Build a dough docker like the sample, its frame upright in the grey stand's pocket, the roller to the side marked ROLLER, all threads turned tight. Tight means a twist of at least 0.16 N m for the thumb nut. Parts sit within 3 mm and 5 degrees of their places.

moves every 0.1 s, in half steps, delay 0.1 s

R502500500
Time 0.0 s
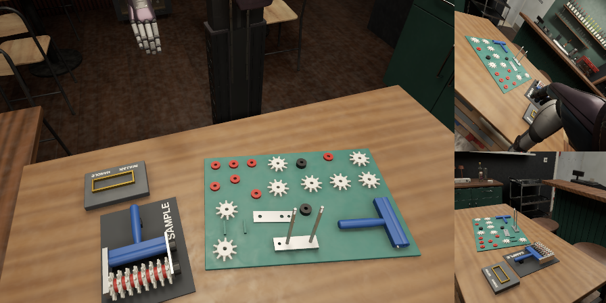C547 R447600451500600500533500406080t513490603i518589604m503590605r489590602l476588586e406586523

B500498503
B501491512
B501482525
B502472538
B503464549
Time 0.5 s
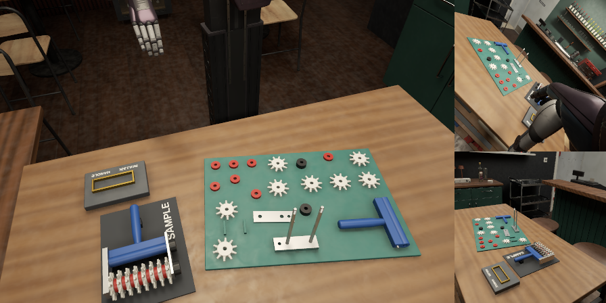C547 R448600446500600500538500407080t513490603i518589604m503590605r489590602l476588586e405586518

R500500498 B505457559
B506452567
B507447574
B507444578
B508442580
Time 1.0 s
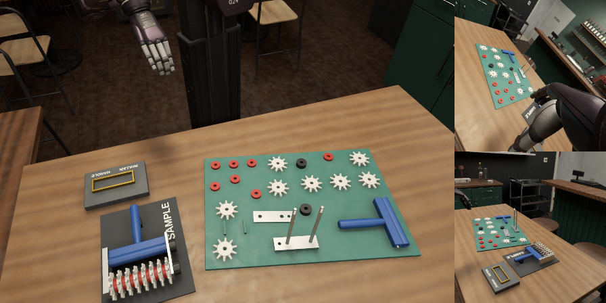C547 R457600422500600500558500419080t513490603i518589604m503590605r489590602l476588586e399586485

B508442579
B507443578
B506447574
B506452567
B505458558
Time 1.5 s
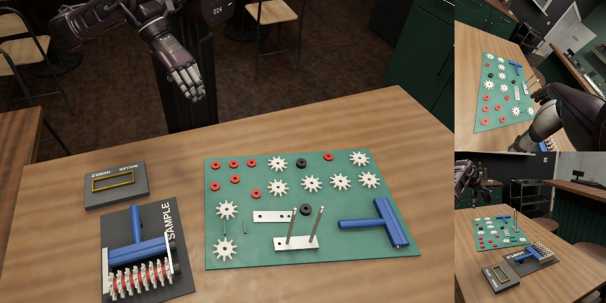C547 R474600397500600500578500437080t513490603i518589604m503590605r489590602l476588586e402586441

B504465549
B502473537
B501482524
B500491512
hold
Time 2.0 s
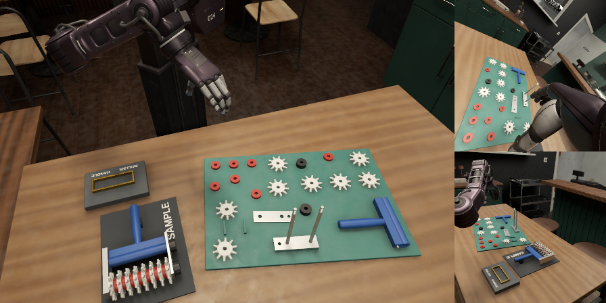C547 R486600386500600500586500449080t513490603i518589604m503590605r489590602l476588586e409586417

hold
hold
hold
hold
R502504500
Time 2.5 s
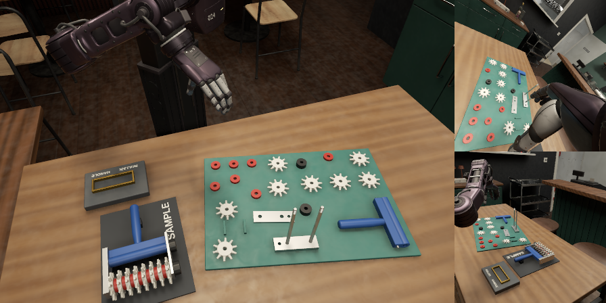C547 R486600387500600500586500449080t513490603i518589604m503590605r489590602l476588586e409586416

R503508503e500510500
R503510505e500514500
R501506502
hold
hold
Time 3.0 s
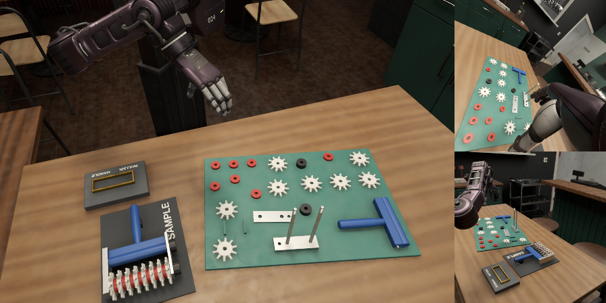C547 R486602387500600500586500449080t513490603i518589604m503590605r489590602l476588586e409587416

R501500502
hold
hold
R502500500
R503502497498500500500
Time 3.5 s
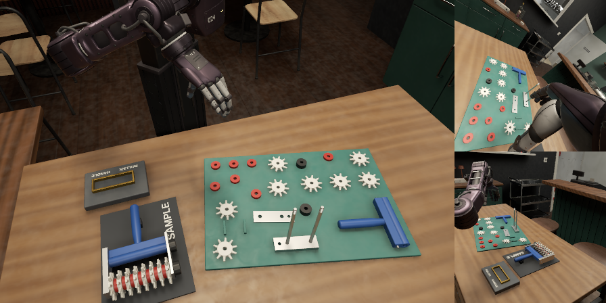C547 R486602387500600500586500449080t513490603i518589604m503590605r489590602l476588586e409587416

R502506492496502499500
R502510484494502500500e498510501
R501514478492504500500e504516499
R503518470490504500500e504520499
R505522464486504499500e506524500
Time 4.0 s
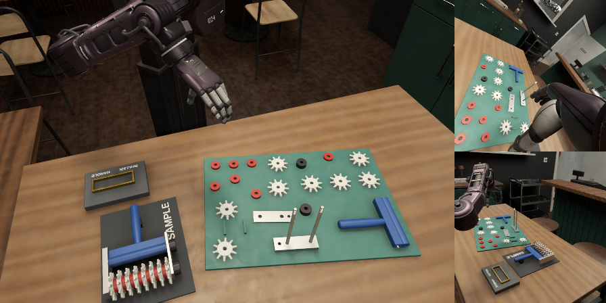C547 R486604383500600496585498448080t513490603i518589604m503590605r489590602l476588586e409589416

R508528459484504500500e509526498
R509530457481502501500e509528498
R512534453481502503500e511528497
R514538452476500504500e516532496
R520538451474500504500e520534495
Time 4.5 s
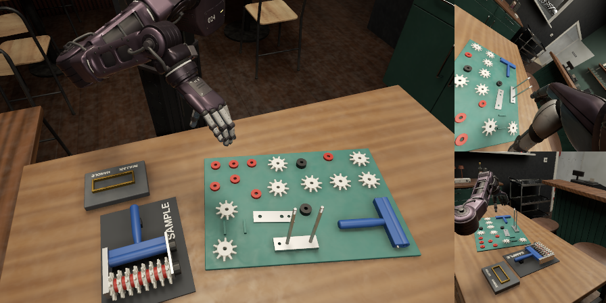C547 R488611371499598482584491447080t513490603i518589604m503590605r489590602l476588586e412595415

R528538455472496505500e524536494
R533536457471494507500e529534491
R541536461468492511500e533534490
R547532462466490512500e538534489
R553526468464486512500e540528487
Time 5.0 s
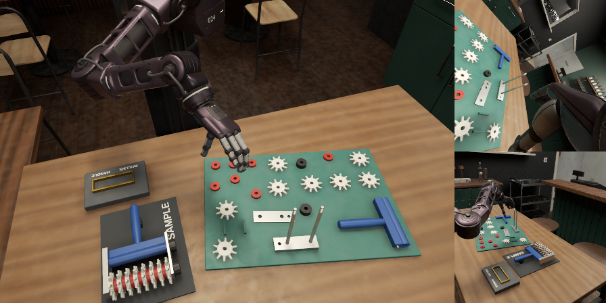C547 R495620360494591460587485453080t513490603i518589604m503590605r489590602l476588586e418602413

R561520472462484513500e542526488
R565512477459482515500e545520486
R570504482459480515500e549516485
R571496489459478515500e545510486
R572490493457478516500e545504486
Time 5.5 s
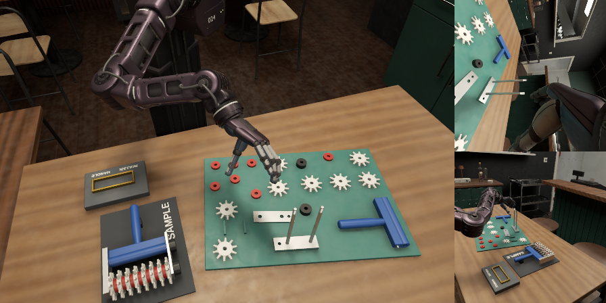C547 R510623352491573432594484471080t513490603i518589604m503590605r489590602l476588586e429607410

R569484497457478516500e543498486
R566482500459480515500e538494487
R561478503461480515500e536492488
R556476506464482514500e532490489
R550476506468484513500e527488490
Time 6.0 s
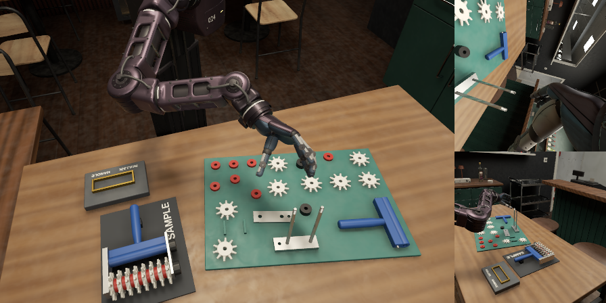C547 R526618350496545411599492492080t513490603i518589604m503590605r489590602l476588586e439607406

R542478506473486510500e523488491
R533480506477488509500e520488493
R525484506482490508500e509492496
R519488507486494505500e507494498
R511494507493496502500
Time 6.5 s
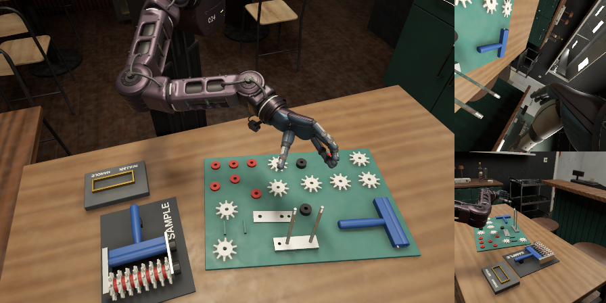C547 R535613351503526404600499503080t513490603i518589604m503590605r489590602l476588586e445605404

hold
R500498502
hold
R500498502
hold
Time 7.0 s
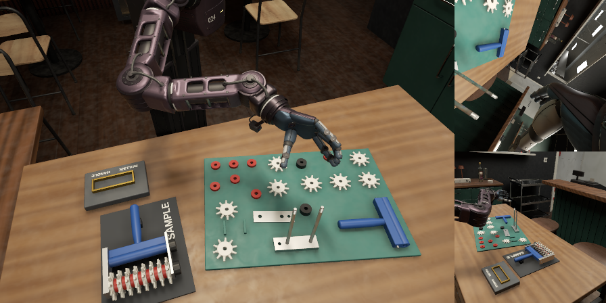C547 R535613351504525403600500504080t513490603i518589604m503590605r489590602l476588586e446604404

hold
R501498504
R500496506
hold
hold
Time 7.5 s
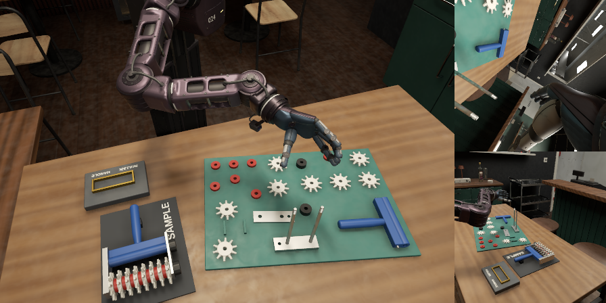C547 R536613351504525403600500504080t513490603i518589604m503590605r489590602l476588586e446604404

hold
hold
Rr500497501
Ri501500500m501500500r500480500l501490505
Ri502500500r501451484l504464503
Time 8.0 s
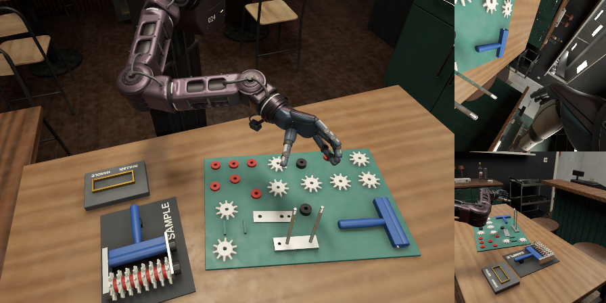C547 R536612351504525403600500504080t513490603i518589604m503590605r489588603l476588586e446604404

Rm502500500r502449462l506447484
Rr502465456l505456462
Rr501489470l502480462
Rl501497479
Rr500500498l500501493
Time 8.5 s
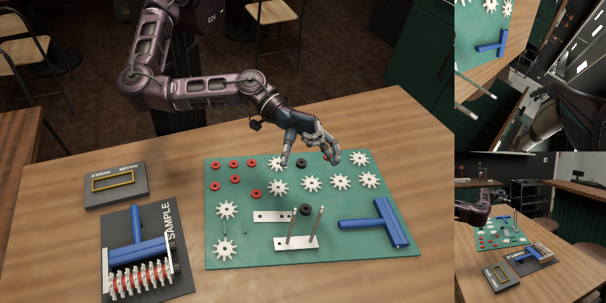C547 R536612351504525403600500504080t513490603i520589604m505590605r491533560l482532554e446604404

R501502502498500500500t500501500i500499500m500499500r500500498
R501514502496500499500
R500532502494500500500l500500499
R500556502490500500500r500500498
R500576502484500500500
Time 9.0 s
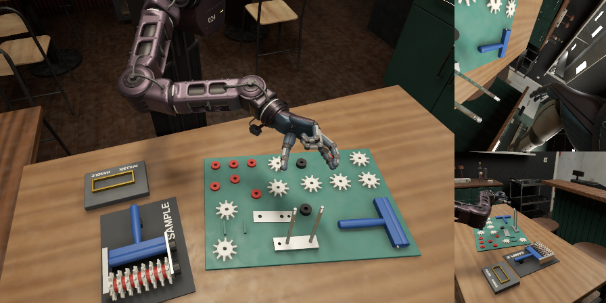C547 R536616351504522403600500504080t513491603i520588604m505589605r491533557l482533551e446606405

R501586504482500500500
R501582504484500500500r500501499
R501562504488500499500
R500542502492500500500
R500520502
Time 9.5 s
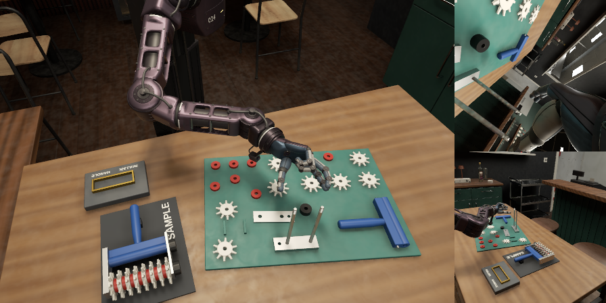C547 R536634351504510401600500504080t513491603i520588604m505589605r491534555l482533550e447617409

hold
hold
hold
hold
hold
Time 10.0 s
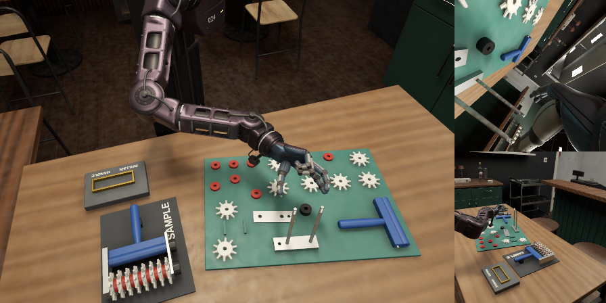C547 R536636351504509400600500504080t513491603i520588604m505589605r491534555l482533550e447619410

hold
hold
hold
hold
hold
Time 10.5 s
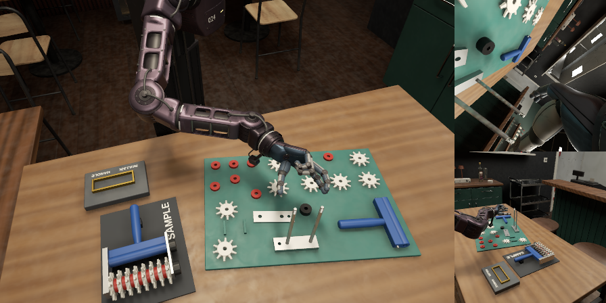C547 R536636351504509400600500504080t513491603i520588604m505589605r491534555l482533550e447619410

hold
hold
hold
hold
hold
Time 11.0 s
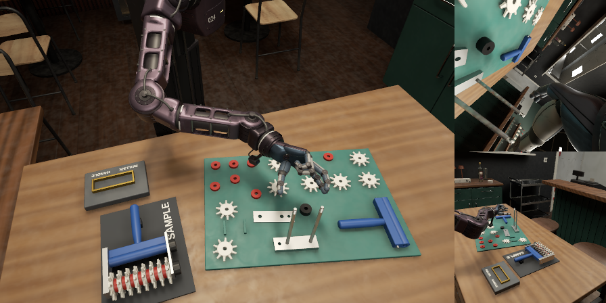C547 R536636351504509400600500504080t513491603i520588604m505589605r491534555l482533550e447619410

hold
hold
hold
hold
hold
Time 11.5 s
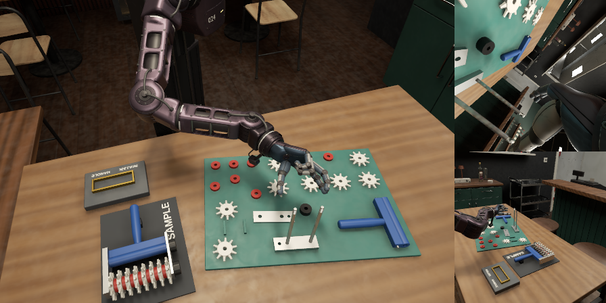C547 R536636351504509400600500504080t513491603i520588604m505589605r491534555l482533550e447619410

hold
hold
hold
hold
Rt500502501i500499501m500498500
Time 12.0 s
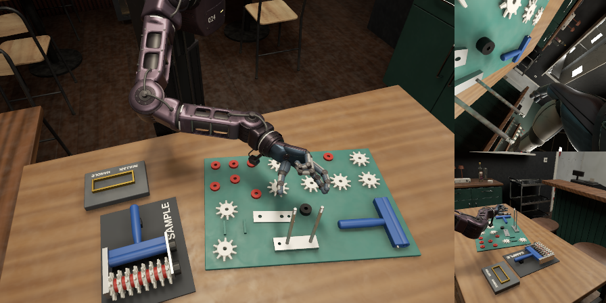C547 R536636351504509400600500504080t513491603i520588604m505589605r491534555l482533550e447619410

R500500494t500499500i500501500m500501500
R500504484
R500508467
R499510454
R498510448
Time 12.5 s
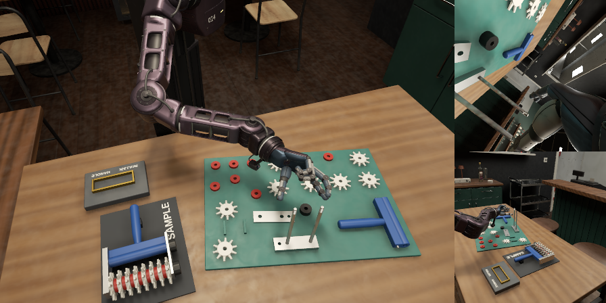C547 R536637347504509400600500504080t513490603i520587605m505590605r491534555l482533550e448620410

R500508451t500504501i500497500m500495500
R500506457t500506502m500497501l500500499
R500502465t500503501m500496500
R500500475t500509502i501500500m500498500
R499498485t500509502i500501500m500497500r500500499l501500499
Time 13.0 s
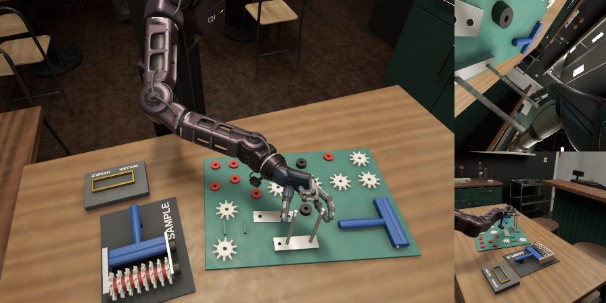C547 R536639336504509400600500504077t513494605i519582607m505586606r491534555l482533550e453620410

R500498494r500500498l501500498
hold
R500498502t500503500i500499500m500499500r500500498
Rt500504500m500498500r500500498l500501498
Rt500505500i500498500r500500498
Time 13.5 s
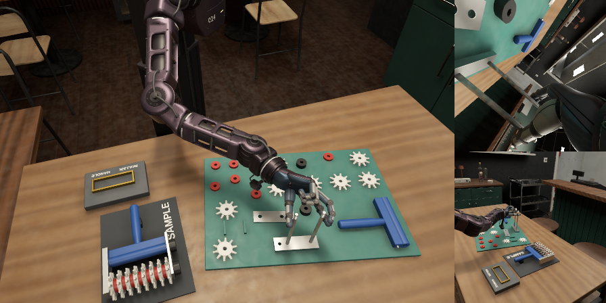C547 R536639334504509400600500504066t513504607i519582606m505583606r492534553l482533548e454620410

Rt500506500i500497501m500496500
Rt500507500i500496501m500496500r500501498l500500499
Rt500507500i500495501m500496500
Rt500508499i500493500m500496500l500500499
Rt500509499i500492500m500496500r500501499l500501499
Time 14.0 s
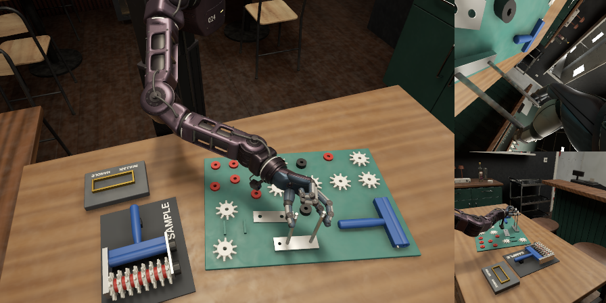C547 R536639334504509400600500504058t513508606i520580607m505578606r492535550l482534546e454620410

Rt500511499i500492500m500496500r500501499
R501494502t500513498i500490500m500494499r500501498l500501499
R501488502t500515497i499489500m500493499
R500474502t501517497i499487500m500493499l500500499
R497460503t501520496i499483499m500491499r500500499
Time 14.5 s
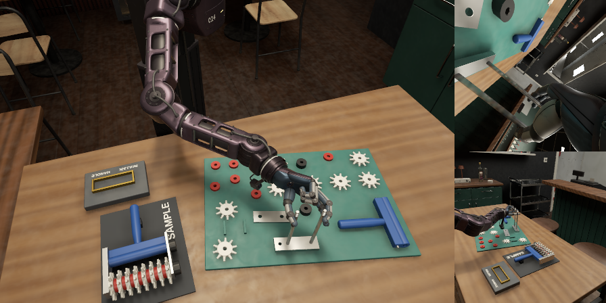C547 R536638334504509400600500504049t513512605i520577606m505572605r492536548l481535544e454620410

R488450507t501521495i499482498m500491498
R472448514t501522495l500500499
R445456523498498500500e429456488
R415466535500496500500e401444494
R393472541500494500500e383422500
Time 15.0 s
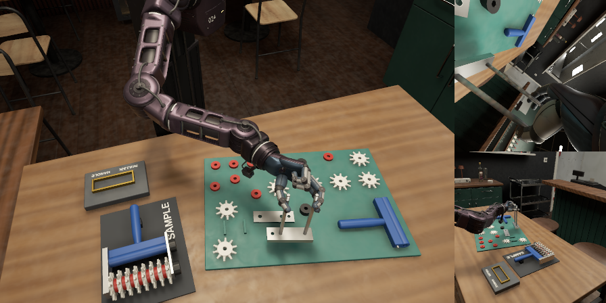C547 R529628337505508400600500505043t514515604i520573604m505567604r492536548l481535543e446613407

R384474545500494500500e386394505
R381474547498494500500
R385474550500494500500
R389476551500492500500
R387476548500494500500
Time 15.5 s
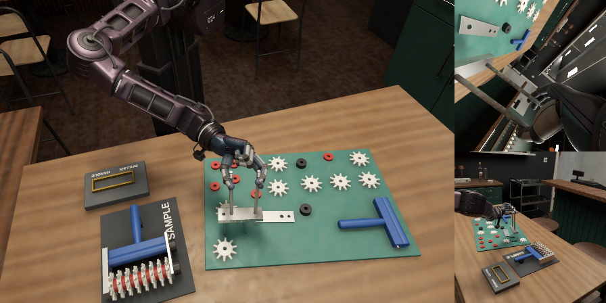C547 R501622348510508401600500510042t514515604i520573604m505567604r492536548l481535543e422584408

R381476547500494500500
R379476546500494500500
R380476544500494500500
R382478545500496500500
R382482545500496500500e478452540
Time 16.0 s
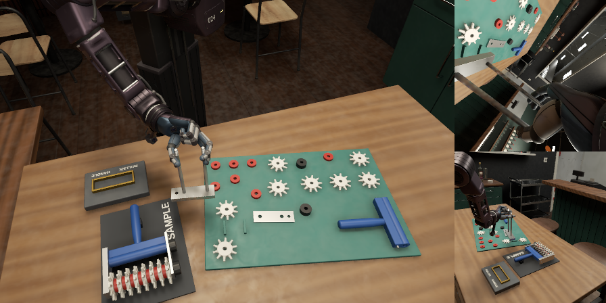C547 R473617359516509402599500516042t514515604i520573604m505567604r492536548l481535543e420553416

R381488547500494500500e458472545
R384502545500494500500e443496546
R384518545500494500500e436516542
R386534546500494500500e435532537
R388540544500494500500t500519497i498485500r500501499e437542536
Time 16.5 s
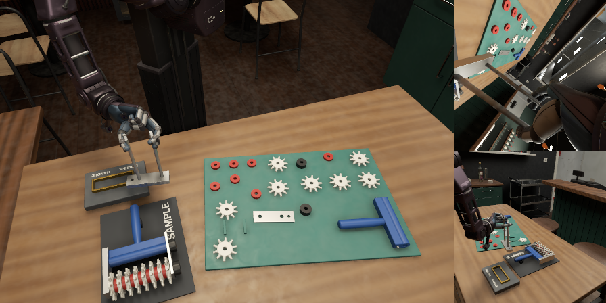C547 R445617370520508402598500520042t514515604i520573604m505567604r492536548l481535543e410547426

R390544543500494500500e439548538
R395542542500494502500e440550541
R412538538501494502500e446546542
R436528527e461538534
R463518516e476526523
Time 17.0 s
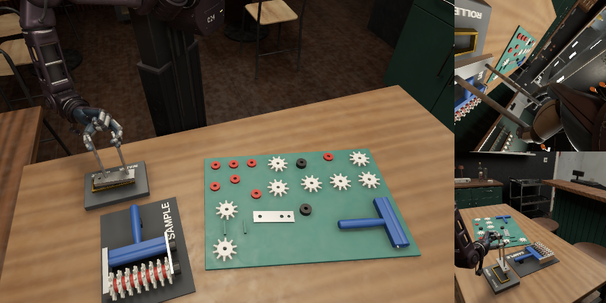C547 R420627380525508404597500525043t513515604i520574605m505567604r492537547l481535543e396557436

R486506507
hold
hold
hold
hold
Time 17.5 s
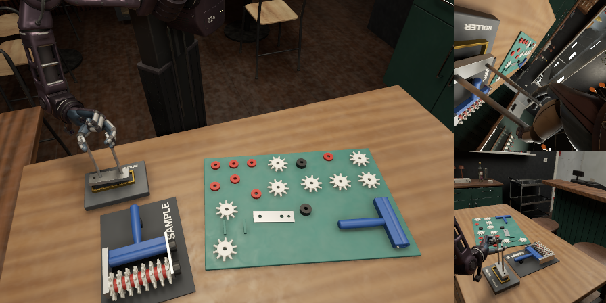C547 R417628381525509404597500525043t513515604i520574605m505567604r492537547l481535543e392560440

R502500500t502519496
R504500499
hold
hold
hold
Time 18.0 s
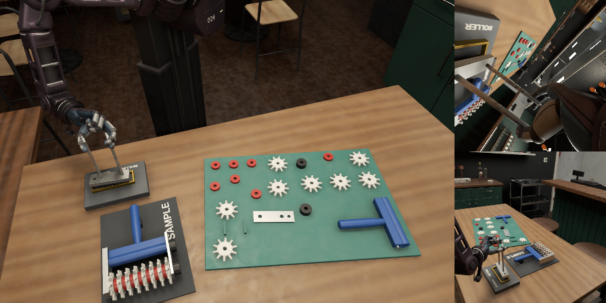C547 R417628381525509404597500525042t514515604i520574605m505567604r492537547l481535543e393560439

R501500502500496500500e496510501
R503504503502494500500e495510503
R503506505504490499500e493514502
R503508505506488500500
R503508505506488501500e496514499
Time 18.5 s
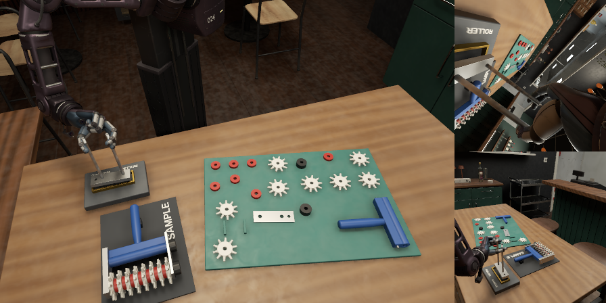C547 R417630381530510405595499530042t514515604i520574605m505567604r492537547l481535543e392561440

R503506503504492501500e495512503
hold
hold
hold
hold
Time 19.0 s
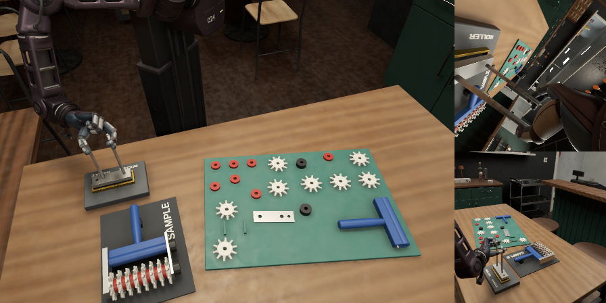C547 R417631382534512407594498534042t514515604i520574605m505567604r492537547l481535543e391563440

R502500500
R502502500e495508505
R502504500e492512508
R502506500501500502500e488514514
R501508502e491512510
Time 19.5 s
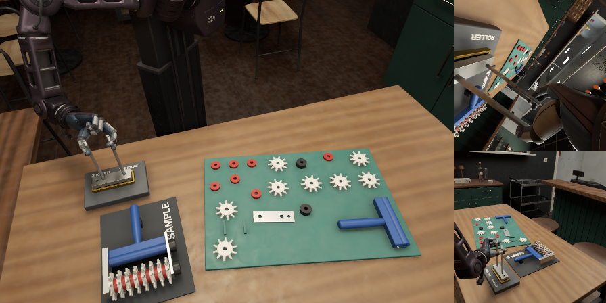C547 R417632381534513407594498534042t514515604i520574605m505567604r492537547l481535543e390564441

R502510500t500518497e492516508
R504510501e492518506
R504510501e492518506
R503508503e492516508
R503506503e492516508
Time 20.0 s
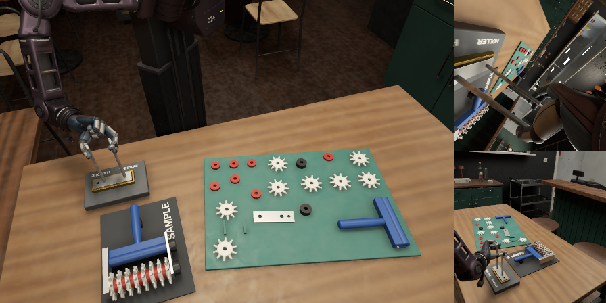C547 R417634382534513407594499534043t514515604i520574605m505567604r492537547l481535543e388567444

R502504500e494512507
hold
hold
hold
R502498500
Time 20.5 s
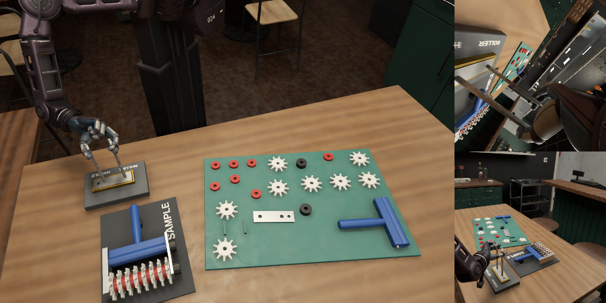C547 R417635382534513407594499534043t513515604i519574605m505567604r492537547l481535543e387569446

hold
hold
hold
hold
hold
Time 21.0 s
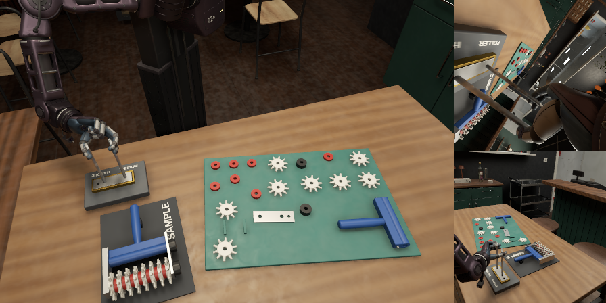C547 R417635382534514407594499534043t513515604i519574605m505567604r492537547l481535543e387569446

hold
hold
Rt501517497i499485499
Rt501508499i499493500m500497500
Rt500499500i500500501m500501500
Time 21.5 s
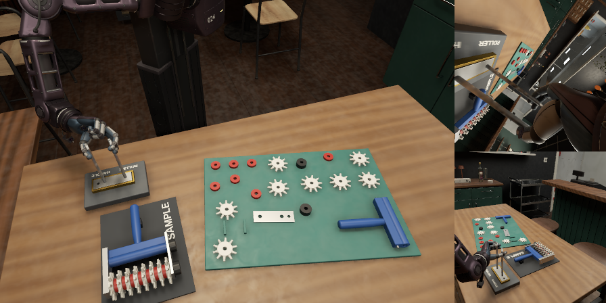C547 R417635382534513407594499534043t513515604i519574605m505567604r492537547l481535543e387569446

Rt500498500i500502500m500502500
Rt500496500i500504500m500504500
Rt500486501i500510500m500512501r500499502l500500501
Rt500481500i500510500m500516501l500499503
Rt500486500m500511501r500498506
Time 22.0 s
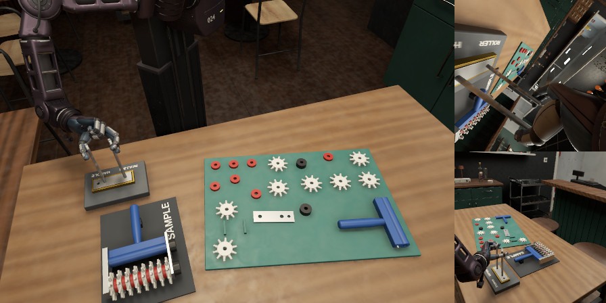C547 R417635382534514407594499534061t513505605i520583605m505576605r492536548l481535543e387569446

Rt500494500i500499500m500504500r500499503l501499505
Ri500496500l501500503
Rr500500502
Rl500500501
Rl500500501
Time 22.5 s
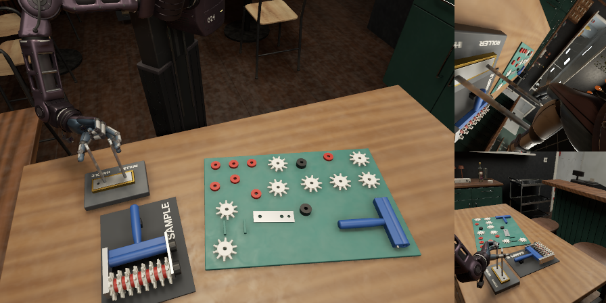C547 R417635382534514407594499534075t513495605i520583605m505583605r492535552l482534548e387569446

Rr500500502
Rl500500501
hold
R503498503t500494498i500504500m500507500r500499501
R502494507l501499501
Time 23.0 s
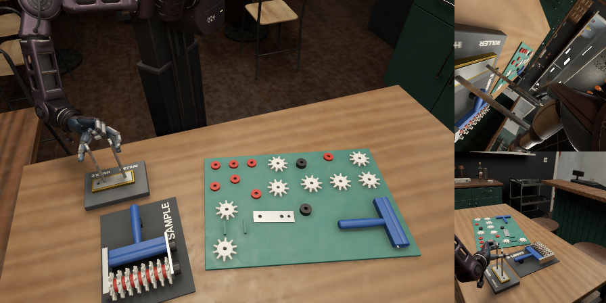C547 R417635382534514407594499534076t513495605i520584605m505584605r492534555l482533549e387569446

R499488514i500504500e491498520
R493478527i500503500e487490536
R489468536t500499500e487480544
R488456538
R492444533
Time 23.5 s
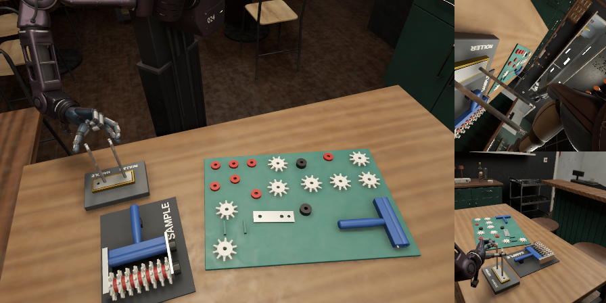C547 R415630387534514407594499534080t513489603i520588605m505590605r492534555l482533550e385566452

R497426522
R499410512e515432531
R500402506e519432532
R501406502e522436526
R504426501e527446507
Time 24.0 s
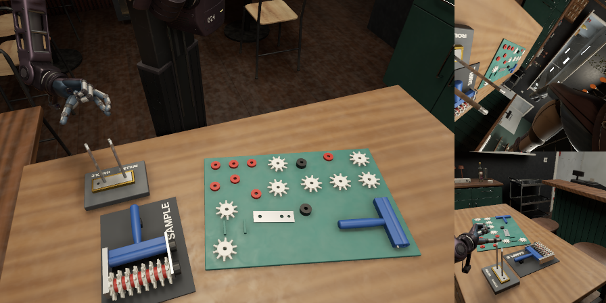C547 R414611391534514407594499534080t513489603i520587605m505590605r492534555l482533550e388551460

R504450501e527460490
R502476499e517478488
hold
R502498500
hold
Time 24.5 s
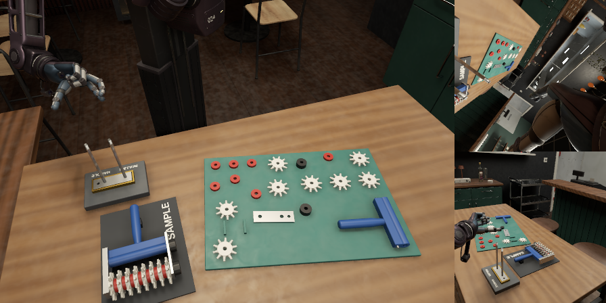C547 R414602391534514407594499534080t513489603i520588605m505590605r492534555l482533550e393541460

hold
hold
hold
hold
hold
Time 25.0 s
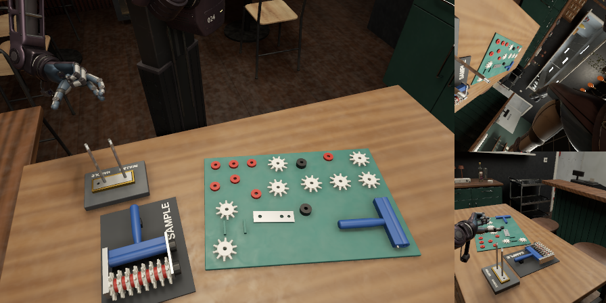C547 R414602391534513407594499534080t513489603i520588605m505590605r492534555l482533550e393541460

hold
R504500501
R505500497497500503500
R509504490494498509500
R516506477487496517500
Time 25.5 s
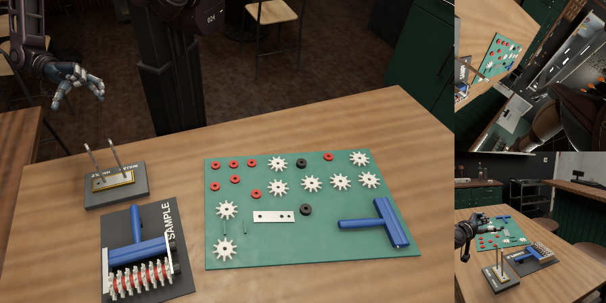C547 R414602390534513407594501534080t513489603i520588605m505590605r492534555l482533550e393541460

R523510466479494526500
R530512454473492534500
R536514445465488543500
R545516437458486551500e516504452
R552518431453482558500e519506447
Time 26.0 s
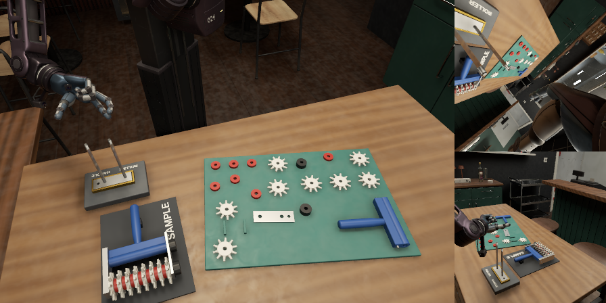C547 R420605380539503408587533538080t513489603i520588605m505590605r492534555l482533550e394543455

R561518427447478563500e522508444
R573520423440474566500e521516441
R581520423436472568500e523520440
R589520423432468574500e528522439
R597520425429464577500e530526437
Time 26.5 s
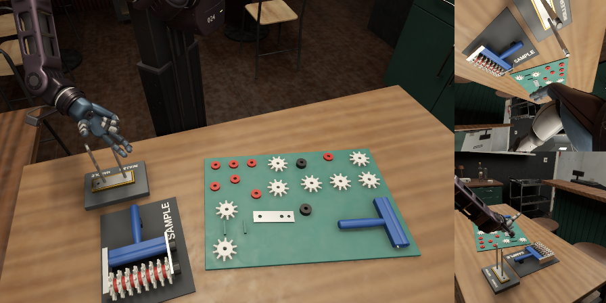C547 R436609362560487421547586522080t513489603i520588605m505590605r492534555l482533550e398545441

R602520429427462577500e532530436
R605522435427460577500e532536436
R605522444429460577500e533538442
R603522451433460578500e534542445
R599522457435462579500e536546445
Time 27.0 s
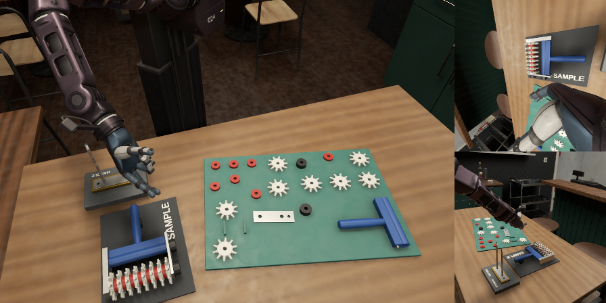C547 R461615346588498452486594470080t513489603i520588605m505590605r492533555l482533550e406553427

R590522463440464576500
R581524471446466575500e533548457
R570524474453468573500e532550461
R559522480462470571500e531550465
R549522485469472568500e526552471
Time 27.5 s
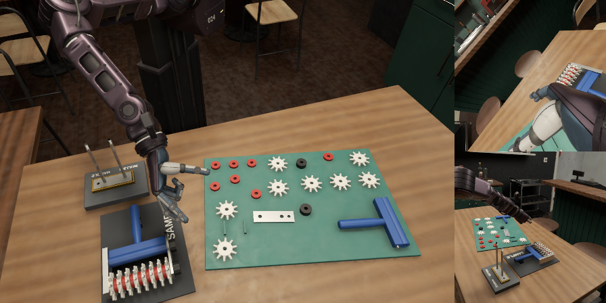C547 R481622338588538472455550426080t513489603i520588605m505590605r492533555l482533550e414563415

R535522490473474566500e525550475
R526522494479478559500
R517522498486480554500
R510520500492482548500
R503518503496484542500
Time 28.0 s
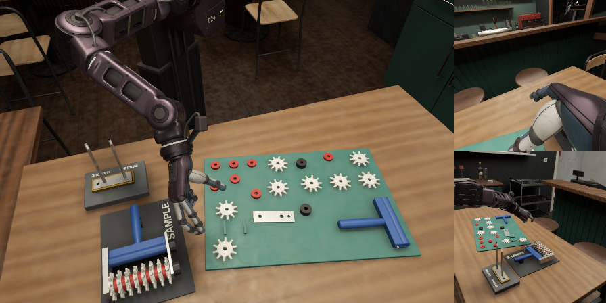C547 R487629336564574478455512411080t513489603i520588605m505590605r492533555l482533550e419575410

R501514504498486534500
R499512506499488529500
R499508506499492520500
R499506504499494514500
hold
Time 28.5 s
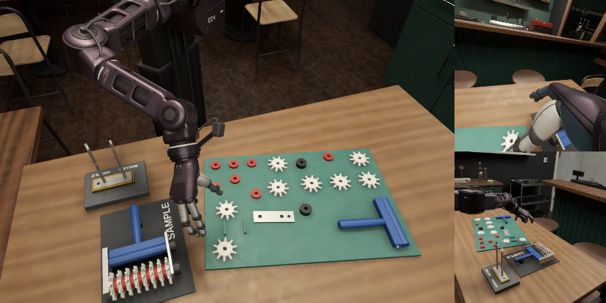C547 R486633337545587482463501407080t513489603i520588605m505590605r492533555l482533550e422581408

hold
hold
hold
hold
hold
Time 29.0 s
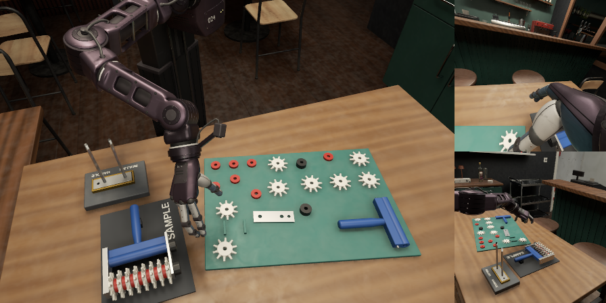C547 R486633337544588483464500407080t513489603i520588605m505590605r492533555l482533550e422582408

R499498504
hold
hold
hold
hold
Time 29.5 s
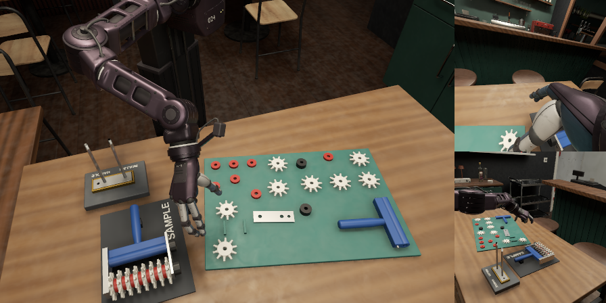C547 R486633337544588483464500407080t513489603i520588605m505590605r492533555l482533550e422581408

hold
hold
hold
hold
Ri499502499m500492500
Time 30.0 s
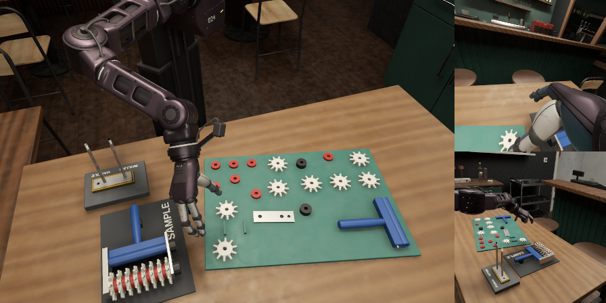C547 R486633337544588483464500407080t513489603i520588605m505590605r492533555l482533550e422581408

Ri497502499m499474495
Ri494502499m499455478
Ri494502499m500456461
Rm501473463
hold
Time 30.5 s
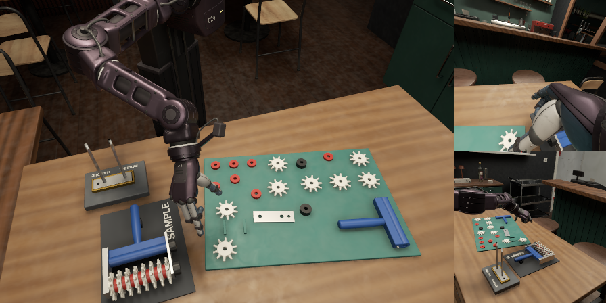C547 R486633337544588483464500407062t513489603i514589604m504541577r492533555l482533550e422581408

hold
hold
R501512502t500512501i500494501
R501528502t500517501i500488501
R501554502i500488501
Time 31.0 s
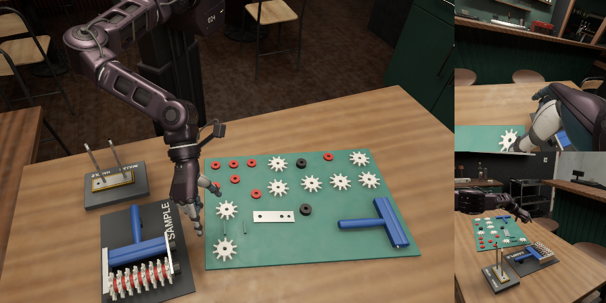C547 R486634337544588483464500407053t513495604i513585605m505537563r492533555l482533550e422582408

R501574502t500503501i500496501
R500586502t500511500i500487500m501500498r500500499l500500499
R500584502t500505500i500497500m501500500r500501500
R500566502t501514499i501488500m500500498r500500499
R501546502t500498500i500501500m500500501r500500501l500500501
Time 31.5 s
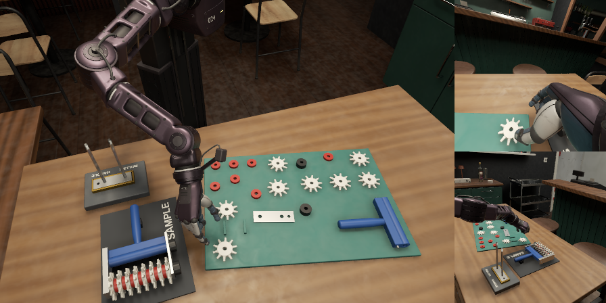C547 R486652337544588483464500407030t513511605i513571606m506537562r492534555l482533550e424591407

R501522502t500495500i500501500l500500501
hold
hold
hold
hold
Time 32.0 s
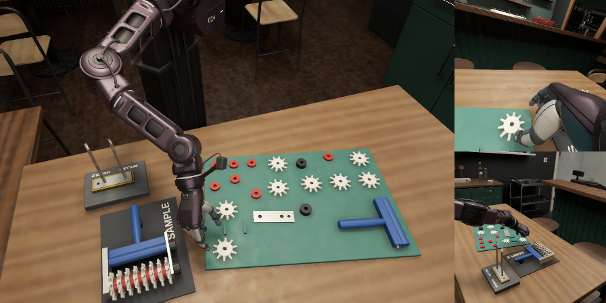C547 R486657337544588483464500407034t513507605i513571606m505537563r492534556l482533550e426595408

R506504501
R510512500502500500500
R517526496
R524534494
R526540494
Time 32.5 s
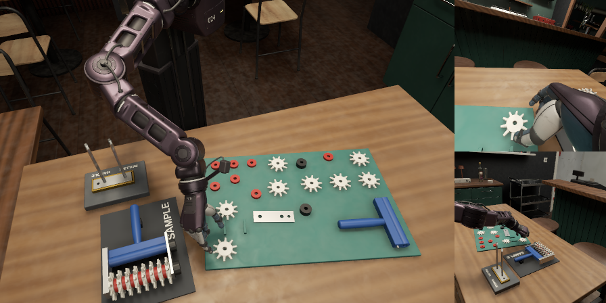C547 R488660336544588484464501407034t513507605i513571606m505537563r492534556l482533550e427598407

R524538496500500502500
R515534498
R508526500
R504518501
R502510500
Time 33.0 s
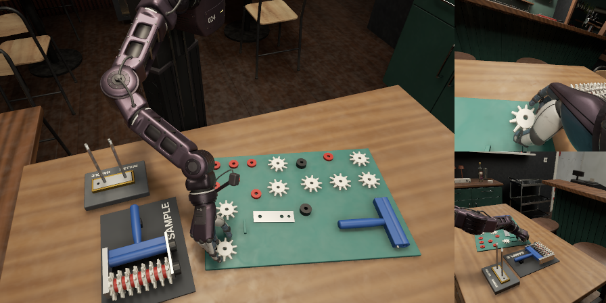C547 R492668335543589484464501407034t513507605i513571606m505537563r492534556l482533550e433608408

hold
R500502502
R500500502t500506500i500495500
Rt500512500i500489500
Rt500512500
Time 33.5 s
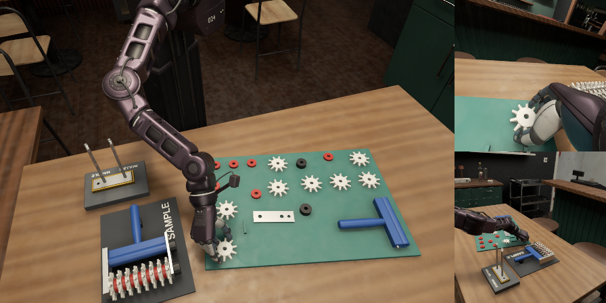C547 R492669335543589483464500407032t513509605i513570606m505537563r492534556l482533550e434609408

Rt500510500i500490500
Rt500512497i501487497m500500499r500500499l500500499
Rt502525493i503474492m500500497r500500497l500500498
Rt503534486i505466485l501500498
Rt502526491i503474491m500500497l501500498
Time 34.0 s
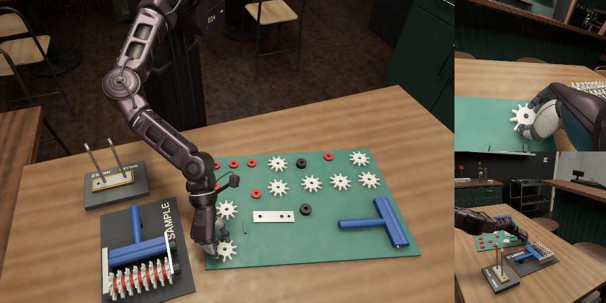C547 R492669335543589484464500407017t513519604i513560605m505537561r492534554l482533549e434609408

Rt502527491m500500497r500500498l501501498
Rt503529489i505471489r500500498
Rt503530488i506470488m500500497r500500498l500500498
Rt502528490i505472490r500500498l500500498
R501498502t501523493i504477493m500500497r500500498
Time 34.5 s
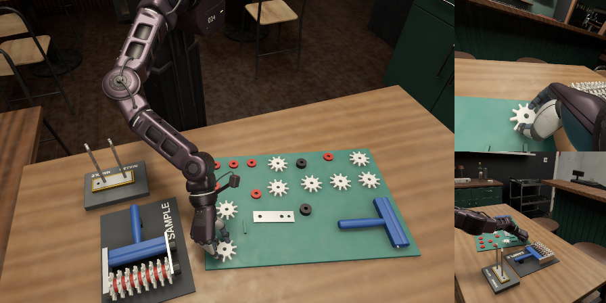C547 R492669335543589484464500407016t513520604i512560605m506537557r492534551l483533546e434609408

R501492502t501520494i504479494r500500498l500500498
R501478502t501517496i503482496m500500498r500500498
R501462502t501510498i501488498m500501498l500501498
R500442502t501507499i500493499r499501499l500501499
R500426502t501507499m500500501l500501500
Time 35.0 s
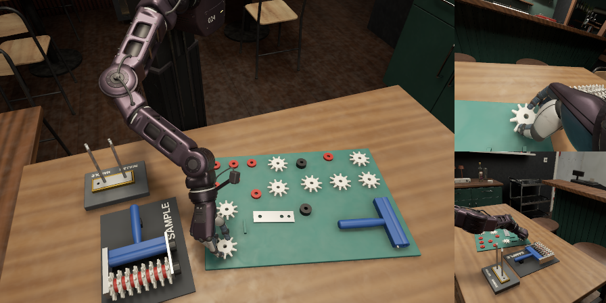C547 R492665335543589484464500407017t512519604i513560606m506537553r492533548l482534544e433606408

R500414502t501507499i501494499r499502501
R500408502t501509499i501493499m500499502r500501501l500500501
R501418502i501492498m500500501
R501438502t501510498
R501464502t501509498
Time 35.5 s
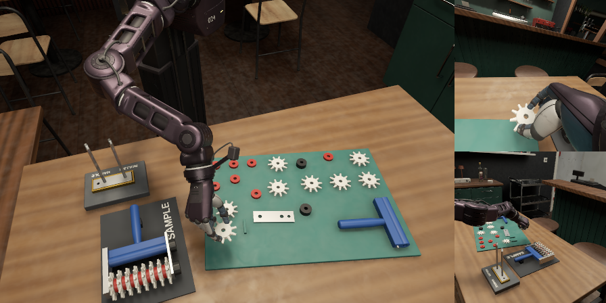C547 R492645335543589483464500407018t512518605i513561606m506537555r492535549l482534544e429596406

R500484502i500491498
Rt501511498i501488498m500500499r500501499l500500499
Rt501513497i501487497l500501499
Rt501514497i502486497m500501498r500501498
Rt501513497i501488497l500501499
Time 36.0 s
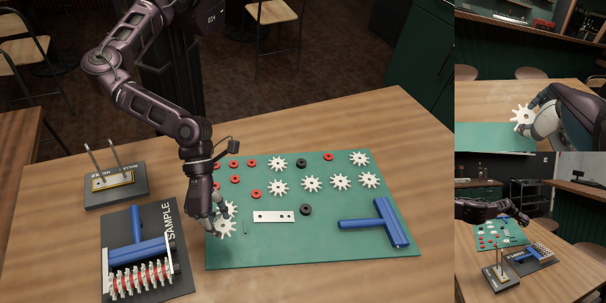C547 R492642335543589484464500407017t513519605i512560605m506537554r492536548l482535544e428594406

B503505494
Rt501512498i501489498 B507514485
Ri502489498 B513524473
B518534463
Rt501511498i502489498 B523542453
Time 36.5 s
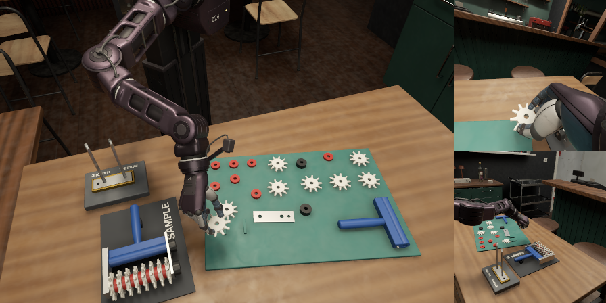C547 R488642338542589481459500409018t513519605i512561605m506538553r492536547l481535543e428594411

Rt501510498i502490498 B527549444
Rt501509498i501490498 B531554438
Ri501491498m500499501r500500501l501499501 B533558434
Rt501508498 B535561431
Rt501509498 B535561431
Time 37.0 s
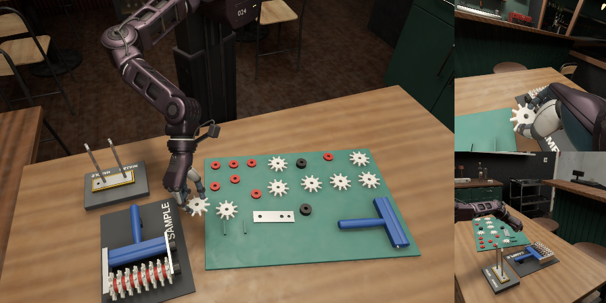C547 R476642350538589473441500420018t513519605i513561605m506538553r492536548l482535543e433594433

Rt501511498i501490498 B534560432
Rt501513497i501488498r500500499 B532556435
Rt501514497i502487497m500501499l500501499 B529551441
B527547447
Rt501513497i502488497 B521539457
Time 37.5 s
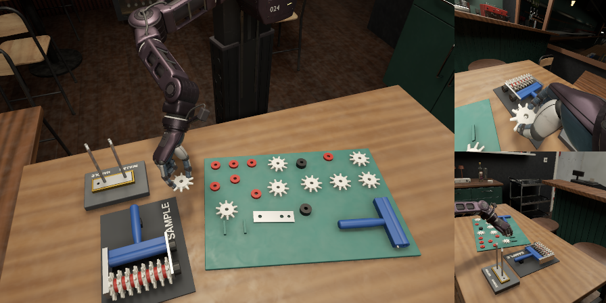C547 R467642366530589465424500435017t513519605i513560605m506538554r492536548l482535543e443594457

B516530466
B511520477
B506511488
Rt501514497i501487497
hold
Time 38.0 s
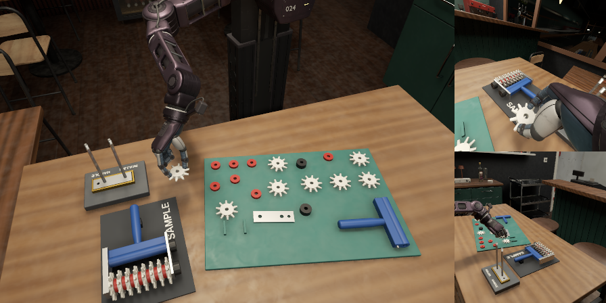C547 R464642373527589462418500443018t513519605i513560605m506538553r492536547l482535543e451594468

hold
hold
hold
hold
hold
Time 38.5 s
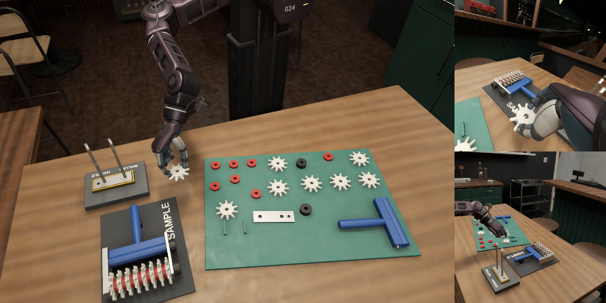C547 R464642373527589462418500442018t513519605i513560605m506538553r492536547l482535543e451594468

R488490505500502500500
R475480510
R452464519500506500500
R434454525500508500500
R419444529500510500500
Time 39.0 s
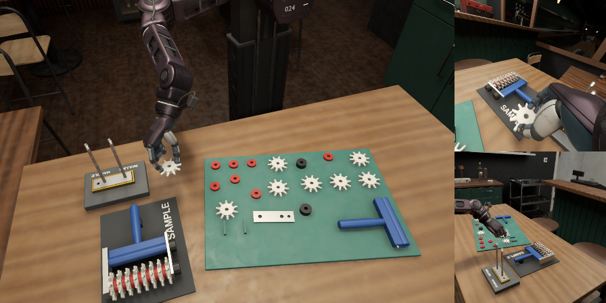C547 R458638375526589462417500445018t513519605i513560605m506538553r492536547l482535543e449589470

R412442532500510500500
R410440531498510500500
R412442532498512500500
R414452532500510500500
R417464529500510502500
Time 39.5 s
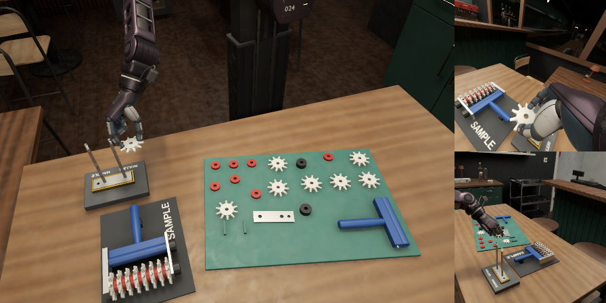C547 R436625382523588459412500452018t513519605i513560605m506538553r492536547l482535543e445570477

R433478522500508502500
R453490515
R477496509
R493500504502502500500
hold
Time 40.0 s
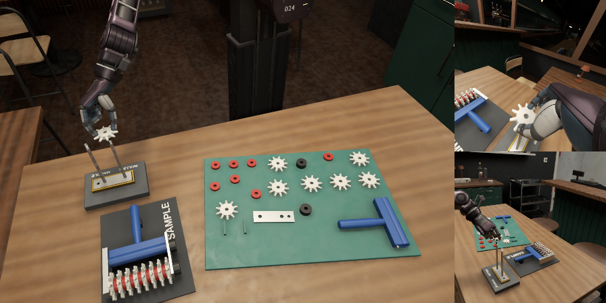C547 R423621387521588457410500456018t513519605i513560605m506538553r492536547l482535543e445564481

R504500501
hold
R503500503
R503504503
R503512503
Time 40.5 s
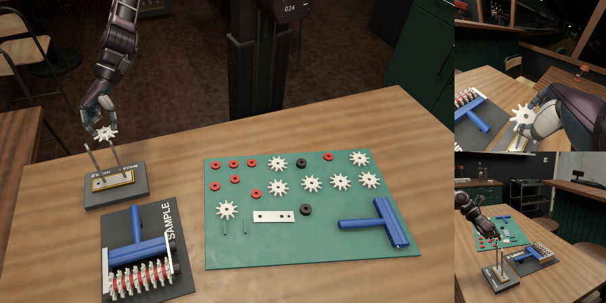C547 R423621387520588458410500457018t513519605i513560605m506538553r492536547l482535543e445564481

R505522503
R505534503
R503548503
R502568500
R502586500t501513497i501488498
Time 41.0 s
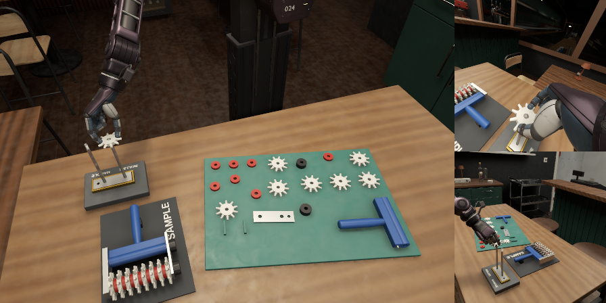C547 R423629387521588458410500457018t513519605i513560605m506538553r492536547l482535543e445566480

R504600501
R502606500
R504604501t501512497
R502594500t501511498i501489498
R503574503t501510498i501491498
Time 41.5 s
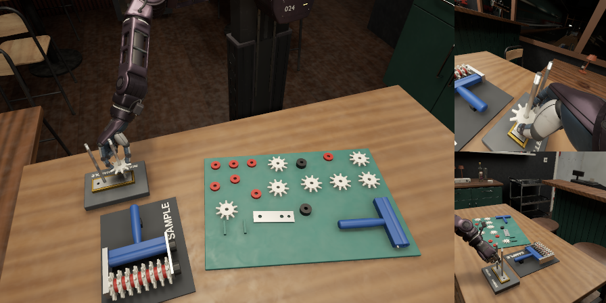C547 R423653387521588458410500456018t513519605i512561606m506538553r492536547l482535543e445580475

R501548502t501509498
R501524502t501505499i501495499
Rt500501500i500499500
Rt500498500i500502500
Rt500496500i500504500
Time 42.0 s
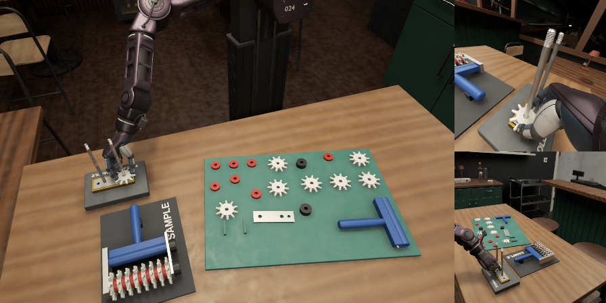C547 R423662387520588458410500456019t513518605i512561606m506538553r492536547l482535543e447589473

Rt499491500i500509500m500499502r500500501l500499501
R504500501t499490500i500510500m500499505r500499504l500500503
Rt499491499m500498506r500499503l500499503
Rt500498499i500505499m500499506r500498505l500498505
R502496500t500501500i500502499m500500505r500499504
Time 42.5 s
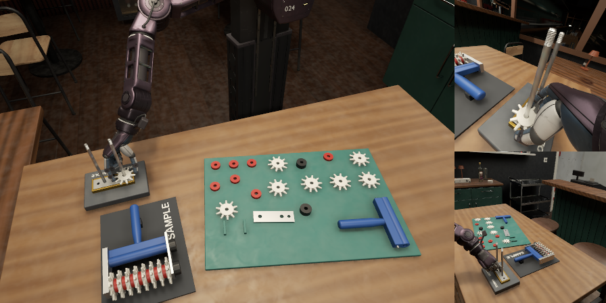C547 R423662387520588458410500457033t513508604i513571606m506536558r492535550l482535546e447589472

R501490502i500500499r500499504l500500502
R500478506i500497500r500500502l501500501
R496466516t500501500r500500502l501500501
R491456527i500497501
R485452537l500500501
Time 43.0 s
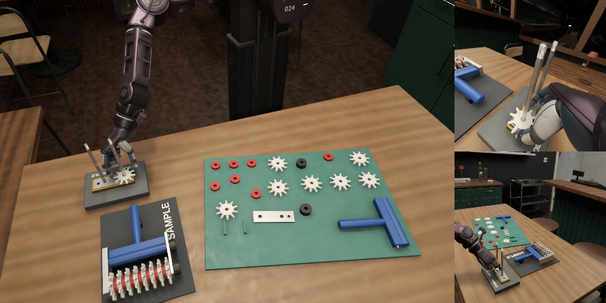C547 R423658388520588458410500457031t513510604i513570605m506537562r492534555l482533549e446585473

R484456539
R487466534
R494480523
R499490512
R503496505500498500500
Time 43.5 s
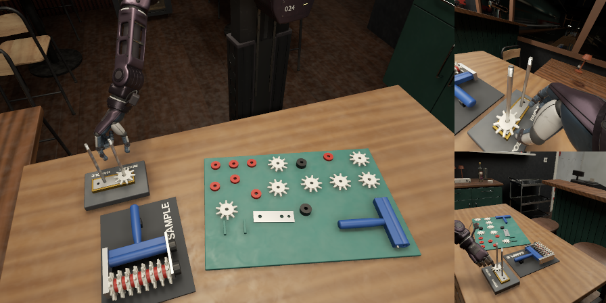C547 R419650395520588458410500457030t513510604i513568606m505537562r492534556l482533550e444572477

hold
R502500500
hold
hold
hold
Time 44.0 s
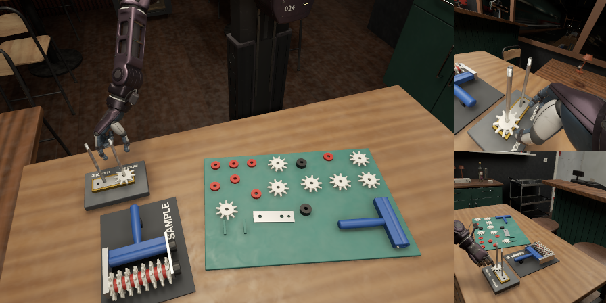C547 R419650395521588458410500456030t513510604i513568606m505537562r492534556l482533550e444572478

Rt500498500i500503500
Rt500492501i500510500
Rt500485500i500516499
Rt500482499i500517498
hold
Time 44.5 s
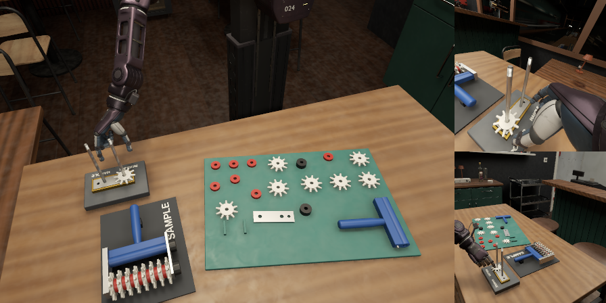C547 R419650395521588458410500456046t513500605i513581605m505537562r492534556l482533550e444572478

hold
hold
Rt500499500
hold
R504496501t500505501i500495501
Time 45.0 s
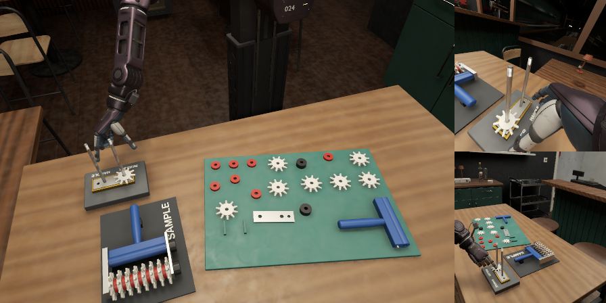C547 R419650395521588458410500456060t513490603i513589604m505537562r492534556l482533550e444572478

R508484500t500510499i500486495
R514464501500496500500t500513494i500484489
R525436500502492500500i500487487
R535410500501490502500i501491491e509432515
R541392500503488503500i500497497e517418516
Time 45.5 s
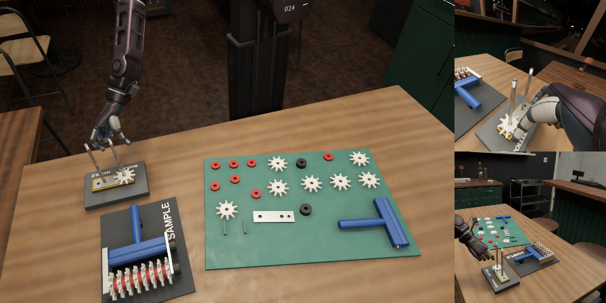C547 R422642395522589459412500453032t517509603i513570593m505537562r492534556l482533550e445567479

R546392499504488501500t498495491i500496499e526416513
R554408497504486501500t499500488e529426507
R567436496504486501500t500507493i500499500e523446506
R583482496503486503500t500506500i501494499m500500499r500500499
R594522495504488501500t500500499i500499500m499500500
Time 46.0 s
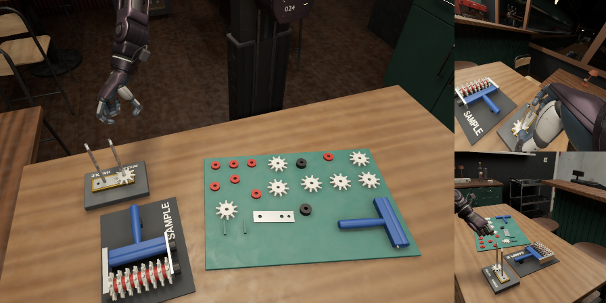C547 R435621394524590464417500444029t513509594i513565591m505537562r492534556l482533550e450549482

R601552492504488501500t500501497
R601562492502488500500t500500496m500500501
R602568495501486502500t500502497r500500501
R602568495501486502500t500503499
R602568495503486503500
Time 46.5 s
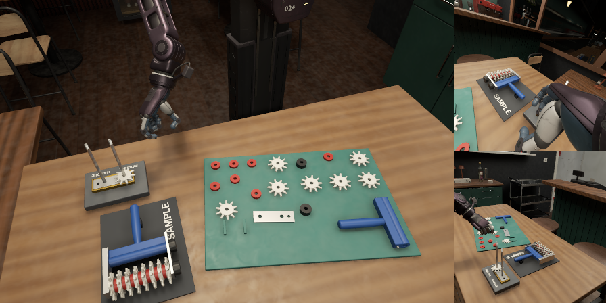C547 R458634393526591469423500436027t513511591i513564591m505537563r492534555l482533550e448558478

R605568493503486503500
R603568493501488502500
R602568495501488502500
R598566494501488502500
R592560494502488500500
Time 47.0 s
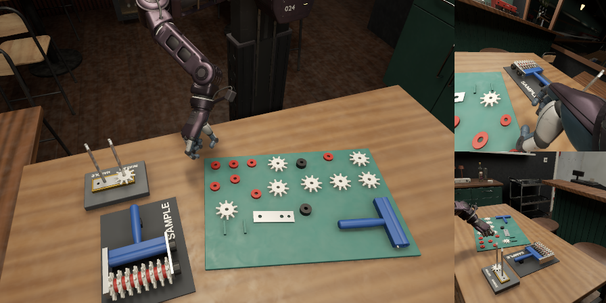C547 R483650391527593474431500428024t513513591i513564591m505537563r492534556l482533550e447587472

R573546496502490500500
R552532498
R527516500
hold
hold
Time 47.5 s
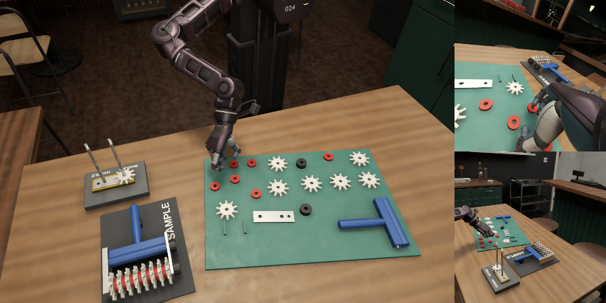C547 R496659390527593477435500424024t513513591i513564591m505537563r492534556l482533550e454608469

hold
hold
hold
R500498500
hold
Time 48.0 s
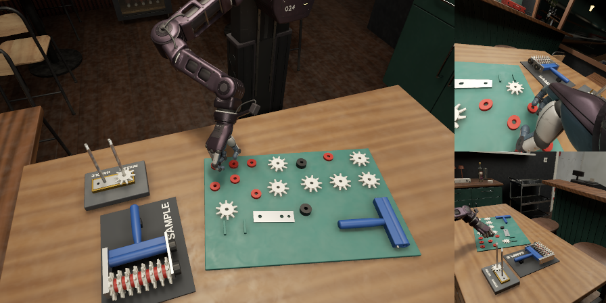C547 R496659390528593477435500424024t513513591i513564591m505537563r492534556l482533550e454608469

hold
hold
R504506499500498502500
R507514498
R512528493
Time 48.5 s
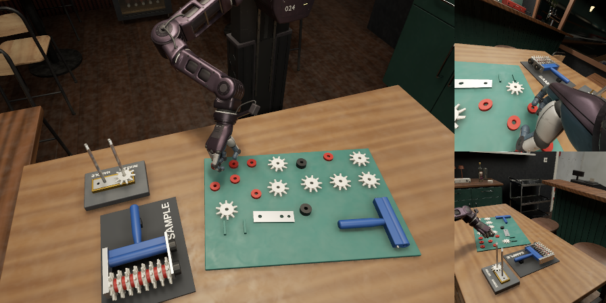C547 R496660390527593477435500424024t513513591i513564591m505537563r492534556l482533550e454608468

R515536489
R517542488
R517540490
R512536493
R507530498
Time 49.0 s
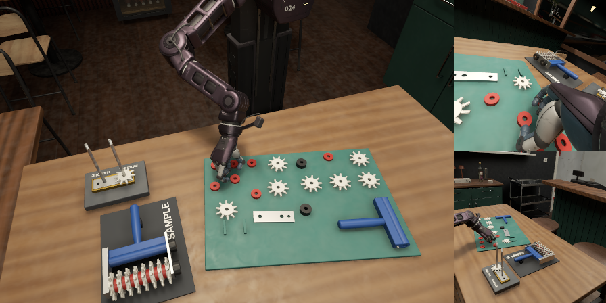C547 R499669387527593477435500424024t513513591i513564591m505537563r492534556l482533550e459615467

R502520500
R503512503
R501504502
hold
Rt501505500i501494500
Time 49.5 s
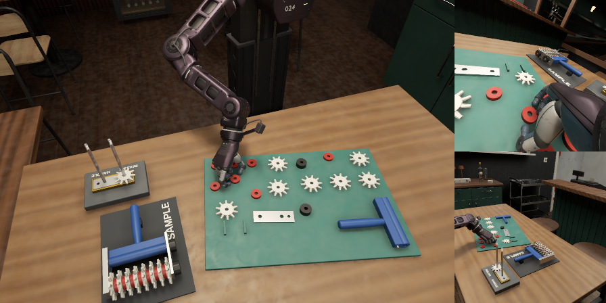C547 R500673387527593477435500424024t513514591i513564591m505537563r492534556l482533550e461618467

Rt501508500i500497500
Rt500507499i501493498m500500498r500500498l500500499
Rt501513496i502487495m500500497l500500498
Rt501516494i503482492r500500497l501500498
Ri503485493m500500497l501500498
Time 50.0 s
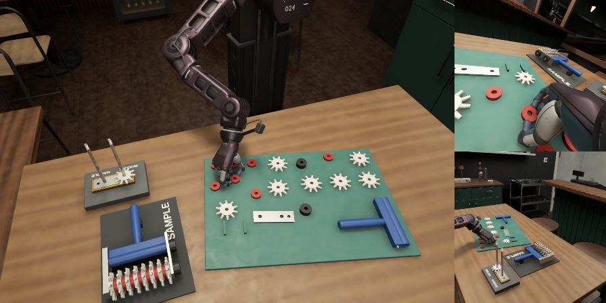C547 R500673387527593477435500424013t514521590i514557590m505537560r492534554l482533549e461618467

Rt502518493i503484493m500500497r500500498l501500498
Rt502518492i503483492r500500498
Rt502519491i503482492m500500497r500500498l500500498
Rt502518491i504482491r500500498l500500498
hold
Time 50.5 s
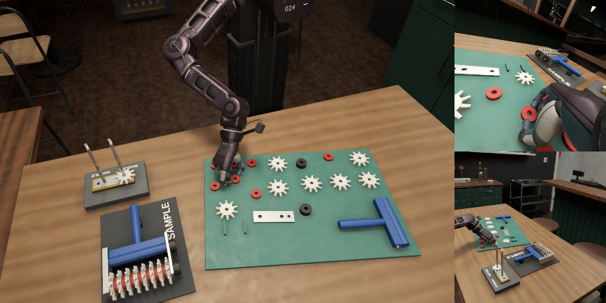C547 R500673387527593477435500424012t514522591i514557591m505537556r492534551l483533546e461618467

Rm500500498r500500498l500500498
R502496500
R502488500
R494474500498502500500m500501498r499501498l500501499
R482458500498506500500
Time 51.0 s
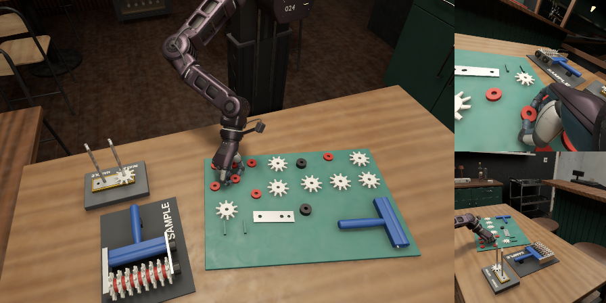C547 R500672387527593477435500424012t514522591i514557591m505537554r492534549l482533544e461618467

R461446501498512500500
R436436501500520500500
R417430502498524500500
R407426502499528498500
R403426501499530498500
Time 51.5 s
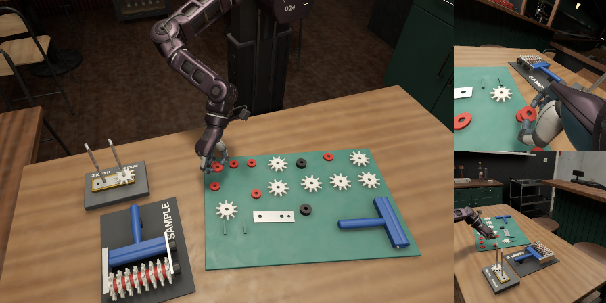C547 R486658387524593472425499433013t515522591i514557591m505538553r491534548l482534543e454607469

R401426500499532498500
R401426500498530500500
R401426500498530500500
R401426500498530500500
R401426500498532500500
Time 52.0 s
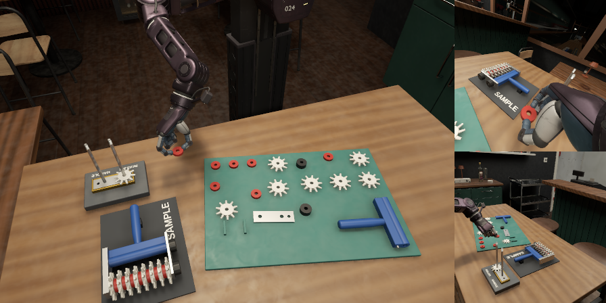C547 R461640386518592465411500455013t515522591i514557591m505538553r491534548l482534543e447584472

R401430500498530500500
R399434500498530500500
R397448499498530500500
R397466499498530500500
R407484500498526500500
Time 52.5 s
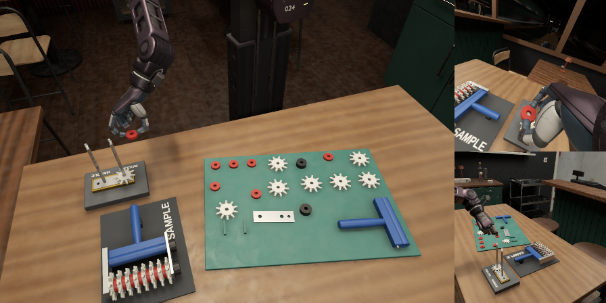C547 R436625386509591459402500478013t515522591i514557591m505538553r491534548l482534543e447568474

R432494502500518502500
R458498502500510502500
hold
hold
hold
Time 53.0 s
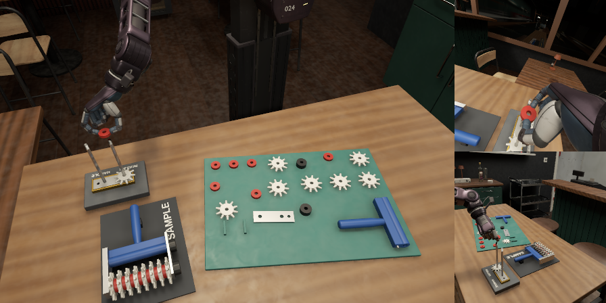C547 R423624386505591458401500489013t515522591i514557591m505538553r491534548l482534543e447570474

hold
hold
hold
R504500501
hold
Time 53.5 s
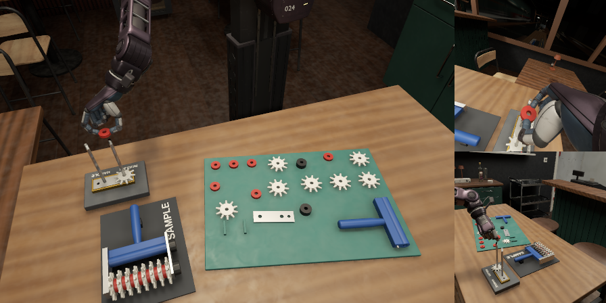C547 R423624386505591458401500489013t515522591i514557591m505538553r491534548l482534543e447570474

hold
hold
R503502503
R503506505
R503514505
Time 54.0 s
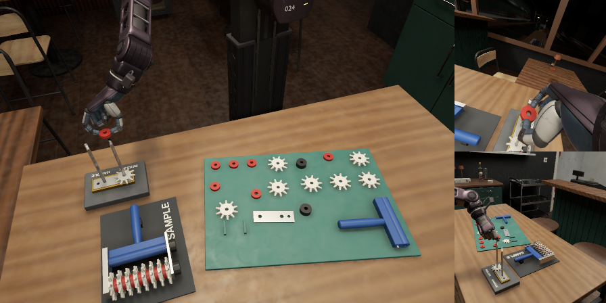C547 R424625386505591458401500489013t515522591i514557591m505538553r491534548l482534543e447570474

R503524505
R503540505
R501552502500502500500
R502570500
R502586500
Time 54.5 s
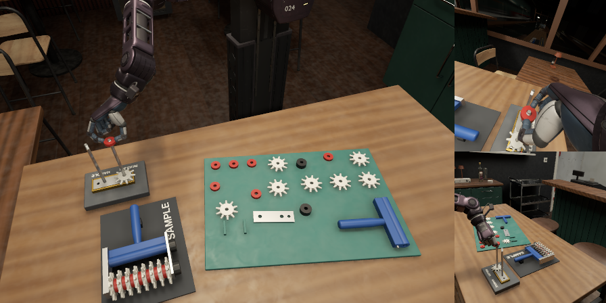C547 R424635386505591458401500490013t514522591i514557591m505538553r491534548l482534543e447576473

R501600502
R501602502
R502596500
R504584501t501519490i504482490r500501499l500501500
R504560501
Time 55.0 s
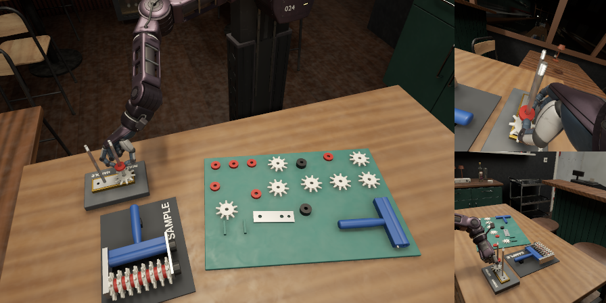C547 R424657386505591458401501490012t515522591i514556591m505538553r491534548l482534543e448592472

R502536500t501515493i503486493r500501500
R502514499t500505498i501495498r500499500
Rt501499500i500501500l500499500
Rt500496501i499503500
Rt500495501i499505500
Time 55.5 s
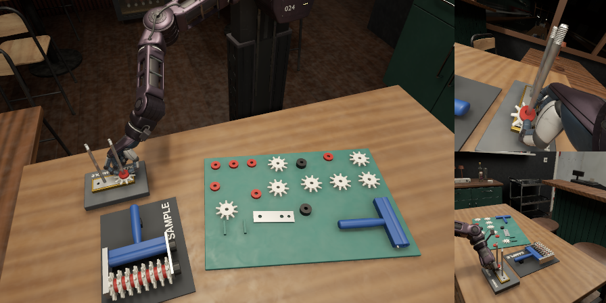C547 R424663386504591458400500490013t514522591i514557591m505538553r491534547l482535543e450600471

hold
Rt500497500
Rm500499502r500500501l501500501
Rt500499499m500499504r500500503l500500503
R501492502i500501500m500498506r500500506l500499502
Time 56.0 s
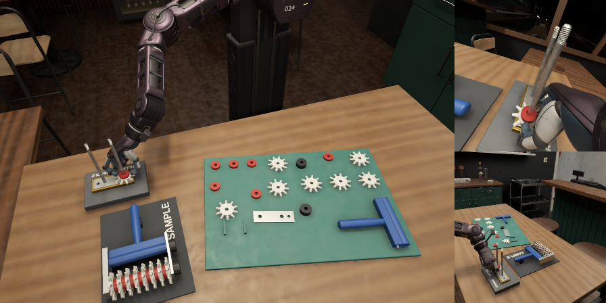C547 R424664386504591458401500490019t514517591i514561591m505537553r492534548l482534543e450600471

R501484504m500499506l500499505
R499472512m500500505r500499503l500500503
R499462520m500501504r500500502l501500503
R498452534r500500502
R500452543
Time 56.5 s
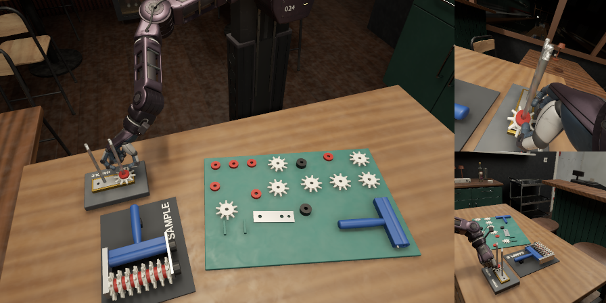C547 R423658388504590458400500490020t514517591i514562591m505537561r492533554l482533548e448594472

R500460541l500500501
R501472531r500500501
R500484518
hold
hold
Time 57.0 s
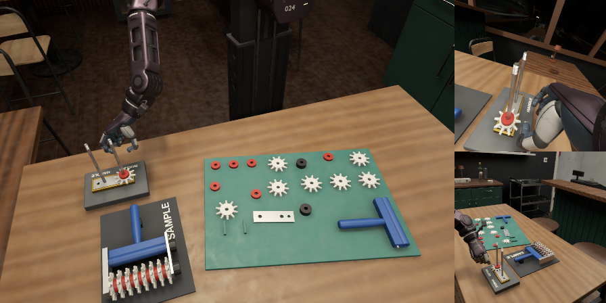C547 R423651396504590458401500490020t514517591i514562591m505537562r492534555l482533549e447573472

hold
Re495514505
R501498502e491518512
Re488526514
hold
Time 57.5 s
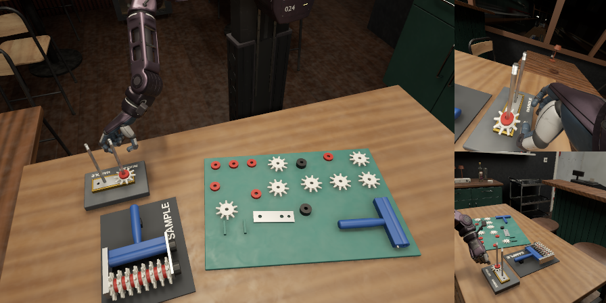C547 R423651396505591458400500490020t514517591i514562591m505537562r492534555l482533549e447574473

Re491524510
hold
Re492522508
hold
Re495516505
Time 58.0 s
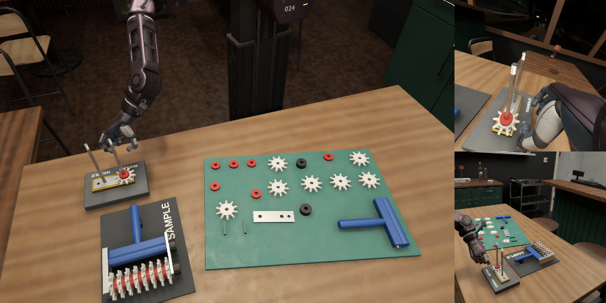C547 R423651396504591458400500490020t514517591i514562591m505537562r492534555l482533549e445578476

hold
hold
R502498500
hold
hold
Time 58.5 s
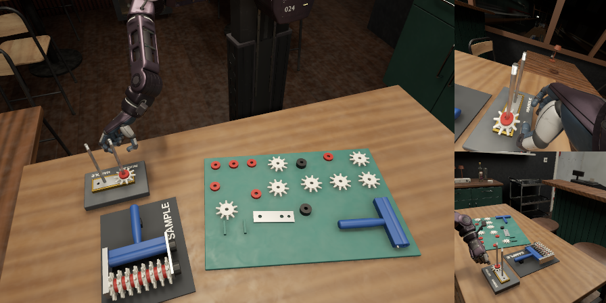C547 R423651396504591458401500490020t514517591i514562591m505537562r492534555l482533549e444579477

hold
hold
hold
hold
hold
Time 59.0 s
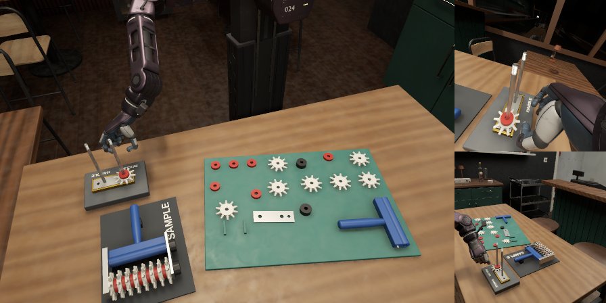C547 R423651396504591458401500490020t514517591i514562591m505537562r492534555l482533549e444580477

hold
hold
hold
hold
hold
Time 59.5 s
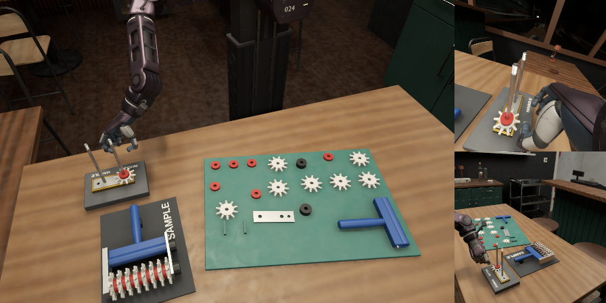C547 R423651396504591458401500490020t514517591i514562591m505537562r492534555l482533549e444580477

hold
hold
hold
hold
hold
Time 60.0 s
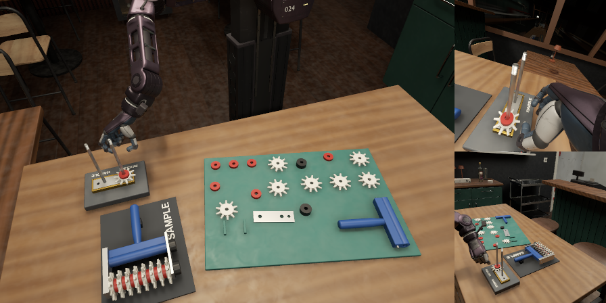C547 R423651396504591458401500490020t514517591i514562591m505537562r492534555l482533549e444580477

hold
Rt500500501i500501502
Rt501496506i499506508
Rt501486513i499516513
Rt501477512i499521510
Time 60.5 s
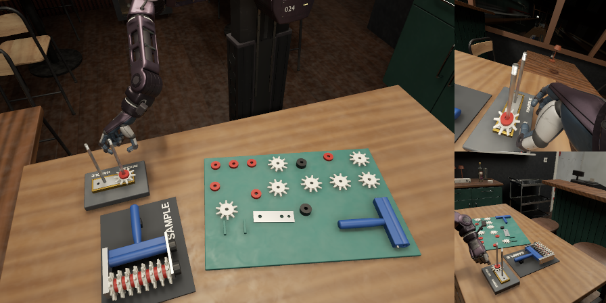C547 R423651396504591458401500490024t514515594i513566597m505537562r492534555l482533549e444580477

Rt501478507i500517505
Rt498485500i501509500
Ri501505499
hold
hold
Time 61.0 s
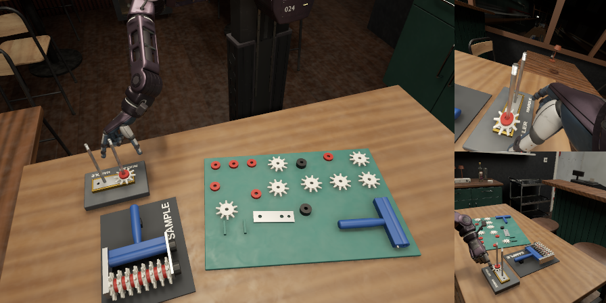C547 R423651396504591458401500490059t513490603i513588604m505537562r492534555l482533549e444580477

hold
hold
hold
hold
hold
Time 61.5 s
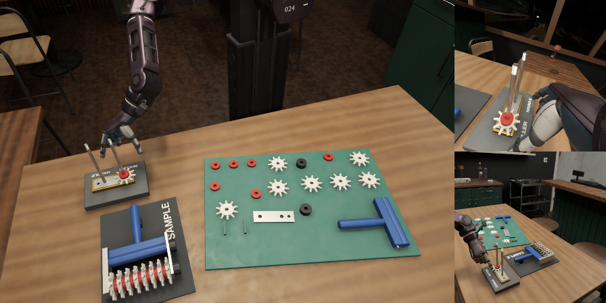C547 R423651396504591458401500490061t513489603i513589604m505537562r492534555l482533549e444580477

hold
hold
R502482500500498500500t500517502i499483502
R502464500500494500500t500511503i500490503
R501432502498490501500t500520503i500480503m500500498r500500498l501500499
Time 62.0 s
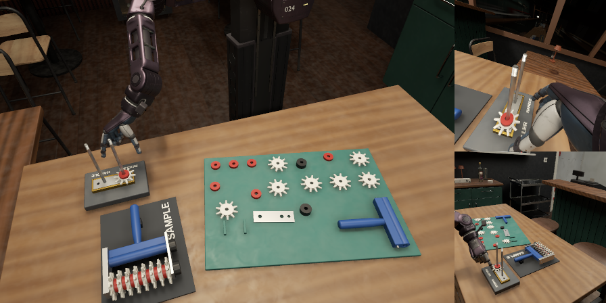C547 R423649396505591458401500489050t513496604i513581605m505537562r492534555l482533549e444579477

R501410502498488501500t500503500i500497500m500500501r500501500l501499501
R501392502498486500500t500502500i500498500m500500501r500500501
R506390500500484500500t500508500i500493500m500500499r500500499l500500499
R520402493498482500500t500498499i500502499m500499500r500500501l499500500
R539422483498482500500i500503499m500499500l500501500
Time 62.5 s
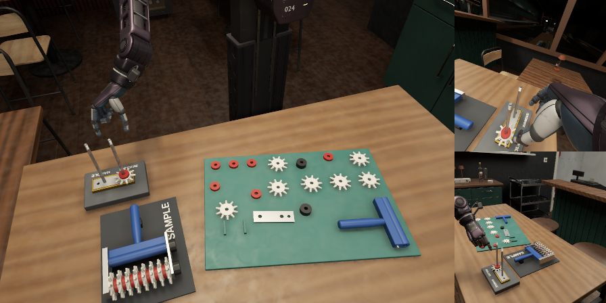C547 R423627396509590458402499478033t513508606i513570607m505537562r492534555l482533549e442569484

R567454471498482500500t500495498i500506498m500500501r500500501l500500501
R590478463500482500500t500500499i500500499
R603498458500482500500t500503500i500497500
R606510456499482498500t501514500i501488500m500500499r500500499l500500499
R601528457499484498500t500503500i500497500m499500500l501500500
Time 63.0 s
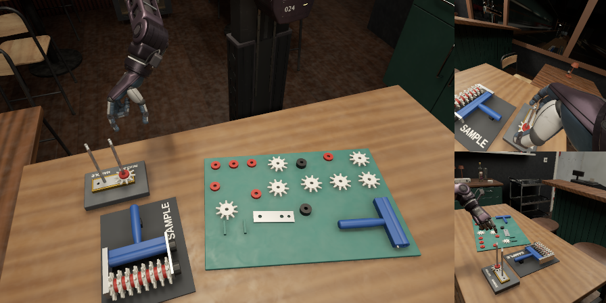C547 R441619388515590459407500464035t513506604i513572605m505537562r492534556l482533550e443569482

R594544462498484500500t500499500i500501500m500500501
R587560464498484500500m500500501l500500501
R585572465498482500500
R582578467498482500500
R582578467498482500500
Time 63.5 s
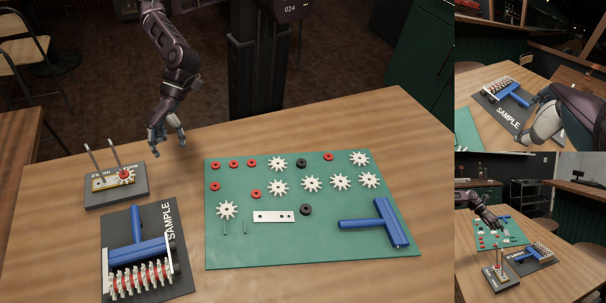C547 R463632378522589461413500451034t513508605i513571606m505537563r492534555l482533550e447584471

R582576467498484500500r500500501
R582576467498484500500e542560463
R578574470498484500500e546558464
R573568471496484499500e545552470
R557554479499488498500
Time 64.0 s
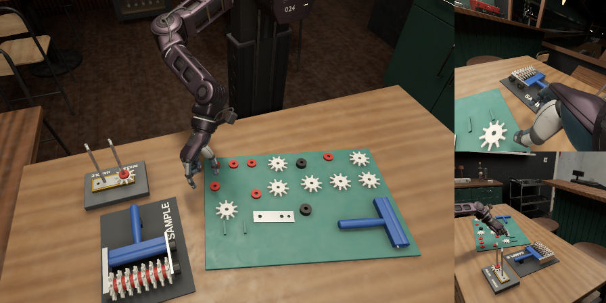C547 R482650370528589463420500440034t513507605i513571606m505537563r492534556l482533550e457600461

R539534485498492500500
R520516495
hold
hold
hold
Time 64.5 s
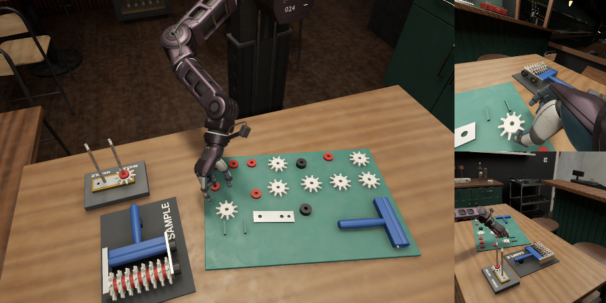C547 R489657367530588464423500436034t513507605i513571606m505537563r492534556l482533550e463607458

hold
hold
R500498502
hold
hold
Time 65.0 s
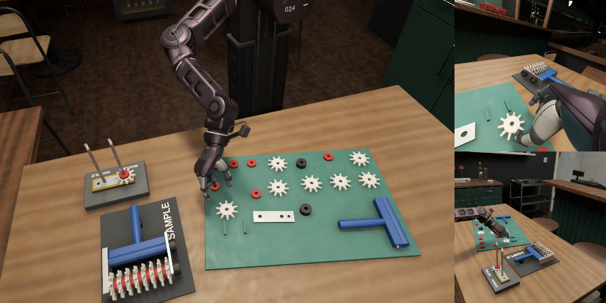C547 R489657367530588464423500436034t513507605i513571606m505537563r492534556l482533550e463606458

hold
R504504499
R508510494
R514524487
R518532484
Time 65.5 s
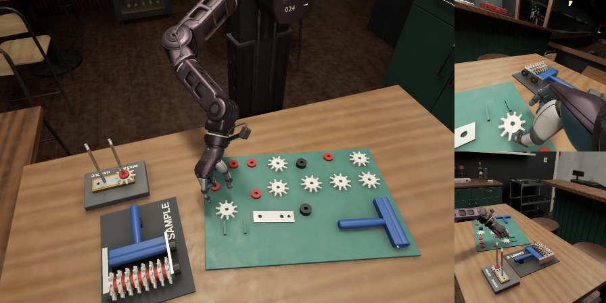C547 R490658366530588464423500436034t513507605i513571606m505537563r492534556l482533550e464607457

R519538482500500498500
R516538483
R513534491
R507528496
R504518501
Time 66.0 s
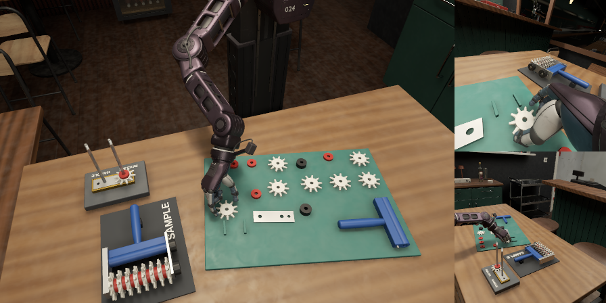C547 R493668362531588464423501436034t513507605i513571606m505537563r492534556l482533550e471613454

R501510502
R501504502
hold
hold
Rt500505500i500495500
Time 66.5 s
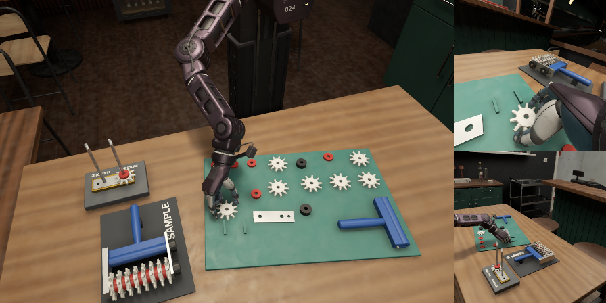C547 R493669362531588464423500436034t513507605i513571606m505537563r492534556l482533550e472614454

Rt500511500i500489500
Rt500511500
Rt500507500
Rt500513497i501487497m500500498r500500499l501500499
Rt502525493i503475492m500500497r500500497l501500498
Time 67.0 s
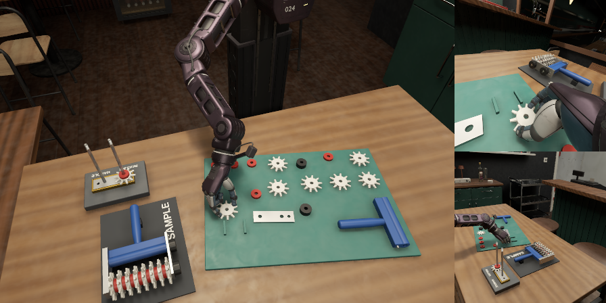C547 R493669362531588464423500436022t513515605i513563606m505537563r492534556l482533550e472614454

Rt501521494i502479494
Rt501515497i502485497m500500497l501500498
Rm500500497r500500498l500500498
Rr500500498
Rt501516496i501483496m500500497r500500498l500500498
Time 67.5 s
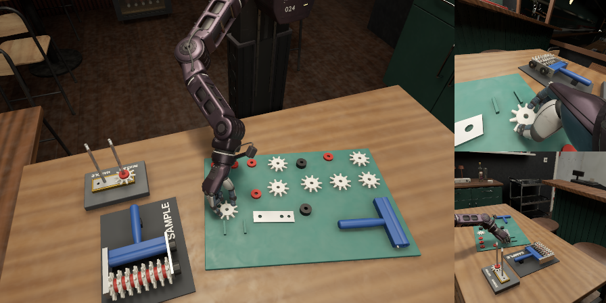C547 R493669362531588464423501436018t513518604i513560605m505537558r492534552l483533547e472614454

Ri501484496r500500498l500500498
R500496500
R500490502t501517496i502483495m500500498r500500498l500501498
R495474505t501515497i502485496m500500498r500500498
R485458509500502500500m500500498l500501498
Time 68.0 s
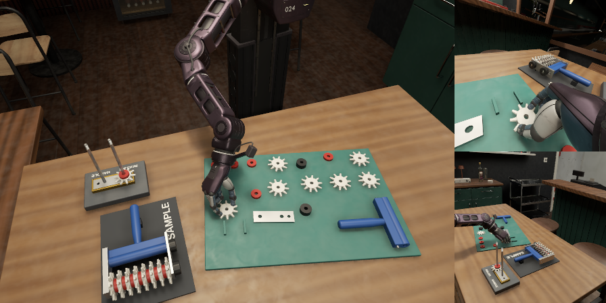C547 R493669362531588464423501436018t513518604i512560605m505537555r492534550l482534545e472614454

R464442514500506500500i502486497m500501498r500501498
R443436523500512500500l500501499
R422430530500514500500t502516496i502485496l500501499
R413428534500516500500r499501499
R409426533500516500500t501517496i502483496
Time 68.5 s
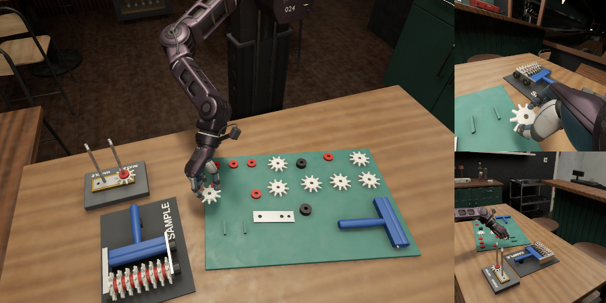C547 R481655367528588462419500442018t513518604i513560605m505538553r492534547l482535543e462606458

R409426535500518500500t502520495i503480495r500501500
R409426533500516500500t501517496i502483496r500501500
R409426533500516500500t501512497i502487497
R409426533500516500500t501511498i501489497
R411428534502518500500t500510498
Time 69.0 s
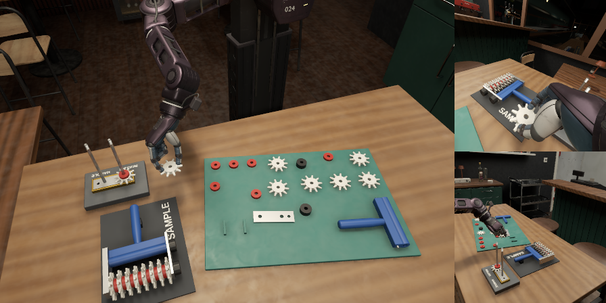C547 R458637374522588458411500454018t513518604i513560606m505538553r492536547l482535543e450590468

R409430533502518500500i501490498
R407434535500518502500t501512498i502489498
R404448536500516502500t501514497i501487497
R404466536500516500500
R414482530502514500500
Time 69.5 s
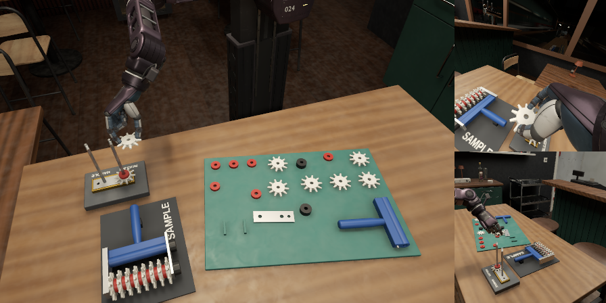C547 R435622383515588455406500467018t513518605i513560605m505538553r492536547l482535543e444576477

R436492523500510500500i502487497
R463498516500506502500
Rt501512497i502488497
R497498503
hold
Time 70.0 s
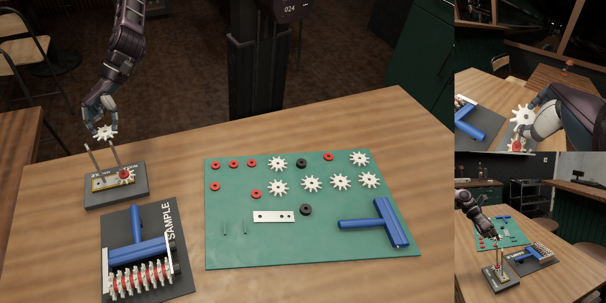C547 R423621387512588454404500473018t513518604i512560605m505538553r492536547l482535543e443571481

Rt501514497i502487497
Rt501516497i502485497
Rt501517496i502484496
R504500499
Rt501515497i502484496
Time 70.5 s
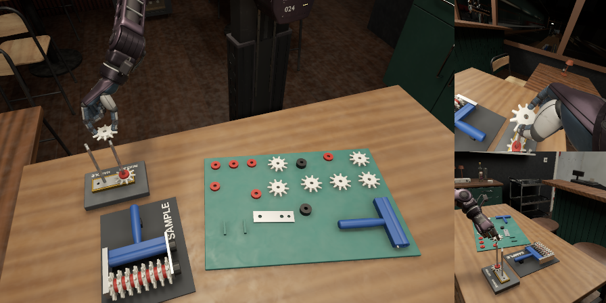C547 R423621387512588454404499473018t512518604i512560605m505538553r492536547l482535543e443571481

R504500499t501514497i502486497
R504500501t501513497
Ri502487497
Rt501512497i502488497
Rt501511498
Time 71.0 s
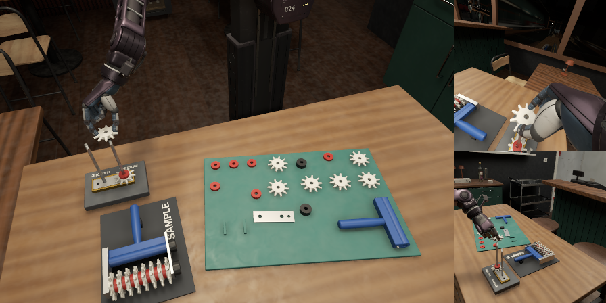C547 R423621387512588454404500473018t512518604i512560605m505538553r492536547l482535543e443571481

R501502502
R501506502t501513497i502487497
R501514502t502515497i502486497
R503524503t502516497
R501536502
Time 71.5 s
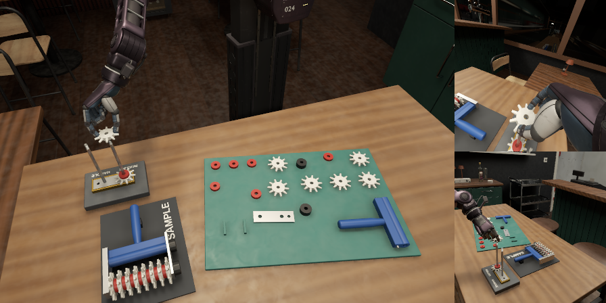C547 R423623387512588454404500473018t512518604i513560605m505538553r492536547l482535543e443571481

R501550502t501515497
R502566500500500498500
R502582500t501513497i501487497
R502594500t501512497i501488497
R502598500t501511498
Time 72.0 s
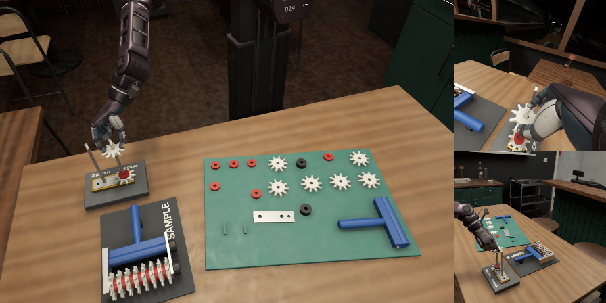C547 R423638387513588455404501473018t513518605i513560605m505538553r492536547l482535543e444576478

R504590501i502489498
R504578501t501512498
R501554502
R501532502t501510498i501491498
R502512500t500503499i500497499
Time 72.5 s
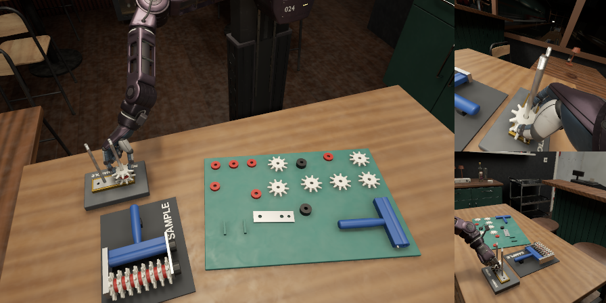C547 R423657387513588455404501473018t513518605i513560606m505538553r492536547l482535543e446586473

Rt500498500i500501500
Rt500496500i500503500
Rt500495500i500505500
Rt500492500i500508500m500499504r500500503l500499503
Rt500492500i500508500m500500505r500499503
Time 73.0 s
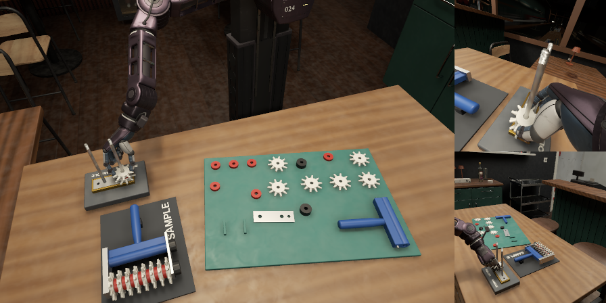C547 R423658387513588455404500473024t513514605i513564606m505538553r492536547l482535543e447587472

Rt500496500i500504500m500500505r500498506l501498505
Rt500499500i499500500m500500505r500499503l500500503
R501492502t500502500m500500504r500500503
R501486504m500499504r500500502l500500501
R500472510t500501500l500500501
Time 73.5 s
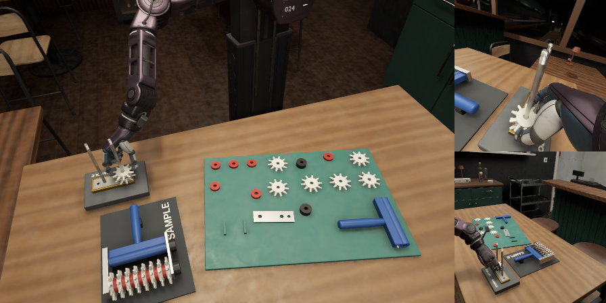C547 R423657387513588455404500473031t513509605i512569606m505537560r492534553l481534548e447587473

R497462520r500500502
R494452533l500500501
R491452543r500500501
R492460541502500500500
R495474530l501499501
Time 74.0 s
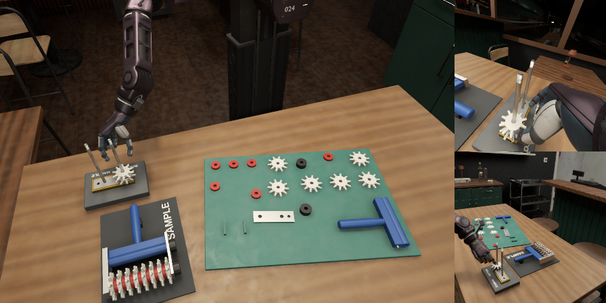C547 R422648393513588454404500473030t513510605i512569606m505536562r492534555l481534549e444577477

R498486516
hold
hold
hold
Ri500501500
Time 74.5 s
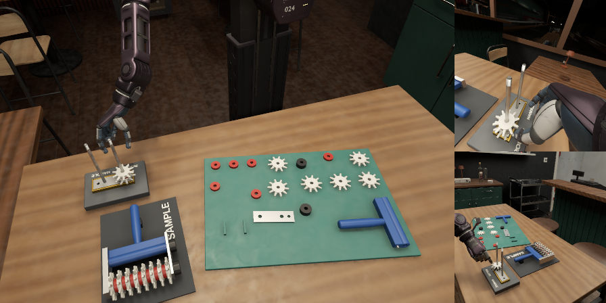C547 R421646396513588455404500473030t513510605i512569606m505536562r492534555l482533550e443572480

Rt500495501i500506501
Rt500488500i500513500
Rt500483499i501517498
Rt500484498i501514497
hold
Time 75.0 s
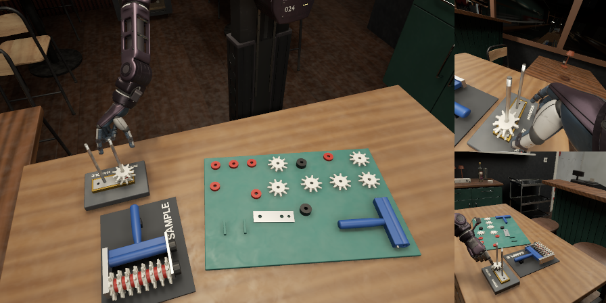C547 R421646396513588455404500473050t513497605i513583605m505536562r492534555l482533550e443572480

Ri500504499
hold
hold
hold
hold
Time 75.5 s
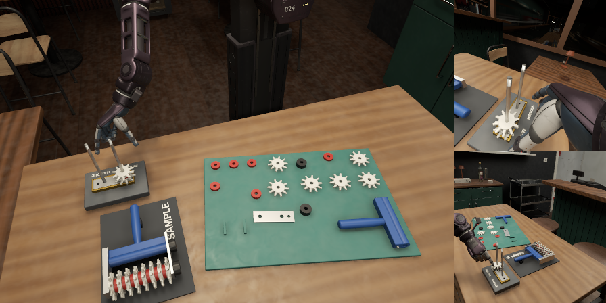C547 R421646396513588455404500473061t513489603i513589603m505536562r492534555l482533550e443572480

hold
hold
hold
hold
hold
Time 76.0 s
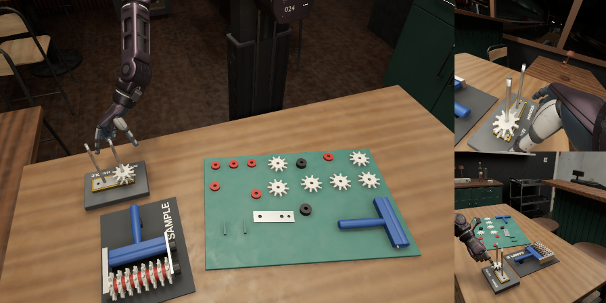C547 R421646396513588455404500473061t513489603i513589603m505536562r492534555l482533550e443572480

hold
hold
hold
hold
R508484500500496500500t500505501i500495501
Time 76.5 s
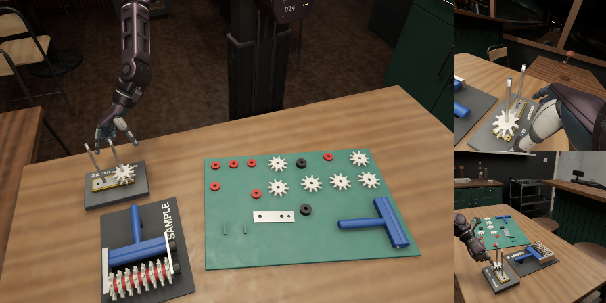C547 R421646396513588455404500473061t513489603i513589603m505536562r492534555l482533550e443572480

R516466502500490500500t500510499i499486495
R530436503500482500500t500513495i500482489
R542414504500476500500t500514488i500486487e498448533
R550396504500472500500t500511488i501490492e501440537
R552390505500470500500t500511491i500497497
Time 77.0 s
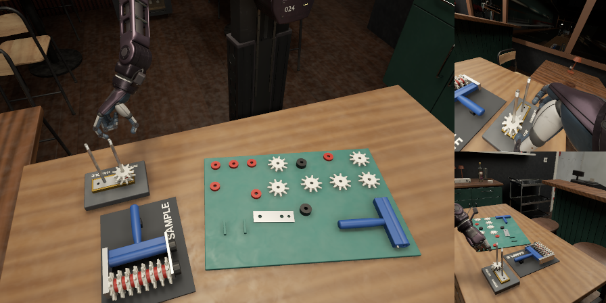C547 R427633396518588457408500461034t513506597i513569593m505536562r492534555l482533550e443565484

R553388503500468500500t500504496i500497499
R555390501500468500500t500503499i500498500
R561398503500468500500t500502499i500498499
R569414505500468500500t501507499i501494499m500500499r500500499l500500499
R585452505500468498500t500503499i500497499m500501500r500499500l500500499
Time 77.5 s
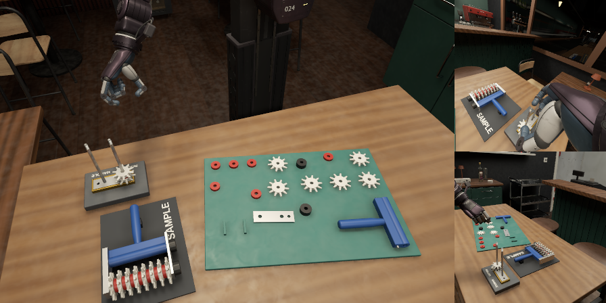C547 R440607397528589463421500439024t513513591i513565591m505536562r492534555l482533550e446550492

R598488504500468498500t500499500i500501500l500500501
R606522504500468498500t500497501m500500501r500500501l500500501
R610544505500468500500
R612556507500468500500
R612558507500468500500
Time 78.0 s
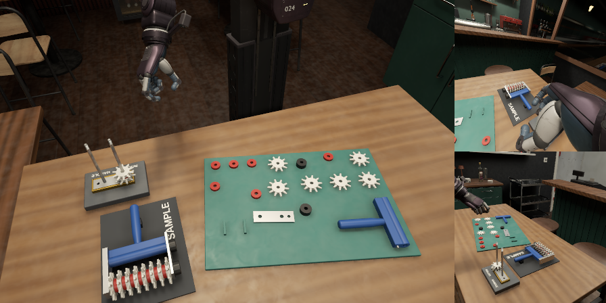C547 R464608398537589472439500420024t513514591i513565591m505537563r492534556l482533550e446548493

R612556505500468498500
R612556505499468498500
R610556505499468498500
R610556507500468500500
R612558507500468500500
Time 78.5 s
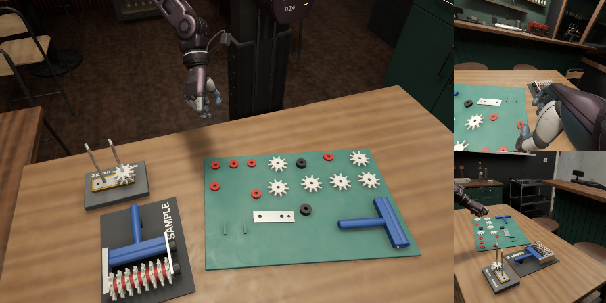C547 R491622400544588482463500407024t513514591i513565591m505536563r492534556l482533550e445560484

R612558507500468500500
R612556505500468500500
R610556505500470500500
R610556505500470500500
R612556505498468500500
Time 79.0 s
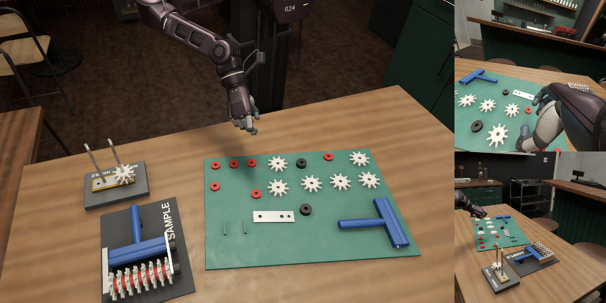C547 R517636401546589495488500401024t513514591i513565591m505536563r492534556l482533550e447585471

R612556507498468500500
R612556507500468500500e563586460
R610556507500470500500
R610554505500470500500
R605554508500470498500
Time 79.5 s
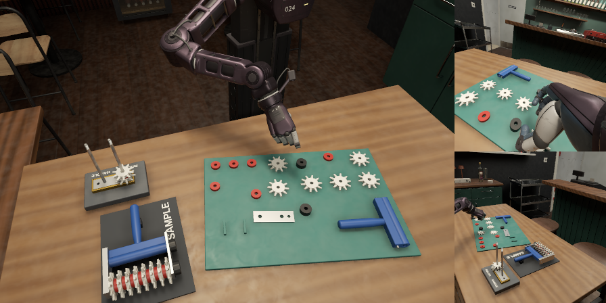C547 R544650403546589507515500401024t513514591i513565591m505536563r492534556l482533550e462610461

R599550506500472498500
R577538505498478500500
R552526505498486500500
R526512504
R509504504500498500500
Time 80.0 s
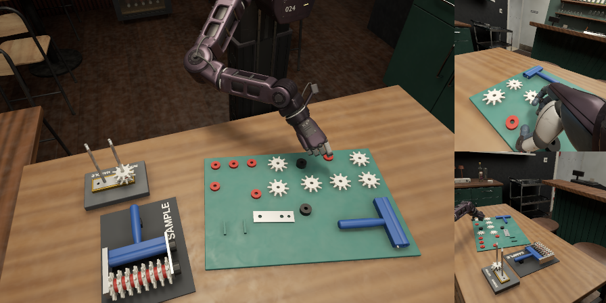C547 R563660404544588516533500406024t513514591i513565591m505536563r492534556l482533550e477621455

hold
hold
hold
R502498500
R502500500
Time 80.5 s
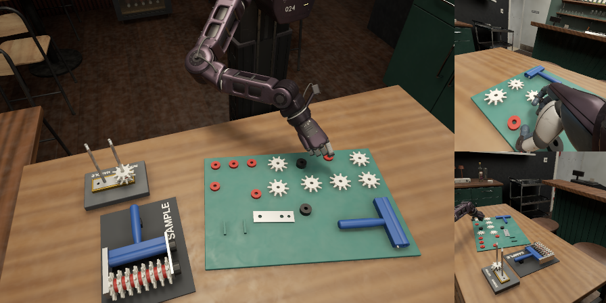C547 R563660404544588516533500406024t513514591i513565591m505536563r492534556l482533550e478622454

R505504503
R509512506
R518524509
R524534510
R526538511
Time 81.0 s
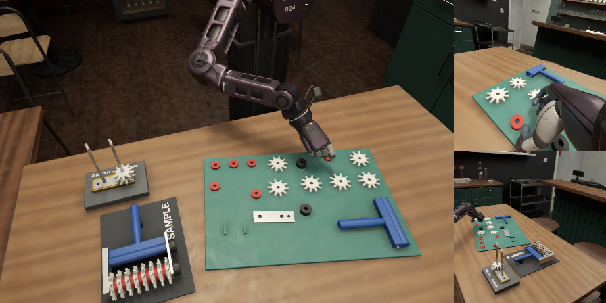C547 R565663404544588516533500406024t513514591i513565591m505536563r492534556l482533550e480623455

R522540510498500500500
R515534508
R509528504
R503518503
R501512502
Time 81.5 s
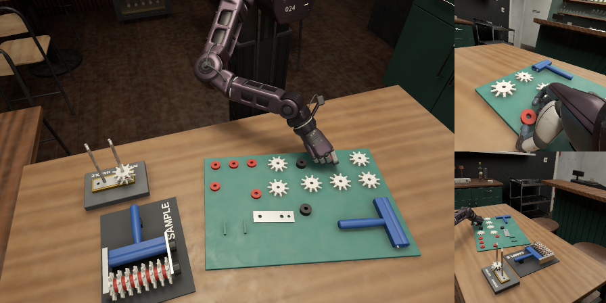C547 R569672406544588515534500406024t513514591i513565591m505536563r492534556l482533550e484628456

hold
R501502502
Rt500506500i500495501
Rt500508500i500497501
R502500500t500508498i501493498m500500498r500500498l500500499
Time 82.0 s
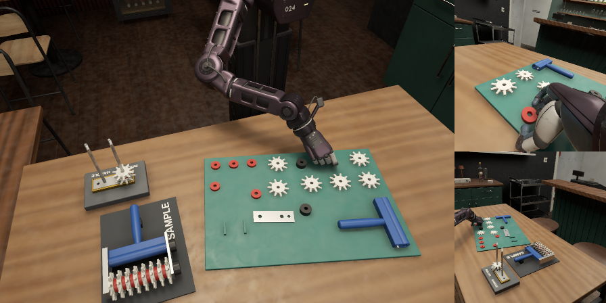C547 R569673406544588515533499406021t514515591i514563591m505536563r492534556l482533550e484629456

Rt501514495i502487494m500500497l501500498
Rt501512495i502487494r500500497
Rt501508498i501492498m500500497l501500498
Rt500504499i501496499m500500497r500500498l501500498
Ri501495499r500500498
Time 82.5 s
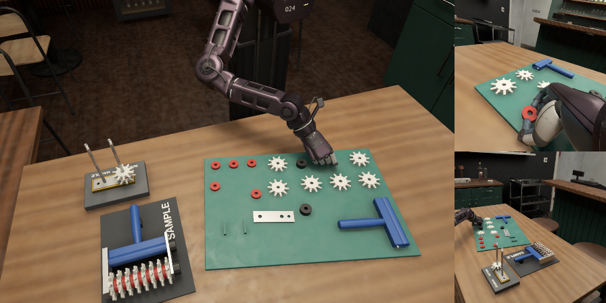C547 R569673406544588515533499406012t515522590i514558590m505537559r492534553l483533548e485629456

Rt500508497i501491498m500500497r500500498l500500498
Rt500509497r500500498l500500498
Rt501510496i502490497m500500497r500500498l500500498
Rt501511496i502489496r500500498l500500498
R499500504t501512496m500500498r500500498
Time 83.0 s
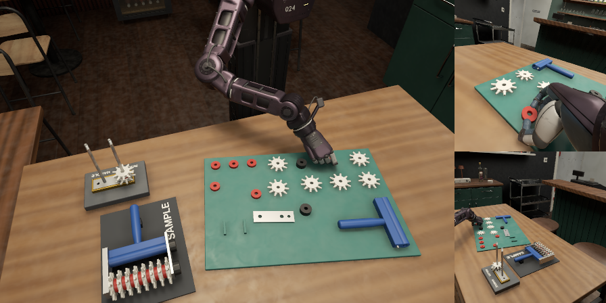C547 R569673406544588515533499406012t515522590i515557591m505537555r492533550l483533545e485629456

Rm500501498r500501498l500501499
Rt501513495i502488495l500501499
hold
Rt500513494i502487494r499501499l500501499
hold
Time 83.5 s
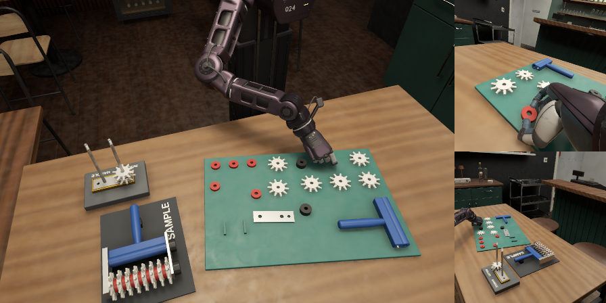C547 R569673406544588515533499406012t515523591i515557591m505538553r492534548l482534543e484629456

R500494502t500514494
R500488502i502486493r500501499
R494476500500502500500i503486493
R484466498500508500500t501515493
R460458496500516500500i503485493r500501500
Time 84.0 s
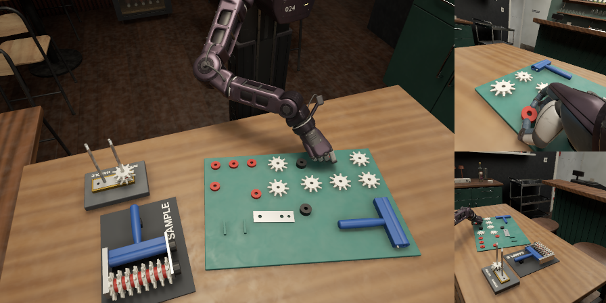C547 R568670406544588515533499405012t515523591i514557591m505538553r492536547l482535543e483628456

R432456493500524500500t500516492
R409456492500532500500i502484492
R396458489500538500500t501518491i503483491
R392458488500540500500t501519490i503482490
R392458488500540500500t501520490
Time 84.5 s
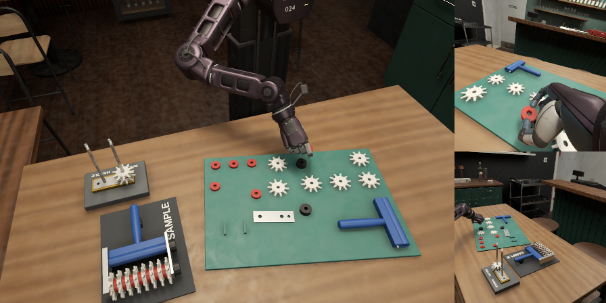C547 R549660403547588503509499400012t515523591i518557592m505538553r492536547l482535543e470621460

R392458488500540500500i497482490
R392458488500540500500
R392458488502540500500t507518491
R392458488501540502500t507518491i501483491
R394460488500538502500t505517491i503484492
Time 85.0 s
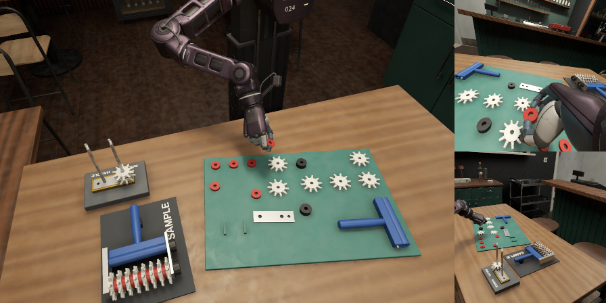C547 R522650399546588488475500403011t513523591i514556592m505538553r492536547l482535543e455607467

R394460488500538500500t503516492i503486493
R392458488500540500500t501515492
R392456486500542500500t500514493i502487494
R394458486500540502500
R394458486502540500500
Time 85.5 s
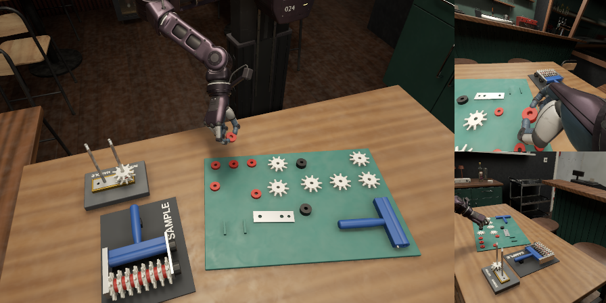C547 R496640396540588473445500417012t515523591i514556592m505538553r492536547l482535543e447582472

R392458488502540500500t501515493
R392458488500540500500
R394458486500540502500
R392458486501540502500
R394462486501540502500
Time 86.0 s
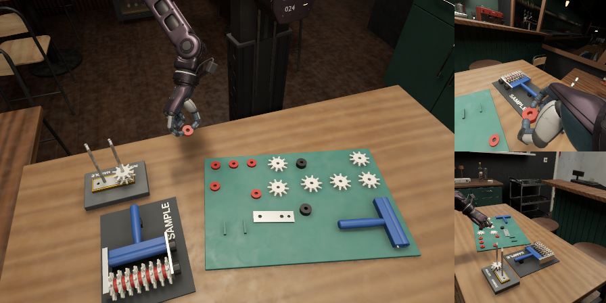C547 R469630392529588462420500439012t515523591i514556592m505538553r492536547l482535543e447563477

R392468486500540502500
R390476485500542500500
R388486485500542500500
R392494486500540502500
R394498486500538502500
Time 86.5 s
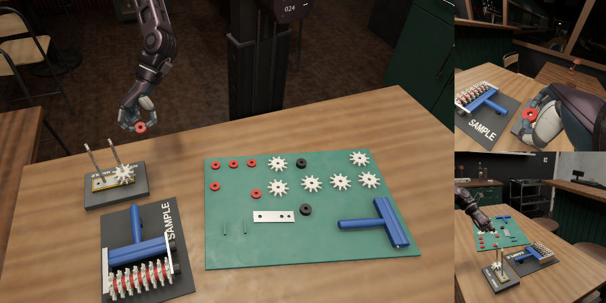C547 R441624388515588455405501469012t515523591i514556592m505538553r492536547l482535543e448559478

R410500488500532502500
R434500492500524500500
R462500497500514502500
hold
R498498501500502502500
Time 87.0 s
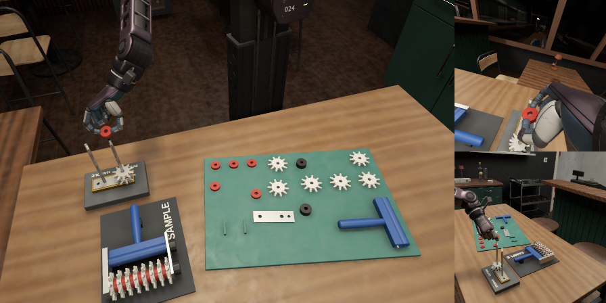C547 R423624386505588453401500489012t515523591i514556592m505538553r492536547l482535543e447565475

hold
hold
hold
hold
R504498501t500515493
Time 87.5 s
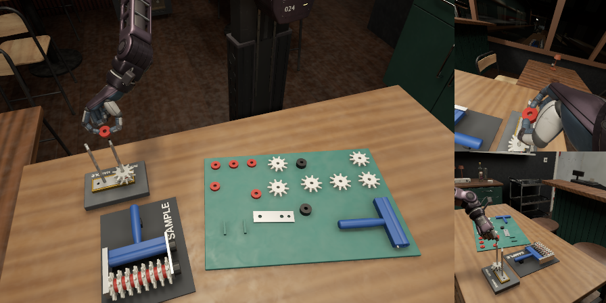C547 R423624386505588453401500490012t515523591i514556592m505538553r492536547l482535543e447566475

R504498499
hold
hold
hold
R504498501496500499500
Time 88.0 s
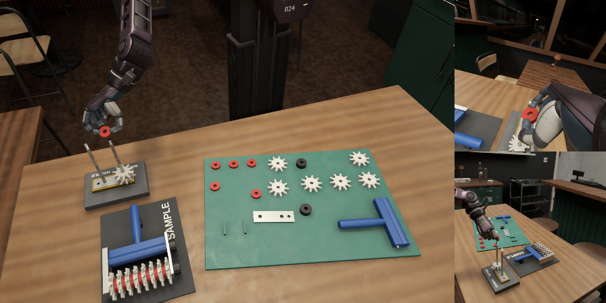C547 R424624386505588453401500490012t514523591i514556592m505538553r492536547l482535543e447566474

R504500501490500500500
R501500502480500499500
R501502502474500498500
R501502502470500497500
R503504503470500497500
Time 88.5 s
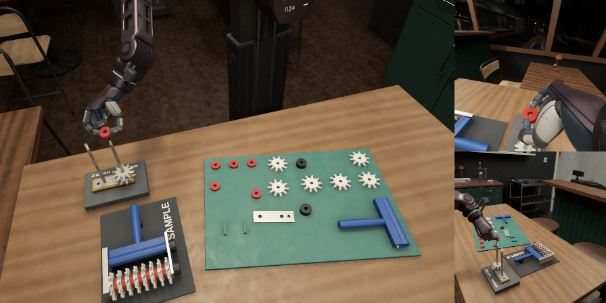C547 R424624385506581442401500490012t514523591i514556592m505538553r492536547l482535543e447564476

R503504503474500498500
R504502501482500500500
hold
hold
hold
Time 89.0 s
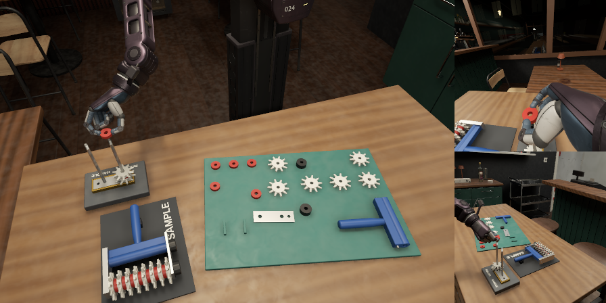C547 R424624385506571429401499490012t514523591i514556592m505538553r492536547l482535543e445564479

R501502502498500500500
R501508502
R501516502498500500500
R501522502
R501530502504500499500
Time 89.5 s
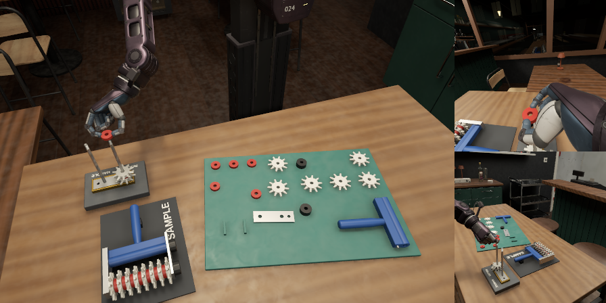C547 R424627385507570429400499490012t514523591i514556592m505538553r492536547l482535543e445565479

R502534500510500500500
R500538498520502503500
R502542499530502503500
R500546500534500502500
R502552500533500502500
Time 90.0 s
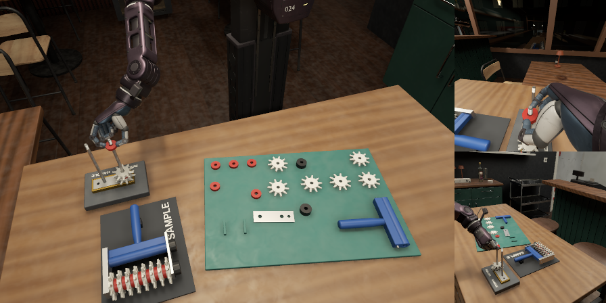C547 R424636385505580440400500491012t514522591i514556592m505538553r492536547l482535543e446572476

R501566502524500502500
R501578502516500502500
R500580500508500502500i503486493
R502574500
R502552500
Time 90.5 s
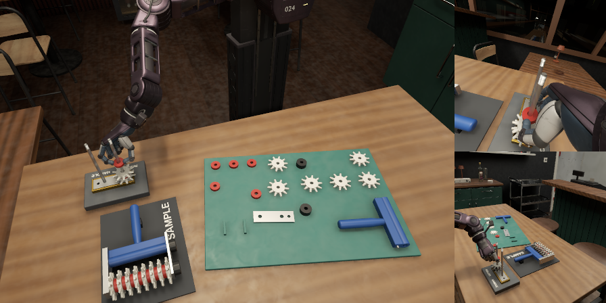C547 R424653386505588453400500491012t514522591i515556592m505538553r492536547l482535543e447588472

R502532500t500512495i501490495
Rt500504499i500496499
R500504502t500499500i499501500
Rt500496500i500503500
R502500500t500494501i500505500
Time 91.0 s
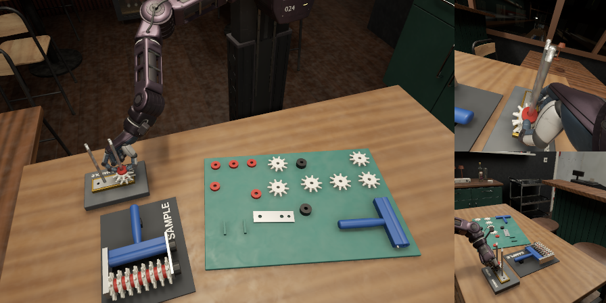C547 R423659386505588453400500491013t514521591i515557592m505538553r492536547l482535543e448594471

Rt499494501i499506500m500499504r500499504l500500502
Rt499495500i499504500m500500505r500499503l500499503
Rt499496499i499501500m500500505r500498506l500498505
R502498500m500500505r500500503l500499503
R502492500t500500499m500500504r500501503l500500503
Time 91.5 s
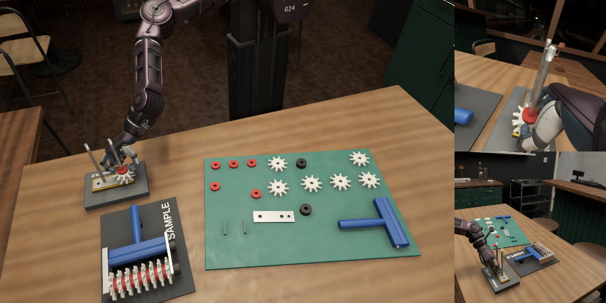C547 R424659386505588453400500491023t513514591i514562592m505537558r492534552l482533547e448594471

R501484504t500502500m500499504r500500502l501500501
R501472511l501500501
R499462520l500500501
R498452534t500501500r500499501l500500501
R497452545l500500501
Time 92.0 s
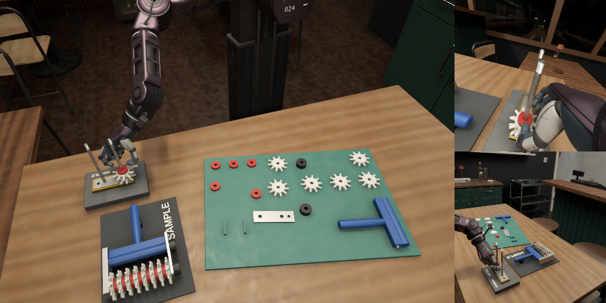C547 R423654388504588453400500491020t513516591i514562592m505536562r492534554l482533549e447588472

R498460543
R500472533r500500501
R502486517l500500501
hold
R502498500
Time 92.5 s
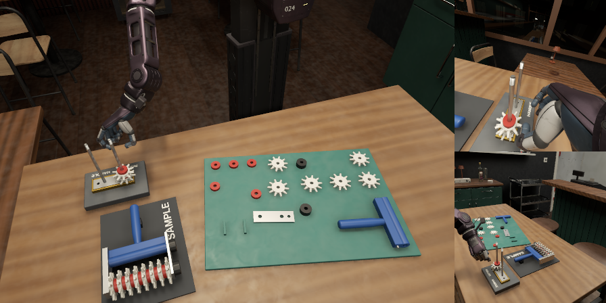C547 R423647395504588453400500491020t513517591i514562592m505536562r492534555l482533550e446571474

hold
hold
hold
Re494514507
Re491520512
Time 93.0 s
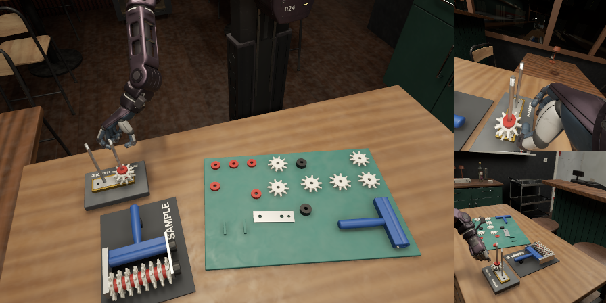C547 R423647395504588453400500491020t513517591i514562592m505536562r492534556l482533550e446571474

Re490522514
Re491524510
hold
Re494518509
hold
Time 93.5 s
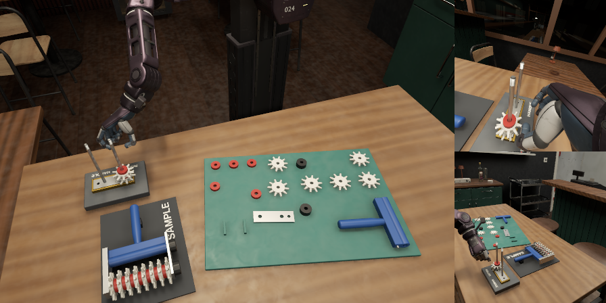C547 R423647395505588453400500491020t513517591i514562592m505536562r492534556l482533550e444575477

Re494518509
hold
Re494516507
hold
hold
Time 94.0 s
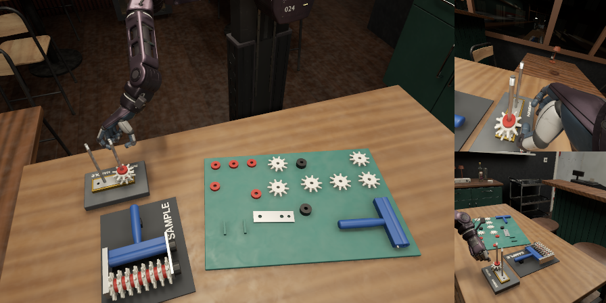C547 R423647395505588453400500491020t513517591i514562592m505536562r492534556l482533550e443579479

hold
hold
hold
Rt500499502i499502503
Rt501493509i499509510
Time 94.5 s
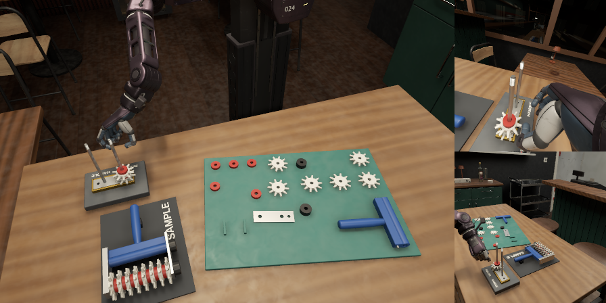C547 R423647395505588453400500491020t513517591i514562592m505536562r492534556l482533550e443579479

Rt502483513i499519512
Rt500477511i500521509
Rt499480505i501517503
Rt498488500
hold
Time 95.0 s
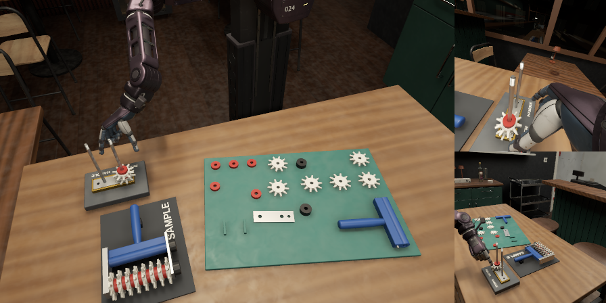C547 R423647395505588453400500491056t514493604i513587604m505536562r492534556l482533550e443579479

Ri500501500
Rt500503501i500497501
R502486500500496500500t500511501i500489501
R502468500500492500500i500488501
R501436502500486500500t500513500i500488500
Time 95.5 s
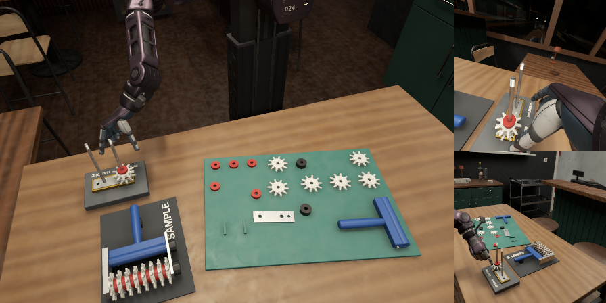C547 R423645395505588453401500489050t513496605i513581606m505536562r492534556l482533550e443579480

R501408502500480500500t500501500i500499500
R501388502500474500500t500513500i500487500m500500499r500500499l501500499
R504384501500472500500t500505500i500496500m500501500r500500499
R523400498500470500500t501519499i501483499m500500499r500500498l500500498e494476533
R547422495500470500500t500498500i500503500m500500501r500500501l500500501e495490521
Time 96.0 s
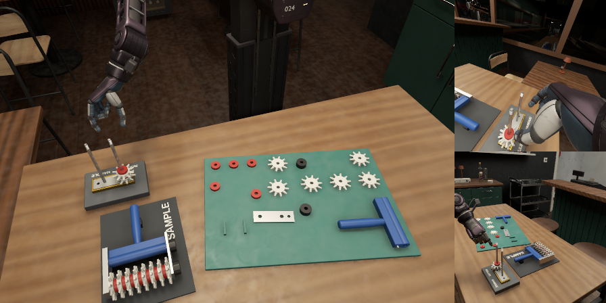C547 R423622395514588455404500471030t513509605i513568606m505537562r492534555l482533549e441570488

R578452493500470500500r500500501l500500501e497496512
R601476490500470500500t499492500
R620494489500470500500
R625500488500470500500
R624500490500472500500
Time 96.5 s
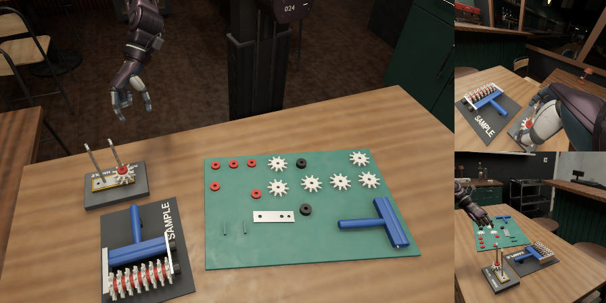C547 R445614393524588460414500448033t513507605i513571606m505536562r492534556l482533550e440568490

R624500490500470500500
R624502490500470498500
R622504489500470498500
R620514489500470500500
R618526490500470500500
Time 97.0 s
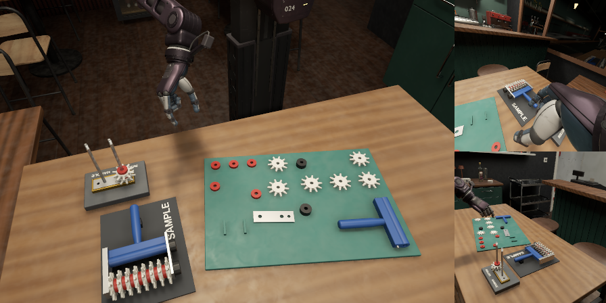C547 R474615391533588467429500429033t513507605i513571606m505536562r492534556l482533550e442573482

R616540490498470500500
R613548491499472498500
R610552490500472500500
R610554490500472500500
R612554491500470500500
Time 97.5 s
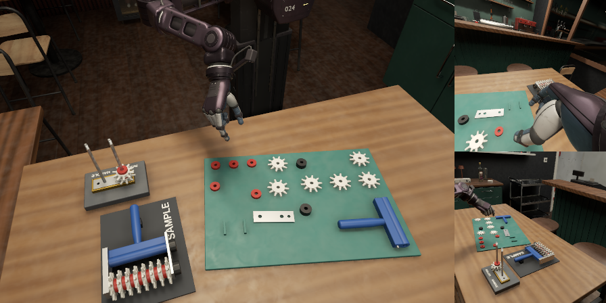C547 R502625388540588476449500414033t513507605i513571606m505536562r492534556l482533550e448584470

R612554491500470500500
R612554491500470500500
R612554491500472500500e557550454
R612554491498472500500e563548456
R612554491498472500500e566546459
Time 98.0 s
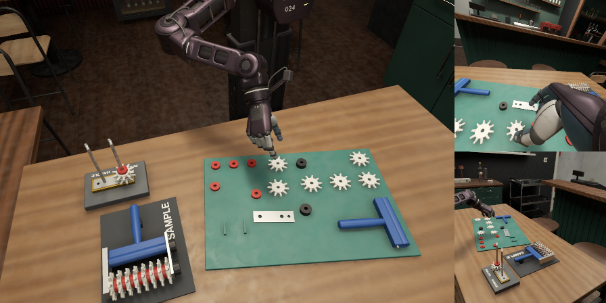C547 R528639385545589487471500404034t513507605i513571606m505536562r492534556l482533550e460598457

R612554491498470500500
R609552492500470500500
R607552492500472500500
R601548492500474500500
R581538496498480500500
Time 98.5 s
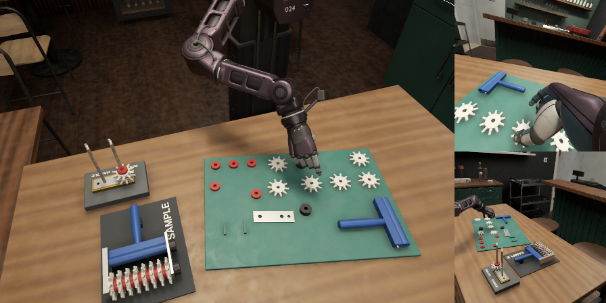C547 R555652383546589498495500400034t513507605i513571606m505536562r492534556l482533550e478609448

R556526497498486500500
R529514499498492500500
hold
hold
hold
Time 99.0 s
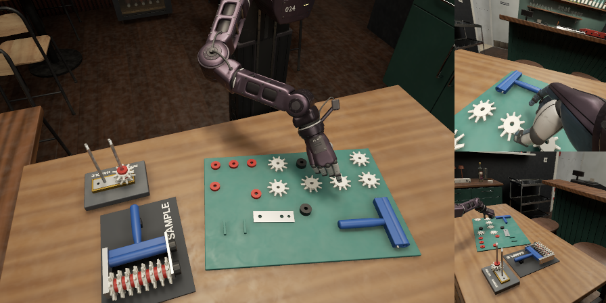C547 R565657382547589502505500400034t513507605i513571606m505536562r492534556l482533550e489613445

R501498502
hold
hold
R499498504
hold
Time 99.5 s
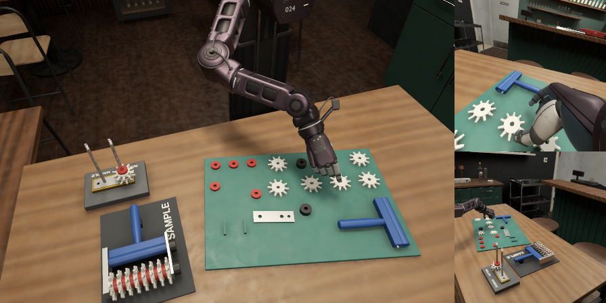C547 R565657382547588502505499400034t513507605i513571606m505536562r492534556l482533550e489613445

hold
R501498502
hold
R503500503
R508506502
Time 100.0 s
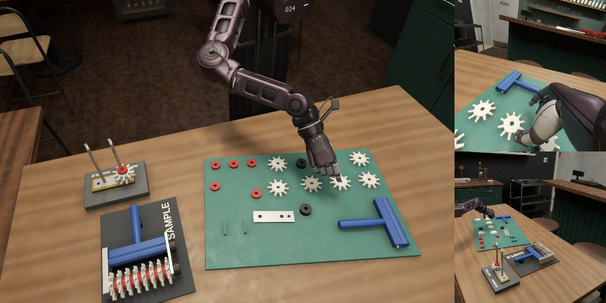C547 R565657382547588502504499400034t513507605i513571606m505536562r492534556l482533550e488613445

R514516503
R520526503
R524536502502500499500
R528540503
R522538503
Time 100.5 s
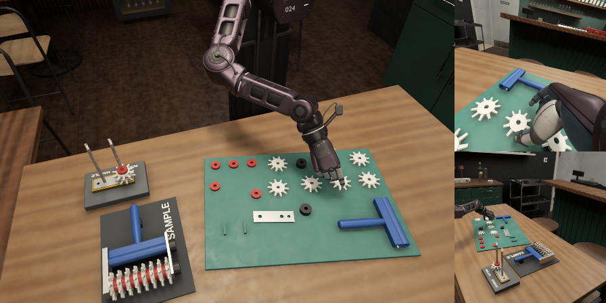C547 R570664382547588503505501400034t513507605i513571606m505536562r492534556l482533550e494617445

R516532504
R507524504
R503516503
R501508502
R501504502
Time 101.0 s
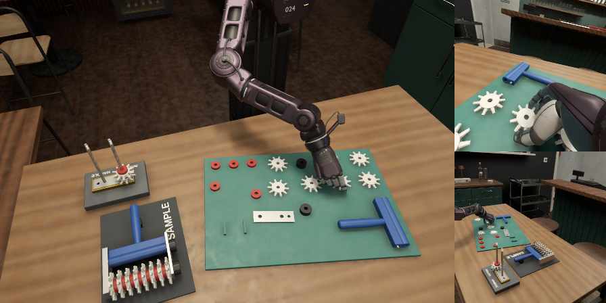C547 R571669382547588503505501400034t513507605i513571606m505536562r492534556l482533550e496619445

hold
Rt500504500i500498500
Rt500512500i500489500
hold
Rt499511500i499489500
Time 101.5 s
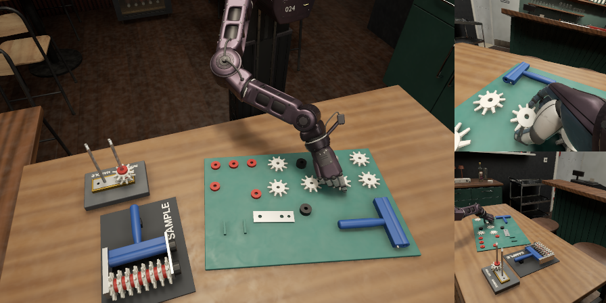C547 R571669382547588503505501400027t513512605i513567606m505536562r492534556l482533550e496619445

Rt500510498i500490498m500500499r500500499l500500499
Rt501523493i502477493m500500497r500500497l500500498
Rt503535487i505466486
Rt503534487m500500497l501500498
Ri505467486m500500497r500500498l501500498
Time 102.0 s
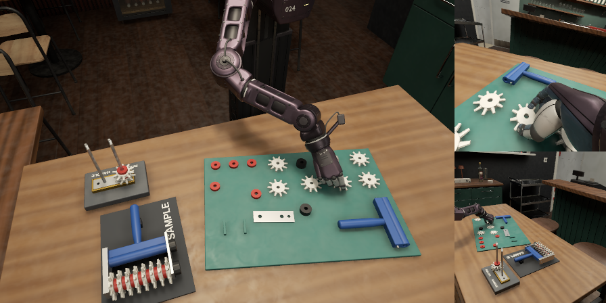C547 R572669382547588503505500400017t513519604i513561605m505536560r492534553l482533548e496619445

Rr500500498
Rt502531488i504468487m500500497r500500498l500500498
Rt502529489i503470488r500500498l500500498
R501498502t502526491i502473490m500500497r500500498
R501490502t502524492i501474491r500500498l500500498
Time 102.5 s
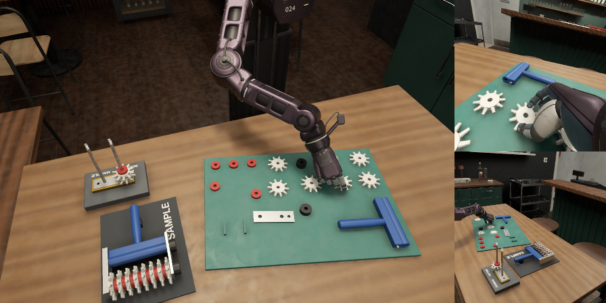C547 R571670382547588503505501400017t513519604i515561605m505536556r492534550l482533545e496619445

R496480501t502522493i501476492m500500498r500501498
R483466502498504500500t501514497i501484497m500501498l500501498
R462458503498510500500t501509498i502490498
R435454504500516500500i502491498r499501499
R412456505500522500500t501509498l500501499
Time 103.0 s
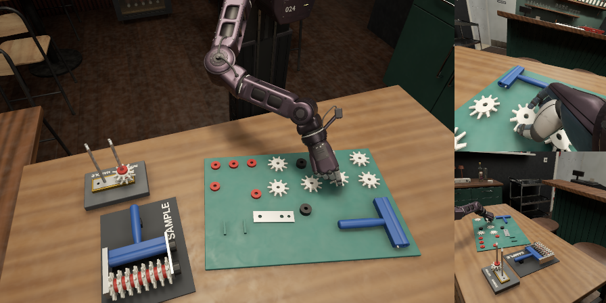C547 R567663382547588500500500400019t513518604i513561605m505537553r492535548l482534543e492617445

R397456507500526500500t501512498i501487498l500501500
R391458508500530500500t501518496i502481496r500501500
R389458507502530500500t502524493i503476493
R391458506500530500500t503528491i504473490r500501499
R389458505500530502500t503530490i504472489
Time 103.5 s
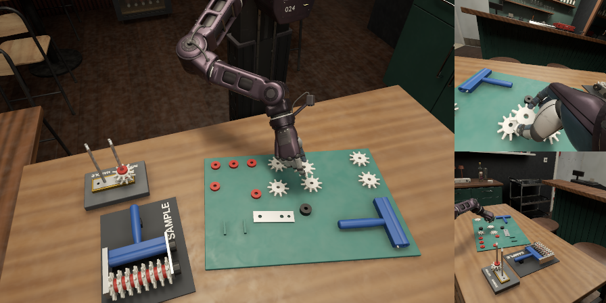C547 R541653383546588490478500403018t513518604i513561606m505537553r492536548l482535543e474610451

R389456505500530500500t503532488i504470488
R389458505502530500500
R391458506500528500500t503531489i502471489
R389458505500530502500t503528491i505474491
R389458505500530502500t502519495i502482495m500501499l500500499
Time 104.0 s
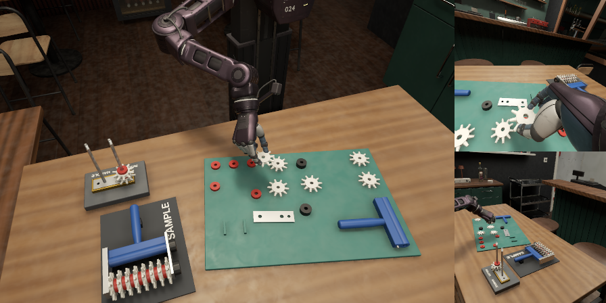C547 R511642384542588477452500412018t512518605i518560606m505537553r491536547l482535543e455597462

R389458505502530500500t503510498i495491498r500501499
R393458506500528500500t505511498i495490497
R392458504500530500500t504510498i499491498
R391458506500530500500t502510498
R389456505502530500500t500512498i502489498m500500501r500499501l500500501
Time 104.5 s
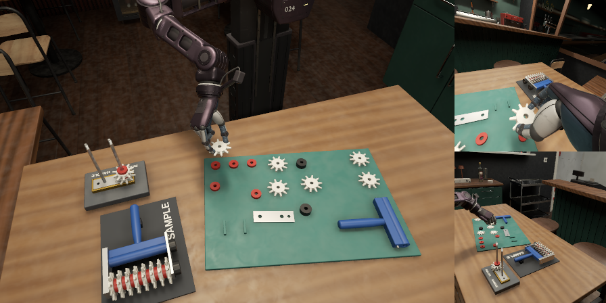C547 R487633385536588468433500426019t515517605i512561605m505538552r492537546l481535542e448586470

R392458504500530502500t499515497i502486497
R390458504500530502500t499516496i502484496
R392462504500530500500
R391466506502530500500
R389474505500530502500
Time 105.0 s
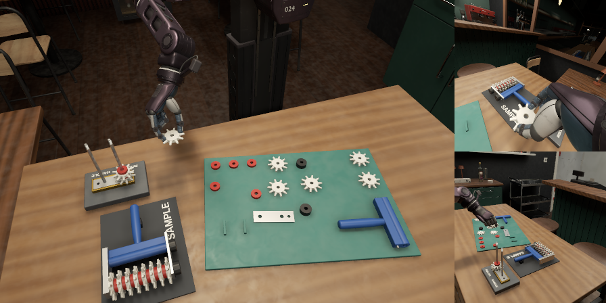C547 R460623386527588461417500444019t514518605i512561605m505538553r492536547l481535543e444575479

R387484505500530502500
R388492503500530502500
R392496504500528500500e498508501
R403498503500526500500t500517496e500514494
R427498503500520500500t500520495i503480495
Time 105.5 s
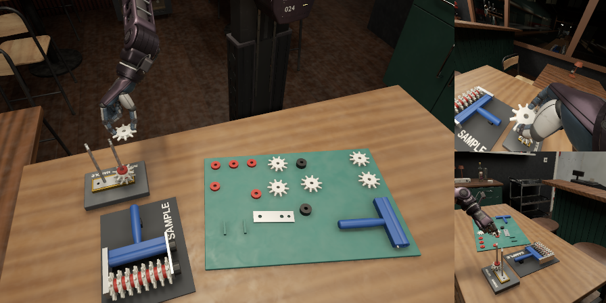C547 R432621387517588456406500466019t514518604i512561605m505538553r492536547l481535543e443572482

R456500502501512502500t501523493i504477493
R481498501500506502500
Rt500515497i502485497r500501499
Rt500514497i502485497
hold
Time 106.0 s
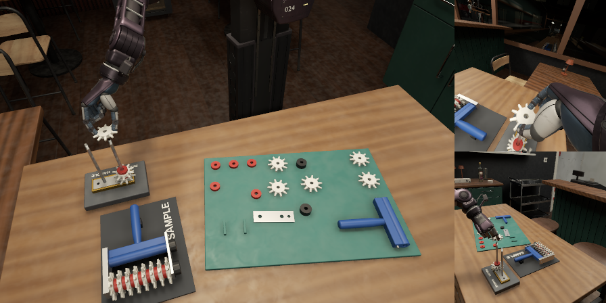C547 R423621387513588454404500473019t513518605i512561605m505538553r492536547l481535543e443573481

Rt500513497i502486497
Ri502487497
Rt501512497i502488497
R504500499
Rt501513497i502487497
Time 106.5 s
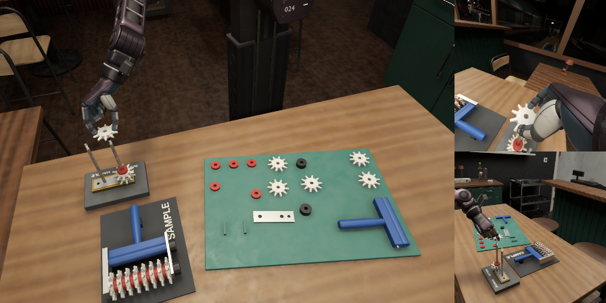C547 R423621387513588454404500473019t512518604i513561605m505538553r492537546l481535543e443573481

Rt501516496i501485496
hold
Ri502484496
Rt502517496
R501502502
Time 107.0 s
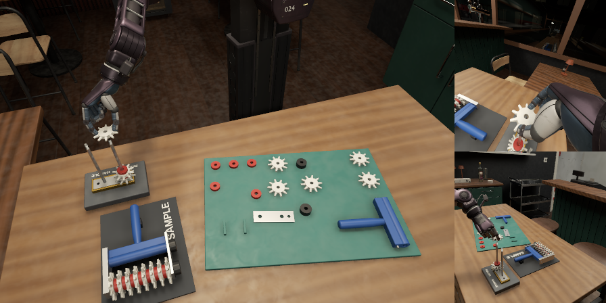C547 R423621387513588454404500473019t513518604i512561605m505538553r492537546l481535543e443573481

R501504502
R501512502
R503518503
R503530503
R501538502
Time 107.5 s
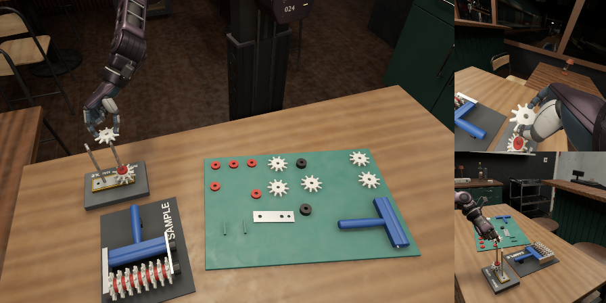C547 R423624387513588454404500473019t513518604i513561605m505538553r492537546l481535543e443573481

R502554500
R502568500502500500500
R502580500
R502588500
R502584500
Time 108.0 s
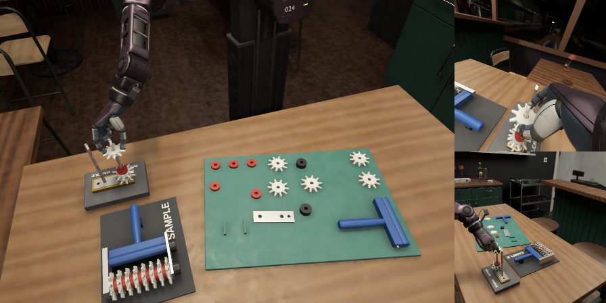C547 R423639387513588455404500473019t513518604i513561605m505538553r492537546l481535543e444577478

R504576501
R504552501
R501532502t501514497i501487497
R501514502t500506499i500494499
Rt500499500i500501500
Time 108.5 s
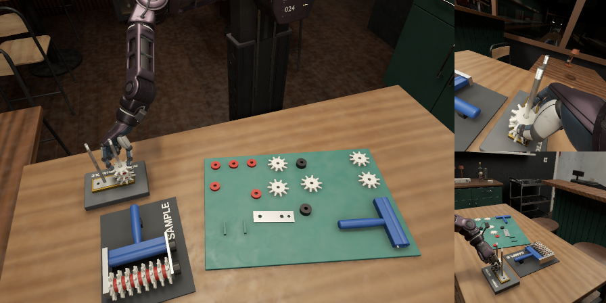C547 R423653387513588455404500473019t513518604i513561605m505538553r492537546l481535543e446584474

Rt500497500i500503500
Rt500495500i500505500
Rt500493500i500507500m500499503r500498503l501499502
Rt500493500i500507500m500500505r500499503l500499502
Rt500496500i500503500m500500505r500497505l501498505
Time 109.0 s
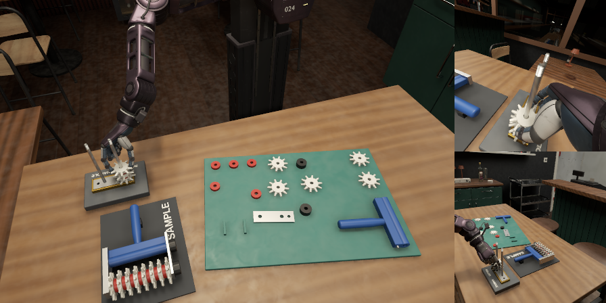C547 R423654387513588455404500473028t513512604i513567605m505538554r492536548l482535544e446585474

Rt500499500m500500505r500499505l500499502
R502492500i500499500m500499504r500500503l501498503
R502486500m500499504r500500503l501499502
R500476508
R498464518
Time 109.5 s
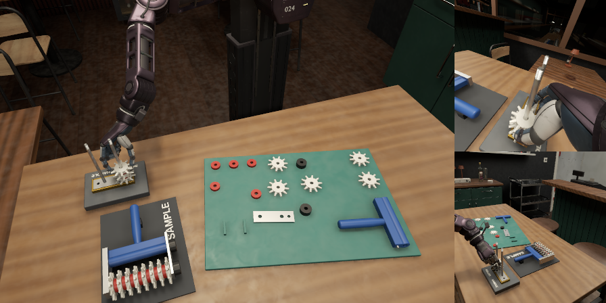C547 R423652387513588455404500473031t513509604i513569605m505537561r492534554l482532548e446584474

R494454532r500500501l500500501
R492450541r500500501
R492458541
R492470533l500501501
R498484518
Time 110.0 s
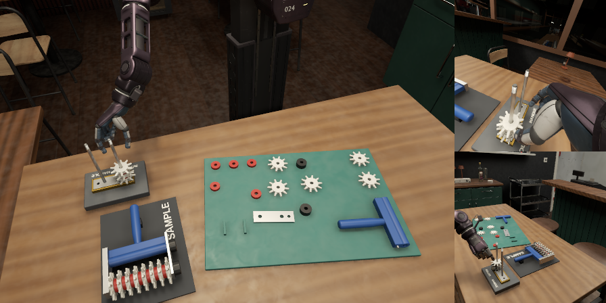C547 R421642395512588455404500473031t513509604i513569605m505537562r492534555l482532549e443574481

hold
hold
hold
hold
hold
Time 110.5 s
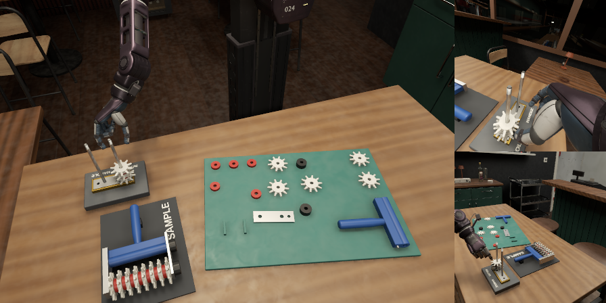C547 R421641396513588455404500473031t513509604i513569605m505537562r492534555l482533550e442571482

Rt500497501i500504501
Rt500490501i500512501
Rt500484500i500517499
Rt500484498i500515497
Rt500489498
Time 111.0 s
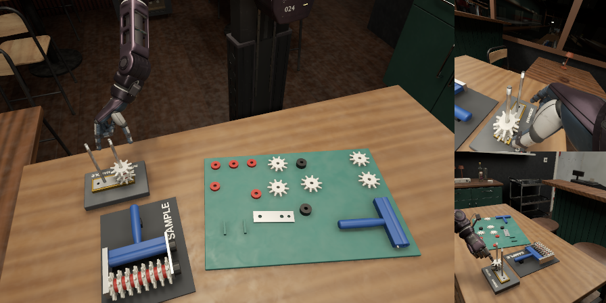C547 R421641396513588455404500473050t513497605i513583606m505537562r492534555l482533550e442571482

hold
hold
hold
hold
hold
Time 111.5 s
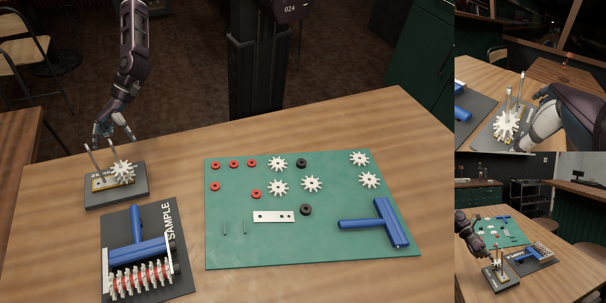C547 R421641396513588455404500473060t513490603i513589603m505537562r492534555l482533550e442571482

hold
hold
hold
hold
hold
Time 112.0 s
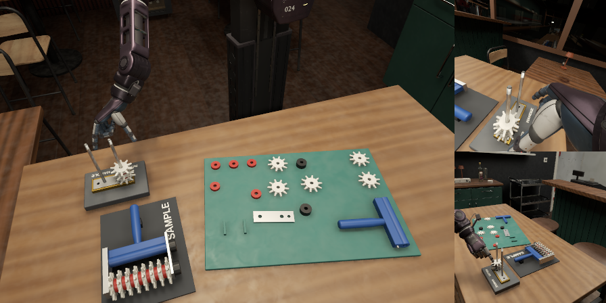C547 R421641396513588455404500473061t513490603i513589603m505537562r492534555l482533550e442571482

R501496502t500501500i500498501
R501482502500496500500t500508500i499489498
R502462500500490500500t500512497i500482490
R502432500500482500500t500515490i500484487
R504410499500476502500t500513487i501490489e497462530
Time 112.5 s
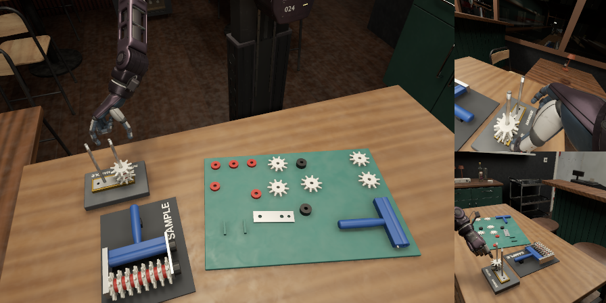C547 R421637396515588456405500469043t513499603i512573599m505537562r492534555l482533550e442570484

R521406497500472502500t500511490i500497496e499462531
R543420492500470500500t500505495i501496499e499476522
R574450483500468498500t500503498e502486507
R599476475500468498500t500503499i500498499e501502494
R614494473500468500500t501508498i501494498m500500499r500500499l500500499
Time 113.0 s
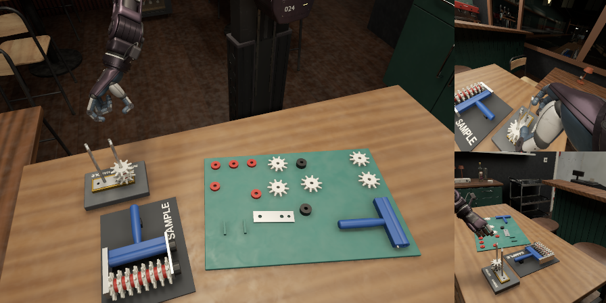C547 R431619394524588460415500447027t513512591i514566591m505537562r492534555l482533550e442562489

R618502472500468500500t500503500i500497500m500499500r500499500
R618512472498468500500t500506499i501493499m500500498r500500498l500500498
R614526473498468500500t500497501i500503501m500500501r500500501l500500501
R605544475500468500500
R601562476500468500500i499505501
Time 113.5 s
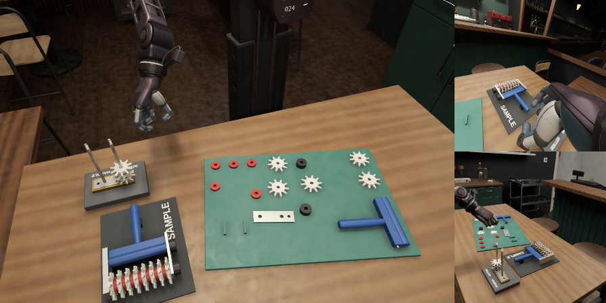C547 R458622387534589468432499427020t513517590i514562591m505537561r492534555l482533549e443567484

R598572477500468498500
R596574477499468498500
R596572477500468500500
R596572477500468500500
R596574477500468500500
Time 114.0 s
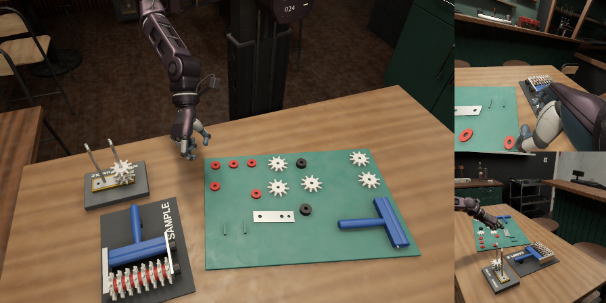C547 R481639381541589479454500411024t514514591i513565591m505537562r492534556l482533550e446582473

R596574479498470500500
R592572479498470500500
R585566480498472500500
R568550484500478500500
R548534489500486500500
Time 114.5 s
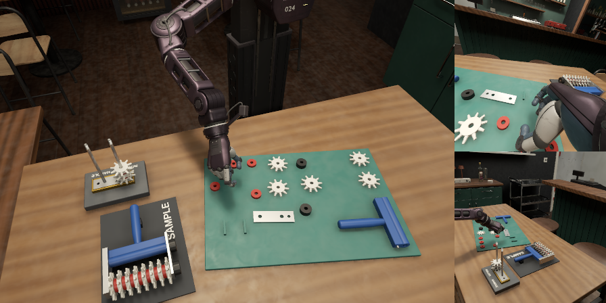C547 R503657376546588489477500403024t514514591i513565591m505537562r492534556l482533550e456601463

R523516498
hold
R501498502
hold
hold
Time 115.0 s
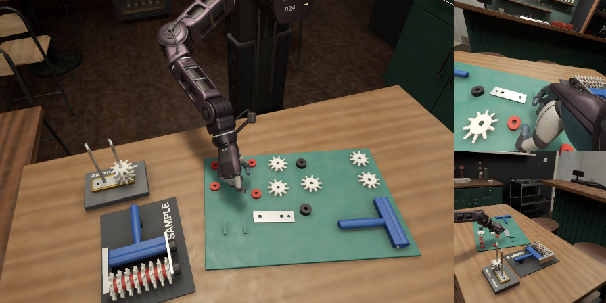C547 R508660375546588491481500402024t514514591i513565591m505537562r492534556l482533550e460606460

hold
hold
R499498504
hold
hold
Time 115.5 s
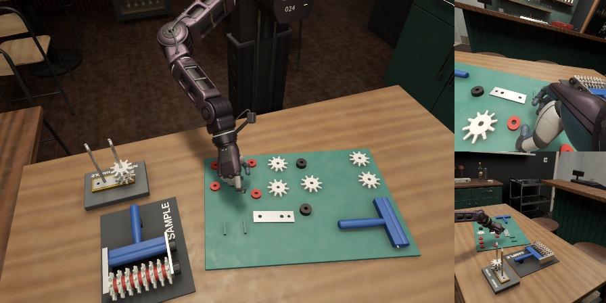C547 R507660375546588491481500402024t514514591i513565591m505537562r492534556l482533550e460606460

hold
R506506501
R512514501
R521526499500498502500
R526532496
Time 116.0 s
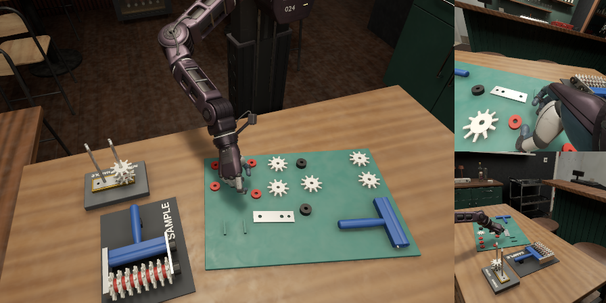C547 R508662375546588491481500402024t514514591i513565591m505537562r492534556l482533550e461606460

R528538497
R526538496
R519536499
R510528500498500500500
R506520501
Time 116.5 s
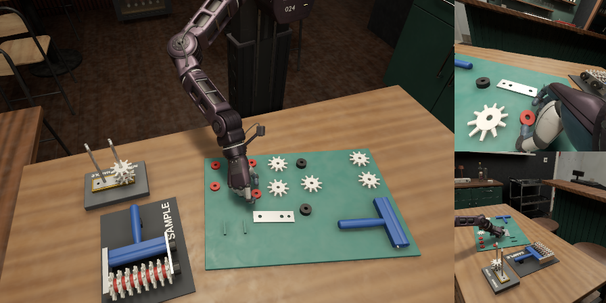C547 R514671374546589492482500402024t514514591i513565591m505537562r492534556l482533550e466612458

R501512502
hold
R501500502
hold
Rt500510500i501489500
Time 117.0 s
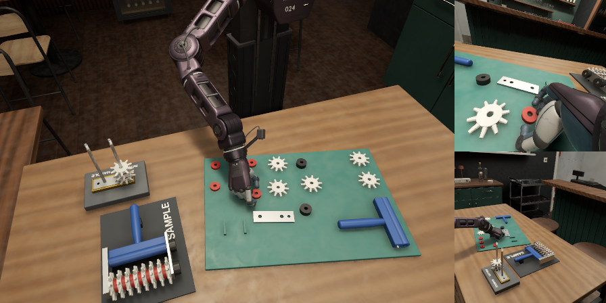C547 R514673374546588491482499402024t514514591i513565591m505537562r492534556l482533550e468614458

Rt500506499i501494499m500500499r500500499l500500499
Rt500510498i501491497m500500497r500500497l501500498
Rt500509497i501493497
Rt501507498i501495498m500500497l501500498
Ri501494499m500500497r500500498l501500498
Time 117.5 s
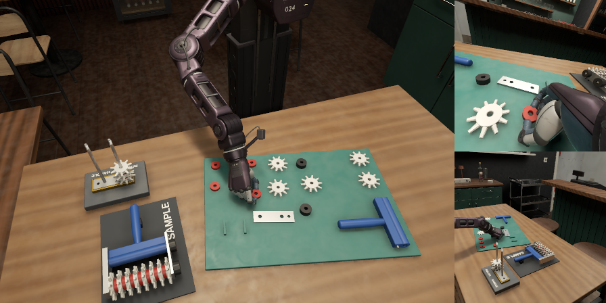C547 R514673374546588491482499402012t514522590i514557590m505537560r492534553l482533549e468614458

Rt501507498i501492498r500500498
Rt501508497i501491497m500500497r500500498l500500498
Rt501510497i502490497r500500498l500500498
Ri502490496m500500498r500500498
Rt501511496i502489496m500500498r500500498l500500498
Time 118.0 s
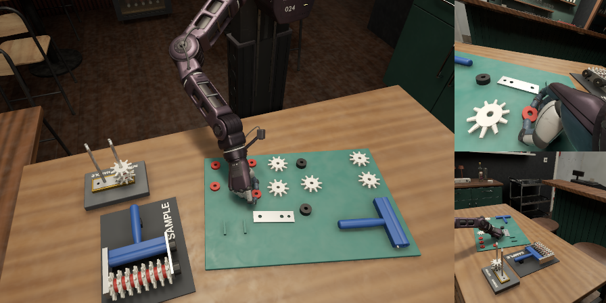C547 R514673374546588491482499402012t514523590i515557591m505537556r492534551l483533546e468614458

Rt501512495m500500498r500500498
R501492502i501488495m500500498
R500484502i502488494m500501498r499501499l500501499
R491468504500504500500t501513495i502487494
R476456506500510500500t502513495
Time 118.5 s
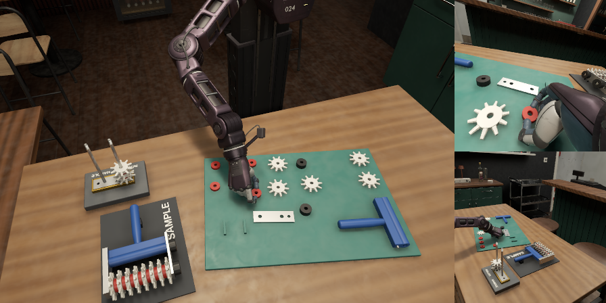C547 R514671374546588491482499402012t514523590i514557591m505537553r492534548l482534544e467613458

R452446511500522500500r500501499l500501499
R431444514500530500500t502514494i503486493
R416440514500536500500r500501499
R410442515500538500500t502516493i503484492r500501499
R407440516500540500500t502517492
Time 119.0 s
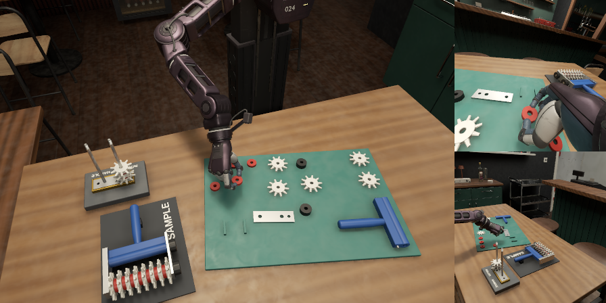C547 R499658376543588481461499408012t514523591i515557591m505538553r492535547l482535543e458605462

R407442516500540500500t502519491i503482490
R405440516500540500500
R405442516502542500500
R407440516502542500500
R408440514500542500500
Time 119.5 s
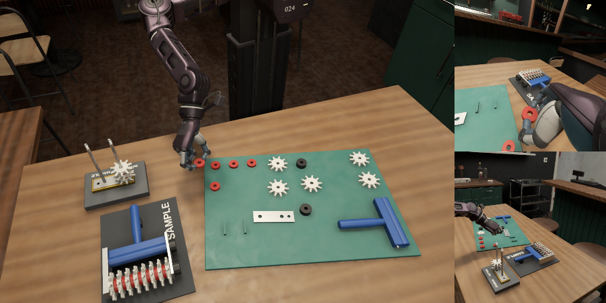C547 R473643379533588467430500429012t514523591i514557591m505538553r492536547l482535543e448587471

R408440514500540500500
R408442514500540500500
R408442514500540500500
R408444514500540500500
R403450515502540500500
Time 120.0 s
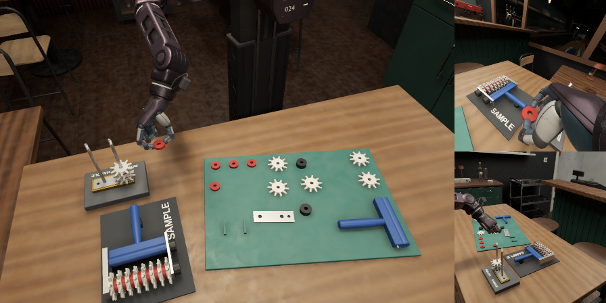C547 R450629382521588457410500456012t514523591i514557591m505538553r492536547l482535543e445575476

R403462515502542500500e496494509
R404476513500540502500
R408490512500536502500
R425498510500528502500
R451500508500520500500
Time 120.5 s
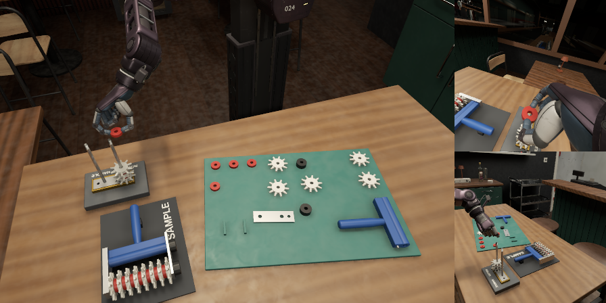C547 R428624385508588453401500484012t514523591i515557591m505538553r492536547l482535543e444574477

R476498504
R493498502
hold
hold
hold
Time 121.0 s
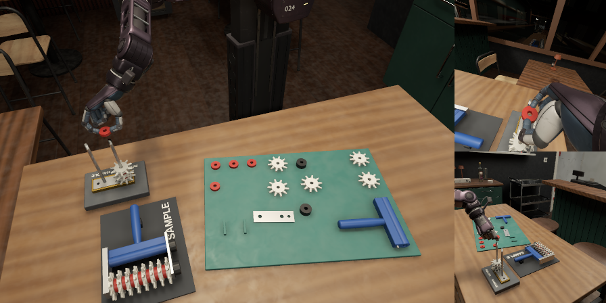C547 R423624386505588453401500490012t514523591i515557591m505538553r492536547l482535543e444574477

hold
hold
hold
R504502499
R504506499t502518492i503483491
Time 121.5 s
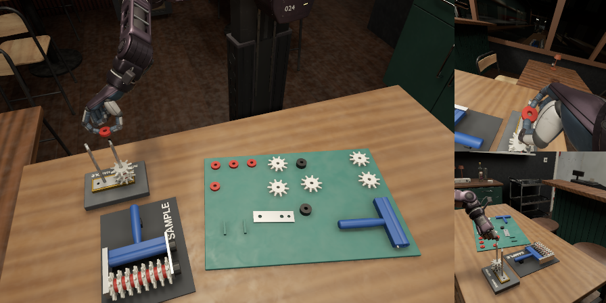C547 R424624386505588453401500490012t514523591i515557591m505538553r492536547l482535543e444574477

R504514499
R502520500
R502530500
R502538500502502500500
R504550501
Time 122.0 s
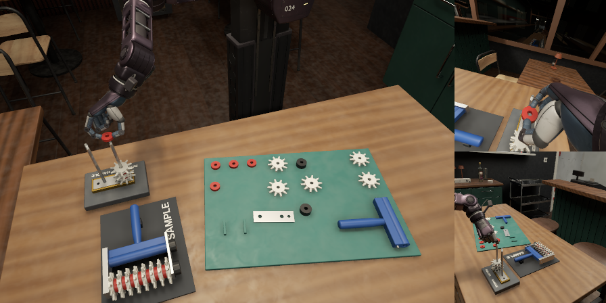C547 R424629386505588453401500490012t514523591i515557591m505538553r492536547l482535543e445576476

R502562500
R502576500
R501584502
R501582502
R501570502
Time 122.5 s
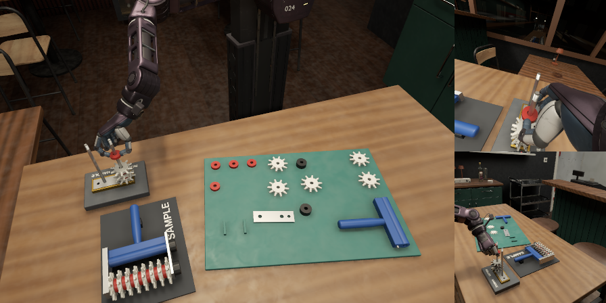C547 R424646386505588454400500491012t514523591i515557591m505538553r492536547l482535543e446583473

R502548500
R502528500t502514494i502487493
Rt501505498i501495498
Rt500499500i500501500
Rt499496500i500503500
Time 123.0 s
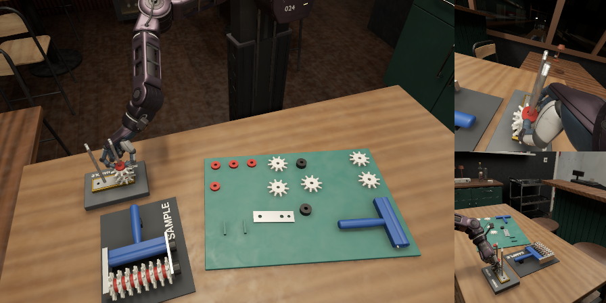C547 R424655386504588454400500491012t514522591i514557591m505538553r492536547l482535543e448589471

Rt499495500i499505500
hold
Rm500499502r500500501l500500501
Rt500499500m500500505r500498505l501498502
Rm500500506r500499504l500498504
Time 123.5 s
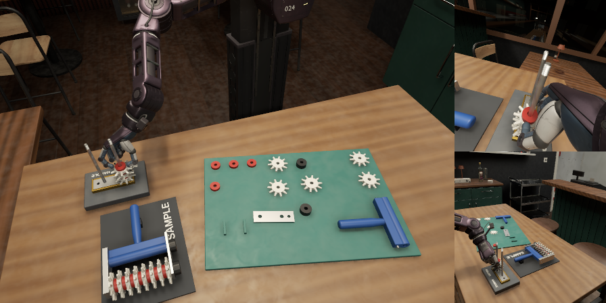C547 R424655385504588454400500491019t513517591i514562591m505537553r492536547l482535543e448589471

R501494502m500500505r500499503l500499503
R501486504m500500504r500500502l500500502
R501472511m500499504l500501503
R501462521r500500502
R500454535
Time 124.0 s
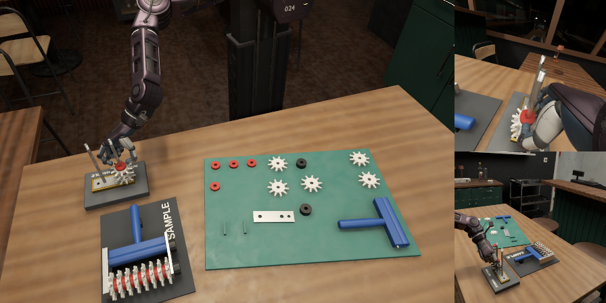C547 R424652386504588453400500491020t513517591i514562591m505537561r492534552l482534548e447587472

R497452545r500500502l500500501
R498460541
R499472529r500500502
R500486516
Rl501499501
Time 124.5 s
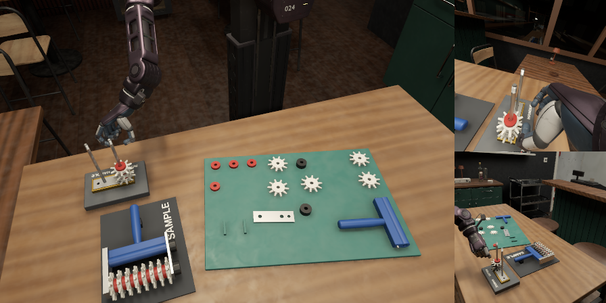C547 R423643395504588453400500491019t513517591i514562591m505536562r492534555l481534549e444573477

hold
hold
Rt501499501i500501502
Rt501496507i499507508
Rt501486513i498517513
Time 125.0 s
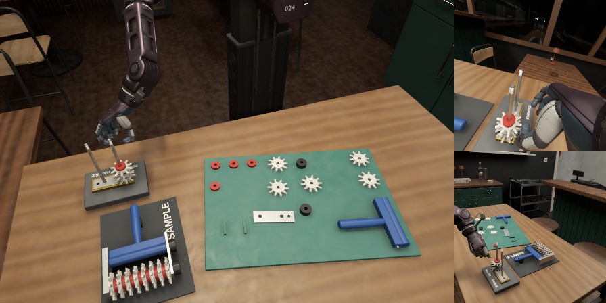C547 R423642395504588453400500491020t514516591i514563593m505536562r492534555l482533550e444572478

Rt499478512i499522510
Rt500478506
Rt499486501i501510500
Rt499493499
hold
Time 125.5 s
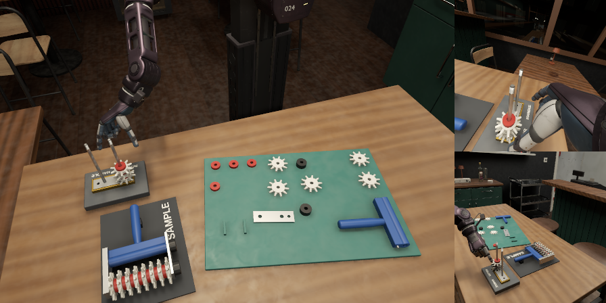C547 R423642395504588454400500491058t514491604i512588604m505536562r492534555l482533550e444572478

Ri500501500
R502490500500498500500t500512501i500489501
R502474500500494500500t500511501i500488501
R502448500500488500500t500514501i500488501
R502420500500482500500t500502500i500497500
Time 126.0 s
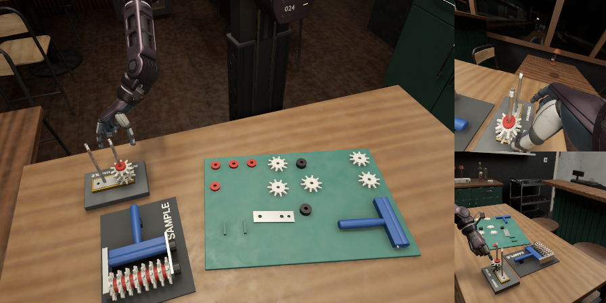C547 R423640395506588454401500488045t513500605i513578605m505536562r492534555l482533550e444571478

R512406501500476500500t500514500i501485500m500500499r500500499l500500499
R529408499500474500500t500503500i500496500m500500501r500499500l500500499
R556434497500472500500t501517499i501485499m500500499r500500499
R582462494500472500500t500498500i500504500m500500501r500500501l500500501
R603484493500472500500l500500501
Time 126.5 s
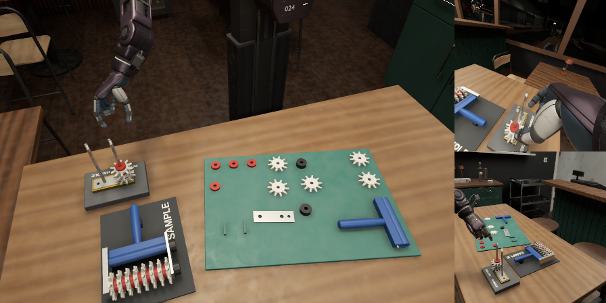C547 R430621395515588456405500469025t513513605i513565605m505537562r492534555l482533549e445558485

R615494492500472500500
R619498493500472500500
R621500493500472500500
R621500493500472500500
R622500491500472498500
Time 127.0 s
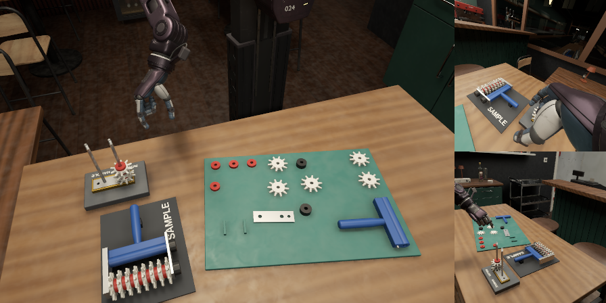C547 R457620393524589460415499448034t513507605i513571606m505536563r492534556l482533550e445558483

R620502491500474498500
R620502491500472498500
R617508492498472500500
R617516492498472500500
R615528492498472500500
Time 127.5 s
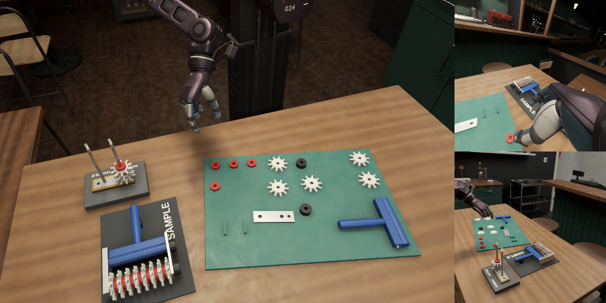C547 R486621390532589467429500430034t513507605i513571606m505536563r492534556l482533550e446571475

R613536491500472498500e543644451
R613540491500472500500e553612451
R615542492500472500500e555572452
R615542492498472500500e552544455
R613540491499474498500e554532456
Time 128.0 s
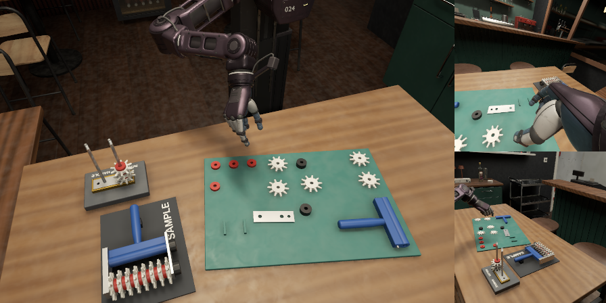C547 R514630388539589476447500415034t513507605i513571606m505536563r492534556l482533550e456601463

R613542493500474500500
R613542493500472500500
R611542493500472500500
R611540493499472498500
R611540493498472500500
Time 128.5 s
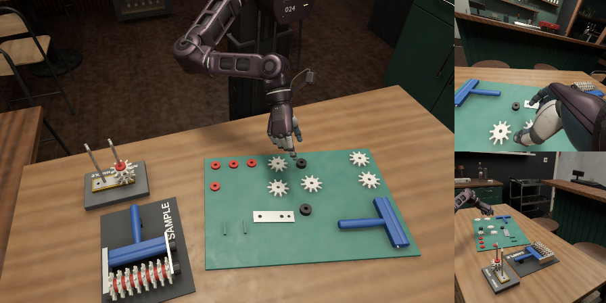C547 R541640386544589485468500405034t513507605i513571606m505536563r492534556l482533550e471611453

R613542493498472500500
R611542493500474500500
R611542493500474498500
R611540495500474500500
R604538495498474500500
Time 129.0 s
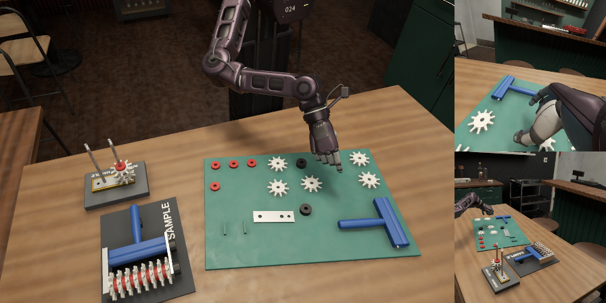C547 R568651384546588496491500400034t513507605i513571606m505536563r492534556l482533550e491619447

R590532496498478500500
R565526496499484498500
R537514499
R516506502500498500500
hold
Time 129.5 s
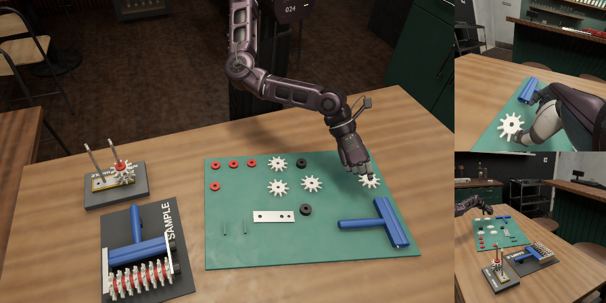C547 R585657383547588502505500400034t513507605i513571606m505537563r492534556l482533550e507621444

R500498502500500500500
hold
hold
R505504503
R510512502
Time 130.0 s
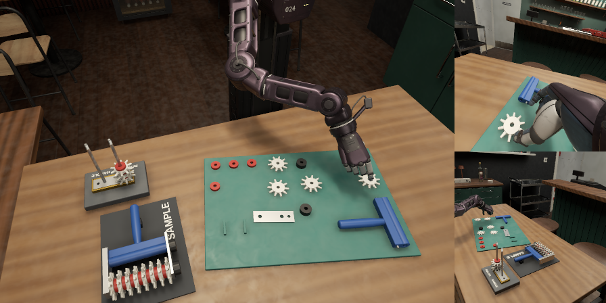C547 R585657383547588502505500400034t513507605i513571606m505537563r492534556l482533550e508621444

R517524504
R523534506500498500500
R525538506
R523538506
R515532506
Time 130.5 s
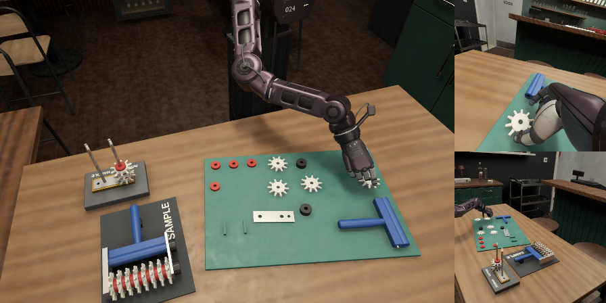C547 R590664383547588503506500400034t513507605i513571606m505537563r492534556l482533550e512623445

R509528504
R501518502
R501512502
hold
hold
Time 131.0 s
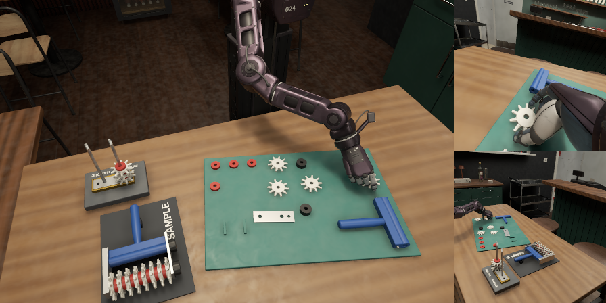C547 R591669383547588503506500400034t513507605i513571606m505537563r492534556l482533550e515625447

hold
Rt500510500i500489500
hold
Ri500489500
Rt499510499
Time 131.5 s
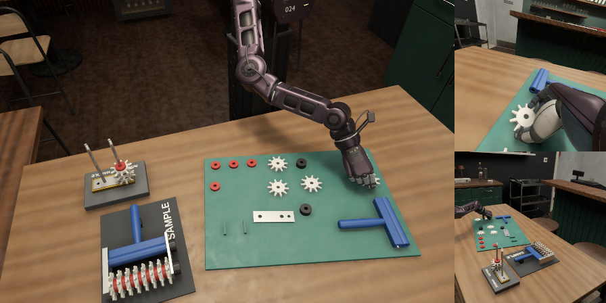C547 R591669384547588503506500400025t514512605i513563606m505536563r492534556l482533550e515625447

Rt499506499i500492499m500500499r500500499
Rt500520495i502479493m500500497r500500498l500500498
Rt502531490i505467487l501500498
Rt503534488i506467485m500500497r500500497
Rt503535487m500500497l501500498
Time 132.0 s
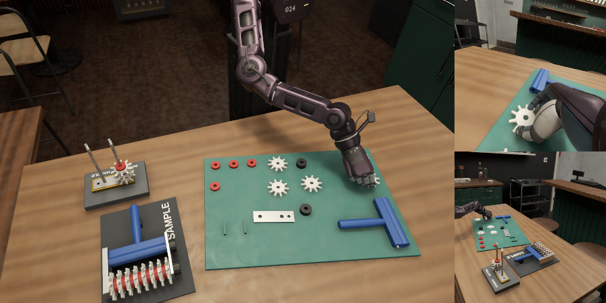C547 R591669384547588503506500400019t514515605i512558605m505537560r492534554l482533549e515625447

Rr500500498
Rt502532489i506470488m500500497r500500498l500500498
Rt501528491i505473490r500500498l500500498
Rt500524493i504477492m500500497r500500498
Rt500517496i503483495r500500498l500500498
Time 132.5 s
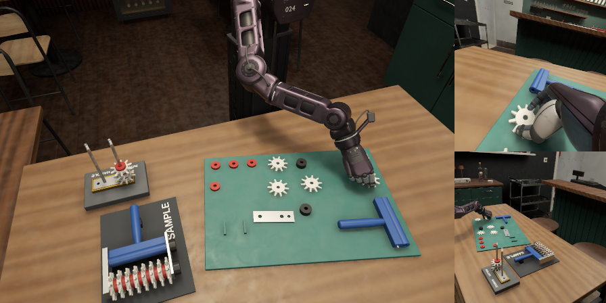C547 R591669384547588503506500400019t514515605i512558605m506537556r492534551l482533546e515625447

R500494500t499512498i502489498m500500498r500500498
R498484501t499510498i502491498m500501498r500501498l500501498
R487470503500504500500t499509498i501492498
R468458502499508498500t501508499i501493499m500501500
R437456503498514500500t501510499i501490498r499501500l500501500e439500503
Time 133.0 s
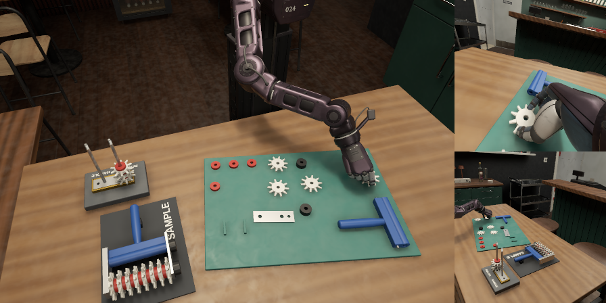C547 R590666383547588502504500400021t512515604i513559605m506538553r492534548l482534544e514624446

R412458505500520500500t502515497i502486496
R393460506502526500500t502521495i503480493r499501499l500501500
R385460506500528500500t502523494i503478492m500500499r500501499
R381460506500528500500t503526492i504475491
R383460506500526500500t503531490i504471488l500500499
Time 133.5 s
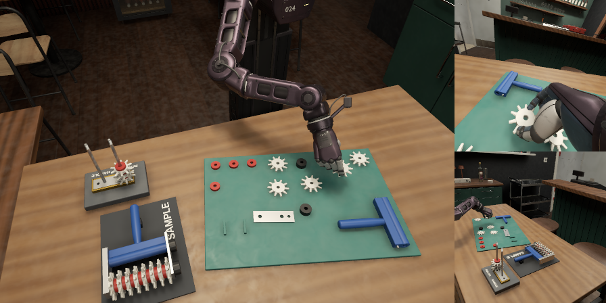C547 R566656384547588492485499401020t513515604i513558605m506538553r491536548l482535543e495623448

R384460504502526500500t504534488i504469486
R382460504500528500500i500468485
R384462504500528500500t507532488
R383462506502528500500t506529490i503472488
R384460504502528500500t504524493i503476492
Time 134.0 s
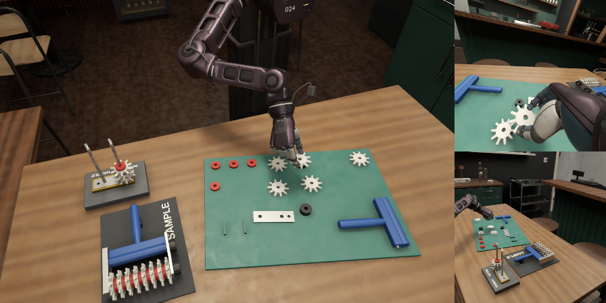C547 R538647384544588482463499407019t513516604i513558605m506538553r492536547l482535543e474616454

R384460504502528500500t502520495i503480494
R384460504500528500500t501518496i502483495
R384460504500528502500t500510499i502490498r500501499
R384460504500528502500t500504500i501494499r500501500
R386460505500528500500i501495499m500500502r500500501l501500502
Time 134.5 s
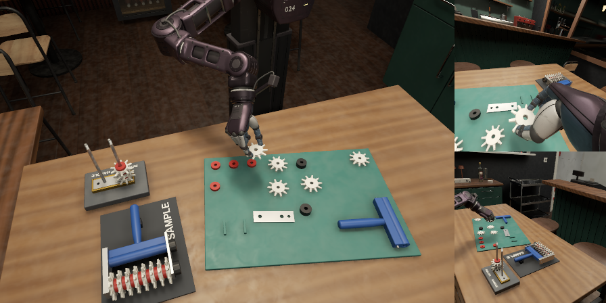C547 R509638385539588472442500418020t514515605i512559605m506538553r492536547l482535543e457602462

R384460504500528500500t500507499i501494499r500499502l501499502
R384460504502528500500t500511498i501491498
R386460505501528502500t500514497i501489497
R386460505500528502500t500515497i502487497m500500499r500500499l500501499
R384462504500528500500i502486496
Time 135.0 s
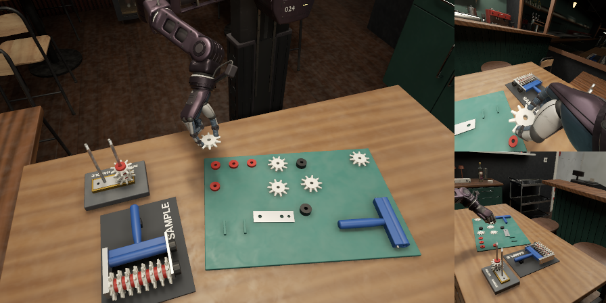C547 R480628386531588465425500434020t514515604i512559605m506538555r492536549l482534544e447583472

R384464502500528500500i502485496r500501498
R384468502500528500500m500500499
R384476502500528502500
R382486504501528502500
R380494503502528500500t500516497i503484496
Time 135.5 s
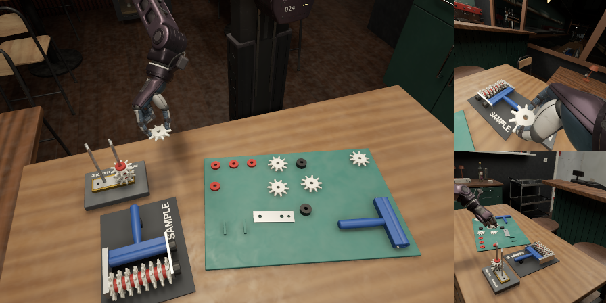C547 R451621386522588458412500453020t514515604i512559605m506538553r492536547l482535543e444568479

R384498504500526500500
R392498502500524502500t500519495i503481494
R417498504500520502500t501522494i503478493
R444500503501514502500t502524493i503476491
R473500501500508502500t502526492i504474490
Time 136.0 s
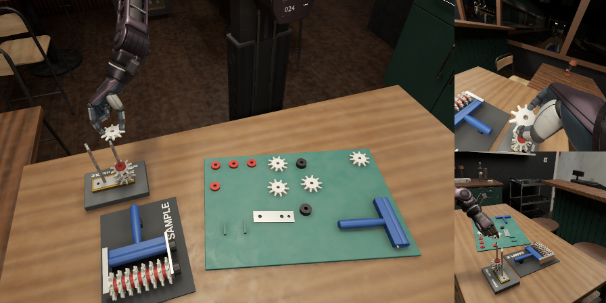C547 R426620387514588455404500471019t513516604i512559605m506538553r492536547l482535543e444567480

Rt501518496i503482495m500500499l500500499
Rt501511498i503487497
Rt501510498i502488497
Rt501509499i502489498
R502500500i501490498
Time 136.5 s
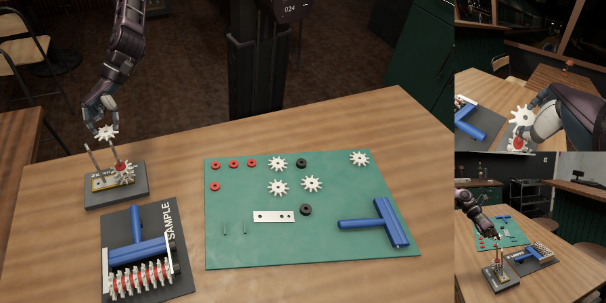C547 R423621387512588454404500473020t513515604i513559605m506538552r492536547l482535542e444567480

R501504502t500512498i501488497
R501512502t500514498
R501520502t501514498
R500532502
R500544502
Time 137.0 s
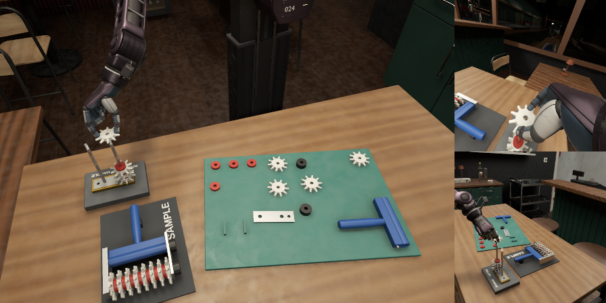C547 R423624387512588454404500473020t513515605i512558605m506538552r492536547l482535542e444568480

R501562502t501512498
R504578501502500499500
R504590501
R502586500
R502568500t500513497i502488497m500500501
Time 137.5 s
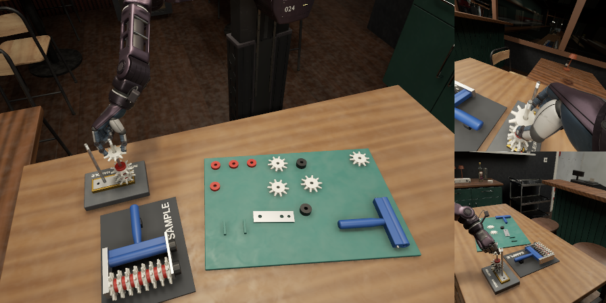C547 R423641387513589455404501473020t513515605i512559605m506538552r492536547l482535542e445575476

R502544500t500512498i502489498
R501522502t500506499i501494499
R503508503t501500500i499500500m500500499
Rt500498500i499502500m500500499
Rt500496500i500504500
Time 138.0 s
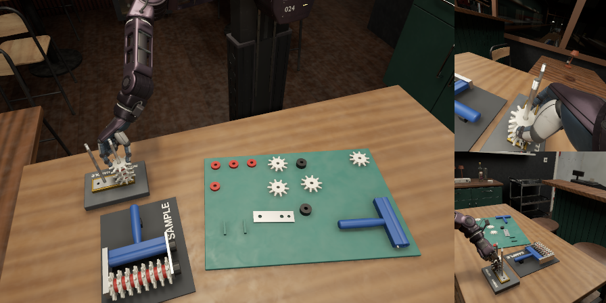C547 R423649387513589455404500473022t513514605i512560606m506538552r492536547l482535542e445581474

Rt500492500i501510500m500499502r500500501l500500501
Ri501510499m500499505r500500503l500499502
Rt500498500m500500506r500499503l501498505
Rt499502500i500501500m500501506r500498506l500499503
R502496500m500500505r500499503l501498503
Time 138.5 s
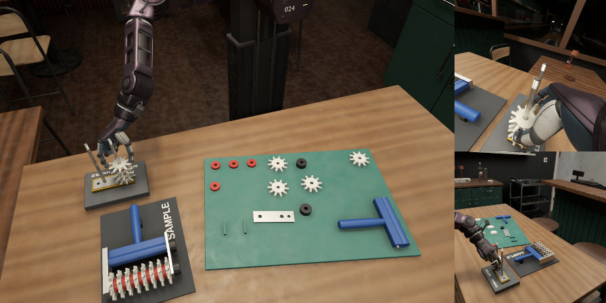C547 R423649387513589455404501473033t513507605i513570605m506537557r492536550l482534545e445581474

R502490500m500499504r500500503l501499502
R500478506r500500502l501499502
R498466516
R493456527l500500501
R490452539r500499501l500500501
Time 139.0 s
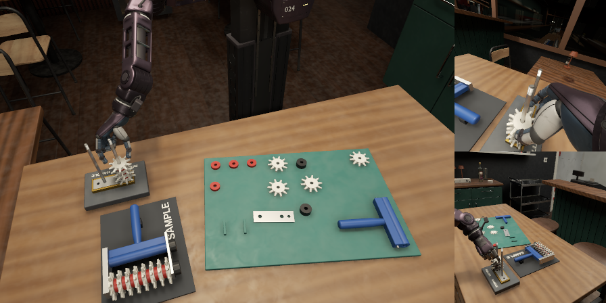C547 R422645388513588455404500473030t512510605i513569606m506536562r492535554l483532548e445578475

R491456543
R493466537l500500501
R496480524r500500501
hold
hold
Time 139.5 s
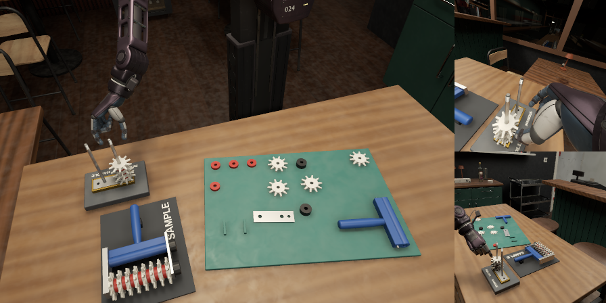C547 R420637396513588455404500473030t512510605i513569606m506536562r492534555l482532550e444565481

hold
R502498500i500501500
Rt500495500i500506500
Rt500488500i500513500
Rt500482499i500517498
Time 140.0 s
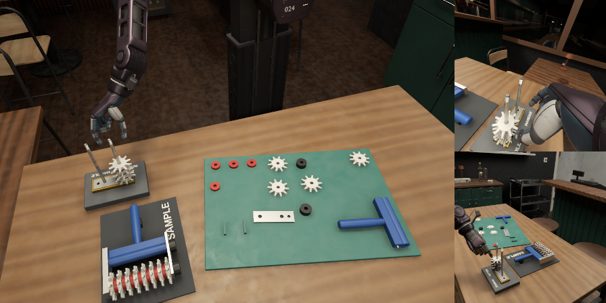C547 R420637396513588455404501473033t512508605i512572606m506536562r492534556l482532550e444565481

Rt500484498i500514498
hold
hold
hold
hold
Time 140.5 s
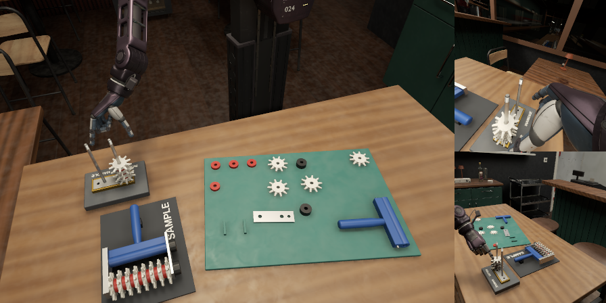C547 R420637396513589455404501473060t512490603i512589604m506536562r492534556l482532550e444565481

hold
hold
hold
hold
R518504502500498500500t501507500i500491499
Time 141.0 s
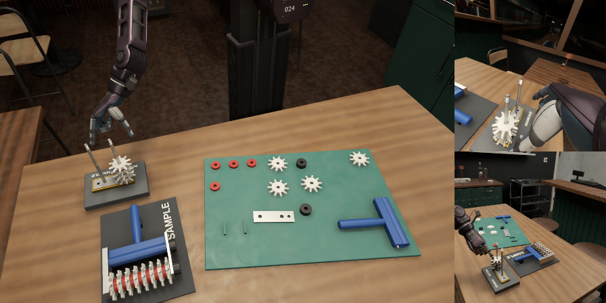C547 R420637396513589455404501473060t512490603i512589604m506536562r492534556l482532550e444565481

R538510505502496500500t501513497i500484491
R568522509503490503500t500517490i500485489
R592530512503486503500t500514488i501489488
R610538515504484501500t500511490i501492494
R616540514506482501500t500504495i500496497
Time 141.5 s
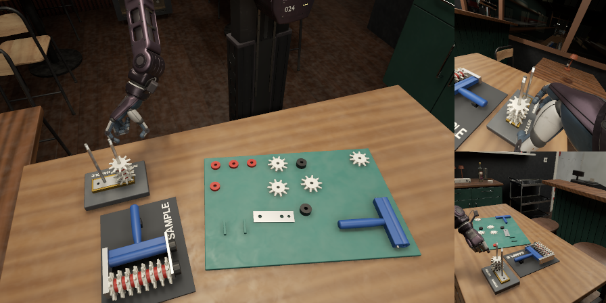C547 R434642398515590458406500466032t513508594i513569593m506536562r492534556l482532550e444566481

R620542515506482501500t500503498i500497499
R620542515505482503500t500502500
R620542515505482503500t501507499i501494499m500500499r500500499l500501499
R618540515505482503500t500503500i500497500m499500500l500501500
R614538514506482501500t500508498i501492498m500500498r500500498l500501499
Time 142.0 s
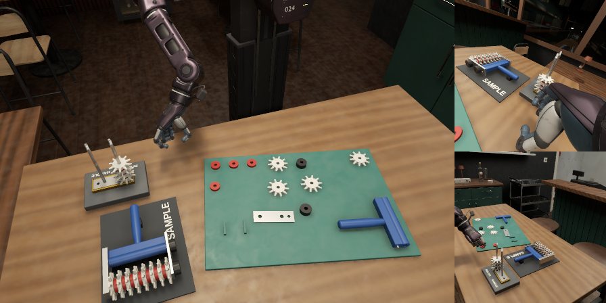C547 R462652401518592465412499453022t513515590i514563591m506536561r492534555l482533549e444574477

R606536514506484501500t500498500i500503501m500500501r500500501l500500501
R584528511504486501500r500500501
R558520508503490503500
R530510505
hold
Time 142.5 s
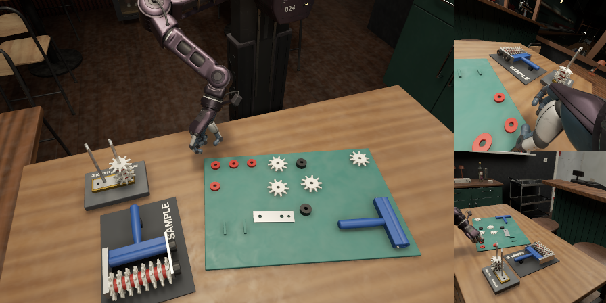C547 R482659404520593470418500443023t513515590i514565591m505536562r492534556l482533550e447589471

hold
hold
R502498500
R502500500
R503506497
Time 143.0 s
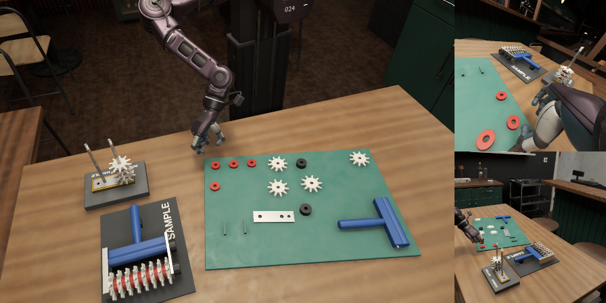C547 R483659404520593470418500443024t514514590i514565591m505536562r492534556l482533550e448590471

R506514493
R509526488
R512536484
R514542485
R512540486
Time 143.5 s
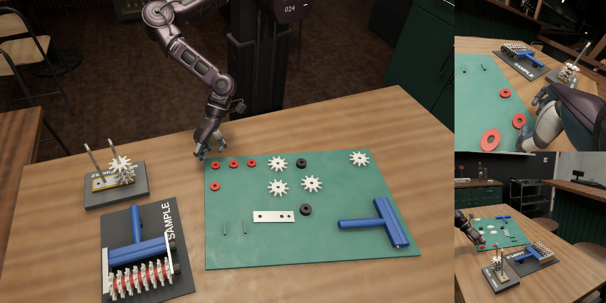C547 R484665401520593471418500443024t514514590i514565591m505536562r492534556l482533550e449595470

R509536490
R505528495
R504520499
R502512500500500498500
hold
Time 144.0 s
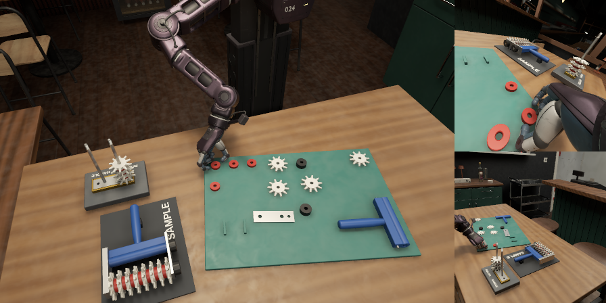C547 R486672399520593471418500443024t514514590i514565591m505536562r492534556l482533550e452602468

hold
hold
Rt501510500i501489500
Rt500504500i500495499r500500499
Ri500496500r499500500
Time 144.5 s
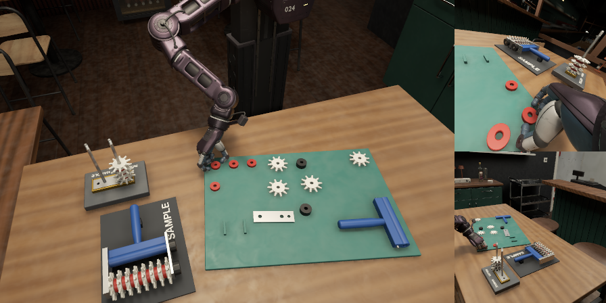C547 R486673399521593471418501443017t514518590i514560592m505536562r492534556l482533550e452602468

Rt500504500i500498499
Rt500505498i501490497m500500498r500500499l500500499
Rt501500500i500496500m500501500r501500500l501500500
Rt500501499
Rt501510497i501493497m500500499r500500499l500500499
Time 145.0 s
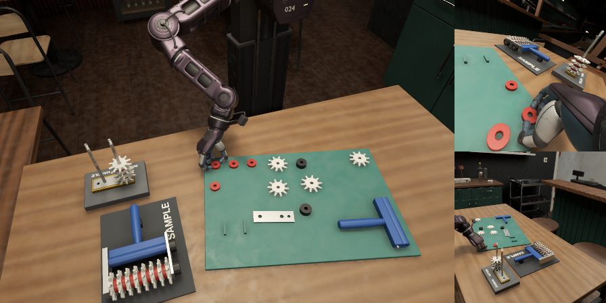C547 R486673399521593471418501443014t514520590i514556591m505537561r492534555l482533550e452602468

Rt502517493i503486492m500500497r499500497l500500498
Rt502518493i503484491
Rt502520491i504482490m500500497l501500498
Rm500500497r500500498l501500498
Rr500500498
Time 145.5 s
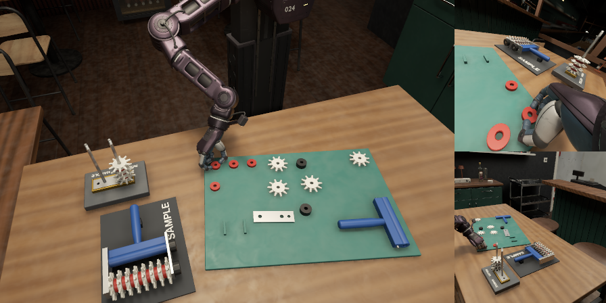C547 R486673399521593471418501443012t514522590i514556591m505537558r491534552l482533547e452602468

Rt502519491m500500497r500500498l500500498
hold
Rt502518492i504483491m500500498r500500498l500500498
R501492502m500500498r500501498
R500482502m500501498l500501498
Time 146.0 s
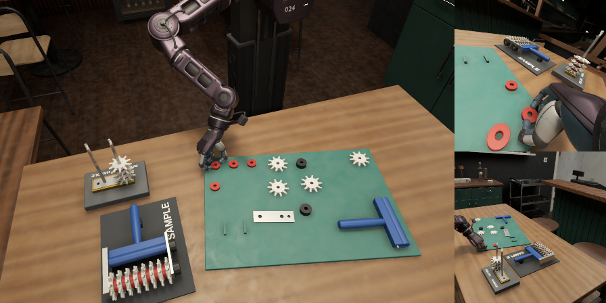C547 R486673399521593471418501443012t514522591i514556591m505537555r492534550l482533545e452602468

R490464498498504500500t501517492i503484492r500501498
R475448494498508500500
R451432490498512500500
R432424485498516500500t502516493i503485492r500501499l500501499
R418420482498520500500
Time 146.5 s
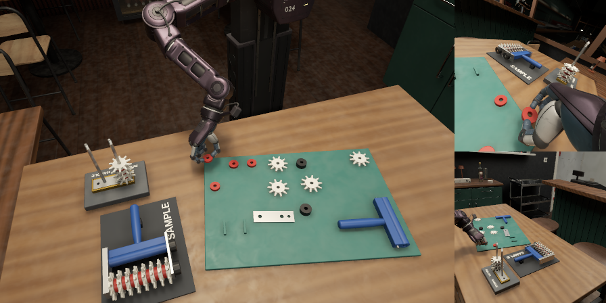C547 R479662398519593469415500448012t514522591i514556592m505538553r492535547l482534543e450595469

R410416480498524500500t502515493
R408416481498524500500r500501500
R408416481496524499500
R408414479496522499500
R408416479496522501500
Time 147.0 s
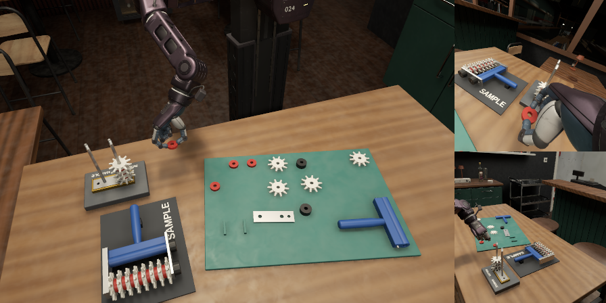C547 R457642393514592463406500465012t514522591i514556592m505538553r492536547l482535542e445579474

R408420479498524501500
R408428479498524501500e496498509
R406442479496522499500e498512500
R408462479496520499500e502520490
R422482483498516501500e506520483
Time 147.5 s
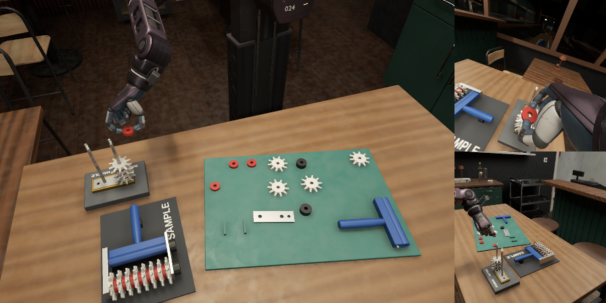C547 R434625388507591459401500483012t514522591i514556592m505538553r492536547l482535542e444575477

R447492489500512502500
R474498496t501514494i503486493
hold
R500500500
R502500500
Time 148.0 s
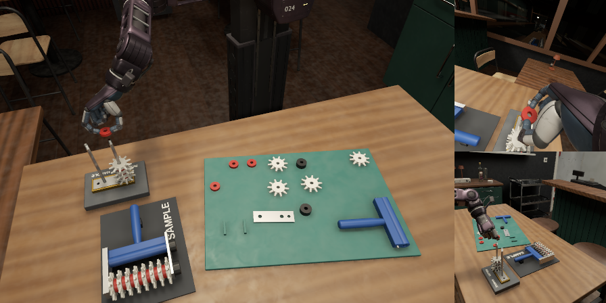C547 R424623386504591458401500490012t514522591i516556592m505538553r492536547l482535542e445577475

hold
R502500500
R501504502
R501510502500502498500
R501520502
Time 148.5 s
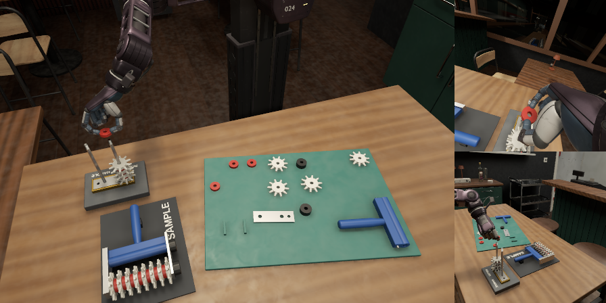C547 R423624386504591458400500490012t514522591i516556592m505538553r492536547l482535542e445578475

R502530500502500499500
R502540500
R502556500500500500500
R501574502498500501500
R502584500496500501500
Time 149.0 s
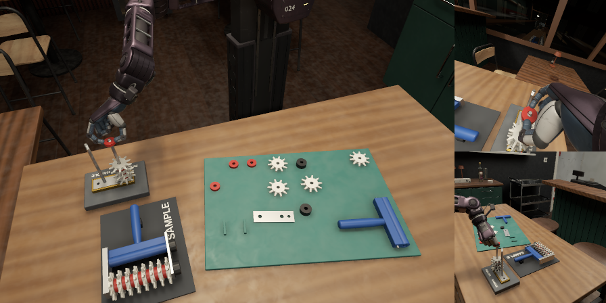C547 R423634386505591459400501491012t514522591i516556592m505538553r492536547l482535542e446580474

R500580500
R502566500
R502544500
R501524502t501507498i500493497
Rt501500500i500499500
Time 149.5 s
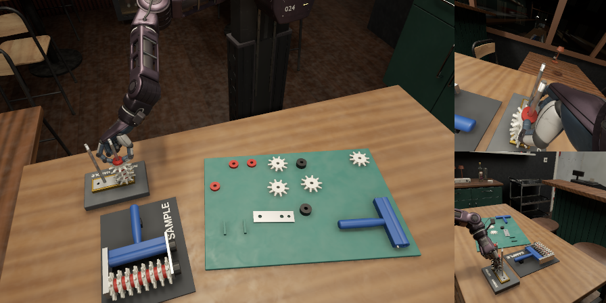C547 R423650386505590457400500490012t514522591i516556592m505538553r492536547l482535542e447587471

Rt500498500i500502500
Rt499495501i500504500
Rt499494500i500506499m500499502r500500501l500500501
R502498500t499495499i499505499m500499506r500500503l501498504
R502498500t500499499i498503500m500498506r500499503l500499503
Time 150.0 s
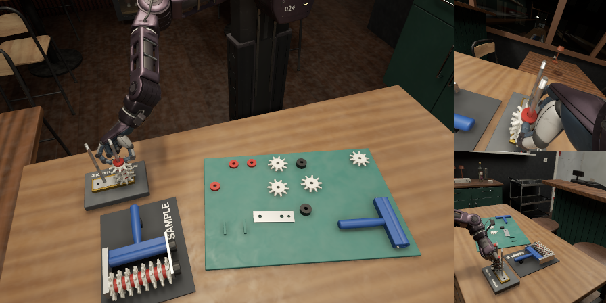C547 R423651386504590457400500490020t513516591i516560591m505537554r492536547l481535543e448588471

Rm500499506r500498505l501499505
R502496500m500500504r500499503
R502490500m500501503r500500503l500499503
R502480507r500500502l500499502
R500468516l500500501
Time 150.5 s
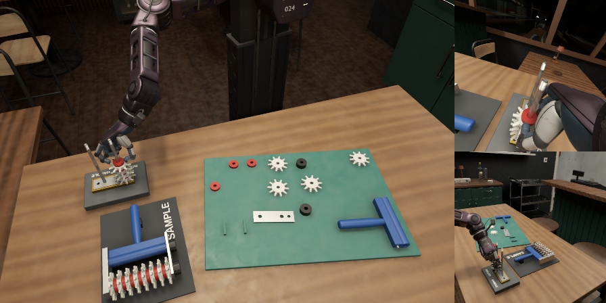C547 R423650385504590457400500490020t513516590i514562592m505536562r492535553l482533549e447588471

R499458529r500500501l500500501
R498450541r500500501
R500454543
R499464537
R499478522r500499501
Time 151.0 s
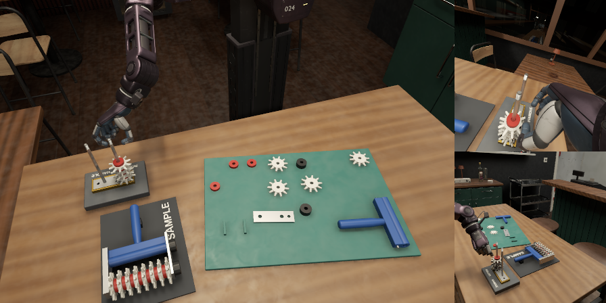C547 R423640393504590457400500491020t513516590i514562592m505537562r492534555l482533550e445575477

R500490510
hold
hold
hold
R503482503
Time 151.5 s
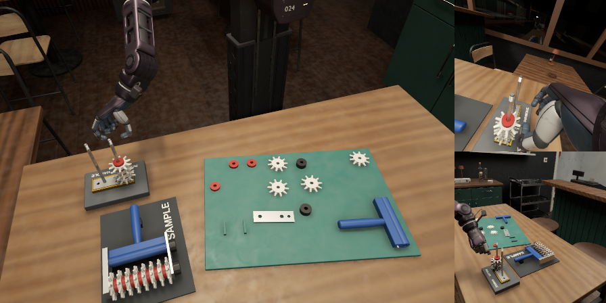C547 R422638395504590457400500490020t513517590i514562592m505537562r492534556l482533550e444571479

R501464502
R502434500
R502418500
R504422501
R504444501
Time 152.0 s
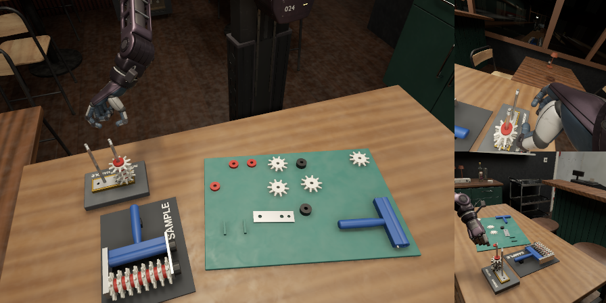C547 R422625395504590457400500491020t513517590i514562592m505537562r492534556l482533550e444566481

R502470500
hold
R502498500
hold
hold
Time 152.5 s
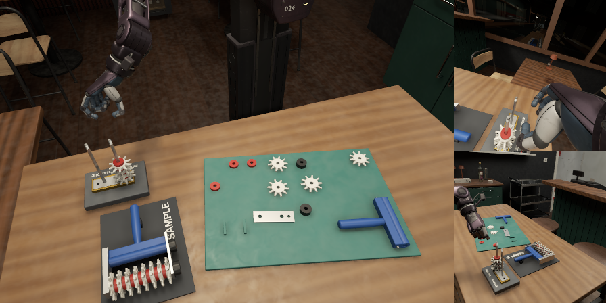C547 R422620395504590457400500490020t513517590i514562592m505537562r492534556l482533550e444563482

B500500502
B500499509
B500498520
B500497531
B500496541
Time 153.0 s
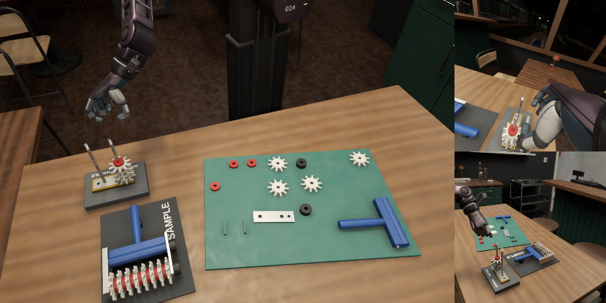C547 R428620391506590457401500487020t513517590i514562592m505537562r492534556l482533550e446563480

B500495550
B501494559
B501493565
B501492572
B500492577
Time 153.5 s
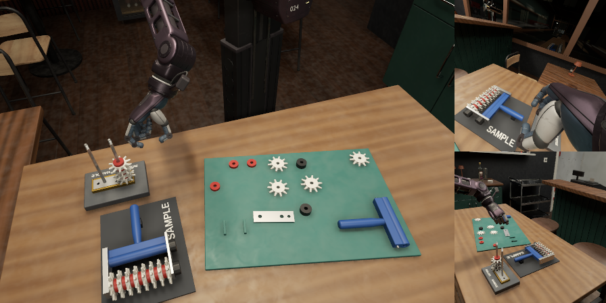C547 R458620369514590460406500467020t513517590i514562592m505537562r492534556l482533550e457563461

B500492582
B501492584
B501491585
B501491584
B501492582
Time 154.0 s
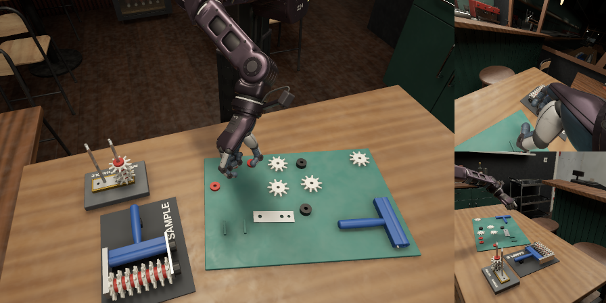C547 R510620350525590466419500441020t513517590i514562592m505537562r492534556l482533550e481563438

B501492580
B500492574
B500493569
B500494562
B501495553
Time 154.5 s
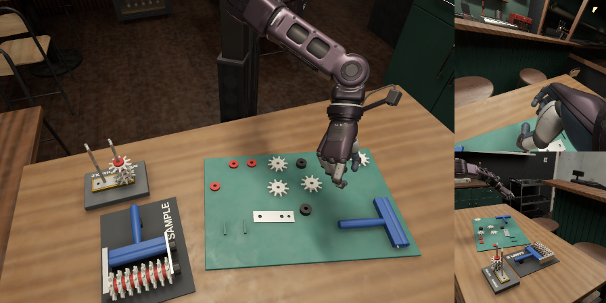C547 R559620346534590474438500422020t513517590i514562592m505537562r492534556l482533550e509563423

B501495545
B500496534
R500498502 B500498523
B500499513
hold
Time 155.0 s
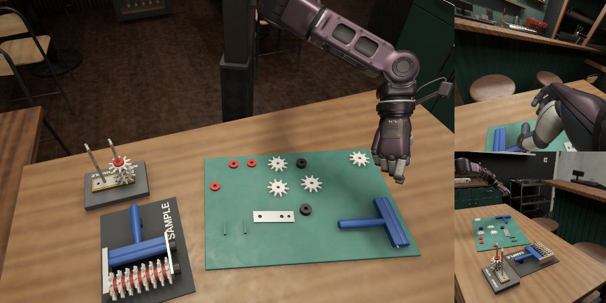C547 R584620349537590478449500414020t513517590i514562592m505537562r492534556l482533550e526563418

hold
hold
hold
hold
hold
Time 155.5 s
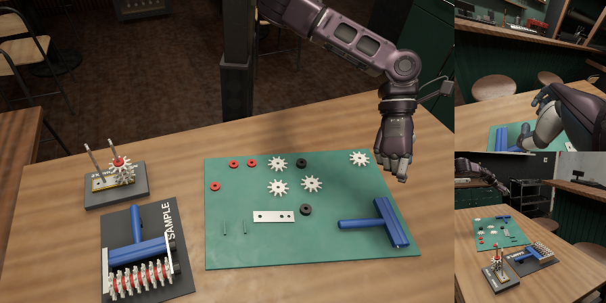C547 R584620349537590478449500414020t513517590i514562592m505537562r492534556l482533550e527563418

R501500504500502498500
R504504507504504493500
R507510514510510484500
R512516519516516475500e502496500
R514520526522524468500e506490501
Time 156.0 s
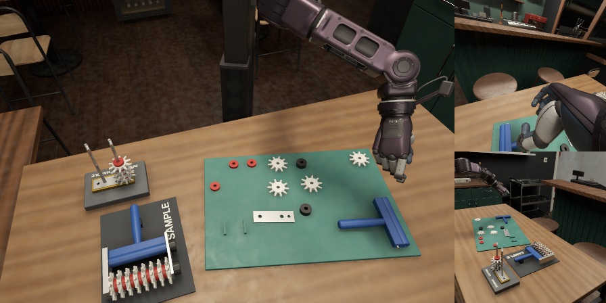C547 R585621351542588480445508417020t513517590i514562592m505537562r492534556l482533550e526563418

R517524531528532462500e506492501
R520524536534540453500e504494501
R521524538540548448500e504494501
R523524541545560443500e506490501
R522524543550570440500e506490501
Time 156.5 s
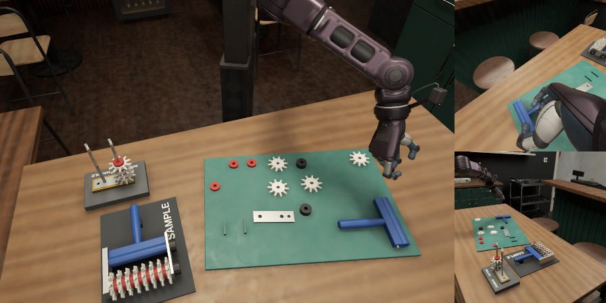C547 R590627358567572484433550444020t513517590i514562592m505537562r492534556l482533550e527561419

R521518540554580439500e506488501
R520514536559592438500e505488503
R517512531563602437500e508488502
R513512524567612438500e507488504
R506510516568620441500e510488502
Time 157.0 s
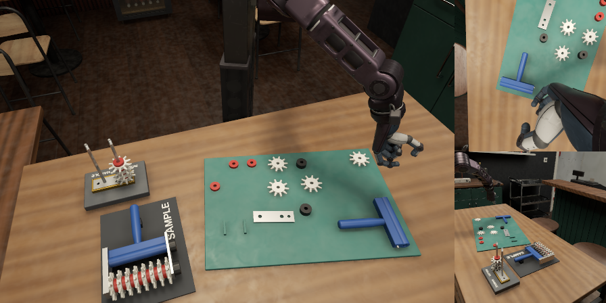C547 R596630365576546455460589523020t513517590i514562592m505537562r492534556l482533550e529557420

R500508510572626442500e510488502
R493506502572630444500e510488502
R486508499571636446500
R479512495571636448500
R473510491566636448500
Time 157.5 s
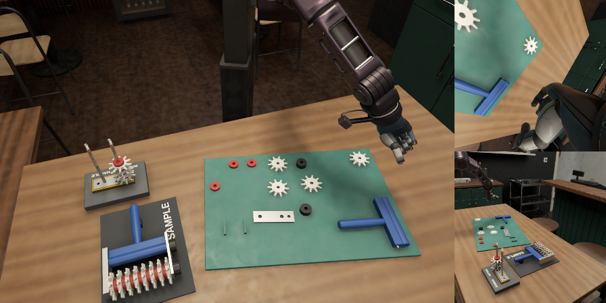C547 R592633365527558423556555562020t513517590i514562592m505537562r492534556l482533550e532553421

R468512488562636449500
R464512487557634452500
R460512486552632455500
R456510487546626458500
R455510489539620460500
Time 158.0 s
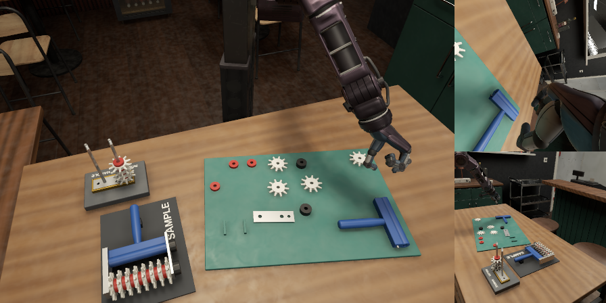C547 R582637362484589457597506478020t513517590i514562592m505537562r492534556l482533550e535550422

R452510492532612463500
R452510494525604467500
R454508495519594472500
R459506498514582477500
R465504500511570480500
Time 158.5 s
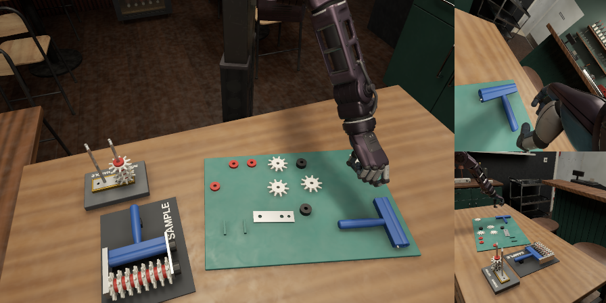C547 R571640361491599493544497410020t513517590i514562592m505537562r492534556l482533550e539547422

R470504503508556485500
R475502502507544489500
R485502502504528493500
R491500502501516496500
hold
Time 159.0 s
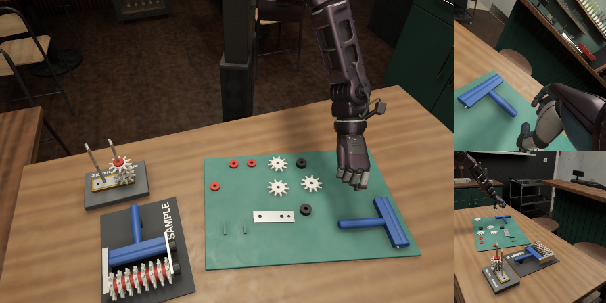C547 R565641361500600500506500400020t513517590i514562592m505537562r492534556l482533550e540546423

hold
hold
hold
Rt500499503i499502504
Rt501493510i499510511
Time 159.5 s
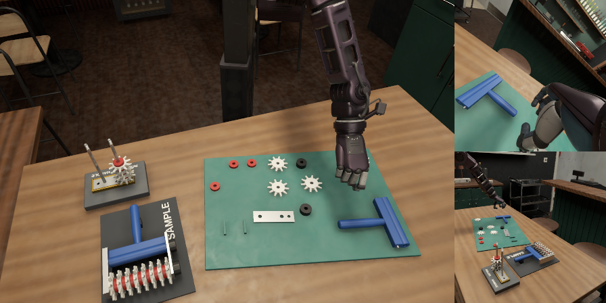C547 R565641362500600500505500400020t513517591i514562592m505537562r492534556l482533550e539546423

Rt501482513i499520512
Rt502476510i500522508
Rt499481504i501513503
Ri501507500
Rt498496499
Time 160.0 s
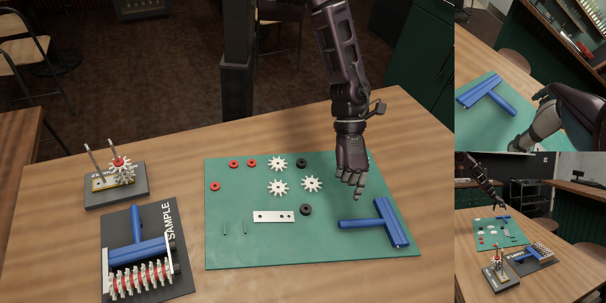C547 R565641362500600500505500400057t514492604i513587605m505537562r492534556l482533550e539546423

hold
hold
R503512497t500504501i500496501
R505530489t500511501i500488501
R510554478t500512501i500488500e513556474
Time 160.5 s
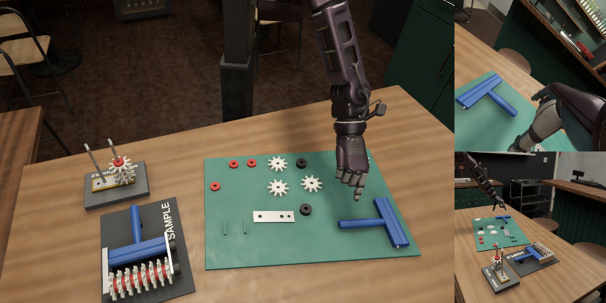C547 R565642361500600500505500400056t513492604i513584606m505537562r492534556l482533550e539547422

R514566470t500512500e514572470
R511562472t500504500i500501500e508570475
R507546479t500517499i500487500m500500499r500500498l501500499e498556483
R502522490t500506500i500493500m499500500r500500499l501500500
Rt501517499i501481498m500500498r500500498l500500499
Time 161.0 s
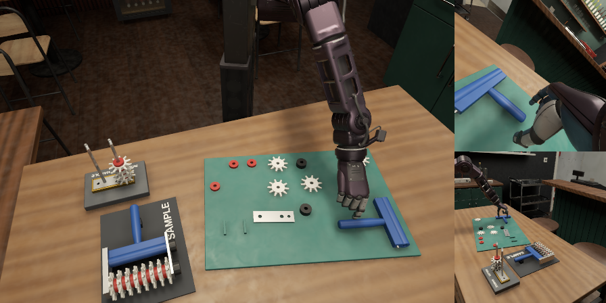C547 R567656355500600500505500400030t513510605i513569606m505537562r492534555l482533549e541561417

Rt500494500i500506500m500500501r500500501l500500501
Ri499508500
hold
hold
hold
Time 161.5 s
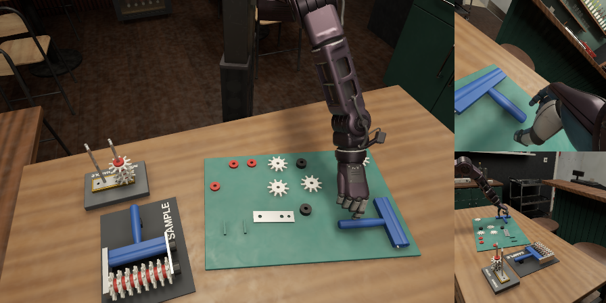C547 R567656354500600500505500400034t513507605i512572605m505537562r492534555l482533550e541562416

R502504499
R504510493
R504522484
R505528479500500502500
R505530481
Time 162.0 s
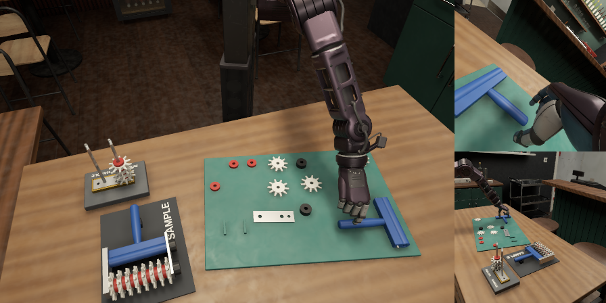C547 R568659352500600500505500400035t513507605i512572605m505537562r492534555l482533550e541565416

R503526486
R500522494
R498520500
R500520502
R500518502
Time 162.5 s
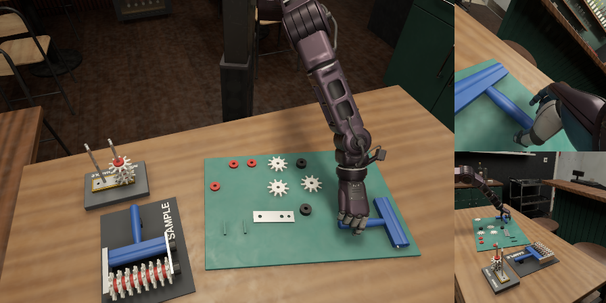C547 R568665349499600500505500400035t513507605i512572605m505537562r492534555l482533550e539575414

R501512502
R501508504
R501502504
hold
hold
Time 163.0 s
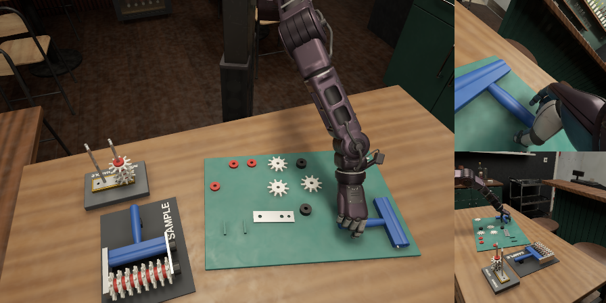C547 R568668349499600500505500400035t513507605i512572605m505537562r492534555l482533550e538579414

Rt499507500i500494500
Rt499513500i500488500
Rt500512500
Rt500511500i500488500
Rt500510500i500489500
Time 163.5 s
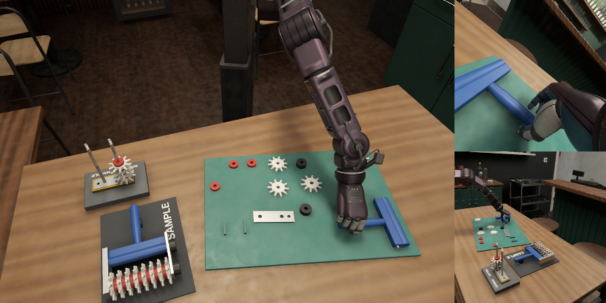C547 R568668349500600500505500400019t512518605i512562606m505537562r492534555l482533550e538579414

Rt500508500i500494500
Rt500504500i500495500
Rt501501499i501495499
Rt501507498i502489497m500500498r500500499l500500499
Rt502513496i503484495m500500497r500500497l500500498
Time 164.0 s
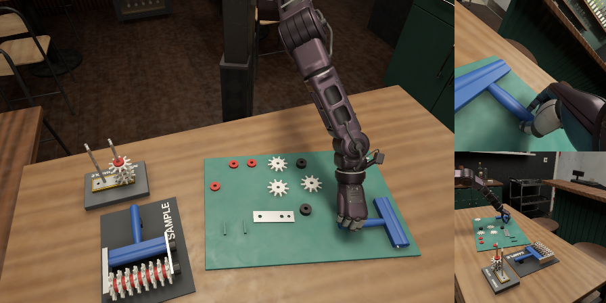C547 R568668349500600500505500400010t513523605i513555606m505537562r492534555l482533550e538579414

Rt501515495i502484494l501500498
R500498508500502500500t501516495i502484495m500500497l501500498
R501498515500504500500r500500498l501501498
R501496523500510500500m500500497r500500498
R500496533500514500500r500500498l500500498
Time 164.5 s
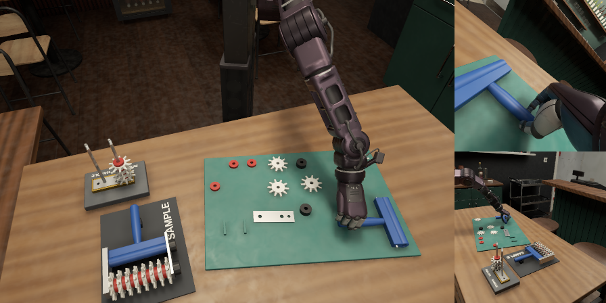C547 R568668350500600500503500400008t513524604i513553606m505537558r492534552l483533547e538578414

R500498541500518500500
R501498548500520500500m500500498r500500498l500500498
R500498549500522500500
R500498549500522500500
R500498549500522500500m500500498r499501498l500501499
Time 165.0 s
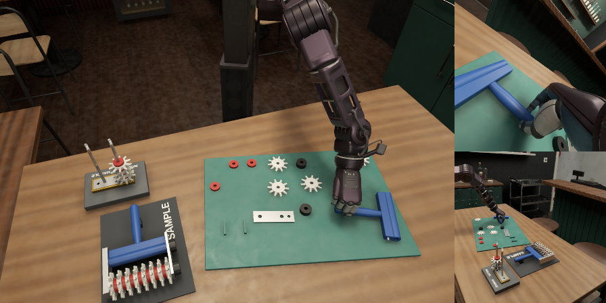C547 R569668360500600500487500401008t513524604i513553606m506537555r492533549l482533545e539573415

R500498549500524500500
R500498549500522500500
R502498550502522500500
R502500550502522500500m500501499r500501499l500501499
R501500548500524500500e506502500
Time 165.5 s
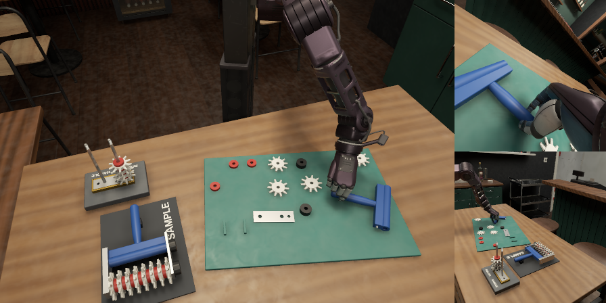C547 R569668371500600500469500405008t513524604i513553606m506537554r491534548l482534544e540570415

R501500548500522500500
R501498548502522500500
R503498546502522500500
R502500544500520500500
R500500535500516500500
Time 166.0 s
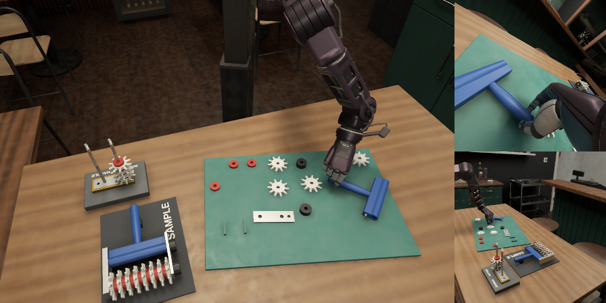C547 R569668382500600500451500413009t513524604i513553606m506538553r492535547l482535543e540570415

R500498525500510500500t499512497i502488496r500501500
Rt500504499i501496499
R500500506t500499500i500501500r500499500
Rt500497500i499503500r500499500
Rt500495500i500505500
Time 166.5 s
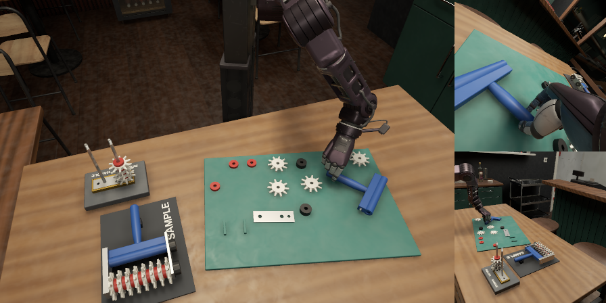C547 R569668386500600500446500416011t513523605i513554606m506538553r492535547l482535543e540572415

Rt500483500i500518499m500498503r500500503l501498502
Rt499487500i500515499m500499503r500499503l500499502
Rt499491500i500510500m500499507r500499506l500498505
Ri500502500m500499506l500499503
Rm500500505
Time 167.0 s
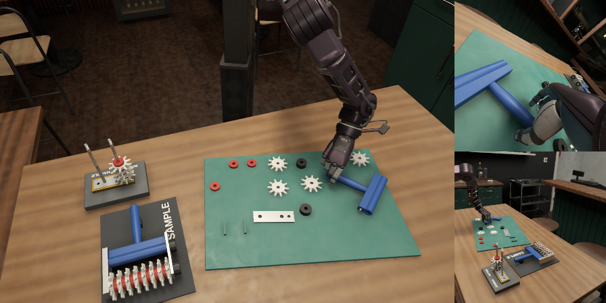C547 R569668386500600500446500416032t513509605i512570605m506537558r492534552l482533546e540572415

R501496502t500498500i500502500m500500503r500500503l500500501
R501488502r500500502l500500501
R500478502t500498500
R500466502l501500502
R500458502
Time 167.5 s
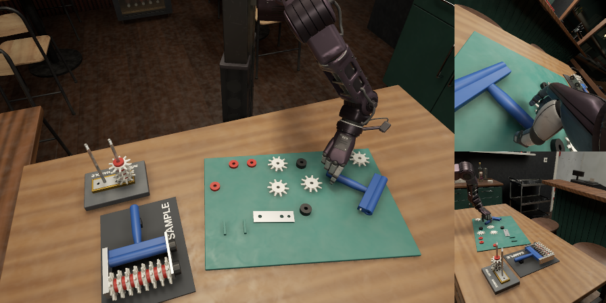C547 R569665386500600500446500416035t512507605i512572606m506536562r492534555l482533548e540570415

R501460502500502500500
R500468502
R500482502
R500492502
hold
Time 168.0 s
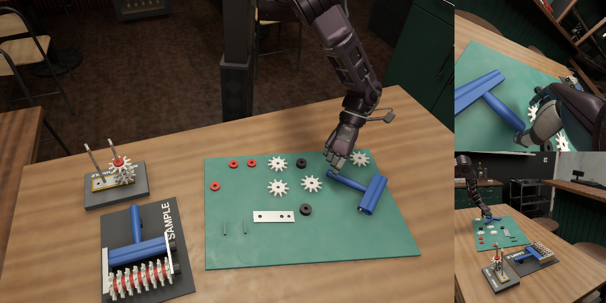C547 R569658386500600500445500416035t512506605i512572606m506536562r492534555l482533550e542561417

hold
hold
Rt500499500i501501500m500500501
Rt500496500i502506500m499501510
Rt500490500i504511500m498512530
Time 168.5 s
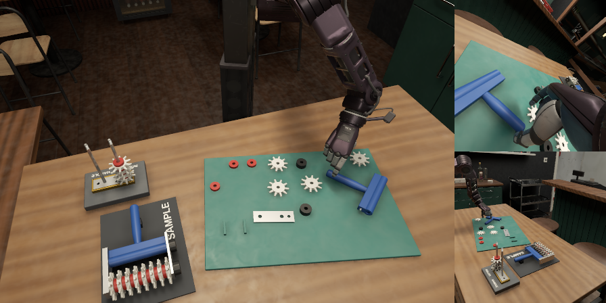C547 R569658386500600500445500416036t512506605i513573606m506536563r492534555l482533550e542561417

Rt500486499i505512500m499531540
Rt500487498i505511498m500549532
Ri504507498m501539515
Ri502503499m501525502
Rm501511499
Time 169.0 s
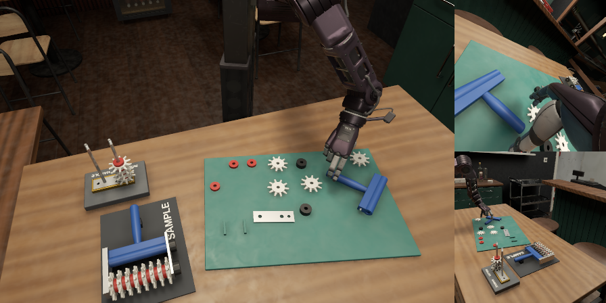C547 R569658386500600500445500416080t512490603i519586605m505582606r492534555l482533550e542561417

hold
hold
hold
hold
hold
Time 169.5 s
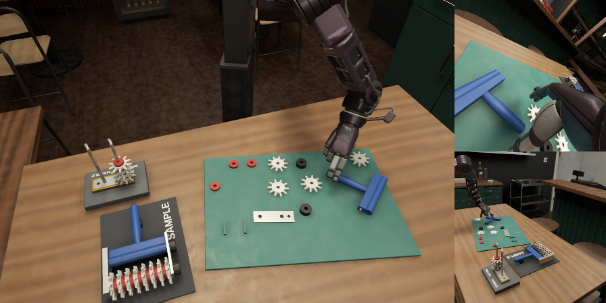C547 R569658386500600500445500416080t512490603i519588605m505589605r492534555l482533550e542561417

R502498499500494500500t500517501i500488500m500487500
R503498495499488498500
R507496489499478498500t500516501i500489500m500487500
R510494484497470495500m500493500
R511492480498464493500t500504500i500494500m500495500
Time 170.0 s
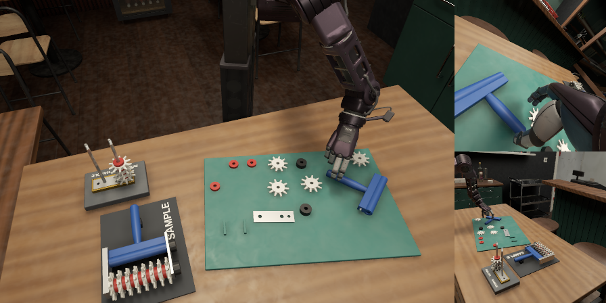C547 R570658385501600500454500411057t512506604i519575605m505576605r492534555l482533550e541560417

R512490478498462493500m500495500
R510490478498462493500i501500500m500499500
R510492476498460493500t501506500i500499500m500498500e497486505
R510492476498460493500t501500500i500499500
R512492478500460494500t500499500m500498500
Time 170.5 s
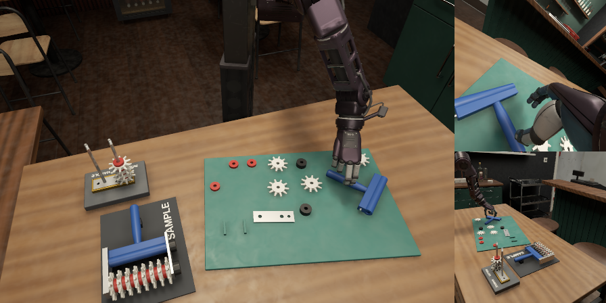C547 R573656378507600499488500401046t513512604i520571605m505571605r492534555l482533550e540555419

R512492478500462492500
R512492478500462492500
R510492478500462492500
R512492478500460494500
R512492476501460494500
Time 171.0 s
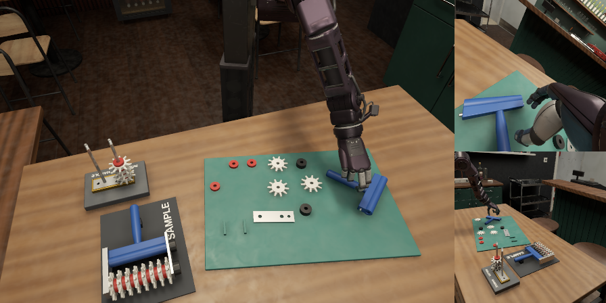C547 R575654373513599502518500402048t513509604i520570605m505570605r492534555l482533550e536555419

R512492476502460492500
R510492476502460492500
R512494476502462492500
R512492476503462495500
R512492476503462495500
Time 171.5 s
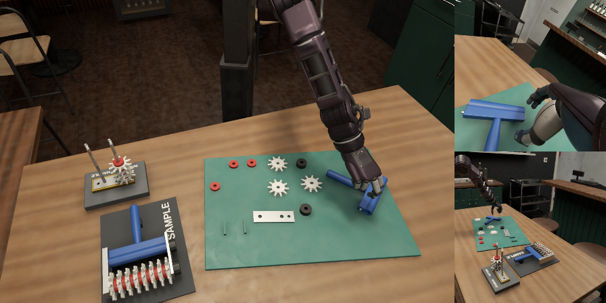C547 R578653367516598509549500413048t513509604i520570605m505570605r492534555l482533550e530560418

R512490476503460495500
R514492477503462495500
R514492479503462495500
R511494480503466495500
R508494483503472497500
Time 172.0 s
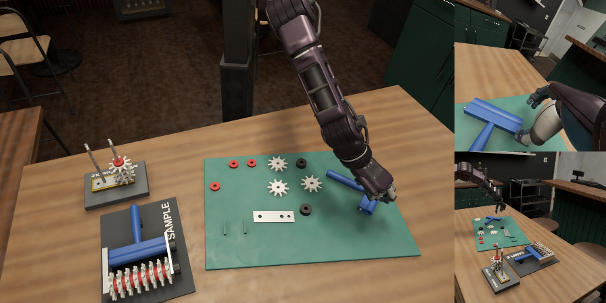C547 R581651361516597518574500433048t513509604i520570605m505570605r492534555l482533550e531569416

R505496489502482499500
hold
hold
R501498504500500500500
hold
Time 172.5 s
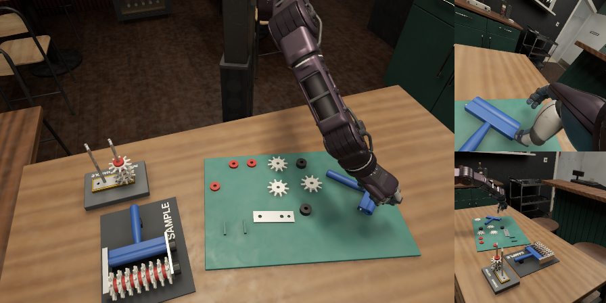C547 R582650359515597521581500442048t513509604i520570605m505570605r492534555l482533550e533576415

hold
R503506505
R506516510
R510528517
R513538522
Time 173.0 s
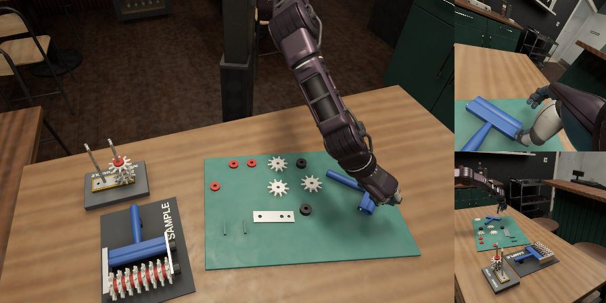C547 R582652360515597521581500442048t513509604i520570605m505570605r492534555l482533550e533576415

R517544525
R517546525
R513544522
R508538516
R505532512
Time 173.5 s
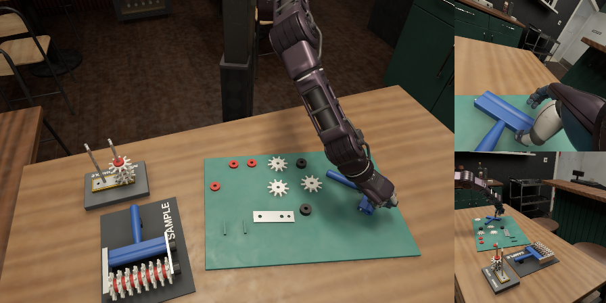C547 R586663364515597521581500442048t513509604i520570605m505570605r492534555l482533550e533581415

R503526505
R501520504
R500512502
hold
hold
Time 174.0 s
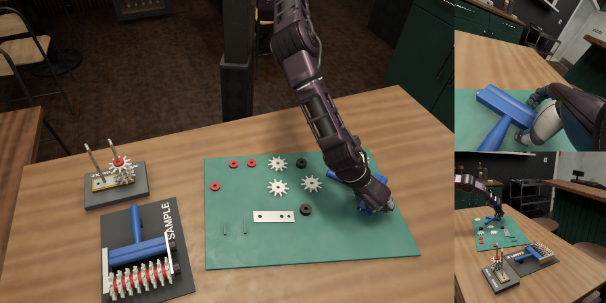C547 R586668365515597521581500442048t513509604i520570605m505570605r492534555l482533550e534586415

hold
Rt500511500i500489500m500490500
Rt500509500i500496500m500496500
Rt500504500i500497500m500497500
Ri500498500m500498500
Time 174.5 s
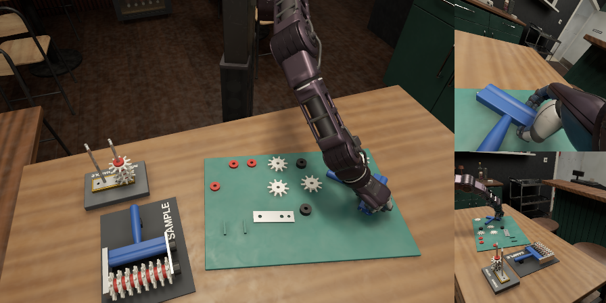C547 R586668365515597521581500442035t512516604i520564605m505564605r492534555l482533550e534587415

Rt501512498i500492499m500492499r500500499l500500499
Rt502525493i499485497m500487496r500500497l500500498
Rt503532488i498483495m499484494
Rt503531489i498484496l501500498
Rt503532488i498482495m499483494r500500498l501500498
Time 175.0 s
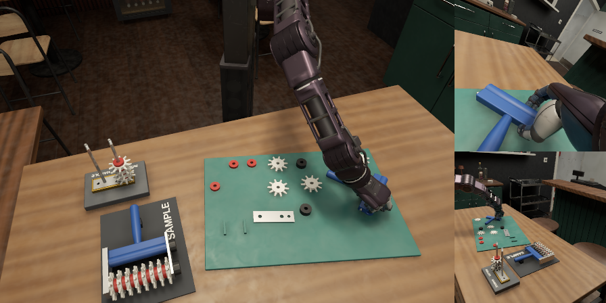C547 R586668365515597521581500442030t512518604i519561605m505561605r492534553l482533548e534587415

Rr500500498
Rt504530490i499483496m500484495r500500498l500500498
Rt503526491i499485496m500486495r500500498l500500498
Rt503523493i499487497m500488496r500500498
Rt502517496i499491498m500491497r500500498l500500498
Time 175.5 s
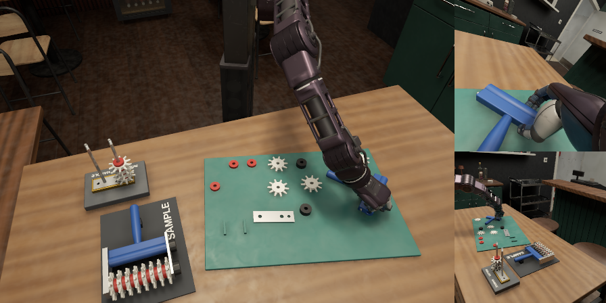C547 R586668365515597521581500442030t512518604i520561605m505561605r492533550l482533545e534587415

R501492504t501514497i499492499m500493498r500501498l500501499
R501482504t501513498i499493499l500501499
R500468502t501512498m500494498
R500456502t501515497m500493498r499501499l500501499
R500442502t502517496i499492499
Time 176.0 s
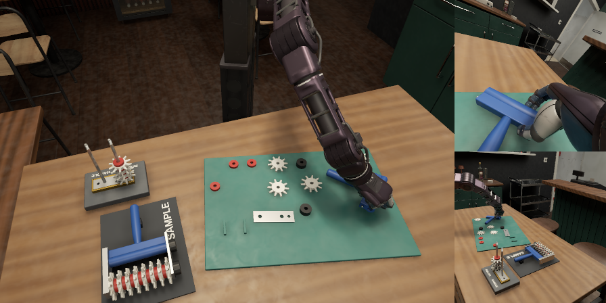C547 R586665365515597521581500442032t512516605i520561605m505561605r492534548l482534544e534584415

R499432504t502519495i499492498m500492497
R499418504t502520495i499491498r500501499
R501412504t502519495e486446507
R501422502t502520495m499491498r500501500e487454509
R500442502t502521494i499490497m499490497r500501500e495470505
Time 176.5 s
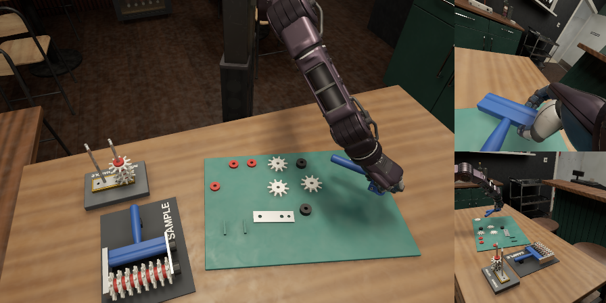C547 R586647365515597521581500442031t512517604i520560605m506561605r492535547l482535543e532570416

R500470502t503522494
Ri499490498
hold
Rt502523494i499489498
Rt502522494
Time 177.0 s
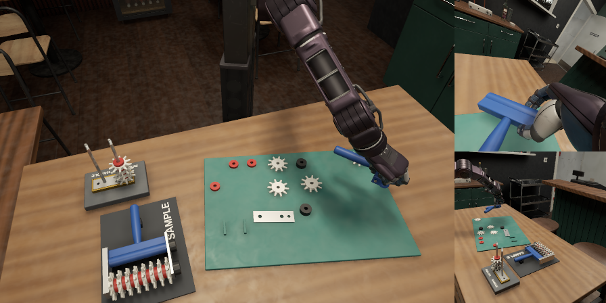C547 R586642365515597521581500442030t513517604i520560605m505561605r492536547l482535543e531565417

Rt502520495i499490498m500491498 B497499497
Rt502518495i499491498m500492498 B489497488
Rt502517496i499492498 B476494474
Rt501516496m500493498 B463492459
Rt501515496i499493498 B452490447
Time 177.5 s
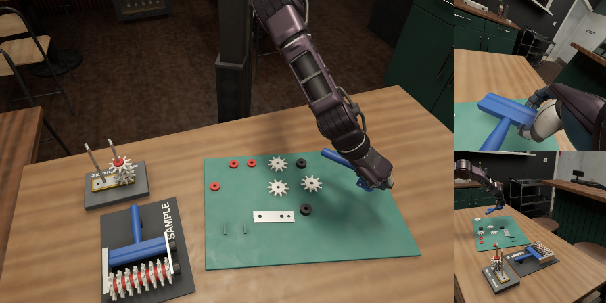C547 R573642362515597520578501438031t513517604i520561605m505561605r492536547l482535543e522565417

B443489438
Rt502517496i499492498m500492498 B438488433
Rt502522494i499489498m500490497 B435488429
Rt503526492i499487497m500488496 B436488429
Rt503527492 B440488433
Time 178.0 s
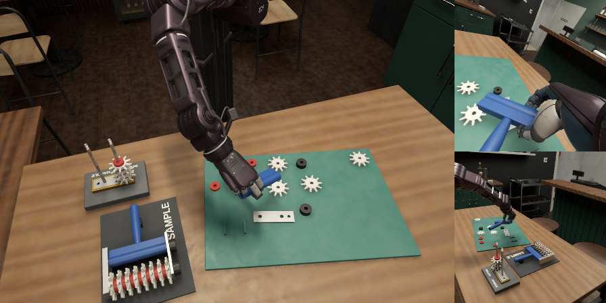C547 R500642360520597516562500421030t512517604i519560605m505561605r492536547l482535543e467565424

Ri499486497m499487496 B445489440
Rt503525492i499487497m499488496 B453490449
Rt503522494i499489498m499489497 B465492461
Rt502519495i499491498m500491498 B478495475
Rt502516496i499492498m500493498 B490498488
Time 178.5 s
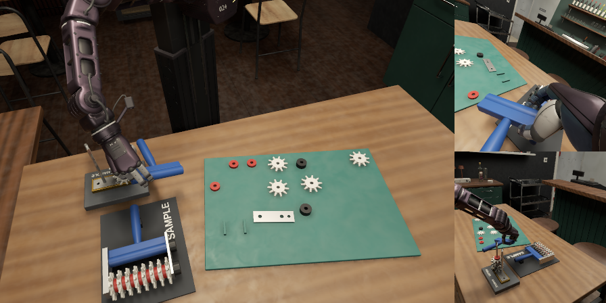C547 R443641370523597512546500411030t512517604i520560606m505561605r492536547l482535543e419565440

Rt502513497i499494498m500494498
Rt501510498i499495499m500495499
hold
Rt501515497i499492499m500493499
Rt502521495i499490498m500490497
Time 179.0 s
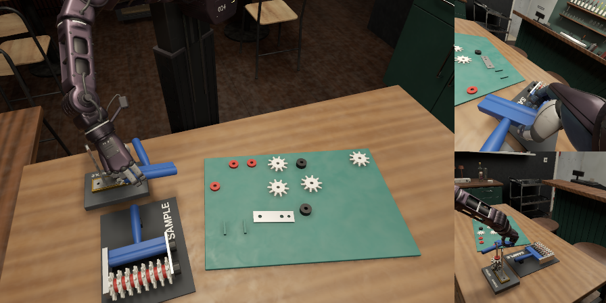C547 R441642370523597512545500411031t512517604i520561606m505561605r492536547l482535543e415565442

hold
Rt502520495
Rt502518496
Rt502516497i499492498m500492498
Rt502515497
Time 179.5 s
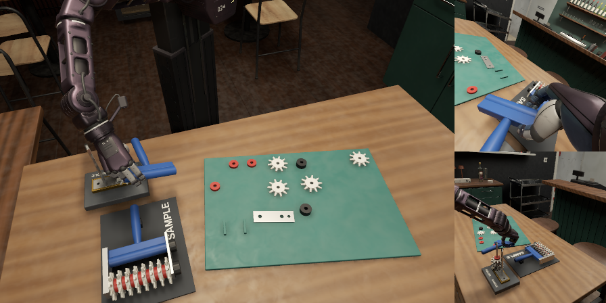C547 R441642371523597512545500411030t512517604i520560606m505561605r492536547l482535543e415565442

R501496502t501514497i499493498m500493498
R501490502499496504500
R503482503496492509500t501514497i500494499m500494498
R505468503490484516500t502515497i500493499m500493498
R505458503486478521500t502517496
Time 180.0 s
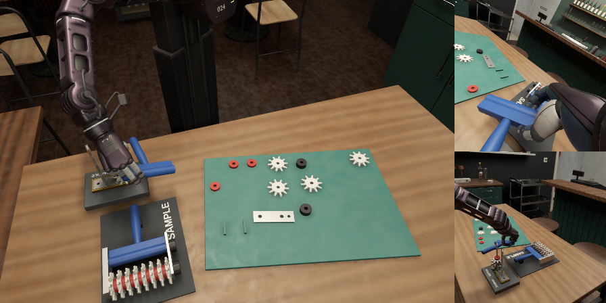C547 R441640371519598511548500412031t512517605i520560605m505561605r492536547l482535543e415564442

R505448503484474523500t502516496
R505446505484474525500t501515497
R505444505482472524500
R505444505479472526500
R505444505478472523500t501514497m500494498
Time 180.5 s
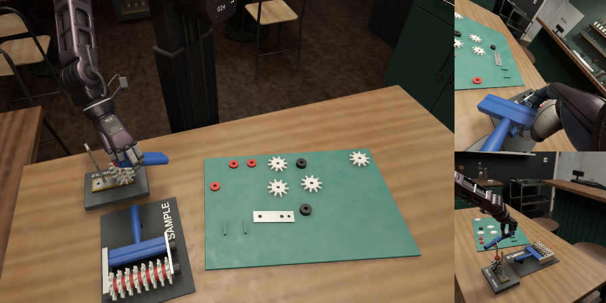C547 R441628371498600498566500425031t513517605i520560606m506561605r492536547l482535543e417553445

R505444505476472521500t501513497
R505446505476472521500
R502448507475472518500t501514497
R502446507475472518500t501516496m499493498
R502446507473472516500t501518496i499492498m499492498
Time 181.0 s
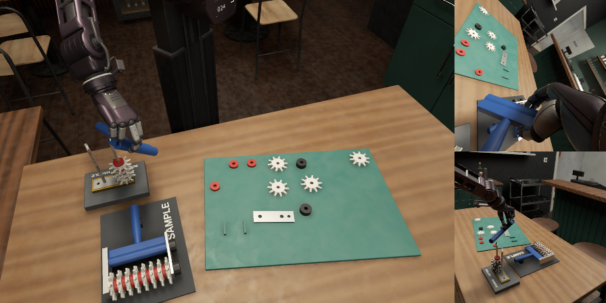C547 R441615371483596476582500443031t513516605i520560606m506561605r492536547l482535543e417544451

R502448507473472516500
R500450506471472516500
R492458508472472514500
R483468512470472511500
R469480517470472511500
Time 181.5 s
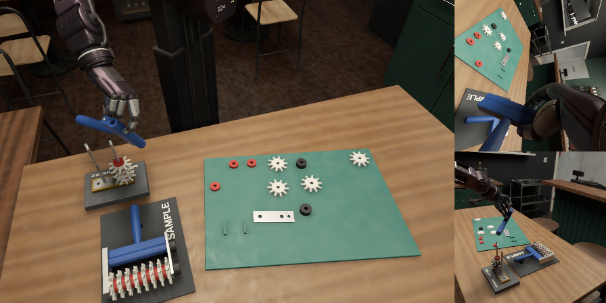C547 R440603371480584450593500463031t513517604i520560605m505560605r492536547l482535543e412541459

R460490521469472509500
R453498523469472507500
R451502525469472507500
R449502522469474507500
R451502523468472504500
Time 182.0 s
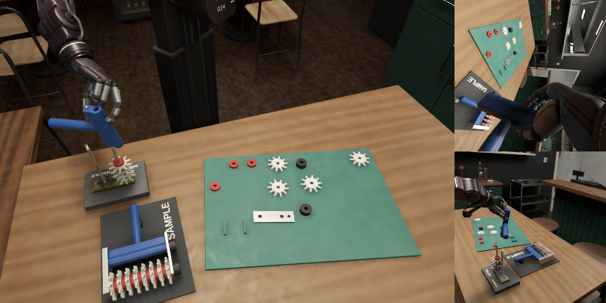C547 R429601376490567426599500486031t513517604i520560605m505561605r492536547l482535543e397554471

R452502521469472501500
R452502521469472501500e467612533
R450502520469472499500e479608528
R450504520467472498500
R450504519468474496500
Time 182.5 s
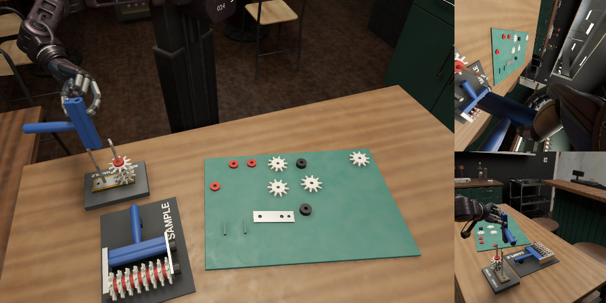C547 R417601380509545411599500510031t513517604i520560605m505561605r492536547l482535543e387578481

R455502516472476495500
R468500513479482495500
R479500509484486496500
hold
hold
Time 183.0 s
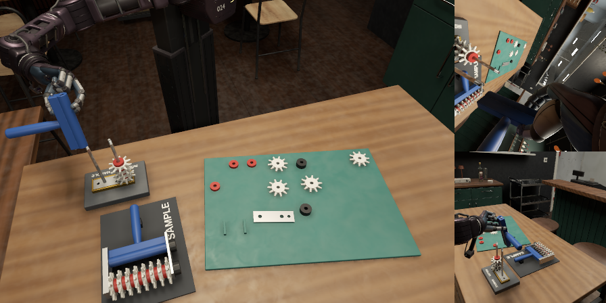C547 R408602383526526407596499526031t513517604i520560605m505561606r492536547l482535543e387593482

R504498501500500502500
hold
hold
R504498501504500501500
R504498501509500504500
R504496499515500506500
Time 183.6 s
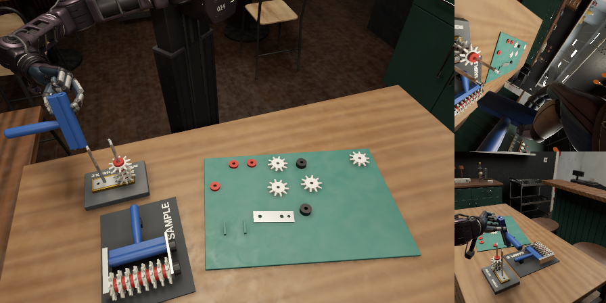C547 R408602383526527407596500527031t513517604i520560605m505561606r492536547l482535543e387593482

R502496499521500507500t500517496i498491498
R502494499525500508500
R502496500525500508500
R504496501521500505500t500518496
R504498501514500503500m501491497
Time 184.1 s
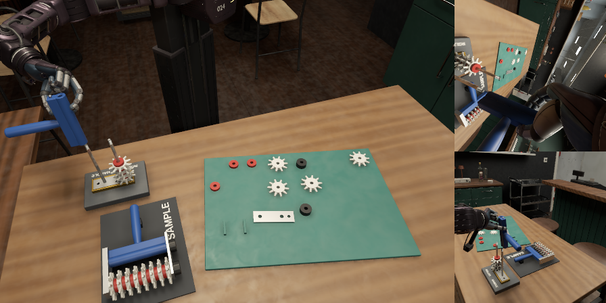C547 R408602383524546415596500527031t513517604i519560605m505560606r492536547l482535543e388583478

hold
R504498501501500502500t499518496
hold
hold
Rt500517496m499492498
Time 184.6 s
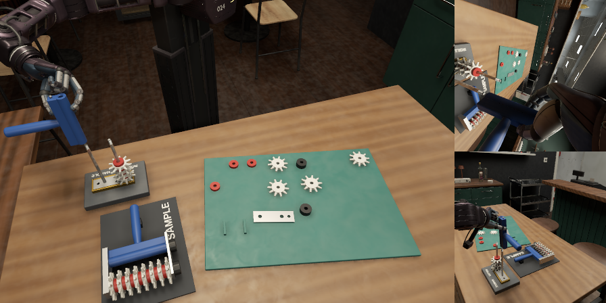C547 R408602383523549416596501527031t513517605i519560605m506560605r492536547l482535543e388581477

hold
hold
Rt500516497i499492499
R504498499
Rt500515497
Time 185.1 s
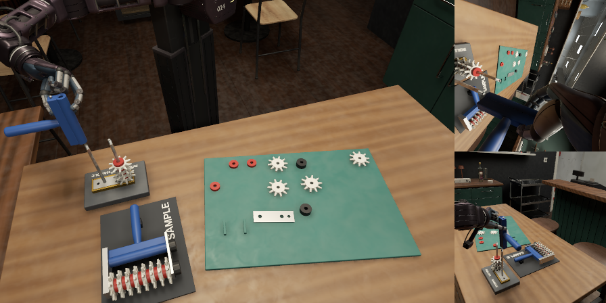C547 R408602383523549416596501527031t513517605i519560606m505561606r492536547l482535543e388581477

Rt500514497i500493498m500493498
Rt499512497i500494498m500494498
Rt499510498i500495499m500495498
R503500503502500500500i499496499
R503502503504500499500t500515497i499494499m500494498r500500501
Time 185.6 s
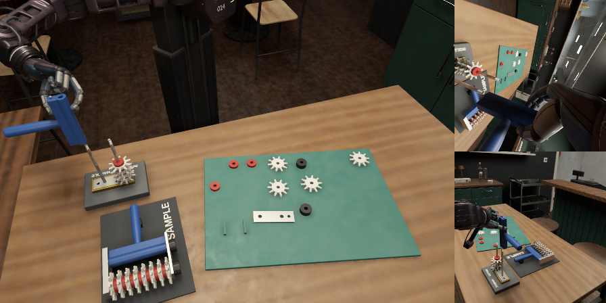C547 R408602383523549416596501527031t512516605i520560605m506561605r492536547l482535543e388581477

R503506503506500500500t500520495i499491498m500491497
R504510501507500498500t501522495i499490498m500490497
R504518501506498500500r500500499
R504526501t501520495
R504538501502500500500t500518495i499491498m499491497
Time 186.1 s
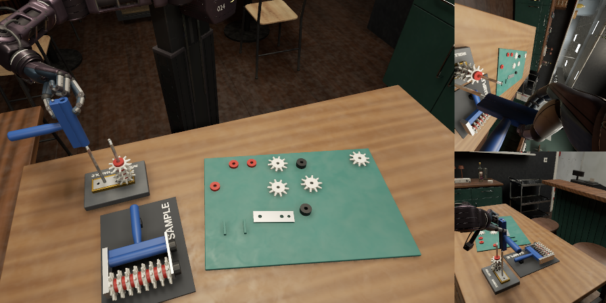C547 R408605383525553419596498528030t513517605i520560606m506561605r492536547l482535543e388581476

R502552500t500515496i499492498m499492497
R501568502t500514497i499493499m499493498
R504578501t500513497m500493498
R504586501t501517496i499492498m500492498
R504588501
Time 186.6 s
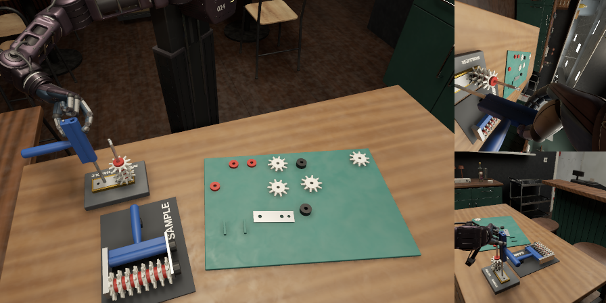C547 R408620383524553419596498527031t512517604i520560606m505561605r492536547l482535543e389587475

R501582502t501516496i499492498
R501574502
R501560502t501518496i499491498m500491497
R504544501t501519495m500490497
R502526500i499490498e508522494
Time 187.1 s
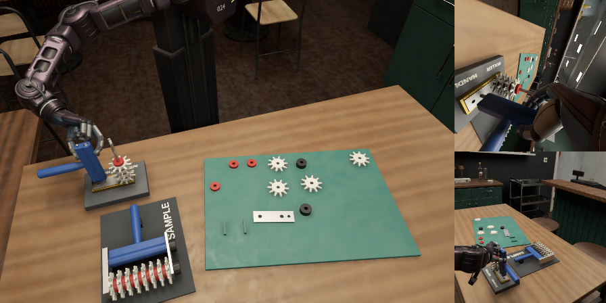C547 R408638383525553419596498527030t513517604i520560605m506561606r492536547l482535543e391597473

R501514502
R501506502t500510498i499495499m500495498
Rt500499500i499500500m500499500
Rt500498500i500502500m500502500
Rt500496500i500504500m500504500
Rt500492500i500509500m500509500r500500501l500500501
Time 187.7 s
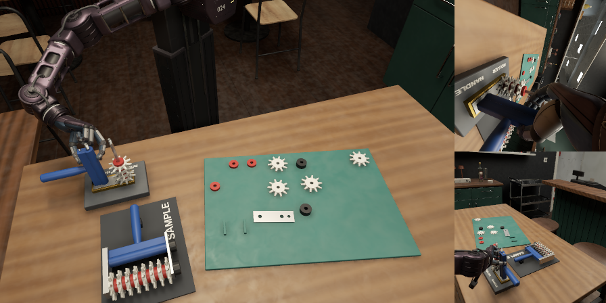C547 R408641383524553419596498527034t513515604i520562606m506562606r492536547l482535543e392600473

Rm499509499r500497503l500499504
Rt500496500i500505500m499505500r500498505
Rm499501500r500499503
Rm500499500r500500502l501498503
Rr500500502l501499503
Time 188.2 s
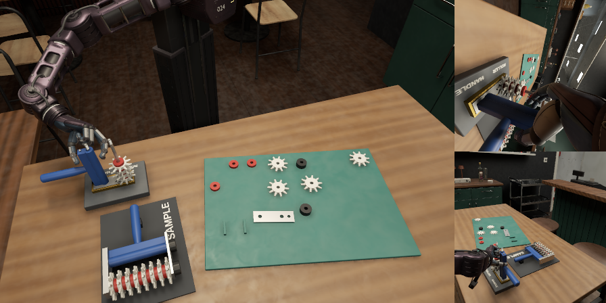C547 R408641383524553419596498527049t512509604i520570606m505571606r492534551l482534547e392600473

hold
Rr500500502
Rr500500502l500500501
R503500503
R502496509r500500502
R498494518
R494486533
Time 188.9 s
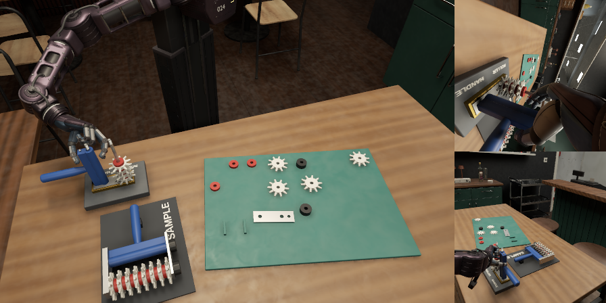C547 R408641384524553419596498527048t512509604i520570606m505570605r492534555l482533550e391600473

R491478543
R491460545
R493440535
R497418520
R502408509
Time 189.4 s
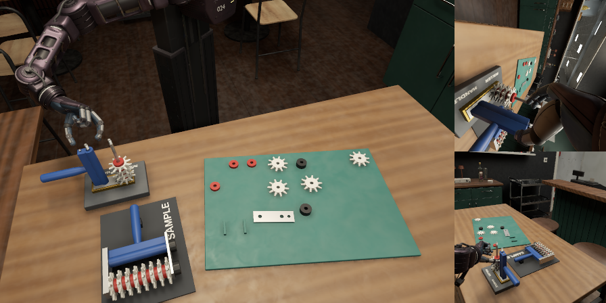C547 R405632393524553419596498527048t512509604i520570606m505570605r492534556l482533550e387595483

R504418501
R504442501
R504468499
hold
hold
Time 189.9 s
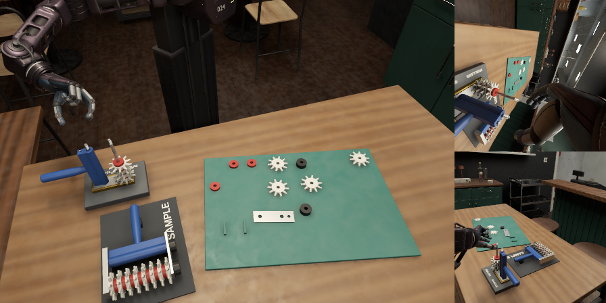C547 R405617394524553419596498527048t512509604i520570606m505570605r492534556l482533550e386586485

hold
hold
B502502500
B508507499
B517515497
B526523495
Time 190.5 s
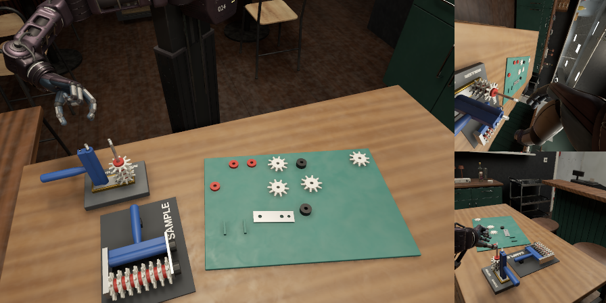C547 R407618394524553419596497527048t512509604i520570606m505570605r492534556l482533550e387586486

B534530494
B540536493
B545540492
B549543492
B552545491
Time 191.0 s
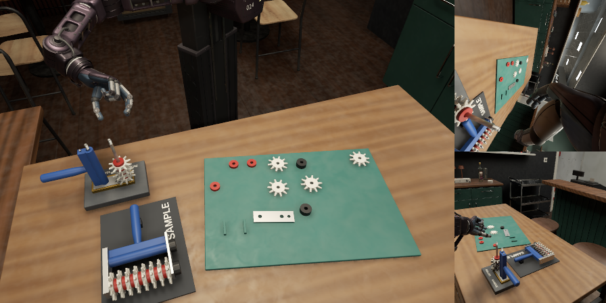C547 R430617397522553418597498525048t512509604i520570606m505570605r492534556l482533550e410585489

B552546491
B551545491
B548542492
B543538493
R500500500 B537532494
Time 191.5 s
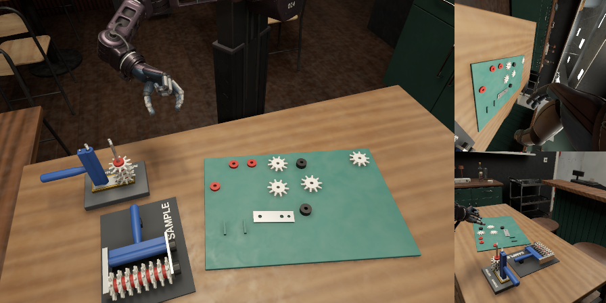C547 R460617400520553418598498522048t512509604i520570606m505570605r492534556l482533550e443586493

B530527495
B522520496
B513512498
hold
hold
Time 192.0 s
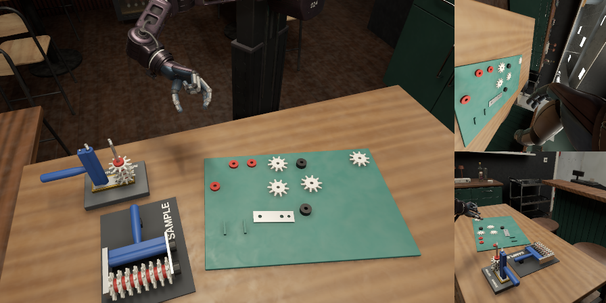C547 R475617401518553417598498520048t512509604i520570606m505570605r492534556l482533550e461586494

hold
hold
hold
hold
hold
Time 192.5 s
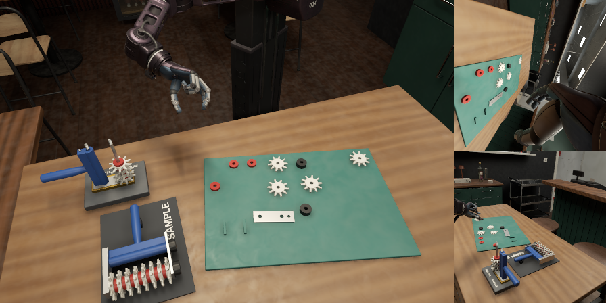C547 R474617402518553417598498521048t512509604i520570606m505570605r492534556l482533550e461586494

hold
Rm500499500
Rt500497501i499504501m499492497
Rt500490501i496511501m499480488
Rt500484500i495516499m499469469
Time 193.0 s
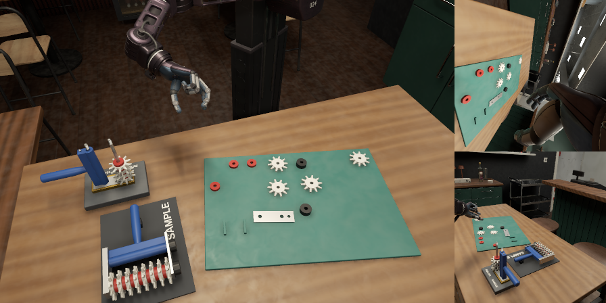C547 R474617401519553417598498521049t512507605i519572606m505566604r492534556l482533550e461586494

Rt500484498i494514497m500475463
Rm501487473
hold
Rm501499495
Rm500500496
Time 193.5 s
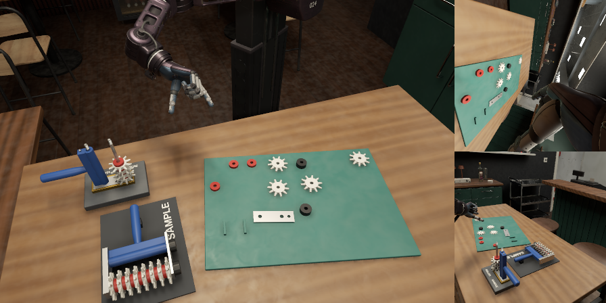C547 R474617401519553417598498521060t512490603i513589604m505537566r492534556l482533550e461586494

hold
hold
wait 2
R516502500506502501500t501507501i500493501
R535508498512504503500t501516501i500483501
R563516497521506505500t500515501i500484501
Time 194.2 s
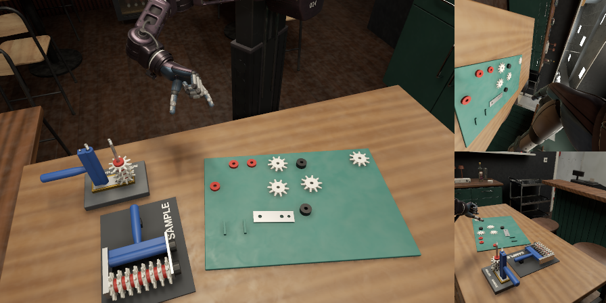C547 R475618401518555418598498520055t513493604i513585605m505537562r492534556l482533550e461585494

R583524496527508507500t500504501i500495501
R600528494533510506500t500515500i501485500m500500498r500500498l500500499
R607530494538510505500t500503500i500498500m500499500r499500500l500500501
R609530494538510505500m500500501r499500500
R609532494538512505500m500500501r500500501l500500501
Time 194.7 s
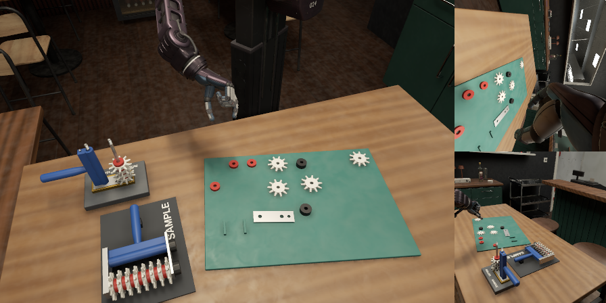C547 R496625400509575434599498512029t513510605i513567606m505536562r491534555l482533550e462574489

R609532494538512503500
R609532494538512503500e544470414
R607532494539510501500
R607534492539510501500
R605534491539512501500
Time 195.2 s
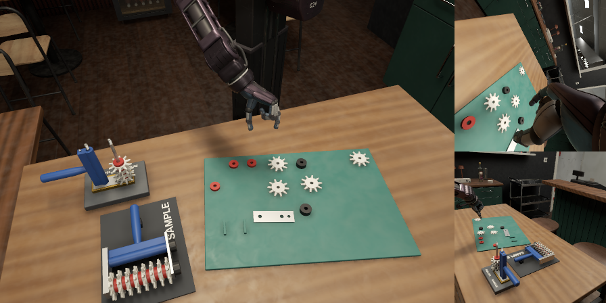C547 R521633399502592461600499502034t513507605i513571605m505537562r492534556l482533550e472563470

R607534492537512499500
R607534494537512499500
R605534493538512497500
R605534493538514497500
R605534493538514497500
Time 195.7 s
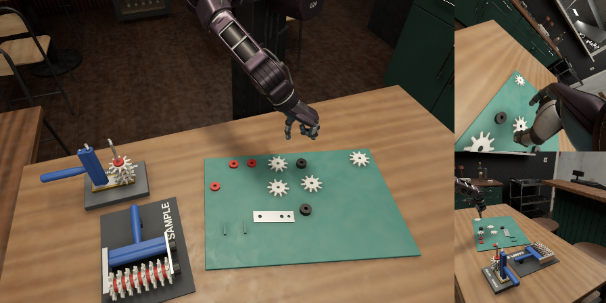C547 R546642398500600493600499492034t513507605i513571605m505537562r492534556l482533550e485570450

R603534493538512497500
R603534493538512495500e579620458
R605534493537512493500e592600463
R607534494536512495500
R600536494534512494500
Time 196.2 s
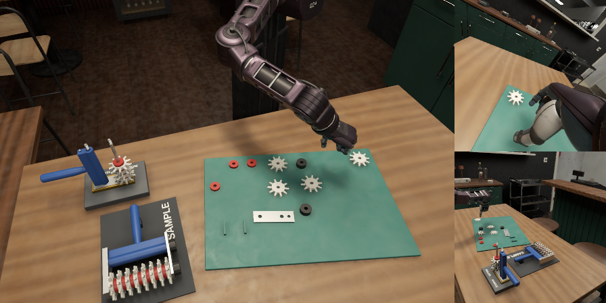C547 R571651396505597525598500482034t513507605i513571605m505537562r492534556l482533550e501598439

R592532494532512494500
R571524497524508494500
R549516500517506496500
R525508500
R508502502
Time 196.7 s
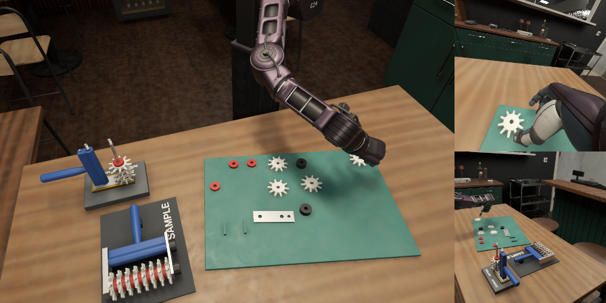C547 R589657396511588546597501475034t513507605i513571605m505537562r492534556l482533550e524610434

R500498502
hold
hold
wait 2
R497498503
hold
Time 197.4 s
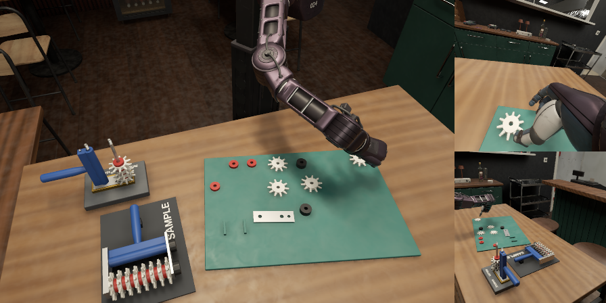C547 R589657396512588545597501474034t513507605i513571605m505537562r492534556l482533550e525610434

R497498503
hold
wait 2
R502504507
R503512511
R505524522500500498500
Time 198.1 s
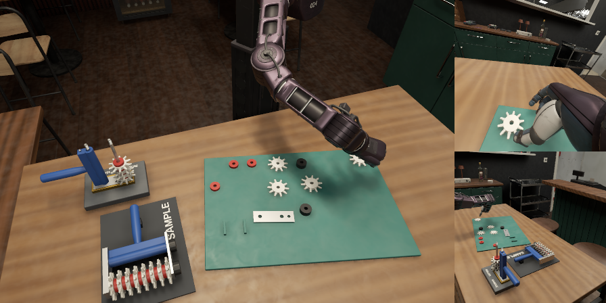C547 R589657396512588545597500474034t513507605i513571605m505537562r492534556l482533550e524610434

R505532528
R507536529
R508538527
R505534520
R503528511
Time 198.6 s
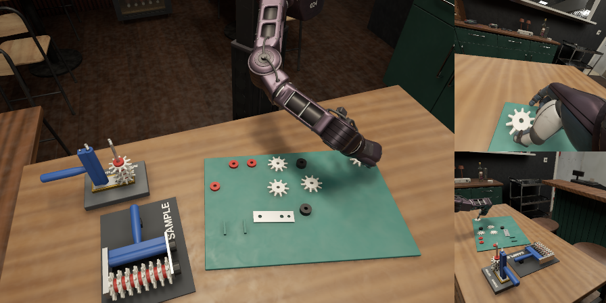C547 R590665401512588546597500474034t513507605i513571605m505537562r492534556l482533550e522614436

R501518504
R501512504
hold
hold
Rt500506500i500494500
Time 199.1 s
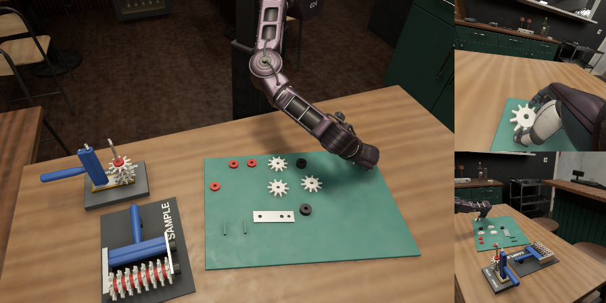C547 R591669402512588545597500474034t513507605i513571605m505537562r492534556l482533550e523616437

Rt500512500i500488500
Ri500488500
R501502502i500495500
Rt499500500
Rt500513498i502486497m500500499r500500499l500500499
Rt501526493i503473491m500500497r500500497l501500498
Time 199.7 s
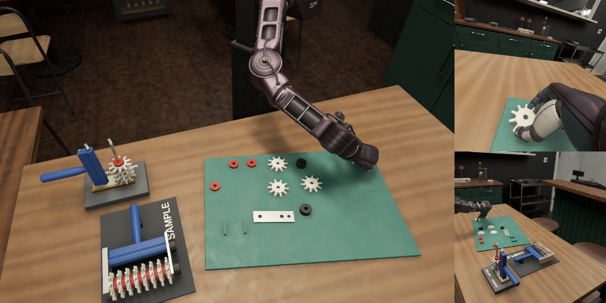C547 R590669402512588546597500474023t514513605i513562606m505537562r492534556l482533550e523616437

Rt502536487i505467485
Rm500500497l501501498
Rt502534488i506469486m500500497r500500498l501500498
Rt501532489i505470487r500500498
Rt501529490i505472489m500500497r500500498l500500498
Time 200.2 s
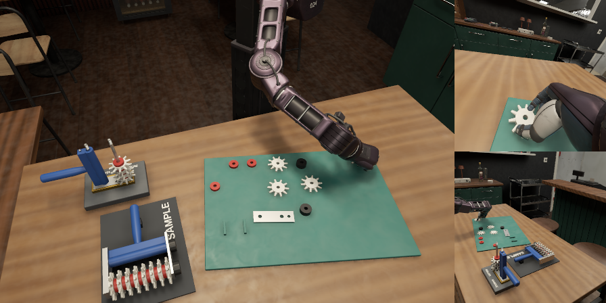C547 R591669402512588545597500474017t514516605i512556605m505537558r492534553l483533548e523616437

Rt500523493i504478492r500500498l500500498
Rt499518496i502483495m500500498r500500498
R501498502t498512498i500489497m500500498r500500498l500500498
R503490503t499510499i498491498m500500498r500501498
R498480501500504500500t500509499i500492499m500501499l500501499
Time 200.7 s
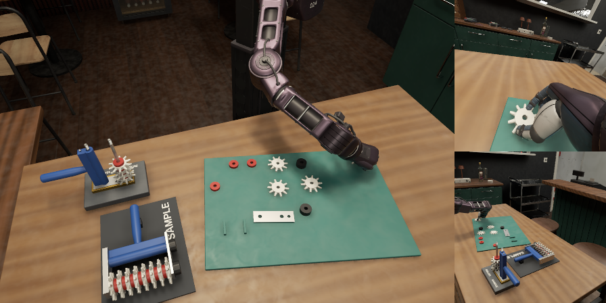C547 R591669402512588545597500474019t513515605i514557605m505537555r492533550l482533545e523616437

R487468501500508500500t501507499i501494499
R469464501500518500500m500500502r500501501l500501501
R451466498500528500500t501506499i500494498m500500503
R439470497500536498500t500505500i500495499r500500502l500500502
R431474497500540498500t500507499i500493498m500500502
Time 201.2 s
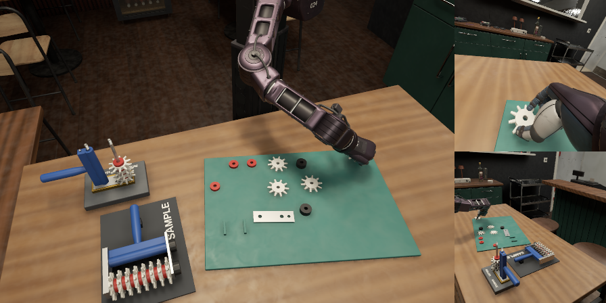C547 R586663402517588544593500464020t513515605i513557606m505537555r492535549l482534545e513611438

R431476497500540500500t500508499i501492498
R431476497500540500500i501491498
R431476497500542500500m500500499r499501499l500500499
R431476497500542500500t501509498
R431476497500542500500
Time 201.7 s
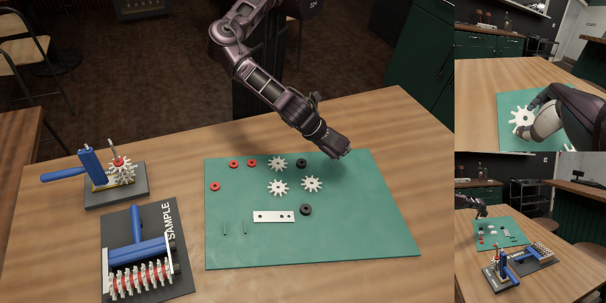C547 R569657400531588535576499435019t513515605i512557605m505537557r492535550l482534546e494594443

R431476495500540500500
R431476495502542500500t500510499i501490498m500500499
R431476495502542500500t500511499i502489498r500500499l500501499
R429476497500542500500i502489497m500501498r500500498
R429478497500542500500r500501498l500501498
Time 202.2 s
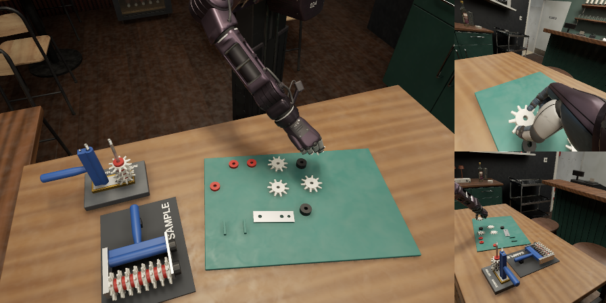C547 R553652399541588523549500413019t513515605i512557606m505537555r491535549l482534545e487572447

R431478497500542500500t500508499i501492498l501500499
R433478498500542500500t500507499i500494499m500500501r500500501l501500500
R433476498500542502500m500499502l501499502
R433476496501542502500r500499502
R433476496502542500500m500499502e484472533
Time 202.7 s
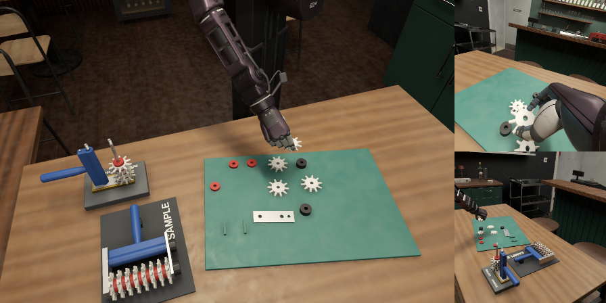C547 R535646397547588506515499401020t513515605i512557606m505537555r491536549l482535544e481563456

R433478496500542500500r500499501
R433478498500540500500
R433476498500540502500
R435476496500542500500t500506499r500500501l500500501e489478528
R435476496500542500500m500500501e489484526
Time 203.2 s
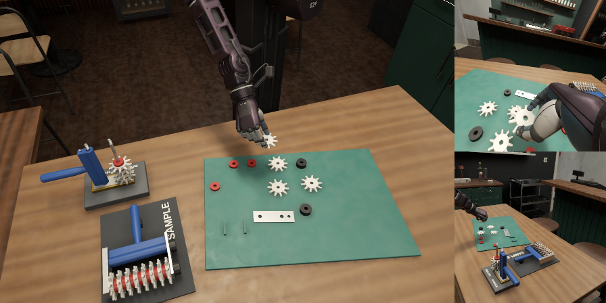C547 R518641396546588490480500402019t513515605i512558606m505536556r491534550l482534545e478556464

R435478496500542500500t500505499i501494498e492484523
R433476496500542502500t500507499i501493498e500478518
R435476496500542502500e498484518
R435476494500542502500t501510499i502491498e498486516
R435476494500542500500t501513498i502488497m500501499r500501498l500500499
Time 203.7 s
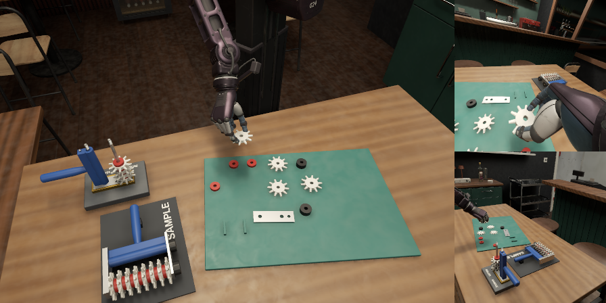C547 R500635394539588473444500417019t513514605i512557605m505536557r491535551l482534546e476550471

R435478494502542500500t501514498m500500498l500501498
R435476494502542500500t501513498m500500497
R435476494500542502500t501512498r500501498l500501498e500492506
R435476496500542502500
R435478496500542500500m500501499r500500498
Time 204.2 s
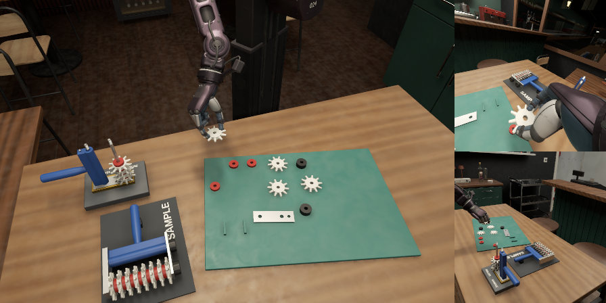C547 R485629392529588463421500439019t513515605i513557605m505536554r492536549l482535544e478547472

R433476496500542500500t500510499i501490498r500500499
R437476495500542502500
R437476495500542502500
R436476492500544502500t500509499i501491498m500500501r500500501
R436478492500542500500t501507499i501493499l501499501
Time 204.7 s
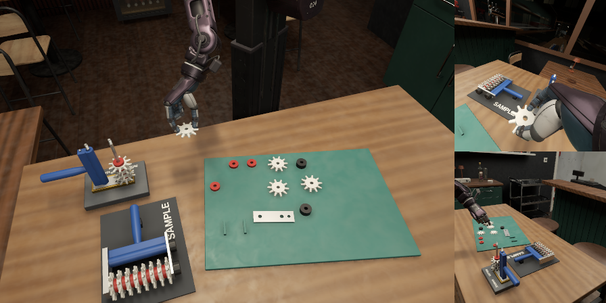C547 R468624391514588455405500470019t513515605i512557606m505537553r492536547l481535543e480544471

R434482492500542500500m500500502r500499502l501499502
R435488494500542500500m500500502r500499502
R434494494500542502500i501493498m500500502
R434498494500542502500t500505499i501494498m500500502r500500501l500500501
R432498493501542502500i501495499m500500502r500500502l500500501
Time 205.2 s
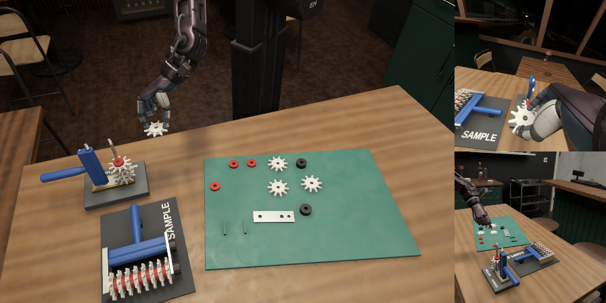C547 R451621389498588453400500505019t513515605i512557606m505537556r492535550l482534545e482546466

R432498491500544500500m500500502l500499502
R432498491500544500500t500509498i501492498
R434498492500542502500t500513498i501487497m500500499r500500499l500500499
R436498492500540502500t501515497i502484495m500500497r500500498l501501498
R446498493500534502500t501518496i503482494
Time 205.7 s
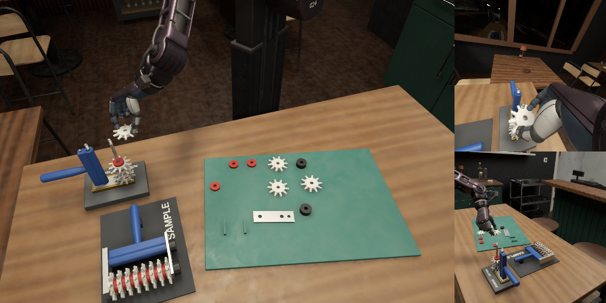C547 R431620387480589458410500543019t513515605i512557605m506537557r492535551l482533546e483560456

R462498497500524502500m500500498r500500498l501501498
R479498501500514502500i503484495m500500498r500500498
R493498502t501516497i502486496l500500498
R500498502t501511498i501490497m500501498r500501498l500500499
Rt500510499i500491498m500501499
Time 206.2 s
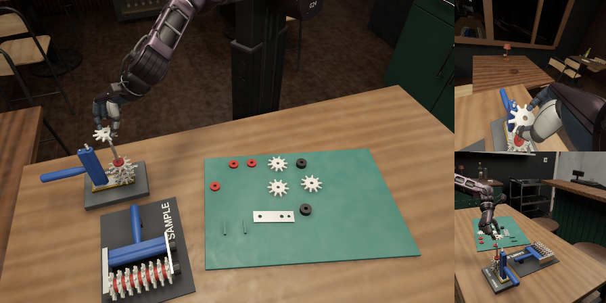C547 R424620386474588461417500556018t513515605i514556605m506537554r492535548l482534544e484568451

hold
Rt501510499m500500501
Rt501509499r500500501
R505498503t501507499i501492498m500499502l500500501
R507498504t500506499i501493499r500499502
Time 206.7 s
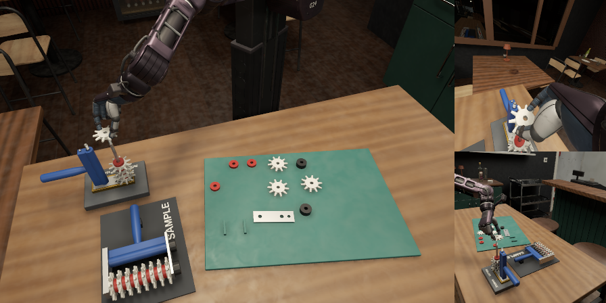C547 R424621386474588461417500556019t513515605i512557606m506538553r492536547l482534543e484569451

Rm500499502l500500502
Rm500500502r500499502
R504498501
hold
Rt500506499i501494498m500500501l500499501
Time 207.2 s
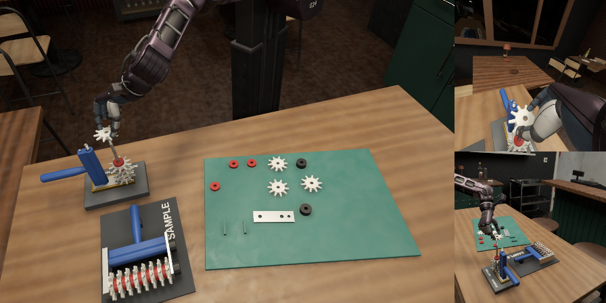C547 R424620386474588461417500556019t513515605i512557606m506537556r492535550l482534545e484568451

R501502504500502500500m500500502r500500501
R500506506t500505499i501495499
R500512506502500499500t500508499i501494499
R500518506t500512498i501490497m500500499r500500499
R500530506t501512498i502488497m500500498r499500498l500501498
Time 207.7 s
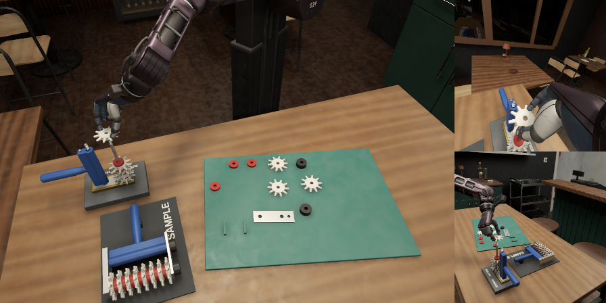C547 R424622387474589462417500556020t513515605i513557606m506537558r492535551l482533546e484569451

R501542504l501501498
R503558503m500500497r500500498
R503570503498502501500i501489497r500501498l500501498
R503574503
R501570502m500501498
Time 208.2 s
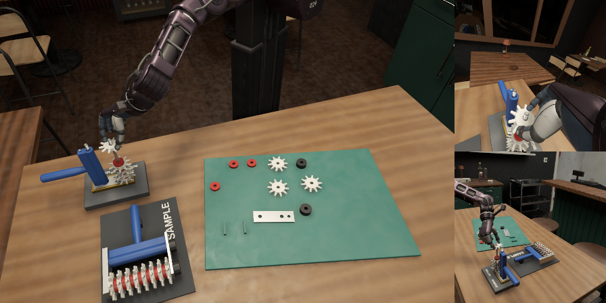C547 R423633387474589462417500556019t513515605i513557605m506537554r492535549l482535544e485575449

R501550502
R503530503t501509499i501492498
R503512503t500503500i500497500m500499501
Rt500499500i500501500
Rt500497500i500503500
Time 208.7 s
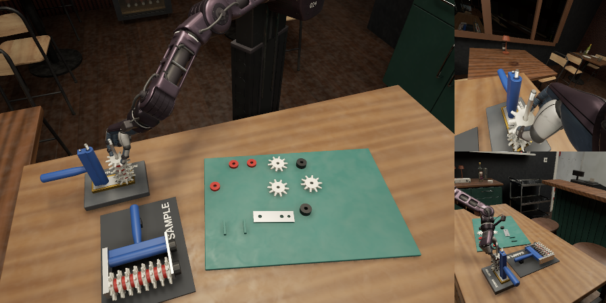C547 R423645387474588461418500557020t513514605i512557605m506538553r491535548l482535543e487584447

Rt500495500i500505500
Rt500492500i501513500m500500504r500500501l500499503
Rt500494500m500500505r500499505
Rt500500499i501507500m500500505l501498505
R503496503t500503500i500501500m499500505r500499503l500500503
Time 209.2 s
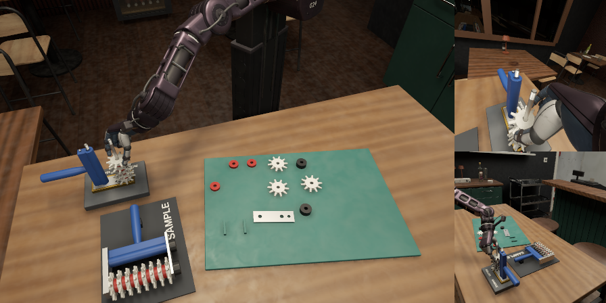C547 R423645387474588462418500557032t513507605i513568606m506536557r492535549l481534545e487584447

R503492503r500500502
R505484505r500500502l500500501
R510472511m500500501
R514460518r500500502
R521452530l500500501
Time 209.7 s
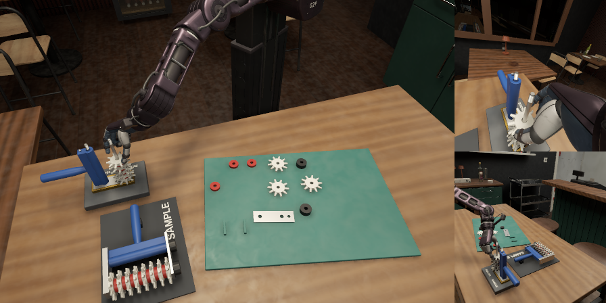C547 R424643388474588461418500557030t513510605i513569606m505536562r492534554l482534548e486581448

R527452540e492414525
R526460537
R520470526l501500501
R511484513
hold
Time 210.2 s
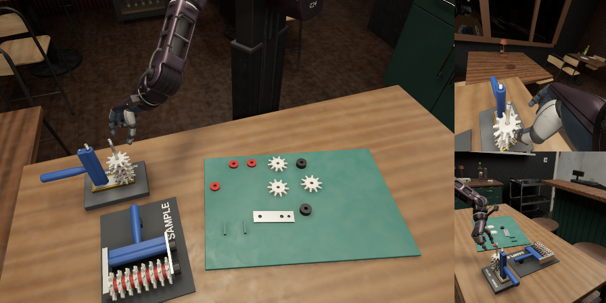C547 R428633395473588461418500557030t513510605i513569606m505536562r492534555l482534549e484563453

Rl500499500
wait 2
Rt500499500i500501500
Rt499495500i499506500
Rt499488500i499513500
Rt500483499i500517499
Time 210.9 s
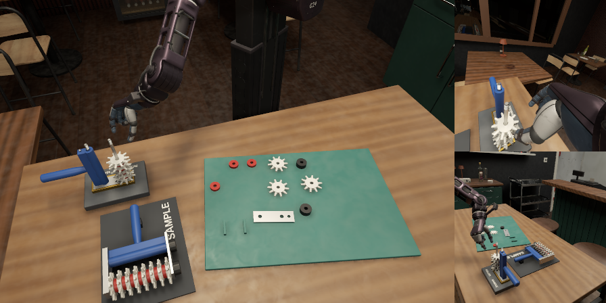C547 R429632395474588461418500557032t513509605i513570606m505536562r492534555l482533550e484562454

Rt500484498i500514498
Ri501508498
hold
hold
hold
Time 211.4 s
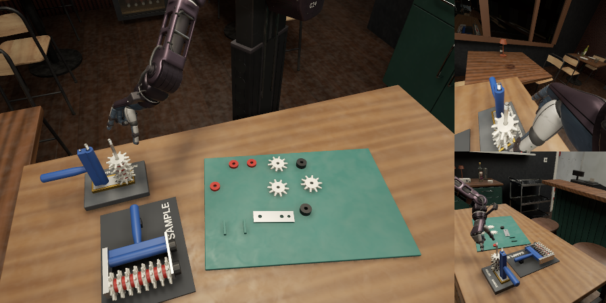C547 R429632395474588461418500557059t512490603i513587604m505536562r492534555l482533550e484562454

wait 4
R517506498500494500500t501508500i500492499
R534514496500488498500t501514496i500488494
R562526493502480499500t500517489i500488492
R583534490504472499500t500513487i500489487
R598544485506466500500t500511490i500490491
R605548485507464498500t500504500i500495499
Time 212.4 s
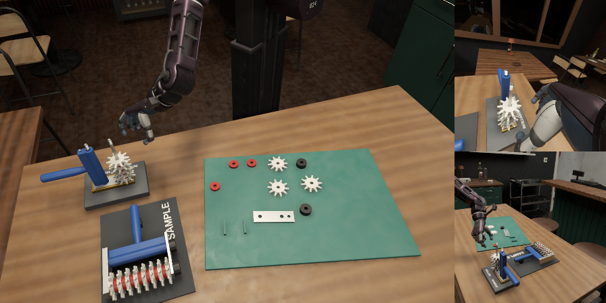C547 R439637394479589460411500546034t513507595i513573597m505536562r492534555l482533550e485560454

R607550483507464498500t499500500i500498499
R609548484505464497500t500505498i501495498
R607548483505464497500t501513495i502487494m500500498r500500498l500501498
R607548485507462498500t500500498i500499499m500500501r500499500l501500500
R603548484506464500500t500498500m500500501
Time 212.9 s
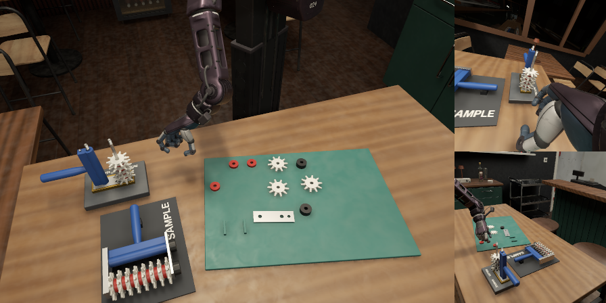C547 R464649389492592460402500518020t513516590i514562590m505536562r492534555l482533549e486563451

R594544486506466500500l500500501
R575534490504474499500r500500501
R551522492502482499500
R528510497
R510502500500496500500
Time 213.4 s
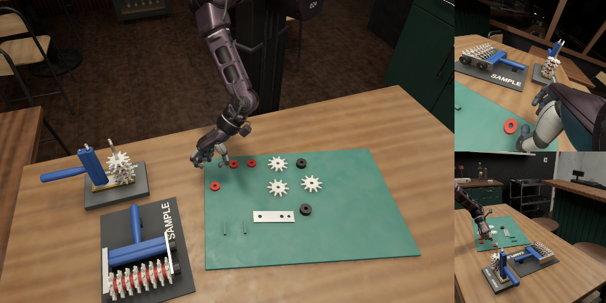C547 R484658386502593464400500494023t513514590i513564591m505536563r492533555l482533550e487571448

hold
hold
R502500500
R502500500
R502502499
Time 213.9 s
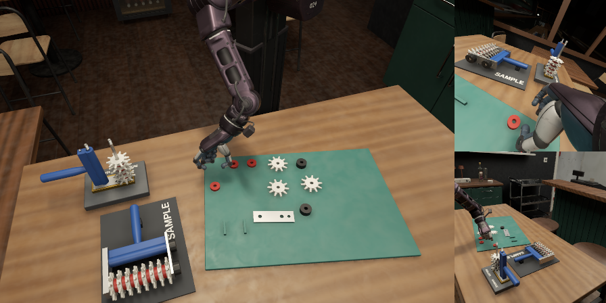C547 R486659386503593464400500492024t513514590i513565591m505536563r492534556l482533550e487572448

R501508496
R500520492
R501532486
R502542482
R502544482
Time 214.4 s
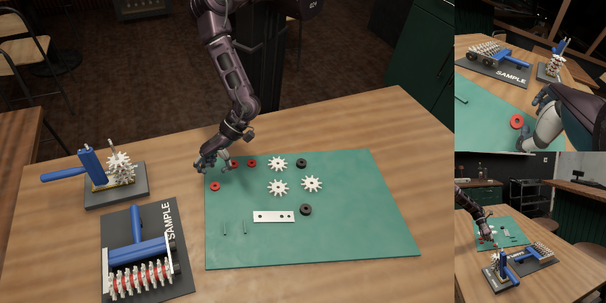C547 R486663384503593465400500492024t513514590i513565591m505536563r492534556l482533550e488576447

R501540486
R502532492
R501524496
R500514500
R502508500
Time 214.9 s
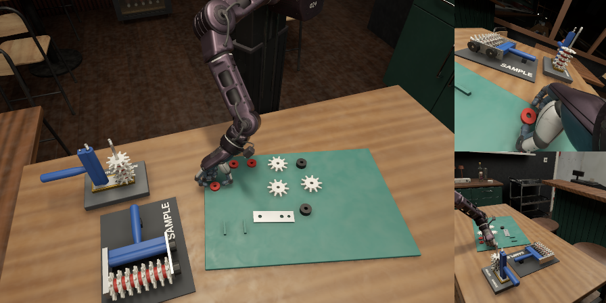C547 R486672381503593465400500492024t513514590i513565591m505536563r492534556l482533550e489586445

hold
hold
hold
Rt501510500i501490500
Rt500505499i501495499m500500499r500500499
Rt500509498i501491497m500500497r500500497l501500498
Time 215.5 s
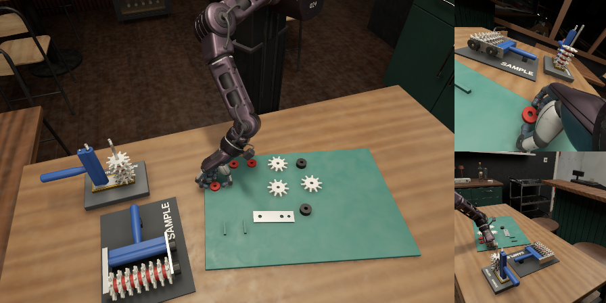C547 R486673380503593464400500492018t514518590i514560591m505536563r492534556l482533550e489587445

Rt500508498i501493497
Rt501506499i501494499m500500497
Rt501506499i501494499m500500497r500500498l501500498
Rt501508498i501492498r500500498
Rt501509497i501491497m500500497r500500498l500500498
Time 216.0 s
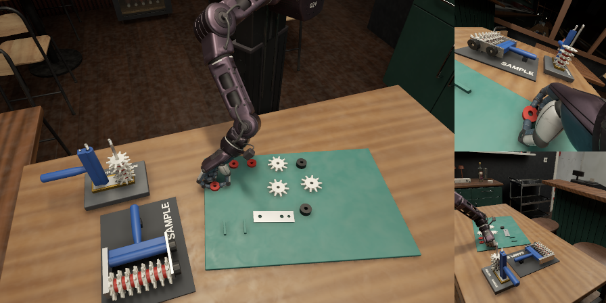C547 R486673380503593464400500492012t514522590i514557591m505536558r492533552l483533547e489587445

Rt502510497i502490497r500500498l500500498
Rt502510496i502489496m500500497r500500498
Rt502511496r500500498l500500498
Ri502488495m500500498r500501498
Rt502512496m500501498l500501499
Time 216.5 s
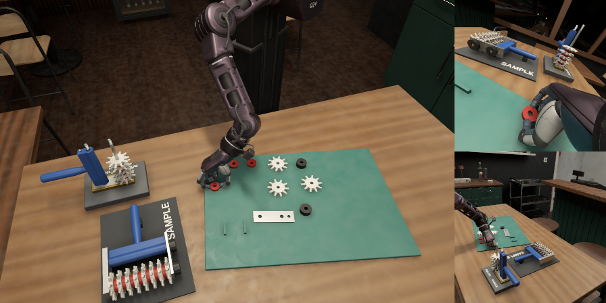C547 R486673380503593464400500492012t514522590i515557591m505537554r492533549l482533544e489587445

R500500502t502512495l500501499
Rr500501499
R498500501500502500500t501513495i501487494l500501499
R500500500
Rt502514494r499501499
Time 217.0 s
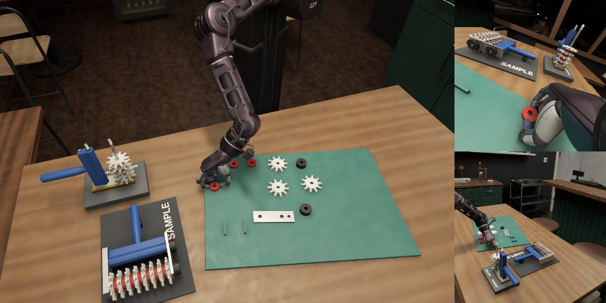C547 R485673380503593464400500492012t514522590i514557591m505537553r492535548l482534543e489587445

Rt502516493i503485493
Rt503519491i504482490
R501492502r500501500
R500482502
R489464501
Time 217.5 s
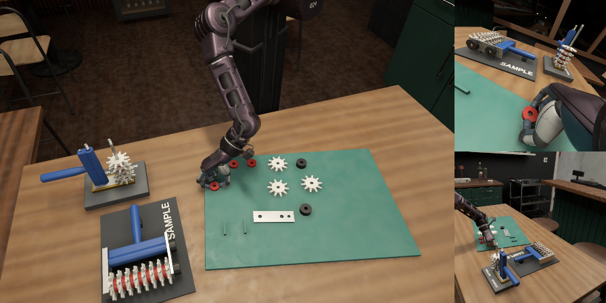C547 R485672381503593465400500493012t514522590i514557591m505537553r491536547l482535543e489587445

R474448504498504500500
R451432506498508500500
R430424507498512500500
R418418508498514501500
R411418509498514501500
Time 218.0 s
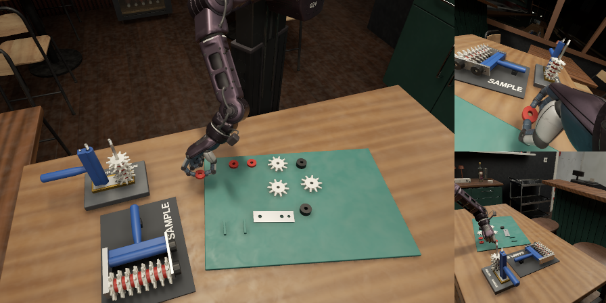C547 R474658381501593463400500498012t514522591i514557591m505538553r491536547l482535543e488574447

R409416508496514501500
R409416508496514499500
R409416508498516500500
R409416508498516501500
R407420508498516501500
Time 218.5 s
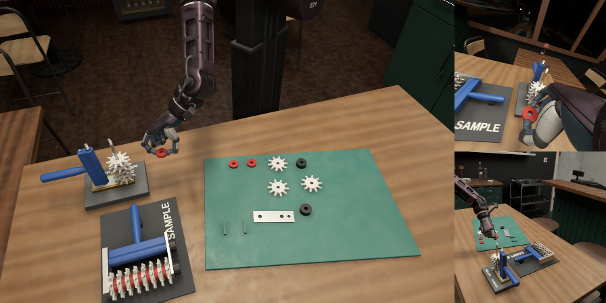C547 R452638383496592461401501511012t514522591i515557591m505538553r491536547l482535543e486560452

R407426508498514501500
R405442509498514501500
R407460510498514501500
R424480508498510501500
R447492505498508501500
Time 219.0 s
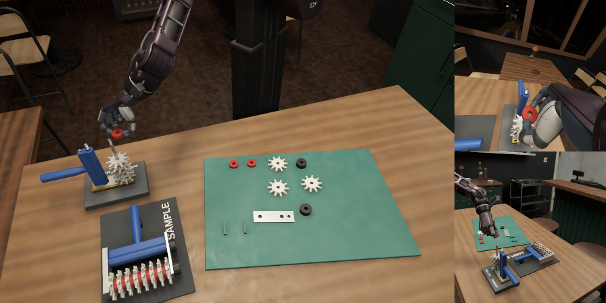C547 R429624385491591459403501522012t514522591i515557591m505538553r491536547l482535543e483559456

R475498502500504502500
hold
hold
R503500503500500502500
R503500503
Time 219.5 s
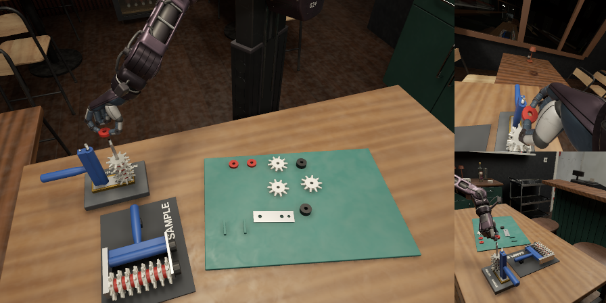C547 R423624385490591459403500525012t514522591i515557591m505538553r491536547l482535543e482563455

hold
R504498501
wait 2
R504502501
R505506503
R505514503500500498500
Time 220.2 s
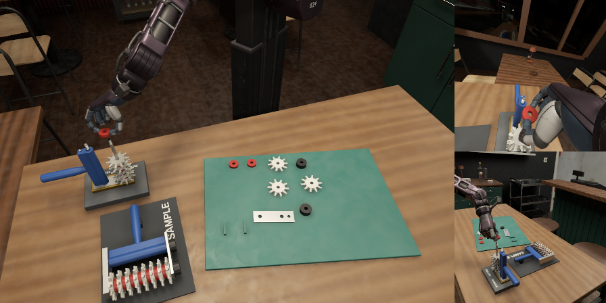C547 R423624385489591459403500524012t514522591i515557591m505537553r491536547l482535543e482563455

R505520503
R503528503
R503538503
R504552501
R504564501
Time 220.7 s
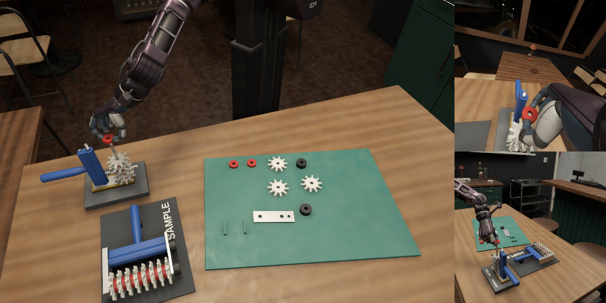C547 R424631386490591459403501524012t514522591i515556591m505538553r491536547l482535543e482566454

R504568501i503483491
R504562501500500502500
R503544503
R503526503t502514494i502487494
Rt501505498i501495498
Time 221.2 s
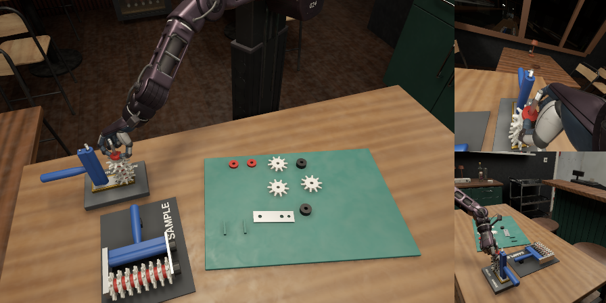C547 R424645386490591459403500524011t514523590i515556591m505538553r491536547l482535543e483576451

Rt500499500i500501500
Rt500497500i500503500
Rt499495501i499505500
Rt499495501
Rt499497500m500500501r500499501l500500501
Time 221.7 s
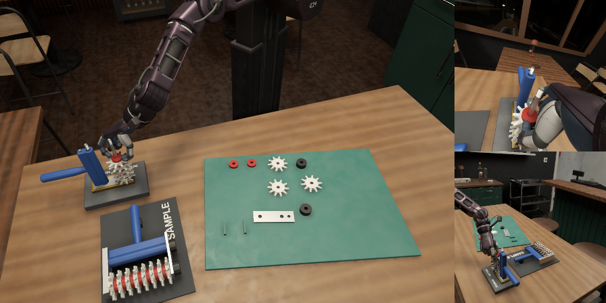C547 R423646386490591459403500524017t514519591i514560591m505537553r491536547l482535543e483577450

Rt500499499m500499505r500500503l501498502
Rm500500505r500499504l500498504
R503494503m500500505r500497504l500499503
R503486503m500500505r500498503l500500502
R505472512r500499503l500500501
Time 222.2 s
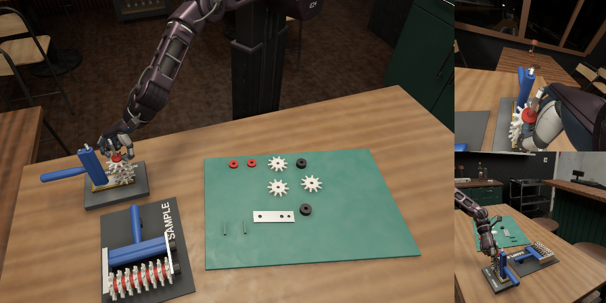C547 R423646386490591459403500524020t513517590i514562591m505537558r492534552l482533546e483576450

R509462521m500500503r500500502l501500501
R512452536r500500502l500500501
R514452543m500500501r500500502l500500501
R513458540l500500501
R511472530l501500501
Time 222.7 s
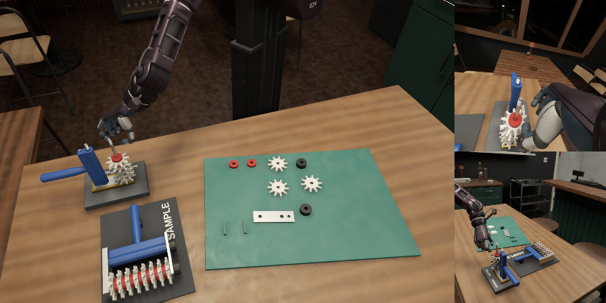C547 R425636392489591459403500524020t513517590i514562591m505537562r492533555l482533548e482564455

R506486516l501500501
Rl500500501
Rl500500501
R504498501l500500501
hold
Rt500499501i499501502
Rt501495507i499507508
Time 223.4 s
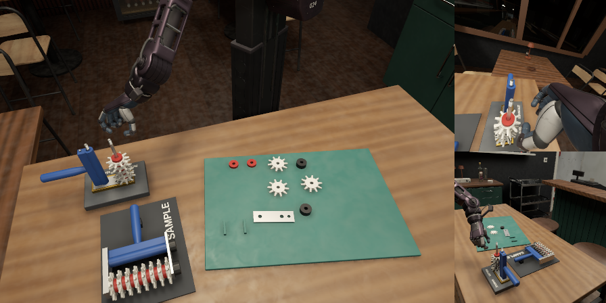C547 R426634395490591459403500524019t513517590i514562591m505537562r492533555l482533550e482558458

Rt501486513i498517513
Rt501478512i499522510
Rt499478507i500517505
Rt499486501i501510500
Rt499494499i501504499
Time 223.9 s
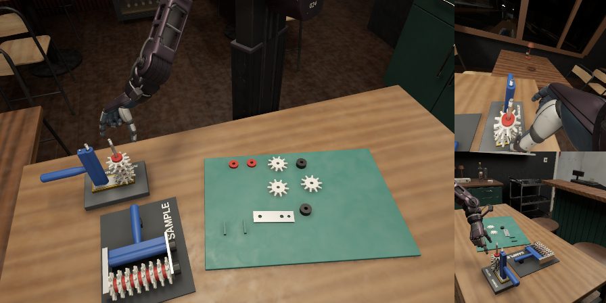C547 R426634395490591459403500524055t514493604i512586604m505537562r492533555l482533550e482558458

Rt499498499
hold
hold
Rt500499500
hold
hold
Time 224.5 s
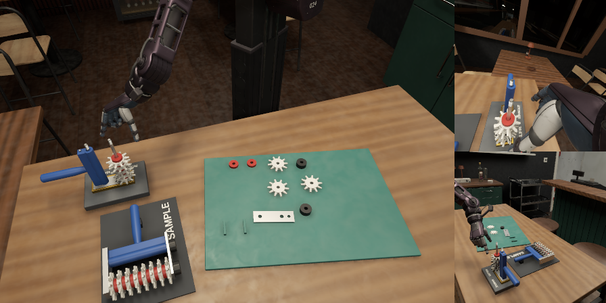C547 R426634395490591459403500524059t512489603i513585605m505537562r492533555l482533550e482558458

R518502500498496500500t500508501i500497500
R538508497498488500500t500512501i500488500
R567514494500480500500t500514501
R591520492500472502500t500511500
R610524490498466501500t500506500
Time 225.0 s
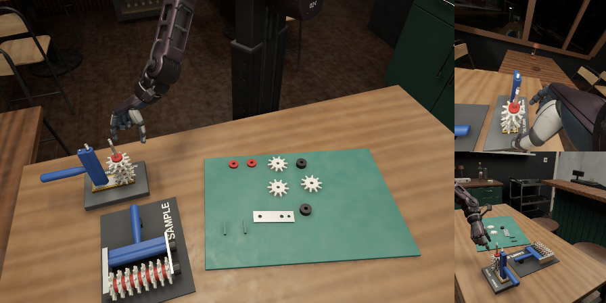C547 R434636394494591458401500516041t513502604i513573606m505537562r492533555l482533550e483556458

R618526488498462500500t500505500i500496500
R620528489499462498500t501513500i501486500m500500498r500501498l500500499e492502506
R618528488499462498500t500501500i500499500m500500501r500501500l500500501e473520516
R618528488498462500500m500500501e469534515
R618528488498462500500m500500501r500500501l500500501e473542510
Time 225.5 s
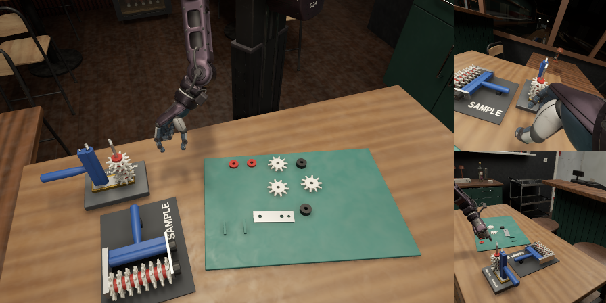C547 R465643390508590457402500482030t513510604i513569605m505537562r492534555l482533550e481555460

R621528487498462500500e484544496
R621526487498462500500e495538486
R621526487498462500500
R619528486499462498500
R619528486499462498500
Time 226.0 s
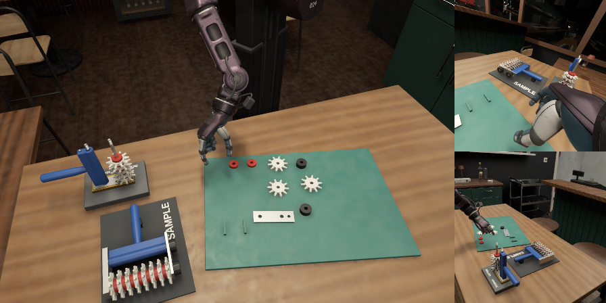C547 R491649387520589460411500455034t513507604i513571605m505537562r492534555l482533550e480563458

R616528488499462498500
R612526489496464499500
R606524489498466500500
R585518490499474498500
R557512494499482498500
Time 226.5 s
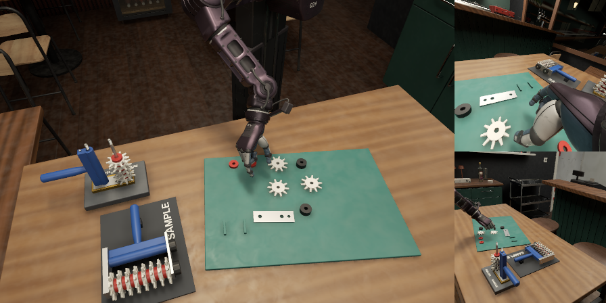C547 R518656384532589467428500431034t513507604i513571605m505537562r492534555l482533550e483573451

R529506499498490500500
hold
hold
hold
R505506497
R508512494
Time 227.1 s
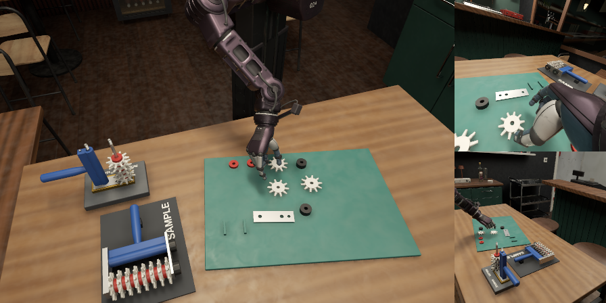C547 R524657383534588468433499426034t513507604i513571605m505537562r492534555l482533550e485577449

R515524489
R518534486
R521540483
R518540484500500498500
R513534491
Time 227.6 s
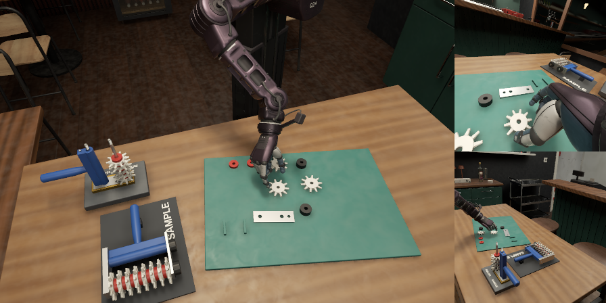C547 R527663380534588468432500426034t513507604i513571605m505537562r492534555l482533550e488583446

R507526496500500500500
R504518501
R502512500
hold
hold
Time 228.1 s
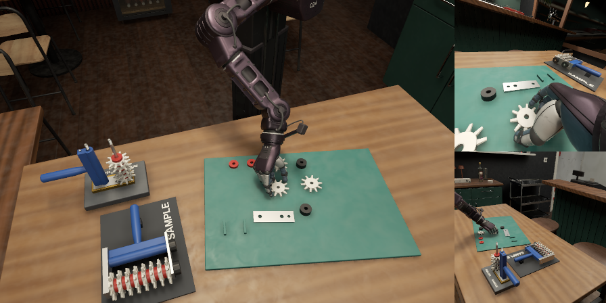C547 R528669379535588468433500426034t513507604i513571605m505537562r492534555l482533550e490588444

hold
Rt500513500i500488500
hold
Ri500488500
Ri500493499
Rt501520495i502481495m500500498r500500498l501500498
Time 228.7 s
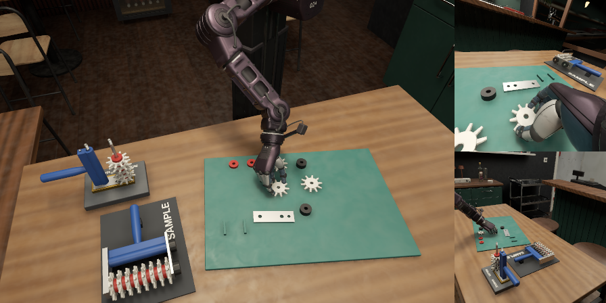C547 R528669379535588468433500426022t514515605i513563605m505537562r492534555l482533550e490588444

Rt502532489i504469488m500500497
Rt503533487i505469487r500500497
Rt502533487i504468487m500500497l501500498
Rr500500498
Rt502533487m500500497r500500498l500500498
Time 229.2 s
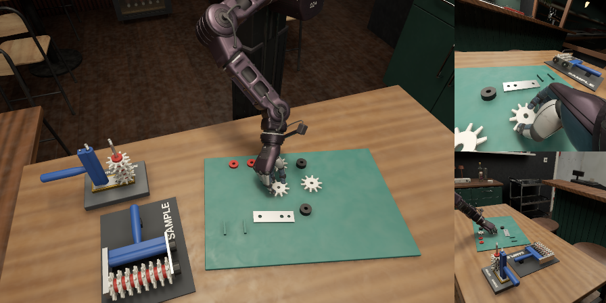C547 R528669379535588468433500426016t514519604i513560605m505537559r492534553l483533548e490588444

Rt502531489i504469488r500500498l500500498
Rt502525492i503475492m500500497r500500498
R500494500t501520494i502480494r500500498l500500498
R498484501t501516496i501484496m500500498r500500498
R487468501500504500500t501512497i500487497m500500498r500501498l500501498
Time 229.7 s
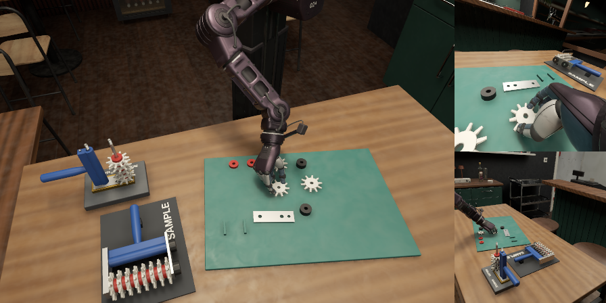C547 R528669379535588469433500426017t513519604i514560605m505537555r492534550l482533545e490587445

R472456505500510500500t501507499i500492499m500501498
R443444506500518500500t501506499i500494499m500501500
R419442509500526500500t501509499i500490498r499501500l500501500
R401440508500530500500t501511498r499501499
R393442508500534500500t501512498i501488497m500500499l500501500
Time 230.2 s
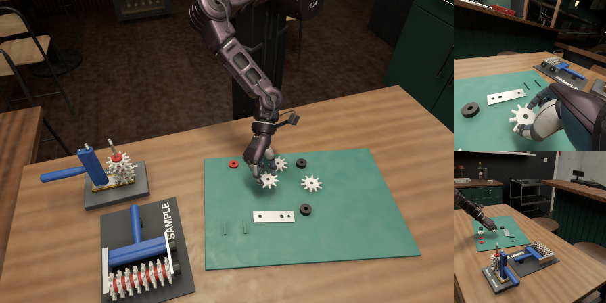C547 R518659380531588465425500434019t514517605i513560606m505538554r492535548l482534544e486578448

R390440510500534500500r500501499
R392442510500534502500l500500499
R394440511500534502500
R395442509500534502500
R393440508500534500500t500513497
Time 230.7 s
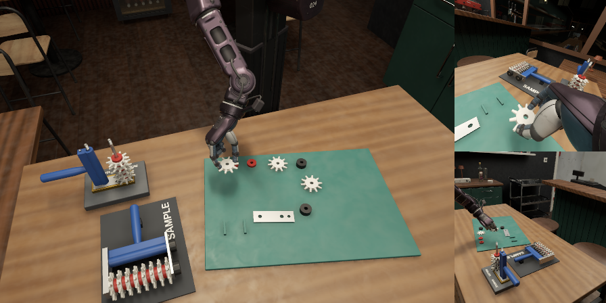C547 R492645382520588457410500457019t514517605i512560605m505538553r491536547l482535543e480564457

R393442508500534500500
R393440508500534500500
R393440508501534502500
R393440508501534502500
R393444508500534500500
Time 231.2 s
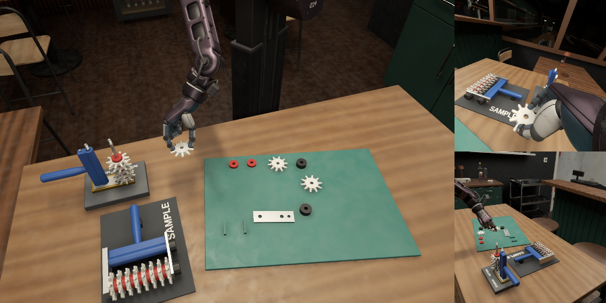C547 R465631384508588454401500484018t514518605i512560605m505538553r491536547l481535543e479554463

R390454510500534500500
R388464509500534502500
R391478508500532502500t501514497i502486497
R397488507500530502500t501517496i502483496
R418496506500524500500t501519495i503481495
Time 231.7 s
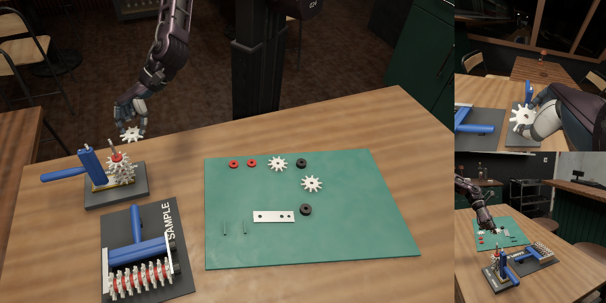C547 R437621386495588453401500512018t514518605i512560605m505538553r491536547l481535543e478555464

R445500505500516502500t501521494i503479493
R475500502500508502500t501523494i503478493
R493498502t501515497i502486497
Rt500511498i501490498
hold
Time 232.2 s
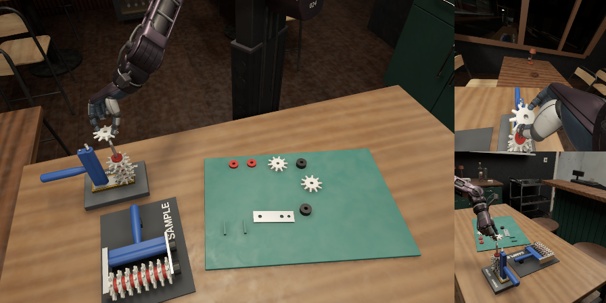C547 R424621387489588454403500524018t513518605i512559605m505538553r491536547l481535543e478561461

Rt500509498i501491498
hold
Rt500509498m500500501r500500501l501500501
hold
Rt500512498i501489498
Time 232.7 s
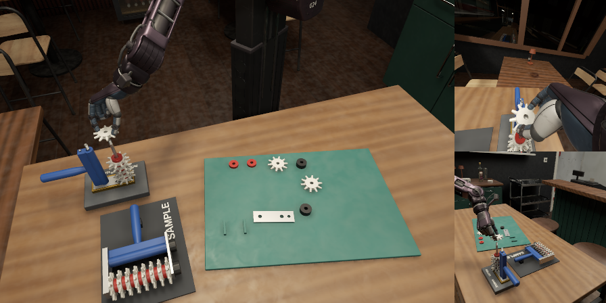C547 R424621386489588454403500524019t513517605i512560605m505538553r491536547l482535543e478561461

Rt501513497i502488497r500500499
Rm500500499l500500499
hold
hold
R504502501t501515497i501486497
R503506503i501485496
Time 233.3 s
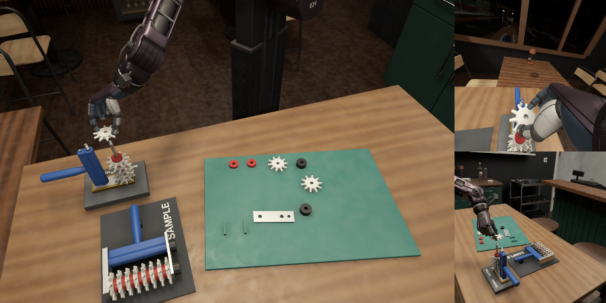C547 R424621386489588454403500524018t513518604i513560605m505538553r492536547l482535543e478561461

R503512505
R503518505
R503526505t501514497i502486497
R501532502i502487497
R502546500t501513497
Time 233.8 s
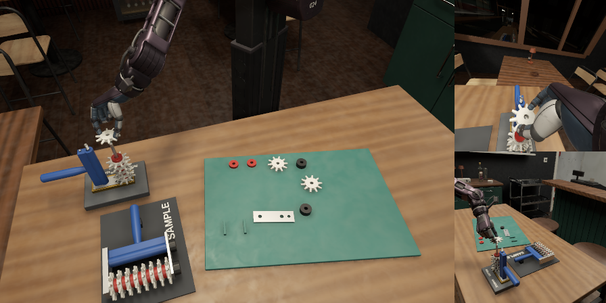C547 R424624387489588454403500524018t513518605i512560605m505538553r492536547l482535543e478562461

R504556501i502488497
R504562501502500500500
R504556501
R504540501
R503524503t500510498i501490498
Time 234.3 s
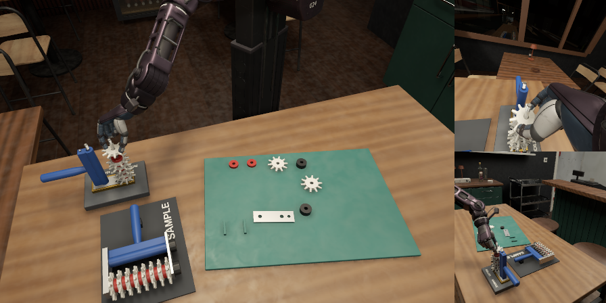C547 R424637387489588455403500524018t513518604i512560605m505538553r492536547l482535543e479569457

Rt500503500i500497500
Rt500499500i500501500
Rt500497500i500503500
Rt500495500i500505500
Rt500492500i501508500m500499504r500500503l500500502
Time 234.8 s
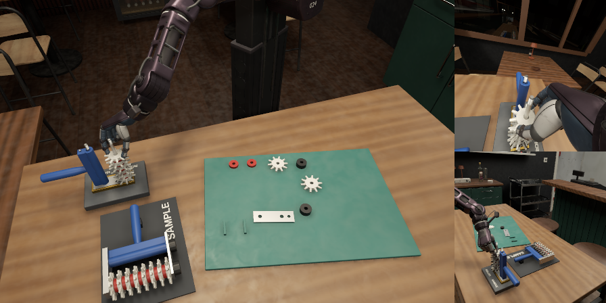C547 R424641387489588455403500524021t513516605i512562605m505538553r492536547l482535543e479571456

Rt500494500m500498506r500499503l500499502
Rt500497500i501504500m500499507r500498506l501498505
Ri500501500m500500505r500499504l500499503
Rm500501504r500500503
Rr500500502l500500501
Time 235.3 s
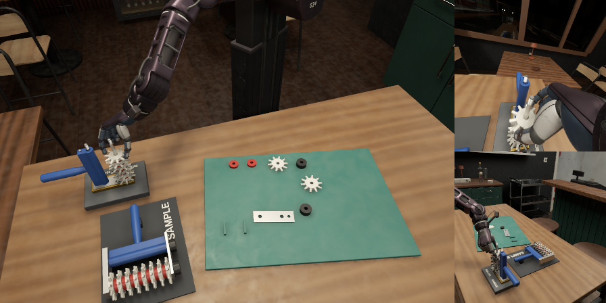C547 R424641387489588455403500524030t513509605i513569605m505536560r492534552l482533547e479571456

R504494501r500499502l500500501
R503486503r500500502
R505472512t499501500r500500501l500500501
R507460520r500500501l500500501
R512452534l501500502
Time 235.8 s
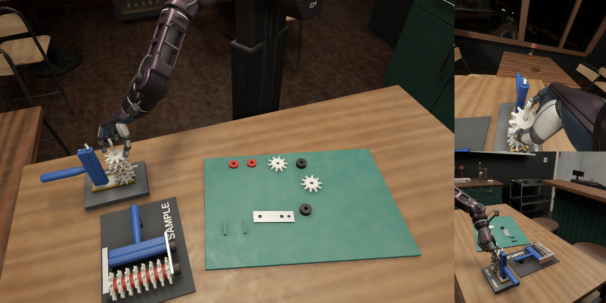C547 R424639387489588455403500524031t513510605i513569605m505537562r492534555l482533548e479569457

R514452545
R513460540
R511472530
R507486514
hold
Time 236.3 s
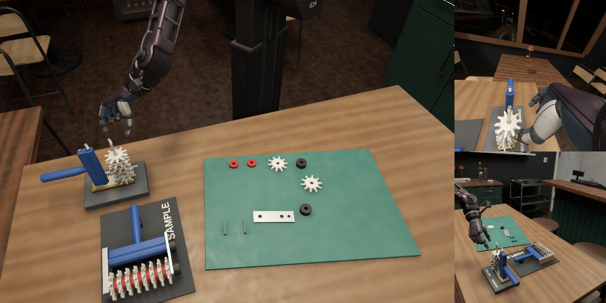C547 R426629396488588455403500524030t512510605i513569605m505537562r492534556l482533550e477557465

hold
hold
R503498503t500498500i500503500
Rt500491501i500509501
Rt500484500i500516500
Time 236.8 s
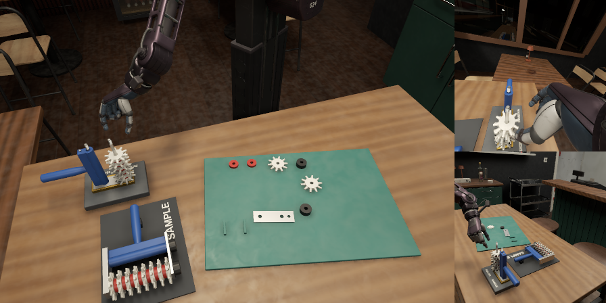C547 R426628396489588455403500524031t512509605i513570606m505537562r492534556l482533550e477556465

Rt500482498i500516498
Ri500511498
hold
hold
hold
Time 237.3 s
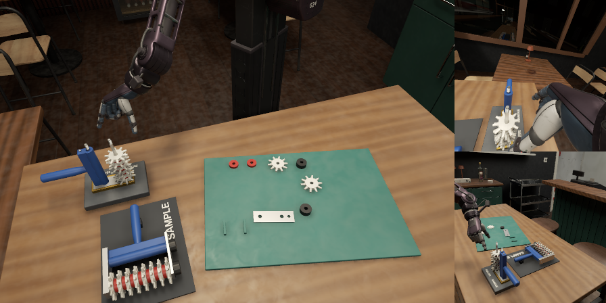C547 R426628396489588455403500524059t512490603i513587604m505537562r492534556l482533550e477556465

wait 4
R514504501500496500500t501505501i500494501
R528510505500488500500t501511498i500488494
R548520508500478500500t500515492i500488491
R564528510500470500500t500515487i500491488
R578534511500466500500t500511489i501492490
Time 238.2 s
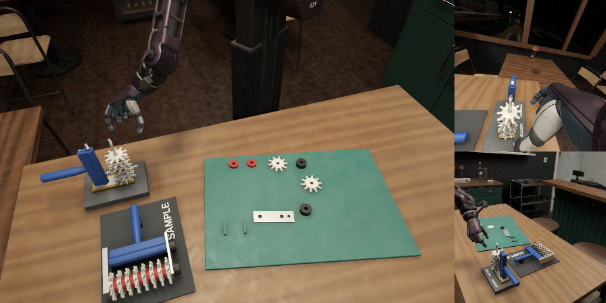C547 R432631397493588454401500515039t513503600i513573599m505537562r492534556l482533550e477554467

R583536512500462500500t500504498i500499499
R583538512500462500500t500508499i501491497m500500499r500500498l500500499e479512526
R583538512500460500500t500503498i500498498m500500501r499500500l500499500e467530535
R584538511500460498500t500501497i500498497r500500501e461544540
R582536510500460498500t500499498i500500499m500500501r500500501l500500501e467546535
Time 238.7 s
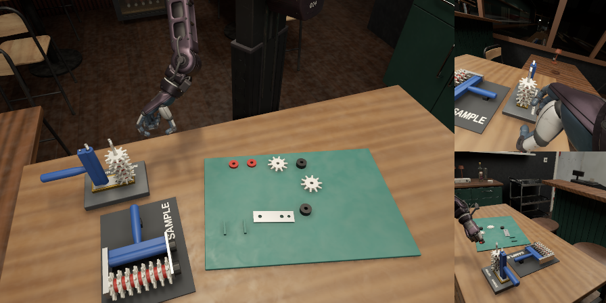C547 R452640400507589454401499483024t513514592i513565592m505537562r491534555l482533550e473555472

R582538510500462500500t500504499i501493498m500500499r500500499l500500499e476542523
R584538511500462500500t501512498i502487496m500500497r500500497l500500498e479544519
R584538511500462500500t500503500i500498500m500500499r500500499l501500500
R584536511500460500500t500497500i499505501m500500501r500500501l500500501
R582536510500460500500i499508502
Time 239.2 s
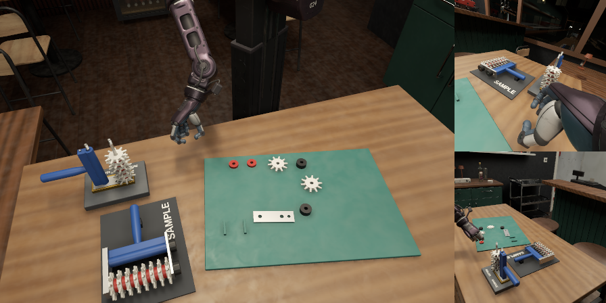C547 R474650402523589460413499450018t513518590i514561591m505537561r492534554l482533549e467567479

R584538511500460498500
R580536510500464498500
R574534510500466500500
R560526507500474500500
R542518506500480500500
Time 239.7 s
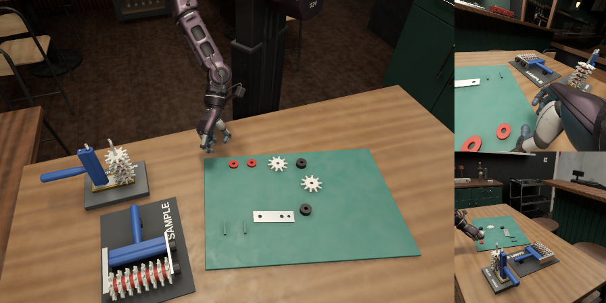C547 R491658404533588467431500428024t513514590i514565591m505537563r492534555l482533550e466572476

R522508503
hold
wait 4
R500498500
hold
hold
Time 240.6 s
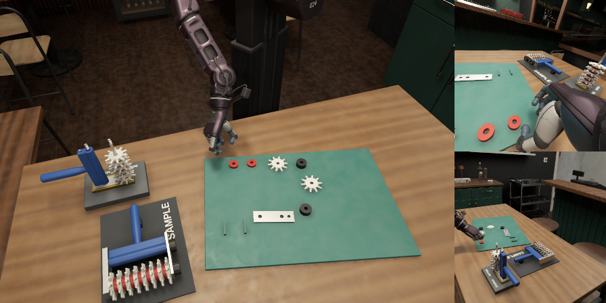C547 R494660405536588470435500424024t513514590i514565591m505537563r492534555l482533550e467574475

hold
R507506498
R510514494
R516526487
R520534484
R523538483
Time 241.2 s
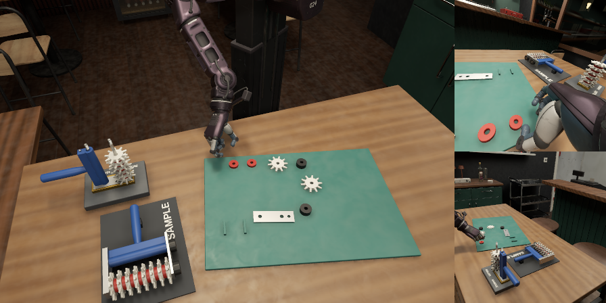C547 R495662404536588469435500424024t513514590i514565591m505537563r492534555l482533550e467576473

R522538485
R515534489
R510528494
R504520499
R504512501
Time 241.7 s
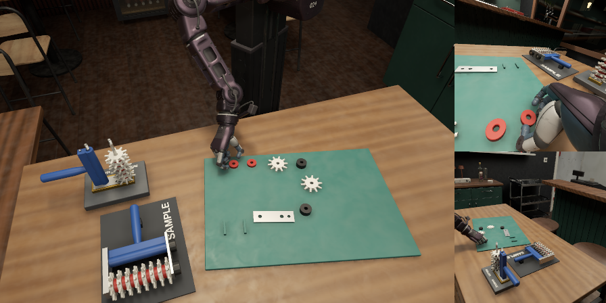C547 R499671400536588470435500424024t513514590i514565591m505537563r492534555l482533550e471582465

hold
R502502500
hold
Rt501511500i501490500
Rt501507500i501493499m500500499r500500499l501500499
Rt501513497i502487495m500500497r500500498l501500498
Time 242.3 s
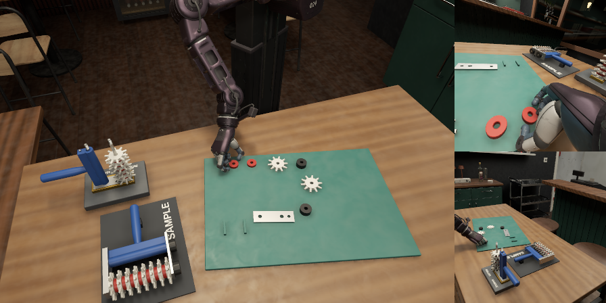C547 R499673400536588469435500424022t513515590i514563591m505537563r492534555l482533550e472583464

Rt501517494i503484492r500500497
Rt501512496i502490496m500500497l501500498
Rt500507498i501494499m500500497r500500498l501500498
Rt500506498r500500498
Ri500495499m500500497r500500498l500500498
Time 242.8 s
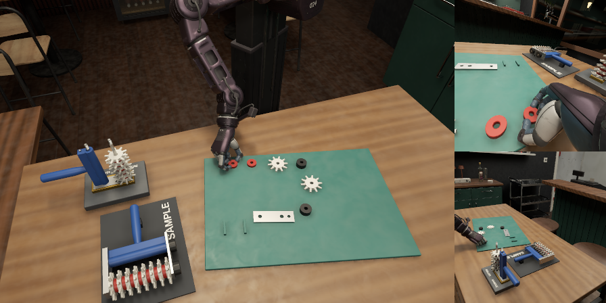C547 R499673400536588470435500424012t514522590i515557590m505537559r492534553l483533547e472583464

Rt501508497i501492498r500500498l500500498
Rm500500498r500500498
Ri501491497m500500498r500500498l500500498
R502498500
R502492500m500500498r500501498l500501499
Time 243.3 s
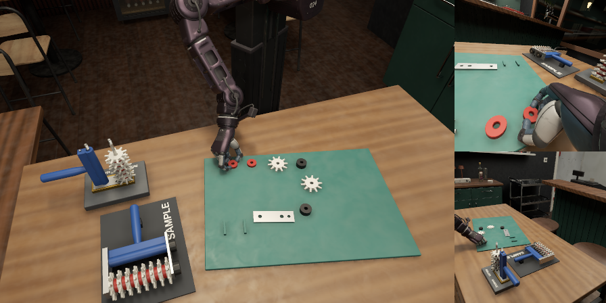C547 R499673400535588469435500424012t515522590i515557591m505537555r492533550l482533545e472583464

R501484502
R494470500500504500500
R480456497500508500500
R459446492500518500500
R439440489500528500500
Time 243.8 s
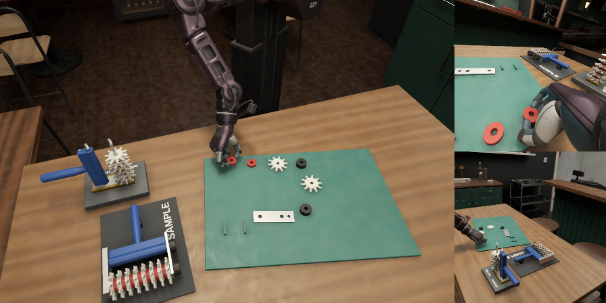C547 R498668400535588469433500426012t515522590i514556591m505537553r492534548l482534544e470580467

R423436485500536500500
R418434484500538500500
R416434483498540501500
R415434485498540501500
R416434483500540500500
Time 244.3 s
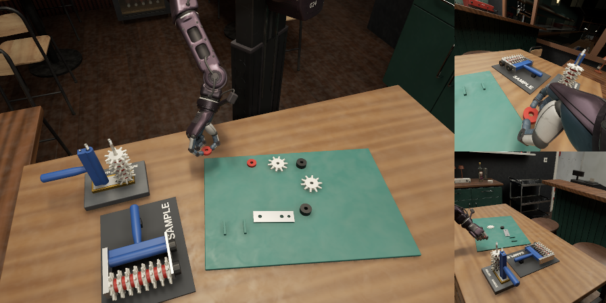C547 R479653396525588460415500447012t515522590i514556591m505537553r492534548l482534544e468572474

R416434483500538500500
R416434483500540500500
R416434483500540502500
R416432483500540502500
R416436481500538502500
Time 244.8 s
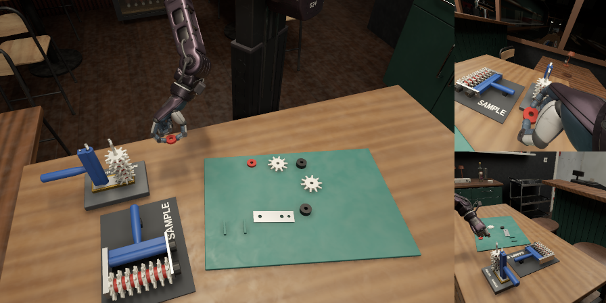C547 R457637392511588454403500478012t515522590i514556591m505537553r492534548l482534544e468564476

R414442481500540500500
R412452480500540500500t500510496m500501499r500501499l500501499
R410466482500538502500t500512495i502489496
R412480482500536502500t500514494i502487495
R432492485500528502500t501516493i503486494r499501500
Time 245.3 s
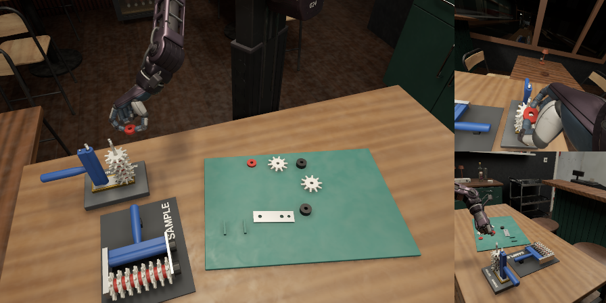C547 R435624388496588453400501510012t514522590i514556591m505538553r492535547l482535543e471565470

R453498490500520502500t501517492i503484492
R478498497t501518491i503483491
Rt501516492i502485492r500501499
R502498500t501511495i502490496
Rt500508497i501493498
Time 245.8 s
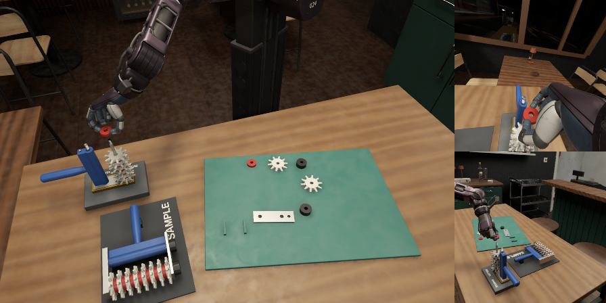C547 R424623385489588454403500524012t514522591i514556591m505538552r491536547l482535543e474570463

hold
Rt500507497i501493497
R504500501t501507497
R502504500
R502510500
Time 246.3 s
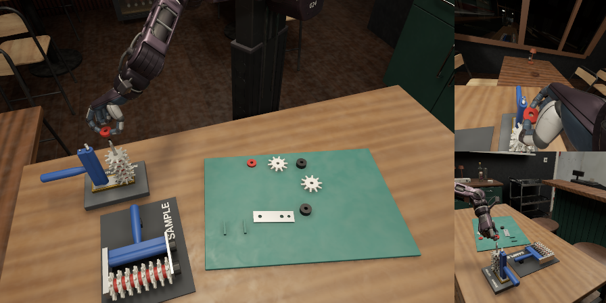C547 R424624385488588454403500524012t514522590i514557592m505538552r492536547l482535543e474570463

R502520499
R502532499
R502546499
R504556501
R503562503
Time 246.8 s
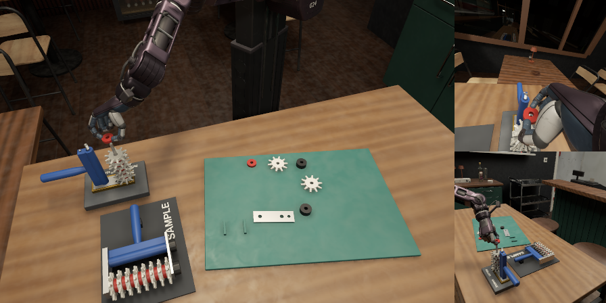C547 R423630385489588454403500524012t514522590i514556592m505538552r492536547l482535543e475573461

R503556503
R504540501
R502520500t500504499i501496499
Rt501500500i500500501
R501502502t500498500i500502500
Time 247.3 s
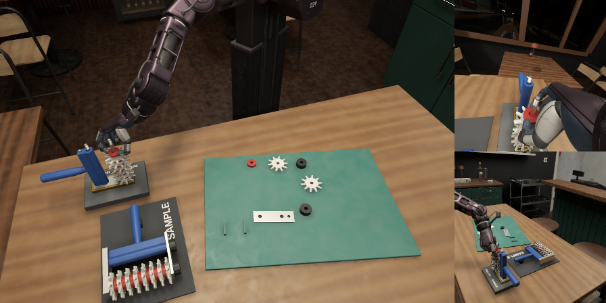C547 R423641385488588454403500524012t514522591i514556591m505538552r492536547l482535543e477577457

Rt499496500i499504500
Rt499495501i499505499
Rt499496500
Rm500499504r500499503l500500502
Rm500498506l500499502
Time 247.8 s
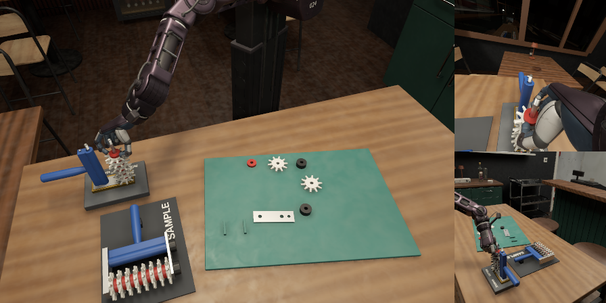C547 R423642385488588454403500524020t513517591i514561591m505538552r492536547l482535543e477578457

R503494503m500499507r500498506l500498505
R503490503m500500505r500500504l500499503
R503476503m500500504r500500503
R506458501m500500503r500500502l501500501
R506438501l501500501
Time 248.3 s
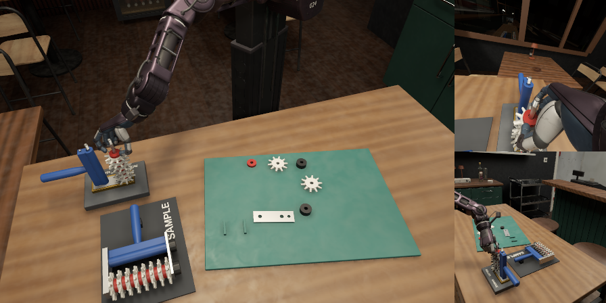C547 R423640385488588454403500524021t513516591i514562591m505536560r492535553l481533547e477577458

R503424503r500500502
R503428503l500500501
R502444500r500500501l500500501
R504466499r500499501l500500501
R504484501l500500501
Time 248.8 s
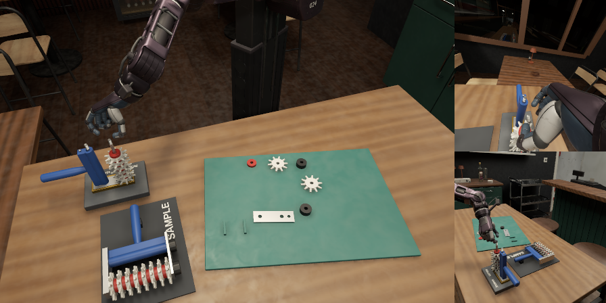C547 R423625385488588454403500524021t513516591i514562591m505536562r492535555l482533549e474571462

R504494501500500500500l500500501
hold
hold
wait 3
R506500501
hold
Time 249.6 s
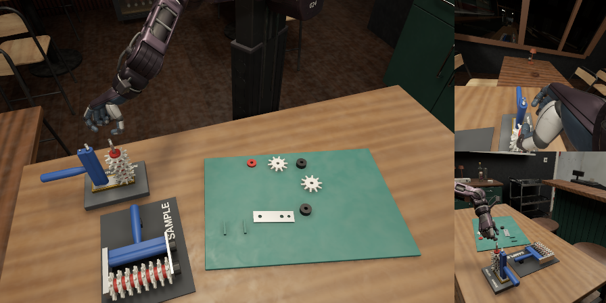C547 R423623385488588455403500524021t513516591i514562591m505536562r492534555l482533550e474570463

hold
R503498503
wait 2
Rt501499503i500503505
Rt501492510i499511511
Rt502482513i499521512
Rt500476509i500522507
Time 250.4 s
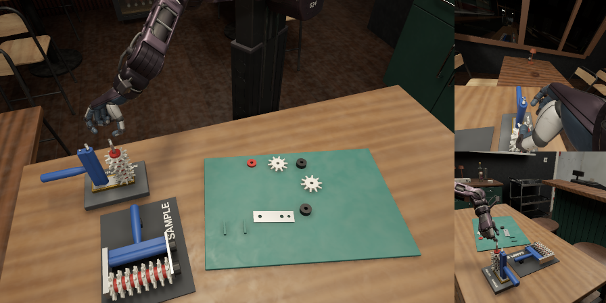C547 R424623385488588455403500524028t514512597i513570600m505536562r492534555l482533550e474570463

hold
Rt498490500
Rt498496499i500502500
hold
hold
hold
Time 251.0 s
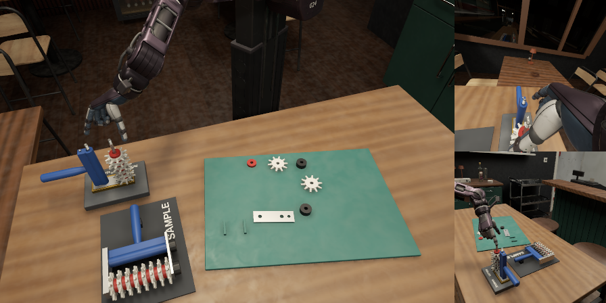C547 R424623385488588455403500524060t513490603i513590604m505536562r492534555l482533550e474570463

R517492504500496500500t500509502i500494502
R537484507500488500500t500517502i500488502
R565474514500478500500
R588472520500470500500i500489500
R603482524500466500500t500502499i500497499
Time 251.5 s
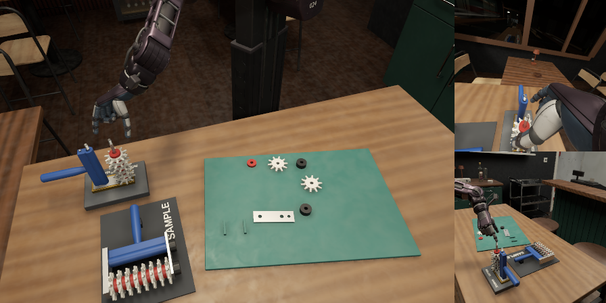C547 R430621386492588454402500517042t512503605i513579606m505536562r492534555l482533550e472566467

R612500524500462500500t500502500i500497500
R615524520500460498500t500504500i500498500
R615542520500460498500t501514499i501488500m500500498r500500498l500500499
R613552520500460498500t500504500i500495500m500501500r500500499l501500500
R612554522500460498500t501515498i501482498m500500498r500500498l500500499
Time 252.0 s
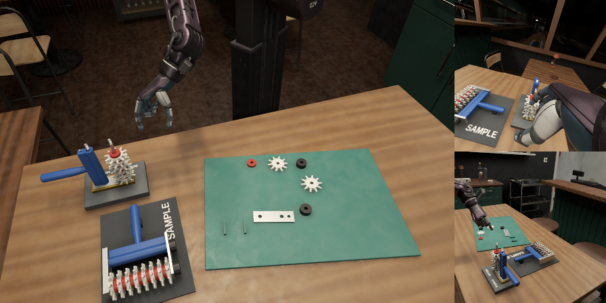C547 R455622391505588453401499487031t513510605i513571606m505536562r492534555l482533550e469559478

R610552521500460498500t499492500i499505500m500500501r500500501l500500501
R610552521500460500500
R610554521502460500500
R611554519502462500500t500495500
R610554521500462498500
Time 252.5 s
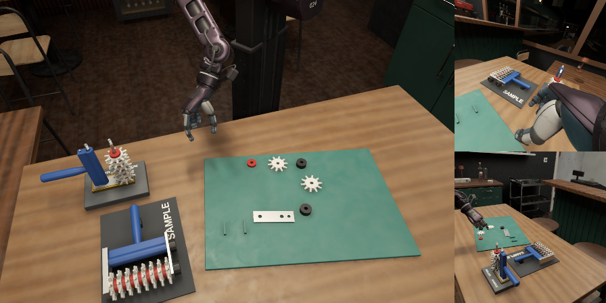C547 R482635396520588458410499455032t512509604i513570606m505537562r492534555l482533550e468563477

R611552519500460498500
R610552521500460498500
R608552521500462500500
R606552520500462500500
R599548516500466500500
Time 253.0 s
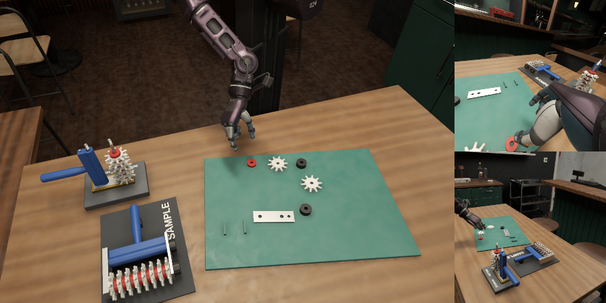C547 R509649401533588467429500429034t512507604i513571606m505537562r492534555l482533550e471570468

R577536513500472500500
R553524511500482500500
R527512507500490500500
hold
hold
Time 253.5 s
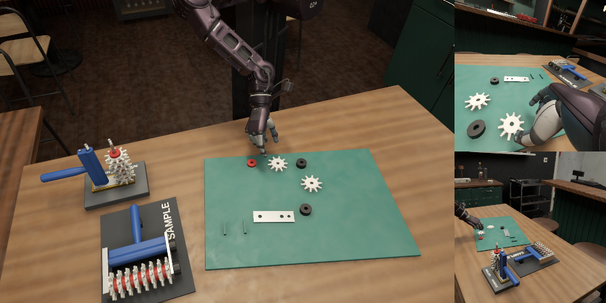C547 R525657404539588474445500416034t512507604i513571606m505537562r492534555l482533550e475576460

hold
hold
hold
R500498500
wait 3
R506506500
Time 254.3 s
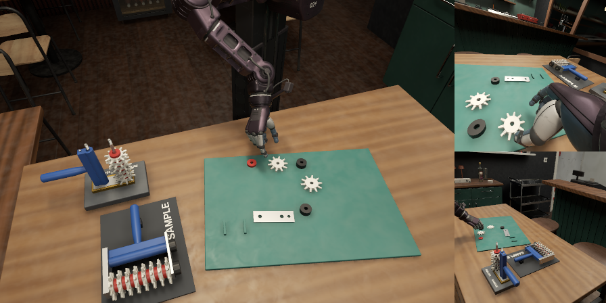C547 R525657404539588474445500416034t512507604i513571606m505537562r492534555l482533550e475576460

R509514496
R516526492
R522534487
R524540487
R521538489
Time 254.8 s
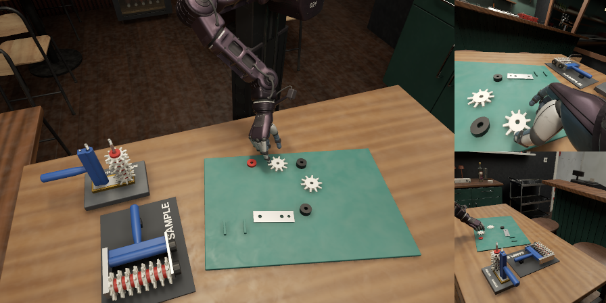C547 R528662402539588474446500416034t512507604i513571606m505537562r492534555l482533550e478579456

R514534493
R509528496
R504520499
R502512500
hold
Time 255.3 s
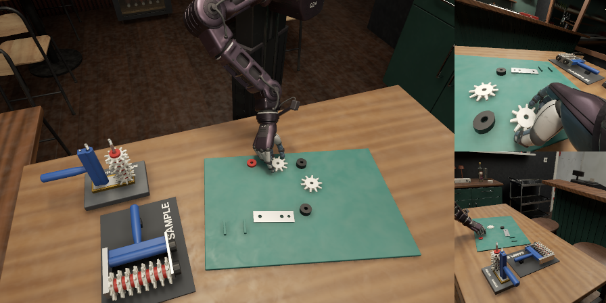C547 R530669400539588474446500416034t512507604i513571606m505537562r492534555l482533550e483583450

hold
hold
Rt500513500i500489500
hold
hold
Rt499505499i500494499
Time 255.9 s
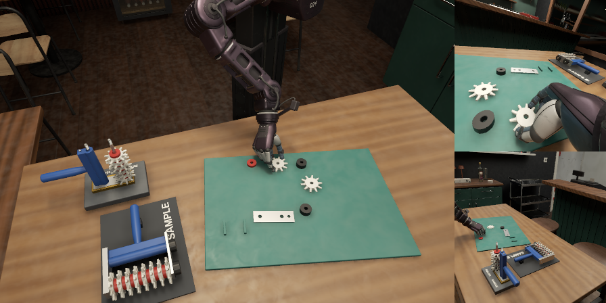C547 R530669400539588474445500416022t514516605i513565606m505537562r492534555l482533550e483584450

Rt500518496i502481496m500500498r500500498l501500498
Rt502530490i504469489m500500497
Rt503533488i505467487r500500497
Rt503533487i505468487m500500497l500500498
Rt503533487m500500497r500500498
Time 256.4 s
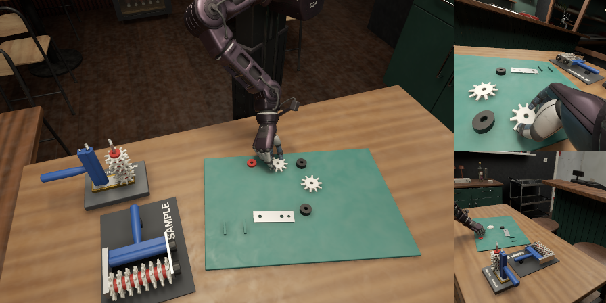C547 R530669400539588474446500416017t514519604i512560605m505537559r492534553l482533548e483584450

Ri506468487r500500498l500500498
Rt502531488i505469488m500500497r500500498l501500498
Rt501526491i504474491r500500498
R503494503t500522493i503478493m500500498r500500498l500501498
R502486500t500520495i502480495m500500498r500500498l500500498
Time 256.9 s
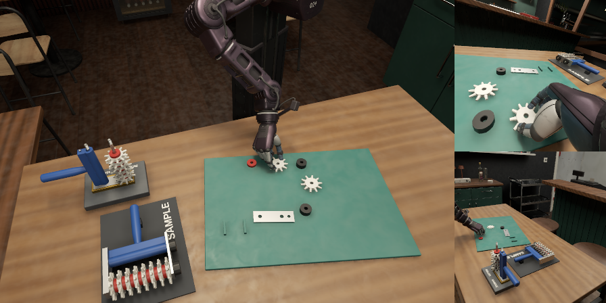C547 R530669400539588474446500416016t513519604i512560605m505537555r492533550l483533545e483584450

R490472500500504500500t500517496i503482496m500501498r500501498l500500498
R476458498500508500500t500511498i502489498l500501499
R450450496500516500500t501506499i502494499
R428448492500522500500t501505499i501495499m500500501r499501500l500501501
R410446490500526500500t501507499i501493499m500500502r499501501
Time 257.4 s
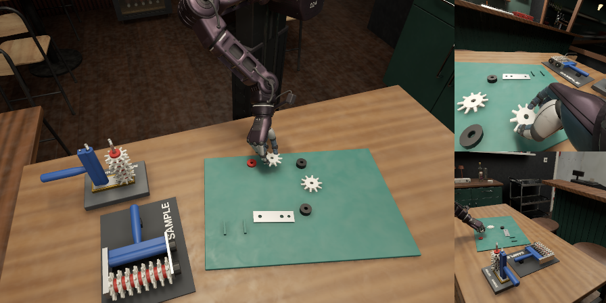C547 R524661399537588472440500420019t512518605i513561606m505538553r492534548l482535543e479580455

R404446488500528500500t501511498i501489498e461466558
R400446488500530500500t501514497i501486497r500501500
R400446488500530500500m500500499r500501499l500500499
R400446488500530500500m500500498r500501498
R402446488500530500500i502488497
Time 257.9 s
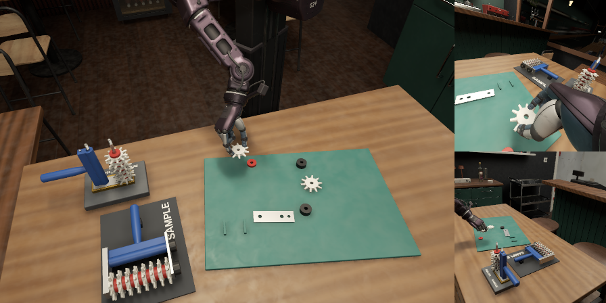C547 R499648396530588464422500437018t513518605i512560605m505538554r491536548l482535544e471571468

R402446488500532502500
R402446488500532502500t501512498i502489498l500500499
R400446488500530502500
R402448488500530500500t502514497i502487497
R400446488500530500500
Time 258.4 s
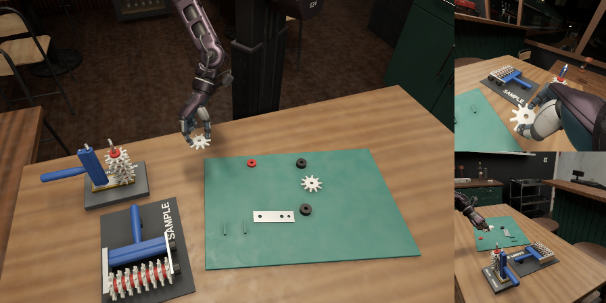C547 R474636393519588458409500459018t513518605i513561605m505538553r491536547l481535543e468564476

R402446486500530502500t501512497i501488497
R401446486500530502500
R401450486500532502500
R398460487500532500500t501513497i502487497
R398472487500530502500t501516496i502485496
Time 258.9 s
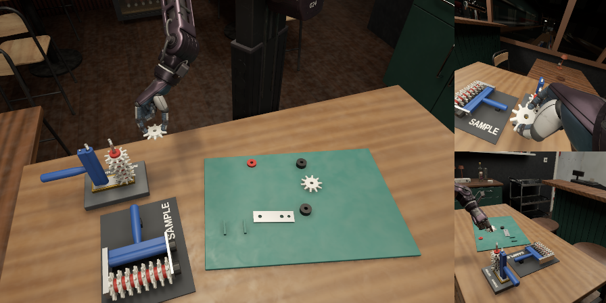C547 R449623390508588454401500484018t513518605i512561605m505538553r491536547l481535543e469559478

R399484485500528502500t502520495i503482495
R404492487500528502500t502523493i503479494
R426498490500522502500t503526492i504476493
R450500494500516502500t503528491i504473491
R476500498t503530489i504471489
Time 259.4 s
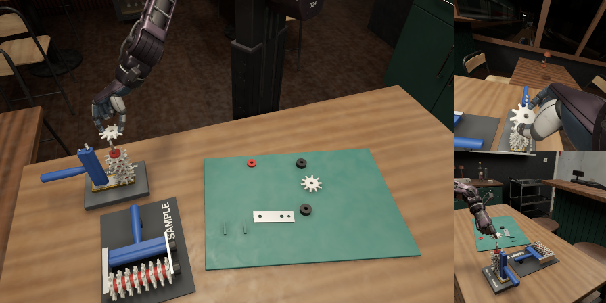C547 R426621387498588453400500505017t513519604i513561605m505538553r491536547l481535543e471564470

Rt502522493i502478493
R502498500t501513497i499487497m500501499r500501499l500501500
Rt502510498i498489498
Rt502510498i500490498
R504500501t501508498i501492498m500499501r500499501l501499501
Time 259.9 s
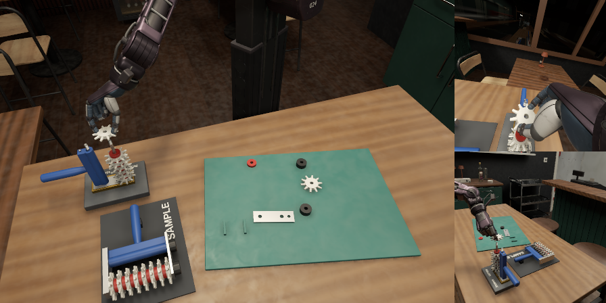C547 R424620386497588453400500507018t513519605i512561606m505538552r491537546l481536542e472566468

R503504503502500500500t501507499i501493499m500499502r500499502
R503510503502500499500m500499503r500499502l501499502
R503518503504500499500t501511498i502489498m500500502
R503528503t501512497i502487497m501500500l501500500
R503538503t500512497m500500499r500500499l500500499
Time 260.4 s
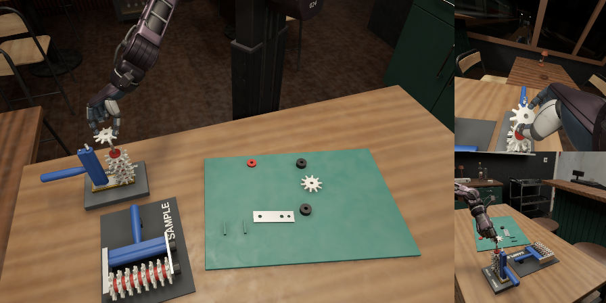C547 R424623387497589455400500507018t514519605i512561606m505537555r491536548l482534544e472567468

R503548503498500500500i501488497m500500498
R503554503496500501500t500513497l500501499
R504550501t501515497i502487497
R504534501498502501500i502486497
R504518501t500508499i501493499
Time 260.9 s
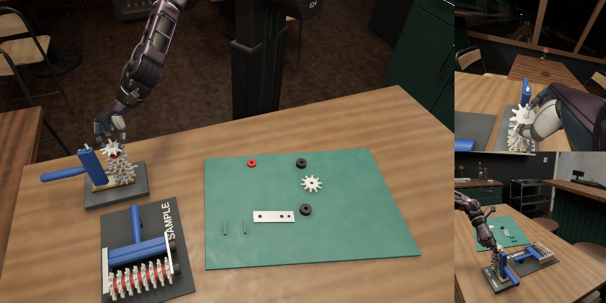C547 R424635387497588453400500507018t514518605i512560605m505537553r492536547l482535543e472571465

Rt500499500i499500500l500499500
Rt500497500i500502500
Rt500496500i500504500
Rt500492500i500508500m500499503r500500501l500500501
Ri500507500m500500505r500499504l500499503
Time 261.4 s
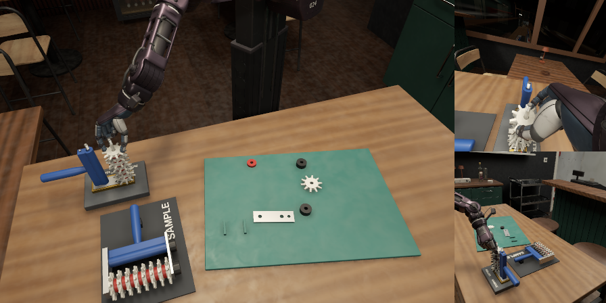C547 R424637387496588453400500508023t513515605i512564605m505537553r492536547l482534543e473572464

Rt499496500i500504500m500500505r500499503
Rm500500505r500499505l501499505
R503496503m500500505r500499504
R503490503r500499504
R503478503r500500502
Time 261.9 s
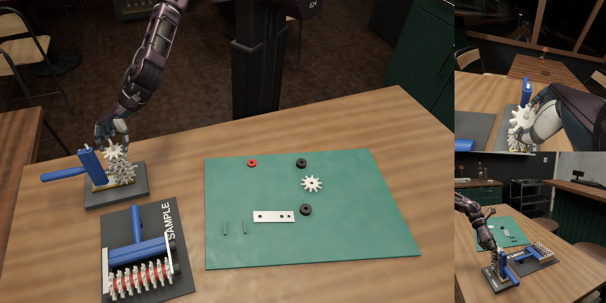C547 R424636387496588453400500508030t513510605i512569605m505537561r492534553l482533548e473572464

R504462501m500500501l500500501
R504446501r500500501
R504434501
R504436501
R504448501
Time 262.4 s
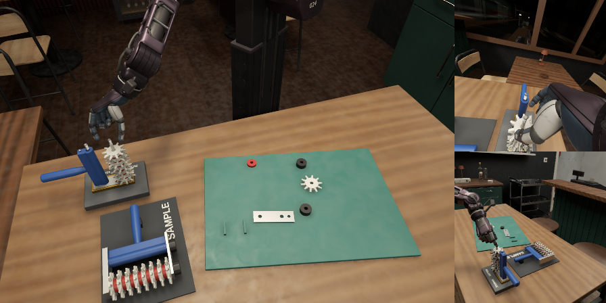C547 R424625387496588453400500508030t513510605i512569605m505537562r492534555l482533550e472568467

R504468501
R504484501
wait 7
Ri500501500
Rt500495501i500506501
Rt500488500i500513500
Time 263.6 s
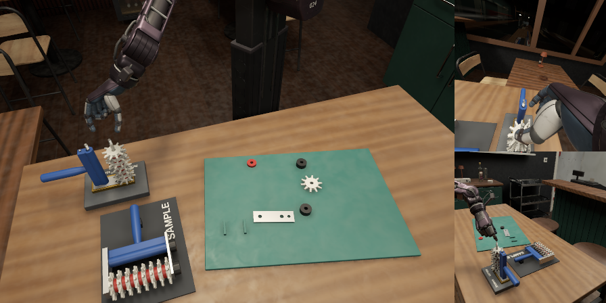C547 R424620387496588453400500508030t513510605i512569605m505537562r492534555l482533550e471565469

Rt500483499i501517499
Rt500484498i501514498
hold
hold
hold
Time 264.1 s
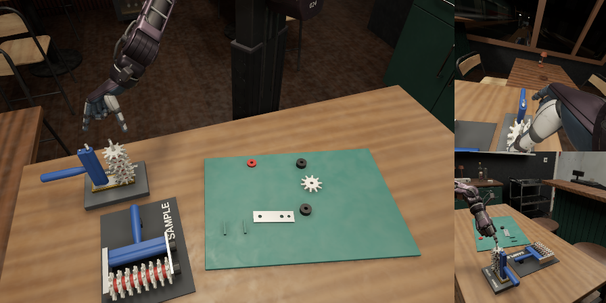C547 R424620387496588453400500508059t512491604i513588604m505537562r492534555l482533550e471565469

hold
R519498505500494500500t500508501i499492499
R539498510500490500500t501513498i500488494
R566500516500482502500t500515491i500488492
R587504522500476502500t500512487i501489487
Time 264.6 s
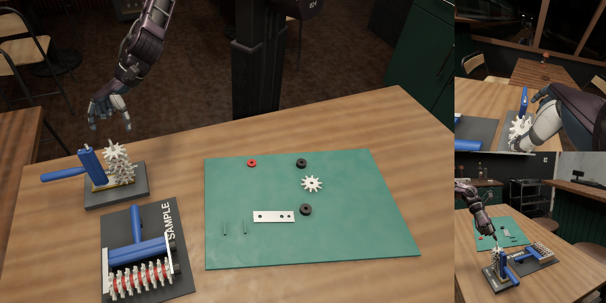C547 R428620388498588453400500504045t513499604i513577602m505537562r492534555l482533550e471564471

R601516523500470500500t500509489i501490492
R605530524500468498500t500504498i500499500
R603546524500466498500t500508499i500493498m500500499r500500499l500500499
R603556524500466498500t500503498i500499498m500499500r499500500l500500501
R602560521500466498500t500502497i500499497r500500501
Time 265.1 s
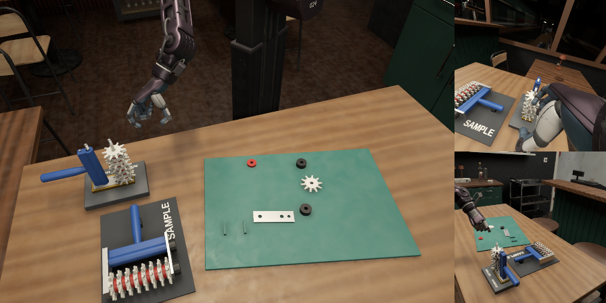C547 R452626393510588454402499479026t513512593i513566593m505537562r492534555l482533549e469558479

R602558521500466500500i500500499m500500501r500500501
R599558523500466500500t500504499i501494499m500501500r500500499l501500500
R599558523500466500500t501511498i502487496m500500498r500500497l500500498
R599560523502466499500t500502500i500498500m499500500r500500499l500500499
R600558521502468500500t500497500i499505501r500500501
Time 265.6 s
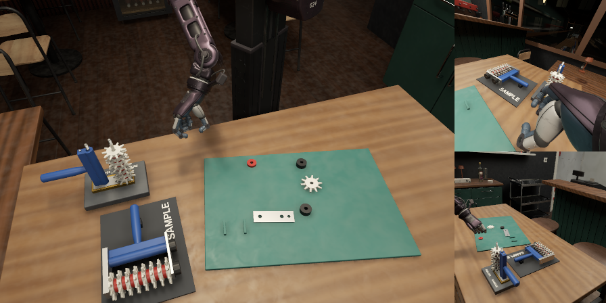C547 R476641398522588458412499452015t514519590i515558589m505537561r491534554l482533549e467564481

R602558521500468500500m500500501l500500501
R600558521500468500500
R596556522500468498500i500501500
R588552520502470500500
R570540515500476500500
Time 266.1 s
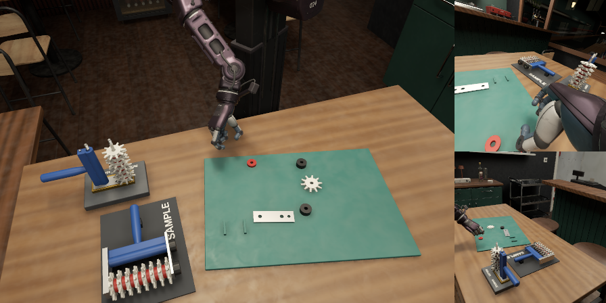C547 R499655404532588466428500431024t513514590i513565591m505536562r491534556l482533550e467573474

R549528510500484500500
R527514507
hold
hold
hold
hold
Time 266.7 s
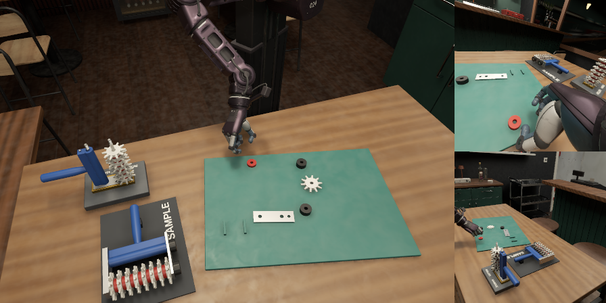C547 R508660405535588469435500424024t513514590i513565591m505536562r491534556l482533550e469577469

hold
R500500500
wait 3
R505504497
R510512494500498500500
R515524489
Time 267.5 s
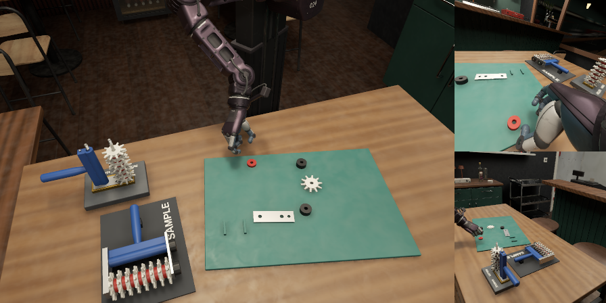C547 R508660405535588469435500424024t513514590i513565591m505536562r491534556l482533550e469577469

R520534484
R521540483
R520538484
R515532489
R509526496
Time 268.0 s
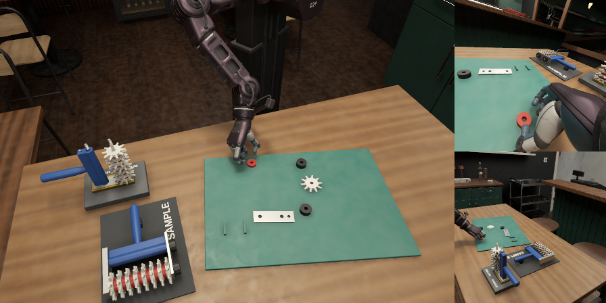C547 R512669401536588470436500424024t513514590i513565591m505536562r491534556l482533550e475582460

R504520499
R502512500
R502506500
hold
hold
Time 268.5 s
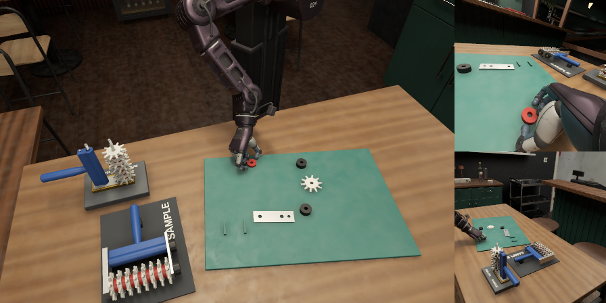C547 R512673401536588470436500424024t513514590i513565591m505536562r491534556l482533550e477584457

Rt501505500i501494500
Rt501508501i500497500
Rt500507499i501493498m500500499r500500498l501500499
Rt500506500i500495500m500500501r500500499l501500500
Rt500505500m500500501r501500500
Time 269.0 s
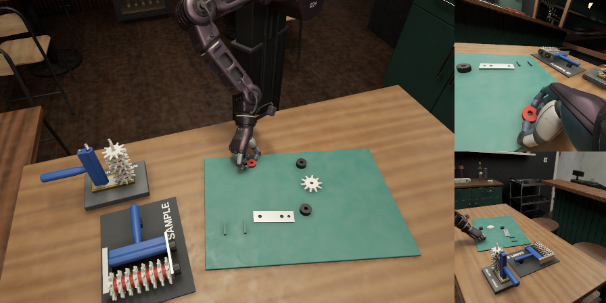C547 R512673401536588470435500424015t514521590i514559590m505536562r491534555l482533550e477584457

Rt501500500i500498500m500501500
Rt501506497i502491496m500500498r500500498l500500498
Rt501513494i503484492m500500497
Rt501515493i503485492m500500497
Rt501518492i503482491m500500497r500500498l500500498
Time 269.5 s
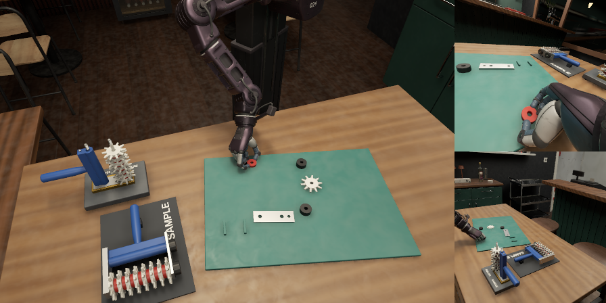C547 R512673401536588470435500424013t514521590i514557590m505537560r492534553l482533548e477584457

Rt502519491m500500497r500500498
Rr500500498l501500498
Rm500500497r500500498l501501498
Rt503517493i496484492r500500498
R500496502t503512495i495488494m500500498r500500498l500500498
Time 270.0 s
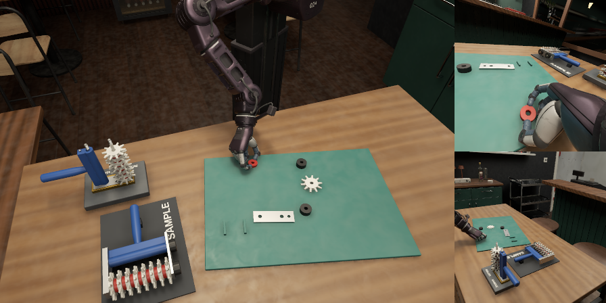C547 R512673401536588470435500424012t513522590i522556591m505537556r492534551l483534545e477584457

R500488502t503508497i496490496m500500498r500500498l500500498
R494476499500502500500t502509496i500490496m500500498r500501498
R484460498500508500500
R460448494500516500500m500501498l500501499
R436440490500524500500t500508497i501492497r499501499
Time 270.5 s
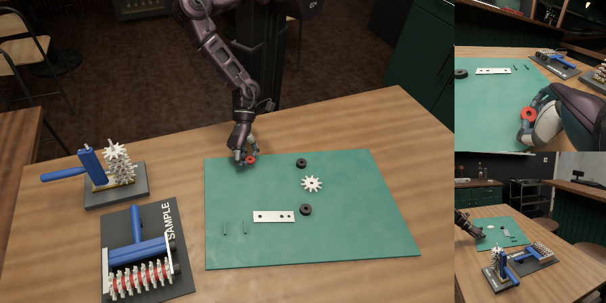C547 R510667401535588469433500426013t516521591i515556591m505537554r492534548l482534543e475582460

R415436485500532500500t499508497
R403436484500538500500
R399434483500540500500r500501500
R399434483500538502500
R400434481500538502500
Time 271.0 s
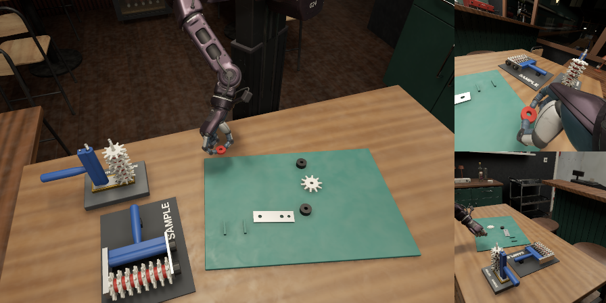C547 R488652397525588460415501447013t516521591i515556591m505538552r491535547l482535543e468574472

R402434482500540502500
R402436482500540500500e496484516
R400434481500540500500
R400434481498538500500
R402434482500538502500
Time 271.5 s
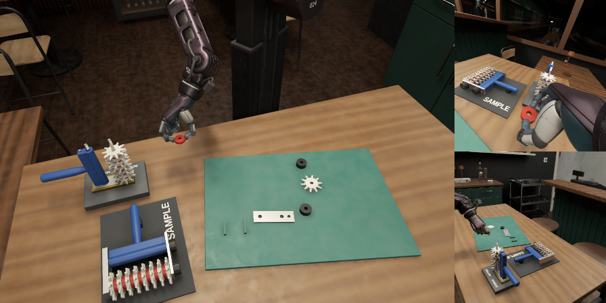C547 R462636392511588455403501478013t516521591i515556591m505538552r492536547l482535543e467569477

R400438481500540502500
R398448481500540502500t499509496i501490496
R398462481500538502500t500511496i502489495
R398478481500536502500t500513495i502487494
R410488482500532502500t500514494i503485493
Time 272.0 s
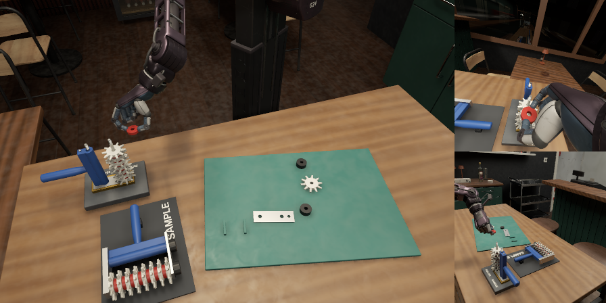C547 R436624388496588454400501510013t516521591i515556591m505538552r492536547l482535543e469568473

R433496487500524502500t500516493i503484492
R463498493500516502500t501518491i504482490
R486498499
Rt500516493i503484492r500501499
Rt499515494i503486493
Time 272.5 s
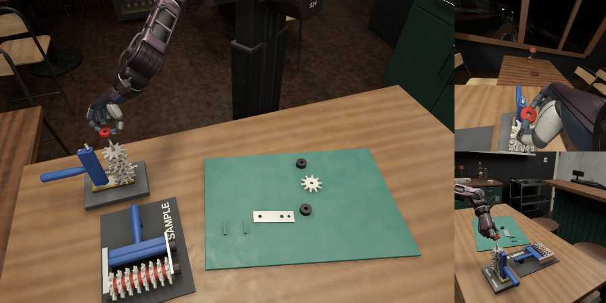C547 R424623386489588455403501525013t516521591i514556591m505538552r492536547l482535543e473573464

R502500500500500502500t498510496i502490495
Rt499507497i500492497
hold
R504502501
R503506503
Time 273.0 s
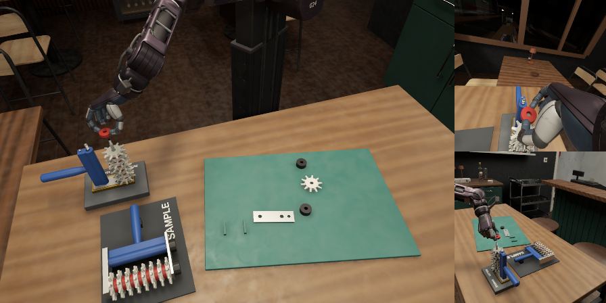C547 R423624385488588454403500525013t515521591i515556592m505538552r492536547l482535543e473573464

R503514505
R503520505
R503530505
R503538503
R504544501
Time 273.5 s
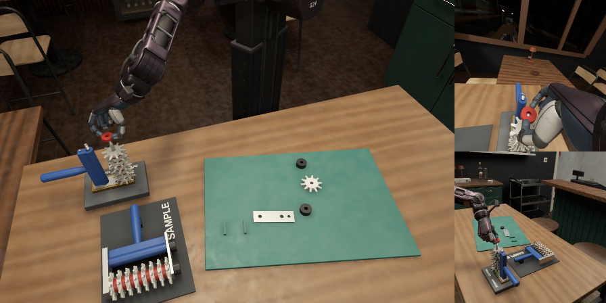C547 R423629386488588454403500525013t515521591i515556592m505538552r492536547l482535542e473574464

R502546500i501491496
R502536500i501492496
R501524502t500505498i501494497
R503512503t500502499i501498499
Rt500499500i500501501
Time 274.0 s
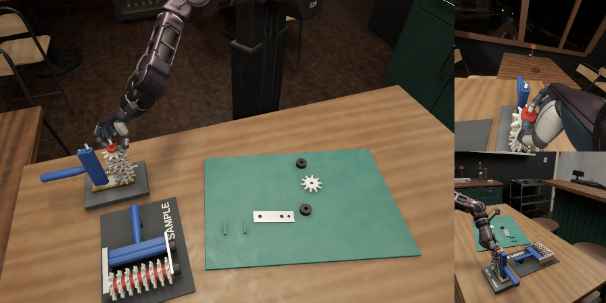C547 R423638386488588454403500524013t515521591i515556591m505538552r492536547l482535542e474577461

Rt500497500i500503500
Rt499494501i499505500
hold
Rt499498499m500500502r500499501l500499501
Ri500502500m500499504l500498502
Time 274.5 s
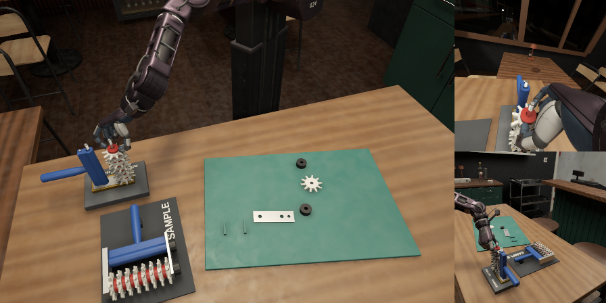C547 R423638386488588454403500525021t515516592i514561592m505538552r492536547l482535543e474577461

R504498501500498500500i500501500m500499504
R504494501m500500505r500499505l500499504
R504486501m500500505r500499504
R503472503m500500505
R503460503r500498503l500501503
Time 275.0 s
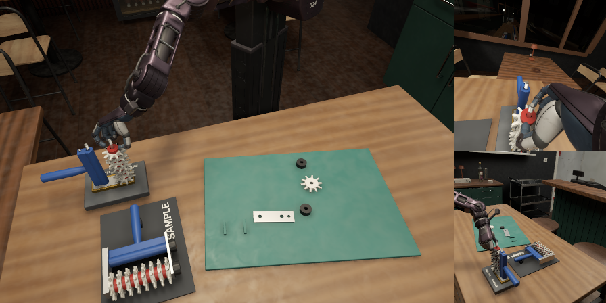C547 R423637386489588454403500524021t514516590i514562592m505537559r492535551l482533547e474577462

R504448501m500500502r500499503
R502442500l501500501
R502448500r500501502l501499501
R504462501
R504480501
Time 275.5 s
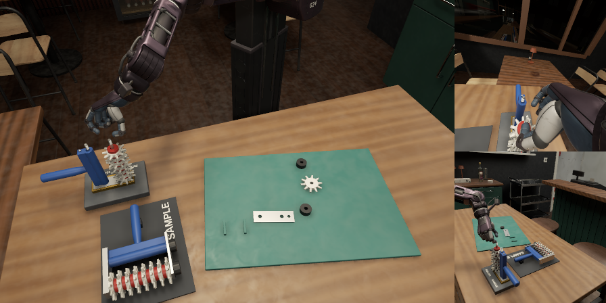C547 R423625386489588454403500524021t514516590i514562592m505537562r492534555l482533549e473573464

R504492501
hold
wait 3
R506498501
hold
hold
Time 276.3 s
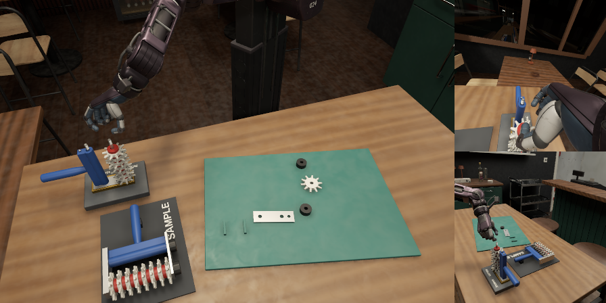C547 R423623386489588454403500524021t514516590i514562592m505537562r492534555l482533550e472572465

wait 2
Rt500499503i499503504
Rt500492510i498511511
Rt500482514i498521513
Rt501477510i500522507
Rt500482504i501514501
Rt499490500i501506499
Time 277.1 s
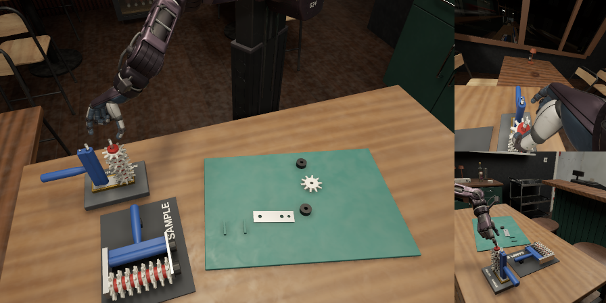C547 R423623386489588454403500524047t514500604i512583605m505537562r492534555l482533550e472572465

Rt498495499
hold
hold
R518494502500496500500t500505501i500495501
R536488503500492500500t500513501i500488501
R564478501500484500500t500513501i500488501
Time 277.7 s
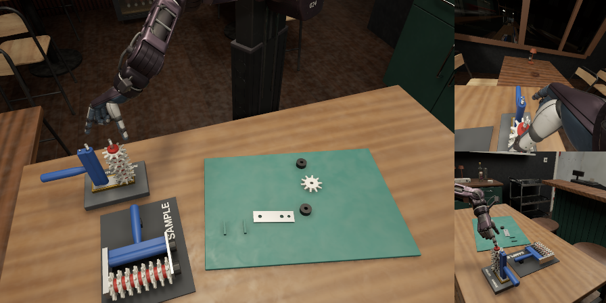C547 R424623386489588454403500523060t513490603i513588604m505537562r492534555l482533550e472572465

R586472501500476500500t500510500i500488500
R605474501500470500500t500507499i500494500
R613486501500468500500i500496500
R613506501500468500500t500505500i500494500
R614524499500466500500t500501500i500499500
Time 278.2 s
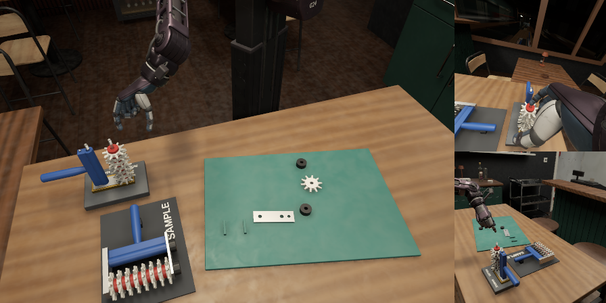C547 R444618386498588453400499504036t513506604i513573605m505537562r492534555l482533550e469565473

R612536499500466498500
R611540501500468498500
R611544501500468498500e501520488
R611544501500468500500
R612544499500468500500
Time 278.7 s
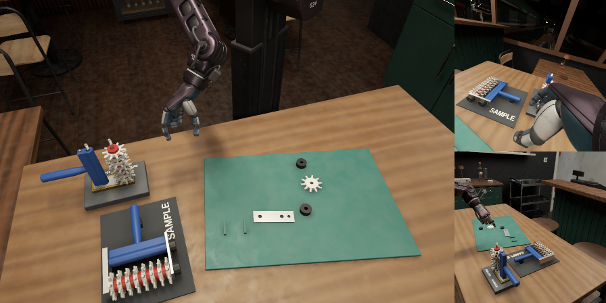C547 R471626386510588454403500477034t513507604i513571605m505537562r492534555l482533550e469566473

R609544500500468500500
R611544501500466500500
R611544501500466500500
R611544501500468498500
R609544500502468499500
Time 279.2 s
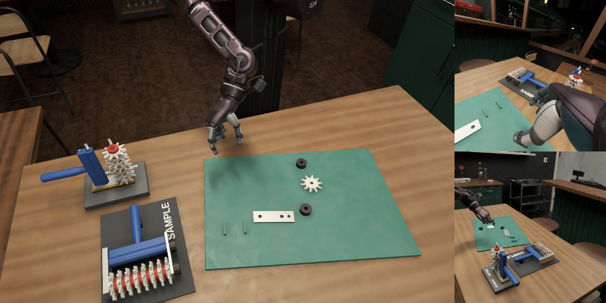C547 R498637386522588458412499452035t513507604i513571605m505537562r492534555l482533550e472571465

R609542500500468500500
R609542500500468500500
R609542500500468500500
R607544500500468500500
R605542499500468500500
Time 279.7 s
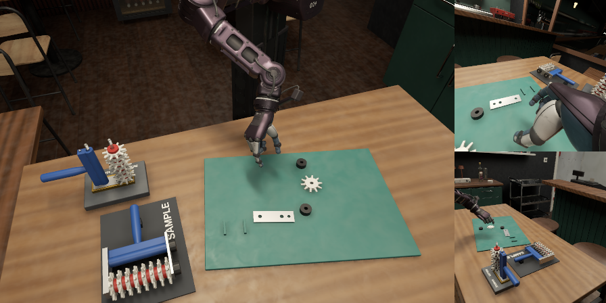C547 R524648386532588466428500430035t513507604i513571605m505537562r492534555l482533550e480578454

R599538500500472500500
R576528500500478500500
R553520501500484500500
R526510502
hold
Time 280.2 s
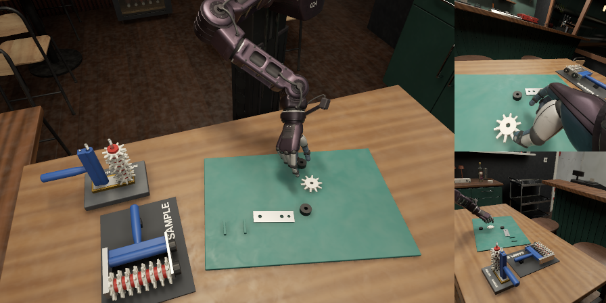C547 R545656385539589474445500417035t513507604i513571605m505537562r492534555l482533550e489585445

hold
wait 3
R500498500
R498498500
hold
hold
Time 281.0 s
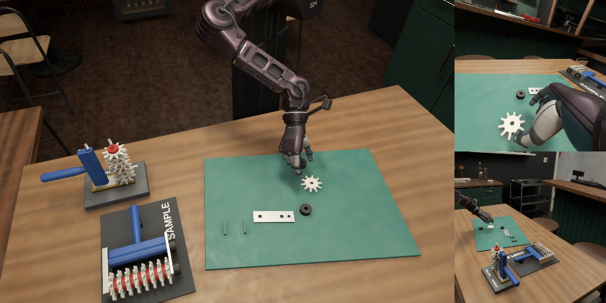C547 R546657385539589475446500416035t513507604i513571605m505537562r492534555l482533550e490586444

hold
R506506501
R509512498
R516524492
R521534489
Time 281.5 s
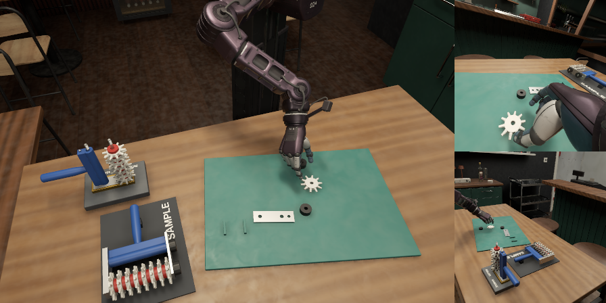C547 R547658385539589475445500416035t513507604i513571605m505537562r492534555l482533550e491586444

R526540488
R523538489498500500500
R516534494
R509528498
R502520500
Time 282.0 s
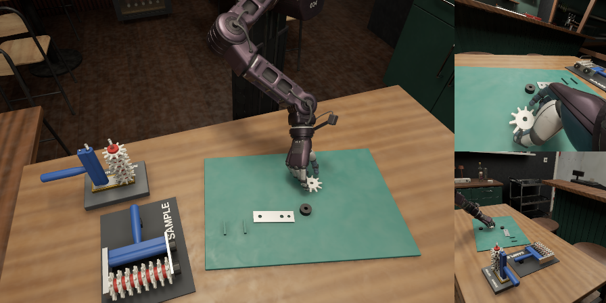C547 R551667382539588474446500416035t513507604i513571605m505537562r492534555l482533550e497592440

R501512502
hold
hold
Rt499506500i500493500
Rt499512500i500487500
hold
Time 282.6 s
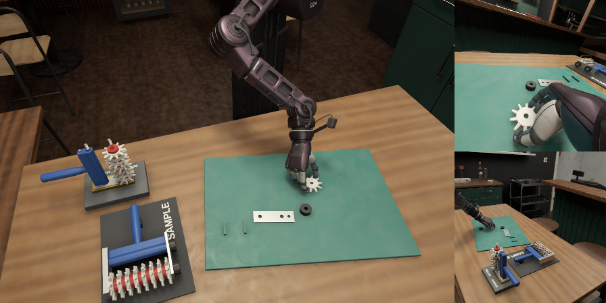C547 R551670382539588474446500416034t514507604i513570605m505537562r492534555l482533550e498593440

Rt499512500i500495500
Rt499500500
Rt500513498i502486497m500500499r500500499l500500499
Rt501526493i504474492m500500497r500500497l500500498
Rt502535488i505467486
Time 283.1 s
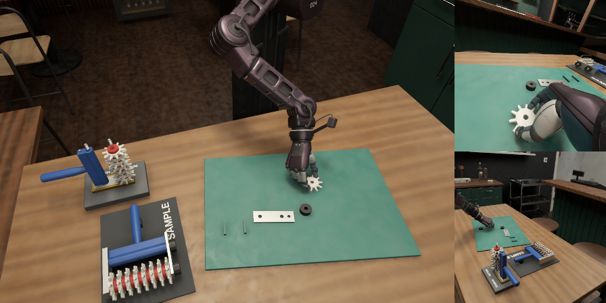C547 R551669382539588474446500416020t514515605i514558605m505537561r492534554l482533549e498593440

Rm500500497l501500498
Rt502534487i503469485m500500497r500500498l501501498
Rt503534487r500500498
Rt502532489i504470487m500500497r500500498l500500498
Rt502528491i503473489r500500498l500500498
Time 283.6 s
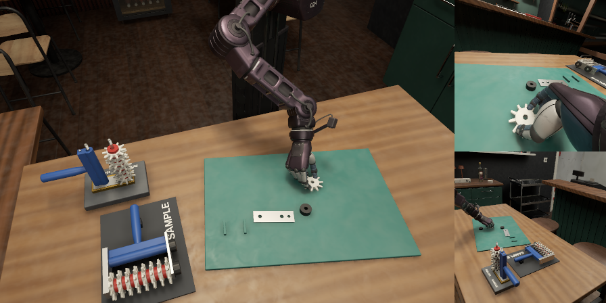C547 R552669382539588474446500416018t514516604i514557605m505537557r492534551l483533546e498593440

Rt502525493i503476492m500500498r500500498
R500498500t501518496i501482495m500500498r500500498l500500498
R500490500t501515497i497486496m500500498r499501498l500501499
R494478499500502500500t502513498i496487496m500501498l500501499
R481464501500504500500t502510498i498490497
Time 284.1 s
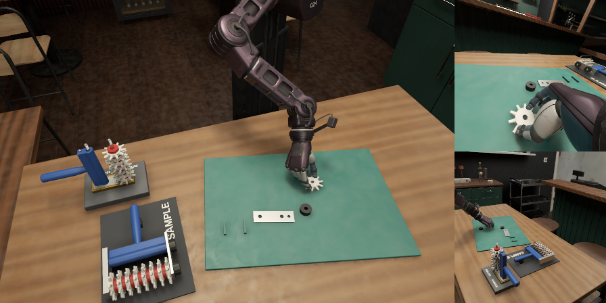C547 R551669382539588474445500416019t513516605i514558606m505537554r492534548l482534544e498593440

R458454504500510500500t502506499i500495499m500501500r500501499l500501500
R429450505500516500500m500499502r500501501l500500501
R406450505500522500500t500508499i501493499m500499503
R393450506500524500500t500511499i502490498m500499502
R391450506500524500500t500512498i502489497m500501500r500500499
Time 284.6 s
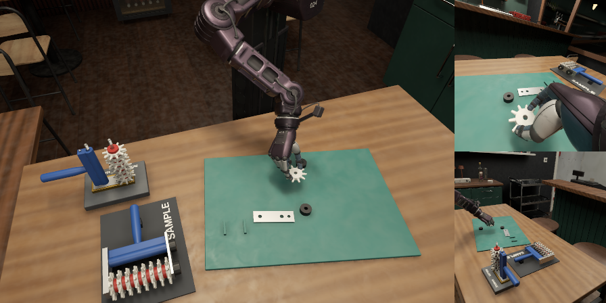C547 R536658382536588470436500423020t514515605i512558606m505537555r491536549l482534544e489586445

R389450505500524500500i502488497m500501498l500501499e448462551
R389450505500526500500t500511498i501489497
R389450505500526500500t500510498r500501499
R389450505500526502500
R389452505500526502500t500511498
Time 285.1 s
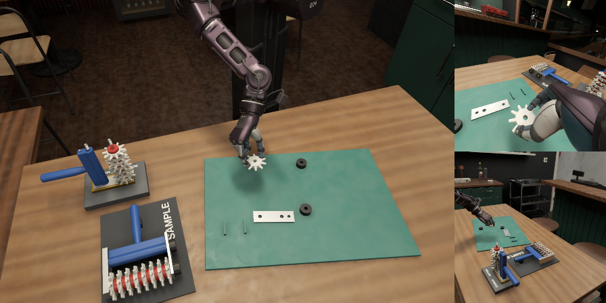C547 R506645384528588462420500440020t514515605i512558605m505538553r492536547l482535543e475574460

R391452506500526500500
R389450505500526500500t500513498i502488497
R390450504500526500500
R390450504500524502500l500500499
R392450504500524502500
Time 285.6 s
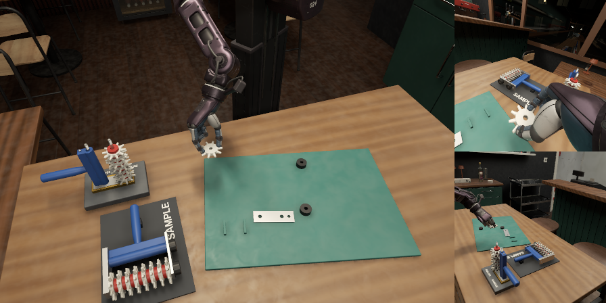C547 R479633384520588457409500458020t514515605i512558605m505538553r492536547l482535543e470566471

R391450506500526502500
R392452504500526500500
R390454504500526500500
R387462505500526500500
R387474505500526502500
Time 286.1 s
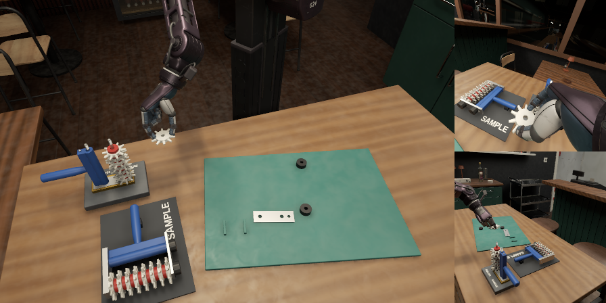C547 R454623385511588454403500477020t513515605i512558605m505538553r492536547l481535542e469562475

R387486505500526502500
R392494504500524502500t501515497i502487496
R407496502500520500500t501517497i503484496
R432498502500516500500t501519496i503482495
R460498502500510502500t501522495i503480494
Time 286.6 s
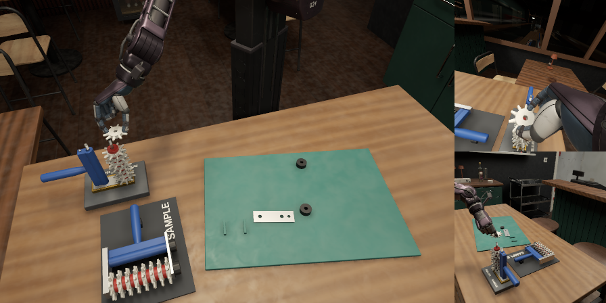C547 R427620386503588453400501495019t514515605i513557605m505538553r492536547l481535542e469565473

Rt501523494i502478492
Rt501515497i501486496m500500499r500500499
Rt501509499i501491498
R504500499t501508499i502492498m500500501r500499500l501500501
Ri501492498r500499501
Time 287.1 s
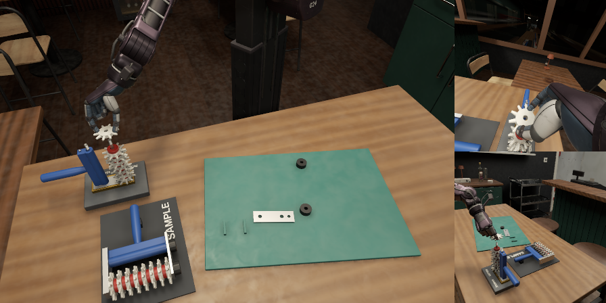C547 R424620387500588453400500498020t513515605i512558605m505538552r492536547l481535542e470567471

Rt500508499i501493499m500499502r500499502l501499502
Rm500499502
Ri501492498
Rr500500501
R506498501t501507499i501493498l500500501
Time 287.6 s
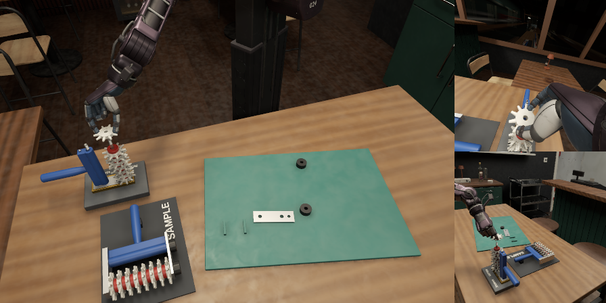C547 R424620386500588453400500498020t513515605i512558606m505537555r492535549l482534544e470567471

Rm500500501r500500501
Rt500509498i501492498
Rt500511498i501490498m500501500
Rt501513498i502488497m500501498r500500498l500500499
Rt501514498i502486497l500501498
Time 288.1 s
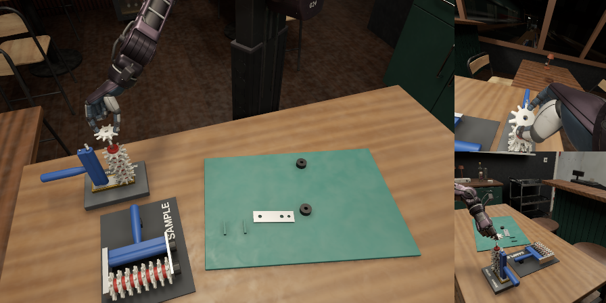C547 R424620386500588453400500498019t513515605i512558605m505537556r492535550l482534545e470567471

R504502501m500500498
R501506502r500501499
R500512502t501512498i502488497m500500499
R499518504t501510498i502490497
R501524502t500508499i501492498
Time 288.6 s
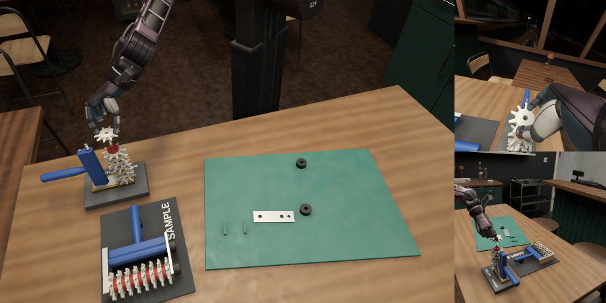C547 R423622387500588453400500498019t513515605i513558606m505537553r492536548l482535543e470567471

R501530502t501507499i501493498m500500501r500499501l500499501
R502534500502500499500t501509499i501492498m500500502
R502536500t501511498i501491498
R504530501t500512498i501489497m500500501
R504520501t500510498i501491498m500500499r500501499
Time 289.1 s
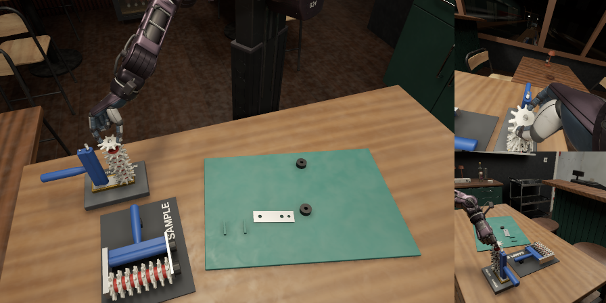C547 R423630387501589454400501498020t513515605i513558605m505537555r492535549l481534544e470571469

R504508501t500503500i500497500m500500499r500500499
R504502501t500498500i500501500r500499500
Rt500496500i500503500r500499500
Rt501495500i501505500
Rt500492500i501511500m500499504r500500503l500500501
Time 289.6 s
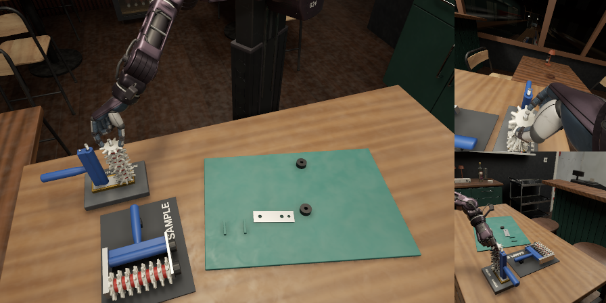C547 R423632387501589454400500498023t513512605i512560605m505537554r492535548l481534544e471572468

Rt500497500i501509500m500499506
Rt499500500i500505500m500499506l501499505
Rm500500505r500500502l501499504
R504490501
R503480503r500500502
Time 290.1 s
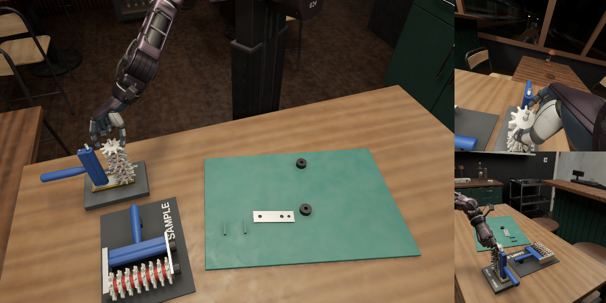C547 R423632387501589454400500498030t513509605i513569606m505536561r492534552l482533548e471572468

R503460503l500500501
R503444503r500500502
R504442501l500500501
R504454501r500500502
R504472501
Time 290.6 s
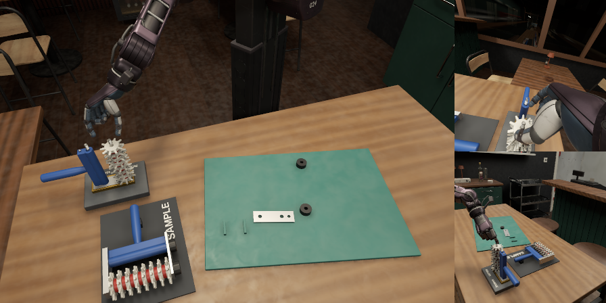C547 R423622387501589454400500499030t513510605i513569606m505536562r492534554l482533550e470568470

Rr500499501
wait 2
Ri500501500
Rt500496500i500506500
Rt500488500i500513500
Rt500483499i500518499
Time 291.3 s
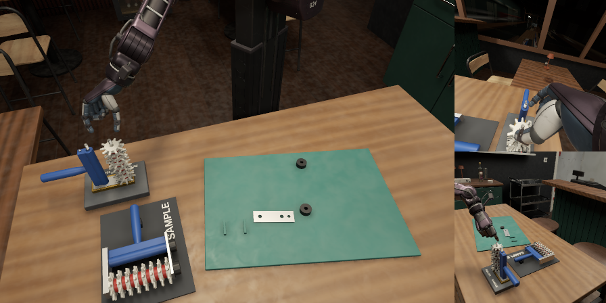C547 R423620387501589454400500498031t513509605i513570606m505536562r492534555l482533550e470567471

Rt500484498i500515498
hold
Rt500495499
hold
hold
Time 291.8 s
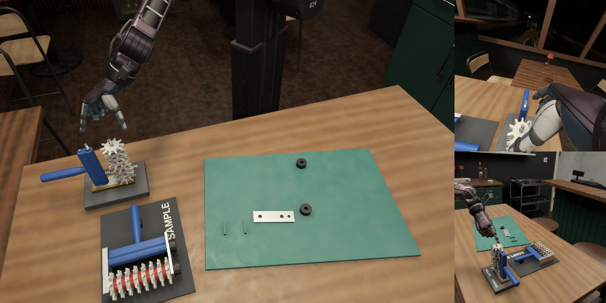C547 R423620387501589454400500498060t513490603i513589604m505536562r492534555l482533550e470567471

R515504498502494500500t501508500i500491501
R529510493504488501500t500512497i500488497
R551518486506478501500t500512494i500489494
R567524480508470502500t500514487i500488487
R582530475512464503500t500511489i500490489
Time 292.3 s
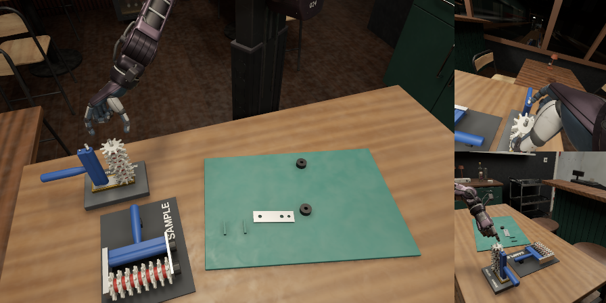C547 R427622386504590456400500491043t513501601i513577602m505536562r492534555l482533550e470567471

R587532472512462503500t500506499i500494499
R590532471512460503500t499499499i500498498
R589532473512460503500t500504499i501497499
R589534473513460505500t501513495i502488494m500500498r500500498l500500498
R589534473511460507500t500500498i500500499m500500501r499500500l500500501
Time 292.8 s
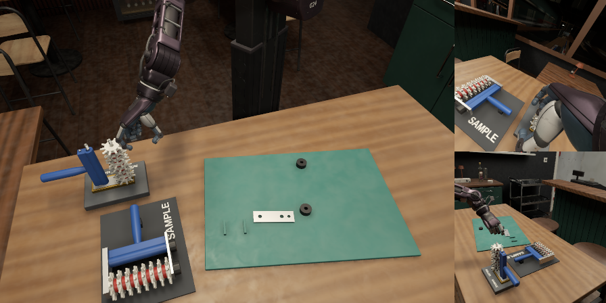C547 R448629379514594467408500461029t513510593i513567593m505536562r492534555l482533550e471568468

R590532471511460507500t500503498i500497499m499500500l501500500
R591532473511460507500t500495500i499506501m500500501r500500501l500500501
R591534473510460509500
R591534473508460508500t500497500
R591534473508460508500
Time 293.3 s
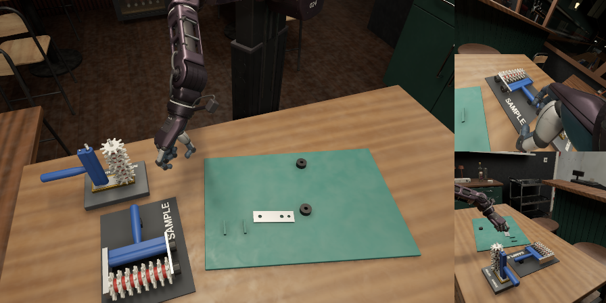C547 R469638372517597482426500433024t513514591i513565591m505536562r492533555l482533550e475572461

R591534473508460510500
R589534473506462510500
R589534473506462510500
R589534475505462512500
R591534473503460511500
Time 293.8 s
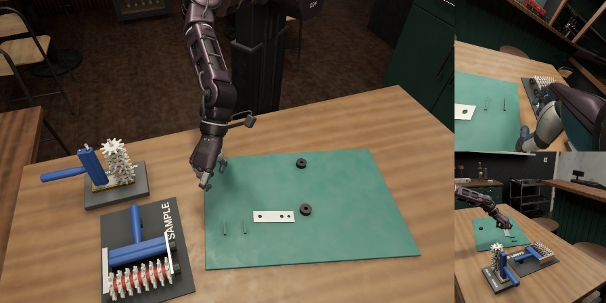C547 R490647366513599493452500412026t513512591i513566591m505536562r492533555l482533550e482578451

R591534473503460511500
R591532475503460511500
R588532477501462511500
R581530479501464511500
R562522482500472508500
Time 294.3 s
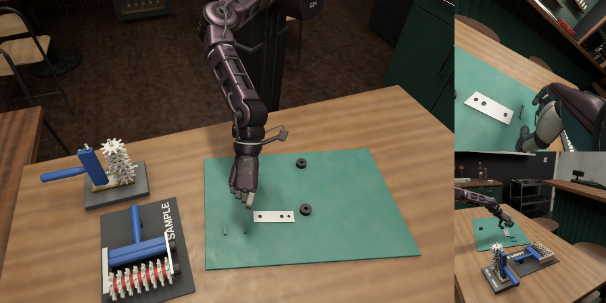C547 R511655359504600500484501401026t513512591i513566591m505536562r492533555l482533550e493587443

R544514490499482506500
R522506495499490504500
R510502500
hold
hold
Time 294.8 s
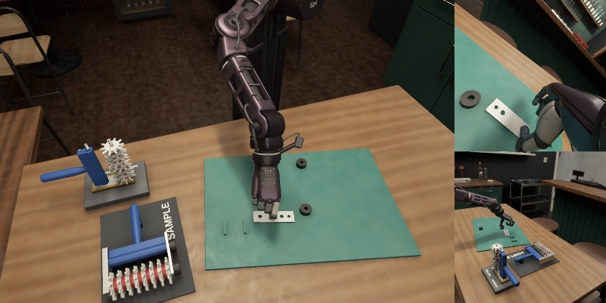C547 R520659356500600501499501400026t513512591i513566591m505536562r492533555l482533550e499591439

hold
hold
R499498504
R497498503
R497498503
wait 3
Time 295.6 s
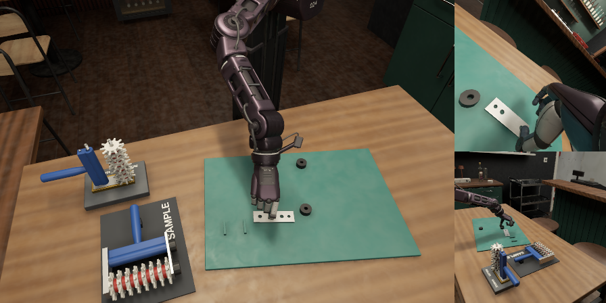C547 R520659356500600500498500400026t513512591i513566591m505536562r492533555l482533550e499591439

R503506503
R505514503
R509528504
R512540503498502500500
R514546503
R512544503
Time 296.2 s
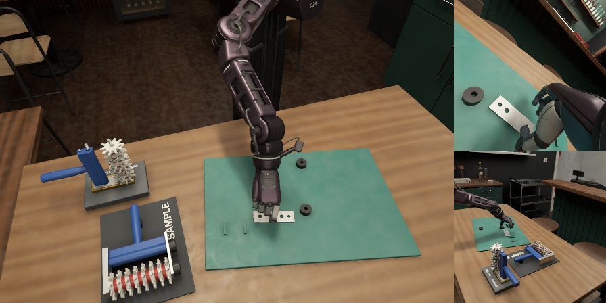C547 R521664356500600500498500400026t513512591i513566591m505536562r492533555l482533550e500593438

R510538502
R505530503
R503520503
R501510502
R501504502
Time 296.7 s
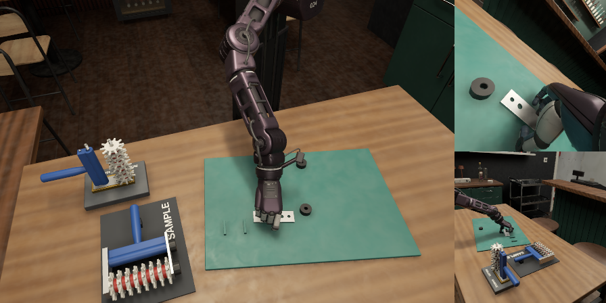C547 R523673356500600500498500400026t513512591i513566591m505536562r492533555l482533550e504598437

hold
hold
Rt501505500i501494500
Rt500507500i500497500
Rt500505499i501495499m500500499r500500499l501500499
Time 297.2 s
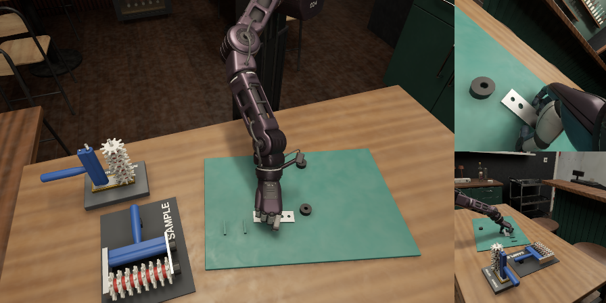C547 R523673356500600499497499400024t513513590i513565591m505536562r492533555l482533550e505599437

Rt500508498i501493498m500500497r500500497l501500498
Rt500507498i501492498
Rt501507499i501493499m500500497l501500498
Rt501507499i501493499m500500497r500500498l500500498
Rt501507498i501492498r500500498
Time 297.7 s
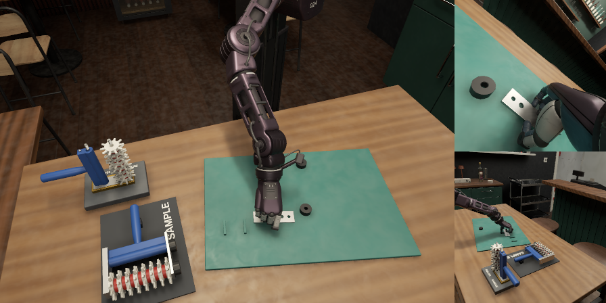C547 R523673356500600500498500400016t513519590i514560590m506537559r492533553l483533548e505599437

Rt501508498i501491498m500500497r500500498l500500498
Rr500500498
R501498504t501509498m500500498r500500498l500501498
R501494504
R501492502t501509497m500501498r500501498l500501498
hold
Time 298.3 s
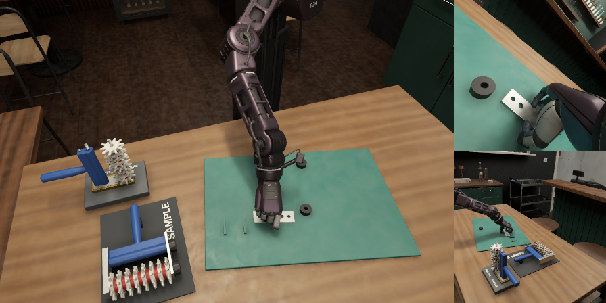C547 R523673356500600500498500400016t514520591i514560591m506537555r492533549l482534544e504598437

hold
hold
R503494505i502491496m500500499r499501499l500501499
R501488504
R501478502
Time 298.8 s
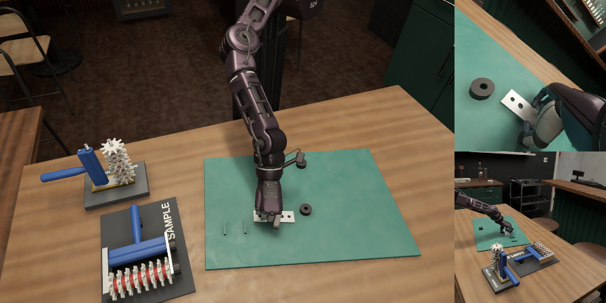C547 R523672356500600500498500400016t514520591i514560591m506538553r492534548l482534543e504598437

R501468502
R501464502i501491497r500501500
R501470504
R501480504
R501490502
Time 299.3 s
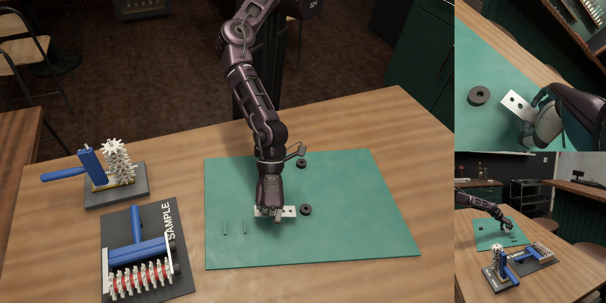C547 R523666356500600500498500400016t514520591i514560591m506538552r491535547l482535543e502595438

hold
hold
hold
hold
R501490502e503488497
R501478502e505474497
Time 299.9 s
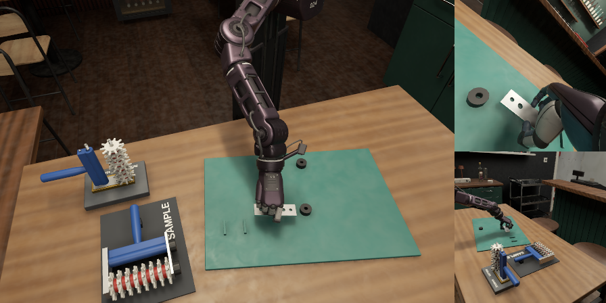C547 R523665356500600500498500400016t514520591i514560591m506538552r491536547l482535542e501594438

R500462502e502462499
R499450504e500456500
R501440504e496452501
R501446504e498454501
R501450504e500454500
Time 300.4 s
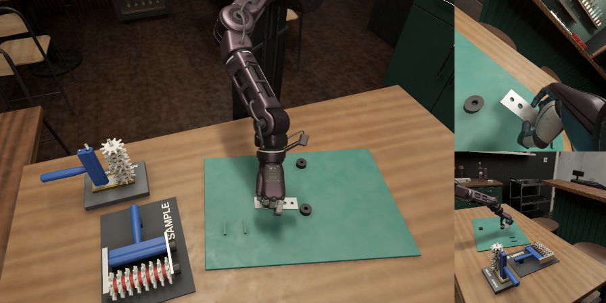C547 R523656356500600500497500400016t514520591i514560591m506538552r491536547l482535542e501585438

R501454502e504454499
R501450502e502452499
R501452502e502454500
R501450504e500456500
R501450502e502454500
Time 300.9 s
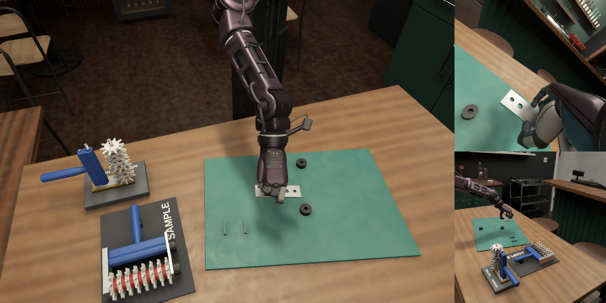C547 R523644356500600500498500400016t514520591i514560591m506538552r491536547l482535542e501573438

R501450502e502452499
R501454502e502456499
R501462502e504462499
R501474504e504472499
Re504488499
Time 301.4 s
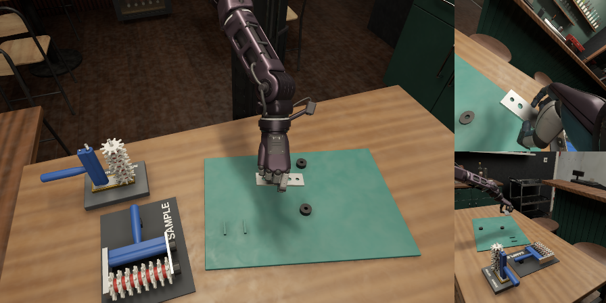C547 R523633356500600500497500400016t514520591i514560591m506538552r491536547l482535542e501563438

hold
hold
R501498502
hold
hold
B497497502
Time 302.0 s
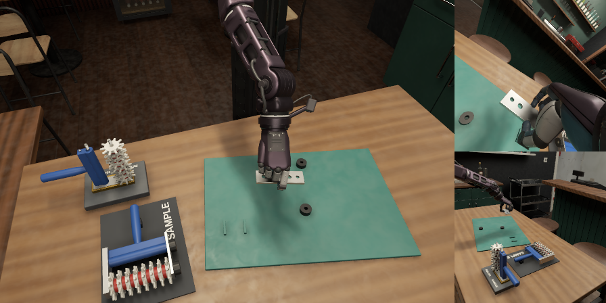C547 R523632356500600500498500400016t514520591i514560591m506538552r491536547l482535542e501561438

B491491507
B483483513
B476475519
R493498502 B469468524
B464462528
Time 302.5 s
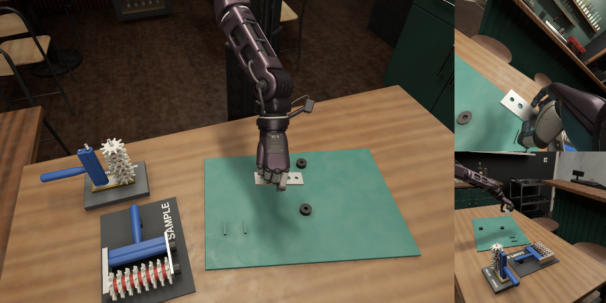C547 R521632355500600500501500400016t514520591i514560591m506538552r491536547l482535542e496561436

B459457532
B456454534
B453450537
B452448538
B450447540
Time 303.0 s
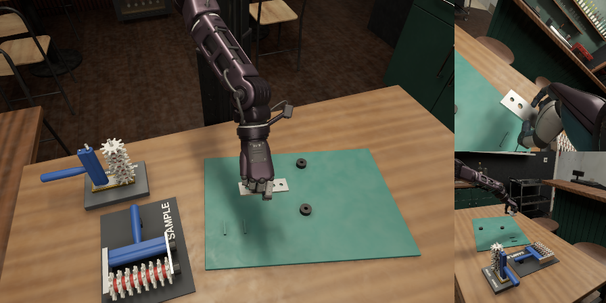C547 R512632349500600500512500401016t514520591i514560591m506538552r491536547l482535542e479561427

B452449538
B453450537
B456453535
B459457532
B464463528
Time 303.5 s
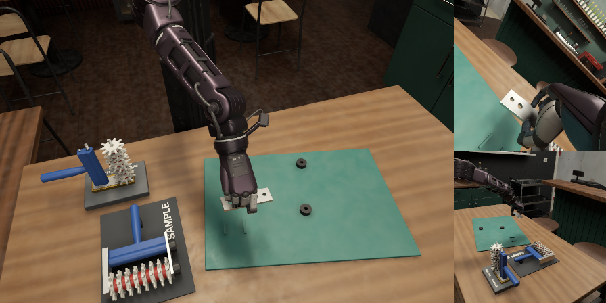C547 R504632342500600500526500403016t514520591i514560591m506538552r491536547l482535542e460561414

B471469523
B477476518
B484483513
B491491507
hold
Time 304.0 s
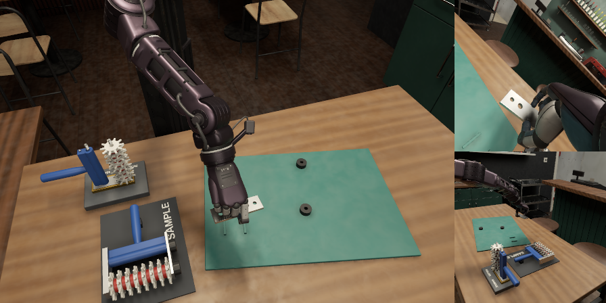C547 R499632336500600500533500406016t514520591i514560591m506538552r491536547l482535542e450561405

B499500500
B499499501
B498498502
B497497502
B496496503
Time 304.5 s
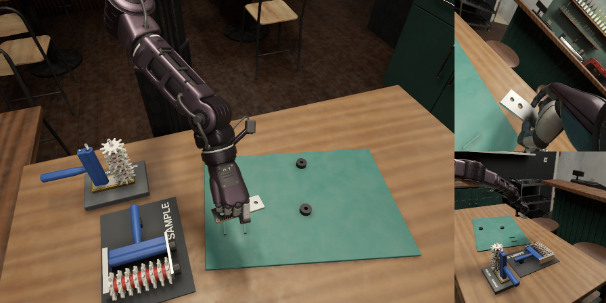C547 R500632336500600500534500406016t514520591i514560591m506538552r491536547l482535542e450561404

B495495503
B495495504
B494495504
B494494505
B493493505
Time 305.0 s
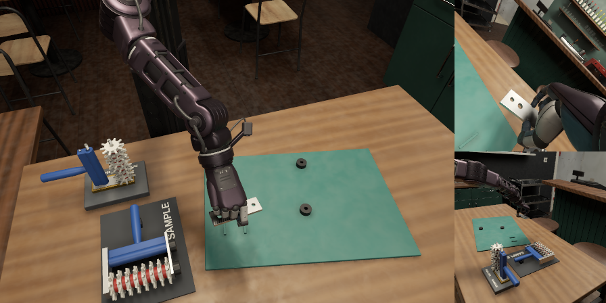C547 R499632335500600500535500406016t514520591i514560591m506538552r491536547l482535542e448561403

B493493505
B493493506
B493492506
B492492506
B492492506
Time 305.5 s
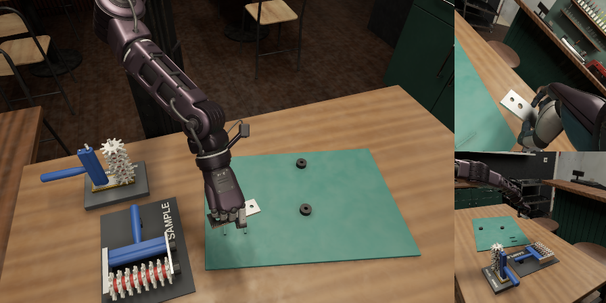C547 R498632334500600500537500407016t514520591i514560591m506538552r491536547l482535542e445561400

B492492506
B492492506
B492492506
B492492506
B493493506
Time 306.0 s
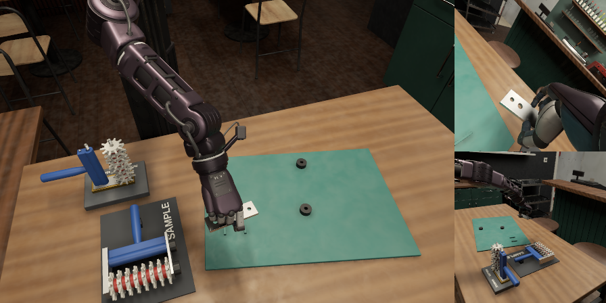C547 R496632332500600500539500408016t514520591i514560591m506538552r491536547l482535542e443561398

B493493505
B493493505
B494494505
B495495505
B495495504
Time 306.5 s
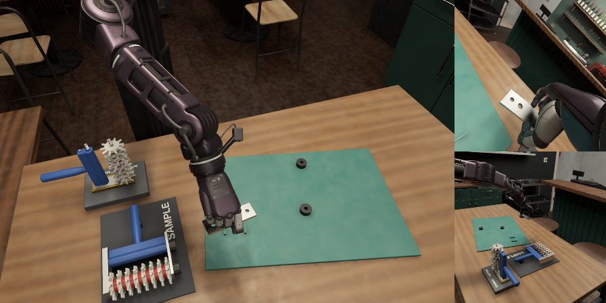C547 R495632331500600500540500409016t514520591i514560591m506538552r491536547l482535542e441561396

B495495503
B496496503
B497497502
B498498502
B498498501
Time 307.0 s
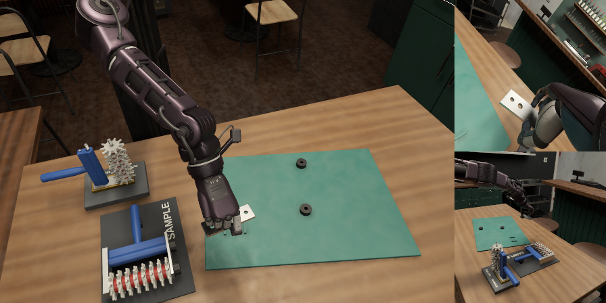C547 R495632330500600500542500409016t514520591i514560591m506538552r491536547l482535542e440561394

hold
hold
hold
hold
B499499501
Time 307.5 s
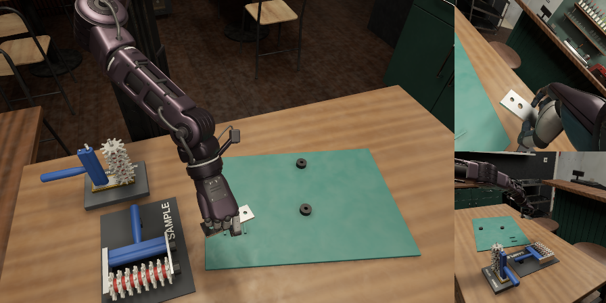C547 R495632330500600500542500409016t514520591i514560591m506538552r491536547l482535542e439561394

hold
B499499501
B499498501
B498498502
B497498502
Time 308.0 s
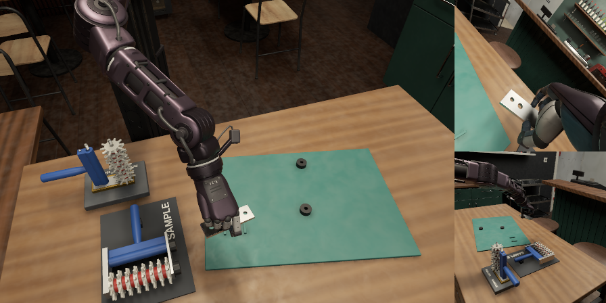C547 R495632330500600500542500409016t514520591i514560591m506538552r491536547l482535542e439561394

B497498502
B497497502
B498497502
B497497502
B497497502
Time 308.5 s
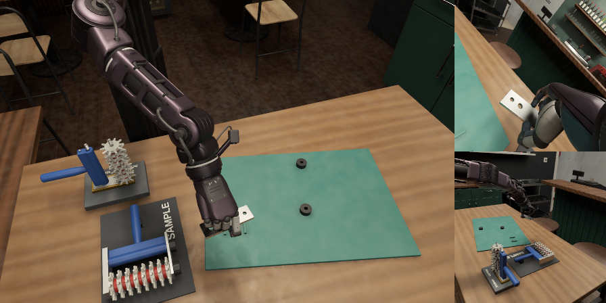C547 R494632329500600500543500410016t514520591i514560591m506538552r491536547l482535542e438561393

B496497503
B497496503
B496496503
B496496503
B496496503
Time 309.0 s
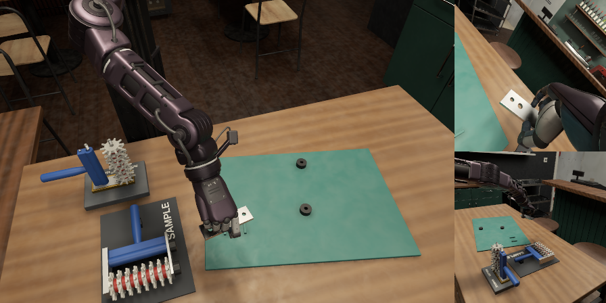C547 R494632329500600500544500410016t514520591i514560591m506538552r491536547l482535542e437561391

B497496503
B496496503
B496496503
B496496503
B496496503
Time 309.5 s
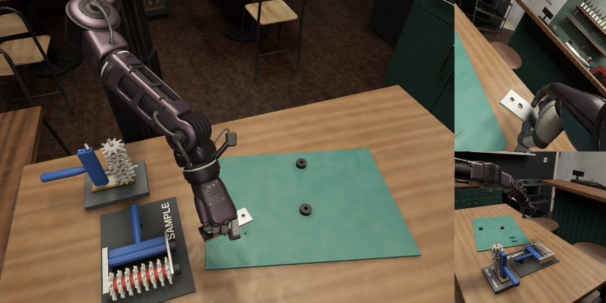C547 R494632328500600500545500410016t514520591i514560591m506538552r491536547l482535542e436561390

B496496503
B496496503
B496496503
B496496503
B496496503
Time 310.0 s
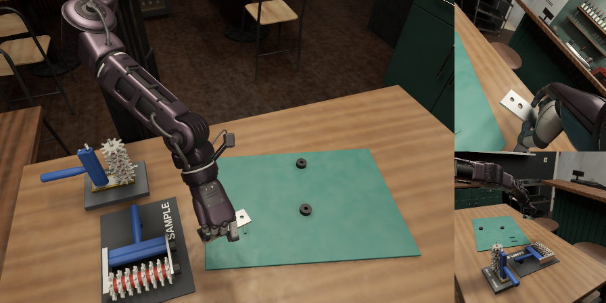C547 R493632327500600500545500411016t514520591i514560591m506538552r491536547l482535542e435561389

B496496503
B496497503
B497497503
B497497502
B497496502
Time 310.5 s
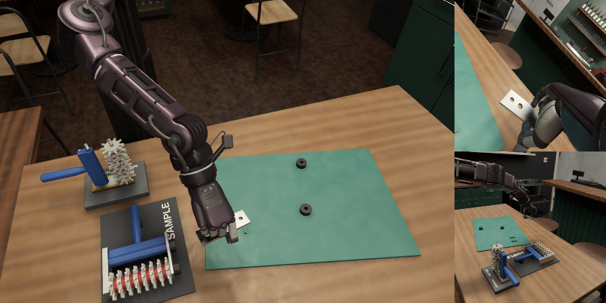C547 R492632326500600500546500411016t514520591i514560591m506538552r491536547l482535542e434561387

B497497502
B497497502
B497498502
B497498502
Rt502509497i501491496 B498498502
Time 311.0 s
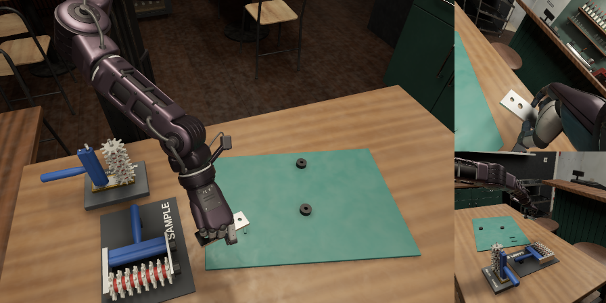C547 R492632326500600500547500412016t514520591i514560591m506538552r491536547l482535542e433561386

B498498502
hold
B499498501
hold
B499499501
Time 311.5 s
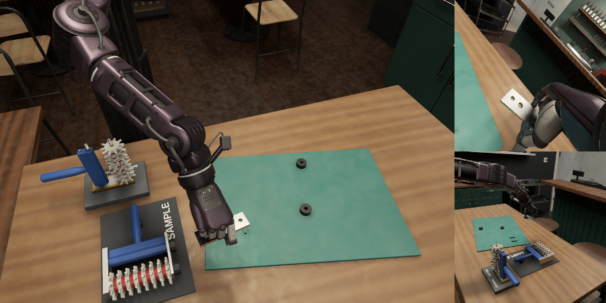C547 R492632325500600500548500412016t515519591i514559591m506538552r491536547l482535542e433561386

hold
hold
B496496503
B489489508
B483483513
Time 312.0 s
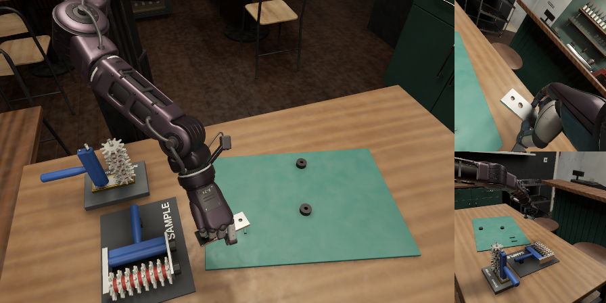C547 R492632326500600500548500412016t515519591i514559591m506538552r491536547l482535542e432561385

B484484512
hold
hold
Rt499509497
hold
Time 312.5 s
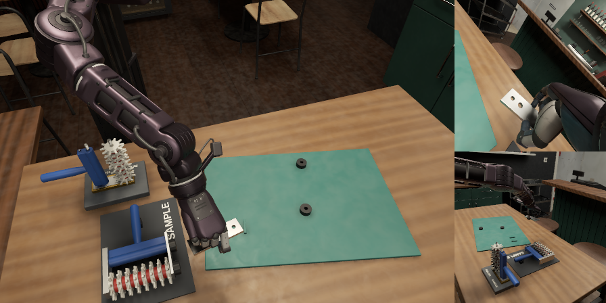C547 R489632322501600500550500414016t515519591i514559591m506538552r491536547l482535542e429561381

hold
hold
hold
hold
hold
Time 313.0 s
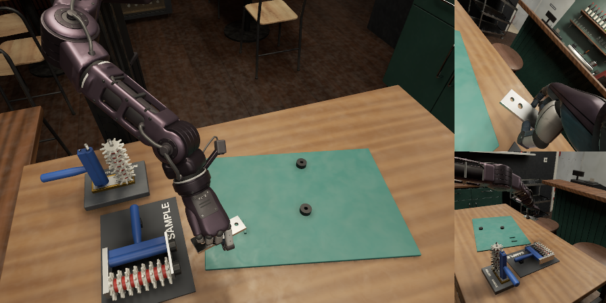C547 R490632323500600500550500414016t514519591i514559591m506538552r491536547l482535542e429561381

R499498504
R483500496493492504500
R454504485479474511500
R427500478466454520500
R412494480459438525500
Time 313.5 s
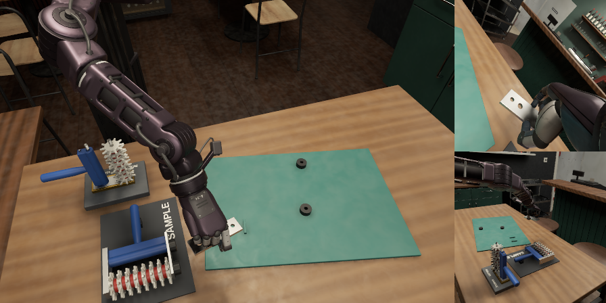C547 R487633322497600494556497417016t514519591i514559591m506538552r491536547l482535542e427560381

R418488490460434527500
R440486500470446521500
R470490505484468515500
R490496506
hold
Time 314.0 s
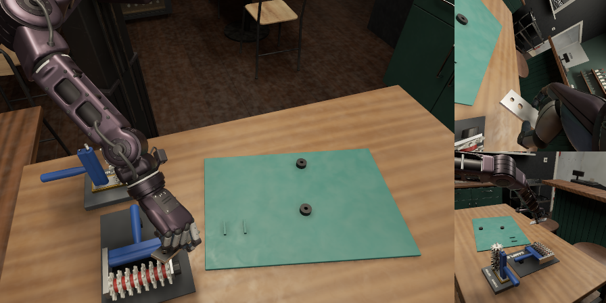C547 R471630317489593464587492451016t514519591i514559591m506538552r491536547l482535542e415553381

hold
hold
hold
R500500506
hold
R500500506
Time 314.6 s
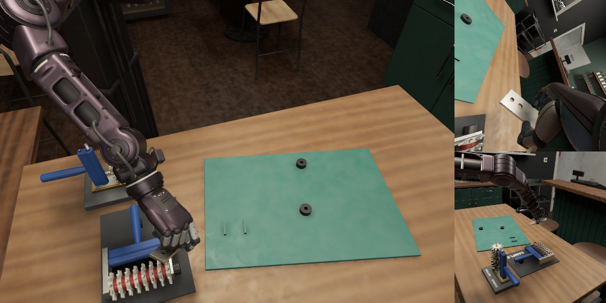C547 R471630317488593464587492452016t514519591i514559591m506538552r491536547l482535542e415553381

hold
hold
hold
R497498505498496501500
R482496508492482508500
R457492516483458518500
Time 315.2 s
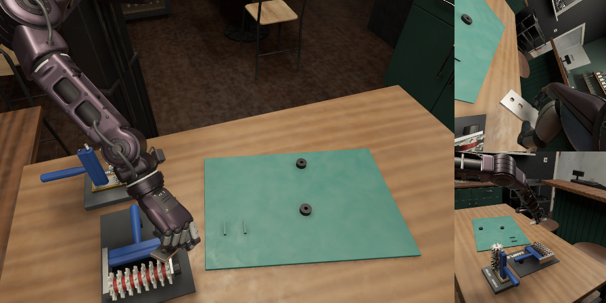C547 R470631318488592463588493454016t514519591i514559591m506538552r491536547l482535542e414552381

R440486526477438525500
R439482536479434526500
R459486533487450519500
R480494522495474511500
hold
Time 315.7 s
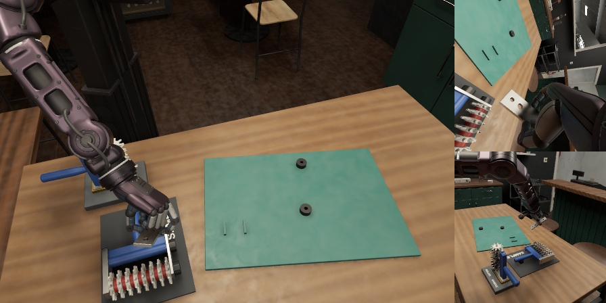C547 R459627322492584446600505493016t514519591i514559591m506538552r491536547l482535542e407544383

hold
hold
hold
R499498506
R499498506500498500500
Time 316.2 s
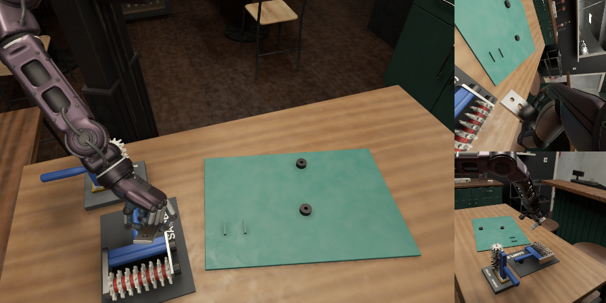C547 R459628323493584446600507497016t514519591i514559591m506538552r491536547l482535542e407542383

R496498507502494500500
R491496510504488501500
R485494517506480500500
R480492524508470500500
R473490533513462499500
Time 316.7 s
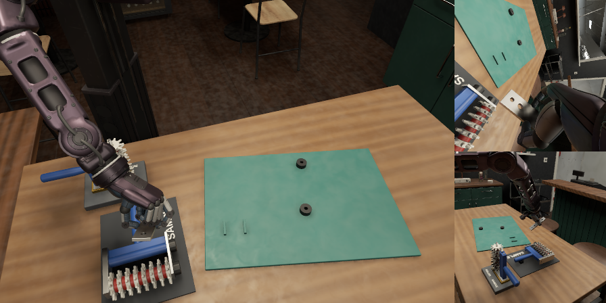C547 R458627324496585447600507504016t514519591i514559591m506538552r491536547l482535542e408540383

R467488541514452501500
R464486553517442504500
R457484566519432507500
R447480582522418512500
R432474607527398517500e524476502
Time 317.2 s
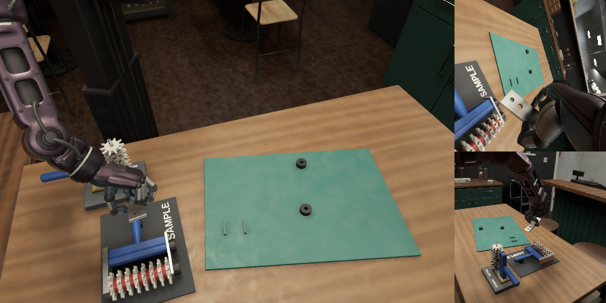C547 R450624335515591460589506546016t514519591i514559591m506538552r491536547l482535542e409535384

R411462634528378528500e538454505
R402452647525376533500e548428514
R409448634517392531500e552418523
R423450611510416525500e552420530
R437454589507436522500e550430531
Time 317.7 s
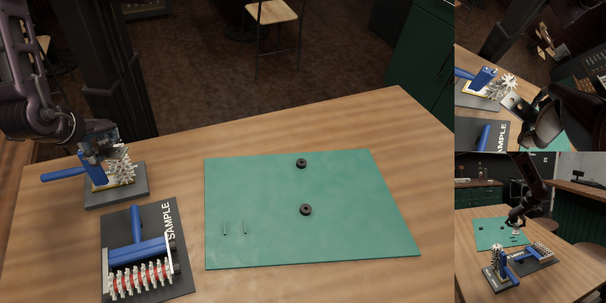C547 R430616365515599494518503598016t514519591i514559591m506538552r491536547l482535542e417520387

R447456571503450519500e544440531
R457460557502462515500e538450530
R467468543501472511500e529462526
R476476531500480506500
R487486517499488504500
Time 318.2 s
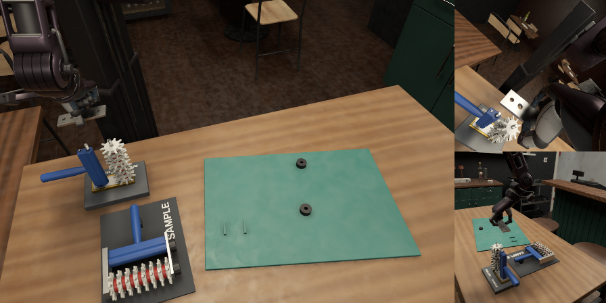C547 R418606382502600500478500597016t514519591i514559591m506538552r491536547l482535542e427506394

hold
hold
hold
hold
hold
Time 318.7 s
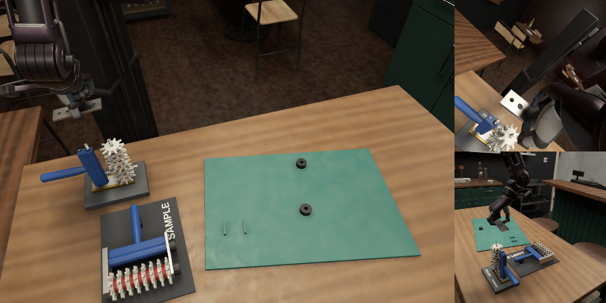C547 R416604384500600500472500596016t514519591i514559591m506538552r491536547l482535542e428503396

R501498502
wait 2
R502510500
R501526502
R501548502
R501564502
R501576502
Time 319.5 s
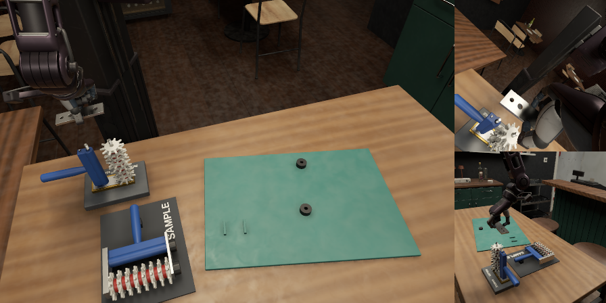C547 R416609384500600500473500596016t514519591i514559591m506538552r491536547l482535542e428507394

R501574502
R501558502
R501540504
R499520504
hold
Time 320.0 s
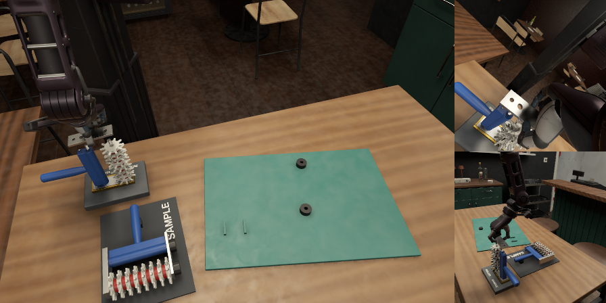C547 R416624384500600500473500596016t514519591i514559591m506538552r491536547l482535542e426519387

hold
hold
R502500500497500503500
R504502501497502505500
R503506503494502509500t500510496i502492497
R503510505492502508500
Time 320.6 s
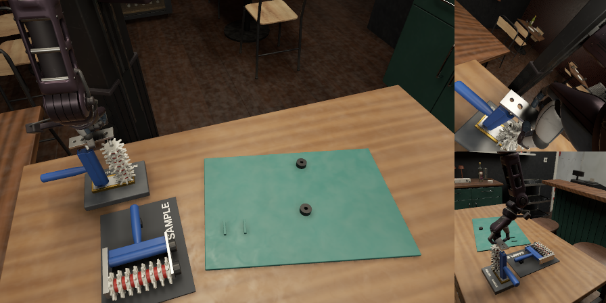C547 R416626384499600499473501596016t514519591i514559591m506538552r491536547l482535542e427520386

R501514502494500507500
R501516502
R500518502
R500518502
R501518502
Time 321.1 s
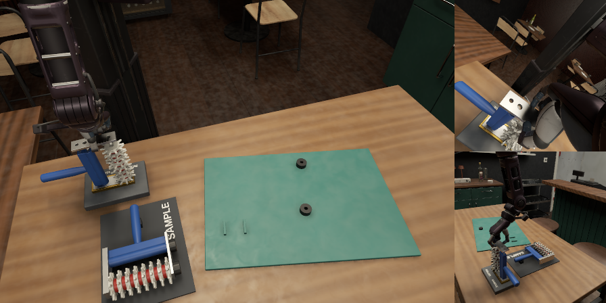C547 R416629384494600495473503596016t513520590i515560591m506538552r491536547l482535542e429523385

R501516502
R501512502
R500508502t500507498i500493498
R501506502t500502499i500498499
R501502502t500499500i500501500
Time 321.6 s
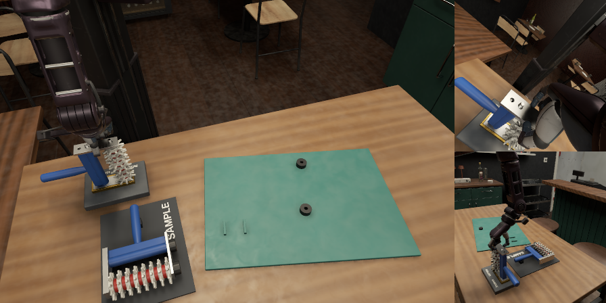C547 R416633384494600495473503596016t513520590i515560591m506538552r491536547l482535542e428526384

Rt499496500i500503500
Rt499494501i500505500
Rt500493500i499506500m500499504r500500503l500499503
Rm500500505r500499503l500499502
Rt501498500m500500505r500498506l501498505
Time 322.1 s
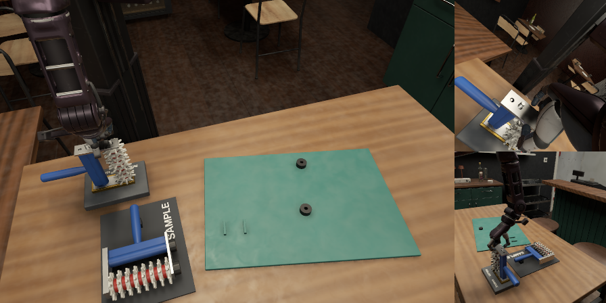C547 R416633384494600495473503596024t512514591i515564591m506537553r491536548l482535543e428526384

Rm500500505r500499504l500499502
R500492502i499500500m500500505r500500503l501498503
R500484502r500500502l500499502
R501470502
R501460504m500500501r500500502
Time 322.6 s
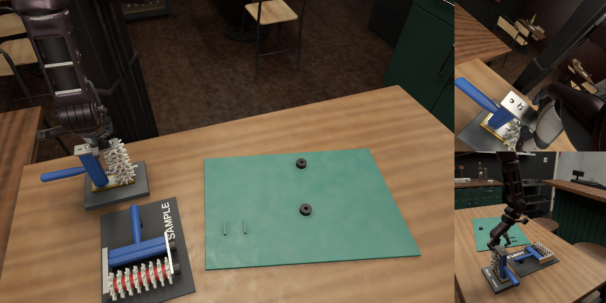C547 R416632384494600495473503596027t513512591i513567591m506537561r492534553l482532548e428525385

R501452502l500500501
R500452502r500500501
R500460502
R500470502l501501501
R501482502
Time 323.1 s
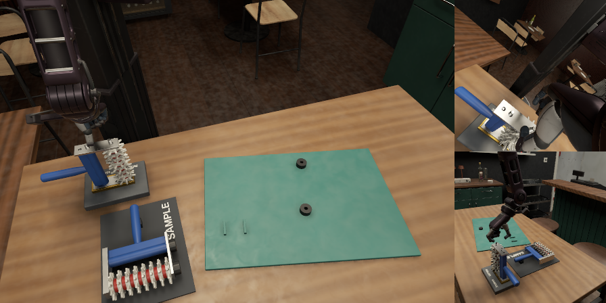C547 R416622384494600495473503596027t513512591i513567591m506537562r492534555l482532549e429516388

hold
hold
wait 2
B501501499
B502501497
B503502495
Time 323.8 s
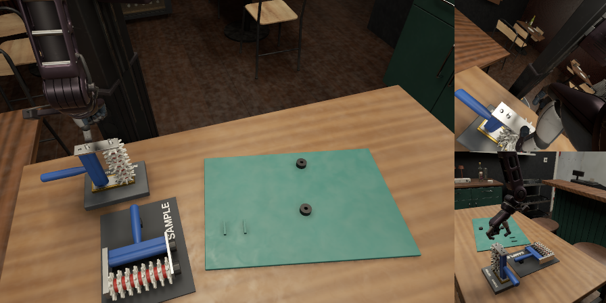C547 R416620384494600495473503596027t513512591i513567591m506537562r492534555l483533550e429514389

B503503494
B504504493
B505504492
B506505490
B507505489
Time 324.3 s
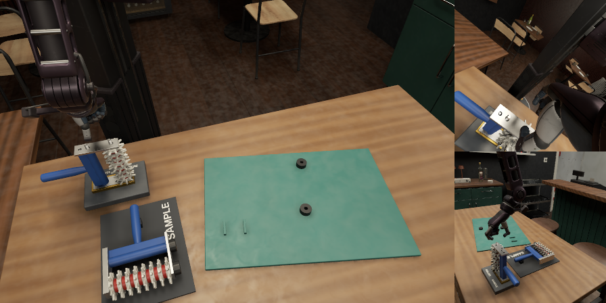C547 R415620385494600495476503597027t513512591i513567591m506537562r492534555l483533550e429514390

B508506488
B508506488
B508507487
B508506486
B509507486
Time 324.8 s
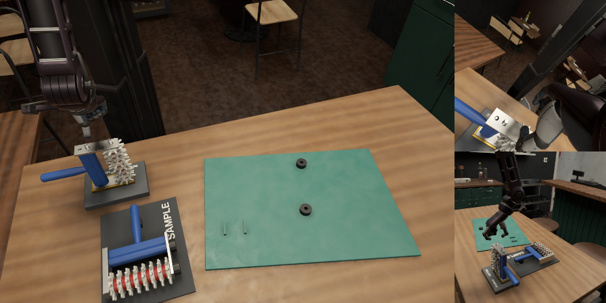C547 R415620387494600496480503598027t513512591i513567591m506537562r492534555l483533550e429514392

B509507486
B509507486
B508507486
B508507486
B508506486
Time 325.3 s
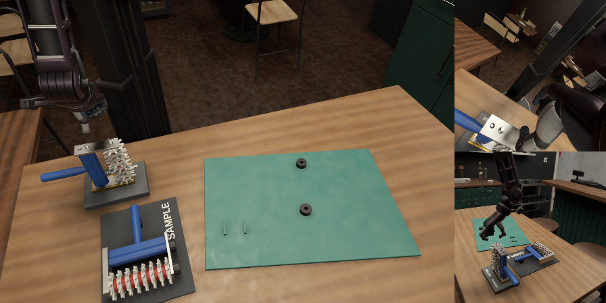C547 R414620390494600496485503599027t513512591i513567591m506537562r492534555l483533550e428514394

B508506487
R502500500 B508506488
B507506489
B506505490
B505504491
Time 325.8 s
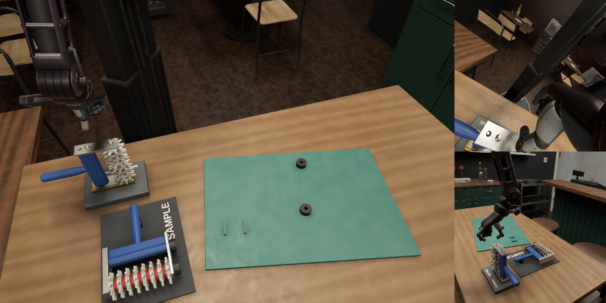C547 R414620393494600496489503599027t513512591i513567591m506537562r492534555l483533550e428515396

B505503493
B504503494
B503502495
B502502497
hold
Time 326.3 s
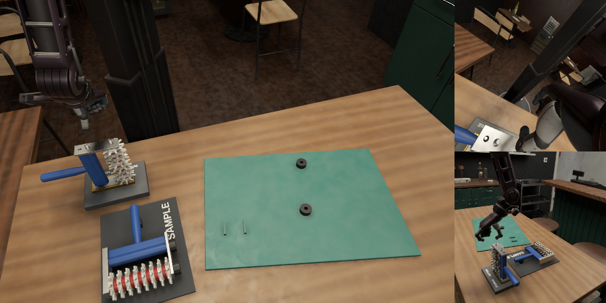C547 R414620394493600497492503600027t513512591i513567591m506537562r492534555l483533550e428515397

B504503494
B512509480
B524518461
B534525447
B540529438
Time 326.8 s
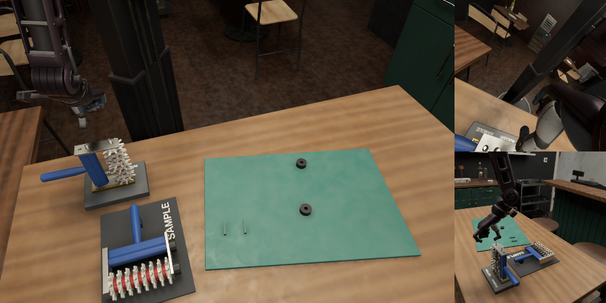C547 R412620397494600497497503600027t513512591i513567591m506537562r492534555l483533550e427514399

B540529438
B535525445
B525518460
B513510478
hold
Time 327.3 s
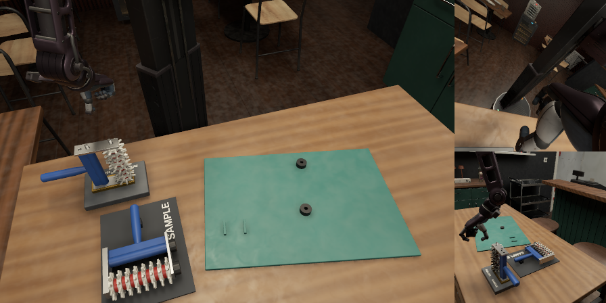C547 R414620408492600498517503599027t513512591i513567591m506537562r492534555l483533550e428515407

hold
hold
hold
hold
hold
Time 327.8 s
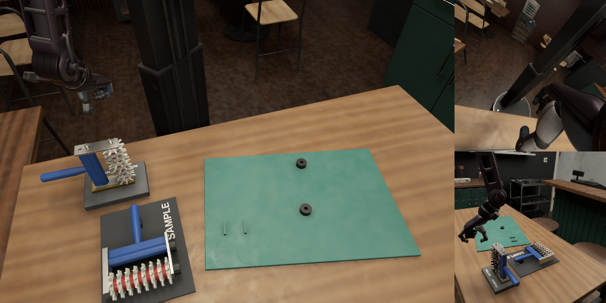C547 R413620409493600498518503598027t513512591i513567591m506537562r492534555l483533550e428515408

hold
hold
R501486502
R501468502
R503440503
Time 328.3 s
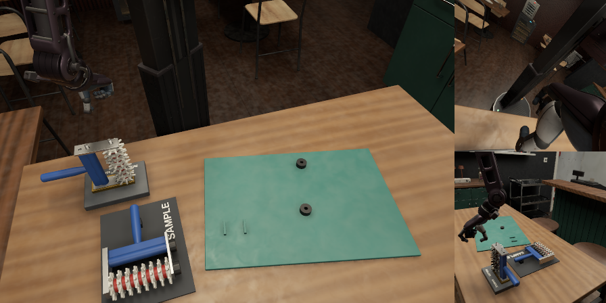C547 R413619409493600498518503598027t513512591i513567591m506537562r492534555l483533550e428514408

R504422501
R501410502
R501410502
R501428502
R502452500
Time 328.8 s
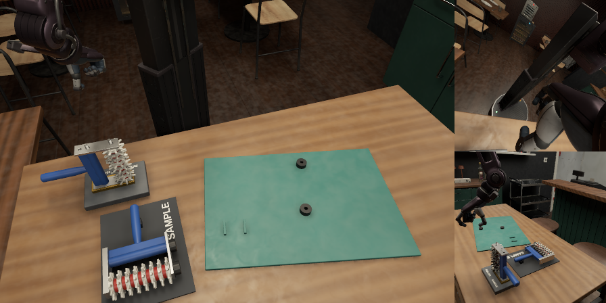C547 R413601409493600498518503598027t513512591i513567591m506537562r492534555l483533550e432500416

R502476500
hold
hold
hold
R502502500
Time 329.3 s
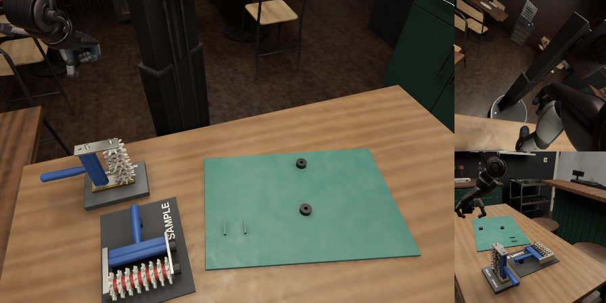C547 R413595409493600498518503598027t513512591i513567591m506537562r492534555l483533550e433496419

R505510495496502499500
R511524482489506495500
R519542466482510491500
R529560450475516485500
R543576434467522482500e442550484
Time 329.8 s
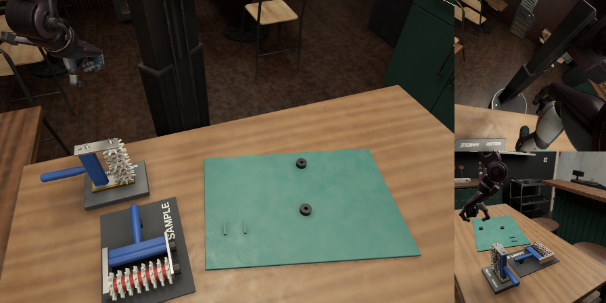C547 R416601404496599491523510597027t513512591i513567591m506537562r492534555l483533550e431499418

R559586420460530478500e432562485
R576592403457540473500e430578483
R593592391456550469500e433594479
R608586382457558467500e439608479
R624576376460568463500e450622477
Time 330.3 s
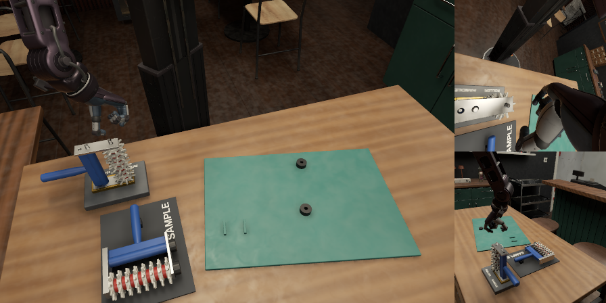C547 R432622381508591459555530578027t513512591i513567591m506537562r492534555l483533550e416515413

R637566373465576458500
R646554378472584454500
R649540389482588454500
R656528403493590453500
R659518418503590453500
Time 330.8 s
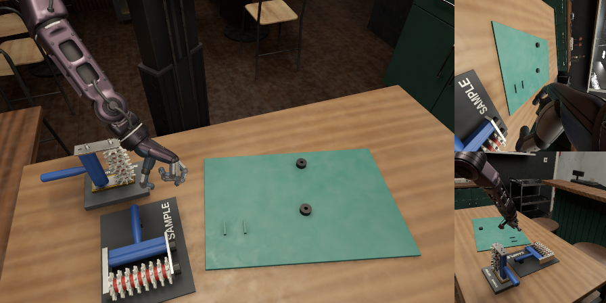C547 R464636351500577437597515518027t513512591i513567591m506537562r492534555l483533550e410546407

R664510436514586454500e582630477
R664504460523582456500e602610480
R664496487531574460500
R660492511538566464500
R651484529539556468500
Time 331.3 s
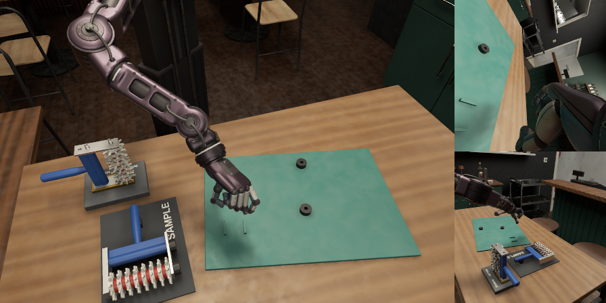C547 R502639340491589456587486452027t513512591i513567591m506537562r492534555l483533550e429575402

R639478545539548475500
R627474554538538481500
R611472559536530486500
R591472556532522489500
R572474549524516494500
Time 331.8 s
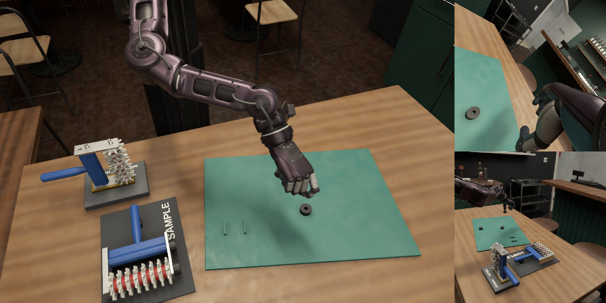C547 R533634352497599489562493422027t513512591i513567591m506537562r492534555l483533550e456584402

R549480537517510496500
R529486524511506499500
R512492511
hold
R499498504
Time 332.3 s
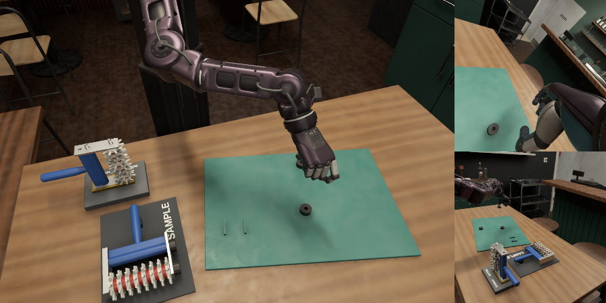C547 R542631358500600500557501418027t513512591i513567591m506537562r492534555l483533550e466584404

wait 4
R497498503
hold
R497498503
hold
hold
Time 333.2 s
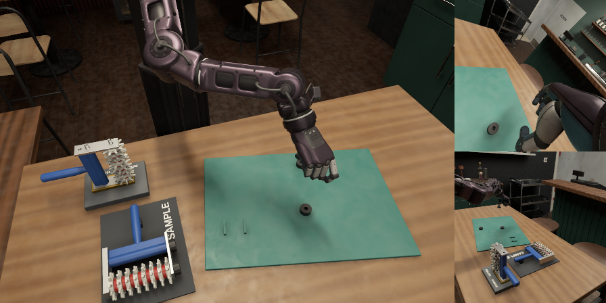C547 R542631359500600500557500418027t513512591i513567591m506537562r492534555l483533550e466585404

hold
Rt500500501i500501502
Rt501496506i499505508
Rt502489512i499514513
Rt502482512i500517511
Rt499482506i501514505
Rt498488501i501508500
hold
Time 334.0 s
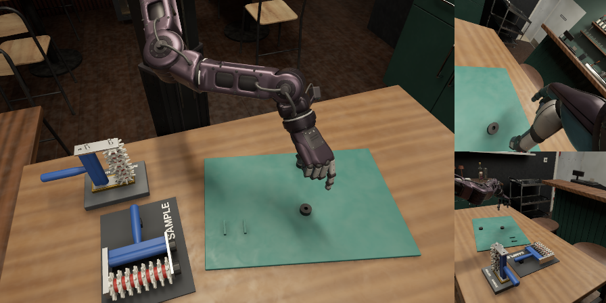C547 R542631359500600500557500418053t515495604i512585604m506537562r492534555l483533550e466585404

Rt499497500
hold
hold
hold
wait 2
R500512502t500514501i500483501
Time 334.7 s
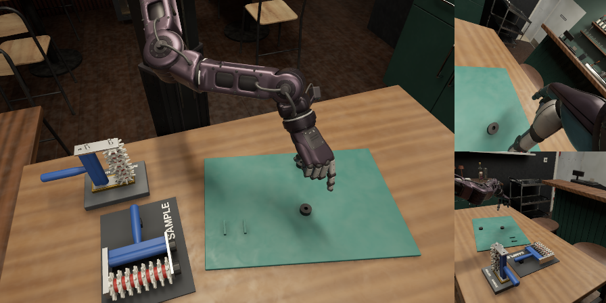C547 R542631359500600500557500418061t513489603i513589604m506537562r492534555l483533550e466585404

R500528502t500513501
R499554504t500514501i500485501
R501570504t500511500i500494500
R501584504t500502500
R500582502t500506500i500492500m500500499r500500499l500500499
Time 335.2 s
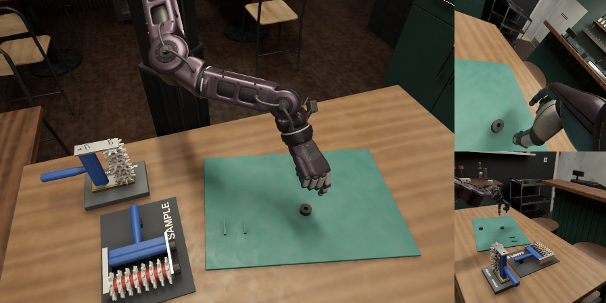C547 R542642359500600501557501418034t513507605i513571605m506537562r492534555l483533550e467588406

R500566502i500496500m499500500r500499500l500499500
R499546504t500503500r500499500
R499522504t500503500i500501500m500500501r500500501
Rt500505500i500495500m501500500r500501500l500501500
Rt500502500i500501500l500501500
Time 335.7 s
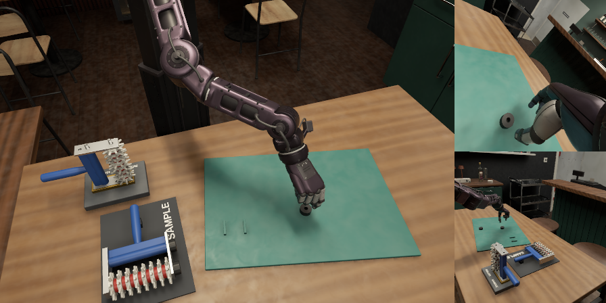C547 R542654359500600500557501418028t513511605i513566605m505537562r492533556l482532550e472593410

Ri500501500
hold
R501502502m499500500
R503510505
R506522508
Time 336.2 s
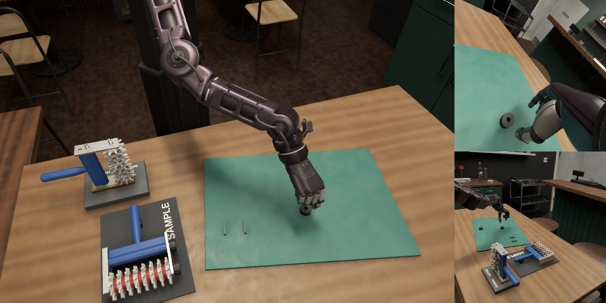C547 R542655359500600500557500418026t513512605i513566605m505537562r492534555l482533550e472593410

R510536511
R510542511499500498500
R510542509
R505538505
R503530505
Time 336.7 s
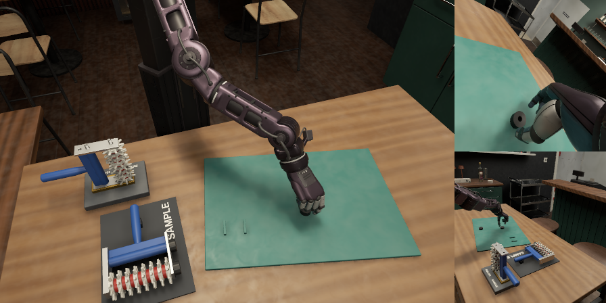C547 R544664360501600500557500418027t513512605i513566605m505537562r492534555l482533550e477595414

R499522504
R499514504
R500508502
hold
hold
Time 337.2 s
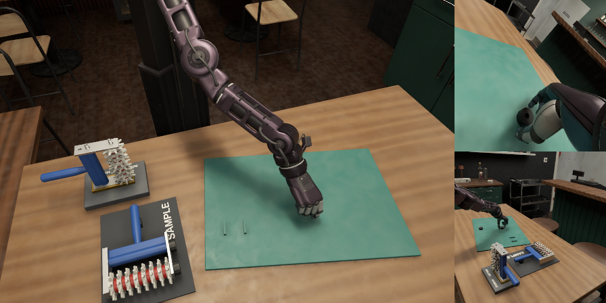C547 R544669360501600500557500418027t513512605i513566605m505537562r492534555l482533550e482596416

hold
Rt500512500i500488500
Rt500508499i500492499
Rt500504500i500497500
Rt500504500i500495500
Rt501509498i501490498l500500499
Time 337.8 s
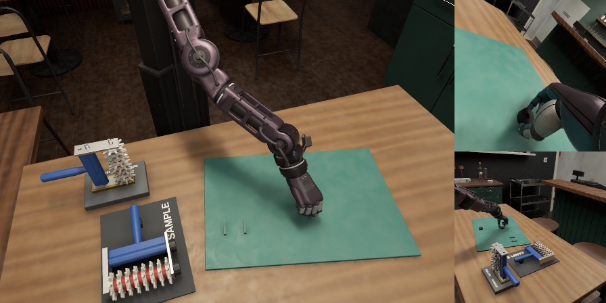C547 R544669360501600500557499418016t513519604i513560605m505537562r492534555l482533550e482596417

Rt502522493i503478493m500500497r500500497l500500498
Rt503532486i505469486
Rl501500498
Rt503531486i505469485m500500497r500500498l501500498
Rr500500498
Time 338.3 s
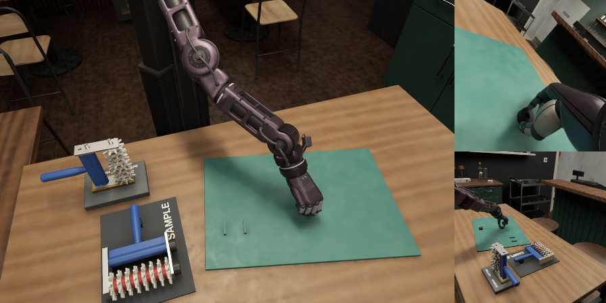C547 R544669360501600500557499418011t512523604i514557605m505537559r492534553l482533548e482596417

Rr500500498l500500498
Rt505530487m500500497r500500498l500500498
Rt505529488i504470487r500500498
Rt505528489i504472488r500500498l500501498
R500492502t505527489i504473488m501500498r500501498
R497482503t505526490i503473489
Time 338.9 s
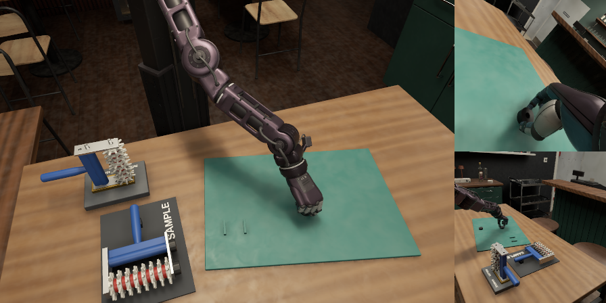C547 R544669360501600500557499418011t512523604i514557605m505537555r492534549l482533545e482596417

R486470505t504525491i503474490m500501498l500501499
R469460507500502500500t503524491i504475490r500501499e430498468
R442454510500504500500t503523492i504476491l500501499
R418452515500506500500t503523492i500477491
R399454518500506500500t507528488i497471486r499501499
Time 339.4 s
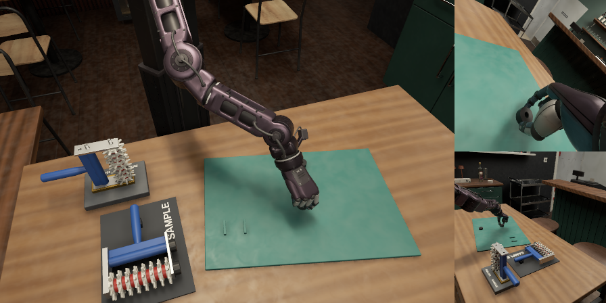C547 R539662361501600499556499417011t511523604i521556606m505538552r492535548l482535543e469596411

R392454521502508500500t509530487i497469484
R387454522502508500500i504470486
R390454520502508500500t505529488i505473488
R390456520501508502500t502527490i504475490
R390456520501508502500t500525491i504477491
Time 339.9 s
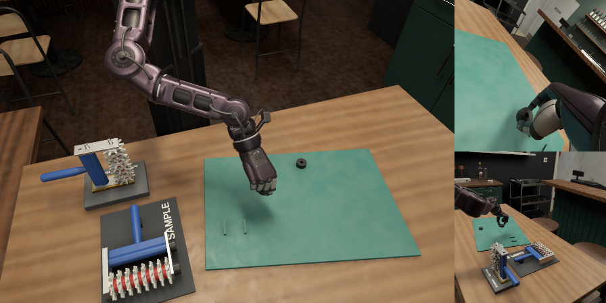C547 R514651365501600499550499414012t517522604i512556605m505538552r491536547l482535543e439590407

R388456520502508500500t499523492i504478492e403406492
R390454518502508500500t499522492i504479492
R388454518502508500500t499522493
R390454518502508500500t499521493
R390456520502508500500t501524492i503477491
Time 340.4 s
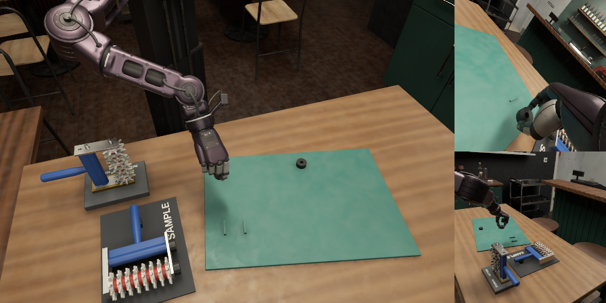C547 R487640370501600499544499410012t515522604i514556605m505538552r491536547l482535543e417567406

R390456520501508502500t502525491i503476491
R392454521501508502500t503526490i503475490
R390454518500508500500t504528489i500473488
R388454518500508500500t507531487i498470485
R388456518502508500500t506530487i506472487
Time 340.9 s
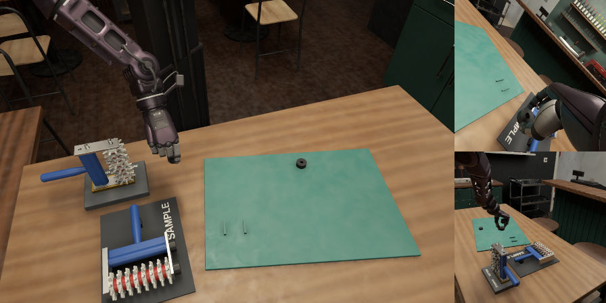C547 R459628375501600499538499408012t513522604i512556605m505538552r491536547l482535543e410529411

R388458518502508500500t504527489i505474489
R388464520502508500500t503525490i503476490
R386476519500508502500t501524491i504477491
R386486519500508502500t501522492i503478491
R388494518500508502500t504527489i499473487
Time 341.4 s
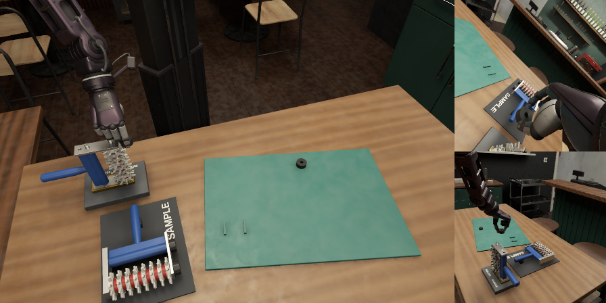C547 R434620379501600499533499405012t514522604i519556606m505538552r491536547l482535543e402518423

R395498517502506500500t505528489
R420500515502504500500t503527489i505474489
R448500512502504500500t501526490i504476490
R476500506
Rt500525491
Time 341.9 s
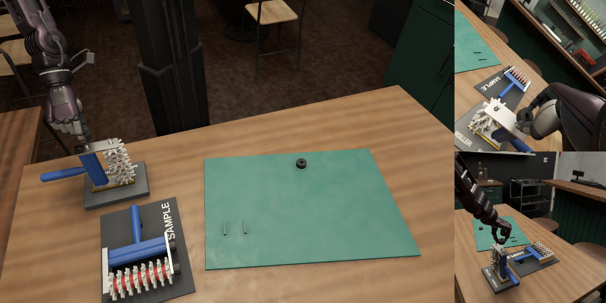C547 R411620383501600500528500404012t516522604i513556605m505538552r491536547l482535543e390520438

R502500499500500502500t505529488i496472486
Rt510530487i493471484
R504498501t514529487i495470484
R504500501
R504502501t511530487i503473487
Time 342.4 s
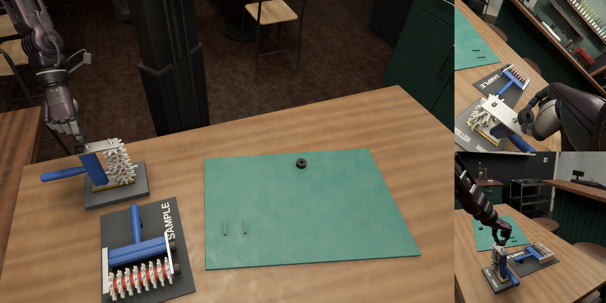C547 R410620383500600500527500404012t510522604i515556605m505538552r491536547l482535543e390520439

R502508499498500500500t504527490i504477491
R502512499t498523492i503480493
R502518499t495520493i503482494
R502518499t495519494i503482494
R502520499t495517495i503483494
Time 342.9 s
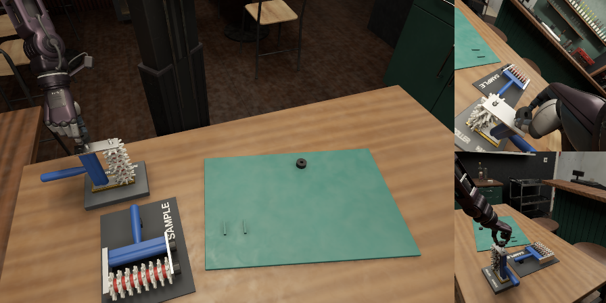C547 R410622382500600499527499404012t520523604i512556605m505538552r491536547l482535543e389523438

R504518501i503481494
R504516501t498519493i503480493
R504510501t500522493i504479493
R502506500t500522492i504479492
Rt500524491i504476491
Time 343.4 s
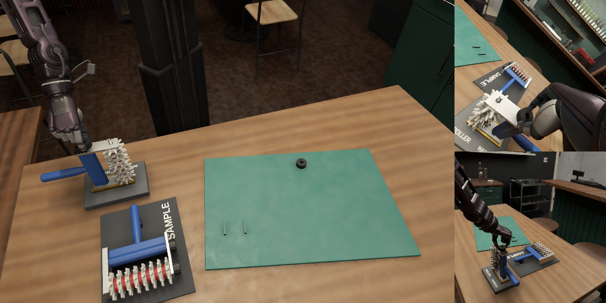C547 R410627382500600499528499404012t516522604i513556605m505538552r491536547l482535543e388527437

Rt500525491i503475490
Rt500527490i504474489
hold
Rt500520493i501479492
Rt500507498i501493498
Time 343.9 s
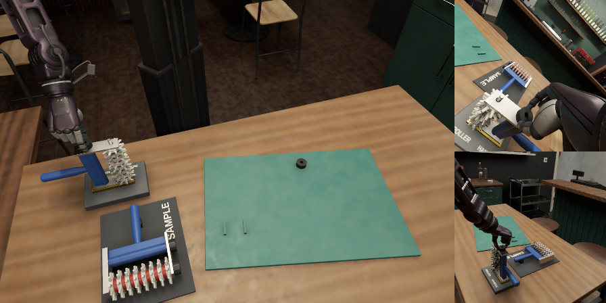C547 R410627382500600499527499404012t515522604i514556605m505538552r491536547l482535543e388527437

Rt500499500i501501500
Rt500497500i500503500
Rt500496500i501504500
hold
R504500501498500500500t499497500i500502500
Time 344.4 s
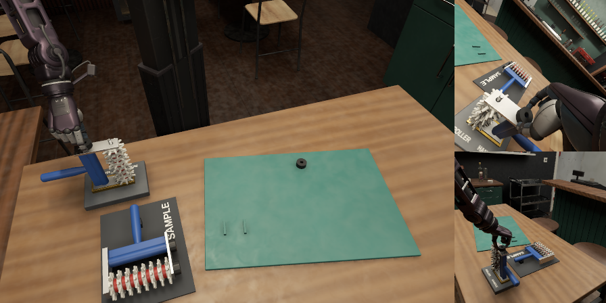C547 R410627382500600499527499404017t516519604i516559605m505538552r491536547l482535543e388527437

Rt498498500i498501500m500499504r500500501l500500502
R504498501m500500505r500498505l500498504
R504498501501500502500t498500500i498501500m500500506r500499504l501497504
R506498501i498501500m500500505r500498506l501498504
R508498500m500500504l500500502
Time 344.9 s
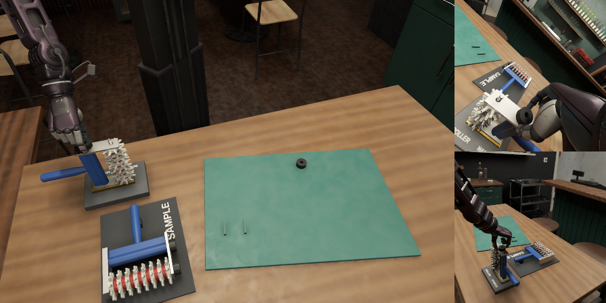C547 R410627382500600499527499404021t514516604i514562605m505537557r491535550l482534546e388527437

R508498500502500500500t499500500i499500500m500499504r500499504l500500502
hold
R504498501l501500501
Rl501500501
hold
Rl500500501
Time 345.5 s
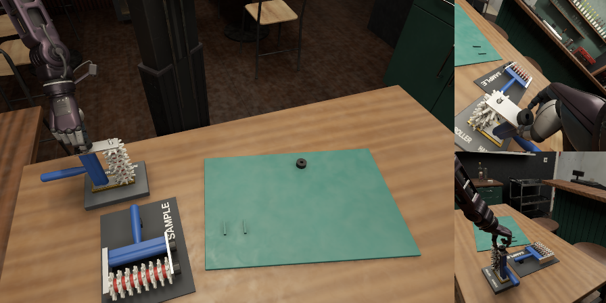C547 R411627382500600500527500404020t513516604i513562605m505536562r491533555l482533550e389526436

hold
hold
R504500499
hold
hold
R504498501
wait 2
Rt500505500i500495500
hold
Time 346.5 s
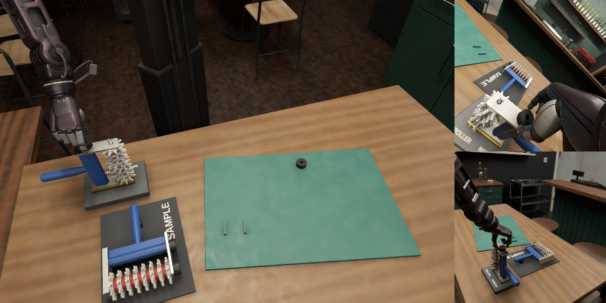C547 R411627382500600500527500404020t513516604i513562605m505536562r491533555l482533550e389526436

Ri500495500
Rt500499500i500495500
Ri500495500
Rt500507499i500494499
Rt501515497i502489497m500500498r500500498l500500498
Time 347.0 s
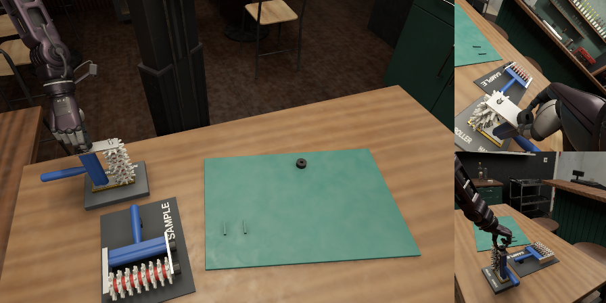C547 R411626382500600500527500404016t513518605i513557606m505536562r491533555l482533550e389526436

Rt502521494i503484494m500500497l501500498
Rr500500497
Rt501520494i502482494m500500497l501501498
Rm500500497r500500498
Rr500500498l500500498
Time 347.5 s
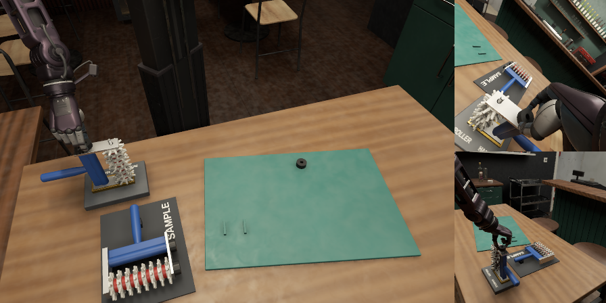C547 R411627382500600500527500404012t513521604i513556605m505536559r491533553l482533547e389526436

hold
Rm500500497r500500498l500500498
hold
Rr500500498l500501498
Rm500501498r500501498
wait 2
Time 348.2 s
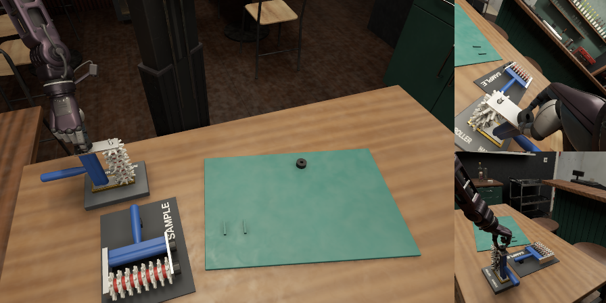C547 R411627382500600500527500404013t513521604i512556605m505537554r492534549l482534544e389526436

hold
Rr500501499l500501499
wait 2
Rt501510497i502490497m500500501r500499501l500499501
Rt500496500i500504500m500500502r500499502l500499502
Rt498495500i501505500r500499503
Rt493497500i506503500m500500502r500500503l501500502
Rt487502500i512499500m500500502
Rt485506500i514494500m500500502r500500502l501500502
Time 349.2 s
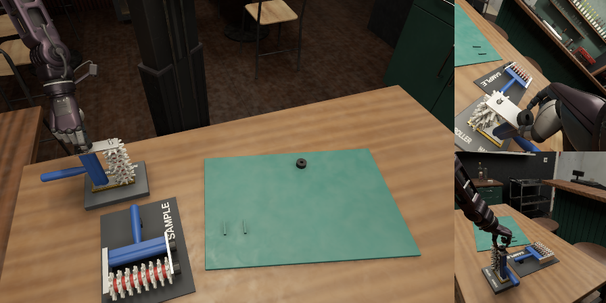C547 R411627382500600500527500404019t509517604i516560605m505537555r492534551l482534545e389526436

Rt490509500i510493500m500500502
Rt500512500i502489499
Rt510516499i494485496r500500501
Rt514518497i490482493m500500501
Rt516512499i491486495
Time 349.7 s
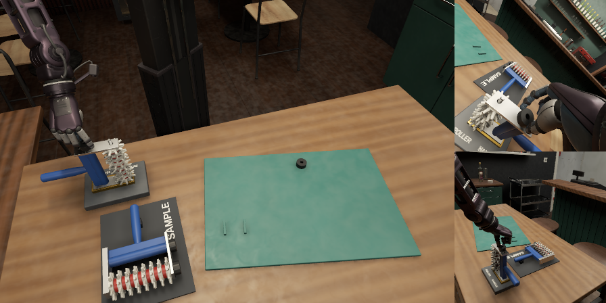C547 R411627382500600500527500404004t499526605i526550605m505537558r492534553l482534547e389526436

Rt516512498l500499501
Rt516513497i493486494
hold
Rt514517495i494485493
Rt514519494i494484493r500500501
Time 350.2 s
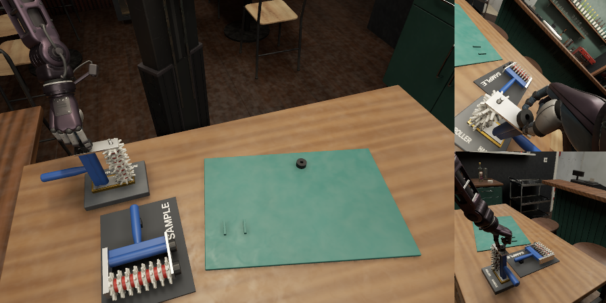C547 R411627382500600500527500404010t504522605i522552606m505537558r492534553l482533548e389526436

Rt514520493
hold
Rm500500501
Rt502501499i497502500
Rt501498499i498505500
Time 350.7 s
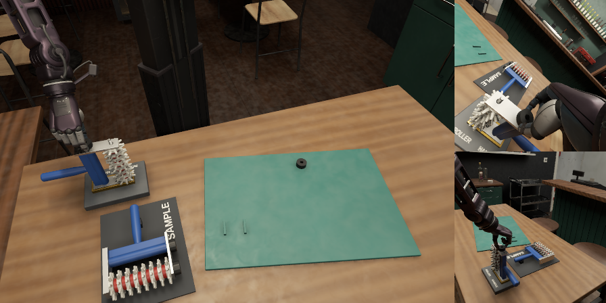C547 R411627382500600500527500404014t512519605i514555606m505537559r492534554l482533548e389526436

Rt501497499i499505500
Rt496498500i504503500
Rt490501500i510500500
Rt486506500i514495500
Rt487508500i513493500
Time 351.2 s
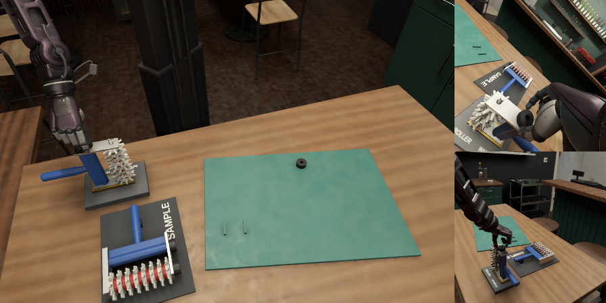C547 R411627382500600500527500404019t506517605i519559606m505537559r492534554l482533548e389526436

Rt495510500i505491499
Rt506514499i496487497
Rt513518497i490482494
Rt517513499
Rt516512498
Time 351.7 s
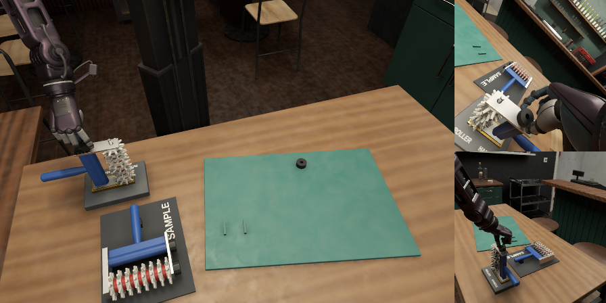C547 R411627382500600500527500404005t499526605i526550605m505537559r492534554l482533548e389526436

Ri492486494
Rt515515496i492486493
Rt515516495i492485493
Rt515518494i494485493
Rt514520493i495484493
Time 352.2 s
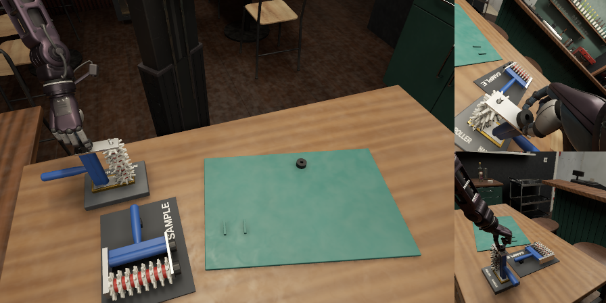C547 R411627382500600500527500404011t504521605i521552605m505537559r492534554l482533548e389526436

Rt513521493i496483493
hold
Rt504501500i495502500
Rt502499499i497504500
Rt501498499i498506500
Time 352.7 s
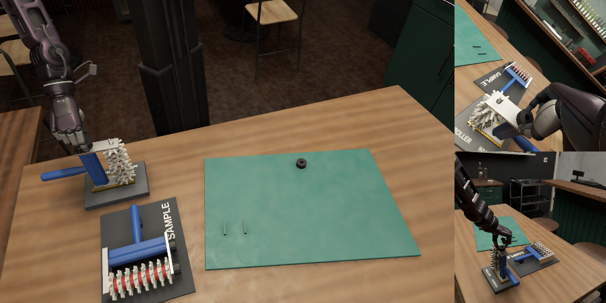C547 R411627382500600500527500404016t511518605i513556606m505537559r492534554l482533548e389526436

Rt499498499i502504499
Rt493500500i508501500
Rt487504500i513497500
Rt486508500i514493500
Rt491509500i508492500
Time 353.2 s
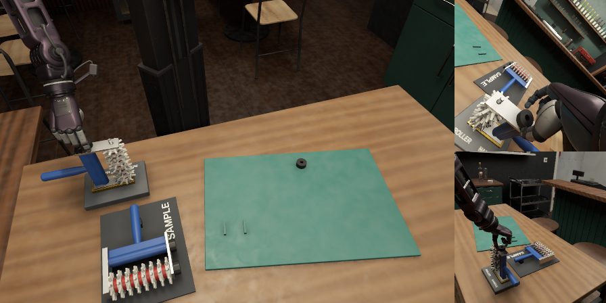C547 R411627382500600500527500404017t503518605i522559606m505537559r492534554l482533548e389526436

R504500501t502512500i500489499
Rt511517498i492484495
Rt514519497i490482493
Rt516512498i492486494
Rt516512498
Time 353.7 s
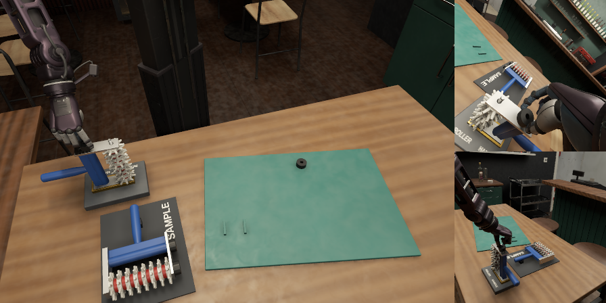C547 R411627382500600500527500404005t499526605i525551605m505537559r492534554l482533548e389526436

Rt516513497i493486494
Rt516515496i493485493
Rt516517495i493485493
Rt515518494i494484493
Rt514520493i494484493
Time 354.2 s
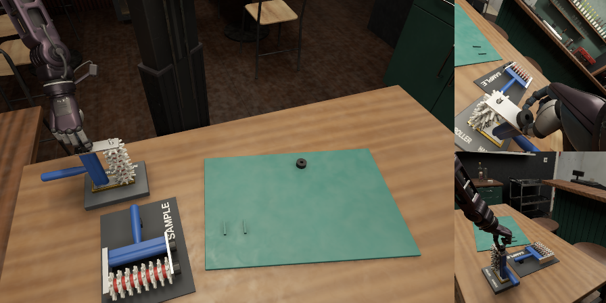C547 R411627382500600500527500404011t504521605i521553605m505537559r492534554l482533548e389526436

hold
Rt511522493
Rt503500499i498503500
Rt501498499i499505500
Rt500497499i501505500
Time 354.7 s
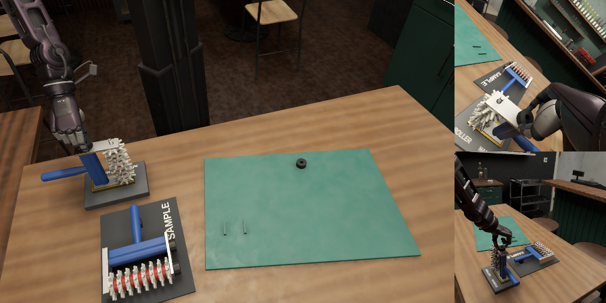C547 R411627382500600500527500404016t512518605i513557605m505537559r492534554l482533548e389526436

Rt495499500i505503500
Rt489503500i511499500
Rt485507500i514495500
R502500500t488509500i511492500
Rt497510500i503490499
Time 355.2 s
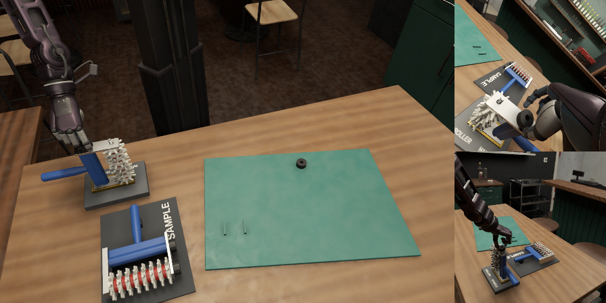C547 R411627382500600500527500404015t500520604i525557606m505537559r492534554l482533548e389526436

Rt508515499i495485497
Rt514518497i490482494
Rt517513499i492486495
Rt516512498i492486494
Rt516513498
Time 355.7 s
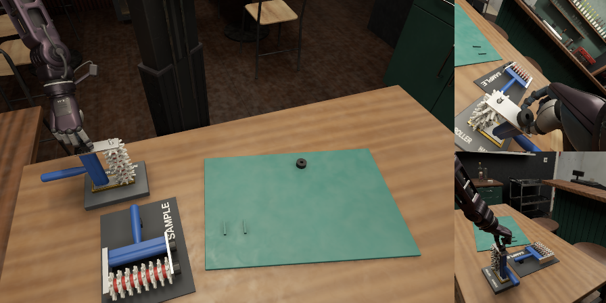C547 R411627382500600500527500404006t500525605i525551606m505537559r492534554l482533548e389526436

Rt515515496i492485493
Rt515517495
Rt515518494
Rt515520494i495484493
Rt514521493i496483493
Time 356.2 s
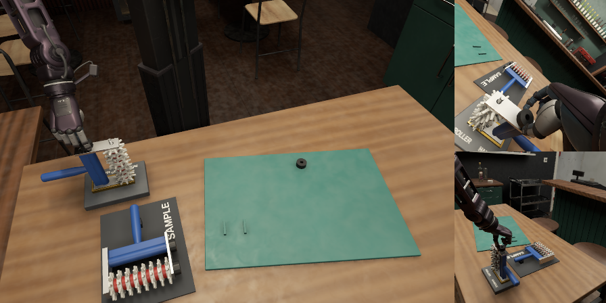C547 R411627382500600500527500404012t505521605i520553606m505537559r492534554l482533548e389526436

hold
Rt505501499i497501499
Rt503498499i498504499
Rt502497499i498505499
Rt497498500i502503500
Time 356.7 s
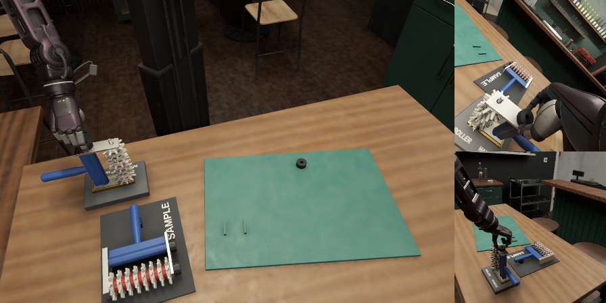C547 R411627382500600500527500404017t512518604i513558605m505537559r492534554l482533548e389526436

Rt491501500i508500501
Rt486505500i513496500
Rt486508500i513493500
Rt493509500i507492499
Rt504513499i498488498
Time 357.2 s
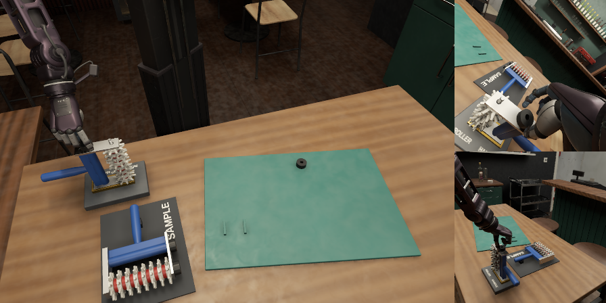C547 R411627382500600500527500404013t497521605i527555605m505537559r492534554l482533548e389526436

Rt513518498i492483495
Rt515518497i491483494
Rt516512498i492486495
Ri492486494
Rt516513497
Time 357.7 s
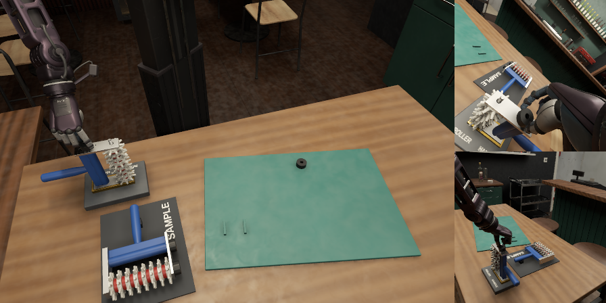C547 R411627382500600500527500404006t500525605i525551605m505537559r492534554l482533548e389526436

Rt516516495i493485493
Ri493485493
Rt515518494
Rt514520493i494483493
Rt513521493i496483493
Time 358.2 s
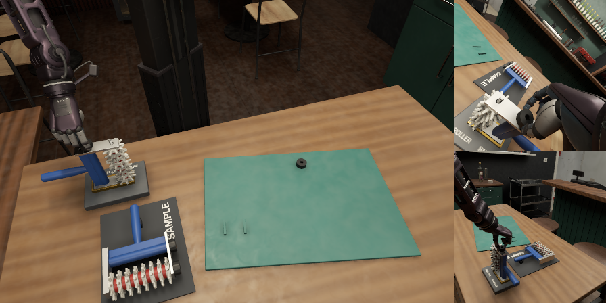C547 R411627382500600500527500404012t506521605i519554605m505537559r492534554l482533548e389526436

hold
Rt503500499i498503500
Rt502497499i499506500
Rt499497499i501505500
Rt494500500i507502500
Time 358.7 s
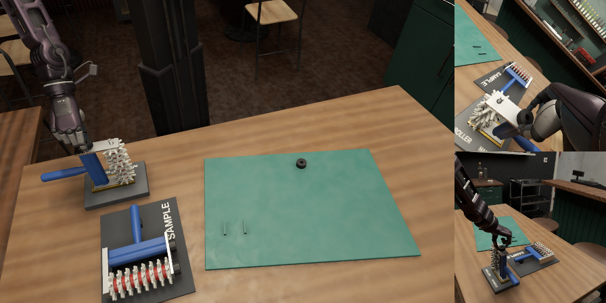C547 R411627382500600500527500404018t512517604i513559605m505537559r492534554l482533548e389526436

Rt488503500i512498500
Rt485507500i514494500
Rt489509500i509492500
Rt499511500i501489499
Rt510516499i493484496
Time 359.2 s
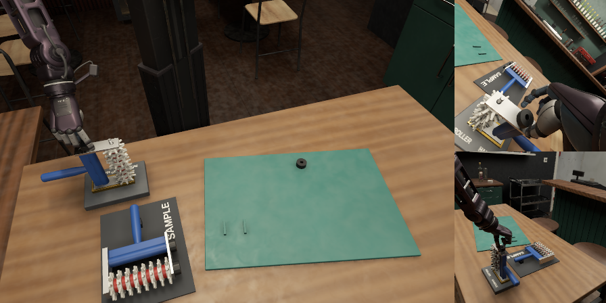C547 R411627382500600500527500404008t497524604i528552605m505537559r492534554l482533548e389526436

Rt514519497i490482493
Rt517513498i492486494
hold
Rt516513497i493486494
Rt516515496i493485493
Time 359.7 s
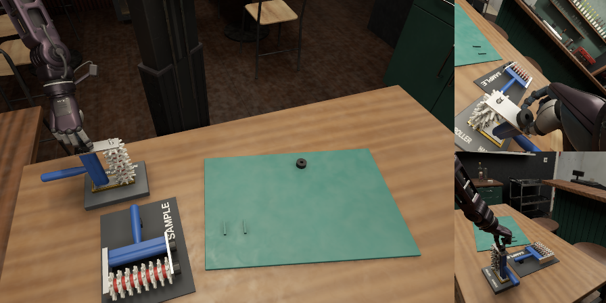C547 R411627382500600500527500404007t501524605i525551605m505537559r492534554l482533548e389526436

Rt515517495i492485493
Rt515518494
Rt515519494
Rt514521493i497482493
Ri498482493
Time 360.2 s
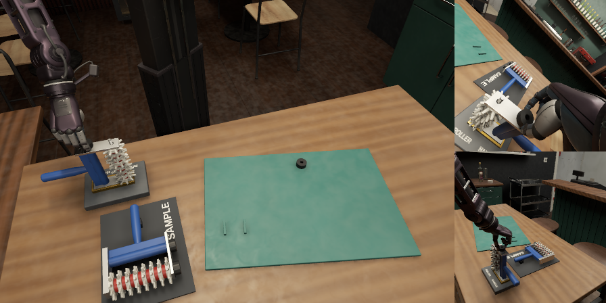C547 R411627382500600500527500404013t508520605i517554606m505537559r492534554l482533548e389526436

Rt504501499i496502499
Rt502498499i498505500
Rt500497499i500505500
Rt496499500i504502500
Rt490502500i510499500
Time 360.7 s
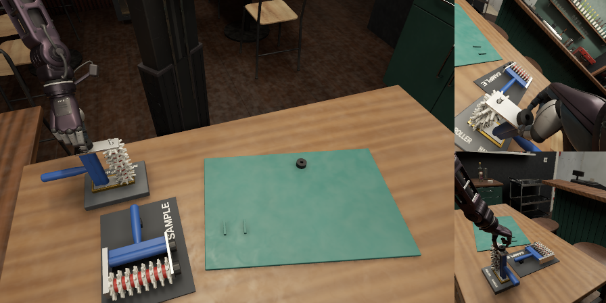C547 R411627382500600500527500404019t512516604i512560605m505537559r492534554l482533548e389526436

Rt486506500i514495500
R502500500t487508500i513493500
R502500500t495510500i505491499
Rt506514499i496487497
Rt514518497i491482494
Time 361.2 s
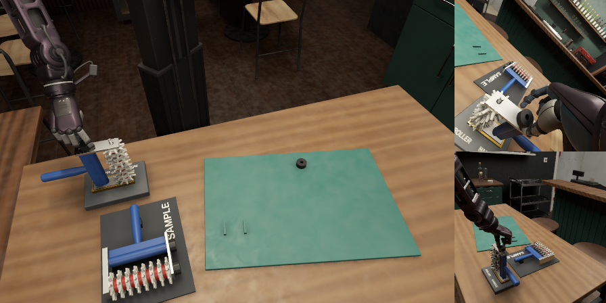C547 R411627382500600500527500404006t497525605i527551605m505537559r492534554l482533548e389526436

Rt517513499i491485495
Rt517512499
Rt516513498i491485494
Rt515515496i493485493
Rt514517495i494484493
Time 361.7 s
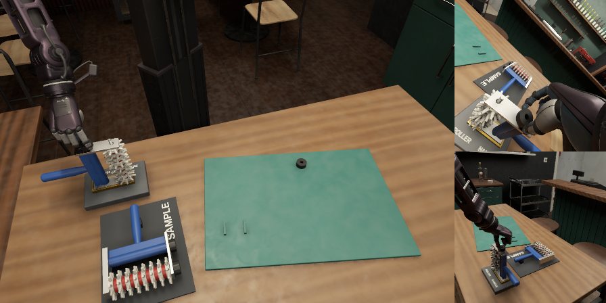C547 R411627382500600500527500404010t503522606i523553606m505537559r492534554l482533548e389526436

Rt513519494
Rt512520493i495483493
hold
Rt510522493
Rt503501499i497501500
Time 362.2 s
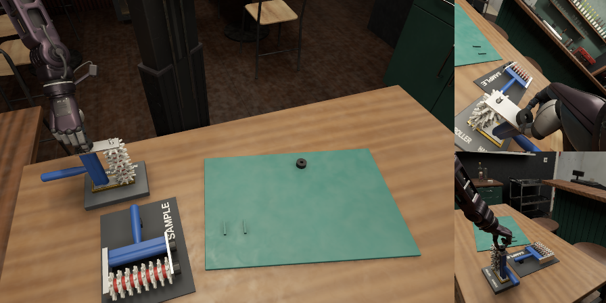C547 R411627382500600500527500404013t511520605i515555606m505537559r492534554l482533548e389526436

Rt501499499i498504500
Rt500497499i499505500
Rt498498500i502504500
Rt492500500i507501500
Rt487504500i513497500
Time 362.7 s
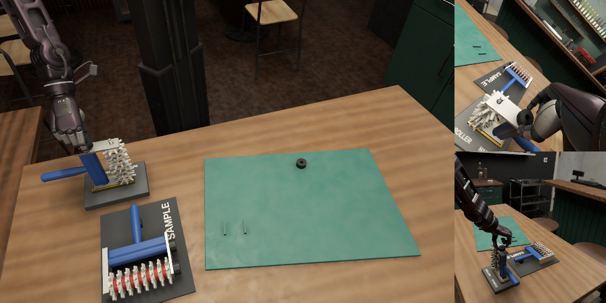C547 R411627382500600500527500404019t511517605i514560606m505537559r492534554l482533548e389526436

Rt486507500i514493500
Rt492509500i509492500
Rt502512500i499488498
Rt511517498i492483495
Rt514518497i490482493
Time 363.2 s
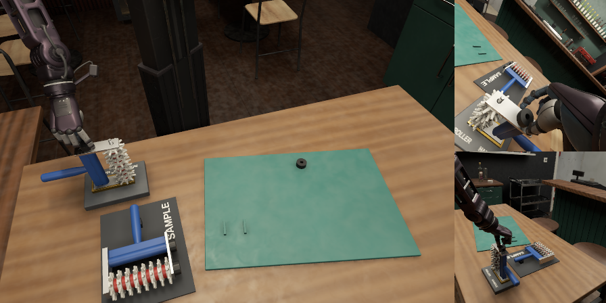C547 R411627382500600500527500404005t498526605i527550605m505537559r492534554l482533548e389526436

Rt516512498i492486494
hold
Rt516512497i491486493
Rt515515496
Rt515516495i492485493
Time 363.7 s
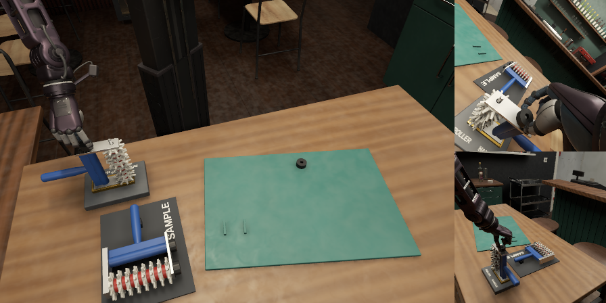C547 R411627382500600500527500404008t503523605i523551605m505537559r492534554l482533548e389526436

Rt513519493
Rt513520493i496484493
hold
Rt509522493
Rt501500499i496503500
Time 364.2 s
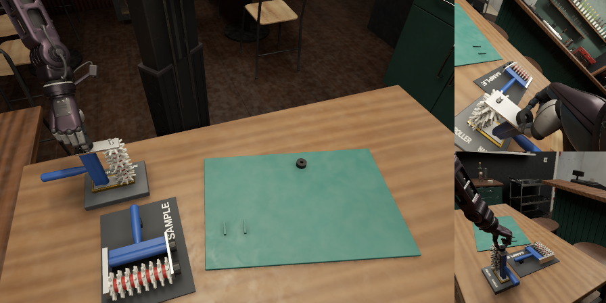C547 R411627382500600500527500404013t512520605i516555605m505537559r492534554l482533548e389526436

Rt500496499i497506500
Rt499496499i499505500
Rt495498500i505503500
Rt489502500i511498500
R502500500t485506500i514494500
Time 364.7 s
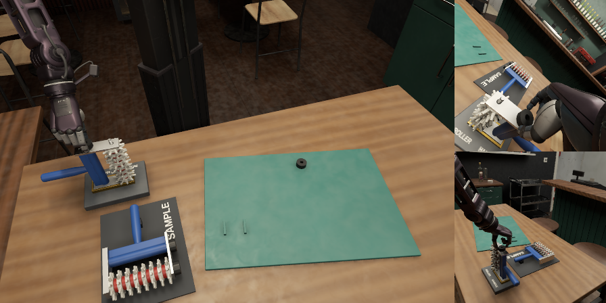C547 R411627382500600500527500404020t510516604i516560605m505537559r492534554l482533548e389526436

Rt489508500i511492500
Rt497511500i503491499
Rt507515499i494486496
Rt513518498i490482494
Rt516512499i492486495
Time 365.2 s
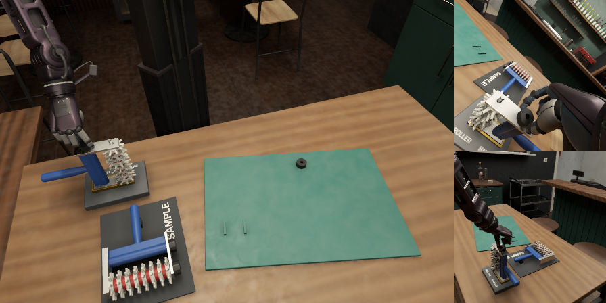C547 R411627382500600500527500404004t499527604i526550605m505537559r492534554l482533548e389526436

Rt516512498
Ri493486494
Rt515514496i492486493
Rt515516495
Rt514517494
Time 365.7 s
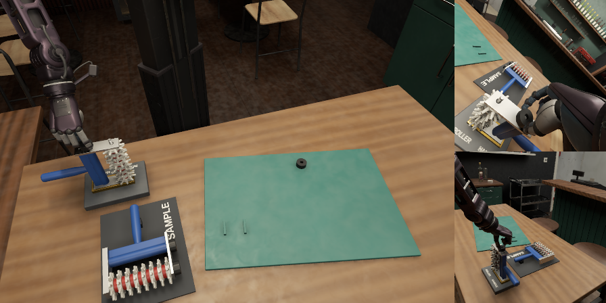C547 R411627382500600500527500404009t503523605i522552606m505537559r492534554l482533548e389526436

Rt513520493i496484493
Rt512521493
hold
Rt503501499i497502500
Rt501497499i498505500
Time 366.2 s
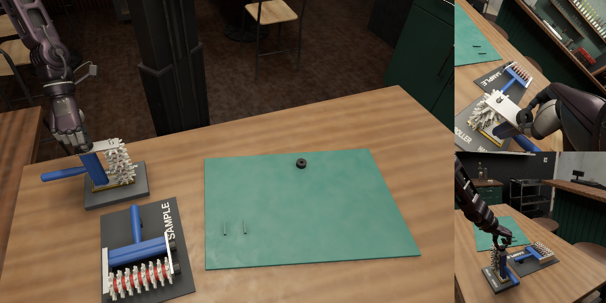C547 R411627382500600500527500404013t512520605i514555605m505537559r492534554l482533548e389526436

Rt500496499i498505500
Rt497498500i503503500
Rt491501500i509500500
Rt486505500i513496500
Rt486507500i513493500
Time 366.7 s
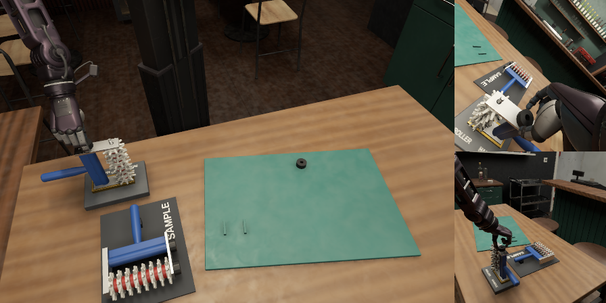C547 R411627382500600500527500404019t507517604i518559605m505537559r492534554l482533548e389526436

Rt493509500i507492500
Rt504513500i498488498
Rt512518498i491483495
Rt514518497i490483493
Rt516512498i492486494
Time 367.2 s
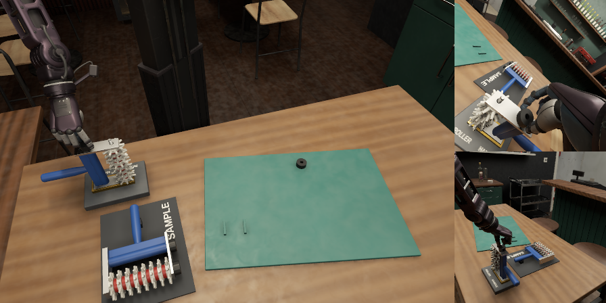C547 R411627382500600500527500404004t499527605i525550605m505537559r492534554l482533548e389526436

Ri493486494
Rt516513497
Rt515516495
Rt515518494i495485493
hold
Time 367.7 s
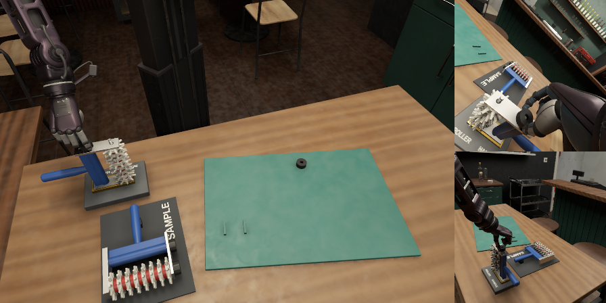C547 R411627382500600500527500404010t504522605i522552606m505537559r492534554l482533548e389526436

Rt513520493i495483492
Ri496483493
Rt511521493
Rt504499500i497503500
Rt502496499i499506500
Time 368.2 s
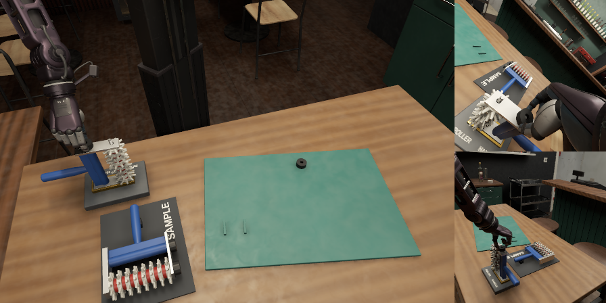C547 R411627382500600500527500404013t512520605i513555605m505537559r492534554l482533548e389526436

Rt499497499i501505500
Rt493499500i506502500
Rt488503500i512498500
Rt485507500i514494500
Rt490509500i510493500
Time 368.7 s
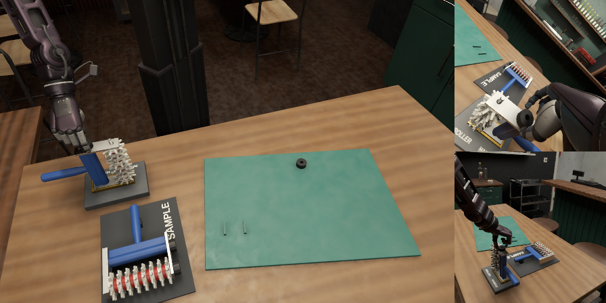C547 R411627382500600500527500404018t504518605i521559606m505537559r492534554l482533548e389526436

Rt499511500i501490499
Rt510516499i493485496
Rt514518497i490482494
Rt516512499i492486495
Rt516512498
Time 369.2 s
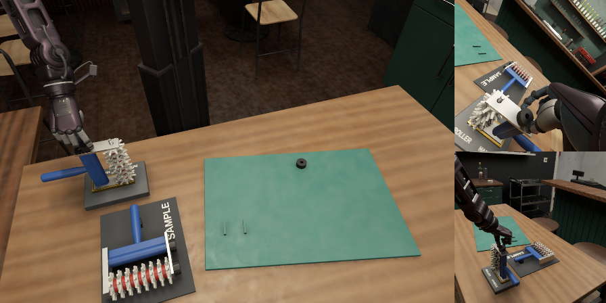C547 R411627382500600500527500404004t499527605i525551606m505537559r492534554l482533548e389526436

Rt516513497i493486494
Rt515515496i493485493
Rt515517495
Rt514518494i495484493
Rt513520493i496483493
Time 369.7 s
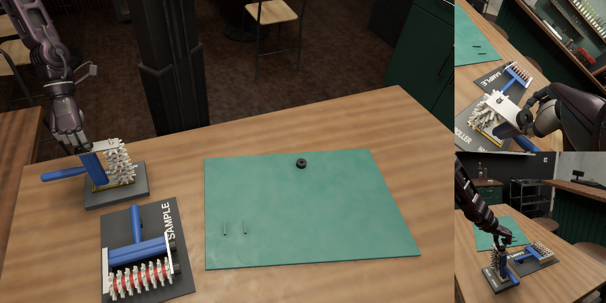C547 R411627382500600500527500404011t505521605i520553606m505537559r492534554l482533548e389526436

Rt512521493
Rt511522493
Rt504501499i497502500
Rt503498499i498505500
Rt501497499i498506500
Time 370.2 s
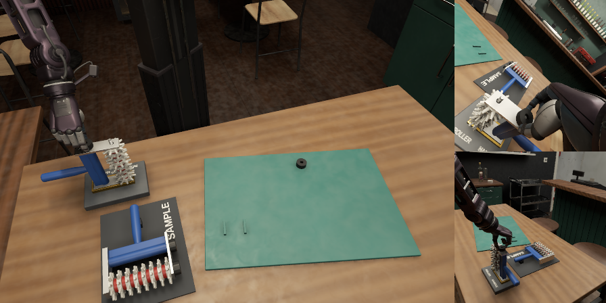C547 R411627382500600500527500404015t511519605i514556606m505537559r492534554l482533548e389526436

Rt497498500i504503500
Rt490501500i510500500
Rt486505500i514495500
Rt487508500i512493500
Rt495510500i505491499
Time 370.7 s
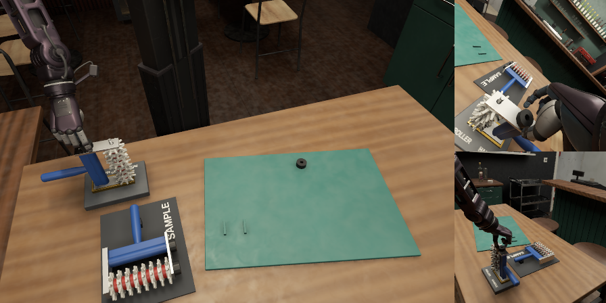C547 R411627382500600500527500404016t501519605i524558606m505537559r492534554l482533548e389526436

Rt506514499i496486497
Rt513518498i490482494
R504500501t516513499
Rt516512498
Rt516513497i493486494
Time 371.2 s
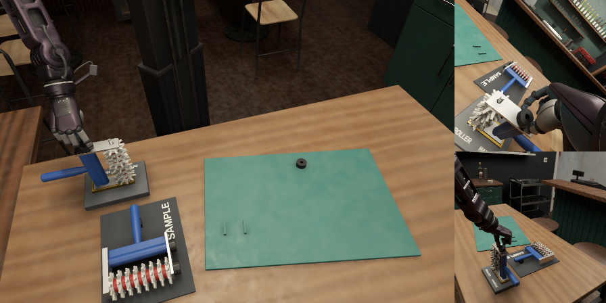C547 R411627382500600500527500404006t500525605i524550605m505537559r492534554l482533548e389526436

hold
Rt515516495i493485493
Rt515518494
Ri495484493
Rt513521493i496483493
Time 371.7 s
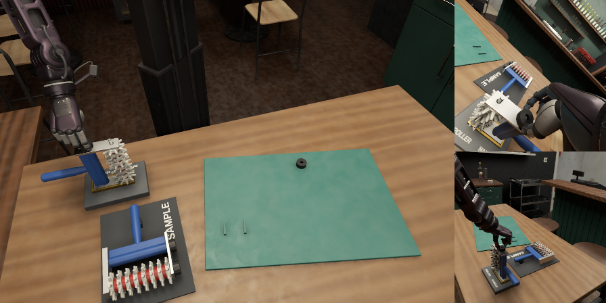C547 R411627382500600500527500404012t506521605i518554606m505537559r492534554l482533548e389526436

hold
Rt505501500i496502500
Rt502499499i499504500
Rt501497499i500505500
Rt499498499i503503499
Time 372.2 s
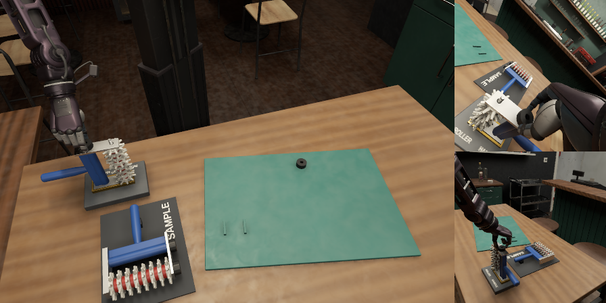C547 R411627382500600500527500404017t512518605i512558606m505537559r492534554l482533548e389526436

Rt493500500i508501500
Rt487504500i513497500
Rt485507500i513494500
Rt491509500i508492500
Rt501512500i499489499
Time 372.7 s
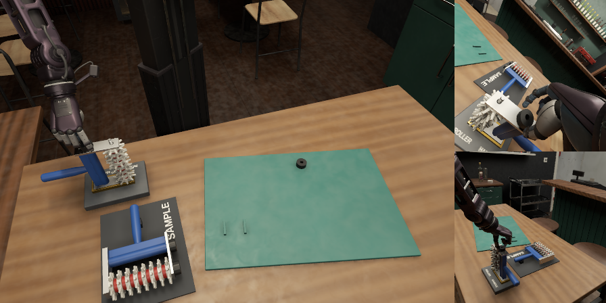C547 R411627382500600500527500404013t499521605i526556605m505537559r492534554l482533548e389526435

Rt511517498i492484495
Rt514519497i490482493
Rt516513498i492486494
hold
Rt516513497
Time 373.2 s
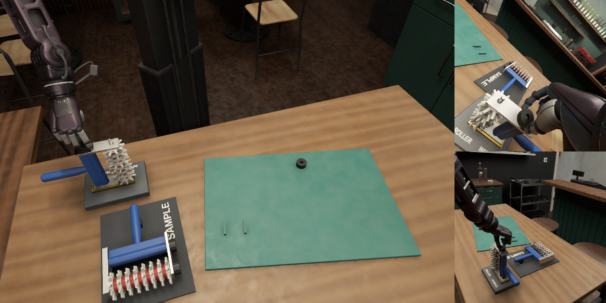C547 R411627382500600500527500404007t500525605i523551606m505537559r492534554l482533548e389526435

Rt516516496
Rt515517494i494485493
Rt515519494i494484493
Rt514520493
Ri497482493
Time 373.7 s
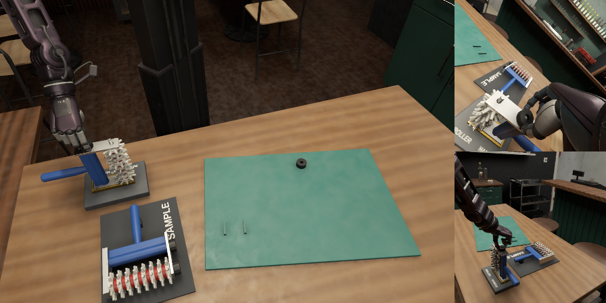C547 R411627382500600500527500404013t507520605i518554606m505537559r492534554l482533548e389526436

hold
Rt504500500i497503500
Rt502497499i499505500
Rt500497499i501505500
Rt495499500i505502500
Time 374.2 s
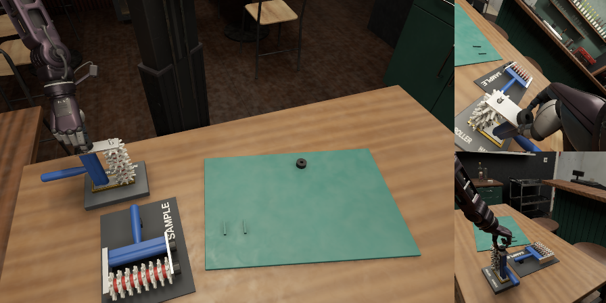C547 R411627382500600500527500404018t512517605i513558606m505537559r492534554l482533548e389526435

Rt489503500i511499500
Rt485506500i514495500
R502500500t488509500i511493500
Rt497510500i503490499
Rt508515499i495485497
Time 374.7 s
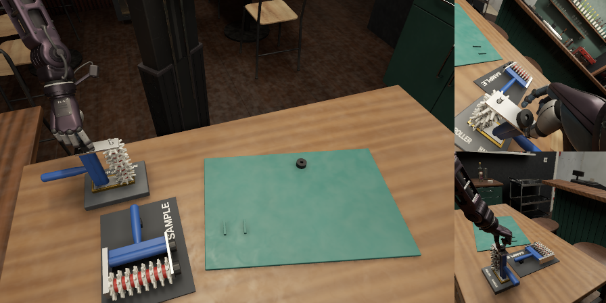C547 R411627382500600500527500404011t497522605i528555606m505537559r492534554l482533548e389526435

Rt514518497i490482494
Rt517513498i492485494
Ri492486494
Rt516513498
Rt515515496i492486493
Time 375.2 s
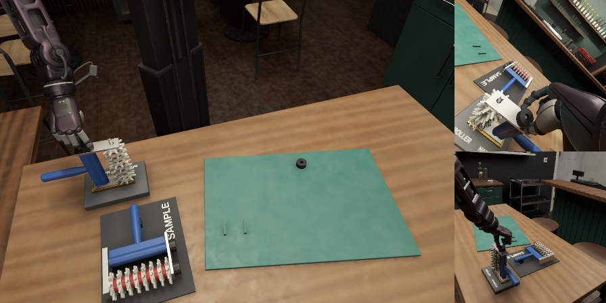C547 R411627382500600500527500404007t501524605i525551606m505537559r492534554l482533548e389526436

Rt515517495
Rt515518494i494484493
Rt514520493i495483493
Rt514521493
hold
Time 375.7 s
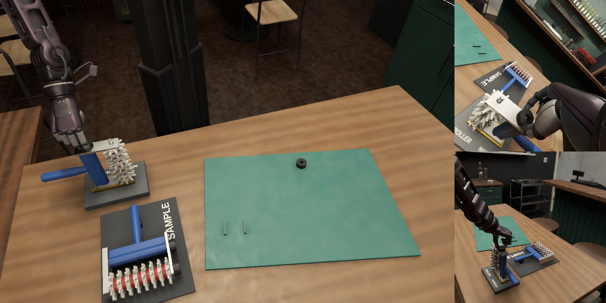C547 R411627382500600500527500404013t507520605i517554606m505537559r492534554l482533548e389526436

Rt505501500i496502500
Rt503499499i497504500
Rt502497499i498505500
Rt498499499i503503499
Rt492501500i509500500
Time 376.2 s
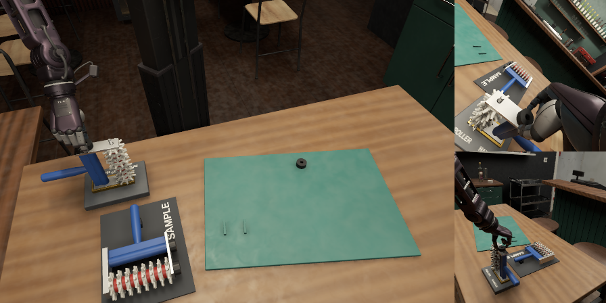C547 R411627382500600500527500404019t512517604i513559606m505537559r492534554l482533548e389526436

Rt486505500i513496500
Rt486508500i513493500
Rt493509500i507492499
Rt504513500i498488498
Rt512517498i491483495
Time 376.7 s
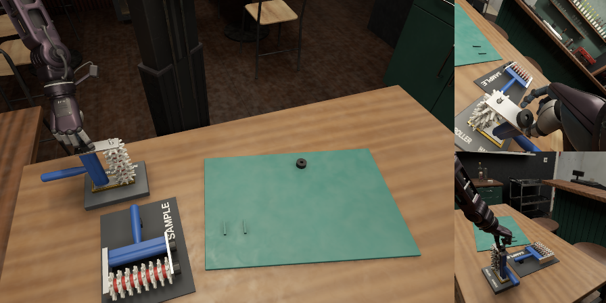C547 R411627382500600500527500404009t497524605i528553605m505537559r492534554l482533548e389526435

Rt514518497i490482494
Rt516513498i492486494
hold
Rt516514496i492485493
Rt516516495
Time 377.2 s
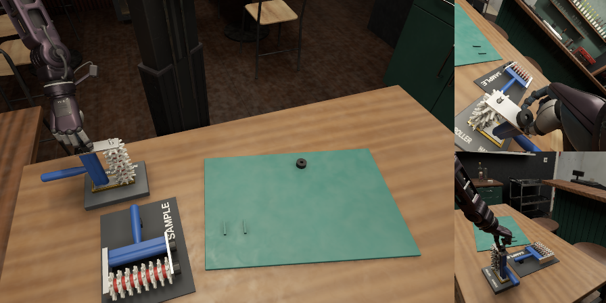C547 R411627382500600500527500404008t501524605i524551605m505537559r492534554l482533548e389526436

Rt515517494
Rt515519494i495484493
Rt513521493i495483493
Rt513522493
Rt511522493
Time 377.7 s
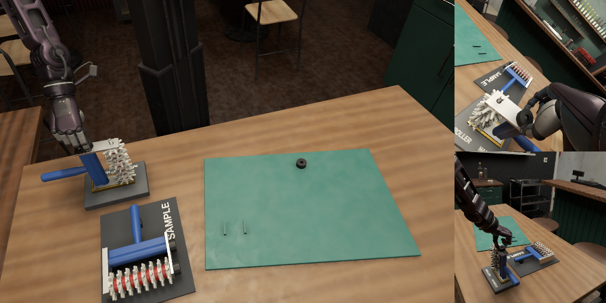C547 R411627382500600500527500404014t508520605i516555606m505537559r492534554l482533548e389526436

Rt503500499i498503500
Rt501497499i499506500
Rt499498499i501505500
Rt494500500i506502500
Rt488504500i512497500
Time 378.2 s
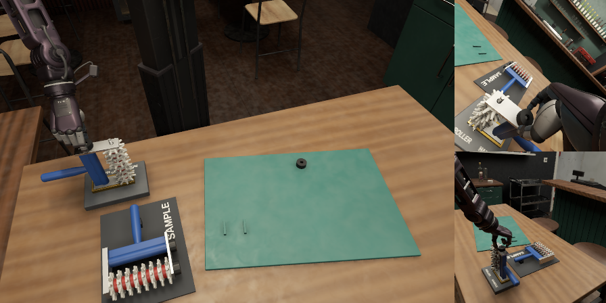C547 R411627382500600500527500404020t512516604i513560606m505537559r492534554l482533548e389526436

Rt485507500i514494500
Rt490508500i510492500
Rt499511500i501490499
Rt509516499i493484496
Rt514519497i490482493
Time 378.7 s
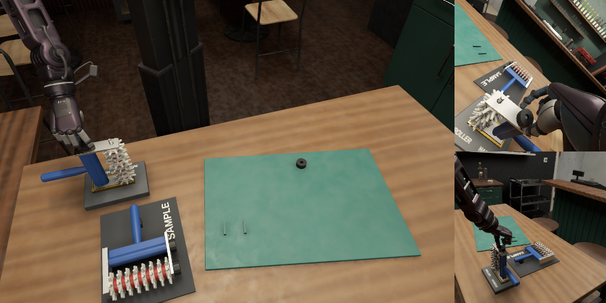C547 R411627382500600500527500404007t498525605i527551606m505537559r492534554l482533548e389526435

Rt517513498i492485494
hold
Rt516514497i492485493
Rt515515496
Rt515517495
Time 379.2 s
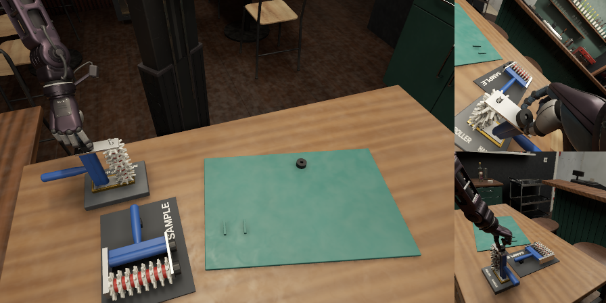C547 R411627382500600500527500404008t502523605i524552606m505537559r492534554l482533548e389526436

Rt515518494i493484493
Rt515519494
Rt514520493
Rt512522493i498482493
Rt504501499i496502499
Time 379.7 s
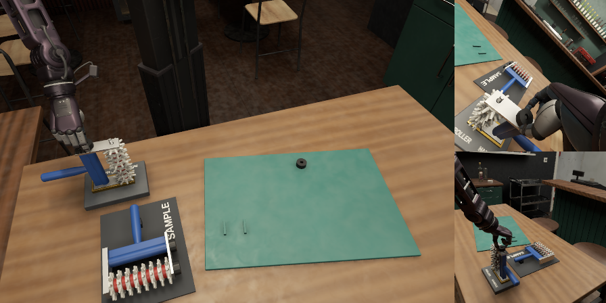C547 R411627382500600500527500404014t510520605i516555606m505537559r492534554l482533548e389526436

Rt502497500i497504500
Ri499504500
Rt496498500i504502500
Rt490502500i510499500
Rt486506500i514495500
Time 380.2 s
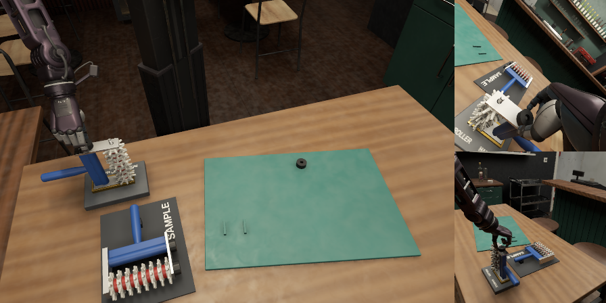C547 R411627382500600500527500404019t510516605i515560606m505537559r492534554l482533548e389526435

Rt487508500i512494500
Rt496510499i505492499
Rt506514499i496487497
Rt514518497i491482494
Rt516512499i491485495
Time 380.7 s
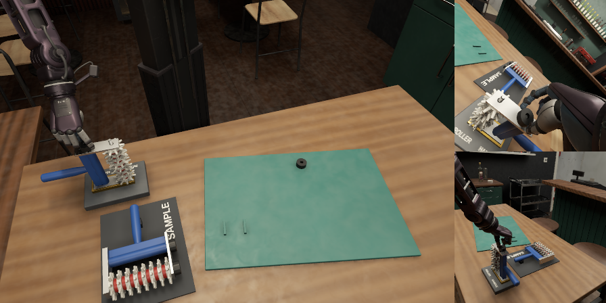C547 R411627382500600500527500404005t498527604i527551605m505537559r492534554l482533548e389526435

Rt516511499
Rt516512498i492486494
Rt514515496i493485493
Rt514517495
Rt514518494i494484493
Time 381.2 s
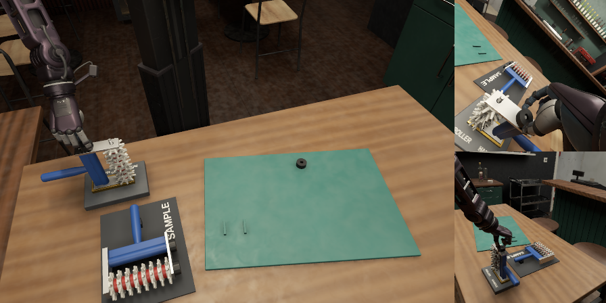C547 R411627382500600500527500404010t504522605i522552606m505537559r492534554l482533548e389526436

Rt513520493i495483493
hold
hold
Rt502501499i496502500
Rt501499499i497504500
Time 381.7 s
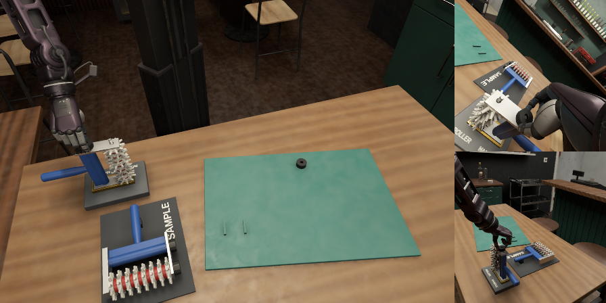C547 R411627382500600500527500404013t512520605i515554605m505537559r492534554l482533548e389526436

Rt501497499i498506500
Rt498498500i501504500
Rt493500500i507501500
Rt487504500i512497500
R502500500t486507500i514493500
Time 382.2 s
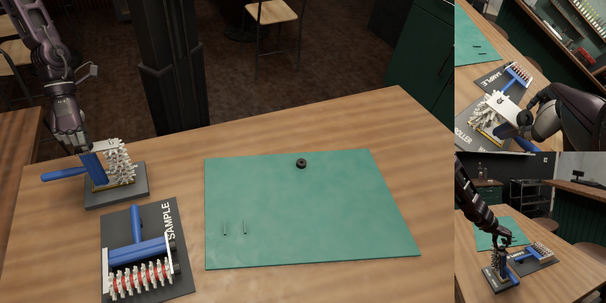C547 R411627382500600500527500404019t508517605i517560606m505537559r492534554l482533548e389526435

Rt491509500i508492500
Rt502512499i500489498
Rt511517498i492484495
Rt515518497i491482493
Rt516511499i492486495
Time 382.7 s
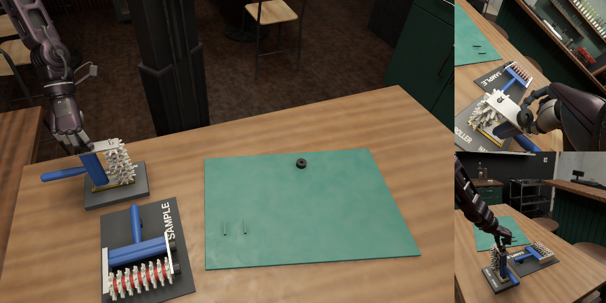C547 R411627382500600500527500404004t499527604i526550605m505537559r492534554l482533548e389526435

Rt516511498i492486494
Rt515512497i490486493
Rt515515496
Rt514517495i493485493
Rt514519493
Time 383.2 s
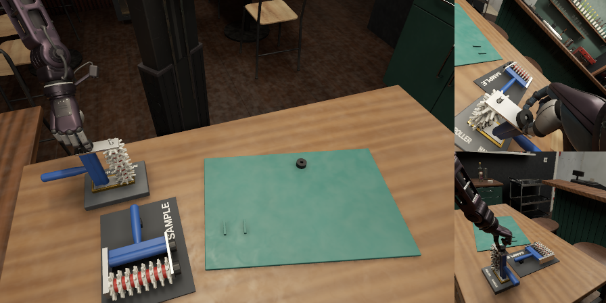C547 R411627382500600500527500404010t504522605i520552605m505537559r492534554l482533548e389527436

Ri496484493
Rt512521493
hold
Rt501500499i499503500
Rt499496499i500506500
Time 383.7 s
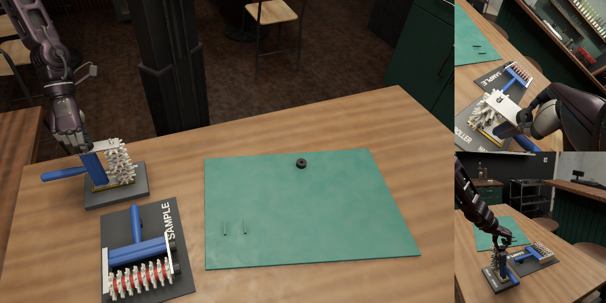C547 R411627382500600500527500404013t514520605i513555605m505537559r492534554l482533548e389527436

Rt498496499i501505500
Rt494498500i505503500
Rt488502500i511498500
Rt485506500i514494500
Rt488508500i511492500
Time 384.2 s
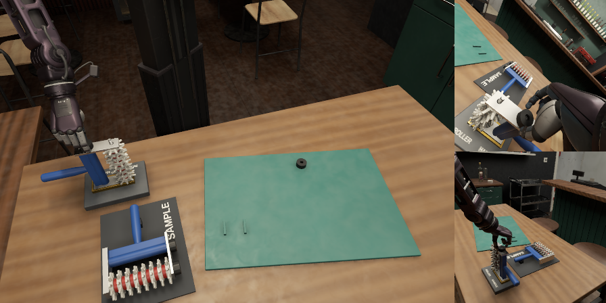C547 R411627382500600500527500404018t505517604i520559605m505537559r492534554l482533548e389526435

Rt497511500i503491499
Rt508515499i495486497
Rt514518497i490482494
Rt517512498i492486495
hold
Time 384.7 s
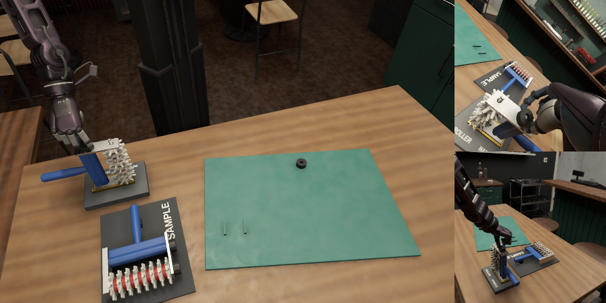C547 R411627382500600500527500404004t499527604i525550605m505537559r492534554l482533548e389526435

Rt516513498i493486494
Rt515515496
Rt515516495i493485493
Rt515518494
Ri494484493
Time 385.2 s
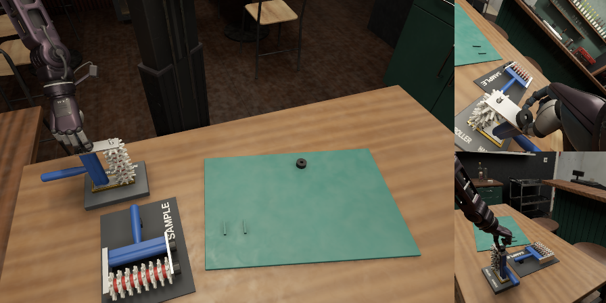C547 R411627382500600500527500404010t504522605i521552606m505537559r492534554l482533548e389526436

Rt513520493
Rt512521493
Rt504501499i497502500
Rt502498499i499505500
Rt500497499i499506500
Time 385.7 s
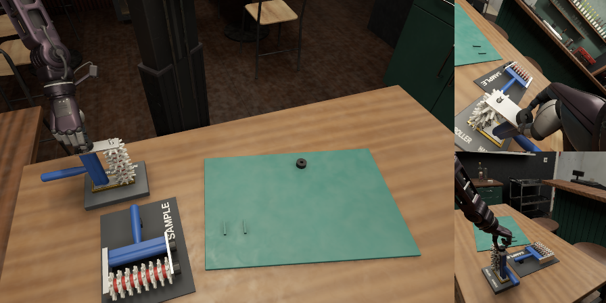C547 R411627382500600500527500404015t512519605i513556606m505537559r492534554l482533548e389527436

Rt497498500i503504500
Rt491501500i509500500
Rt486505500i513496500
R502500500t486508500i513493500
Rt493509500i506492499
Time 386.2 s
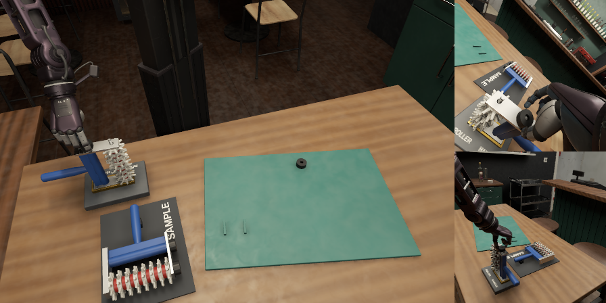C547 R411627382500600500527500404016t502519604i523558606m505537559r492534554l482533548e389526435

Rt504513500i498487498
Rt513517498i492483495
Rt515518497i491483494
Rt516512498i492486495
Rt516512498i492486494
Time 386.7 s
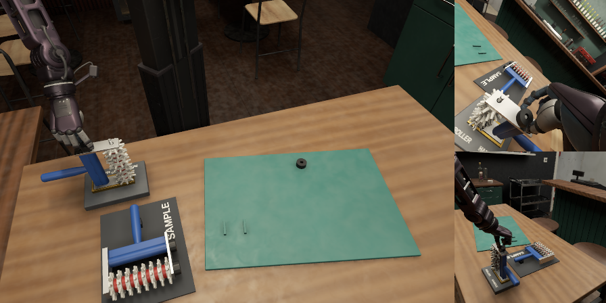C547 R411627382500600500527500404004t500527605i525550605m505537559r492534554l482533548e389527435

Rt516513497
Rt515516495i493485493
Rt515517495
Rt515519494i494484493
Rt514520493
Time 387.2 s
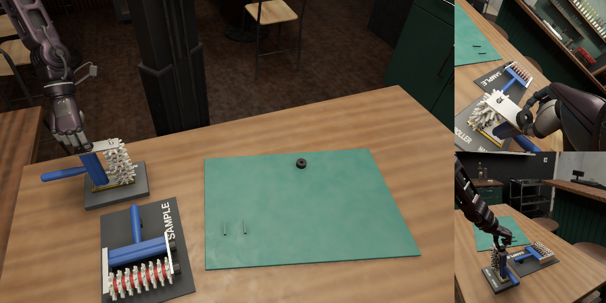C547 R411627382500600500527500404011t505521605i519553606m505537559r492534554l482533548e389527436

hold
hold
Rt503500499i498503500
Rt502497499i498506500
Rt500497500i500505500
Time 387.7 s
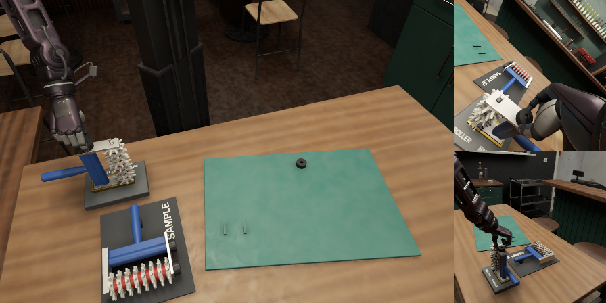C547 R411627382500600500527500404016t512518605i514556606m505537559r492534554l482533548e389527436

Rt494499500i506502500
Rt488503500i512498500
Rt485507500i514494500
Rt489509500i509493500
Rt499511500i501490499
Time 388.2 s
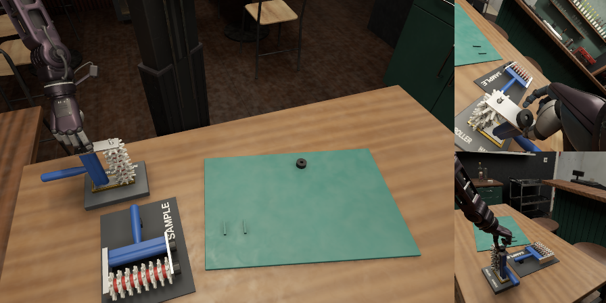C547 R411627382500600500527500404014t499520605i526556606m505537559r492534554l482533548e389527435

Rt509516499i493485496
Rt514518497i490482493
Rt516512498i492486494
Rt516512498
Rt516513497
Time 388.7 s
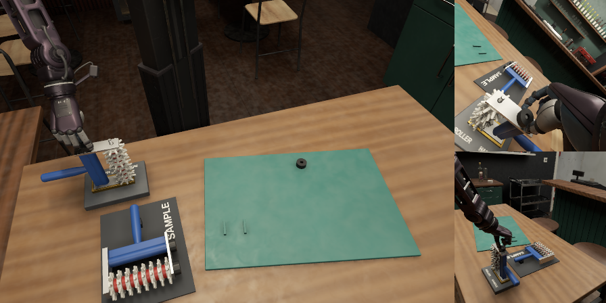C547 R411627382500600500527500404007t500525605i523551606m505537559r492534554l482533548e389527435

Rt515516496i494486494
Rt515517495i493485493
Rt515518494
Rt514519493
Ri498482493
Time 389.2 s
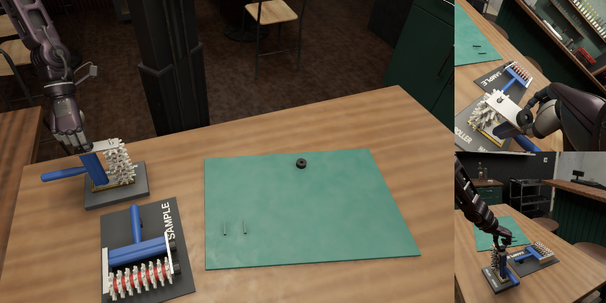C547 R411627382500600500527500404013t507520605i517554606m505537559r492534554l482533548e389527435

Rt511522493
Rt503501500i496502500
Rt502498500i498505500
Rt501497499i499505500
Rt497498499i504503499
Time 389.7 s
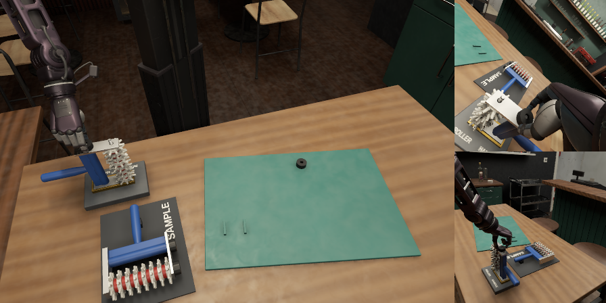C547 R411627382500600500527500404017t512518605i513558606m505537559r492534554l482533548e389527436

Rt490501500i510500500
Rt485505500i513495500
Rt486508500i512493500
Rt495510499i505491499
R504500501t506515499i496487497
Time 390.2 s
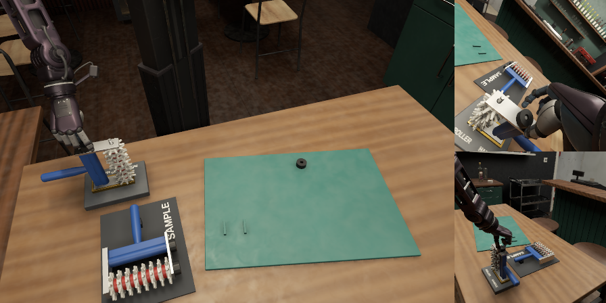C547 R411627382500600500527500404012t497521605i527555605m505537559r492534554l482533548e389527435

Rt514518497i491482494
Rt517513499i492485495
hold
Rt516513498i492486494
Rt515514496i491486493
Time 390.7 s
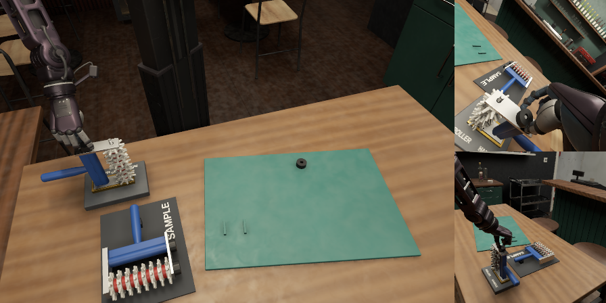C547 R411627382500600500527500404006t501525605i526550605m505537559r492534554l482533548e389527435

Rt515515495
Rt516517494i493485493
Rt515519494i495484493
Rt514521493
hold
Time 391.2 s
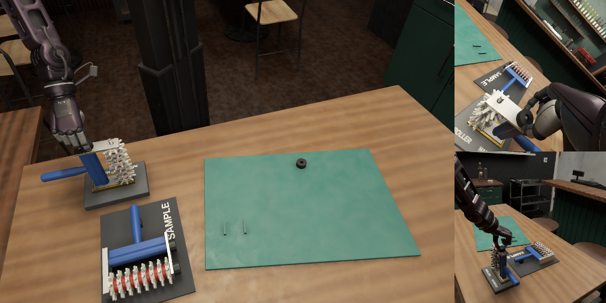C547 R411627382500600500527500404013t507520605i517554605m505537559r492534554l482533548e389527435

Rt505502499i497501500
Rt503499499i498504500
Rt503497499i499505500
Rt499498500i502504500
Rt493500500i508501500
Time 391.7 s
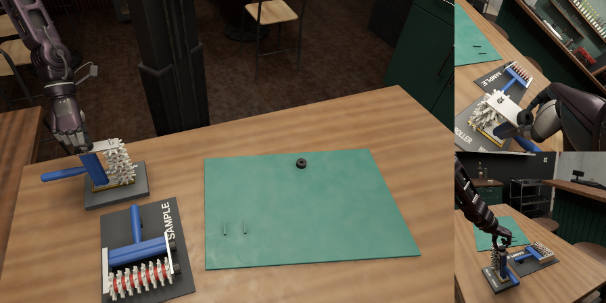C547 R411627382500600500527500404018t512517604i513559605m505537559r492534554l482533548e389527435

Rt487504500i513497500
Rt486507500i514493500
Rt491509500i508492500
Rt501512500i499489498
Rt511517498i492484495
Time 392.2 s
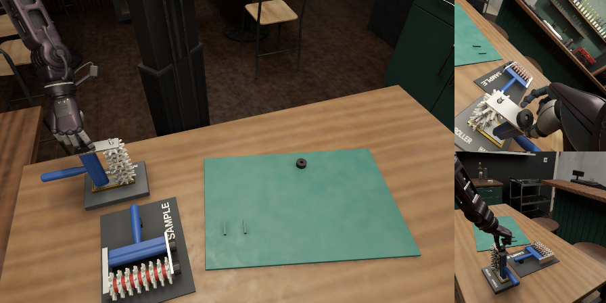C547 R411627382500600500527500404009t497523604i528553606m505537559r492534554l482533548e389527435

Rt514519497i490482493
Rt516513498i492486495
hold
Rt516513497i493486494
Rt515515496i493485493
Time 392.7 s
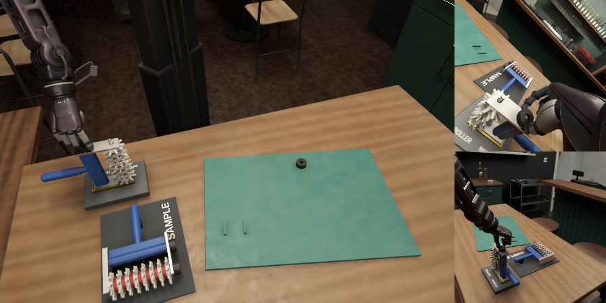C547 R411627382500600500527500404007t501524605i524551606m505537559r492534554l482533548e389527435

Rt515517495
Rt515519494i494484493
Rt514520493
Ri496483493
Rt511522493
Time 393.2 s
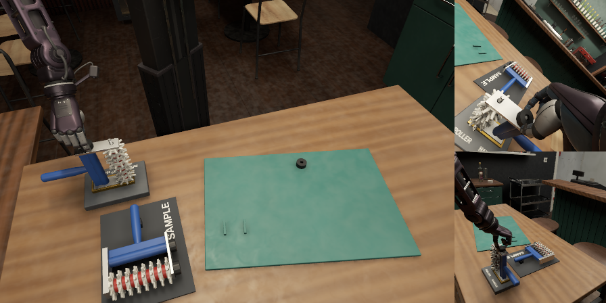C547 R411627382500600500527500404013t508520605i517554606m505537559r492534554l482533548e389527435

Rt504500499i497503500
Rt502497499i499505500
Rt500497499i501505500
Rt495499500i505503500
Rt489503500i511499500
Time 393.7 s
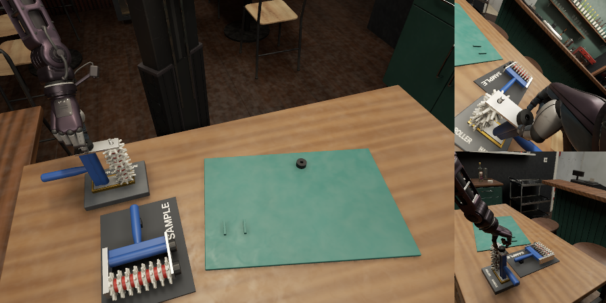C547 R411627382500600500527500404019t512516604i513560605m505537559r492534554l482533548e389527435

Rt485506500i514494500
Rt488509500i511492500
Rt497510500i503490499
Rt507515499i494486497
Rt514518497i490482494
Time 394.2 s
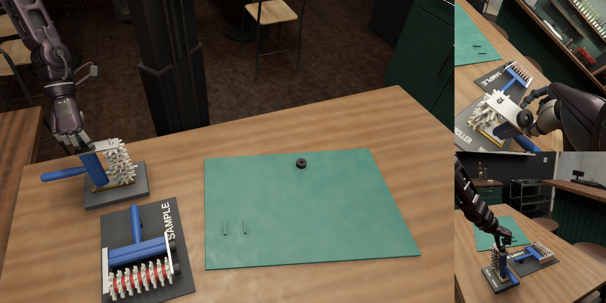C547 R411627382500600500527500404007t498525605i527551605m505537559r492534554l482533548e389527435

Rt517513499i492486495
Rt516513498
Ri493486494
Rt515515496i492485493
Rt515517495
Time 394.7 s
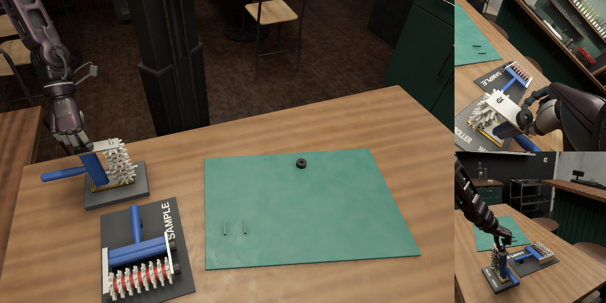C547 R411627382500600500527500404008t502523605i524552606m505537559r492534554l482533548e389527435

Rt515518494
Rt514520493i496483493
Rt513521493
hold
Rt503502499i497501499
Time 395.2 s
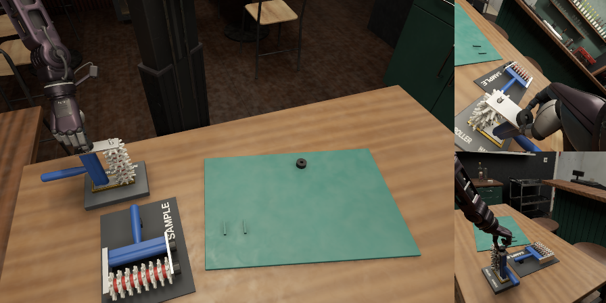C547 R411628382500600500527500404014t510519605i514555606m505537559r492534554l482533548e389527435

Rt502499499i499504500
Rt501498499i499505500
Rt497499500i503503500
Rt491501500i509500500
R502500500t486505500i513496500
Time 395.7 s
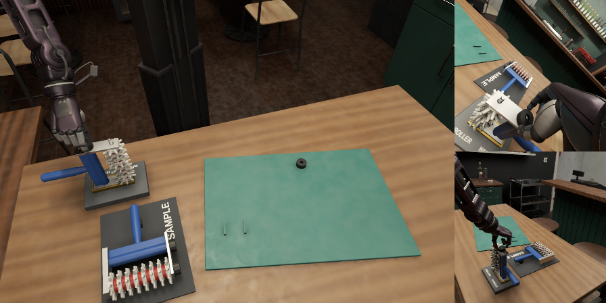C547 R411627382500600500527500404019t511517604i514560606m505537559r492534554l482533548e389527435

Rt486508500i513493500
Rt493509500i506492499
Rt504513499i498488497
Rt513517498i492483495
Rt515518497i491483494
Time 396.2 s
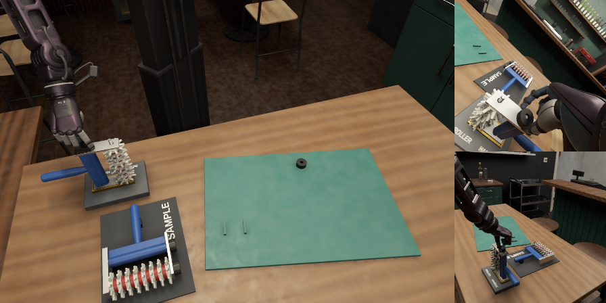C547 R411628382500600500527500404006t498526605i527551605m505537559r492534554l482533548e389527435

Rt516512498i492486495
Rt516513498
Rt516513497i492485494
Rt515516496i492485493
Rt516517495
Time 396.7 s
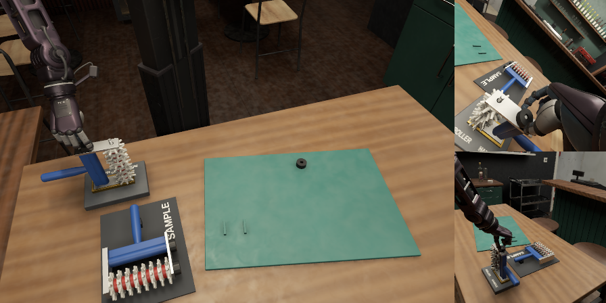C547 R411628382500600500527500404009t502523605i522552606m505537559r492534554l482533548e389527435

Rt515519494
Rt514521493i496483493
hold
Rt511522493
Rt503500499i498503500
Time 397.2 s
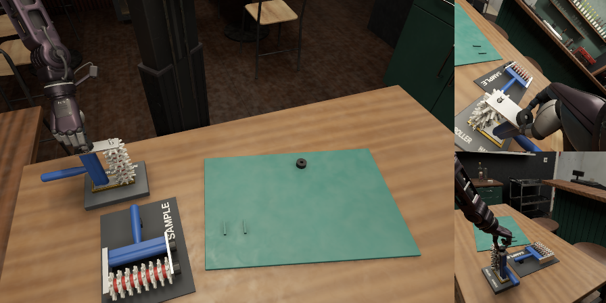C547 R411628382500600500527500404014t510519605i513555605m505537559r492534554l482533548e389527435

Rt501497499i499505500
Rt499497499i502505500
Rt494499500i507502500
Rt488503500i512498500
Rt485507500i514494500
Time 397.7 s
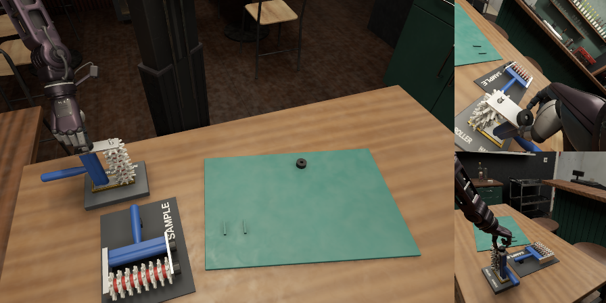C547 R411628382500600500527500404020t509516604i516560606m505537559r492534554l482533548e389527435

Rt490509500i510492500
Rt499512500i501489499
Rt510516499i493484496
Rt514519497i490482493
Rt517513498i492486494
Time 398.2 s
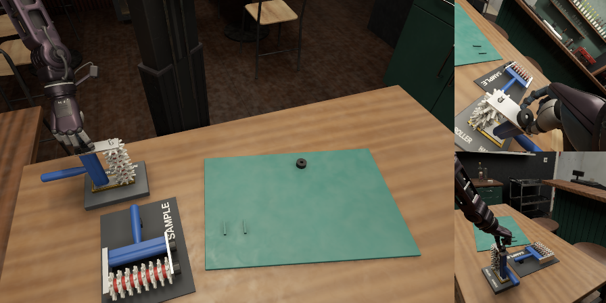C547 R411628382500600500527500404005t498527605i526551606m505537559r492534554l482533548e389527435

hold
Rt517513497i492485493
Rt515515496i492485493
Rt514517495
Rt514518494i493484493
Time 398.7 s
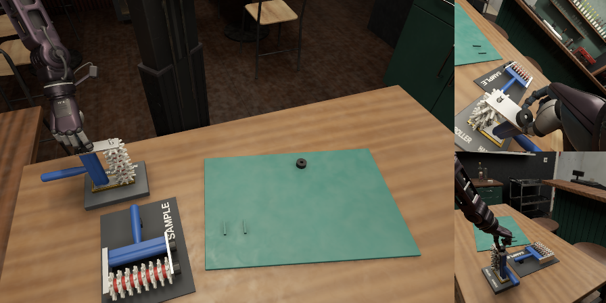C547 R411628382500600500527500404011t505522605i522553606m505537559r492534554l482533548e389527435

Rt513520493i494483493
hold
hold
Rt501501499i497502500
Rt499497499i498505500
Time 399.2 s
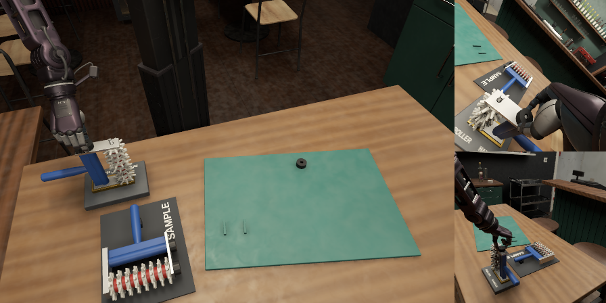C547 R411628382500600500527500404014t514520605i514555605m505537559r492534554l482533548e389527435

Ri499506500
Rt496498500i504503500
Rt490502500i510500500
Rt486505500i514495500
Rt486508500i512493500
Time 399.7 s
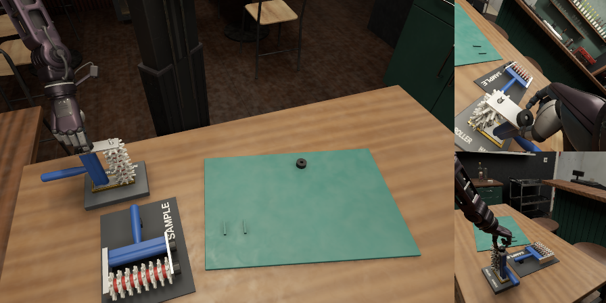C547 R411628382500600500527500404018t506517605i519560606m505537559r492534554l482533548e389527435

Rt495510500i505491499
Rt506514499i496487497
Rt514518497i491482494
Rt517512499i492486495
Rt516511499
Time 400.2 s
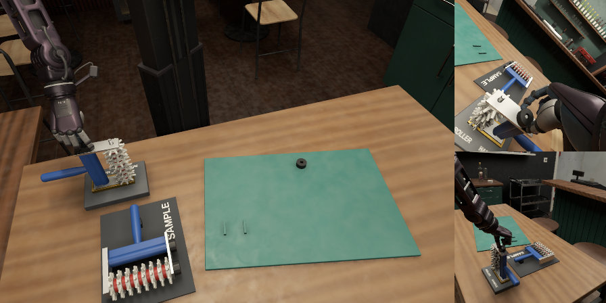C547 R411628382500600500527500404003t499527604i526550605m505537559r492534554l482533548e389527435

Rt516512498i492486494
Rt515514496
Rt515516495i493485493
Rt514518494
Ri494484493
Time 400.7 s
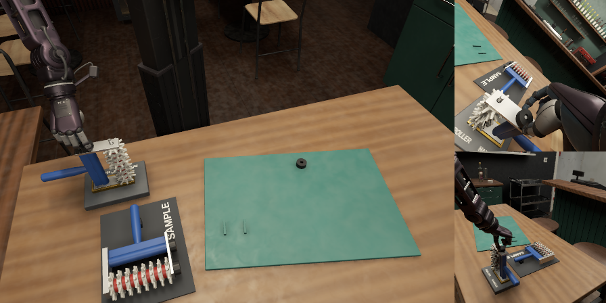C547 R411628382500600500527500404010t505522605i521552606m505537559r492534554l482533548e389527435

Rt512520493
hold
Rt504501499i497502500
Rt502499499i499505500
Rt501497499i499506500
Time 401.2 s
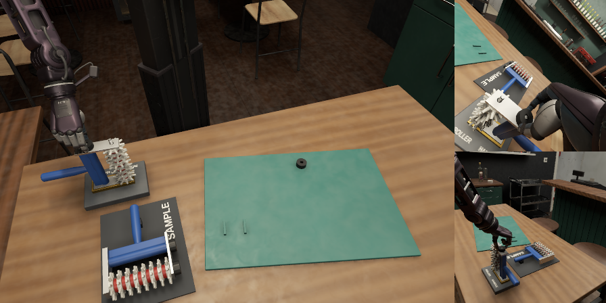C547 R411628382500600500527500404015t512519605i513555605m505537559r492534554l482533548e389527435

Rt498498500i502504500
Rt492500500i507501500
Rt487504500i513497500
Rt486507500i514493500
R502500500t492509500i509492500
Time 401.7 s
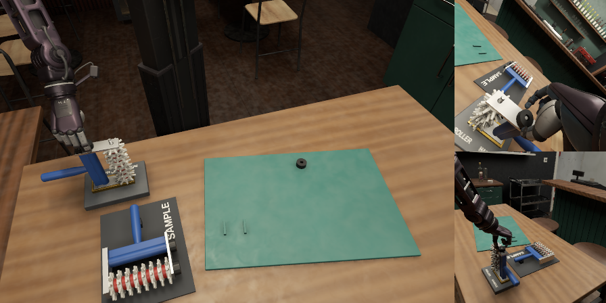C547 R411628382500600500527500404017t503518605i522559606m505537559r492534554l482533548e389527435

Rt502512499i500489498
Rt511517498i492484495
Rt514518497i490482493
Rt516511499i492486495
Rt515511498
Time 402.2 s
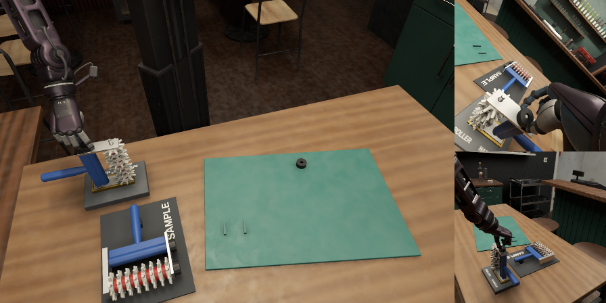C547 R411628382500600500527500404004t500527604i526550605m505537559r492534554l482533548e389527435

Rt516512497i492486494
Rt515514496i492485493
Rt515516495i492485493
Rt514518494
Rt514520493i495484493
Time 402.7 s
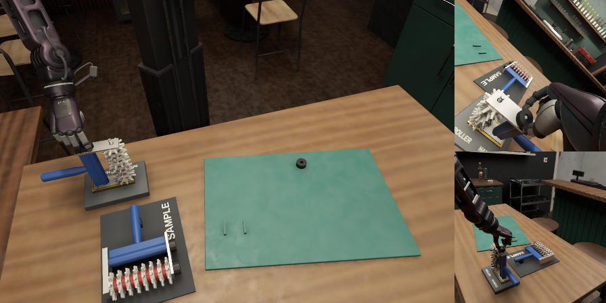C547 R411628382500600500527500404011t505521605i520552606m505537559r492534554l482533548e389527435

Ri496483493
hold
Rt504500500i496503500
Rt501497499i500506500
Rt499497499i501506500
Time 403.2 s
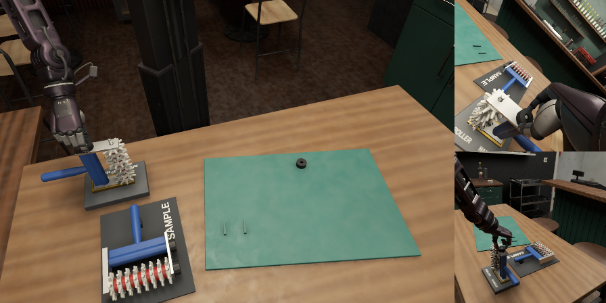C547 R411628382500600500527500404015t513519605i512556605m505537559r492534554l482533548e389527435

Rt495498500i506503500
Rt489502500i511499500
Rt485506500i514494500
Rt488509500i511492500
Rt497511500i503490499
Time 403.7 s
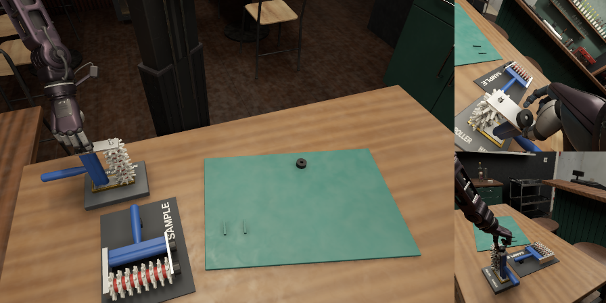C547 R411628382500600500527500404015t500520605i525557606m505537559r492534554l482533548e389527435

Rt508515499i494486497
Rt514518497i490482494
Rt517512499i492486495
Rt516512498
Rt516513497i493486494
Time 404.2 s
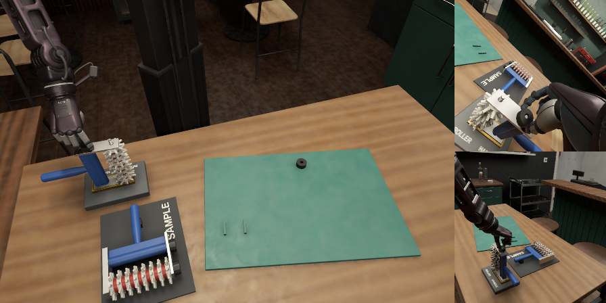C547 R411628382500600500527500404006t500526605i525551606m505537559r492534554l482533548e389527435

Rt515515496i493485493
Rt515516495i492485493
Rt515517494
Rt515519494
Rt514521493i497483493
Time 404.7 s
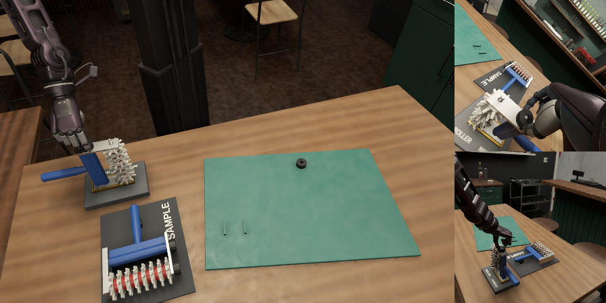C547 R411628382500600500527500404012t505521605i518553606m505537559r492534554l482533548e389527435

Ri498483493
Rt507500500i495503500
Rt507497500i496506500
Rt506496500i497506500
Rt500498500i502504500
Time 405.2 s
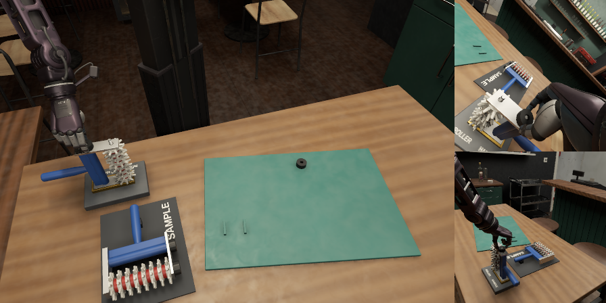C547 R411628382500600500528500404017t511518605i513558606m505537559r492534554l482533548e389527435

Rt492501500i509500500
Rt487505500i514496500
R504500501t486507500i513493500
Rt493509499i506492499
Rt504514499i498488497
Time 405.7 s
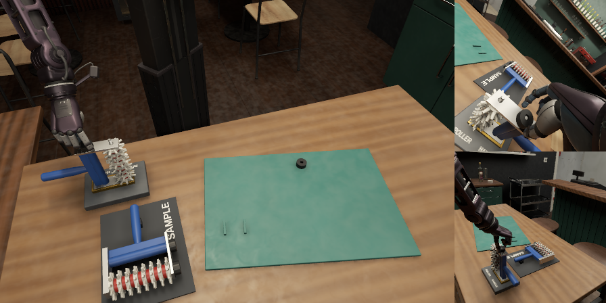C547 R411628382500600500527500404013t498521605i527555606m505537559r492534554l482533548e389527435

Rt513518498i492483495
Rt514518497i491483494
Rt516512498i492487495
Rt516512498i492487494
Rt516512497i492486493
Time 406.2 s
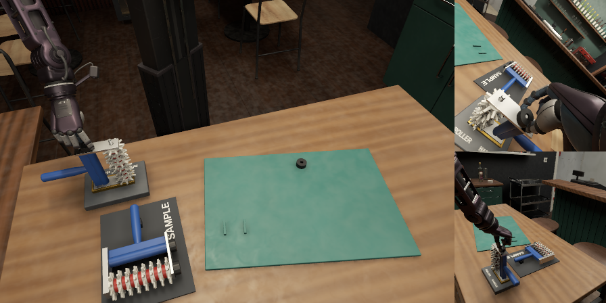C547 R411628382500600500527500404004t499527604i525550605m505537559r492534554l482533548e389527435

Rt517514496
Rt518515495i493486493
Rt518516495
Rt518517495i494485494
Rt518518495
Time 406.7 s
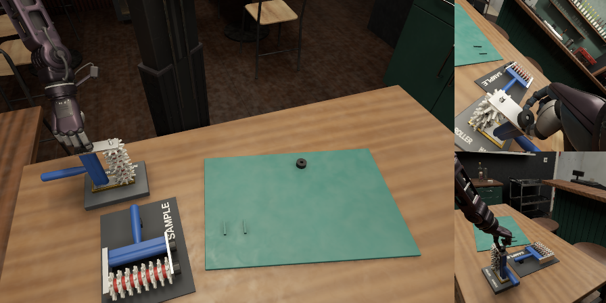C547 R411628382500600500528500404008t499524603i520551605m505537559r492534554l482533548e389527435

hold
Rt514512497i497491496
Rt514501500i496502499
Rt514494501i496509500
Ri497509501
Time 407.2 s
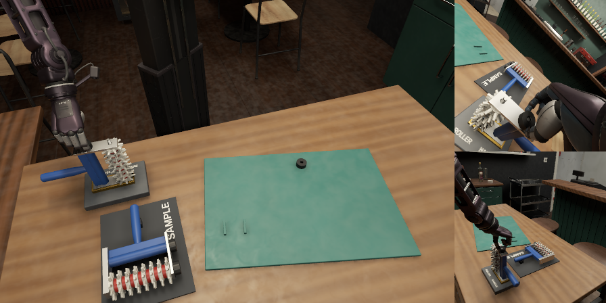C547 R411628382500600500528500404013t500520603i515553604m505537559r492534554l482533548e389527436

hold
hold
hold
hold
Rt500501500m500500501r500500501
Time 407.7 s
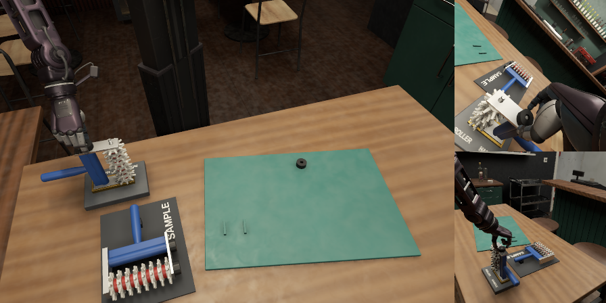C547 R411628382500600500527500404020t513516604i513561605m505537559r492534554l482533548e389527435

Ri500501500m500500502r500500502l500500501
hold
Rt500500501i500501500l500500501
R501500502m500500501l500500501
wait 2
R501498502m500499501
hold
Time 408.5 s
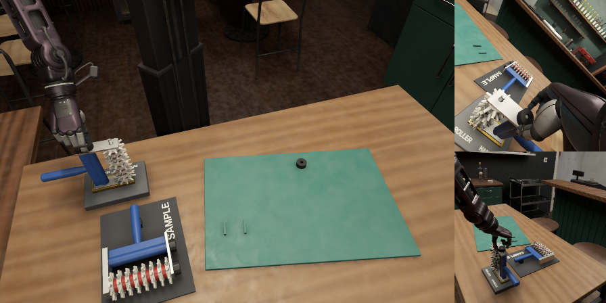C547 R411628382500600500527500404020t513517605i513562605m505537562r492534556l482533550e389527436

hold
hold
R504500501500492500500
R504500501500484500500
R502498500500474500500
R502498500500468500500
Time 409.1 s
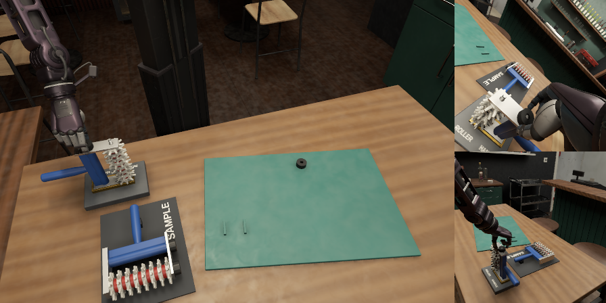C547 R411628382500600500534500406020t513517605i513562605m505536562r492534556l482533550e387529438

R502498500500470500500
R501500502500476500500
hold
R504500501500494500500
hold
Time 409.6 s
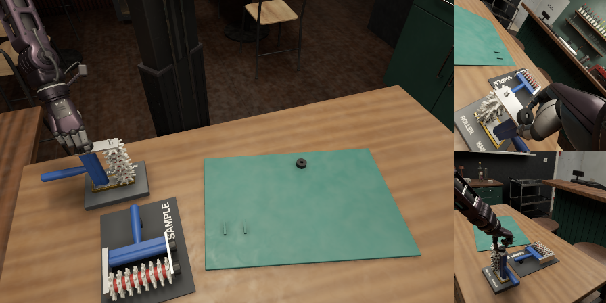C547 R410628382500600500551500414020t513517605i513562605m505536562r492534556l482533550e384533442

Rt500507500i500495500
hold
Rt500507500i500495500
Rt500508498i501493499
Rt502522492i503479493m500500498r500500498l500500499
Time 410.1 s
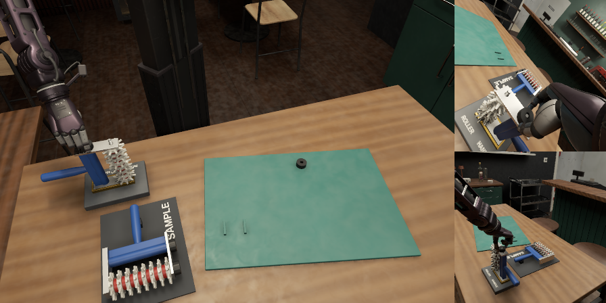C547 R410628382500600500551500414013t513521605i513559606m505536562r492534556l482533549e384533442

Rt504535484i506466484m500500497l501500498
R504498501500502502500t505538481i507463481r500500497
R504498501500510502500t503530487i506470487m500500497l501500498
R506498501500520500500m500500497r500500498l500500498
R504498501500526500500t502528488i506471488r500500498
R504498501500530500500m500500497r500500498l500500498
R504498499500530500500t504529488i506470487r500500498
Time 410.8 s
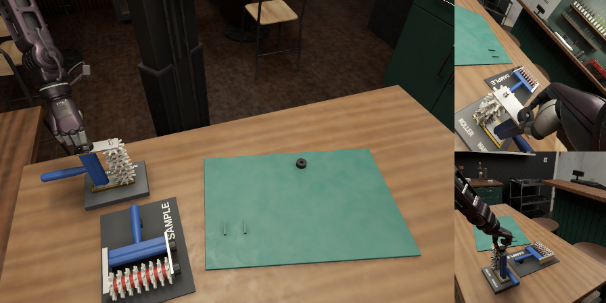C547 R411628382500600500542500409011t512523604i512558605m506536557r492534552l482533546e386530440

R502498499500530500500t505530487m500500497r500500498l500501498
R502498500500530500500t507532486i506469485r500500498e524482471
R500498502500528502500t509535483i507466483m500501498r500500498l500501498
R501498502500526502500t511536482i507465482r500501498
R502498500500524500500l500501499
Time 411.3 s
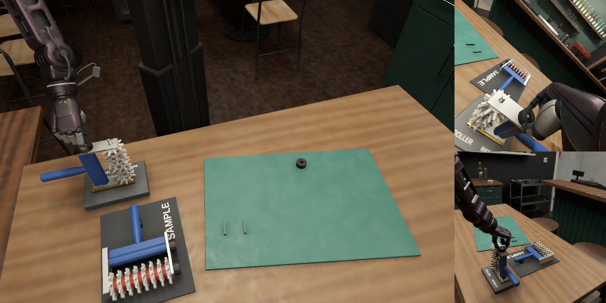C547 R411628382500600500518500402011t508523604i513557605m506537554r492534549l482534544e391526433

R502498500500522500500m500501499
R502498500500520500500t514537481r499501499
hold
hold
Rt517537481i505468483r500501499
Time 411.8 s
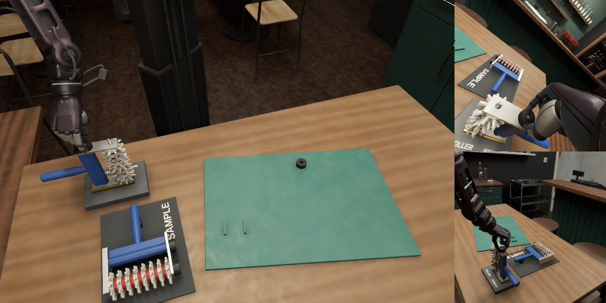C547 R411628382500600500502500400011t505523604i514555605m506538552r491535547l482535543e393524430

hold
Rt518536482i505469484
hold
Rt514528489i502476489
Rt505510498i500491498
Rt499499500i499501500
Rt498497500i497503500
Rt500496500i499505500
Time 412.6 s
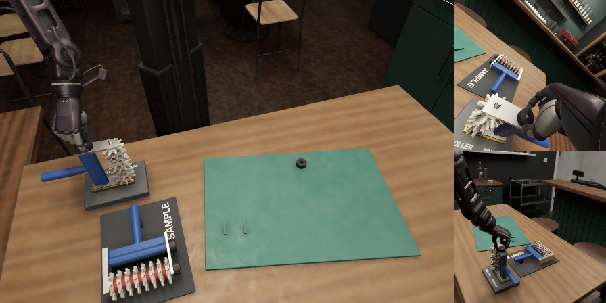C547 R411628382500600500502500400014t505521604i515557605m506538552r492536547l482535543e393524430

Rt504492500i498508500m500499504r500499503l500498502
Rt507494500i498506500m500498506l500499502
Rt506497500i498501500m500499507r500498506l500498505
Rt504501500m500500506r500499503
Rl500500502
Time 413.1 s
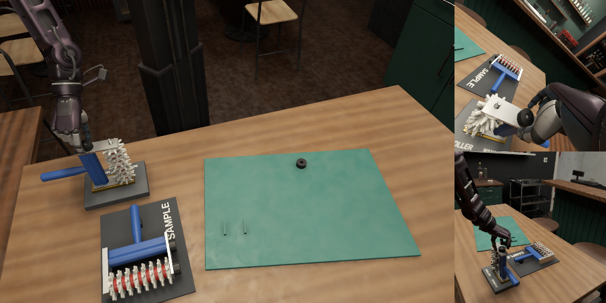C547 R411628382500600500502500400023t511514604i513563605m506536559r492534551l482533546e393524430

Rm500500503r500500502l501500501
Rl501500501
Rl501499502
Rr500500502l500500501
R502498500500496500500l500500501
R502498500500490500500l500500501
R502498500500480500500r500500501
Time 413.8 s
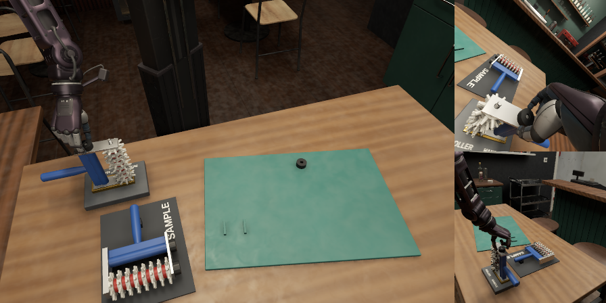C547 R411628382500600500503500400021t512516604i513562605m506536562r492534555l482533549e393524430

R504500501500470500500
R504498501500464500500
R501498502500462502500
R501498502500462502500
R504500501500460500500
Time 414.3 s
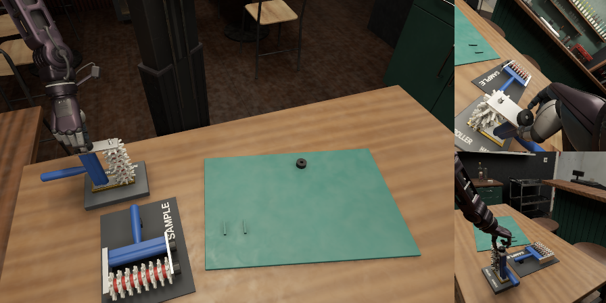C547 R411628382500600500526500403021t512516604i513562605m506536562r492534556l482533550e389526435

R502500500500464500500
R502500500500472500500
R502498500500482500500
hold
hold
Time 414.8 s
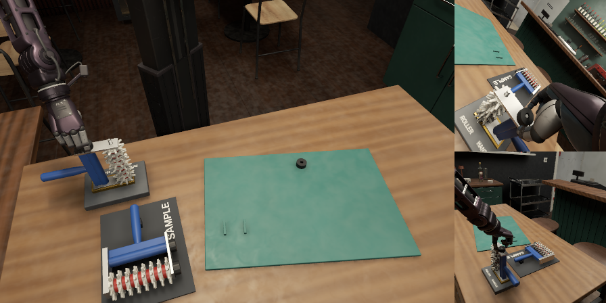C547 R410628382500600499550500414021t512516604i513562605m506536562r492534556l482533550e384533442

R504500501
Rt501511500i500490500
Rt501509499i501491499m500500499r500500499
Rt501503500i500496500m499500500r500501500
Rt501509498i501489497m500500499r500500499
Rt502524492i503475491m500500498r500500498l500500498
Rt504537483i506464481m500500497l501500498
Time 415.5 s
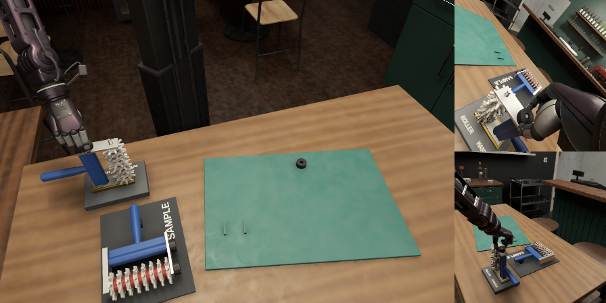C547 R411628382500600500551500414015t513519604i513558605m505536562r492534555l482533550e384533442

R504498501500506500500t504538482i507464481r500500497
R504498501500514500500i508464480m500500497l501501498
R506498501500522500500r500500498
R504498501500528500500m500500497r500500498l500500498
R504498501500530500500r500500498l500500498
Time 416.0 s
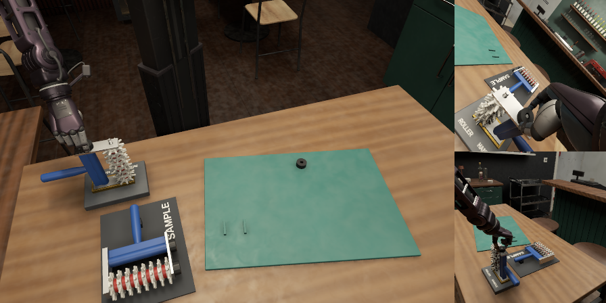C547 R411628382500600500542500409012t512522604i512556605m505537558r492534552l483533547e385531440

R502498500500532500500
R502498500500530502500m500500498r500500498l500500498e524478469
R502498500500528502500
R502498500500526500500t510536483m500500498r500501498l500501498
R502498500500526500500
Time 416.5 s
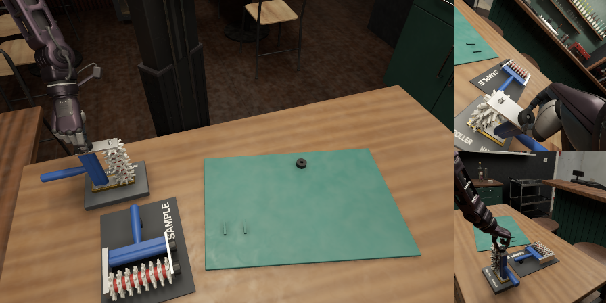C547 R411628382500600500519500402011t506522603i513556605m505537555r492534549l482533544e390526434

R500498502500524500500t513536482i507465481m500501498
R501498502500520502500
R501498502500516500500t515537482r499501499l500501499
hold
Rt517537482i506466482
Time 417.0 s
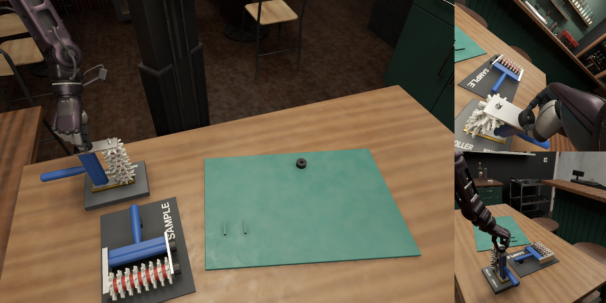C547 R411628382500600500502500400011t504522603i514554605m505538553r492535547l482535543e393524430

hold
Rt518537481i506467482r500501500
Rt515530489i504474488
Rt505511498i500490497r500501500
Rt500499500i500501500r500499500
Rt500497499i501503500r500499500
Rt501496499i501505500
Rt505493500i500508500m500499504r500498502l501498502
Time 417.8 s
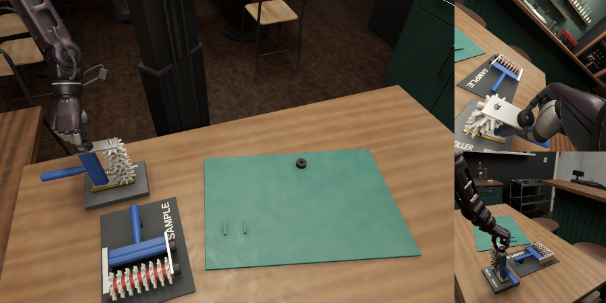C547 R411628382500600500502500400015t504519603i514557605m505538553r491535547l482535542e393524430

Rt507496501i499509500m500500505r500499505l500498504
Ri499504500m500500505
Rt505501501i499499500m500500505r500500503l500499505
Rm500500505r500500502
Rm500499504r500500502l501500503
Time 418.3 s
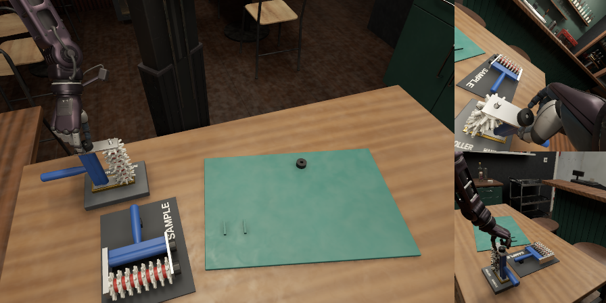C547 R411628382500600500501500400023t511515604i513563605m505537559r492534552l482533547e393524430

Rm500500502
Rr500500502
Rl500500501
R504498501500496502500
R502498500500488502500r500500501
R502498500500478500500
R502500500500470500500
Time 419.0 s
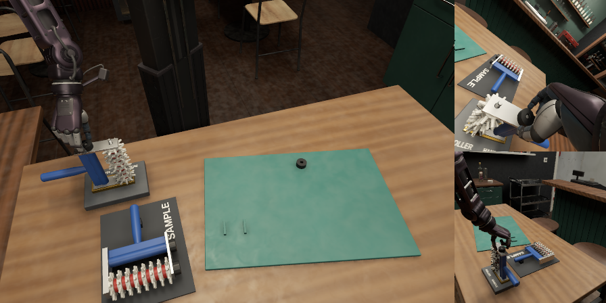C547 R411628382499600500504500400021t512515604i513562605m505537562r492534555l482533550e393524430

R504500501500464500500
R502498500500462500500
R502498500500462500500
R504498501500462500500
R502498500500466500500
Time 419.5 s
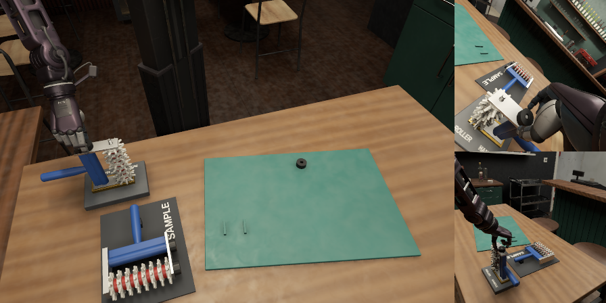C547 R411628382500600499533500405021t512515604i513562605m505537562r492534555l482533550e388528437

R502500500500472500500
R502500500500482500500
R504500501500490500500
hold
R504498501
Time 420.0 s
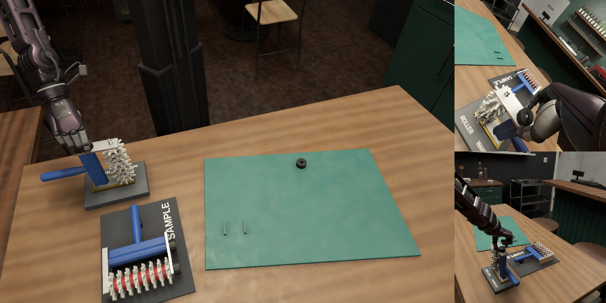C547 R410628382500600499551500414021t512515604i513562605m505537562r492534555l482533550e384533442

Rt500511500i500490500
Rt501509499i501492499r500500499l500500499
Rt500503500i500498500r500499500l501500500
Rt501510498i501491498l500500499
Rt502524492i503476492m500500498r500500498l500500498
Rt504536484i506465483m500500497l500500498
R504500501500506500500t504537483i506465482l501500498
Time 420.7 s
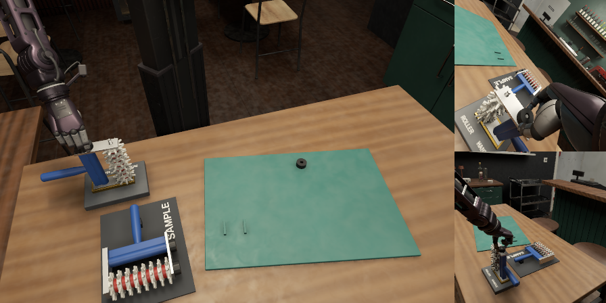C547 R411628382500600499551500414014t513521604i513557605m505537561r492533554l482533549e384533442

R502500500500514500500t504534485i506467484m500500497r500500498l501501498
R502498499500524500500t503526490i504474489r500500498
R502498499500528500500t502518495i502482494m500500497r500500498l500500498
R502500499500532502500t504521493i503479493r500500498l500500498e528470464
R502500500500532502500t506525491i503475490m500500497r500500498
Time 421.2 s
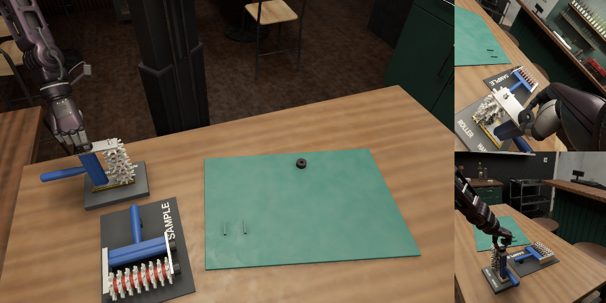C547 R411628382500600500540499408013t510521604i514557605m505537557r492534551l482534546e386530439

R502500500500530500500t505518495i502483495r500500498l500501498
R502500500500528500500m500500498r500501498
R502498500500526500500t508522493i503479493m500501498
R501500502500526500500t509527490i503476490l500501499
R502500500500524500500t510530488i503473488r500501499
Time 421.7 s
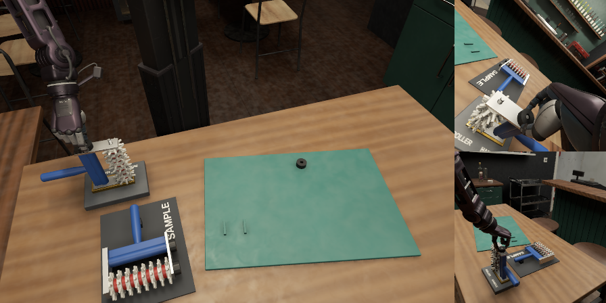C547 R411628382500600500517500401012t508521604i515556605m505537554r492534548l482534544e391525432

R502498500500522500500t511534485i503471485
R502498500500516502500t514537482i505468483e515496483
Rt515538481i505467482r500501499
R501498502
R501498502500502500500t516537481
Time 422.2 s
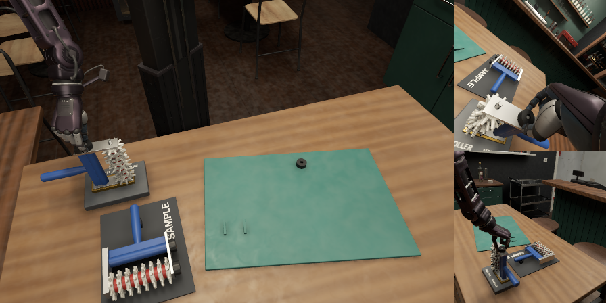C547 R411628382499600499502499400011t506522604i515555605m505538553r492535548l482535543e394524429

hold
Rt513529489i502474489
Rt505511498i500491497
Rt500499500i500501500
Rt500497500i499503500
Rt500495500i499504500
Rt504493500i498507500m500499504r500499504l500498502
Rt506495500i498507500m500500505r500499503l501498503
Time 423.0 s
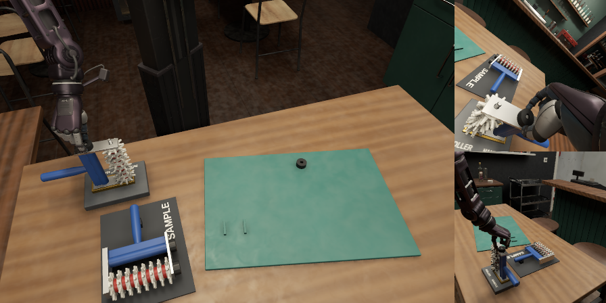C547 R411628382499600499501499400016t506519604i515558605m505538553r492536547l482535543e394523429

Rt505498500i498502500m500500505r500498506l500499505
Rt504501500m500500505l500500503
Rm500499504r500500503l500500502
R502500500m500499504r500500502l500500501
Rr500500502l500500501
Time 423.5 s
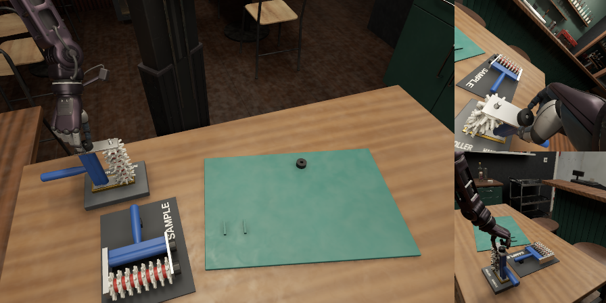C547 R411628382499600499501499400021t512516604i513562605m505537560r492534553l482533548e394523429

Rl500500501
Rl501500502
R504498501500496500500
R504498501500488500500
R502498500500480500500
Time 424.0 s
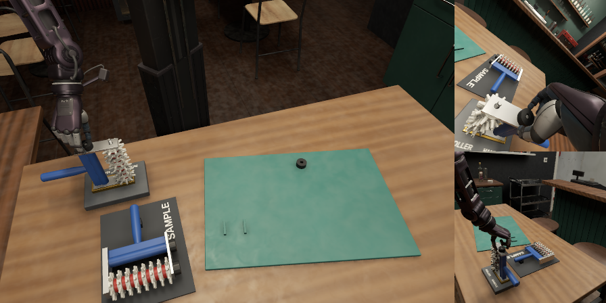C547 R411628382500600499503499400021t512516604i513562605m505536562r492534555l482533550e394524429

R502500500500470500500
R502500500500464500500
R502498500500462500500
R502498500500462500500
R504498501500460500500
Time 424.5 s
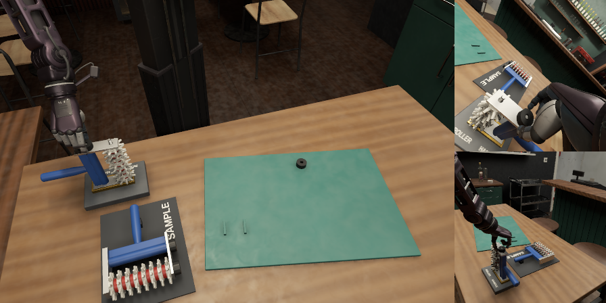C547 R411628382500600499529499404021t512516604i513562605m505536562r492534555l483533550e389526435

R502500500500464500500
R502498500500472500500
R501500502500482500500
hold
hold
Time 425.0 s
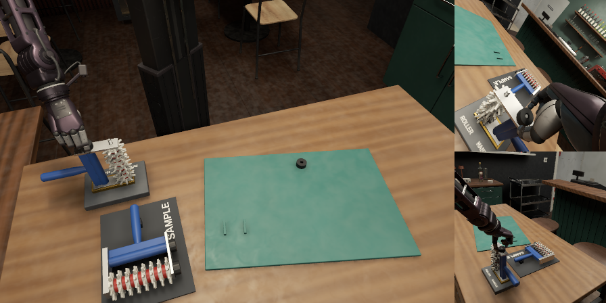C547 R410628383500600499551499414021t512516604i513562605m505536562r492534555l483533550e383534443

R504498499
Rt500511500i500490500
Rt501508499i501492499m500500499l500500499
Rt500502501i500497500m499500500l500499500
Rt501509498i501490497m500500499
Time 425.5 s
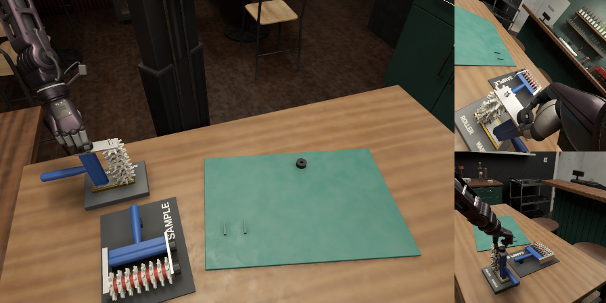C547 R411628382500600499551499414015t512519604i513558605m505536562r492534555l482533550e383534443

Rt502524492i503476491m500500498r500500498l500500498
Rt504537483i506465482m500500497
R504498501500506502500t504537483i507465482r500500497l501500498
R504498501500514502500t504533485i507467484m500500497l501500498
R506498501500522500500t503525491i504474490r500500498
R506498501500528500500t503517495i503482494m500500497r500500498l500500498
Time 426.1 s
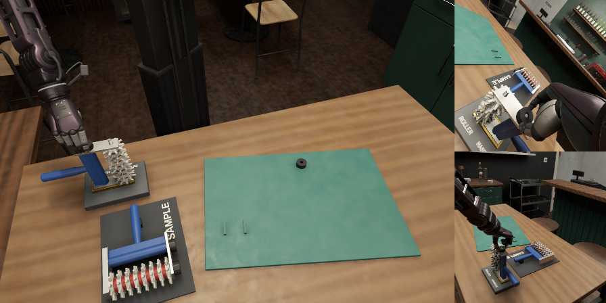C547 R410628382499600499546500411012t511522604i513556605m505536558r492534552l483533547e385532441

R504498501500532500500t504516496i502483495r500500498l500500498
R504500501500532500500t505521493i501479492m500500497r500500498e530474462
R504500501500530500500t505520494i501480493r499500498l500500498
R502500500500528500500t506520494i502482494m500500498r499500498
R502498500500526500500t508523492i503478492m500501498l500501499
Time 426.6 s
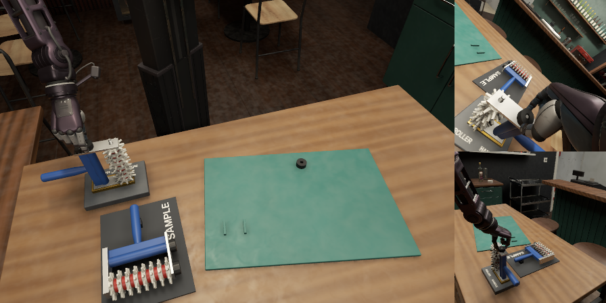C547 R411628382500600499523499403012t508521604i513556605m505536555r492533549l482533544e390526434

R500498500500526500500t510527490i504475490r500501499l500501499
R501498502500524500500t511531487i504472487
R502498500500522500500t512534485i504470485r500501499l500501499
R504498501500516502500t512537482i503467481r500501499
Rt514536482i504467482
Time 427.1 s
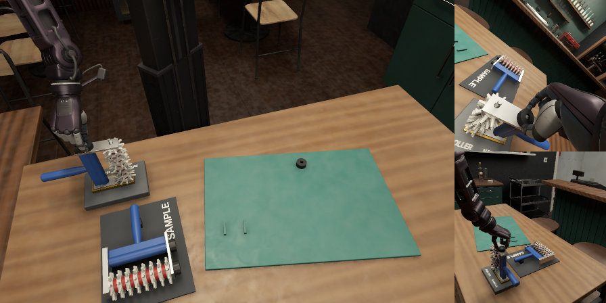C547 R411628382500600499504499400011t506522603i515555605m505537553r492534548l482534543e394523429

Rt516537482r500501499
R500498502r500501500
hold
Rt514529489i503475489r500501500
Rt505511498i500491497r500500499
Rt500499500i500501500r500499500
Rt500497500i501503500r500499500
Rt501495499i501505500
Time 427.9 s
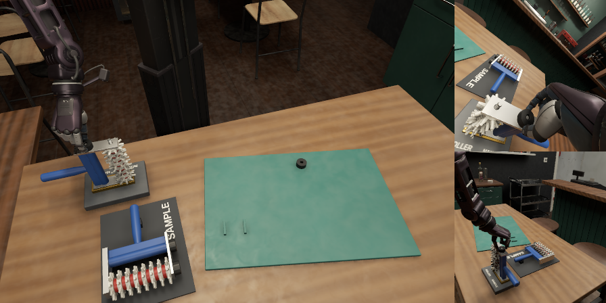C547 R411628382499600499502499400014t505520604i514556605m505537553r492535547l482535543e395523428

Rt504493500i499507500m500499504r500499503l500500502
Rt506496501i499507501m500499506l500499502
Rt506499501i498502500m500499507r500499506l500498505
Rm500500505l500499503
Rm500500504
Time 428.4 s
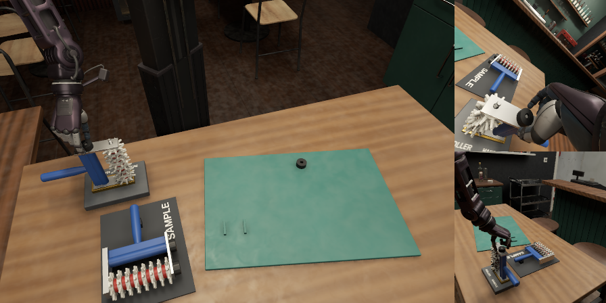C547 R411628382499600499501499400022t511515604i513563605m505536559r492534552l482533546e395523428

Rt501501500r500500503l501500503
hold
hold
R504500501500492500500l500500501
R504500501500484500500
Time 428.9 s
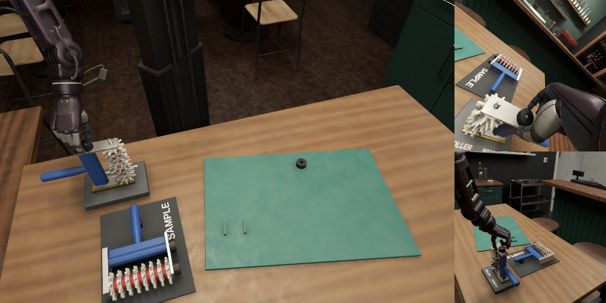C547 R411628382499600499502499400021t512516604i513562605m505536562r492533555l482533550e395523428

R502498500500474500500
R502498500500466500500
R502498500500462500500
R502498500500462500500
R502498500500462500500
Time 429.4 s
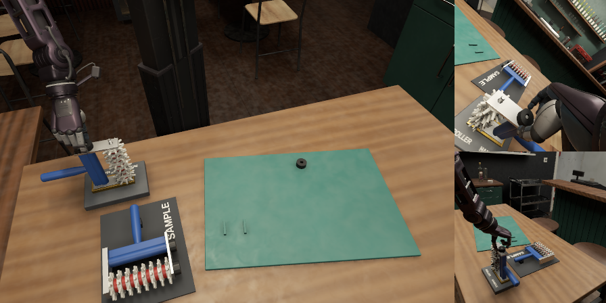C547 R411628382500600499526499404021t512516604i513562605m505536562r492533555l482533550e391525433

R504500501502462500500
R504500501502468500500
R504500501500476500500
hold
hold
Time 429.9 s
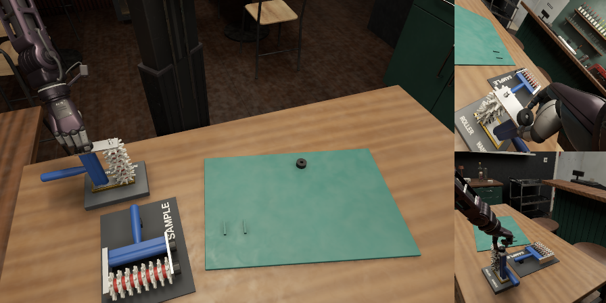C547 R411628382500600499550500414021t512516604i513562605m505536562r492533555l482533550e384532441

hold
R504498501t501505500i500495500
Rt501503500i500496500
Rt501515497i501486497m500500499r500501499l500500499
R502500500500498500500t500499500i500496500m500501500r499500500l500499500
Rt501510498i501490498r500500499l500500499
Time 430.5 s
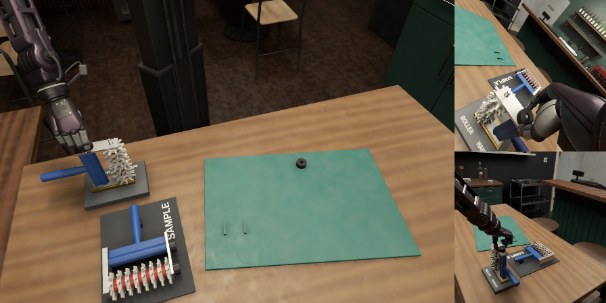C547 R411628382500600499551500414015t513519604i513558605m505536562r492534555l482533550e384533442

Rt502524492i503477492m500500498r500500498l500500498
Rt504538484i506466483m500500497l501500498
Rr500500498l501500498
R504498501500502500500t503537483i507465482m500500497r500500498l501501498
R504498501500510500500i507465481r500500498
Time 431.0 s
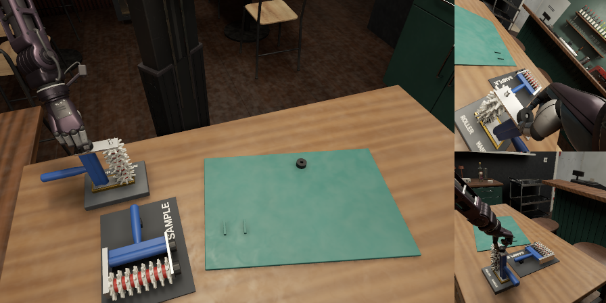C547 R410628382500600499551499414012t514522604i512557605m505537559r492534553l482533548e383534443

R504500501500520500500m500500497r500500498l500500498
R506498501500526500500r500500498l500500498
R504498499500528502500
R504498499500530500500m500500498r500500498l500500498
R504500501500532500500e530474462
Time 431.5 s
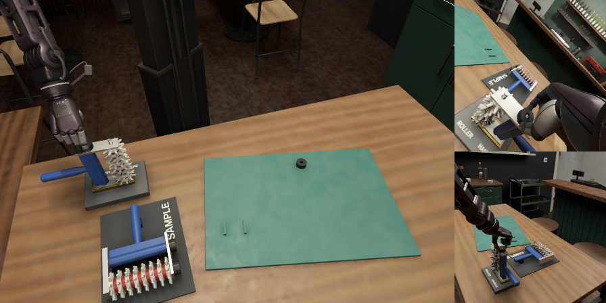C547 R411628382500600499537500407012t511522604i513557605m505537556r492534550l482533545e387528438

R501500502500530500500
R502500500500528502500m500501498r500501499l500501499
R500498500500526502500
R502498500500524500500t511535483
R502498500500522500500
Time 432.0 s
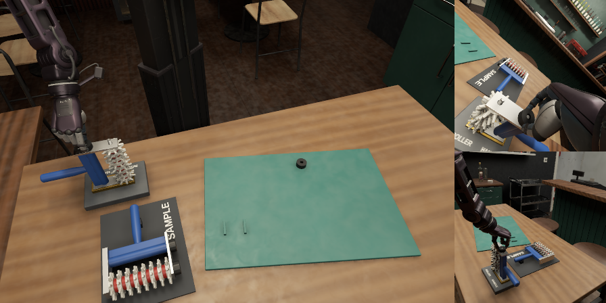C547 R411628382499600499514500401011t506523603i514556605m505538553r492534548l482534543e393524430

R502498500500518500500t514536482i505466482r499501499l500501500
hold
Rt517536482i505467482
R501498502500502500500
hold
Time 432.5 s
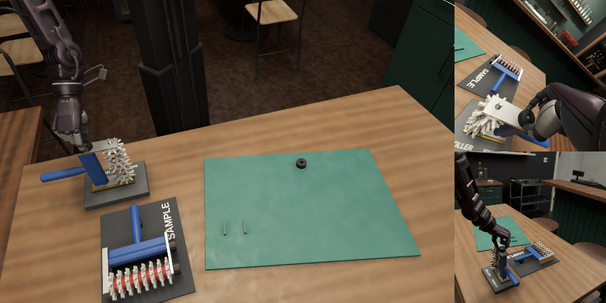C547 R411628382500600500502500400011t505523603i515555605m505538553r491535547l482535543e395523428

hold
Rt518537481i505468483r500501499
Rt510520494i501482494
Rt499500500i500499500r500499500
Rt500498500i500502500r500499500
Rt501496500i501504500
Rt503493500i500507500m500499502r500500501l500500501
R502500500t506494500i499508500m500499506r500499503l500498504
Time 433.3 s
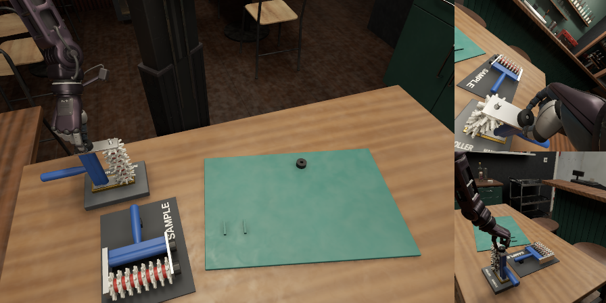C547 R411628382500600500502500400015t504520604i515558605m505538553r491535547l482535543e395523428

Rt506497501i498504501m500498506l500499503
Rt505500501i498500500m500499506r500499506l501498505
Ri499498500m500500504
Rt502501500m500501503l501499503
Rr500500502
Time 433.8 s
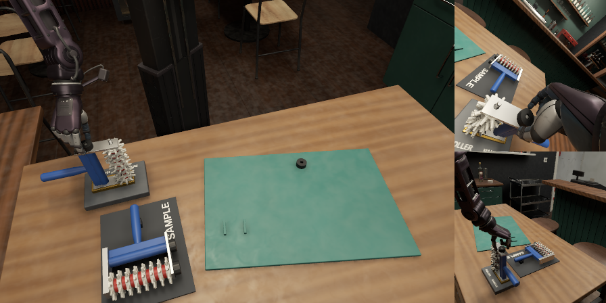C547 R411628382500600500501500400021t511515604i513563605m505536560r492534553l482533548e395523428

Rl500500501
Rm500500501r500500501
hold
R502498500500492502500
R502498500500484502500
R502498500500474500500
R503500503500466500500
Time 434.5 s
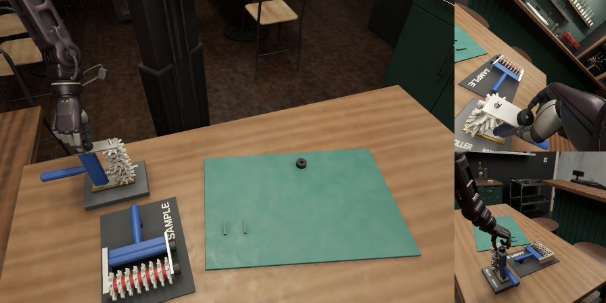C547 R411628382499600499506499400021t512516604i513563605m505537562r492534555l482533550e395523429

R503498503500462500500
R502498500500462500500
R502498500500462500500
R504500501500462500500
R502500500500468500500
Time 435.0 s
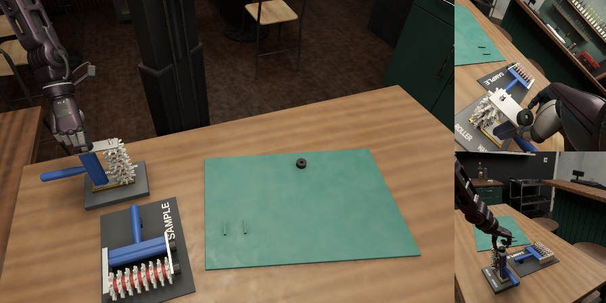C547 R411628382500600499536500407021t512516604i513563605m505537562r492534555l482533550e388528437

R502500500500476500500
hold
hold
R504498501
Rt500505500i500495500
Rt500503500
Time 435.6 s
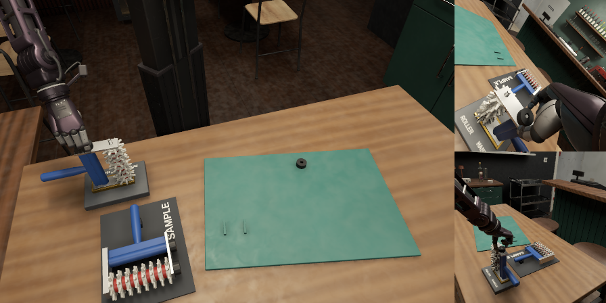C547 R411628382500600499551499414021t512516604i513563605m505537562r492534555l482533550e383534442

Rt501515497i501485497m500500498r500500499l500500499
Rt500499500i500495500m499500500r500500501l501500500
Rt501512497i502488497m500500499r500500499l500500499
Rt502526491i504475490m500500498r500500498l500500498
Rt504538483i506465482l500500498
R504500501500508500500i506466482m500500497r500500498l501500498
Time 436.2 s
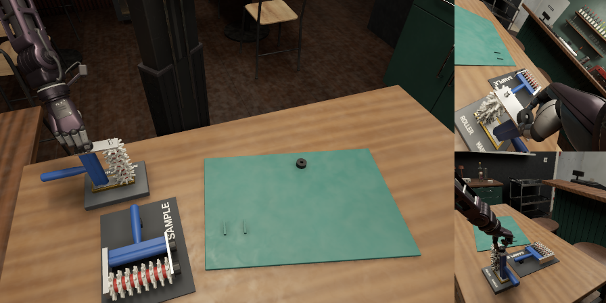C547 R411628382500600499551499414014t513520604i513557605m505537560r492534554l482533548e383533443

R504498501500518500500t503537483i507465482m500500497r500500498l501501498
R504498501500526500500i507465481r500500498
R504498501500530500500m500500497r500500498l500500498
R504498501500532500500e536468455
R502500500500532502500t507536483m500500497r500500498l500500498
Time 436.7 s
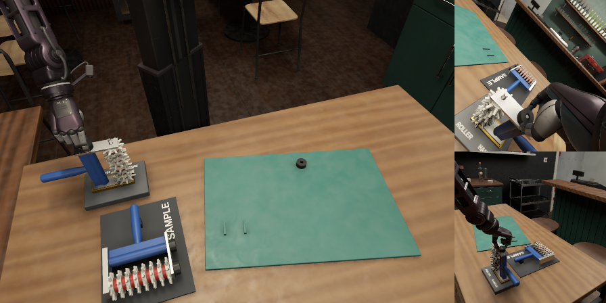C547 R411628382500600499535499406012t510522604i513556605m505537556r492534551l482533546e387528438

R502500500500530502500
R502498500500528500500
R500498500500524500500i506466482m500501499r500501498l500501499
R500498500500522500500t512536483m500501499
R501498502500522500500
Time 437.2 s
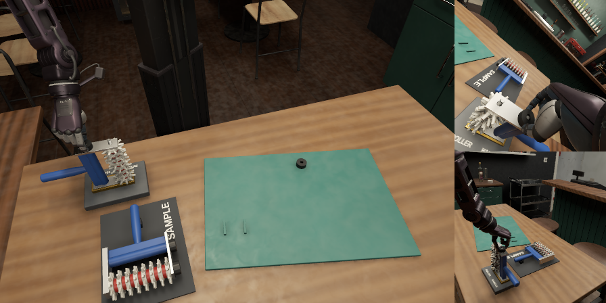C547 R411628382500600499512499401011t506522603i514555605m505537554r492534548l482534544e394523429

R501500502500520500500t514537482r500501499l500501499
hold
Rt516537482r500501499
hold
Rt518537482i505468483r499501500
hold
Rt510521494i501482493
Rt499500500i500499500r501500500
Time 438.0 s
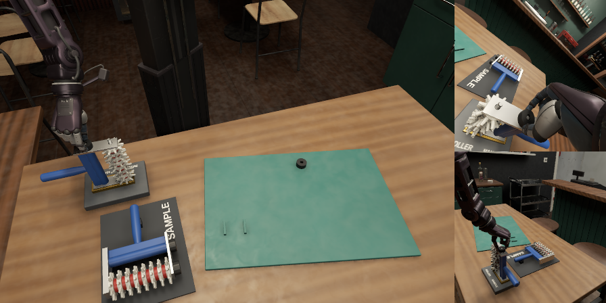C547 R411628382500600499503499400011t505522603i514554605m505538553r491536547l482535543e396522427

Rt499498500i500502500
Rt501497499i501504500
Rt503494500i500507500m500499502r500500501l500500501
Rt506494500i499508500m500500505l501498503
R504498501t506497501m500500505r500498505l500499503
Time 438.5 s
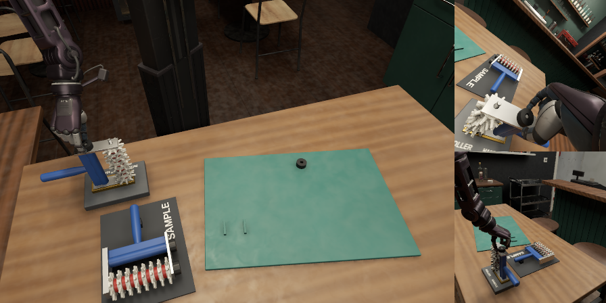C547 R410628382500600499502499400019t505516603i514560605m505537554r492536548l482535543e396522427

Rt505500501i498501500m500500505r500499503l501498504
Rt503502501m500500504r500498504l500499504
Rm500499504r500498503
Rr500499503l500500502
Rt501500500
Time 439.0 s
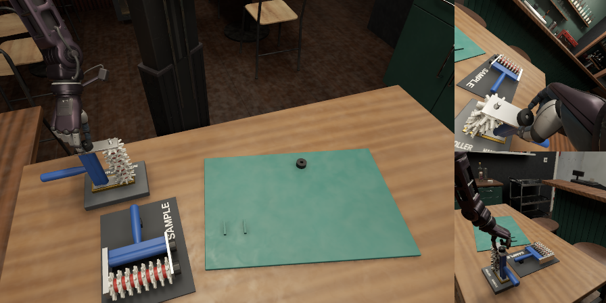C547 R411628382500600499502499400021t512516604i512563605m505536561r492533553l482533549e396522427

Rt501500500r499501502l500500501
hold
R504498501500494500500
R504498501500486500500
R502498500500474500500
R502500500500466500500
R502500500500462500500
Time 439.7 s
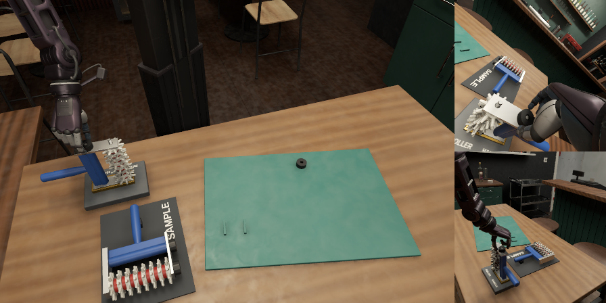C547 R411628382500600500511500401021t512516604i512563605m505536562r491534555l482533550e395523429

R504500501500462500500
R502498500500462502500
R501498502500462502500
R501498502500468500500
R502498500500476500500
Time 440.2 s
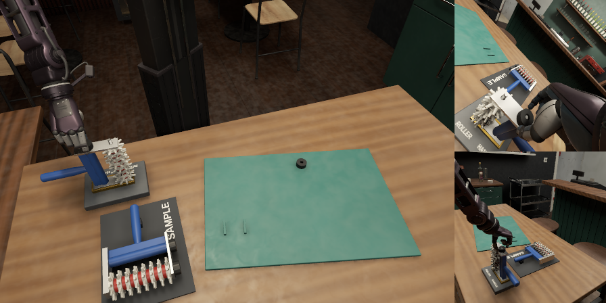C547 R411628382499600499541500409021t512516604i512563605m505536562r491534555l482533550e387529438

R504500501
hold
hold
Rt500506500i500495500
R502498500500498500500t501504500i501495500
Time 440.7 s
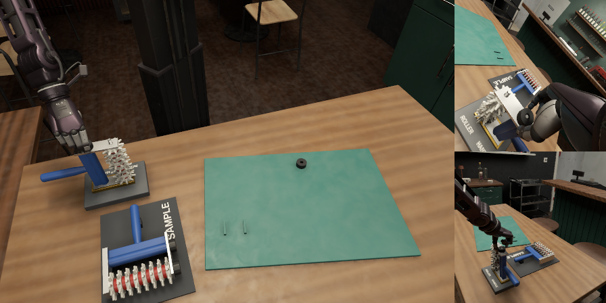C547 R411628382499600499551500414021t512516604i512563605m505536562r491534555l482533550e384533442

Rt501516497i502486497m500500499r500500499l501500499
Rt503528490i504475491m500500497r500500497l501500498
R504498501500502500500t504537483i506466484
R504498501500510500500m500500497l501500498
R504498501500520500500t503536483i506465482m500500497r500500498l501500498
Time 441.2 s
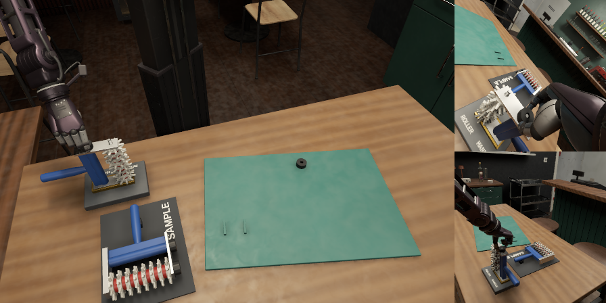C547 R410628382500600499551500414012t514522604i513558605m505536560r491534553l482533548e383534443

R504498499500526500500r500500498
R504498499500530500500m500500497r500500498l500500498
R504498499500532500500r500500498l500500498
R504498501500532500500e538470456
R502498500500530502500m500500498r500501498l500501498
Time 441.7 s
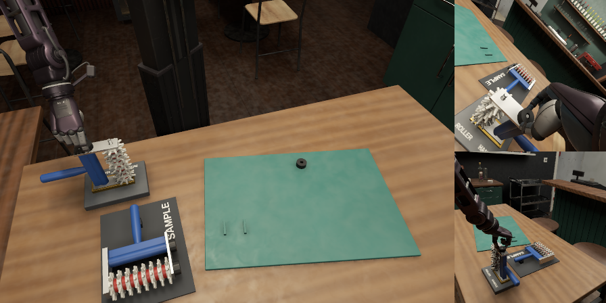C547 R411628382500600500532500405011t510522604i513557605m506536556r492533551l482533545e389526435

R501498502500526502500t509536482
R501498502500526500500
R501498502500524500500
R500498500500522500500t513536482i505467483m500501499r500501499l500501499
R500498500500518502500
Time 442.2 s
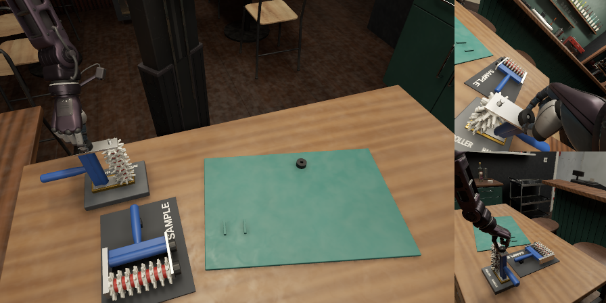C547 R411628382500600500510500401010t506523603i514556605m506536554r492534549l482534544e396522428

R502498500500512500500
Rt516536481m500501499r500501499
hold
Rt518537481
hold
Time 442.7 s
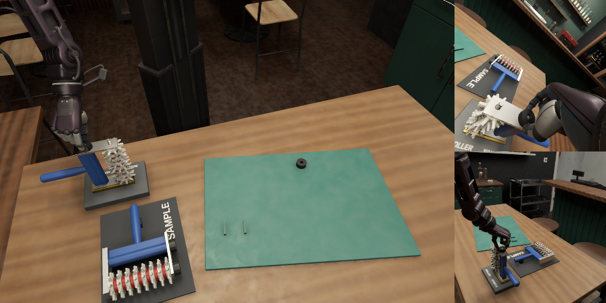C547 R411628382500600500502500400011t505523603i515555604m506538552r492536547l482535543e397522426

Rt510520494i501483494
Rt499500500i500499500
Rt499498500i500502500
Rt500497499i500504500
Rt503491499i500509500m500499503r500500501l500500501
Rt506491500i499510500m500499506r500497503l500498504
Rt507495501i499506500m500499507r500498505l500499503
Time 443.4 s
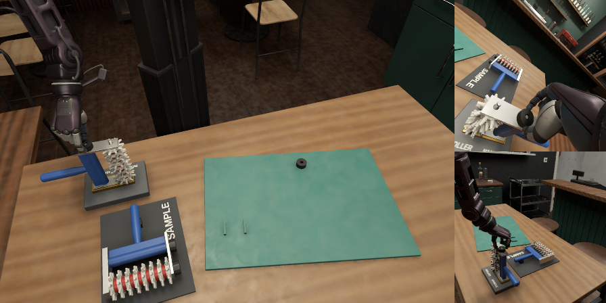C547 R411628382500600500502500400018t505518603i515559605m506538553r492536547l482535543e397522426

Ri498501500m500499506r500499503l501498504
R503494503t503502501m500500504r500500502l501499504
R503486503m500500503r500501503
R504470501l500500502
R504456501r500500503
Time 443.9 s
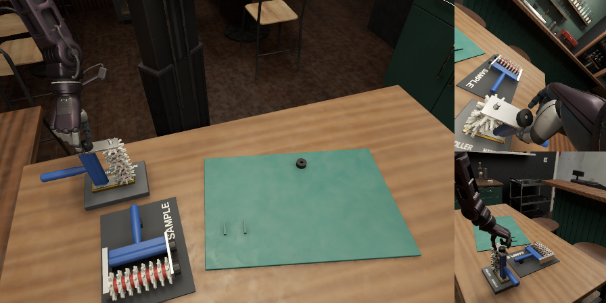C547 R411627382500600500502500400024t512513604i513565605m506536561r492534552l482532549e397521427

R504452501l500500501
R501460502
R504474501
R502488500
hold
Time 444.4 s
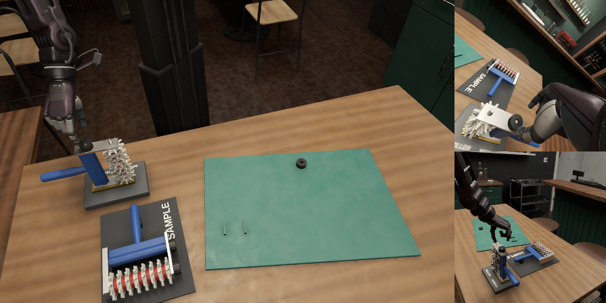C547 R411618383500600500501500400024t512514604i512565605m505536562r492534555l482532550e399513431

hold
R518504502500498500500t500498500i500502500
R538508505500494500500
R570518509500488500500
R596526512500482502500
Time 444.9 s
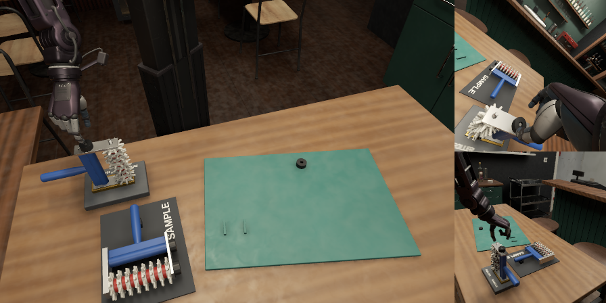C547 R415618383500600500504500400026t512513604i512566605m505536562r492534555l482532550e400513430

R614530514500480502500
R624532514500478500500e533542440
R624532514500478498500
R624534516500478500500
R624534516500478500500
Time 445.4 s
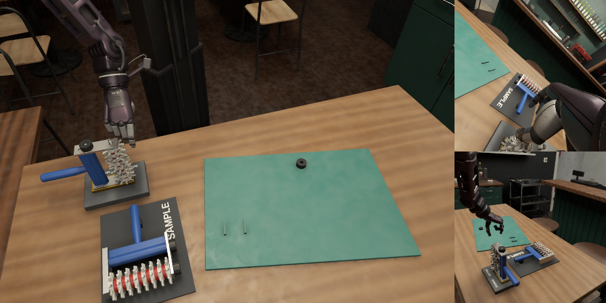C547 R442626386499600500521500402026t512512604i512566605m505536562r492534555l482532550e406521417

R624534516500478500500
R624532514500478500500
R624532514500478500500
R624532516500478498500
R624532516500478498500
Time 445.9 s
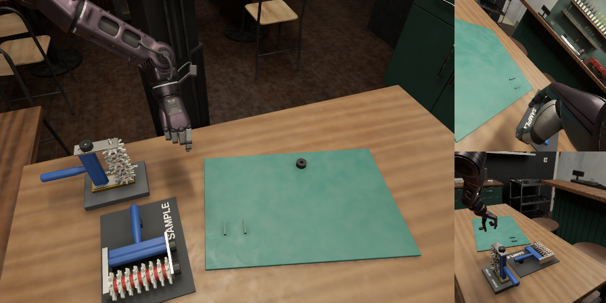C547 R472634389499600500538501408026t512512604i512566605m505536562r492534555l482532550e410544407

R622532516498478500500
R624532516498478500500
R622534516498478500500
R624532516500476498500
R622532516500476500500
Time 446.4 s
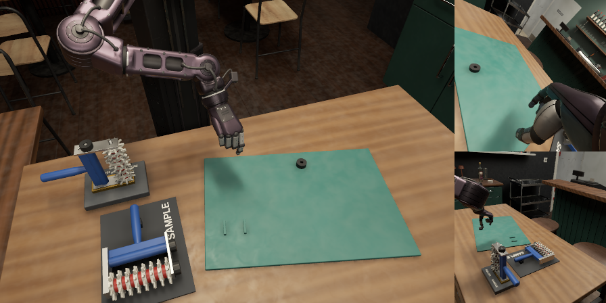C547 R501642392499600500555500416026t512512604i512566605m505536562r492534555l482532550e422576406

R622532516498478500500
R622534516498478500500
R622534516499478498500e602546513
R616532514500478498500
R608528512499480498500
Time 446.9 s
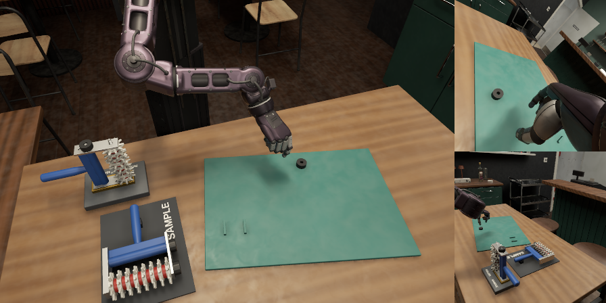C547 R531650396499600500570501428026t512512604i512566605m505536562r492534555l482532550e445594409

R584522511498486500500
R558516508498490500500
R528508505
hold
hold
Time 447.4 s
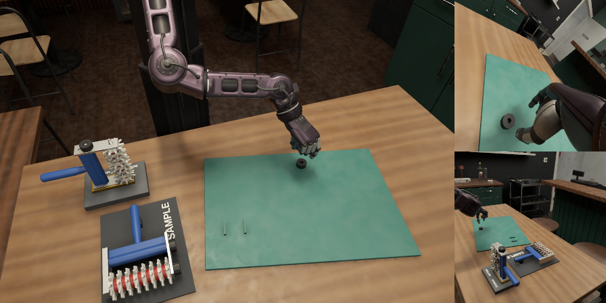C547 R547655397499600500576501435026t512512604i512566605m505536562r492534555l482532550e462598412

hold
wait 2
R498500501
hold
R497500503
hold
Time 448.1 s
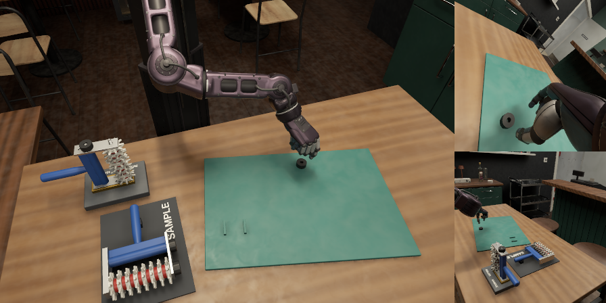C547 R546655397499600500576500435026t512512604i512566605m505536562r492534555l482532550e462598412

hold
hold
R501506502
R503514505
R506530510
R509540513500500498500
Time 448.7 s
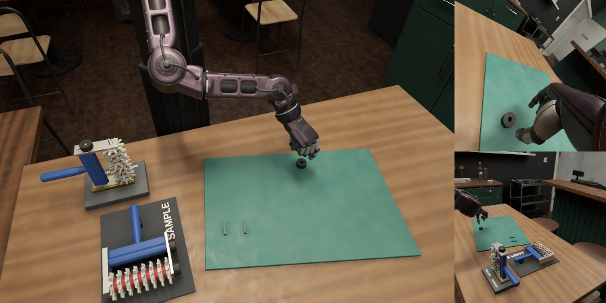C547 R546656397499600500576500435026t512512604i512566605m505536562r492534555l482532550e462599412

R509544513
R506540508
R503532505
R501526502
R501518504
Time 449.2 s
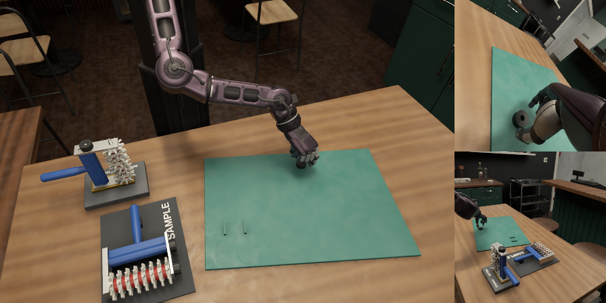C547 R548666399500600500576500435026t512512604i512566605m505536562r492534555l482532550e465603416

R500512502
hold
R500502502
hold
Rt500512500i500489500
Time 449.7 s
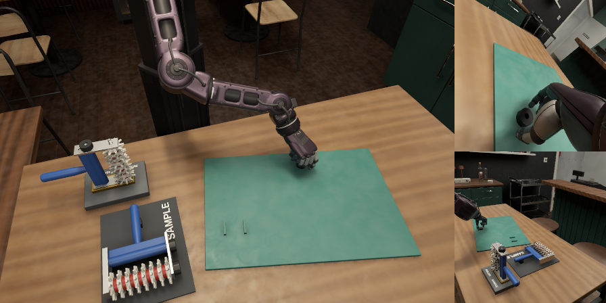C547 R548669399500600500576500435026t512512604i512566605m505536562r492534555l482532550e465604417

hold
Rt501503500i501497500
Rt502512497i502489497m500500499r500500499l500501499
Rt503524492i504477492m500500497r500500497l501500498
Rt504532486i505469487
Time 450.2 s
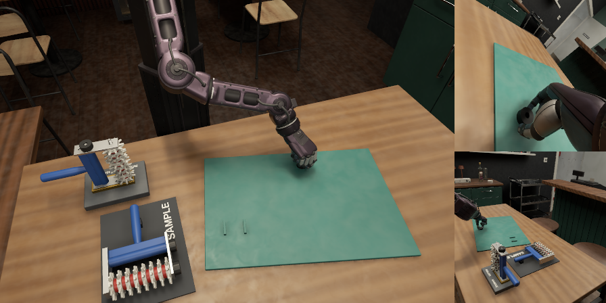C547 R548669399500600500576500435015t513520604i513559605m506536562r492534555l482532550e465604418

Rt503530487m500500497l501500498
Rt504531487m500500497r500500498l500500498
Ri506470487r500500498l500500498
Rm500500497r500500498l500500498
Rr500500498l500500498
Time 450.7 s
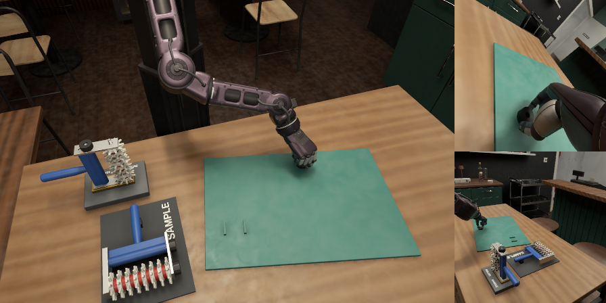C547 R548669399500600500576500435011t512523604i512557604m506537557r492534551l483533547e465604418

R500498502
R500492502m500500498r500500498l500501498
R498482501
R487470501500502500500
R471462499500504500500m500501499r499501499l500501499
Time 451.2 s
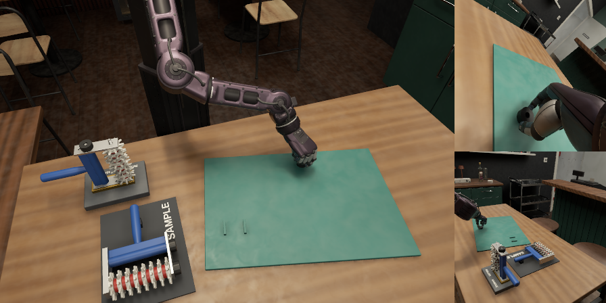C547 R548667399500600500576500435011t512522604i512557605m506537554r492533549l482534544e465603417

R443458496500508500500e441478471
R418458492500510500500
R399460491500512500500
R389460491500514500500m500500499r500501499l500501499
R387460490500516500500
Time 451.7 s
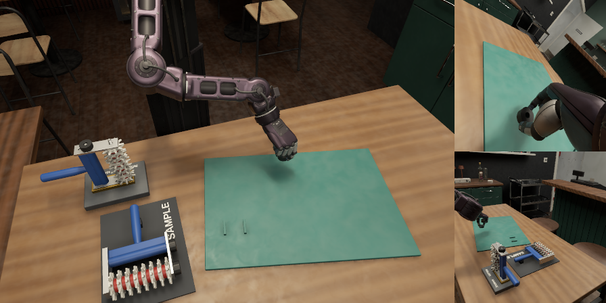C547 R530657397501600500571499429012t512522604i512557605m506538553r491534548l482534543e450598411

R387460489500516502500
R389460489501516502500
R389460489502516500500
R389460489500516500500
R387462489500514502500
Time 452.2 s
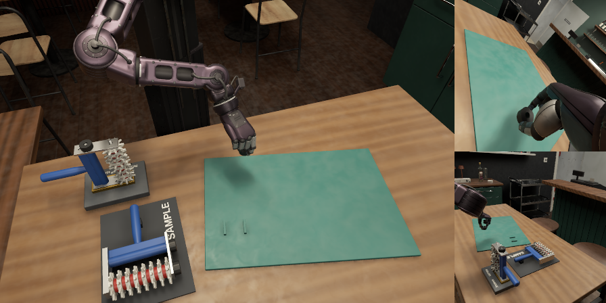C547 R503647394501600500561500421012t512522604i512557605m506537552r492535547l482535542e426584408

R389462489500514502500
R389460489502516500500t503530487i505471487r500501500
R389460489502516500500
R389460489501516502500
R391460489500514502500e491368512
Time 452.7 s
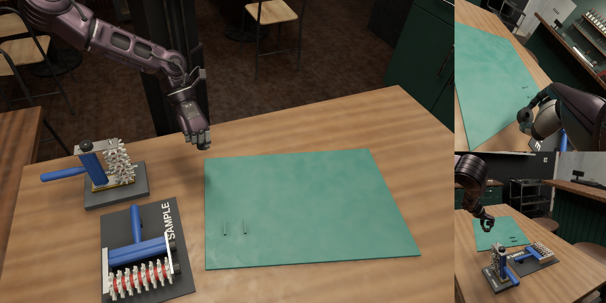C547 R476638391501600500550500414011t510523604i515557605m506537552r492536547l482535542e412555406

R389460489500516500500
R389460489500516500500t508530487i503470486
R387460489500516500500
R389460489500516502500
R389462489501516502500t509530487
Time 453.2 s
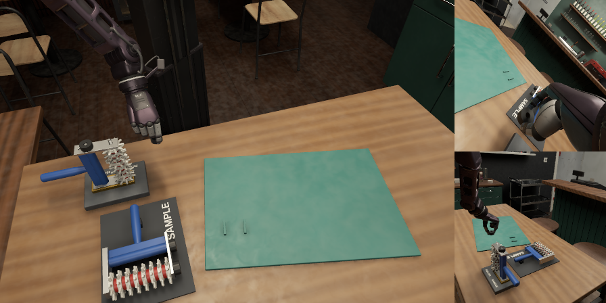C547 R449628389501600499539499408011t509523604i513557605m506537552r492536547l482535542e410527412

R395462490502514500500
R402464490500514500500i505472487
R423472493500512500500t506530488i505472488
R448482495500508502500
R476490496t503529488i505473488
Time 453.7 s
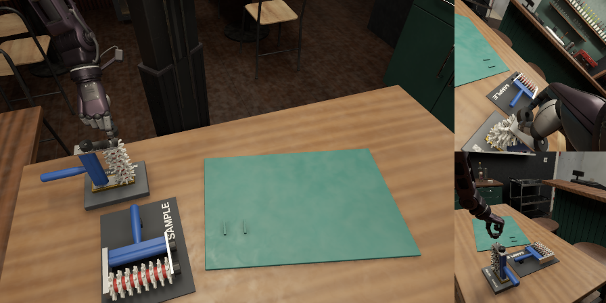C547 R426620387501600500528500404012t515522604i512557605m506537552r492536547l482535542e402515425

R494496499
Rt501528489i505473489
hold
Rt502529488i505472488
hold
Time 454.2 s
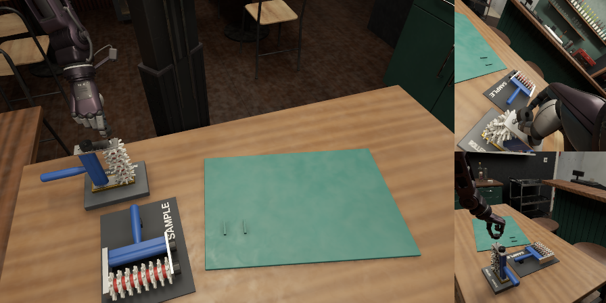C547 R423620386500600500527500404012t514523604i512557605m506537552r492536547l482535542e401514427

Rt502528489i505473489
R506498500t502527489i505474489
Rt501526489
R506500500
R504500501
Rt502528488i505472488
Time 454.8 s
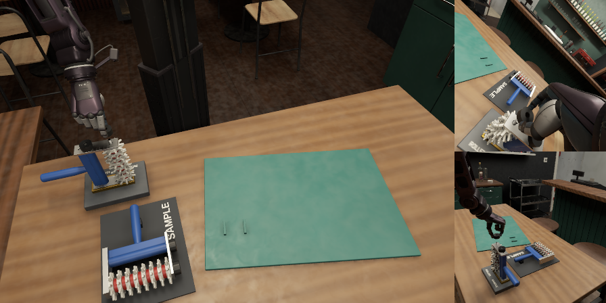C547 R424620386500600500528500404012t513522604i512557605m506537552r492536547l482535542e402514427

Rt503529488i505471487
R501500502
R501504502500500498500t505530487i504470486
R501508502
R501514502500500498500t507530487
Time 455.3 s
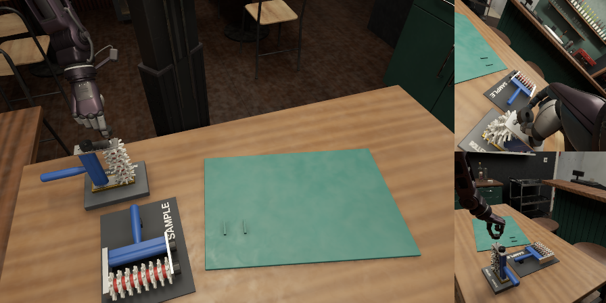C547 R424620386501600500528500404011t510523604i515557605m506537552r492536547l482535542e401514427

R500518502500500498500
R501520502
R502520500
R502518500
R504516501
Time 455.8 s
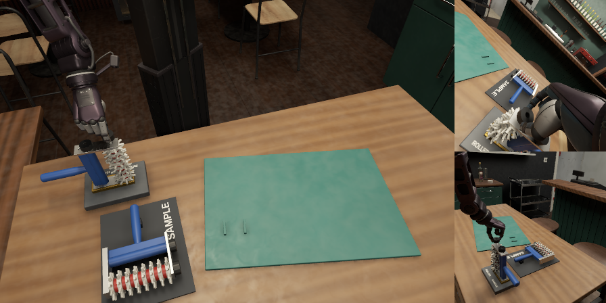C547 R423625386502600500528500404011t511523604i514557605m506537552r492536547l482535542e399518426

R502512500t508530487
R502508500
hold
hold
Rt503518494i501483494
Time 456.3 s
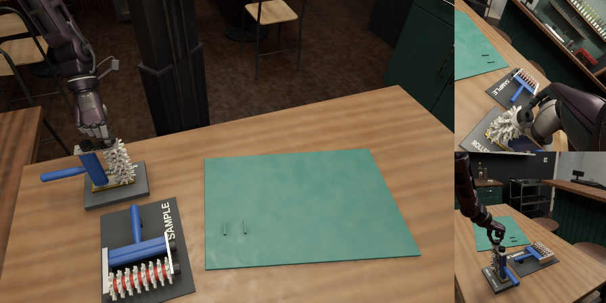C547 R423627386502600500528499404012t512523604i514557605m506537552r492536547l482535542e399521424

Rt500502500i500498500
Rt500498500i500502500
Rt501496500i501504500
hold
hold
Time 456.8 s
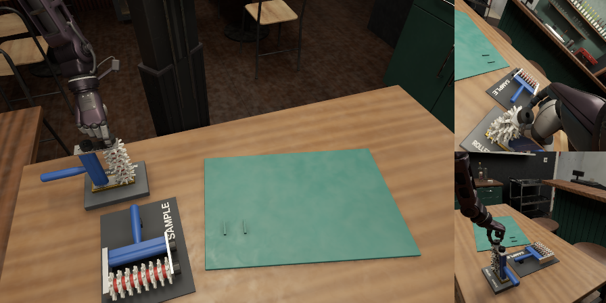C547 R424627386502600500528500404016t512519604i514560605m506537552r492536547l482535542e399521424

Rt500497500i499500500m500499503r500499502l500499502
R504498501500500502500m500499505r500499503
Ri499500500r500497504l501498505
R504498501500500502500t501499500i499501500m500500505r500499505l500499503
R504498501500500502500m500500505l501498503
Rr500500502l501499502
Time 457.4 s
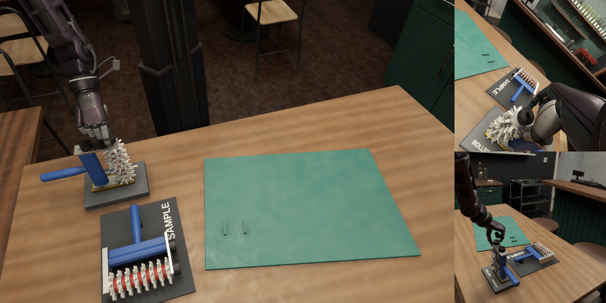C547 R424627386501600500528500404020t512516604i513561605m506536557r492533551l482533546e400521424

R502498500m500500503r500500502l501499502
hold
Rr500500502l500500501
Rt500504501i500497501l500501501
hold
Rt500504500i500496500
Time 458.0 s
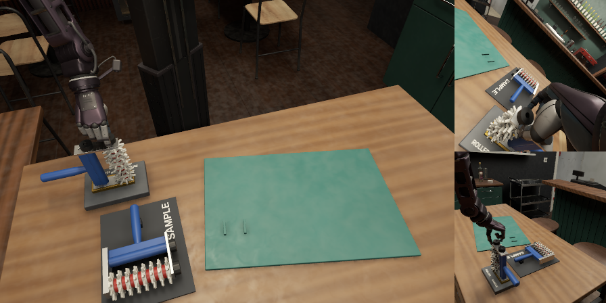C547 R424627386500600500528500404018t513518604i513561605m506536562r492534555l482533549e400520424

Rt500505500i500494500
Rt500505500i500493500
Rt500502499i500497499
Rt500509498i501491497m500500499r500500499l500500499
Rt501516495i502484494m500500497r500500497l500500498
Rt502518494i503482494
Rt501519494m500500497l501500498
Rt501518495m500500497r500500498l501500498
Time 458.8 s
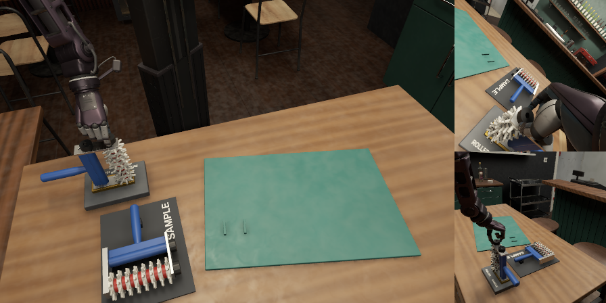C547 R424627386500600500528500404012t513522604i513557605m506536560r492534553l482533548e400520424

Ri503482494r500500498
Rm500500497r500500498l500500498
hold
Rm500500497r500500498l500500498
hold
hold
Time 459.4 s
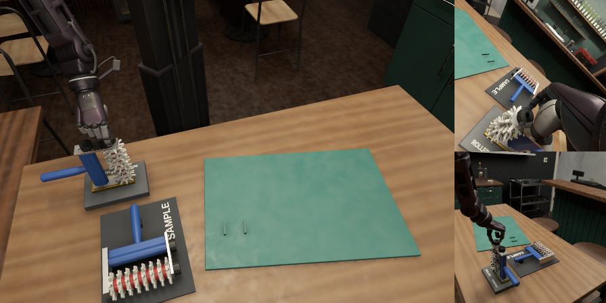C547 R423627386500600500528500404012t513522604i514557605m506536555r492533550l482533545e400520424

Rm500501499r500501498l500501499
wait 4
Rt502518495m500501499r499501499l500501499
hold
hold
Rt501512497i501489497m500499501r500499501l500499501
Rt500497500i500503500m500499502r501499502l500499502
Rt498495500i501505500m500499503r501499503
Rt494497500i507503500m500500503l501500502
Rt488501500i512498500r500500502
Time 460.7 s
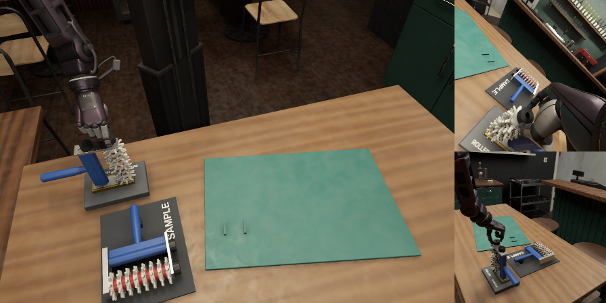C547 R424627386500600500528500404017t512519604i514560605m506537555r492534549l482534544e400520424

Rt486506500i514494500m500500502l501500502
Rt489508500i509492500r500500502
Rt499511500i502490499
Rt509515499i494485497m500500501
Rt514518497i490482494
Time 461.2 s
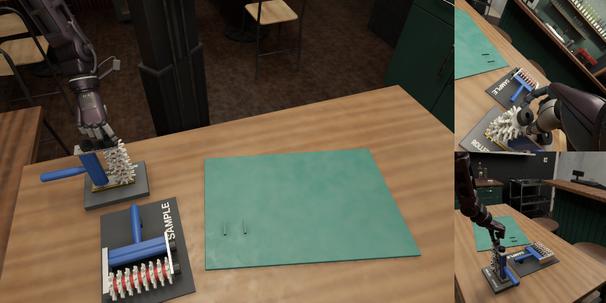C547 R424627386500600500528500404005t498527605i528552605m506537557r492534552l483534547e400520424

Rt516511499i491486495
Rt515511498i491486494m500500501l500499501
Rt515512497
Rt515514496i492485493r500500501
Rt515516495i492485493
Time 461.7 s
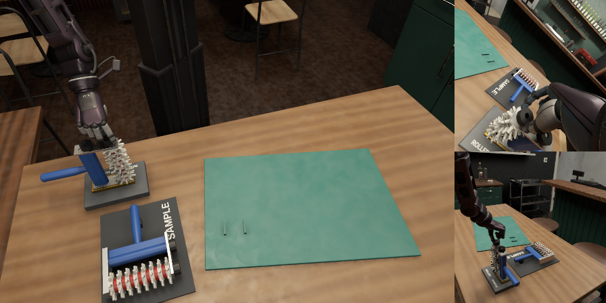C547 R424627386500600500528500404006t503525605i525552606m506537558r492534552l482533547e400520424

Rt515517494
Rt515518493i493483493
Rt513520493
Ri496482493
Rt505500499i495502499
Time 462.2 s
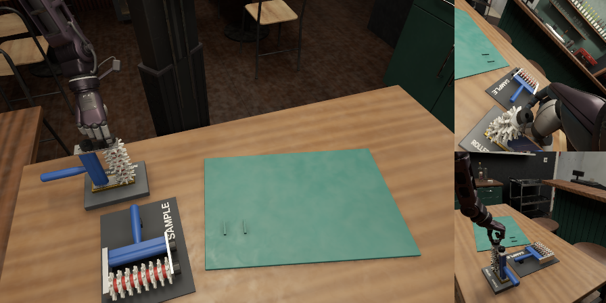C547 R424627386500600500528500404012t511521605i516555606m506537559r492534553l482533548e400520424

Rt503497499i496505499
Rt502496499
Rt497497500i504503500
Rt489500500i510500500
Rt484505500i515495500
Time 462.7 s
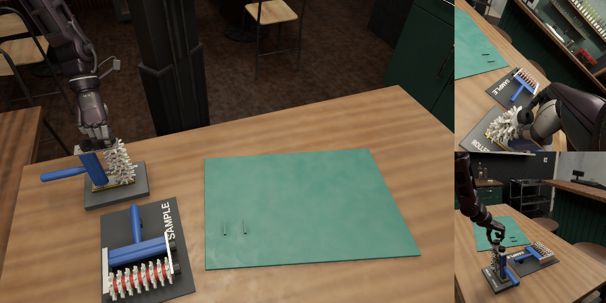C547 R424627386500600500528500404019t513517604i514561605m506537559r492534553l482533548e400520424

Rt485508500i513493501
Rt494510500i506491500
Rt505514499i497487498
Rt514518497i491482494
Rt517512499i491485495
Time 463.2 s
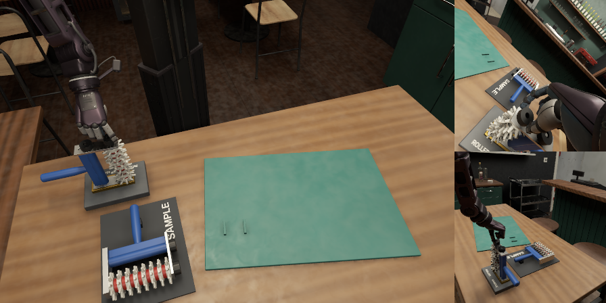C547 R424627386500600500528500404004t499527605i528552605m506537559r492534553l482533548e400520424

Rt516511498
Rt515512498i491485494
Rt515514496
Rt515515495i492484493
Rt515517494i492484492
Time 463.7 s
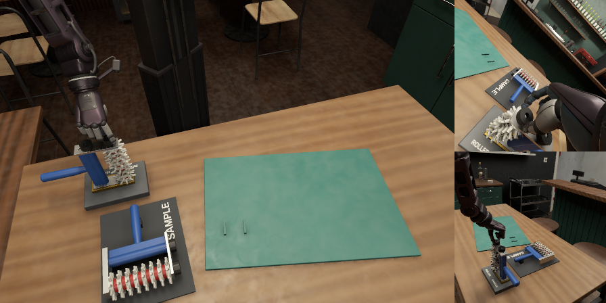C547 R423627386500600500528500404007t503525605i525553606m506537559r492534553l482533548e400520424

Rt514518493
Rt514519493i494482493
Rt512521493
Rt506500500i494501500
Rt504498500i496502500
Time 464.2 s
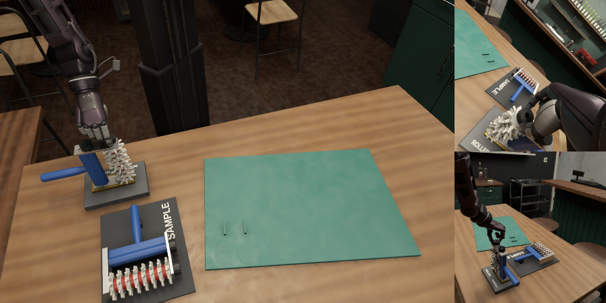C547 R424627386500600500528500404013t511521605i515557606m506537559r492534553l482533548e400520424

Rt503496499i497504499
Rt500497499i501503499
Rt493499500i508501500
Rt486503500i514497500
Rt484507500i515493500
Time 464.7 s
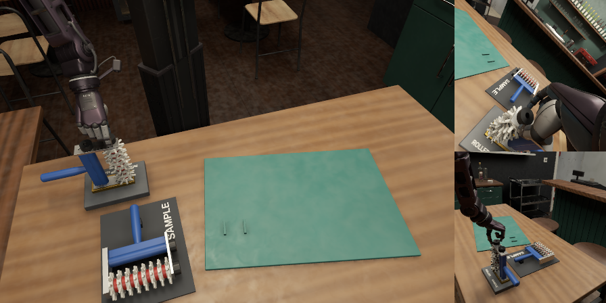C547 R424627386500600500528500404019t510517604i517561605m506537559r492534553l482533548e400520424

Rt489509500i509492500
Rt500512500i500489499
Rt510516498i492484496
Rt515518497i490482494
Rt516512498i491485494
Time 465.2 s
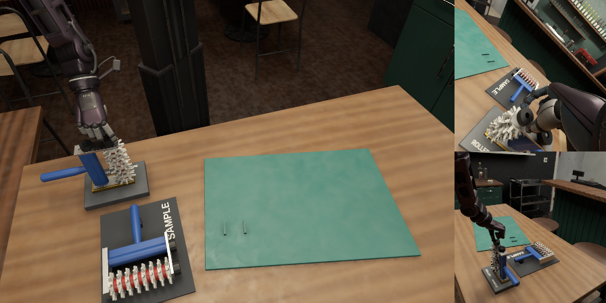C547 R424627386500600500528500404004t500527605i527551605m506537559r492534553l482533548e400520424

hold
Rt515513497
Rt515515496i492485493
Rt516516494
Rt515517493i492484492
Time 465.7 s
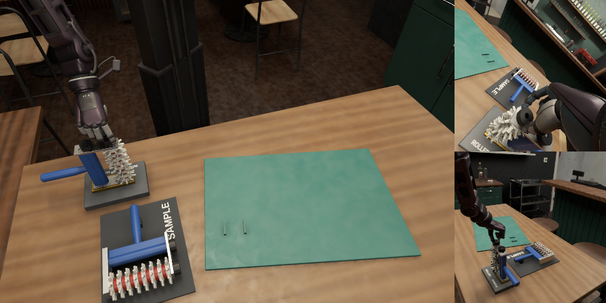C547 R424627386500600500528500404008t503524605i523553606m506537559r492534553l482533548e400520424

Rt514519493
Rt513520493i495482493
hold
Rt504500500i496501500
Rt503497499i498504500
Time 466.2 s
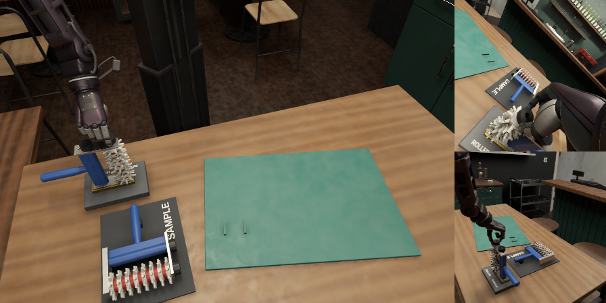C547 R423627386500600500528500404013t513521605i514557605m506537559r492534553l482533548e400520424

Rt501497500i499504500
Rt496498500i505502500
Rt488501500i511499500
Rt484506500i515494500
Rt486508500i512493500
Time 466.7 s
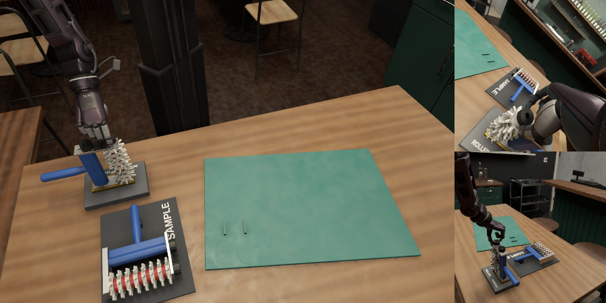C547 R424627386500600500528500404018t507518605i520560606m506537559r492534553l482533548e400520424

Rt496511500i504490499
Rt507515499i495486497
Rt514518497i490482494
Rt517512498i491485494
hold
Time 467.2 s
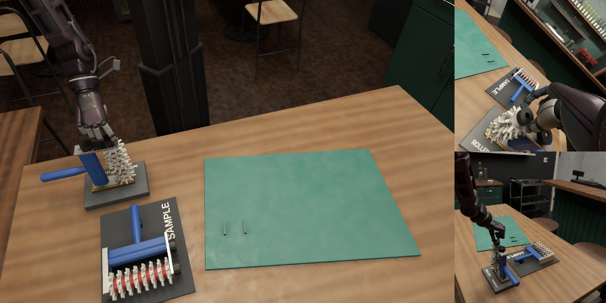C547 R424627386500600500528500404004t499528605i527552606m506537559r492534553l482533548e400520424

Rt516512497i492485494
Rt515515496i491485493
Rt515516495
Rt515518494
Rt514520493i495483493
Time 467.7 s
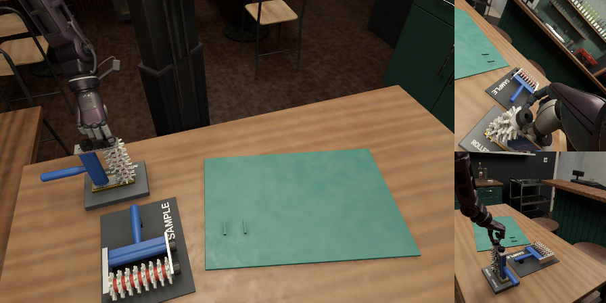C547 R423627386500600500528500404011t505522605i520554605m506537559r492534553l482533548e400520424

Rt513521493
hold
Rt505500499i496501500
Rt503498499i497503500
Rt501496499i497504500
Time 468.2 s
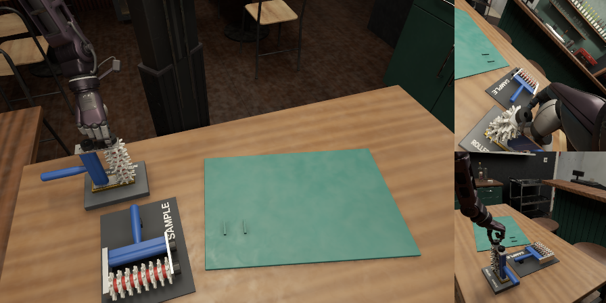C547 R423627386500600500528500404015t513520605i514558606m506537559r492534553l482533548e400520424

Rt498498500i502503500
Rt492500500i509500500
R502500500t486504500i515496500
Rt485508500i514493500
Rt491509500i507492499
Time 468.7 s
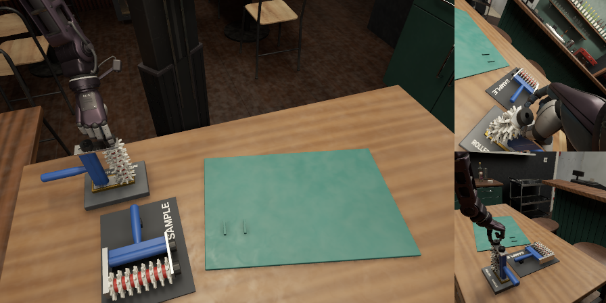C547 R424627386500600500528500404016t504519605i524559606m506537559r492534553l482533548e400520424

Rt502513500i498488498
Rt512517498i492483495
Rt514518497i490482494
Rt516511498i491485495
Rt516511498i491485494
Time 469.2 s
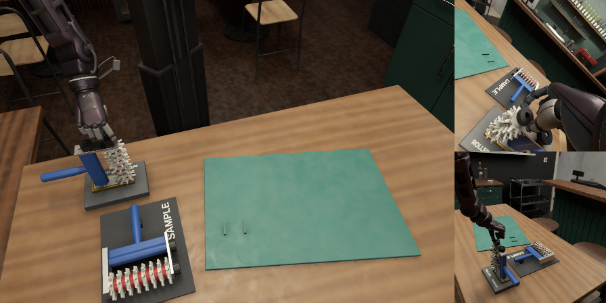C547 R424627386501600500528500404003t500529605i526552606m506537559r492534553l482533548e400520424

Rt516512496
Rt515515495i493484493
Rt514517494i493484492
Rt513519493i493483492
Rt512520493
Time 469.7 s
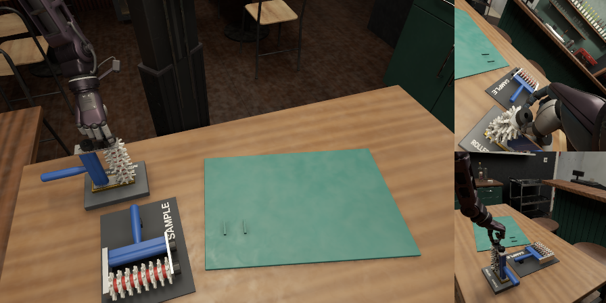C547 R423627386501600500528500404011t508522605i520555605m506537559r492534553l482533548e400520424

Ri497482493
hold
Rt502499499i497503500
Rt500496499i498505500
Rt498496499i500505500
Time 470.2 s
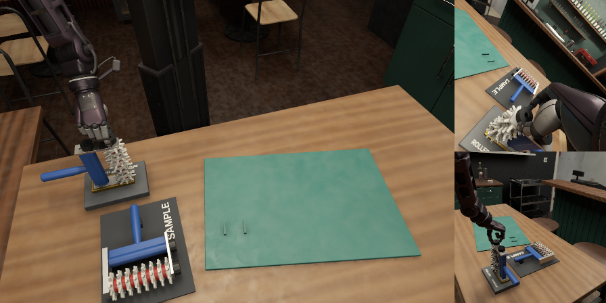C547 R423627386500600500528500404014t514520605i513558605m506537559r492534553l482533548e400520424

Rt493498500i506502500
Rt487502500i513498500
Rt484507500i515494500
Rt489509500i511492500
Rt498511500i502490499
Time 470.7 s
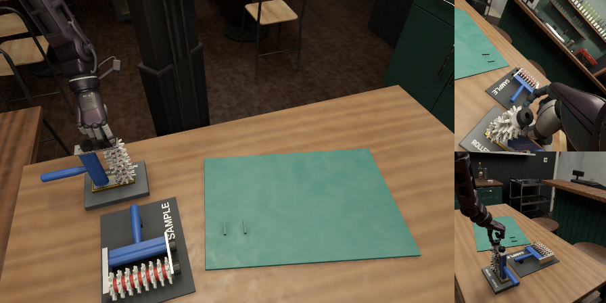C547 R424627386500600500528500404014t500521605i526557605m506537559r492534553l482533548e400520424

Rt509515499i494485497
Rt514518497i490482494
Rt516511498i492486495
Ri492486494
Rt515511497i491486494
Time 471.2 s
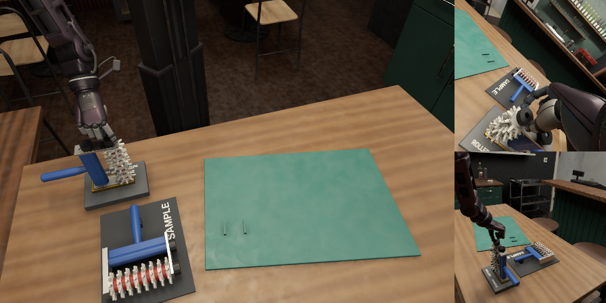C547 R424627386500600500528500404004t501528605i527551605m506537559r492534553l482533548e400520424

Rt515514496i491485493
Rt515515495
Rt514518494i494484493
Rt513519493
Rt512520493i495483493
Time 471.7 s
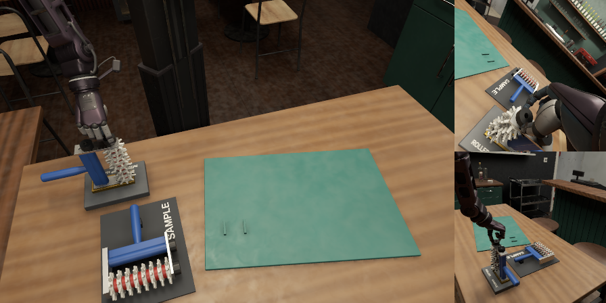C547 R423627386500600500528500404011t508522605i520555606m506537559r492534553l482533548e400520424

hold
Rt504500500i495502500
Rt502497499i498504500
Rt501496499i499505500
Rt497497499i504503499
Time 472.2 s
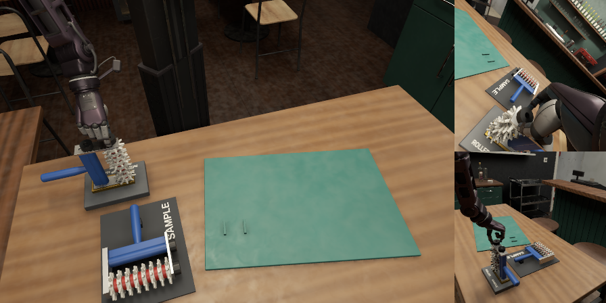C547 R424627386501600500528500404016t514520605i512559606m506537559r492534553l482533548e400520424

Rt490500500i510500500
Rt485505500i515495500
R502500500t485508500i513493500
Rt493510500i506491499
Rt504514500i497487498
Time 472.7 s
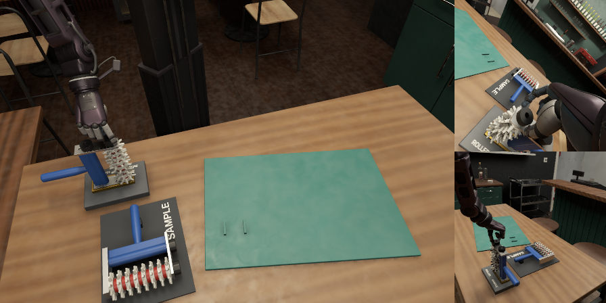C547 R424627386500600500528500404011t498522604i528556605m506537559r492534553l482533548e400520424

Rt513517498i491483495
Rt517512499i491485495
Rt516511498
hold
Rt515513496i492485493
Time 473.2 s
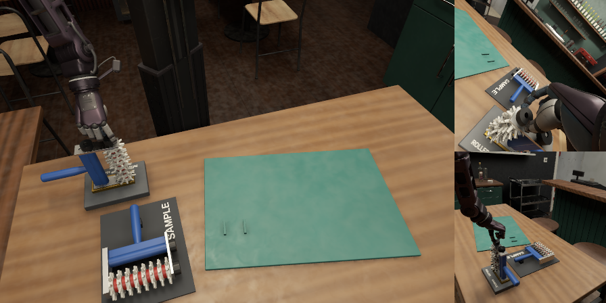C547 R423627386500600500528500404006t502526605i526552605m506537559r492534553l482533548e400520424

Rt515515495i492485493
Rt515517494i492484493
Rt515518493i493484493
Rt514520493i494483493
hold
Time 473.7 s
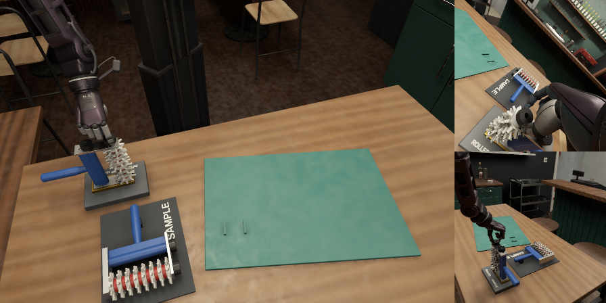C547 R423627386500600500528500404012t508522605i519555605m506537559r492534553l482533548e400520424

Rt505501500i495501500
Rt503499499i497503500
Rt502497499i498505500
Rt499497499i501503499
Rt493499500i508501500
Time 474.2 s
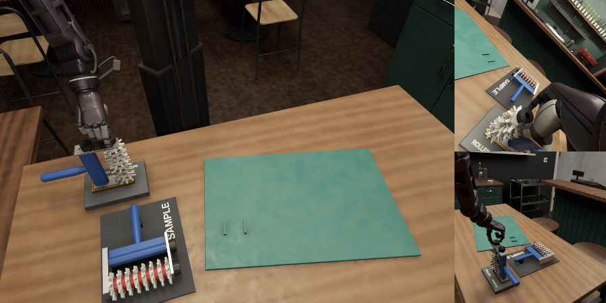C547 R424627386500600500528500404017t514519604i512560605m506537559r492534553l482533548e400520424

Rt486503500i514497500
Rt484507500i515493500
Rt489509500i509492500
Rt500512500i500489499
Rt511516498i493484496
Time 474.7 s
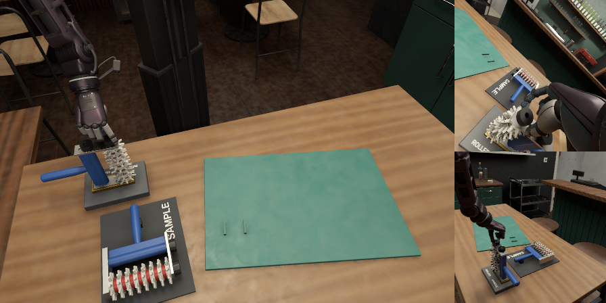C547 R424627386500600500528500404009t497524605i528554605m506537559r492534553l482533548e400520424

Rt515518497i490482494
Rt516512498i491485494
hold
Rt516512497
Rt516515496i493485493
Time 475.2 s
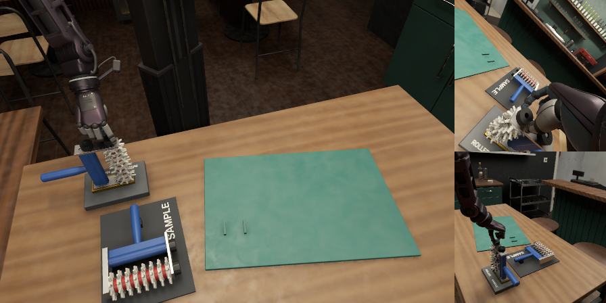C547 R424627386500600500528500404006t501526605i525552606m506537559r492534553l482533548e400520424

Rt516516494i492484492
Rt515518494
Rt514519493
Rt513521493i496482493
hold
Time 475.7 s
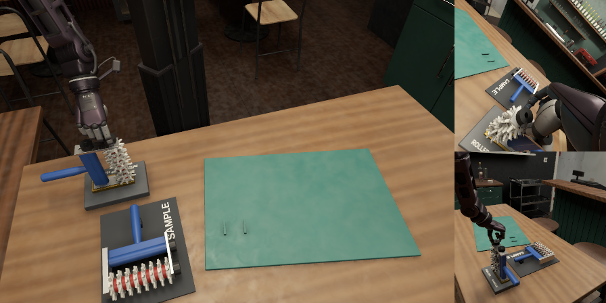C547 R423627386500600500528500404012t509522605i518556605m506537559r492534553l482533548e400521424

Rt505499500i496502500
Rt502496499i498504500
Rt499496499i500504500
Rt495498499i505502500
Rt488502500i511499500
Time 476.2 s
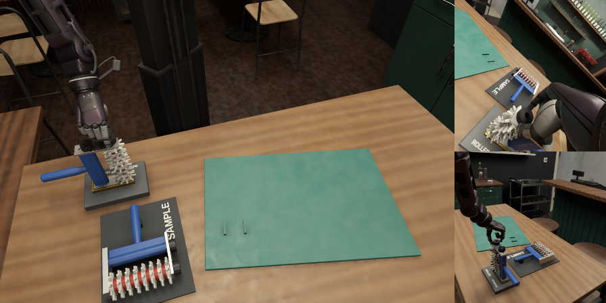C547 R424627386500600500528500404018t514518604i512560605m506537559r492534553l482533548e400520424

Rt484506500i515495500
R502500500t486508500i512493500
Rt496510500i505490499
Rt507514499i496486497
Rt514518497i490482494
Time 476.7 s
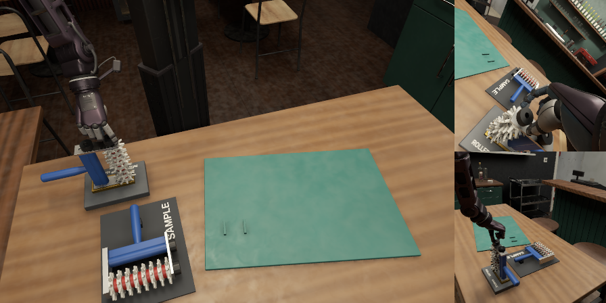C547 R424627386500600500528500404006t498526605i528553605m506537559r492534553l482533548e400521424

Rt517512499i491485495
Rt516511499
Rt516512497i492485494
Ri491484493
Rt514515495
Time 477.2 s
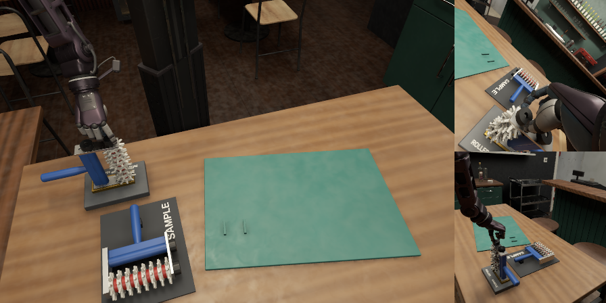C547 R423627386500600500528500404007t503526605i526553606m506537559r492534553l482533548e400520424

Rt514517494i492483493
Rt514519493i493483493
hold
Ri496482493
Rt504501499i496501499
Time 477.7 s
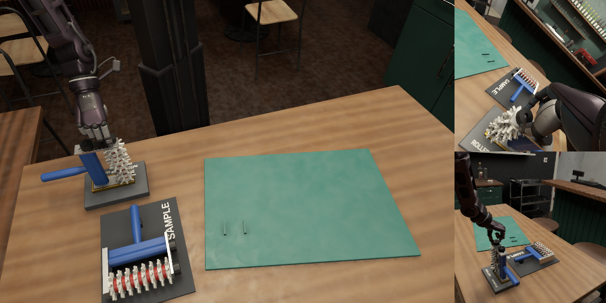C547 R423627386500600500528500404012t512521605i516555606m506537559r492534553l482533548e400521424

Rt502498499i497504499
Rt501496499i499505500
Rt498497500i502503500
Rt491500500i509501500
Rt485504500i514496500
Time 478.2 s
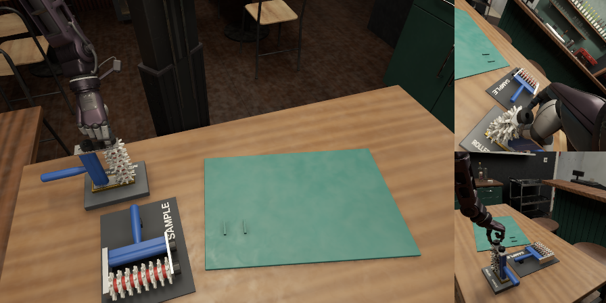C547 R424627386500600500528500404019t513518604i514561605m506537559r492534553l482533548e400521424

Rt484508500i514493500
Rt492509500i508492500
Rt503513499i499488498
Rt513517498i492483495
Rt514517497i490482494
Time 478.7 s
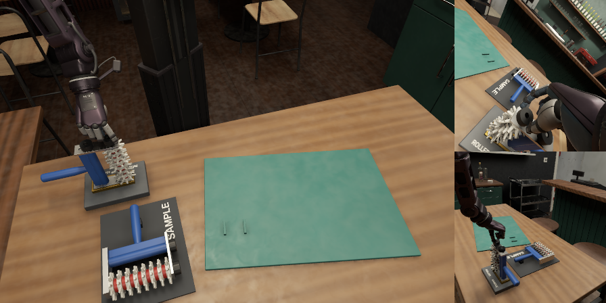C547 R424627386500600500528500404004t499528605i528551605m506537559r492534553l482533548e400521424

Rt515511499i491486495
Rt515511498i491486494
Rt516512497
Rt515514495i492485493
Rt515516494
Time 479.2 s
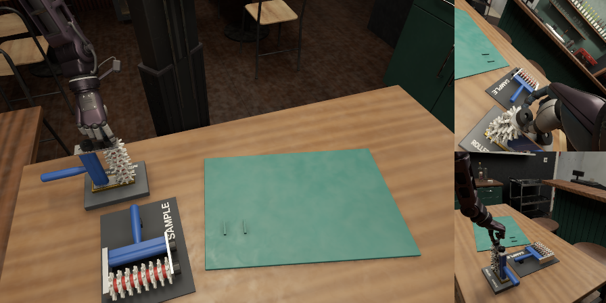C547 R424627386500600500528500404007t503525605i525552605m506537559r492534553l482533548e400520424

Rt514517493i492484492
Rt513519493i494483493
hold
Rt509521493
Rt502499499i499503500
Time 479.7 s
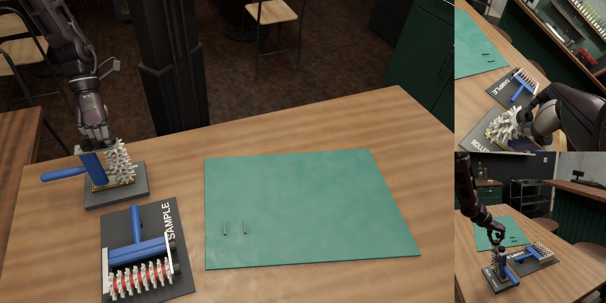C547 R424627386500600500528500404012t513521605i513556605m506537559r492534553l482533548e400521424

Rt501496499i499505500
Rt499496499i501505500
Rt493498500i506502500
Rt487502500i513498500
Rt484507500i515494500
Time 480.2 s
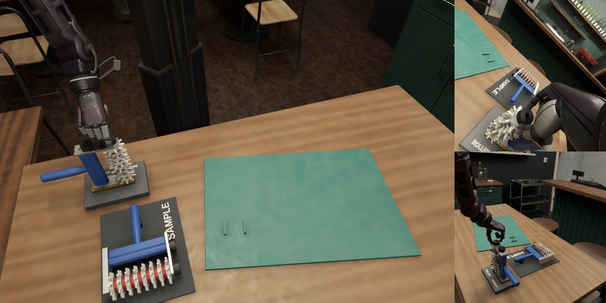C547 R424627386500600500528500404019t511517604i516561605m506537559r492534553l482533548e400520424

R502500500t488509500i510492500
Rt498511500i502490499
Rt508515499i494485497
Rt514518497i490482494
Rt516512499i491486495
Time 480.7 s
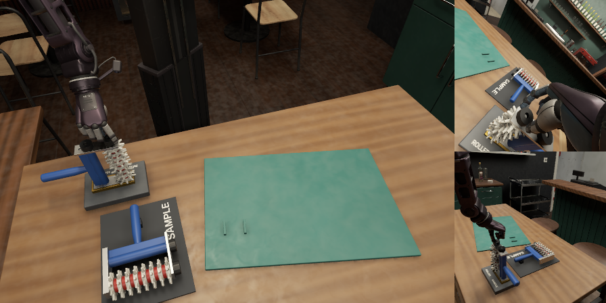C547 R424627386500600500528500404004t499528605i527551605m506537559r492534553l482533548e400521424

Rt516511498
Rt516512497
Rt515514495i493485493
Rt515516495
Rt514518494i493484493
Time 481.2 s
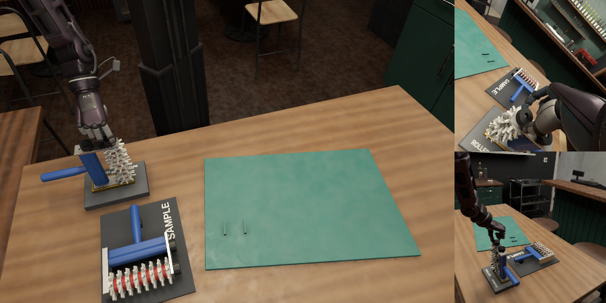C547 R423627386500600500528500404009t504524605i523554606m506537559r492534553l482533548e400521424

Rt514519493
Ri495482493
Rt511521493
Rt505500500i495501500
Rt503497500i497504500
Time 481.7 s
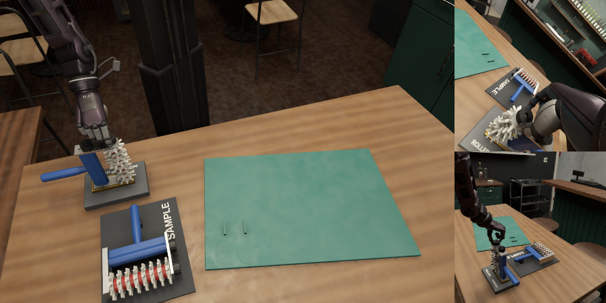C547 R423627386500600500528500404013t512521605i515556605m506537559r492534553l482533548e400521424

Rt502497499i498505499
Rt497498499i503503499
Rt490500500i510500500
Rt484505500i515495500
Rt485508500i513493500
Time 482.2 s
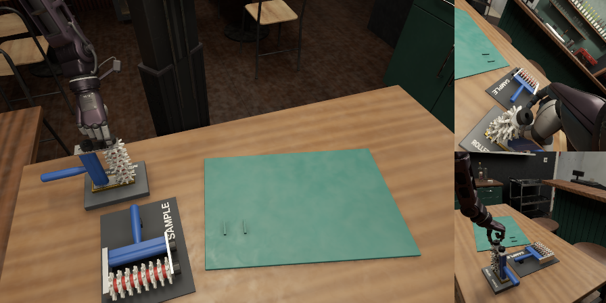C547 R424627386500600500528500404018t508518605i519561605m506537559r492534553l482533548e400521424

Rt493510500i506491500
Rt505514499i497487498
Rt513518498i491483495
Rt517512499i491485495
Rt516511498
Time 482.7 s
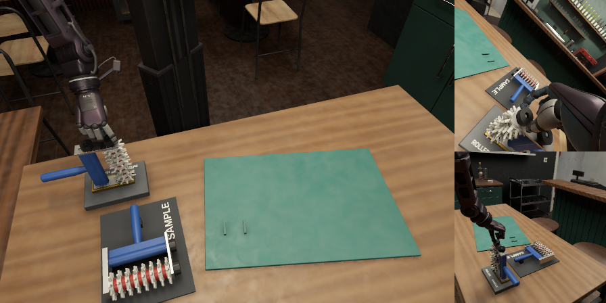C547 R424627386500600500528500404004t500528605i527552605m506537559r492534553l482533548e400521424

Rt516512497i492485494
Rt515514496i492485493
Rt515515495i492484493
Rt515517494i492484493
Rt514519493
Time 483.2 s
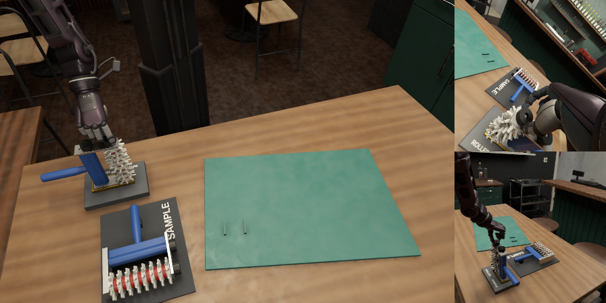C547 R424627386500600500528500404010t504523605i522554606m506537559r492534553l482533548e400521424

Rt514520493i495482493
Ri497481493
Rt505501499i495501499
Rt502499499i497503499
Rt501497499i499505500
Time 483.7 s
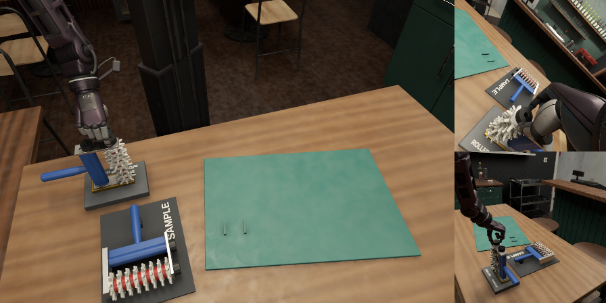C547 R423627386500600500528500404015t514520605i512558605m506537559r492534553l482533548e400521424

Rt499498500i502503500
Rt493499500i508501500
Rt487503500i514497500
Rt484507500i515493500
R502500500t489509500i509492500
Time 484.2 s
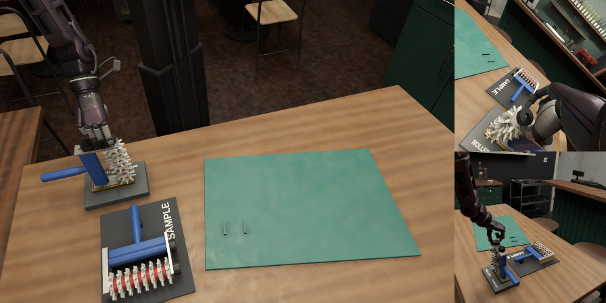C547 R424627386500600500528500404017t505519605i522560605m506537559r492534553l482533548e400521424

Rt500512500i500489499
Rt511517498i493484496
Rt515518497i490482494
Rt517511498i491485494
Rt516511498
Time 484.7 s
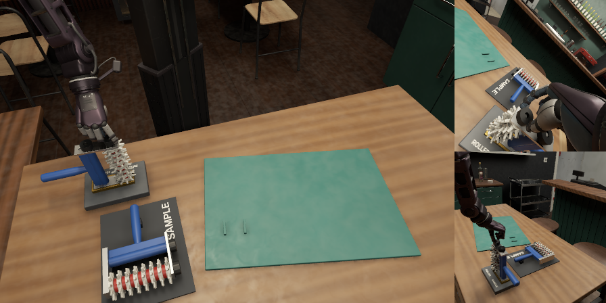C547 R424627386500600500528500404003t500529604i527552605m506537559r492534553l482533548e400521424

Rt516512497i491485493
Rt515515496
Rt514516494
Rt513518493i493483493
Rt513520493
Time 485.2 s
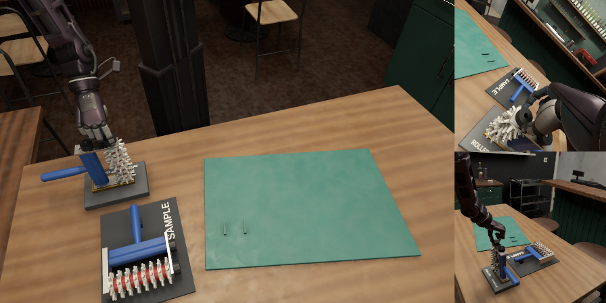C547 R423627386500600500528500404010t507523605i522554605m506537559r492534553l482533548e400521424

Rt512521493
hold
Rt502500499i498502500
Rt500497499i498505500
Rt499496499i499505500
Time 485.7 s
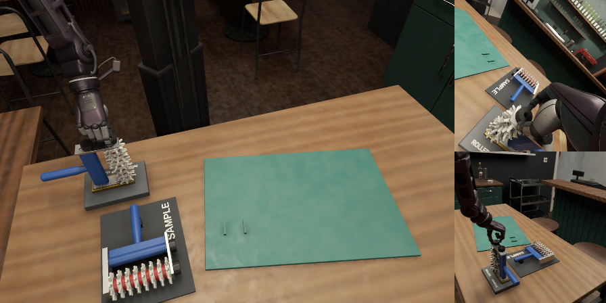C547 R423627386500600500528500404014t515520605i513557605m506537559r492534553l482533548e400521424

Rt495498500i505503500
Rt488501500i511499500
Rt484506500i515494500
Rt486508500i512493500
Rt495510500i504491499
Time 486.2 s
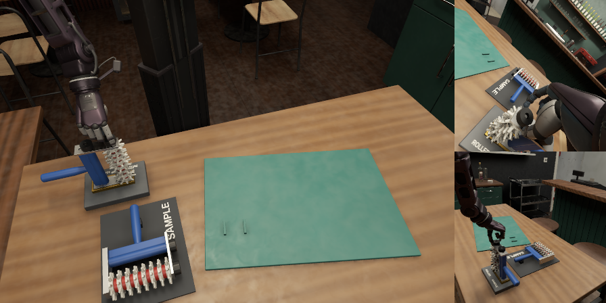C547 R424627386500600500528500404014t501520605i525558606m506537559r492534553l482533548e400521424

Rt507514499i495486497
Rt514518497i490482494
Rt517511498i492486495
Rt516511498i492486495
Ri492486494
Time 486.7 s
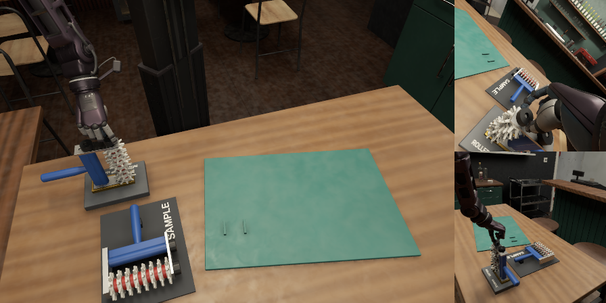C547 R424627386500600500528500404004t501527605i526551605m506537559r492534553l482533548e400521423

Rt514514496
Rt514516495i492485493
Rt514517494
Rt514519493i494483493
hold
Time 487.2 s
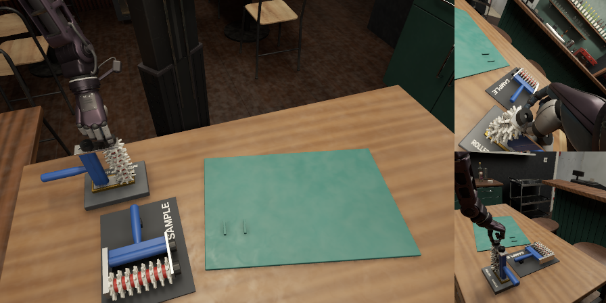C547 R424627386500600500528500404011t508522605i518555605m506537559r492534553l482533548e400521424

hold
Rt504501499i497501500
Rt502498499i497504500
Rt502496499i498505500
Rt498497500i502504500
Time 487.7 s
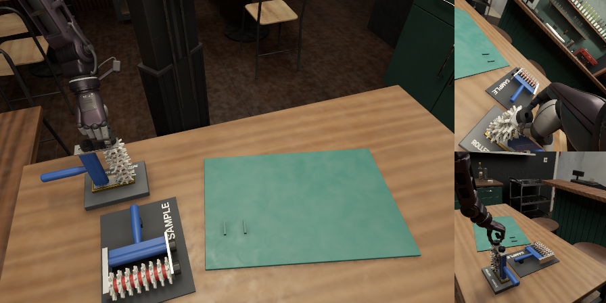C547 R424627386501600500528500404016t514519605i512559606m506537559r492534553l482533548e400521424

R502500500t491500500i509501500
Rt485504500i514496500
Rt484508500i514493500
Rt492509500i508492500
Rt503513500i499488498
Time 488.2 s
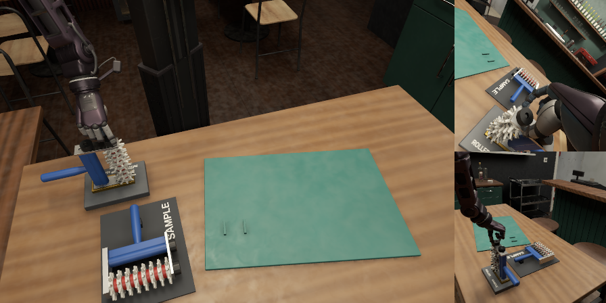C547 R424627386500600500528500404012t498522605i527556606m506537559r492534553l482533548e400521423

Rt512517498i492483495
Rt514517496i490482493
Rt516511498i492486494
Rt515511498i491486494
Rt515512497
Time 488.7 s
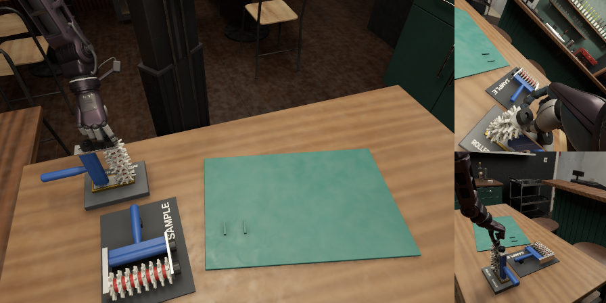C547 R423627386500600500528500404004t501527605i527551605m506537559r492534553l482533548e400521423

Rt515514495i491485493
Rt515516494
Rt514518493
Rt513520493i496483493
Ri496482493
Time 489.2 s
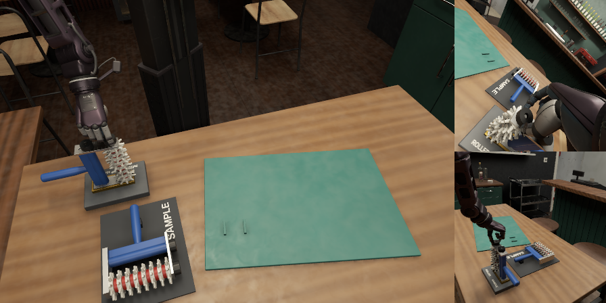C547 R423627386500600500528500404011t508522605i519555606m506537559r492534553l482533548e400521423

hold
Rt504499500i495503500
Rt502497499i498505500
Rt500497499i501505500
Rt494498500i506502500
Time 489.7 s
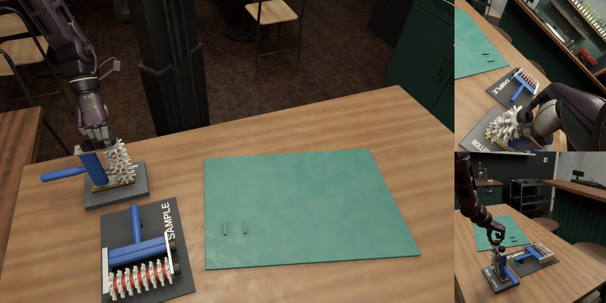C547 R424627386501600500528500404017t514519605i512559605m506537559r492534553l482533548e400521423

Rt487502500i512498500
Rt484506500i515494500
Rt488509500i511493500
Rt498511500i503490499
Rt509516499i494485497
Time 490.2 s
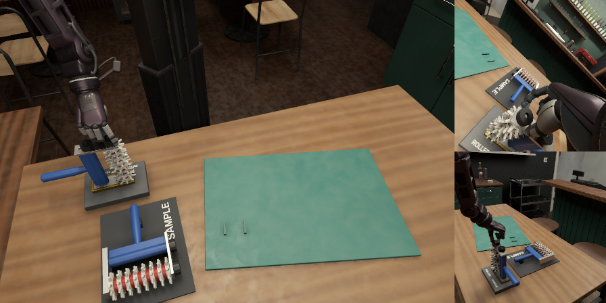C547 R424627386500600500528500404010t497523605i528555606m506537559r492534553l482533548e400521423

Rt514518497i490482494
Rt516512498i491485494
Rt516512498
Rt516512497
Rt515515496i492485493
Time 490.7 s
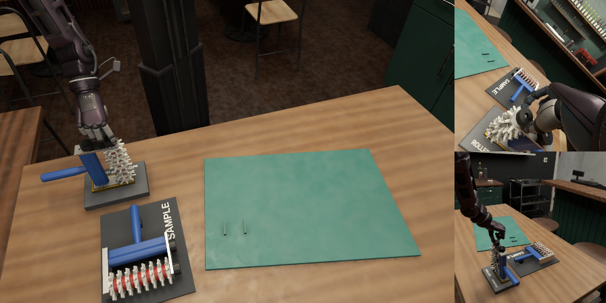C547 R423627386500600500528500404006t502525605i526552606m506537559r492534553l482533548e400521423

Rt515516495
Rt515517494i492484493
Rt514519493i493483493
Rt514520493
hold
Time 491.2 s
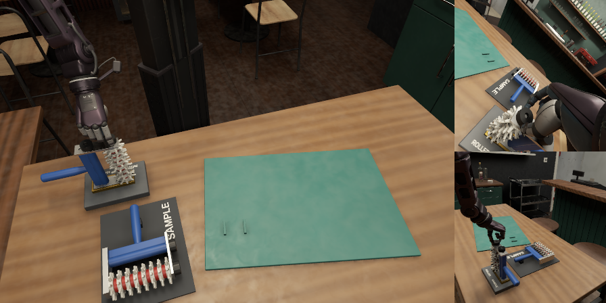C547 R424627386500600500528500404012t508521605i517556606m506537559r492534553l482533548e400521423

Rt505500499i496501499
Rt502497499i497504500
Rt501496499i499505499
Rt497498500i504503500
Rt490501500i510500500
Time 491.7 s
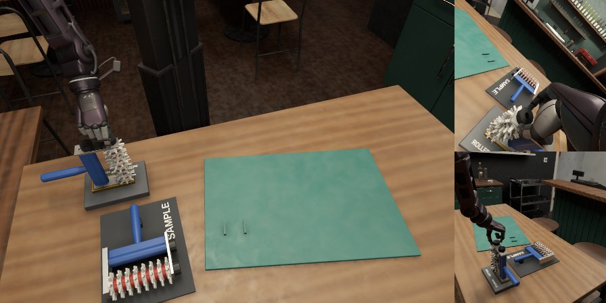C547 R424627386500600500528500404019t514518604i513561605m506537559r492534553l482533548e400521423

Rt485505500i515495500
Rt485508500i513493500
Rt493510500i506491500
Rt505514499i497487498
Rt513518498i491482495
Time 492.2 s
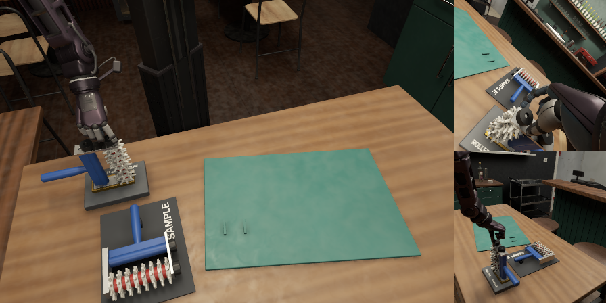C547 R424627386500600500528500404007t497525605i528554605m506537559r492534553l482533548e400521423

Rt517512499
Rt516511498i491485494
Rt516511498
Rt515513496i491484493
Rt515515495i492484493
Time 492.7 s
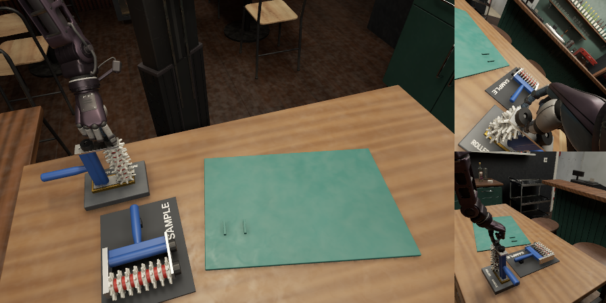C547 R423627386501600500528500404007t503525605i525553606m506537559r492534553l482533548e400521424

Rt515517494i492484492
Rt514518493
Rt513519493i494482493
Rt512520493
Rt506500500i494501500
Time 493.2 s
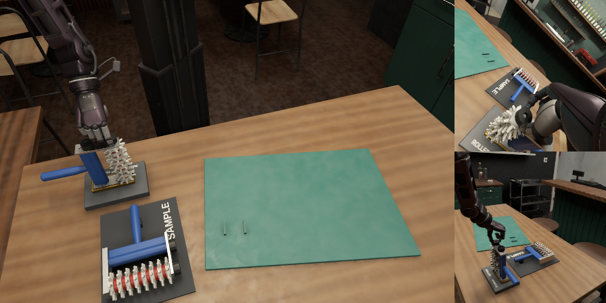C547 R423627386501600500528500404012t510522605i517556605m506537559r492534553l482533548e400521423

Rt504498500i497503500
Rt502496500i498505500
Rt500497500i502503500
Rt493499500i507501500
Rt486503500i513497500
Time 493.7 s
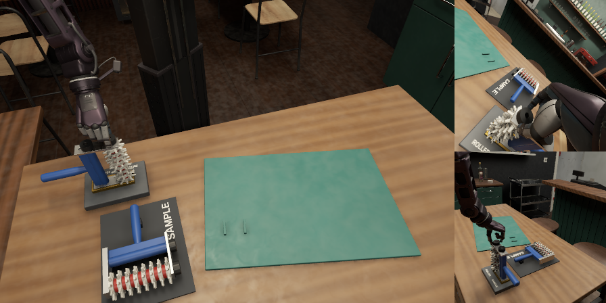C547 R424627386500600500528500404018t513518605i513561606m506537559r492534553l482533548e400521423

Rt484507500i515493500
R502500500t490509499i510492499
Rt501512499i501489498
Rt511516498i493484496
Rt514517497i489482494
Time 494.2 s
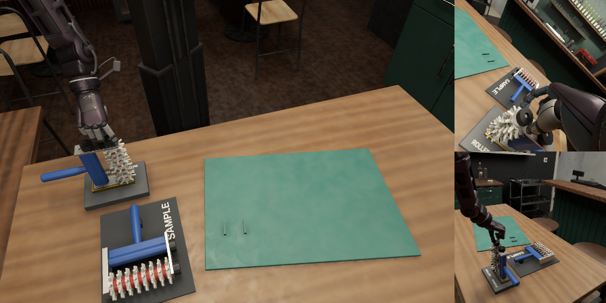C547 R424627386500600500528500404004t499528604i528551605m506537559r492534553l482533548e400521423

Rt516511499i491485495
Rt516511498
Rt516513497i493485494
Rt515515495i492484493
Rt514516494i491484492
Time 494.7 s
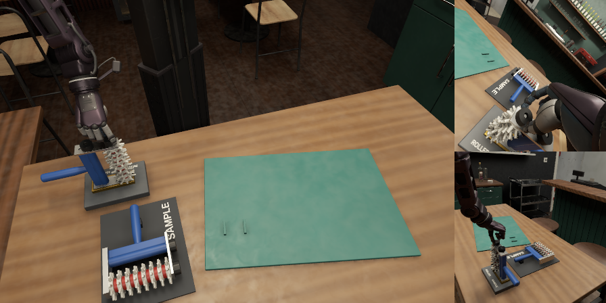C547 R423627386501600500528500404008t504525605i525553606m506537559r492534553l482533548e400521424

hold
Rt512519493
Rt511521492i498482493
Ri499482494
Rt503500499i496502500
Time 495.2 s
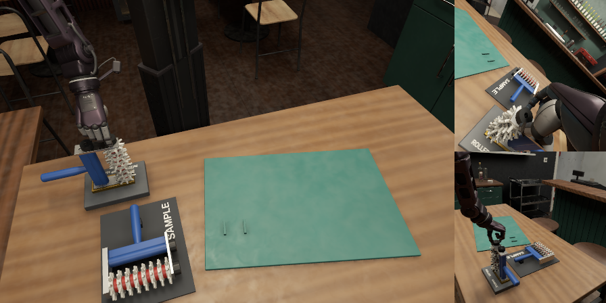C547 R423628386500600500528500404012t513521605i516556605m506537559r492534553l482533548e400521423

Rt501496500i497505500
Rt499496500i499505500
Rt495498500i505503500
Rt488501500i511499500
Rt484506500i515494500
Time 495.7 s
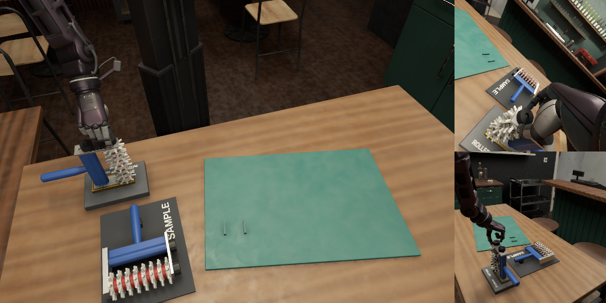C547 R424627386500600500528500404019t512518605i515561605m506537559r492534553l482533548e400521423

Rt486508500i512493500
Rt496510500i505491499
Rt507515499i495486497
Rt514518497i490482494
Rt516511498i491486495
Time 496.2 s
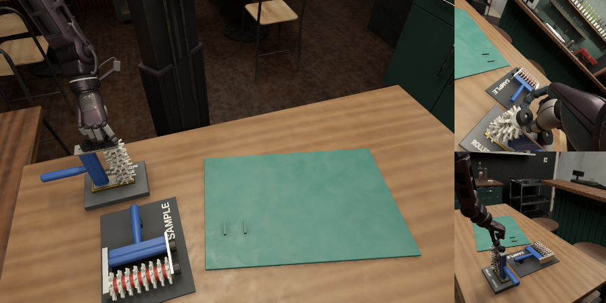C547 R424627386500600500528500404003t499528605i527551605m506537559r492534553l482533548e400521423

Rt516511498
Rt516512497
Ri493485494
Rt514516495i493485493
Rt514517494i493484493
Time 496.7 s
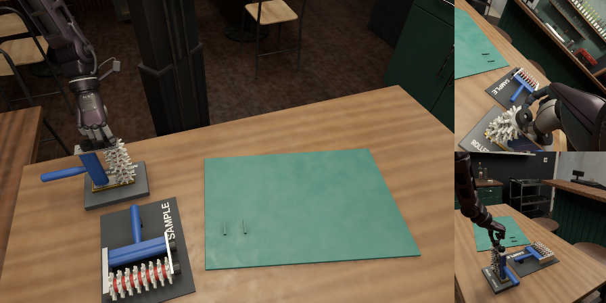C547 R423627386501600500528500404008t504524605i523553606m506537559r492534553l482533548e400521423

Rt513519493
Rt513520492i496483493
hold
Rt505500500i495502500
Rt503498500i497504500
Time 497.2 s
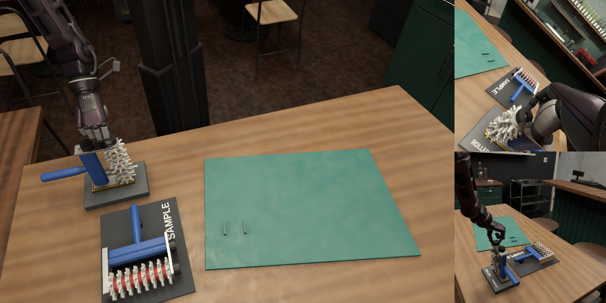C547 R423628386500600500528500404013t513521605i515556605m506537559r492534553l482533548e400521423

Rt501496500i497505500
Rt498497500i502504500
Rt491500500i509501500
Rt485504500i515496500
R502500500t484508500i514493500
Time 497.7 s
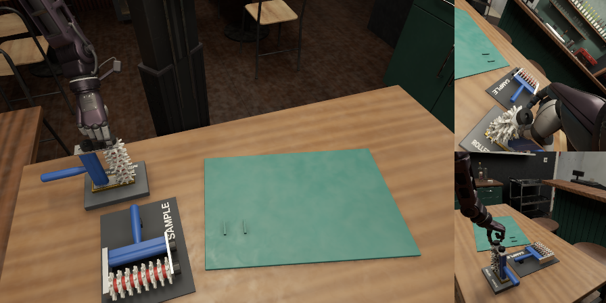C547 R424627386500600500528500404018t509518605i518561606m506537559r492534553l482533548e400521423

Rt491509499i507491499
Rt503513499i499488498
Rt512517498i492483495
Rt514517497i490482494
Rt516511498i491486495
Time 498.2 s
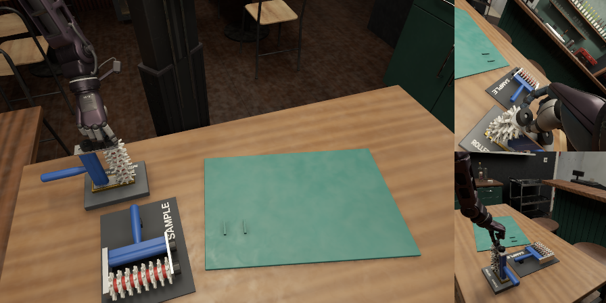C547 R423628386500600500528500404003t500528605i527551605m506537559r492534553l482533548e400521423

Ri491486494
Rt516512497
Rt516515495i493485493
Rt515517494i493485493
Ri493484493
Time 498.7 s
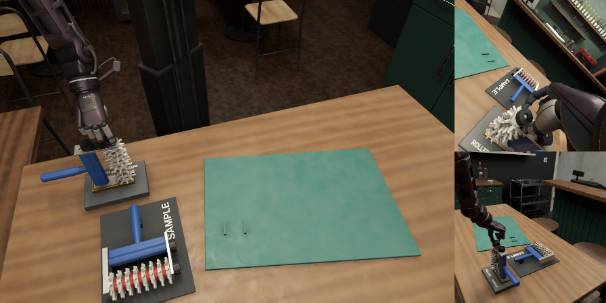C547 R423627386500600500528500404009t504524605i523553605m506537559r492534553l482533548e400521423

Rt513519493
Rt512521493
hold
Rt503500499i497503500
Rt502497499i497505500
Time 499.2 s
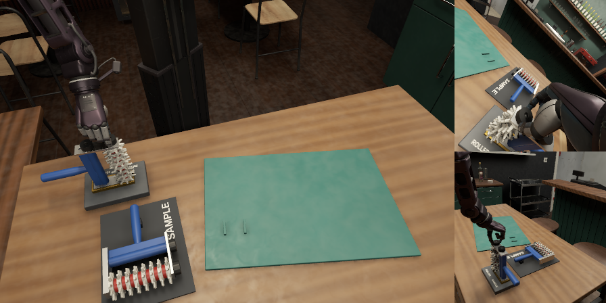C547 R423628386500600500528500404013t513521605i515556605m506537559r492534553l482533548e400521423

Rt500497499i499505500
Rt495499500i506502500
Rt487502500i512498500
R502500500t484506500i515494500
Rt488508500i511493500
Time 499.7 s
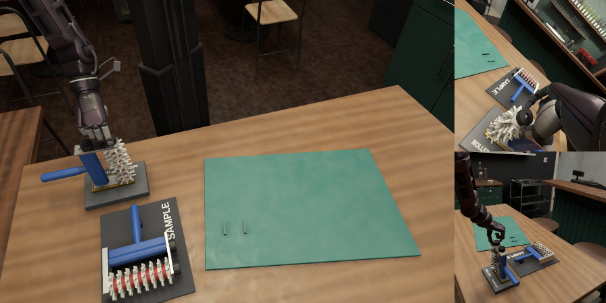C547 R424627386500600500528500404017t506519605i521560606m506537559r492534553l482533548e400521423

Rt498511500i503490499
Rt509516499i494485496
Rt514518497i490482494
Rt516512499i491485495
Rt516512498
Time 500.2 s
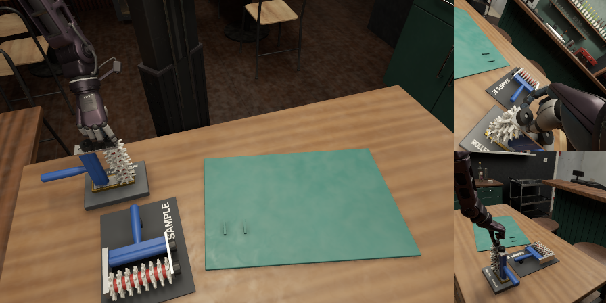C547 R424628386500600500528500404004t500528605i527551605m506537559r492534553l482533548e400521423

Rt516512497i492485494
Rt515514496i491485493
Rt515516494i491484492
hold
Rt514520493i495483493
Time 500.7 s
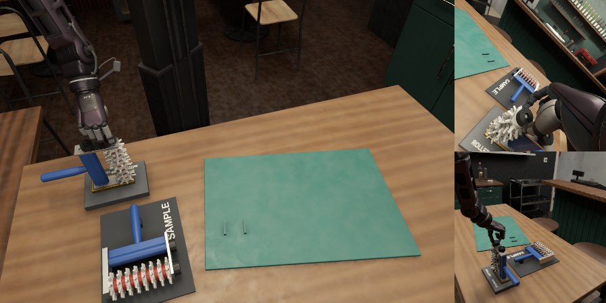C547 R424628386500600500528500404011t506522605i520555606m506537559r492534553l482533548e400521423

hold
Rt511522492
Rt504501499i497501500
Rt503498499i498504500
Rt501497500i499505500
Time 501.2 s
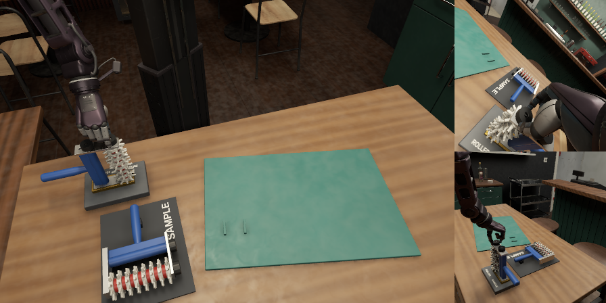C547 R423628386500600500528500404015t513520605i513558606m506537559r492534553l482533548e400521423

Rt497498500i504503500
Rt490501500i510500500
Rt484505500i514495500
Rt485508500i513493500
Rt493510499i506491499
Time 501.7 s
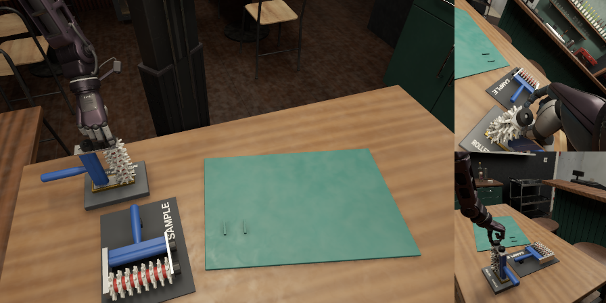C547 R424628386500600500528500404015t502520605i524559606m506537559r492534553l482533548e400521423

Rt505514499i497487497
Rt513518498i491482495
Rt517512499i491485495
hold
Rt516512498i491485494
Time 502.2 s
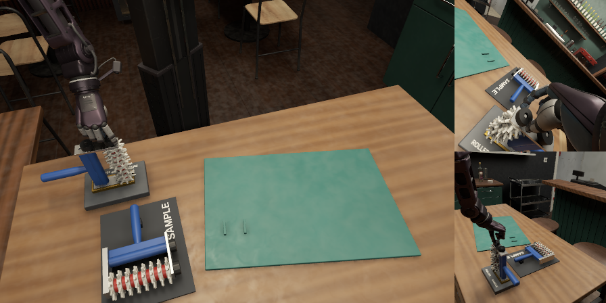C547 R423627386500600500528500404005t500527605i527552606m506537559r492534553l482533548e400521423

Rt515514496i491484493
Rt515515495
Rt515517494
Rt514519493i495483493
hold
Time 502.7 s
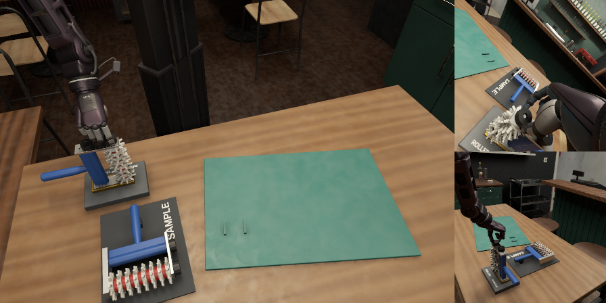C547 R423628386501600500528500404011t507522605i520554606m506537559r492534553l482533548e400521423

Ri496482493
Rt505500499i495501499
Rt504498499i496503499
Rt502496499i498505499
Rt500497500i501503500
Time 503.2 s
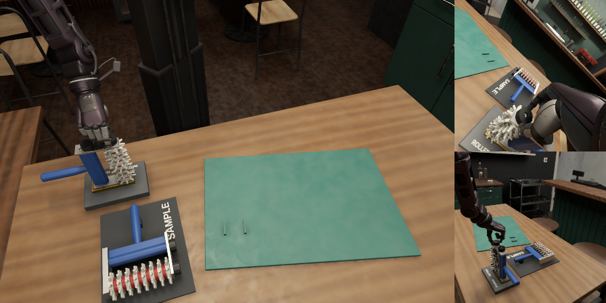C547 R424628386500600500528500404016t513519604i512559605m506537559r492534553l482533548e400521423

Rt494499500i508501500
Rt487504500i514497500
Rt484508500i515493500
Rt489509500i509492500
Rt500512500i500489499
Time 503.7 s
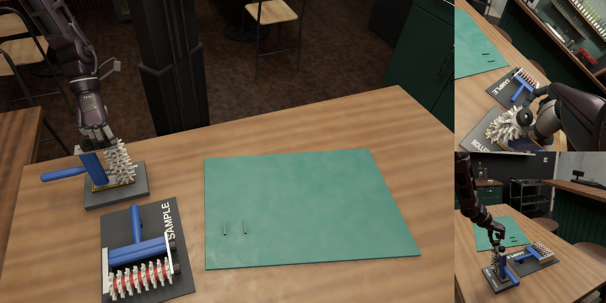C547 R424628386500600500528500404013t499522605i527557605m506537559r492534553l482533548e400521423

Rt511516498i493484496
Rt515518497i490482494
Rt516511499i491485495
Rt516511498i491486494
Rt516512497i491485493
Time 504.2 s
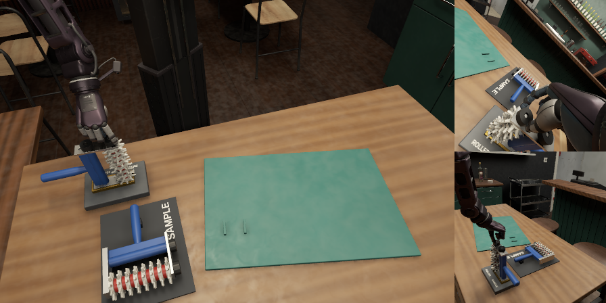C547 R424628386500600500528500404005t501527605i526552606m506537559r492534553l482533548e400521423

Rt515514495
Rt514516494i492484493
Rt514518493
Rt513520493i494483493
hold
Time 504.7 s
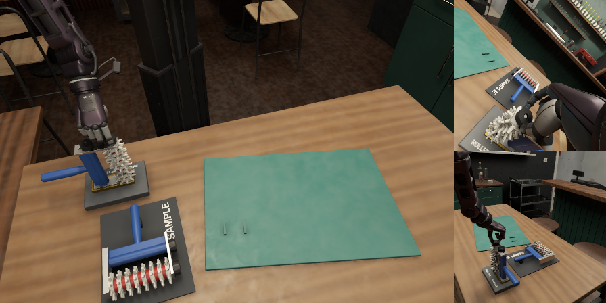C547 R423628386500600500528500404012t509521605i519555606m506537559r492534553l482533548e400521423

hold
Rt502500499i497502500
Rt501497499i498505500
Rt500496499i499505500
Rt496498500i505503500
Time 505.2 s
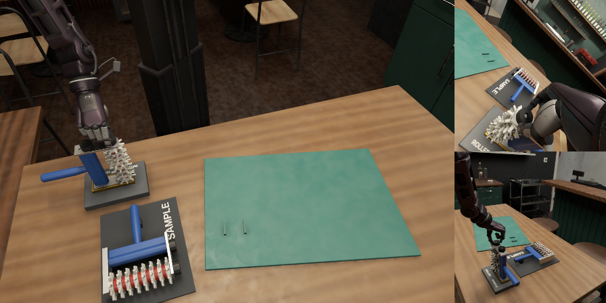C547 R424628386501600500528500404017t514519604i513560605m506537559r492534553l482533548e400521423

R502500500t488501500i511499500
Rt484506500i515495500
Rt486508500i512493500
Rt496510500i504491499
Rt507515499i495486497
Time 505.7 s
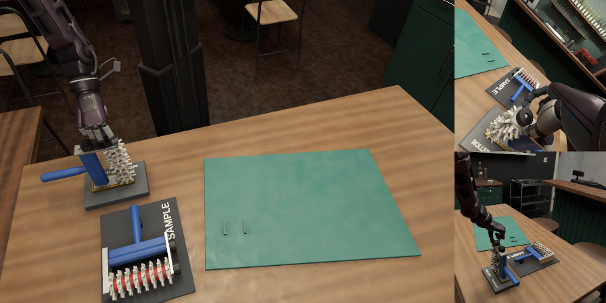C547 R424628386500600500528500404011t497523605i528556606m506537559r492534553l482533548e400521423

Rt514518497i490482494
Rt516512498i491486495
hold
Rt516512497
Ri494485494
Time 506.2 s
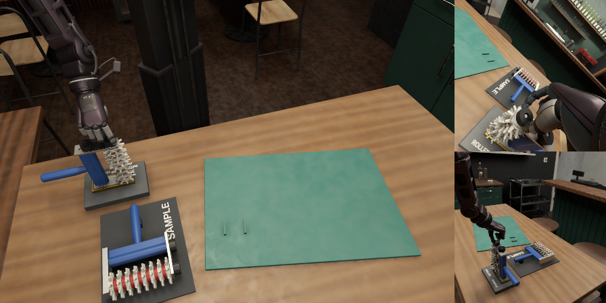C547 R424628386500600500528500404007t503525605i524553606m506537559r492534553l482533548e400521423

Rt514516495i493484493
Rt514517494
Rt513519493
Rt512520493i497482493
Rt510521492
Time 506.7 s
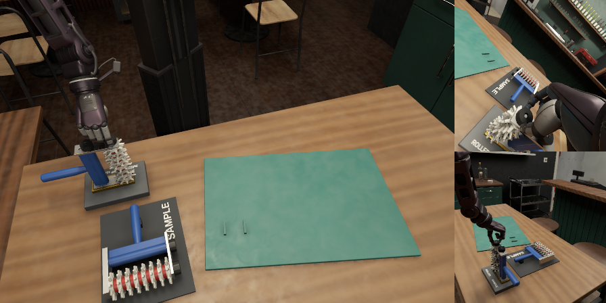C547 R423628386500600500528500404012t510522605i517555606m506537559r492534553l482533548e400521423

Rt504500499i496501499
Rt502498499i497504499
Rt501496500i498505500
Rt498497500i502504500
Rt492500500i509501500
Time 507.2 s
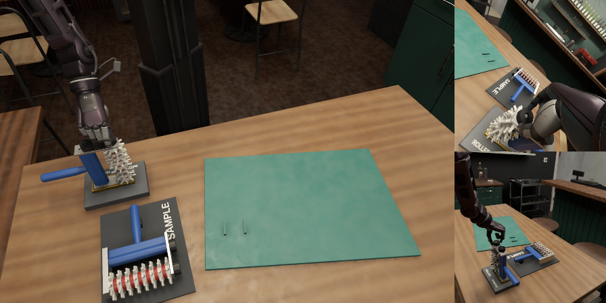C547 R424628386500600500528500404017t514518604i512560605m506537559r492534553l482533548e400521423

Rt485504500i514496500
Rt485508500i514493500
Rt491509500i507492500
Rt503513499i499488498
Rt512517498i492483496
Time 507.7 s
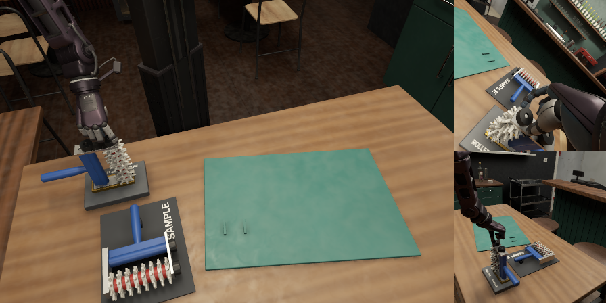C547 R424628386500600500528500404008t497525605i528554605m506537559r492534553l482533548e400521423

Rt514517497i490482494
Rt516511498i492486495
Ri492486494
Rt516512496i492486493
Rt515514495i491485493
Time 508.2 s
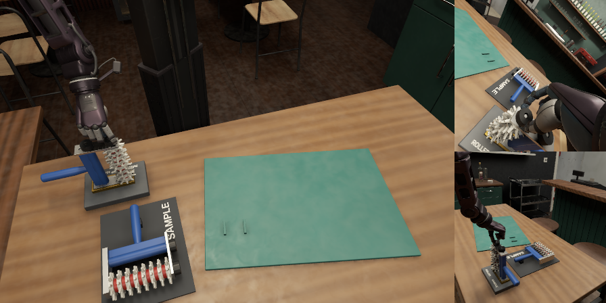C547 R423628386501600500528500404006t502526605i525551606m506537559r492534553l482533548e400521423

Rt515516494
Rt514518494
Rt512521493i496483493
hold
Rt510522492
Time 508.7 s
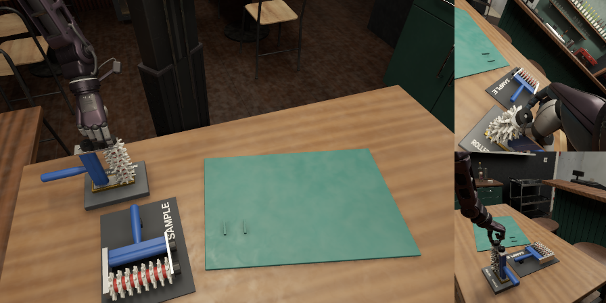C547 R423628386501600500528500404013t511521605i515556605m506537559r492534553l482533548e400521423

Rt503499499i499502500
Rt501496499i499505500
Rt499497499i501505500
Rt493499500i506503500
Rt487502500i513498500
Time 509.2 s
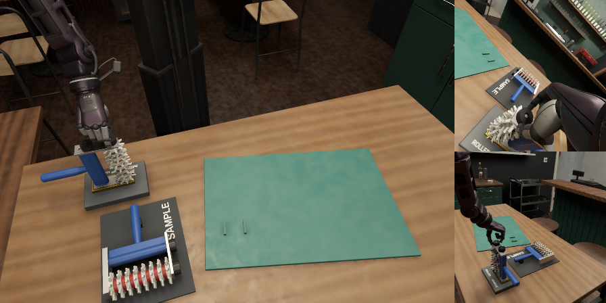C547 R424628386500600500528500404018t514518604i513561605m506537559r492534553l482533548e400521423

R502500500t484506500i516494500
Rt488509500i511492500
Rt498511500i502490499
Rt509516499i494485496
Rt514518497i490482494
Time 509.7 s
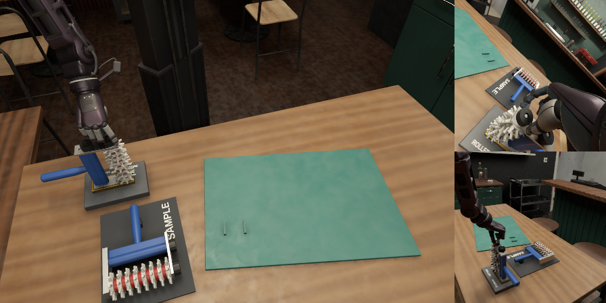C547 R424628386500600500528500404005t498526605i528552605m506537559r492534553l482533548e400521423

Rt516512499i491485495
Rt516511498
Rt516512497i491485494
Rt515514496i491485493
Rt515516494
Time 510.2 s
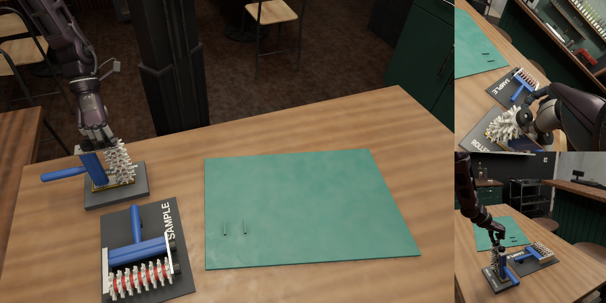C547 R423628386500600500528500404007t502525605i525553606m506537559r492534553l482533548e400521423

Rt515518493
Ri495483493
Rt513521493i496482493
hold
Rt505500500i496501500
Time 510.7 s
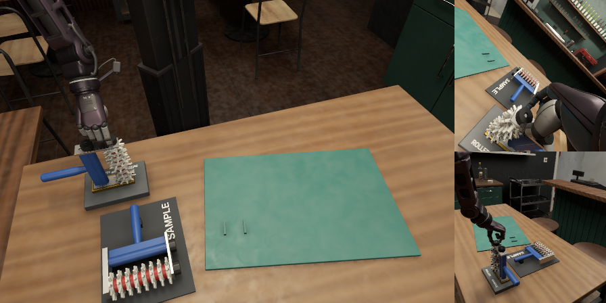C547 R423628386501600500528500404013t511521605i516556606m506537559r492534553l482533548e400521423

Rt503497499i497504499
Rt501496499i498505499
Rt497498499i503503499
Rt490501500i510500500
Rt485505500i515495500
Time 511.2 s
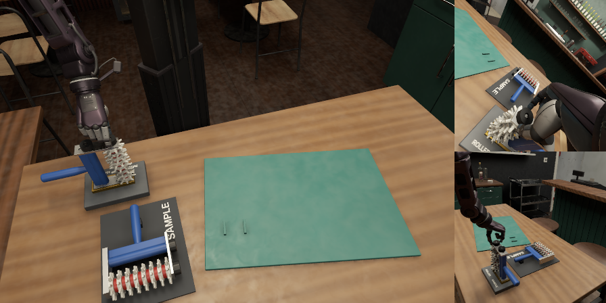C547 R424628386500600500528500404019t512517604i514561605m506537559r492534553l482533548e400521423

Rt485508500i513493500
Rt493510500i506491500
Rt505514499i497487498
Rt513518498i491482495
Rt517512499i491485495
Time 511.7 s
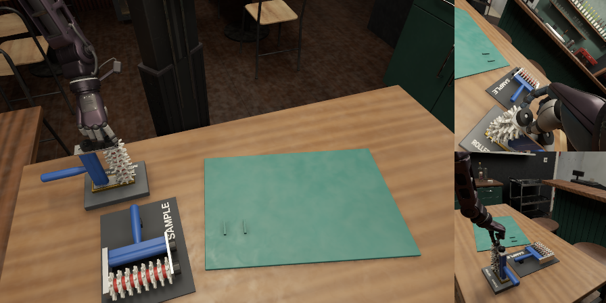C547 R424628386500600500528500404004t499527604i528552605m506537559r492534553l482533548e400521423

hold
Rt516512498i491485494
Rt515513496i491484493
Rt516514495
Rt516515494i492484492
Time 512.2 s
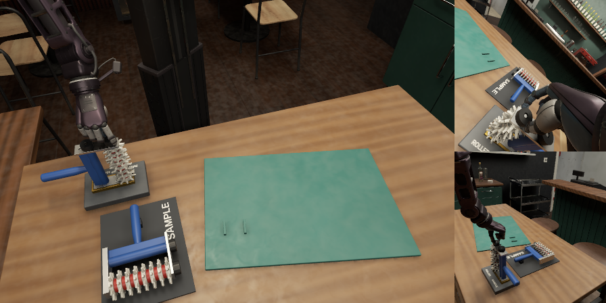C547 R424628386501600500528500404006t501526604i524553606m506537559r492534553l482533548e400521423

Rt516517494i493484493
Rt517518494
Ri496483494
Rt512518495i498484494
Rt512511497i498491497
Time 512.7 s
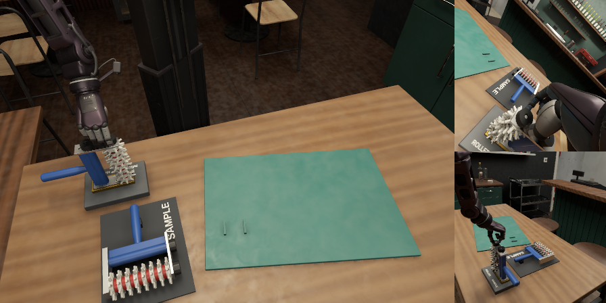C547 R424628386501600500528500404009t503524604i515554605m506537559r492534553l482533548e400521423

Rt512500500i498502500
Rt512494501i498508500
hold
Ri500505500
Rt500498500i501501500
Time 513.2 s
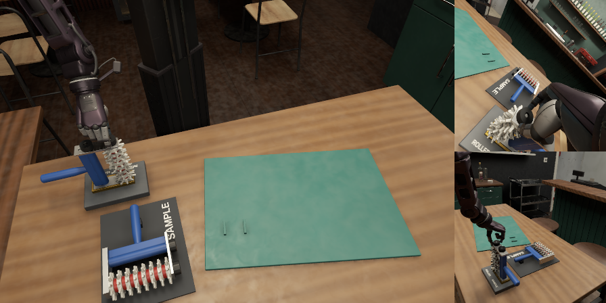C547 R424628386501600500528500404018t514518604i512561605m506537559r492534553l482533548e400521423

Ri502500500
Rt500501500i499500500
Rt499500500i499500500m500500503r500500501l500500501
Ri499500500m499499504r499500502
Rt499499500i500501500l500500501
R504500501500496500500l500500502
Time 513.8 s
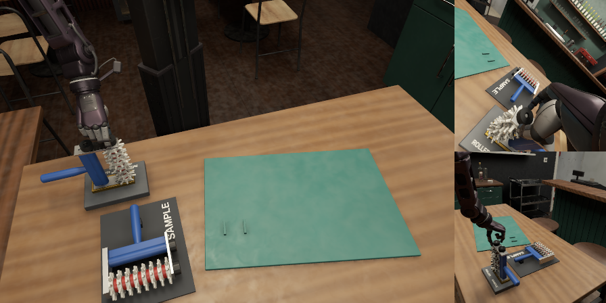C547 R424628386500600500528500404018t513518604i512561605m505536562r492534554l482533548e400521423

R502500500500490500500t500499500r500500501
R502498500500480500500
R502498500500470500500
R502498500500468500500e468516531
R501500502500472500500
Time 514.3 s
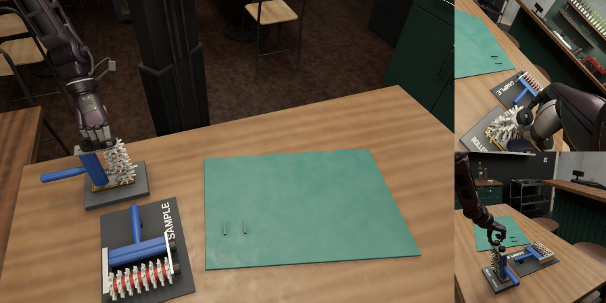C547 R424628386501600500542500409020t513517604i512562605m505536562r492534555l482533550e397522426

R501500502500482500500e476520523
hold
R504498501
Rt500501500
Rt500505500i501490500
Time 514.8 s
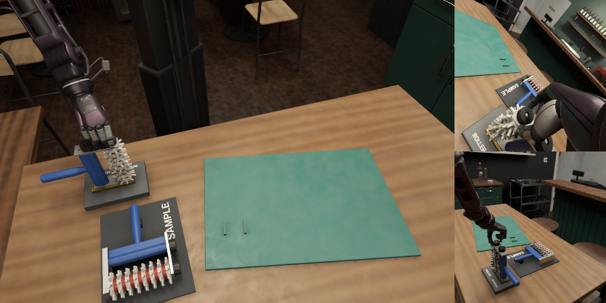C547 R423628386501600500551500414020t513517604i512562605m505536562r492534555l482533550e393525430

hold
Ri500493500
Rt500501500i500499500
Rt501516496i502485495m500500499r500500499l500500499
Rt503530488i505471487m500500497r500500497l500500498
Rt505537482i507464480l501500498
Rt504536483m500500497l501500498
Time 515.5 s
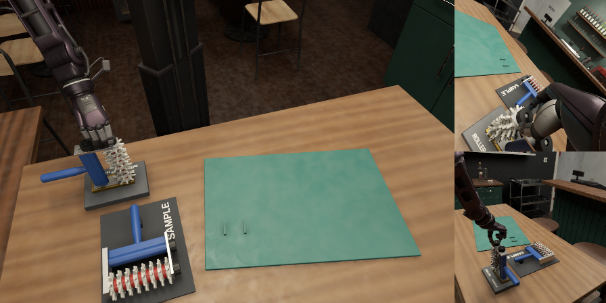C547 R423628386501600500551500414011t513522604i513556605m505536561r492534554l482533549e393525430

R504498501500506502500t504536483i507464480m500500497r500500498l501500498
R504498501500516502500r500500498
R504500501500524500500m500500497r500500498l500500498
R504500501500528500500
R502500500500530500500t506536482m500500497r500500498l500500498
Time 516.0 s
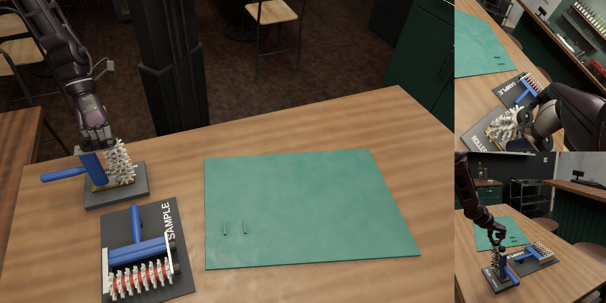C547 R424628386500600500541500409011t511523604i513556605m505536556r492534551l482533546e396523427

R502500500500532500500
R502500500500530500500
R500498502500528502500t510536482m500501499r500501498l500501499
R500498502500526502500
R500500502500526500500
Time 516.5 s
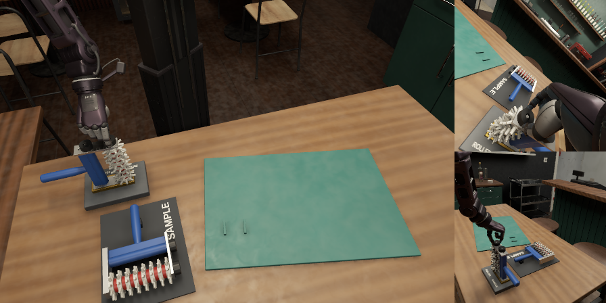C547 R424628386500600500518500402010t506523603i514556605m505537554r492534548l482534544e400521423

R502500500500524500500t514536482m500501499r500501499l500501499
R501500502500522500500
R501500502500514500500t517536482i505466481
R500500502500508500500
Rt519536481r499501499
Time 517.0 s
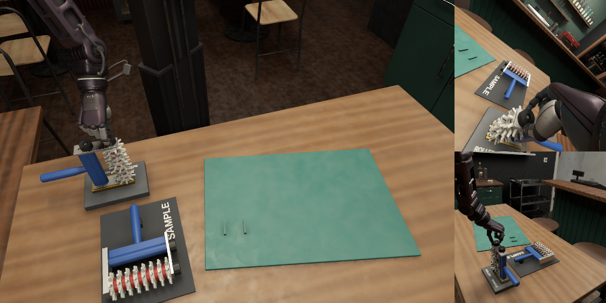C547 R424628386501600500502500400010t504523603i515555605m505538553r492535547l482535543e402522421

hold
Rt520537481
Rt515528489i503474488
Rt504509499i500492498
Rt499499500i500501500
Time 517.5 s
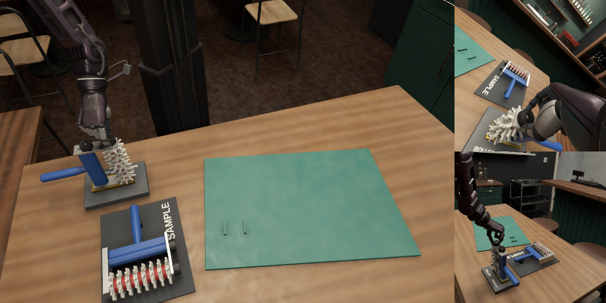C547 R424628386501600500502500400011t505522603i514555605m505538553r491536547l482535543e402522421

Rt499497499i501504500
Rt501495499i501506500r500500501
Rt505490500i499511500m500499504r500499503l500500502
Rt506493501i498511500m500500505l500499503
Rt506497501i497505500m500500505r500499506l501497504
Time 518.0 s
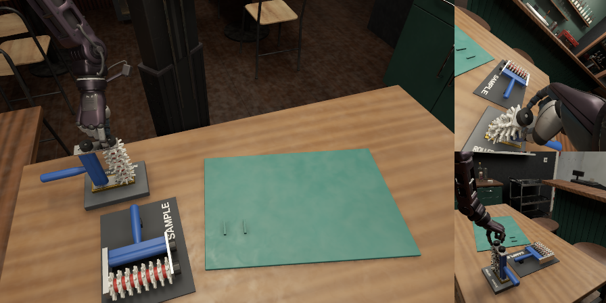C547 R423628386500600500501500400023t507515603i515564605m505537554r491535548l482535544e402522421

R504496501t504501501i498499500m500500505r500500504l501498504
R504488501m500499504r500500502l500500503
R504476501t502501500m500499504r500500502l500500502
R504462501t501500500
R504452501t501500500
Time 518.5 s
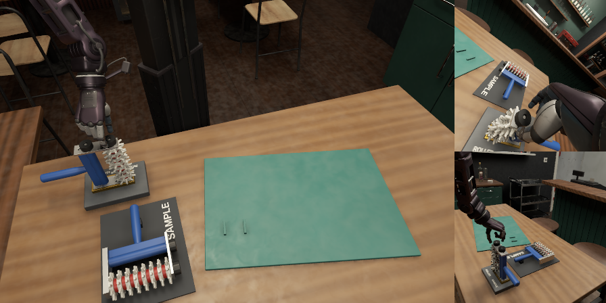C547 R424625386500600500501500400024t512514604i512565605m505537561r491534553l482533549e402520422

R501456502r500500501l501500501
R501468502r500500501
R502484500
hold
hold
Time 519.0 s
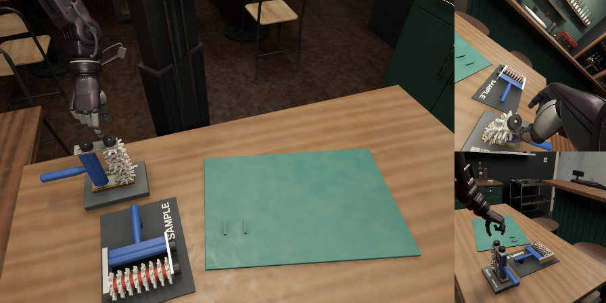C547 R424617386501600500501500400024t512514604i512565605m505536562r491534555l482533550e404512426

hold
R503498503t500498500i500501500
R509492504t500494500i500506500
R515484506
R524470510i500504500
R534460513
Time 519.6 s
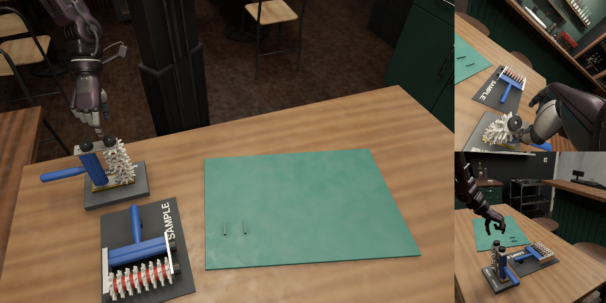C547 R425616386500600500501500400030t512510604i512569605m505536562r491534555l482533550e404511426

R542452514
R544450515
R541452516
R539454516
R532464512
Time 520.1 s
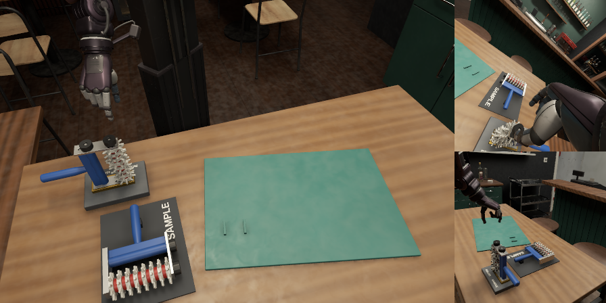C547 R433605390500600500501500400032t512508604i512570605m505536562r491534555l482533550e410501430

R523474508
R514488503
hold
hold
hold
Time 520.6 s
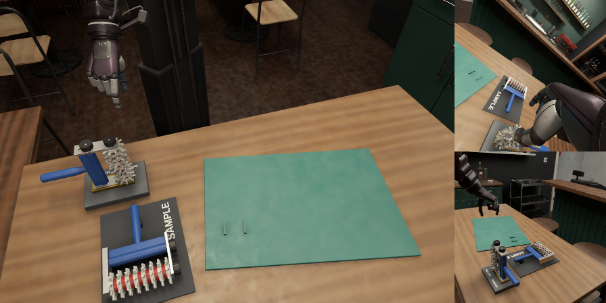C547 R438600391500600500501500400032t512508604i512570605m505536562r491534555l482533550e414496432

hold
hold
hold
hold
hold
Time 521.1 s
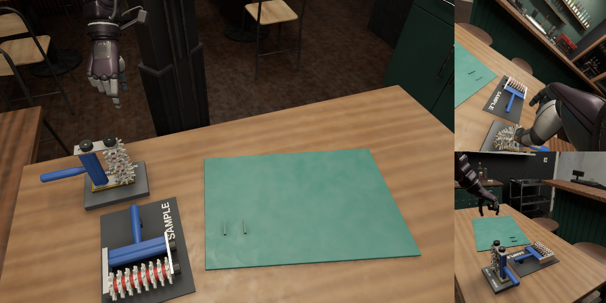C547 R438600391500600500501500400032t512508604i512570605m505536562r491534555l482533550e414496432

hold
hold
hold
hold
hold
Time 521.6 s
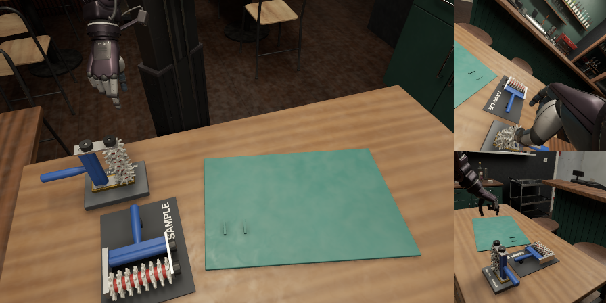C547 R438600391501600500501500400032t512508604i512570605m505536562r491534555l482533550e414496432

done
